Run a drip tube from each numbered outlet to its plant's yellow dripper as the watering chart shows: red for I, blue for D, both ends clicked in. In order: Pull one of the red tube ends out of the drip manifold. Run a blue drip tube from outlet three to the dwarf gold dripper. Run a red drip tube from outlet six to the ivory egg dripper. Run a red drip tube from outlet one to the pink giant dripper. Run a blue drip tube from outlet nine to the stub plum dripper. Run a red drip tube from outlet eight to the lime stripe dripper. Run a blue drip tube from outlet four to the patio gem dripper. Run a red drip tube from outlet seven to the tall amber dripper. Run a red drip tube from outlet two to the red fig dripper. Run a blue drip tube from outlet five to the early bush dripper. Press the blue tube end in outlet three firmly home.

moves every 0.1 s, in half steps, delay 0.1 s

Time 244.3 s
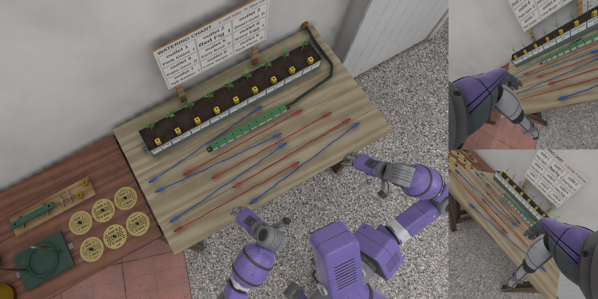C572 R606858342500600500428500569096t515488623i521606624m504606625r487607622e681857316 L503857297500600500572500431096t515512623i521394624m504394625r487393622e486841222

hold
Lm500502500
Li498500500m500519499r500511501
Li496500500m500544485r500542494
Li495500500m501556462r502564467
Lm502543456r503553448
Li498500500m502519468r503525455
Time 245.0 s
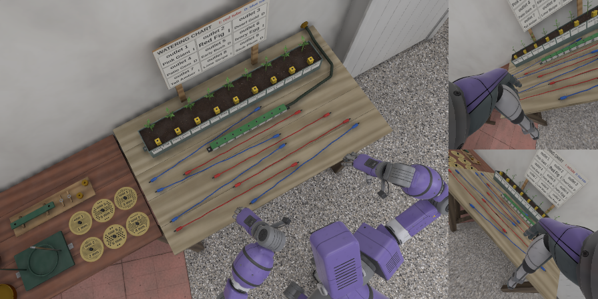C572 R606858342500600500428500569096t515488623i521606624m504606625r487607622e681857316 L503857297500600500572500431074t515512623i516395624m505452592r489456593e486841222

Lr501504475
Lm501501494
Lm500500495r500500496
Rm500498500
Ri498500500m500481499r500489501
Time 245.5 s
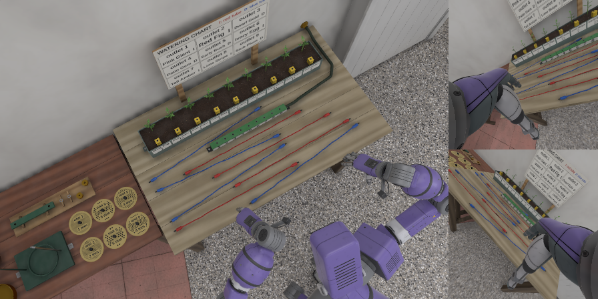C572 R606858342500600500428500569096t515488623i521606624m504606625r487607622e681857316 L503857297500600500572500431072t515512623i516395624m506456575r490460567e486841222

Ri496500500m500456485r500458494
Ri495500500m502444462r502436467
Rm502457456r503448447
Ri498500500m502481468r502476456
Rm501495486r501496478
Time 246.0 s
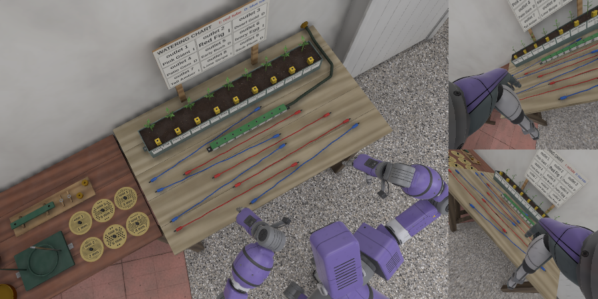C572 R606858342500600500428500569072t515488623i516604624m506544582r490540575e681857316 L503857297500600500572500431072t515512623i516395624m506456574r490460566e486841222

Rm500499493r500499493
Rm500500495r500500495
hold
R498500502
R494500504502498502500
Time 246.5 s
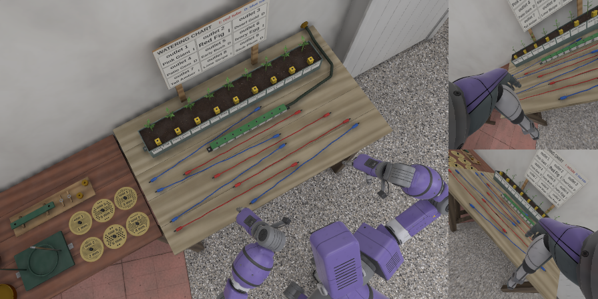C572 R606858342500600500428500569072t515488623i516605624m506544574r490540567e681857316 L503857297500600500572500431072t515512623i516395624m506456574r490460566e486841222

R489500507506496504500e502502498
R487498509506496506500e504500494
R483498511507496509500e502502496
R479498515509494511500e502504498
R475496518511492513500e504506498
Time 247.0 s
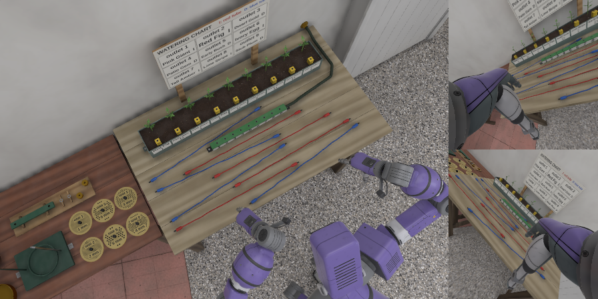C572 R602858345493600506425491566072t515488623i516605624m506544574r490540566e682857315 L503857297500600500572500431072t515512623i516395624m506456574r490460566e486841222

R473494520513492515500e504506496
R471494520515490515500e504506496
R468492522519488515500e504506496
R468490522521488518500e506508494
R466488524521488520500e506508494
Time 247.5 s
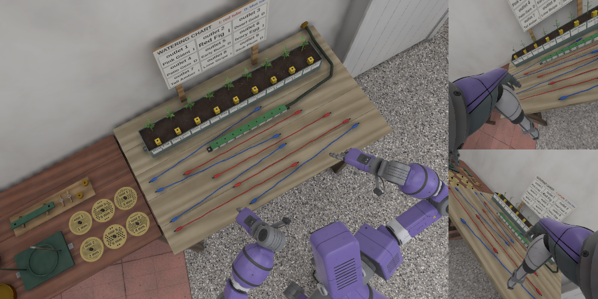C572 R593855351478595520422470555072t515488623i516605624m506544574r490540566e683859314 L503857297500600500572500431072t515512623i516395624m506456574r490460566e486841222

R466484524523488522500e506510494
R466484522527486522500e506512494
R465480520530486524500e509512493
R467476518532484524500e507510492
R471474516532484524500e509512491
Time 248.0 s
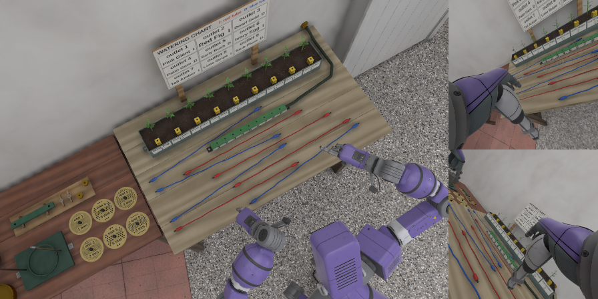C572 R582849358455581538425443532072t515488623i516605624m506544574r490540566e684861313 L503857297500600500572500431072t515512623i516395624m506456574r490460566e486841222

R473474512534486526500e509514491
R475472506536486529500e509516493
R478468498540484529500e509516493
R484466495544484529500
R491462491550486530500
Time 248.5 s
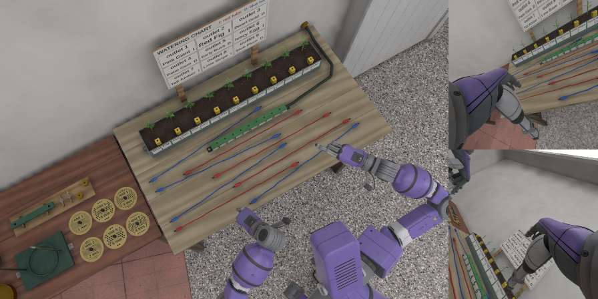C572 R575840360431549554441419497072t515488623i516605624m506544574r490540566e686866311 L503857297500600500572500431072t515512623i516395624m506456574r490460566e486841222

R495460488564490527500
R495460486581498514500
R493466483592504503500e498500506
R491478481593508493500e493498510
R489486479591510488500e493496510
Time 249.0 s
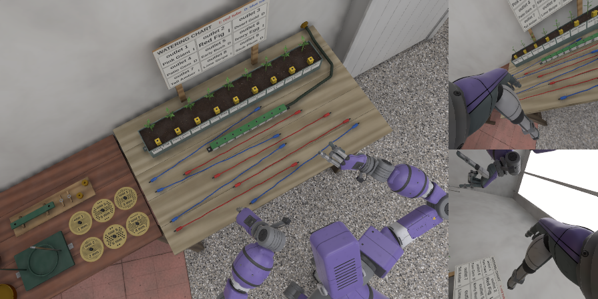C572 R573828356427493568448442438072t515488623i516605624m506544574r490540566e686867312 L503857297500600500572500431072t515512623i516395624m506456574r490460566e486841222

R486492475591508486500e491498513
R484496469591504486500e491500515
R485494459595500489500e491498515
R490486445595492491500e491496515
R499478430595482493500e487498519
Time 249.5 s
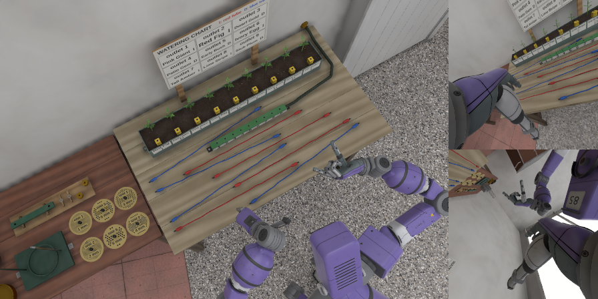C572 R570824344425448541444516419072t515488623i516605624m506544574r490540566e684867316 L503857297500600500572500431072t515512623i516395624m506456574r490460566e486841222

R514476423593476491500e486504521
R525484428591474486500e484504523
R534500446588480478500e484504523
R538518467588488472500e482506525
R541530487588492474500e480512529
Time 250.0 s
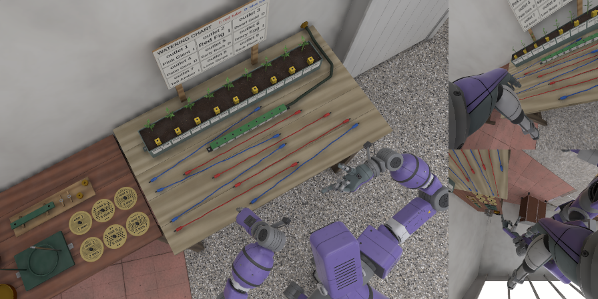C572 R576823325414453478467582454072t515488623i516606624m506544574r490540566e680868321 L503857297500600500572500431072t515512623i516395624m506456574r490460566e486841222

R539542485602484481500e474514534
R528550466609468492500e469516538
R516554451602454499500e467514540
R510552445596446501500e463510537
R512550451590442498500e462502533
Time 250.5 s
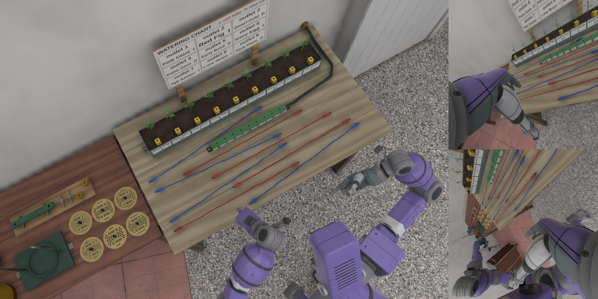C572 R584838314429506430472589536072t515488623i516606624m506544574r490540566e672871330 L503857297500600500572500431072t515512623i516395624m506456574r490460566e486841222

R515550461586442496500e464496530
R518546471583444496500e466490524
R517542483577448493500e471484518
R516536501573454491500e475484514
R515528519567462493500e485484507
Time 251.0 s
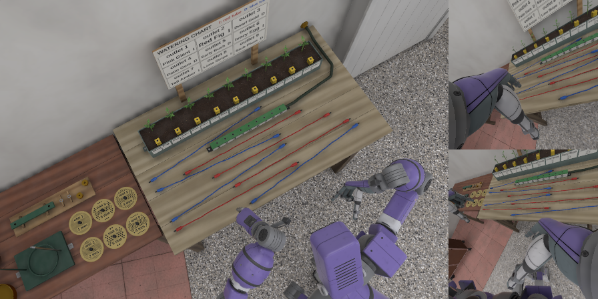C572 R590853308468565431447548570072t515488623i516606624m506544574r490540566e664868336 L503857297500600500572500431072t515512623i516395624m506456574r490460566e486841222

R514520533559470494500e494488502
R513514541553476494500e498492500
R515510545547482493500e502494496
R515506547541486493500e504496496
R515504547537490493500e504496494
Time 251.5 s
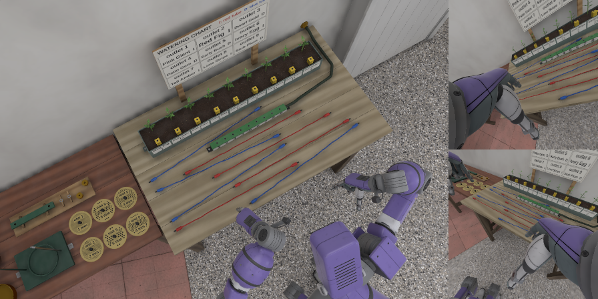C572 R595857321485593465434517573072t515488623i516606624m506544574r490540566e664866336 L503856297500600500572500431072t515512623i516395624m506456574r490460566e486841222

R515502545533492492500
R517502541529492492500
R516502535525494492500
R516500533523496492500
R514500527519496491500
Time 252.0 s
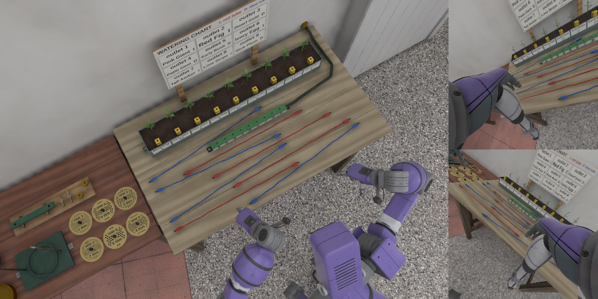C572 R600858333494599490429503571072t515488623i516606624m506544574r490540566e665867335 L503857297500600500572500431072t515512623i516395624m506456574r490460566e486841222

R513500521515496493500
R511498519513498493500
R507498513508498495500e502496496
R503500508e506498494
R502500504502500500500
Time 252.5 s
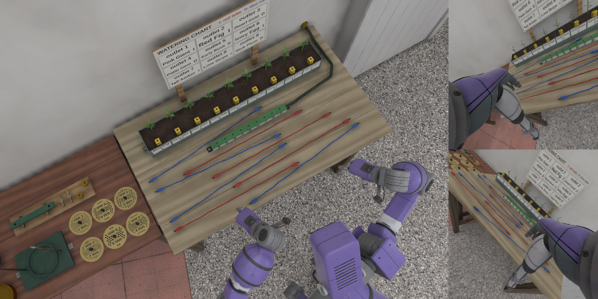C572 R602858338500600499428500569072t515488623i516606624m506544574r490540566e666867335 L503857297500600500572500431072t515512623i516395624m506456574r490460566e486841222

hold
hold
L481500479
L463500457
R500500498 L457500451
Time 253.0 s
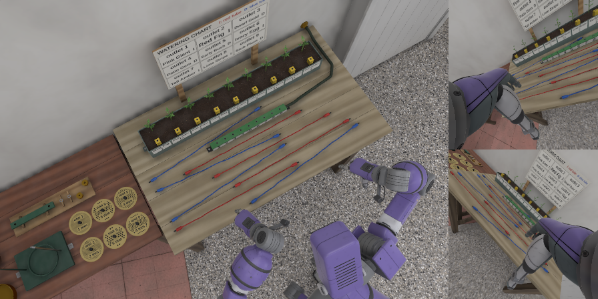C572 R602858338500600500428500569072t515488623i516606624m506544574r490540566e666867335 L499857293500600500572500431072t515512623i516395624m506456574r490460566e484843217

L459500455
L461500457
L461500457
L454500449
L448500442e492520439
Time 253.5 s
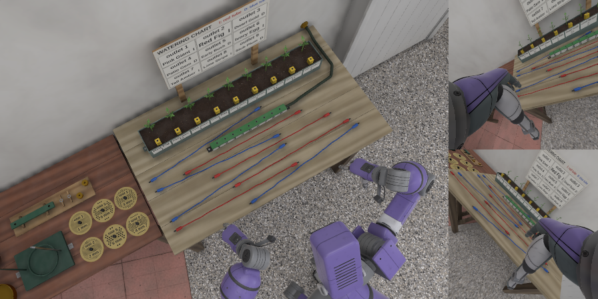C572 R602858338500600500428500569072t515488623i516606624m506544574r490540566e666867335 L488857280500600500572500431072t515512623i516395624m506456574r490460566e480848204

L467500462e499506458
L491498487e501500486
hold
L500500502
hold
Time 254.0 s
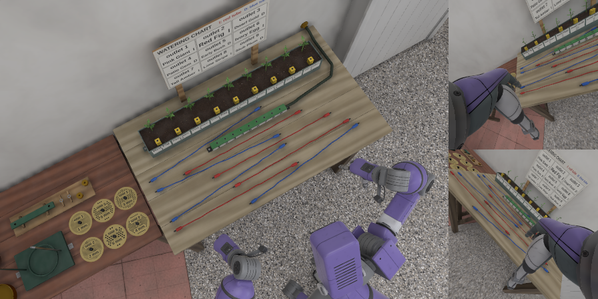C572 R602858338500600500428500569072t515488623i516606624m506544574r490540566e666867335 L483856275500600500572500431072t515512623i516395624m506456574r490460566e480849198

hold
B502501498
B507504491
B515509482
B523513472
B531517464
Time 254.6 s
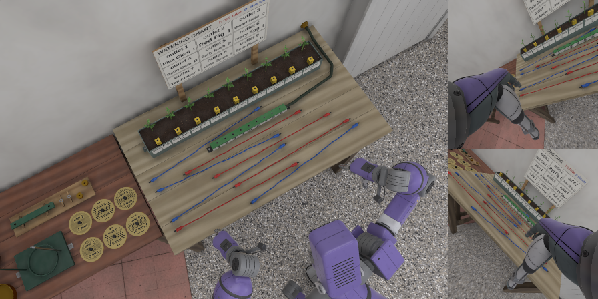C572 R602858339499600500431500572072t515488623i516606624m506544574r490540566e665867333 L481856281500600500570500428072t515512623i516395624m506456574r490460566e472849207

B538520456
B544523448
B549525442
B553527438
B557529433
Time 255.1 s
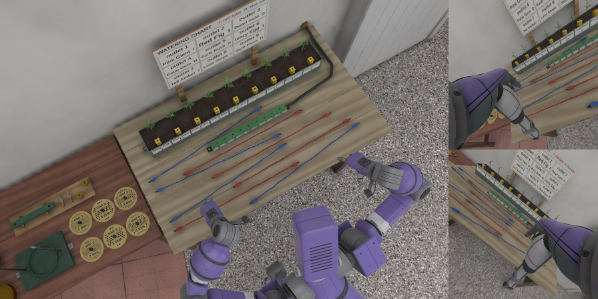C572 R600858346499600500446500584072t515488623i516606624m506544574r490540566e660867328 L469856312500600500554500416072t515512623i516395624m506456574r490460566e445849243

B560531430
B561531429
B561530428
B559529430
B556529434
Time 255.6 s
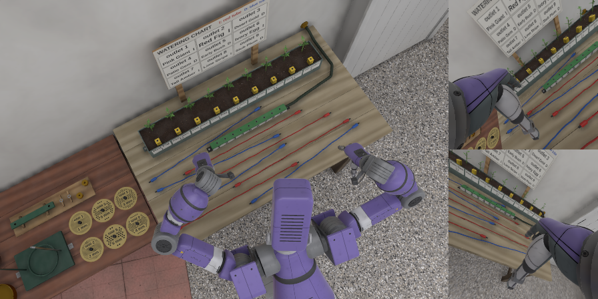C572 R598858356500600500470500596072t515488623i516606624m506544574r490540566e652867322 L464857358500600500530500405072t515512623i516395624m506456574r490460566e422849299

B552527438
B549525442
B545523447
B538521455
B531517462
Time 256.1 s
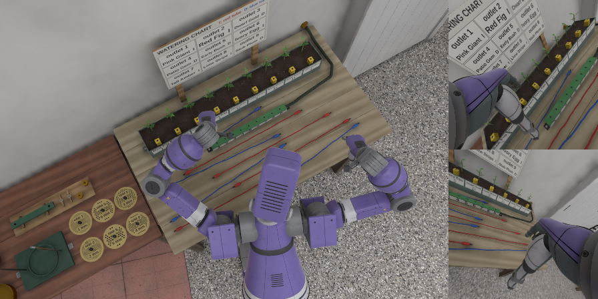C572 R600858364499600500492500600072t515488623i516606624m506544574r490540566e645867319 L469857397500600500508500400072t515512623i516394624m506456574r490460566e415849346

B523513472
B516509481
B508504491
hold
hold
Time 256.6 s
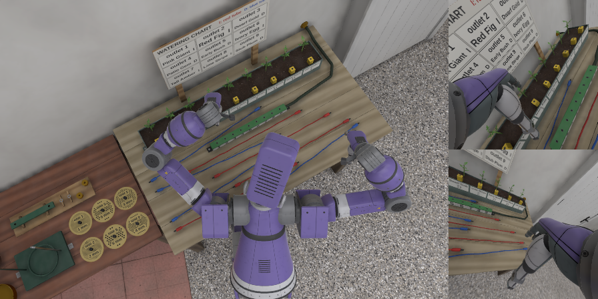C572 R601858367500600500500500600072t515488623i516606624m506544574r490540566e643867319 L473857410500600500500500400072t515512623i516394624m506456574r490460566e415849359

hold
hold
hold
R500500500
hold
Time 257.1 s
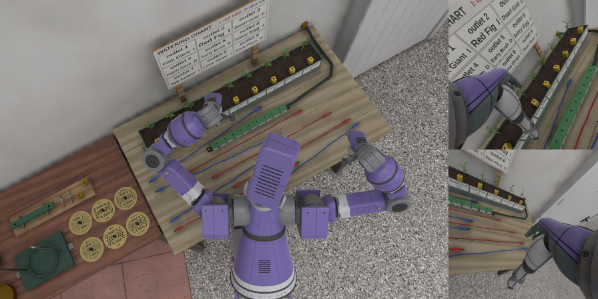C572 R601858367499600500500500600072t515488623i516606624m506544574r490540566e643867319 L473856409500600500500500400072t515512623i516394624m506456574r490460566e415849359

hold
L454502499498494500500t500497501i500503501
L410504498496486500500t500491501i500508501
L392506496494484498500t500489501i500511501
L394506496494484498500t500488500i500512500
L396506497494484500500t500489500i500513500e465518455
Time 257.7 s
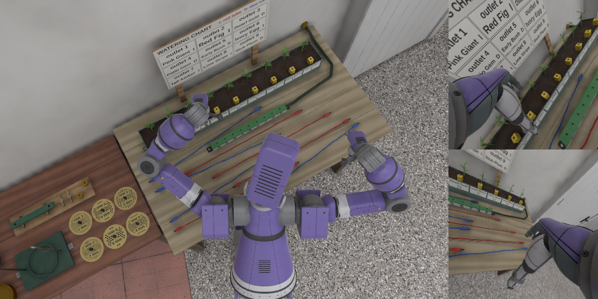C572 R601858367499600500500500600072t515488623i516606624m506544574r490540566e643867319 L455858409501600497509496401057t515503624i516404625m506456574r490460566e406855351

L396506497494484500500t500488500i500513500e471516460
L394504496494482500500t500486500i500514500e475516462
L396506497494484500500t500487500i500513500
L396506497496484500500t500489500i500512500
L396506499496484500500t500491500i500511500
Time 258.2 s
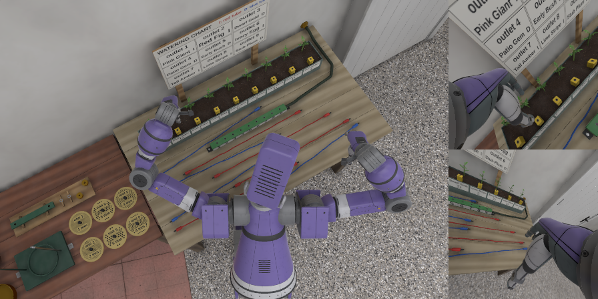C572 R601858367499600500500500600072t515488623i516606624m506544574r490540566e643867319 L426859407504600491525491403028t515484624i516425625m506456574r490460566e400860341

L392506498494484500500t500492500i500509500
L396506499494484500500t500491500i499504500
L404510503494482500500t500501500
L415516514494482502500t500496499i500506499m500500499r500499499e502496502
L432526529496484502500t500499500i500502500m500501500e505494512
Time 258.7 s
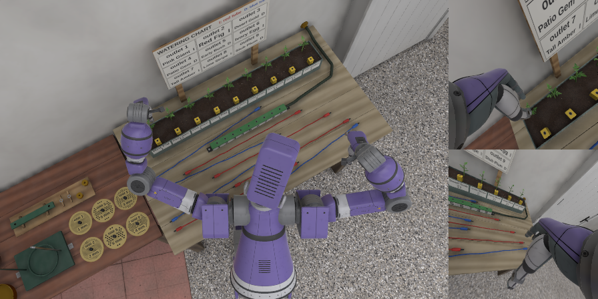C572 R601858367499600500500500600072t515488623i516606624m506544574r490540566e643867319 L398861407507599487539485409015t515475624i515434625m506456574r490460566e398861338

L447532540496486502500t500497500m500501500e509494519
L460538551498490502500t501492499i501505499m500500499r500500498e512498527
L470540554t499500500i500499500m500499500r500500501
L483528537t500495499i500504499m500499500r500501500
Lt499502501i499497501m500500501r500500501
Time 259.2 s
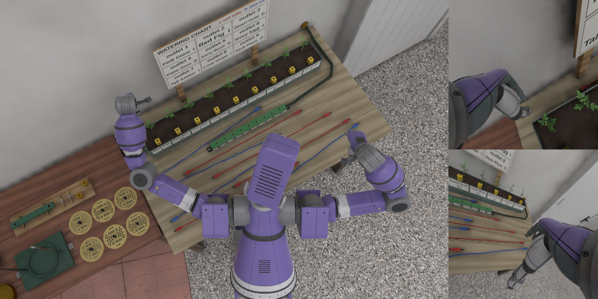C572 R601858367500600500500500600072t515488623i516606624m506544574r490540566e643867319 L386871419509598484547482414007t515470624i516438625m506457573r490460565e401861344

hold
hold
hold
Li500499500
L514490497
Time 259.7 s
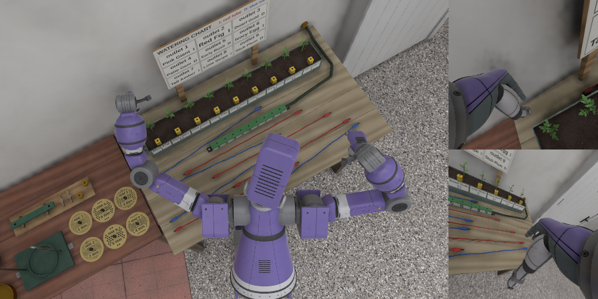C572 R601858367500600500500500600072t515488623i516606624m506544574r490540566e643867319 L386871419508599485547483414010t515471625i515436626m506457574r490460566e401861344

L539472493
L555468490
L559476490
L555486490
L555488490
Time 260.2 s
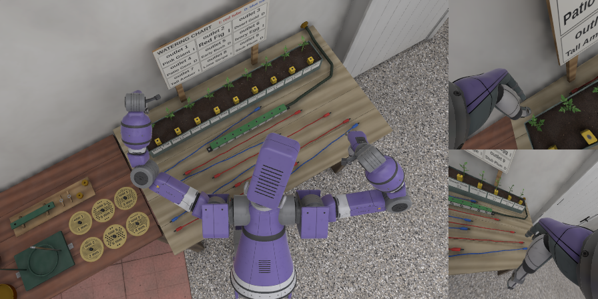C572 R601858367500600500500500600072t515488623i516606624m506544574r490540566e643867319 L399865417507599485547483414010t515471625i515436625m506457574r490460566e401860345

L563488488
L581486484
L591484482e509486511
L593482483e511478509
L594482481e515470511
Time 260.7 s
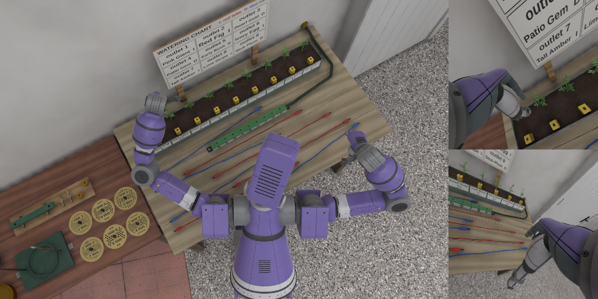C572 R601858367500600500500500600072t515488623i516606624m506544574r490540566e643867319 L421861413507599485547484414010t515471625i515436625m506457574r490460566e403857347

L591484482498500498500e517466509
L571488487e516470507
L532494494
hold
hold
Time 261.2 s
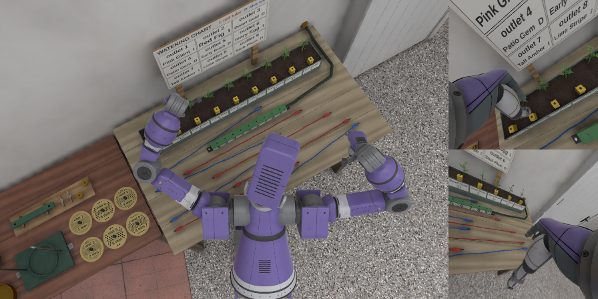C572 R601858367500600500500500600072t515488623i516606624m506544574r490540566e643867319 L435858410508599485548483414010t515471625i515436625m506457574r490460566e406851348

hold
B500499501
B500497505
B500494510
B500490515
B500486519
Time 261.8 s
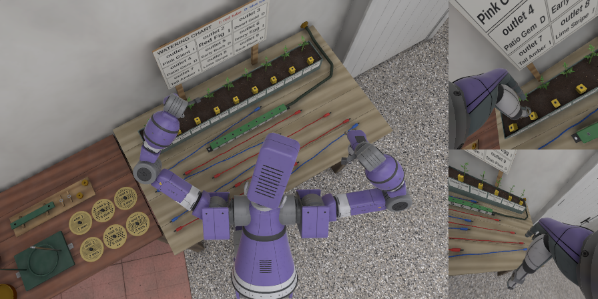C572 R601858369500600500498500600072t515488623i516606624m506544574r490540566e644867322 L434858408509598485549483415010t515471625i515436625m506457574r490460566e407851345

B500483524
B501481529
B501478532
B501475537
B501473540
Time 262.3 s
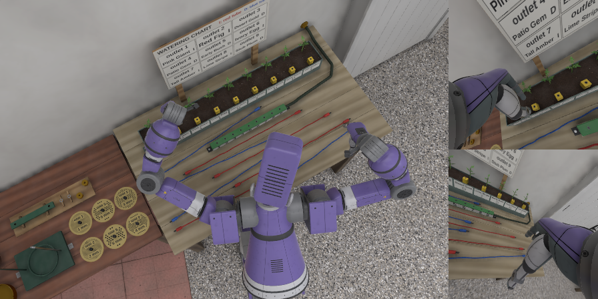C572 R602858378500600500487500599072t515488623i516606624m506544574r490540566e650867337 L432859399510598486558483420010t515471625i515436625m506457574r490460566e412851332

B501471543
B501468547
L502500500 B502466550
B502465553
B502465553
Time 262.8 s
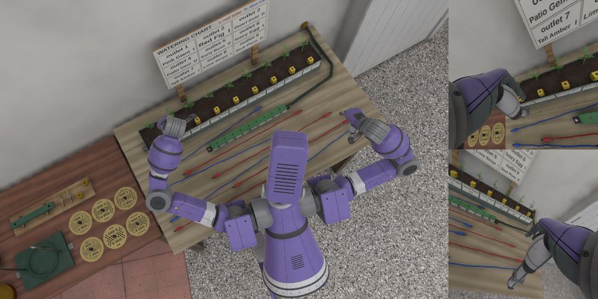C572 R602858393500600500470500595072t515488623i516606624m506544574r490540566e656867362 L431858383512598488571483432010t515471625i515436625m506457574r490460566e423851314

B502463555
B502461557
B502462557
B502461558
B502462556
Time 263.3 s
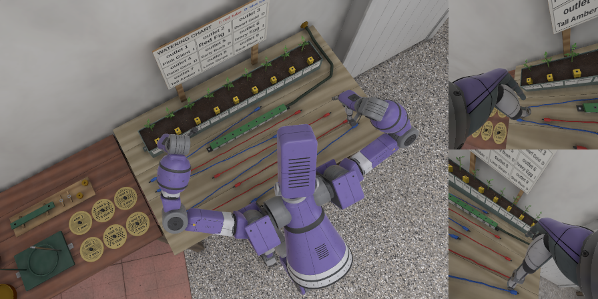C572 R597858410500600500450500587072t515488623i516606624m506544574r490540566e657867393 L432858365515598491584483449010t515471625i515436625m506457574r490460566e439851295

B502462556
B502464554
B502464553
B502465551
B502467550
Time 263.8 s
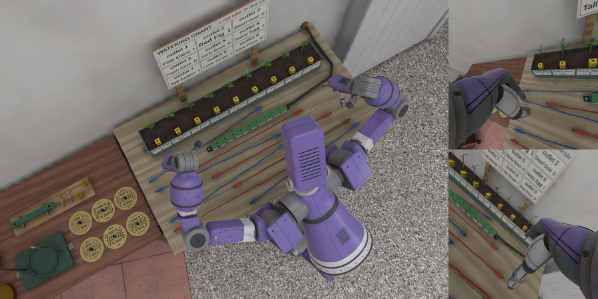C572 R589858426500600500433500574072t515488623i516606624m506544574r490540566e652867421 L437858347516598494593483468010t515471625i515436625m506457574r490460566e459851281

B502469547
B501471543
B501474539
B501476535
B501479532
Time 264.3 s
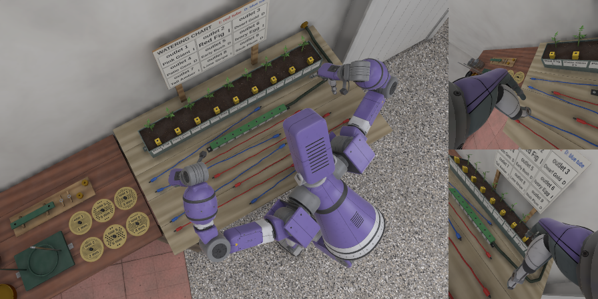C572 R581858438500600500422500562072t515488623i516606624m506544574r490540566e643867442 L444858335517598497597483483010t515471625i515436625m506457574r490460566e476851273

B500482527
B500485522
B500488517
B500492512
B500495508
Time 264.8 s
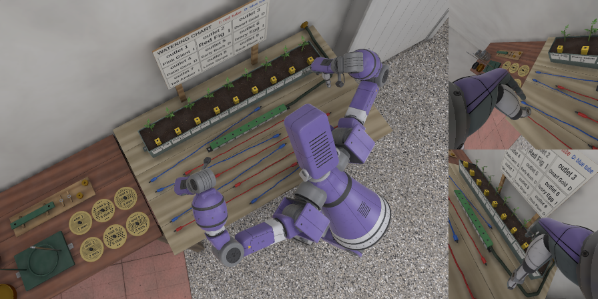C572 R575858443500600500417500555072t515488623i516606624m506544574r490540566e638867452 L448858328517598498598483492010t515471625i515436625m506457574r490460566e484851270

hold
hold
R498500506500502500500
R491502543498510498500t500506501i499495501
R482506585496516496500t500511501i499489501
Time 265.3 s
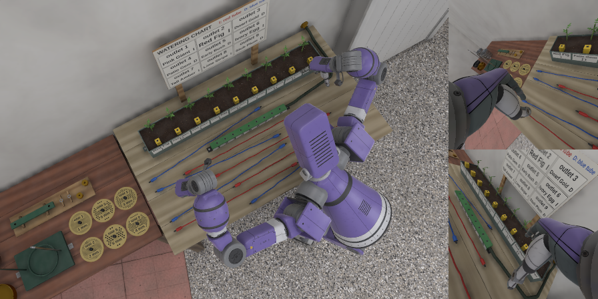C572 R574858445500600499417500556072t515488623i516605624m506544574r490540566e637867453 L449858327517598499598483493010t515471625i515436625m506457574r490460566e485851270

R479508603494520494500t500512501i500489501
R479506603494522494500t500513500i500488500
R479506603496522496500t500513500i500487500
R479506605496522496500t500513500i500487500
R481508603496522496500t500514500i500487500
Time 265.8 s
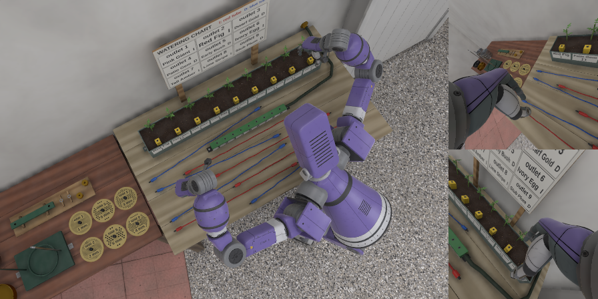C572 R569860473504600493429508570043t515507624i515586625m506544574r490540566e631866456 L449858328517598499598483493010t515471625i515436625m506457574r490460566e485851270

R479508605498522494500t500512500i500488500
R477512601498522494500t500510500i500488500
R473518594496522494500t500508500i500488500
R472526584496522496500t500508500i500496500
R471532572498520496500t500504500i500495500
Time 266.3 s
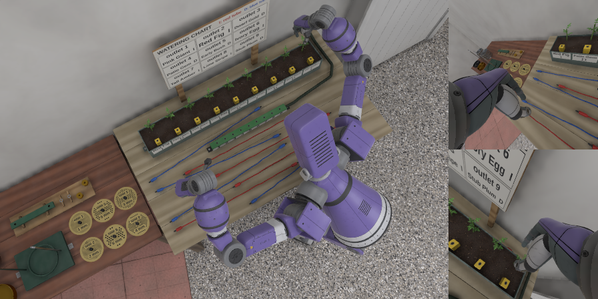C572 R562863499508599486446516582018t515523624i515568625m506544574r490540566e617862459 L449858328517598499598483493010t515471625i515436625m506457574r490460566e485851270

R471538564500514496500t500503500
R472540556t500500499i500499500
R481526535t500506499i500495499m500500499r500500499
R493508512t500502500i500499500m500500501
Rt500502500i500497499m501500500
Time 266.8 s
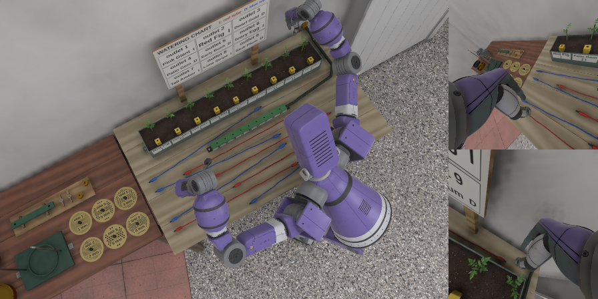C572 R556871513509598484453518586010t515529624i515564625m506544574r490540566e610862460 L449858328517598499598483493010t515471625i515436625m506457574r490460566e485851270

R500500500t500506499i501492498m500500498r500500498
Rt500501500i500499500m500501500r500500501
Rt500505499i500496499m500500499r500500499
Rt500497501i499505501m500500502r500500501
R498500502
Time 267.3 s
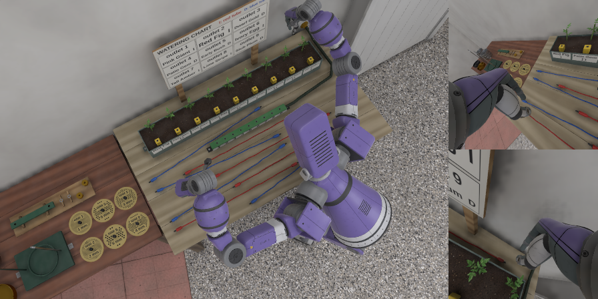C572 R556871513509598485453518586004t515533623i516560624m507544573r490540565e610862460 L449858328517598499598483493010t515471625i515436625m506457574r490460566e485851270

hold
hold
hold
Rt505488501i502494498m499499496r500500497
Rt505487501
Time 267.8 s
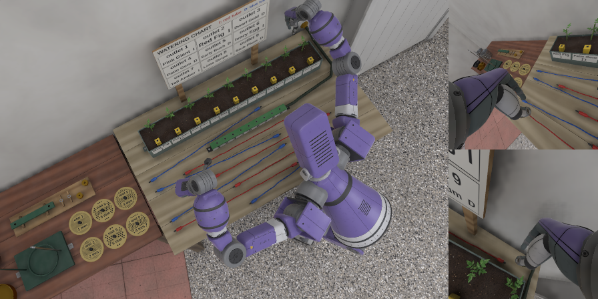C572 R556871513509598485453518586010t516528625i516562625m506544574r490540565e610862460 L449858328517598499598483493010t515471625i515436625m506457574r490460566e485851270

Rt504487501i502494498
Rt501488500i501496499m500500497r500499498
Rt500490499i501496499m500500497
Ri501496499m500500497r500499498
Ri501496499m500499497r500499498
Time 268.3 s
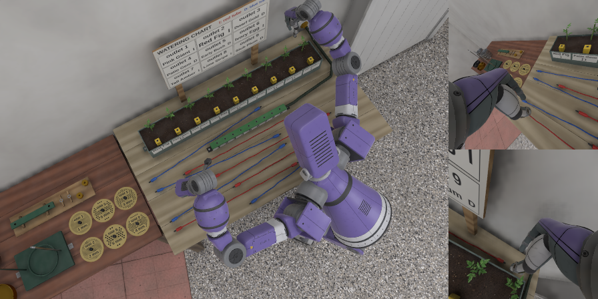C572 R556871513509598485453517586024t520510625i518554622m506543568r490539561e610862460 L449858328517598499598483493010t515471625i515436625m506457574r490460566e485851270

Ri501496499r500499498
Ri501496499m500499498r500499498
Ri501496499m500498498
Ri500496499r500499499
Ri500496499m500499498
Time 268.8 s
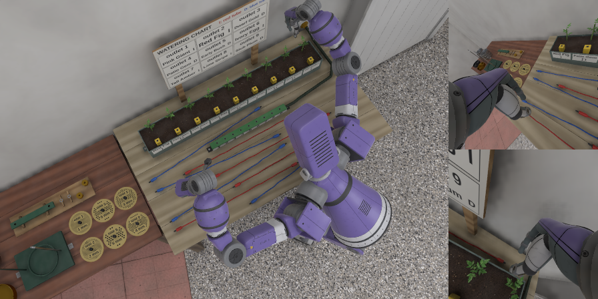C572 R556871513509598485453517586021t520509624i520548621m506541565r490538559e610862460 L449858328517598499598483493010t515471625i515436625m506457574r490460566e485851270

R500502502498500502500
R497516512489498509500
R495534520481498519500
R495546520478498523500
R499552514478498523500
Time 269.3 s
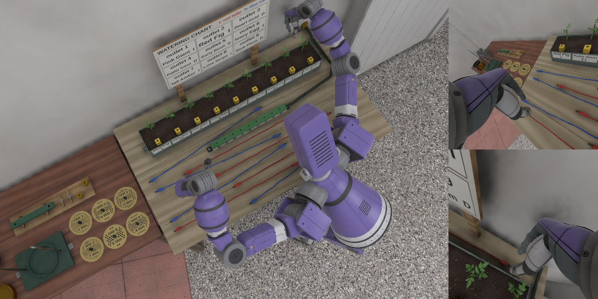C572 R554878516498596473449522583020t520508624i520545620m506541564r490538559e609865460 L449858328517598499598483493010t515471625i515436625m506457574r490460566e485851270

R501558508476500520500
R504564506476500520500
R502564504485498513500
R502558502
R500554500
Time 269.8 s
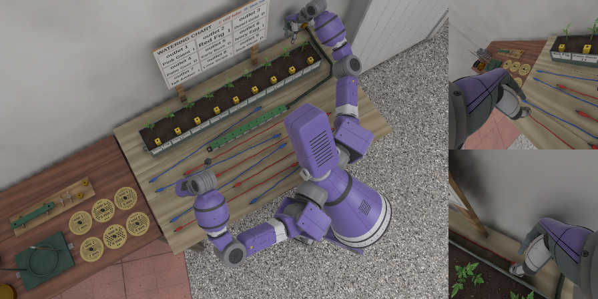C572 R554894516486590458445528579020t520508624i520545620m506541564r490538559e613872461 L449858328517598499598483493010t515471625i515436625m506457574r490460566e485851270

R500554500
R500550500
R502544500
R500526500
R500508500
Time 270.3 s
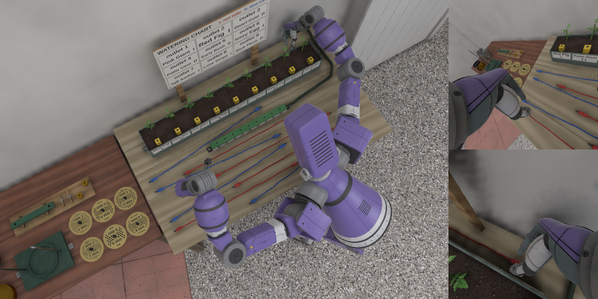C572 R554906517486590458445528579020t520508624i520545620m506541564r490538559e618877460 L449858328517598499598483493010t515471625i515436625m506457574r490460566e485851270

hold
R500500500
R500504500
R498522500
R498542500498500500500
R500552502
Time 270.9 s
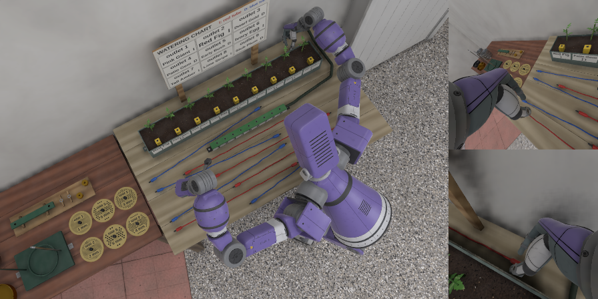C572 R554909516486590458445528579020t520508624i520545620m506541564r490538559e618878460 L449858328517598499598483493010t515471625i515436625m506457574r490460566e485851270

R500550502
R500536500
R500524500
R500518500
R500516500
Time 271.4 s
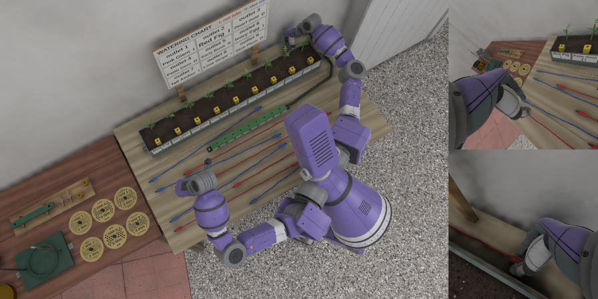C572 R554920517486589458445529578020t520508624i520545620m506541564r490538559e620881460 L449858328517598499598483493010t515471625i515436625m506457574r490460566e485851270

R500510500
Ri500504501
Ri500504501
hold
Rt499510500i501506503
Rt496505501
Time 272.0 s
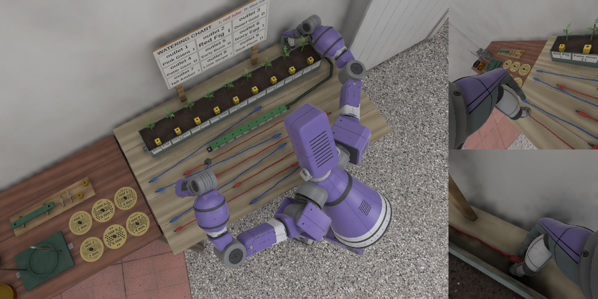C572 R554921517485589458445528579018t520509624i520543617m506541564r490538559e620881460 L449858328517598499598483493010t515471625i515436625m506457574r490460566e485851270

Rt497505501i501505503
Rt498504501
Rt498505501
Rt497505501
Rt498505501
Rt499508500
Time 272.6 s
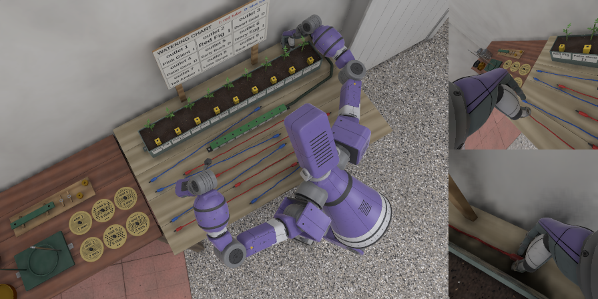C572 R554921516486589457445529579012t517515626i520544618m506541564r490538559e620881460 L449858327517598499598483493010t515471625i515436625m506457574r490460566e485851270

Rt500511499
Rt501512499
hold
hold
hold
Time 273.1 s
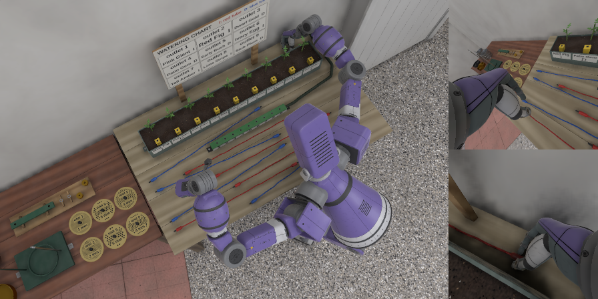C572 R554920516486589457445529578009t518519627i521545619m506541564r490538559e620881460 L449858327517598499598483493010t515471625i515436625m506457574r490460566e485851270

R498506502
R498504502
hold
R498502500
hold
R498500502
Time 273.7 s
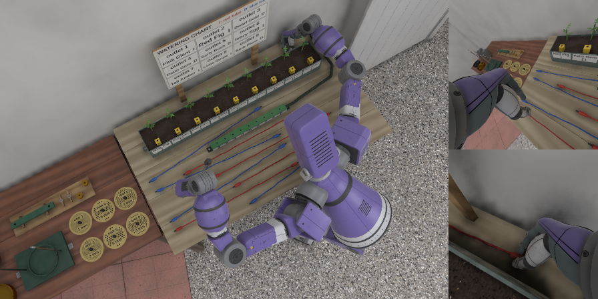C572 R554920516486589457445529578007t518522627i521546619m506541564r490538559e620881460 L449858327517598499598483493010t515471625i515436625m506457574r490460566e485851270

hold
Rt501506499i500498500
Rt501507499
Rt501509499
R500496498i499497499
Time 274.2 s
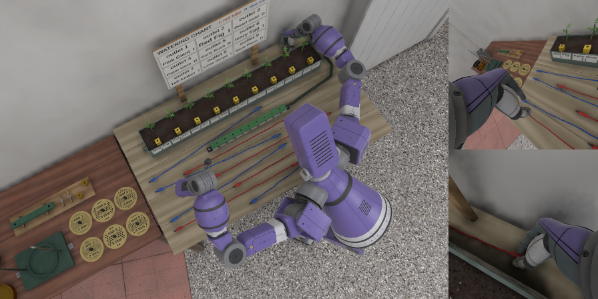C572 R554920517486589458445528579006t518523626i521546620m506541564r490538559e620881460 L449858328517598499598483493010t515471625i515436625m506457574r490460566e485851270

R500462498t501510499
R500422500t502509499i499495498e488474503
R500402500e478466504
R500400500e472464504
R500404500
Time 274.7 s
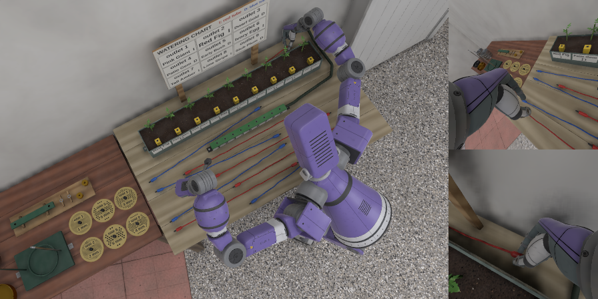C572 R554903516485589458445528579005t519525627i520548622m506541564r490538559e616874461 L449858328517598499598483493010t515471625i515436625m506457574r490460566e485851270

R500406498502500500500
R504400496514500503500
R508392495528502508500
R511392493533502512500
R511398493535502513500
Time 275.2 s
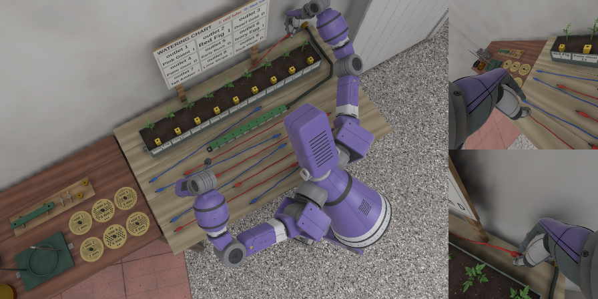C572 R555875516481594471445515582005t519525627i520548622m506541564r490538559e616866460 L449858328517598499598483493010t515471625i515436625m506457574r490460566e485851270

R510400495535502513500
R511402493533502512500
R511400493535502513500
R511402493535502513500
R511408493533502512500
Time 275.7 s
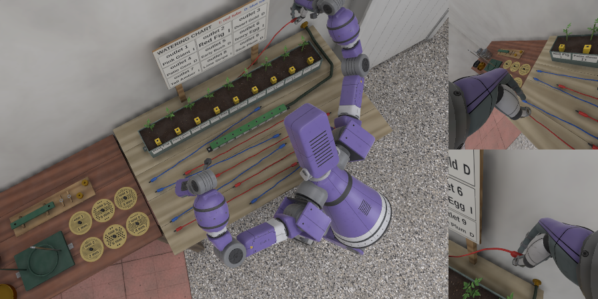C572 R558848516470595503447480582005t519525627i520548622m506541564r490538559e619862458 L449858328517598499598483493010t515471625i515436625m506457574r490460566e485851270

R511410493535502513500
R509414493535504511500
R509418493535504513500
R509420493533502514500
R509420493531502518500
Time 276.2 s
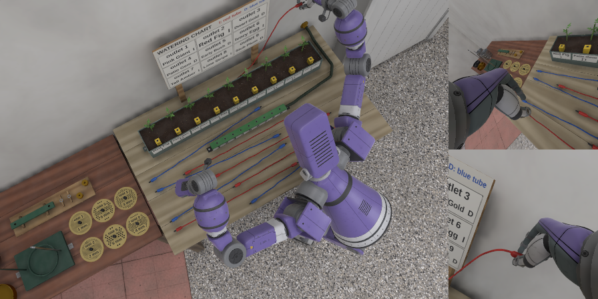C572 R560823515459585535454448572005t519525627i520548622m506541564r490538559e620859457 L449858328517598499598483493010t515471625i515436625m506457574r490460566e485851270

R509420493529502522500
R509418493526502524500e490498501
R509418493526502526500
R506424494526502528500
R509422493526504528500
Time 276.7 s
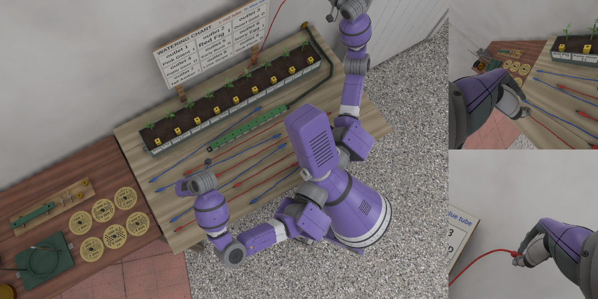C572 R562800514444562555469423556005t519525627i520548622m506541564r490538559e619858457 L449858328517598499598483493010t515471625i515436625m506457574r490460566e485851270

R507424492526504528500
R505428492526502528500
R504432494526502526500
R504432494526502526500
R504432494526502528500
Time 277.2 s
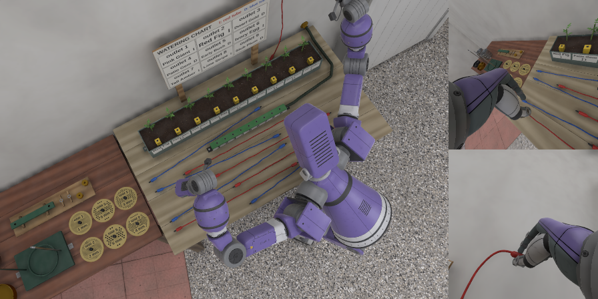C572 R563778512434531568492407535005t519525627i520548622m506541564r490538559e617857458 L449858328517598499598483493010t515471625i515436625m506457574r490460566e485851270

R504432494526502528500
R504434494526502526500
R504434494526502528500
R502432496526502528500
R502434496526502528500
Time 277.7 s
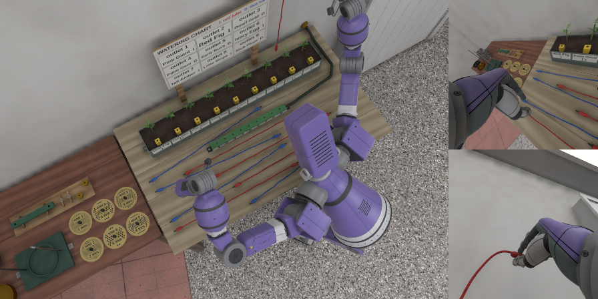C572 R565758511431497573517402512005t519525627i520548622m506541564r490538559e610854458 L449858328517598499598483493010t515471625i515436625m506457574r490460566e485851270

R502432496526504528500
R502432496526504528500
R502434496524502526500
R500460498515502515500
R500488500506502506500
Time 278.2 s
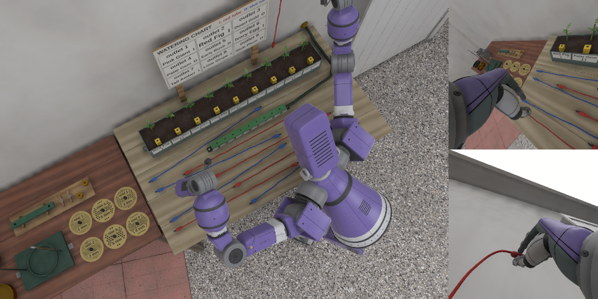C572 R565739509437465569539409489005t519525627i520548622m506541564r490538559e600847455 L449858328517598499598483493010t515471625i515436625m506457574r490460566e485851270

hold
hold
hold
hold
hold
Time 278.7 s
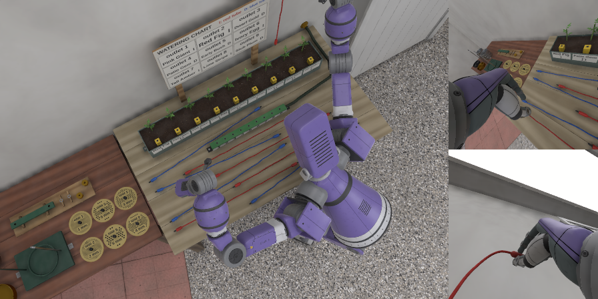C572 R565738509438463569541410488005t519525627i520548622m506541564r490538559e599847455 L449858328517598499598483493010t515471625i515436625m506457574r490460566e485851270

hold
hold
hold
hold
hold
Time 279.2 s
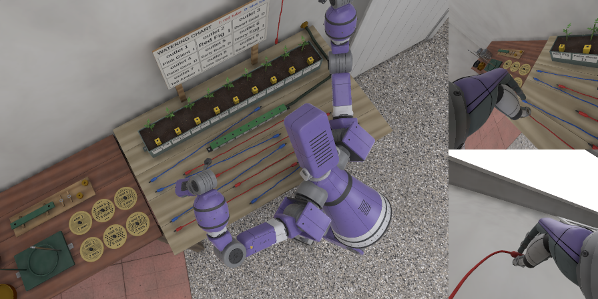C572 R565738509438463569541409488005t519525627i520548622m506541564r490538559e599847455 L449858328517598499598483493010t515471625i515436625m506457574r490460566e485851270

hold
hold
hold
hold
hold
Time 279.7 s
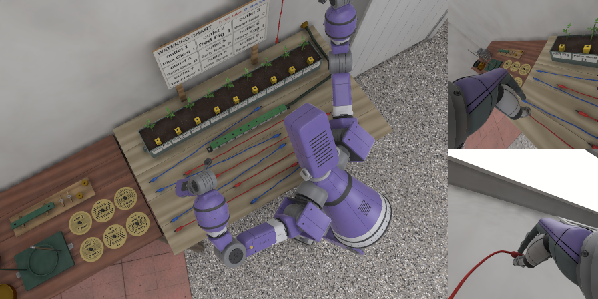C572 R565738509438463569541409488005t519525627i520548622m506541564r490538559e599847455 L449858328517598499598483493010t515471625i515436625m506457574r490460566e485851270

hold
hold
hold
hold
hold
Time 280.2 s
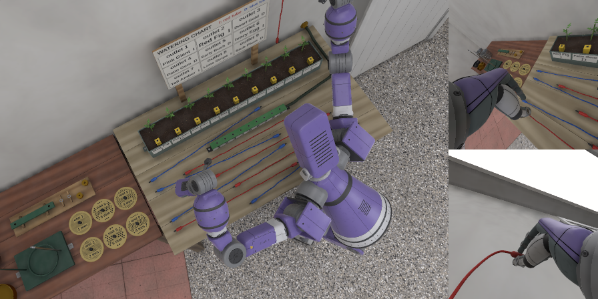C572 R565738509438463569541409488005t519525627i520548622m506541564r490538559e599847455 L449858328517598499598483493010t515471625i515436625m506457574r490460566e485851270

hold
R474500464500494496500
R449502428499488490500
R438504415499488488500
R438504415499488488500
R440504418499486488500
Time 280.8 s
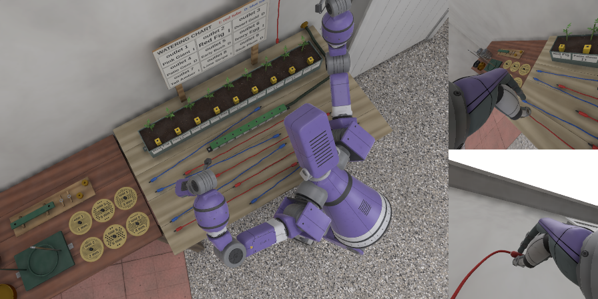C572 R555739494431468565535407491005t519525627i520548622m506541564r490538559e595850456 L449858328517598499598483493010t515471625i515436625m506457574r490460566e485851270

R440502420499486488500
R438502415499486488500
R440502416499488490500
R440504418499488490500
R440504418501486488500
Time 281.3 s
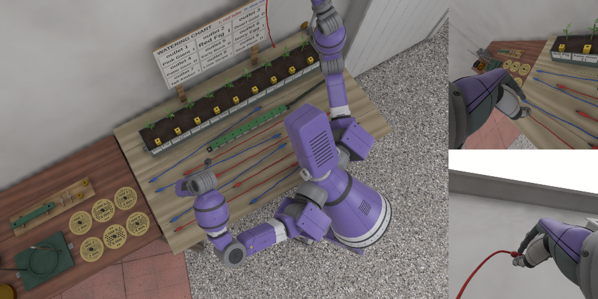C572 R538740472421476556526404496005t519525627i520548622m506541564r490538559e588847454 L449858328517598499598483493010t515471625i515436625m506457574r490460566e485851270

R440504420501486488500
R443504426499488488500
R441504428499488488500
R443504434499488488500
R441508434499488490500
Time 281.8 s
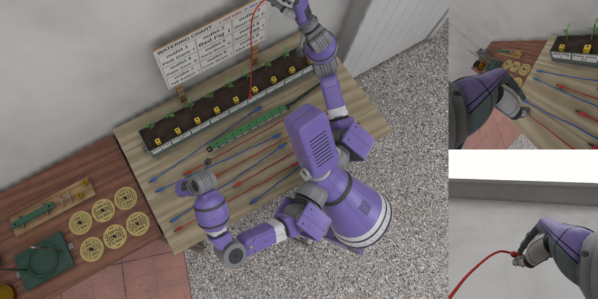C572 R521742450412486546515401499005t519525627i520548622m506541564r490538559e580842449 L449858328517598499598483493010t515471625i515436625m506457574r490460566e485851270

R440508436499490492500
R436510439499490492500
R434512439501490492500
R436512443501492492500e456494471
R436512445499492492500
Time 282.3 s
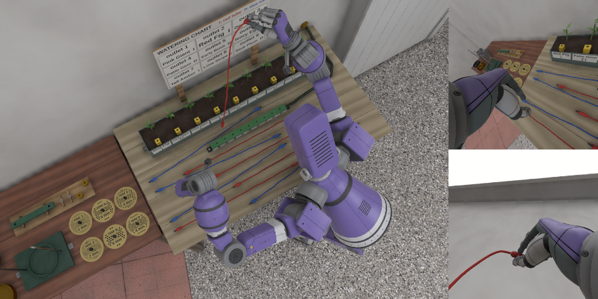C572 R503745433407494537507400501005t519525627i520548622m506541564r490538559e569838442 L449858328517598499598483493010t515471625i515436625m506457574r490460566e485852270

R438514447499492492500
R440512448500492494500
R439512450500490494500
R438512447499490492500
R439512450499492492500
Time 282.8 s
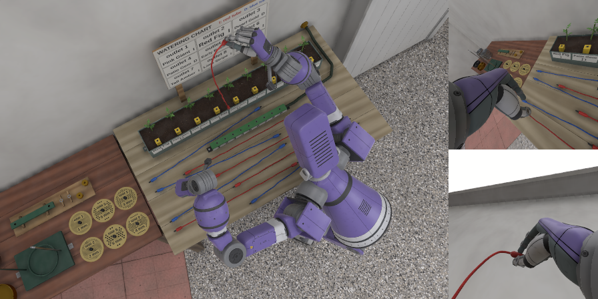C572 R486749418404501530499400502005t519525627i520548622m506541564r490538559e559836433 L449858328517598499598483493010t515471625i515436625m506457574r490460566e485852270

R440512448500492494500
R440512448500490494500
R439512450499490492500
R439512450499492492500
R440514448499492492500e468494448
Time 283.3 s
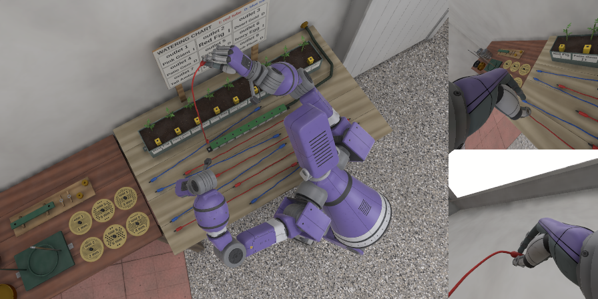C572 R469753403403509521492400502005t519525627i520548622m506541564r490538559e551833421 L449858328517598498598483493010t515471625i515436625m506457574r490460566e485852270

R442512448500492494500
R439512450500492494500
R438512447499490492500e492474441
R443512452499492492500e500470444
R468506472e501482464
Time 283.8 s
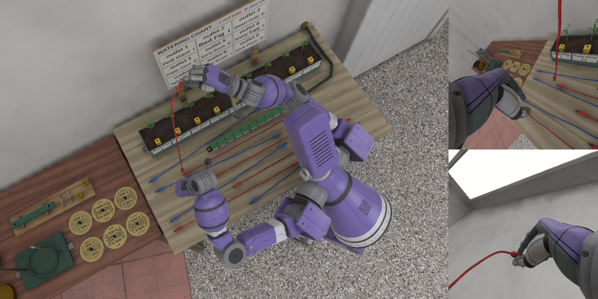C572 R452756388402516513484401502005t519525627i520548622m506541564r490538559e547828405 L449858328517598499598483493010t515471625i515436625m506457574r490460566e485851270

R490502493500498500500e501496490
R500500502
hold
hold
hold
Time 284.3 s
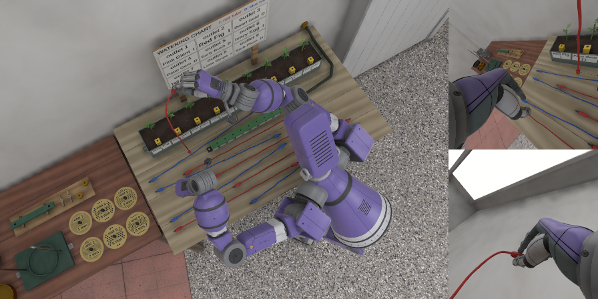C572 R449757386402517512483401502005t519525627i520548622m506541564r490538559e547827403 L449858328517598499598483493010t515471625i515436625m506457574r490460566e485851270

R500500500
hold
hold
hold
hold
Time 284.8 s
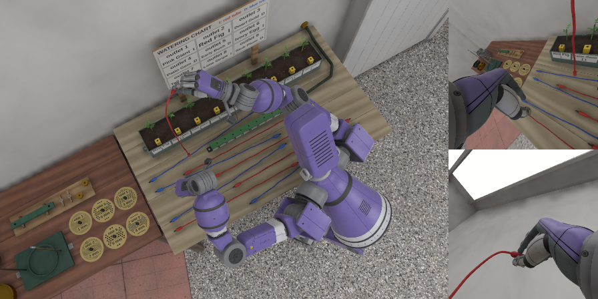C572 R449757386402517512483401502005t519525627i520548622m506541564r490538559e547827403 L449858328517598499598483493010t515471625i515436625m506457574r490460566e485851270

B498503496
B494508488
B490514480
B486519473
B483524467
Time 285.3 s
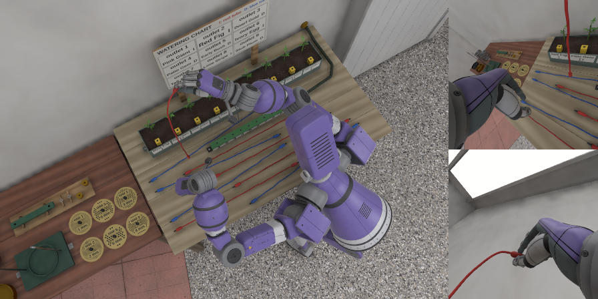C572 R452757387403517516483401502005t519525627i520548622m506541564r490538559e551827399 L449858329517598498598483489010t515471625i515436625m506457574r490460566e482851269

B481528461
R500500498 B480532456
B478535452
B476536450
B476536449
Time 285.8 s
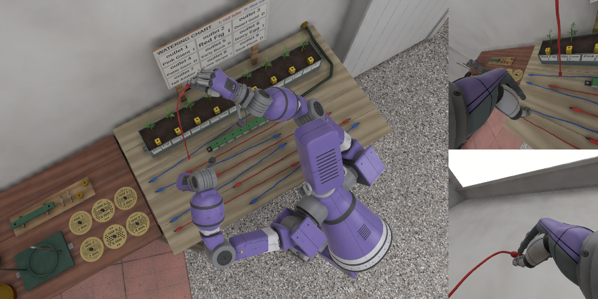C572 R463757390407517532484401505005t519525627i520548622m506541564r490538559e563827385 L450858333517598495595483473010t515471625i515436625m506457574r490460566e473851269

B476536450
B477535450
B478533453
B479531457
B481528462
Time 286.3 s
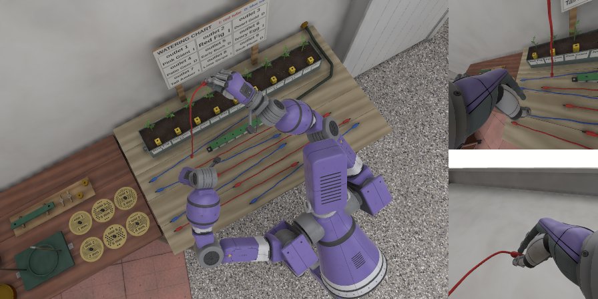C572 R476757391414517549485401508005t519525627i520548622m506541564r490538559e574827368 L453858337515598492588483456010t515471625i515436625m506457574r490460566e463851270

B484523467
B488518473
B491513481
B495508489
hold
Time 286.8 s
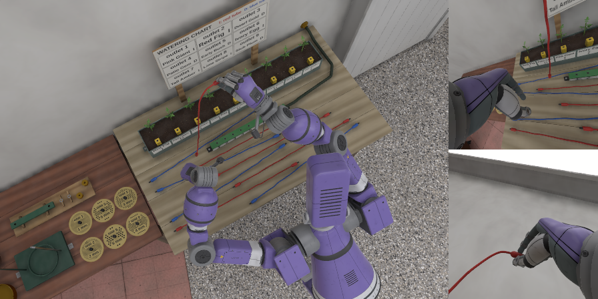C572 R483757391420517557486401510005t519525627i520548622m506541564r490538559e577827359 L455858340515598490583483447010t515471625i515436625m506457574r490460566e459851272

hold
hold
hold
hold
hold
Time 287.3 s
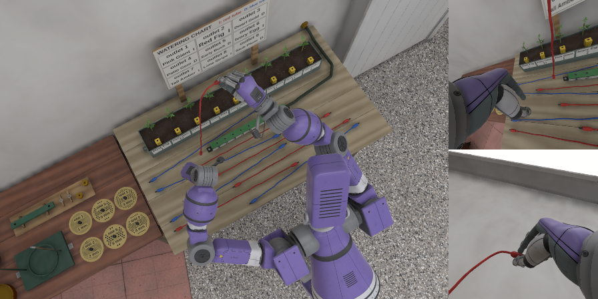C572 R483757391420517558486401510005t519525627i520548622m506541564r490538559e577827359 L455858340515598490583483447010t515471625i515436625m506457574r490460566e459851272

hold
hold
hold
hold
hold
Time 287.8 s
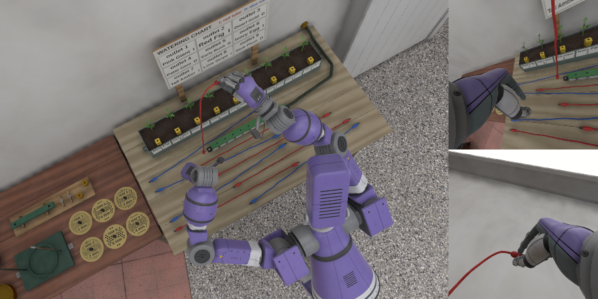C572 R483757391420517558486401510005t519525627i520548622m506541564r490538559e577827359 L455858340515598490583483446010t515471625i515436625m506457574r490460566e459851272

hold
hold
hold
hold
hold
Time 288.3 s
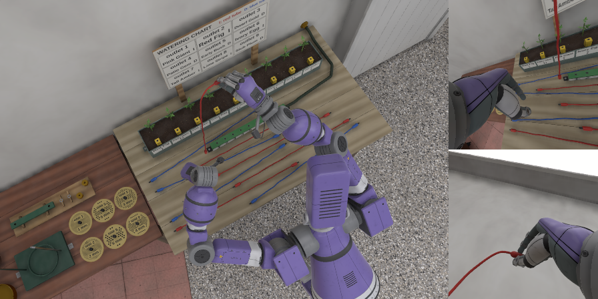C572 R483757391420517558486401510005t519525627i520548622m506541564r490538559e577827359 L455858340515598490583483446010t515471625i515436625m506457574r490460566e459851272

hold
hold
hold
hold
R511538487493504491500e530504528
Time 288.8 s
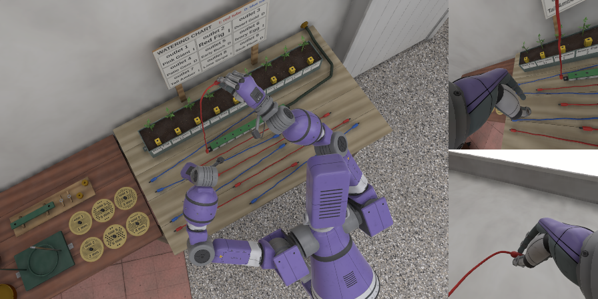C572 R483757391420517558486401510005t519525627i520548622m506541564r490538559e577827359 L455858340515598490583483446010t515471625i515436625m506457574r490460566e459851272

R524578478485508483500e549512550
R533590482483512479500
R535582486483510479500
R542580495481508481500
R555576510481508483500
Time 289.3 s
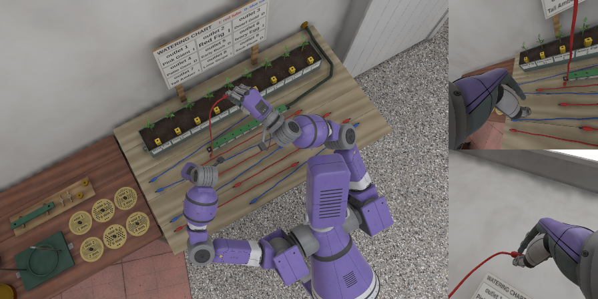C572 R491777386429536560473407523005t519525627i520548622m506541564r490538559e590831371 L455858340515598490583483446010t515471625i515436625m506457574r490460566e459852272

R566572525483508483500e547528541
R570564531485508485500e547532539
R572562535483508485500
R574560535483508485500
R574562535483506485500
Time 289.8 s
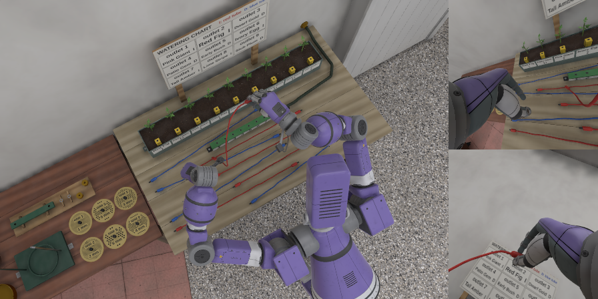C572 R510797394439554558463416539005t519525627i520548622m506541564r490538559e605839381 L455858340515598490583483446010t515471625i515436625m506457574r490460566e459851272

R572562535483506485500
R572560537485508485500
R572560535485508485500
R572562535483508485500
R572562535483508485500
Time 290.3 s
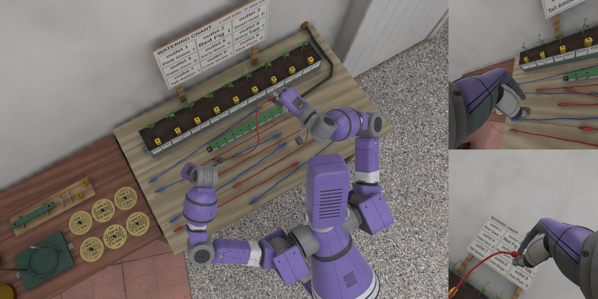C572 R531815403451569553456428553005t519525627i520548622m506541564r490538559e622848386 L455858340515598490583483446010t515471625i515436625m506457574r490460566e459851272

R570562537483506485500
R570562537483506485500
R570564537485508485500
R568566537485508485500
R566568537483506485500
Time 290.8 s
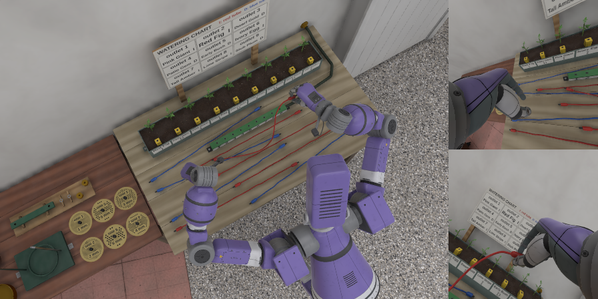C572 R551833413465582545451443566005t519525627i520548622m506541564r490538559e638857387 L455858340515598490583483446010t515471625i515436625m506457574r490460566e459851272

R563570539483506487500
R561570538485506489500
R559572538485506489500
R557574538483506491500
R557576540483506491500
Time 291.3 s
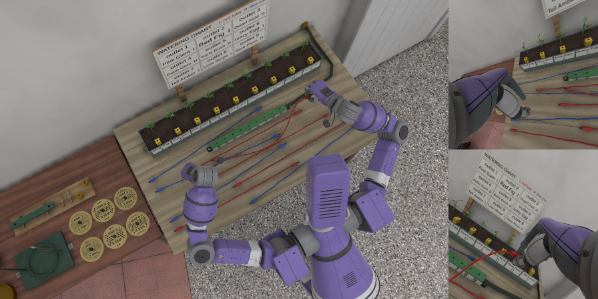C572 R568853423477592533449460576005t519525627i520548622m506541564r490538559e652867383 L455858340515598490583483446010t515471625i515436625m506457574r490460566e459851272

R553576540485506489500
R553578540483506489500
R553578540483504491500
R555578540485504491500
R555578540485506491500
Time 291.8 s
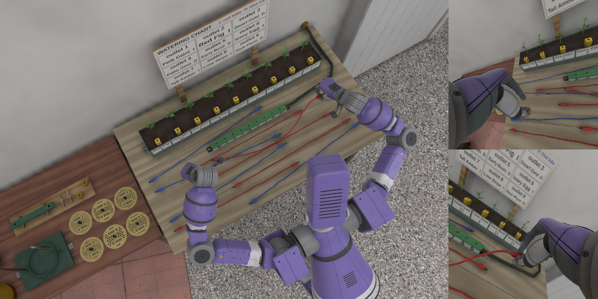C572 R584875434487597519450477584005t519525627i520548622m506541564r490538559e662874378 L455858340515598490583483446010t515471625i515436625m506457574r490460566e459851272

R555578540485506489500
R553578540485506489500
R551576538485506491500
R544568533485504491500
R538560529487504491500
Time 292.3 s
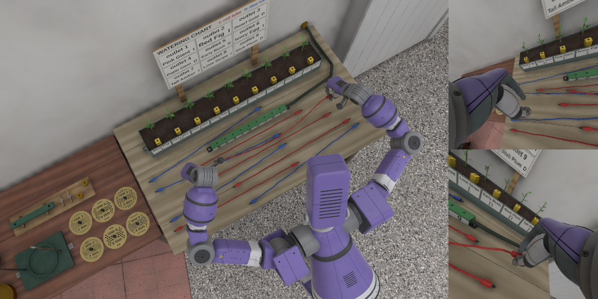C572 R599897444497600504453495588005t519525627i520548622m506541564r490538559e665879376 L455858340515598490583483446010t515471625i515436625m506457574r490460566e459851272

R534552523
R533552518
R531550516
R527546514
R523542512
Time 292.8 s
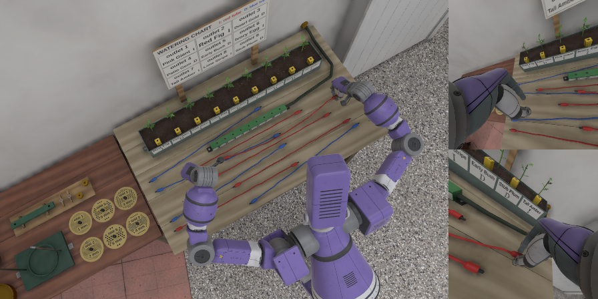C572 R608911450500600500454500589005t520525627i520548622m506541564r490538559e668882374 L455858340515598490583483446010t515471625i515436625m506457574r490460566e459851272

R519538509
R512524507
hold
R502500500
hold
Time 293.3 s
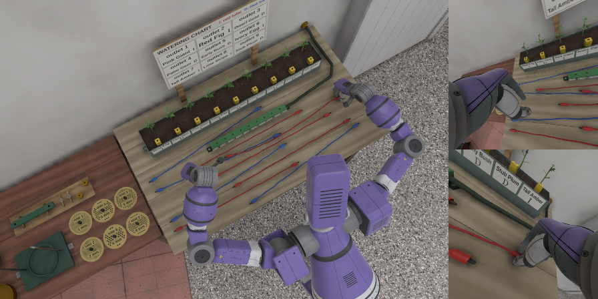C572 R612918451500600500454500589005t520525627i520548622m506541564r490538559e669883373 L455858340515598490583483446010t515471625i515436625m506457574r490460566e459851272

R500500500
hold
Rt500504499i500499499
Rt501500500i500499500
Rt500499500i500501500
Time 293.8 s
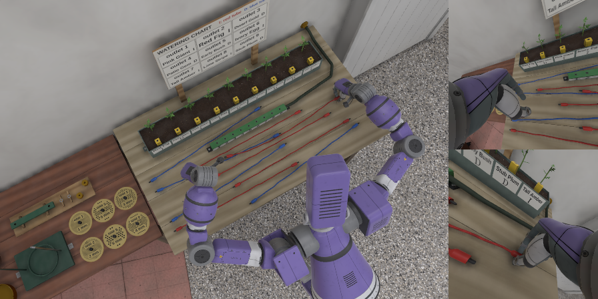C572 R612918451500600500455500589006t520524627i520549622m506541564r490538559e669883373 L455858340514598490583483446010t515471625i515436625m506457574r490460566e459851272

Rt500498500i500501500
Rt500498500i500502500
Rt500497499i500503500
Rt498498499i499510502m500501504r500501503
Rt497502499i498511503m500501506r500501504
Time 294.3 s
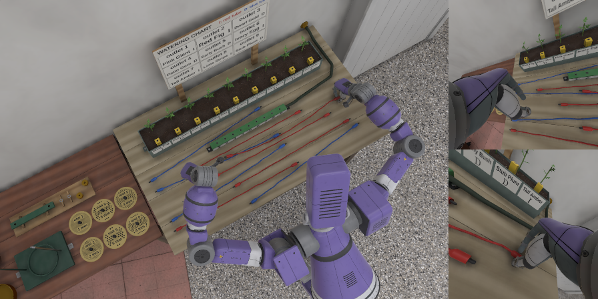C572 R612918451500600500454500589011t520521626i520553622m506541565r490538559e669883373 L455858340514598490583483446010t515471625i515436625m506457574r490460566e459851272

Rt496504499i497511503r500502506
Rt497505499i497507502m500501505
Rt498504499i497504501m500502505r500501503
R500498500r500501502
R500486500i499501500m500501502
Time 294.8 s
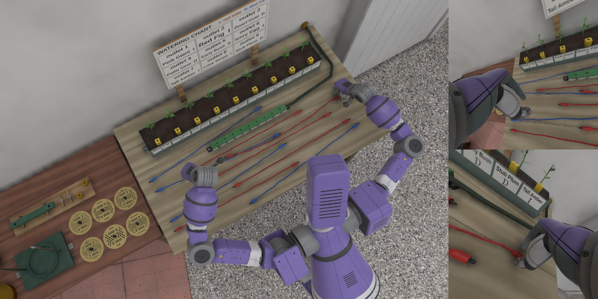C572 R612918451500600500454500589013t516526625i516566626m506543573r490540565e669883373 L455858340514598490583483446010t515471625i515436625m506457574r490460566e459851272

R500464500
R500440500
R500414500e485476515
R500426500e487478511
R500462500
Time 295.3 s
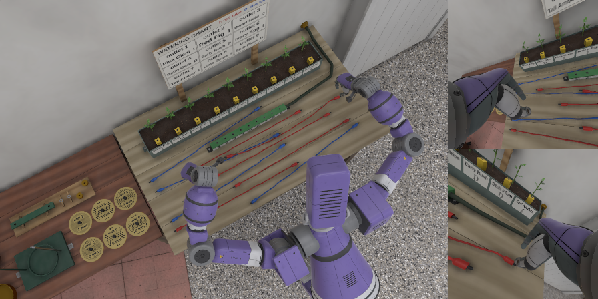C572 R612901451500600500454500589013t516527625i515566626m506543574r490540566e666879375 L455858340514598490583483446010t515471625i515436625m506457574r490460566e459851272

hold
hold
hold
hold
R486466499507498488500t500501500i500499500 L479512507493506510500
R474434498512498479500t500506499i500494499r500500499 L459524515484512521500
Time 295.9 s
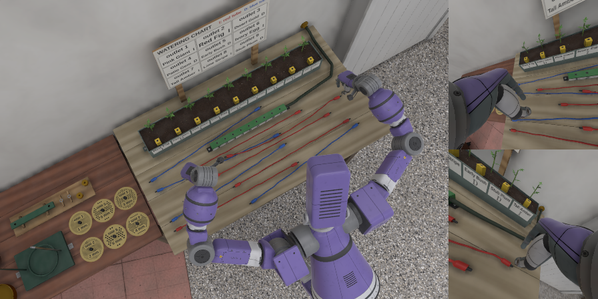C572 R612900451501600500454500589013t516527625i515566626m506543574r490540566e665878376 L454859340513599490582483446010t515471625i515436625m506457574r490460566e458852272

R468424500514496475500t499503500i499498500r501500500 L453526517482514525500
R468424500514496473500t500506499i500495499r500500499 L457520515482516525500
R470424500516496473500t500499500i500502500r500500501 L457514515482516525500
R468428500516496473500 L451514515482514525500
R460438501514496475500 L443512516482514525500
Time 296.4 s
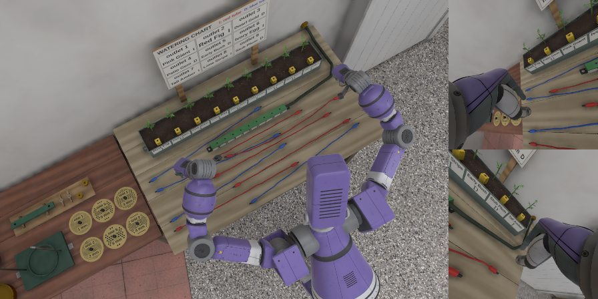C572 R604878452525596515451499587007t515531624i516563625m506543574r490540566e652869384 L441864344488595473577491437010t515471625i515436625m506457574r490460566e459852277

R452448501514496475500m500500501 L437508518484516525500
R446460500514496473500e447462514 L436504520484516525500e502504506
R438470500516496473500e447458510 L436502520482514525500e505494512
R430484503516496475500e445462508 L441502518482514525500
R423494505514496475500e437468508 L445502516484516525500
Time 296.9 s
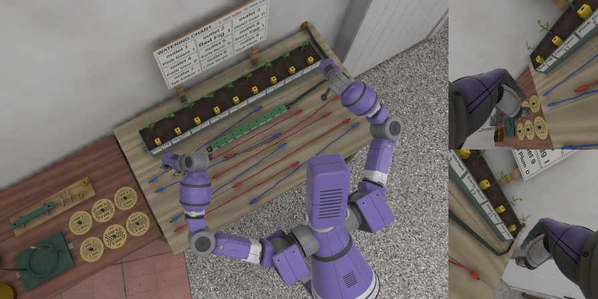C572 R590866453546584529448500585010t515529624i516564625m506543575r490540567e636859388 L422865348463584460569496428010t515471625i515436625m506457574r490460566e459852281

R420500502514496475500e431474507 L445504516484516525500
R414502502516496475500e426474503 L443504516484516527500e495518514
R416504504516496475500e424474499 L445502516484516525500e495524514
R423504505514496477500e426482497 L447504514484514523500e497516510
R452502501509496485500 L467502510489508515500
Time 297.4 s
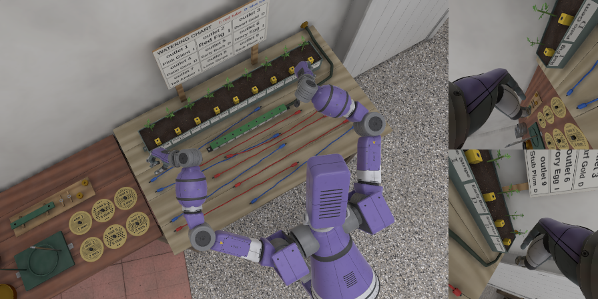C572 R568866454564565541445501583010t515529624i516564625m506543575r490540567e615852388 L406865352439566455558498419010t515471625i515436625m506457574r490460566e459855285

R486500499
R502500500
hold
hold
hold
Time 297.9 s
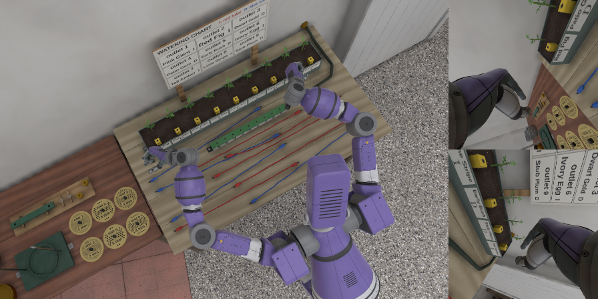C572 R564865454566561543444502583010t515529624i516564625m506543575r490540567e614852388 L403866353435561454556498417010t515471625i515436625m506457574r490460566e459856285

R500502502
hold
hold
hold
B503502501
B509507502
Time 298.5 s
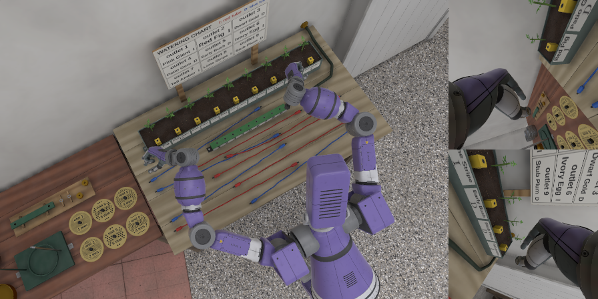C572 R564866454566562543444502583010t515529624i516564625m506543575r490540567e613852388 L403866353436561455556498417010t515471625i515436625m506457574r490460566e458856285

B515511503
R496502502 L494504502 B514511503
hold
hold
hold
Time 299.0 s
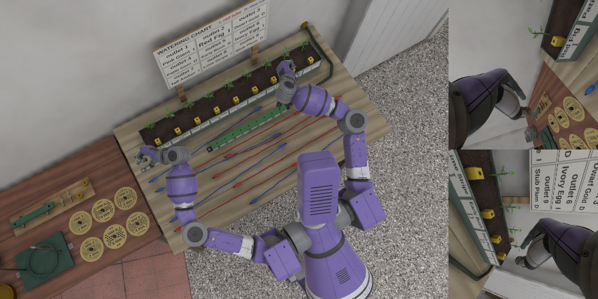C572 R556866457566561544443502582010t515529624i516564625m506543575r490540567e606852391 L395866354436562454557498418010t515471625i515436625m506457574r490460566e453856287

hold
hold
hold
hold
hold
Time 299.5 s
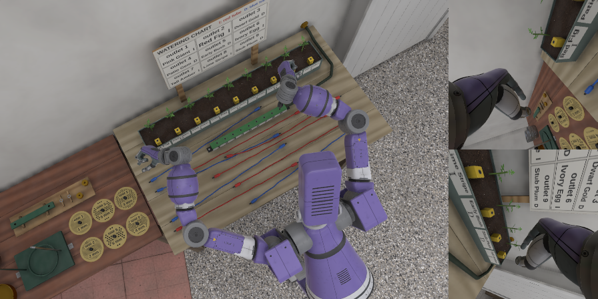C572 R557866457565562544443502582010t515529624i516564625m506543575r490540567e607852391 L397866354436561454557498418010t515471625i515436625m506457574r490460566e453856286

hold
R500540500e508510505 L500542500
R500582500e518520507 L500584500
R500602502 L500602502
R500604500 L500604500
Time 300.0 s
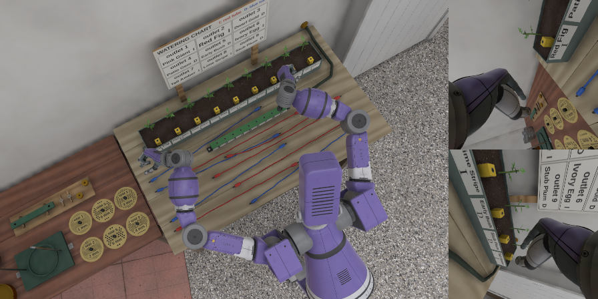C572 R557880457566561544443502582010t515529624i516564625m506543575r490540567e610857392 L397880354436561454557498418010t515471625i515436625m506457574r490460566e451861284

R500598500 L500598500
R498588500 L500588500
R500580500 L498580500e496522494
R500570500 L498570500
R500542500 L500542500
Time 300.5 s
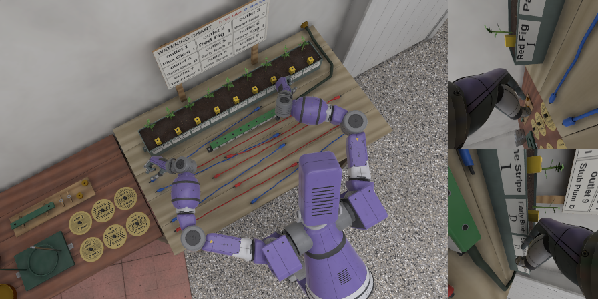C572 R557904457566561544443502582010t515529624i516564625m506543575r490540567e611867395 L396904354436561454557498418010t515471625i515436625m506457574r490460566e449870282

R500514500
hold
hold
L500522500
L500546500
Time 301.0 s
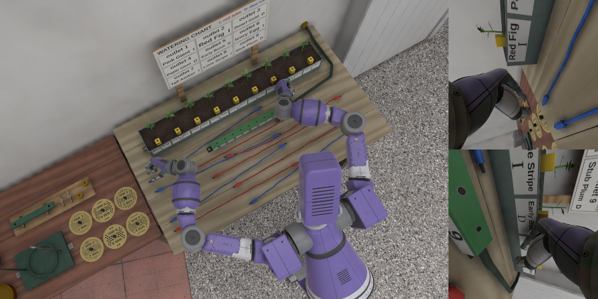C572 R557906457565561544443502582010t515529624i516564625m506543575r490540567e611868395 L396907354436562454557498418010t515471625i515436625m506457574r490460566e449871282

L500548498
L500536500502500500500
L500530500
L500526500
L500522500
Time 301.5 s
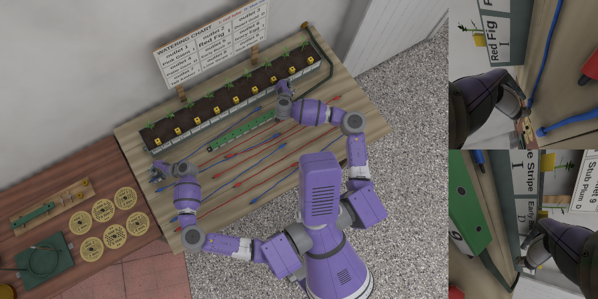C572 R557906457565562544443502582010t515529624i516564625m506543575r490540567e611868395 L396918354436562454557499418010t515471625i515436625m506457574r490460566e449875282

L500518500
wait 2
L500508500
Lt501499500
R498500500 Lt501496500i500502500
Lt501494500i501505500
Lt501494500
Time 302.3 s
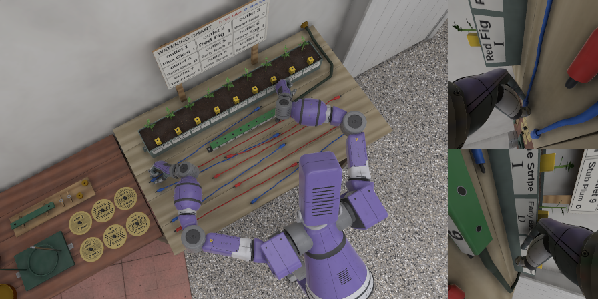C572 R557906457565562544443502582010t515529624i516564625m506543575r490540567e611868395 L396919354435562455557500418008t514470625i515436626m506457574r490460566e449876282

Lt501494500i501506500
L500508498t501494500i501507500
Lt500494499i501508499
Lt500497499i501506498
Lt501492497i502512496m500500499r500500499
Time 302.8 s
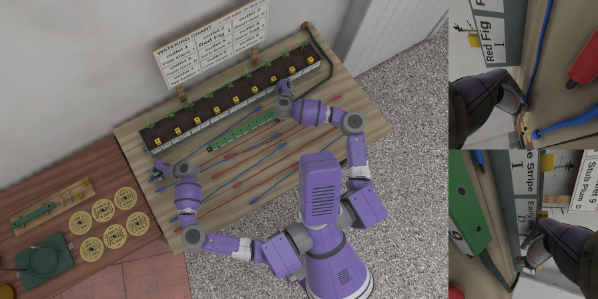C572 R557906457565562544443502582010t515529624i516564625m506543575r490540567e611868395 L397919355435562455557500418001t514464625i515438627m506457574r490460566e449876282

Lt502487495i503517494m500500497r500500497
Lt502486495i503519494
Lm500500497r500500497
Lm500500497r500500497
Li503519493m500500497
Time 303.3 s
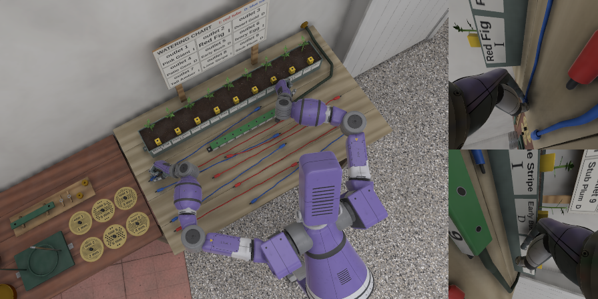C572 R557906457565562544443502582010t515529624i516564625m506543575r490540567e611868395 L396919355435562455557500418000t515462624i515438627m506456571r490459562e449876282

Lm500500497r500500497
hold
Lm500500497r500499497
L500506498
L500498498
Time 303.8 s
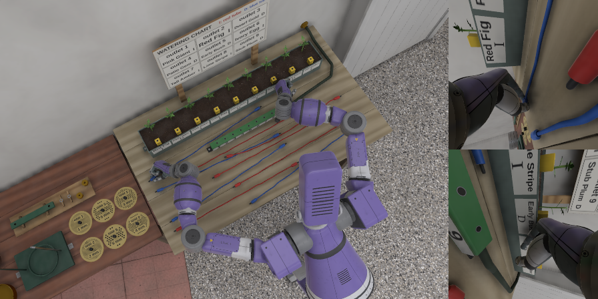C572 R557906457565562544443502582010t515529624i516564625m506543575r490540567e611868395 L396919355435562455557500418000t515462624i515439626m507456566r490459558e449876282

L504492498m500500497r500499498
L523490510t501489496i503516495
L542494523t500492498i502511497e504488524
L552500530t500493498i501509497m500499499r499499500
L552500530m500499500r499500501
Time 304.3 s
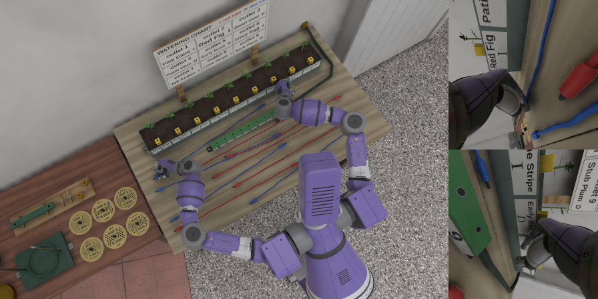C572 R557905457565562544443502582010t515529624i516564625m506543575r490540567e611868395 L404918358436562455557499418001t515464625i516441626m507456563r490458556e450874286

L552500530m500500501
L552498530i501508498r500500502
L554500528
L552500528
L554500530e513496541
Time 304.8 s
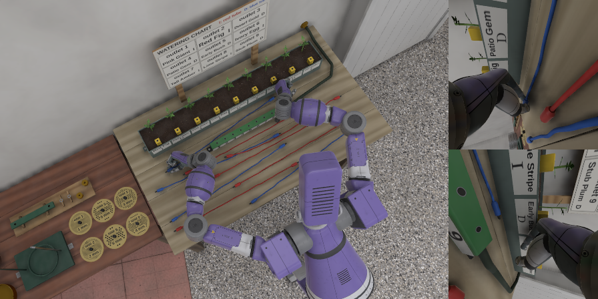C572 R557906457565561544443502582010t515529624i516564625m506543575r490540567e611868395 L419917366436562455557499418001t515464625i515440626m507456564r490457558e452875295

L552500528e513494537
L552500528e515498539
L552500530e517502541
L552500530e517500537
L548500527e519502539
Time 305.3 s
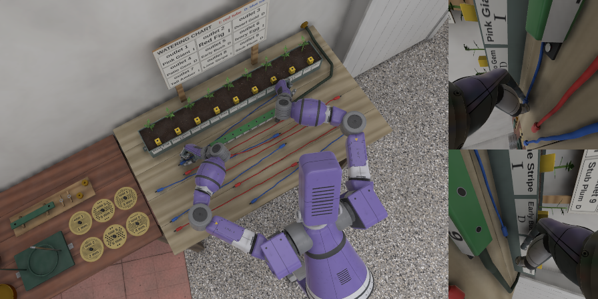C572 R557906457565561544443502582010t515529624i516564625m506543575r490540567e611868395 L433918375436562455557499418001t515464625i515440626m507456564r490457558e456874305

L529500516e512498523
Le504498506
hold
hold
R482498527500496500500
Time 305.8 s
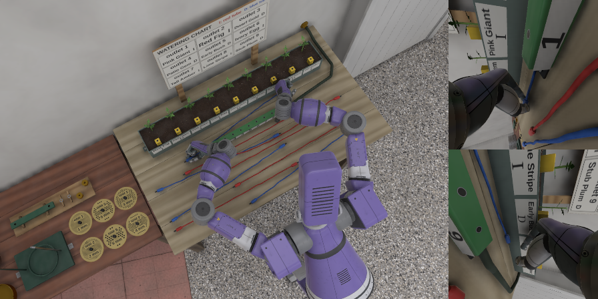C572 R557906457565561544443502582010t515529624i516564625m506543575r490540567e611868395 L437918377436562455557499418001t515464625i515440626m507456564r490457558e458874308

R467498548500492500500e460486497
R471498542i499505501m500502501e468484496
R477500534i498515503
R495510508498502498500t500502500i497519504m500506507 B500500500
Ri496523505m500507509
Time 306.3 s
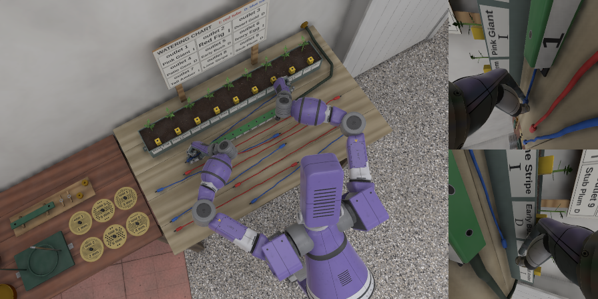C572 R555905460562561550438499578002t515529624i517552623m507539568r490540567e611866394 L438917376436562455557499418001t515464625i515440626m507456564r490457558e458874308

Ri497521503m499506508
Ri497519502m499506507
Ri497518502m499506507
R491506515496502498500t500498500i497520501m499506507 L502490504500496500500
R491504513496500498500i497519501m499506507 L510462501500490500500
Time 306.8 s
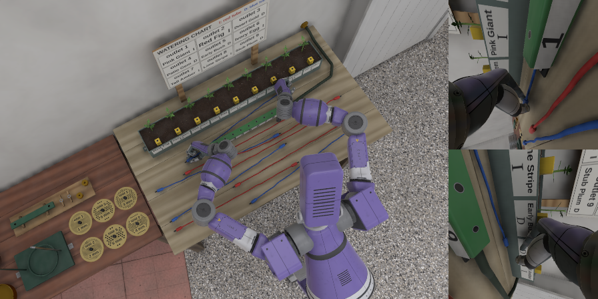C572 R556906459562561549438499579006t515531624i515562625m507542571r490540567e612866394 L438916376436562454558499419001t515464625i515440626m507456564r490457558e458874308

R491504511494498498500i497518500m499506507 L516442499498488500500t502492497m500500501
R491502509494498498500m499507507 L516440499498486498500
R491502509496496496500m499507507 L518444495500486498500
R491500507496496496500 L525450490500486500500e515458515
R491500507496496498500i499510500 L533458484498484500500e517444511
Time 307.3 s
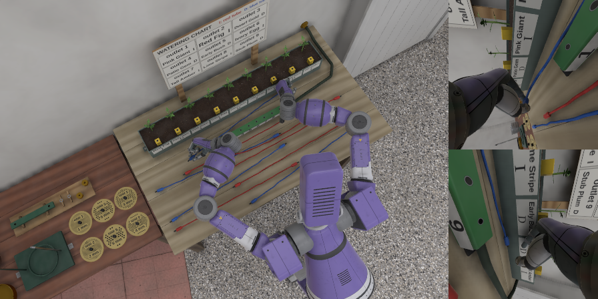C572 R557906458559561552434500575014t515529624i514571626m507545575r490540567e616866394 L444900373443562447568499426001t516464624i515440626m507456565r490457558e461866311

R491500507496496498500i499507500 L539466481498484500500t501491498i502510497e522438508
R491500509496496498500i499504500m498505505 L546474475500486500500t500490497i502512496m500499499r500500499e526426504
R493500512496494498500i499502500m498504505 L550480469500486500500t500488497i502513496m500499498r500500498e532422502
R495500512496494498500i499500500m498504504 L553482466498484498500t501487496i502514495e536424501
R499502514498494498500i500499500 L552486468498484498500t501485495i502516494e538432501
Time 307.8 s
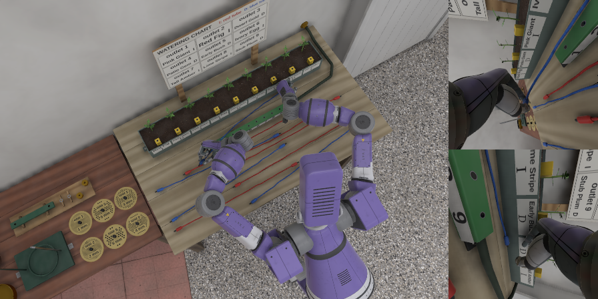C572 R557906459556562555429501570014t515529624i514572626m505544576r490540567e619866394 L458892364450562439577499436001t515464625i516440626m507455564r490457556e468846312

R499504514498494498500i500498500 L554486468500484498500i503516494e540438501
R501504514496496498500i501495500m500504504 L554486468500486498500e540444499
R503504514496498498500i501494500 L542490477498488498500m500500499e532460500
Rm500504503 L521498491e518480501
L504502500t501487496i502514495e504496500
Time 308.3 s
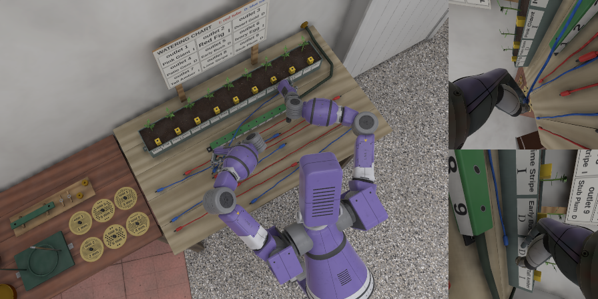C572 R558905460552562559425500566011t515529624i516566626m505544575r490540567e622866393 L470889356458562434584499445001t515464625i516441626m507455563r490457556e477834313

Lt501492497i501509497
Lt501493498i501508498m500500501
Ri501499499m500503504 Lt501492498r500500501
L500502506m500501502
L499504508
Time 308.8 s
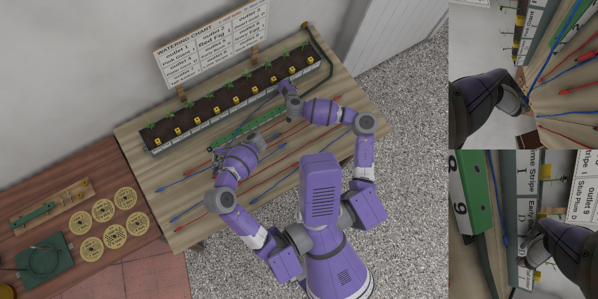C572 R558905460552562559425501566010t515529624i517564625m504544575r490540567e622866393 L470889356458562434584498445001t515464625i516440626m507455564r490457557e477834313

Ri501500500m500503503 L499504510
Ri500500501
Rm501503503 L498502504
hold
Rm501503503
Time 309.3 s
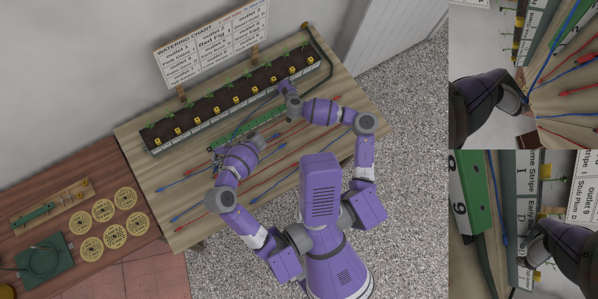C572 R557905460552562559425501566010t515529624i518564626m505544575r490540567e622866393 L470889357458562434584498445001t515464625i516440626m507456564r490457557e477834313

hold
R494508504494496502500m501503503
R484510495488484505500
R473512486484478505500i499500499m501503502
R471508482483476507500m501503502
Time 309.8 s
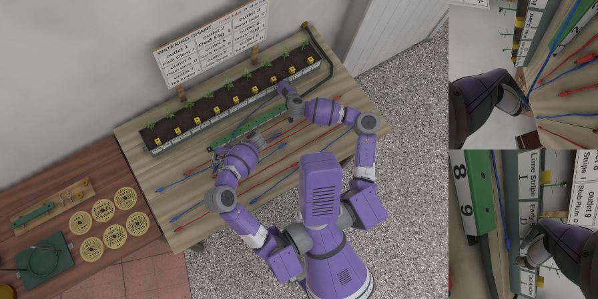C572 R555907458544567560418502557010t515529624i517564626m506544576r490540567e624866393 L470889358458562434584498445001t515464625i516440626m507456564r490457557e477834313

R471508480485474507500
R475508482485476507500i499501500m501502501
R475508480485476507500m501500500
R473508480485474509500i499500500m500497498e510476495
R485506487492482505500e506468494
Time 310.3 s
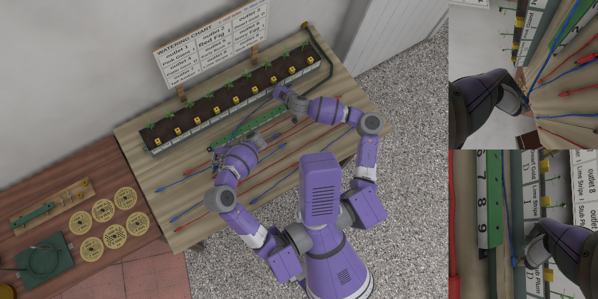C572 R546910453524577558407502536011t515529624i516564625m508546576r490540567e627865392 L470889358458562434584498445001t515464625i516440626m507456564r490457557e477834313

Rm499498498e502482496
R500502500498500502500m499499499
hold
R500500500t500504500i501503500m499497499r500498499
Rt500509499m499499496r500500497
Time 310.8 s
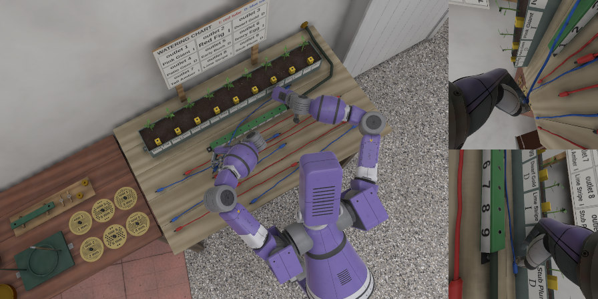C572 R546910452521579558406501533009t515530624i516564625m506543575r490540566e628863392 L470889358458562434584498445001t515464625i516440626m507456564r490457557e477834313

Ri501503500r500500497
Rt501510498i502504500m499499496r500500497
Rt502509498i502504500m500500497r500499497
Rt502509498i502505501m500500497
Rt502509498i502505501m500500497r500499498
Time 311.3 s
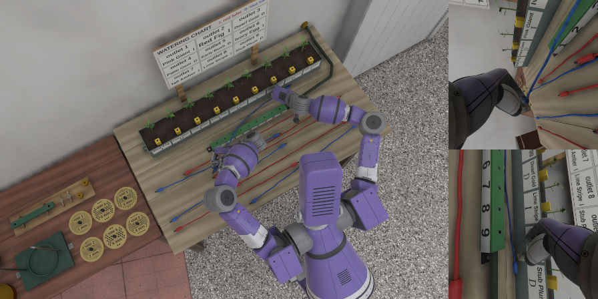C572 R546910452521579558406501533000t517544622i519570625m505542569r490539562e628863392 L470889357458562434584498445001t515464625i516440626m507456564r490457557e477834313

Rt501507498i502505500m500499497r500499498
Ri502504500r500499498
Ri501504500m500499498r500499498
Ri500505500m500499498
Ri500505500m500499498
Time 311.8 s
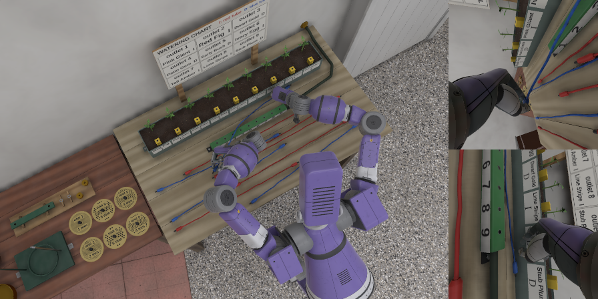C572 R546910452521579558406501533000t518551620i521577626m505541565r490538559e628863392 L470889357458562434584498445001t515464625i516440626m507456564r490457557e477834313

Ri500505500
Ri500504500
R498508504502500498500
R497520510504500498500
R495526512506500498500
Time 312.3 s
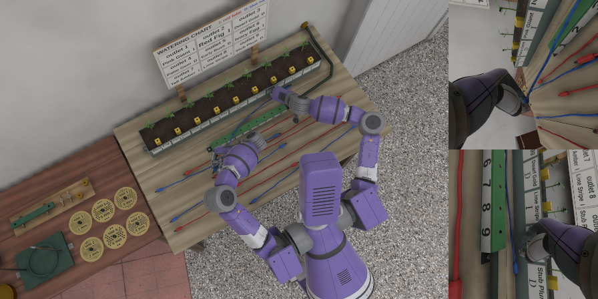C572 R545912453522578559406502533000t518551620i521582626m505540564r490538559e627864392 L470889357458562434584498445001t515464625i516440626m507456564r490457557e477834313

R495524512506500498500
R497522512504500498500i500505500
R499522510i500507500
R499520508i500507500
R498518506i499507500
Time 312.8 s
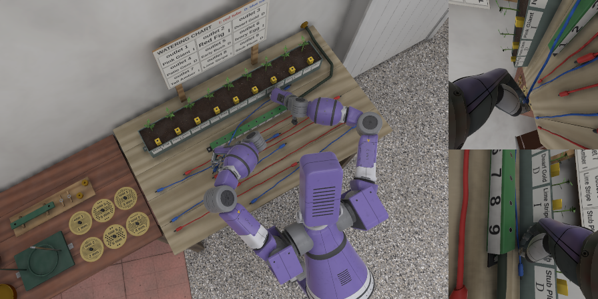C572 R545917455523576561405502533000t518551620i521575625m505540564r490538559e626867393 L470889357458562434584498445001t515464625i516440626m507456564r490457557e477834313

R498512506i499507500
R500510506i499507500
Ri500507501
Ri500507501
R502508506500502498500i501506501
R504506506i502506501
R506504504
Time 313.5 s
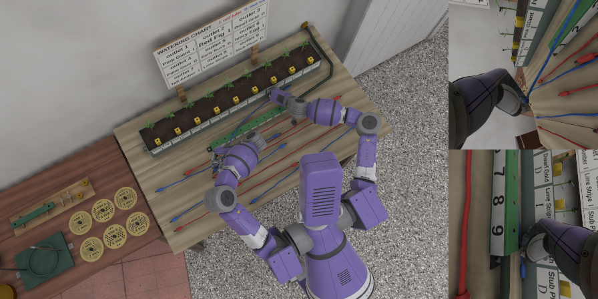C572 R544918455522575562405501532000t518551620i520573624m505540564r490538559e626867393 L470889357458562434584498445001t515464625i516440626m507456564r490457557e477834313

R512504505i502506501
R516504505i501506501
R518506505i500506500
R522506504i499507500
R526506504i498507500
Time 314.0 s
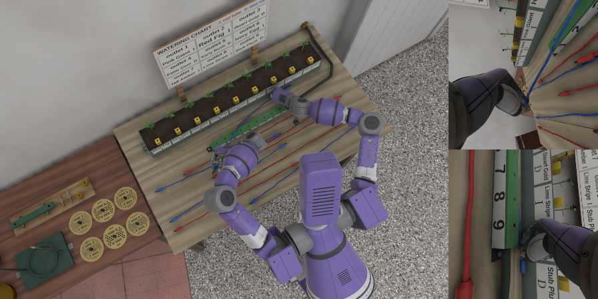C572 R548918455522575562405501532000t518551620i521582624m505540564r490538559e629867392 L470889357458562434584498445001t515464625i516440626m507456564r490457557e477834313

R524506504i498503500
R524504504i498500500
R524502504
R524502504i499499500
R522502504
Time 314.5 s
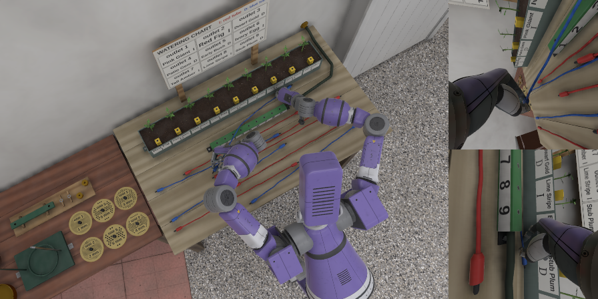C572 R554918456523575562406501533000t518551620i518586624m505540564r490538559e634868391 L470889357458562434584498445001t515464625i516440626m507456564r490457557e477834313

R514500503
R506500500i499500500
hold
R500500500
hold
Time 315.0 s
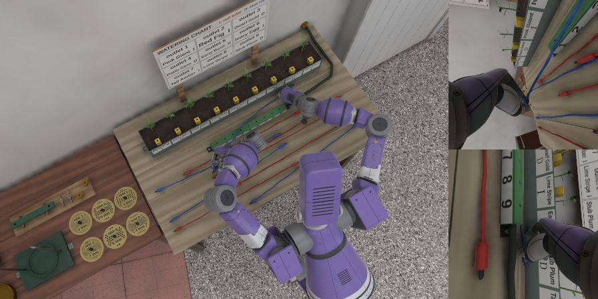C572 R556918456523575562406502533000t518551620i517586624m505540564r490538559e636868390 L470889357458562434584498445001t515464625i516440626m507456564r490457557e477834313

R496500504500504500500
R493498508500508500500
R495498508500510500500
R500498506500508500500
R506498502
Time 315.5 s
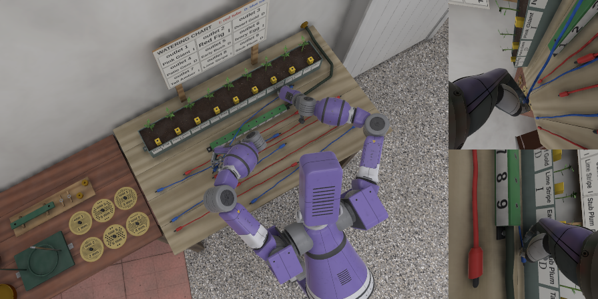C572 R555918457527576560408502539000t518551620i517585624m505540564r490538559e633868391 L470889357458562434584498445001t515464625i516440626m507456564r490457557e477834313

R512498501i499501500
R514500499502506498500
R510502495504512498500
R507502490504514498500
R507500490504516498500
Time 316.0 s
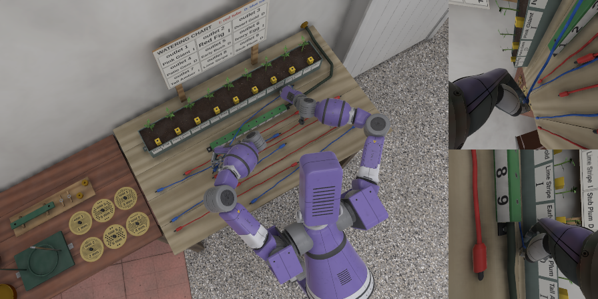C572 R559918456532574559411502546000t518551620i516586624m505540564r490538559e634868391 L470889357458562434584498445001t515464625i516440626m507456564r490457557e477834313

R504500494502512498500
hold
hold
R498500506
R493498512e488492503
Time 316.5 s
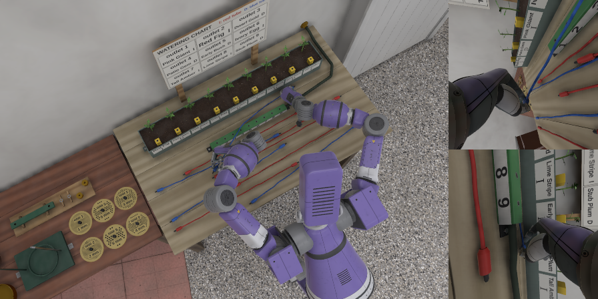C572 R559918456536573558414502550000t518551620i516586624m505540564r490538559e632868391 L470889357458562434584498445001t515464625i516440626m507456564r490457557e477834313

R491500513
R491498513
R493498514502508498500
R499500516506516496500i499502500
R505502516506520496500i499503500
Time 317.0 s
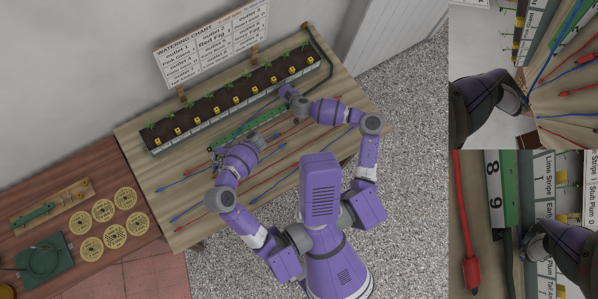C572 R557917458539571558416502554000t518551620i518579625m505540564r490538559e627867393 L470889357458562434584498445001t515464625i516440626m507456564r490457557e477834313

R511504519506524496500
R513504515506522494500
R513502511506518496500
R512502507502512498500
R512502501i499506500
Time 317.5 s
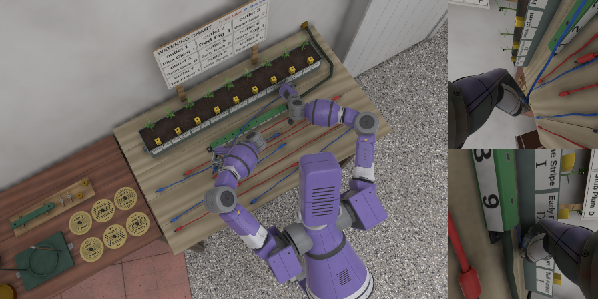C572 R560918460549568554425502566000t518551620i518576625m505540564r490538559e624867393 L470889357458562434584498445001t515464625i516440626m507456564r490457557e477834313

R510502497
R508502495
hold
R502500498
hold
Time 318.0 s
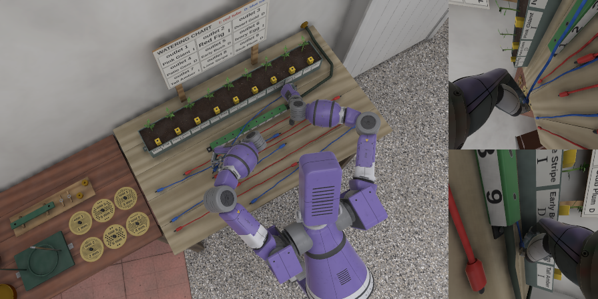C572 R562918459550568554426502567000t518551620i517581625m505540564r490538559e625867393 L470889358458562434584498445001t515464625i516440626m507456564r490457557e477834313

hold
R502500500t497480505i498495501m501503510r500503507
R504500502i498489501
R504500504i498488500
R502500506500502500500t499494501i499488500
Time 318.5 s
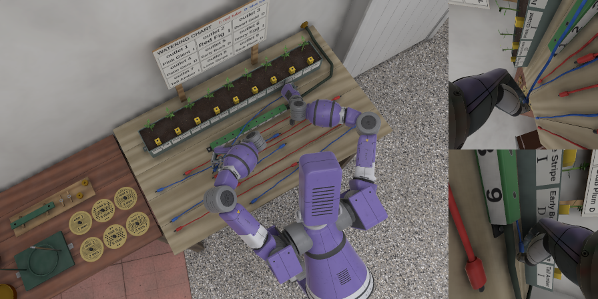C572 R563918459550568554426502567010t515533625i515572626m506543573r490540565e626867393 L470889357458562434584498445001t515464625i516440626m507456564r490457557e477834313

R500502504502504498500t500501499i500498499
R498502500502508498500t501507498i501496499m500500499r500500499
R496502498502510498500t500499500i500496500m500500501r500500501
R494500498504510496500i500497501
R494502500504510496500i500497501r500500501
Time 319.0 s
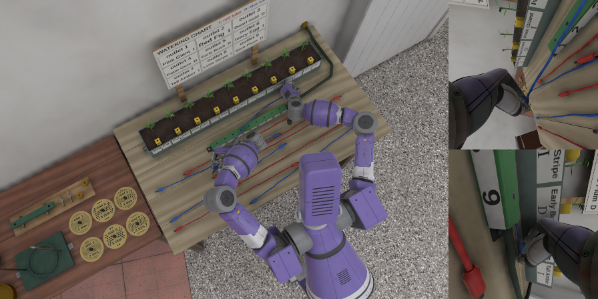C572 R562918459556565551431502572006t515533624i515565625m507543574r490540566e622867394 L470889357458562434584498445001t515464625i516440626m507456564r490457557e477834313

R494502500502512498500t500501499i500498499
R496502500502512496500t500499500i500498500
R494500498504510496500
R494500498504510498500
R494502498502510498500
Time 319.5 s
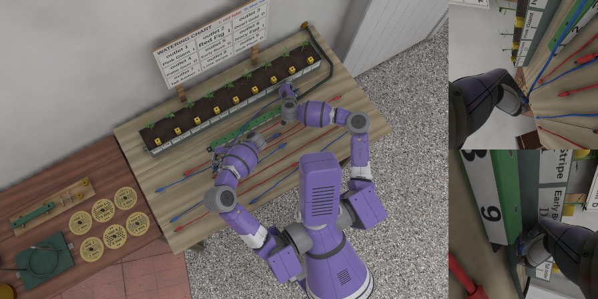C572 R561918459562563547439501579007t515531624i515563626m507543574r490541566e615868394 L470889357458562434584498445001t515464625i516440626m507456564r490457557e477834313

R498508500502508498500
R498510500
R500506500
hold
hold
R502506500t500505500i501494500
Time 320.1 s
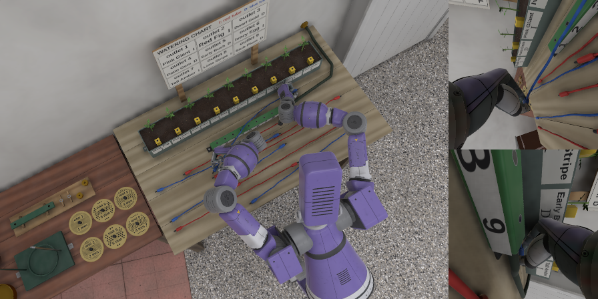C572 R560919459564561546442500581007t515531624i515563626m507543574r490541566e613869395 L470889357458562434584498445001t515464625i516440626m507456564r490457557e477834313

R502508500
Ri501493500
R502508500t500501500
Rt501505498i502491497m500500499r500500499 Lt500493498i501509497r500501501
Rt501511496i502486495m500500497r500500497
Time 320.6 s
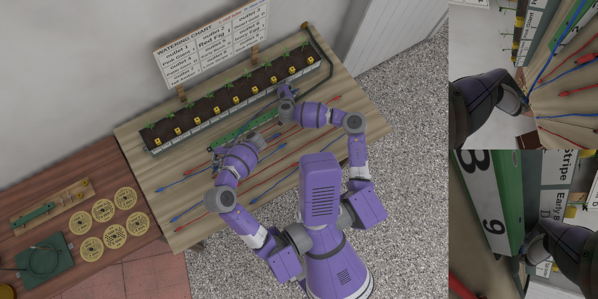C572 R560919459564561546441500581003t515534625i515560627m507543574r490541566e613869395 L470889357458562434584498445001t515464625i516440626m507456564r490457557e477834313

Rt502515495i503483493
Rm500500497r500500497
Ri503483494m500500497r500500497
Rm500500497
Rm500500497r500500497
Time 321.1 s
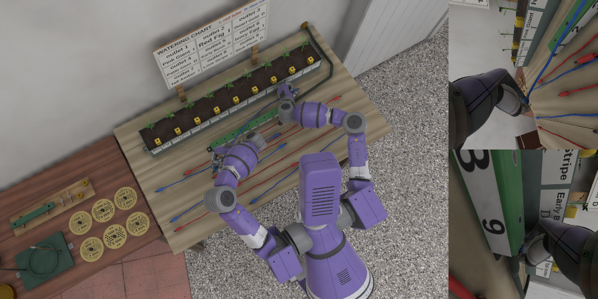C572 R560919459564561546441500581000t515536624i516559626m507543570r490541561e613869395 L470889357458562434584498445001t515464625i516441626m507456564r490458558e477834313

Rm500500497r500500497
hold
Rm500500497r500501497
R504498494 L502494502
R505482488m500500497 L504486502
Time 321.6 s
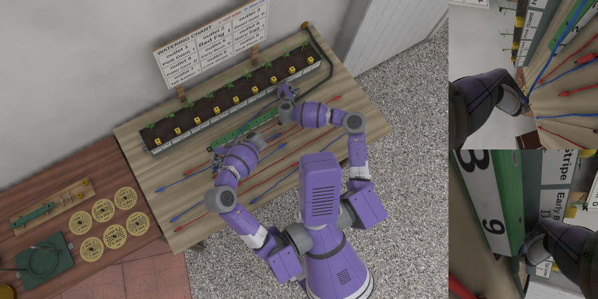C572 R561919459564561546442501581000t515536624i516559626m507544566r490541557e613868394 L470889358458562434584498445001t515464625i516441626m507456564r490458558e477834313

R503464490494504506500t501511496i502486495r500501499 L504474502506500496500
R500454496489510517500t501507498i501491497m500501498 L504464502513496487500
R498452500484514525500t501506498i501492497 L504462502518492479500
R498452502482516527500i501493498m500501500r500500501 L504462502520492475500
R500452502482516527500m500500501 L502466502520494475500
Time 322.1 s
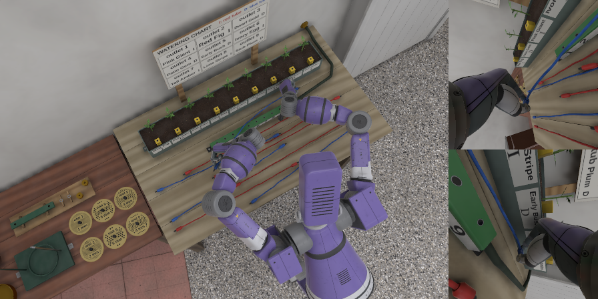C572 R560908457557575532449501586002t515534624i516558626m507545563r490542556e615863394 L472880359470574440585493449001t515464625i516441626m507456564r490458558e475832307

R500452502482514527500t501508498 L500470504520494477500e478504474
R500454502482514527500 L497474508520492477500e477510480
R500456502482516527500 L493480510520492477500
R500454502482516529500 L491480513520492477500
R500454502482514527500 L489480515520492477500
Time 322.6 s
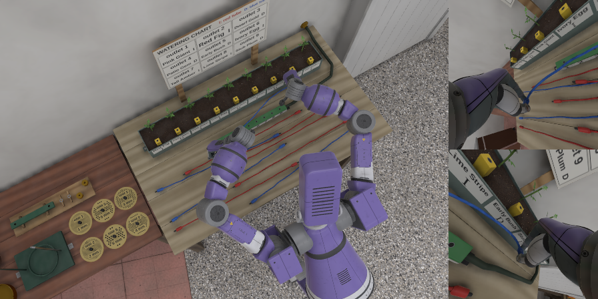C572 R559896456538592511461505592002t515535624i516559626m507544564r490542557e616859393 L471874361491589455586484452001t515464625i516441626m507456564r490458558e470833301

R502450502482514527500 L487480519520494477500
R500446500482516527500 L482482523520494477500
R500442498482516527500 L480482527520492477500
R500446498484514527500 L478484530520492477500
R500450496482516527500 L475486534520494477500
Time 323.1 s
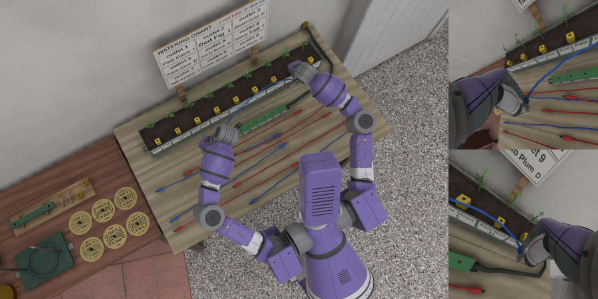C572 R559881456513599491473513595002t515535624i516559626m507544564r490542557e614854391 L467869369515595472585474454001t515464625i516441626m507456564r490458558e467836300

R502456494482516527500 L474486534520494477500
R502460494482516527500 L474488534522492477500e496508502
R503464492482514527500 L476490530522492479500
R503468490482514527500 L476490530522492477500t500492497
R505476490482516527500 L478492529520494477500
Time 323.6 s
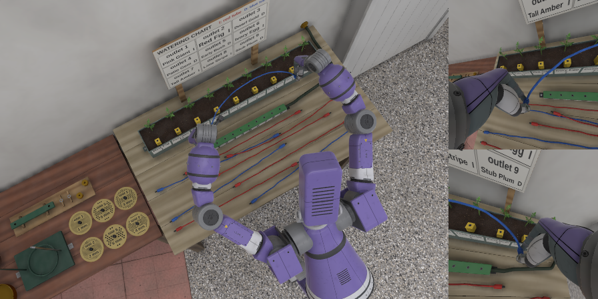C572 R558870453485595474482524595002t515535624i516559626m507544564r490542557e613852390 L462865379536593492581464454001t515464625i516441626m507456564r490458558e465840301

R505480486482516527500 L478494529520494477500e489522507
R505480482482516527500 L478492529520492477500t500492498e489526509
R506480476482514527500 L476492528520492477500
R504478472482514527500 L478494529522492477500
R490486473486512521500i501492498m500500501 L502506530515494483500
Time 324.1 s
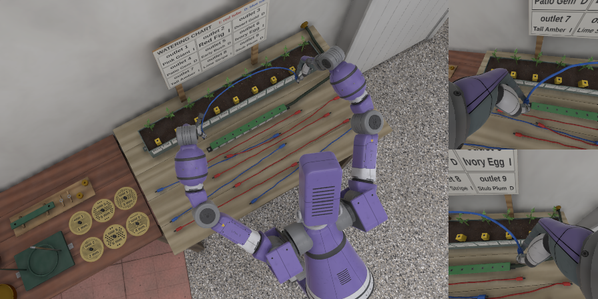C572 R558864447457582463488536593002t515535624i516559626m507544564r490542557e622854390 L456863388556582512575456452001t515465625i516441626m507456564r490458558e463845303

R461500479 L538528531507498492500
R441512486 L564544533
R435516485 L568550531
R433516485 L568550529508500505500e492514495
R429514485 L564552525519498511500
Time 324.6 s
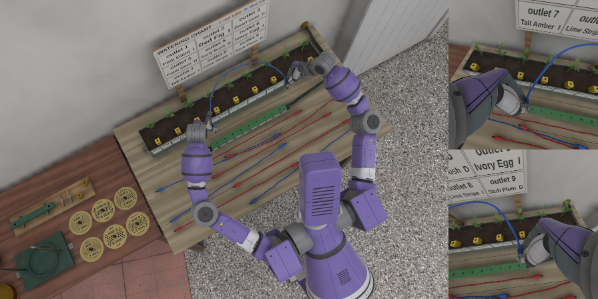C572 R544866442453579462489538592002t515535624i516559626m507544565r490542557e617855391 L471874396557580516575457450001t515465625i516441626m507456564r490458558e461850304

R429516485 L553556516527498514500t501490497i502510497
R431516487500500502500 L542560507531500514500t501489496i502511496m500499499r500499499
R442516494 L532564500531500516500t501487496i502512496
R458512503 L523568494531500516500t501492498i501508498
R469512512 L515574489531502516500e477538460
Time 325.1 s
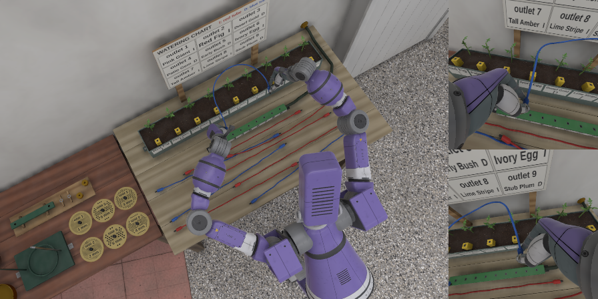C572 R527870440452579461489538592002t515535624i516559626m507544565r490542557e605856392 L482891399544580540580484442001t515464624i516440626m507455564r490457557e454859295

R476514520 L509574487529500514500t501491498i501510497e480540467
R484512521 L507556488523500512500t501489497i502512496e484534475
L502526494t501488496i502513495r500500499e495518488
Lt501492497i501508497
L500500500
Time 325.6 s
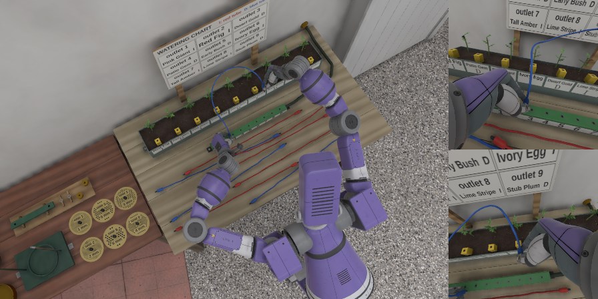C572 R523872443452579461489538592002t515535624i516559626m507544565r490542557e599856391 L483902397538576552580500441001t515464625i516441626m507455564r490457556e451865289

Lt501492498m500501501r500500501
hold
hold
hold
hold
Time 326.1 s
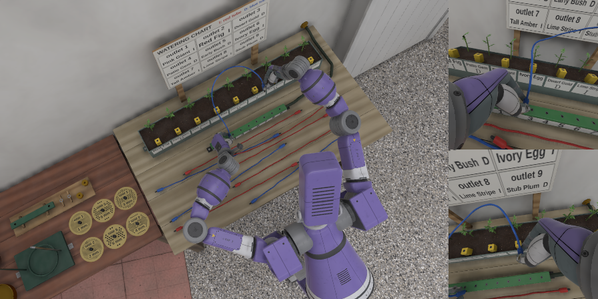C572 R523872443452579461489538592002t515535624i516559626m507544565r490542557e600856391 L483902397538577552581500441001t515464625i516440626m507456565r490457557e451865289

hold
L507504511
L515506519
L516508523
L517508521
L509508513
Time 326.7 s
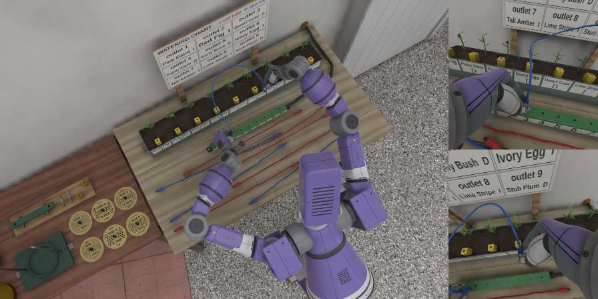C572 R524872443452579461489538592002t515535624i516559626m507544565r490542557e600856391 L486904401538577552580500441001t515464625i516440626m507456565r490457557e453866295

L502508504
L500508500
L502508498
L500510500
L500510500
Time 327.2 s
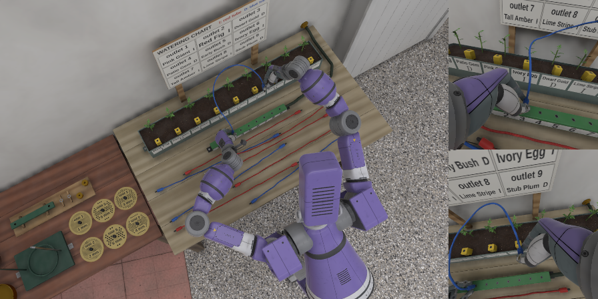C572 R523872443452579461489538592002t515535624i516559626m507544565r490542557e600856391 L487906402538577552580500441001t515464625i516440626m507456565r490457557e453867296

L500506500
Lt500491497i502509497
Lt500490497i502510497
Lt500488496i502512496m500499499r500500499
Lt500487496i502513496
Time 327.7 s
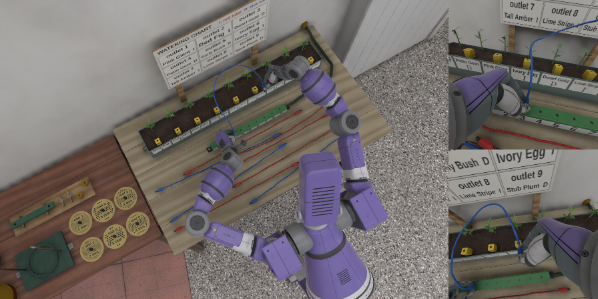C572 R523872443452579461489538592002t515535624i516559626m507544565r490542557e600856391 L487907402538577552581500441001t516464625i516440626m507456565r490457557e453868296

Lt500483494i502517494
L500506500t502475489i504525489
L500508498t502473488i505528488
L500512498
L500514500i504528487m500500499
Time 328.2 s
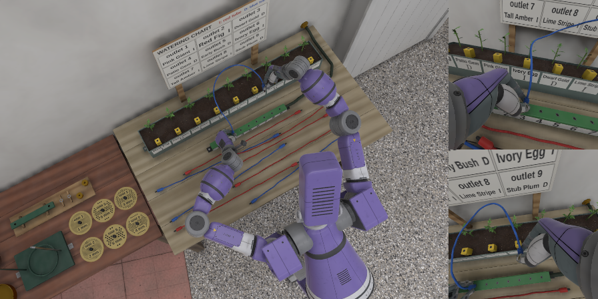C572 R524872443452579461489538592002t515535624i516559626m507544565r490542557e600856391 L486907402538576552581500441000t516462624i516441626m507455564r490457556e453868295

Li505528487
L500510500
hold
hold
L500514500t503470486i506532484
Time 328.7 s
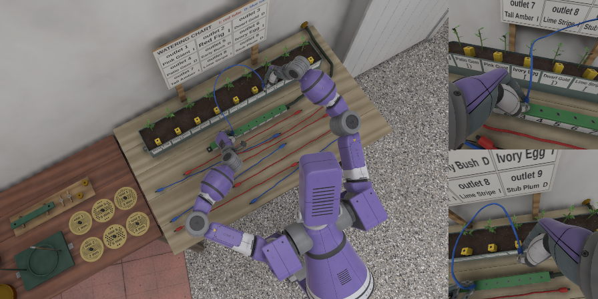C572 R524872443452579461489538592002t515535624i516559626m507544565r490542557e600856391 L486908402538576552581500441000t516462624i516441626m507455563r490457556e453869295

L500520498t503466483i506535481
L500526498t504466482i507536480
L500530500t503466482e500504502
L500530500
hold
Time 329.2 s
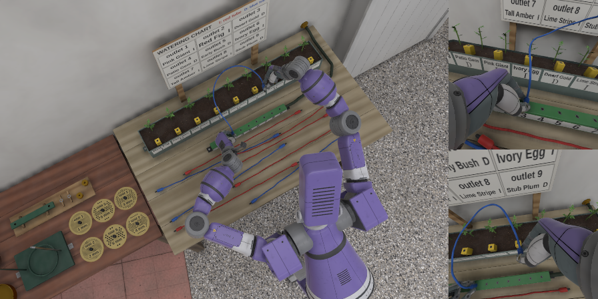C572 R524872443452579461489538592002t515535624i516559626m507544565r490542557e600856391 L486910402538576553580501441000t517462624i516441626m507455563r490457556e453869295

L500516500
L500506500
L500502500
L500498500
L500498500
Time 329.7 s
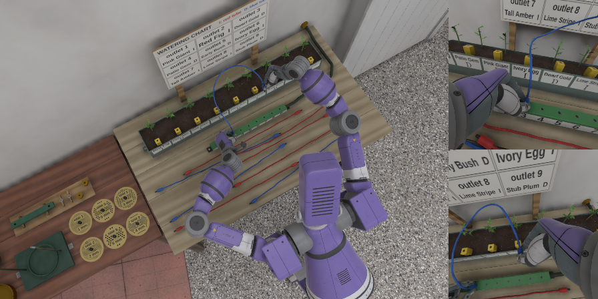C572 R524872443452579461489538592002t515535624i516559626m507544565r490542557e600856391 L486910402538576552580500441000t516462624i516441626m507455563r490457556e453869295

hold
Lt504472487i506529486r500499499
Lt502479492i504522491m499500499r500499498
Lt502483494i503518493r500499499
hold
L500498498
L500498494
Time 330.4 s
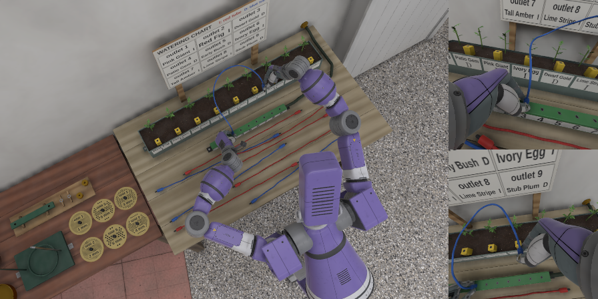C572 R523872443452579461489538592002t515535624i516559626m507544565r490542557e600856391 L486909402538577552581500441000t516463625i516441626m506455562r490456555e453868295

Lt502480492i503520492m500500501r500501501
L500498496t503477491i505524490
Lt503474489i505527488
Lt504471486i506530485
Lt503476490i505525489
L500500496t501492497i501509497
L500502496t500501500i500499500
Lt500502500i500499500
L496502494t500502500i500499500
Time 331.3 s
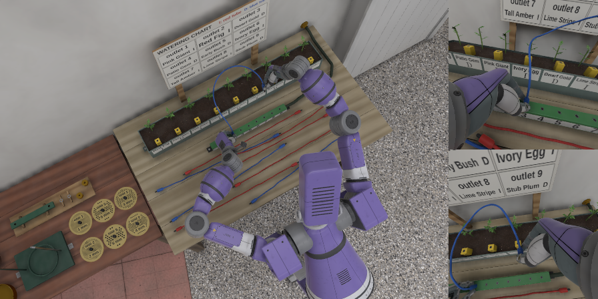C572 R524872443452579461489538592002t515535624i516559626m507544565r490542557e600856391 L486909401538577552581500441002t516463624i515438626m506455563r490457556e453869295

L491496487t500503500i500499499
L485482479t500507500i499495499m500501501r500501501
L480454474500508502500t499506500i499497500m500499504r500501505
Re500502500 L476430472500516502500m500500505e493468453
L470420466498518500500i500501500m500503506r500501505
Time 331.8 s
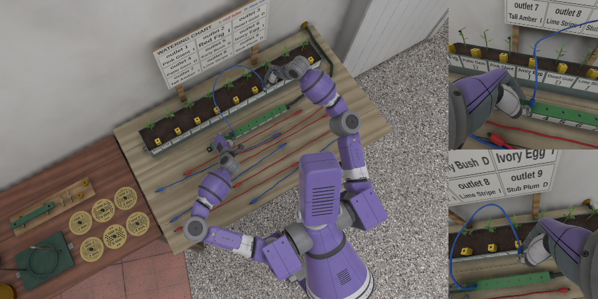C572 R523872443452579461489538592002t515535624i516559626m507544565r490542557e600856391 L483903396540577550578501437010t516470624i515434626m506455565r490458559e451865286

R496500500502500500500 L465430461498518500500m500501506r500501505
R470502494508504503500e500494498 L453436453500520502500
R443506488516506507500e498500500 L444442444500520502500m500499504r500501503
R431508483519506509500 L438448439498520500500
R433510485519508509500t502508498i501492497 L436454439498520500500r500500501
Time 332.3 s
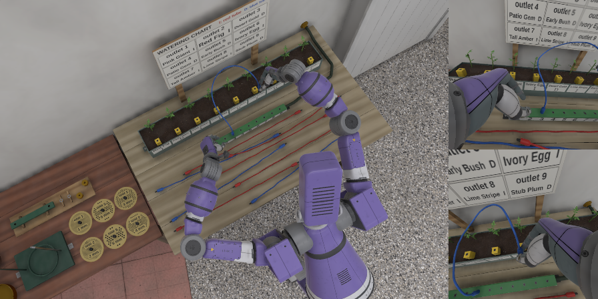C572 R515873442449580469490530595002t515535624i516559626m507544565r490542557e599856391 L471885383547578542566501425010t515471624i515435625m506456572r490460565e450863270

R437512485521508510500 L434454437498520502500m500500501
R445512486521506510500i501493498 L436458437498520502500m500500501
R461520491519508509500 L438456437498520502500
R476528494519508509500 L442458442500518502500
R490534497519508509500 L463474463500512500500
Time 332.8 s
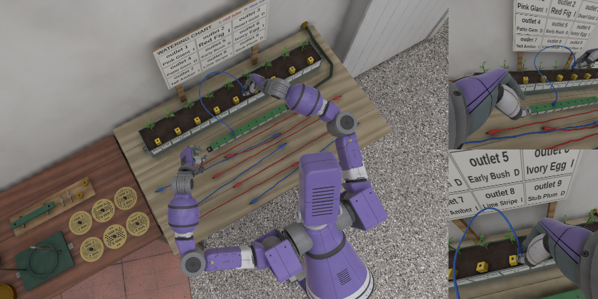C572 R500878439440579489496511599002t516535624i516559626m507545565r490542557e598859392 L453872365553579532551500414010t515471624i515436625m506457574r490459566e450866260

R498532496517506509500t500507498
R502522498512504507500
hold
L500500500
hold
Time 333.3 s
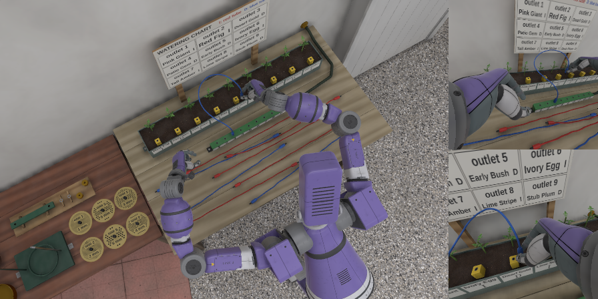C572 R500883439436577500499500600002t516535624i516559626m507545565r490542557e602862393 L450870362554578530548500412010t515471624i515436625m506457574r490459566e450866260

R498500500
R486502499508498501500
R474506496518498501500
R470508496520500501500
R472508498518500501500
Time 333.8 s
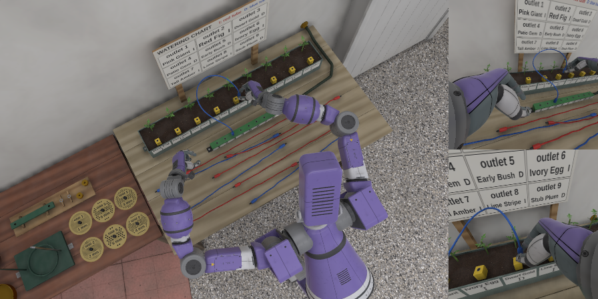C572 R495884439435576507498489599002t516535624i516559626m507545565r490542557e599863393 L450870362554579530548500412010t515471624i515436625m506457574r490459566e450866260

R484508499512500501500
R494510500
R500508500
R500508500
R502508500
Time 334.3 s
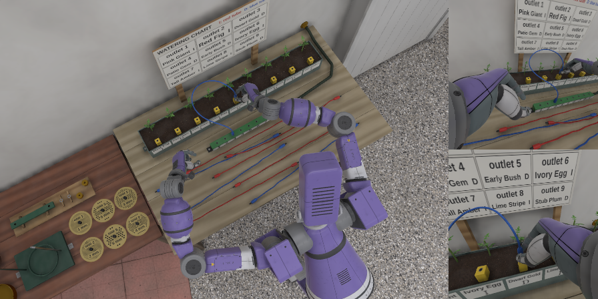C572 R493886439435575511498484599002t516535624i516559626m507545565r490542557e598865393 L450870362554579530548500412010t515471624i515436625m506457574r490459566e450866260

R502510500
hold
Ri502491497
Rt500509497i502489496m500500499
Rt500510497i502488496r500501499
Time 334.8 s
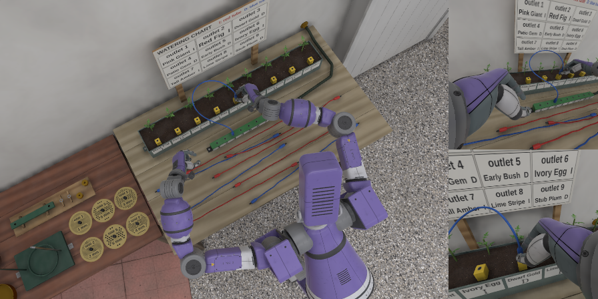C572 R493887439435575511499484599002t516535624i516558626m507545565r490542557e598865393 L450870362554579530548500412010t515471624i515436625m506457574r490459566e450866260

Rt500512496i502487496m500500498
Rt500514495i502486495
Rt500515495i502485495
Ri502485494r500500499
hold
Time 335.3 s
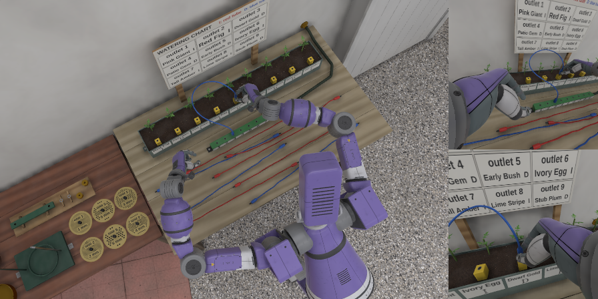C572 R493887439435575511498484599001t516535624i516558626m507545563r490543556e598865393 L450870362554579530548500412010t515471624i515436625m506457574r490459566e450866260

hold
R500506502t501518494i503482493
R500508504t502525489i505475488
R500512504t502526489i505474488
R500514502t502526489
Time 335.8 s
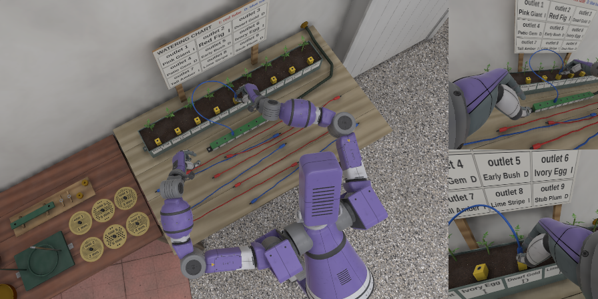C572 R493888439435575511498484599000t516536624i516558626m507545563r490543556e598866393 L450870362554579530548500412010t515471624i515436625m506457574r490459566e450866260

R500514502i505474488
hold
hold
hold
hold
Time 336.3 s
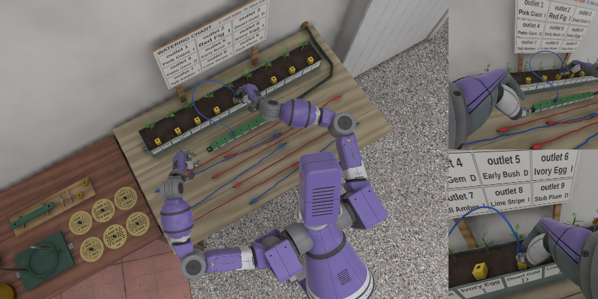C572 R493888439435575511498484599000t517536624i516558626m507545563r490543556e598866393 L450870362554579530548500412010t515471624i515436625m506457574r490459566e450866260

hold
R500514502t502530486i506470485
R500520502t502533483i507466482
R500526502t502534483i507466481
R498530502i507465481
R498530502
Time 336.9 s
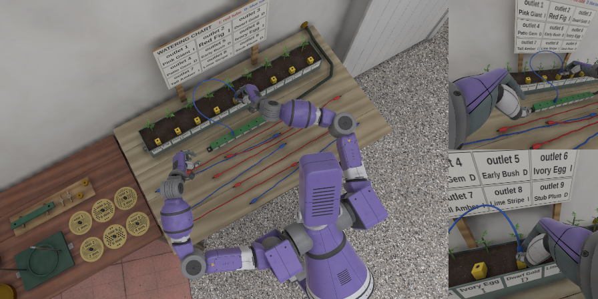C572 R493890439434574511499484599000t518537624i516558626m507545563r490543556e599867393 L450870362554579530548500412010t515471624i515436625m506457574r490459566e450866260

hold
R498514504
R498506504
R498500502
R498496502t499533483i507465480
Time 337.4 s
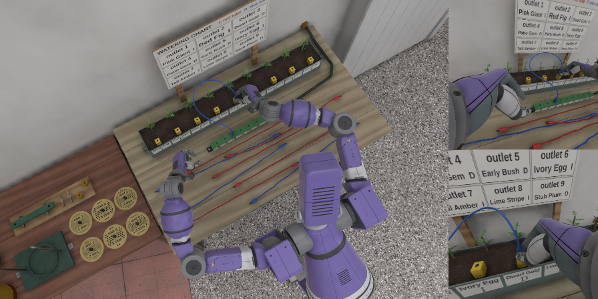C572 R493890439435575511498484599000t518537624i516558626m507545563r490543556e599867393 L450870362554579530548500412010t515471624i515436625m506457574r490459566e450866260

R498496502
hold
hold
hold
hold
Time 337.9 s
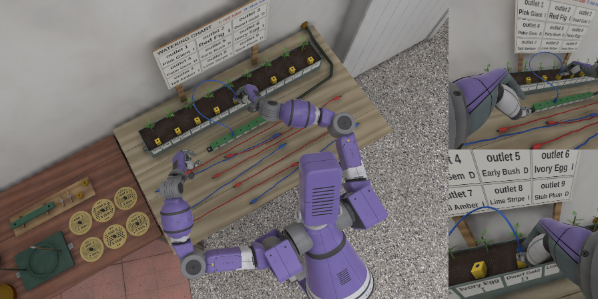C572 R493890439435575511498485599000t516537624i516558626m507545563r490543556e598866393 L450870362554579530548500412010t515471624i515436625m506457574r490459566e450866260

hold
R500502502t500521491i504477490
R500504502t500504499i501496499
R502504502t500499500i500501500
R504502502t499499500i499502500
R514498501t499499500i499502500
R528488502t499498500i499502500
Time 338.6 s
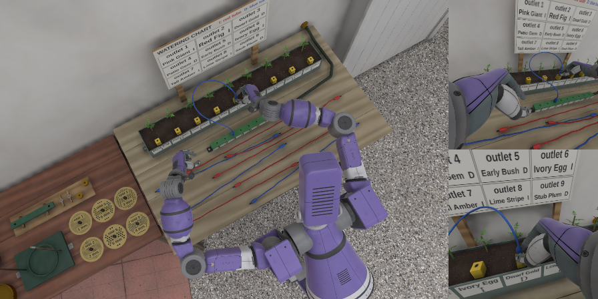C572 R495890439435575511499484599003t517534624i516560626m507545563r490543556e600867394 L450870362554579530548500412010t515471624i515436625m506457574r490459566e450866260

R546472501t499495500i499505500m500500502r500499503
R554456500i499504499m500497504r500499505
R536430501t499497500m500499507r500499505
R512406501m499500504r500499505
R500398500m499500503r500499505e483446487
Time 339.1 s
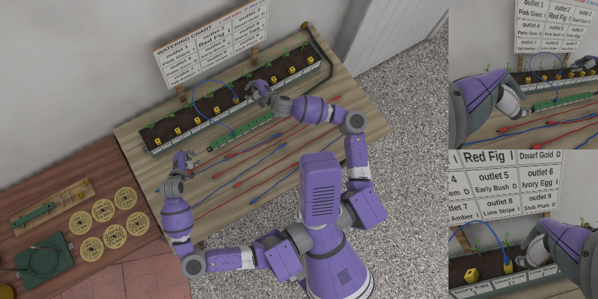C572 R504875440435575511499484599010t515529624i515565625m507543569r490542561e608860393 L450870362554579530548500412010t515471624i515436625m506457574r490459566e450866260

R498398500m500500502r500499504e479446484
R500440498m500500502r500499503
Rm500500502
Ri500499500m500500502
Rm500500502
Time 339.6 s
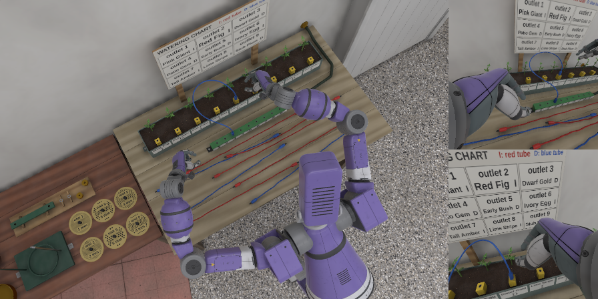C572 R504861439435575511498484599010t515529624i515565625m506543571r490540566e605853391 L450870362554579530548500412010t515471624i515436625m506457574r490459566e450866260

R502500500500500498500m500500502 L500498500498500502500
R518496501503498486500m500501502 L498490502493500514500
R534492502506496472500 L498482506488500525500e500482528
R540490503506494466500 L498478506484500529500e501478536
R538492503505494464500 L495478508482500529500e501482544
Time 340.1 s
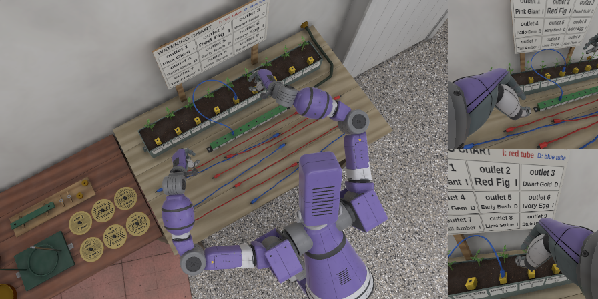C572 R511860440448585512493482598010t515529624i515564625m507543574r490540566e606849390 L449867363542588523548500412010t515471624i515436625m506457574r490459566e450862265

R536492503505494464500 L495478508484500531500e503480544
R536492503507494464500 L497480508484500531500e505480540
R538498501507494464500 L498480506484500531500e507478541
R540494501507494464500 L497482508484500531500e507480539
R544498503507496464500e498488494 L495484508482500531500e509476537
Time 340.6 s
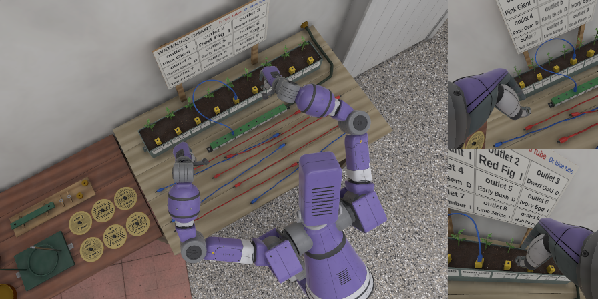C572 R522859440479597515481481596010t515529624i515564625m507543574r490540566e605844387 L447862364515599508548500412010t515471624i515436625m506457574r490459566e451857277

R548496503507496464500e502496498 L493486510482500531500e512472533
R550500504505494464500e504502500 L493490510484500529500e512474529
R550500502504494466500e506504502 L493490510484502529500
R548500501507494464500e506502500 L491494509482502531500
R544500501507496464500 L489494511484500531500
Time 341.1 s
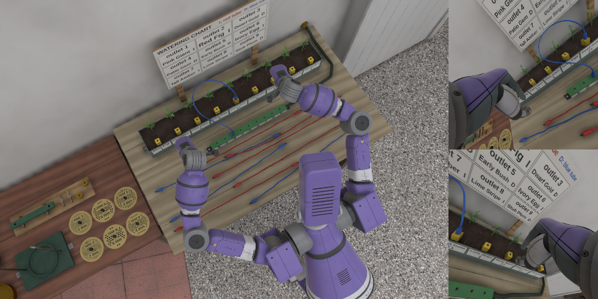C572 R537858441510597521469483594010t515529624i515564625m507543574r490540566e607843387 L444859366486599492547499412010t515471624i515436625m506457574r490459566e455850285

R542500501506496466500 L487496511484500531500
R542502501507494464500 L487498511484500531500
R544502503505494464500 L487500513484500531500
R542502501504494466500 L485502513484500529500
R542502501506496466500 L483502513484500529500
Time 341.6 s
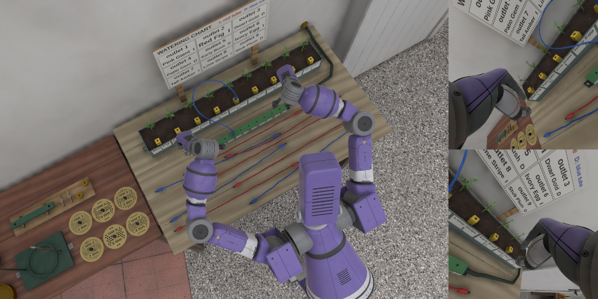C572 R550858442540588527460490591010t515529624i515564625m507543574r490540566e609841386 L439858369459588477548499412010t515471624i515436625m506457574r490459566e458847292

R542502501507496464500 L485502513484502531500
R544504503505494464500 L485504513484502531500e511488517
R544504503504494466500 L485504511484500531500
R544504501506494466500 L485504511484500531500
R540504501506496468500 L487504511484500527500
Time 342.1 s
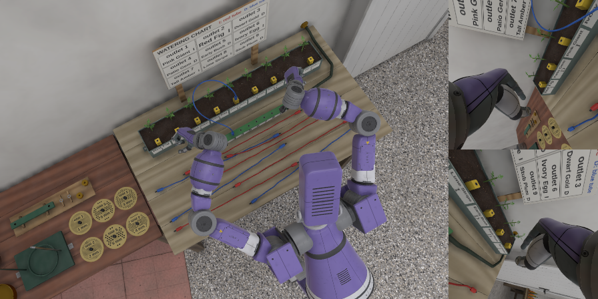C572 R563858443564568535453499588010t515529624i515564625m507543574r490540566e614840385 L434858371436568465547499412010t515471624i515436625m506457574r490459566e461845297

R524502500503498480500 L491502507491500515500
hold
R500500500500500498500
hold
R500500500 B499500500
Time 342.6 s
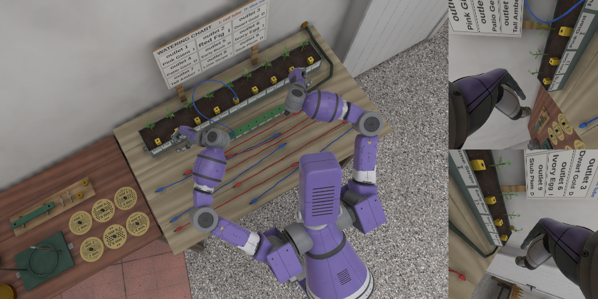C572 R567858443570561537452502588010t515529624i515564625m507543574r490540566e616840385 L432858372431562462548499412010t515471624i515436625m506457574r490459566e461845299

B492501501
B480503501
B474504502
B480503501
hold
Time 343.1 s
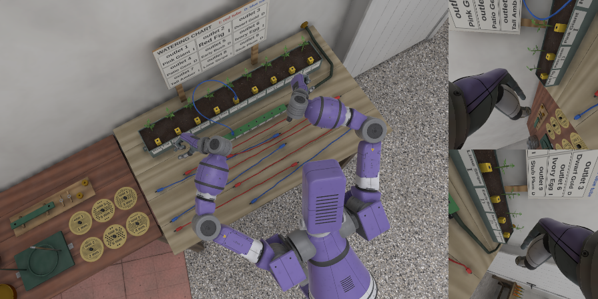C572 R569857433570561537452501588010t515529624i515564625m507543574r490540566e618839377 L435858362432562462548499412010t515471624i515436625m506457574r490459566e464845290

hold
hold
L500498498500500502500
hold
hold
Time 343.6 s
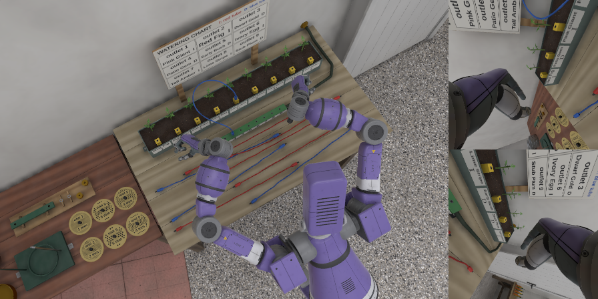C572 R569858434570561537452502588010t515529624i515564625m507543574r490540566e618840377 L435858363431562462548499412010t515471624i515436625m506457574r490459566e464845290

hold
R500538500 L500538500
R500576500 L500576500
R500594502 L498594502
R500598500 L500598500e484534495
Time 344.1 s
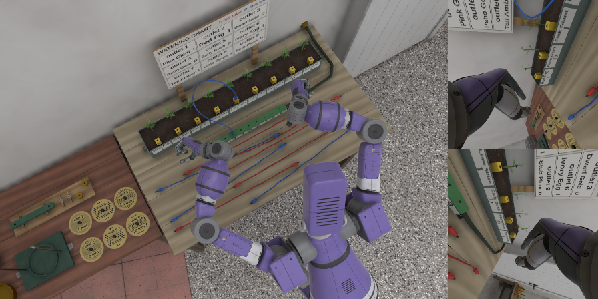C572 R569872435570561537452502588010t515529624i515564625m507543574r490540566e620845379 L435872364431561462548499412010t515471624i515436625m506457574r490459566e461851289

R500600498 L500602500
R500598500 L500598500
R500590500 L500590500
R500576500 L500576502
R500568498 L500568502e496526506
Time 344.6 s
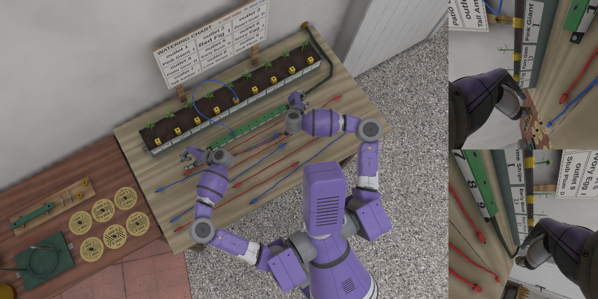C572 R569897434570561537452502588010t515529624i515564625m507543574r490540566e621855383 L435897364431561462548499412010t515471624i515436625m506457574r490459566e458861289

R500564498 L500564502e497518508
R500540500 L500540502e500514504
hold
hold
hold
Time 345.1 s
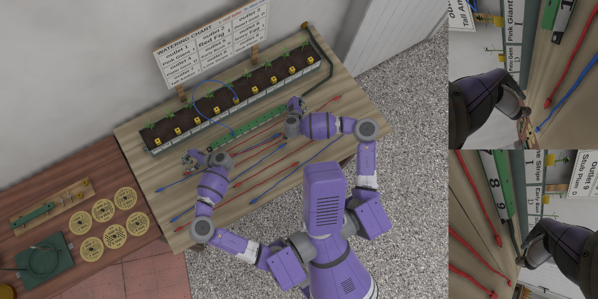C572 R569905434570561537452502588010t515529624i515564625m507543574r490540566e620859384 L435905364431561462548499412010t515471624i515436625m506457574r490459566e458864290

hold
hold
L504530494
L507558488
L505558488
L502540496
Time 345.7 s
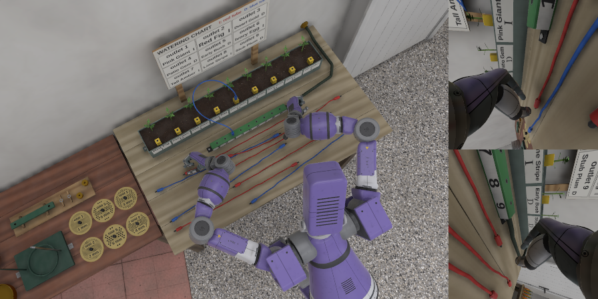C572 R569905434570561537452502588010t515529624i515564625m507543574r490540566e620859384 L436914362431561462548499412010t515471624i515436625m506457574r490459566e457869289

L500526504
L497516508
L495512508
L498512506
hold
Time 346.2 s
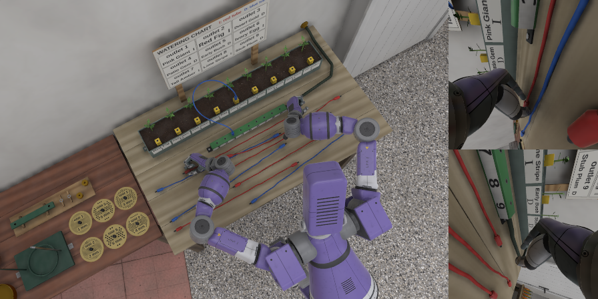C572 R569905434570561537452502588010t515529624i515564625m507543574r490540566e620859384 L435919364431561462548499412010t515471624i515436625m506457574r490459566e457871291

hold
hold
L500506500498502498500t501495500i501505500
L500508500
Lt500495500
Lt500495500i501507500
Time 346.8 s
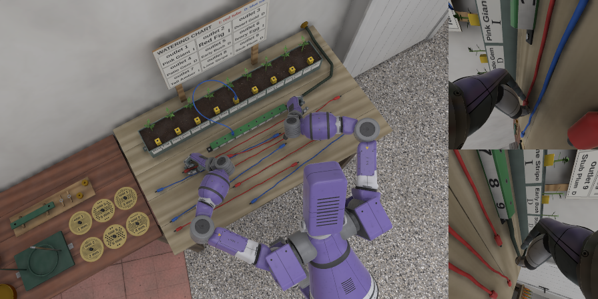C572 R569905434570561537452502588010t515529624i515564625m507543574r490540566e620859384 L435919364431561462547499412005t515467624i515438626m506457574r490459566e457871291

Lt500495500
R498500500 Lt500495500i501508499
Lt500496499i501507498
L500508498t501491497i502513496m500500498r500500498
L500500498t502487494i503518493m500500497r500500497e502490502
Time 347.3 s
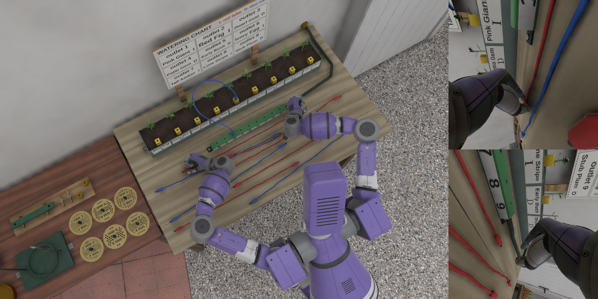C572 R569905434570561537452502588010t515529624i515564625m507543574r490540566e620859384 L435919364431561462547499412001t515464625i515439627m506456574r490459565e457871291

L504494500t502487495
L525492512t502485495i504519493m500500497r500500497
L544494523t501488497i502512497m500500497r500500497
L535498521t500492498i501508498m500500497
Lt501492498i500509497m500500497r500499497
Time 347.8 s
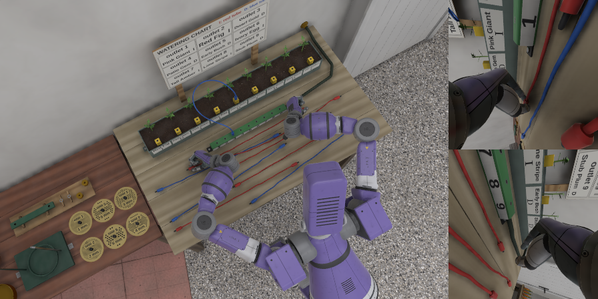C572 R569905434570561537452502588010t515529624i515564625m507543574r490540566e620859384 L442918367431562462547498412001t515464625i516441627m506456569r490459561e459870296

Lm500500497
Lm500500497
hold
R500510502
R498536502500500502500
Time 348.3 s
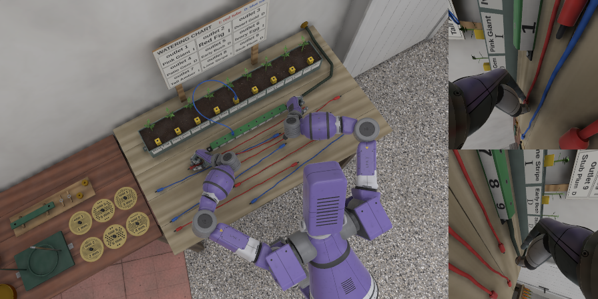C572 R569906434570561537452502588010t515529624i515564625m507543574r490540566e620860384 L442918367431562462547498412001t515465625i516441626m507456565r490458559e460870296

R498556504500498502500
R500552504
R500538502
R500530500
R500524500
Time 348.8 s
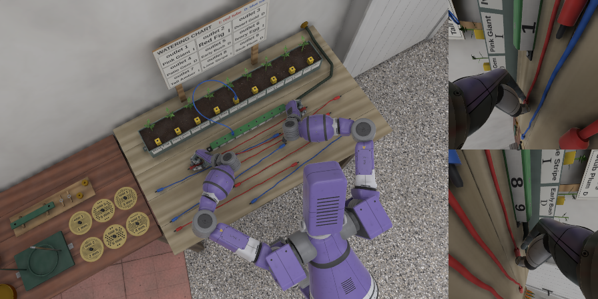C572 R569918435569562538451501587010t515529624i515564625m507543574r490540566e619865386 L442918367431562462547498412001t515465625i516441626m507456565r490458558e460870296

R500512500
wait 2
Rt500503500i500497500
R500508500t500504500i500496500
hold
Rt501504500i501495500
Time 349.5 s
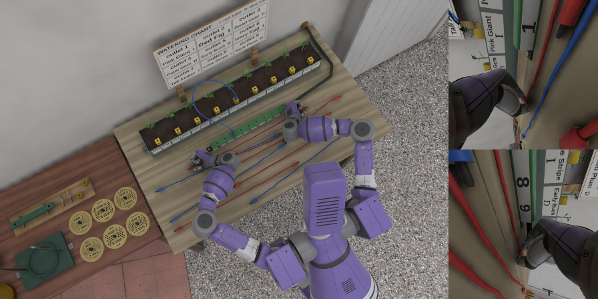C572 R569919435569562538451500587007t515532624i515563626m507543574r490540566e619866386 L442918367431562462547498412001t515465625i516441626m507456565r490458558e460870296

Rt501504500i501494500
Rt500504500i501494500
Rt500504500i501492499
R502506498t500502499i501493498 L500498500
R500494498t501507497i502488496m500500498r500500499 L502490502
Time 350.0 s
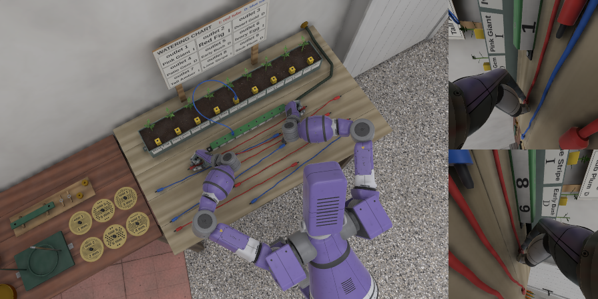C572 R568919435569562538451500587002t515535625i515561627m507543574r490540566e619866386 L442918367431562462547498412001t515465625i516441626m507456565r490458558e459870296

R498474496496500502500t502512496i503483494m500500497r500500497 L504476502500498498500
R494432496495504514500i502487495m500500497 L508440505507494488500
R492400495492508528500t501509498i501492498m500500497r500500497 L510404507514488477500e503456492
R492390493490508533500t501507498i501494498m500500497r500500497 L508392507514486471500t501490497i501508498m500499500r500499499e507450490
R492388495489508535500m500500497 L508388507514486469500t501489496i501510497m500499499e508456495
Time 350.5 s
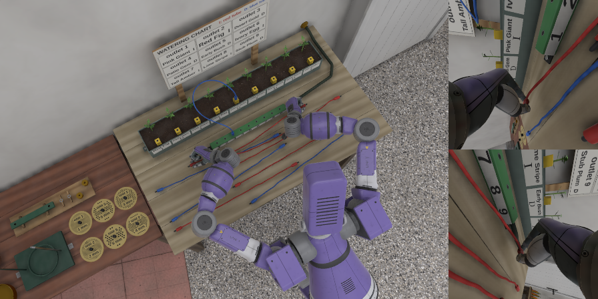C572 R567903434561572533454498589001t515535624i516559626m507544570r490540562e623858384 L444903368441572462552498415001t515465625i516441626m507456565r490458558e460862295

R490388495489508535500m500500497r500500497 L508388507516486469500t501490497i501509497e512458501
R494394496490508533500i501492498m500500497r500501498 L508394505516486471500e516456503
R494390498492508533500i501493498m500500497r500501498 L508392505516486471500t501492498e521452512
R494400496492508531500r500501499 L508400505514488473500e523458512
R494438498495504520500r500501499 L504438504509492483500t501490497
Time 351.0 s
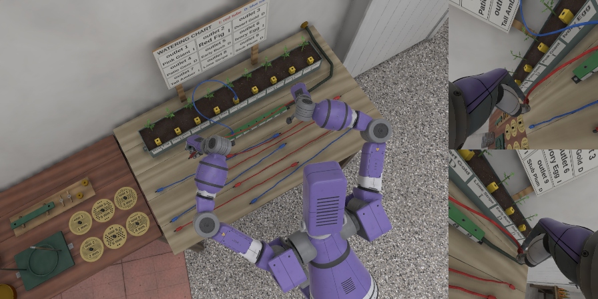C572 R564874432535591521463493592002t515535624i516559626m507544566r490541559e627848380 L447873370470590469562493422002t516465625i516441626m507455565r490457558e465849296

L500480502t501488497i502511497
R498500502 Lt501490497i502509497m500500499r500500499
Lt500491498i501509498
Li501510497m500501500
Lr500500501 B501501500
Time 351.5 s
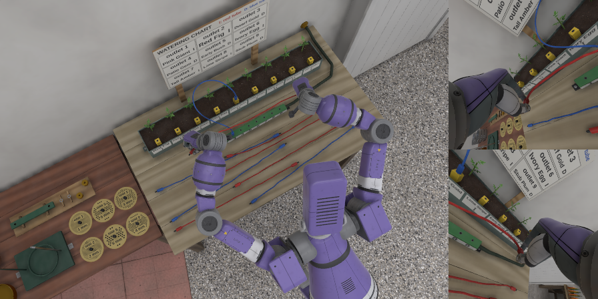C572 R563869432531593519464492593002t515535624i516559626m507544565r490542558e626847380 L448868371475592470563492423001t516464625i516440627m507455564r490457557e466848297

Lm500500501 B505505499
B511510499
B514512499
B510509499
L502500500
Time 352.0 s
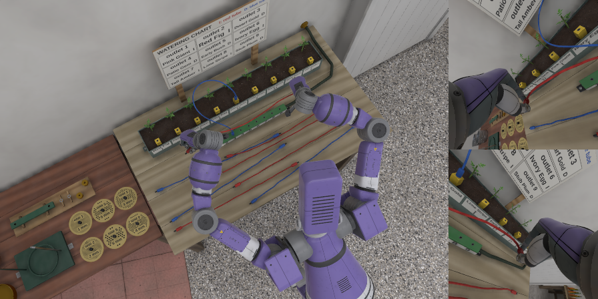C572 R557869434531593519464493593002t515535624i516559626m507544565r490542558e621848382 L442868373475592470563492423001t515465625i516441626m507455565r490457558e460848299

hold
hold
hold
hold
hold
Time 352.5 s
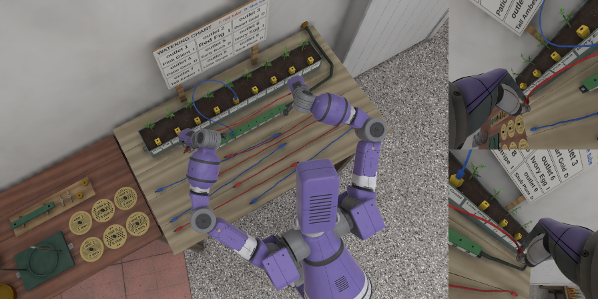C572 R557869434531593519464492593002t515535624i516559626m507544565r490542558e621848382 L442868373475592470563492423001t515465625i516441626m507455565r490457558e460848299

hold
hold
hold
R500500500498502502500 L500500500500500498500
R496496504491506509500 L500496504507494488500
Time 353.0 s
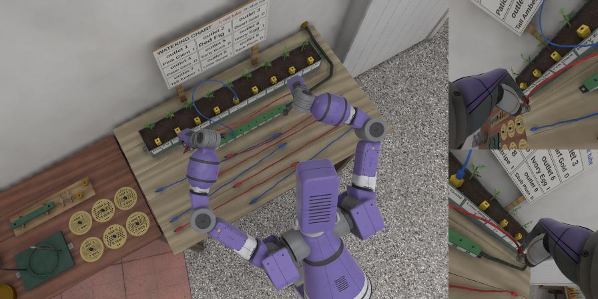C572 R558869434531593519464493593002t515535624i516559626m507544565r490542558e621848382 L442868373475592470563492423001t515465625i516441626m507455565r490457558e460848299

R491492507483512519500 L497494508512490477500
R489492509478516523500 L495492508514488473500
R489492509478516523500 L497492508514486473500
R491492509480516525500 L497492508516486471500
R491492509480516525500 L497494510516488471500
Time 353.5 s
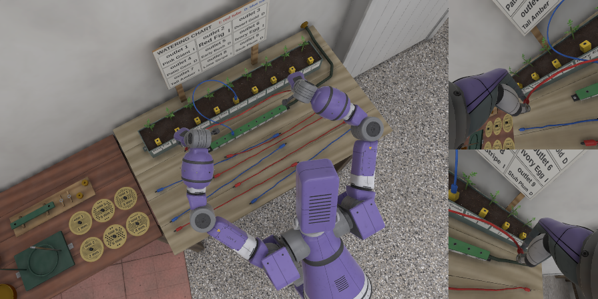C572 R555867435514599499477504597002t515535624i516559626m507544565r490542558e616848382 L442867375499598480569486429001t515465625i516441626m507455565r490457558e460849300

R491492509478516523500 L497494508514488473500
R491494509478516523500 L497494508514486473500
R491494507480516523500 L497494508514486473500
R491494507480516525500 L497494508514488473500
R491494507478516523500 L498494506516488473500
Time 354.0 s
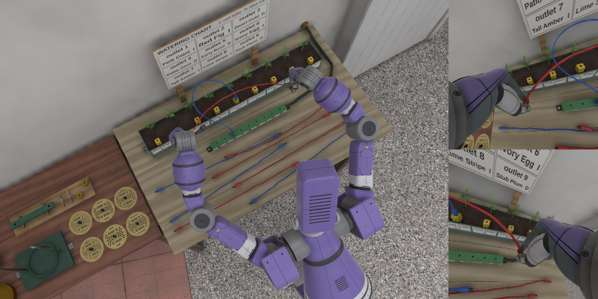C572 R551865437490597479489520597002t515535624i516559626m507544565r490542558e612848383 L443865378527596495572477435001t515465625i516441626m507455565r490457558e460851301

R491494507478516523500 L498496506516488473500
R491494507480516523500 L495496508514486471500
R493496510480516523500 L497496508514486471500e492504493
R491496509478516525500 L499496508514488473500
R486500503480514523500 L501498508514488475500
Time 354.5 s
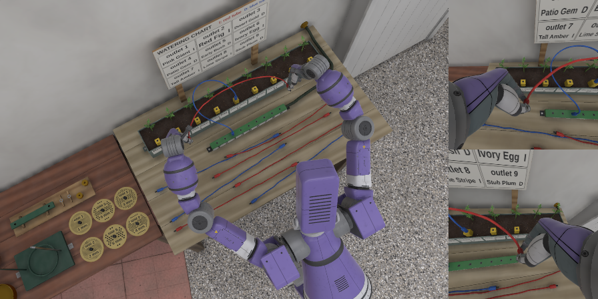C572 R548863439465586463498538592002t515535624i516559626m507544565r490542558e608849383 L443863381551585513572466440001t515465625i516441626m507455565r490457558e458853299

R465518483489508513500 L517504521509492483500
R444536466 L533510536
R435546459 L543514545
R433548457 L545514545
R437550457512502507500 L549516548
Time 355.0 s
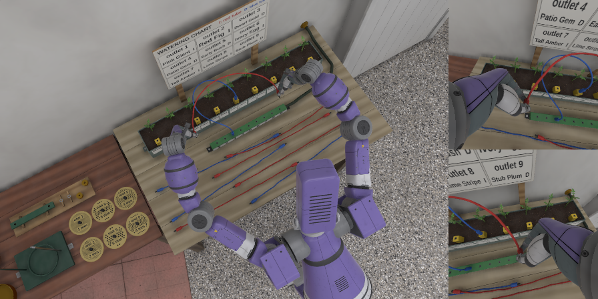C572 R535871431456580460499545590002t516535624i516559626m507544565r490542558e608855386 L451865390558579520571462441001t515465625i516441626m507455565r490457558e460856304

R445552460525502514500 L550516552
R461558463529500518500t500508498 L546516551
R472562468529498518500t500507498m500501499 L537516547
R488566475529500516500t500509497i501492497 L521514538
R497572480529500516500t500508498i501492498 L512512533
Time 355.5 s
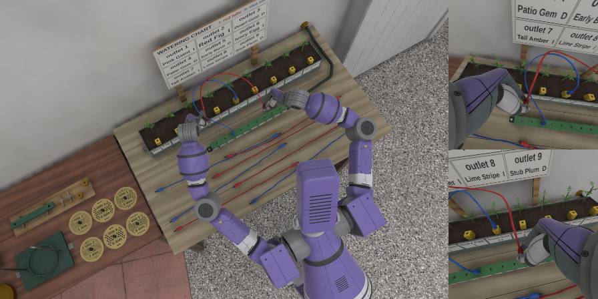C572 R522887422446581479495522597002t516535624i516559626m507544565r490542558e621867387 L462869403559579519571462441001t515465625i516441626m507455565r490457558e467857314

R505574482529500518500t500509497i501491497r500501499 L500510530
R507572484527498516500t500507498i501492498m500500499e549544491 L490510527
R505546490517498511500e528524494 L491508515
R500514496t500509497i501491497 Lt500490497i501509498
Rt500506498i501493498 L498498500
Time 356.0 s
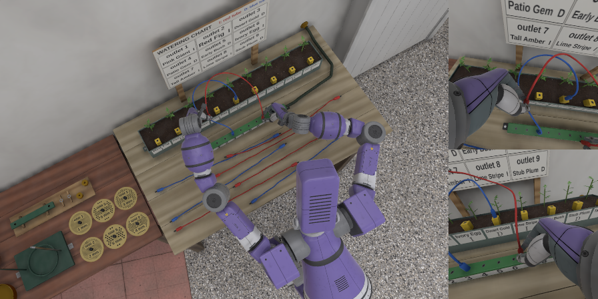C572 R523903419436576496493500600002t515536624i515560626m507545564r490543557e630876386 L462872409559579519571462441001t515465625i516441626m507455565r490457558e472856319

Rm500500501r500499500
Rr500499501 Li502510497
Rt500507498
hold
hold
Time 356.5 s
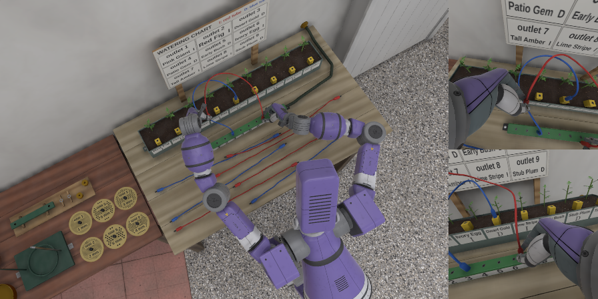C572 R523902419436576496493500600002t515535624i516559626m507545565r490542558e630876386 L462872409558579520571462441001t515464625i516440627m507455565r490457558e473856319

hold
hold
hold
hold
hold
R488502499502500498500
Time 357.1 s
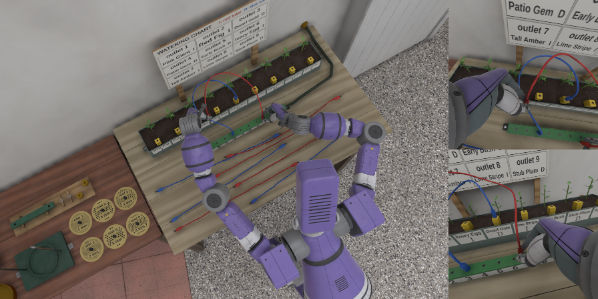C572 R523902419436576496493500600002t515535624i516560626m507545565r490542558e630876386 L462872409558579520571462441001t515464625i516440627m507455565r490457558e473856319

R474506498504500496500
R468508498506500496500
R470508498
R484508499502502498500
R496510500
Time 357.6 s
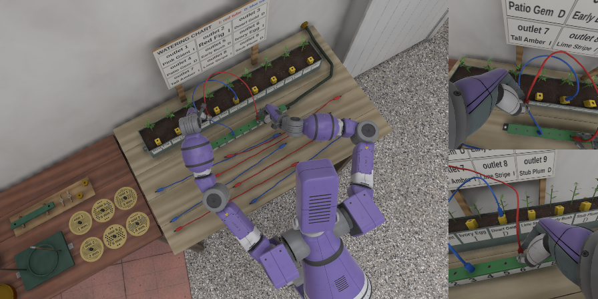C572 R516904419438578499494497600002t515535624i516560626m507545565r490542558e623876387 L461872409558579520571462441001t515464625i516440627m507455565r490457558e473856319

R500508500
R500506500
R500508500
R500510500
R500508500
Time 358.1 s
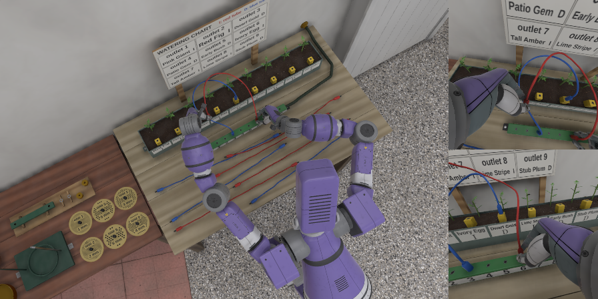C572 R516906419438578499494496600002t515535624i516559626m507545565r490542558e623878387 L462872409558579520571462441001t515464625i516440627m507455565r490457558e473856319

hold
Rt500508497i501491497
Rt501510497i502490497m500500499r500501499
Rt501511496i502488496
Rt501515495i503485495
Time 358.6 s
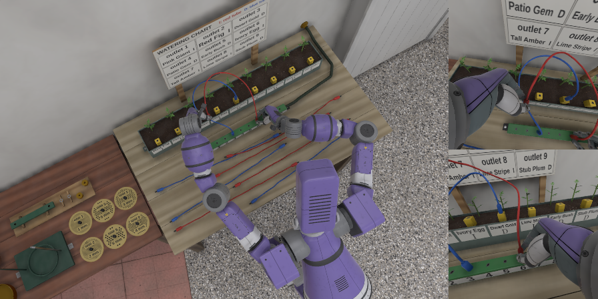C572 R516907419438578499494496600002t516536624i516559626m507545564r490543557e623878387 L462872409558579520571462441001t515464625i516440627m507455565r490457558e473856319

R500506500t502522491i504477490
R500508500t502526489i505473488r500500499
R500512500
R500514500m500500499
hold
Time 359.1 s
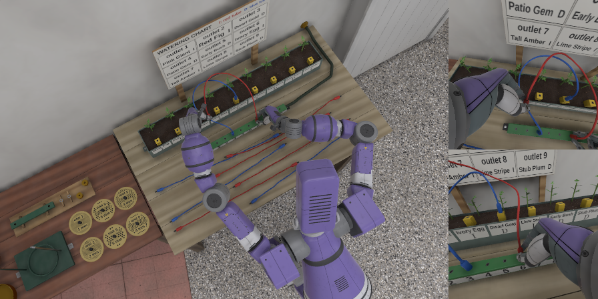C572 R516908419437578499494496600000t516537624i516559626m507545564r490543556e623878387 L462872409558579520571462441001t515464625i516440627m507455565r490457558e473856319

Lt501491497
hold
hold
R500514498t502529486i506469485
R500520498t503532484i507466482
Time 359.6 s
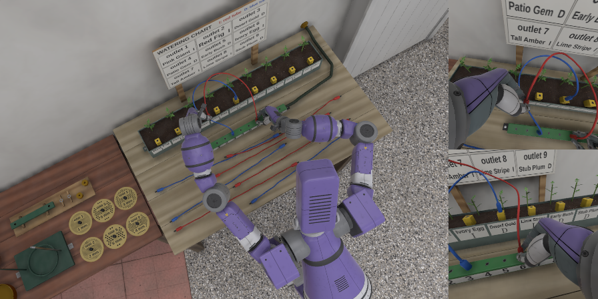C572 R516908419437578499494496600000t516537623i516559626m507545563r490543556e623879387 L462872409558579520571462441001t516464625i516441627m507455565r490457558e473856319

R500524498t503532483i507465481
R500528500
R498530500
hold
R498514500
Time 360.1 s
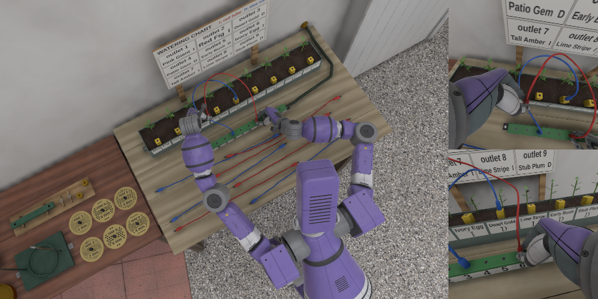C572 R516910419437577500494495600000t517538623i516559626m507545563r490543556e624880387 L462872409558579520571462441001t516464625i516441627m507455565r490457558e473856319

R498506500
R498500500
R498496500
hold
Rt501525488i505471486r500500499
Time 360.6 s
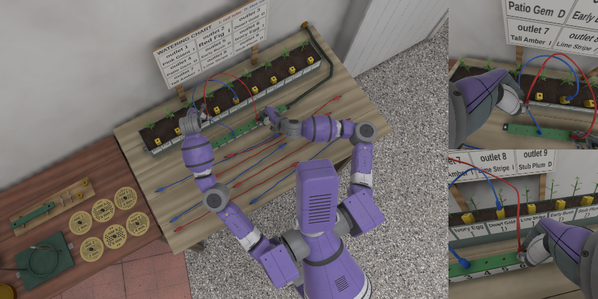C572 R516909419438578499494496600000t516538623i516559626m507545563r490543556e623879387 L462872409558579520571462441001t516464625i516441627m507455565r490457558e473856319

Rt500518493i504478491m499501499r500501499
Rt500514495i503482493
hold
R500498500
hold
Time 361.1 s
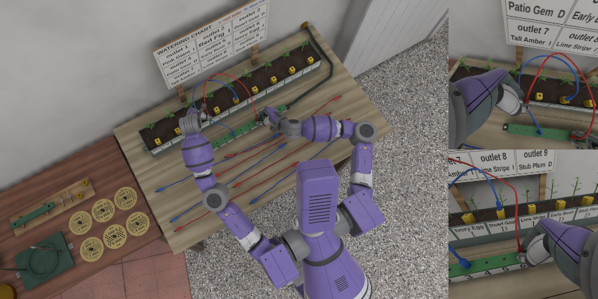C572 R516909418438578499494497600001t515536624i516559626m506546562r490544555e623879387 L462872409558579520571462441001t516464625i516441627m507455565r490457558e473856319

hold
R502502500t501511496i501488496
R502504500t500503499i500496499
Rt500499500i500501500
R504504500t500499500i501501500
R516498501t500498500i500502500
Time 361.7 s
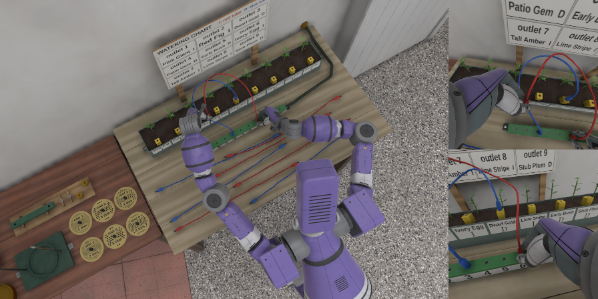C572 R517909419438578499494496600004t515535624i516561626m506546562r490544555e623879387 L462872409558579520571462441001t516464625i516441627m507455565r490457558e473856319

R526484502500498500500t500498500i500502500
R532454502500490500500t500496500i499504499m500500502r500499502
R536428505500480500500t500496500m500498506r500497506
R542420505498476498500m500498508r500497507
R550424506498478498500m500497506r500497507e541462483 L502502504502500502500
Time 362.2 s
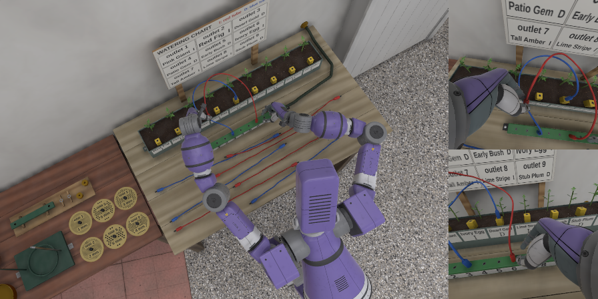C572 R526896419439579491482497598009t515531624i516565625m506544567r490541560e633874385 L462872409558579520571462441001t516464625i516441627m507455565r490457558e473856319

R560428506498478500500m500500505r500499505 L508508523510496507500
R572432507498476500500t500499501m500500505e529488488 L515512541517492511500e485516491
R578438508498476498500i499499500r500500502e546488477 L517518543521490516500
R580442508498478498500 L516518533523490516500t501491497
R582438508498476500500r500500501 L511524521525490514500t501489496i501512496r500500499
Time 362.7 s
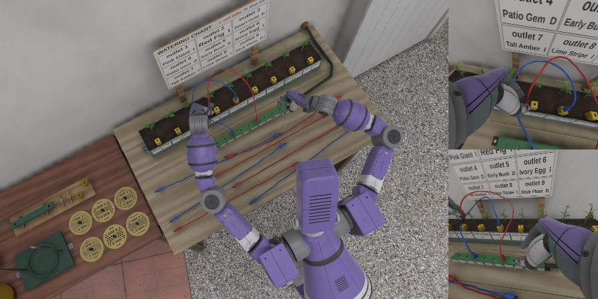C572 R546877421443579477462499592010t515529625i515565625m506543574r490540565e646868378 L465875418547581535579480442001t516464625i516441627m507455565r490457558e468860316

R574448505496478500500 L505528510523492514500t502488496i502513495m500500499
R546466503498486500500 L504532502523492514500t501491497i501509497
R516488501 L504530498523492514500
L502518498514496507500
Lm500500501r500500501
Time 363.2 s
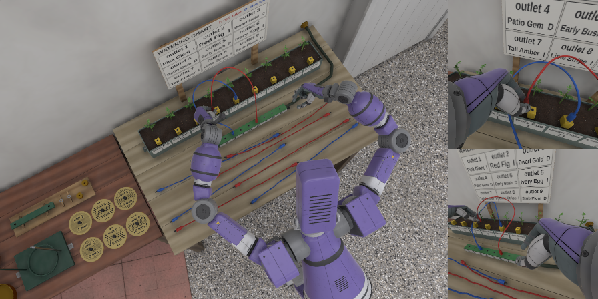C572 R556870421446579470452500588010t515529625i515565625m506543574r490540566e649868376 L465883420535577554584500445001t516464624i515441626m507455564r490457557e460868308

hold
hold
L505502508504500504500
L513506519507500509500
L518510523507500511500
L518510523507500511500
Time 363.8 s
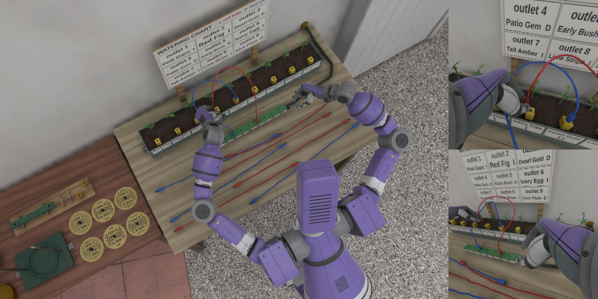C572 R556870421446579470452500588010t515529625i515565625m506543574r490540566e649868376 L467883423532576556584505445001t516464624i515440626m507455565r490457558e461869310

L509508515t500492498
L502508504
L500508500
L500508500
L500508500
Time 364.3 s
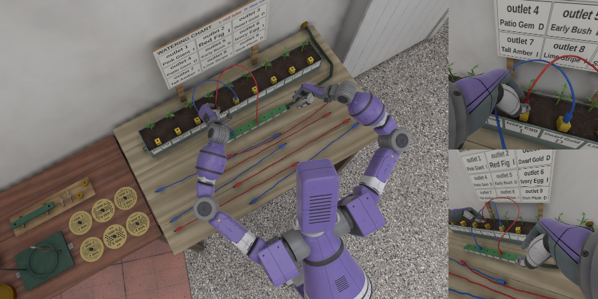C572 R556870421446579470452500588010t515529625i515565625m506543574r490540566e649868376 L469886425529576558583510445001t516464625i515441626m507455565r490457558e462871311

L500510500
hold
Lt499490497i502511497
Lt499489496i502513496m500500499r500500499
Lt499487496i502514496m500500498
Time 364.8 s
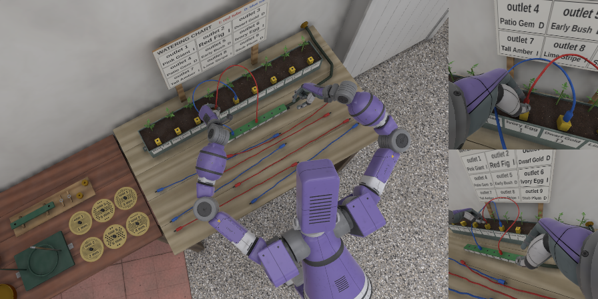C572 R556870421446579470452500588010t515529625i515565625m506543574r490540566e649868376 L469886425529576559583510445001t516464625i516441626m507455565r490457558e461871311

L500504500t499485495i502516495r500500498
L500494500t500484495i503517494
L500486500t500484494
L500486500t500486495i503515494r500499500
Lt500491497i502510497
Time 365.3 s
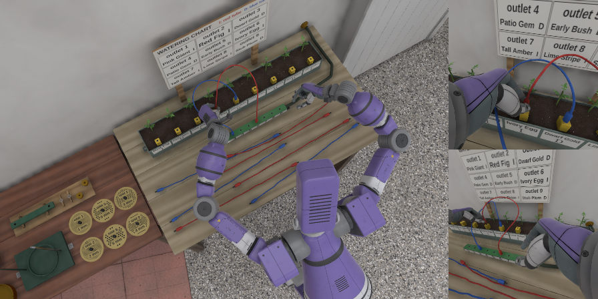C572 R556870421446579470452500588010t515529625i515565625m506543574r490540566e649868376 L469885425529576558583510445001t515464625i516441626m507455563r490457556e462870312

Lt499492497i501509497r500500501
Lm500500501
Lt500492497r500501501
Lt501491498
hold
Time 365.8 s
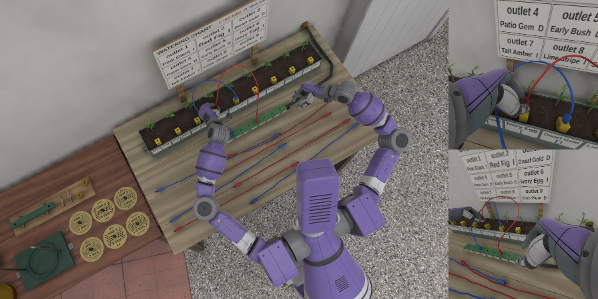C572 R556870421446579470452500588010t515529625i515565625m506543574r490540566e649868376 L469884425529576558583510445001t514464624i516441626m507455564r490457557e462870312

hold
L500500502500500494500
L500500504499500488500e502494502
L500504504
L500506502
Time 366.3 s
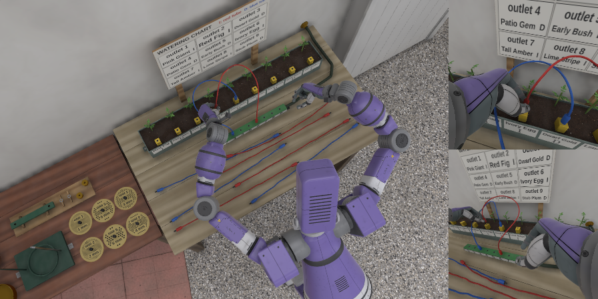C572 R556870421446579470452500588010t515529625i515565625m506543574r490540566e649868376 L469884426533575558584505445001t515464625i515441626m507455564r490458557e462869312

L500510500
L498508498
L498510498
L500510500
hold
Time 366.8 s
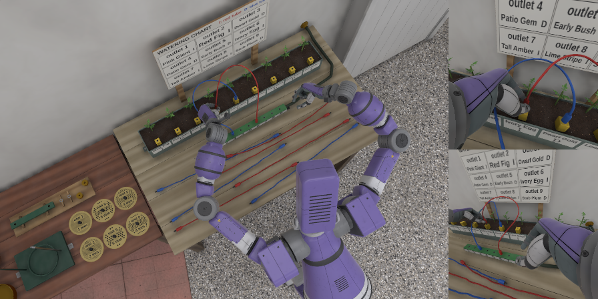C572 R556870421446579470452500588010t515529625i515565625m506543574r490540566e649868376 L469886426533574558584505445001t515464625i516441626m507455564r490458557e462871311

Lt501490497i502511497
Lt501488496i502512496
Lt501487496i502513496m500500499r500500499
Lt501485495i502515495r500499499
Li503516494
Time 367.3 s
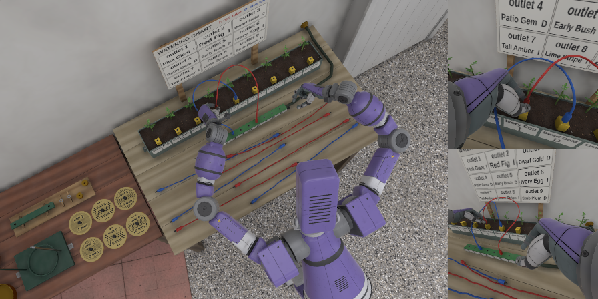C572 R556870421446579470452500588010t514529625i515565625m506543574r490540566e649868376 L469886426533574558584505445001t516464625i516441626m507455564r490458557e462871311

Lt501484494i503517494
hold
hold
L502494500
L502484500
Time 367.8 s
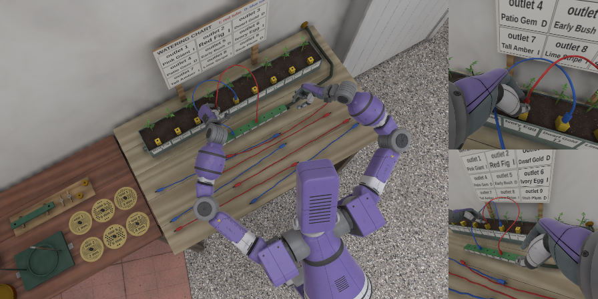C572 R556870421446579470452500588010t515529625i515565625m506543574r490540566e649868376 L469886426533574558584505445001t516464624i516441626m507455563r490457556e462870312

Lt501486495i502515495
L500494500t500491497i501510497
Lt500492498i501509498
Lm500500501r500501501
Li502510497
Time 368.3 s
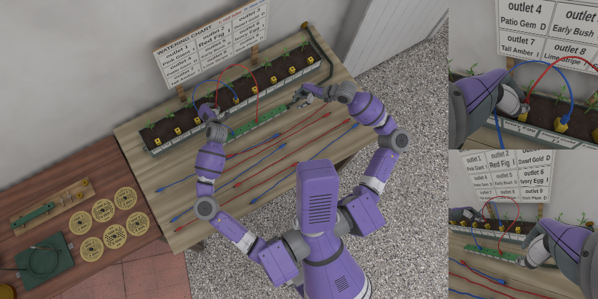C572 R556870421446579470452500588010t515529625i515565625m506543574r490540566e649868376 L469884426533575558584505445001t515464624i515440627m507455563r490457556e462870312

hold
hold
hold
hold
hold
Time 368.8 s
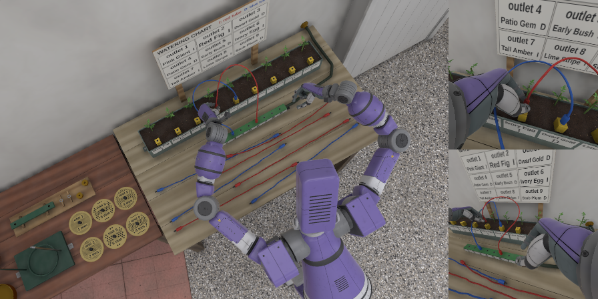C572 R556870421446579470452500588010t514529625i515565625m506543574r490540566e649868376 L469884426533575558584505445001t515465625i516441626m507455564r490458557e462870312

hold
hold
hold
L500504500500498496500t502491497i501509497m500500501r500500501
L498508500
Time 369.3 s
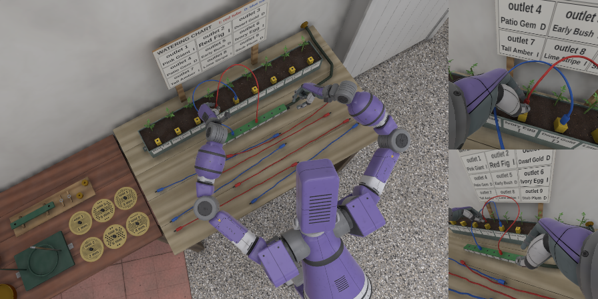C572 R556870421446579470452500588010t514529625i515565625m506543574r490540566e649868376 L469884426533574558584505446001t515465625i516441626m507455564r490458557e462870312

L498508500498500496500
L500506500
L500508500500500500500
L500510500
hold
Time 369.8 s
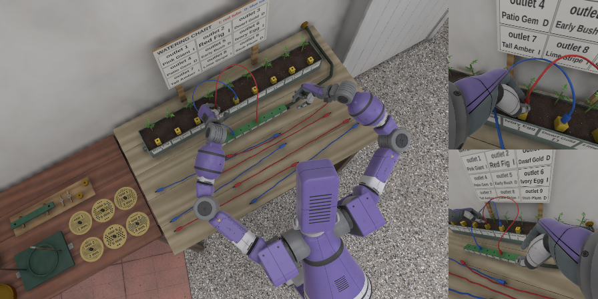C572 R556870421446579470452500588010t514529625i515565625m506543574r490540566e649868376 L469886426535574558584503446001t516464625i516441626m507455565r490458558e462871312

L500504500
hold
hold
Lt499491497i501510497
Lt499489497i502511497m500500499r500500499
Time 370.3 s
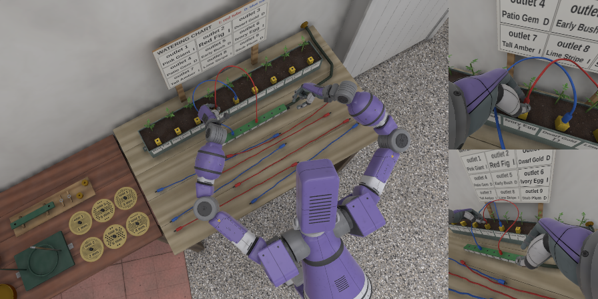C572 R556870421446579470452500588010t515529625i515565625m506543574r490540566e649868376 L469887426535574558584503446001t517464624i516441626m507455565r490458558e462871312

Lt499488496i502513496
Lt499487496i502514496m500500498r500499498
Lt499486496i502515495
Lt501480493i504521492
L500506500t502473488i506529487
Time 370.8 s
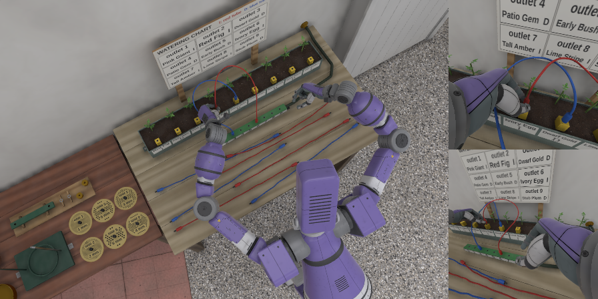C572 R556870421446579470452500588010t515529625i515565625m506543574r490540566e649868376 L469887426535574558584503446001t516464625i515441627m507455563r490457556e462871312

L500508500t502472487i505529486
L498512500i505530486
L500514500
hold
hold
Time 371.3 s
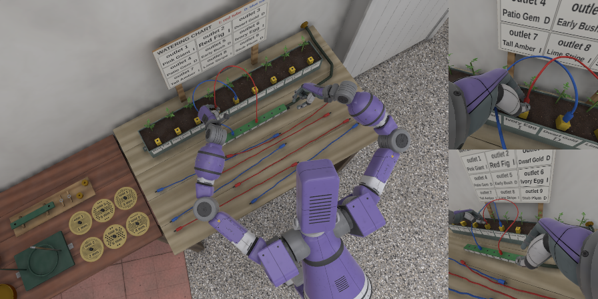C572 R556870421446579470452500588010t514529625i515565625m506543574r490540566e649868376 L469888425535574558584503446000t516462624i516441626m507455563r490457556e461872311

hold
hold
hold
hold
L500514500t503469485i507534482
L502520500t503466482i508537479
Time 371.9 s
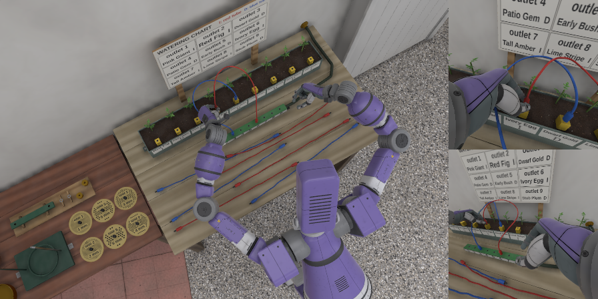C572 R556870421446579470452500588010t515529625i515565625m506543574r490540566e649868376 L469888425535574558584503446000t516462624i516441626m507455563r490457556e461872311

L502524500t503465482i508538479
L502528500
L502528502
L502524502
L502514502
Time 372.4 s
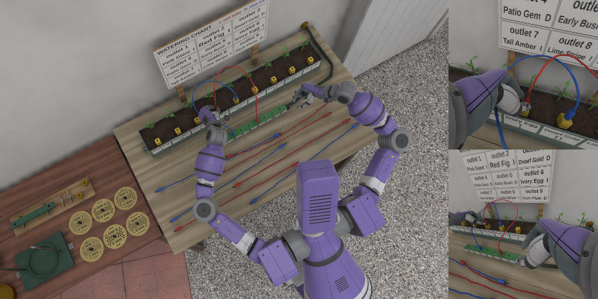C572 R556870421446579470452500588010t515529625i515565625m506543574r490540566e649868376 L469890425535573559584504446000t518462624i516441626m507455563r490457556e461874311

L500506502
L502500502
L502496502
hold
L500496500t502467484i507536481
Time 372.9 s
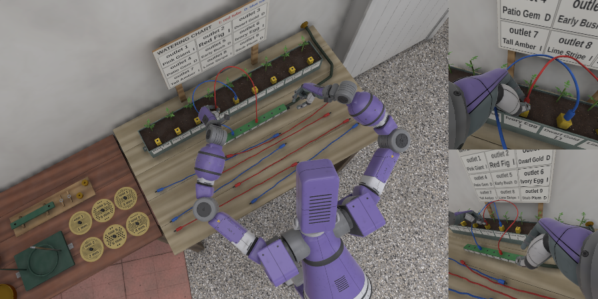C572 R556870421446579470452500588010t515529625i515565625m506543574r490540566e649868376 L469889425535574558584503446000t517463624i516442626m507455563r490457556e461873311

Lt501475489i505528487m500499499r500500499
Lt500483494i503521492
L500498500t501481493i504522491
L500502500t500487495i503516494m499500502r500501502
L500504498t500498498i501504497m499502507r501503506
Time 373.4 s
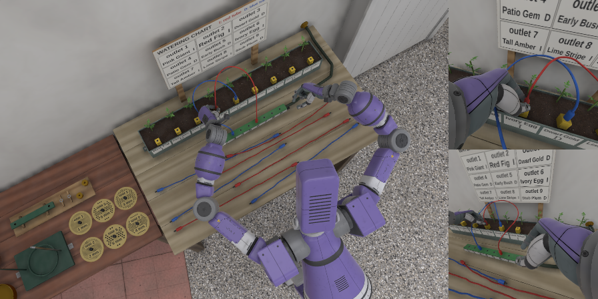C572 R556870421446579470452500588010t515529625i515565625m506543574r490540566e649868376 L469889425535574558584503446001t516464625i515441626m507454562r490457555e461873311

L500504498t499506500i500495499m500503509r500502506
L498502496t499507500i500494499m500501508r500503507e496494494
L491496487t498507500i499494500m500500505r500501506
L484484477t499504500i499497500
L475474462t500501500m500500502
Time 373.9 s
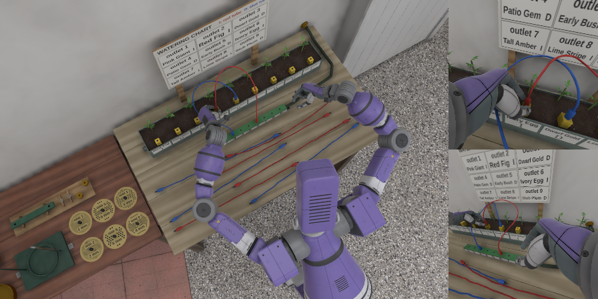C572 R556870421446579470452500588010t514529625i515565625m506543574r490540566e649868376 L467889423535574558584503446010t515471624i515435625m506456573r490461565e459872308

L469460454i500501500
L480432469
L493406489e508454501
L502396500e519442515
L500402500e523450516
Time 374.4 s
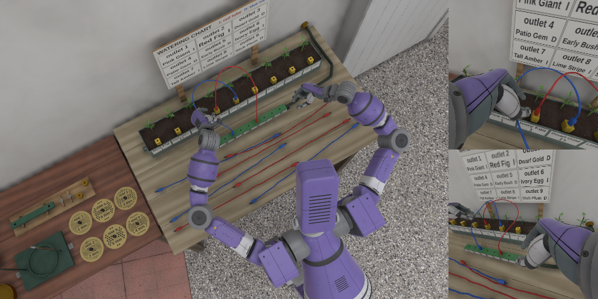C572 R556870421446579470452500588010t514529625i515565625m506543574r490540566e649868377 L463871416535574558584503446010t515471624i515436625m507456574r490460566e458863305

L500438500e517468513
Re500498500 L500482500
hold
hold
hold
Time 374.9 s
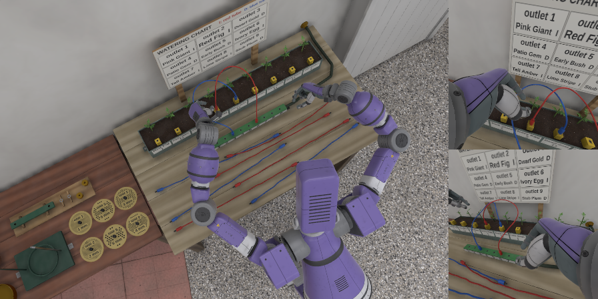C572 R556870421446579470452500588010t515529625i515565625m506543574r490540566e649868376 L463860416535574558584502446010t515471624i515436625m507456574r490460566e460858306

hold
hold
L500500502
hold
hold
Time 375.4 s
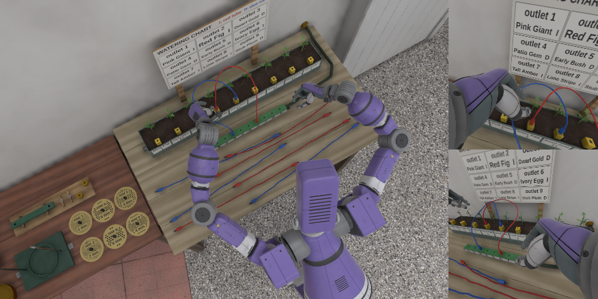C572 R556870421446579470452500588010t515529625i515565625m506543574r490540566e649868376 L463860416535574558584503446010t515471624i515436625m507456574r490460566e461858307

hold
R506488506507500486500 L501496490491506511500
R511478511512500475500 L501494482482510523500
R513472511514502471500 L501492482480510527500
R515474511514502471500 L503492484480512527500
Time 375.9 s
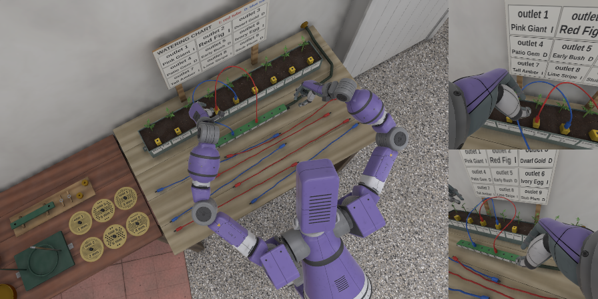C572 R559866423458588476452501588010t515529625i515565625m506543574r490540566e645863378 L463860413527583548580508441010t515471624i515436625m507456574r490460566e462855307

R513474511514502471500 L503492486480512527500
R511478511514502471500 L503496488480510527500
R511482511514502471500 L503496488480510527500
R511484511514500471500 L503496486480512527500
R513486511514500473500 L503496484480512527500
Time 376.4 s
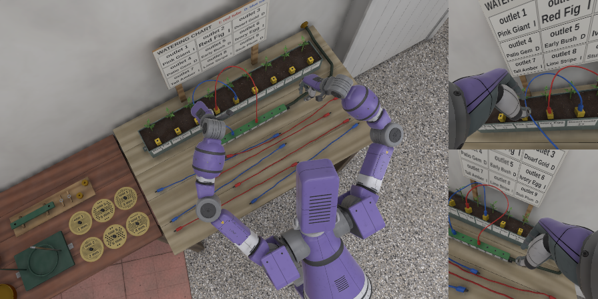C572 R563861427484598489454502589010t515529625i515565625m506543574r490540566e637855380 L463859409508595529570515430010t515471624i515436625m506456574r490460566e466850310

R515490513514502473500 L503498482480510527500
R519490515514502471500e482472497 L503498480480510527500
R519492515514502471500 L504498478478512527500
R521494518514502471500 L504500476478512527500
R523496520512500471500 L504500476480510529500e507482492
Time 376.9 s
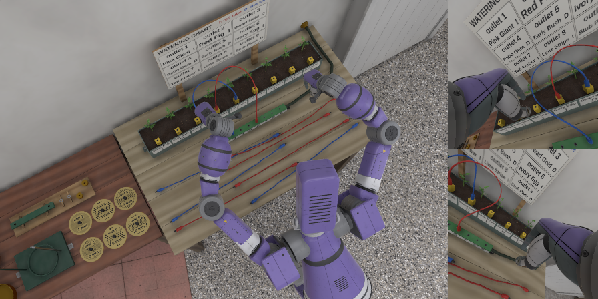C572 R569859432510599502456502590010t515529625i515565625m506543574r490540566e632849379 L463858402485598510558516420010t515471624i515436625m506456574r490460566e469845310

R527496520512500471500 L504500474480510527500
R527498522514502471500 L504500470480512527500
R527500522516502471500 L502500472480512527500
R525502520514500471500 L502502476480510527500e500502502
R525502520514500471500 L506502478478512527500
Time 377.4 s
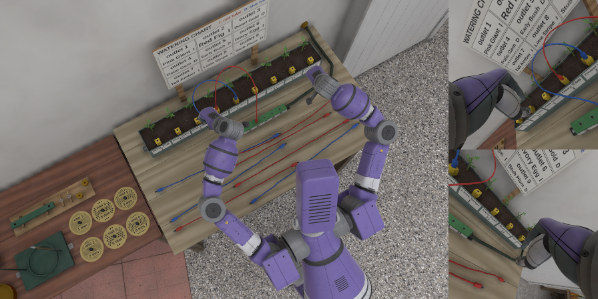C572 R578858438537592514457503590010t515529625i515565625m506543574r490540566e630847379 L462858394460592495545514412010t515471624i515436625m507456574r490460566e469843308

R523502520514502473500 L505504480478512527500
R521502518514502473500 L503502480480510527500
R523504518514500471500 L504502478480510527500
R523504518514500471500 L504504478480510525500
R523504520514502471500 L504504478480512527500
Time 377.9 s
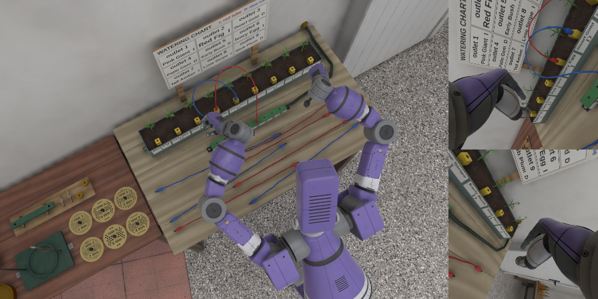C572 R585858444560576525459502591010t515529625i515565625m506543574r490540566e629846379 L463859388437576484532506406010t515471624i515436625m506456574r490460566e469841307

R523504520514502471500 L502502478478512527500
R523504518512502473500 L501502480480510525500
R513502509507500484500 L501502488489504515500
R504500502
hold
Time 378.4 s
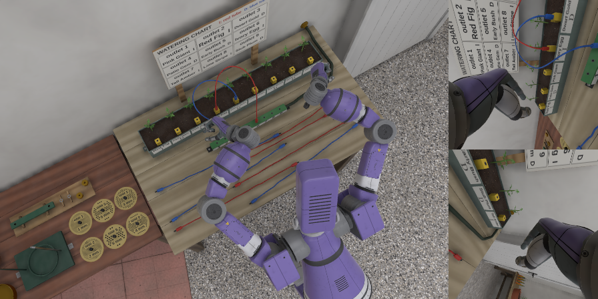C572 R590858447573561531460502592010t515529625i515565625m506543574r490540566e629847379 L462858384424562479525499403010t515471624i515436625m507456574r490460566e469840306

hold
hold
B498495500
B494487501
B490479502
B487474502
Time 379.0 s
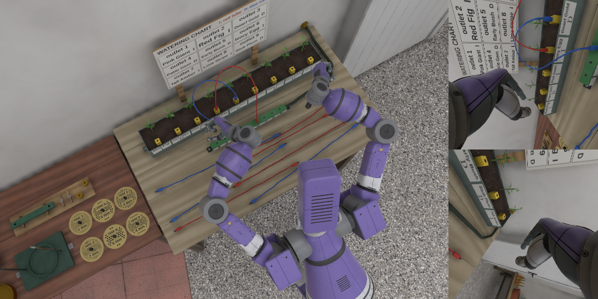C572 R594858448573561531460502592010t515529625i515565625m506543574r490540566e634847380 L467859384424562479526499403010t515471624i515436625m507456574r490460566e475840306

B486472502
B487473502
B489476502
B492483502
B495491501
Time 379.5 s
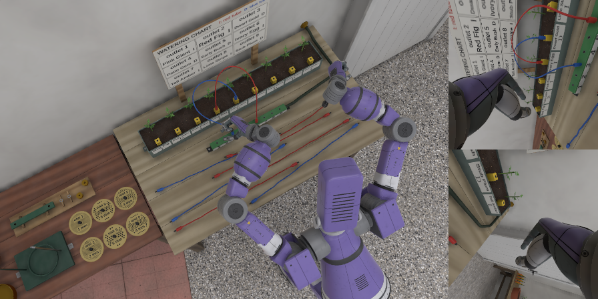C572 R609858449572562532459501591010t515529625i515565625m506543574r490540566e648847381 L482858384424562479526499404010t515471624i515436625m506456574r490460566e489840306

hold
hold
L498502500
hold
hold
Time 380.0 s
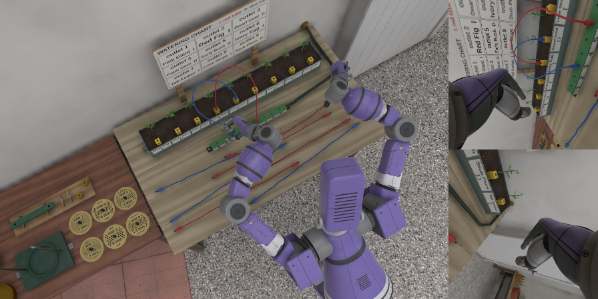C572 R609858448572561532459502591010t515529625i515565625m506543574r490540566e649847381 L482859383424562479526499404010t515471624i515436625m506456574r490460566e490840306

hold
R500506500 L500506500
R500538500 L500538500
R500574500 L500574500
R500594502 L498594502
R500598502 L500598502500502500500e482538503
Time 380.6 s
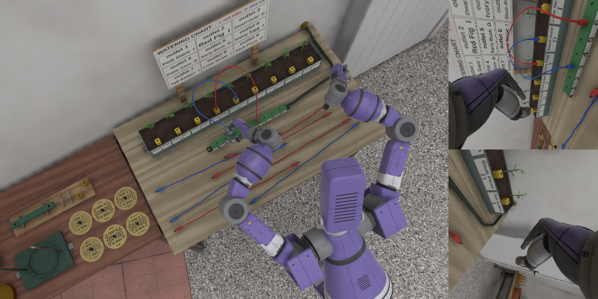C572 R609869448572561532459501591010t515529625i515565625m506543574r490540566e652853382 L482869383424562479526499404010t515471624i515436625m506456574r490460566e487847307

R500598500 L502596500e484534501
R500600498 L502598498
R502588500 L500588500
R502576500 L500576500
R502568500 L500566500
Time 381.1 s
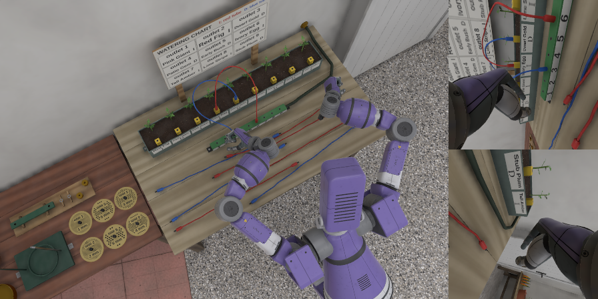C572 R609895448573561532459501591010t515529625i515565625m506543574r490540566e654862384 L483895384424562479526499403010t515471624i515436625m507456574r490460566e483857308

R502564498 L500562498e496526506
R502540500 L500540498
hold
R502500500500502502500 L502500500
hold
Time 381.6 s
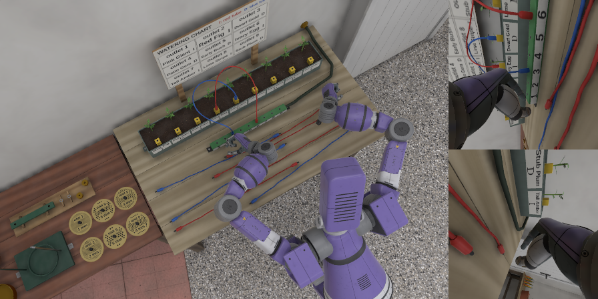C572 R610905448572561532459501591010t515529625i515565625m506543574r490540566e655866385 L483905383424562479525499403010t515471624i515436625m506456574r490460566e483861309

R500500500500500500500
R500502500 L500504500t500498500i500502500
R500514500 L503524492t500496499i500504499
R498528500 L507546484t500498500i500501500
R498534500 L507550486t500496499i500504499
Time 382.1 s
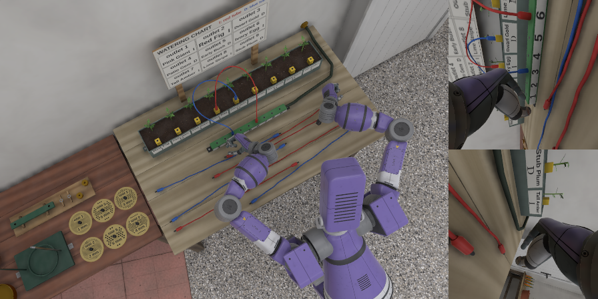C572 R610908448572562531460501591010t515529625i515565625m506543574r490540566e654867385 L483909382424562479525499403007t515469624i515438625m506456574r490460566e482864309

R498534500500498500500 L505542490t500501501i500499501
R500526500 L502528496t500497499i500504499m500500499
R500522500 L500518502498500502500t500502501i500498501m499500500
R500520500 L497510510t500501500e506496506
R500518500 L495506512500500500500m500500501
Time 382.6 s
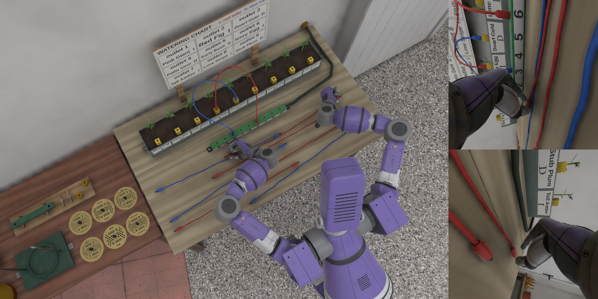C572 R609915448572562532459501591010t515529625i515565625m506543574r490540566e654870385 L484918381424561479525498403005t515468624i516439625m506456574r490460566e482867311

R500514500 L497502512
R500514500 L497504512
R500512500 L499506510
R500512500 L500510506
hold
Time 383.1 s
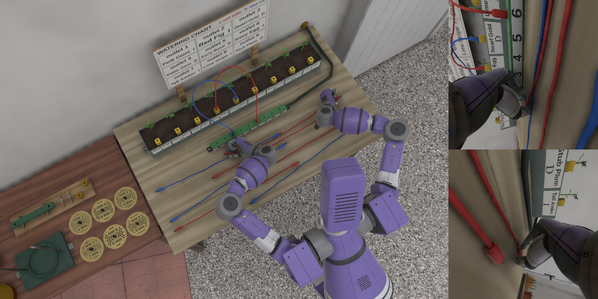C572 R610919448572562532459501591010t515529625i515565625m506543574r490540566e654871386 L484919384424561479526498403009t513471624i516438626m506456574r490460566e483868312

hold
R500506500t500504500i500498500 L498506500t503495500i500504500
Rt501506500i501496500 Lt503493500i501506500
R500508500 Li501507500
Rt501506500i501494500 L498508500t503493500i501507500
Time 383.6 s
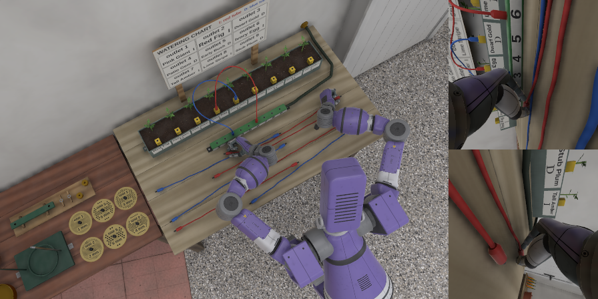C572 R609919448572561532459500591006t514533625i515564626m506543574r490540566e654871386 L484919384424561479525499403006t512469625i516440626m506456574r490460566e483868312

Rt501506500i501494500 L498508500t503493499i501508499
R500508500t501506500i501493500 Li501507498
Rt500501499i501493499 Lt504487497i502513496m500500498r500499498
R502504500t501506497i502491497 L498504500t504481494i503518493m500500497r500500497
R500492500t501512496i502486495m500500497r500500497 L500492502t504480494i503519493
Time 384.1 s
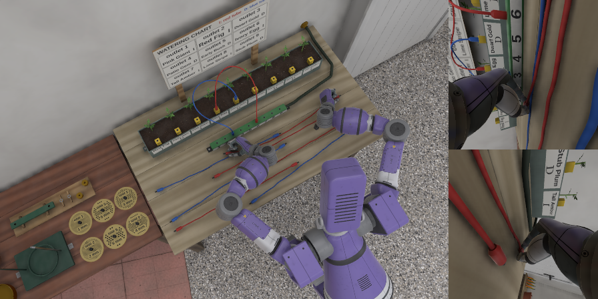C572 R609919448572561533459500591002t515536625i515562627m506543574r490540566e654871386 L484919384424561479525499403002t512467625i516444627m506456574r490460565e483868312

R496472498498500502500t502516494i503483493 L502472502500498498500i503518493m500500497r500500497
R492432495497506514500t502514495i502487495m500500497r500500497 L506432504505492486500t504484495i503515494m500500497r500500497
R492402495496510528500t501510497i501492498m500500497r500500497 L508400505510486475500t503488497i502511496m500500497e499456488
R492390495498512534500t501507498i501493498m500500497r500500497 L510392505512484471500t503490497i501510497m500500497r500500497e505450488
R490388495498512534500t501508498m500500497 L510388507512484471500i501510497m500500497e510452495
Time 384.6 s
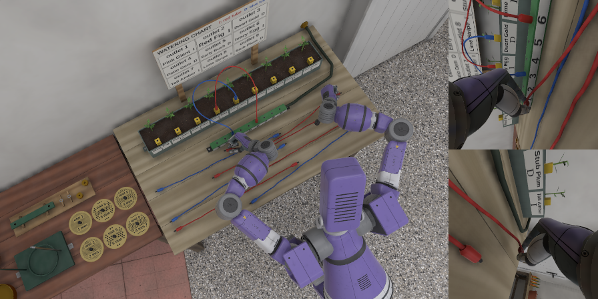C572 R607903447564572528463497593000t515537624i515561626m506544570r490540562e656865384 L485903385434571477532499405001t513467625i516444626m506456569r490460560e484859310

R490390495498512534500m500500497r500501497 L509388509510484471500m500500497r500499498e514454497
R490394495498512534500m500500497 L508394507510482469500e518458501
R492390495500512534500 L508390507512482471500m500499498r500498499
R492400493498510532500r500501499 L508400505510484473500
R496440496499506520500 L506440502505492482500
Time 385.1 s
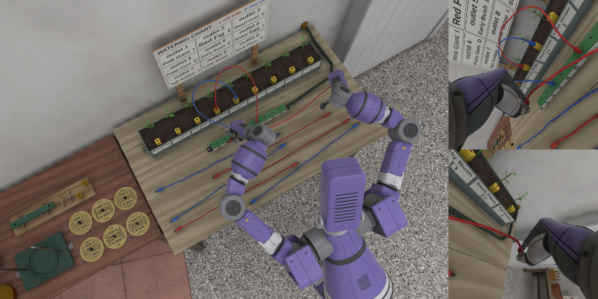C572 R604874446540589520476489597000t515537625i515561626m506544566r490541558e655855382 L489873387461589477547498412002t514467625i516444627m506456565r490458558e489848311

R498482500 L502482502502498496500
Rm500501499 Li502511496
Lt501490497
hold
R500500500 B501501500
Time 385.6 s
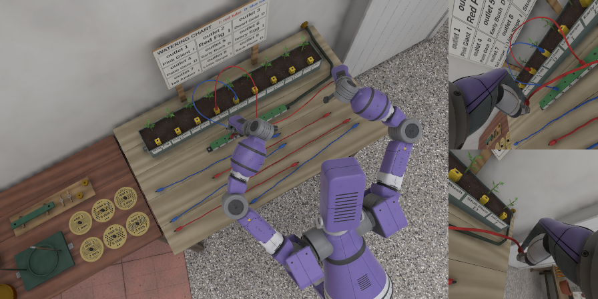C572 R603869445535592519479488597001t515537625i515561626m506545565r490542558e655854382 L489869387466591478549497413002t513467625i516444626m506455565r490458558e490847311

R500500500 B503505500
B507512499
L496502500500500498500 B511519499
B515524499
B518529498
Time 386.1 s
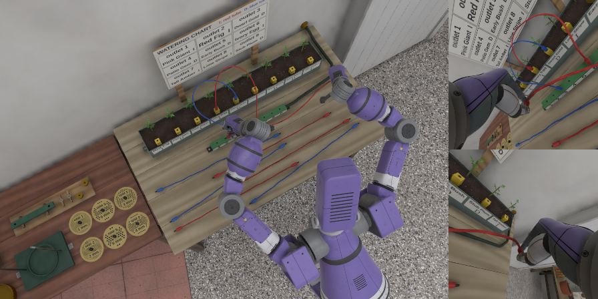C572 R597869445535592519479488597001t515537625i515561626m506545565r490542558e647854382 L483869388466591478549497413002t513467625i516444626m506455565r490458558e481847311

B519532498
B520533498
B519531498
B518529498
B516526498
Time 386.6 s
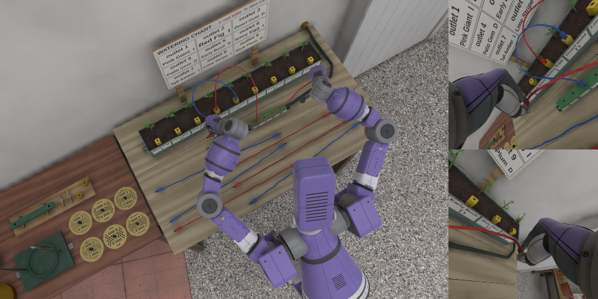C572 R578869446536592519480488597001t515537625i515561626m506545565r490542558e627854382 L463869389466591478548497412002t513467625i516444626m506455565r490458558e461847313

B512520499
B508513499
B504506500
hold
hold
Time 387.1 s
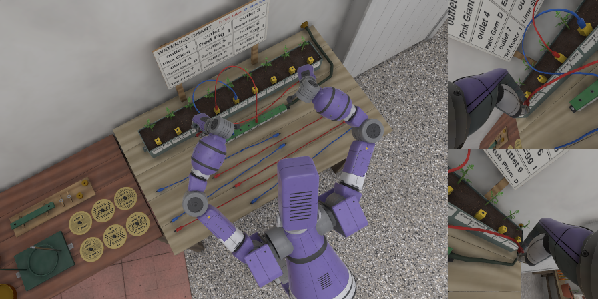C572 R569869447536592519480488597001t515537625i515561626m506545565r490542558e620854382 L454869390466591478548497412002t513467625i516444626m506455565r490458558e453847314

Lt500490498m500500501
hold
hold
hold
hold
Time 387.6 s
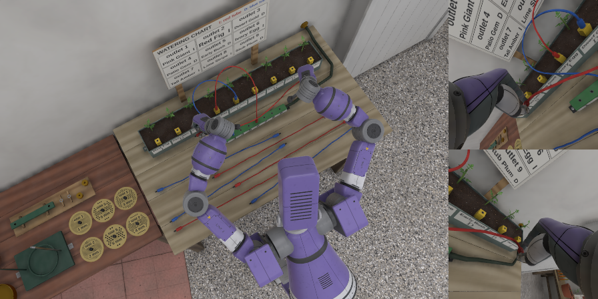C572 R569869447536592519480488597001t515537625i515561626m506545565r490542558e620854382 L454869390466591478548497412002t512467625i516444626m506455566r490458558e454847314

hold
R479496490493508510500 L481496489505492486500
R455492481488516521500 L462492477510484473500
R446490476488520525500 L450492472512482469500
R449492478486520525500 L454494475510482469500
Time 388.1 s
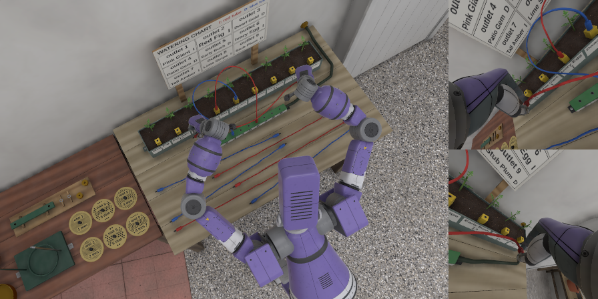C572 R563868444527596511488492599001t515537625i515561626m506545565r490542558e614852384 L449868387480596481554495416002t512467625i516444626m506455566r490458558e449849309

R451494478486520525500 L456492475510482469500t503489497
R449492478486520523500 L454492475512482469500
R449492478486520523500 L454492475512482469500
R449494478486520525500 L454494473510482471500
R451494478486520525500 L456494473510482471500e480508465
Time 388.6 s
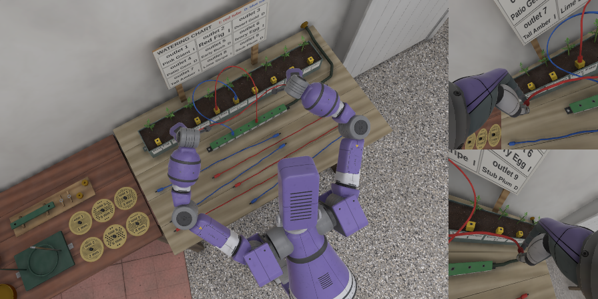C572 R548866437504600495509505600001t515537625i515561626m506545565r490542558e604850385 L438866380512599491565485425002t512467625i516444626m506455566r490458558e442853301

R451492478486518523500 L456494475512482469500
R450492476486518523500 L456494473512482469500
R450494476486520525500 L454496473512482469500
R450496476486520525500 L454496473510482469500
R451496478486520525500 L456494473510482471500
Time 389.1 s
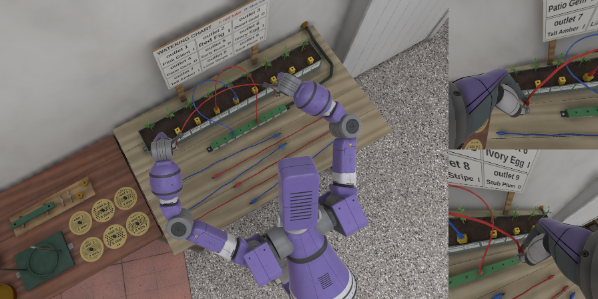C572 R533864430479596484524521595001t515537625i515561626m506545565r490542558e596850386 L427864373541591506571473435002t513467625i516444626m506455566r490458558e438856293

R450494476488520525500 L456494473512482469500
R450496474488518523500 L460498475512484471500
R438510466493510514500 L476506492505490484500
R427522455 L491512511500496494500
R421528450 L500516524
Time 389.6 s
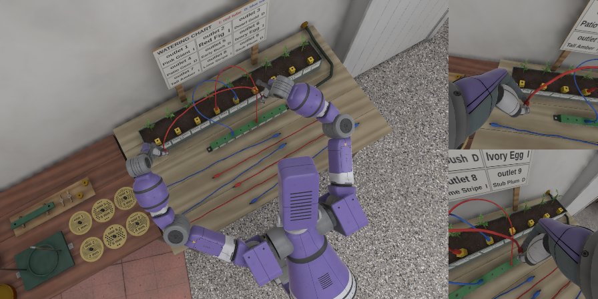C572 R516865422460589479532535588001t515537625i515561626m506545565r490542558e588851386 L418863369558579519571462441002t513467625i516444626m506455566r490458558e436858290

R423530450 L502514524
R423530448 L500514522
R423528448500500502500 L501514520
R423528448510500507500 L499514520
R425530449519500511500 L499512520
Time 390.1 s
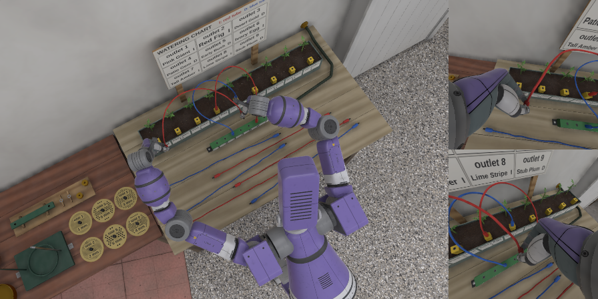C572 R495873408459589480532534588001t515537625i515561626m506545565r490542558e574853385 L418868375559579519571461441002t513467625i516444626m506455566r490458558e438859295

R431532449523500514500 L499510518
R437536451523500514500 L497510516
R449546456523500514500 L497508516
R462554465523500514500 L495508516
R482564475523500514500 L493506514
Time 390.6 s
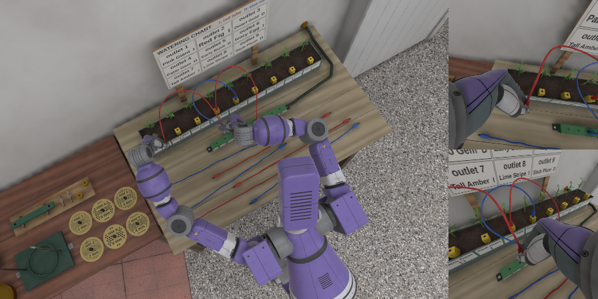C572 R478883395448586500529518594001t515537625i515561626m506545565r490542558e567858384 L417870380559579519571461441002t513467625i516444626m506455566r490458558e440859300

R493572479525500514500 L493506514
R503578482523500514500 L493506514
R507574484521500512500t501509497 L495506512
R505544492514500507500 L497502508
R502514498 L498500502
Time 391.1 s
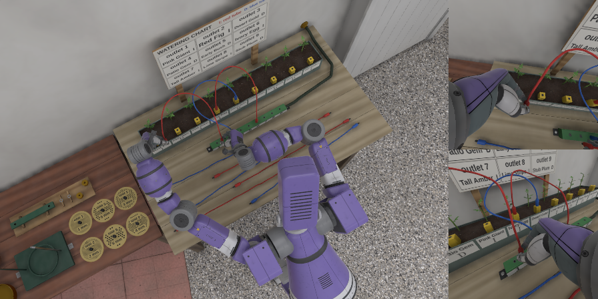C572 R477902391439577517527501596001t515537625i515561626m506545565r490542558e568868387 L416872384559579519571461441002t513467625i516444626m506455566r490458558e442858304

Rt501508498
hold
hold
R500500500
hold
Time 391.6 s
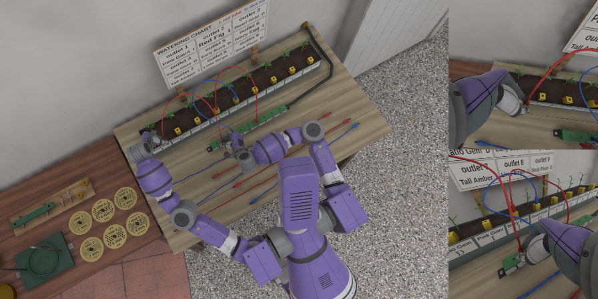C572 R477903391438577518528500596001t515537625i515561626m506545565r490542558e568868387 L415872384558579519571461441002t513467625i516444626m506455566r490458558e442858304

hold
R486504503502500498500
R473508506502500496500
R468508506502500494500
R472508506
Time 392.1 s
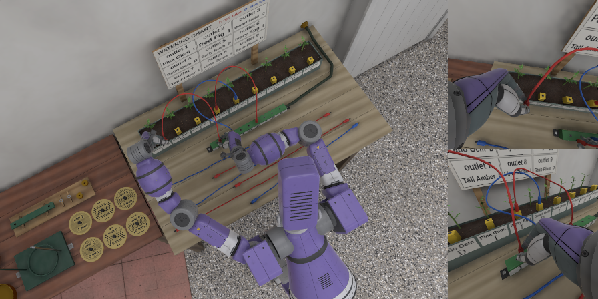C572 R472904392440578519528498596001t515537625i515561626m506545565r490542558e563868385 L415872384558579519571461441002t513467625i516444626m506455566r490458558e442858304

R484508503502500498500
R494508502
R500506500
R500508500
R500510500
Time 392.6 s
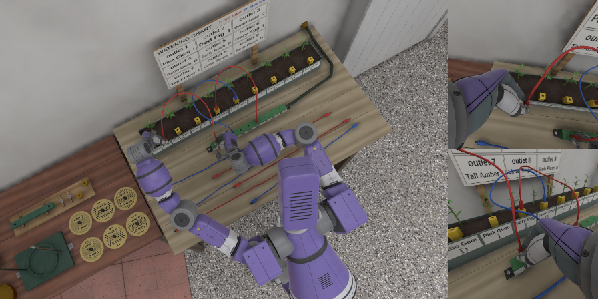C572 R470906392441578520528497596001t515537625i515561626m506545565r490542558e561869384 L415872384558579519571461441002t513467625i516444626m506455566r490458558e442858304

R500510500
hold
Rt500509497i501491498
R500504500t500511496i502489497m500500499r500501499
Rt500512495i502488496m500500498
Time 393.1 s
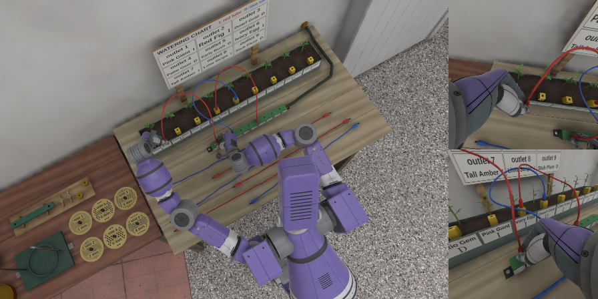C572 R470907392441578520528497596000t516538624i515561626m506545565r490542558e561870384 L416872384558579519571461441002t513467625i516444626m506455566r490458558e442858304

Rt500513495i503485495r500501498
Rt500514495i502484495
Rt501519493i503480493
R500506498t502526488i505473488
R500510498t502527488
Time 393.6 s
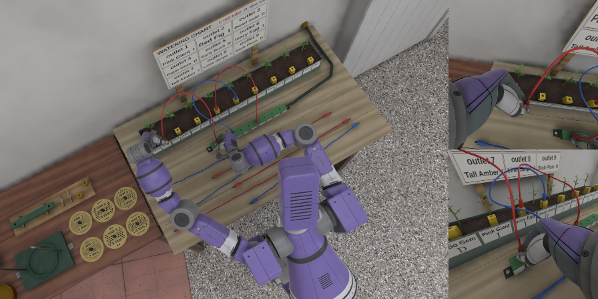C572 R470907392441578520528497596000t516538624i515561626m507545563r490543556e561870384 L416872384558579519571461441002t513467625i516444626m506455566r490458558e442858304

R500514498i506472487
R500514498i505472488
hold
R498510500
hold
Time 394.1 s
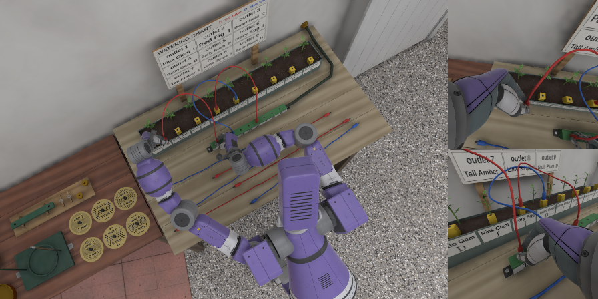C572 R470908392441578520528496596000t516539624i517561626m507545563r490543556e561871384 L416872384558579519571461441002t513467625i516444626m506455566r490458558e442858304

hold
hold
hold
hold
hold
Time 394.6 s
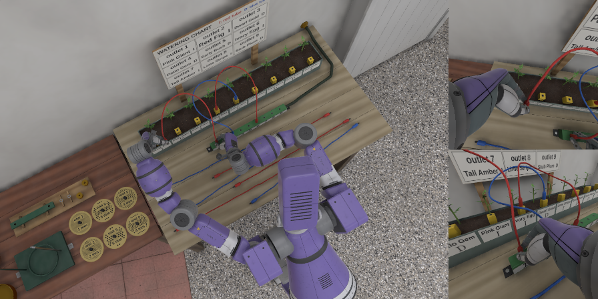C572 R470908392441578520528497596000t516539624i517561626m507545563r490543556e561871384 L416872384558579519571461441002t513467625i516444626m506455566r490458558e442858304

hold
R500514498t502530486i505468484
R502520498t503533483i506465481
R500526500i506464480
R498530500t502533482 Lt501489497
R498530498498500498500t501534482
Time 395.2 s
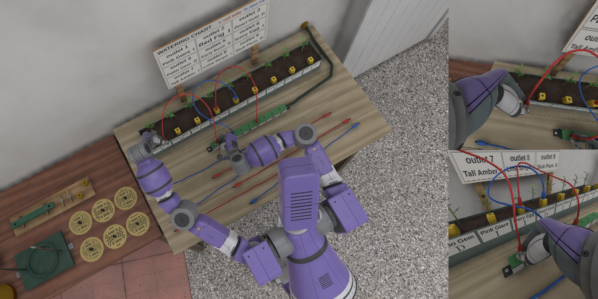C572 R470910392440578520528496596000t517539624i516560626m507545563r490543556e561872384 L416872383558579519571462441002t513467625i516444626m506455566r490458558e442858304

Rt503534482
R498516500
R498506500
R498500500
R498498500
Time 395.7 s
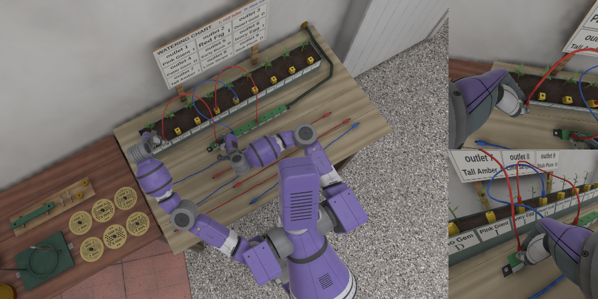C572 R470910392441578520528496596000t518539624i516560626m507545563r490543556e561871384 L416872384558579519571461441002t512467625i516444626m506455566r490458558e442858304

R498498498
Rt502532484i506467483m500500499
Rt502527488i505472487
Rt502530486i506469485
Rt503533483i507466482
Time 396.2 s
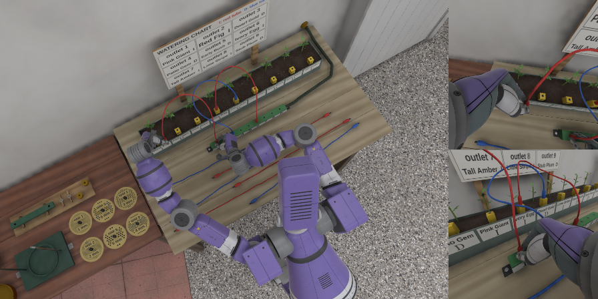C572 R470909392441578520528497596000t517539624i516560626m507545562r490543556e561871384 L416872384558579519571461441002t512467625i516444626m506455566r490458558e442858304

Rt503535482i507465481
Rt502524490i504475490
R500504500t500506498i501494498
R500506500t500499500i499501500
R500506500t499498500
R506504498t500498500i499501500
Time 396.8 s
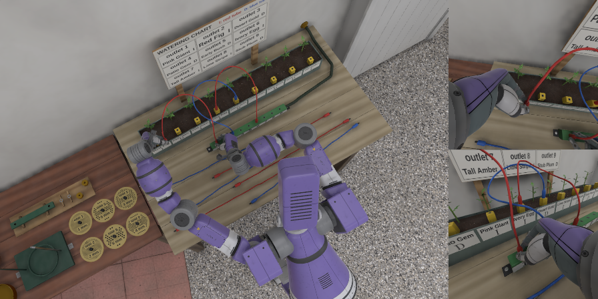C572 R470910392441578520528497596001t517538624i516563626m507545562r490543556e561872384 L416872384558579519571461441002t512467625i516444626m506455566r490458558e442858304

R516494495t500497500i499501499e514490505
R527476494500496500500t499493500i499505499m500500502r500499502e524480508
R535446492500486500500i500503499m500499507r500498506e547466513
R538424495498476498500i500501500m500499505r500498508
R546424501498470498500t499498500i500498500m500498505r500498506
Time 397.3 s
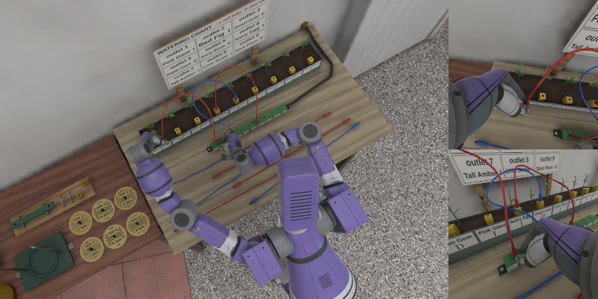C572 R476902390439578516521497598010t516531624i515566625m507544566r490541559e571865387 L415872384558579519571461441002t512467625i516444626m506455566r490458558e442858304

R557432510498470500500m500500505r500499504 L508502507502500502500
R573442521498470500500r500500503 L530502526508496507500e485514483
R582452530498470500500m500501504r500500502 L551504544513494509500e483522479
R590458534498470500500 L561506548517494509500t502489497e483524483
R593464539498470498500m499500502 L563508551517494509500t503487496i502512496m500500499
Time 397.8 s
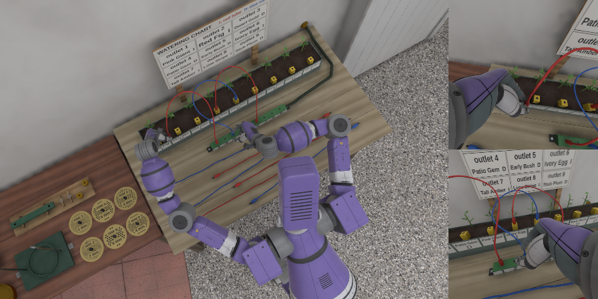C572 R495886395438579497492498600010t516530624i515564625m507543573r490540566e603862389 L423873391554580526575469441002t512467625i516444626m506455566r490458558e439862300

R589462538498472498500 L561502548515494509500m500500498r500500499
R592464537498472500500 L559508548515494509500t502489497i501510497
R592462537498470500500 L559508546515494509500m500501500
R593462539498470500500 L553512542515494509500t502490498r500500501
R589464538498470498500 L536518531515494509500
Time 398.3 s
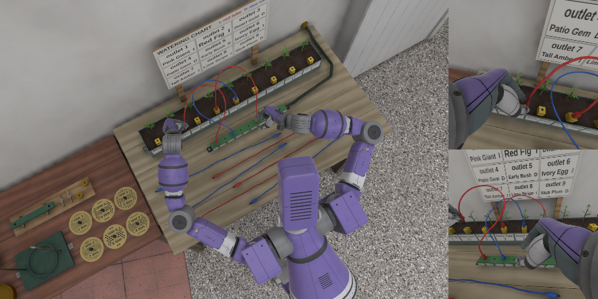C572 R521875404442579479466500594010t516530624i515564625m506543574r490540566e629866381 L439875404544580541580485442002t513466625i516443627m507456564r490458557e439867302

R580468534498472498500 L523528518517494509500e491518489
R543484517500484500500 L510534507517494509500e486522477
L504534500514496507500e487522479
R500500500 L500522498
hold
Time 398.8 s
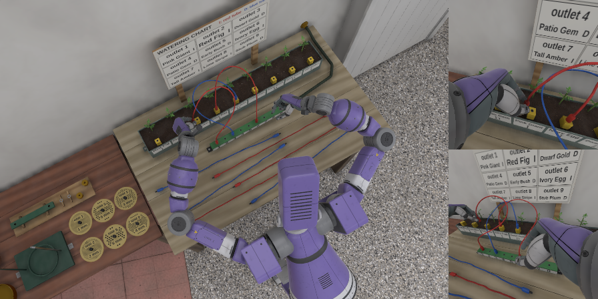C572 R534870409446579470452500588010t516530624i515564625m506543574r490540566e635868378 L443882408535577554584500445002t513466625i516443627m507456565r490458558e437872298

L500500500500500500500
hold
hold
hold
hold
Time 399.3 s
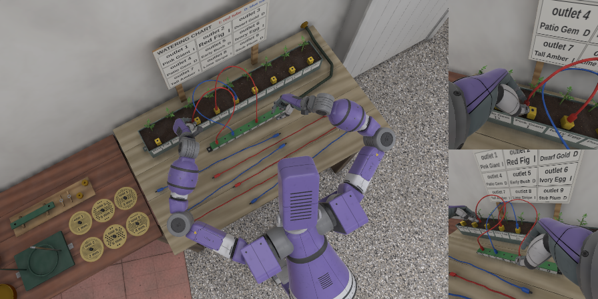C572 R534870409446579470452500588010t516530624i515564625m506543574r490540566e635868378 L443882408535577554584500445002t513466625i516443627m507456565r490458558e437872298

hold
L507504511498500498500
L512506523496500498500
L514506527494500496500
L512504525494500496500
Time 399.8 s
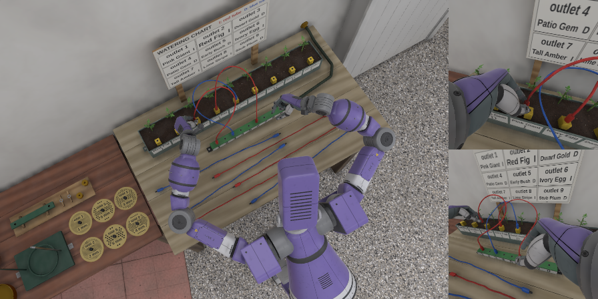C572 R534870409446579470452500588010t516530624i515564625m506543574r490540566e635868378 L445883412537577552584496445002t513466625i516443627m507456565r490458558e439871302

L507506517
L502508506
L500508500
L500508498
L500510500
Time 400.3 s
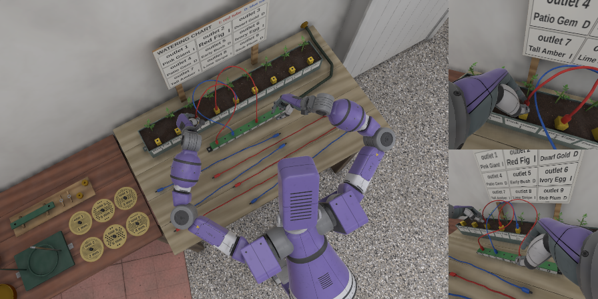C572 R534870409446579470452500588010t516530624i515564625m506543574r490540566e635868378 L446885414538578551584495445002t513466625i516443627m507456565r490458558e440872304

L500510500
Lt500489497i502512496
Lt500488496i502514495m500499500r500500499
L500504502t500486496i503515495m500499499
Lt501485495i503516494
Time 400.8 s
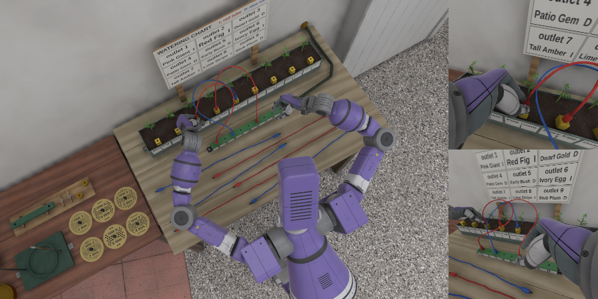C572 R534870409446579470452500588010t516530624i515564625m506543574r490540566e635868378 L446886414538577551584495445002t513467625i516444626m507455565r490458557e440872304

Lt501483495i503517494m500500498r500499499
Lt501482494i502518493
Lm500500499
L500504500t502479492i504521491
L500506500t504471488i506529486
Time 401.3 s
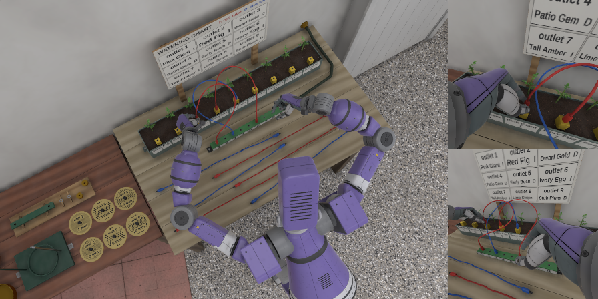C572 R534870409446579470452500588010t516530624i515564625m506543574r490540566e635868378 L446886414538577551584495445001t512466625i516445626m507455563r490457556e440872304

L498508500t504470487
L498512500i506529485
L500516502
hold
hold
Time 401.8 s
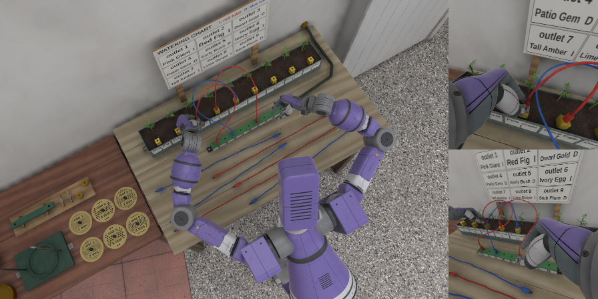C572 R534870409446579470452500588010t516530624i515564625m506543574r490540566e635868378 L446887414538577551584495445000t512466625i516445626m507455563r490457556e439873304

hold
hold
hold
L498516500
L496522500t506464483i507535480
L496526502t507462482i508536479
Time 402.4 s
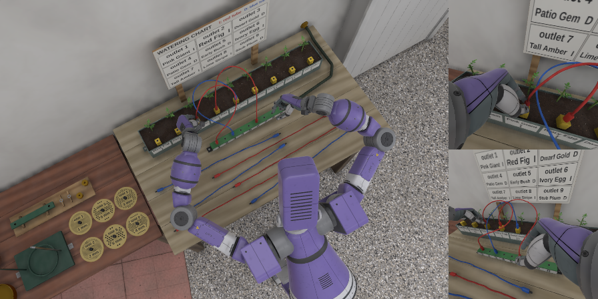C572 R534870409446579470452500588010t516530624i515564625m506543574r490540566e635868378 L446888414538577552584496445000t512466625i516446626m507455563r490457556e439874303

L498530502t506462481
L500532504
R498502502
L506506504t509477489i505524486
L506498504t508482493i504520490m500500501
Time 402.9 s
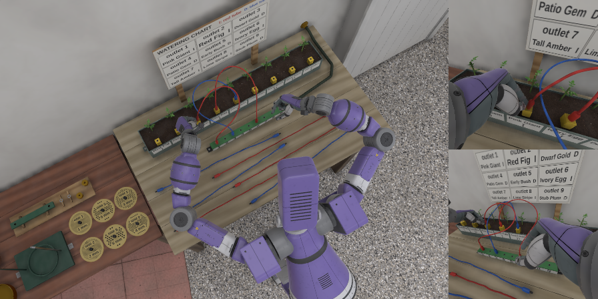C572 R534870409446579470452500588010t516530624i515564625m506543574r490540566e635868378 L444891413537578551584495446000t509447618i518457622m507455563r490457556e439875303

L512486503t508494498i502512493m500500502r500501501
L512482503t508498500i502508496m500501502r500501502
Lt508501501i501505498m500501503r500501503
L510494503t508500501i501506498m500501503
Lt507507504i500498501m500499499r500499498
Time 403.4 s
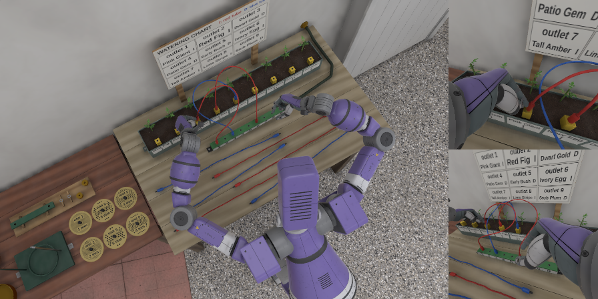C572 R534870409446579470452500588010t516530624i515564625m506543574r490540566e635868378 L445889413537578551584495446000t508450619i518456623m507456566r490458559e439874304

Lt506508504i500496502m500500499r500500499
Lt506508503m500500499
Lt506510503i500493503m500501503r500501503
L508496505t505515503i499486503m500500506r500501505
Lt505518503i499480503m500500506r500502507
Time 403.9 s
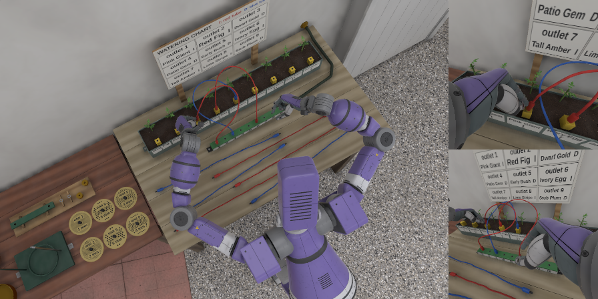C572 R534870409446579470452500588010t516530624i515564625m506543574r490540566e635868378 L445889413537578551584495446000t508455620i518454624m507456567r490458560e439874304

L510496505t504517503i498477503m500500506r500501506
L510496503502500506500t503509501i498485500m500500505r500501504
L510492501503500512500i499496499
L508494499t501501500i499502499
hold
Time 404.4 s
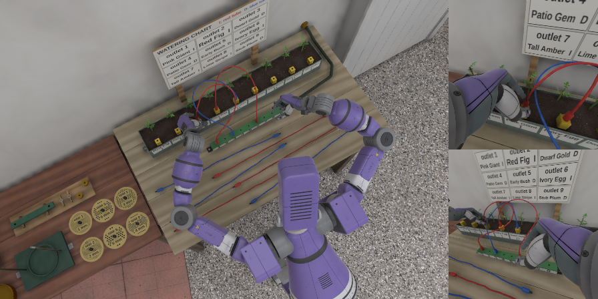C572 R534870409446579470452500588010t516530624i515564625m506543574r490540566e635868378 L447887414534579552584500445012t514472624i516433626m507456575r490460566e439873304

Lt501499500
Lt501499501
Li499501499
Li500505500
L500502500t500496500i500506500
Lt500495500
Lt500495500i500507500
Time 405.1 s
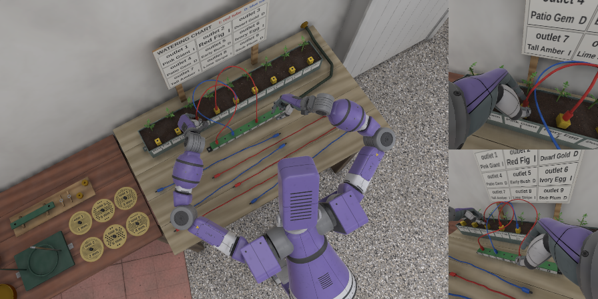C572 R534870409446579470452500588010t516530624i515564625m506543574r490540566e635868378 L447887414534579552584500445007t515470624i516439626m507456575r490460566e439873304

Lt500496500i500502499
Lt500496500
L500502502t500497499i501507498
L500504502t501493498i502513497m500501498r500500498e500494500
L500504500t502488496i503518495m500500497r500500497
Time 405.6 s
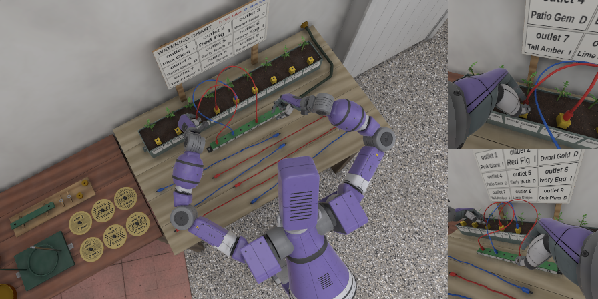C572 R534870409446579470452500588010t516530624i515564625m506543574r490540566e635868378 L447888414534579552584500445002t515466625i516441626m507456575r490460566e439873304

Lt502485495i503518494
Li503516494m500500497r500500497
Lm500500497r500500497
Lm500500497
L502504500t502481493i503520492m500500497r500500497
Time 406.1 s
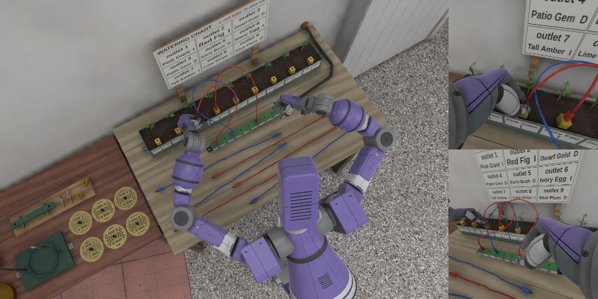C572 R534870409446579470452500588010t516530624i515564625m506543574r490540566e635868378 L447888414533579552584500445001t515466624i517443626m507456569r490460561e439873304

L500512500t503470486i505531484m500500497
L498520500t504466483i507536480m500500497r500499497
L498528500t504465483i507537479m500500497
L500532500t504466483m500500497r500499498
L500534502r500499498
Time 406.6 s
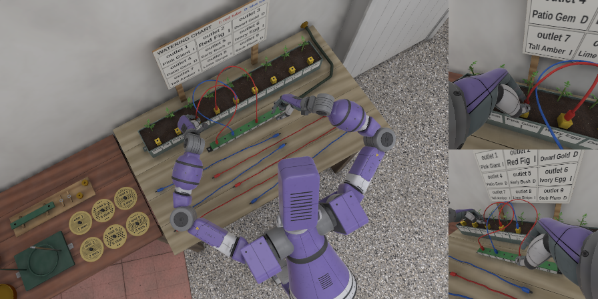C572 R534870409446579470452500588010t516530624i515564625m506543574r490540566e635868378 L447889413534578553584501445000t517464624i516443626m507456565r490459557e439874303

hold
L502522504m500499498r500499499
L502512504
L502506506
L502502504
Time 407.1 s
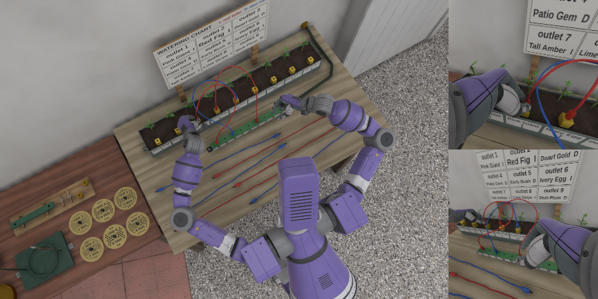C572 R534870409446579470452500588010t516530624i515564625m506543574r490540566e635868378 L446889413534578552584501445000t518464624i516444626m507455562r490458556e439874303

L504502504
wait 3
L502504504t501477490i505526488r500499500
L502506504t500494498i501506498r500499500
L502506502t500501500i500499500r500501500
L500504500t500501500i500499500r500501500
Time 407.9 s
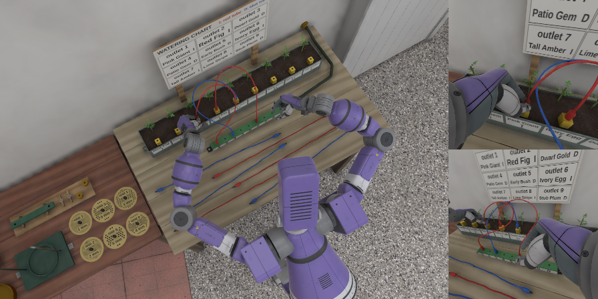C572 R534870409446579470452500588010t516530624i515564625m506543574r490540566e635868378 L447889414534579552584500445001t517465624i516442626m507455562r490457556e439874303

L493500489t500502500i500499500
L486490477t500502500i500498500
L475474462t499506500i499493499m500500502r500501502
L469460454t498504500i499494499m500503504r500501505
L478432468m500500506r500500507e494468477
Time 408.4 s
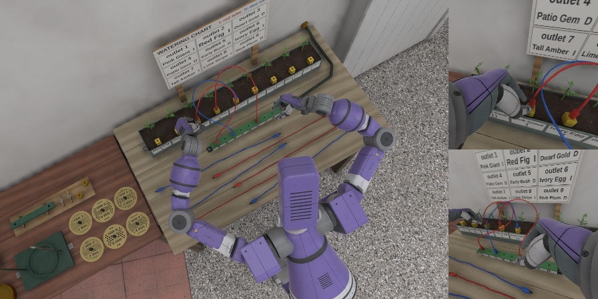C572 R534870409446579470452500588010t516530624i515564625m506543574r490540566e635868378 L443885407533579552584500445008t517470624i515438626m507455563r490459557e436873297

Re502496498 L493408487i500499500m500502505r500501506e508450507
L502396500m499500507r500501505e517446521
L502398500e521448522
L500442500m500499504r500500502
hold
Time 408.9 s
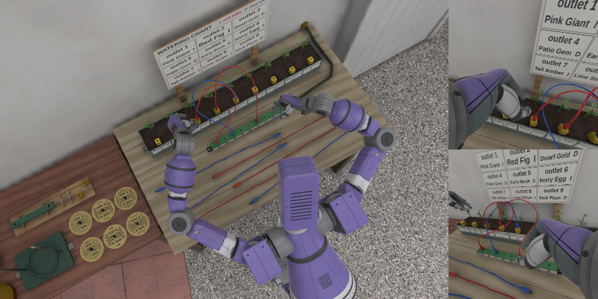C572 R534870409446579470452500588010t516530624i515564625m506543574r490540566e635867378 L441861404534579552584500445010t516471624i515435626m506457572r490460565e439860300

Lm500499502
L500500500
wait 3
L500500500
hold
hold
R501488508507500486500 L494496494491504511500
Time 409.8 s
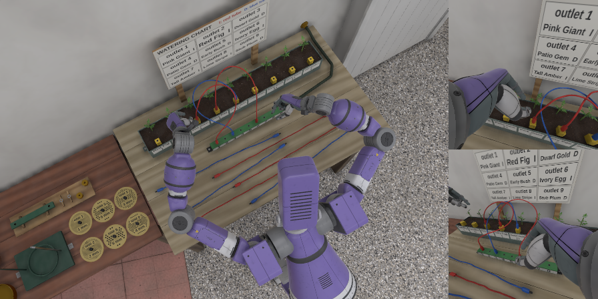C572 R534870409446579470452500588010t516530624i515564625m506543574r490540566e635867378 L441860404534579552584500445010t515471624i515435626m506456574r490460566e439860300

R503476514512502473500 L489492489480508523500
R503472514514502469500 L487492489476510526500
R505472514516500469500 L489494489476510526500
R505474514516500469500 L491496491478510527500
R503478514514502467500 L492496493478510527500
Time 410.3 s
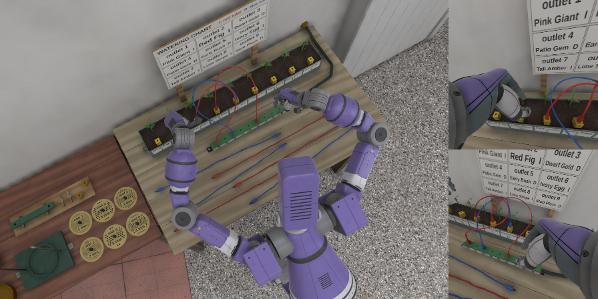C572 R536864414469594482453501588010t516530624i515564625m506543574r490540566e624858382 L437859401517593532578507437010t515471624i515435626m506456574r490460566e444854304

R503484514514502467500e462460503 L491498491476510528500
R503486514516500469500e464458499 L491498491476510526500
R505486516516500469500e464464499 L489496489478510527500
R507488519516502469500 L487498487478508527500
R508490523516502469500 L485498487478508527500
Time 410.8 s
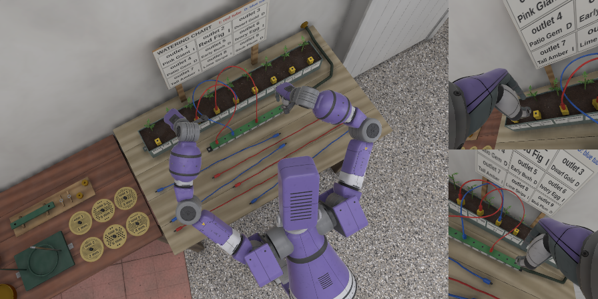C572 R539860419499600496454503589010t516530624i515564625m506543574r490540566e614848382 L433858397495599510569511428010t515471624i515435626m506456574r490460566e448848308

R508492525514502469500 L485500485478510527500
R508494525514502469500 L483500483476510526500
R510496527516500469500 L483500483476510526500
R512498531516500469500 L483500483478510527500e504486496
R512500531516500469500 L483502483478510527500
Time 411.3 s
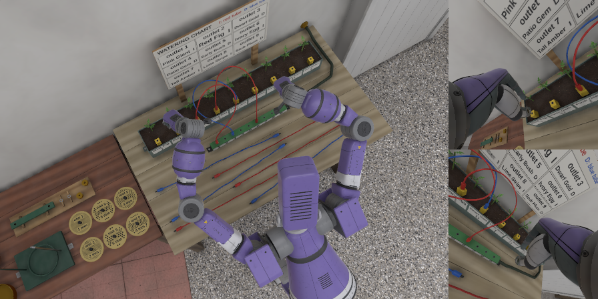C572 R543858427528595510456503590010t516530624i515564625m506543574r490540566e605843382 L428858392470595491559511420010t515471624i515435626m506456574r490460566e450845308

R512502529516500469500 L485502485478510527500
R510502529516502469500 L487504485476510526500
R510502527514502469500 L487504487476510526500
R510504527514502469500 L485502487478510527500
R510504527516500471500 L487502485478510525500
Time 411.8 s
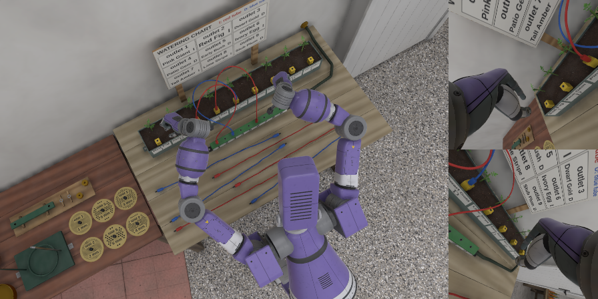C572 R547858435555581522459503591010t516530624i515564625m506543574r490540566e599841382 L423858387446580476548506413010t515471624i515435626m506456574r490460566e450845308

R510504527516500471500 L487504485478508525500
R510504527516500469500 L487504485478508527500
R510504525514500471500 L487504487478510525500e497494490
R505502514507500482500 L493502491487506513500
hold
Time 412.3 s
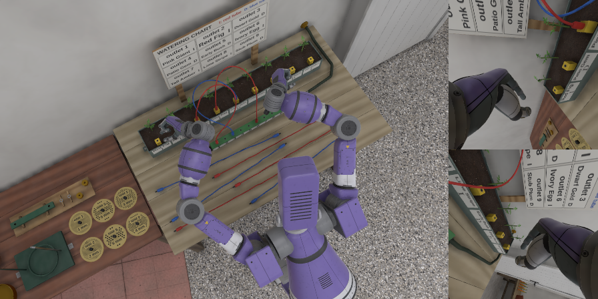C572 R550858442573562531459502591010t516530624i515564625m506543574r490540566e595840382 L419858383428562468541499409010t515471624i515435626m506456574r490460566e449844306

hold
L500500500500500500500
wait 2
B498501500
B493506500
B487514500
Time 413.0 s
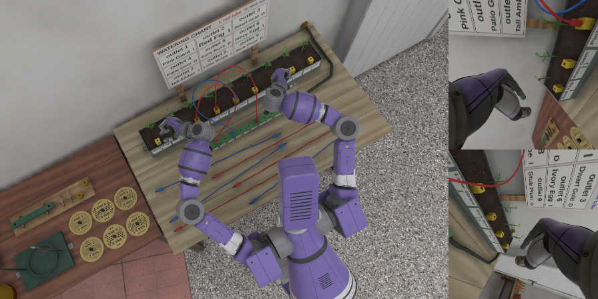C572 R550859441573562531459502591010t516530624i515564625m506543574r490540566e594840380 L419859382428561467541499409010t515471624i515435626m506456574r490460566e449844304

R498496494502500500500 B480522501
B475527501
R500498498 B471530500
B470532500
B469532501
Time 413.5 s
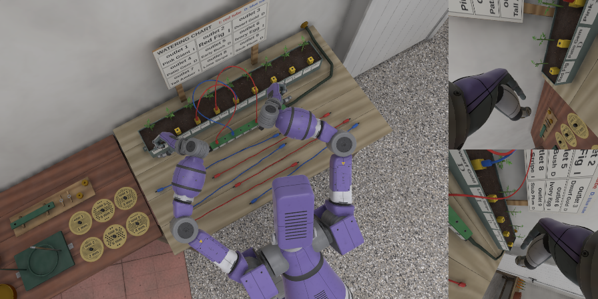C572 R544858422573561531459502591010t516530624i515564625m506543574r490540566e588840361 L412858362428561467541499409010t515471624i515435626m506456574r490460566e443844285

B471530501
B474527501
B479523500
B485516500
B491509500
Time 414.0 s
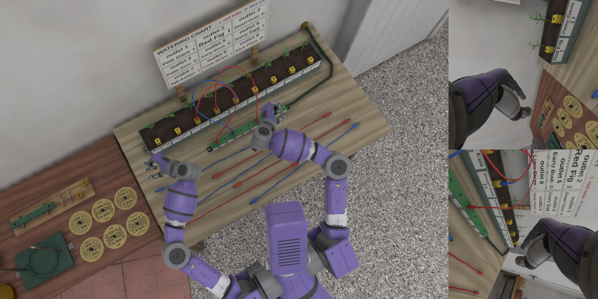C572 R537858403573561532459501591010t516530624i515564625m506543574r490540566e582840343 L406858343428562467541499409010t515471624i515435626m506456574r490460566e437844266

hold
hold
hold
hold
hold
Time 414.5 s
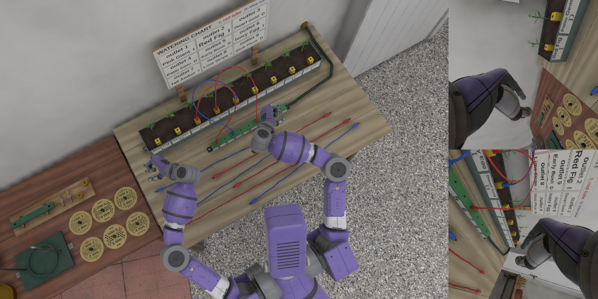C572 R537858403572561531459502591010t516530624i515564625m506543574r490540566e582840342 L406858343428562467541499409010t515471624i515435626m506456574r490460566e437844266

hold
hold
R500538500 L500538500
R500578500 L500578500
R500594502 L498596502
R500598500 L498598500e482536499
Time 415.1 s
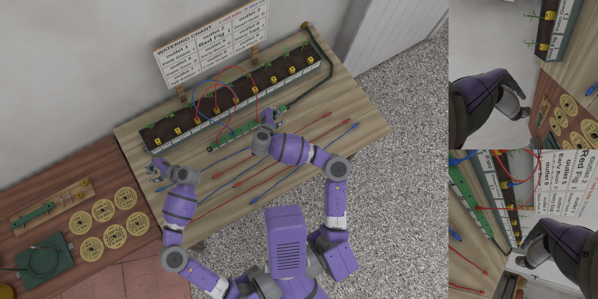C572 R537869402572561532459502591010t516530624i515564625m506543574r490540566e584846345 L406869343428562467541499409010t515471624i515435626m506456574r490460566e433850265

R500600498 L500598498
R498596500 L500598498
R498586500 L498586500
R498576498 L496576498
R496568496 L494568496e492524499
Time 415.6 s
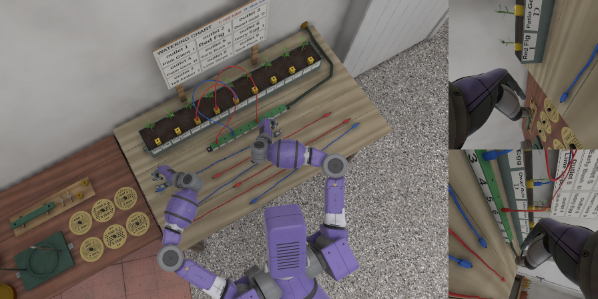C572 R537895402573561532459502591010t516530624i515564625m506543574r490540566e585856349 L406895343428561467541499409010t515471624i515435626m506456574r490460566e429861264

R494564496 L494564496
R494538498 L496538496
hold
R502500500
R502500500
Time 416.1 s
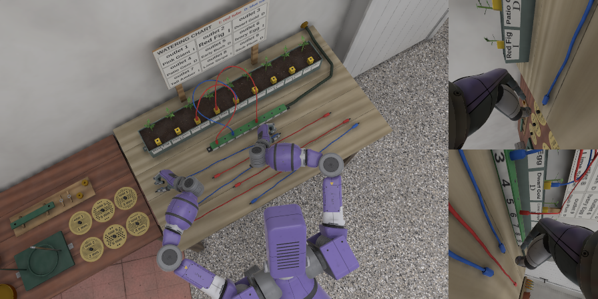C572 R536905401572561532459502591010t516530624i515564625m506543574r490540566e583860350 L405905342428562467541499409010t515471624i515435626m506456574r490460566e428864264

hold
hold
R498528504500498502500 L500530500498498500500
R498556506500496502500 L502558502
R500556506500496500500 L502556502
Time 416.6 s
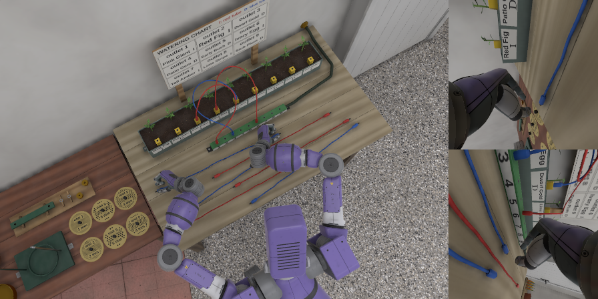C572 R536912402572562532458501591010t516530624i515564625m506543574r490540566e583863350 L405912342429561466542498409010t515471624i515435626m506456574r490460566e428867265

R500540502 L502540500
R500530500 L502530498
R500524500 L500526500
R500516500 L500514502e502498502
L500504500
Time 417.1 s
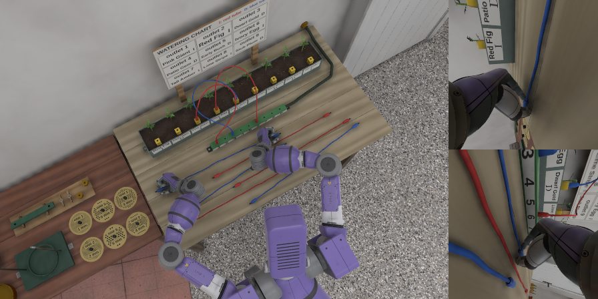C572 R535919403571562534457501590009t515530624i515564625m506543574r490540566e583867351 L405919342429561466542498409010t515471624i515436625m506456574r490460566e428870266

L500504500
hold
Rt500503500i500498500 Lt500499501i501503500
Rt500505500i500496500 L500506500t500496501i501506500
R500506502i501495500 Lt500496500
Rt501505500i501494500 L500508500t500494500i501507500
R500508500t501504500i501494500 Lt500494499i501509499
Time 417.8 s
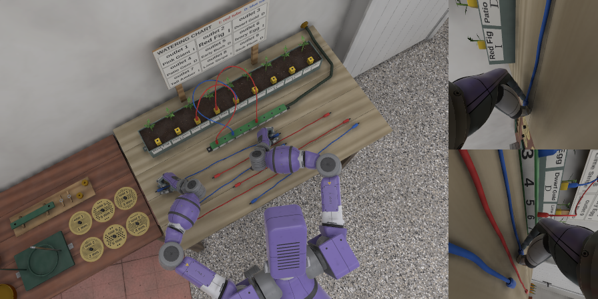C572 R535919403571562534457500590004t515534624i515562626m506543574r490540566e582867351 L405919342428561466542499409006t515468625i515437626m506456575r490460566e428870266

Rt500504500i501493500 Lt500495500i501509499
R502508498t500501500i501496499 Lt500495500i502511499
Rt501506498i502491497m500500499r500500499 Lt501497499i502510497m500500499
R502506500t502511496i503485495m501500497r500500497 L498506498t501492497i502515495m500500497r500500498
R500492498t502514495i503482493 L500492498t502486494i504519492r500500497
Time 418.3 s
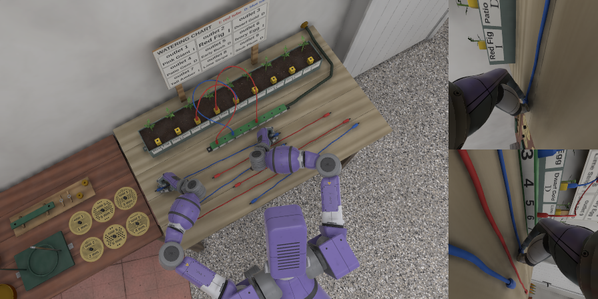C572 R535919403571562534457500590001t515537624i515562626m506544574r490540565e582867351 L405919342428561467542499409002t515464625i515439627m506456574r490460566e428870266

R498472496496502502500t501512496m500500497r500500497 L504472500500500496500m500500497
R494432498493506514500t501512496i502485495m500500497r500500497 L508432503511496487500t501485495i502515495m500500497r500500497
R490400497486510525500t500508498i501491498m500500497 L510402503518492477500t501491497i500509497m500500497r500500497
R490388497484512529500t500507498i501493498m500500497r500500497e508474495 L510388505522490473500t501492498i500508498m500500497e499452482
R490388497482512529500m500500497e507456488 L508388505522490471500t501491498m500500497r500500497e503454482
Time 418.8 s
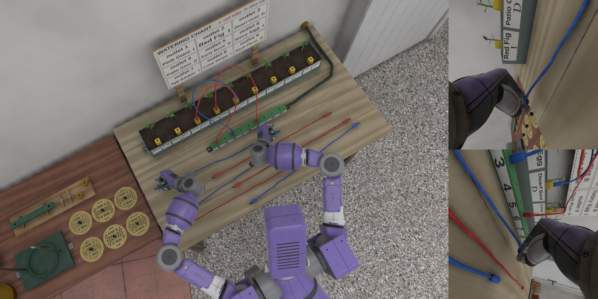C572 R533903402564572525461502592001t515536625i516559626m507544569r490540561e585860350 L407903343438572470545502411001t515465624i516442626m506456569r490460561e428862263

R492394497482512529500t501510497i502491497m500500497r500501498 L508392505522492473500m500500497r500499498e505460490
R490390497484514531500t501511497i502490497m500500497r500501498 L508392505522492473500m500500497e509460493
R492392497484514531500t501508498i501493498 L510390505522490473500e512462497
R494398498486512527500m500501499r500501499 L510398503522492475500e512466501
R496438498493506516500i501492498 L504440502513496485500e508478499
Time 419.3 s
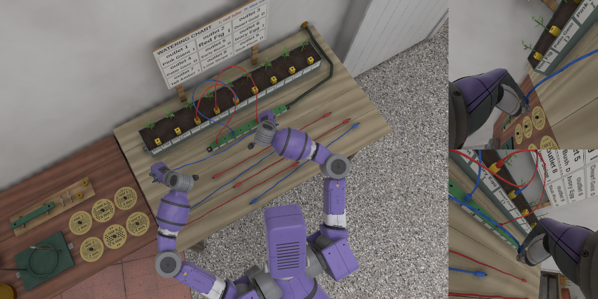C572 R530874400542590505472508596001t515536625i516560626m507544565r490541558e583847345 L411874345461590483554508416002t515465625i516441627m506456565r490459558e430852261

R498480498498502506500t501509497i501491497 L500480500504498494500
Rt501508498i501492498m500500499
R500502502
Rm500499500
Rm500500501 B500499500
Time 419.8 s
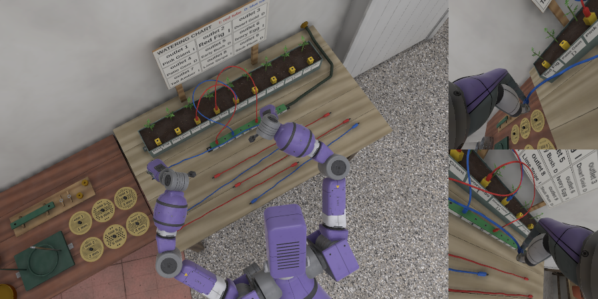C572 R530869400538592502473509596002t515536625i515560626m507545564r490542557e582846345 L411869345465593486555508417002t515465625i516441627m506456565r490459558e431850261

B502497500
B505493500
B507488500
B510482500
B513478501
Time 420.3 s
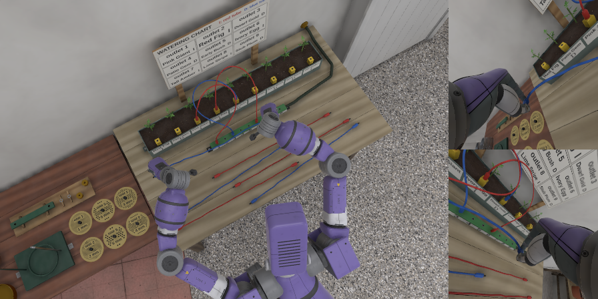C572 R532869404538592503473508596002t515536625i515560626m507545565r490542557e585846350 L413869349465593486555508417002t515465625i516441627m506456565r490459558e434850266

Lt502491497r500499499 B515475501
B516472501
B518469500
B519467500
B520465501
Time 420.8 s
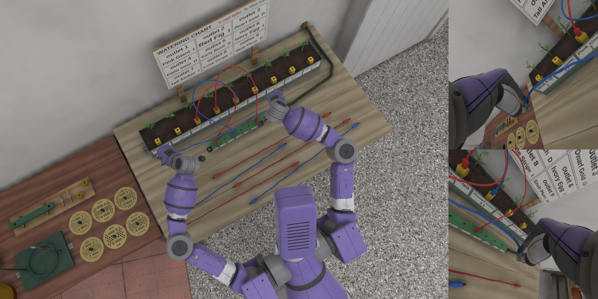C572 R541869419538592503473508596002t515536625i515560626m507545565r490542557e594846366 L422869363465593486555508417001t516465624i516441627m506456565r490458558e443850282

B521464501
B522463501
B521464501
B521464501
B520466500
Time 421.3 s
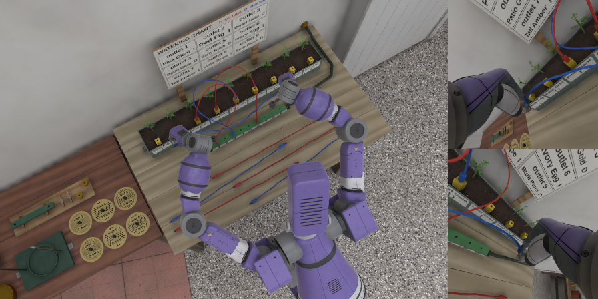C572 R552869439538592503472509596002t515536625i515560626m507545565r490542557e606846386 L434869383465593486556508417001t516465624i516441627m506456565r490458558e455850301

B519467500
B518470500
B515474501
B513477501
B511481500
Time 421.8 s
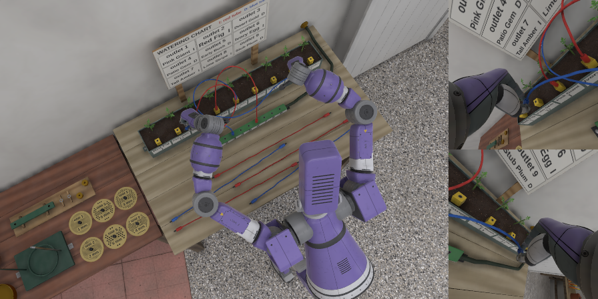C572 R561869456538592503472509596002t515536625i515560626m507545565r490542557e615846402 L443869400465593486556508418001t516465624i516441627m506456565r490458558e464850317

B509484500
L498500500 B507489500
B504494500
hold
hold
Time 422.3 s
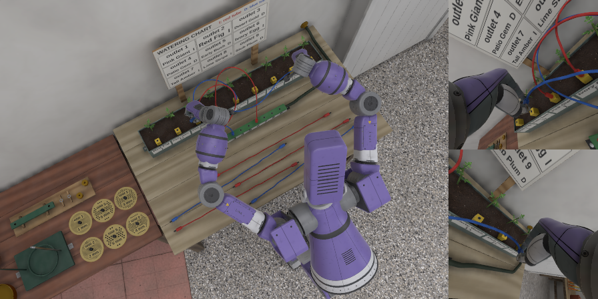C572 R565869462538592503472509596002t515536625i515560626m507545565r490542557e618846407 L447869406465593486556508418001t516465624i516441627m506456565r490458558e467850322

hold
hold
hold
hold
hold
R516496503493506512500 L520496501503492486500
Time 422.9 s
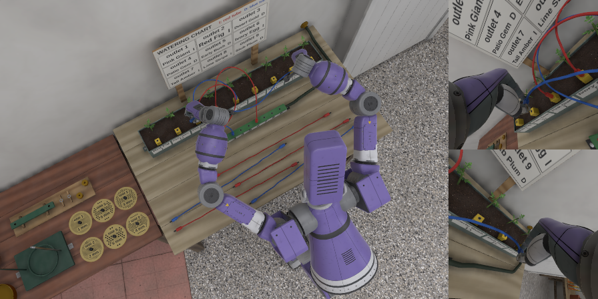C572 R565869462538592503472509596002t515536625i515560626m507545565r490542557e618846407 L447869406465593486556508418001t516465624i516441627m506456565r490458558e467850322

R534492506486510523500 L540492503506486472500
R541492509486512527500 L550490506508484469500
R540494507486512527500 L548492503508482469500
R538492507484512527500 L546494503506482468500
R537492509484512529500 L546492503506482468500
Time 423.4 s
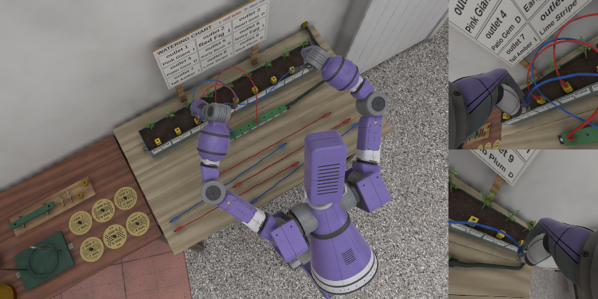C572 R573867463517598489479515597002t515536625i515560626m507545565r490542557e628848407 L459867407491599489568498426001t516465624i516441627m506456565r490458558e470849326

R539494509484512529500 L546492503506482468500
R540494507484512527500 L548494501506484468500
R540492507486512527500 L546494501508484469500
R538494507486512527500 L546494503508482469500e500500498
R540494507484512527500 L548494501506482468500
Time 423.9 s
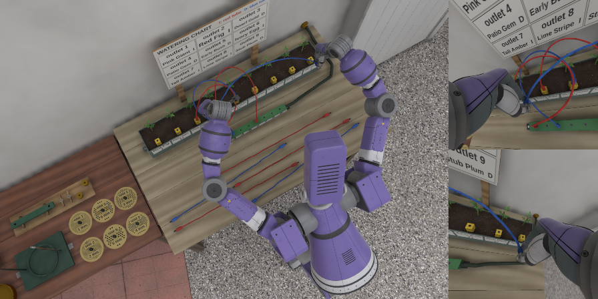C572 R583865464489596474485524596002t515536625i515560626m507545565r490542557e637852407 L473865408522597497576481437001t516465624i516441627m506456565r490458558e471850328

R538496507486512527500 L546494501506484468500t499491497
R538496507486512527500 L546496501508484469500
R540494507484512527500 L546494501508482469500
R540494507484512527500 L546494501506482468500
R534498506486510525500 L550498506506484470500
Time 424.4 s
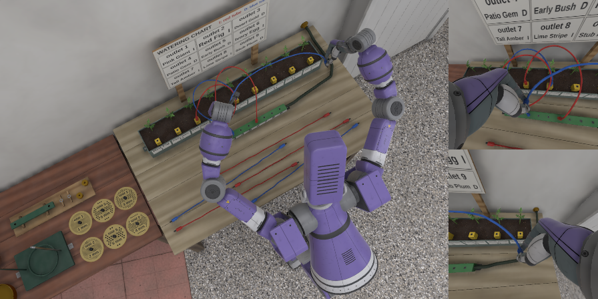C572 R592863466461585464488535593002t515536625i515560626m507545565r490542557e645856405 L487863409550586510577462449001t515465624i516441627m506456565r490458558e469852328

R508506505493506514500 L563512521505492482500
R482512505 L580528536e518504529
R472516506 L587536544500500498500
R470516506500500500500 L587534544
R470514506 L585534542t501491498i501510497
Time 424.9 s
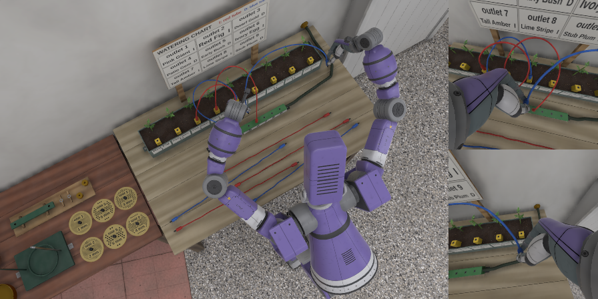C572 R591865467453579461489538592002t515536625i515560626m507545565r490542557e644858406 L507869417558580515575455452001t515464624i516441627m506456565r490458558e475855336

R468514506 L585534540502500500500
R471516508 L582536538514500507500
R475514510 L582540536525500514500e520510524
R479510511 L566546525529500516500t501490497i502511497
R483510511 L553554514529500516500t501488496i502512496m500500499
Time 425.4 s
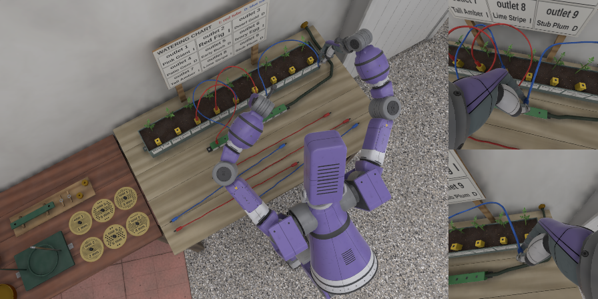C572 R583869469453579461488538592001t515536625i515560626m507545565r490542557e640859408 L530879428552581525578466447001t515465625i515441627m506456565r490458558e482858345

R487510513 L536566505531500516500t501490497i502511497m500500498r499499499
R489510513 L524574496531500516500t501492497i501509497m500500499
R489508515 L513578489529500514500t501491497i502510497e482538493
R491506515 L509578485527500514500t501492497r500501500
R495504510 L505548488517500509500t501491497
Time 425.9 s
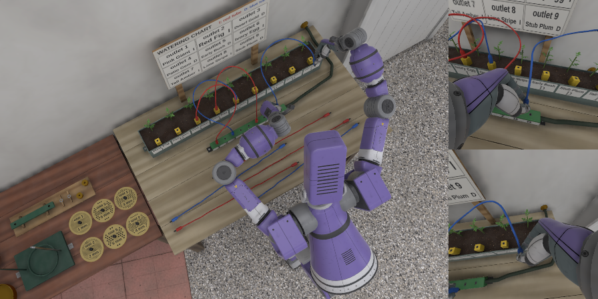C572 R579872473453579461488538592001t515536625i515560626m507545565r490542557e635859409 L537899428540578548581495441001t516465624i516441627m506456564r489457557e478868344

L504516496t501489497i502511497
Lt501491497i501510497
Li500509497
Lt500492498m500500501
Li501509497r500500501
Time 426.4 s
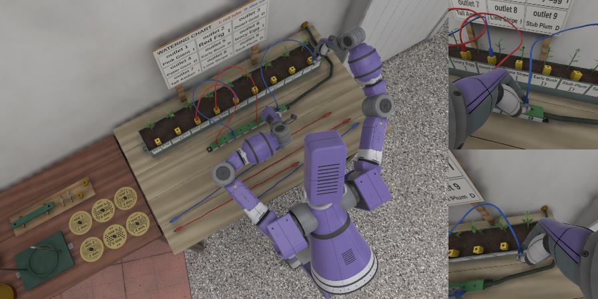C572 R579872474453579461489538592001t515536625i515560626m507545565r490542557e634859409 L538903427538577552581500441001t516464624i515441627m506456564r489458557e478870345

hold
hold
hold
hold
L507502511502500504500
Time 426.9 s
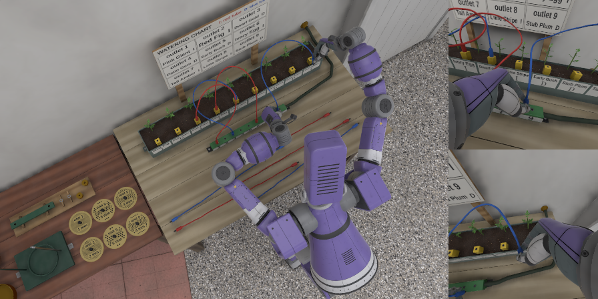C572 R579872474453579461489538592001t515536625i515560626m507545565r490542557e634859409 L538903427538577552581500441001t516465625i516441626m506456565r489458558e478870345

L515506521502500506500
L516508523500500506500
L517506521502500506500
L509506513
L504508504
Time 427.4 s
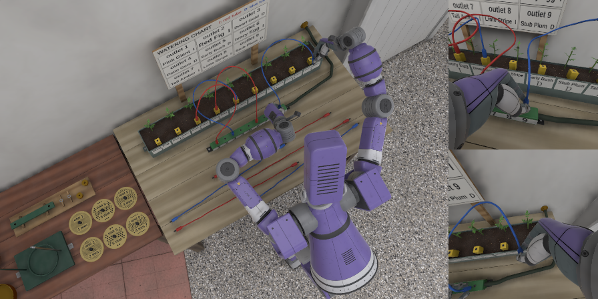C572 R579872474453579461489538592001t515536625i515560626m507545565r490542557e634859409 L541904432534578552580504441001t516465625i515441626m506456565r489458558e484870349

L500508500
L500508500
Rt499508497 L500508500e504496502
L500510500
hold
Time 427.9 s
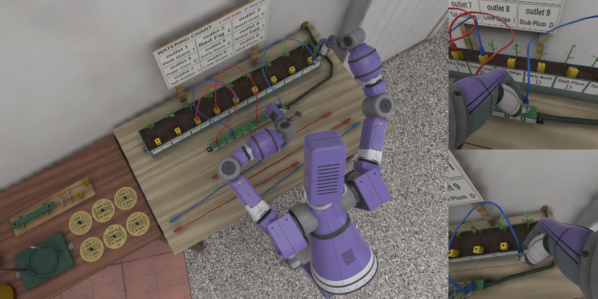C572 R579872474453579461489538592001t515536625i515560626m507545565r490542557e634859409 L541906433534578553581505441001t516465625i516441626m506456565r489458558e484871349

hold
Lt500490497i502510497
Lt500488496i502512496m500500499r500500499
L500504500t500485495i502515495
Rt501507498 L500506500t501478491i504523491
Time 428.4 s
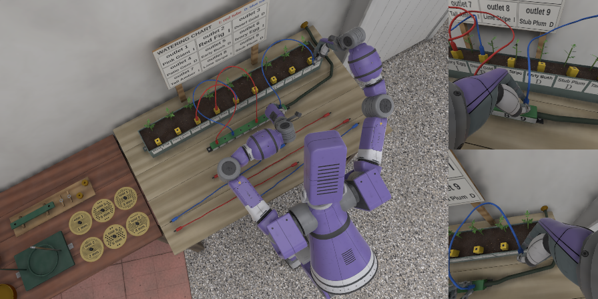C572 R579872474453579461489538592001t514536624i515560626m507545565r490542557e634859409 L541907433534578553581505441001t516464624i516441626m506455565r489458557e484871349

L500508500t502472487i505529487r500499499
L500512500m500500499
L500514500i506529487
Lt501474488i505530486
hold
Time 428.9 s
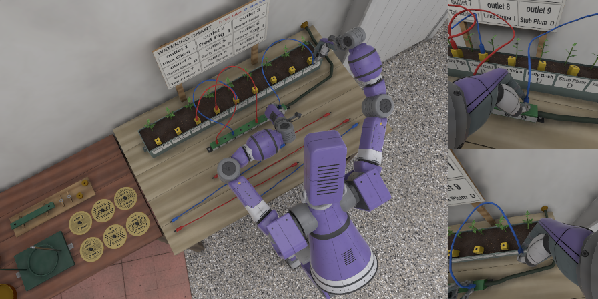C572 R579872474453579461489538592001t515536624i515560626m507545565r490542557e634859409 L541908433534578553581505441000t517462624i516441627m506455563r489457556e483872349

hold
hold
L502514498
L502520498t502468484i507536481
L502526498t502467483i508538479
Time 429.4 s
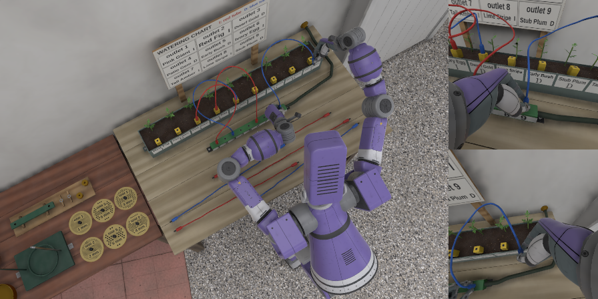C572 R579872474453579462489538592001t515536624i515560626m507545565r490542557e634859409 L541908432534577553581505441000t517462624i515441627m506455563r489457556e483872349

L502530498
L502530498t502467483i508539478
hold
L502518500
L504506502
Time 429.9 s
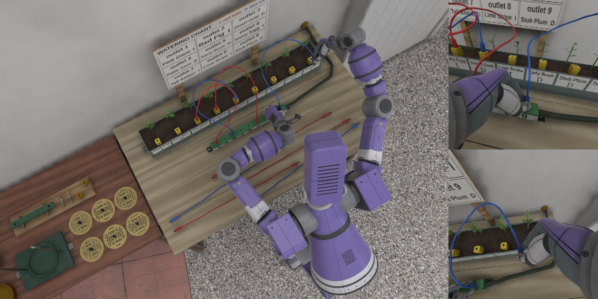C572 R579872474453579462489538592001t515536624i515560626m507545565r490542557e634859409 L541910432534577554581505441000t520461623i516441626m506455563r489457556e483874349

L504498502
L502494500
L502494500498500500500
hold
hold
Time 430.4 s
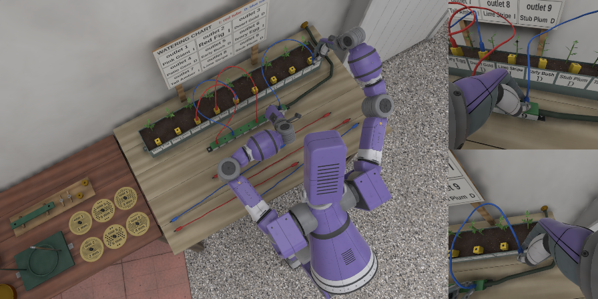C572 R579872474453579461489538592001t515536624i515560626m507545565r490542557e634859409 L541909432534578552581504441000t518462624i515441626m506455563r489457556e484873350

L502500500t502474488i506531486
L502504500t501491497i502511497
R500500500 L500504498t500501500i500499500
L498504496i500499500e498494498
L491498487t500502500i500499500
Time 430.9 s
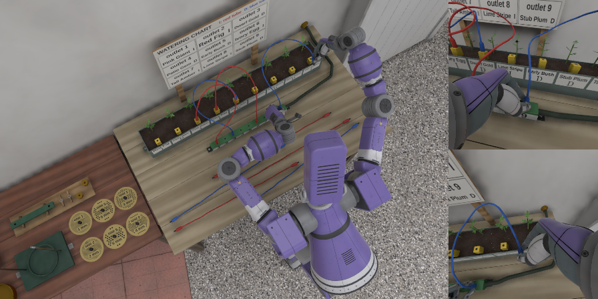C572 R579872474453579461489538592001t515536624i515560626m507545565r490542557e634859409 L542910432534578552581504441001t519463624i515439627m506455563r489457556e483873349

L483484479500502500500t500502500i500499500
L478452474500510500500t499506500i499495499m500500502r500501501
L476426472498518500500t498506500i499496499m500501505r500501505e461460457
Rt502507498 L472420468498522498500t497505501m500501504r501503507e458454447
R496500500 L467422460498524498500i500500499m500501507r501502507e454466439
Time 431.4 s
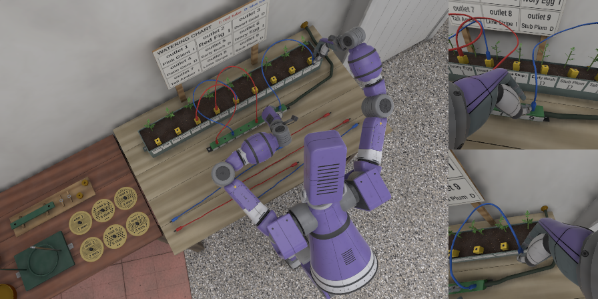C572 R579872474453579461488538592001t515536624i515560626m507545565r490542557e634859410 L537898425539578549575504434008t517469624i515435626m507456566r490458559e474865340

R474504502510504505500 L457430451496522500500r500501505e453474430
R450512504521508510500 L448430440496524500500m500500505e450480418
R448516502525510512500t500508498i501491497 L448438436498524498500i500501500r500500502e454488415
R456518501525510512500 L444440436498522498500m500500502e458492411
R470524500525508512500t500509497i502489496m500500499 L442440436498522498500e466496413
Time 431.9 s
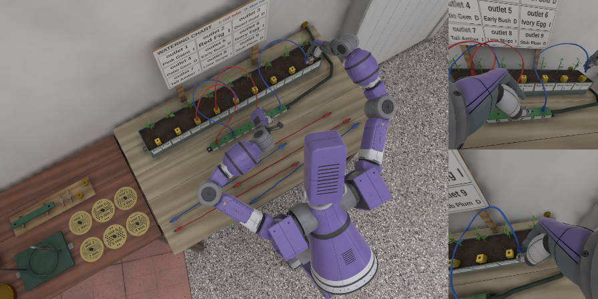C572 R569875475446581477492523597001t516536624i515560626m507545565r490542557e641864409 L524879410549579537559502419010t516471625i515435625m507457573r490460566e462860317

R484530499523508514500t500508497i501491497r500501499e547528487 L448448440496522498500e475500426
R494530498525510514500t500508498i501492498r500501500 L467466462498514500500
R500530496523508512500i501493498 L491490487
R502522498514504507500r500500501
R500508500m500500501
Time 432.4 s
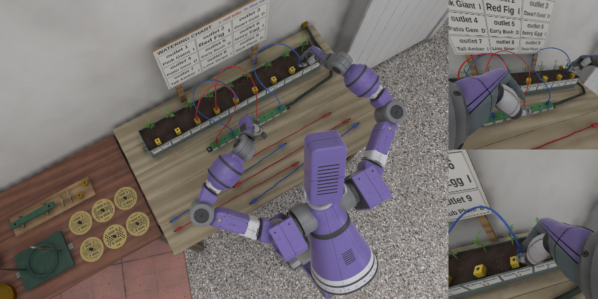C572 R566882475436577499498500600002t516536625i515560626m507545564r490543557e652871405 L516870399554579530549501413009t516471625i515436625m507457574r490460566e458860307

hold
hold
hold
hold
hold
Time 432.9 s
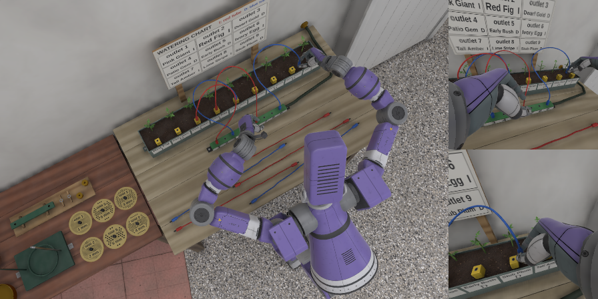C572 R565883475436577499499500600001t516536625i515560626m507545565r490543558e652871405 L516870399554579530549500413009t516471625i515436625m507457574r490460566e458860307

hold
hold
hold
hold
R488502497504500502500
R474504496508500503500
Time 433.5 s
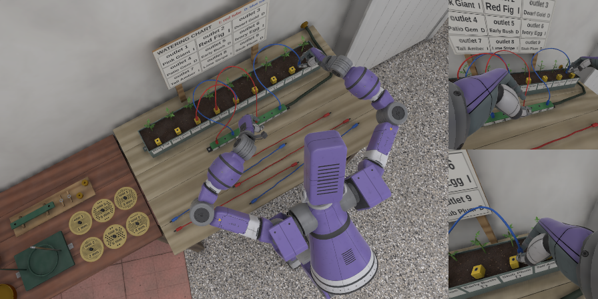C572 R565883475436577500499499600001t516536625i515560626m507545565r490543558e652871405 L516870399554579530549500413009t516471625i515436625m507457574r490460566e458860307

R468506496510500503500
R472508498510500503500
R484510499
R496508500
R500508500
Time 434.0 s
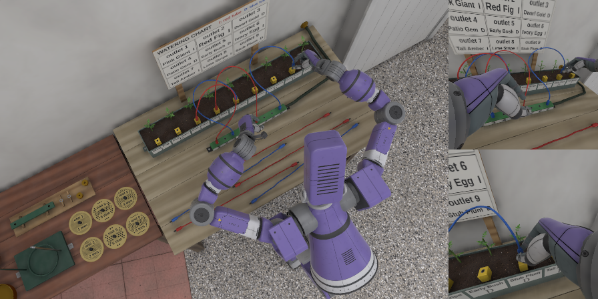C572 R559884475434575505499493600001t516536625i515560626m507545565r490543558e650873406 L516870399554579530549500413009t516471625i515436625m507457574r490460566e458860307

R500508500
R500508500
R500510500
hold
hold
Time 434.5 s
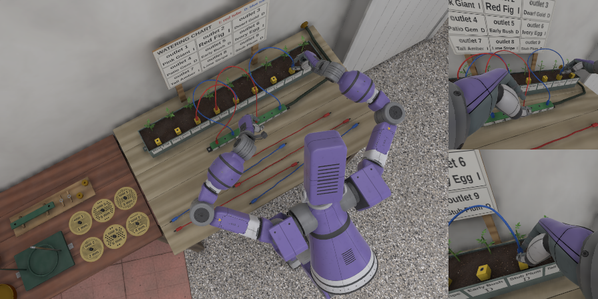C572 R559886475434575505499492600001t516536625i515560626m507545565r490543558e651873406 L516870399554579530549500413009t516471625i515436625m507457574r490460566e458860307

Rt499509497i501490497
Rt499510496i502489496m500500499r500500499
Rt499512496i502487496m500500498
Rt500513495i503486495
Rt500512496i502488496r500500499
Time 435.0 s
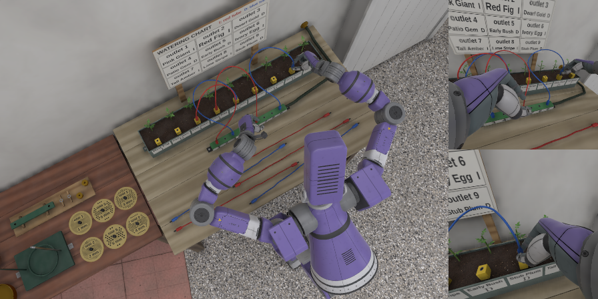C572 R559886475434575505499493600001t515536624i516559626m507545564r490543557e651873406 L516870399554579530549500413009t516471625i515436625m507457574r490460566e458860307

Ri502487496
R500502500t500510497i501489497
Rt500515495i502484495
R500506500t501523491i504476490
R500510500t502527488i505472487
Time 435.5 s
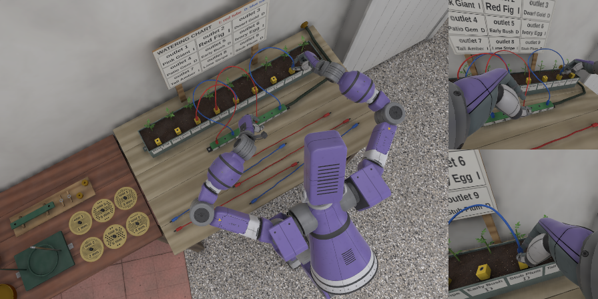C572 R559887475434575505499492600000t515537624i516559626m507545563r490543556e651873406 L516870399554579530549500413009t516471625i515436625m507457574r490460566e458860307

R498512500
R498512502
R500512502
hold
hold
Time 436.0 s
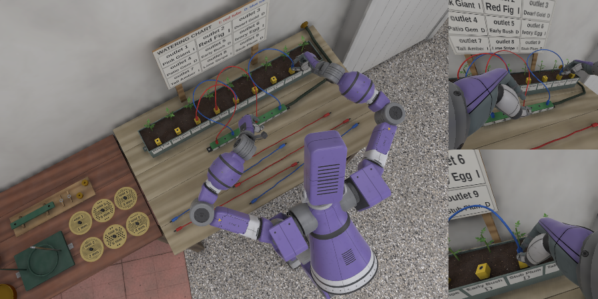C572 R559888475434575505499492600000t516537624i517559626m507545563r490543556e651874406 L516870399554579530549500413009t516471625i515436625m507457574r490460566e458860307

hold
hold
hold
R500512502t504532484i506466482
R500518502t504534483i506465481
R500524502t504534482i506465480
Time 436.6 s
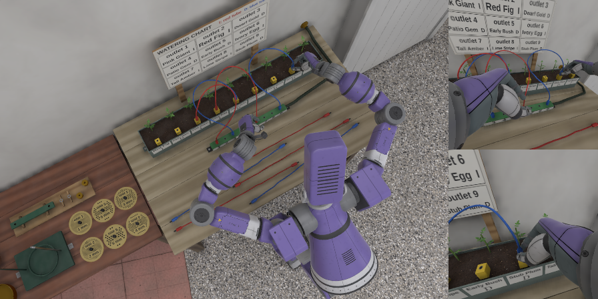C572 R559888475434575505499492600000t516538624i516559626m507545563r490543556e651874406 L516870399554579530549500413009t516471625i515436625m507457574r490460566e458860307

R498528502
R498530500
hold
R498512500
R498504500t501533483
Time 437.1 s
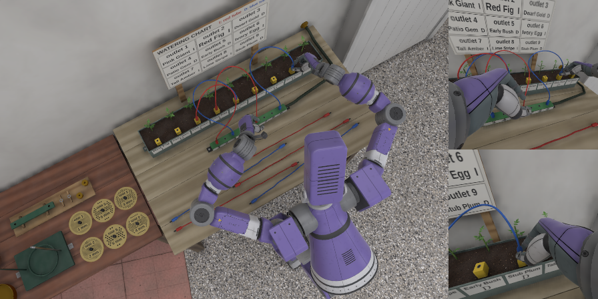C572 R559890475433574506499491600000t518538624i516559626m507545563r490543556e652875406 L516870399554579530549500413009t516471625i515436625m507457574r490460566e458860307

R498500500
R498496500
R498496500
Rt501530485i506467482m500501499
Rt500523490i505474488r499501499
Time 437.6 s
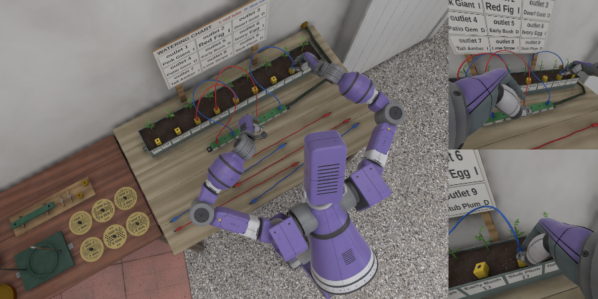C572 R559889475434575505499493600000t517538624i516559626m507545563r490543556e651874406 L516870399554579530549500413009t516471625i515436625m507457574r490460566e458860307

Rt499515495i503482493
hold
R500498500t499516494
hold
hold
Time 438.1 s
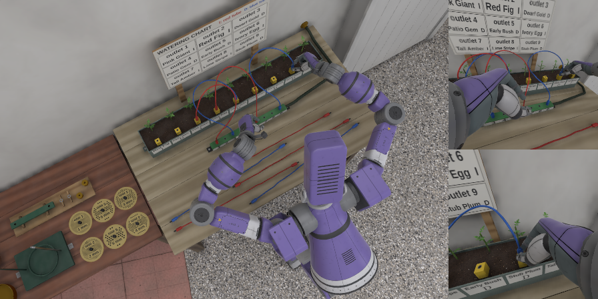C572 R559889475434575505499493600001t515536624i516559626m507546562r489544555e651874406 L516870399554579530549500413009t516471625i515436625m507457574r490460566e458860307

R500502500t500510497i502489497
R500504500t500502500i500498500
R502504500t500499500i500501500
R504504500t500498500i500501500
R514498501i500502499
R528488500t500498500
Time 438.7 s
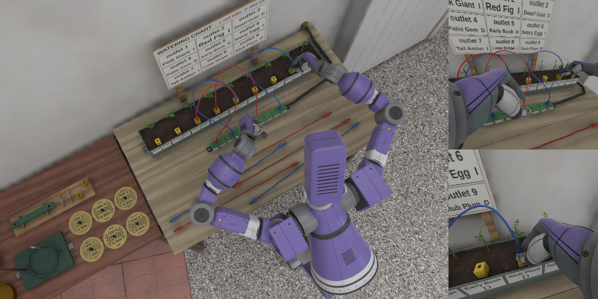C572 R559889475434575505499493600004t516534625i516561626m507546562r489544555e652875405 L516870399554579530549500413009t516471625i515436625m507457574r490460566e458860307

R546472499t500495500i499505500m500499503r500499503 L500500500
R556456500i499503500m500500504r500499505
R536432501m500499505
R512408501m499499507r500499505e488464505
R500396500r501499505e471456510
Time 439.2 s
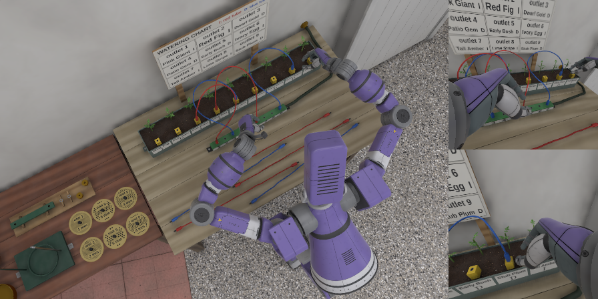C572 R570877475434575505499493600010t515530625i515565626m507545567r489543560e655870403 L516870399554579530549500413009t516471625i515436625m507457574r490460566e458860307

R500400500m499501504r501499504e469456510
R500438500m500500502r501498504
Rm500500502
Rm500499503
Rm500500502
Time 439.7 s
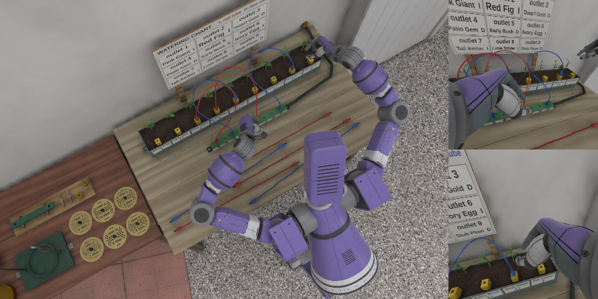C572 R570860475434575504498493600010t515529625i515565626m506544573r490540566e651864404 L516870399554579530549500413009t516471625i515436625m507457574r490460566e458860307

R500500500500500498500 L496498500498502502500
R498496498503498486500 L480486501493502512500
R496494496506494472500 L464472501486500523500
R496494494509492465500 L458466501484500529500
R496492494509492465500 L458468501484500531500
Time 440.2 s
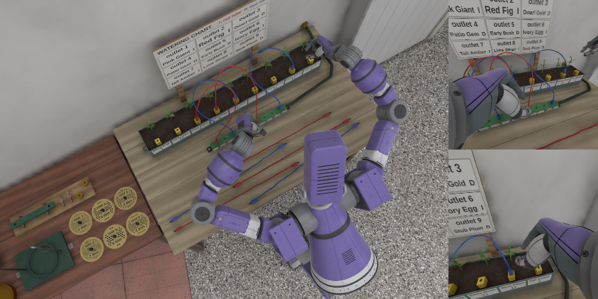C572 R570859474445584505494490599010t515529625i515565626m506544574r490540566e647860406 L510866399544587524548500412009t516471625i515436625m507457574r490460566e461855310

R496494496506494466500 L460472501484500531500
R496496496507494464500 L460476501484500531500
R494496494509492465500 L458482501484500531500e518478525
R494496494509492465500 L454484501484500531500e518482527
R494496494509494465500 L450488500482500531500e517478517
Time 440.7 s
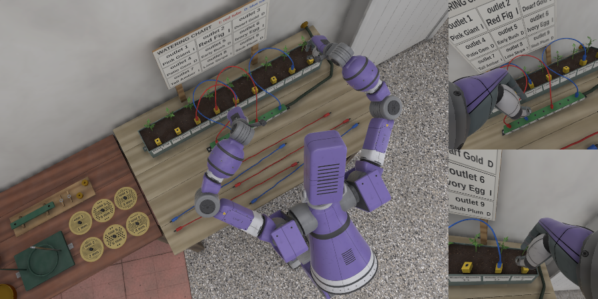C572 R570858473475596509483486598010t515529625i515565626m506544574r490540566e638853407 L497860399517598509548500412009t516471625i515436625m507457574r490460566e466848316

R496498494508494467500 L448490500484500531500
R497500492506494466500 L446494500484500531500
R495500492507492464500 L444498500484500531500
R495500492507492464500 L446500500484500529500
R497500490509494465500 L446500500484500531500
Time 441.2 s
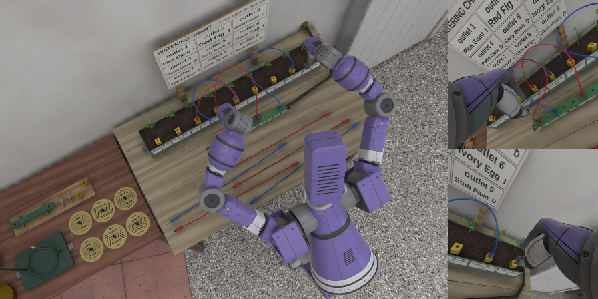C572 R570858471507598516472487595010t515529625i515565626m506544574r490540566e631848407 L481858398489599493548499412009t516471625i515436625m507457574r490460566e469843319

R497500490508494467500 L450500502484500531500
R497500490508492467500 L448500500484500531500
R497502492506492466500 L448502500484500531500
R495502492507492464500 L448504500484500531500
R497502492507494464500 L448504500484500529500e506494502
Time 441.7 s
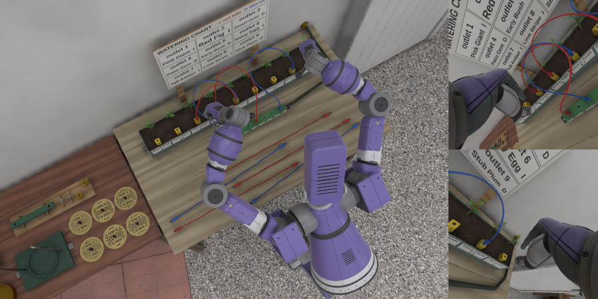C572 R570858469537590524462491592010t515529625i515565626m506544574r490540566e625844406 L466858398461590478548499412009t516471625i515436625m507457574r490460566e471842322

R497504490509494465500 L446502500484500531500e506492502
R497504490508492467500 L446502500484500531500e504496502
R497504492506492466500 L448504500484500531500
R496504494507494464500 L448504500484502531500
R497504492506494466500 L450504500484502529500
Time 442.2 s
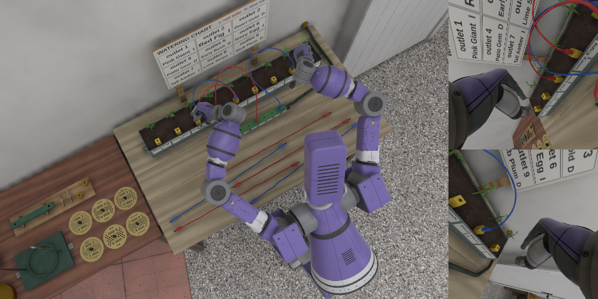C572 R571858467562571534454498589010t515529625i515565626m506544574r490540566e620842405 L450858397439571465548498412009t516471625i515436625m507457574r490460566e472841323

R498502494505496480500 L468504500491500517500
hold
hold
hold
B499500500
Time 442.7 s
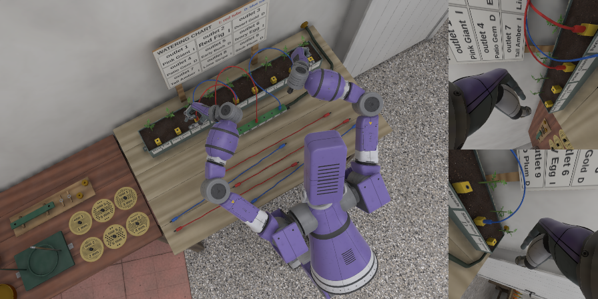C572 R571858466569562537452501588010t515529625i515565626m506544574r490540566e619842405 L444858397431562461548498412009t516471625i515436625m507457574r490460566e472841323

B492500500
B479500500
R502496494500500500500 B464499500
B452498499
B445498499
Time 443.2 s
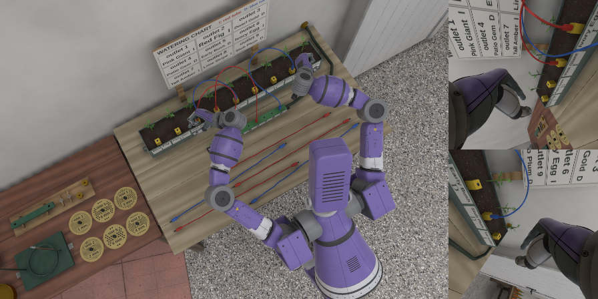C572 R578858454569562537452502588010t515529625i515565626m506544574r490540566e626842393 L452859385432562461548498412009t516471625i515436625m507457574r490460566e480841311

B442498500
B443498500
B448498499
B458498499
B471499500
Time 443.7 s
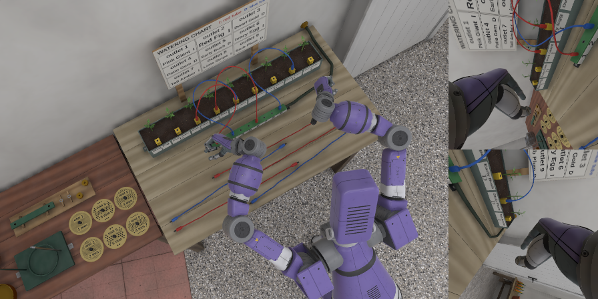C572 R594858428569562537452501588010t515529625i515565626m506544574r490540566e642842368 L468858359431562462548499412009t516471625i515436625m507457574r490460566e495841286

B486499500
hold
hold
hold
hold
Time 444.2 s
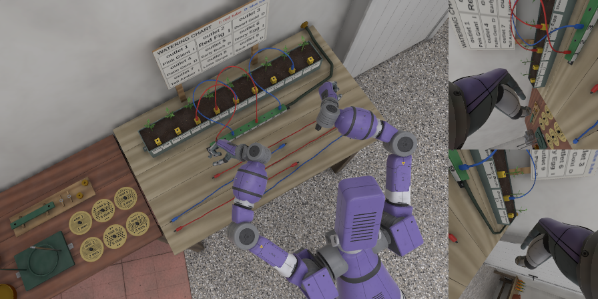C572 R596859427569562537452501588010t515529625i515565626m506544574r490540566e643842365 L469859358431562461548498412009t516471625i515436625m507457574r490460566e497842284

hold
hold
R500506500 L500506500
R500538500 L500538500
R500574500 L500574500
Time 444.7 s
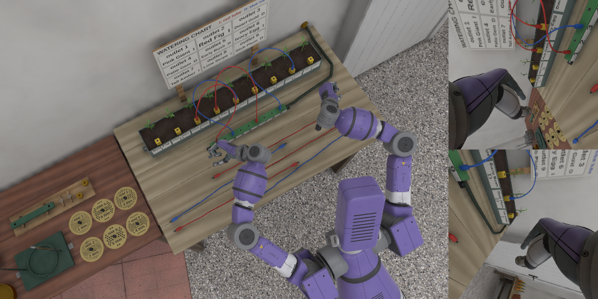C572 R596862426569562537452501588010t515529625i515565626m506544574r490540566e644843366 L469862357431562462548499412009t516471625i515436625m507457574r490460566e496843283

R500592502 L498592502
R500598502 L498596500e482536499
R500598500 L500598500e486534501
R500596498 L502596500e486538501
R500586500 L502586500e488536501
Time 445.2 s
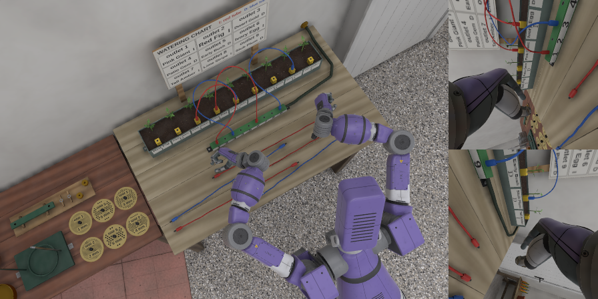C572 R596888426569562537452501588010t515529625i515565626m506544574r490540566e647854370 L469888357431561462548499412009t516471625i515436625m507457574r490460566e491854283

R502576500 L500576498
R502570498500500500500 L500570500
R502566498 L500564500
R500538500 L500538500
hold
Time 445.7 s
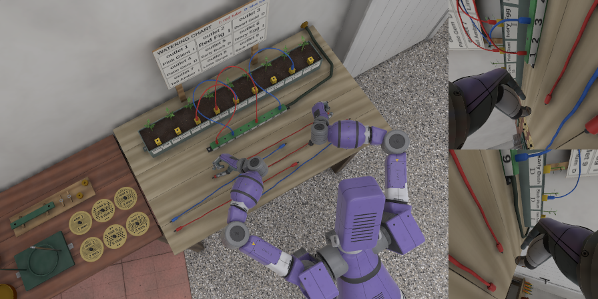C572 R596905426570562537452501588010t515529625i515565626m506544574r490540566e647862372 L469905357431562461548498412009t516471625i515436625m507457574r490460566e489862284

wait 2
L500500500
R500500500
R500516502 L502516500500502500500
R500544504 L502544500e498516502
R498556504500498498500 L502558502500502500500e500518506
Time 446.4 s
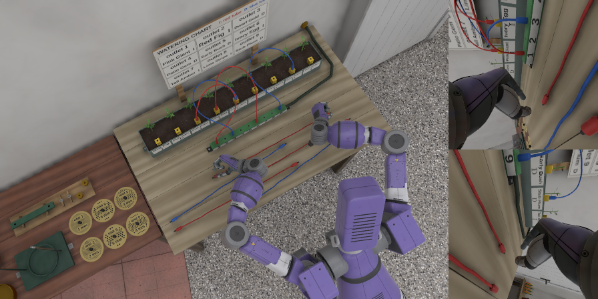C572 R596908426569562537452501588010t515529625i515565626m506544574r490540566e646864372 L470908357431562462547499412009t516471625i515436625m507457574r490460566e489863285

R498550504 L502550502
R500536502 L502534500
R502528500 L500526500
R500518500 L500520500
hold
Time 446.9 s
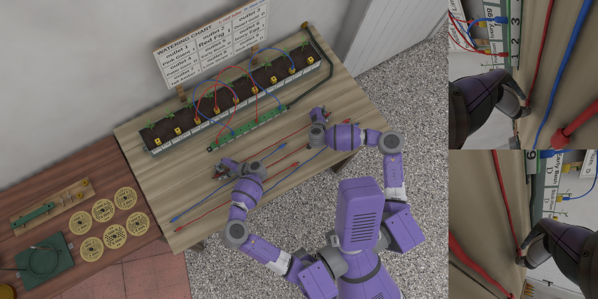C572 R596919427570561538452502587010t515529625i515564626m506544574r490540566e645868373 L470919357431562463547499412009t515471625i515436625m507457574r490460566e489868286

hold
R500506500
hold
Rt500506500i501494500 L500506500t501494500i501505500
hold
R500508500i501493500 L500508500t501493500i501506500
Rt500505500i501491499 Lt500494499i501508499
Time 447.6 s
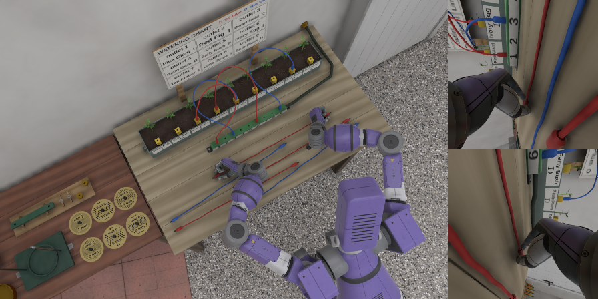C572 R596919427570561538452501587005t515534625i515563626m506544574r490540566e645868373 L470919358430562463547499412004t515466625i515436626m507457574r490460566e489868286

Rt500505500i501490499 Lt500494499i501508499
Rt500503500i501489499 Lt500498499
Rt501505498i502489497r500500499 Lt501495498i502509497r500500499
R502508500t502510496i503485494m500500497r500500497 L498508498t501490496i502515495m500500497r500500497
R500500498t502515494i503480492 L500500498t502485495i503519493
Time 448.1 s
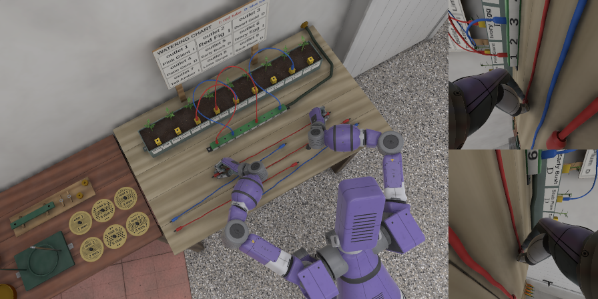C572 R595919427569561538451500587001t515536625i515561627m506544574r490540566e645868373 L470919358430562463547500411000t515463624i515438627m507457574r490460566e489868286

R498486496m500500497r500500497 L502486498t501487496i503518494m500500497r500500497
R496452496495504508500t501515495m500500497r500500497 L506452502504498494500m500500497r500500497
R492414497489510519500t501511497i502487496m500500497 L510414505517492487500t501490497i502512496m500500497
R490392497484512527500t501507498i502491497m500500497r500500497e502474496 L510392503526488480500t501493498i501507498m500500497r500500497e499454480
R490390495482512529500t501510497i502490497m500500497r500500497e507454490 L510392503526486478500m500500497r500500497e503450480
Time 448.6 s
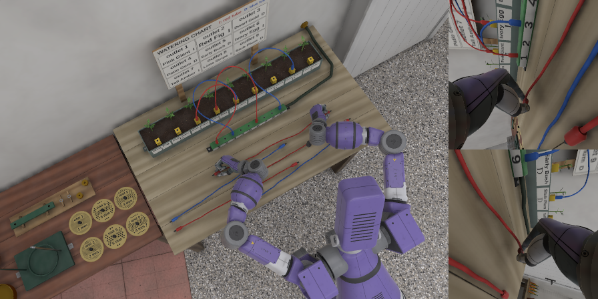C572 R594906426565569531456502590001t515536625i516559626m506544569r490540561e647863372 L472906358436569466550503413000t515463624i516440626m507457569r490460561e488861283

R492390497482514531500t501512496i502488496m500500497 L510388507526486478500m500500497r500499498
R490390495484514529500t501510497i501490497m500500497r500501498 L508392505526488480500m500499498
R490390497484514529500t501509497i501491497m500500497 L508390505527486480500
R492390497484514529500r499502499 L508390503528486478500e512460495
R494418496486510521500i502490497m500500499 L508418503519490483500
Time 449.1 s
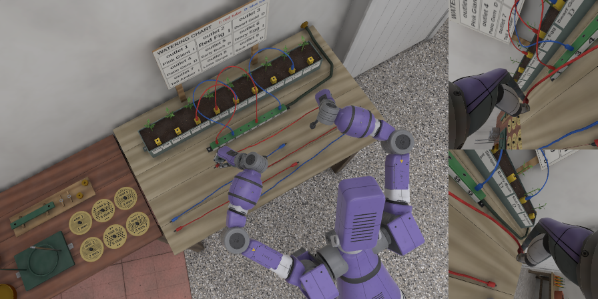C572 R591876424545589511466506594001t515535624i516559626m506544565r490541558e644849368 L475877360456587479562513423001t515464624i515440626m507456566r490459559e490850280

R496462498i501491498 L504460500
R498494502500502502500t501510497i501489497
Rt501508498i501491497 L500502502
hold
Rm500500501
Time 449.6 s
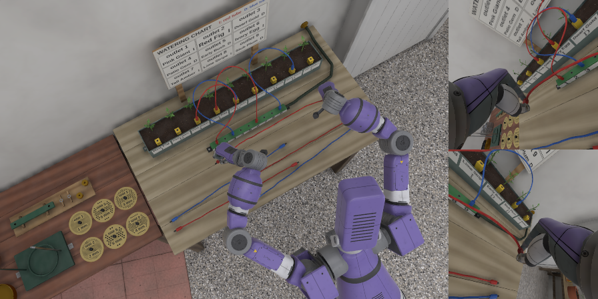C572 R590869424539592505470508595002t515535624i516559626m506544564r490542557e642847368 L476869360462591483565514426001t515464624i515440626m507456566r490459559e491848280

Rt501509498
L498502502
R500500502
hold
hold
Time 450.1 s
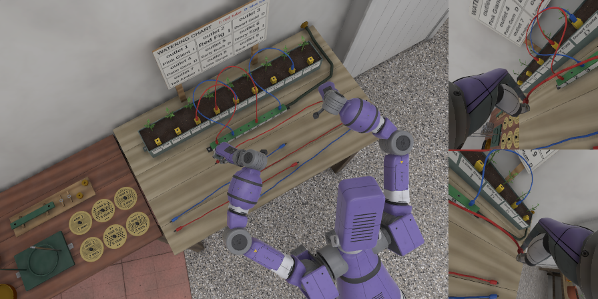C572 R590869424539592505470508595002t515535625i516559626m506544565r490542557e642847367 L475869360462591483565514426001t515464624i515440626m507456566r490459559e491849280

hold
hold
B505498500
B515493500
B528486499
B540480499
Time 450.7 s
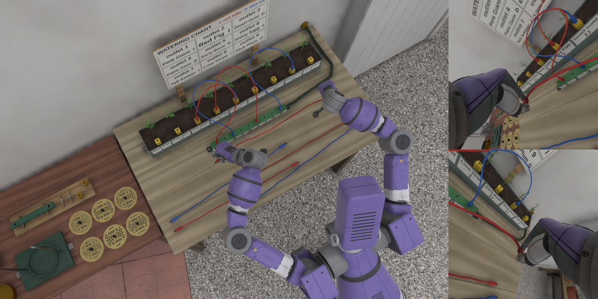C572 R589868428539592506470507595002t515535625i516559626m506544565r490542557e642847374 L475869364462591483565514426001t515464625i515440626m507456566r490459559e491849287

L502504506500500500500 B547476499
B549475499
B547476499
B541479499
R500500498 B530485500
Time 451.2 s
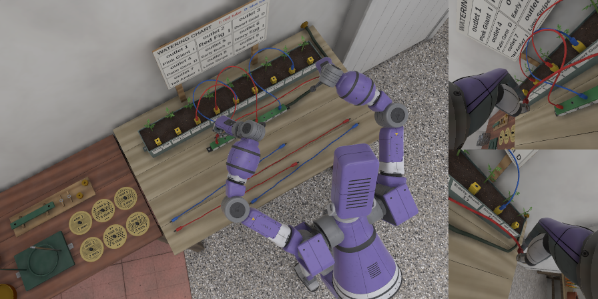C572 R589869457539592505470508595002t515535625i516559626m506544565r490542557e641847403 L475869394461591484565514425001t515464624i515440626m507456566r490459559e490849316

B516492500
hold
L500496494
hold
hold
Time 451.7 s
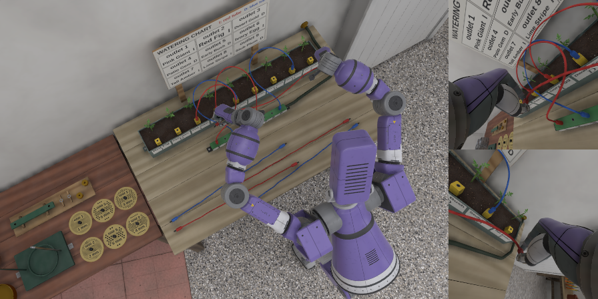C572 R589868463539592505470507595002t515535625i516559626m506544565r490542557e641847407 L475869400461591484565514425001t515464624i515440626m507456566r490459559e490849320

hold
hold
hold
Lt502492498r500499499
R502498502496502506500 L504498502502494494500
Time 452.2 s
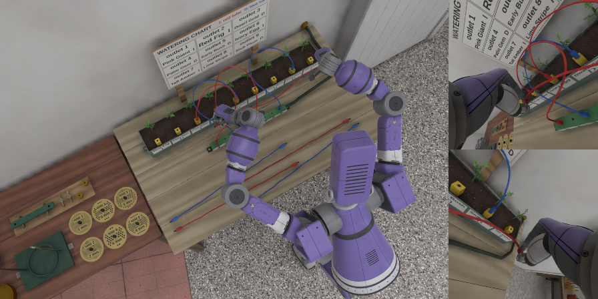C572 R589869463539592505470507595002t515535625i516559626m506544565r490542557e641847407 L475869401461591484565514425001t515464625i515440626m507456566r490459558e490849320

R508494505491508517500 L512494507507486482500
R514492507486512525500 L517492509512480477500
R514492507484512527500 L517492509514478475500
R512492505484512529500 L517492509512478475500
R512492505484514529500 L516492507512478473500
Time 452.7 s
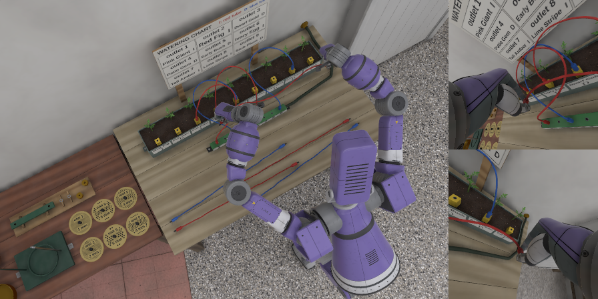C572 R591867464518598490477514596002t515535625i516559626m506544565r490542557e644848407 L479867403484598488579506439001t516464625i515440626m507456566r490458558e493848325

R514494507484514527500 L518492507512478475500
R514494507484512527500 L518492507512478475500
R512494507484512527500 L517492509514478475500
R514492505486512527500 L517492509514478475500
R514494505486512527500 L518492507512478475500e506496504
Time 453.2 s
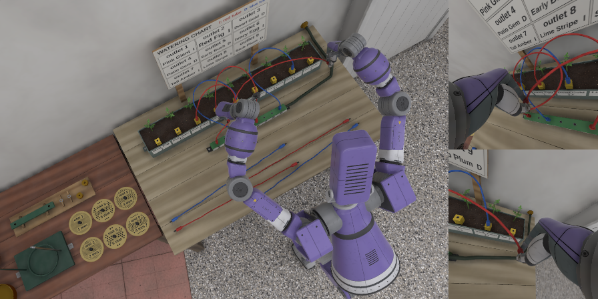C572 R593865465490596475484523596002t515535625i516559626m506544565r490542557e648850408 L485865406510600500590491457001t516464625i515440626m507456566r490458558e494848328

R514496505484512527500 L518494507512478473500e504496502
R514494505484512529500 L518494507512478473500
R512494505484512529500 L518494507512478475500
R512496505484512527500 L518494507514478475500
R512496505484514527500 L518494507514478475500
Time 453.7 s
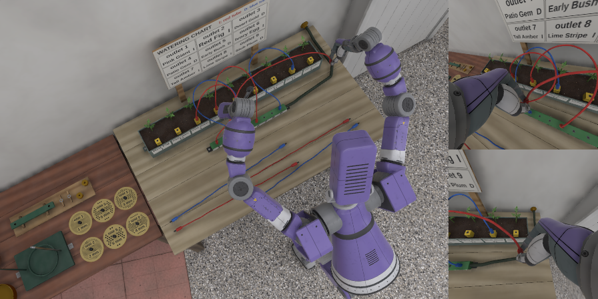C572 R596863466462585464487534593002t515535625i516559626m506544565r490542557e654854408 L491863409532593516593472475001t516464625i515440626m507456566r490458558e495849329

R498500502488510521500 L533506512509484481500
R472508498493504510500 L564524525505492490500
R454514495 L584540536
R448516492 L586544538e520512533
R444516492 L588544536506502502500t500492497e516512527
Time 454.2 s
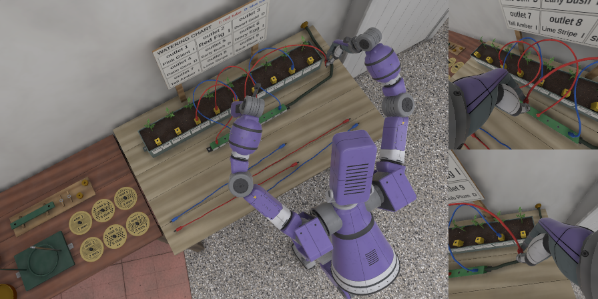C572 R588865465453579461488539592002t515535625i516559626m506544565r490542557e652856409 L509870416539589523592465481001t516464625i515440626m507456566r490458558e497852334

R442516494 L586544530517500509500t500491497m500500499e505518514
R442516496 L577552523527500516500t500492498
R450514498 L563556519531500516500
R460514503 L549566510531500514500t500491497i501509497
R471512508 L532574498529500516500t500492498i501508498
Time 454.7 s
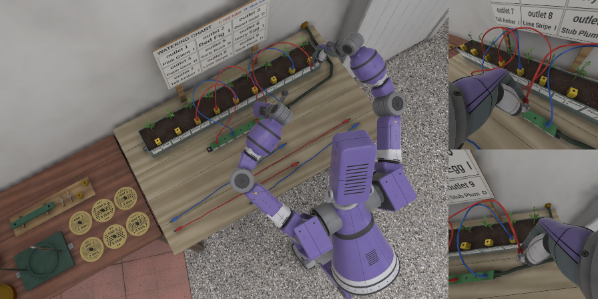C572 R574869465453579461488539592002t515536625i516559626m506544565r490542557e643857410 L528885423527585544595483474001t515463625i515440626m507456565r490458558e496860337

R479512515 L519580489529500516500t500491497i501509497
R482512521 L513584485529500514500t501490497i502511497m500500499r499499499e479550484
R489508519 L509566487523502512500t501488496i502512496m500499498e485536487
R495504510 L502530494t501487495i502514495
R500500502502502500500 Lt501488496i502512496r500500499
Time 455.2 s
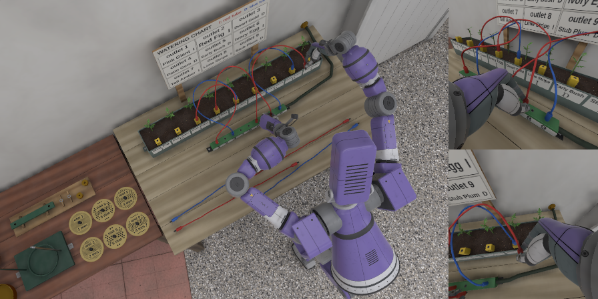C572 R570872469453579461488539591002t515536625i516559626m506544565r490542557e636857410 L531902421518576562596500472001t515463624i515440626m507455563r489457557e492871334

L500500500t500493498i501507498
Lm500501501
Lr500501501
hold
hold
R500498498 L500498498
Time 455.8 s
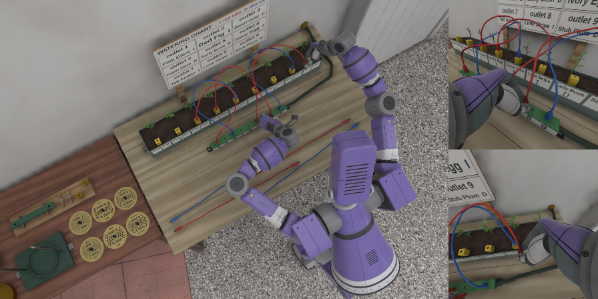C572 R570872469452579462489538592002t515536625i516559626m506544565r490542557e637857410 L531902421518577562596500472001t515463625i515440626m507456564r489458557e492871334

hold
hold
hold
L503504512500498502500
L508506527
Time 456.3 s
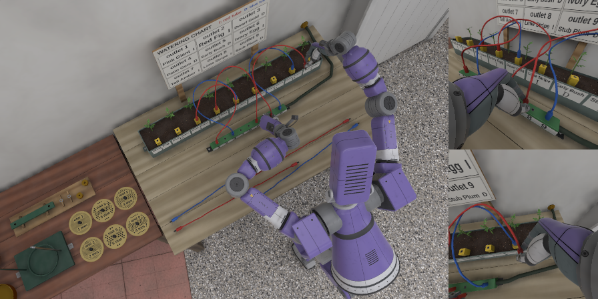C572 R570872468452579462489538592002t515536625i516559626m506544565r490542557e637857410 L531902422517577562596501472001t515463625i515440626m507456564r489458557e492871334

L512508531500500504500
L510508527500500504500
L505508516
L502508506
L500508500
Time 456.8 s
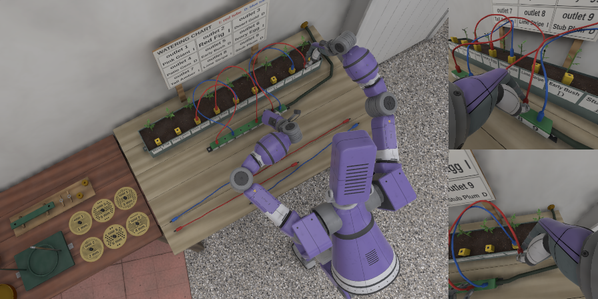C572 R570872469452579462489538592002t515536625i516559626m506544565r490542557e637857410 L533905427516577561596502473001t515463625i515440626m507456564r489458557e496872339

L500508500
L500508500
L500510500
hold
Lt500491497i501508498m499500501r500500501
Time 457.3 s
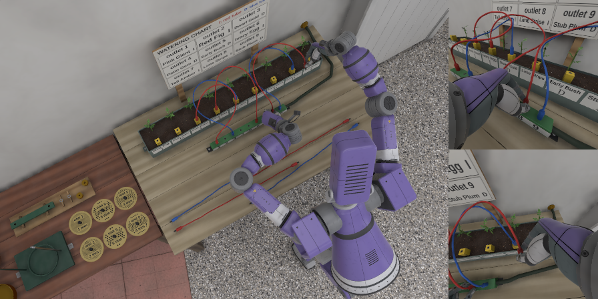C572 R570872468452579462489538592002t515536625i516559626m506544565r490542557e637857410 L533906427516577562596502473001t515463625i515440626m507456564r489458557e496873339

Lt501490497i502510497r500499500
Lt501489496i502511496m500500499r500499499
Lt501488496i502513496
Lt501486495i502514495m500499498
Lt500485495i502515495
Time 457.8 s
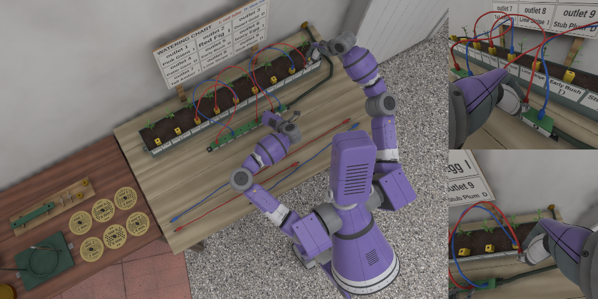C572 R570872468452579462489538592002t515536625i516559626m506544565r490542557e637857410 L533907427516577562596502473000t516463624i516440626m507455563r489457556e496873339

L500504500t501480492i503521492
L500506500t502474488i505527488
L500510498
L500512498
L500514500i505528488
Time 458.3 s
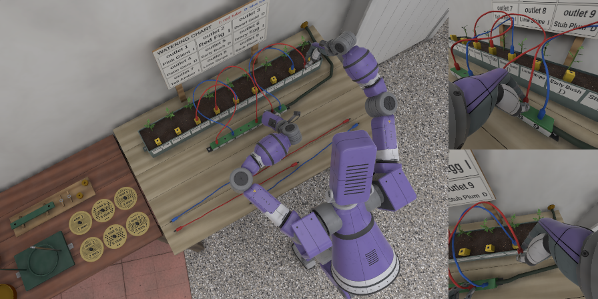C572 R570872468452579462489538592002t515536625i516559626m506544565r490542557e637857410 L533907427515577562596503473000t516461624i516440626m506455563r489457556e496874339

L500512502498500500500
hold
L500508500
hold
L500510500t502469484i506535482
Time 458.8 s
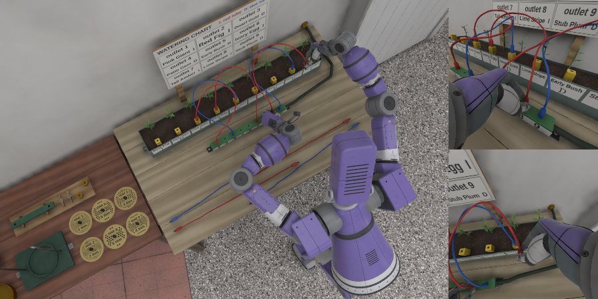C572 R570872468452579462489538592002t515536625i516559626m506544565r490542557e637857410 L533908427515577562596503473000t516461624i517439626m506455563r489457556e496874339

L500516500t502468483i506536480r500500499
L502522498e500502500
Rt500509497i501491498 L502528498t502468483
R500502502 L502530500
L500528502
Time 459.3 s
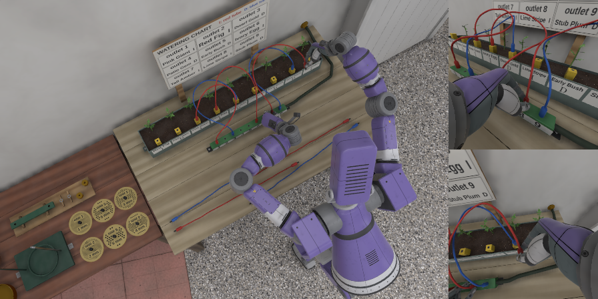C572 R570872468452579462489538592001t515536625i515560627m506544565r490542557e637857410 L533910427515577562596503473000t517461624i516440626m506455563r489457555e496874339

L500522500t503467483
L500512500
L500506502
L502500502
L502498500
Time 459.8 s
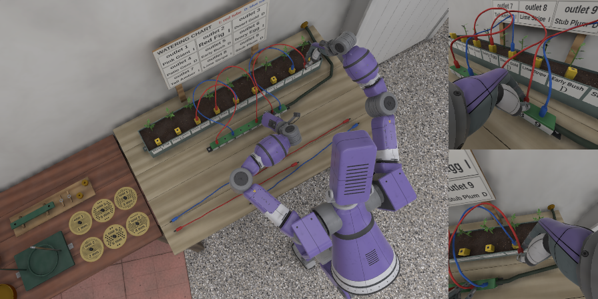C572 R570872468452579462489538592001t515536624i515560627m506544565r490542557e637857410 L533909427515577561596503473000t517461624i516440626m506455563r489457555e496874339

L500498500
hold
Lt503468484i506534482
Lt502475489i505527488m500500499
Lt501486494i502516494
L500504500t500497499i501503499m500500501
L500506500t501500500i501499500m500500501
L500506498t500501500i500499500
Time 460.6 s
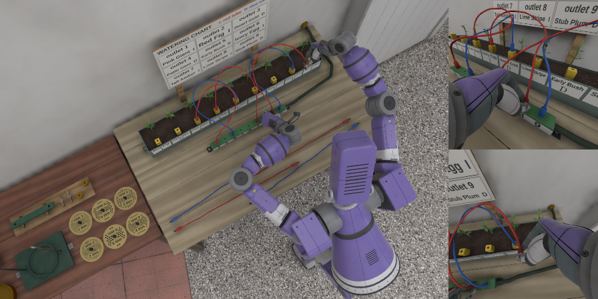C572 R570872468452579462489538592001t515536624i515560627m506544565r490542557e637857410 L533909427515577561596502473001t516462624i516439626m506455563r489457555e496874339

L498502494t500502500i500499500
L495492484t500502500i500498500
L492474471500504500500t500507500i500496499m500501503r500501503
L488444465500514500500t499506500i499497499m500500504r500501505e471468458
L482424465500522500500i499500499m500501507r500501506e466456443
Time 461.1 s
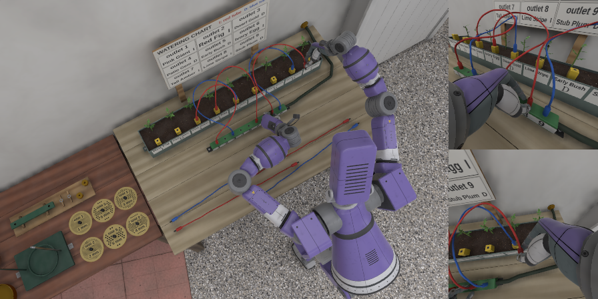C572 R570872469452579462489538592001t515536624i515560627m506544565r490542557e637857410 L532906422517578561595502470007t517467624i516435625m506455564r490458557e492871334

L473422460498526500500i499501500m500500503r500501505
R488502495502500500500 L457438455498526500500t499501500m500502505r500501505
R461504485506502502500 L438448447498526500500m500501504r500501504
R438504476512504505500 L424460444498526500500m500501504
R430504471514504507500 L418466442500526498500e468504383
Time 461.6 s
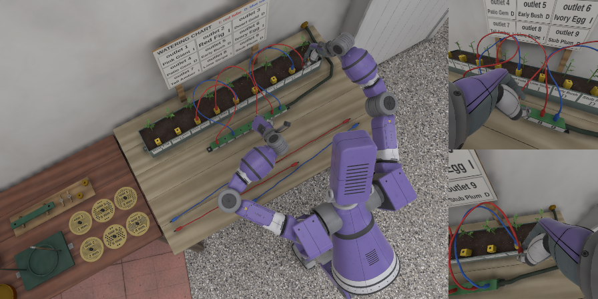C572 R564872466451580465489535593001t515536624i515560627m506544565r490542557e637858411 L521888410531578554586502448009t515470624i515435625m507457572r490459565e481867309

R430504473512504507500 L414470442500526498500m500499502e478506386
R432504473512504507500 L414468442498526500500e487510399
R432504473512504507500 L416470442498526500500e494512415
R432504473512504505500 L414470442498526500500e501512428
R430504471514504505500 L414470442500526500500e502510442
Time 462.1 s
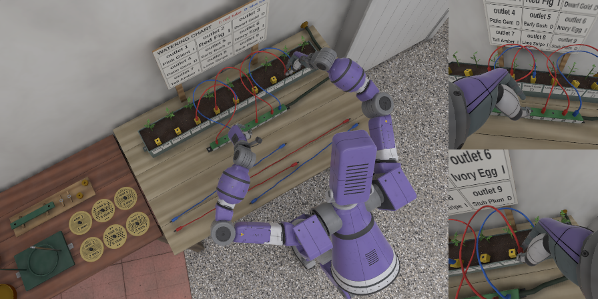C572 R545873459445580476492523597001t515536624i515560627m506544565r490542557e632860411 L498879393543578544571501429010t515471624i515435625m507456574r490459565e478869283

R430504471514506507500 L414472442500526500500e503506456
R432508473512504507500 L416472442498526500500e506502470
R434508475512504507500 L414470442498526502500e503498486
R445512478512506507500 L431476451500522502500e500496498
R463518483514504507500 L466488475500512500500
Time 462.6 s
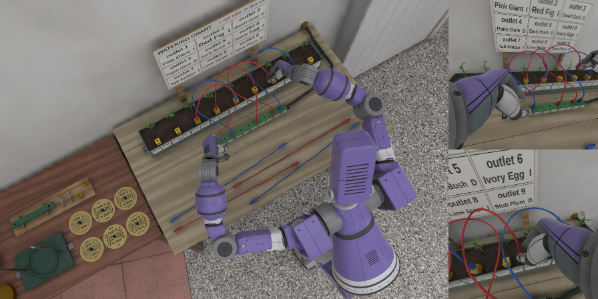C572 R526875452440579488495511599001t515536624i515560627m506544565r490542557e623860409 L475871377553579533552501415010t515471624i515435625m507456574r490459565e478870276

R479526490514504507500
R492534497512506505500
R498532498510504505500
hold
R502504500t501507498i502488496
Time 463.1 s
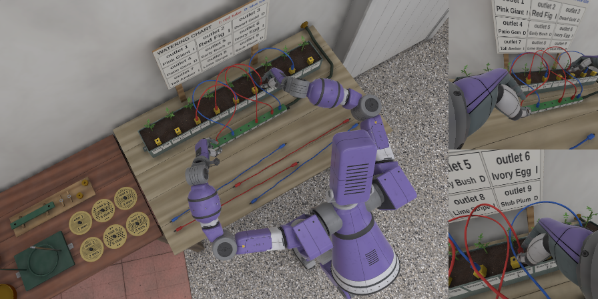C572 R521882451436577499498500600001t515536624i515560627m506544565r490542557e625864411 L472870375554578531549500413010t515471624i515435625m507456574r490459565e478870276

hold
hold
hold
hold
hold
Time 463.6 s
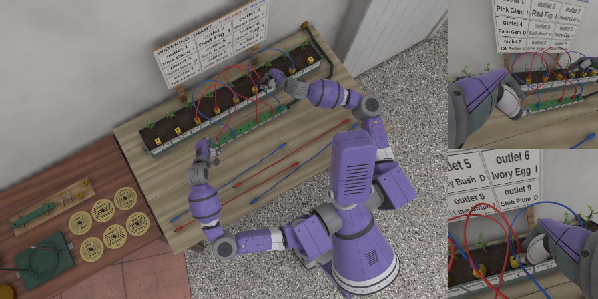C572 R522882451436577499498500600002t515535625i516558626m506544565r490542557e625864411 L472870375554579531549500413010t515471624i515435625m507456574r490459565e478870276

R486504501502500498500
R472506502504500496500
R466508500506500494500
R470508500506500496500
R484508501
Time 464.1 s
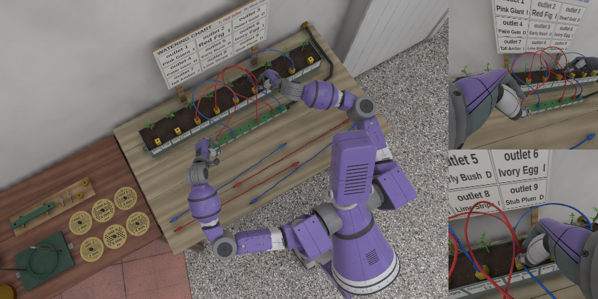C572 R515884451438579502498496600002t515535625i516558626m506544565r490542557e618864409 L472870375554579531549500413010t515471624i515435625m507456574r490459565e478870276

R496510502
R500508500
R500508500
R500508500
R500510500
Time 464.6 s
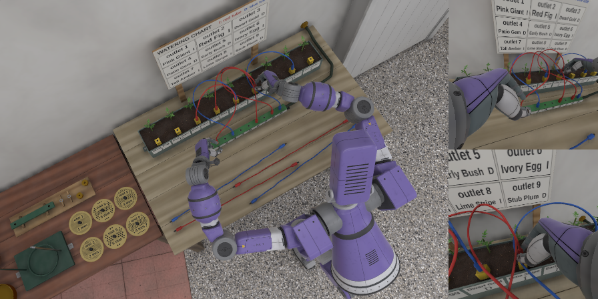C572 R515886451438578502498496600002t516535625i516558626m506544565r490542557e618865409 L472870375554579531549500413010t515471624i515435625m507456574r490459565e478870276

hold
Rt500510497i502489497
Rt500511497i502488496m500500499
Rt500513496i502486495r500501499
Rt500514496i502485495m500501498
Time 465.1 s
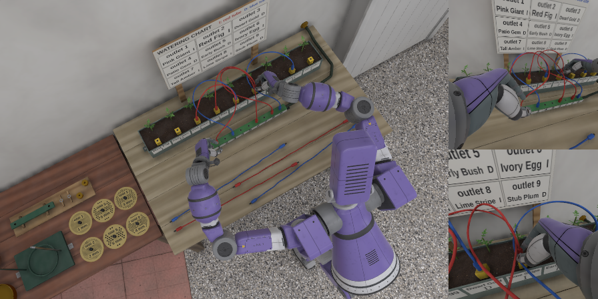C572 R515887451438578502498496600002t516535625i516558626m506544565r490542557e618866409 L472870375554579531549500413010t515471624i515435625m507456574r490459565e478870276

Rt500518494i503481493
R500506500t502526489i505473488
R502508502t502529488i506471486
R502512502 L500500500
R500516500t502528488
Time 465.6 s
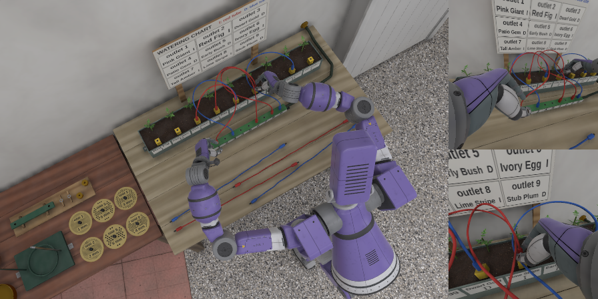C572 R515887451438578502498496600001t517536625i516557626m506545563r490543556e618866409 L473870375554579531549500413010t515471624i515435625m507456574r490459565e478870276

Rr500500499
hold
hold
R500516500t503535483i508465481
R500520500t503536481i508463479
R500526500
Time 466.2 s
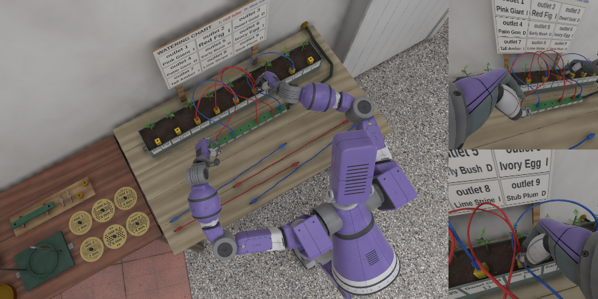C572 R515888451437578502498496600000t517536625i516557626m506545563r490543556e619867409 L473870375554579531549501413010t515471624i515435625m507456574r490459565e478870276

R498530500
R498530500498500496500
hold
R496520500
R496512500
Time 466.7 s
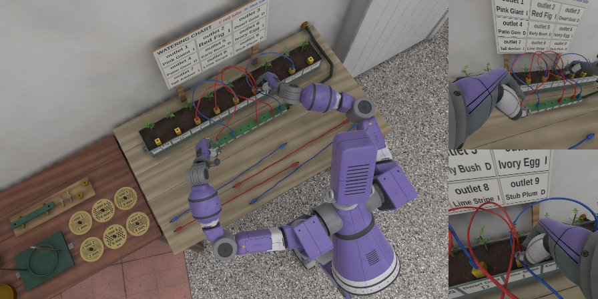C572 R516889451437578503498495600000t521538624i516558626m507545563r490543555e619867410 L473870375554579531549501413010t515471624i515435625m507456574r490459565e478870276

R496506500
R496502500
R498502500
hold
hold
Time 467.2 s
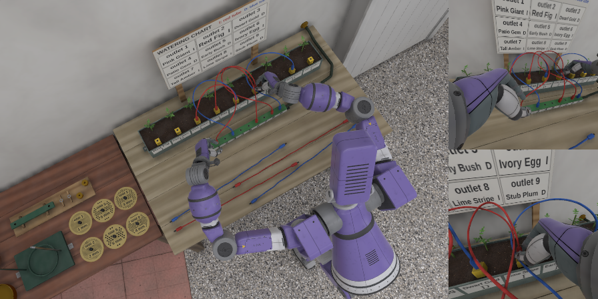C572 R515889451438579502498496600000t520537624i516558626m507545563r490543555e618867409 L472870375554579531549500413010t515471624i515435625m507456574r490459565e478870276

R498502500t499532485i507466482r500500501
R498500500t497517493i504481491m500500502r500498504
Rt495499499i500499498m500499505r501497507
R498498500t495493500i499506499m500499506r500499506
R496494500496500500500t494492500i498507499m500500506r500499506
R496490500492500499500t496493500i498507500r500500505
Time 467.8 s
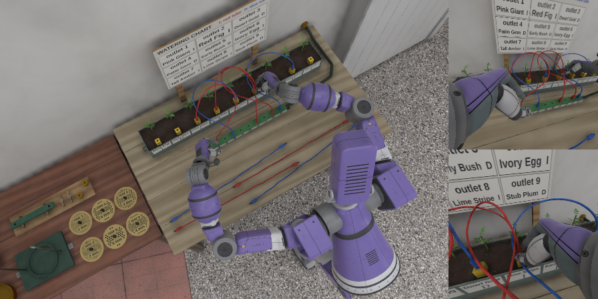C572 R515888451438579502498497600005t516533624i516561625m507544569r490541562e618866409 L472870375554579531549500413010t515471624i515435625m507456574r490459565e478870276

R496492500t499497500i499503500
Rm500500502
Rt501501500i500499500
hold
Rt500502500i500498500m500499502
Rt500504500i500496500
R502502502
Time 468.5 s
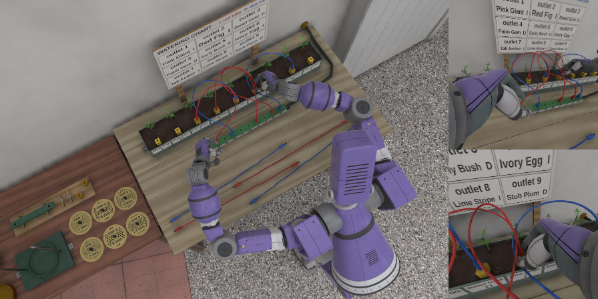C572 R514887451439579499498500600010t515530624i515564625m507544573r490540566e617866409 L472870375554579531549500413010t515471624i515435625m507456574r490459565e478870276

Rt500504500i500496500
R500500500t500503500i501496500
Rt500503500i501496500
R500500500t500504500i500501500
R500502500t500504499i500495499r500500499
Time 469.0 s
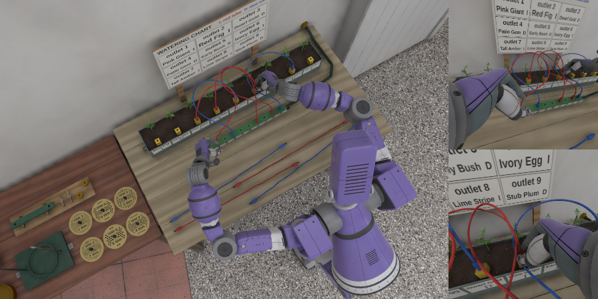C572 R515887451439579499498500600003t515534624i516560626m507544574r490540566e617866409 L472870375554579531549500413010t515471624i515435625m507456574r490459565e478870276

R500504500t501510497i502489496m500500497r500500497
Rt501514495i502484494
Rm500500497r500500497
Rm500500497r500500497
Rm500500497r500500497
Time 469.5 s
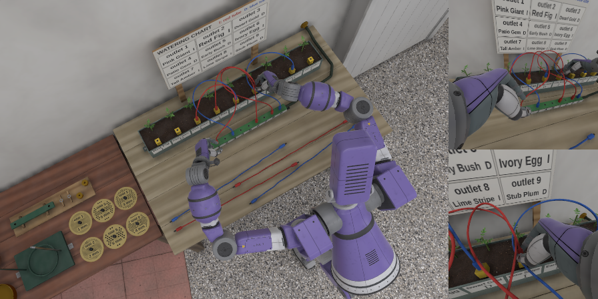C572 R515888451439579499498500600000t516536624i516558625m507544571r490540563e617866409 L472870375554579531549500413010t515471624i515435625m507456574r490459565e478870276

R500504500t501517494i503482494m500500497r500500497
R502512500t503527488i506472487m500500497r500500497
R502520498t504533483i507467482m500500497
R500528500t504534483i507466481m500500497r500501497
R498534500m500500497
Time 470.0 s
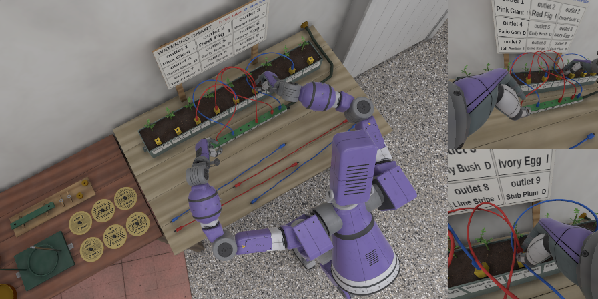C572 R515888451438578500498499600000t517537624i516558625m507544566r490541558e618867409 L473870375554579531549501413010t515471624i515435625m507456574r490459565e478870276

R498534498m500500497
R496526500m500501498r500501499
R496516500
R496506500
R494500500
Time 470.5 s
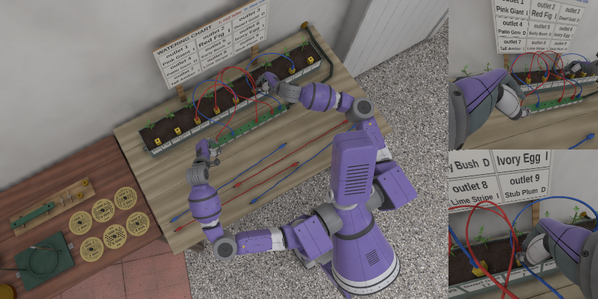C572 R515889451438579500498499600000t518537624i516558625m507545563r490542556e618867409 L473870375554579531549500413010t515471624i515435625m507456574r490459565e478870276

R496496500
hold
hold
R498502500t502533484r500501499
R498504500t501525489i505475488m500500502r500500502
R498506500t499507497i502492497m499499503r500499505
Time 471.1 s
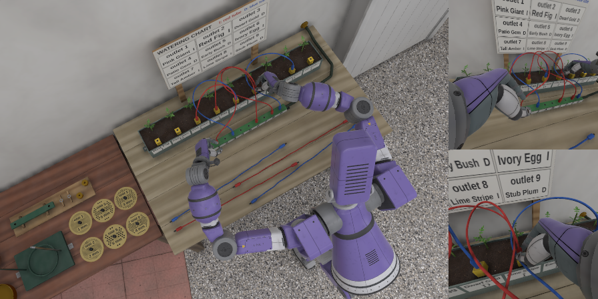C572 R515889451439579499498499600000t518537624i516558625m507545563r490543556e618867409 L473870375554579531549501413010t515471624i515435625m507456574r490459565e478870276

R502504500t497494500i499505500m499499509r500496508
R512498499t497492501i499507500m500499506r500498507
R528488500t497492501i499507500r500499505
R546472501t499495501m500500502
R554458502t500499500i500501500m500500502
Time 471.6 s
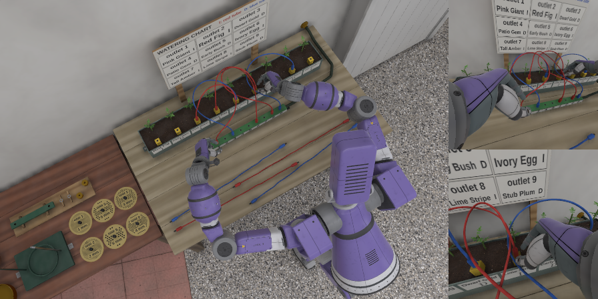C572 R521887451438579499498500600011t515529625i515565625m507544571r490540565e624866411 L472870375554578531549500413010t515471624i515435625m507456574r490459565e478870276

R538430501
R512408499m500500502e497448488
R500396498
R498402500
R500438500
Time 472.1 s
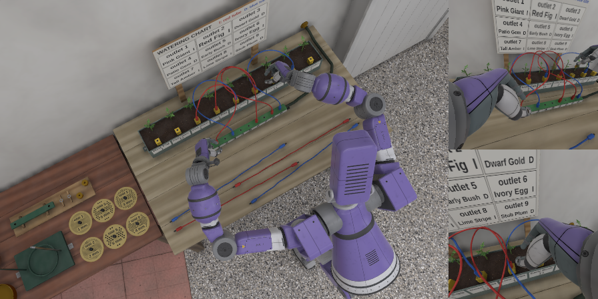C572 R526862451439579499498500600011t515529624i515565625m507544574r490540566e624853408 L472870375554579531549500413010t515471624i515435625m507456574r490459565e478870276

R500482500
hold
hold
hold
hold
R506496496503496486500 L490488497491500513500
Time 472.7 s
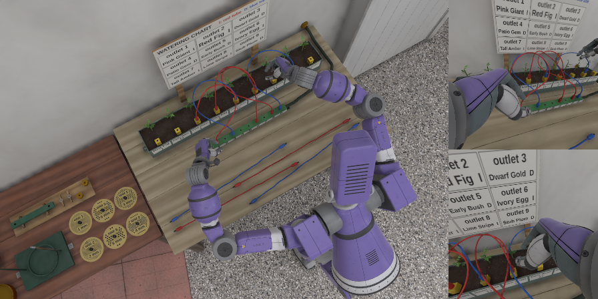C572 R526860451439579499498500600011t515529624i515565625m507544574r490540566e623852407 L472870375554579531549500413010t515471624i515435625m507456574r490459565e478870276

R513494493508492472500 L482474495484500525500
R513492491510490467500 L480470495482500529500
R511494493510490467500 L480472495482498529500
R509494493510490467500 L482476495482498529500
R508496495510490467500 L484478495482498531500
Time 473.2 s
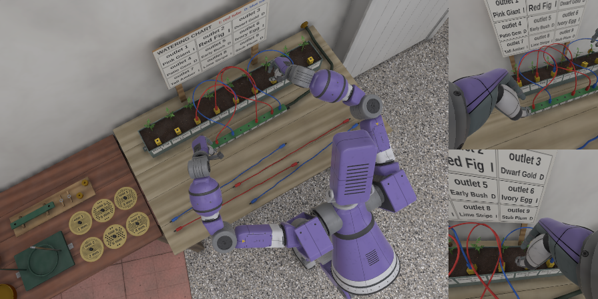C572 R530859449465593502488493599011t515529624i515565625m507544574r490540566e617846403 L466864373531593517550499413010t515471624i515435625m507456574r490459565e479863285

R510494495510492469500 L484482495482498531500
R511496493510492467500 L482486495482500529500
R511498491510490467500 L478488492482500529500
R513500491510490467500 L476488492482498529500
R517498489510490467500 L474490492482498529500
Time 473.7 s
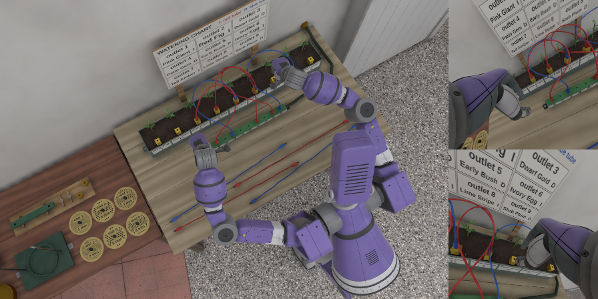C572 R534858448495599510476489596011t515529624i515565625m507544574r490540566e610841398 L460860370504600500551498414010t515471624i515435625m507456574r490459565e480857291

R519500489508490469500 L471494490482498529500e507478509
R519500489508490469500 L467496488482498529500
R519500487510490467500 L467496488482500529500
R519500485510490467500 L467498490482500531500
R521502487510490467500 L465502489482498531500e497508512
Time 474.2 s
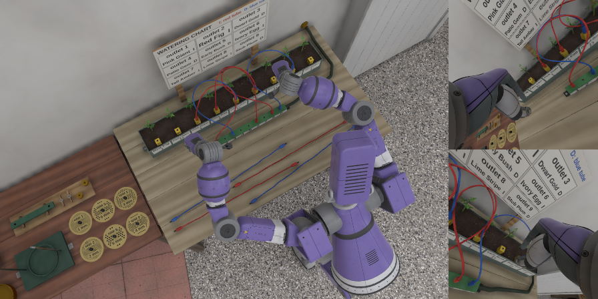C572 R541858445524595520463489592011t515529624i515565625m507544574r490540566e608839395 L450858366477596483553498415010t515471624i515435625m507456574r490459565e481853293

R519502489510490467500 L467502490482498529500
R517502491508492467500 L469504490482498529500
R515504489508492467500 L471504490482500529500
R515502489510490467500 L469502490482500529500
R517502489510490467500 L469504490482498529500
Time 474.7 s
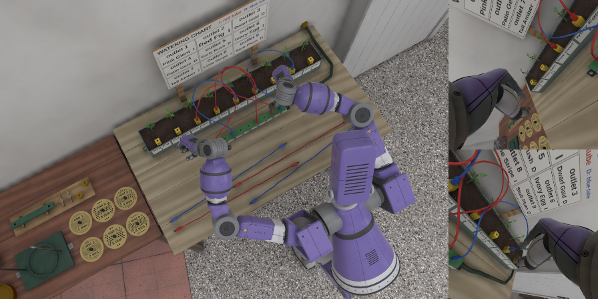C572 R547858442549581532452494588011t515529624i515565625m507544574r490540566e607836393 L440858363452582467554498416010t515471624i515435625m507456574r490459565e481855294

R517504489510490467500 L469504490482498531500
R517506489508490467500 L469504490482498531500
R515504491508492471500 L473504490482500527500
R508502495505494482500 L484502493489500515500
R504500498503498492500 L494502498496500506500
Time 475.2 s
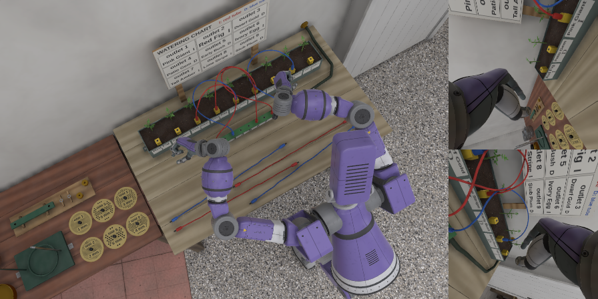C572 R551859440566562543445501583011t515529624i515565625m507544574r490540566e607835392 L432859360435562455556498417010t515471624i515435625m507456574r490459565e480857294

hold
hold
B499501500
B495504500
B487510500
B478517500
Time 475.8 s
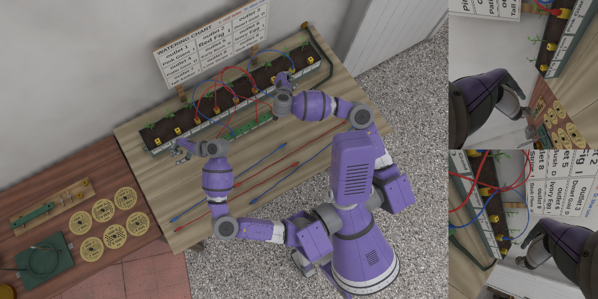C572 R551859439566561543445502583011t515529624i515565625m507544574r490540566e606835389 L432859358435561455556498417010t515471624i515435625m507456574r490459565e479857290

B471523500
B465527500
B460531499
B458533499
B458533500
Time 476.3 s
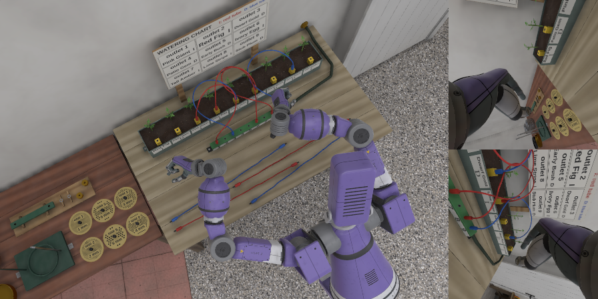C572 R548859416566561543445501583011t515529624i515565625m507544574r490540566e603835364 L428859335435561455556498417010t515471624i515435625m507456574r490459565e475857266

B461530500
B465528499
B471523499
B477518500
B485511500
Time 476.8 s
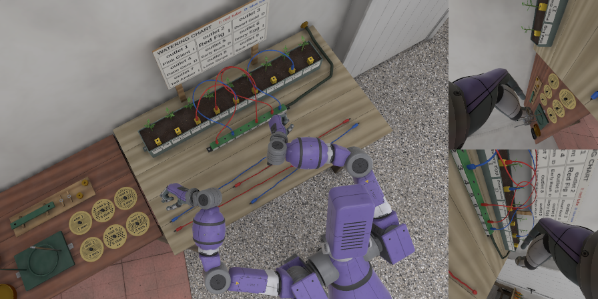C572 R544858391567561543445501583011t515529624i515565625m507544574r490540566e599835341 L424859311435562456555499417010t515471624i515435625m507456574r490459565e472857243

hold
hold
hold
hold
hold
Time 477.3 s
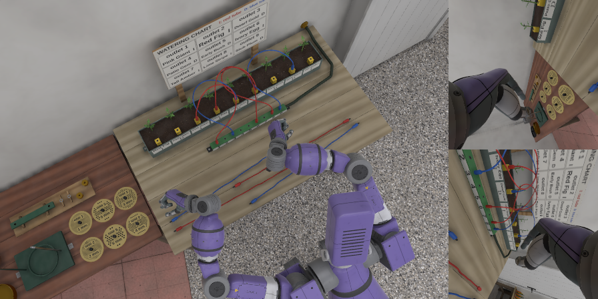C572 R544859389567561543445501584011t515529624i515565625m507544574r490540566e599835340 L424859309435562456555498417010t515471624i515435625m507456574r490459565e472857242

hold
hold
R500538500 L500538500
R500576500 L500576500
R500594502 L498596500
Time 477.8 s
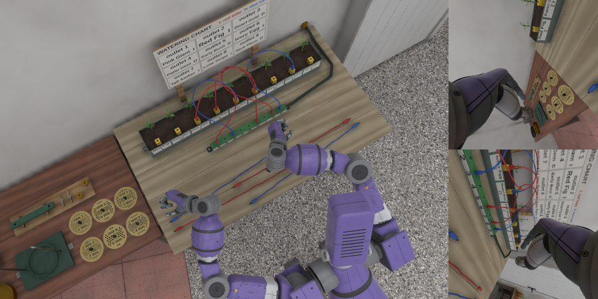C572 R544864388566561543445501583011t515529624i515565625m507544574r490540566e600838342 L424864308435562456555498417010t515471624i515435625m507456574r490459565e471861240

R500598500 L500598500
R500598500 L500598500e495528482
R498596500 L498596502
R496588500 L498586502
R496574502 L496574502
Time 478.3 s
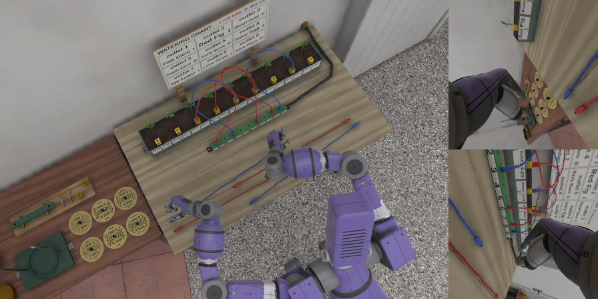C572 R543891388567561543445501584011t515529624i515565625m507544574r490540566e599849347 L423891308435561455556498417010t515471624i515435625m507456574r490459565e469869235

R496568502 L494568502
R494562502 L494562504
R496540502 L496540502
hold
hold
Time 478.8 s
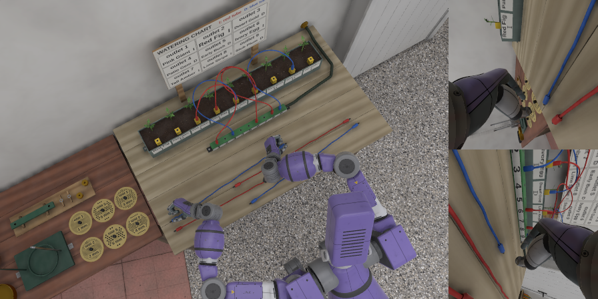C572 R542906389567561543445501584011t515529624i515565625m507544574r490540566e596855349 L422905309435561455556498417010t515471624i515435625m507456574r490459565e469874235

hold
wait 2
L500500500
R498500502 L500500502
hold
hold
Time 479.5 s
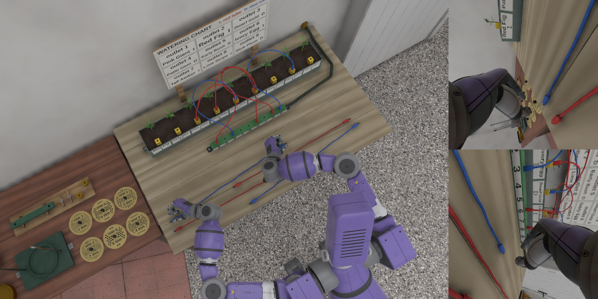C572 R542905389566561543445501584011t515529624i515565625m507544574r490540566e596855349 L422905309435562456555499417010t515471624i515435625m507456574r490459565e469874235

hold
R502530500498498502500 L502530498
R502556502 L504558498
R500556502500498500500 L502556500e500510500
R500542500 L500540500
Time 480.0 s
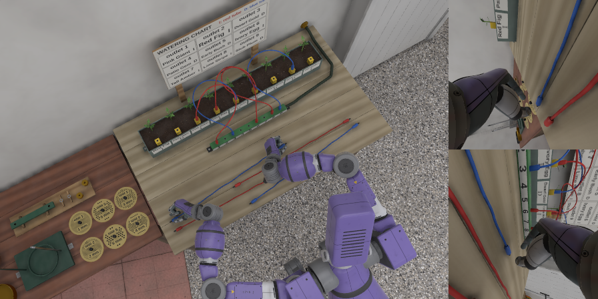C572 R542913389566562543444502583011t515529624i515565625m507544574r490540566e596859350 L423913309435562455555498417010t515471624i515435625m507456574r490459565e469876235

R500530500 L500530498
R500524500 L500526500
R500514500 L500514500
hold
Rt501503499i501498499
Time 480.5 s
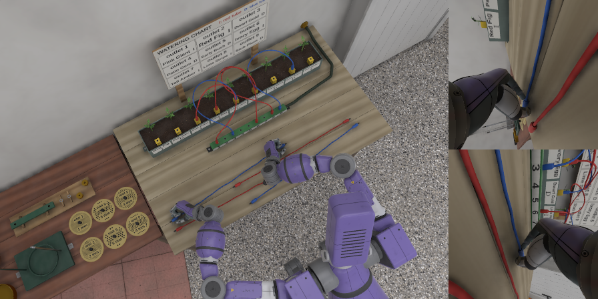C572 R542919389565562544444501583010t515529624i515565625m507544574r490540566e595862350 L423919309435561456555499417010t515471624i515435625m507456574r490459565e469877236

Rt501508498i501493498m500500498r500501498 Li500501500
Rt502512497i502489497m500500497r500500497 L500504500t500498500i500503500
R500506500t501512497i502487497 L500506500t500496500i500505500
Rm500500497r500500497 Li501505500
Rt501508498i502490497m500500497r500500497 L500508500t500496500i501506500
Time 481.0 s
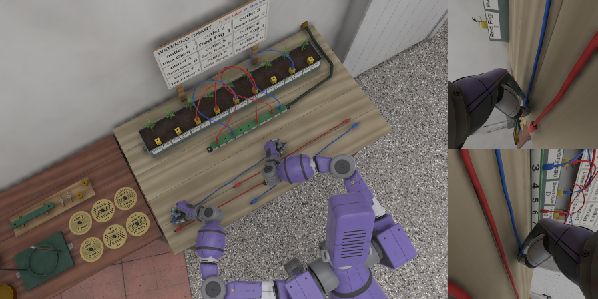C572 R542919389565562544444501583001t515537623i516561624m507544571r490540562e595862350 L423919309435561456555499417006t515468624i515436626m507456574r490459565e469877236

R500508500i502489497m500500497 Lt500497500i501508499
Rm500500497r500500497 Lt500497500i501508499
Rt501509497i502489497m500500497 Lt500497500i501509499
R502508498i502488496m500500497r500501497 L500508498t500496500i501510499
R502504498m500500497 L500506498t500499500i501507498
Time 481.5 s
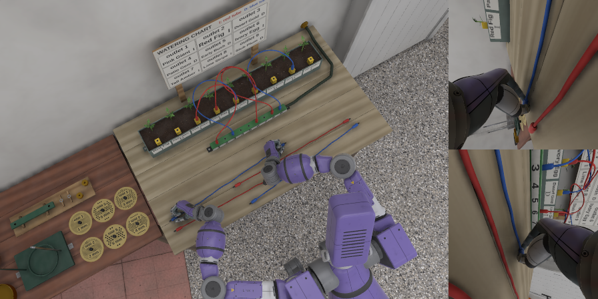C572 R542919389565562544444500583000t515537623i516561625m507544566r490541558e595862350 L423919309434561456555500417002t515465624i515439627m507456574r490459565e469877236

R500492498 L502492498t501494498i502512496m500500499r500500499
R496472498498502502500m500501498r500501499 L504472500500500496500t502488495i503517493m500500497r500500497
R494432496497506514500t501508498i501491497 L506432504507496486500t502486495i502513495
R492402493494512528500t501503499i501495499r500501499 L508402507514490475500t501490497i501507498m500500497r500500497
R492392493494514532500t501502499i501497499 L508392507516488471500t501492498i501506498m500500497r500500497e501458512
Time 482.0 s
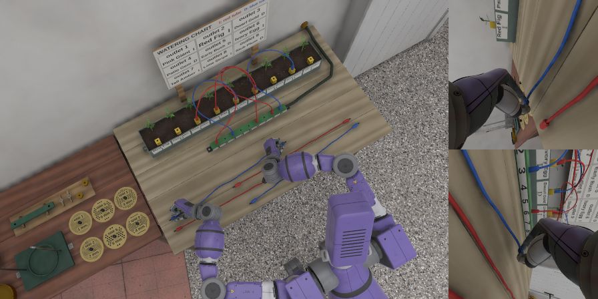C572 R541906388560569539448497585002t515536623i516560625m507545563r490542556e598855350 L424906310443570457558498419001t515465624i516442626m507456571r490459562e469873236

R492388495496514534500t501503499m500500501r500501501 L508388507516488471500t501491497i501508497m500500497e503456518
R492388495496514534500i500496499r500500501e514470497 L508386507516486469500t501490497i502510497m500500497r500499497e506454527
R492392495494514532500m500500502e515462489 L508392507516486469500t501488496i502512496m500500497r500499497
R492392495494514532500t500505499i500495499 L508390507518488471500t501487496i502513496m500500497
R494398494496514530500t500503499i500496499 L508400505516488475500t501486495i502514495m500500497r500499498
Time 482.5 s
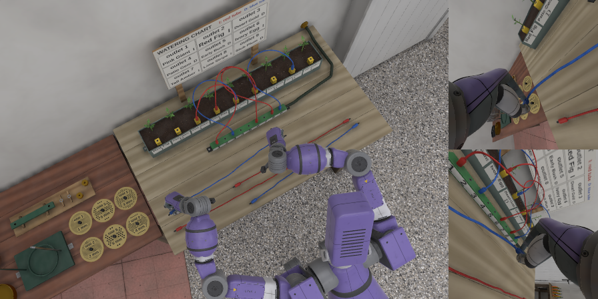C572 R538876386540587528462488592000t516538623i516557624m507545565r490542557e603843347 L427876312471589465566493425001t515465624i516442626m507456567r490458558e471860243

R496442496499508518500t500502500i501497499m499500500 L504442502509492485500t502485495i503515495m500500497r500499498
R498480500t499496502i499503502m499499509r500498509 L500480502m500500497
Rt499498502i499501502 L498500502500500500500t502488496i502513496m500499498r500499499
R500500500500500500500t499500502i499500502 Lt501492498i500509497
Rt500503500i501495500m500500503 Lt501493498i500507497
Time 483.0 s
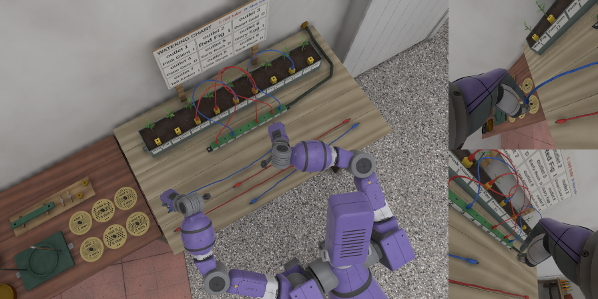C572 R537869386533591526467485593000t515537624i516558626m506544573r490540566e604840346 L428869313478592468568491427001t515465624i516441626m507455563r489457556e472857247

Rt500505500i501494500 L500500500i501507498m500500501r500501501 B501500500
R500500500t500502499 Lm500501502 B500500500
Rt501506499i501494498m500500499r500500499 Lr500501502
Rt501511497i502489496m500500497r500500497
hold
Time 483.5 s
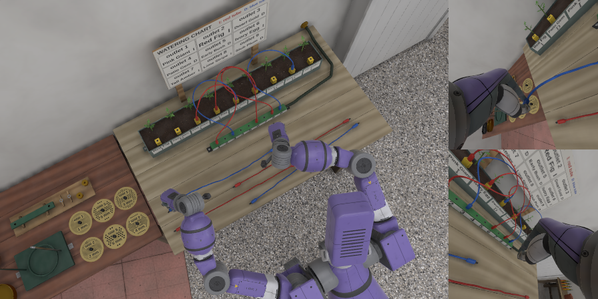C572 R537868385533591526467485593000t515541624i517552625m506544573r490540565e604840346 L428869312478592468568491427001t515465624i516441626m507456565r490458558e472857247

Rm500500497r500500497
Rm500500497r500500497
Rt501508497m500500497
Ri501491497m500500497r500500497
Rm500500497r500501497
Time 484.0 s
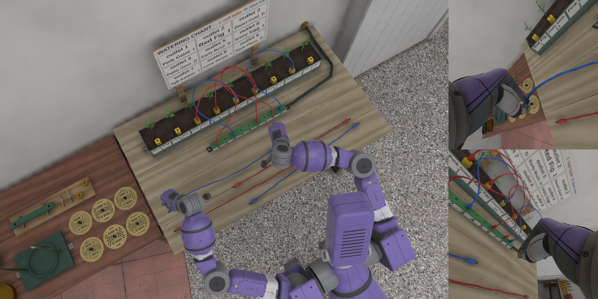C572 R537869386533591526467485593000t515542624i517553626m506544568r490541559e604840346 L428869313478592468568491427001t515465624i516441626m507456565r490458558e472857247

Rt501507497m500500497
Ri502492497m500500497r500501497
Rm500500497r500501498
Rt501507497m500501498
Rm500501498r500501499
Rt500506497i500493497m500501499
R500508500500498496500i500494497
R498544500503494484500t500500498i500499499m500500503r500499502
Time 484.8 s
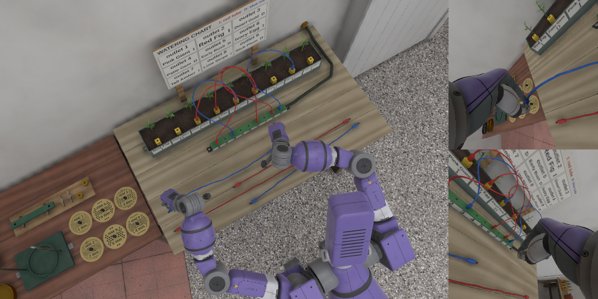C572 R537869386534590526466486593000t515542623i518552625m506545563r490543556e604840346 L428869313478592468568491427001t515465624i516441626m507456565r490458558e472857247

R496580498504490472500t500490500i500510501m500500506r500499505
R494594498504488468500t499485500i499515501m500497509r500500507
R490598497504486466500t499487501i497514501m500499508r500500507
R486588499504486466500t500493501i497507500r500499505
R482580497506486466500i499502500r500498503
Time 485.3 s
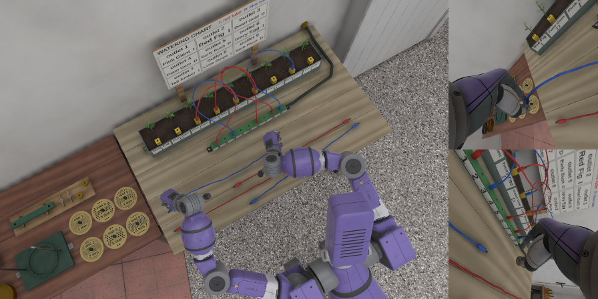C572 R536893386556575535453494588012t514528623i516567626m506543573r490542564e596850347 L428869313478592468568491427001t515465624i516441626m507456565r490458558e472857247

R476574496506486468500i499500500
R474564498504488472500t500501501m500500501e455546487
R484540497501492482500e470538494
Rt500501500e494512500
hold
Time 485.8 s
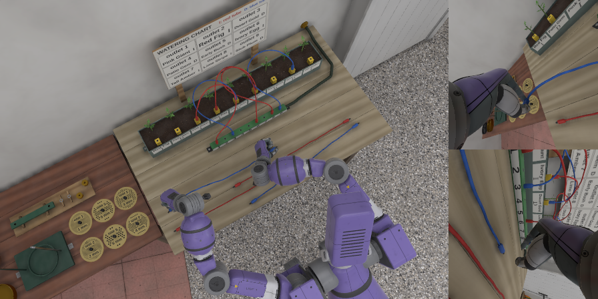C572 R532906385566561543445502583012t515528625i515567626m506543574r490540566e587859344 L428869313478592468568491427001t515465624i516441626m507456565r490458558e472857247

Rt500501500
hold
hold
R498530502502502500500e496528504
R498558502e495556510
R498558502e499558510
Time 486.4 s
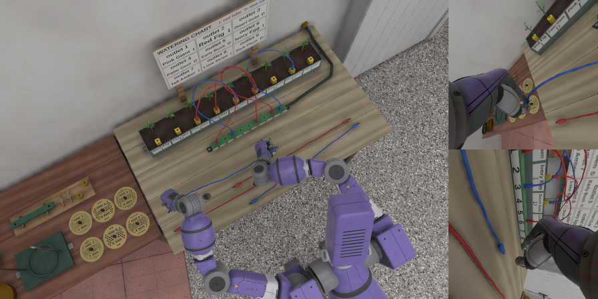C572 R531910385566561543445501584011t515529625i515567626m506543574r490540566e586865345 L428869312478592468568491427001t515465624i516441626m507456565r490458558e472857247

R500542502e500542506
R500530500e502530504
R500524500
R500514500
Ri500499500
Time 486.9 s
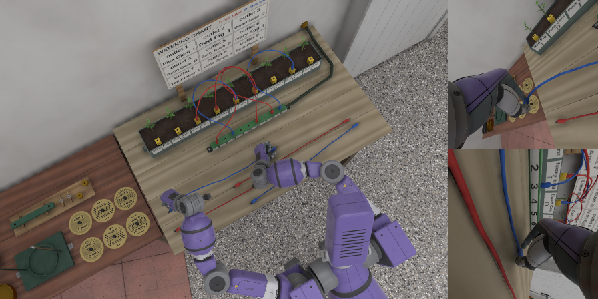C572 R531919386566561543445501584011t515529625i515567626m506543574r490540566e586872346 L428869313478592468568491427001t515465624i516441626m507456565r490458558e472857247

hold
Ri500498499
Rt501503500i501495500
R500506500t501505500i501493500
Rt501506500
Rt500505500i501491499
Rt500505500i501489499
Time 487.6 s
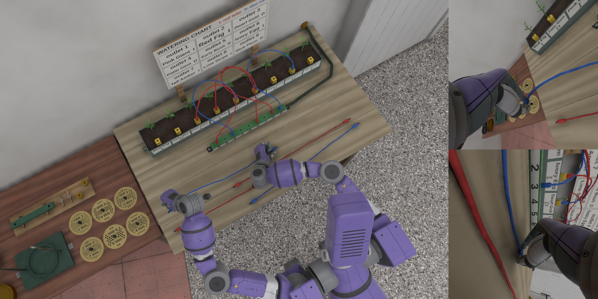C572 R531919386566561543445500584006t515533625i515565627m506543574r490540566e586872346 L428869312478592468568491427001t515465624i516441626m507456565r490458558e472857247

Rt500505500
Rt500505500i502488498
Rt501504499i502489497
R502504498t502509497i503484495m500500498r500500498
R502492498t502514494i504479492m500500497r500500497
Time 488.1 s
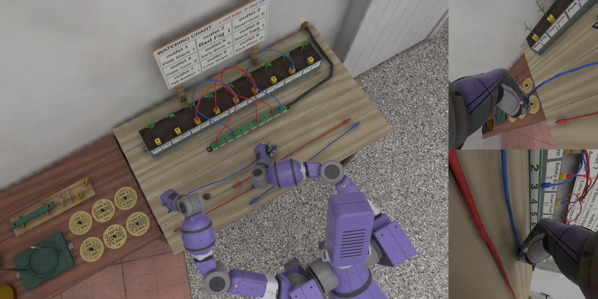C572 R531919386566561543445500584001t515536625i515561627m506543574r490540566e586872346 L428869313478592468568491427001t515465624i516441626m507456565r490458558e472857247

R502474498498500502500t501516494m500500497
R502442500497504512500t501515495i502485495m500500497r500500497
R502416502496510522500t500510497i500490497m500500497r500500497
R502406502496512526500t501508497i501491497m500500497
R502408500496510526500t501509497i501491497m500500497r500500497
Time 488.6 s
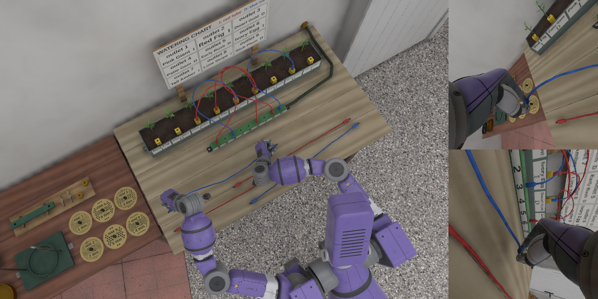C572 R531905386561569539449496586001t515535625i515559627m506544570r490540561e590863347 L428869313478592468568491427001t515465624i516441626m507456565r490458558e472857247

R504406502496512528500m500500497r500501498
R504406502496512528500m500500497e514462499
R504408502496512526500e514468497
R502410500496510526500m500501499r500501499
R504412500496510526500
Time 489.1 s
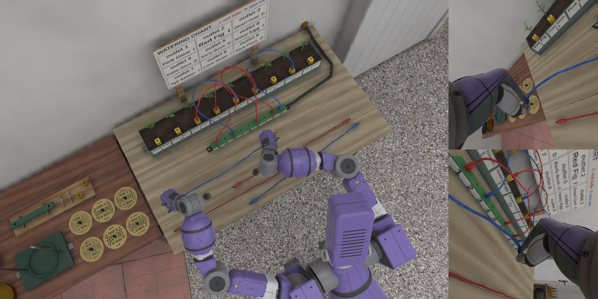C572 R531880386545584530461488591002t515535625i516559626m506544566r490541559e595852347 L428869313478592468568491427001t515465624i516441626m507456565r490458558e472857247

R504416500496510524500
R502448500499506514500
hold
R500500502
hold
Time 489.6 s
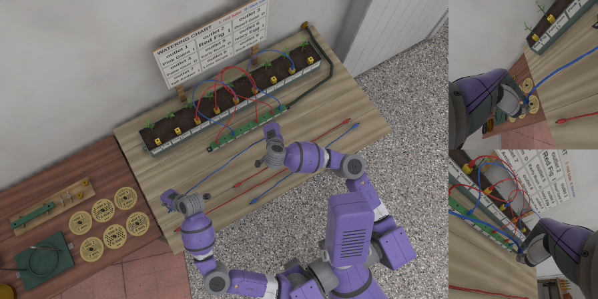C572 R532866385534590526468485593002t515535625i516559626m506545566r490542558e596847345 L428869313478592468568491427001t515465624i516441626m507456565r490458558e472857247

hold
hold
hold
B502502500
B506507500
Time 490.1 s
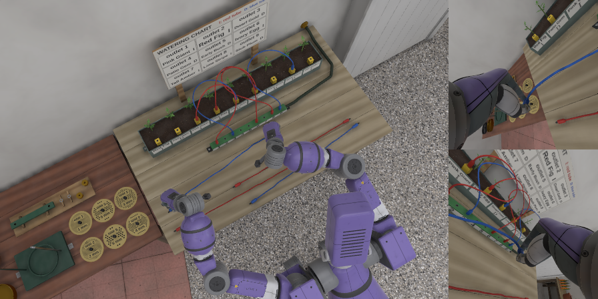C572 R532866386534590527468485593002t515535625i516559626m506545566r490542558e595847345 L428869313478592468568491427001t515465624i516441626m507456565r490458558e472857247

B511513500
B516519500
B520523500
B523527500
B526531500
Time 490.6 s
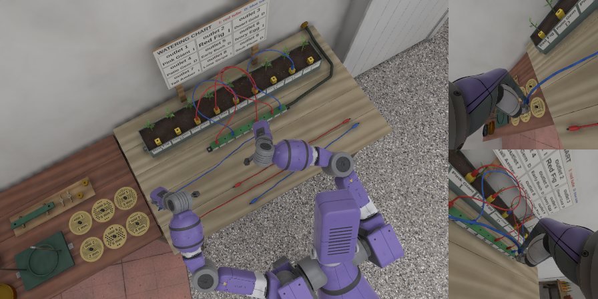C572 R518866388534590527468485593002t515535625i516559626m506545566r490542558e582847348 L414869316478592468568491427001t515465624i516441626m507456565r490458558e458857250

B528534500
B530535500
B530535501
B529534501
B527531500
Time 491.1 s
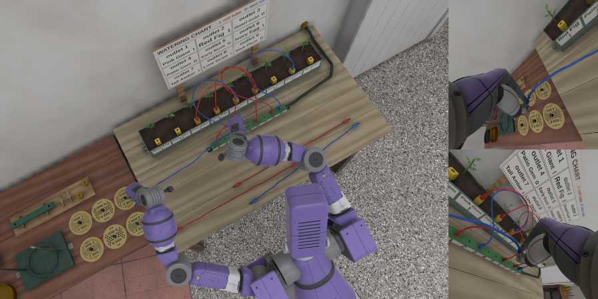C572 R493866394534590527468485593002t515535625i516559626m506545566r490542558e557847353 L389869320478592468568491427001t515465624i516441626m507456565r490458558e433857255

B524528500
B521525500
B518521500
B513516500
B508510500
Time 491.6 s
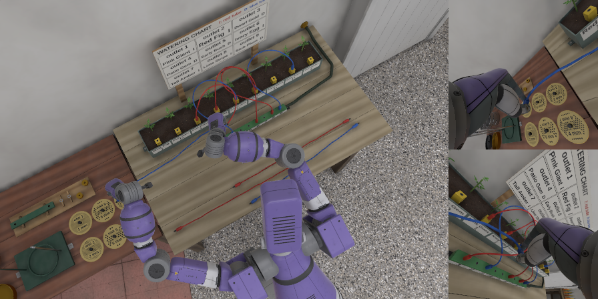C572 R476866397534590527468485593002t515535625i516559626m506545566r490542558e540847356 L373869324478592468568491427001t515465624i516441626m507456565r490458558e417857258

hold
hold
hold
Rt501511497
hold
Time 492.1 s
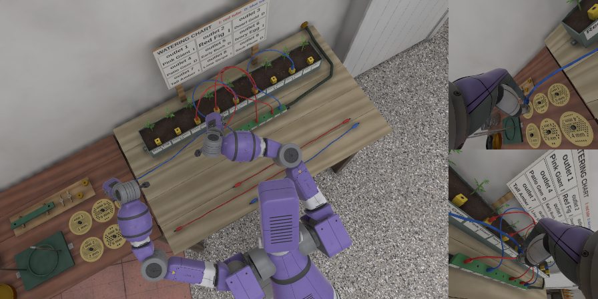C572 R475866397534590527468485593002t515535625i516559626m506545566r490542558e539847357 L372869324478592468568491427001t515465624i516441626m507456565r490458558e416857259

hold
R510498507496506506500 L507498509505498492500
R523496516489516517500 L518494523511492481500
R532494522484522523500 L526492536514488475500
R534494523484524525500 L527490538514488473500
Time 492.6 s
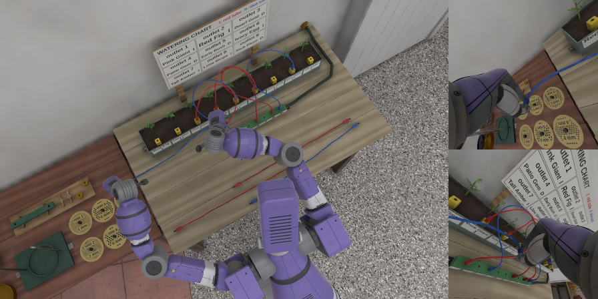C572 R479866400526595517479489597002t515536625i515559627m506545566r490542558e543847358 L376868329491596474570488430001t515465624i516441626m507456565r490458558e417855263

R534494523484524525500 L528492536516490473500
R534496523484522525500 L528492534516490473500
R534496523484522525500 L526492534516488473500
R534496523482524525500 L528492536516488473500
R534496523482524525500 L528494536516488475500
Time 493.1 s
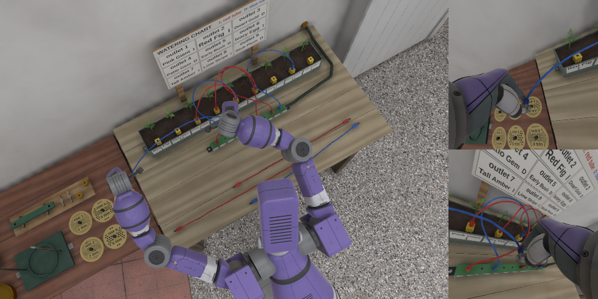C572 R488865405504600498502502600002t515536625i515559627m506545566r490542558e551848363 L384866339518598489573479435001t516465624i516441626m507456565r490458558e420853272

R535496521484524523500 L526494534516490475500
R535496521484524523500 L526494534516490473500
R534496523484522525500 L528494536516488473500
R534496523484522525500e539500509 L528494536516488473500
R535496521484524525500 L528494534516490473500
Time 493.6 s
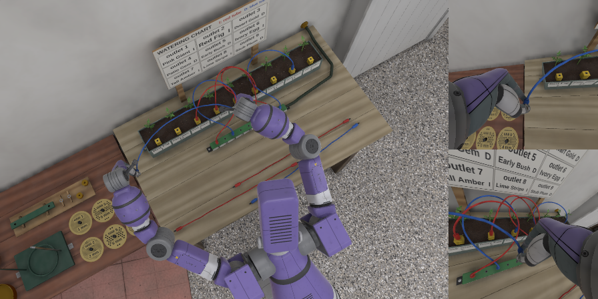C572 R496863410479596484522520595002t515536625i515559627m506545566r490542558e560850366 L393864350543590506573469439001t516465624i516441626m507456565r490458558e422853278

R535496519484524523500 L526494532516490473500
R535500519484522523500 L526496534516488473500
R525520510489516519500 L539502543511492481500e499510508
R511552493e547534513 L558508554505496492500e503510514
R503570484508502505500e559538514 L570514559e506510523
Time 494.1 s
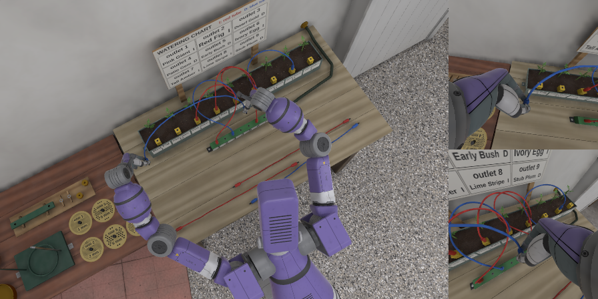C572 R503868413459589479532535588002t515536625i515559627m506545566r490542558e571855369 L404863362558579519572462441001t516465624i516441626m507456565r490458558e423856281

R503570482519500509500 L572516561
R505572480527500516500t501512496i502489497m500500499r500501499 L576516566t502493498
R507574480529500518500t501513495i502487496m500500498 L579518570
R507574482529500516500t501515495i502486496 L571518569
R507576482529498516500i503483495m500500498r500500499 L558518564t500493498
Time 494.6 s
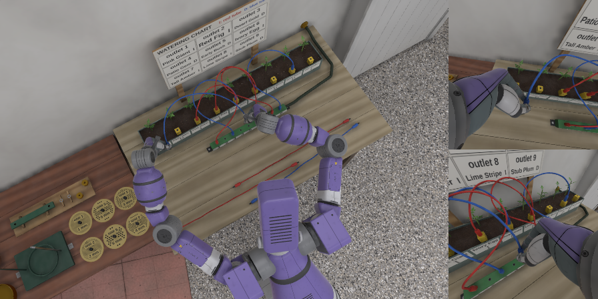C572 R504888409448585501530517594001t515537624i515560627m506545564r490543557e591870371 L424868380558579519572462442001t517465624i516441626m507456565r490458558e429858292

R507574482529498516500t501516495i503482494 L532518554
R507570484529500516500 L507518547
R505550488521500514500 L494512532
R502524494t501511496i502487496 L495506514t500492498
Rt501508497i502490497 Lt500493498
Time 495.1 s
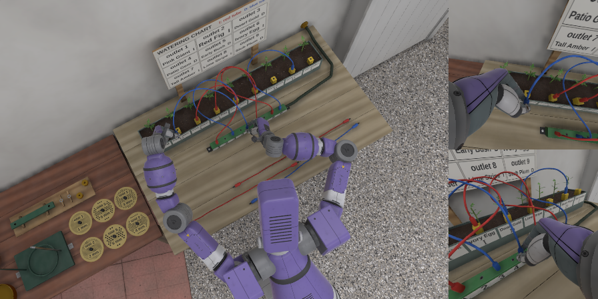C572 R505903406438576518528500596001t515536624i515559627m506545563r490543556e601881368 L428872390558579519571462441001t516465624i516441626m507456565r490458558e437857301

R500500500500500500500m500500501r500500501
Rt501509497
Ri501491497m500500502
R490500503502500498500
R475504506504500496500
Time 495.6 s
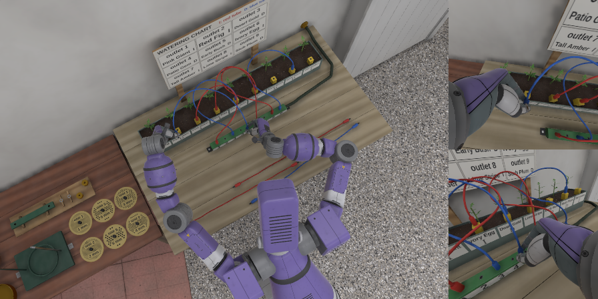C572 R504903406438577518528500596002t516536624i516559627m506545565r490543557e601881368 L428872390558579520572462442001t516464624i516441626m507456565r490458558e436857301

R469508508506500496500
R467508508506500496500
R476508504506500498500
R490508503
R498508502
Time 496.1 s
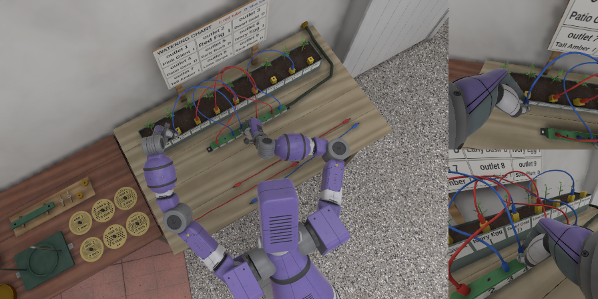C572 R497905408440577522528494596002t516536624i515560627m507545565r490543557e594882370 L428872390558579520572462442001t516464624i516441626m507456565r490458558e436857301

R500508500
R500510500
R502510500
R502508500
hold
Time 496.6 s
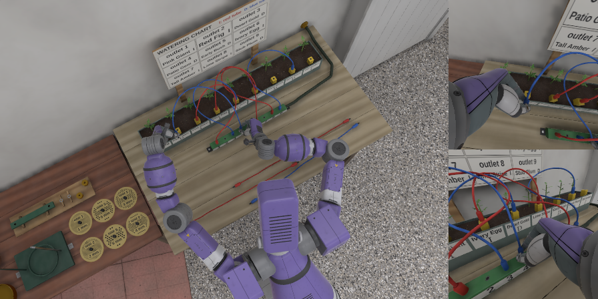C572 R498907408440577522528494596001t516536624i515559627m507545565r490543557e594883370 L428872390558579520572462442001t516464624i516441626m507456565r490458558e436857301

hold
Rt499511497i502488497
R500506498t500516495i503483495
R500508498t500522491i504476490m500500499
R498512500t501525489i505472487
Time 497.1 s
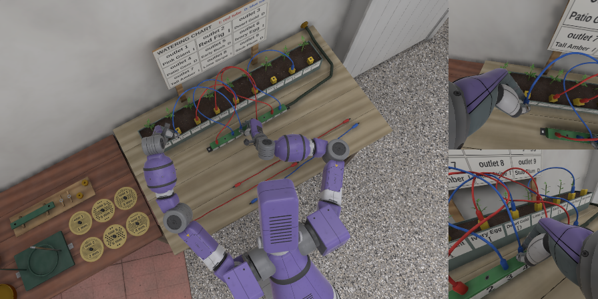C572 R498907408440577522528494596000t517537624i517560627m507545565r490543557e594884370 L428872390558579520572462442001t516464624i516441626m507456565r490458558e436857301

R498514500t501527488i504469486m500500498r500500499
Lt499493498
hold
hold
R500508500
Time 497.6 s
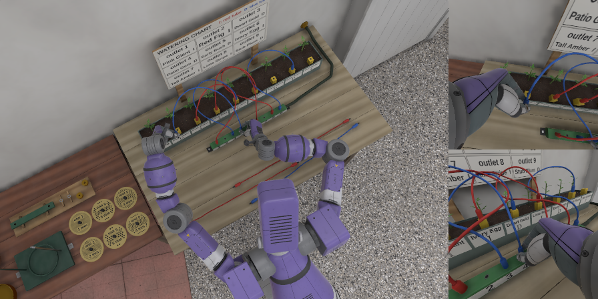C572 R497908408440577522528494596000t516537624i516559627m507545563r490543556e594884370 L428872390558579520572462442001t515464624i516441626m507456565r490458558e436857301

R500510500t503532484i507465482
R500514500t504535482i508462480
R500520500i508462479
R498526500
R498530498t502534482i508461479
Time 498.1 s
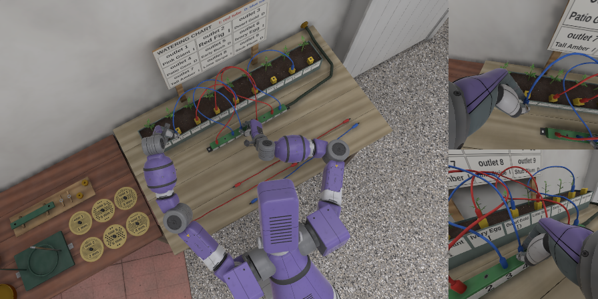C572 R498909408439576523528493596000t518538624i516559627m507545563r490543556e594885370 L428872390558579520572462442001t515464624i516441626m507456565r490458558e436857301

R498530498
Rt501533483i508460478
R498518500
R498510500
R498504500
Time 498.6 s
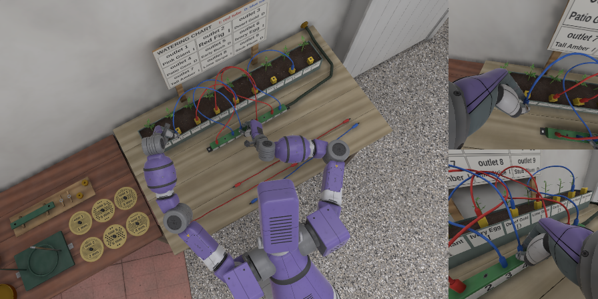C572 R498909408439576523528494596000t519539624i516560627m507545563r490543556e594885370 L428872390558579520572462442001t515464624i516441626m507456565r490458558e436858301

R498502500
R498502500
hold
hold
R498510498
R498518496
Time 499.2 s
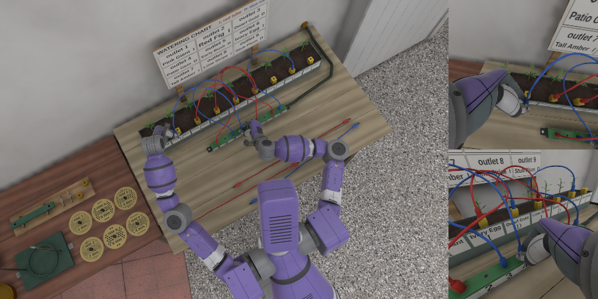C572 R498909408440577522528494596000t518538624i516560627m507545563r490543556e594885370 L428872390558579520572462442001t515464624i516441626m507456565r490458558e436857301

R498524496
R498532498
R498534498
hold
R498516498e496492502
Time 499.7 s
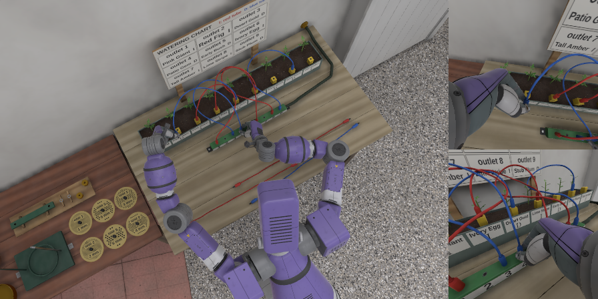C572 R498910408439576523528493596000t519539624i516560627m507545563r490543556e595886370 L428872390558579520572462441001t515464624i516441626m507456565r490458558e436857301

R498506498e496490502
R498500500
R498498498
R498498498
hold
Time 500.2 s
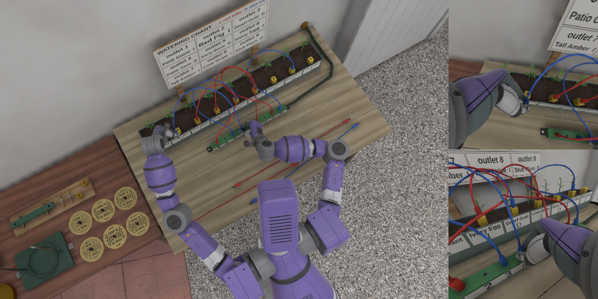C572 R498910408440577522528494596000t518538624i516560627m507545563r490543556e594884370 L428872390558579520572462442001t515464624i516441626m507456565r490458558e436857301

R498498498
hold
Rt502526488i506468485
R498502498t501509497i502489497
R498504498t500499500i500501500
R500504498t500499500i500501500
R502502498t500498500i500501500 L498502502502500500500
R512496497t500498500i500501499 L494510506510496507500
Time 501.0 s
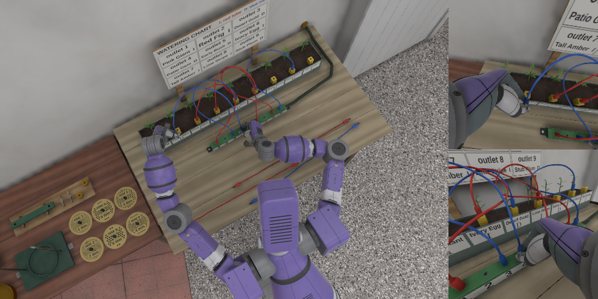C572 R498910407440577522528494596002t518537624i516563627m507545563r490543556e595884370 L428872390558579520572462441001t515464624i516441626m507456565r490458558e436858300

R525484494500498500500t499494500i499504499m500500502r500499501 L491520507517492511500e459532463
R529464492498486500500t498493500i499505498m500500504r500499505 L489524507523492514500e453534455
R526450496498472498500t497495500i499502499m500499504r500498506 L489524507523492516500e461534457
R522446498498466498500m500499507r500498506 L489522509523492514500
R522444498498464498500i500498500m500500504r500499505 L489526511523490514500
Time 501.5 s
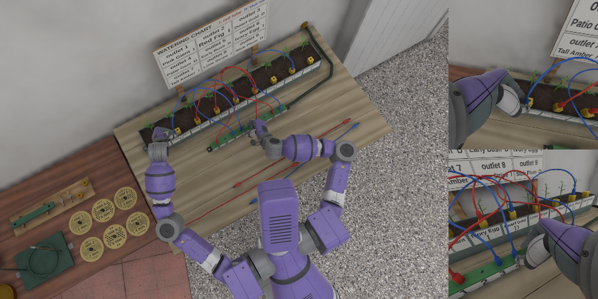C572 R504902406438578513514495599010t516530624i515566626m507544567r490541561e605880366 L425877393546580537579482442001t515464624i516441626m507456565r490458558e426866290

R522446496496466498500m500501504r500500504 L489526509523490514500
R521444493496466500500m500500502 L491522509523492514500
R521442491498466500500m499500502 L494514506
R521440491498466498500m499500502 L498506502504498502500
R521436489498466498500m500500502
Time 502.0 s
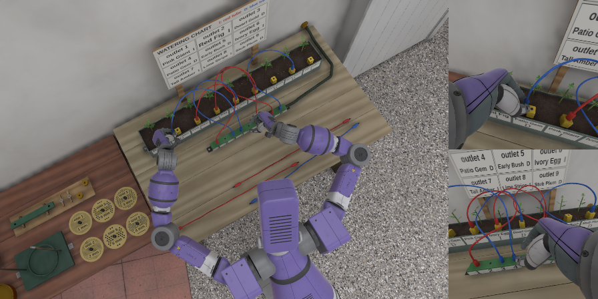C572 R510886403439579491482497598010t515530624i515565626m506544572r490540566e613874363 L422882396535577553584500445001t515464624i516441626m507456565r490458558e422872285

R521438487498464498500
R519440487498464500500
R515444487498468500500m500500501
R509466491498480500500
hold
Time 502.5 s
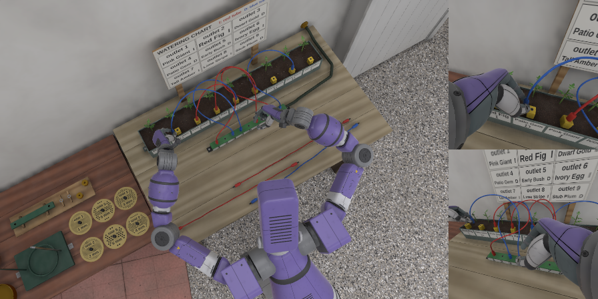C572 R515870399445579471453499588010t515530624i515565626m507544574r490540566e612871363 L422882396535577554584500446001t515464624i516441626m507456565r490458558e422872285

R500500500
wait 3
R500502500
hold
R500502502
hold
R498500500500500498500
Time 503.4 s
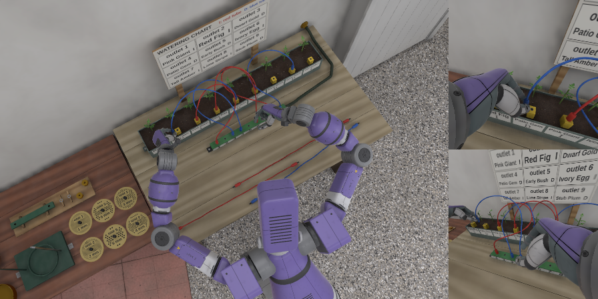C572 R515870399446579470451500587010t515530624i515565626m507544574r490540566e612871363 L422882396535577554584500446001t515464624i516441626m507456565r490458558e422872285

hold
L504502506502502500500
L509506515506502500500
L513508521508500501500
L512510523508500501500
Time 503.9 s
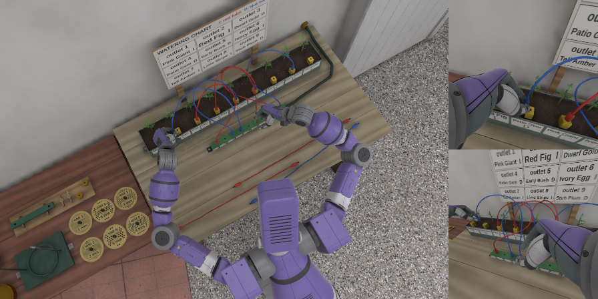C572 R515870399447579470451500587010t515530624i515565626m507544574r490540566e611871363 L423883398535575555583502445001t515464624i516441626m507456565r490458558e423874287

L509508519506500500500
L505510510504500500500
L502510502
L500508500
L500506500
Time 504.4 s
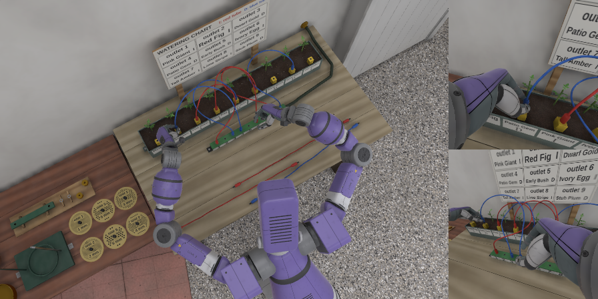C572 R515870399447579470451500587010t515530624i515565626m507544574r490540566e611871363 L425886401535573558583504445001t515464624i516441626m507456565r490458558e423876288

L500508500t502493498
L500508500
L500506500
L500504500
Lt500492497i501509497
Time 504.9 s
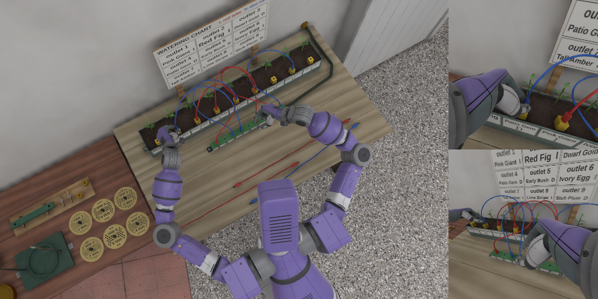C572 R515870399447579470451500587010t515530624i515565626m507544574r490540566e611871363 L425887401535573559583504445001t517464624i516441626m507456565r490458558e423877287

Lt499490497i501511497m500499499r500499499
Lt500489496i502512496
L500504500t500482494i503519493
L500506500t502475489i505527488
L500510500t502474489r500500499
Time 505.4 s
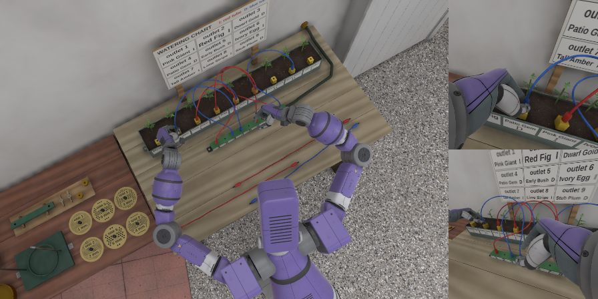C572 R515870399447579470451500587010t515530624i515565626m507544574r490540566e611871363 L425887401535573559583504445000t516464624i516441626m507455564r489457557e423877287

L500514500i505528487m500500499
L500514502
hold
hold
L500508500
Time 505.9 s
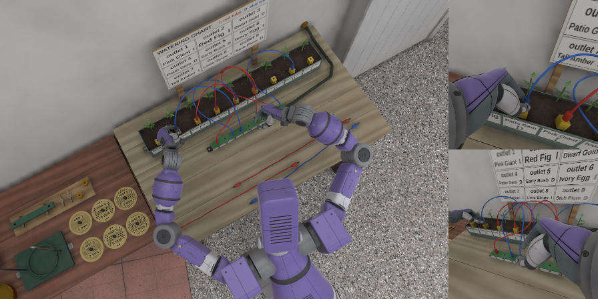C572 R515870399447579470451500587010t515530624i515565626m507544574r490540566e612871363 L425888401535573559583504445000t517463624i517441626m507455563r490457556e423877287

hold
L500510500t502469485i505533483
L500514500t503467483i506536481
L498520500t503466482i506536480
L498526502
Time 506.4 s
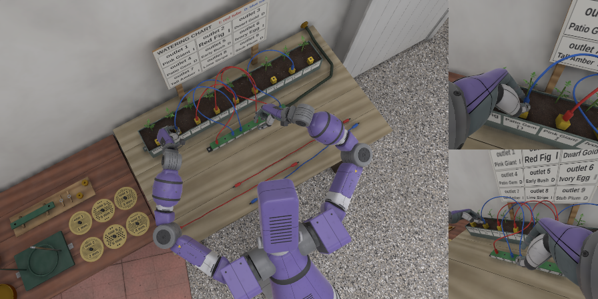C572 R515870399447579470451500587010t515530624i515565626m507544574r490540566e611871363 L425888401535573559583505445000t517462623i516441626m507455563r490457556e423878287

L500530502t502467483
R500502502 L500530502
Re506496496 Lt501469484i507538479
L500518502e500494500
L502510502e502492502
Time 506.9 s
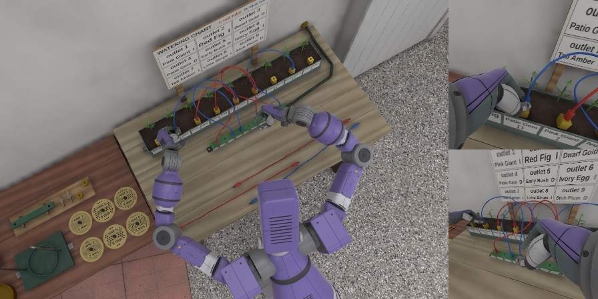C572 R515870399446579471451500587010t515530624i515565626m507544574r490540566e612870363 L425889401535572560583505445000t520462623i516441626m507455563r490457556e422878286

L502504502
L502502502
hold
hold
L500502500t500478491i504526489
L500500500t500495498i501506498
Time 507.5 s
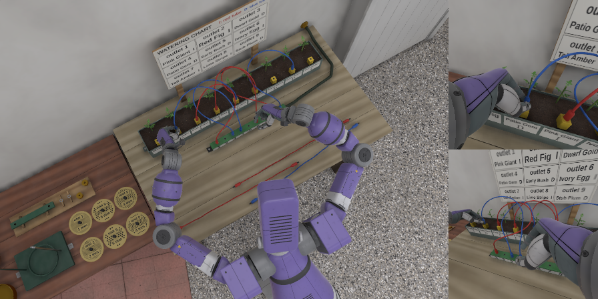C572 R515870399447579470451500587010t515530624i515565626m507544574r490540566e612870363 L425889401535573559583504445000t519462623i516441626m507455563r490457556e423877287

Lt500501500i500499500
L502498502498500500500t500501500i499499500
L502492504490500501500t500502500i499499500
L504488506482500503500t500502500i499498500
L504490506t499505500i499494499m500500502r500501502
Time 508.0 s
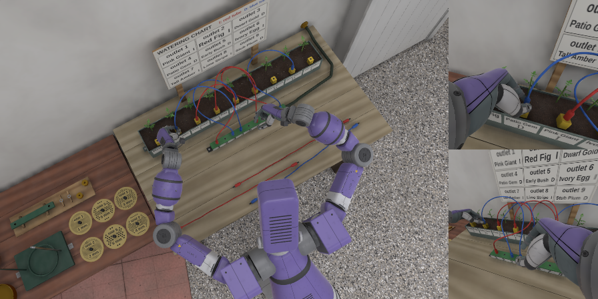C572 R515870399447579470451500587010t515530624i515565626m507544574r490540566e612870363 L425888401534576555583502445004t519465624i516438627m507455563r490457556e425874290

Lt497506500i499496499m500500504r500501505
Lt497504500i500498499m500500505r500501505
Lm499501508r500501506
Li500501500r500501505
L500500500498500500500t499500501i500501500m499500503
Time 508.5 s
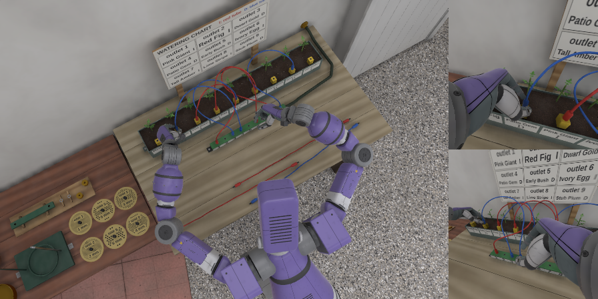C572 R515870399447579470451500587010t515530624i515565626m507544574r490540566e612870363 L425887402534578552583500445010t516470624i515435626m506456570r490459563e425873291

Lt499497501i500505500m500500503r500501503
L502502500i500506500
Lt499495500i500506500
L500500500t500494500i501506500
Li500501500
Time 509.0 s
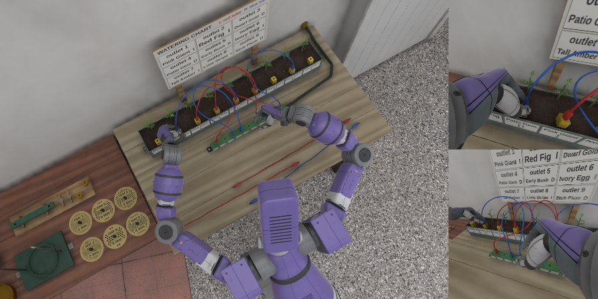C572 R515870399447579470451500587010t515530624i515565626m507544574r490540566e612870363 L425887402534579551583500445004t515467625i515440626m506456574r490460566e426873291

Lt500498499i500503499
L502502500t500494497i501509497m500500499r500500499
L500504500t501489496i503515495m500500497r500500497
L500504500t502486495i503516494
Lm500500497r500500497
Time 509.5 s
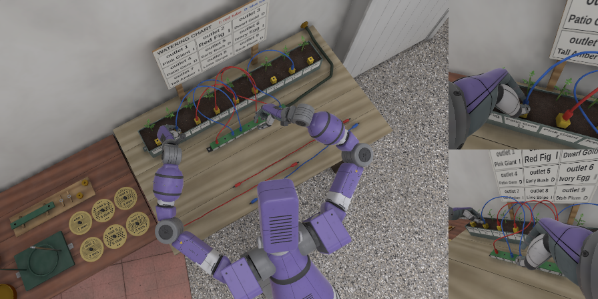C572 R515870399447579470451500587010t515530624i515565626m507544574r490540566e612870363 L425888402534579551583500445001t515465624i516442626m506456572r490460565e425873291

Lt501486495m500500497r500500497
Lm500500497
Lm500500497r500500497
L500506500t502478491i504523490m500500497r500499497
L498516500t504467484i506533482m500500497
L498524500500500500500t504466483i507534481m500500497r500499497
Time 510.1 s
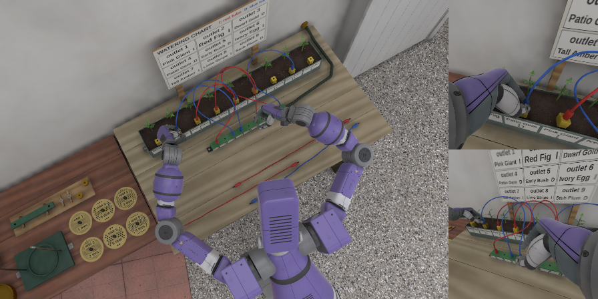C572 R515870399447579470451500587010t515530624i515565626m507544574r490540566e612870363 L425888402534578552583500445000t516464624i516442625m506456567r490459559e425874291

L498530502m500500497
L498534502t503467484m500500497r500499498
L500532502m500499498
L500522502
L500512504
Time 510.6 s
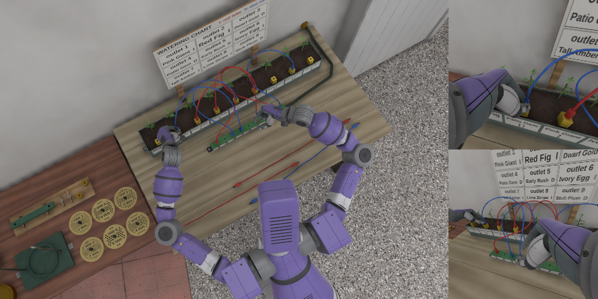C572 R515870398447579470451500587010t515530624i515565626m507544574r490540566e612870363 L425889401534578553583501445000t517464624i516442625m506455563r490458556e425875290

L500504504
L500500502
L500498502
hold
hold
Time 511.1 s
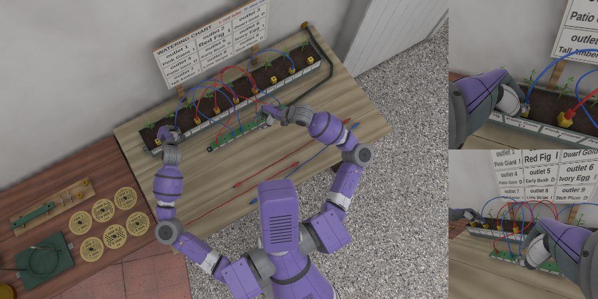C572 R515870399447579470451500587010t515530624i515565626m507544574r490540566e612870363 L425889402534579552583500445000t515464624i516442625m506455563r490458556e425875291

L500502502t503474488i505527487r500499499
L500504500t501491497i502510497r500499500
Lt500501500i500499500r500501500
L498504498r500501501
L491498489t499502500i499499500
L484488477t500502500i500498500
L475472460t500505500i499496500m500500502r500500501e479484462
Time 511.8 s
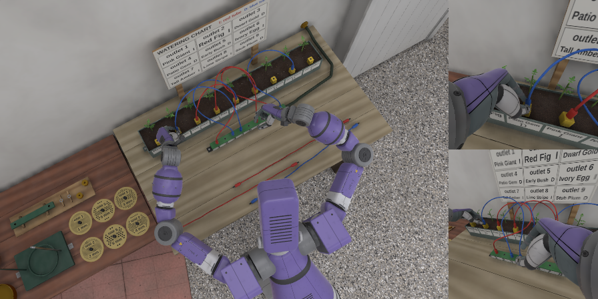C572 R515870399447579470451500587010t515530624i515565626m507544574r490540566e612870363 L423888399534579552584500445004t515466624i516440626m506455563r490458557e424875288

L469458454m500499504r500501505
L478430468m500501505r500502506
L495408490m500502508r500502506
L502396500i500499500r500500505
L502402500
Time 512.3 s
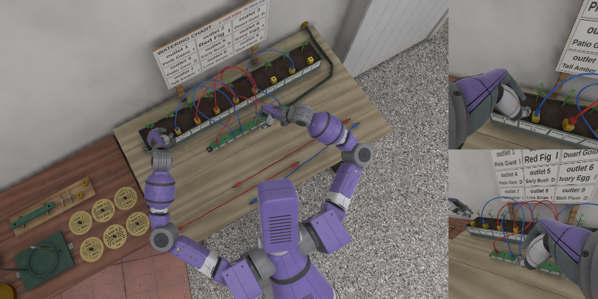C572 R515870399447579470451500587010t515530624i515565626m507544574r490540566e612870363 L419868393534578552583500445009t515471624i515436626m507457571r490460564e424865286

L500440500m500500502
L500478500m500500502
hold
Lt500500501
hold
hold
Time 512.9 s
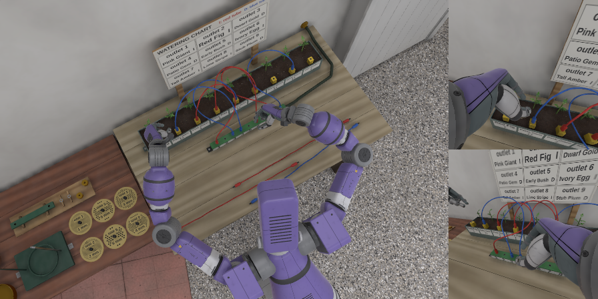C572 R515870399447579470451500587010t515530624i515565626m507544574r490540566e612870363 L419860393534579552583500445010t515471625i515435626m507457574r490459566e426861288

L498502500
hold
L498500500
hold
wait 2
R500490504507500488500 L495496490489504511500
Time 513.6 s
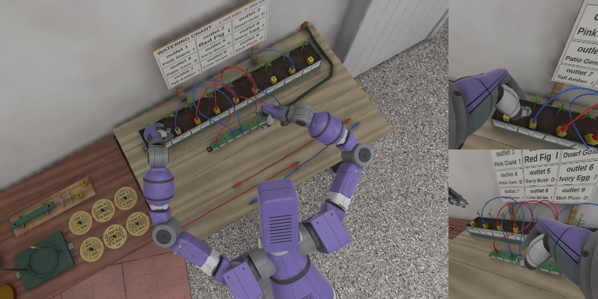C572 R515870399447579470451500587010t515530624i515565626m507544574r490540566e612870363 L419860393534579552583500445010t515471625i515435626m507457574r490459566e426861288

R499478508514500475500 L489494479480506521500e508470499
R499474510516500469500 L488492475478508525500
R499476510516500469500 L488494477476508526500
R499480510516500471500 L491498483474508524500
R499478510518500469500 L493494483476508524500
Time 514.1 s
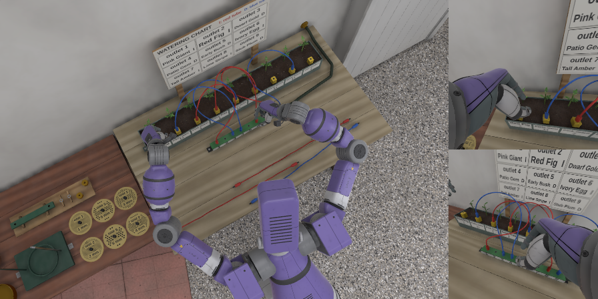C572 R516865402467592481451500587010t515530624i515565626m507544574r490540566e602860366 L415859386519592534579506439010t515471625i515435626m507457574r490459566e429853290

R501482508518500469500 L491496479476508526500
R499482508516500469500 L490496477476508526500
R501486512516500471500 L488498477476508524500
R501486514516500469500 L486498475476508524500
R501490516516500469500 L486498471476508526500
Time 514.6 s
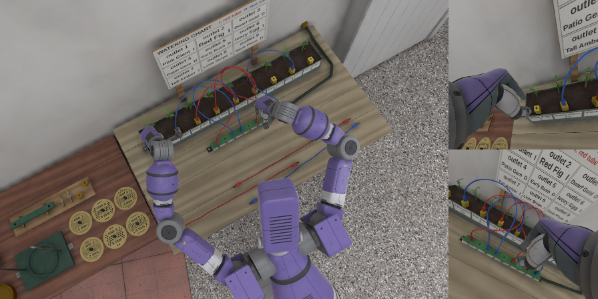C572 R517861405495600497451500587010t515530624i515565626m507544574r490540566e592851366 L412859380498599511572509431010t515471625i515435626m507457574r490459566e432849291

R501492516518498471500 L486500469476510526500
R503492516518498471500 L482502467476508524500
R503494520516500469500 L482500465476508524500
R502498522516500469500 L484500467476508524500e497490486
R504500522518500469500 L486502471476508524500e499488488
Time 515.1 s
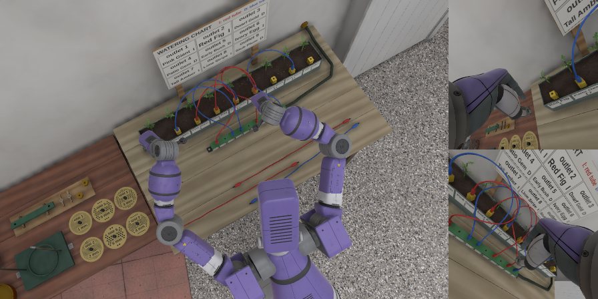C572 R519859411523596512451501587010t515530624i515565626m507544574r490540566e583846366 L406858370474596490564509424010t515471625i515435626m507457574r490459566e431846288

R504500522516500471500 L488502475476508524500
R504500524516500471500 L488502473476508524500
R504502522518500471500 L488502473476508524500
R505504520518500471500 L488502473476508524500
R504504522516500469500 L488504473476508524500
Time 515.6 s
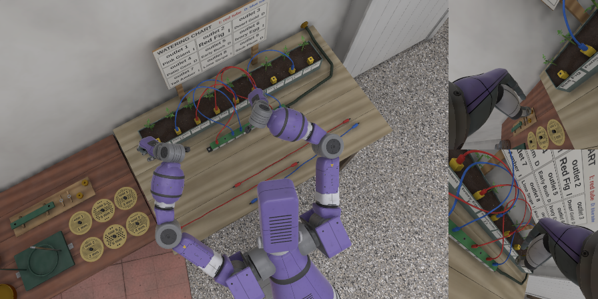C572 R521858418549583527451501587010t515530624i515565626m507544574r490540566e576843365 L402858362451583473556505417010t515471625i515435626m507457574r490459566e429845285

R504504522516498469500 L488506473476508524500
R504504522516498469500 L486504473476508526500
R505504520516500473500 L488502475478508523500
R503502512509500483500 L493502483485504513500
Le502492496
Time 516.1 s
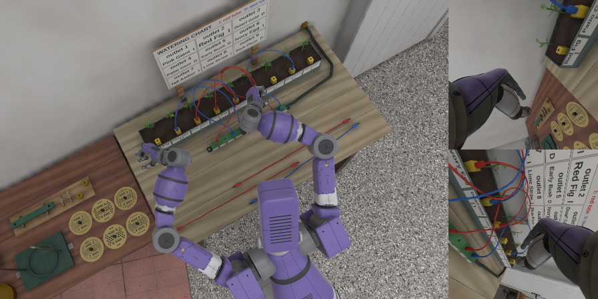C572 R523859424569562538451501587010t515530624i515565626m507544574r490540566e572843364 L398859354432563462549499413010t515471625i515435626m507457574r490459566e427846281

hold
hold
hold
B499499500
B497495500
R502500500 B494490500
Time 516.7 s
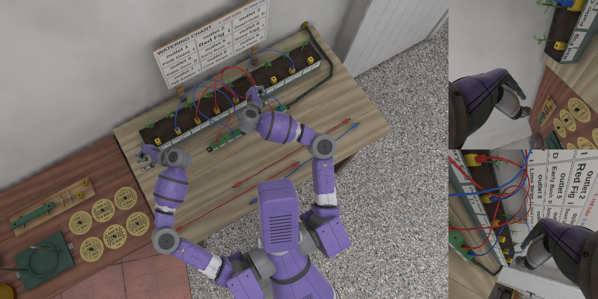C572 R523858424569561538451502587010t515530624i515565626m507544574r490540566e573843364 L398859354432562461549498413010t515471625i515435626m507457574r490459566e428845281

B491486500
B488483500
B486480500
B484476500
B483473500
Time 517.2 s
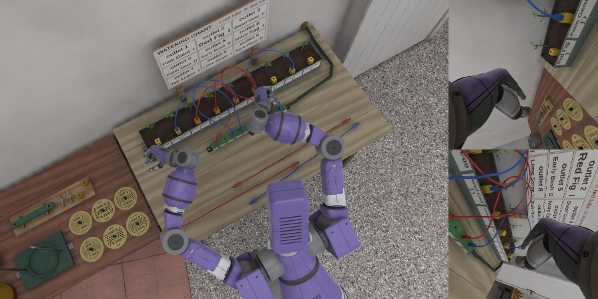C572 R534858423569561538451502587010t515530624i515565626m507544574r490540566e585843363 L409859353432562461549498413010t515471625i515435626m507457574r490459566e440845280

B481470500
B479468500
B477466500
B477465500
B476463500
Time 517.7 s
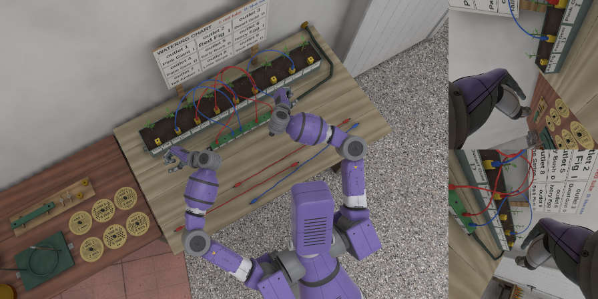C572 R555858421569561538451502587010t515530624i515565626m507544574r490540566e606843362 L430859351432562461549498413010t515471625i515435626m507457574r490459566e462845278

B476463501
B475462501
B475462500
B475462500
B476463500
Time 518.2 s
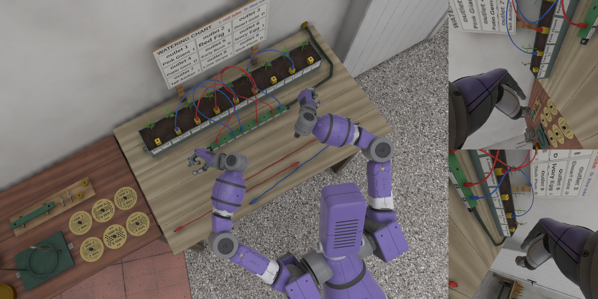C572 R580858419569561538451502587010t515530624i515565626m507544574r490540566e631843360 L454859349432562461549498413010t515471625i515435626m507457574r490459566e487845276

B476465500
B478467500
B480469500
B481471500
B483474500
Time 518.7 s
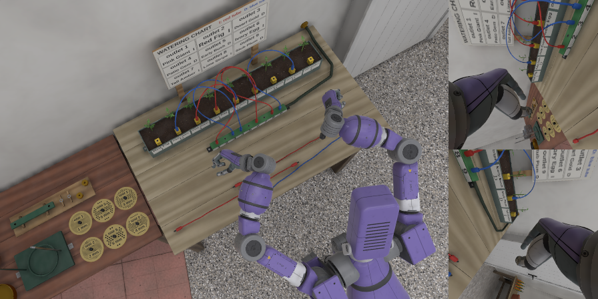C572 R602858418569561538451502587010t515530624i515565626m507544574r490540566e653843358 L477859347432562461549498413010t515471625i515435626m507457574r490459566e508845274

B485477500
B487481500
B489484500
B492487500
B495492500
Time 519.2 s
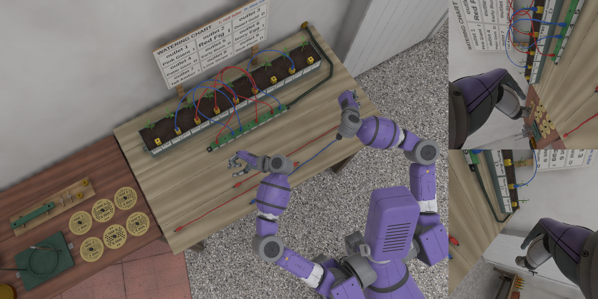C572 R616858417569561538451502587010t515530624i515565626m507544574r490540566e665843357 L490859346432562461549498413010t515471625i515435626m507457574r490459566e521845273

B497496500
hold
hold
hold
hold
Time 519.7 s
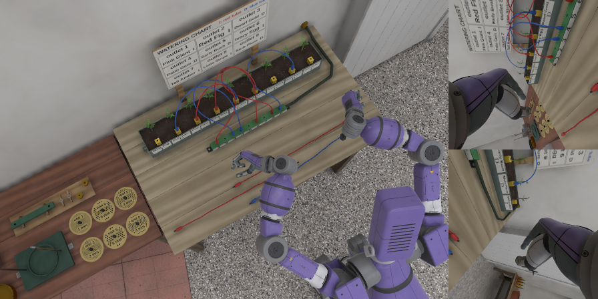C572 R617858416569561538451502587010t515530624i515565626m507544574r490540566e666843357 L492859346432562461549498413010t515471625i515435626m507457574r490459566e522845273

hold
R500538500 L500538500
R500578500 L500576500
R500596502 L500596502
R500594500 L500596500e482536493
R500598500 L500596500
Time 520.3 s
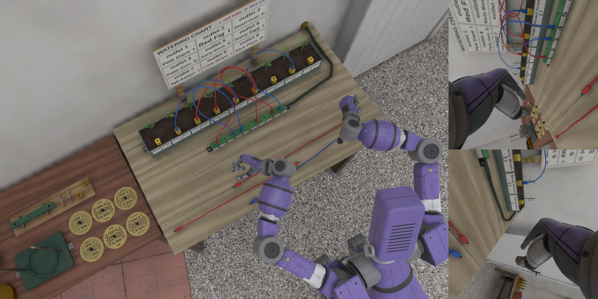C572 R617875416569561538450502587010t515530624i515565626m507544574r490540566e669851360 L492875346432562461549498413010t515471625i515435626m507457574r490459566e518853272

R502596502 L500594500500498500500
R502586502 L502586500
R502574502 L502574500
R502568502500500502500 L504570500e496524504
R502562504 L502562500
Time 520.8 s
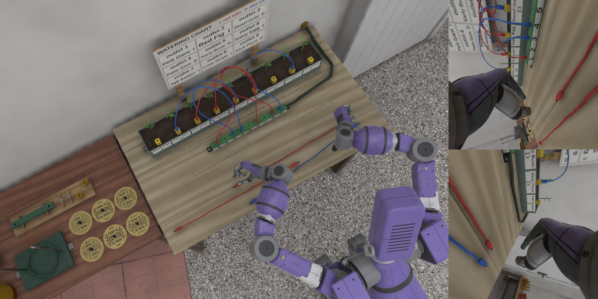C572 R618899417569561538451502587010t515530624i515565626m507544574r490540566e670861363 L492899346432562460550499413010t515471625i515435626m507457574r490459566e515863273

R502538502 L502536502
L502514500
R500500500
hold
hold
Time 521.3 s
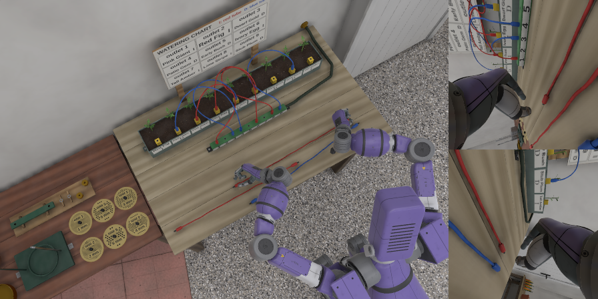C572 R618905417569562538451501587010t515530624i515565626m507544574r490540566e670864364 L493905346432562460550499413010t515471625i515435626m507457574r490459566e515864273

L498500500
R500498500
hold
R500498500
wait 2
R500530502 L502530500
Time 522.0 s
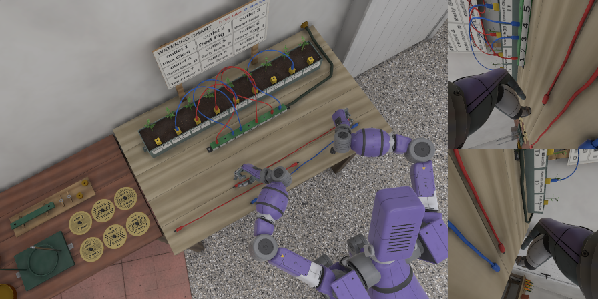C572 R618905417569562538451501587010t515530624i515565626m507544574r490540566e670864364 L493905346432562460550499413010t515471625i515435626m507457574r490459566e515865273

R500558504500498498500 L502558502500502502500
R498560506 L500558502
R498542504 L500542502
R500532500 L500530500
R502524500 L500524500
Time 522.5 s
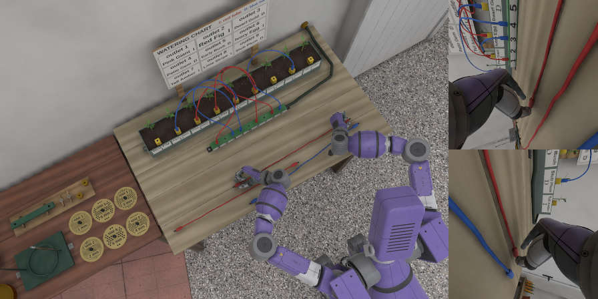C572 R618917418569561539450502587010t515530624i515565626m507544574r490540566e668870364 L493917346431561461549499413010t515471625i515435626m507457574r490459566e515871274

R500514500 L500514500e502502504
Le502492502
hold
Rt500499501 L500504500
Rt500501501i500497500 Lt500496500i500504500
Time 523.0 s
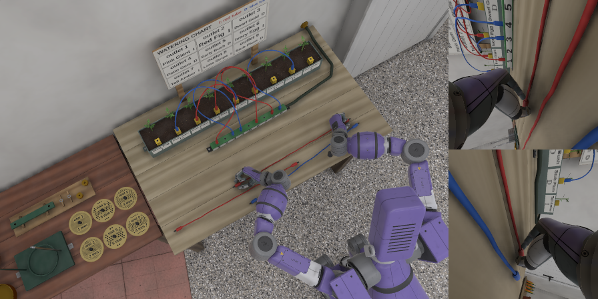C572 R618919418569561539450501587010t515530624i515564626m507544574r490540566e668870365 L493919346431561461549499413009t515470625i515435626m507457574r490459566e515870275

R500506500t500504500i501495500 L500506500t501494500i501506500
Rt500505500i501494500 Li501507500
Rt500506500i501493500 L500508498t500494499i501509499
R502508498i501492499 Lt500494500i501510499
Rt500505500i501491499 Li501511499
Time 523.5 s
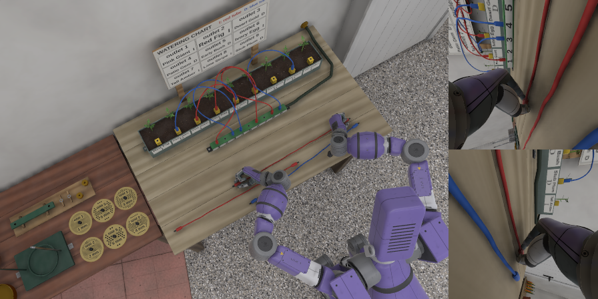C572 R617919418569561540450500586003t515535625i515562627m507544574r490540566e668870365 L493919347431561461549500413002t515464625i515438627m507457574r490459566e515870275

Rt500501500i501489499 Lt501498499i502509497
R502508500t501504499i502490498 Lt501493497i502514495m500500498r500500499
R502506500t501509497i502486495m500500498r500500498 L500506498t502487495i503519493m500500497r500500497
R500492498t502515495i503482493m500500497r500500497 L502492500t502486495
R498472496496502502500t502516494i503482493 L504472500500498496500t501486495i503519493m500500497r500500497
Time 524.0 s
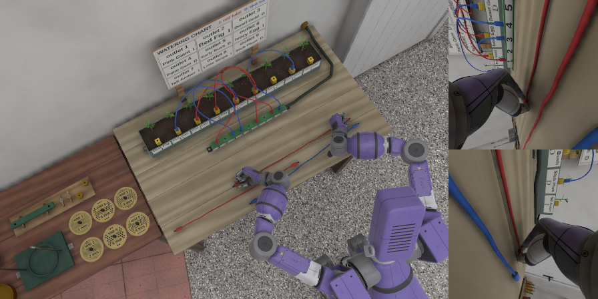C572 R617919418569561539450501586001t515536625i516559626m507544573r490540564e668870364 L493919346431561461549499413000t515464624i515441626m507457572r490459563e515870275

R494432496493508514500t502514495i503486495m500500497r500500497 L508432505513492493500t502487496i503516495m500500497r500500497
R490402495490514525500t501509497i502490497m500500497r500500497 L510402505523486490500t501492498i502511497m500500497
R490388497488518529500t501507498i501492497m500500497 L512390505527482488500t501493498i502509497m500500497r500499497e503456492
R490390497488518529500t501508498m500500497r500500497 L510390505529480488500t501492497i501509497m500500497r500499497e508454497
R488388495488518529500m500500497r500501498 L510388507529480488500t501491497m500500497e510460501
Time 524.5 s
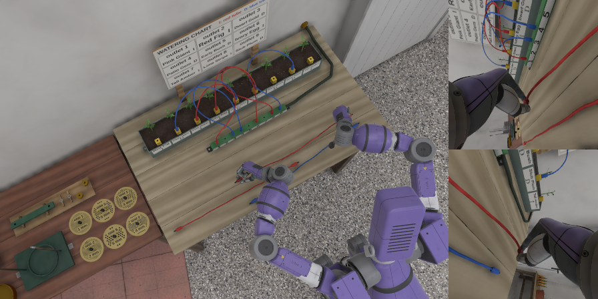C572 R615894417558577525461500592002t515535625i516559626m507544568r490540560e669859363 L496894348442574466560511421001t515465625i516441626m507456567r490458559e516861273

R490390495488518529500m500500497 L512390505529482488500m500499498e512462503
R490390495488518529500 L512392505529482488500e516460507
R492400497490518525500 L510400505527482490500e518460507
R496438498495510516500 L506438502516488495500
R498480498
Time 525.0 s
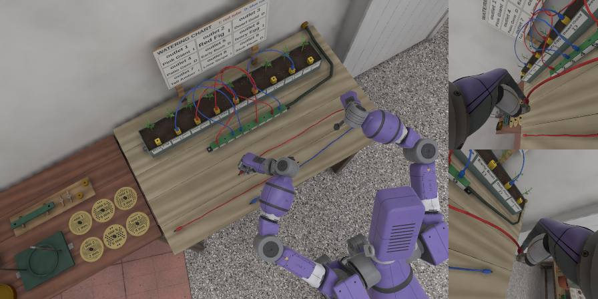C572 R612869415540591509475501597002t515535625i516559626m507544566r490541559e664848359 L499869349454586478573522435002t515465625i516441626m507455565r490458558e519851274

R500500502 L498500502500500500500
R500500502500500500500
hold
hold
hold
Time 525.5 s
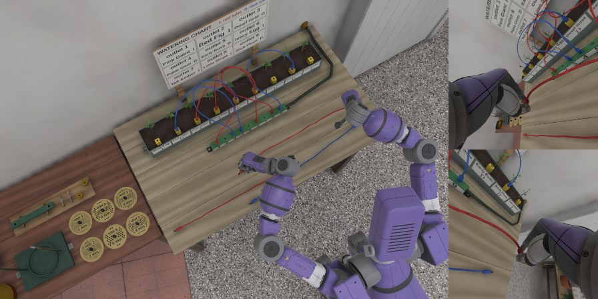C572 R612869415540591509475501597002t515535625i516559626m507544566r490541559e664848359 L499869350454586478573522435002t515465625i516441626m507455565r490458558e519851274

hold
B502499500
B506495500
B512489500
B518483500
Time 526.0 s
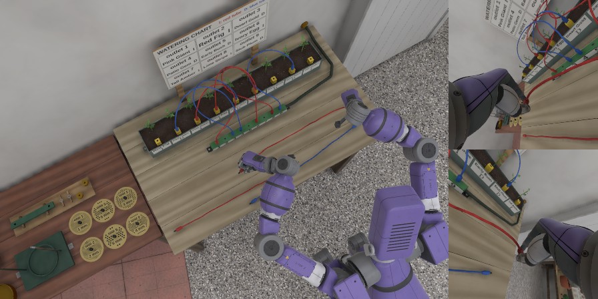C572 R612868418540591509475501597002t515535625i516559626m507544566r490541559e665848362 L499869352454586478573522435002t515465625i516441626m507455565r490458558e520851277

L504502504 B523478500
R500502502 B528474500
B532470499
B535468499
L500500502 B536466500
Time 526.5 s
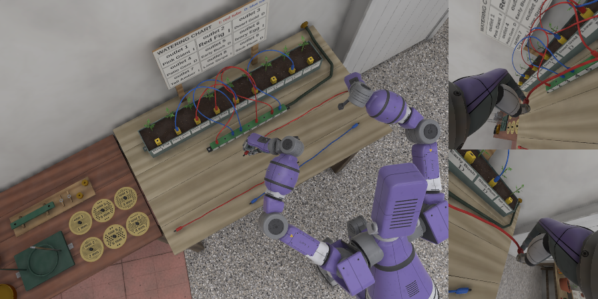C572 R618869440540591509475501597002t515535625i516559626m507544566r490541559e670848384 L505869374454586478573522435002t515465625i516441626m507455565r490458558e526851299

B537465500
B538464500
B538465500
B536466500
B533469499
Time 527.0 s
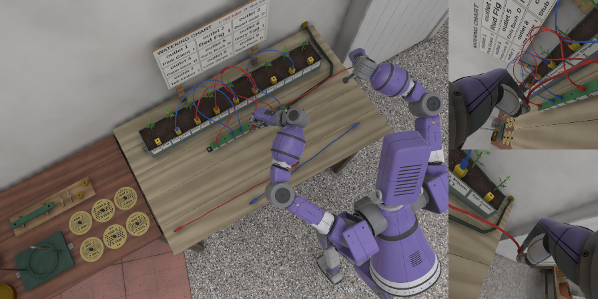C572 R625869467540591509475502597002t515535625i516559626m507544566r490541559e677848411 L512869402454586478573522435002t515465625i516441626m507455565r490458558e533851326

B529473499
B524478500
B520482500
B514487500
B508492500
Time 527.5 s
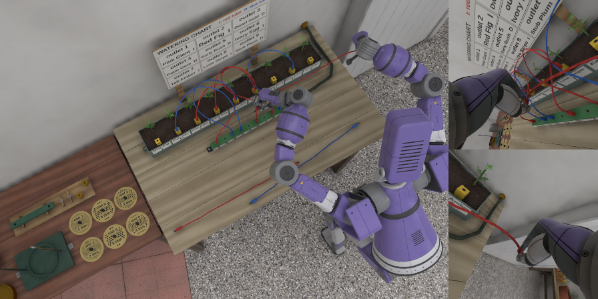C572 R630869484540591509475502597002t515535625i516559626m507544566r490541559e682848428 L517869419454586478573522435002t515465625i516441626m507455565r490458558e537851343

Lt501490497i501508498
hold
hold
hold
hold
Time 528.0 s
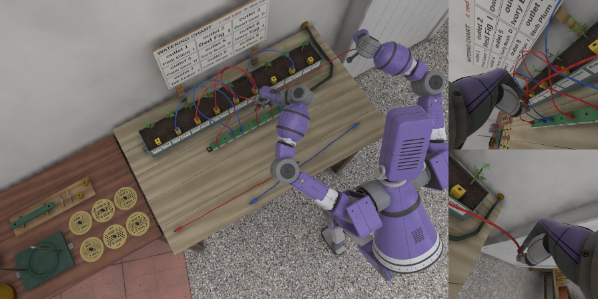C572 R630869484540591509475501597002t515535625i516559626m507544566r490541559e682848428 L517869419454586478573522435001t515464624i515440627m507455565r490458558e537851344

Rt502509497i501492498r500501499
hold
hold
hold
hold
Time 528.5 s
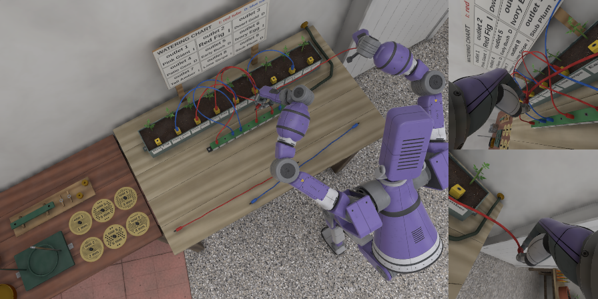C572 R630869484540591509475501597001t516536624i515560626m507544566r490542558e682848428 L517869419454586478573522435001t515464624i515440627m507455565r490458558e537851344

hold
R494496498495506510500 L496496500508488495500
R486494493490512521500 L490494499515476487500
R484492493490516525500 L488492497517474485500
R484492493490516525500 L490492497517474487500
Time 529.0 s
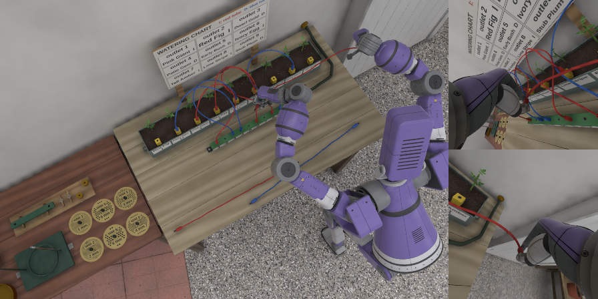C572 R627868483529596501482504598001t516536624i515560626m507544566r490542558e681848428 L516868419464591480583521448001t515464624i515440627m507455565r490458558e538851345

R486492493490516525500t500508498 L490492497517474487500
R486494493490516525500 L490492499519472485500
R484494493490514523500 L490494499519472485500
R486492493490514523500 L490494497517474487500
R487494491490516525500 L490492497517474487500
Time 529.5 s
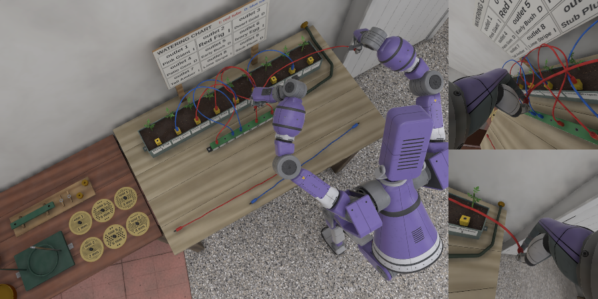C572 R622866481505599489495511599001t516536625i515560626m507544566r490542558e680848428 L514866419481597489595516474001t515464624i515440627m507455565r490458558e540851348

R487494491490516525500 L490492497517472487500
R485494491488514525500 L490494495517472487500
R486494493488514525500 L490494495519474485500e504490504
R486494493490516525500 L490494497519474485500
R487494491490516525500 L490492497517472487500
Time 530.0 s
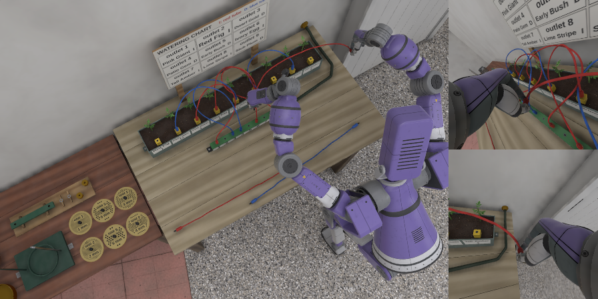C572 R618864478480596481506521598001t516536625i515560626m507544566r490542558e682850429 L511864419495600503600505502001t515464624i515440627m507455565r490458558e541850349

R487496491490516525500 L490494495517472487500
R486496493490514525500 L490494495517474487500
R487496491490514525500 L490494495519474485500
R483496491490514523500 L496500498517476487500
R461506487493510514500 L520526499511484493500e487510487
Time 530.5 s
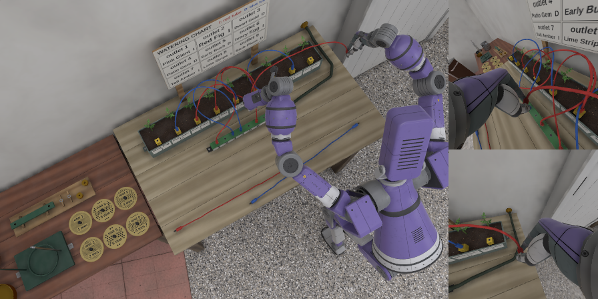C572 R612863475454586477513532594001t516536625i515560626m507544566r490542558e686854431 L510863418505598520596490526001t515464624i515440627m507455565r490458558e541850350

R439514486 L544554503e478520474
R427516485 L550566502512500507500i501510497e467526458
R423518484 L550570500523500514500t502489497i502511497m500500499r500499499e462534449
R423518484 L545572493529500514500t502488496i502513496m500500498e462544447
R421520488 L537576491531502514500t502486495i503514495e466548449
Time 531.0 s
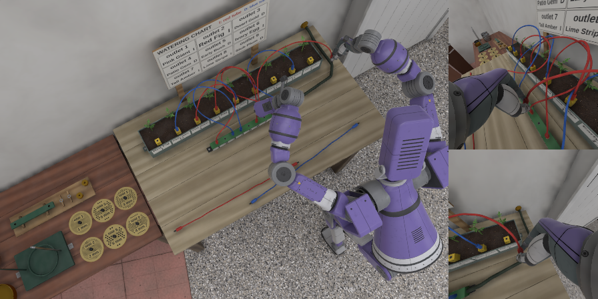C572 R593867471453585476514534593001t516536625i515560626m507544566r490542558e672854429 L522880419497593536596493527001t516464624i516440627m507455565r490457557e533859339

R436518495 L523578490529502516500t501485495i502516495r500499499
R452516503t500509497i502490497 L515580487529500516500t502484494i503517494
R467514516t499508497m500500499 L513580485531500514500t501484494
R478514525 L509572485527502512500m500499499
R489510517i501491497 L505542492516502507500t501486496i502516495
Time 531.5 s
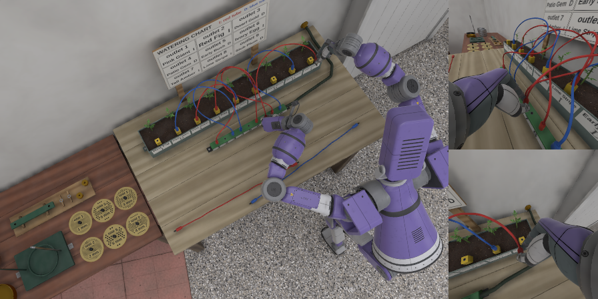C572 R581872473453585476514534593001t515536624i516560626m507544565r490542558e658854425 L526901416485578560597499525000t516463624i516441627m507455563r490456556e526873327

L502514498t501488496i502514495
Lt501489497i501513496r500500499
Lt501492497i501509497
Lm500501501r500501501
Lm500501502
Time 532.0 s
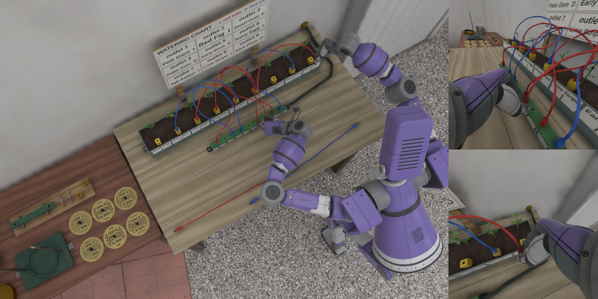C572 R580872474453585477514533593001t514536624i515560626m507544565r490542558e658854424 L526903416484577562597500525001t516464624i515440627m507455563r490457556e526874326

hold
Rt502508498 L502498500
hold
hold
hold
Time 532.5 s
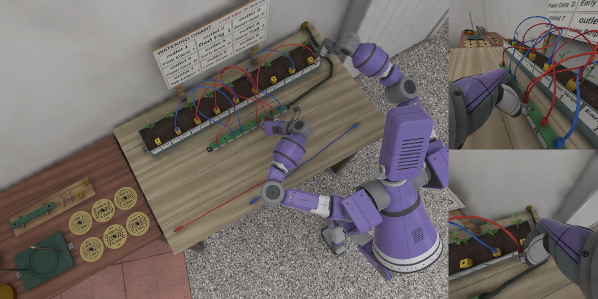C572 R580872474453585477514533593001t515536624i516560626m507544565r490542558e658854425 L526902416484577562597500525001t516464624i515440626m507455565r490457557e526874326

L497504512502498506500e503494512
L494508524501498510500
L494510530501500510500
L492512528501500510500
L495510518
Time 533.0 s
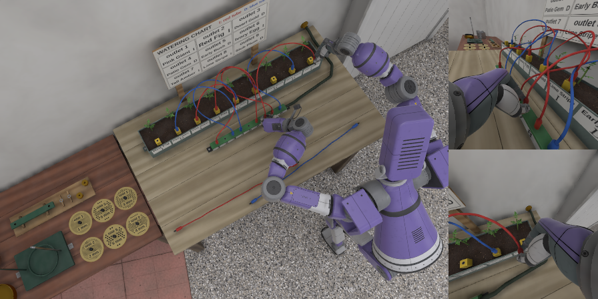C572 R580872474453585477514533593001t515536624i516559626m507544565r490542558e658854425 L525904422478575562596507526001t516464624i515440626m507455565r490457557e527874331

L498508506
L500508500500500502500
L500508500
L502508500
L500510500
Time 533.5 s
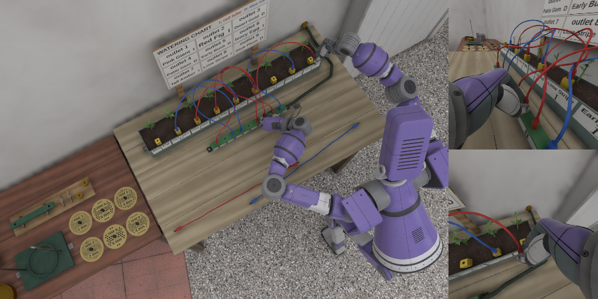C572 R580872474453585477514533593001t515536624i516559626m507544565r490542558e658854425 L524907422477575562596508526001t516464624i515440626m507455565r490457557e528875332

hold
Lt499491497r500500501
Lt499490497i502511497
Lt499488497i502513496m500500499r500500499
Lt499487496i502515495
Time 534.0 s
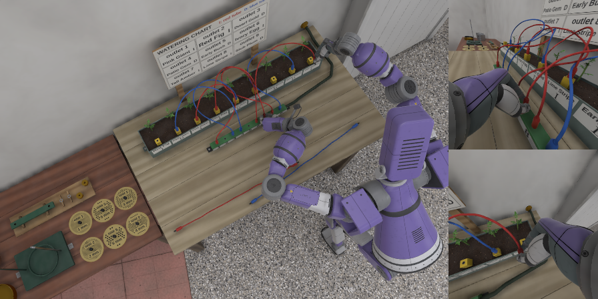C572 R580872474453585477514533593001t515536624i516559626m507544565r490542558e658854425 L524907422477574563596508526001t516463624i516440627m507455564r490457558e528876332

L500504500t500482494i503520493
L500506498t501474489i505528488
L502508498t502473488i506529487
L500512500t501473488
L500514500m500499499r500499500
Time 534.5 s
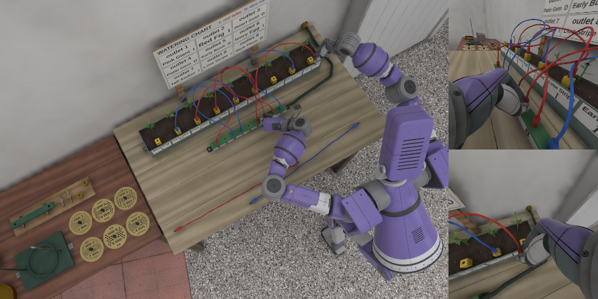C572 R580872474453585477514533593001t515536624i516559626m507544565r490542558e658854425 L525908422476574563596508526000t517462624i515441626m507455564r490457556e528876332

L500514500
hold
hold
L500514502t501470485i507533483
L500520502t502467482i508537480
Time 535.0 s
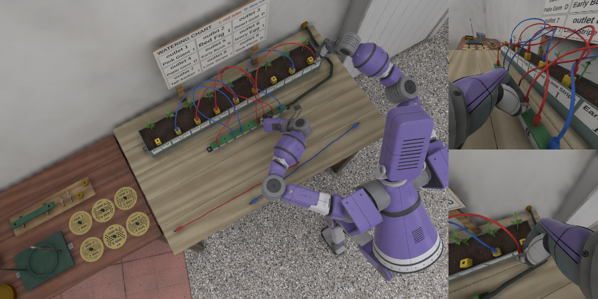C572 R580872474453585477514533593001t515536624i516559626m507544565r490542558e658854425 L525908422476574563596508526000t517462624i515441626m507454563r490457556e528877332

L500524500t502466482i508538479
L500528500
L500530502
Lt502467483
L500520502
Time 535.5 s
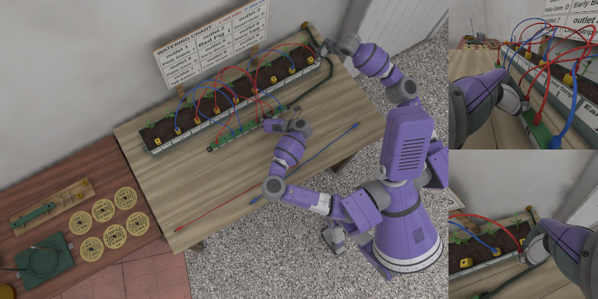C572 R581872474453585477514533593001t515536624i516559626m507544565r490542558e658854425 L525909422476573564596509527000t520461623i516441627m507454563r490457556e528878332

L500510502
L500504504
L500500504e502490504
L500500502498500498500
hold
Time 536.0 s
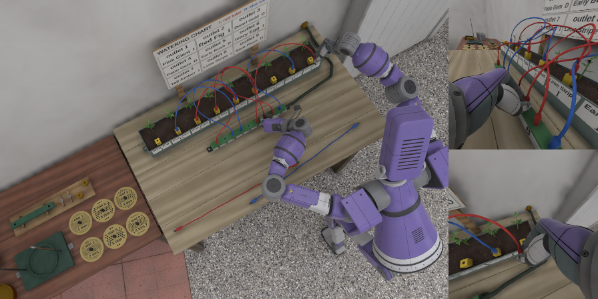C572 R580872474453585477514533593001t515536624i516559626m507544565r490542558e658854424 L525909422476575562596508526000t520461624i515441626m507454563r490457556e528876332

hold
L500500502t500482493i504521492
Lt501500500i500501500
L500498502t500501500i500499500
L500498502500500498500t500501500i499498500
L496492504497500490500t500501499i499499499
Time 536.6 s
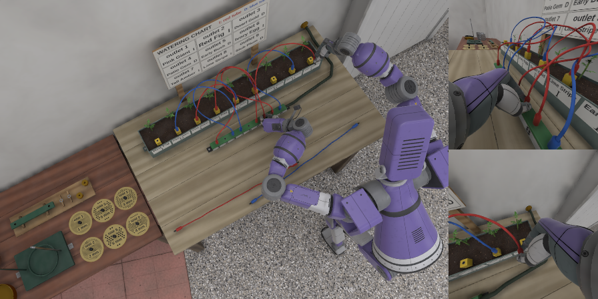C572 R580872474453585477514533593001t515536624i516559626m507544565r490542558e658854425 L525909422477575562596508526002t520464624i516439627m507454563r490457556e528876332

L494486504493500483500t500502499i499498499
L496490502495500488500t498507500i499495499m500502503r500502503
L498496500t497508500i500496499m500501504r500501505
Lt496505501i500498500m499501507r500501505
Li500501500m499500504r500501505
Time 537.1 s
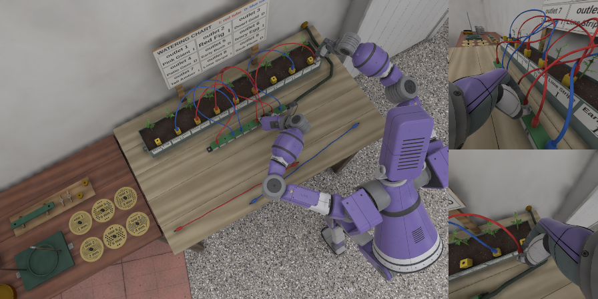C572 R580872474453585477514533593001t515536624i516559626m507544565r490542558e658854425 L524907423484579560597500526011t517471624i515434626m507456566r490458560e528874332

Lt498497501i500503500m499501507r500502506
L500504500t499494500i500507500
hold
Lt500494500i501507500
Lt500495500i501507500
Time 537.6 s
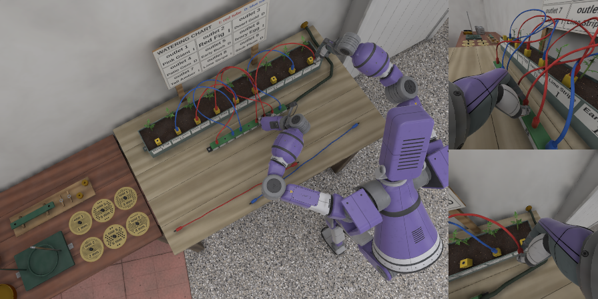C572 R580872474453585477514533593001t515536624i516559626m507544565r490542558e658854425 L524907423483579560597501526003t515467624i515440626m506457574r490460566e528875332

Lt500498499i501504499
L500502500t501493497i502509496m500500499r500500498
L500504500t501488495i502514494m500500497r500500497
L500504500t501485495i502514495
Lm500500497r500500497
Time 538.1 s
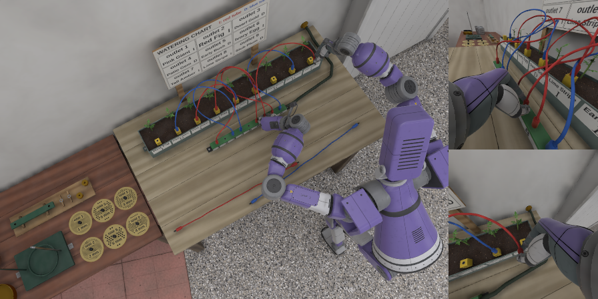C572 R580872474453585477514533593001t515536624i516559626m507544565r490542558e658854425 L524908423483579560597501526001t515466624i516443625m506457572r490460564e528875332

Lm500500497r500500497
Lm500500497
Lt501486495m500500497r500499497
L500504500t502482494i503517493m500500497
L500512500t503472487i505527486m500500497r500499497
L500520498t504466483i506533481m500500497r500499497
L500526498t504465483
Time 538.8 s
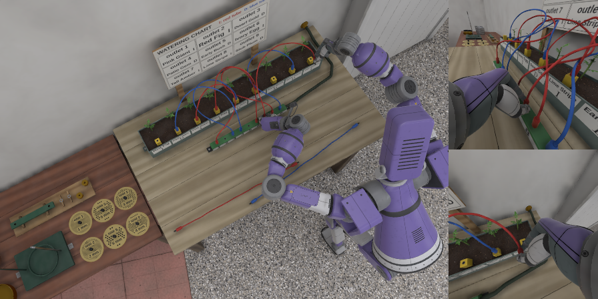C572 R580872474453585477514533593001t515536624i516559626m507544565r490542558e658854425 L524908422483578560597501526000t516465624i517443625m506456566r490459558e528875331

L500532500i506533481m500499498r500499498
L500532502t502467483r500499499
hold
L498516502
L498506502
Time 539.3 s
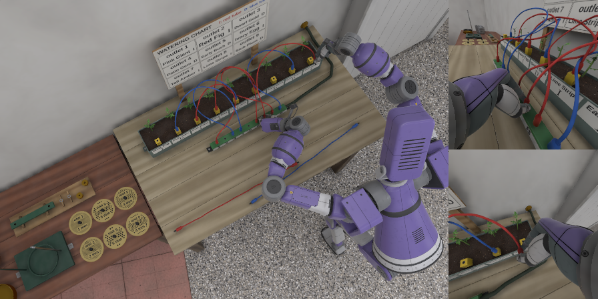C572 R581872474453585477514533593001t515536624i516559626m507544565r490542558e658854425 L524910422483577561597501526000t517464624i517443625m506455564r490457556e527876331

L498500502
L500496502
hold
hold
Lt505466483i507533481m500499499
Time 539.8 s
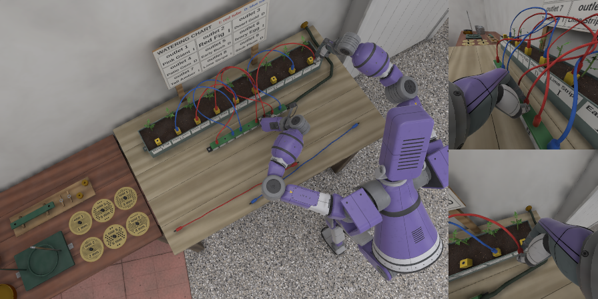C572 R580872474453585477514533593001t515536624i516559626m507544565r490542558e658854425 L524909422483579560597501526001t516465624i516443625m506454563r490457556e528876332

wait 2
L500502500t503475490i505524489
L500504500t501492498i501508498
Lt500501500i500499500
L500504496t500501500i500499500
L503498486t500502499i500499499
L506488476500502500500t500502499i500498499e494488477
L506476476500514500500t499504500i499495500m500500502r500501502
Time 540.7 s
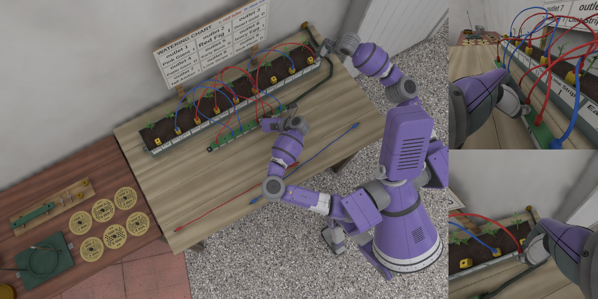C572 R580872474453585477514533593001t515536624i516559626m507544565r490542558e658854425 L525909420484579560597501526004t516467624i516442625m506454563r490457556e527875329

L501470482500528500500m500503504r500501505
L499468486500534500500i499496501m500501504r501503506
R502500504502498502500 L501468486500536500500m500501507r500502506
R514506525510496507500 L501466486500536498500i500499500m500499505r500501505
R527512546519494511500 L499466488500534500500
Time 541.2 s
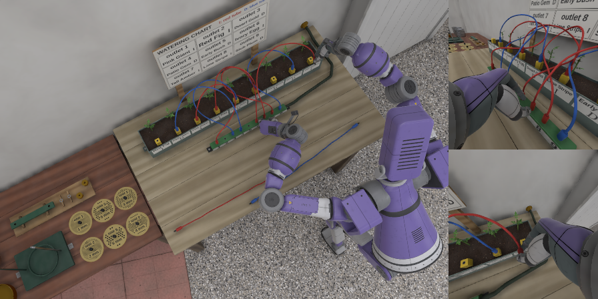C572 R581872475452585478513532594001t515536624i516559626m507544565r490542558e660855426 L526901416500579562600501499010t515471624i515436626m506456569r490460563e525873314

R530516552523492516500 L499468488500534500500m500500502r500500502
R527518544523492516500 L499470488500534500500m500500502
R520524529523492516500 L497468486500534500500m500500502
R513530517523492516500 L497466486500536500500m500500502
R507532509523494516500 L497464488500536500500
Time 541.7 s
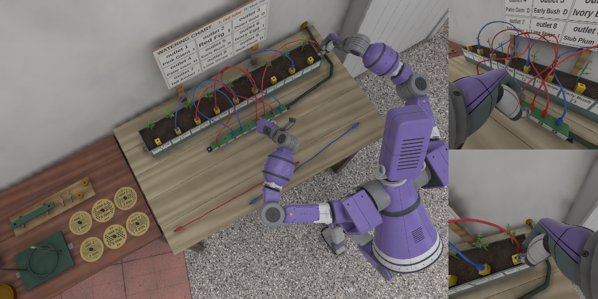C572 R587877487442581492503512599001t515536624i516559626m507544565r490542558e678866433 L526892412520579558594501467010t515471624i515436625m506456573r490460566e525872302

R502532500521494514500 L495464488500534500500e502490476
R500520498511494509500 L495466488500534500500m500500501e501490480
L495464488500534500500e503494488
R500502500500500500500 L495464488500534500500e500496498
L495464488500534500500e502496502
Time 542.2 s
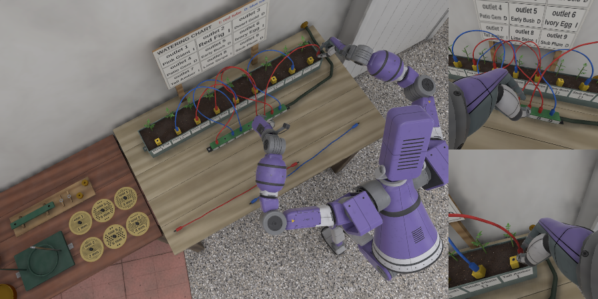C572 R587882487435576499498500600001t515536624i516559626m507544565r490542558e684871434 L526881408538579548578501438010t515471624i515436625m506456574r490460566e526871298

L495466490500536500500e501494508
L495466490500536500500e501490514
L495464490500534500500
R500498500 L495466490500532500500
L496480494500520500500
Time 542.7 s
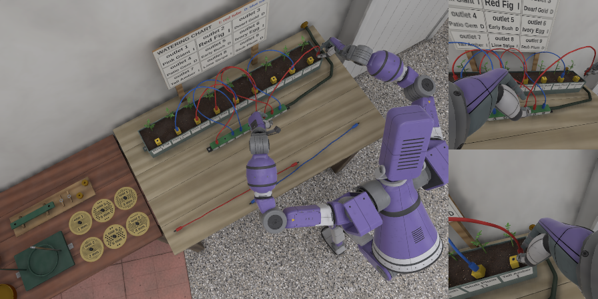C572 R587883487436577499498500600001t515536624i516559626m507544565r490542558e684871434 L525872405552579534554501416010t515471624i515436625m506456574r490460566e525868302

L500494498
hold
hold
hold
R486504499500500498500
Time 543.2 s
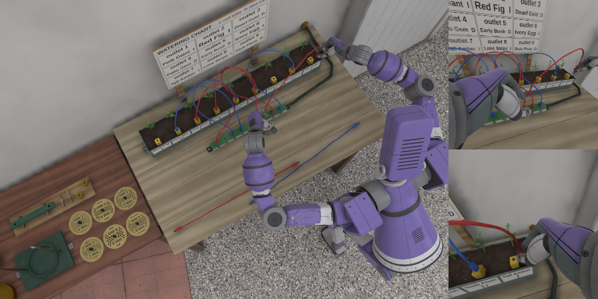C572 R587882487436577499498500600001t515536624i516559626m507544565r490542558e684871434 L525870404553579531549501413010t515471624i515436625m506456574r490460566e525868303

R472506498
R466508498500500496500
R470508500502500496500
R482508501
R494508500
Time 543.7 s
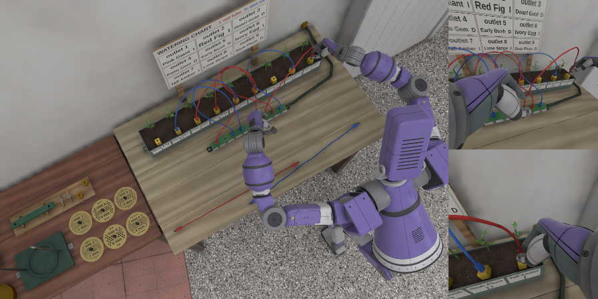C572 R580884487438578499498499600001t515536624i516559626m507544565r490542558e677871433 L525870404553579531549501413010t515471624i515436625m506456574r490460566e525868303

R500508500 L500500500
R500508500
R500510500
R502510500
hold
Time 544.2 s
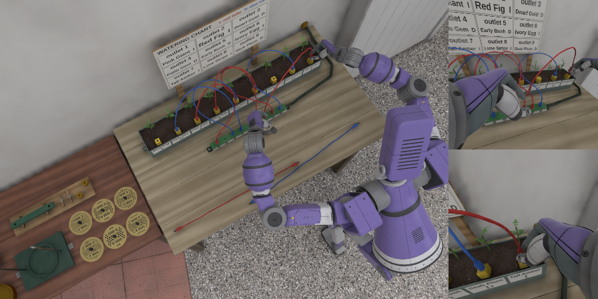C572 R580887487438578500498499600001t516536624i516559626m507544565r490542558e678872433 L525870404553579531549501413010t515471624i515436625m506456574r490460566e525868303

R500506500t500510497
Rt501511496i502490497
Rt501513496i502489497m500501499r500500499
Rt501514495i502487496
Rt501515495i502485495m500501498r500501498
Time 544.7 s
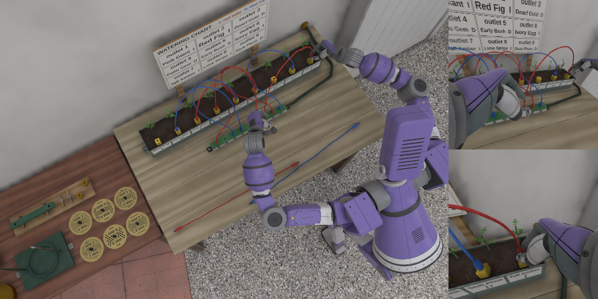C572 R580887487438578500498499600001t516537624i516560626m507545564r490542557e678872433 L525870404553579531549501413010t515471624i515436625m506456574r490460566e525868303

Ri502483495
Ri503483494
hold
Rt501519493i504480492
R500506500t502526488i504473488
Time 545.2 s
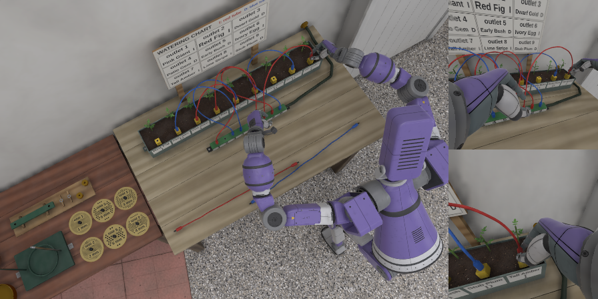C572 R580887487438578500498499600001t516536624i517559626m507545563r490543556e678872433 L525870404553579531549501413010t515471624i515436625m506456574r490460566e525868303

R500508502t502528488
R500512502i503472487
R500514500t502527488
R500514500
hold
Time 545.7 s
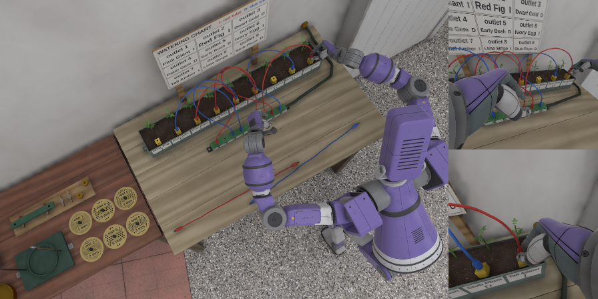C572 R581888487437578500498499600000t516537624i516559626m507545563r490543556e678873434 L525870404553579531549501413010t515471624i515436625m506456574r490460566e525868303

hold
hold
hold
hold
hold
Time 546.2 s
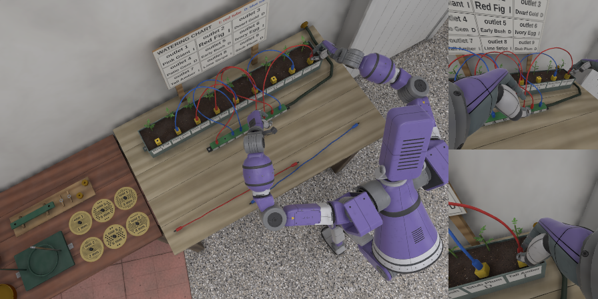C572 R581888487437578500498499600000t516537624i516559626m507545563r490543556e678873433 L525870404553579531549501413010t515471624i515436625m506456574r490460566e525868303

hold
R498516500t503531485i506468484
R498520500t504534482i507465481
R500526500t503535482i507464481
R500530500
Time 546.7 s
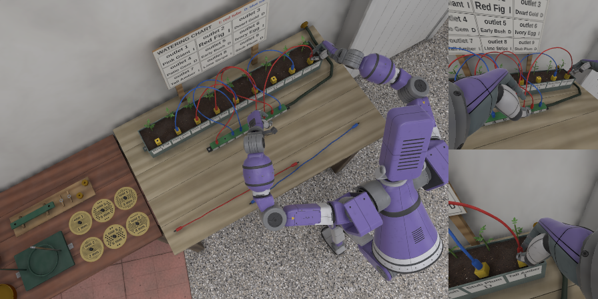C572 R581888487437577500498498600000t517538624i516559626m507545563r490543556e679873434 L525870404553579531549501413010t515471624i515436625m506456574r490460566e525868303

R498532500i507464480
Rt503533483i508463479
R498516500
R498508500
R498502500
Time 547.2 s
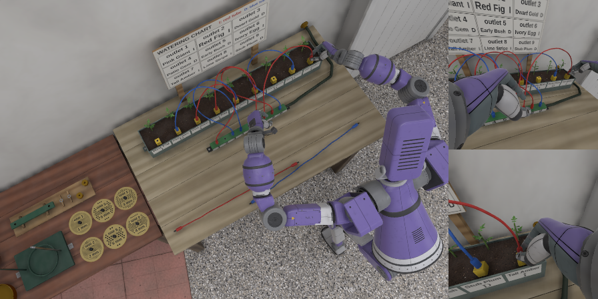C572 R581889487437578500498498600000t517538624i516559626m507545563r490543556e679874434 L525870404553579531549501413010t515471624i515436625m506456574r490460566e525868303

R498498500
R498498500
Rt503531484i507466482
Rt501524490i505473488m500500499
Rt500516494i503481493r499500499
Rt500512496i502485495
R500502500t500504499i501495499m500500501r500501500
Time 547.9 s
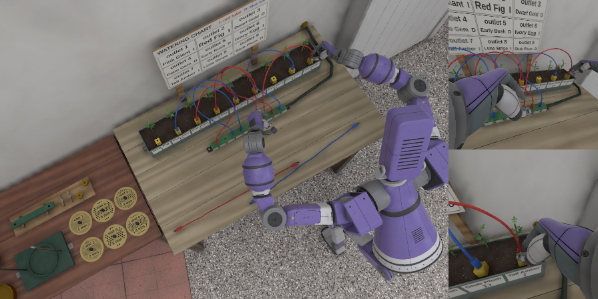C572 R581889487438578500498499600001t516537624i515559626m507545562r489543555e678873434 L525870404553579531549501413010t515471624i515436625m506456574r490460566e525868303

R500506500t501500500i500500499m500500501r501500501
Rt500499500i500501500
R504504500t500499499i500501499
R514496501t500498500i500502500
R528486500t500495499i500505499m500499502r500499501
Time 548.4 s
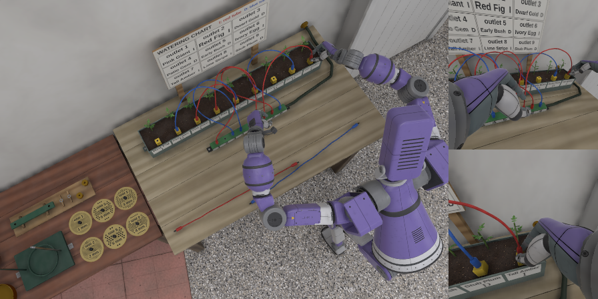C572 R582889487438578500498499600004t517535624i516561626m507545563r490543556e680873434 L525870404553579531549501413010t515471624i515436625m506456574r490460566e525868303

R546472499t499495500m500501504r500498505
R556460502t499496500i500502499m500500505r500497507
R538432501m500497505r500498507
R512406499m499498506r500499505
R498396500
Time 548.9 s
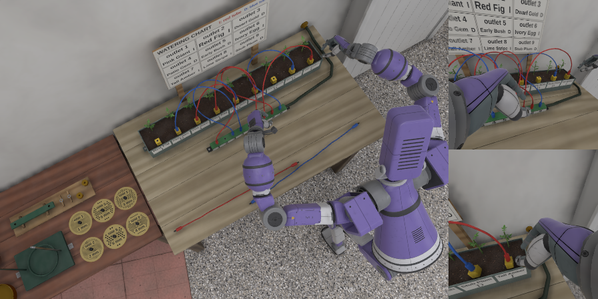C572 R592874487438578500498499600010t516530624i516565625m507543570r490540564e686867433 L525870404553579531549501413010t515471624i515436625m506456574r490460566e525868303

R498402500t499500500m499501504r500500502
R500440500m500500502
R500480500m500500502
hold
R500500500
R500498498500500498500 L498498500498502502500
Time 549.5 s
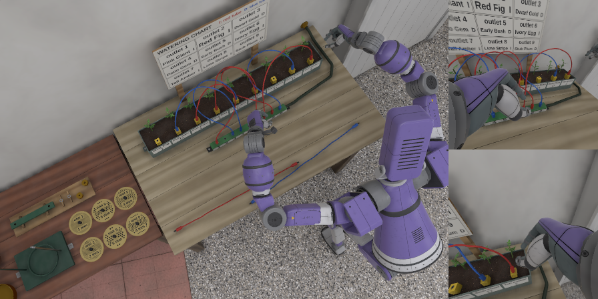C572 R591860487438578499498499600010t515529624i516565625m506543574r490540566e682859432 L525870404553579531549501413010t515471624i515436625m506456574r490460566e525868303

R503496488503498486500 L490486495493502514500
R506494478506494472500 L481474491486500525500
R508492474508492467500 L477470486484500529500
R506492476508492467500 L479470488484500531500
R504494478508492467500 L479474488484500531500
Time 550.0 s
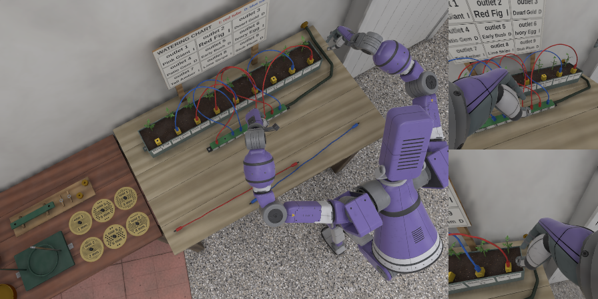C572 R593859483455589501493495600010t515529624i516565625m506543574r490540566e678853430 L520865401538590522548501412010t515471624i515436625m506456574r490460566e526863308

R502496478509490465500 L479478488482500531500
R504498478509492465500 L479482488484500529500
R504496476508492467500 L477484488484500531500
R504496472508492467500 L473486486482500531500
R506498470508492467500 L471488486482500531500
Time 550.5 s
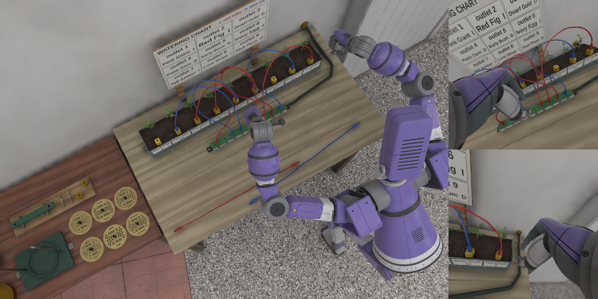C572 R596859477485599506483491598010t515529624i516565625m506543574r490540566e671846426 L513860397511599507548501412010t515471624i515436625m506456574r490460566e527856314

R506498468508492467500 L469492484484500529500
R506500466506492466500 L467494482484500531500
R507500462508492467500 L463498481484502531500
R509502463508492467500 L461498481484502529500
R511500463509492465500 L461500481484500531500
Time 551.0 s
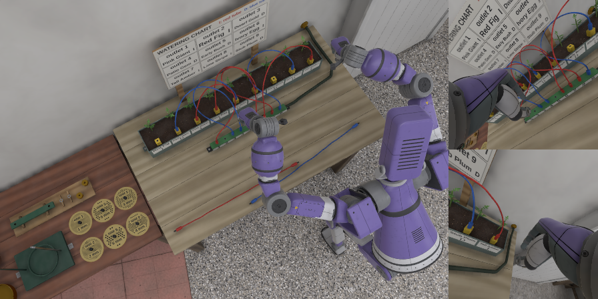C572 R599858468516598515472490596010t515529624i516565625m506543574r490540566e666841422 L502858392483598491547500412010t515471624i515436625m506456574r490460566e528854315

R509500465506492466500 L467502484484500531500
R506502466506492466500 L469502484484500529500e496514504
R508504469508492467500 L467502484484500529500e496514502
R506504468508492467500 L465504483482500531500
R506502470506492466500 L467502482484500531500
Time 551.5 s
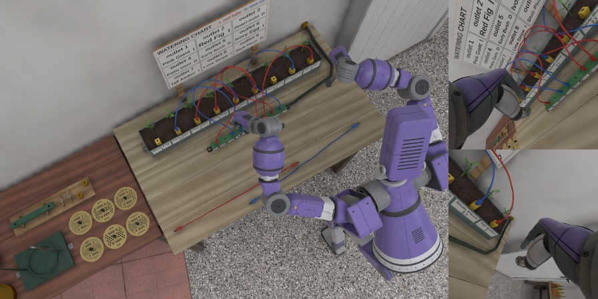C572 R602859459545586525462493592010t515529624i516565625m506543574r490540566e662838419 L491858386456587476547500412010t515471624i515436625m506456574r490460566e528856314

R506502470506492466500 L467502482484500531500
R506504468508492467500 L467504482484500529500
R508504471508492467500 L467506484484500529500
R508504472506492468500 L469504486484500527500
R505502484503496482500e493488487 L481502491489500517500e496516496
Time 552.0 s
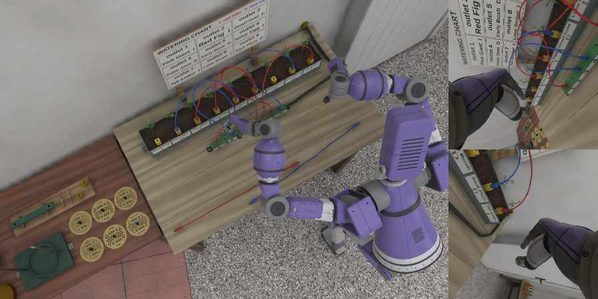C572 R605859451567566535454500589010t515529624i516565625m506543574r490540566e658835415 L481858381434566464547499412010t515471624i515436625m506456574r490460566e527859311

hold
R500500500500500500500 L500500500
hold
hold
B499502500
B497505500
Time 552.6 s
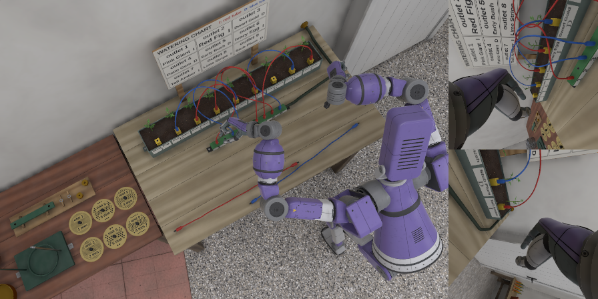C572 R606859449570562537453501588010t515529624i516565625m506543574r490540566e658834414 L479858380431561462547499412010t515471624i515436625m506456574r490460566e526860311

B495509500
B493513500
B491517500
B489520500
B487523500
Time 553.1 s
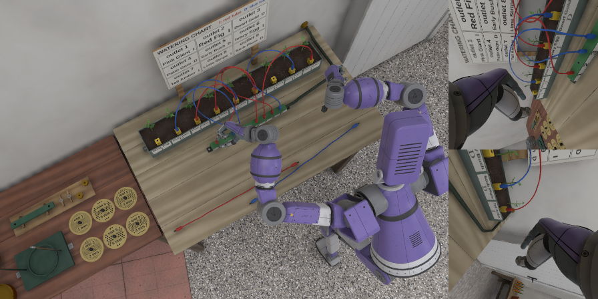C572 R602859443570562536453501588010t515529624i516565625m506543574r490540566e653834407 L475858374431561462547499412010t515471624i515436625m506456574r490460566e522860304

B485526501
B484529501
B483531500
B482532500
B481534500
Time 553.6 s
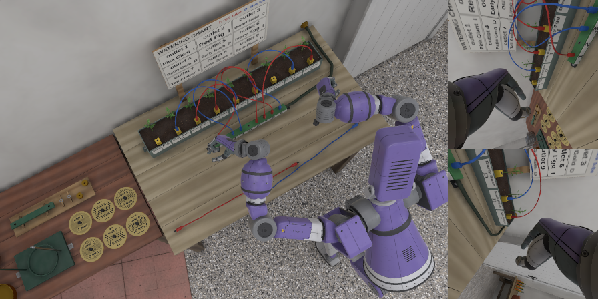C572 R592859428570562537453501588010t515529624i516565625m506543574r490540566e643834391 L466858359431561462547499412010t515471624i515436625m506456574r490460566e512860288

B480537500
B479537501
B479538501
B479538500
B479537500
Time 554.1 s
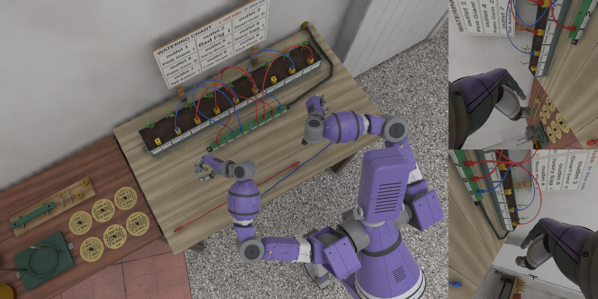C572 R579859408570562537452501588010t515529624i516565625m506543574r490540566e630834371 L453858338431561462547499412010t515471624i515436625m506456574r490460566e499860268

R500500500 B479537500
B480536501
B480536501
B481535500
B483532500
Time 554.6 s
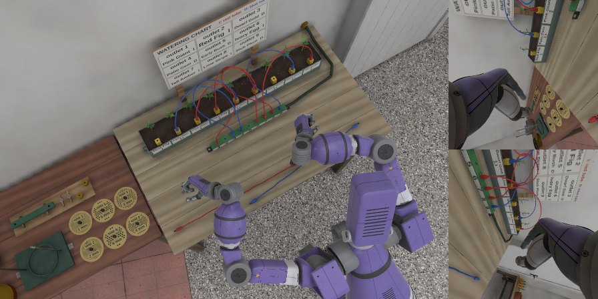C572 R567859388570562537452501588010t515529624i516565625m506543574r490540566e618834352 L441858319431561462548499412010t515471624i515436625m506456574r490460566e487860248

B483530500
B485526500
B486524500
B488521501
B490519500
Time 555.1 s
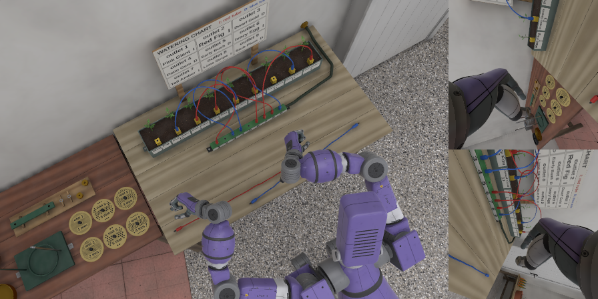C572 R558859373569562537452501588010t515529624i516565625m506543574r490540566e609834338 L432858304431561462548499412010t515471624i515436625m506456574r490460566e478860234

B492515500
B494511500
B496507500
B498504500
hold
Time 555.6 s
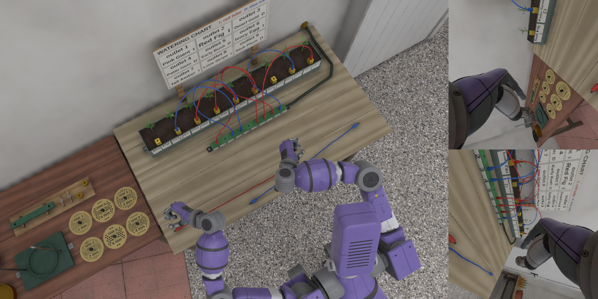C572 R554858367570562537452501588010t515529624i516565625m506543574r490540566e606834332 L428858297431561462548499412010t515471624i515436625m506456574r490460566e475860229

hold
hold
hold
hold
R500538500 L500538500
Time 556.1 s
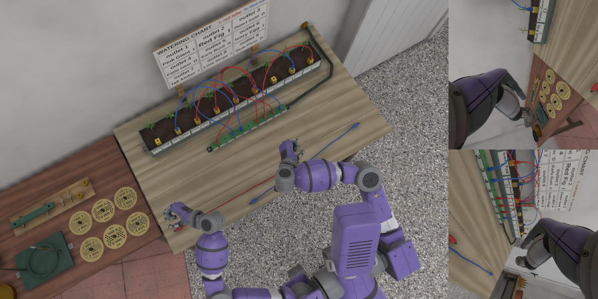C572 R554859367569562537452501588010t515529624i516565625m506543574r490540566e606834332 L428858297431561462548499412010t515471624i515436625m506456574r490460566e475860229

R500578500 L500578500
R498594502 L498596500
R500598500 L500598500
R500598500 L500598500
R500596500 L500598500500502498500e497522480
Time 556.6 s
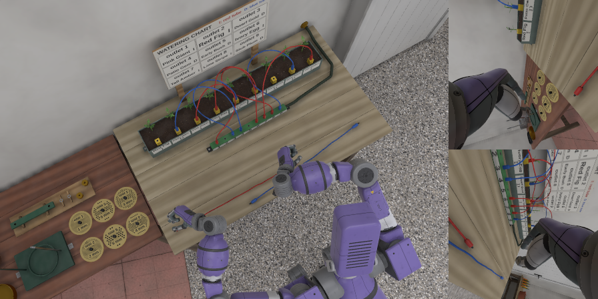C572 R554883367570562537452501588010t515529624i516565625m506543574r490540566e605845339 L428883297431561462548499412010t515471624i515436625m506456574r490460566e473870222

R500584500 L500586502
R502576500e490522505 L500576502
R502570500e490518503 L498570502
R500562500e490520503 L498564502
R500538500e492518503 L500538502
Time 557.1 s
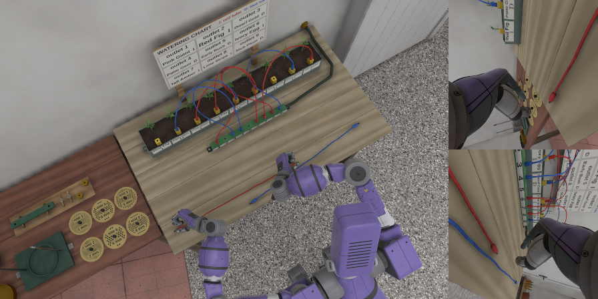C572 R554904367570562537452501588010t515529624i516565625m506543574r490540566e603852341 L427904298431562462547499412010t515471624i515436625m506456574r490460566e473875220

hold
hold
hold
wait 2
R504530500 L502528502
R506558502 L506556502
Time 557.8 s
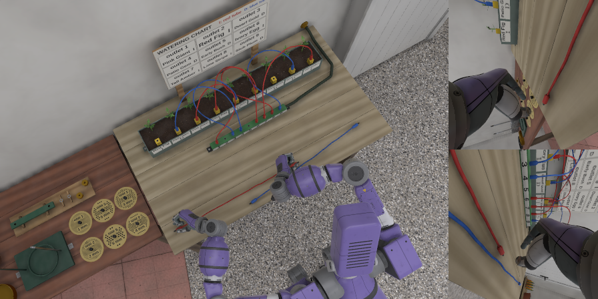C572 R554906367569562537452501588010t515529624i516565625m506543574r490540566e603854342 L427906298431562462547499412010t515471624i515436625m506456574r490460566e473875220

R502558502 L504558502
R500542500 L502542502
R500530500 L500530500
R500526500 L502526500
R500514500 L500514500
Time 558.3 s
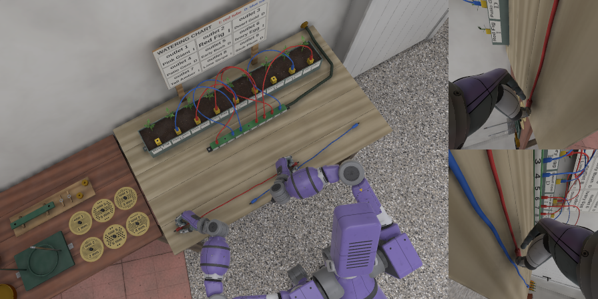C572 R554918367570562537452501588010t515529624i516565625m506543574r490540566e601861343 L428918298431562462547499412010t515471624i515436625m506456574r490460566e473879221

R500506500498500500500
Rt501504500i501498500
Rt501509498i501493498m500500498r500500498
Rt502514496i502487497m500500497r500500497 L500504498t500499500i500503500
Rm500500497 L500506500t500496500i501505500
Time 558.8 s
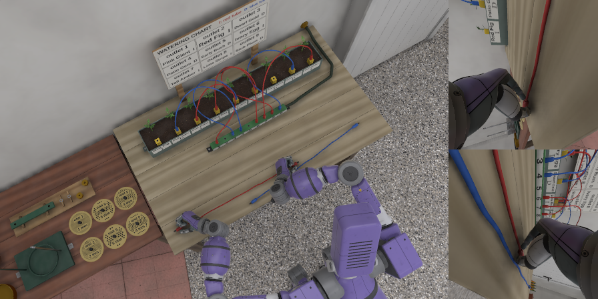C572 R554919368569562537452501588004t515534623i515564625m506543573r490540565e601861343 L428919299431562463547499412010t515471624i515436625m506456574r490460566e473879221

R502508498i502489497m500500497r500500497
Rt501507498i502489497m500500497r500500497 Li501507500
Rm500500497 L500508498t500497501i501507500
Rt501508498i502488496m500500497r500500497 Li501508499
Rm500500497 L498508496498498498500t500497500i502510498
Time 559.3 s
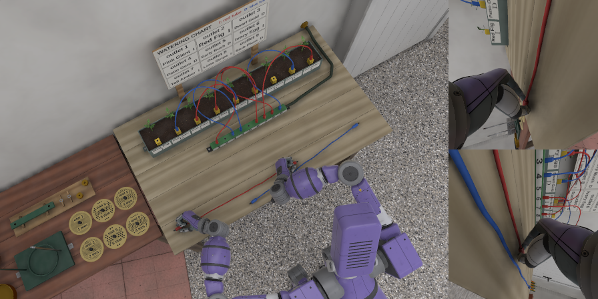C572 R554919368569562537452500588000t515538622i515562625m506543568r490540560e601861343 L428919299430561463547500412004t515467624i515439627m506456574r490460566e473879221

Rm500500497r500501497 Lt500494499i502511498
R500506500i502487496m500500497 L498504496t500496499i501509498
R500492498m500501498 L502492498t501491497i502513495m500500498r500499499
R496472496498502500500m500501498r499501499 L504472500500498498500t501486495i503518493m500500497r500500497
R492434495501508512500t500508497i501491497 L506432504507492488500i503515495
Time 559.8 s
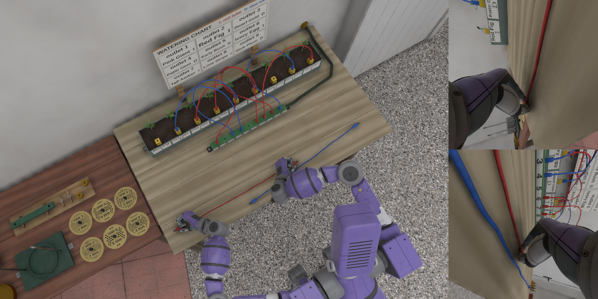C572 R554918367570562537452502588000t516537623i516560624m506544564r490541557e601859342 L429918299431562462548499412002t515466625i516443626m506456573r490460565e473878221

R490404495504516524500t500504499i501495499m500501499 L508402505516486479500t501489497i501509497m500500497r500500497
R492392495506518530500t500502499i501497499m500501500r500501500 L510390507518484475500t501491497m500500497r500500497e499462516
R490390495506520530500m500500501 L508390507518482473500t501490497i501511496m500500497e502460526
R490388495506520530500t500504499i500496499m500500502r500500501e503468490 L508388507518480473500t502488496i502512496m500500497r500499497e504458532
R490392495506518530500t500504499e511454483 L510394507518482475500t502486496i502514496m500500497r500499497e503456536
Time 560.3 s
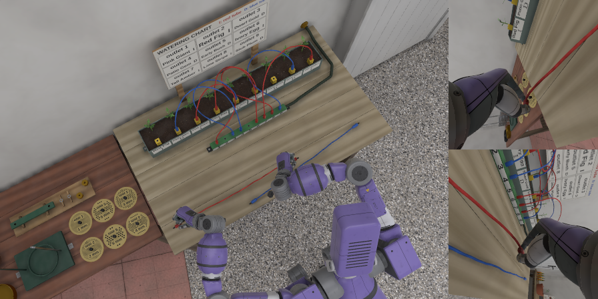C572 R551891366558576530468488594002t515536623i516561625m506545563r490543557e605847340 L431891300451580464559500419002t515466624i516442626m506456569r490460560e473869226

R492396495504518530500 L510392507518482475500t502488496i502512496m500500497e507458541
R490396493506518528500 L508396505518484477500t501486496i502514495m500500497r500499498e509454543
R494438496503512516500 L504436502511490485500t502485495i503515494m500500497r500499498e508468527
R498482500502504504500t501504499i501495499 Lt501487496i502513495
Ri501496499 Lt501488496i502512496m500499498r500499499
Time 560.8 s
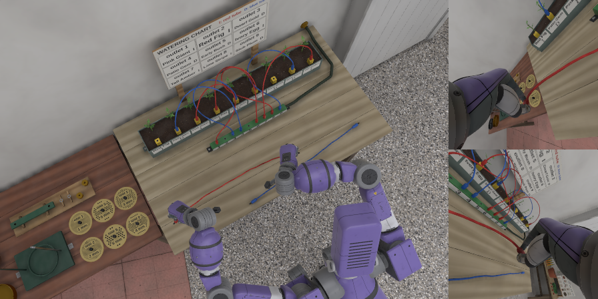C572 R549869364544586525485479597002t515536623i515561625m506545564r490542557e606838335 L434869301472591471569498428001t515465624i516443626m507456564r490458557e475860234

Lt501492498i501508498
Lm500499500r500500501
Lm500501501
Lm500501502
hold
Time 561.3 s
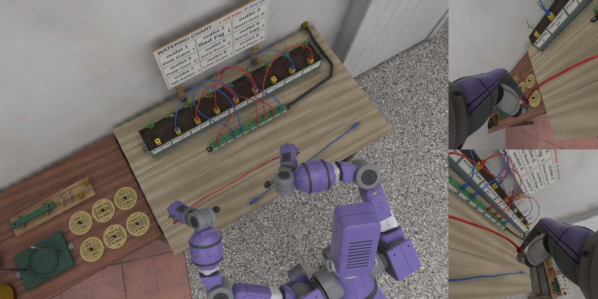C572 R549869364544586526485479596002t515536623i516561625m506545564r490542557e606838335 L434869302471591471569498428002t515466625i516442627m507455564r490458557e475860234

R502502500
hold
hold
hold
hold
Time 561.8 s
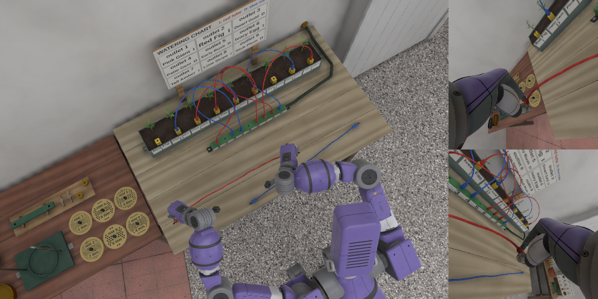C572 R549869364544586526485479596002t515536623i516561625m506545564r490542557e606838335 L434869302471591471569498428002t515466625i516442627m507456565r490458557e475860234

B502501500
B508506500
R498500502 B517513500
B525520500
B532525500
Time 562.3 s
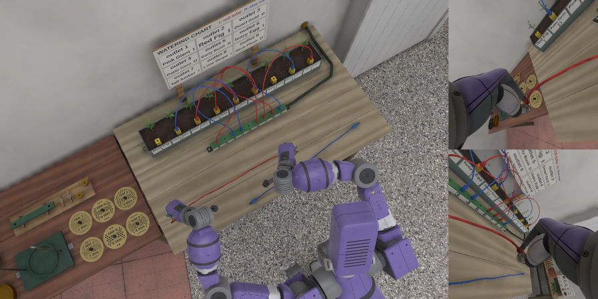C572 R543869367543586526485478596002t515536623i516561625m506545564r490542557e599838339 L429868304471591471569499428002t515466625i516442627m507456565r490458557e467860237

B537530500
B541533500
B543534501
B541532501
L504498500 B539531500
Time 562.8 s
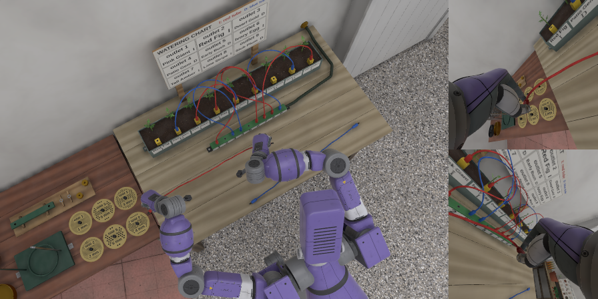C572 R517869378544586526484479596002t515536623i516561625m506545564r490542557e572838349 L402869315472591471569498428002t515466625i516442627m507456565r490458557e441860248

B536528500
B529523500
B523518500
R504498498500500502500 B515512500
hold
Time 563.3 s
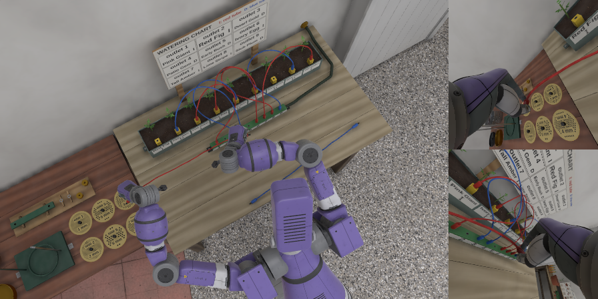C572 R497869386544586526485479596002t515536623i516561625m506545564r490542557e555838357 L383869323472591471569498428002t515466625i516442627m507456565r490458557e424860255

hold
hold
hold
hold
hold
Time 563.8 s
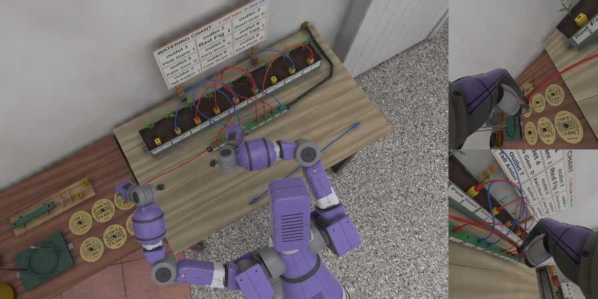C572 R497869386543586526485479596002t515536623i516561625m506545564r490542557e555838357 L383869323471591471569498428002t515466625i516442627m507456565r490458557e424860255

hold
hold
hold
hold
R499496510499512510500 L501496512507494490500
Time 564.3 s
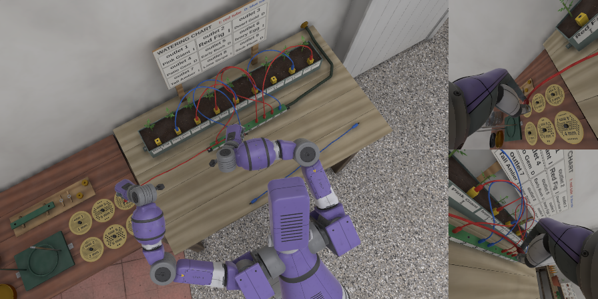C572 R497869386543586526485479596002t515536623i516561625m506545564r490542557e555838357 L383869323471591471569498428002t515466625i516442627m507456565r490458557e424860255

R496492522499524520500e494496494 L502492524513488481500
R496494526498526522500e492496493 L502494528516484479500
R496492524498526522500t502505499e492500495 L502492526516484479500
R496492524498526522500i500496499 L502492526516486479500
R496492524498526522500t502504499 L502492526516486479500
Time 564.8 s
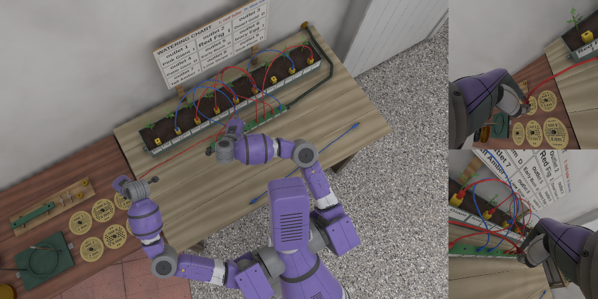C572 R496868391532593516509480597002t516537623i516561625m506545564r490542557e552838356 L384867330491598480577494436002t515466625i516442627m507456565r490458557e426857264

R498492524498526522500t501504499 L502494526516484479500
R498492524498528524500 L504494526516484479500
R496494522498526524500 L504494526516486479500
R496494522498526522500 L502494526518486479500
R498492524498528522500t500504499 L502494526518484479500
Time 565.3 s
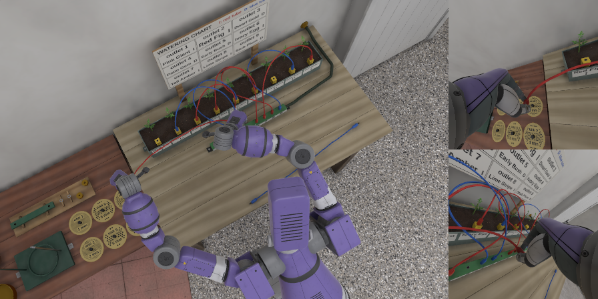C572 R494866397514599508537487592002t517537624i516561625m506545564r490542557e549840355 L386866338513599495583486446002t515466625i516442627m507456565r490458557e428855271

R498492524498528522500t500505499i501495499 L502494526516484479500
R496494522498526522500t500507498i501493498 L502494526516486479500
R496494522498526522500t500508497i501492498m500500499r500501499 L502494526516486479500
R498494522498526522500t500506498i501493498 L502494526516484479500
R496494522498526522500t500504499i500495499 L504494526516484479500
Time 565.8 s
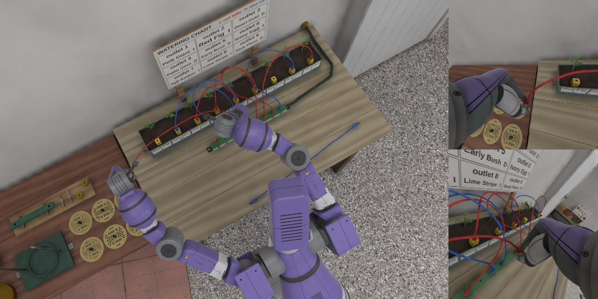C572 R493864404494600505562500579000t516537623i516561625m506545564r490543557e545841353 L387864346533593513586476456002t515466625i516442627m507456565r490458557e432852279

R496494522498526522500 L504494524516486479500
R495498518498526522500m500500501 L506496527515486481500
R482524493501516512500i501496499 L523506538509492489500
R468552466504504504500t501506498i501494498r500499501 L541514547502496496500
R467566458512500507500 L548516552
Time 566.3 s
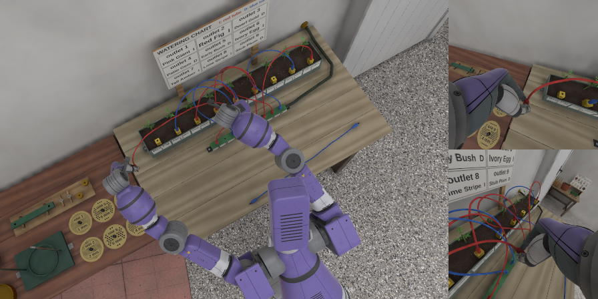C572 R489867405479598507575512565001t516537624i516561625m507545564r490543557e543844354 L392864355545585528586467462002t515466625i516442627m507456565r490458557e434853283

R475562460521500512500t501508498i501492498 L547516549t501490497i502510497r500500501e501512510
R481564461527500516500t500509497i501491497m500500499r500500499e544514533 L550518554t500491497i501509497
R487572463529500516500t501510497i502489497r500501499e540514527 L552518558
R496576472527500516500t501511496i502488496e532520524 L540518553
R502582478529500516500t501513495i502487496e528530524 L525518546t501492498
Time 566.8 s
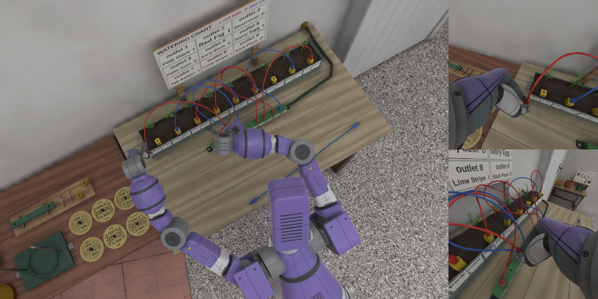C572 R483885395467590529574505567000t516538624i516561625m507545563r490543557e554850363 L405868370544585528587467462002t515465624i516442626m507456565r490458558e436856289

R505578484529500516500r500500499e521536522 L505514536
R505576484527500516500 L492512531
R505552488517500511500t501510496i502488496m500500499 L490508521
R502518496t500511496i502487496 Lt501490497i502510497
Rt500510496i502488496 Lt501491497i502508497
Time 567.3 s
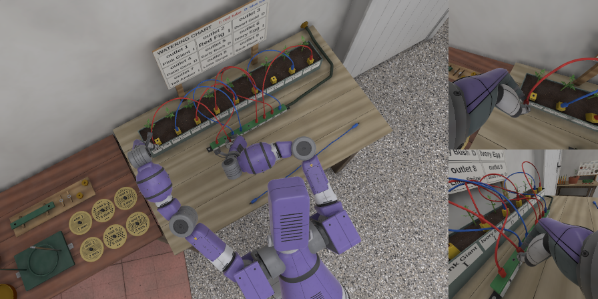C572 R484903392456577547573500568000t516538623i515561625m507545563r490543556e557857367 L406872378545585528586467462002t515466625i516442626m507456565r490458558e443854298

Rt500506498i501493498
Rt500504499i501495499m500500501r500500501
Li501509498
Rm500500502r500499502
R500498498
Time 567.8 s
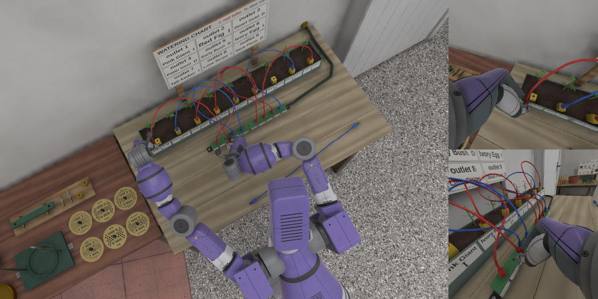C572 R483902392456577547573500568001t516537624i516561626m507545563r490543556e557857366 L406872378545585528587467462001t516465624i516441627m507456565r490458558e443854297

hold
hold
R498504502513500511500
R496508506525500520500t500509497i501491497
R494510506528500524500i501490497m500500499r500501499e498508502
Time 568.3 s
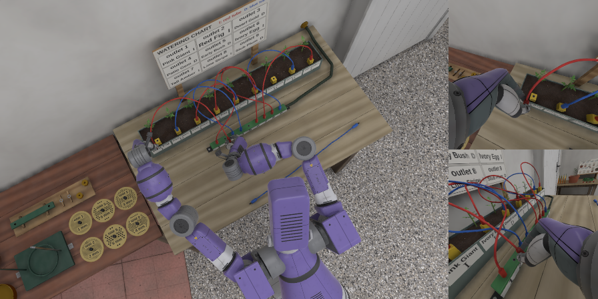C572 R483903393452571552573499568001t516537624i516561626m507545564r490542558e558858367 L406872378545585528587467462001t516465624i516441627m507456565r490458558e443854297

R494508506528500524500t501509497e492494495
R494508506528500524500e488498495
R494510506527500522500r500500499
R496506504515500513500
R498502502506500504500m500501499
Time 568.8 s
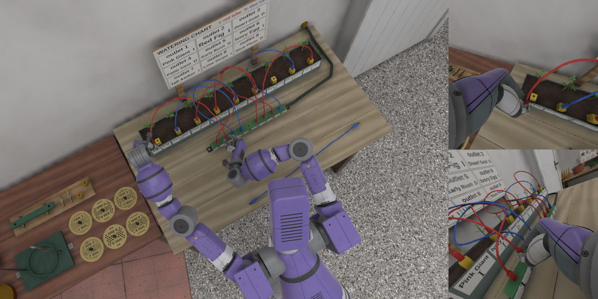C572 R481904395440544566573498568000t516537624i515561625m507545563r490543556e555860366 L405872378545585528587467462001t516465624i516441627m507456565r490458558e443854297

hold
hold
R495502508
R491506513
R489510511
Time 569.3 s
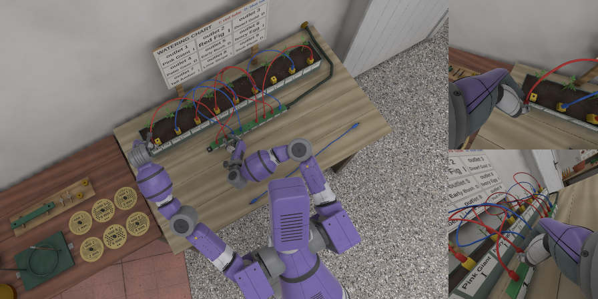C572 R480904396440543567574498568001t516537624i515561625m507546563r490543556e555860366 L406872378544585528587467462001t516465624i516441627m507456565r490458558e443854297

R493510508
R498506504
Lt501493499i501510497
hold
hold
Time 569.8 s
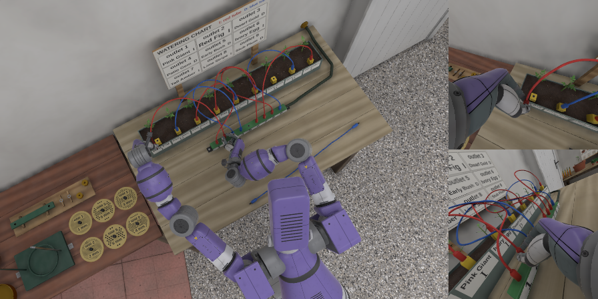C572 R479906398440543567574498568001t516537624i515561625m507546563r490543556e554861366 L406872378544585528587467462002t516465625i516442627m507456565r490458558e443854297

hold
hold
R498500498
R496500496
R496502496
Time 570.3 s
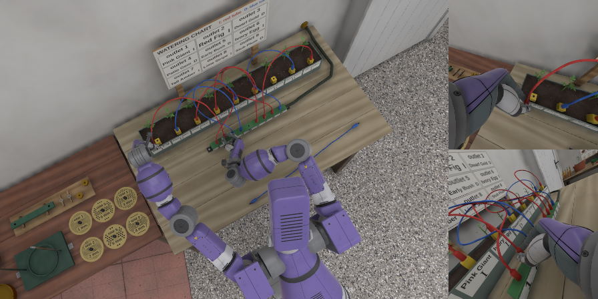C572 R478906397440543567574498568001t516537624i515561625m507546563r490543556e553861366 L406872378544585528587467462002t516466625i516442627m507456565r490458558e443854297

R500506500
R500508502
R500508500
R500506498
R500504500t500510497i502489497
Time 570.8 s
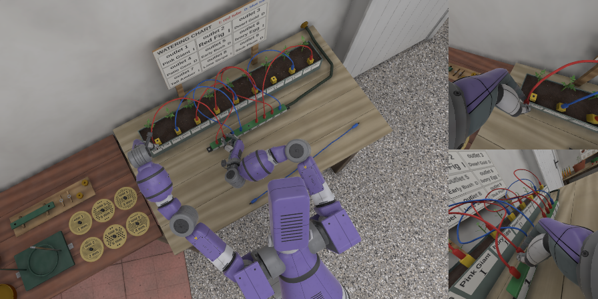C572 R478907397440543567574498568001t516538624i515561625m507546563r490543556e553862366 L406872378544585528587467462002t516466625i516442627m507456565r490458558e443854297

Rt500513496i502487496
Rt501515495i503485495
Rt501517493i503482493
Rt501519492i503480492
R500502500496500496500t501518493 Lt500491497i501509497
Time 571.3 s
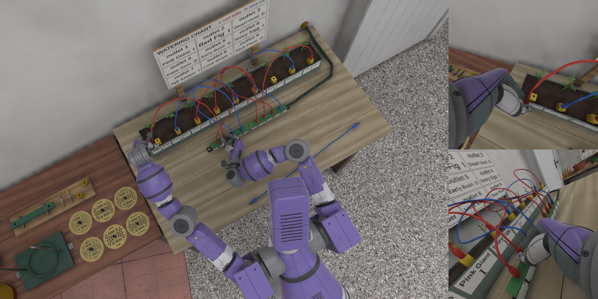C572 R478907397440543567574498568000t516539623i516560625m507546563r490543556e553862366 L406872378544585528587467462002t516466625i516442627m507456565r490458558e443854297

R500500500487500489500t501516494i503483494
R500498500479500482500t500514494i503484494
R500498500475500480500t500513495i503485495
R500498500475500480500t499511496i501487496
R500498500475500480500t499512496i501486495
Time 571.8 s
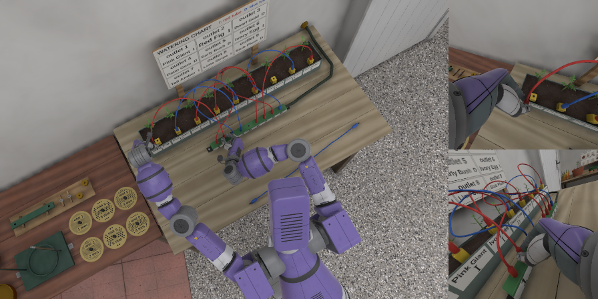C572 R479907397448562558574499568000t516538623i516560626m507545563r490543556e554859366 L406872378544585528587467462002t516465625i516442626m507456565r490458558e443854297

R498496502475500480500i501487496
R496494504477500480500t501502500i501497499
R498496502481500485500t500499501i500499500m500499501
Rt500496502i499505501m499498512r500497510
R500500502496498498500t500499502
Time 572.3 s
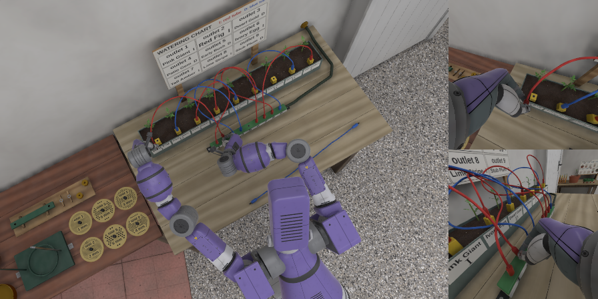C572 R479907397458579545574500568000t515542623i516555624m507544565r490542558e552857365 L405872378544585528587467462002t516465625i516442626m507456565r490458558e443854297

Rt500501501
hold
Rt501504498i501495499m500501500
R500500500t500505498i501492498m500500497r500501498
Rt501503499i501494499r501500497
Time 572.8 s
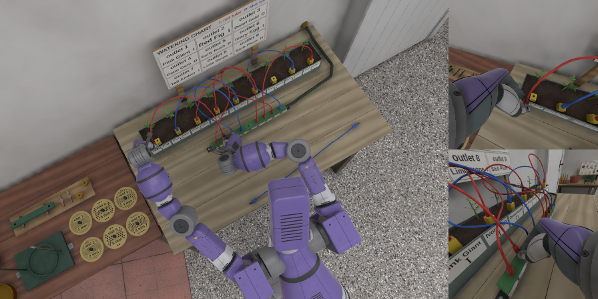C572 R479907397458579544573500568000t515544623i516556625m506544573r490540565e553858365 L406872378545585528587467462002t516465625i516442626m507456565r490458558e443854297

Rt500502499m500500497
Rm500500497r500500497
Rt500489501i499506501m500500502r500500503
Rt500485501i499510501m500499503
Rt500486501i499510501
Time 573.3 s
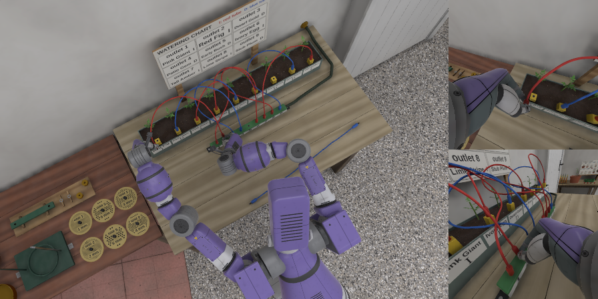C572 R479907397458579544573500568001t515536624i516560625m506543573r490540565e553857365 L406872378545585528587467462002t516465625i516442626m507456565r490458558e443854297

Ri499507500m500500502
Ri499503500
hold
hold
hold
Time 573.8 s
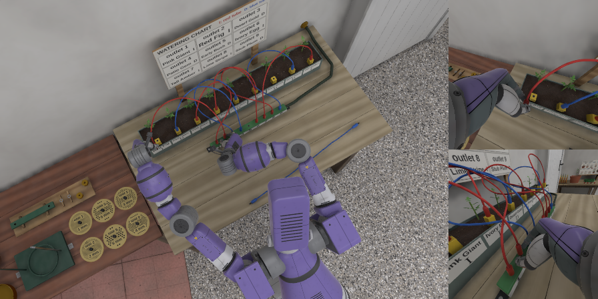C572 R479907397458579544573500568012t515528624i515566626m506544574r490540566e553858365 L406872378545585528587467462002t516465625i516442626m507456565r490458558e443854297

hold
hold
hold
hold
hold
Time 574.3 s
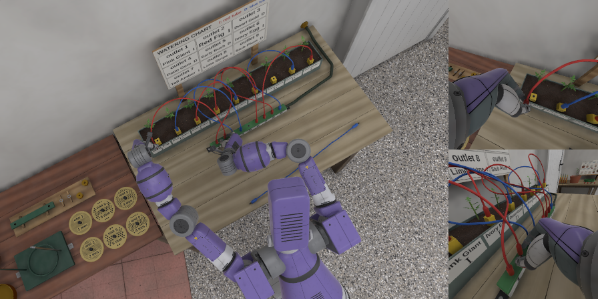C572 R479907397458579544573500568012t515528624i515566626m506544574r490540566e553858365 L406872378545585528587467462002t516465625i516442626m507456565r490458558e443854297

hold
hold
R500498504492502501500
R501496510484502503500
R503494512480500503500
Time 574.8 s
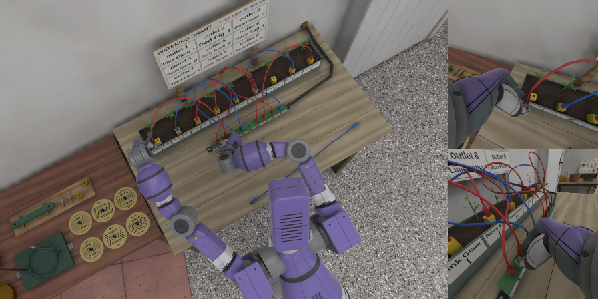C572 R479907398457581540574505568012t515528624i515566626m506544575r490540566e553858365 L405872378545585528587467462002t516465625i516442626m507456565r490458558e443854297

R503496510480500503500
R501496510480500505500
R501496510482500503500
R501498508488500501500
R500500504
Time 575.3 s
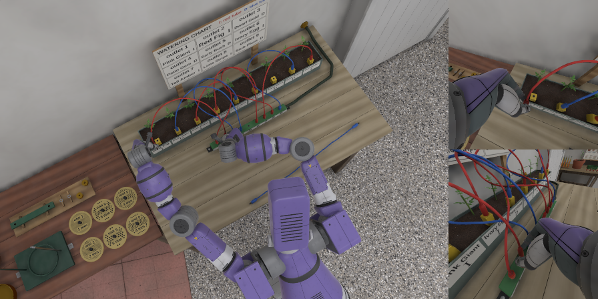C572 R479906399456586526573518565011t515528624i515565625m506543574r490540566e556858366 L406872378544585528587467462002t516465625i516442626m507456565r490458558e443854297

R500500502i500501500
hold
hold
hold
Ri500502500
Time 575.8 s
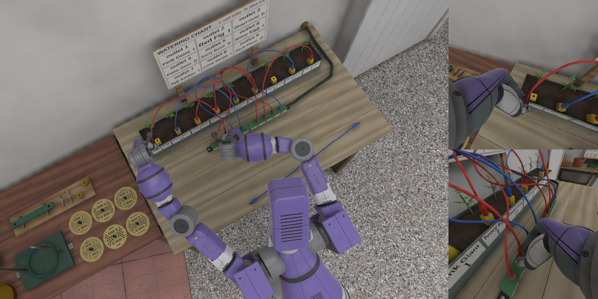C572 R479906399456586526573518565011t515528624i515565625m506543574r490540566e556858366 L406872378545585528587467462002t516465625i516442626m507456565r490458558e443854297

hold
hold
R500502504t500503500i500498500
R498502506t499505500i500497500
Ri500497500
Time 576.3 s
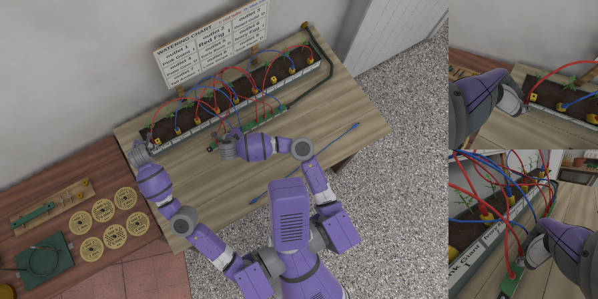C572 R479906400456586526574518565008t515530624i515563625m506543574r490540566e555858366 L406872378544585528587467462002t516465625i516442626m507456565r490458558e443854297

Rt500505500i501497500
Rt500504500i500497500
Rt500504500i500497500
Rt500501500i500501500
Rt501507498i501494498m500500499r500500499
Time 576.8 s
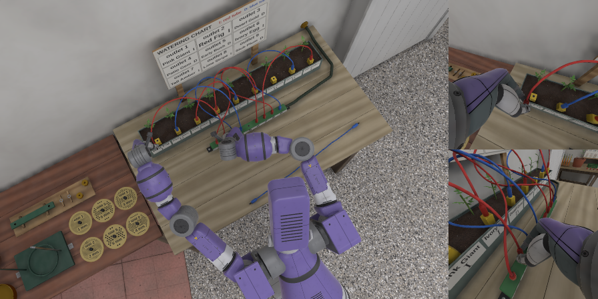C572 R479906400456586526574518565003t515535625i515560625m506543574r490540566e555858366 L406872378544585528587467462002t516465625i516442626m507456565r490458558e443854297

Rt501514496i502487496m500500497r500500497
R500502502t502518494i503483494
Rm500500497r500500497
Rt502517494i503484494m500500497r500500497 Lt499492497
Rm500500497r500500497
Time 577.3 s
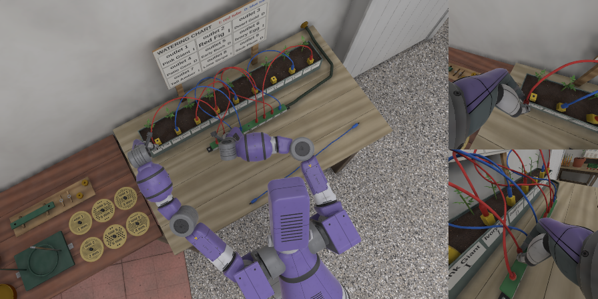C572 R479906400456586526573518565000t515536624i516558625m506544571r490540562e555858366 L406872378544585528587467462002t516465625i516442626m507456565r490458558e443854297

R498502500502500500500m500500497r500500497
R500502496512500501500m500500497r500500497
R501502492522498502500
R501502492526500502500m500500497r500501498
R501504490528500502500
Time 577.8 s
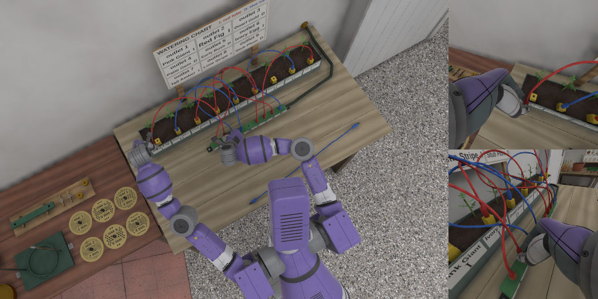C572 R479906399454581538573510567000t515536624i516558625m506544567r490540558e555858366 L406872378545585528587467462002t514466624i516442626m507456565r490458558e443854297

R503504490528500502500i502484494m500500497r500501498
R503504490526502502500
R501506490526502502500
R499506492526500500500m500501498r499502499
R498504496516500499500
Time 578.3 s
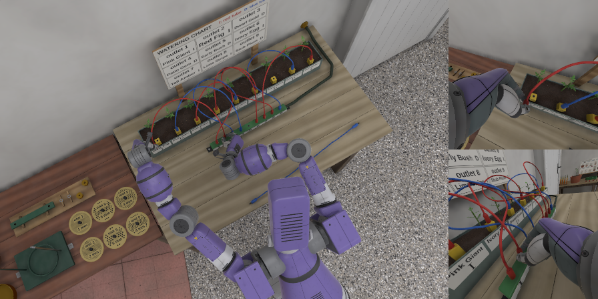C572 R479906397453567557573493568000t516536624i516558625m506544564r490542556e552858365 L406872378545585528587467462002t514466624i516442626m507456565r490458558e443854297

R500504498 Lt501491498
hold
hold
hold
hold
Rt501511496i502489496
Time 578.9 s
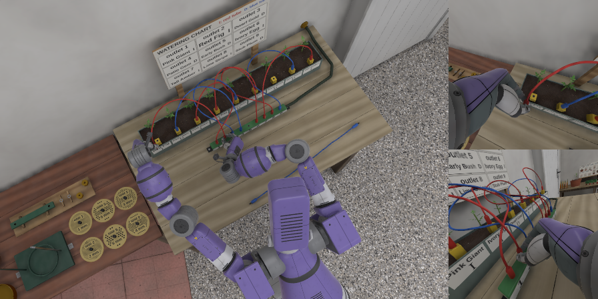C572 R479907397453566559573492567000t516536624i516558625m506545562r489543556e552858365 L406872378544585528587467462002t515465625i516442626m507456565r490458558e443854297

Rt500503499i500497499
R500500502t500499500i500501500
Rt500499500i500501500
Rt500498500i500502500
Rt500498500i500502500
Rt500497500i500503500
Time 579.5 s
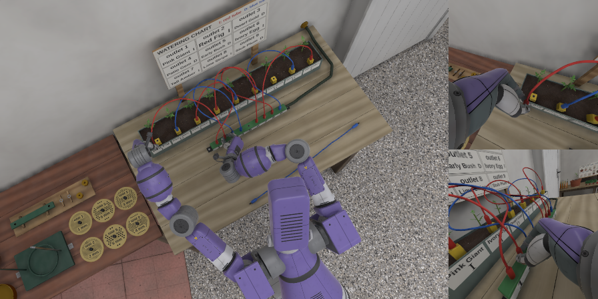C572 R479907397454566559573492567005t516534624i516561625m506545562r489543556e552858365 L406872378545585528587467462002t515465625i516442626m507456565r490458558e443854297

Rt500496500m500500502r500499502
Rt499497500i499501500m500499505r500498506
Rm500497506r501497507
Rm500499507r501498506 Lt502491497
Rm500500504r500499505
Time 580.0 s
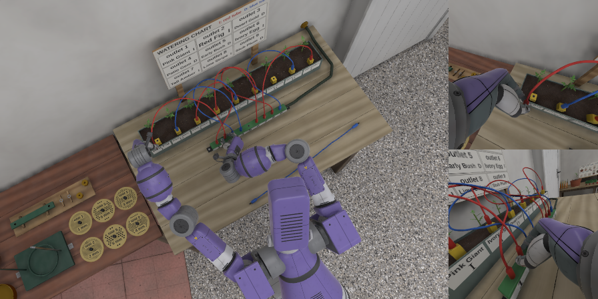C572 R479907397454566559573492567008t515530624i515564625m506542568r490540562e552858365 L406872378544585528587467462002t515465625i516442626m507456565r490458558e443854297

R500498500498500500500m500500503r500500503
R498496506488500497500m500500502r500500502
R495496512478500492500m500500502
R497496512475500490500m500500502
R497496510478500492500m500500502
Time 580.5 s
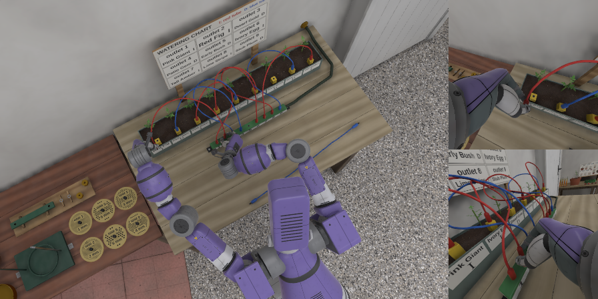C572 R479906398457576549573497568008t515530625i515564625m507543572r490540566e553858365 L406872378544585528587467462002t516465624i516442626m507456565r490458558e443854297

R498496506488500497500m500501502
hold
hold
hold
R502500502
R502502504
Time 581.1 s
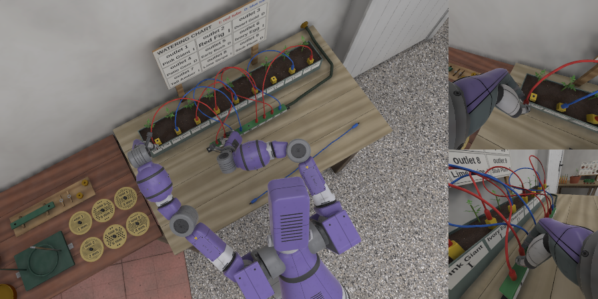C572 R479906399458579545573500568009t515530625i515563625m507544574r490540566e553857365 L406872378545585528587467462002t516465624i516442626m507456565r490458558e443854297

hold
hold
R500500500
hold
hold
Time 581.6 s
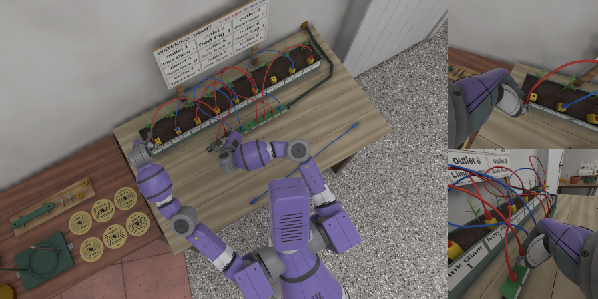C572 R479906399458579545573500568009t515530625i515563625m507544574r490540566e553857365 L406872378545585528587467462002t516465624i516442626m507456565r490458558e443854297

Rt500504500i501497500
Rt500505500i501495500
Rt500505500
Rt500505500i500495500
Rt500505499i500496499
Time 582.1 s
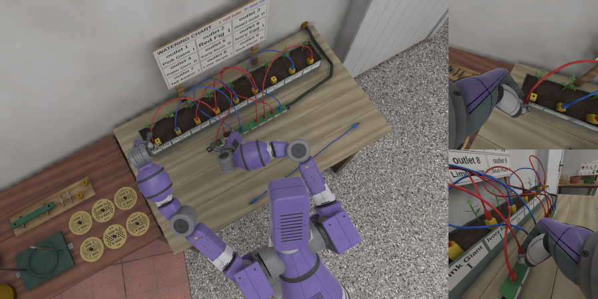C572 R479906399458579545573500568003t515534625i516560626m507544574r490540566e553857365 L406872378545585528587467462002t516465624i516442626m507456565r490458558e443854297

Rt501511496i502490496m500500497r500501498
Rt501517493i503484493r500500497
Ri503484493m500500497
Rt501517494i502484494m500500497r500500497
Rm500500497r500500497
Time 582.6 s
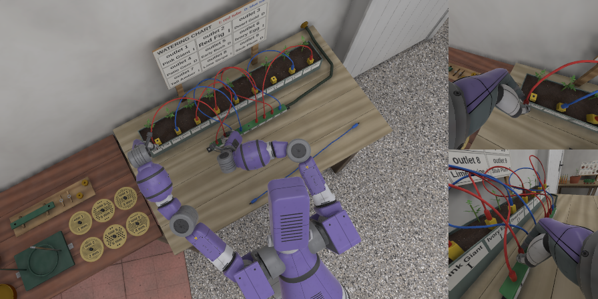C572 R479906399458579545573500568001t515535624i516558625m507544571r490540562e553857365 L406872378545585528587467462002t516465624i516442626m507456565r490458558e443854297

Rt502517494m500500497
Rm500500497r500500497
R500502500
Rm500500497r500501497
hold
Rm500500497
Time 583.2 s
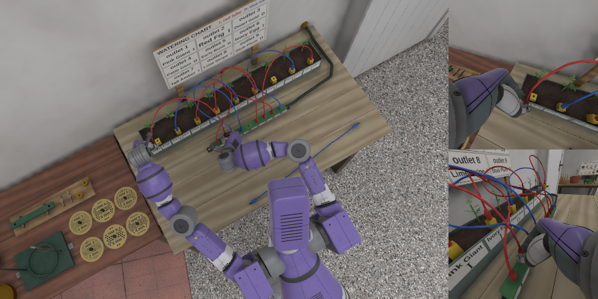C572 R478906399458579545573500568001t516535624i516558625m507544566r490541558e553858365 L406872378545585528587467462002t516465624i516442626m507456565r490458558e443854297

Rr500501499
R500500500504500498500
R500502494516500501500m500501499r500501499
R501504490526500502500
R501506488530500502500
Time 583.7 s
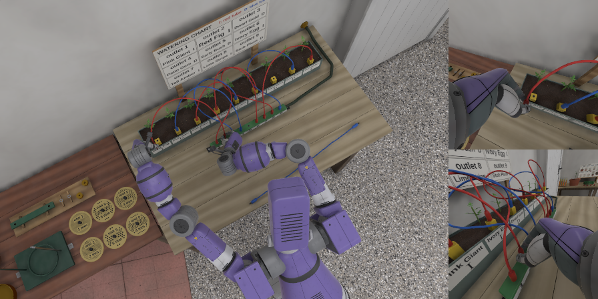C572 R479906399458573554573493568002t516535624i516558625m507545563r490542556e551858364 L406872378545585528587467462002t516465624i516442626m507456565r490458558e443854297

R501506490526500502500
R500506496516500501500
R500506500
hold
hold
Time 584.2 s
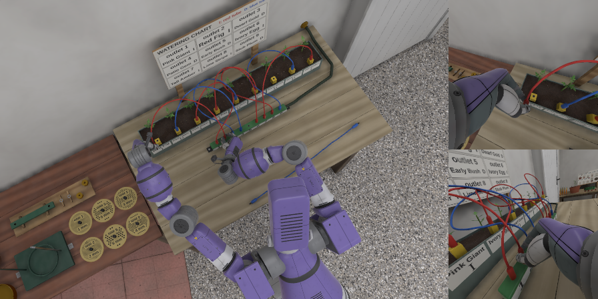C572 R479907398457565563573485566002t516535624i516558625m507545563r490542556e549859363 L406872378544585528587467462002t516465624i516442626m507456565r490458558e443854297

R500506500
R500508500t501524490i504478490r500501500
R500512500t501526489i505476489
R500514500
R500512500i503475489
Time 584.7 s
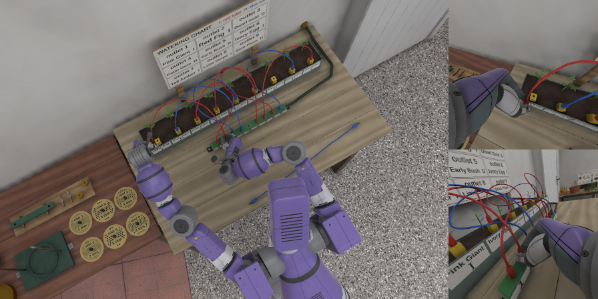C572 R479908398457565563574485566001t517536624i516558625m507545563r490543556e549859364 L406872378544585528587467462002t516465624i516442626m507456565r490458558e443854297

hold
hold
R500514502t501532485i505469484
R500518502t502533484i505467482
R500524502t501533483
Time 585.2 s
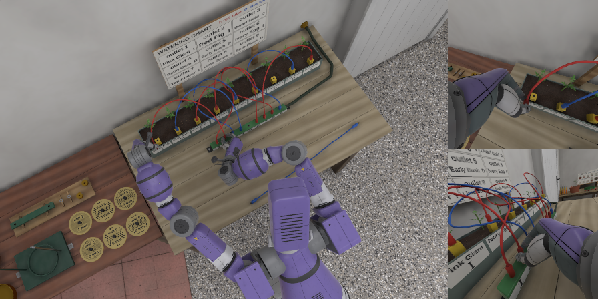C572 R479908397456564563574485566000t518537624i516558625m507545563r490543556e549860364 L406872378544585528587467462002t516465624i516442626m507456565r490458558e443854297

R498528502 L500502502
R498526502
hold
R500512502
R500504502t498531484
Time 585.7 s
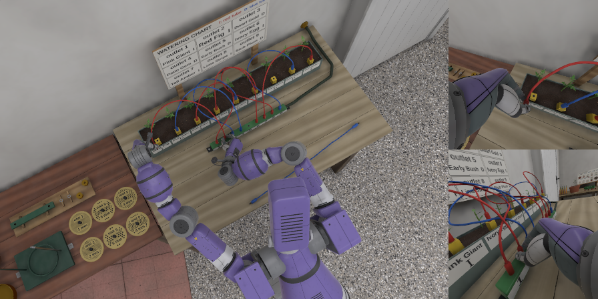C572 R479910397457564563574485566000t519538623i516559625m507545563r490543556e548861364 L406872378544585528587467462002t516465624i516442626m507456565r490458558e443854297

R500498502
R500494502
Ri507466481
hold
hold
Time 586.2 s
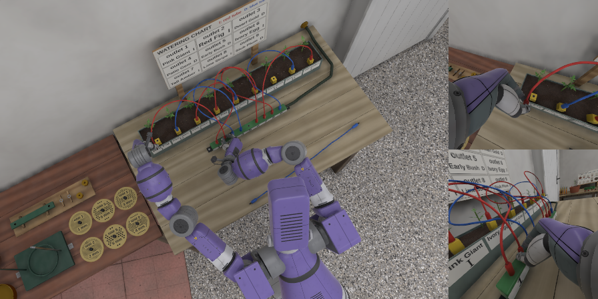C572 R479909397457565562573485566000t517537623i516559625m507545563r490543556e549860364 L406872378545585528587467462002t516465624i516442626m507456565r490458558e443854297

R500506502
R500514502
R502522502
R502528502
R500530502
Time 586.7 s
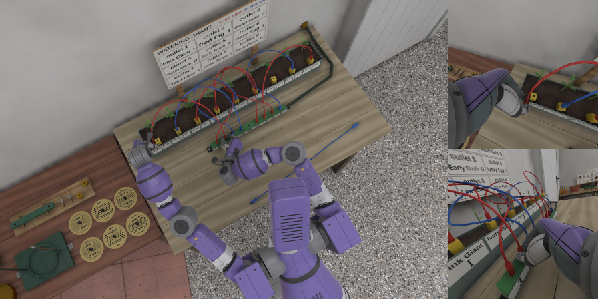C572 R479910397456564563574485566000t519537623i516559625m507545563r490543556e549861364 L406871378544585528587467462002t516465624i516442626m507456565r490458558e443854297

Rt501532484
R500518504
R500508504e498494498
R500502504
R500500504
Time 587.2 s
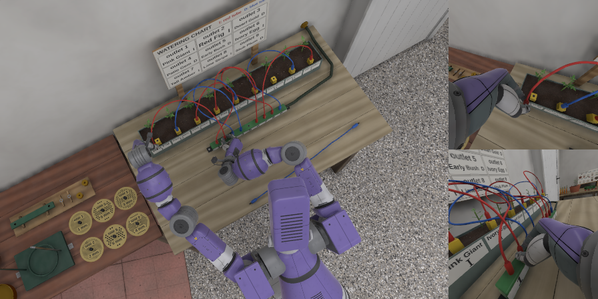C572 R479910397457565563573485566000t519537623i516559625m507545563r490543556e548860363 L406872378545585528587467462002t516465624i516442626m507456565r490458558e443854297

R500500504
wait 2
R500500502t500517493i503482493
R500498502t501500500i500499500
Rt500499500i500501500
R502498502498500500500t500499500i500501500
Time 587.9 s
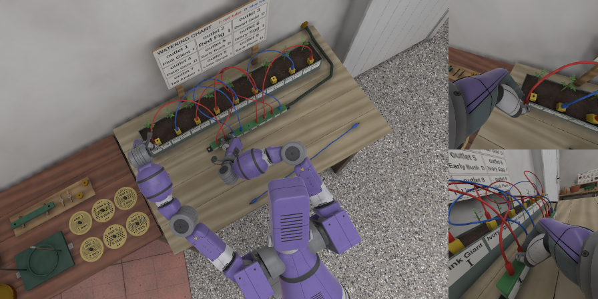C572 R479910397457565562573485566003t519535624i515560626m507545563r490543556e549859363 L406872378544585528587467462002t516465624i516442626m507456565r490458558e443854297

R502492504486500499500t500499499i500502499
R500488504474500498500t501499500i500503500
R500486502470500498500t501498500i500504500
R502488502470500498500t501498500i500502500
R502492502482500499500t499498500m500500502r500499502
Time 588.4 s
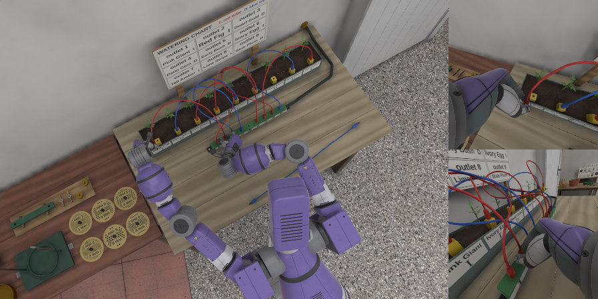C572 R479907398458578547574499568008t519532624i516564625m507545563r490543556e552857364 L406872378545585528587467462002t516465624i516442626m507456565r490458558e443854297

Rt497498500m500498504r500499505
Rm500497506r500499505
Rt497498500i499501500m499500505r500499505
Rm499500504r500499505
Rt499502500i500498500m499501506r500498505
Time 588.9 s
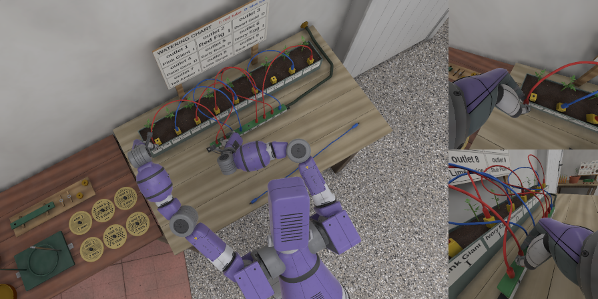C572 R479907398458579545573500568010t516530624i515565625m506544569r490541563e553857365 L406872378545585528587467462002t516465624i516442626m507456565r490458558e443854297

R498504500t499504500i500496500m500500505 Lt500491498
hold
R500502500i500496500
Rt500503500i501496500
Ri501495500
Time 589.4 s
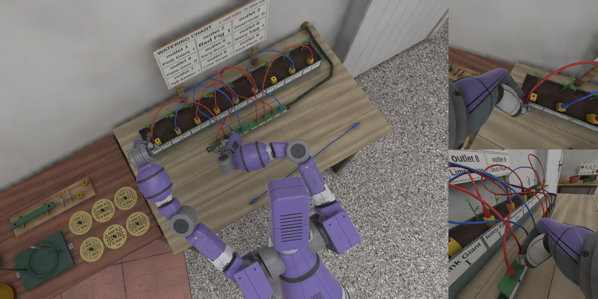C572 R479907398458579545574500568004t515533624i516560626m506544574r490540566e552857365 L406872378544585528587467462002t515465625i516442626m507456565r490458558e443854297

R500502500t500499500i500499500
R500504500t501504499i501494498m500500499r500500499
Rt501510497i501489496m500500497r500500497
Rt501514496i502487495
Rm500500497r500500497
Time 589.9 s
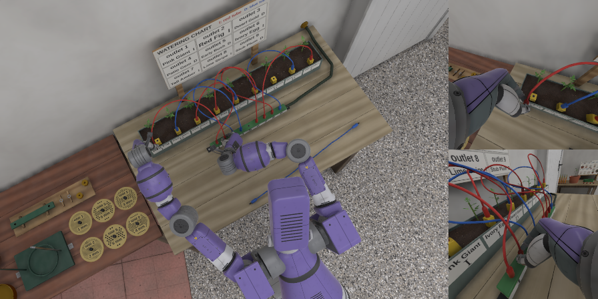C572 R479908398458579545574500568002t515534624i516558625m506544572r490540564e552857365 L406872378544585528587467462002t515465625i516442626m507456565r490458558e443854297

Rt501514496i502487496m500500497r500500497
Rm500500497
R500504500t502518493i503483493m500500497r500500497
R500512500t503528487i505472486m500500497r500500497
R500520502t504533484i507468482m500500497
R500528502t504534483i507467481m500500497r500501498
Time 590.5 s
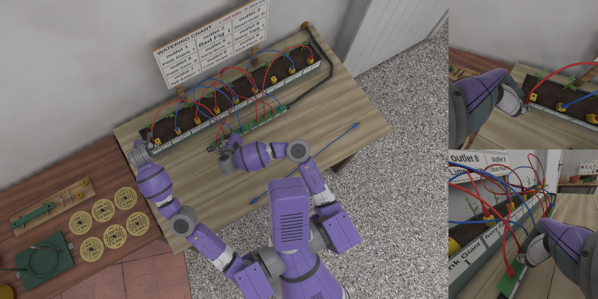C572 R479908398458578546574500568000t516535624i517557625m506544567r490540559e552858365 L406872378544585528587467462002t515465625i516442626m507456565r490458558e443854297

R500534502498500498500m500500497
R500536502m500500497r500501499
hold
R496514506i507468482m500501498r500501499
R496502506
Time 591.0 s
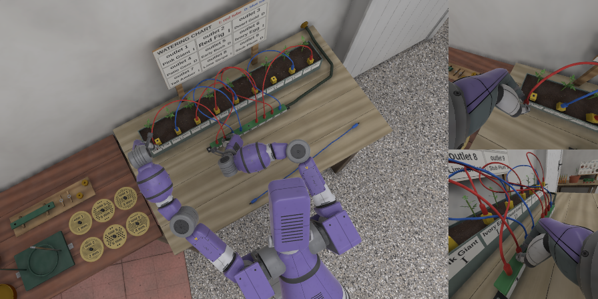C572 R479910397458578546573500568000t518536623i516556625m507544563r490541557e552859365 L406872378544585528587467462002t515465625i516442626m507456565r490458558e443854297

R496498506
R498494506r500501499
hold
hold
R498498504
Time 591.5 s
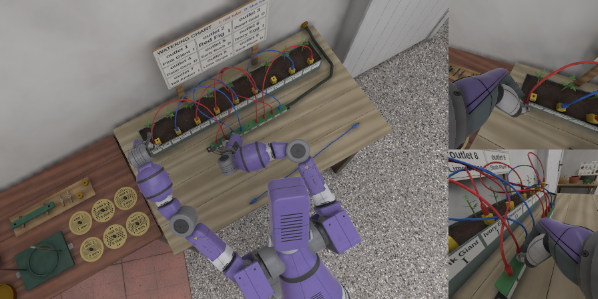C572 R479909397459579545573500568000t516536624i516556625m507545562r490543556e552858365 L406872378544585528587467462002t515465625i516442626m507456565r490458558e443854297

R498506504
R500516502
R500526502
R500532504
R498534504
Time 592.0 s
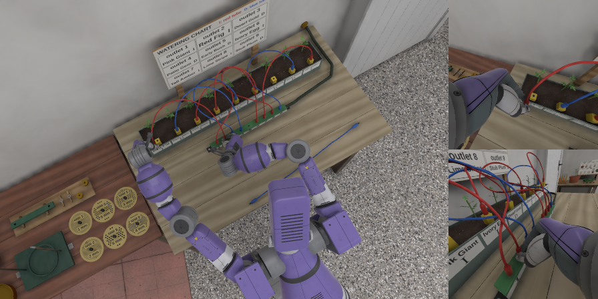C572 R480910397458578546574500568000t518536623i516556625m507545562r490543556e552859365 L406871377544585528587467462002t515465625i516442626m507456565r490458558e443854297

hold
R495516508
R495504508
R493498508
R493496508
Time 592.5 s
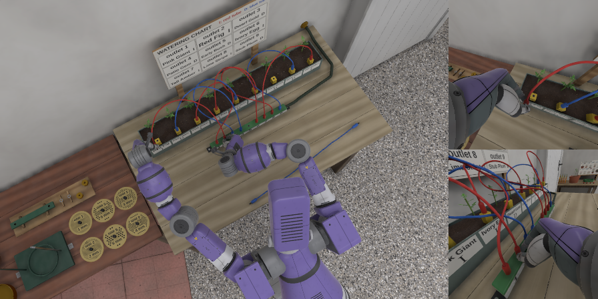C572 R480910397459579545574500568000t513542621i517551623m507545562r490543556e553859365 L406872378544585528587467462002t515465625i516442626m507456565r490458558e443854297

R493496508t506523489i505476487m500500501
Rt506518493i504481491r500500501
Rt505513496i503486494m500500502
Rt505507498i502491496m500499503r500499502
Rt503504499i500494498
R492498505t500502499i496498499m500500499r499500500
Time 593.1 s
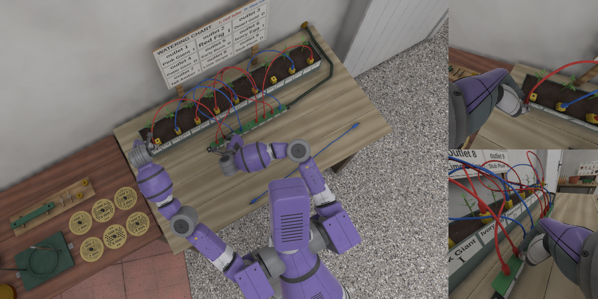C572 R480910397459579545574500568000t513541622i520552624m507544565r490542557e553859365 L406871378544585528587467462002t515465625i516442626m507456565r490458558e443854297

R496498502t500500499i498500500r500501499
R502498496t501499500i499501500
R505494492t501498500i499501500
R507490490t501498500i500502499
R509490489t501493501i499506500m500500501r500499501
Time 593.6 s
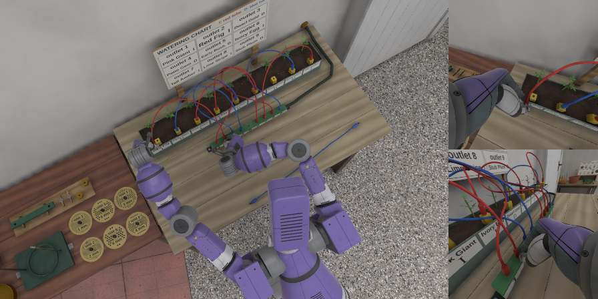C572 R481909396458579545573500568000t512540622i516554624m507545563r490543557e554858365 L406872378545585528587467462002t515465625i516442626m507456565r490458558e443854297

R506494494t502492502i499508501m500498504r500498504
R502498498t502492502i499508502m500497505r500498506
Ri499505501m500499507r500498506
R500500500t501497501r500499505
R500500502i500502500
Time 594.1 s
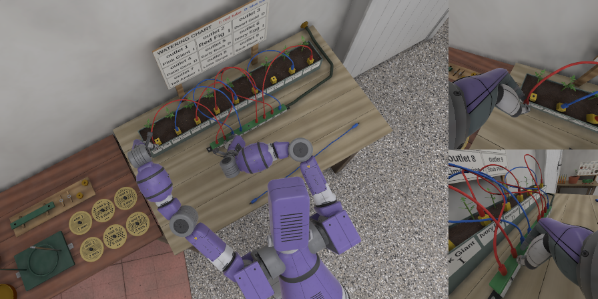C572 R482908395458579545574500568007t514531624i515563625m507543570r490540563e555857365 L406872378545585528587467462002t515465625i516442626m507456565r490458558e443854297

R493500508t501499500i500501500m499500502r500500502
R487498513m499500502
R485500513m500500502r500500501
R489502509m500501502
R496502506
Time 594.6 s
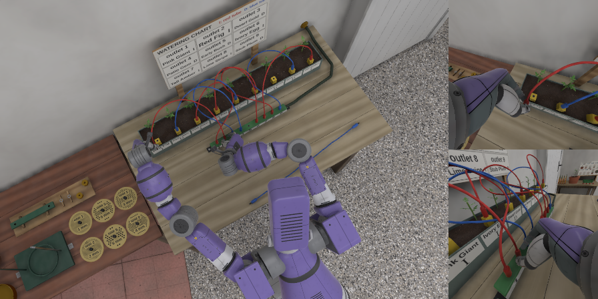C572 R479908397459579545574500568009t515530624i515564625m506543573r490540566e553858365 L406872378544585528587467462002t515465625i516442626m507456565r490458558e443854297

hold
hold
R498502500t500502500i500497500
Rt500504500i500495500
R498502500
R498500500t500504500i500495500
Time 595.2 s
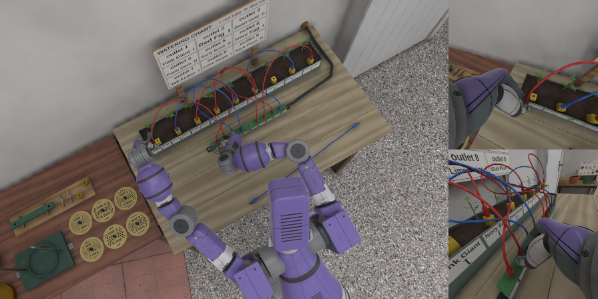C572 R479908398459579545574500568006t515532624i515561626m506544574r490540566e552858365 L406872378545585528587467462002t515465625i516442626m507456565r490458558e443854297

Rt500504500i501495500
R500500500t500499500i500499500
Rt501505499i501494498m500500499r500500499
R500500500t501510496i502489495m500500497r500500497
Rt501514495i502486494
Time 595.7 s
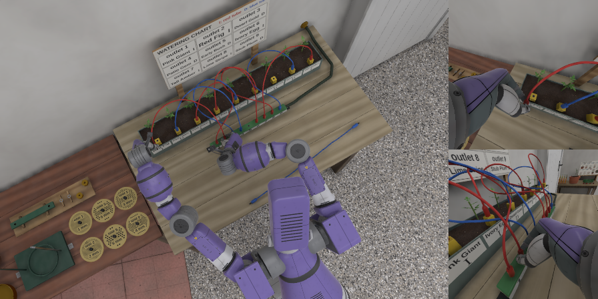C572 R479908398459579545574500568002t515534624i516558625m506544573r490540565e552858365 L406872378545585528587467462002t515465625i516442626m507456565r490458558e443854297

Ri502487495m500500497r500500497
Rt501514496i502487496m500500497r500500497
Rt502513496m500500497
Rt502517494i503483493m500500497r500500497
R500504500t504527488i506473486m500500497r500500497
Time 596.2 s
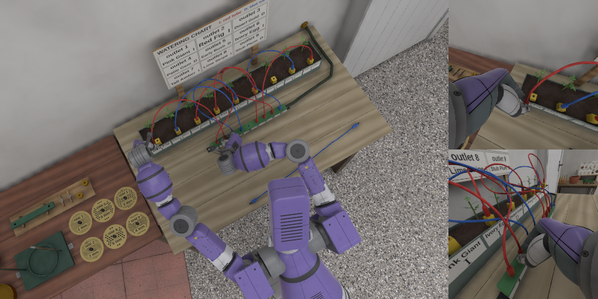C572 R479908398459579545574500568002t515535624i516558625m506544569r490540560e552858365 L406872378544585528587467462002t515465625i516442626m507456565r490458558e443854297

R500508500t505533484i507467482m500500497
R500514500t505534483m500500497r500501498
R500518500m500500497
R498518500i507468482m500500497r500501499
Rt504533484r500501499
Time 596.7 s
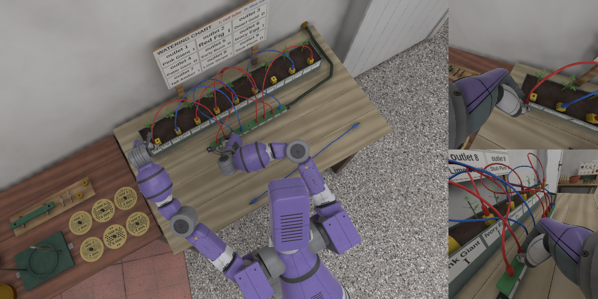C572 R479909398458578546574500568000t516536623i516557625m506545564r490541557e552859365 L406872378544585528587467462002t515465625i516442626m507456565r490458558e443854297

R498512500
R498506502
R498504502m500501499r500501499
R498502500
hold
R498502500
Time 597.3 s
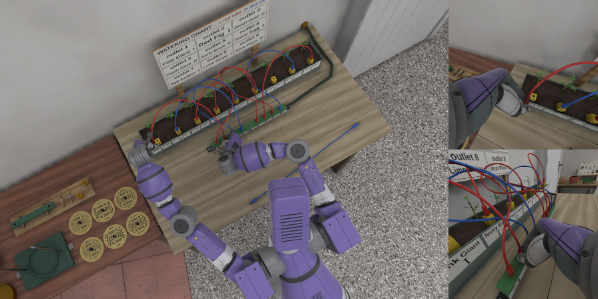C572 R479909398459579545574500568001t515536623i516557625m506546563r490543556e552858365 L406872378544585528587467462002t515465625i516442626m507456565r490458558e443854297

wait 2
Rt502517494i503482493
R500504500t500499500i500499500
Ri500501500
R502504498t500499500i500501500 L498502502502502500500
R509498491t500499500i500501500 L491514507514504505500
R515488483500498500500t500498500i500502500 L485526511525508512500
R515476483500486500500t500496500i500503500m500500501r500500501 L483532511531510514500t502490497
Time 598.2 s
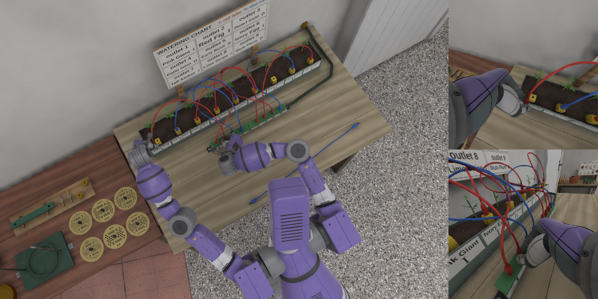C572 R480908396458579545573500568004t515534624i516560626m506545563r490543556e554857365 L404874379542585532587473458002t515465625i516442626m507456565r490458558e436861291

R515470489500474500500i499504499m500499505r500499505 L485532513533510514500t502489496i502510497m500500499r500500499
R515468493500468500500i499503500m500498507 L485532515535510515500t502487496i502512496
R513466493500466500500m500497506r500499505 L483532515533510514500t501486495i502514495m500499498r500499498
R511466493500466500500m500499505r500499505 L489520509521508510500t501485495i502515495
R512468495498466500500m500500505r500499505 Lt502484494i503516494
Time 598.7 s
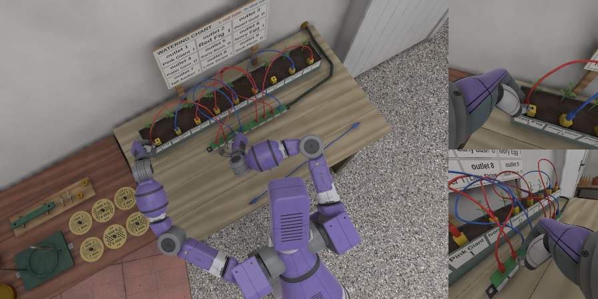C572 R483900392448579533553500585009t515530624i515565626m507543569r490541561e569852368 L400882384535578553584499446001t516465624i516442626m507455564r490457557e428875279

R512470495498466500500t500499501m500501504e560486504 Lt501488496i502512496
R512468495500464500500e562488502 Lt501492498i502508498
R512468495500464500500e562496502 Lm500501501r500501501
R514466497500466500500e562508504
R516466499500466500500e560516504 Li501509497
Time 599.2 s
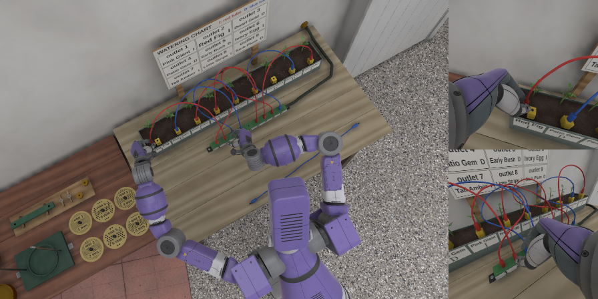C572 R486891390440579514522500598010t515529625i515564626m507543574r490541566e585850369 L400882384535577554584500445002t516465624i517441627m507455564r490457556e428876279

R516466499498466500500e556516502
R516466499498466500500e556510498
R518464501500466500500
R518464501500466500500
R518464501500464502500
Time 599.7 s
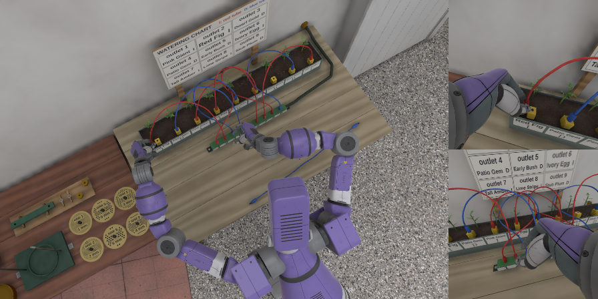C572 R491882389439579494490500599010t515529625i515564626m507543574r490541566e599853369 L400882384535577554584500445001t516465625i516441626m507456564r490458557e427876279

R518464501500464502500
R516466501500466500500
R516466501500466500500
R516468501500466500500
R510478501500478500500
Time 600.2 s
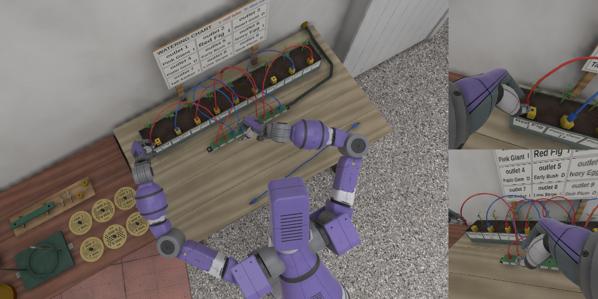C572 R496872389444579474458500591010t515529625i515564626m507543574r490541566e606855368 L400882384535577554584500445001t516465625i516441626m507456564r490458557e427876279

hold
R500500500
hold
hold
hold
hold
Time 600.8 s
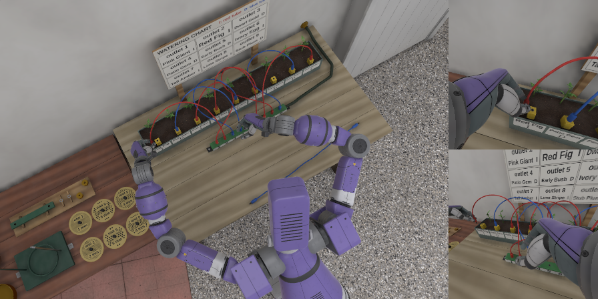C572 R497870389446579471452500588010t515529625i515564626m507543574r490541566e606856368 L400882384535577554584500445001t516465625i516441626m507456564r490458557e427876279

L502500498
hold
L500500500
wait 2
L505502510502500500500
L513506521506500498500
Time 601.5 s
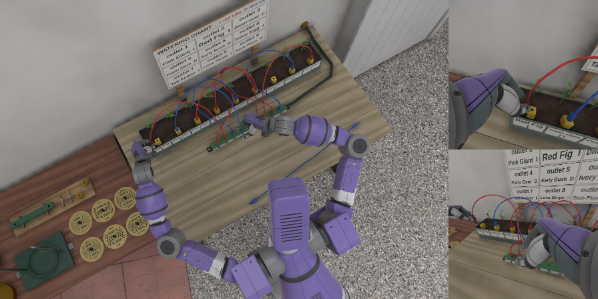C572 R497870389446579471452500588010t515529625i515564626m507543574r490541566e606856368 L400882384535577554584500445001t516465625i516441626m507456564r490458557e428876280

L516510525506498498500
L512508523506498500500
L507506515
L504508506
L500508500
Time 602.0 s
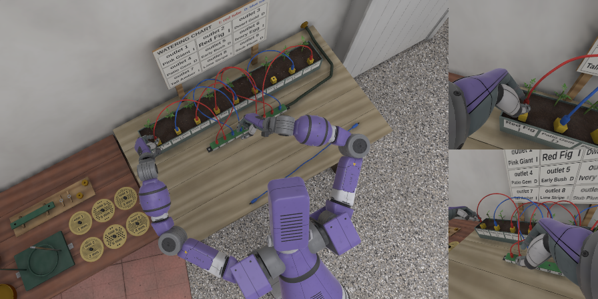C572 R497870389446579471452500588010t515529625i515564626m507543574r490541566e606856368 L403884390535574557584503446001t516465625i516441626m507456564r490458557e428878282

L500508498
L500508500
L500510500
hold
Lt500491497i501509497m500500501r500500501
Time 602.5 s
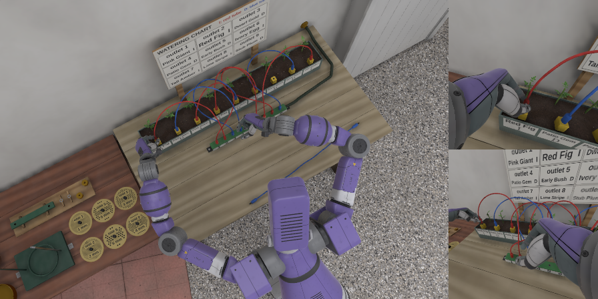C572 R497870389446579471452500588010t515529625i515564626m507543574r490541566e606856368 L403886389535574558584503446001t516465625i516441626m507456564r490458557e428879281

Lt500489497i501511497
Lt500488496i501512496m500500499r500500499
Lt500487496i502514496r500499499
Lt501486495i503516495
L500504500t501482493i503520492
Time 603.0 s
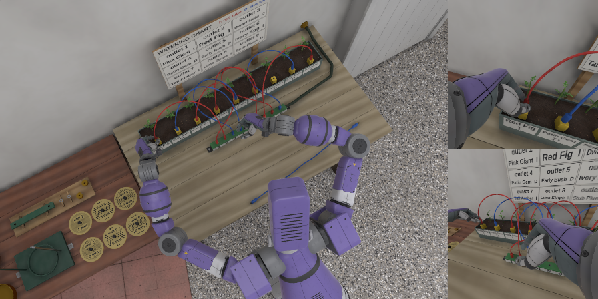C572 R497870389446579471452500588010t515529625i515564626m507543574r490541566e606856368 L403886389535574558584503446001t516464624i516441627m507456564r490457557e428879281

L500506500t502474488i505528487
L500508500t502473488
L500512500i505528487m500499499r500500499
L500516500
hold
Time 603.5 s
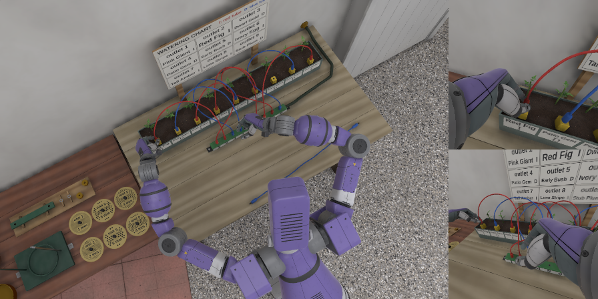C572 R497870389446579471452500588010t515529625i515564626m507543574r490541566e606856368 L403887389535574558584503446000t516464624i517442626m507455563r490457556e428880280

hold
hold
L498514500t503467483i506535481
L498520500t503466482i506537480
L498526500
L500530500i507537479
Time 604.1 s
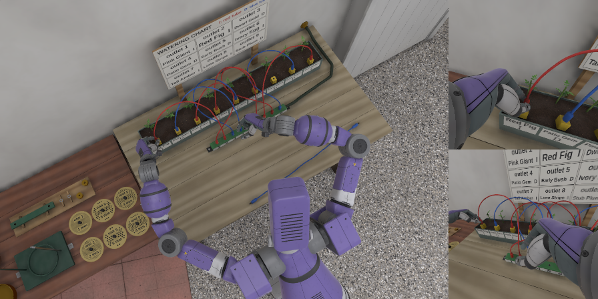C572 R497870389446579471452500588010t515529625i515564626m507543574r490541566e606856368 L403888389535573558584503446000t517463624i516442626m507455563r490457556e428881280

L500530502
Lt502468483i508539478
L500514502
L500506502e500490500
L500502502
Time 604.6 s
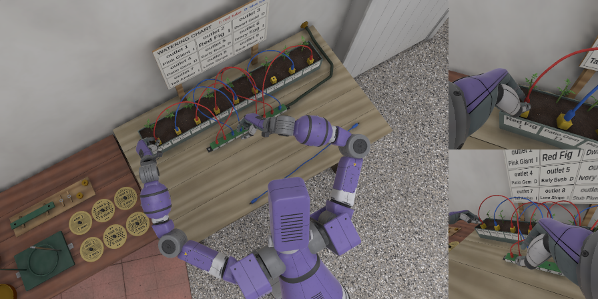C572 R497870389446579471452500588010t515529625i515564626m507543574r490541566e606856368 L403889389535573558584503446000t518463624i516442626m507455563r490457556e428881280

L500498500
L500498500
L500498500t502469485i507535481
Lt501476490i505528487m500500499
Lt500484494i503520492r500499499
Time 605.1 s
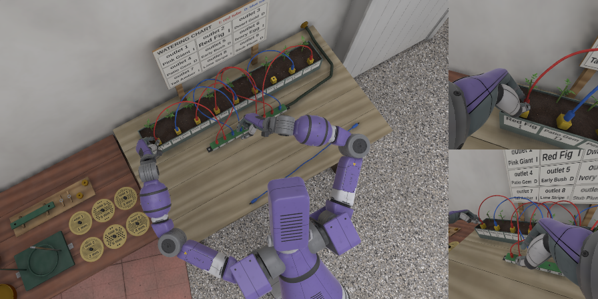C572 R497870389446579471452500588010t515529625i515564626m507543574r490541566e606856368 L403889389535574557584503446000t517463624i516442626m507455562r490457556e428880280

Lt500488496i502515495r500500499
L500502500t500495499i501505499m500500501r500501500
L500504500t501500500i500499500m500500501r500501501
Li500499500r500500501
L498504496t500501499i500499499
L491498487t500502499i500498499
L484486477t499505499i499494499m500501501r500501501
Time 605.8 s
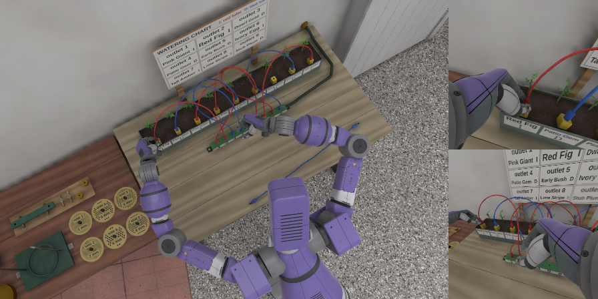C572 R497870389446579471452500588010t515529625i515564626m507543574r490541566e606856368 L403889389535574557584502446003t517465624i516440626m507455563r490457556e427880279

L475472462t498506500m500499504r500501505
L469458454t498504501i499497500m500500505r500503507
L480432469m499501508r500502507
L493406487r500501505
L502398502m500501503r500500503
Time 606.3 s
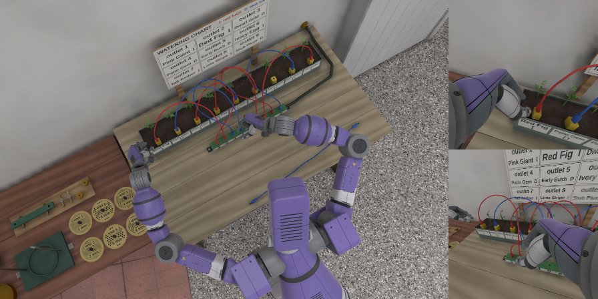C572 R497870389446579471452500588010t515529625i515564626m507543574r490541566e606856368 L397876380535574558584503446011t515471624i515434626m506456570r490460563e426873276

L500400502m500500502r500500502
L500442500i500501500m500500502
L500478500
Lm500500502
L500500500
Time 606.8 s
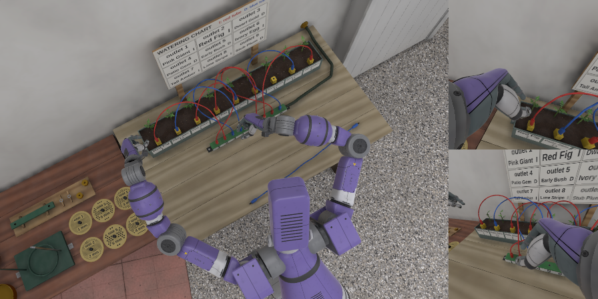C572 R497870389446579471452500588010t515529625i515564626m507543574r490541566e606856368 L397860380535574557584502446010t515471624i515435626m506456573r490460566e430865282

R500498500500500498500 L500500496500500502500
R502490500507498486500 L499496482489502511500
R502482502516498477500e486486499 L498494466479506519500e499474488
R502478504518498473500e462470499 L499492460474506522500
R500478504518498469500e456470499 L499492462472506524500
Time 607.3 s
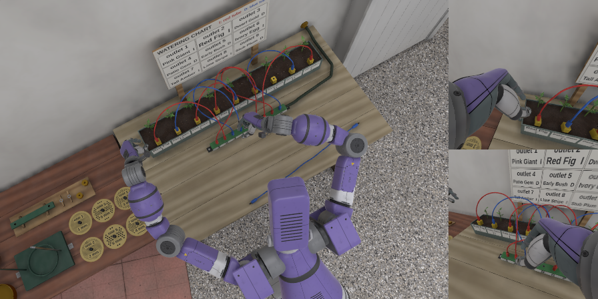C572 R498867390459588477451499587010t515529625i515564626m507543574r490541566e600851368 L396859373527585546582505443010t515471624i515435626m506456574r490460566e429861279

R500480502518498469500e452478501 L501494464472506524500
R500480502518498471500e454480499 L500496466474506524500
R502480502518498471500e454484499 L501496464474506524500
R502482502518498469500e452488499 L499496458472506524500
R502488504518498471500e456488497 L499498456472506524500
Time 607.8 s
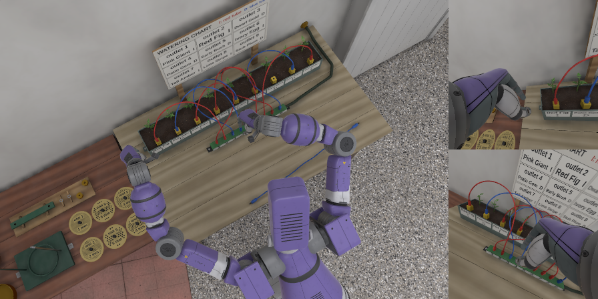C572 R499862391486599493449499586010t515529625i515564626m507543574r490541566e588846368 L395858362507597522577508437010t515471624i515435626m506456574r490460566e430856277

R502488506518498471500 L499498454472506524500
R504488506518498471500 L502498450472506524500
R504490506518498469500 L500498448474506524500
R505492508518498469500 L499502452474506522500
R505494508518498471500 L499502454472506522500
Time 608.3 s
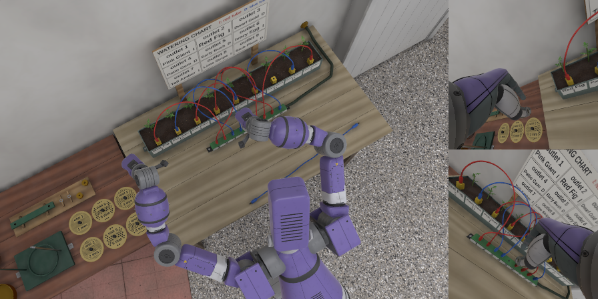C572 R501859393514599510447499585010t515529625i515564626m507543574r490541566e578840364 L394858347485599497571509430010t515471624i515435626m506456574r490460566e428855270

R507496509518496471500 L501502458470506524500
R509498511518496471500 L501500458472506524500
R509498511518498471500 L501502458474506524500
R509500511520498469500 L499502456472506524500
R511502513518498471500 L499502456472506522500
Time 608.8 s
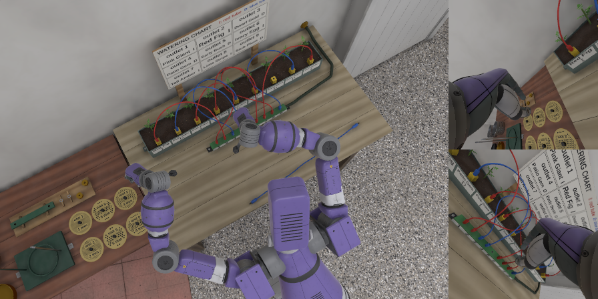C572 R505858397539588527444499583010t515529625i515564626m507543574r490541566e572836361 L394858334461589474565506424010t515471624i515435626m506456574r490460566e427855264

R511504513518498471500 L501504458472506522500e496498472
R511504513518498471500 L501504456472506524500
R511504511518498471500 L499502456474506524500
R511504511518498471500 L499504458474506522500
R509504511516498473500 L499504460474504520500
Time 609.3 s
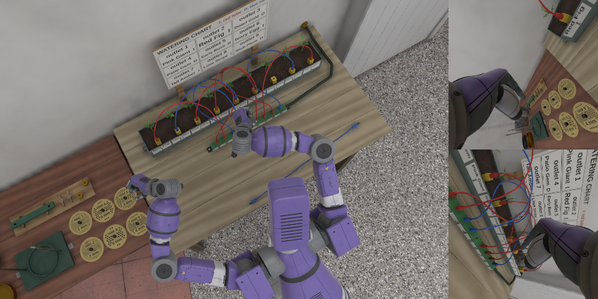C572 R509858401561568542443501582010t515529625i515564626m507543574r490541566e568834359 L393858322441568457559500419010t515471624i515435626m506456574r490460566e425856256

R506502506509498485500 L500502474485502513500
R502500502504498494500
hold
hold
hold
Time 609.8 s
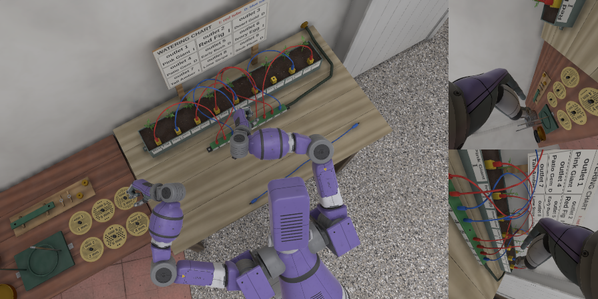C572 R510858402565561545442501581010t515529625i515564626m507543574r490541566e567834358 L393858318437562453558499419010t515471624i515435626m506456574r490460566e425856254

B499498500
B498495500
B496492500
B495489500
B493486500
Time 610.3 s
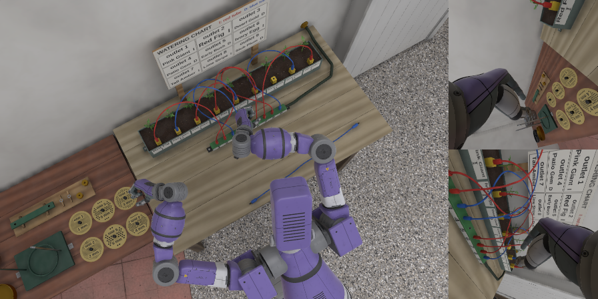C572 R513858402565561545442501581010t515529625i515564626m507543574r490541566e571834359 L396858318437562453558498419010t515471624i515435626m506456574r490460566e428856255

B492484500
B491480500
B490478499
B488475499
B487473500
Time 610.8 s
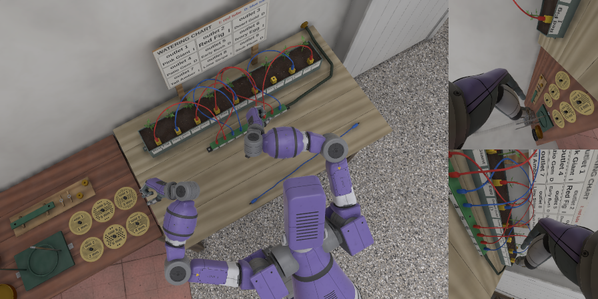C572 R526858403565561545442501581010t515529625i515564626m507543574r490541566e583834360 L408859320437562454558498419010t515471624i515435626m506456574r490460566e441856256

B486470500
B485469500
B484466500
B484465500
B483464499
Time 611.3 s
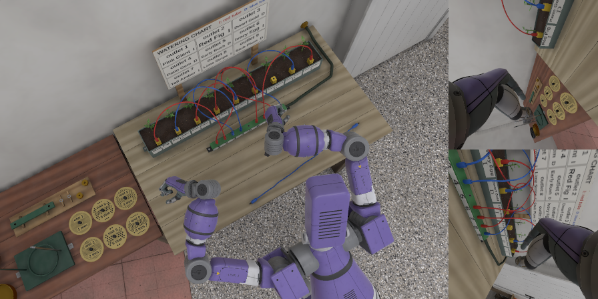C572 R545858404565561545442501581010t515529625i515564626m507543574r490541566e603834361 L428858321437562454558499419010t515471624i515435626m506456574r490460566e460856257

B483464499
B482462499
B482461500
B482462500
B482461500
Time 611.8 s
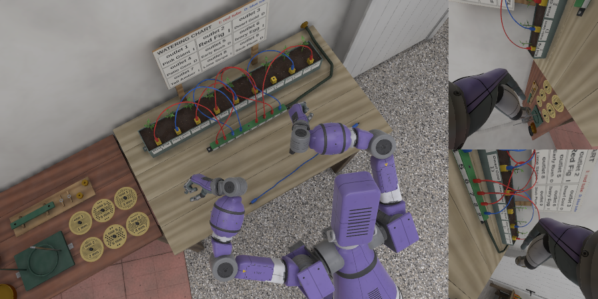C572 R569858406565561545442501582010t515529625i515564626m507543574r490541566e626834362 L452858323437562454558498419010t515471624i515435626m506456574r490460566e483856259

B482462499
B482461499
B483463500
B483464500
B483465500
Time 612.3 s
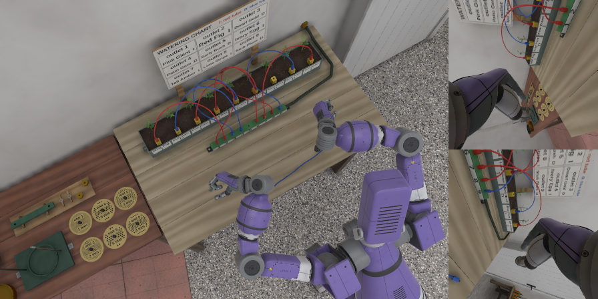C572 R592858408565561545442501582010t515529625i515564626m507543574r490541566e649834364 L474858325437562454558498419010t515471624i515435626m506456574r490460566e506856260

B484466499
B485468499
B486469500
B487472500
B488475500
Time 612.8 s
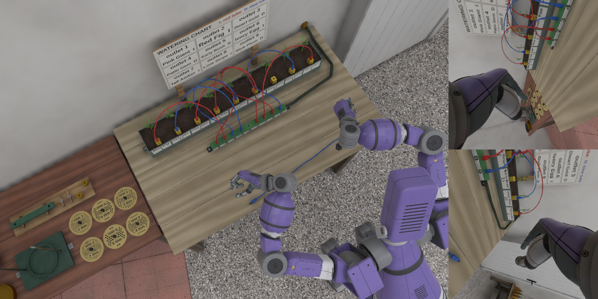C572 R612858409565561545442501582010t515529625i515564626m507543574r490541566e669834365 L494858326437562454558499418010t515471624i515435626m506456574r490460566e526856262

B489477500
B490479500
B492483500
B493485500
B495488500
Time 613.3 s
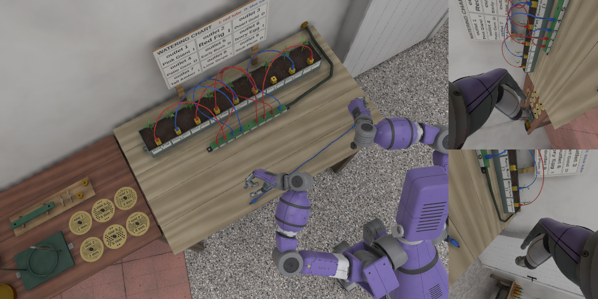C572 R623858409565561545442501582010t515529625i515564626m507543574r490541566e680834366 L506858327437562454558499418010t515471624i515435626m506456574r490460566e537856262

B496491499
B497494499
hold
hold
hold
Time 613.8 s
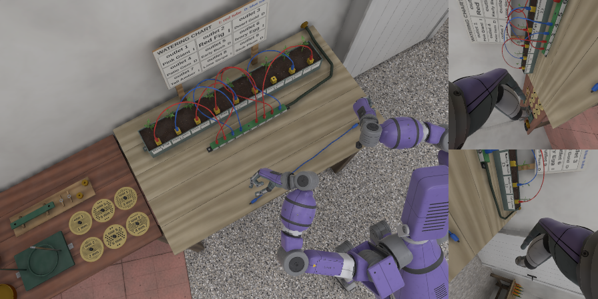C572 R627858410565561545443501582010t515529625i515564626m507543574r490541566e684834366 L509858327437562454558499418010t515471624i515435626m506456574r490460566e540856263

R500538500 L500538500
R502578500 L500576500
R500596502 L500596502
R500598500 L500598502
R500598500 L500598498e493534481
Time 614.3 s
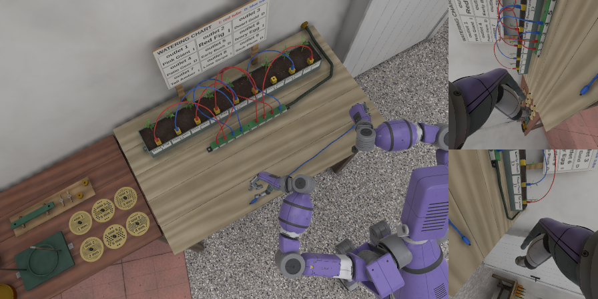C572 R627877410565561545442501582010t515529625i515564626m507543574r490541566e684841370 L509877327436562454558498418010t515471624i515435626m506456574r490460566e538865259

R500598502 L502598500500500500500e495528486
R500588502 L502588500e499522492
R502578502 L502576502e498522494
R504570504 L504568502
R504562506 L504562502
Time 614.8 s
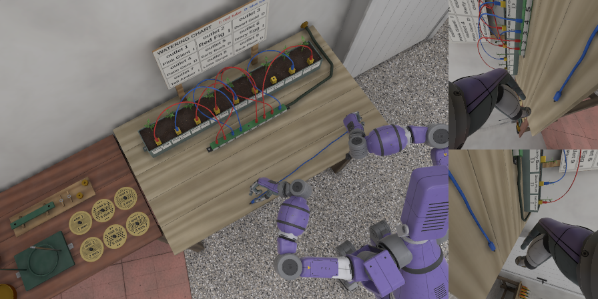C572 R627900410565561545443501582010t515529625i515564626m507543574r490541566e683852375 L510900327436562454558499418010t515471624i515435626m506456574r490460566e537871257

R502538504498498500500 L504540500500500500500
R500512502 L502514500
hold
hold
R500530502500500502500 L500528502
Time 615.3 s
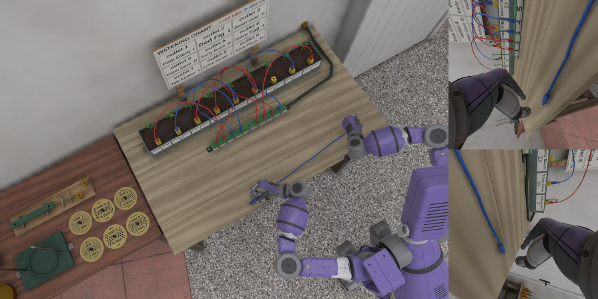C572 R627905411565561545442502581010t515529625i515564626m507543574r490541566e683854376 L510906328436562454558499418010t515471624i515435626m506456574r490460566e537873257

R502556504 L502554502
R500556506 L502554502
R500542504 L502542502
R500530500 L500530500
R500524500 L500524498
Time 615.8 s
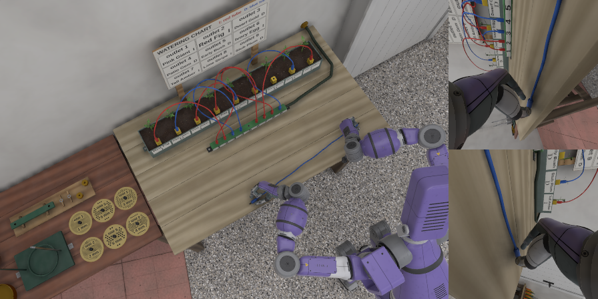C572 R627918412565562545442502581010t515529625i515564626m507543574r490541566e681861377 L510918328436562454558499419010t515471624i515435626m506456574r490460566e537877258

R500514500 L500514500
L500504500
Li500500499
hold
Rt501504500i501497500 Lt500497500i500505500
R500506500t501506500i501494500 L500504500t500495500i500504500
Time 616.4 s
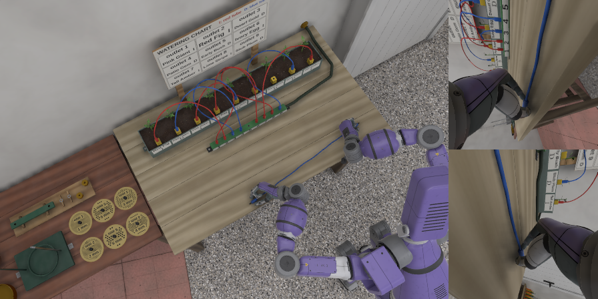C572 R627919412564562545442501581010t515529625i515564626m507543574r490541566e681862377 L510919328436562454558499419010t515471624i515435625m506456574r490460566e537878258

R500508500 L500506500i501505500
Rt500506500i501493500 Lt500495500i501508499
Rt500506499i501491499 Lt500495500
Rt500506500i501490499 Lt500495500i501508499
Rt501504499i502491498 Lt500495500i501509499
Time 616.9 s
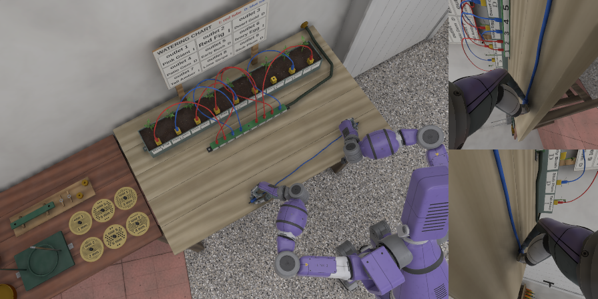C572 R627919412564562546442500581002t515536625i515561627m507543574r490541566e681862377 L510919328436562454558500418002t515464625i515438627m506456574r490460566e537878258

Rt502511496i503485494m500500498r500500498 Lt501496499i502509498
R502506500t502517493i504478491m500500497r500500497 L500504498t502490496i503516495m500500498r500500498
R500492498t502519492i504476490m500500497 L502492500t502483493i504522491m500500497r500500497
R498472496498500502500t502518493i504477491m500500497r500500497 L504472500500498498500t502482492i504522491
R494432496495508512500t502516494i504481493m500500497r500500497 L506432504512492495500t502484494i503517494m500500497r500500497e500470498
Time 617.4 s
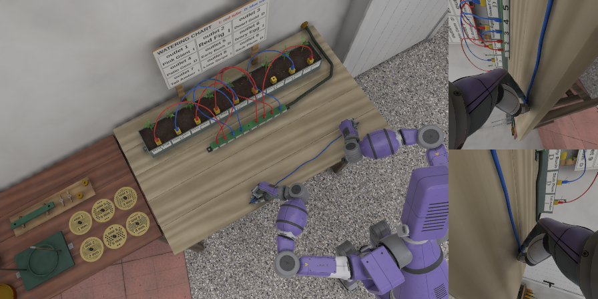C572 R627916412564562545442501581000t515537624i515559626m507544571r490541563e681860377 L511917328436562454558499419000t515464624i516442626m506456572r490460563e537877258

R492402493488516523500t501510497i502486496m500500497 L508400507523486490500t501489496i501510496m500500497r500500497
R492392493486518527500t501508497i502488496m500500497r500500497 L510392507529482488500t501490497i501508497m500500497
R490388495486520527500i501488496m500500497 L510390507531482490500m500500497r500499497
R490388497486520527500t501510497m500500497r500501497 L510390507529482490500t501491497m500500497
R492392495488518527500i501490497m500500497 L508392507529482490500m500500497r500499497e507460517
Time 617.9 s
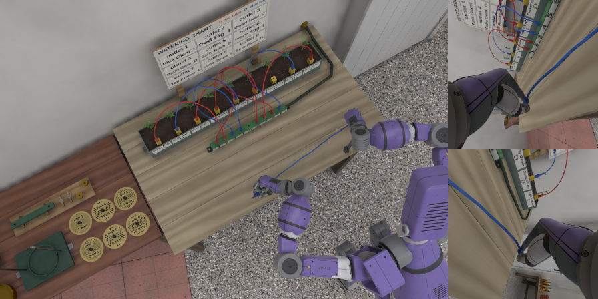C572 R624888410553581527457499590001t515535624i516559626m507544566r490541558e685848374 L514888330450578463571513430001t515464624i516440626m507456567r490459559e538868259

R492392495488520527500i501490497 L510390507529482490500m500500497e507458515
R494400494488518525500m500501498r500501499 L510398505527484490500m500500497r500499498e509460519
R496440496493510516500 L504440502517490493500
R498478500498504506500 L500480502506496498500
L500500500
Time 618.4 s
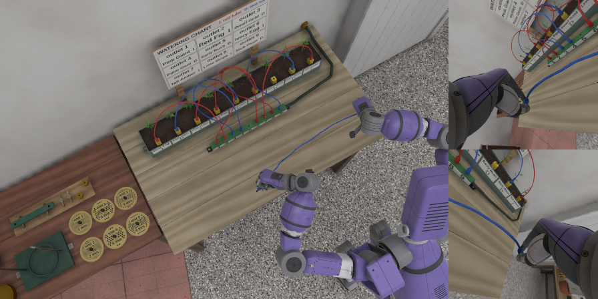C572 R622869408540591513468500595002t515536624i516559626m507545563r490542557e684841370 L516869332459588474579519442001t515464624i516440626m507456564r490458557e539860263

hold
L500500500
B501500500
B508500500
B520499501
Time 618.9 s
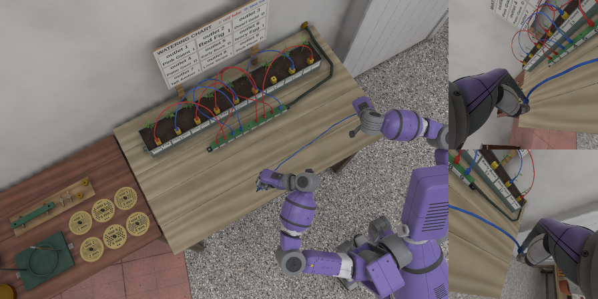C572 R622868409540591514468499595002t515536624i516559626m507545563r490542557e684841371 L515868332459587474579520442001t515464624i516440626m507456564r490458556e539860264

B534499501
B546499501
B554499501
B560499502
B560499502
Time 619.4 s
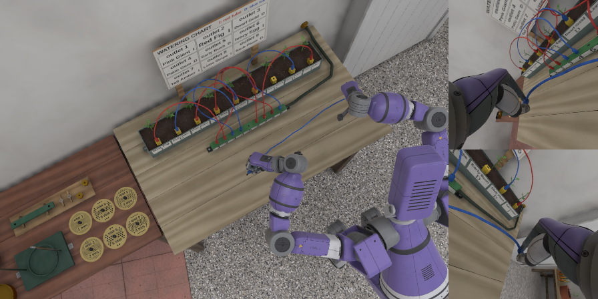C572 R609869432540591514468499595002t515536624i516559626m507545563r490542557e671841394 L503869355459587474579520442001t515464624i516440626m507456564r490458556e527861286

B559499502
B555499502
B547499501
B537499501
B525499501
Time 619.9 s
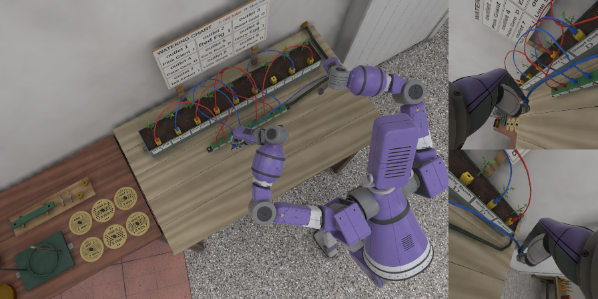C572 R595869457540591514467500594002t515536624i516559626m507545563r490542557e657841419 L489869379460587473580519443001t515464624i516440626m507456564r490458556e514861310

B510500500
hold
hold
hold
hold
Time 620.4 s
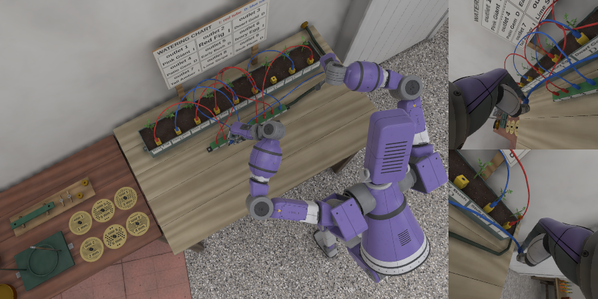C572 R594869458540591514467500594002t515536624i516559626m507545563r490542557e656841421 L488869381459587474580520443001t515464624i516440626m507456564r490458556e513860312

hold
hold
hold
hold
hold
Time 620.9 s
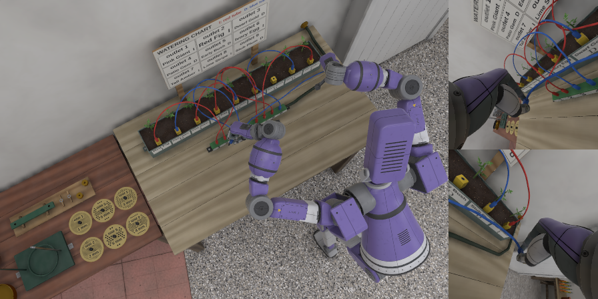C572 R594869458540591514467500594002t515536624i516559626m507545563r490542557e656841421 L488869381459587473580520443001t515464624i516440626m507456564r490458556e513861312

R496496502495508512500 L493496510508488495500
R492492501488516523500 L489492519517476487500
R490492503486520529500 L486492523521472485500
R490492503486520527500 L486492521521474487500
R490492501488520527500 L486492521519474487500
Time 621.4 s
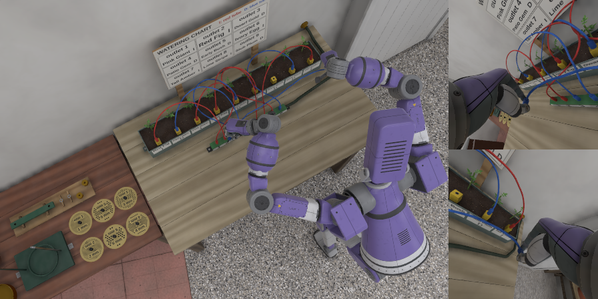C572 R591867459522597501480504598002t515536624i516559626m507545563r490542557e656842422 L486867386473594480591518462001t515464624i516440626m507456564r490458556e514859319

R490492501488520529500 L486492521519472487500
R492494503486518527500 L486492521521472487500
R490494503486518527500 L486492521521472487500
R490492501488518527500 L487494519519474487500
R490492501488520529500 L488492521521474487500
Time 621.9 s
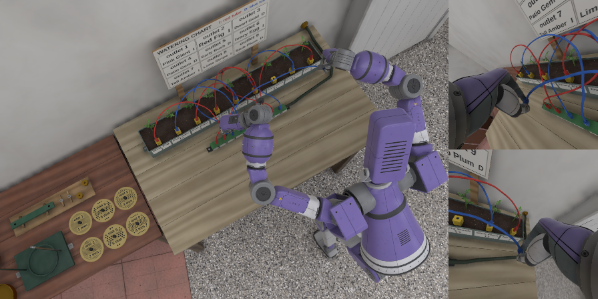C572 R587865458495599487496513599002t515536624i516559626m507545563r490542557e659844423 L483865392490599493599510490001t515464624i516440626m507456564r490458556e516857327

R490494501486520529500 L488492521521472487500t502490497m500499499r500499499
R490494501486520527500 L487494519519472487500t502489497i502510497
R492494501486520527500 L487494519521472487500t502490497i501509497e513486521
R492494499488518527500t502511497 L488492521521474487500t502488497i502511497
R490496499488518527500 L489490519521474487500t502487496i502513496
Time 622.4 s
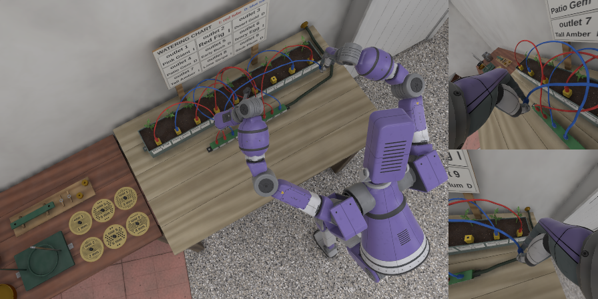C572 R583863458466592479510526596002t515536625i515559626m507545563r490542557e662848425 L480863398502599512598496517001t515464624i516440626m507455563r490457556e519854335

R486496499488518527500 L493496520519474487500t502489497i502511497
R466504494493510516500 L525518520511484493500t501491497i501510497
R445510486498504506500 L559538522e491514489
R433514481 L573548521e489508481
R435514483 L571548519502500502500t501489496i502511496e491504485
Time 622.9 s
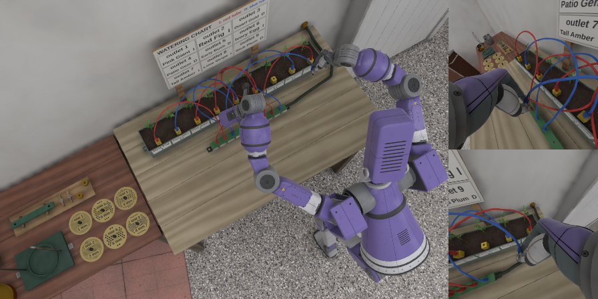C572 R572864456452585477514533593001t516536625i515559626m507545563r490542557e657849425 L489869405506598521595488529001t516464624i515440626m507455563r490457556e519856336

R431514483 L571552517514500507500t501487496i502513496e484512471
R427516483 L563556511523500512500t501485495i502515495e479524460
R429516483 L552562504527502514500t502483494i503517494e477534456
R435514489i502488496r499501499 L540566499529502514500t502482493i503519493
R446512496t501510497i502489497 L528568494531502514500i504520493
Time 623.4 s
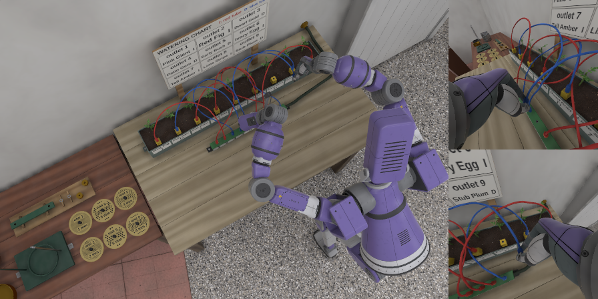C572 R553868452453585477514533593001t516536625i515559626m507545563r490543556e639849419 L505885408494591541596494527000t516463624i515440626m507455563r490457556e514863326

R458514503t501511496i502488496 L519576489529500514500t502482493
R471512516t501510497i502489497 L513576487529500514500
R482514525 L509572487527502514500t502485494i501517493
R491508517 L507546490517502509500t502487495i500515494
L502514496506500502500t502488496i500514495
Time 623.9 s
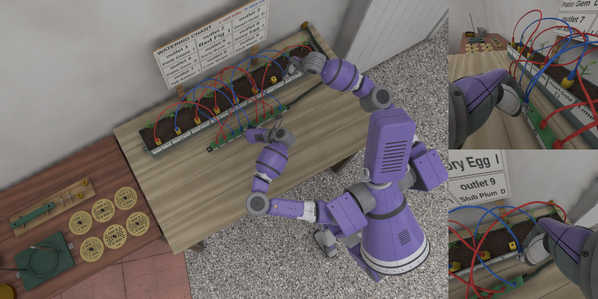C572 R545872455453585477514533593001t516536625i516559627m507545563r489543556e629850413 L508902406484577562597500525000t515463624i517441626m507455563r490457556e511875314

Lt502490497i500511496
R500500500 Lt502491497i500509497
L500500500
hold
hold
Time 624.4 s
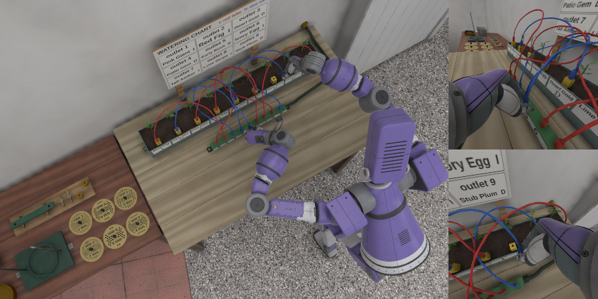C572 R545872455452585477514533593002t516536625i516559627m507545563r489543556e629850413 L508902406484577562597500526001t516463624i516440626m507455563r490457556e511875314

R498500500
hold
hold
Lt500491497
hold
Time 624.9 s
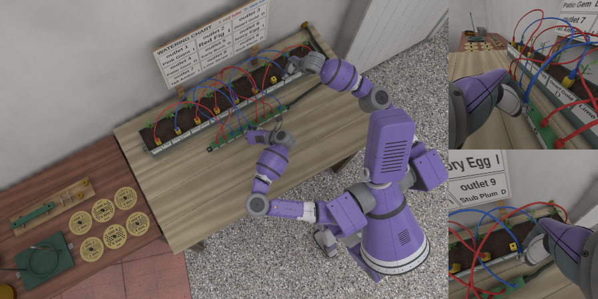C572 R545872455452585477514533593001t516536625i516559627m507545563r489543556e629850413 L508902406484577562597500526001t516463624i516440626m507455563r490457556e511875314

L500502506500500504500
L497508520499500508500e503494520
L496512528497500512500
L496510530497500512500
L496510522499500510500
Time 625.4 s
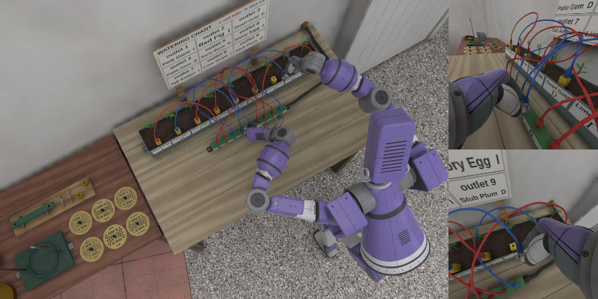C572 R545872455452585477514533593001t516536625i516559627m507545563r489543556e629850413 L507904411478576561596508526001t516463624i516440626m507455563r490457556e512875320

L497508510
L500508502
L500508500
L500508500
L500510500
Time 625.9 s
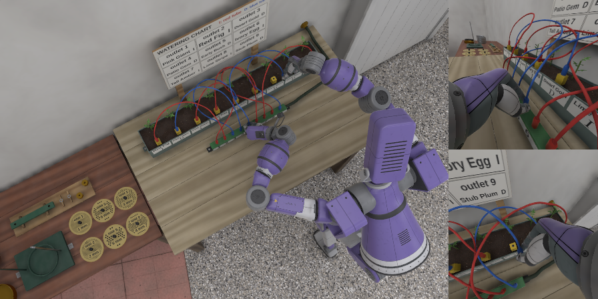C572 R545872455452585477514533593001t516536625i516559627m507545563r489543556e629850413 L506907412476575561596510526001t516463624i516440626m507455563r490457556e512876321

L500508500
L500506500t499492498
Lt499490497i502512496
Lt499488496i502514495
Lt499486495i502515495
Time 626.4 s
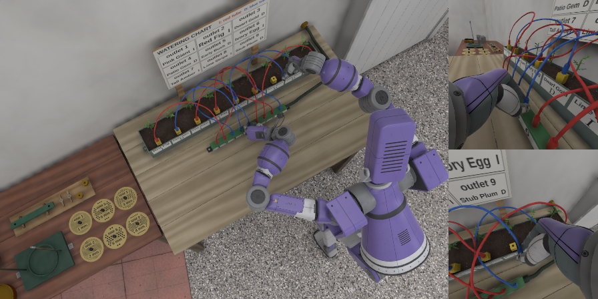C572 R545872455452585477514533593001t516536625i516559627m507545563r489543556e629850413 L506907412476575561596510526001t516463624i516440626m507455563r490457556e512877321

Lt500479491i504522491
L500508500t501474488i505527488
L500510498
L500514498t501475489
L498514500i505528487
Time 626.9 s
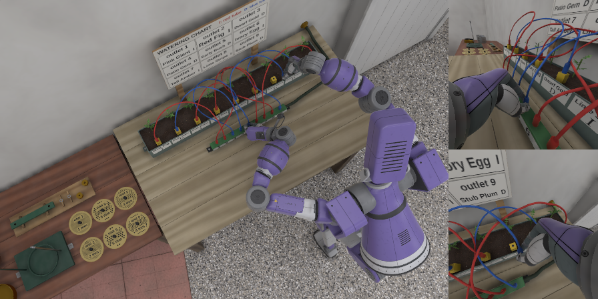C572 R545872455452585477514533593001t516536625i516559627m507545563r489543556e629850413 L507908412476575561596510526000t516462623i516440626m507455563r490457556e512877321

hold
hold
L500510500
Lt501471486i506532484
L500516500t502468484i507535482
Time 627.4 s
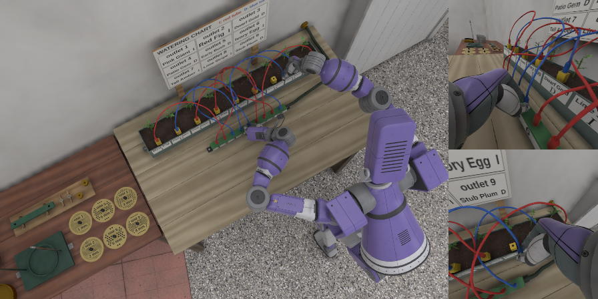C572 R545872455452585477514533593001t516536625i516559627m507545563r489543556e629850413 L506908412476575562596510526000t516462624i516441626m507455563r490457556e512877321

L500520500t502467483i507536481
L500526500
L500530500i507536480
L498530502
Lt503468483
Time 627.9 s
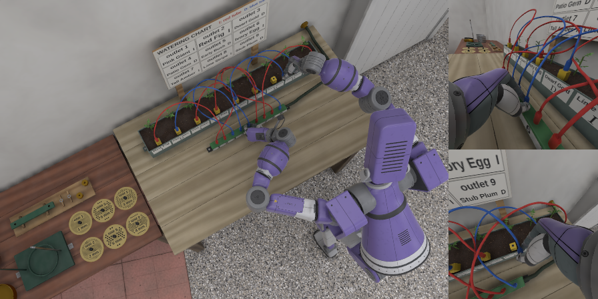C572 R545872455452585477514533593001t516536625i516559627m507545563r489543556e629850413 L507910412475574562596510526000t517461623i516441626m507455563r490457556e512878321

L498516500
L498508500
L498502502
L500498502
L500498500
Lt503470485i507533483
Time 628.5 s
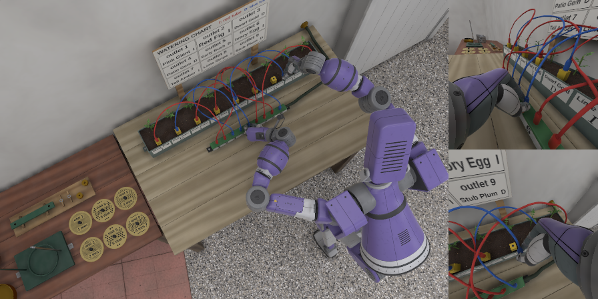C572 R545872455452585477514533593001t516536625i516559627m507545563r489543556e629850413 L507910412476575561596510525000t517462623i516441626m507455563r490457556e512878321

Lt502477490i505526488m500500499
Lt500485495i503518493r500499499
Lt500489496i502514495
L500502500t500496499i501505499r500501500
L500506500t500499500i500499500m500500501r500501501
Lt500500499i500499500
R500502500502500500500 L500504496t500501499i500499499
R498512504510504505500 L503496486t500502499i500498499
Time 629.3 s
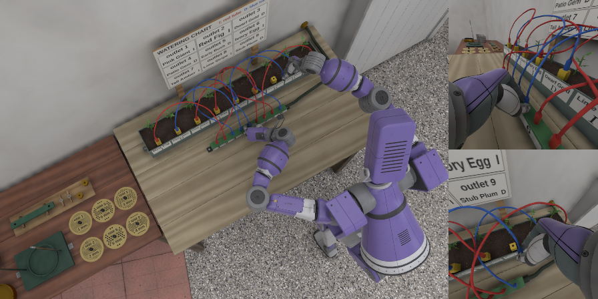C572 R545872455452585477514533593001t516536625i516559627m507545563r489543556e629850413 L507910412476575561596510525002t517464624i515438626m507455563r490457556e512878321

R497520508519510509500 L506486476500502500500t500506500i499495500m500501502r500501501e496488476
R499524510523512510500 L506474476498514498500t499506501i499497500m500499504r500501505
R497524510525512510500 L501466480498528498500m500500505r500501505
R495526510525510512500 L499462482498534498500m500503505r500501505
R495524510525510512500 L499460484498534498500t499501500i500501500m499502506r500501505
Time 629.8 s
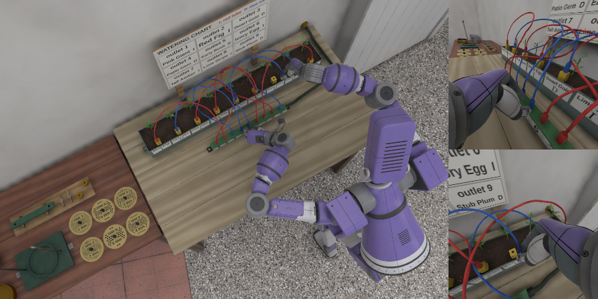C572 R544877458444583499521516597001t516536625i516559627m507545563r489543556e638854420 L508904407485576563599509512010t516470624i515435625m507455567r490458560e511875309

R497526510525512512500 L499462484496536498500r500501505
R495524508523510512500 L497464484496536498500m499499504
R498514504514506507500 L495466484498534498500m500500502
R500504502 L491466483498534498500m500500502
L487466483498534498500
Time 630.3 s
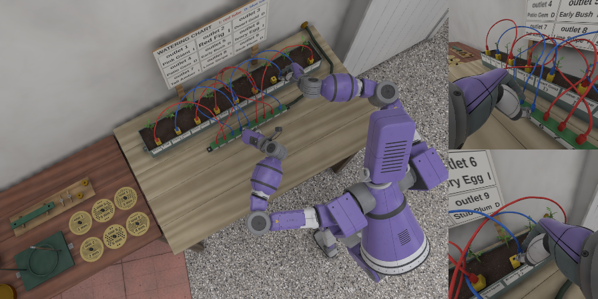C572 R543882461438576518528500596001t516536625i516559627m507545563r489543556e640857422 L508894402508578562597507478010t515471624i515435626m506457573r490459566e512874293

L485464481498534498500
L481462479498536498500
L479466480498534498500
L475466480498534498500
L473466480498536498500
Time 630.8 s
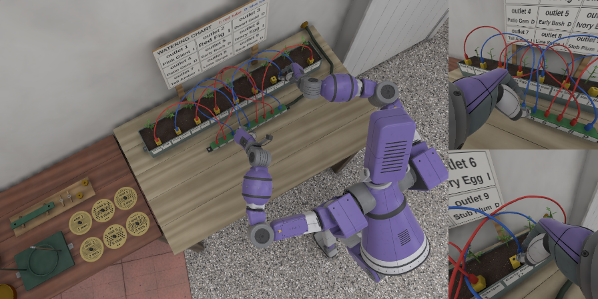C572 R543882461438576518528500596001t516536625i516559627m507545563r489543556e640857422 L504885397529579554585504448010t515471624i515435626m506457574r490459566e514873286

L473466480498534498500
L475468480498534498500
L475468480498536498500
L475468482498534498500
Re500500498 L475468480498534500500e494482534
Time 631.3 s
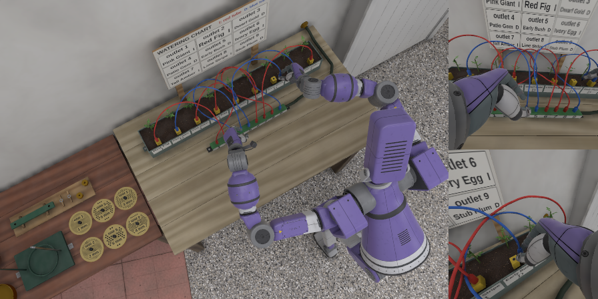C572 R543882461438576518528500596001t516536625i516559627m507545563r489543556e640857422 L497875391547579540564501423010t515471624i515436626m506457574r490459566e513871290

L479470482498532500500e495480536
L489482489498520500500
hold
L500500500
L500500500500500500500
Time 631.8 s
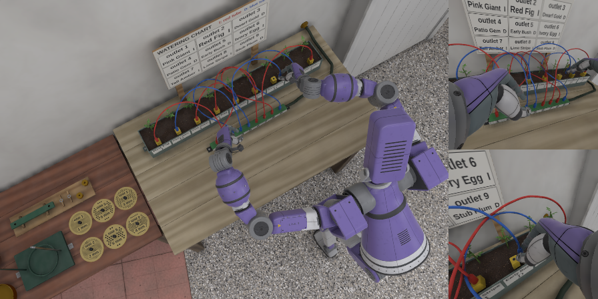C572 R543882461438576518528500596001t516536625i516559627m507545563r489543556e640857422 L494870387554579530548500412010t515471624i515435626m506457574r490459566e512869295

hold
R498502500
R488504503502500498500
R477506506506500494500
R471508508508500495500
R472508506506502496500
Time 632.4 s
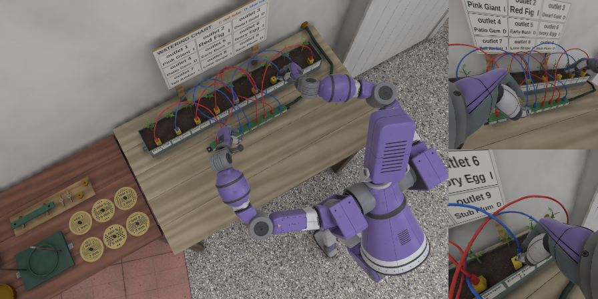C572 R540883462440577520527497596001t516536625i516559627m507545563r489543556e635858420 L494870387554579530548500412010t515471624i515435626m506457574r490459566e512869295

R484510505504502498500
R496510502
R500508500
R500508500
R500508500
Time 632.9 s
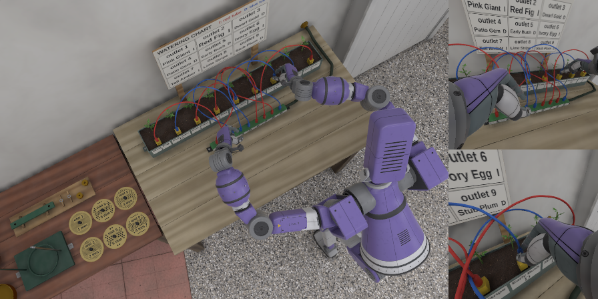C572 R537886463441578522528494596001t516536625i516559627m507545563r489543556e633859418 L494870387554579530548500412010t515471624i515435626m506457574r490459566e512869295

R500510500
Rt499510497
Rt499511496i501488496
Rt499513496i502486495
Rt500515495i503484494
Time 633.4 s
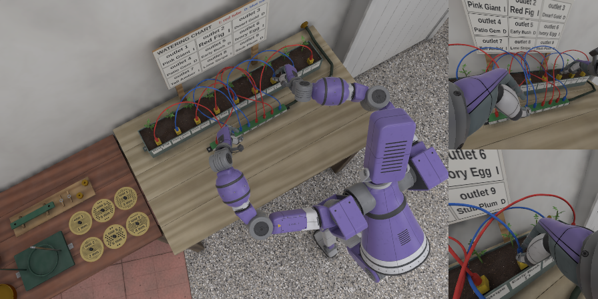C572 R537887463441577523528494596001t516536624i515559626m507545563r489543556e633859419 L494870387554579530548500412010t515471624i515435626m506457574r490459566e512869295

Rt500517494i503483493
Rt500519493i503481493
hold
Rt500520492i503480492
hold
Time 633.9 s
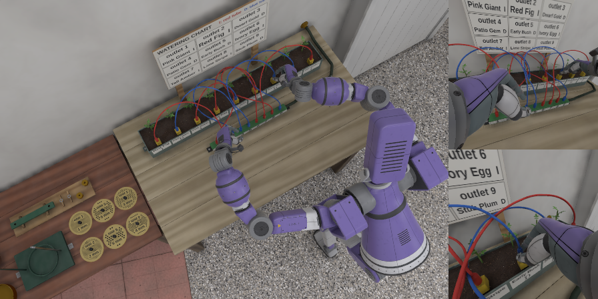C572 R537887462441577522528494596000t516536624i516559626m507545563r489543556e633859419 L494870387554579530548500412010t515471624i515435626m506457574r490459566e512869295

Rt501522491i504477490
R500506502t502526489i505473488
R502508502t502527488i505472487
R502512502
R500516502
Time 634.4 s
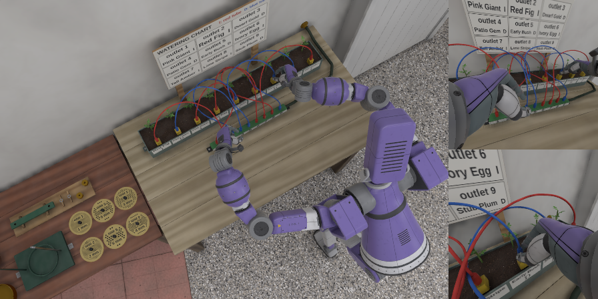C572 R537887462441577522528494596000t516537624i517558626m507545563r489543556e633860419 L494870387554579530548500412010t515471624i515435626m506457574r490459566e512869295

hold
hold
hold
R500514502t502531485i505468483
R500520502t503534483i506465481
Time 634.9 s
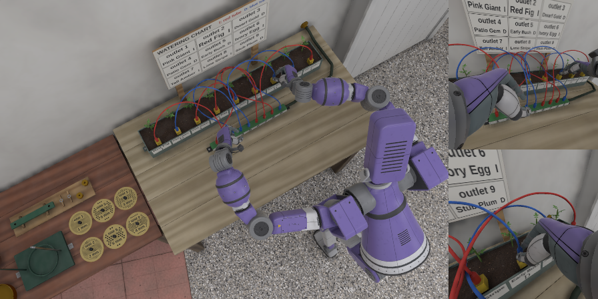C572 R537888462440577523528494596000t517537624i517559626m507545563r489543556e633860419 L494870387554579530548500412010t515471624i515435626m506457574r490459566e512869295

R500526502t502535482i506464480
R500530502
R498530500
Rt502535482i507464479
R498516502
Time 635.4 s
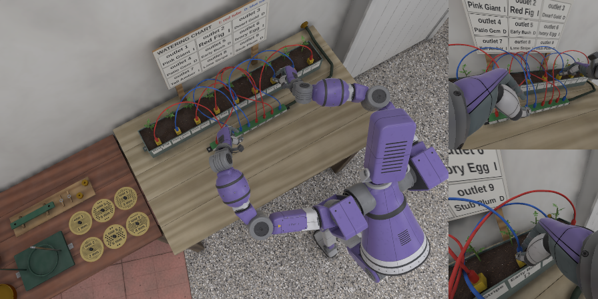C572 R537890462440577523528493596000t518537624i516558626m507545563r489543556e634861420 L494870387554579530548500412010t515471624i515435626m506457574r490459566e512869295

R498508502
R498502500
R498498500
R498498500
hold
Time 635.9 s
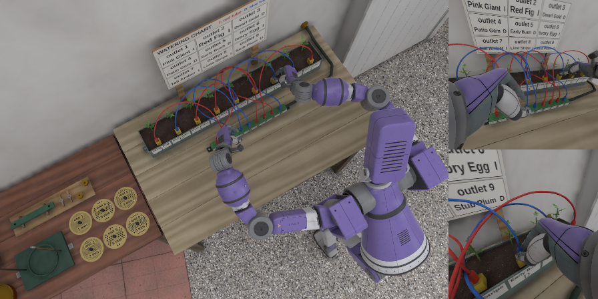C572 R537889463441578522528494596000t517537624i516558626m507545563r489543556e633860419 L494870387554579530548500412010t515471624i515435626m506457574r490459566e512869295

Rt502529487i506470485m500500499
Rt500521492i504478491m500501498r500500499
Rt500513496i503486495m500500499 L500502500500498500500
R500502500t500505499i501495499m500500501r501500500 L500514496500486500500
R500506500t501500500i500501500r500500501 L501528492500472500500
R502506500t500500499 L501532490500466500500
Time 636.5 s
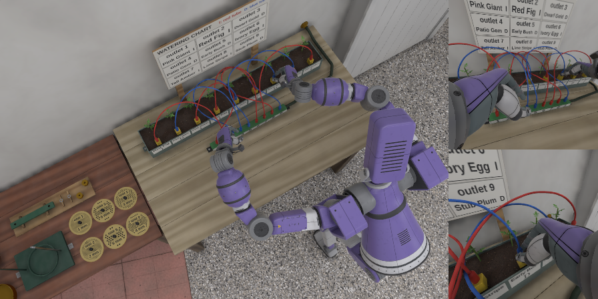C572 R537889463441577522528494596002t517535625i516559626m507545562r490543555e633861419 L494872387551579534555500416010t515471624i515435626m506457574r490459566e513870290

R504504500t500499499i500501499 L503532492500466500500
R514496497t500498499i500501499 L502528494500466500500
R527486492t499495500i499505500m500499501r500499501 L502524496500466500500
R545472487t498495500i499505500m500500502r500498505 L502522498500466500500
R553458486i499503500m500498505 L500524498500466500500
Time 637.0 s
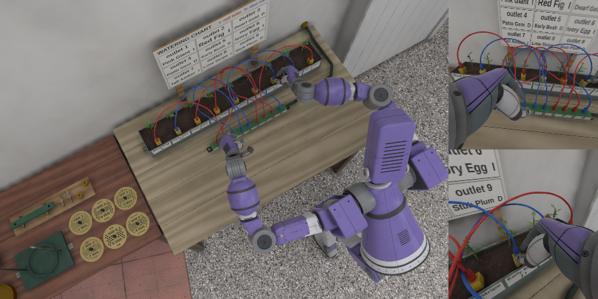C572 R541888461441577523528494596007t517532624i515563626m507545564r489543556e639858422 L494880386537579548579500439010t515471624i515435626m506457574r490459566e515874280

R535432490m499499508r501499505 L500524500500466500500
R510408495t499500500r501499505 L500524502500464500500
R500394498r501499505 L500526502500464500500
R504398496m500500502 L500526504500466500500
R527424482m500500502r500500502 L500526506500466498500
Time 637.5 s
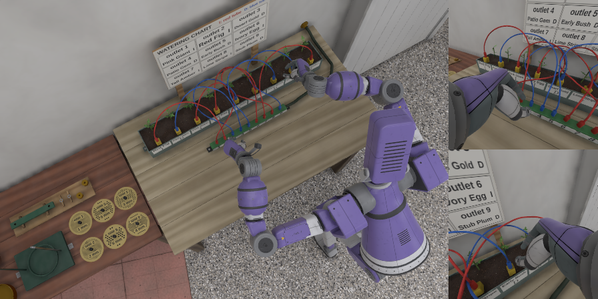C572 R548865459441578522528494596010t515529624i515565626m506543572r490540565e642847419 L493887386519579558595500468010t515471624i515436626m506457574r490459566e516875279

R551452466m500500502 L499528508500466498500
R569466459 L499528510500466500500
R579478456 L499528510500466500500
R583486456 L499524510500466500500
R589490454 L499524510500464500500e489494543
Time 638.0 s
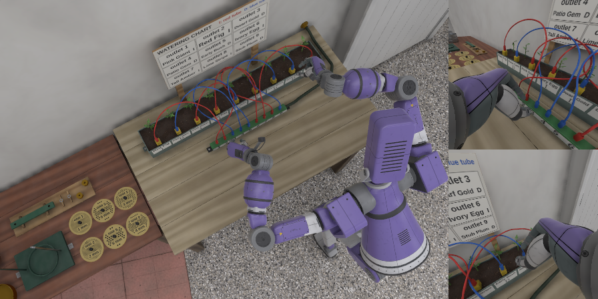C572 R564854449441577523528493596010t515530624i515565626m506543574r490541566e659841422 L492894389500579562600500500010t515471624i515436626m506457574r490459566e513875286

R589494454 L499522510500464500500e489492547
R589496456 L499522510500468500500e491494545
R587498458 L495522508498480500500
R579496460 L495520508
R550496473e543494493 L495522508
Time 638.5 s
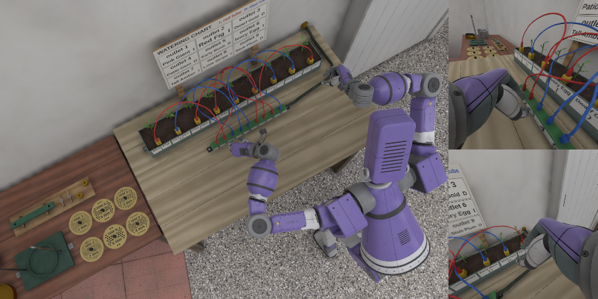C572 R588852437441577523528493596010t515530624i515565626m506543574r490541566e679840423 L491900391484579560597500526010t515471624i515436626m506457574r490459566e512874295

L495520508
L496514506
hold
hold
hold
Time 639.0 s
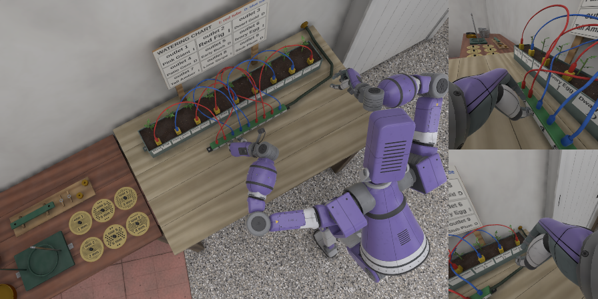C572 R592851435441578522528494596010t515530624i515565626m506543574r490541566e681840422 L490904392485579559597500525010t515471624i515436626m506457574r490459566e511875296

R500502500 L497508512
L494514524
L494518528
L494516526
L494512522
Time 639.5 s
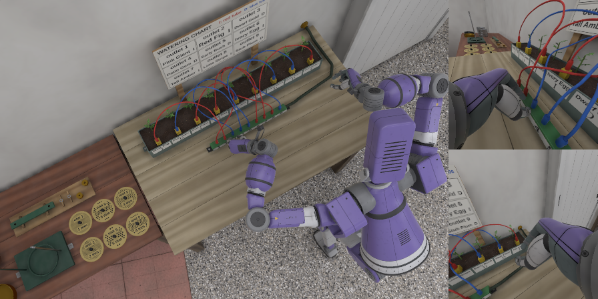C572 R592852435441578522528494596010t515530624i515565626m506543574r490541566e681840422 L489907398485579559597500525010t515471624i515436626m506457574r490459566e511876301

L495508520
L495504518502500502500
L495502516
L497502510500500500500
hold
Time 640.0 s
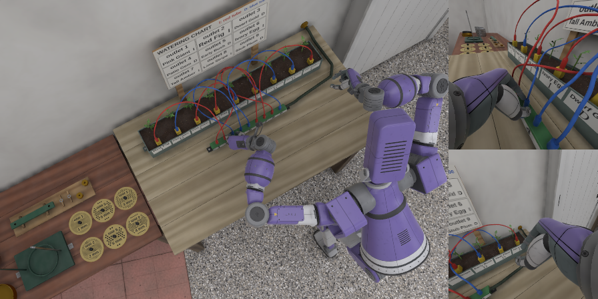C572 R592852435441578522528494596010t515530624i515565626m506543574r490541566e681840422 L488908402484579560597500525010t515471624i515436626m506457574r490459566e511876305

L500500500
hold
Lt500498500i501504500
L500502500t500496500i501506500
L498502502
Lt500496500i500506500
Lt500497500i500500499
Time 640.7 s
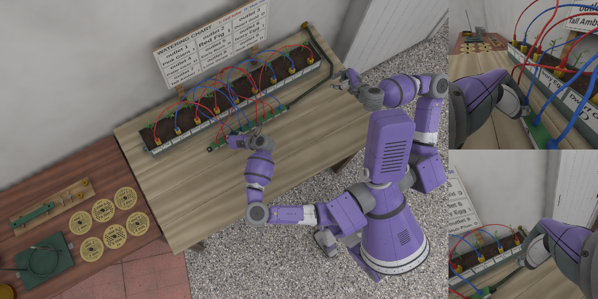C572 R592852435441578522528494596010t515530624i515565626m506543574r490541566e681840422 L487909402484579560597500526004t515467624i516440626m506457574r490459566e511876306

L502500500t500497500
Lt500498499i501506498
Lt501494498i502513497m500500498r500500498
Lt501489496i503518495m500500497r500500497
Lt501487496m500500497
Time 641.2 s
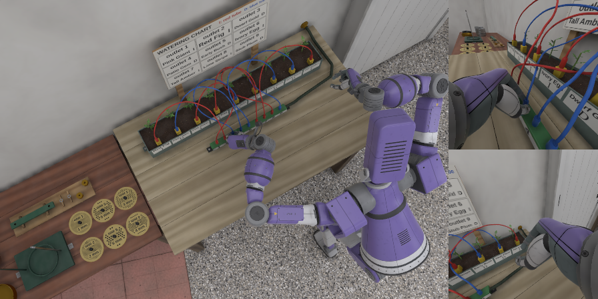C572 R592852435441578522528494596010t515530624i515565626m506543574r490541566e681840422 L487909402484579560597500526002t515466624i516442626m506457573r490459565e511876306

Lm500500497r500500497
Lm500500497r500500497
Lm500500497
Lm500500497r500499497
Lt502483494i502518493m500500497
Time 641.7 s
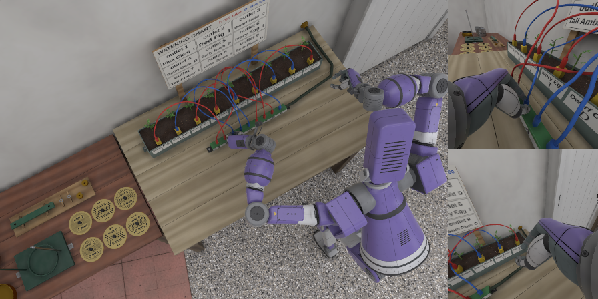C572 R592852435441578522528494596010t515530624i515565626m506543574r490541566e681840422 L487909402484579560597500526001t515466624i517443626m506457567r490459559e511876306

L500504500t503473488i504528486m500500497r500499497
L500508500t505467484i506534481m500500497
L500512500t505466483i507535480m500499498r500499498
L500516502m500499498
L502518502r500499499
Lm500499499
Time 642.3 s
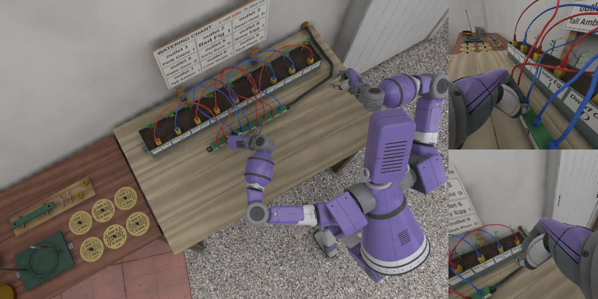C572 R592851435441577522528494596010t515530624i515565626m506543574r490541566e681840422 L487909402484578560597501526000t516464623i516443626m506456564r490457556e511877305

L500512502
L500508502
L500504502
L500502502
hold
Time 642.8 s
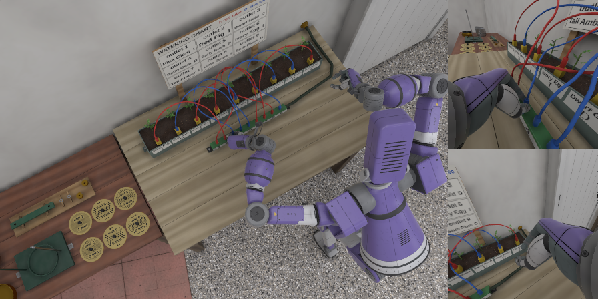C572 R592852435441578522528494596010t515530624i515565626m506543574r490541566e681840422 L487909402484578560597500525000t516464623i516443626m506455563r490457556e511877305

hold
Lt502483493i504519492
Lt501500500i500501500
Lt500501500i499499500
L500502502t499501500i495499499
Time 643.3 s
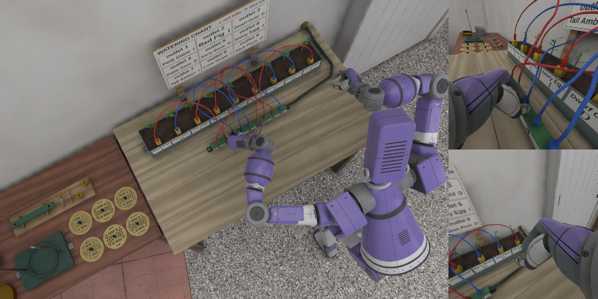C572 R592851435441578522528494596010t515530624i515565626m506543574r490541566e681840422 L487909402484579560597500525003t516466624i517441626m506455563r490457556e511877306

Lt499502500i498499499
Lt500503500i499498500
Lt500506500i500495499m500502503r500501504
Lt500504500i500495499m500501503r500502506
Lt500502501i500497500m500501507r500503507
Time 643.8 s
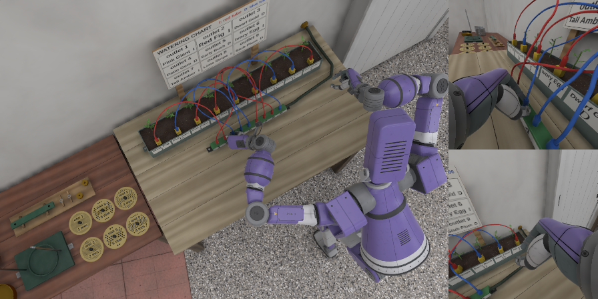C572 R592852435441578522528494596010t515530624i515565626m506543574r490541566e681840422 L487909402484579560597500525010t515471624i516437625m506456565r490458559e511877306

Lr500501505
Lm500500503r500501504
L500500498m500500502
L503496490m500500502
L506490478r500500501
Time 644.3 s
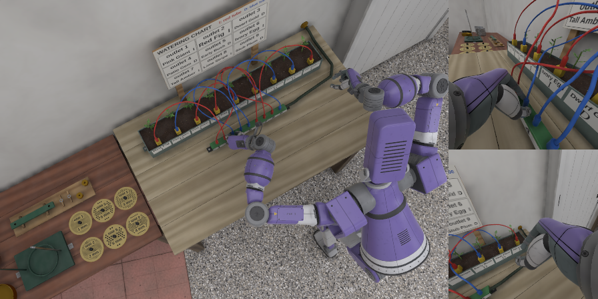C572 R592852435441578522528494596010t515530624i515565626m506543574r490541566e681840422 L488909402484579560597500525010t515471625i515435626m506457571r490460565e511877305

L509480465m500500502e502488468
L514472449m500500502
L518458445m500500502
L520440451m500500502
L517428459
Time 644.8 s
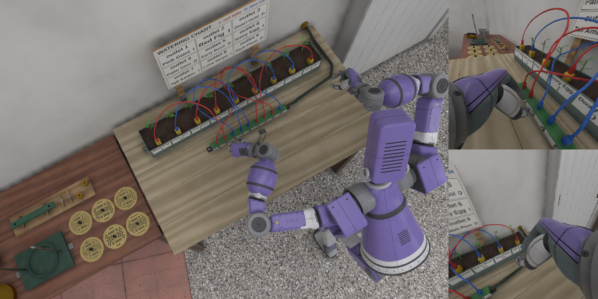C572 R592852435441578522528494596010t515530624i515565626m506543574r490541566e681840422 L492899389484578560597500526010t515471625i515435626m507457574r490460566e512874293

L511426463
L497426460
L483426457
L473424454
L469424452
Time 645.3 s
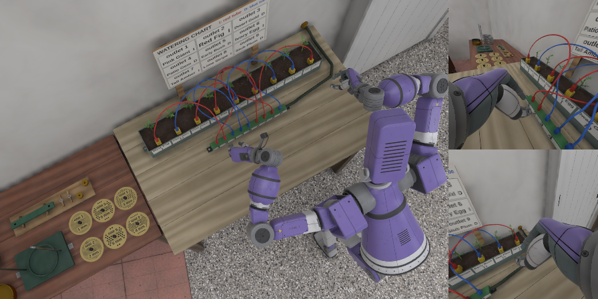C572 R592852435441578522528494596010t515530624i515565626m506543574r490541566e681840422 L490878378484579560597500525010t515471625i515435626m507457574r490460566e514871287

L467424452
L467428454
L472442464
L487474483
hold
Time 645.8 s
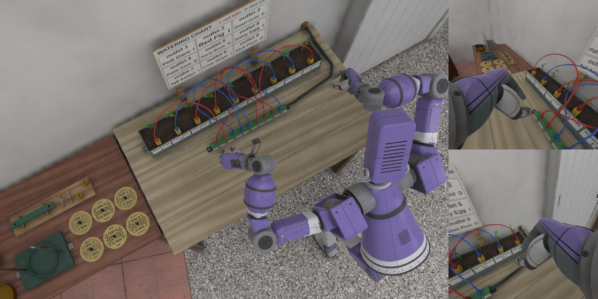C572 R592851435441578522528494596010t515530624i515565626m506543574r490541566e681840422 L483862367485579560597500525010t515471625i515435626m507457574r490460566e515869284

hold
hold
L500500500
hold
hold
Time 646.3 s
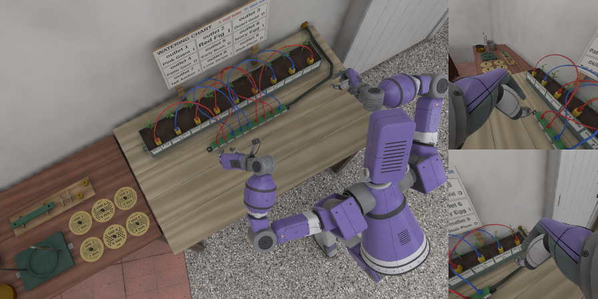C572 R592852435441578522528494596010t515530624i515565626m506543574r490541566e681840422 L483863367484579560597500525010t515471625i515435626m507457574r490460566e515870284

hold
hold
hold
hold
hold
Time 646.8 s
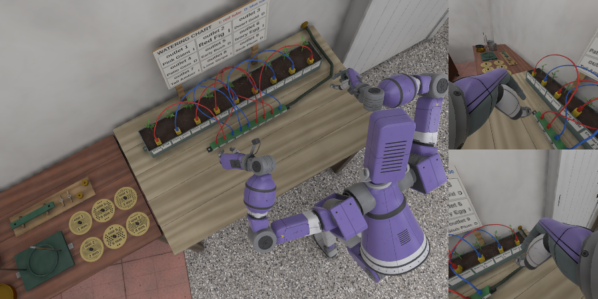C572 R592852435441578522528494596010t515530624i515565626m506543574r490541566e681840422 L483863367484579560597500525010t515471625i515435626m507457574r490460566e515870284

done
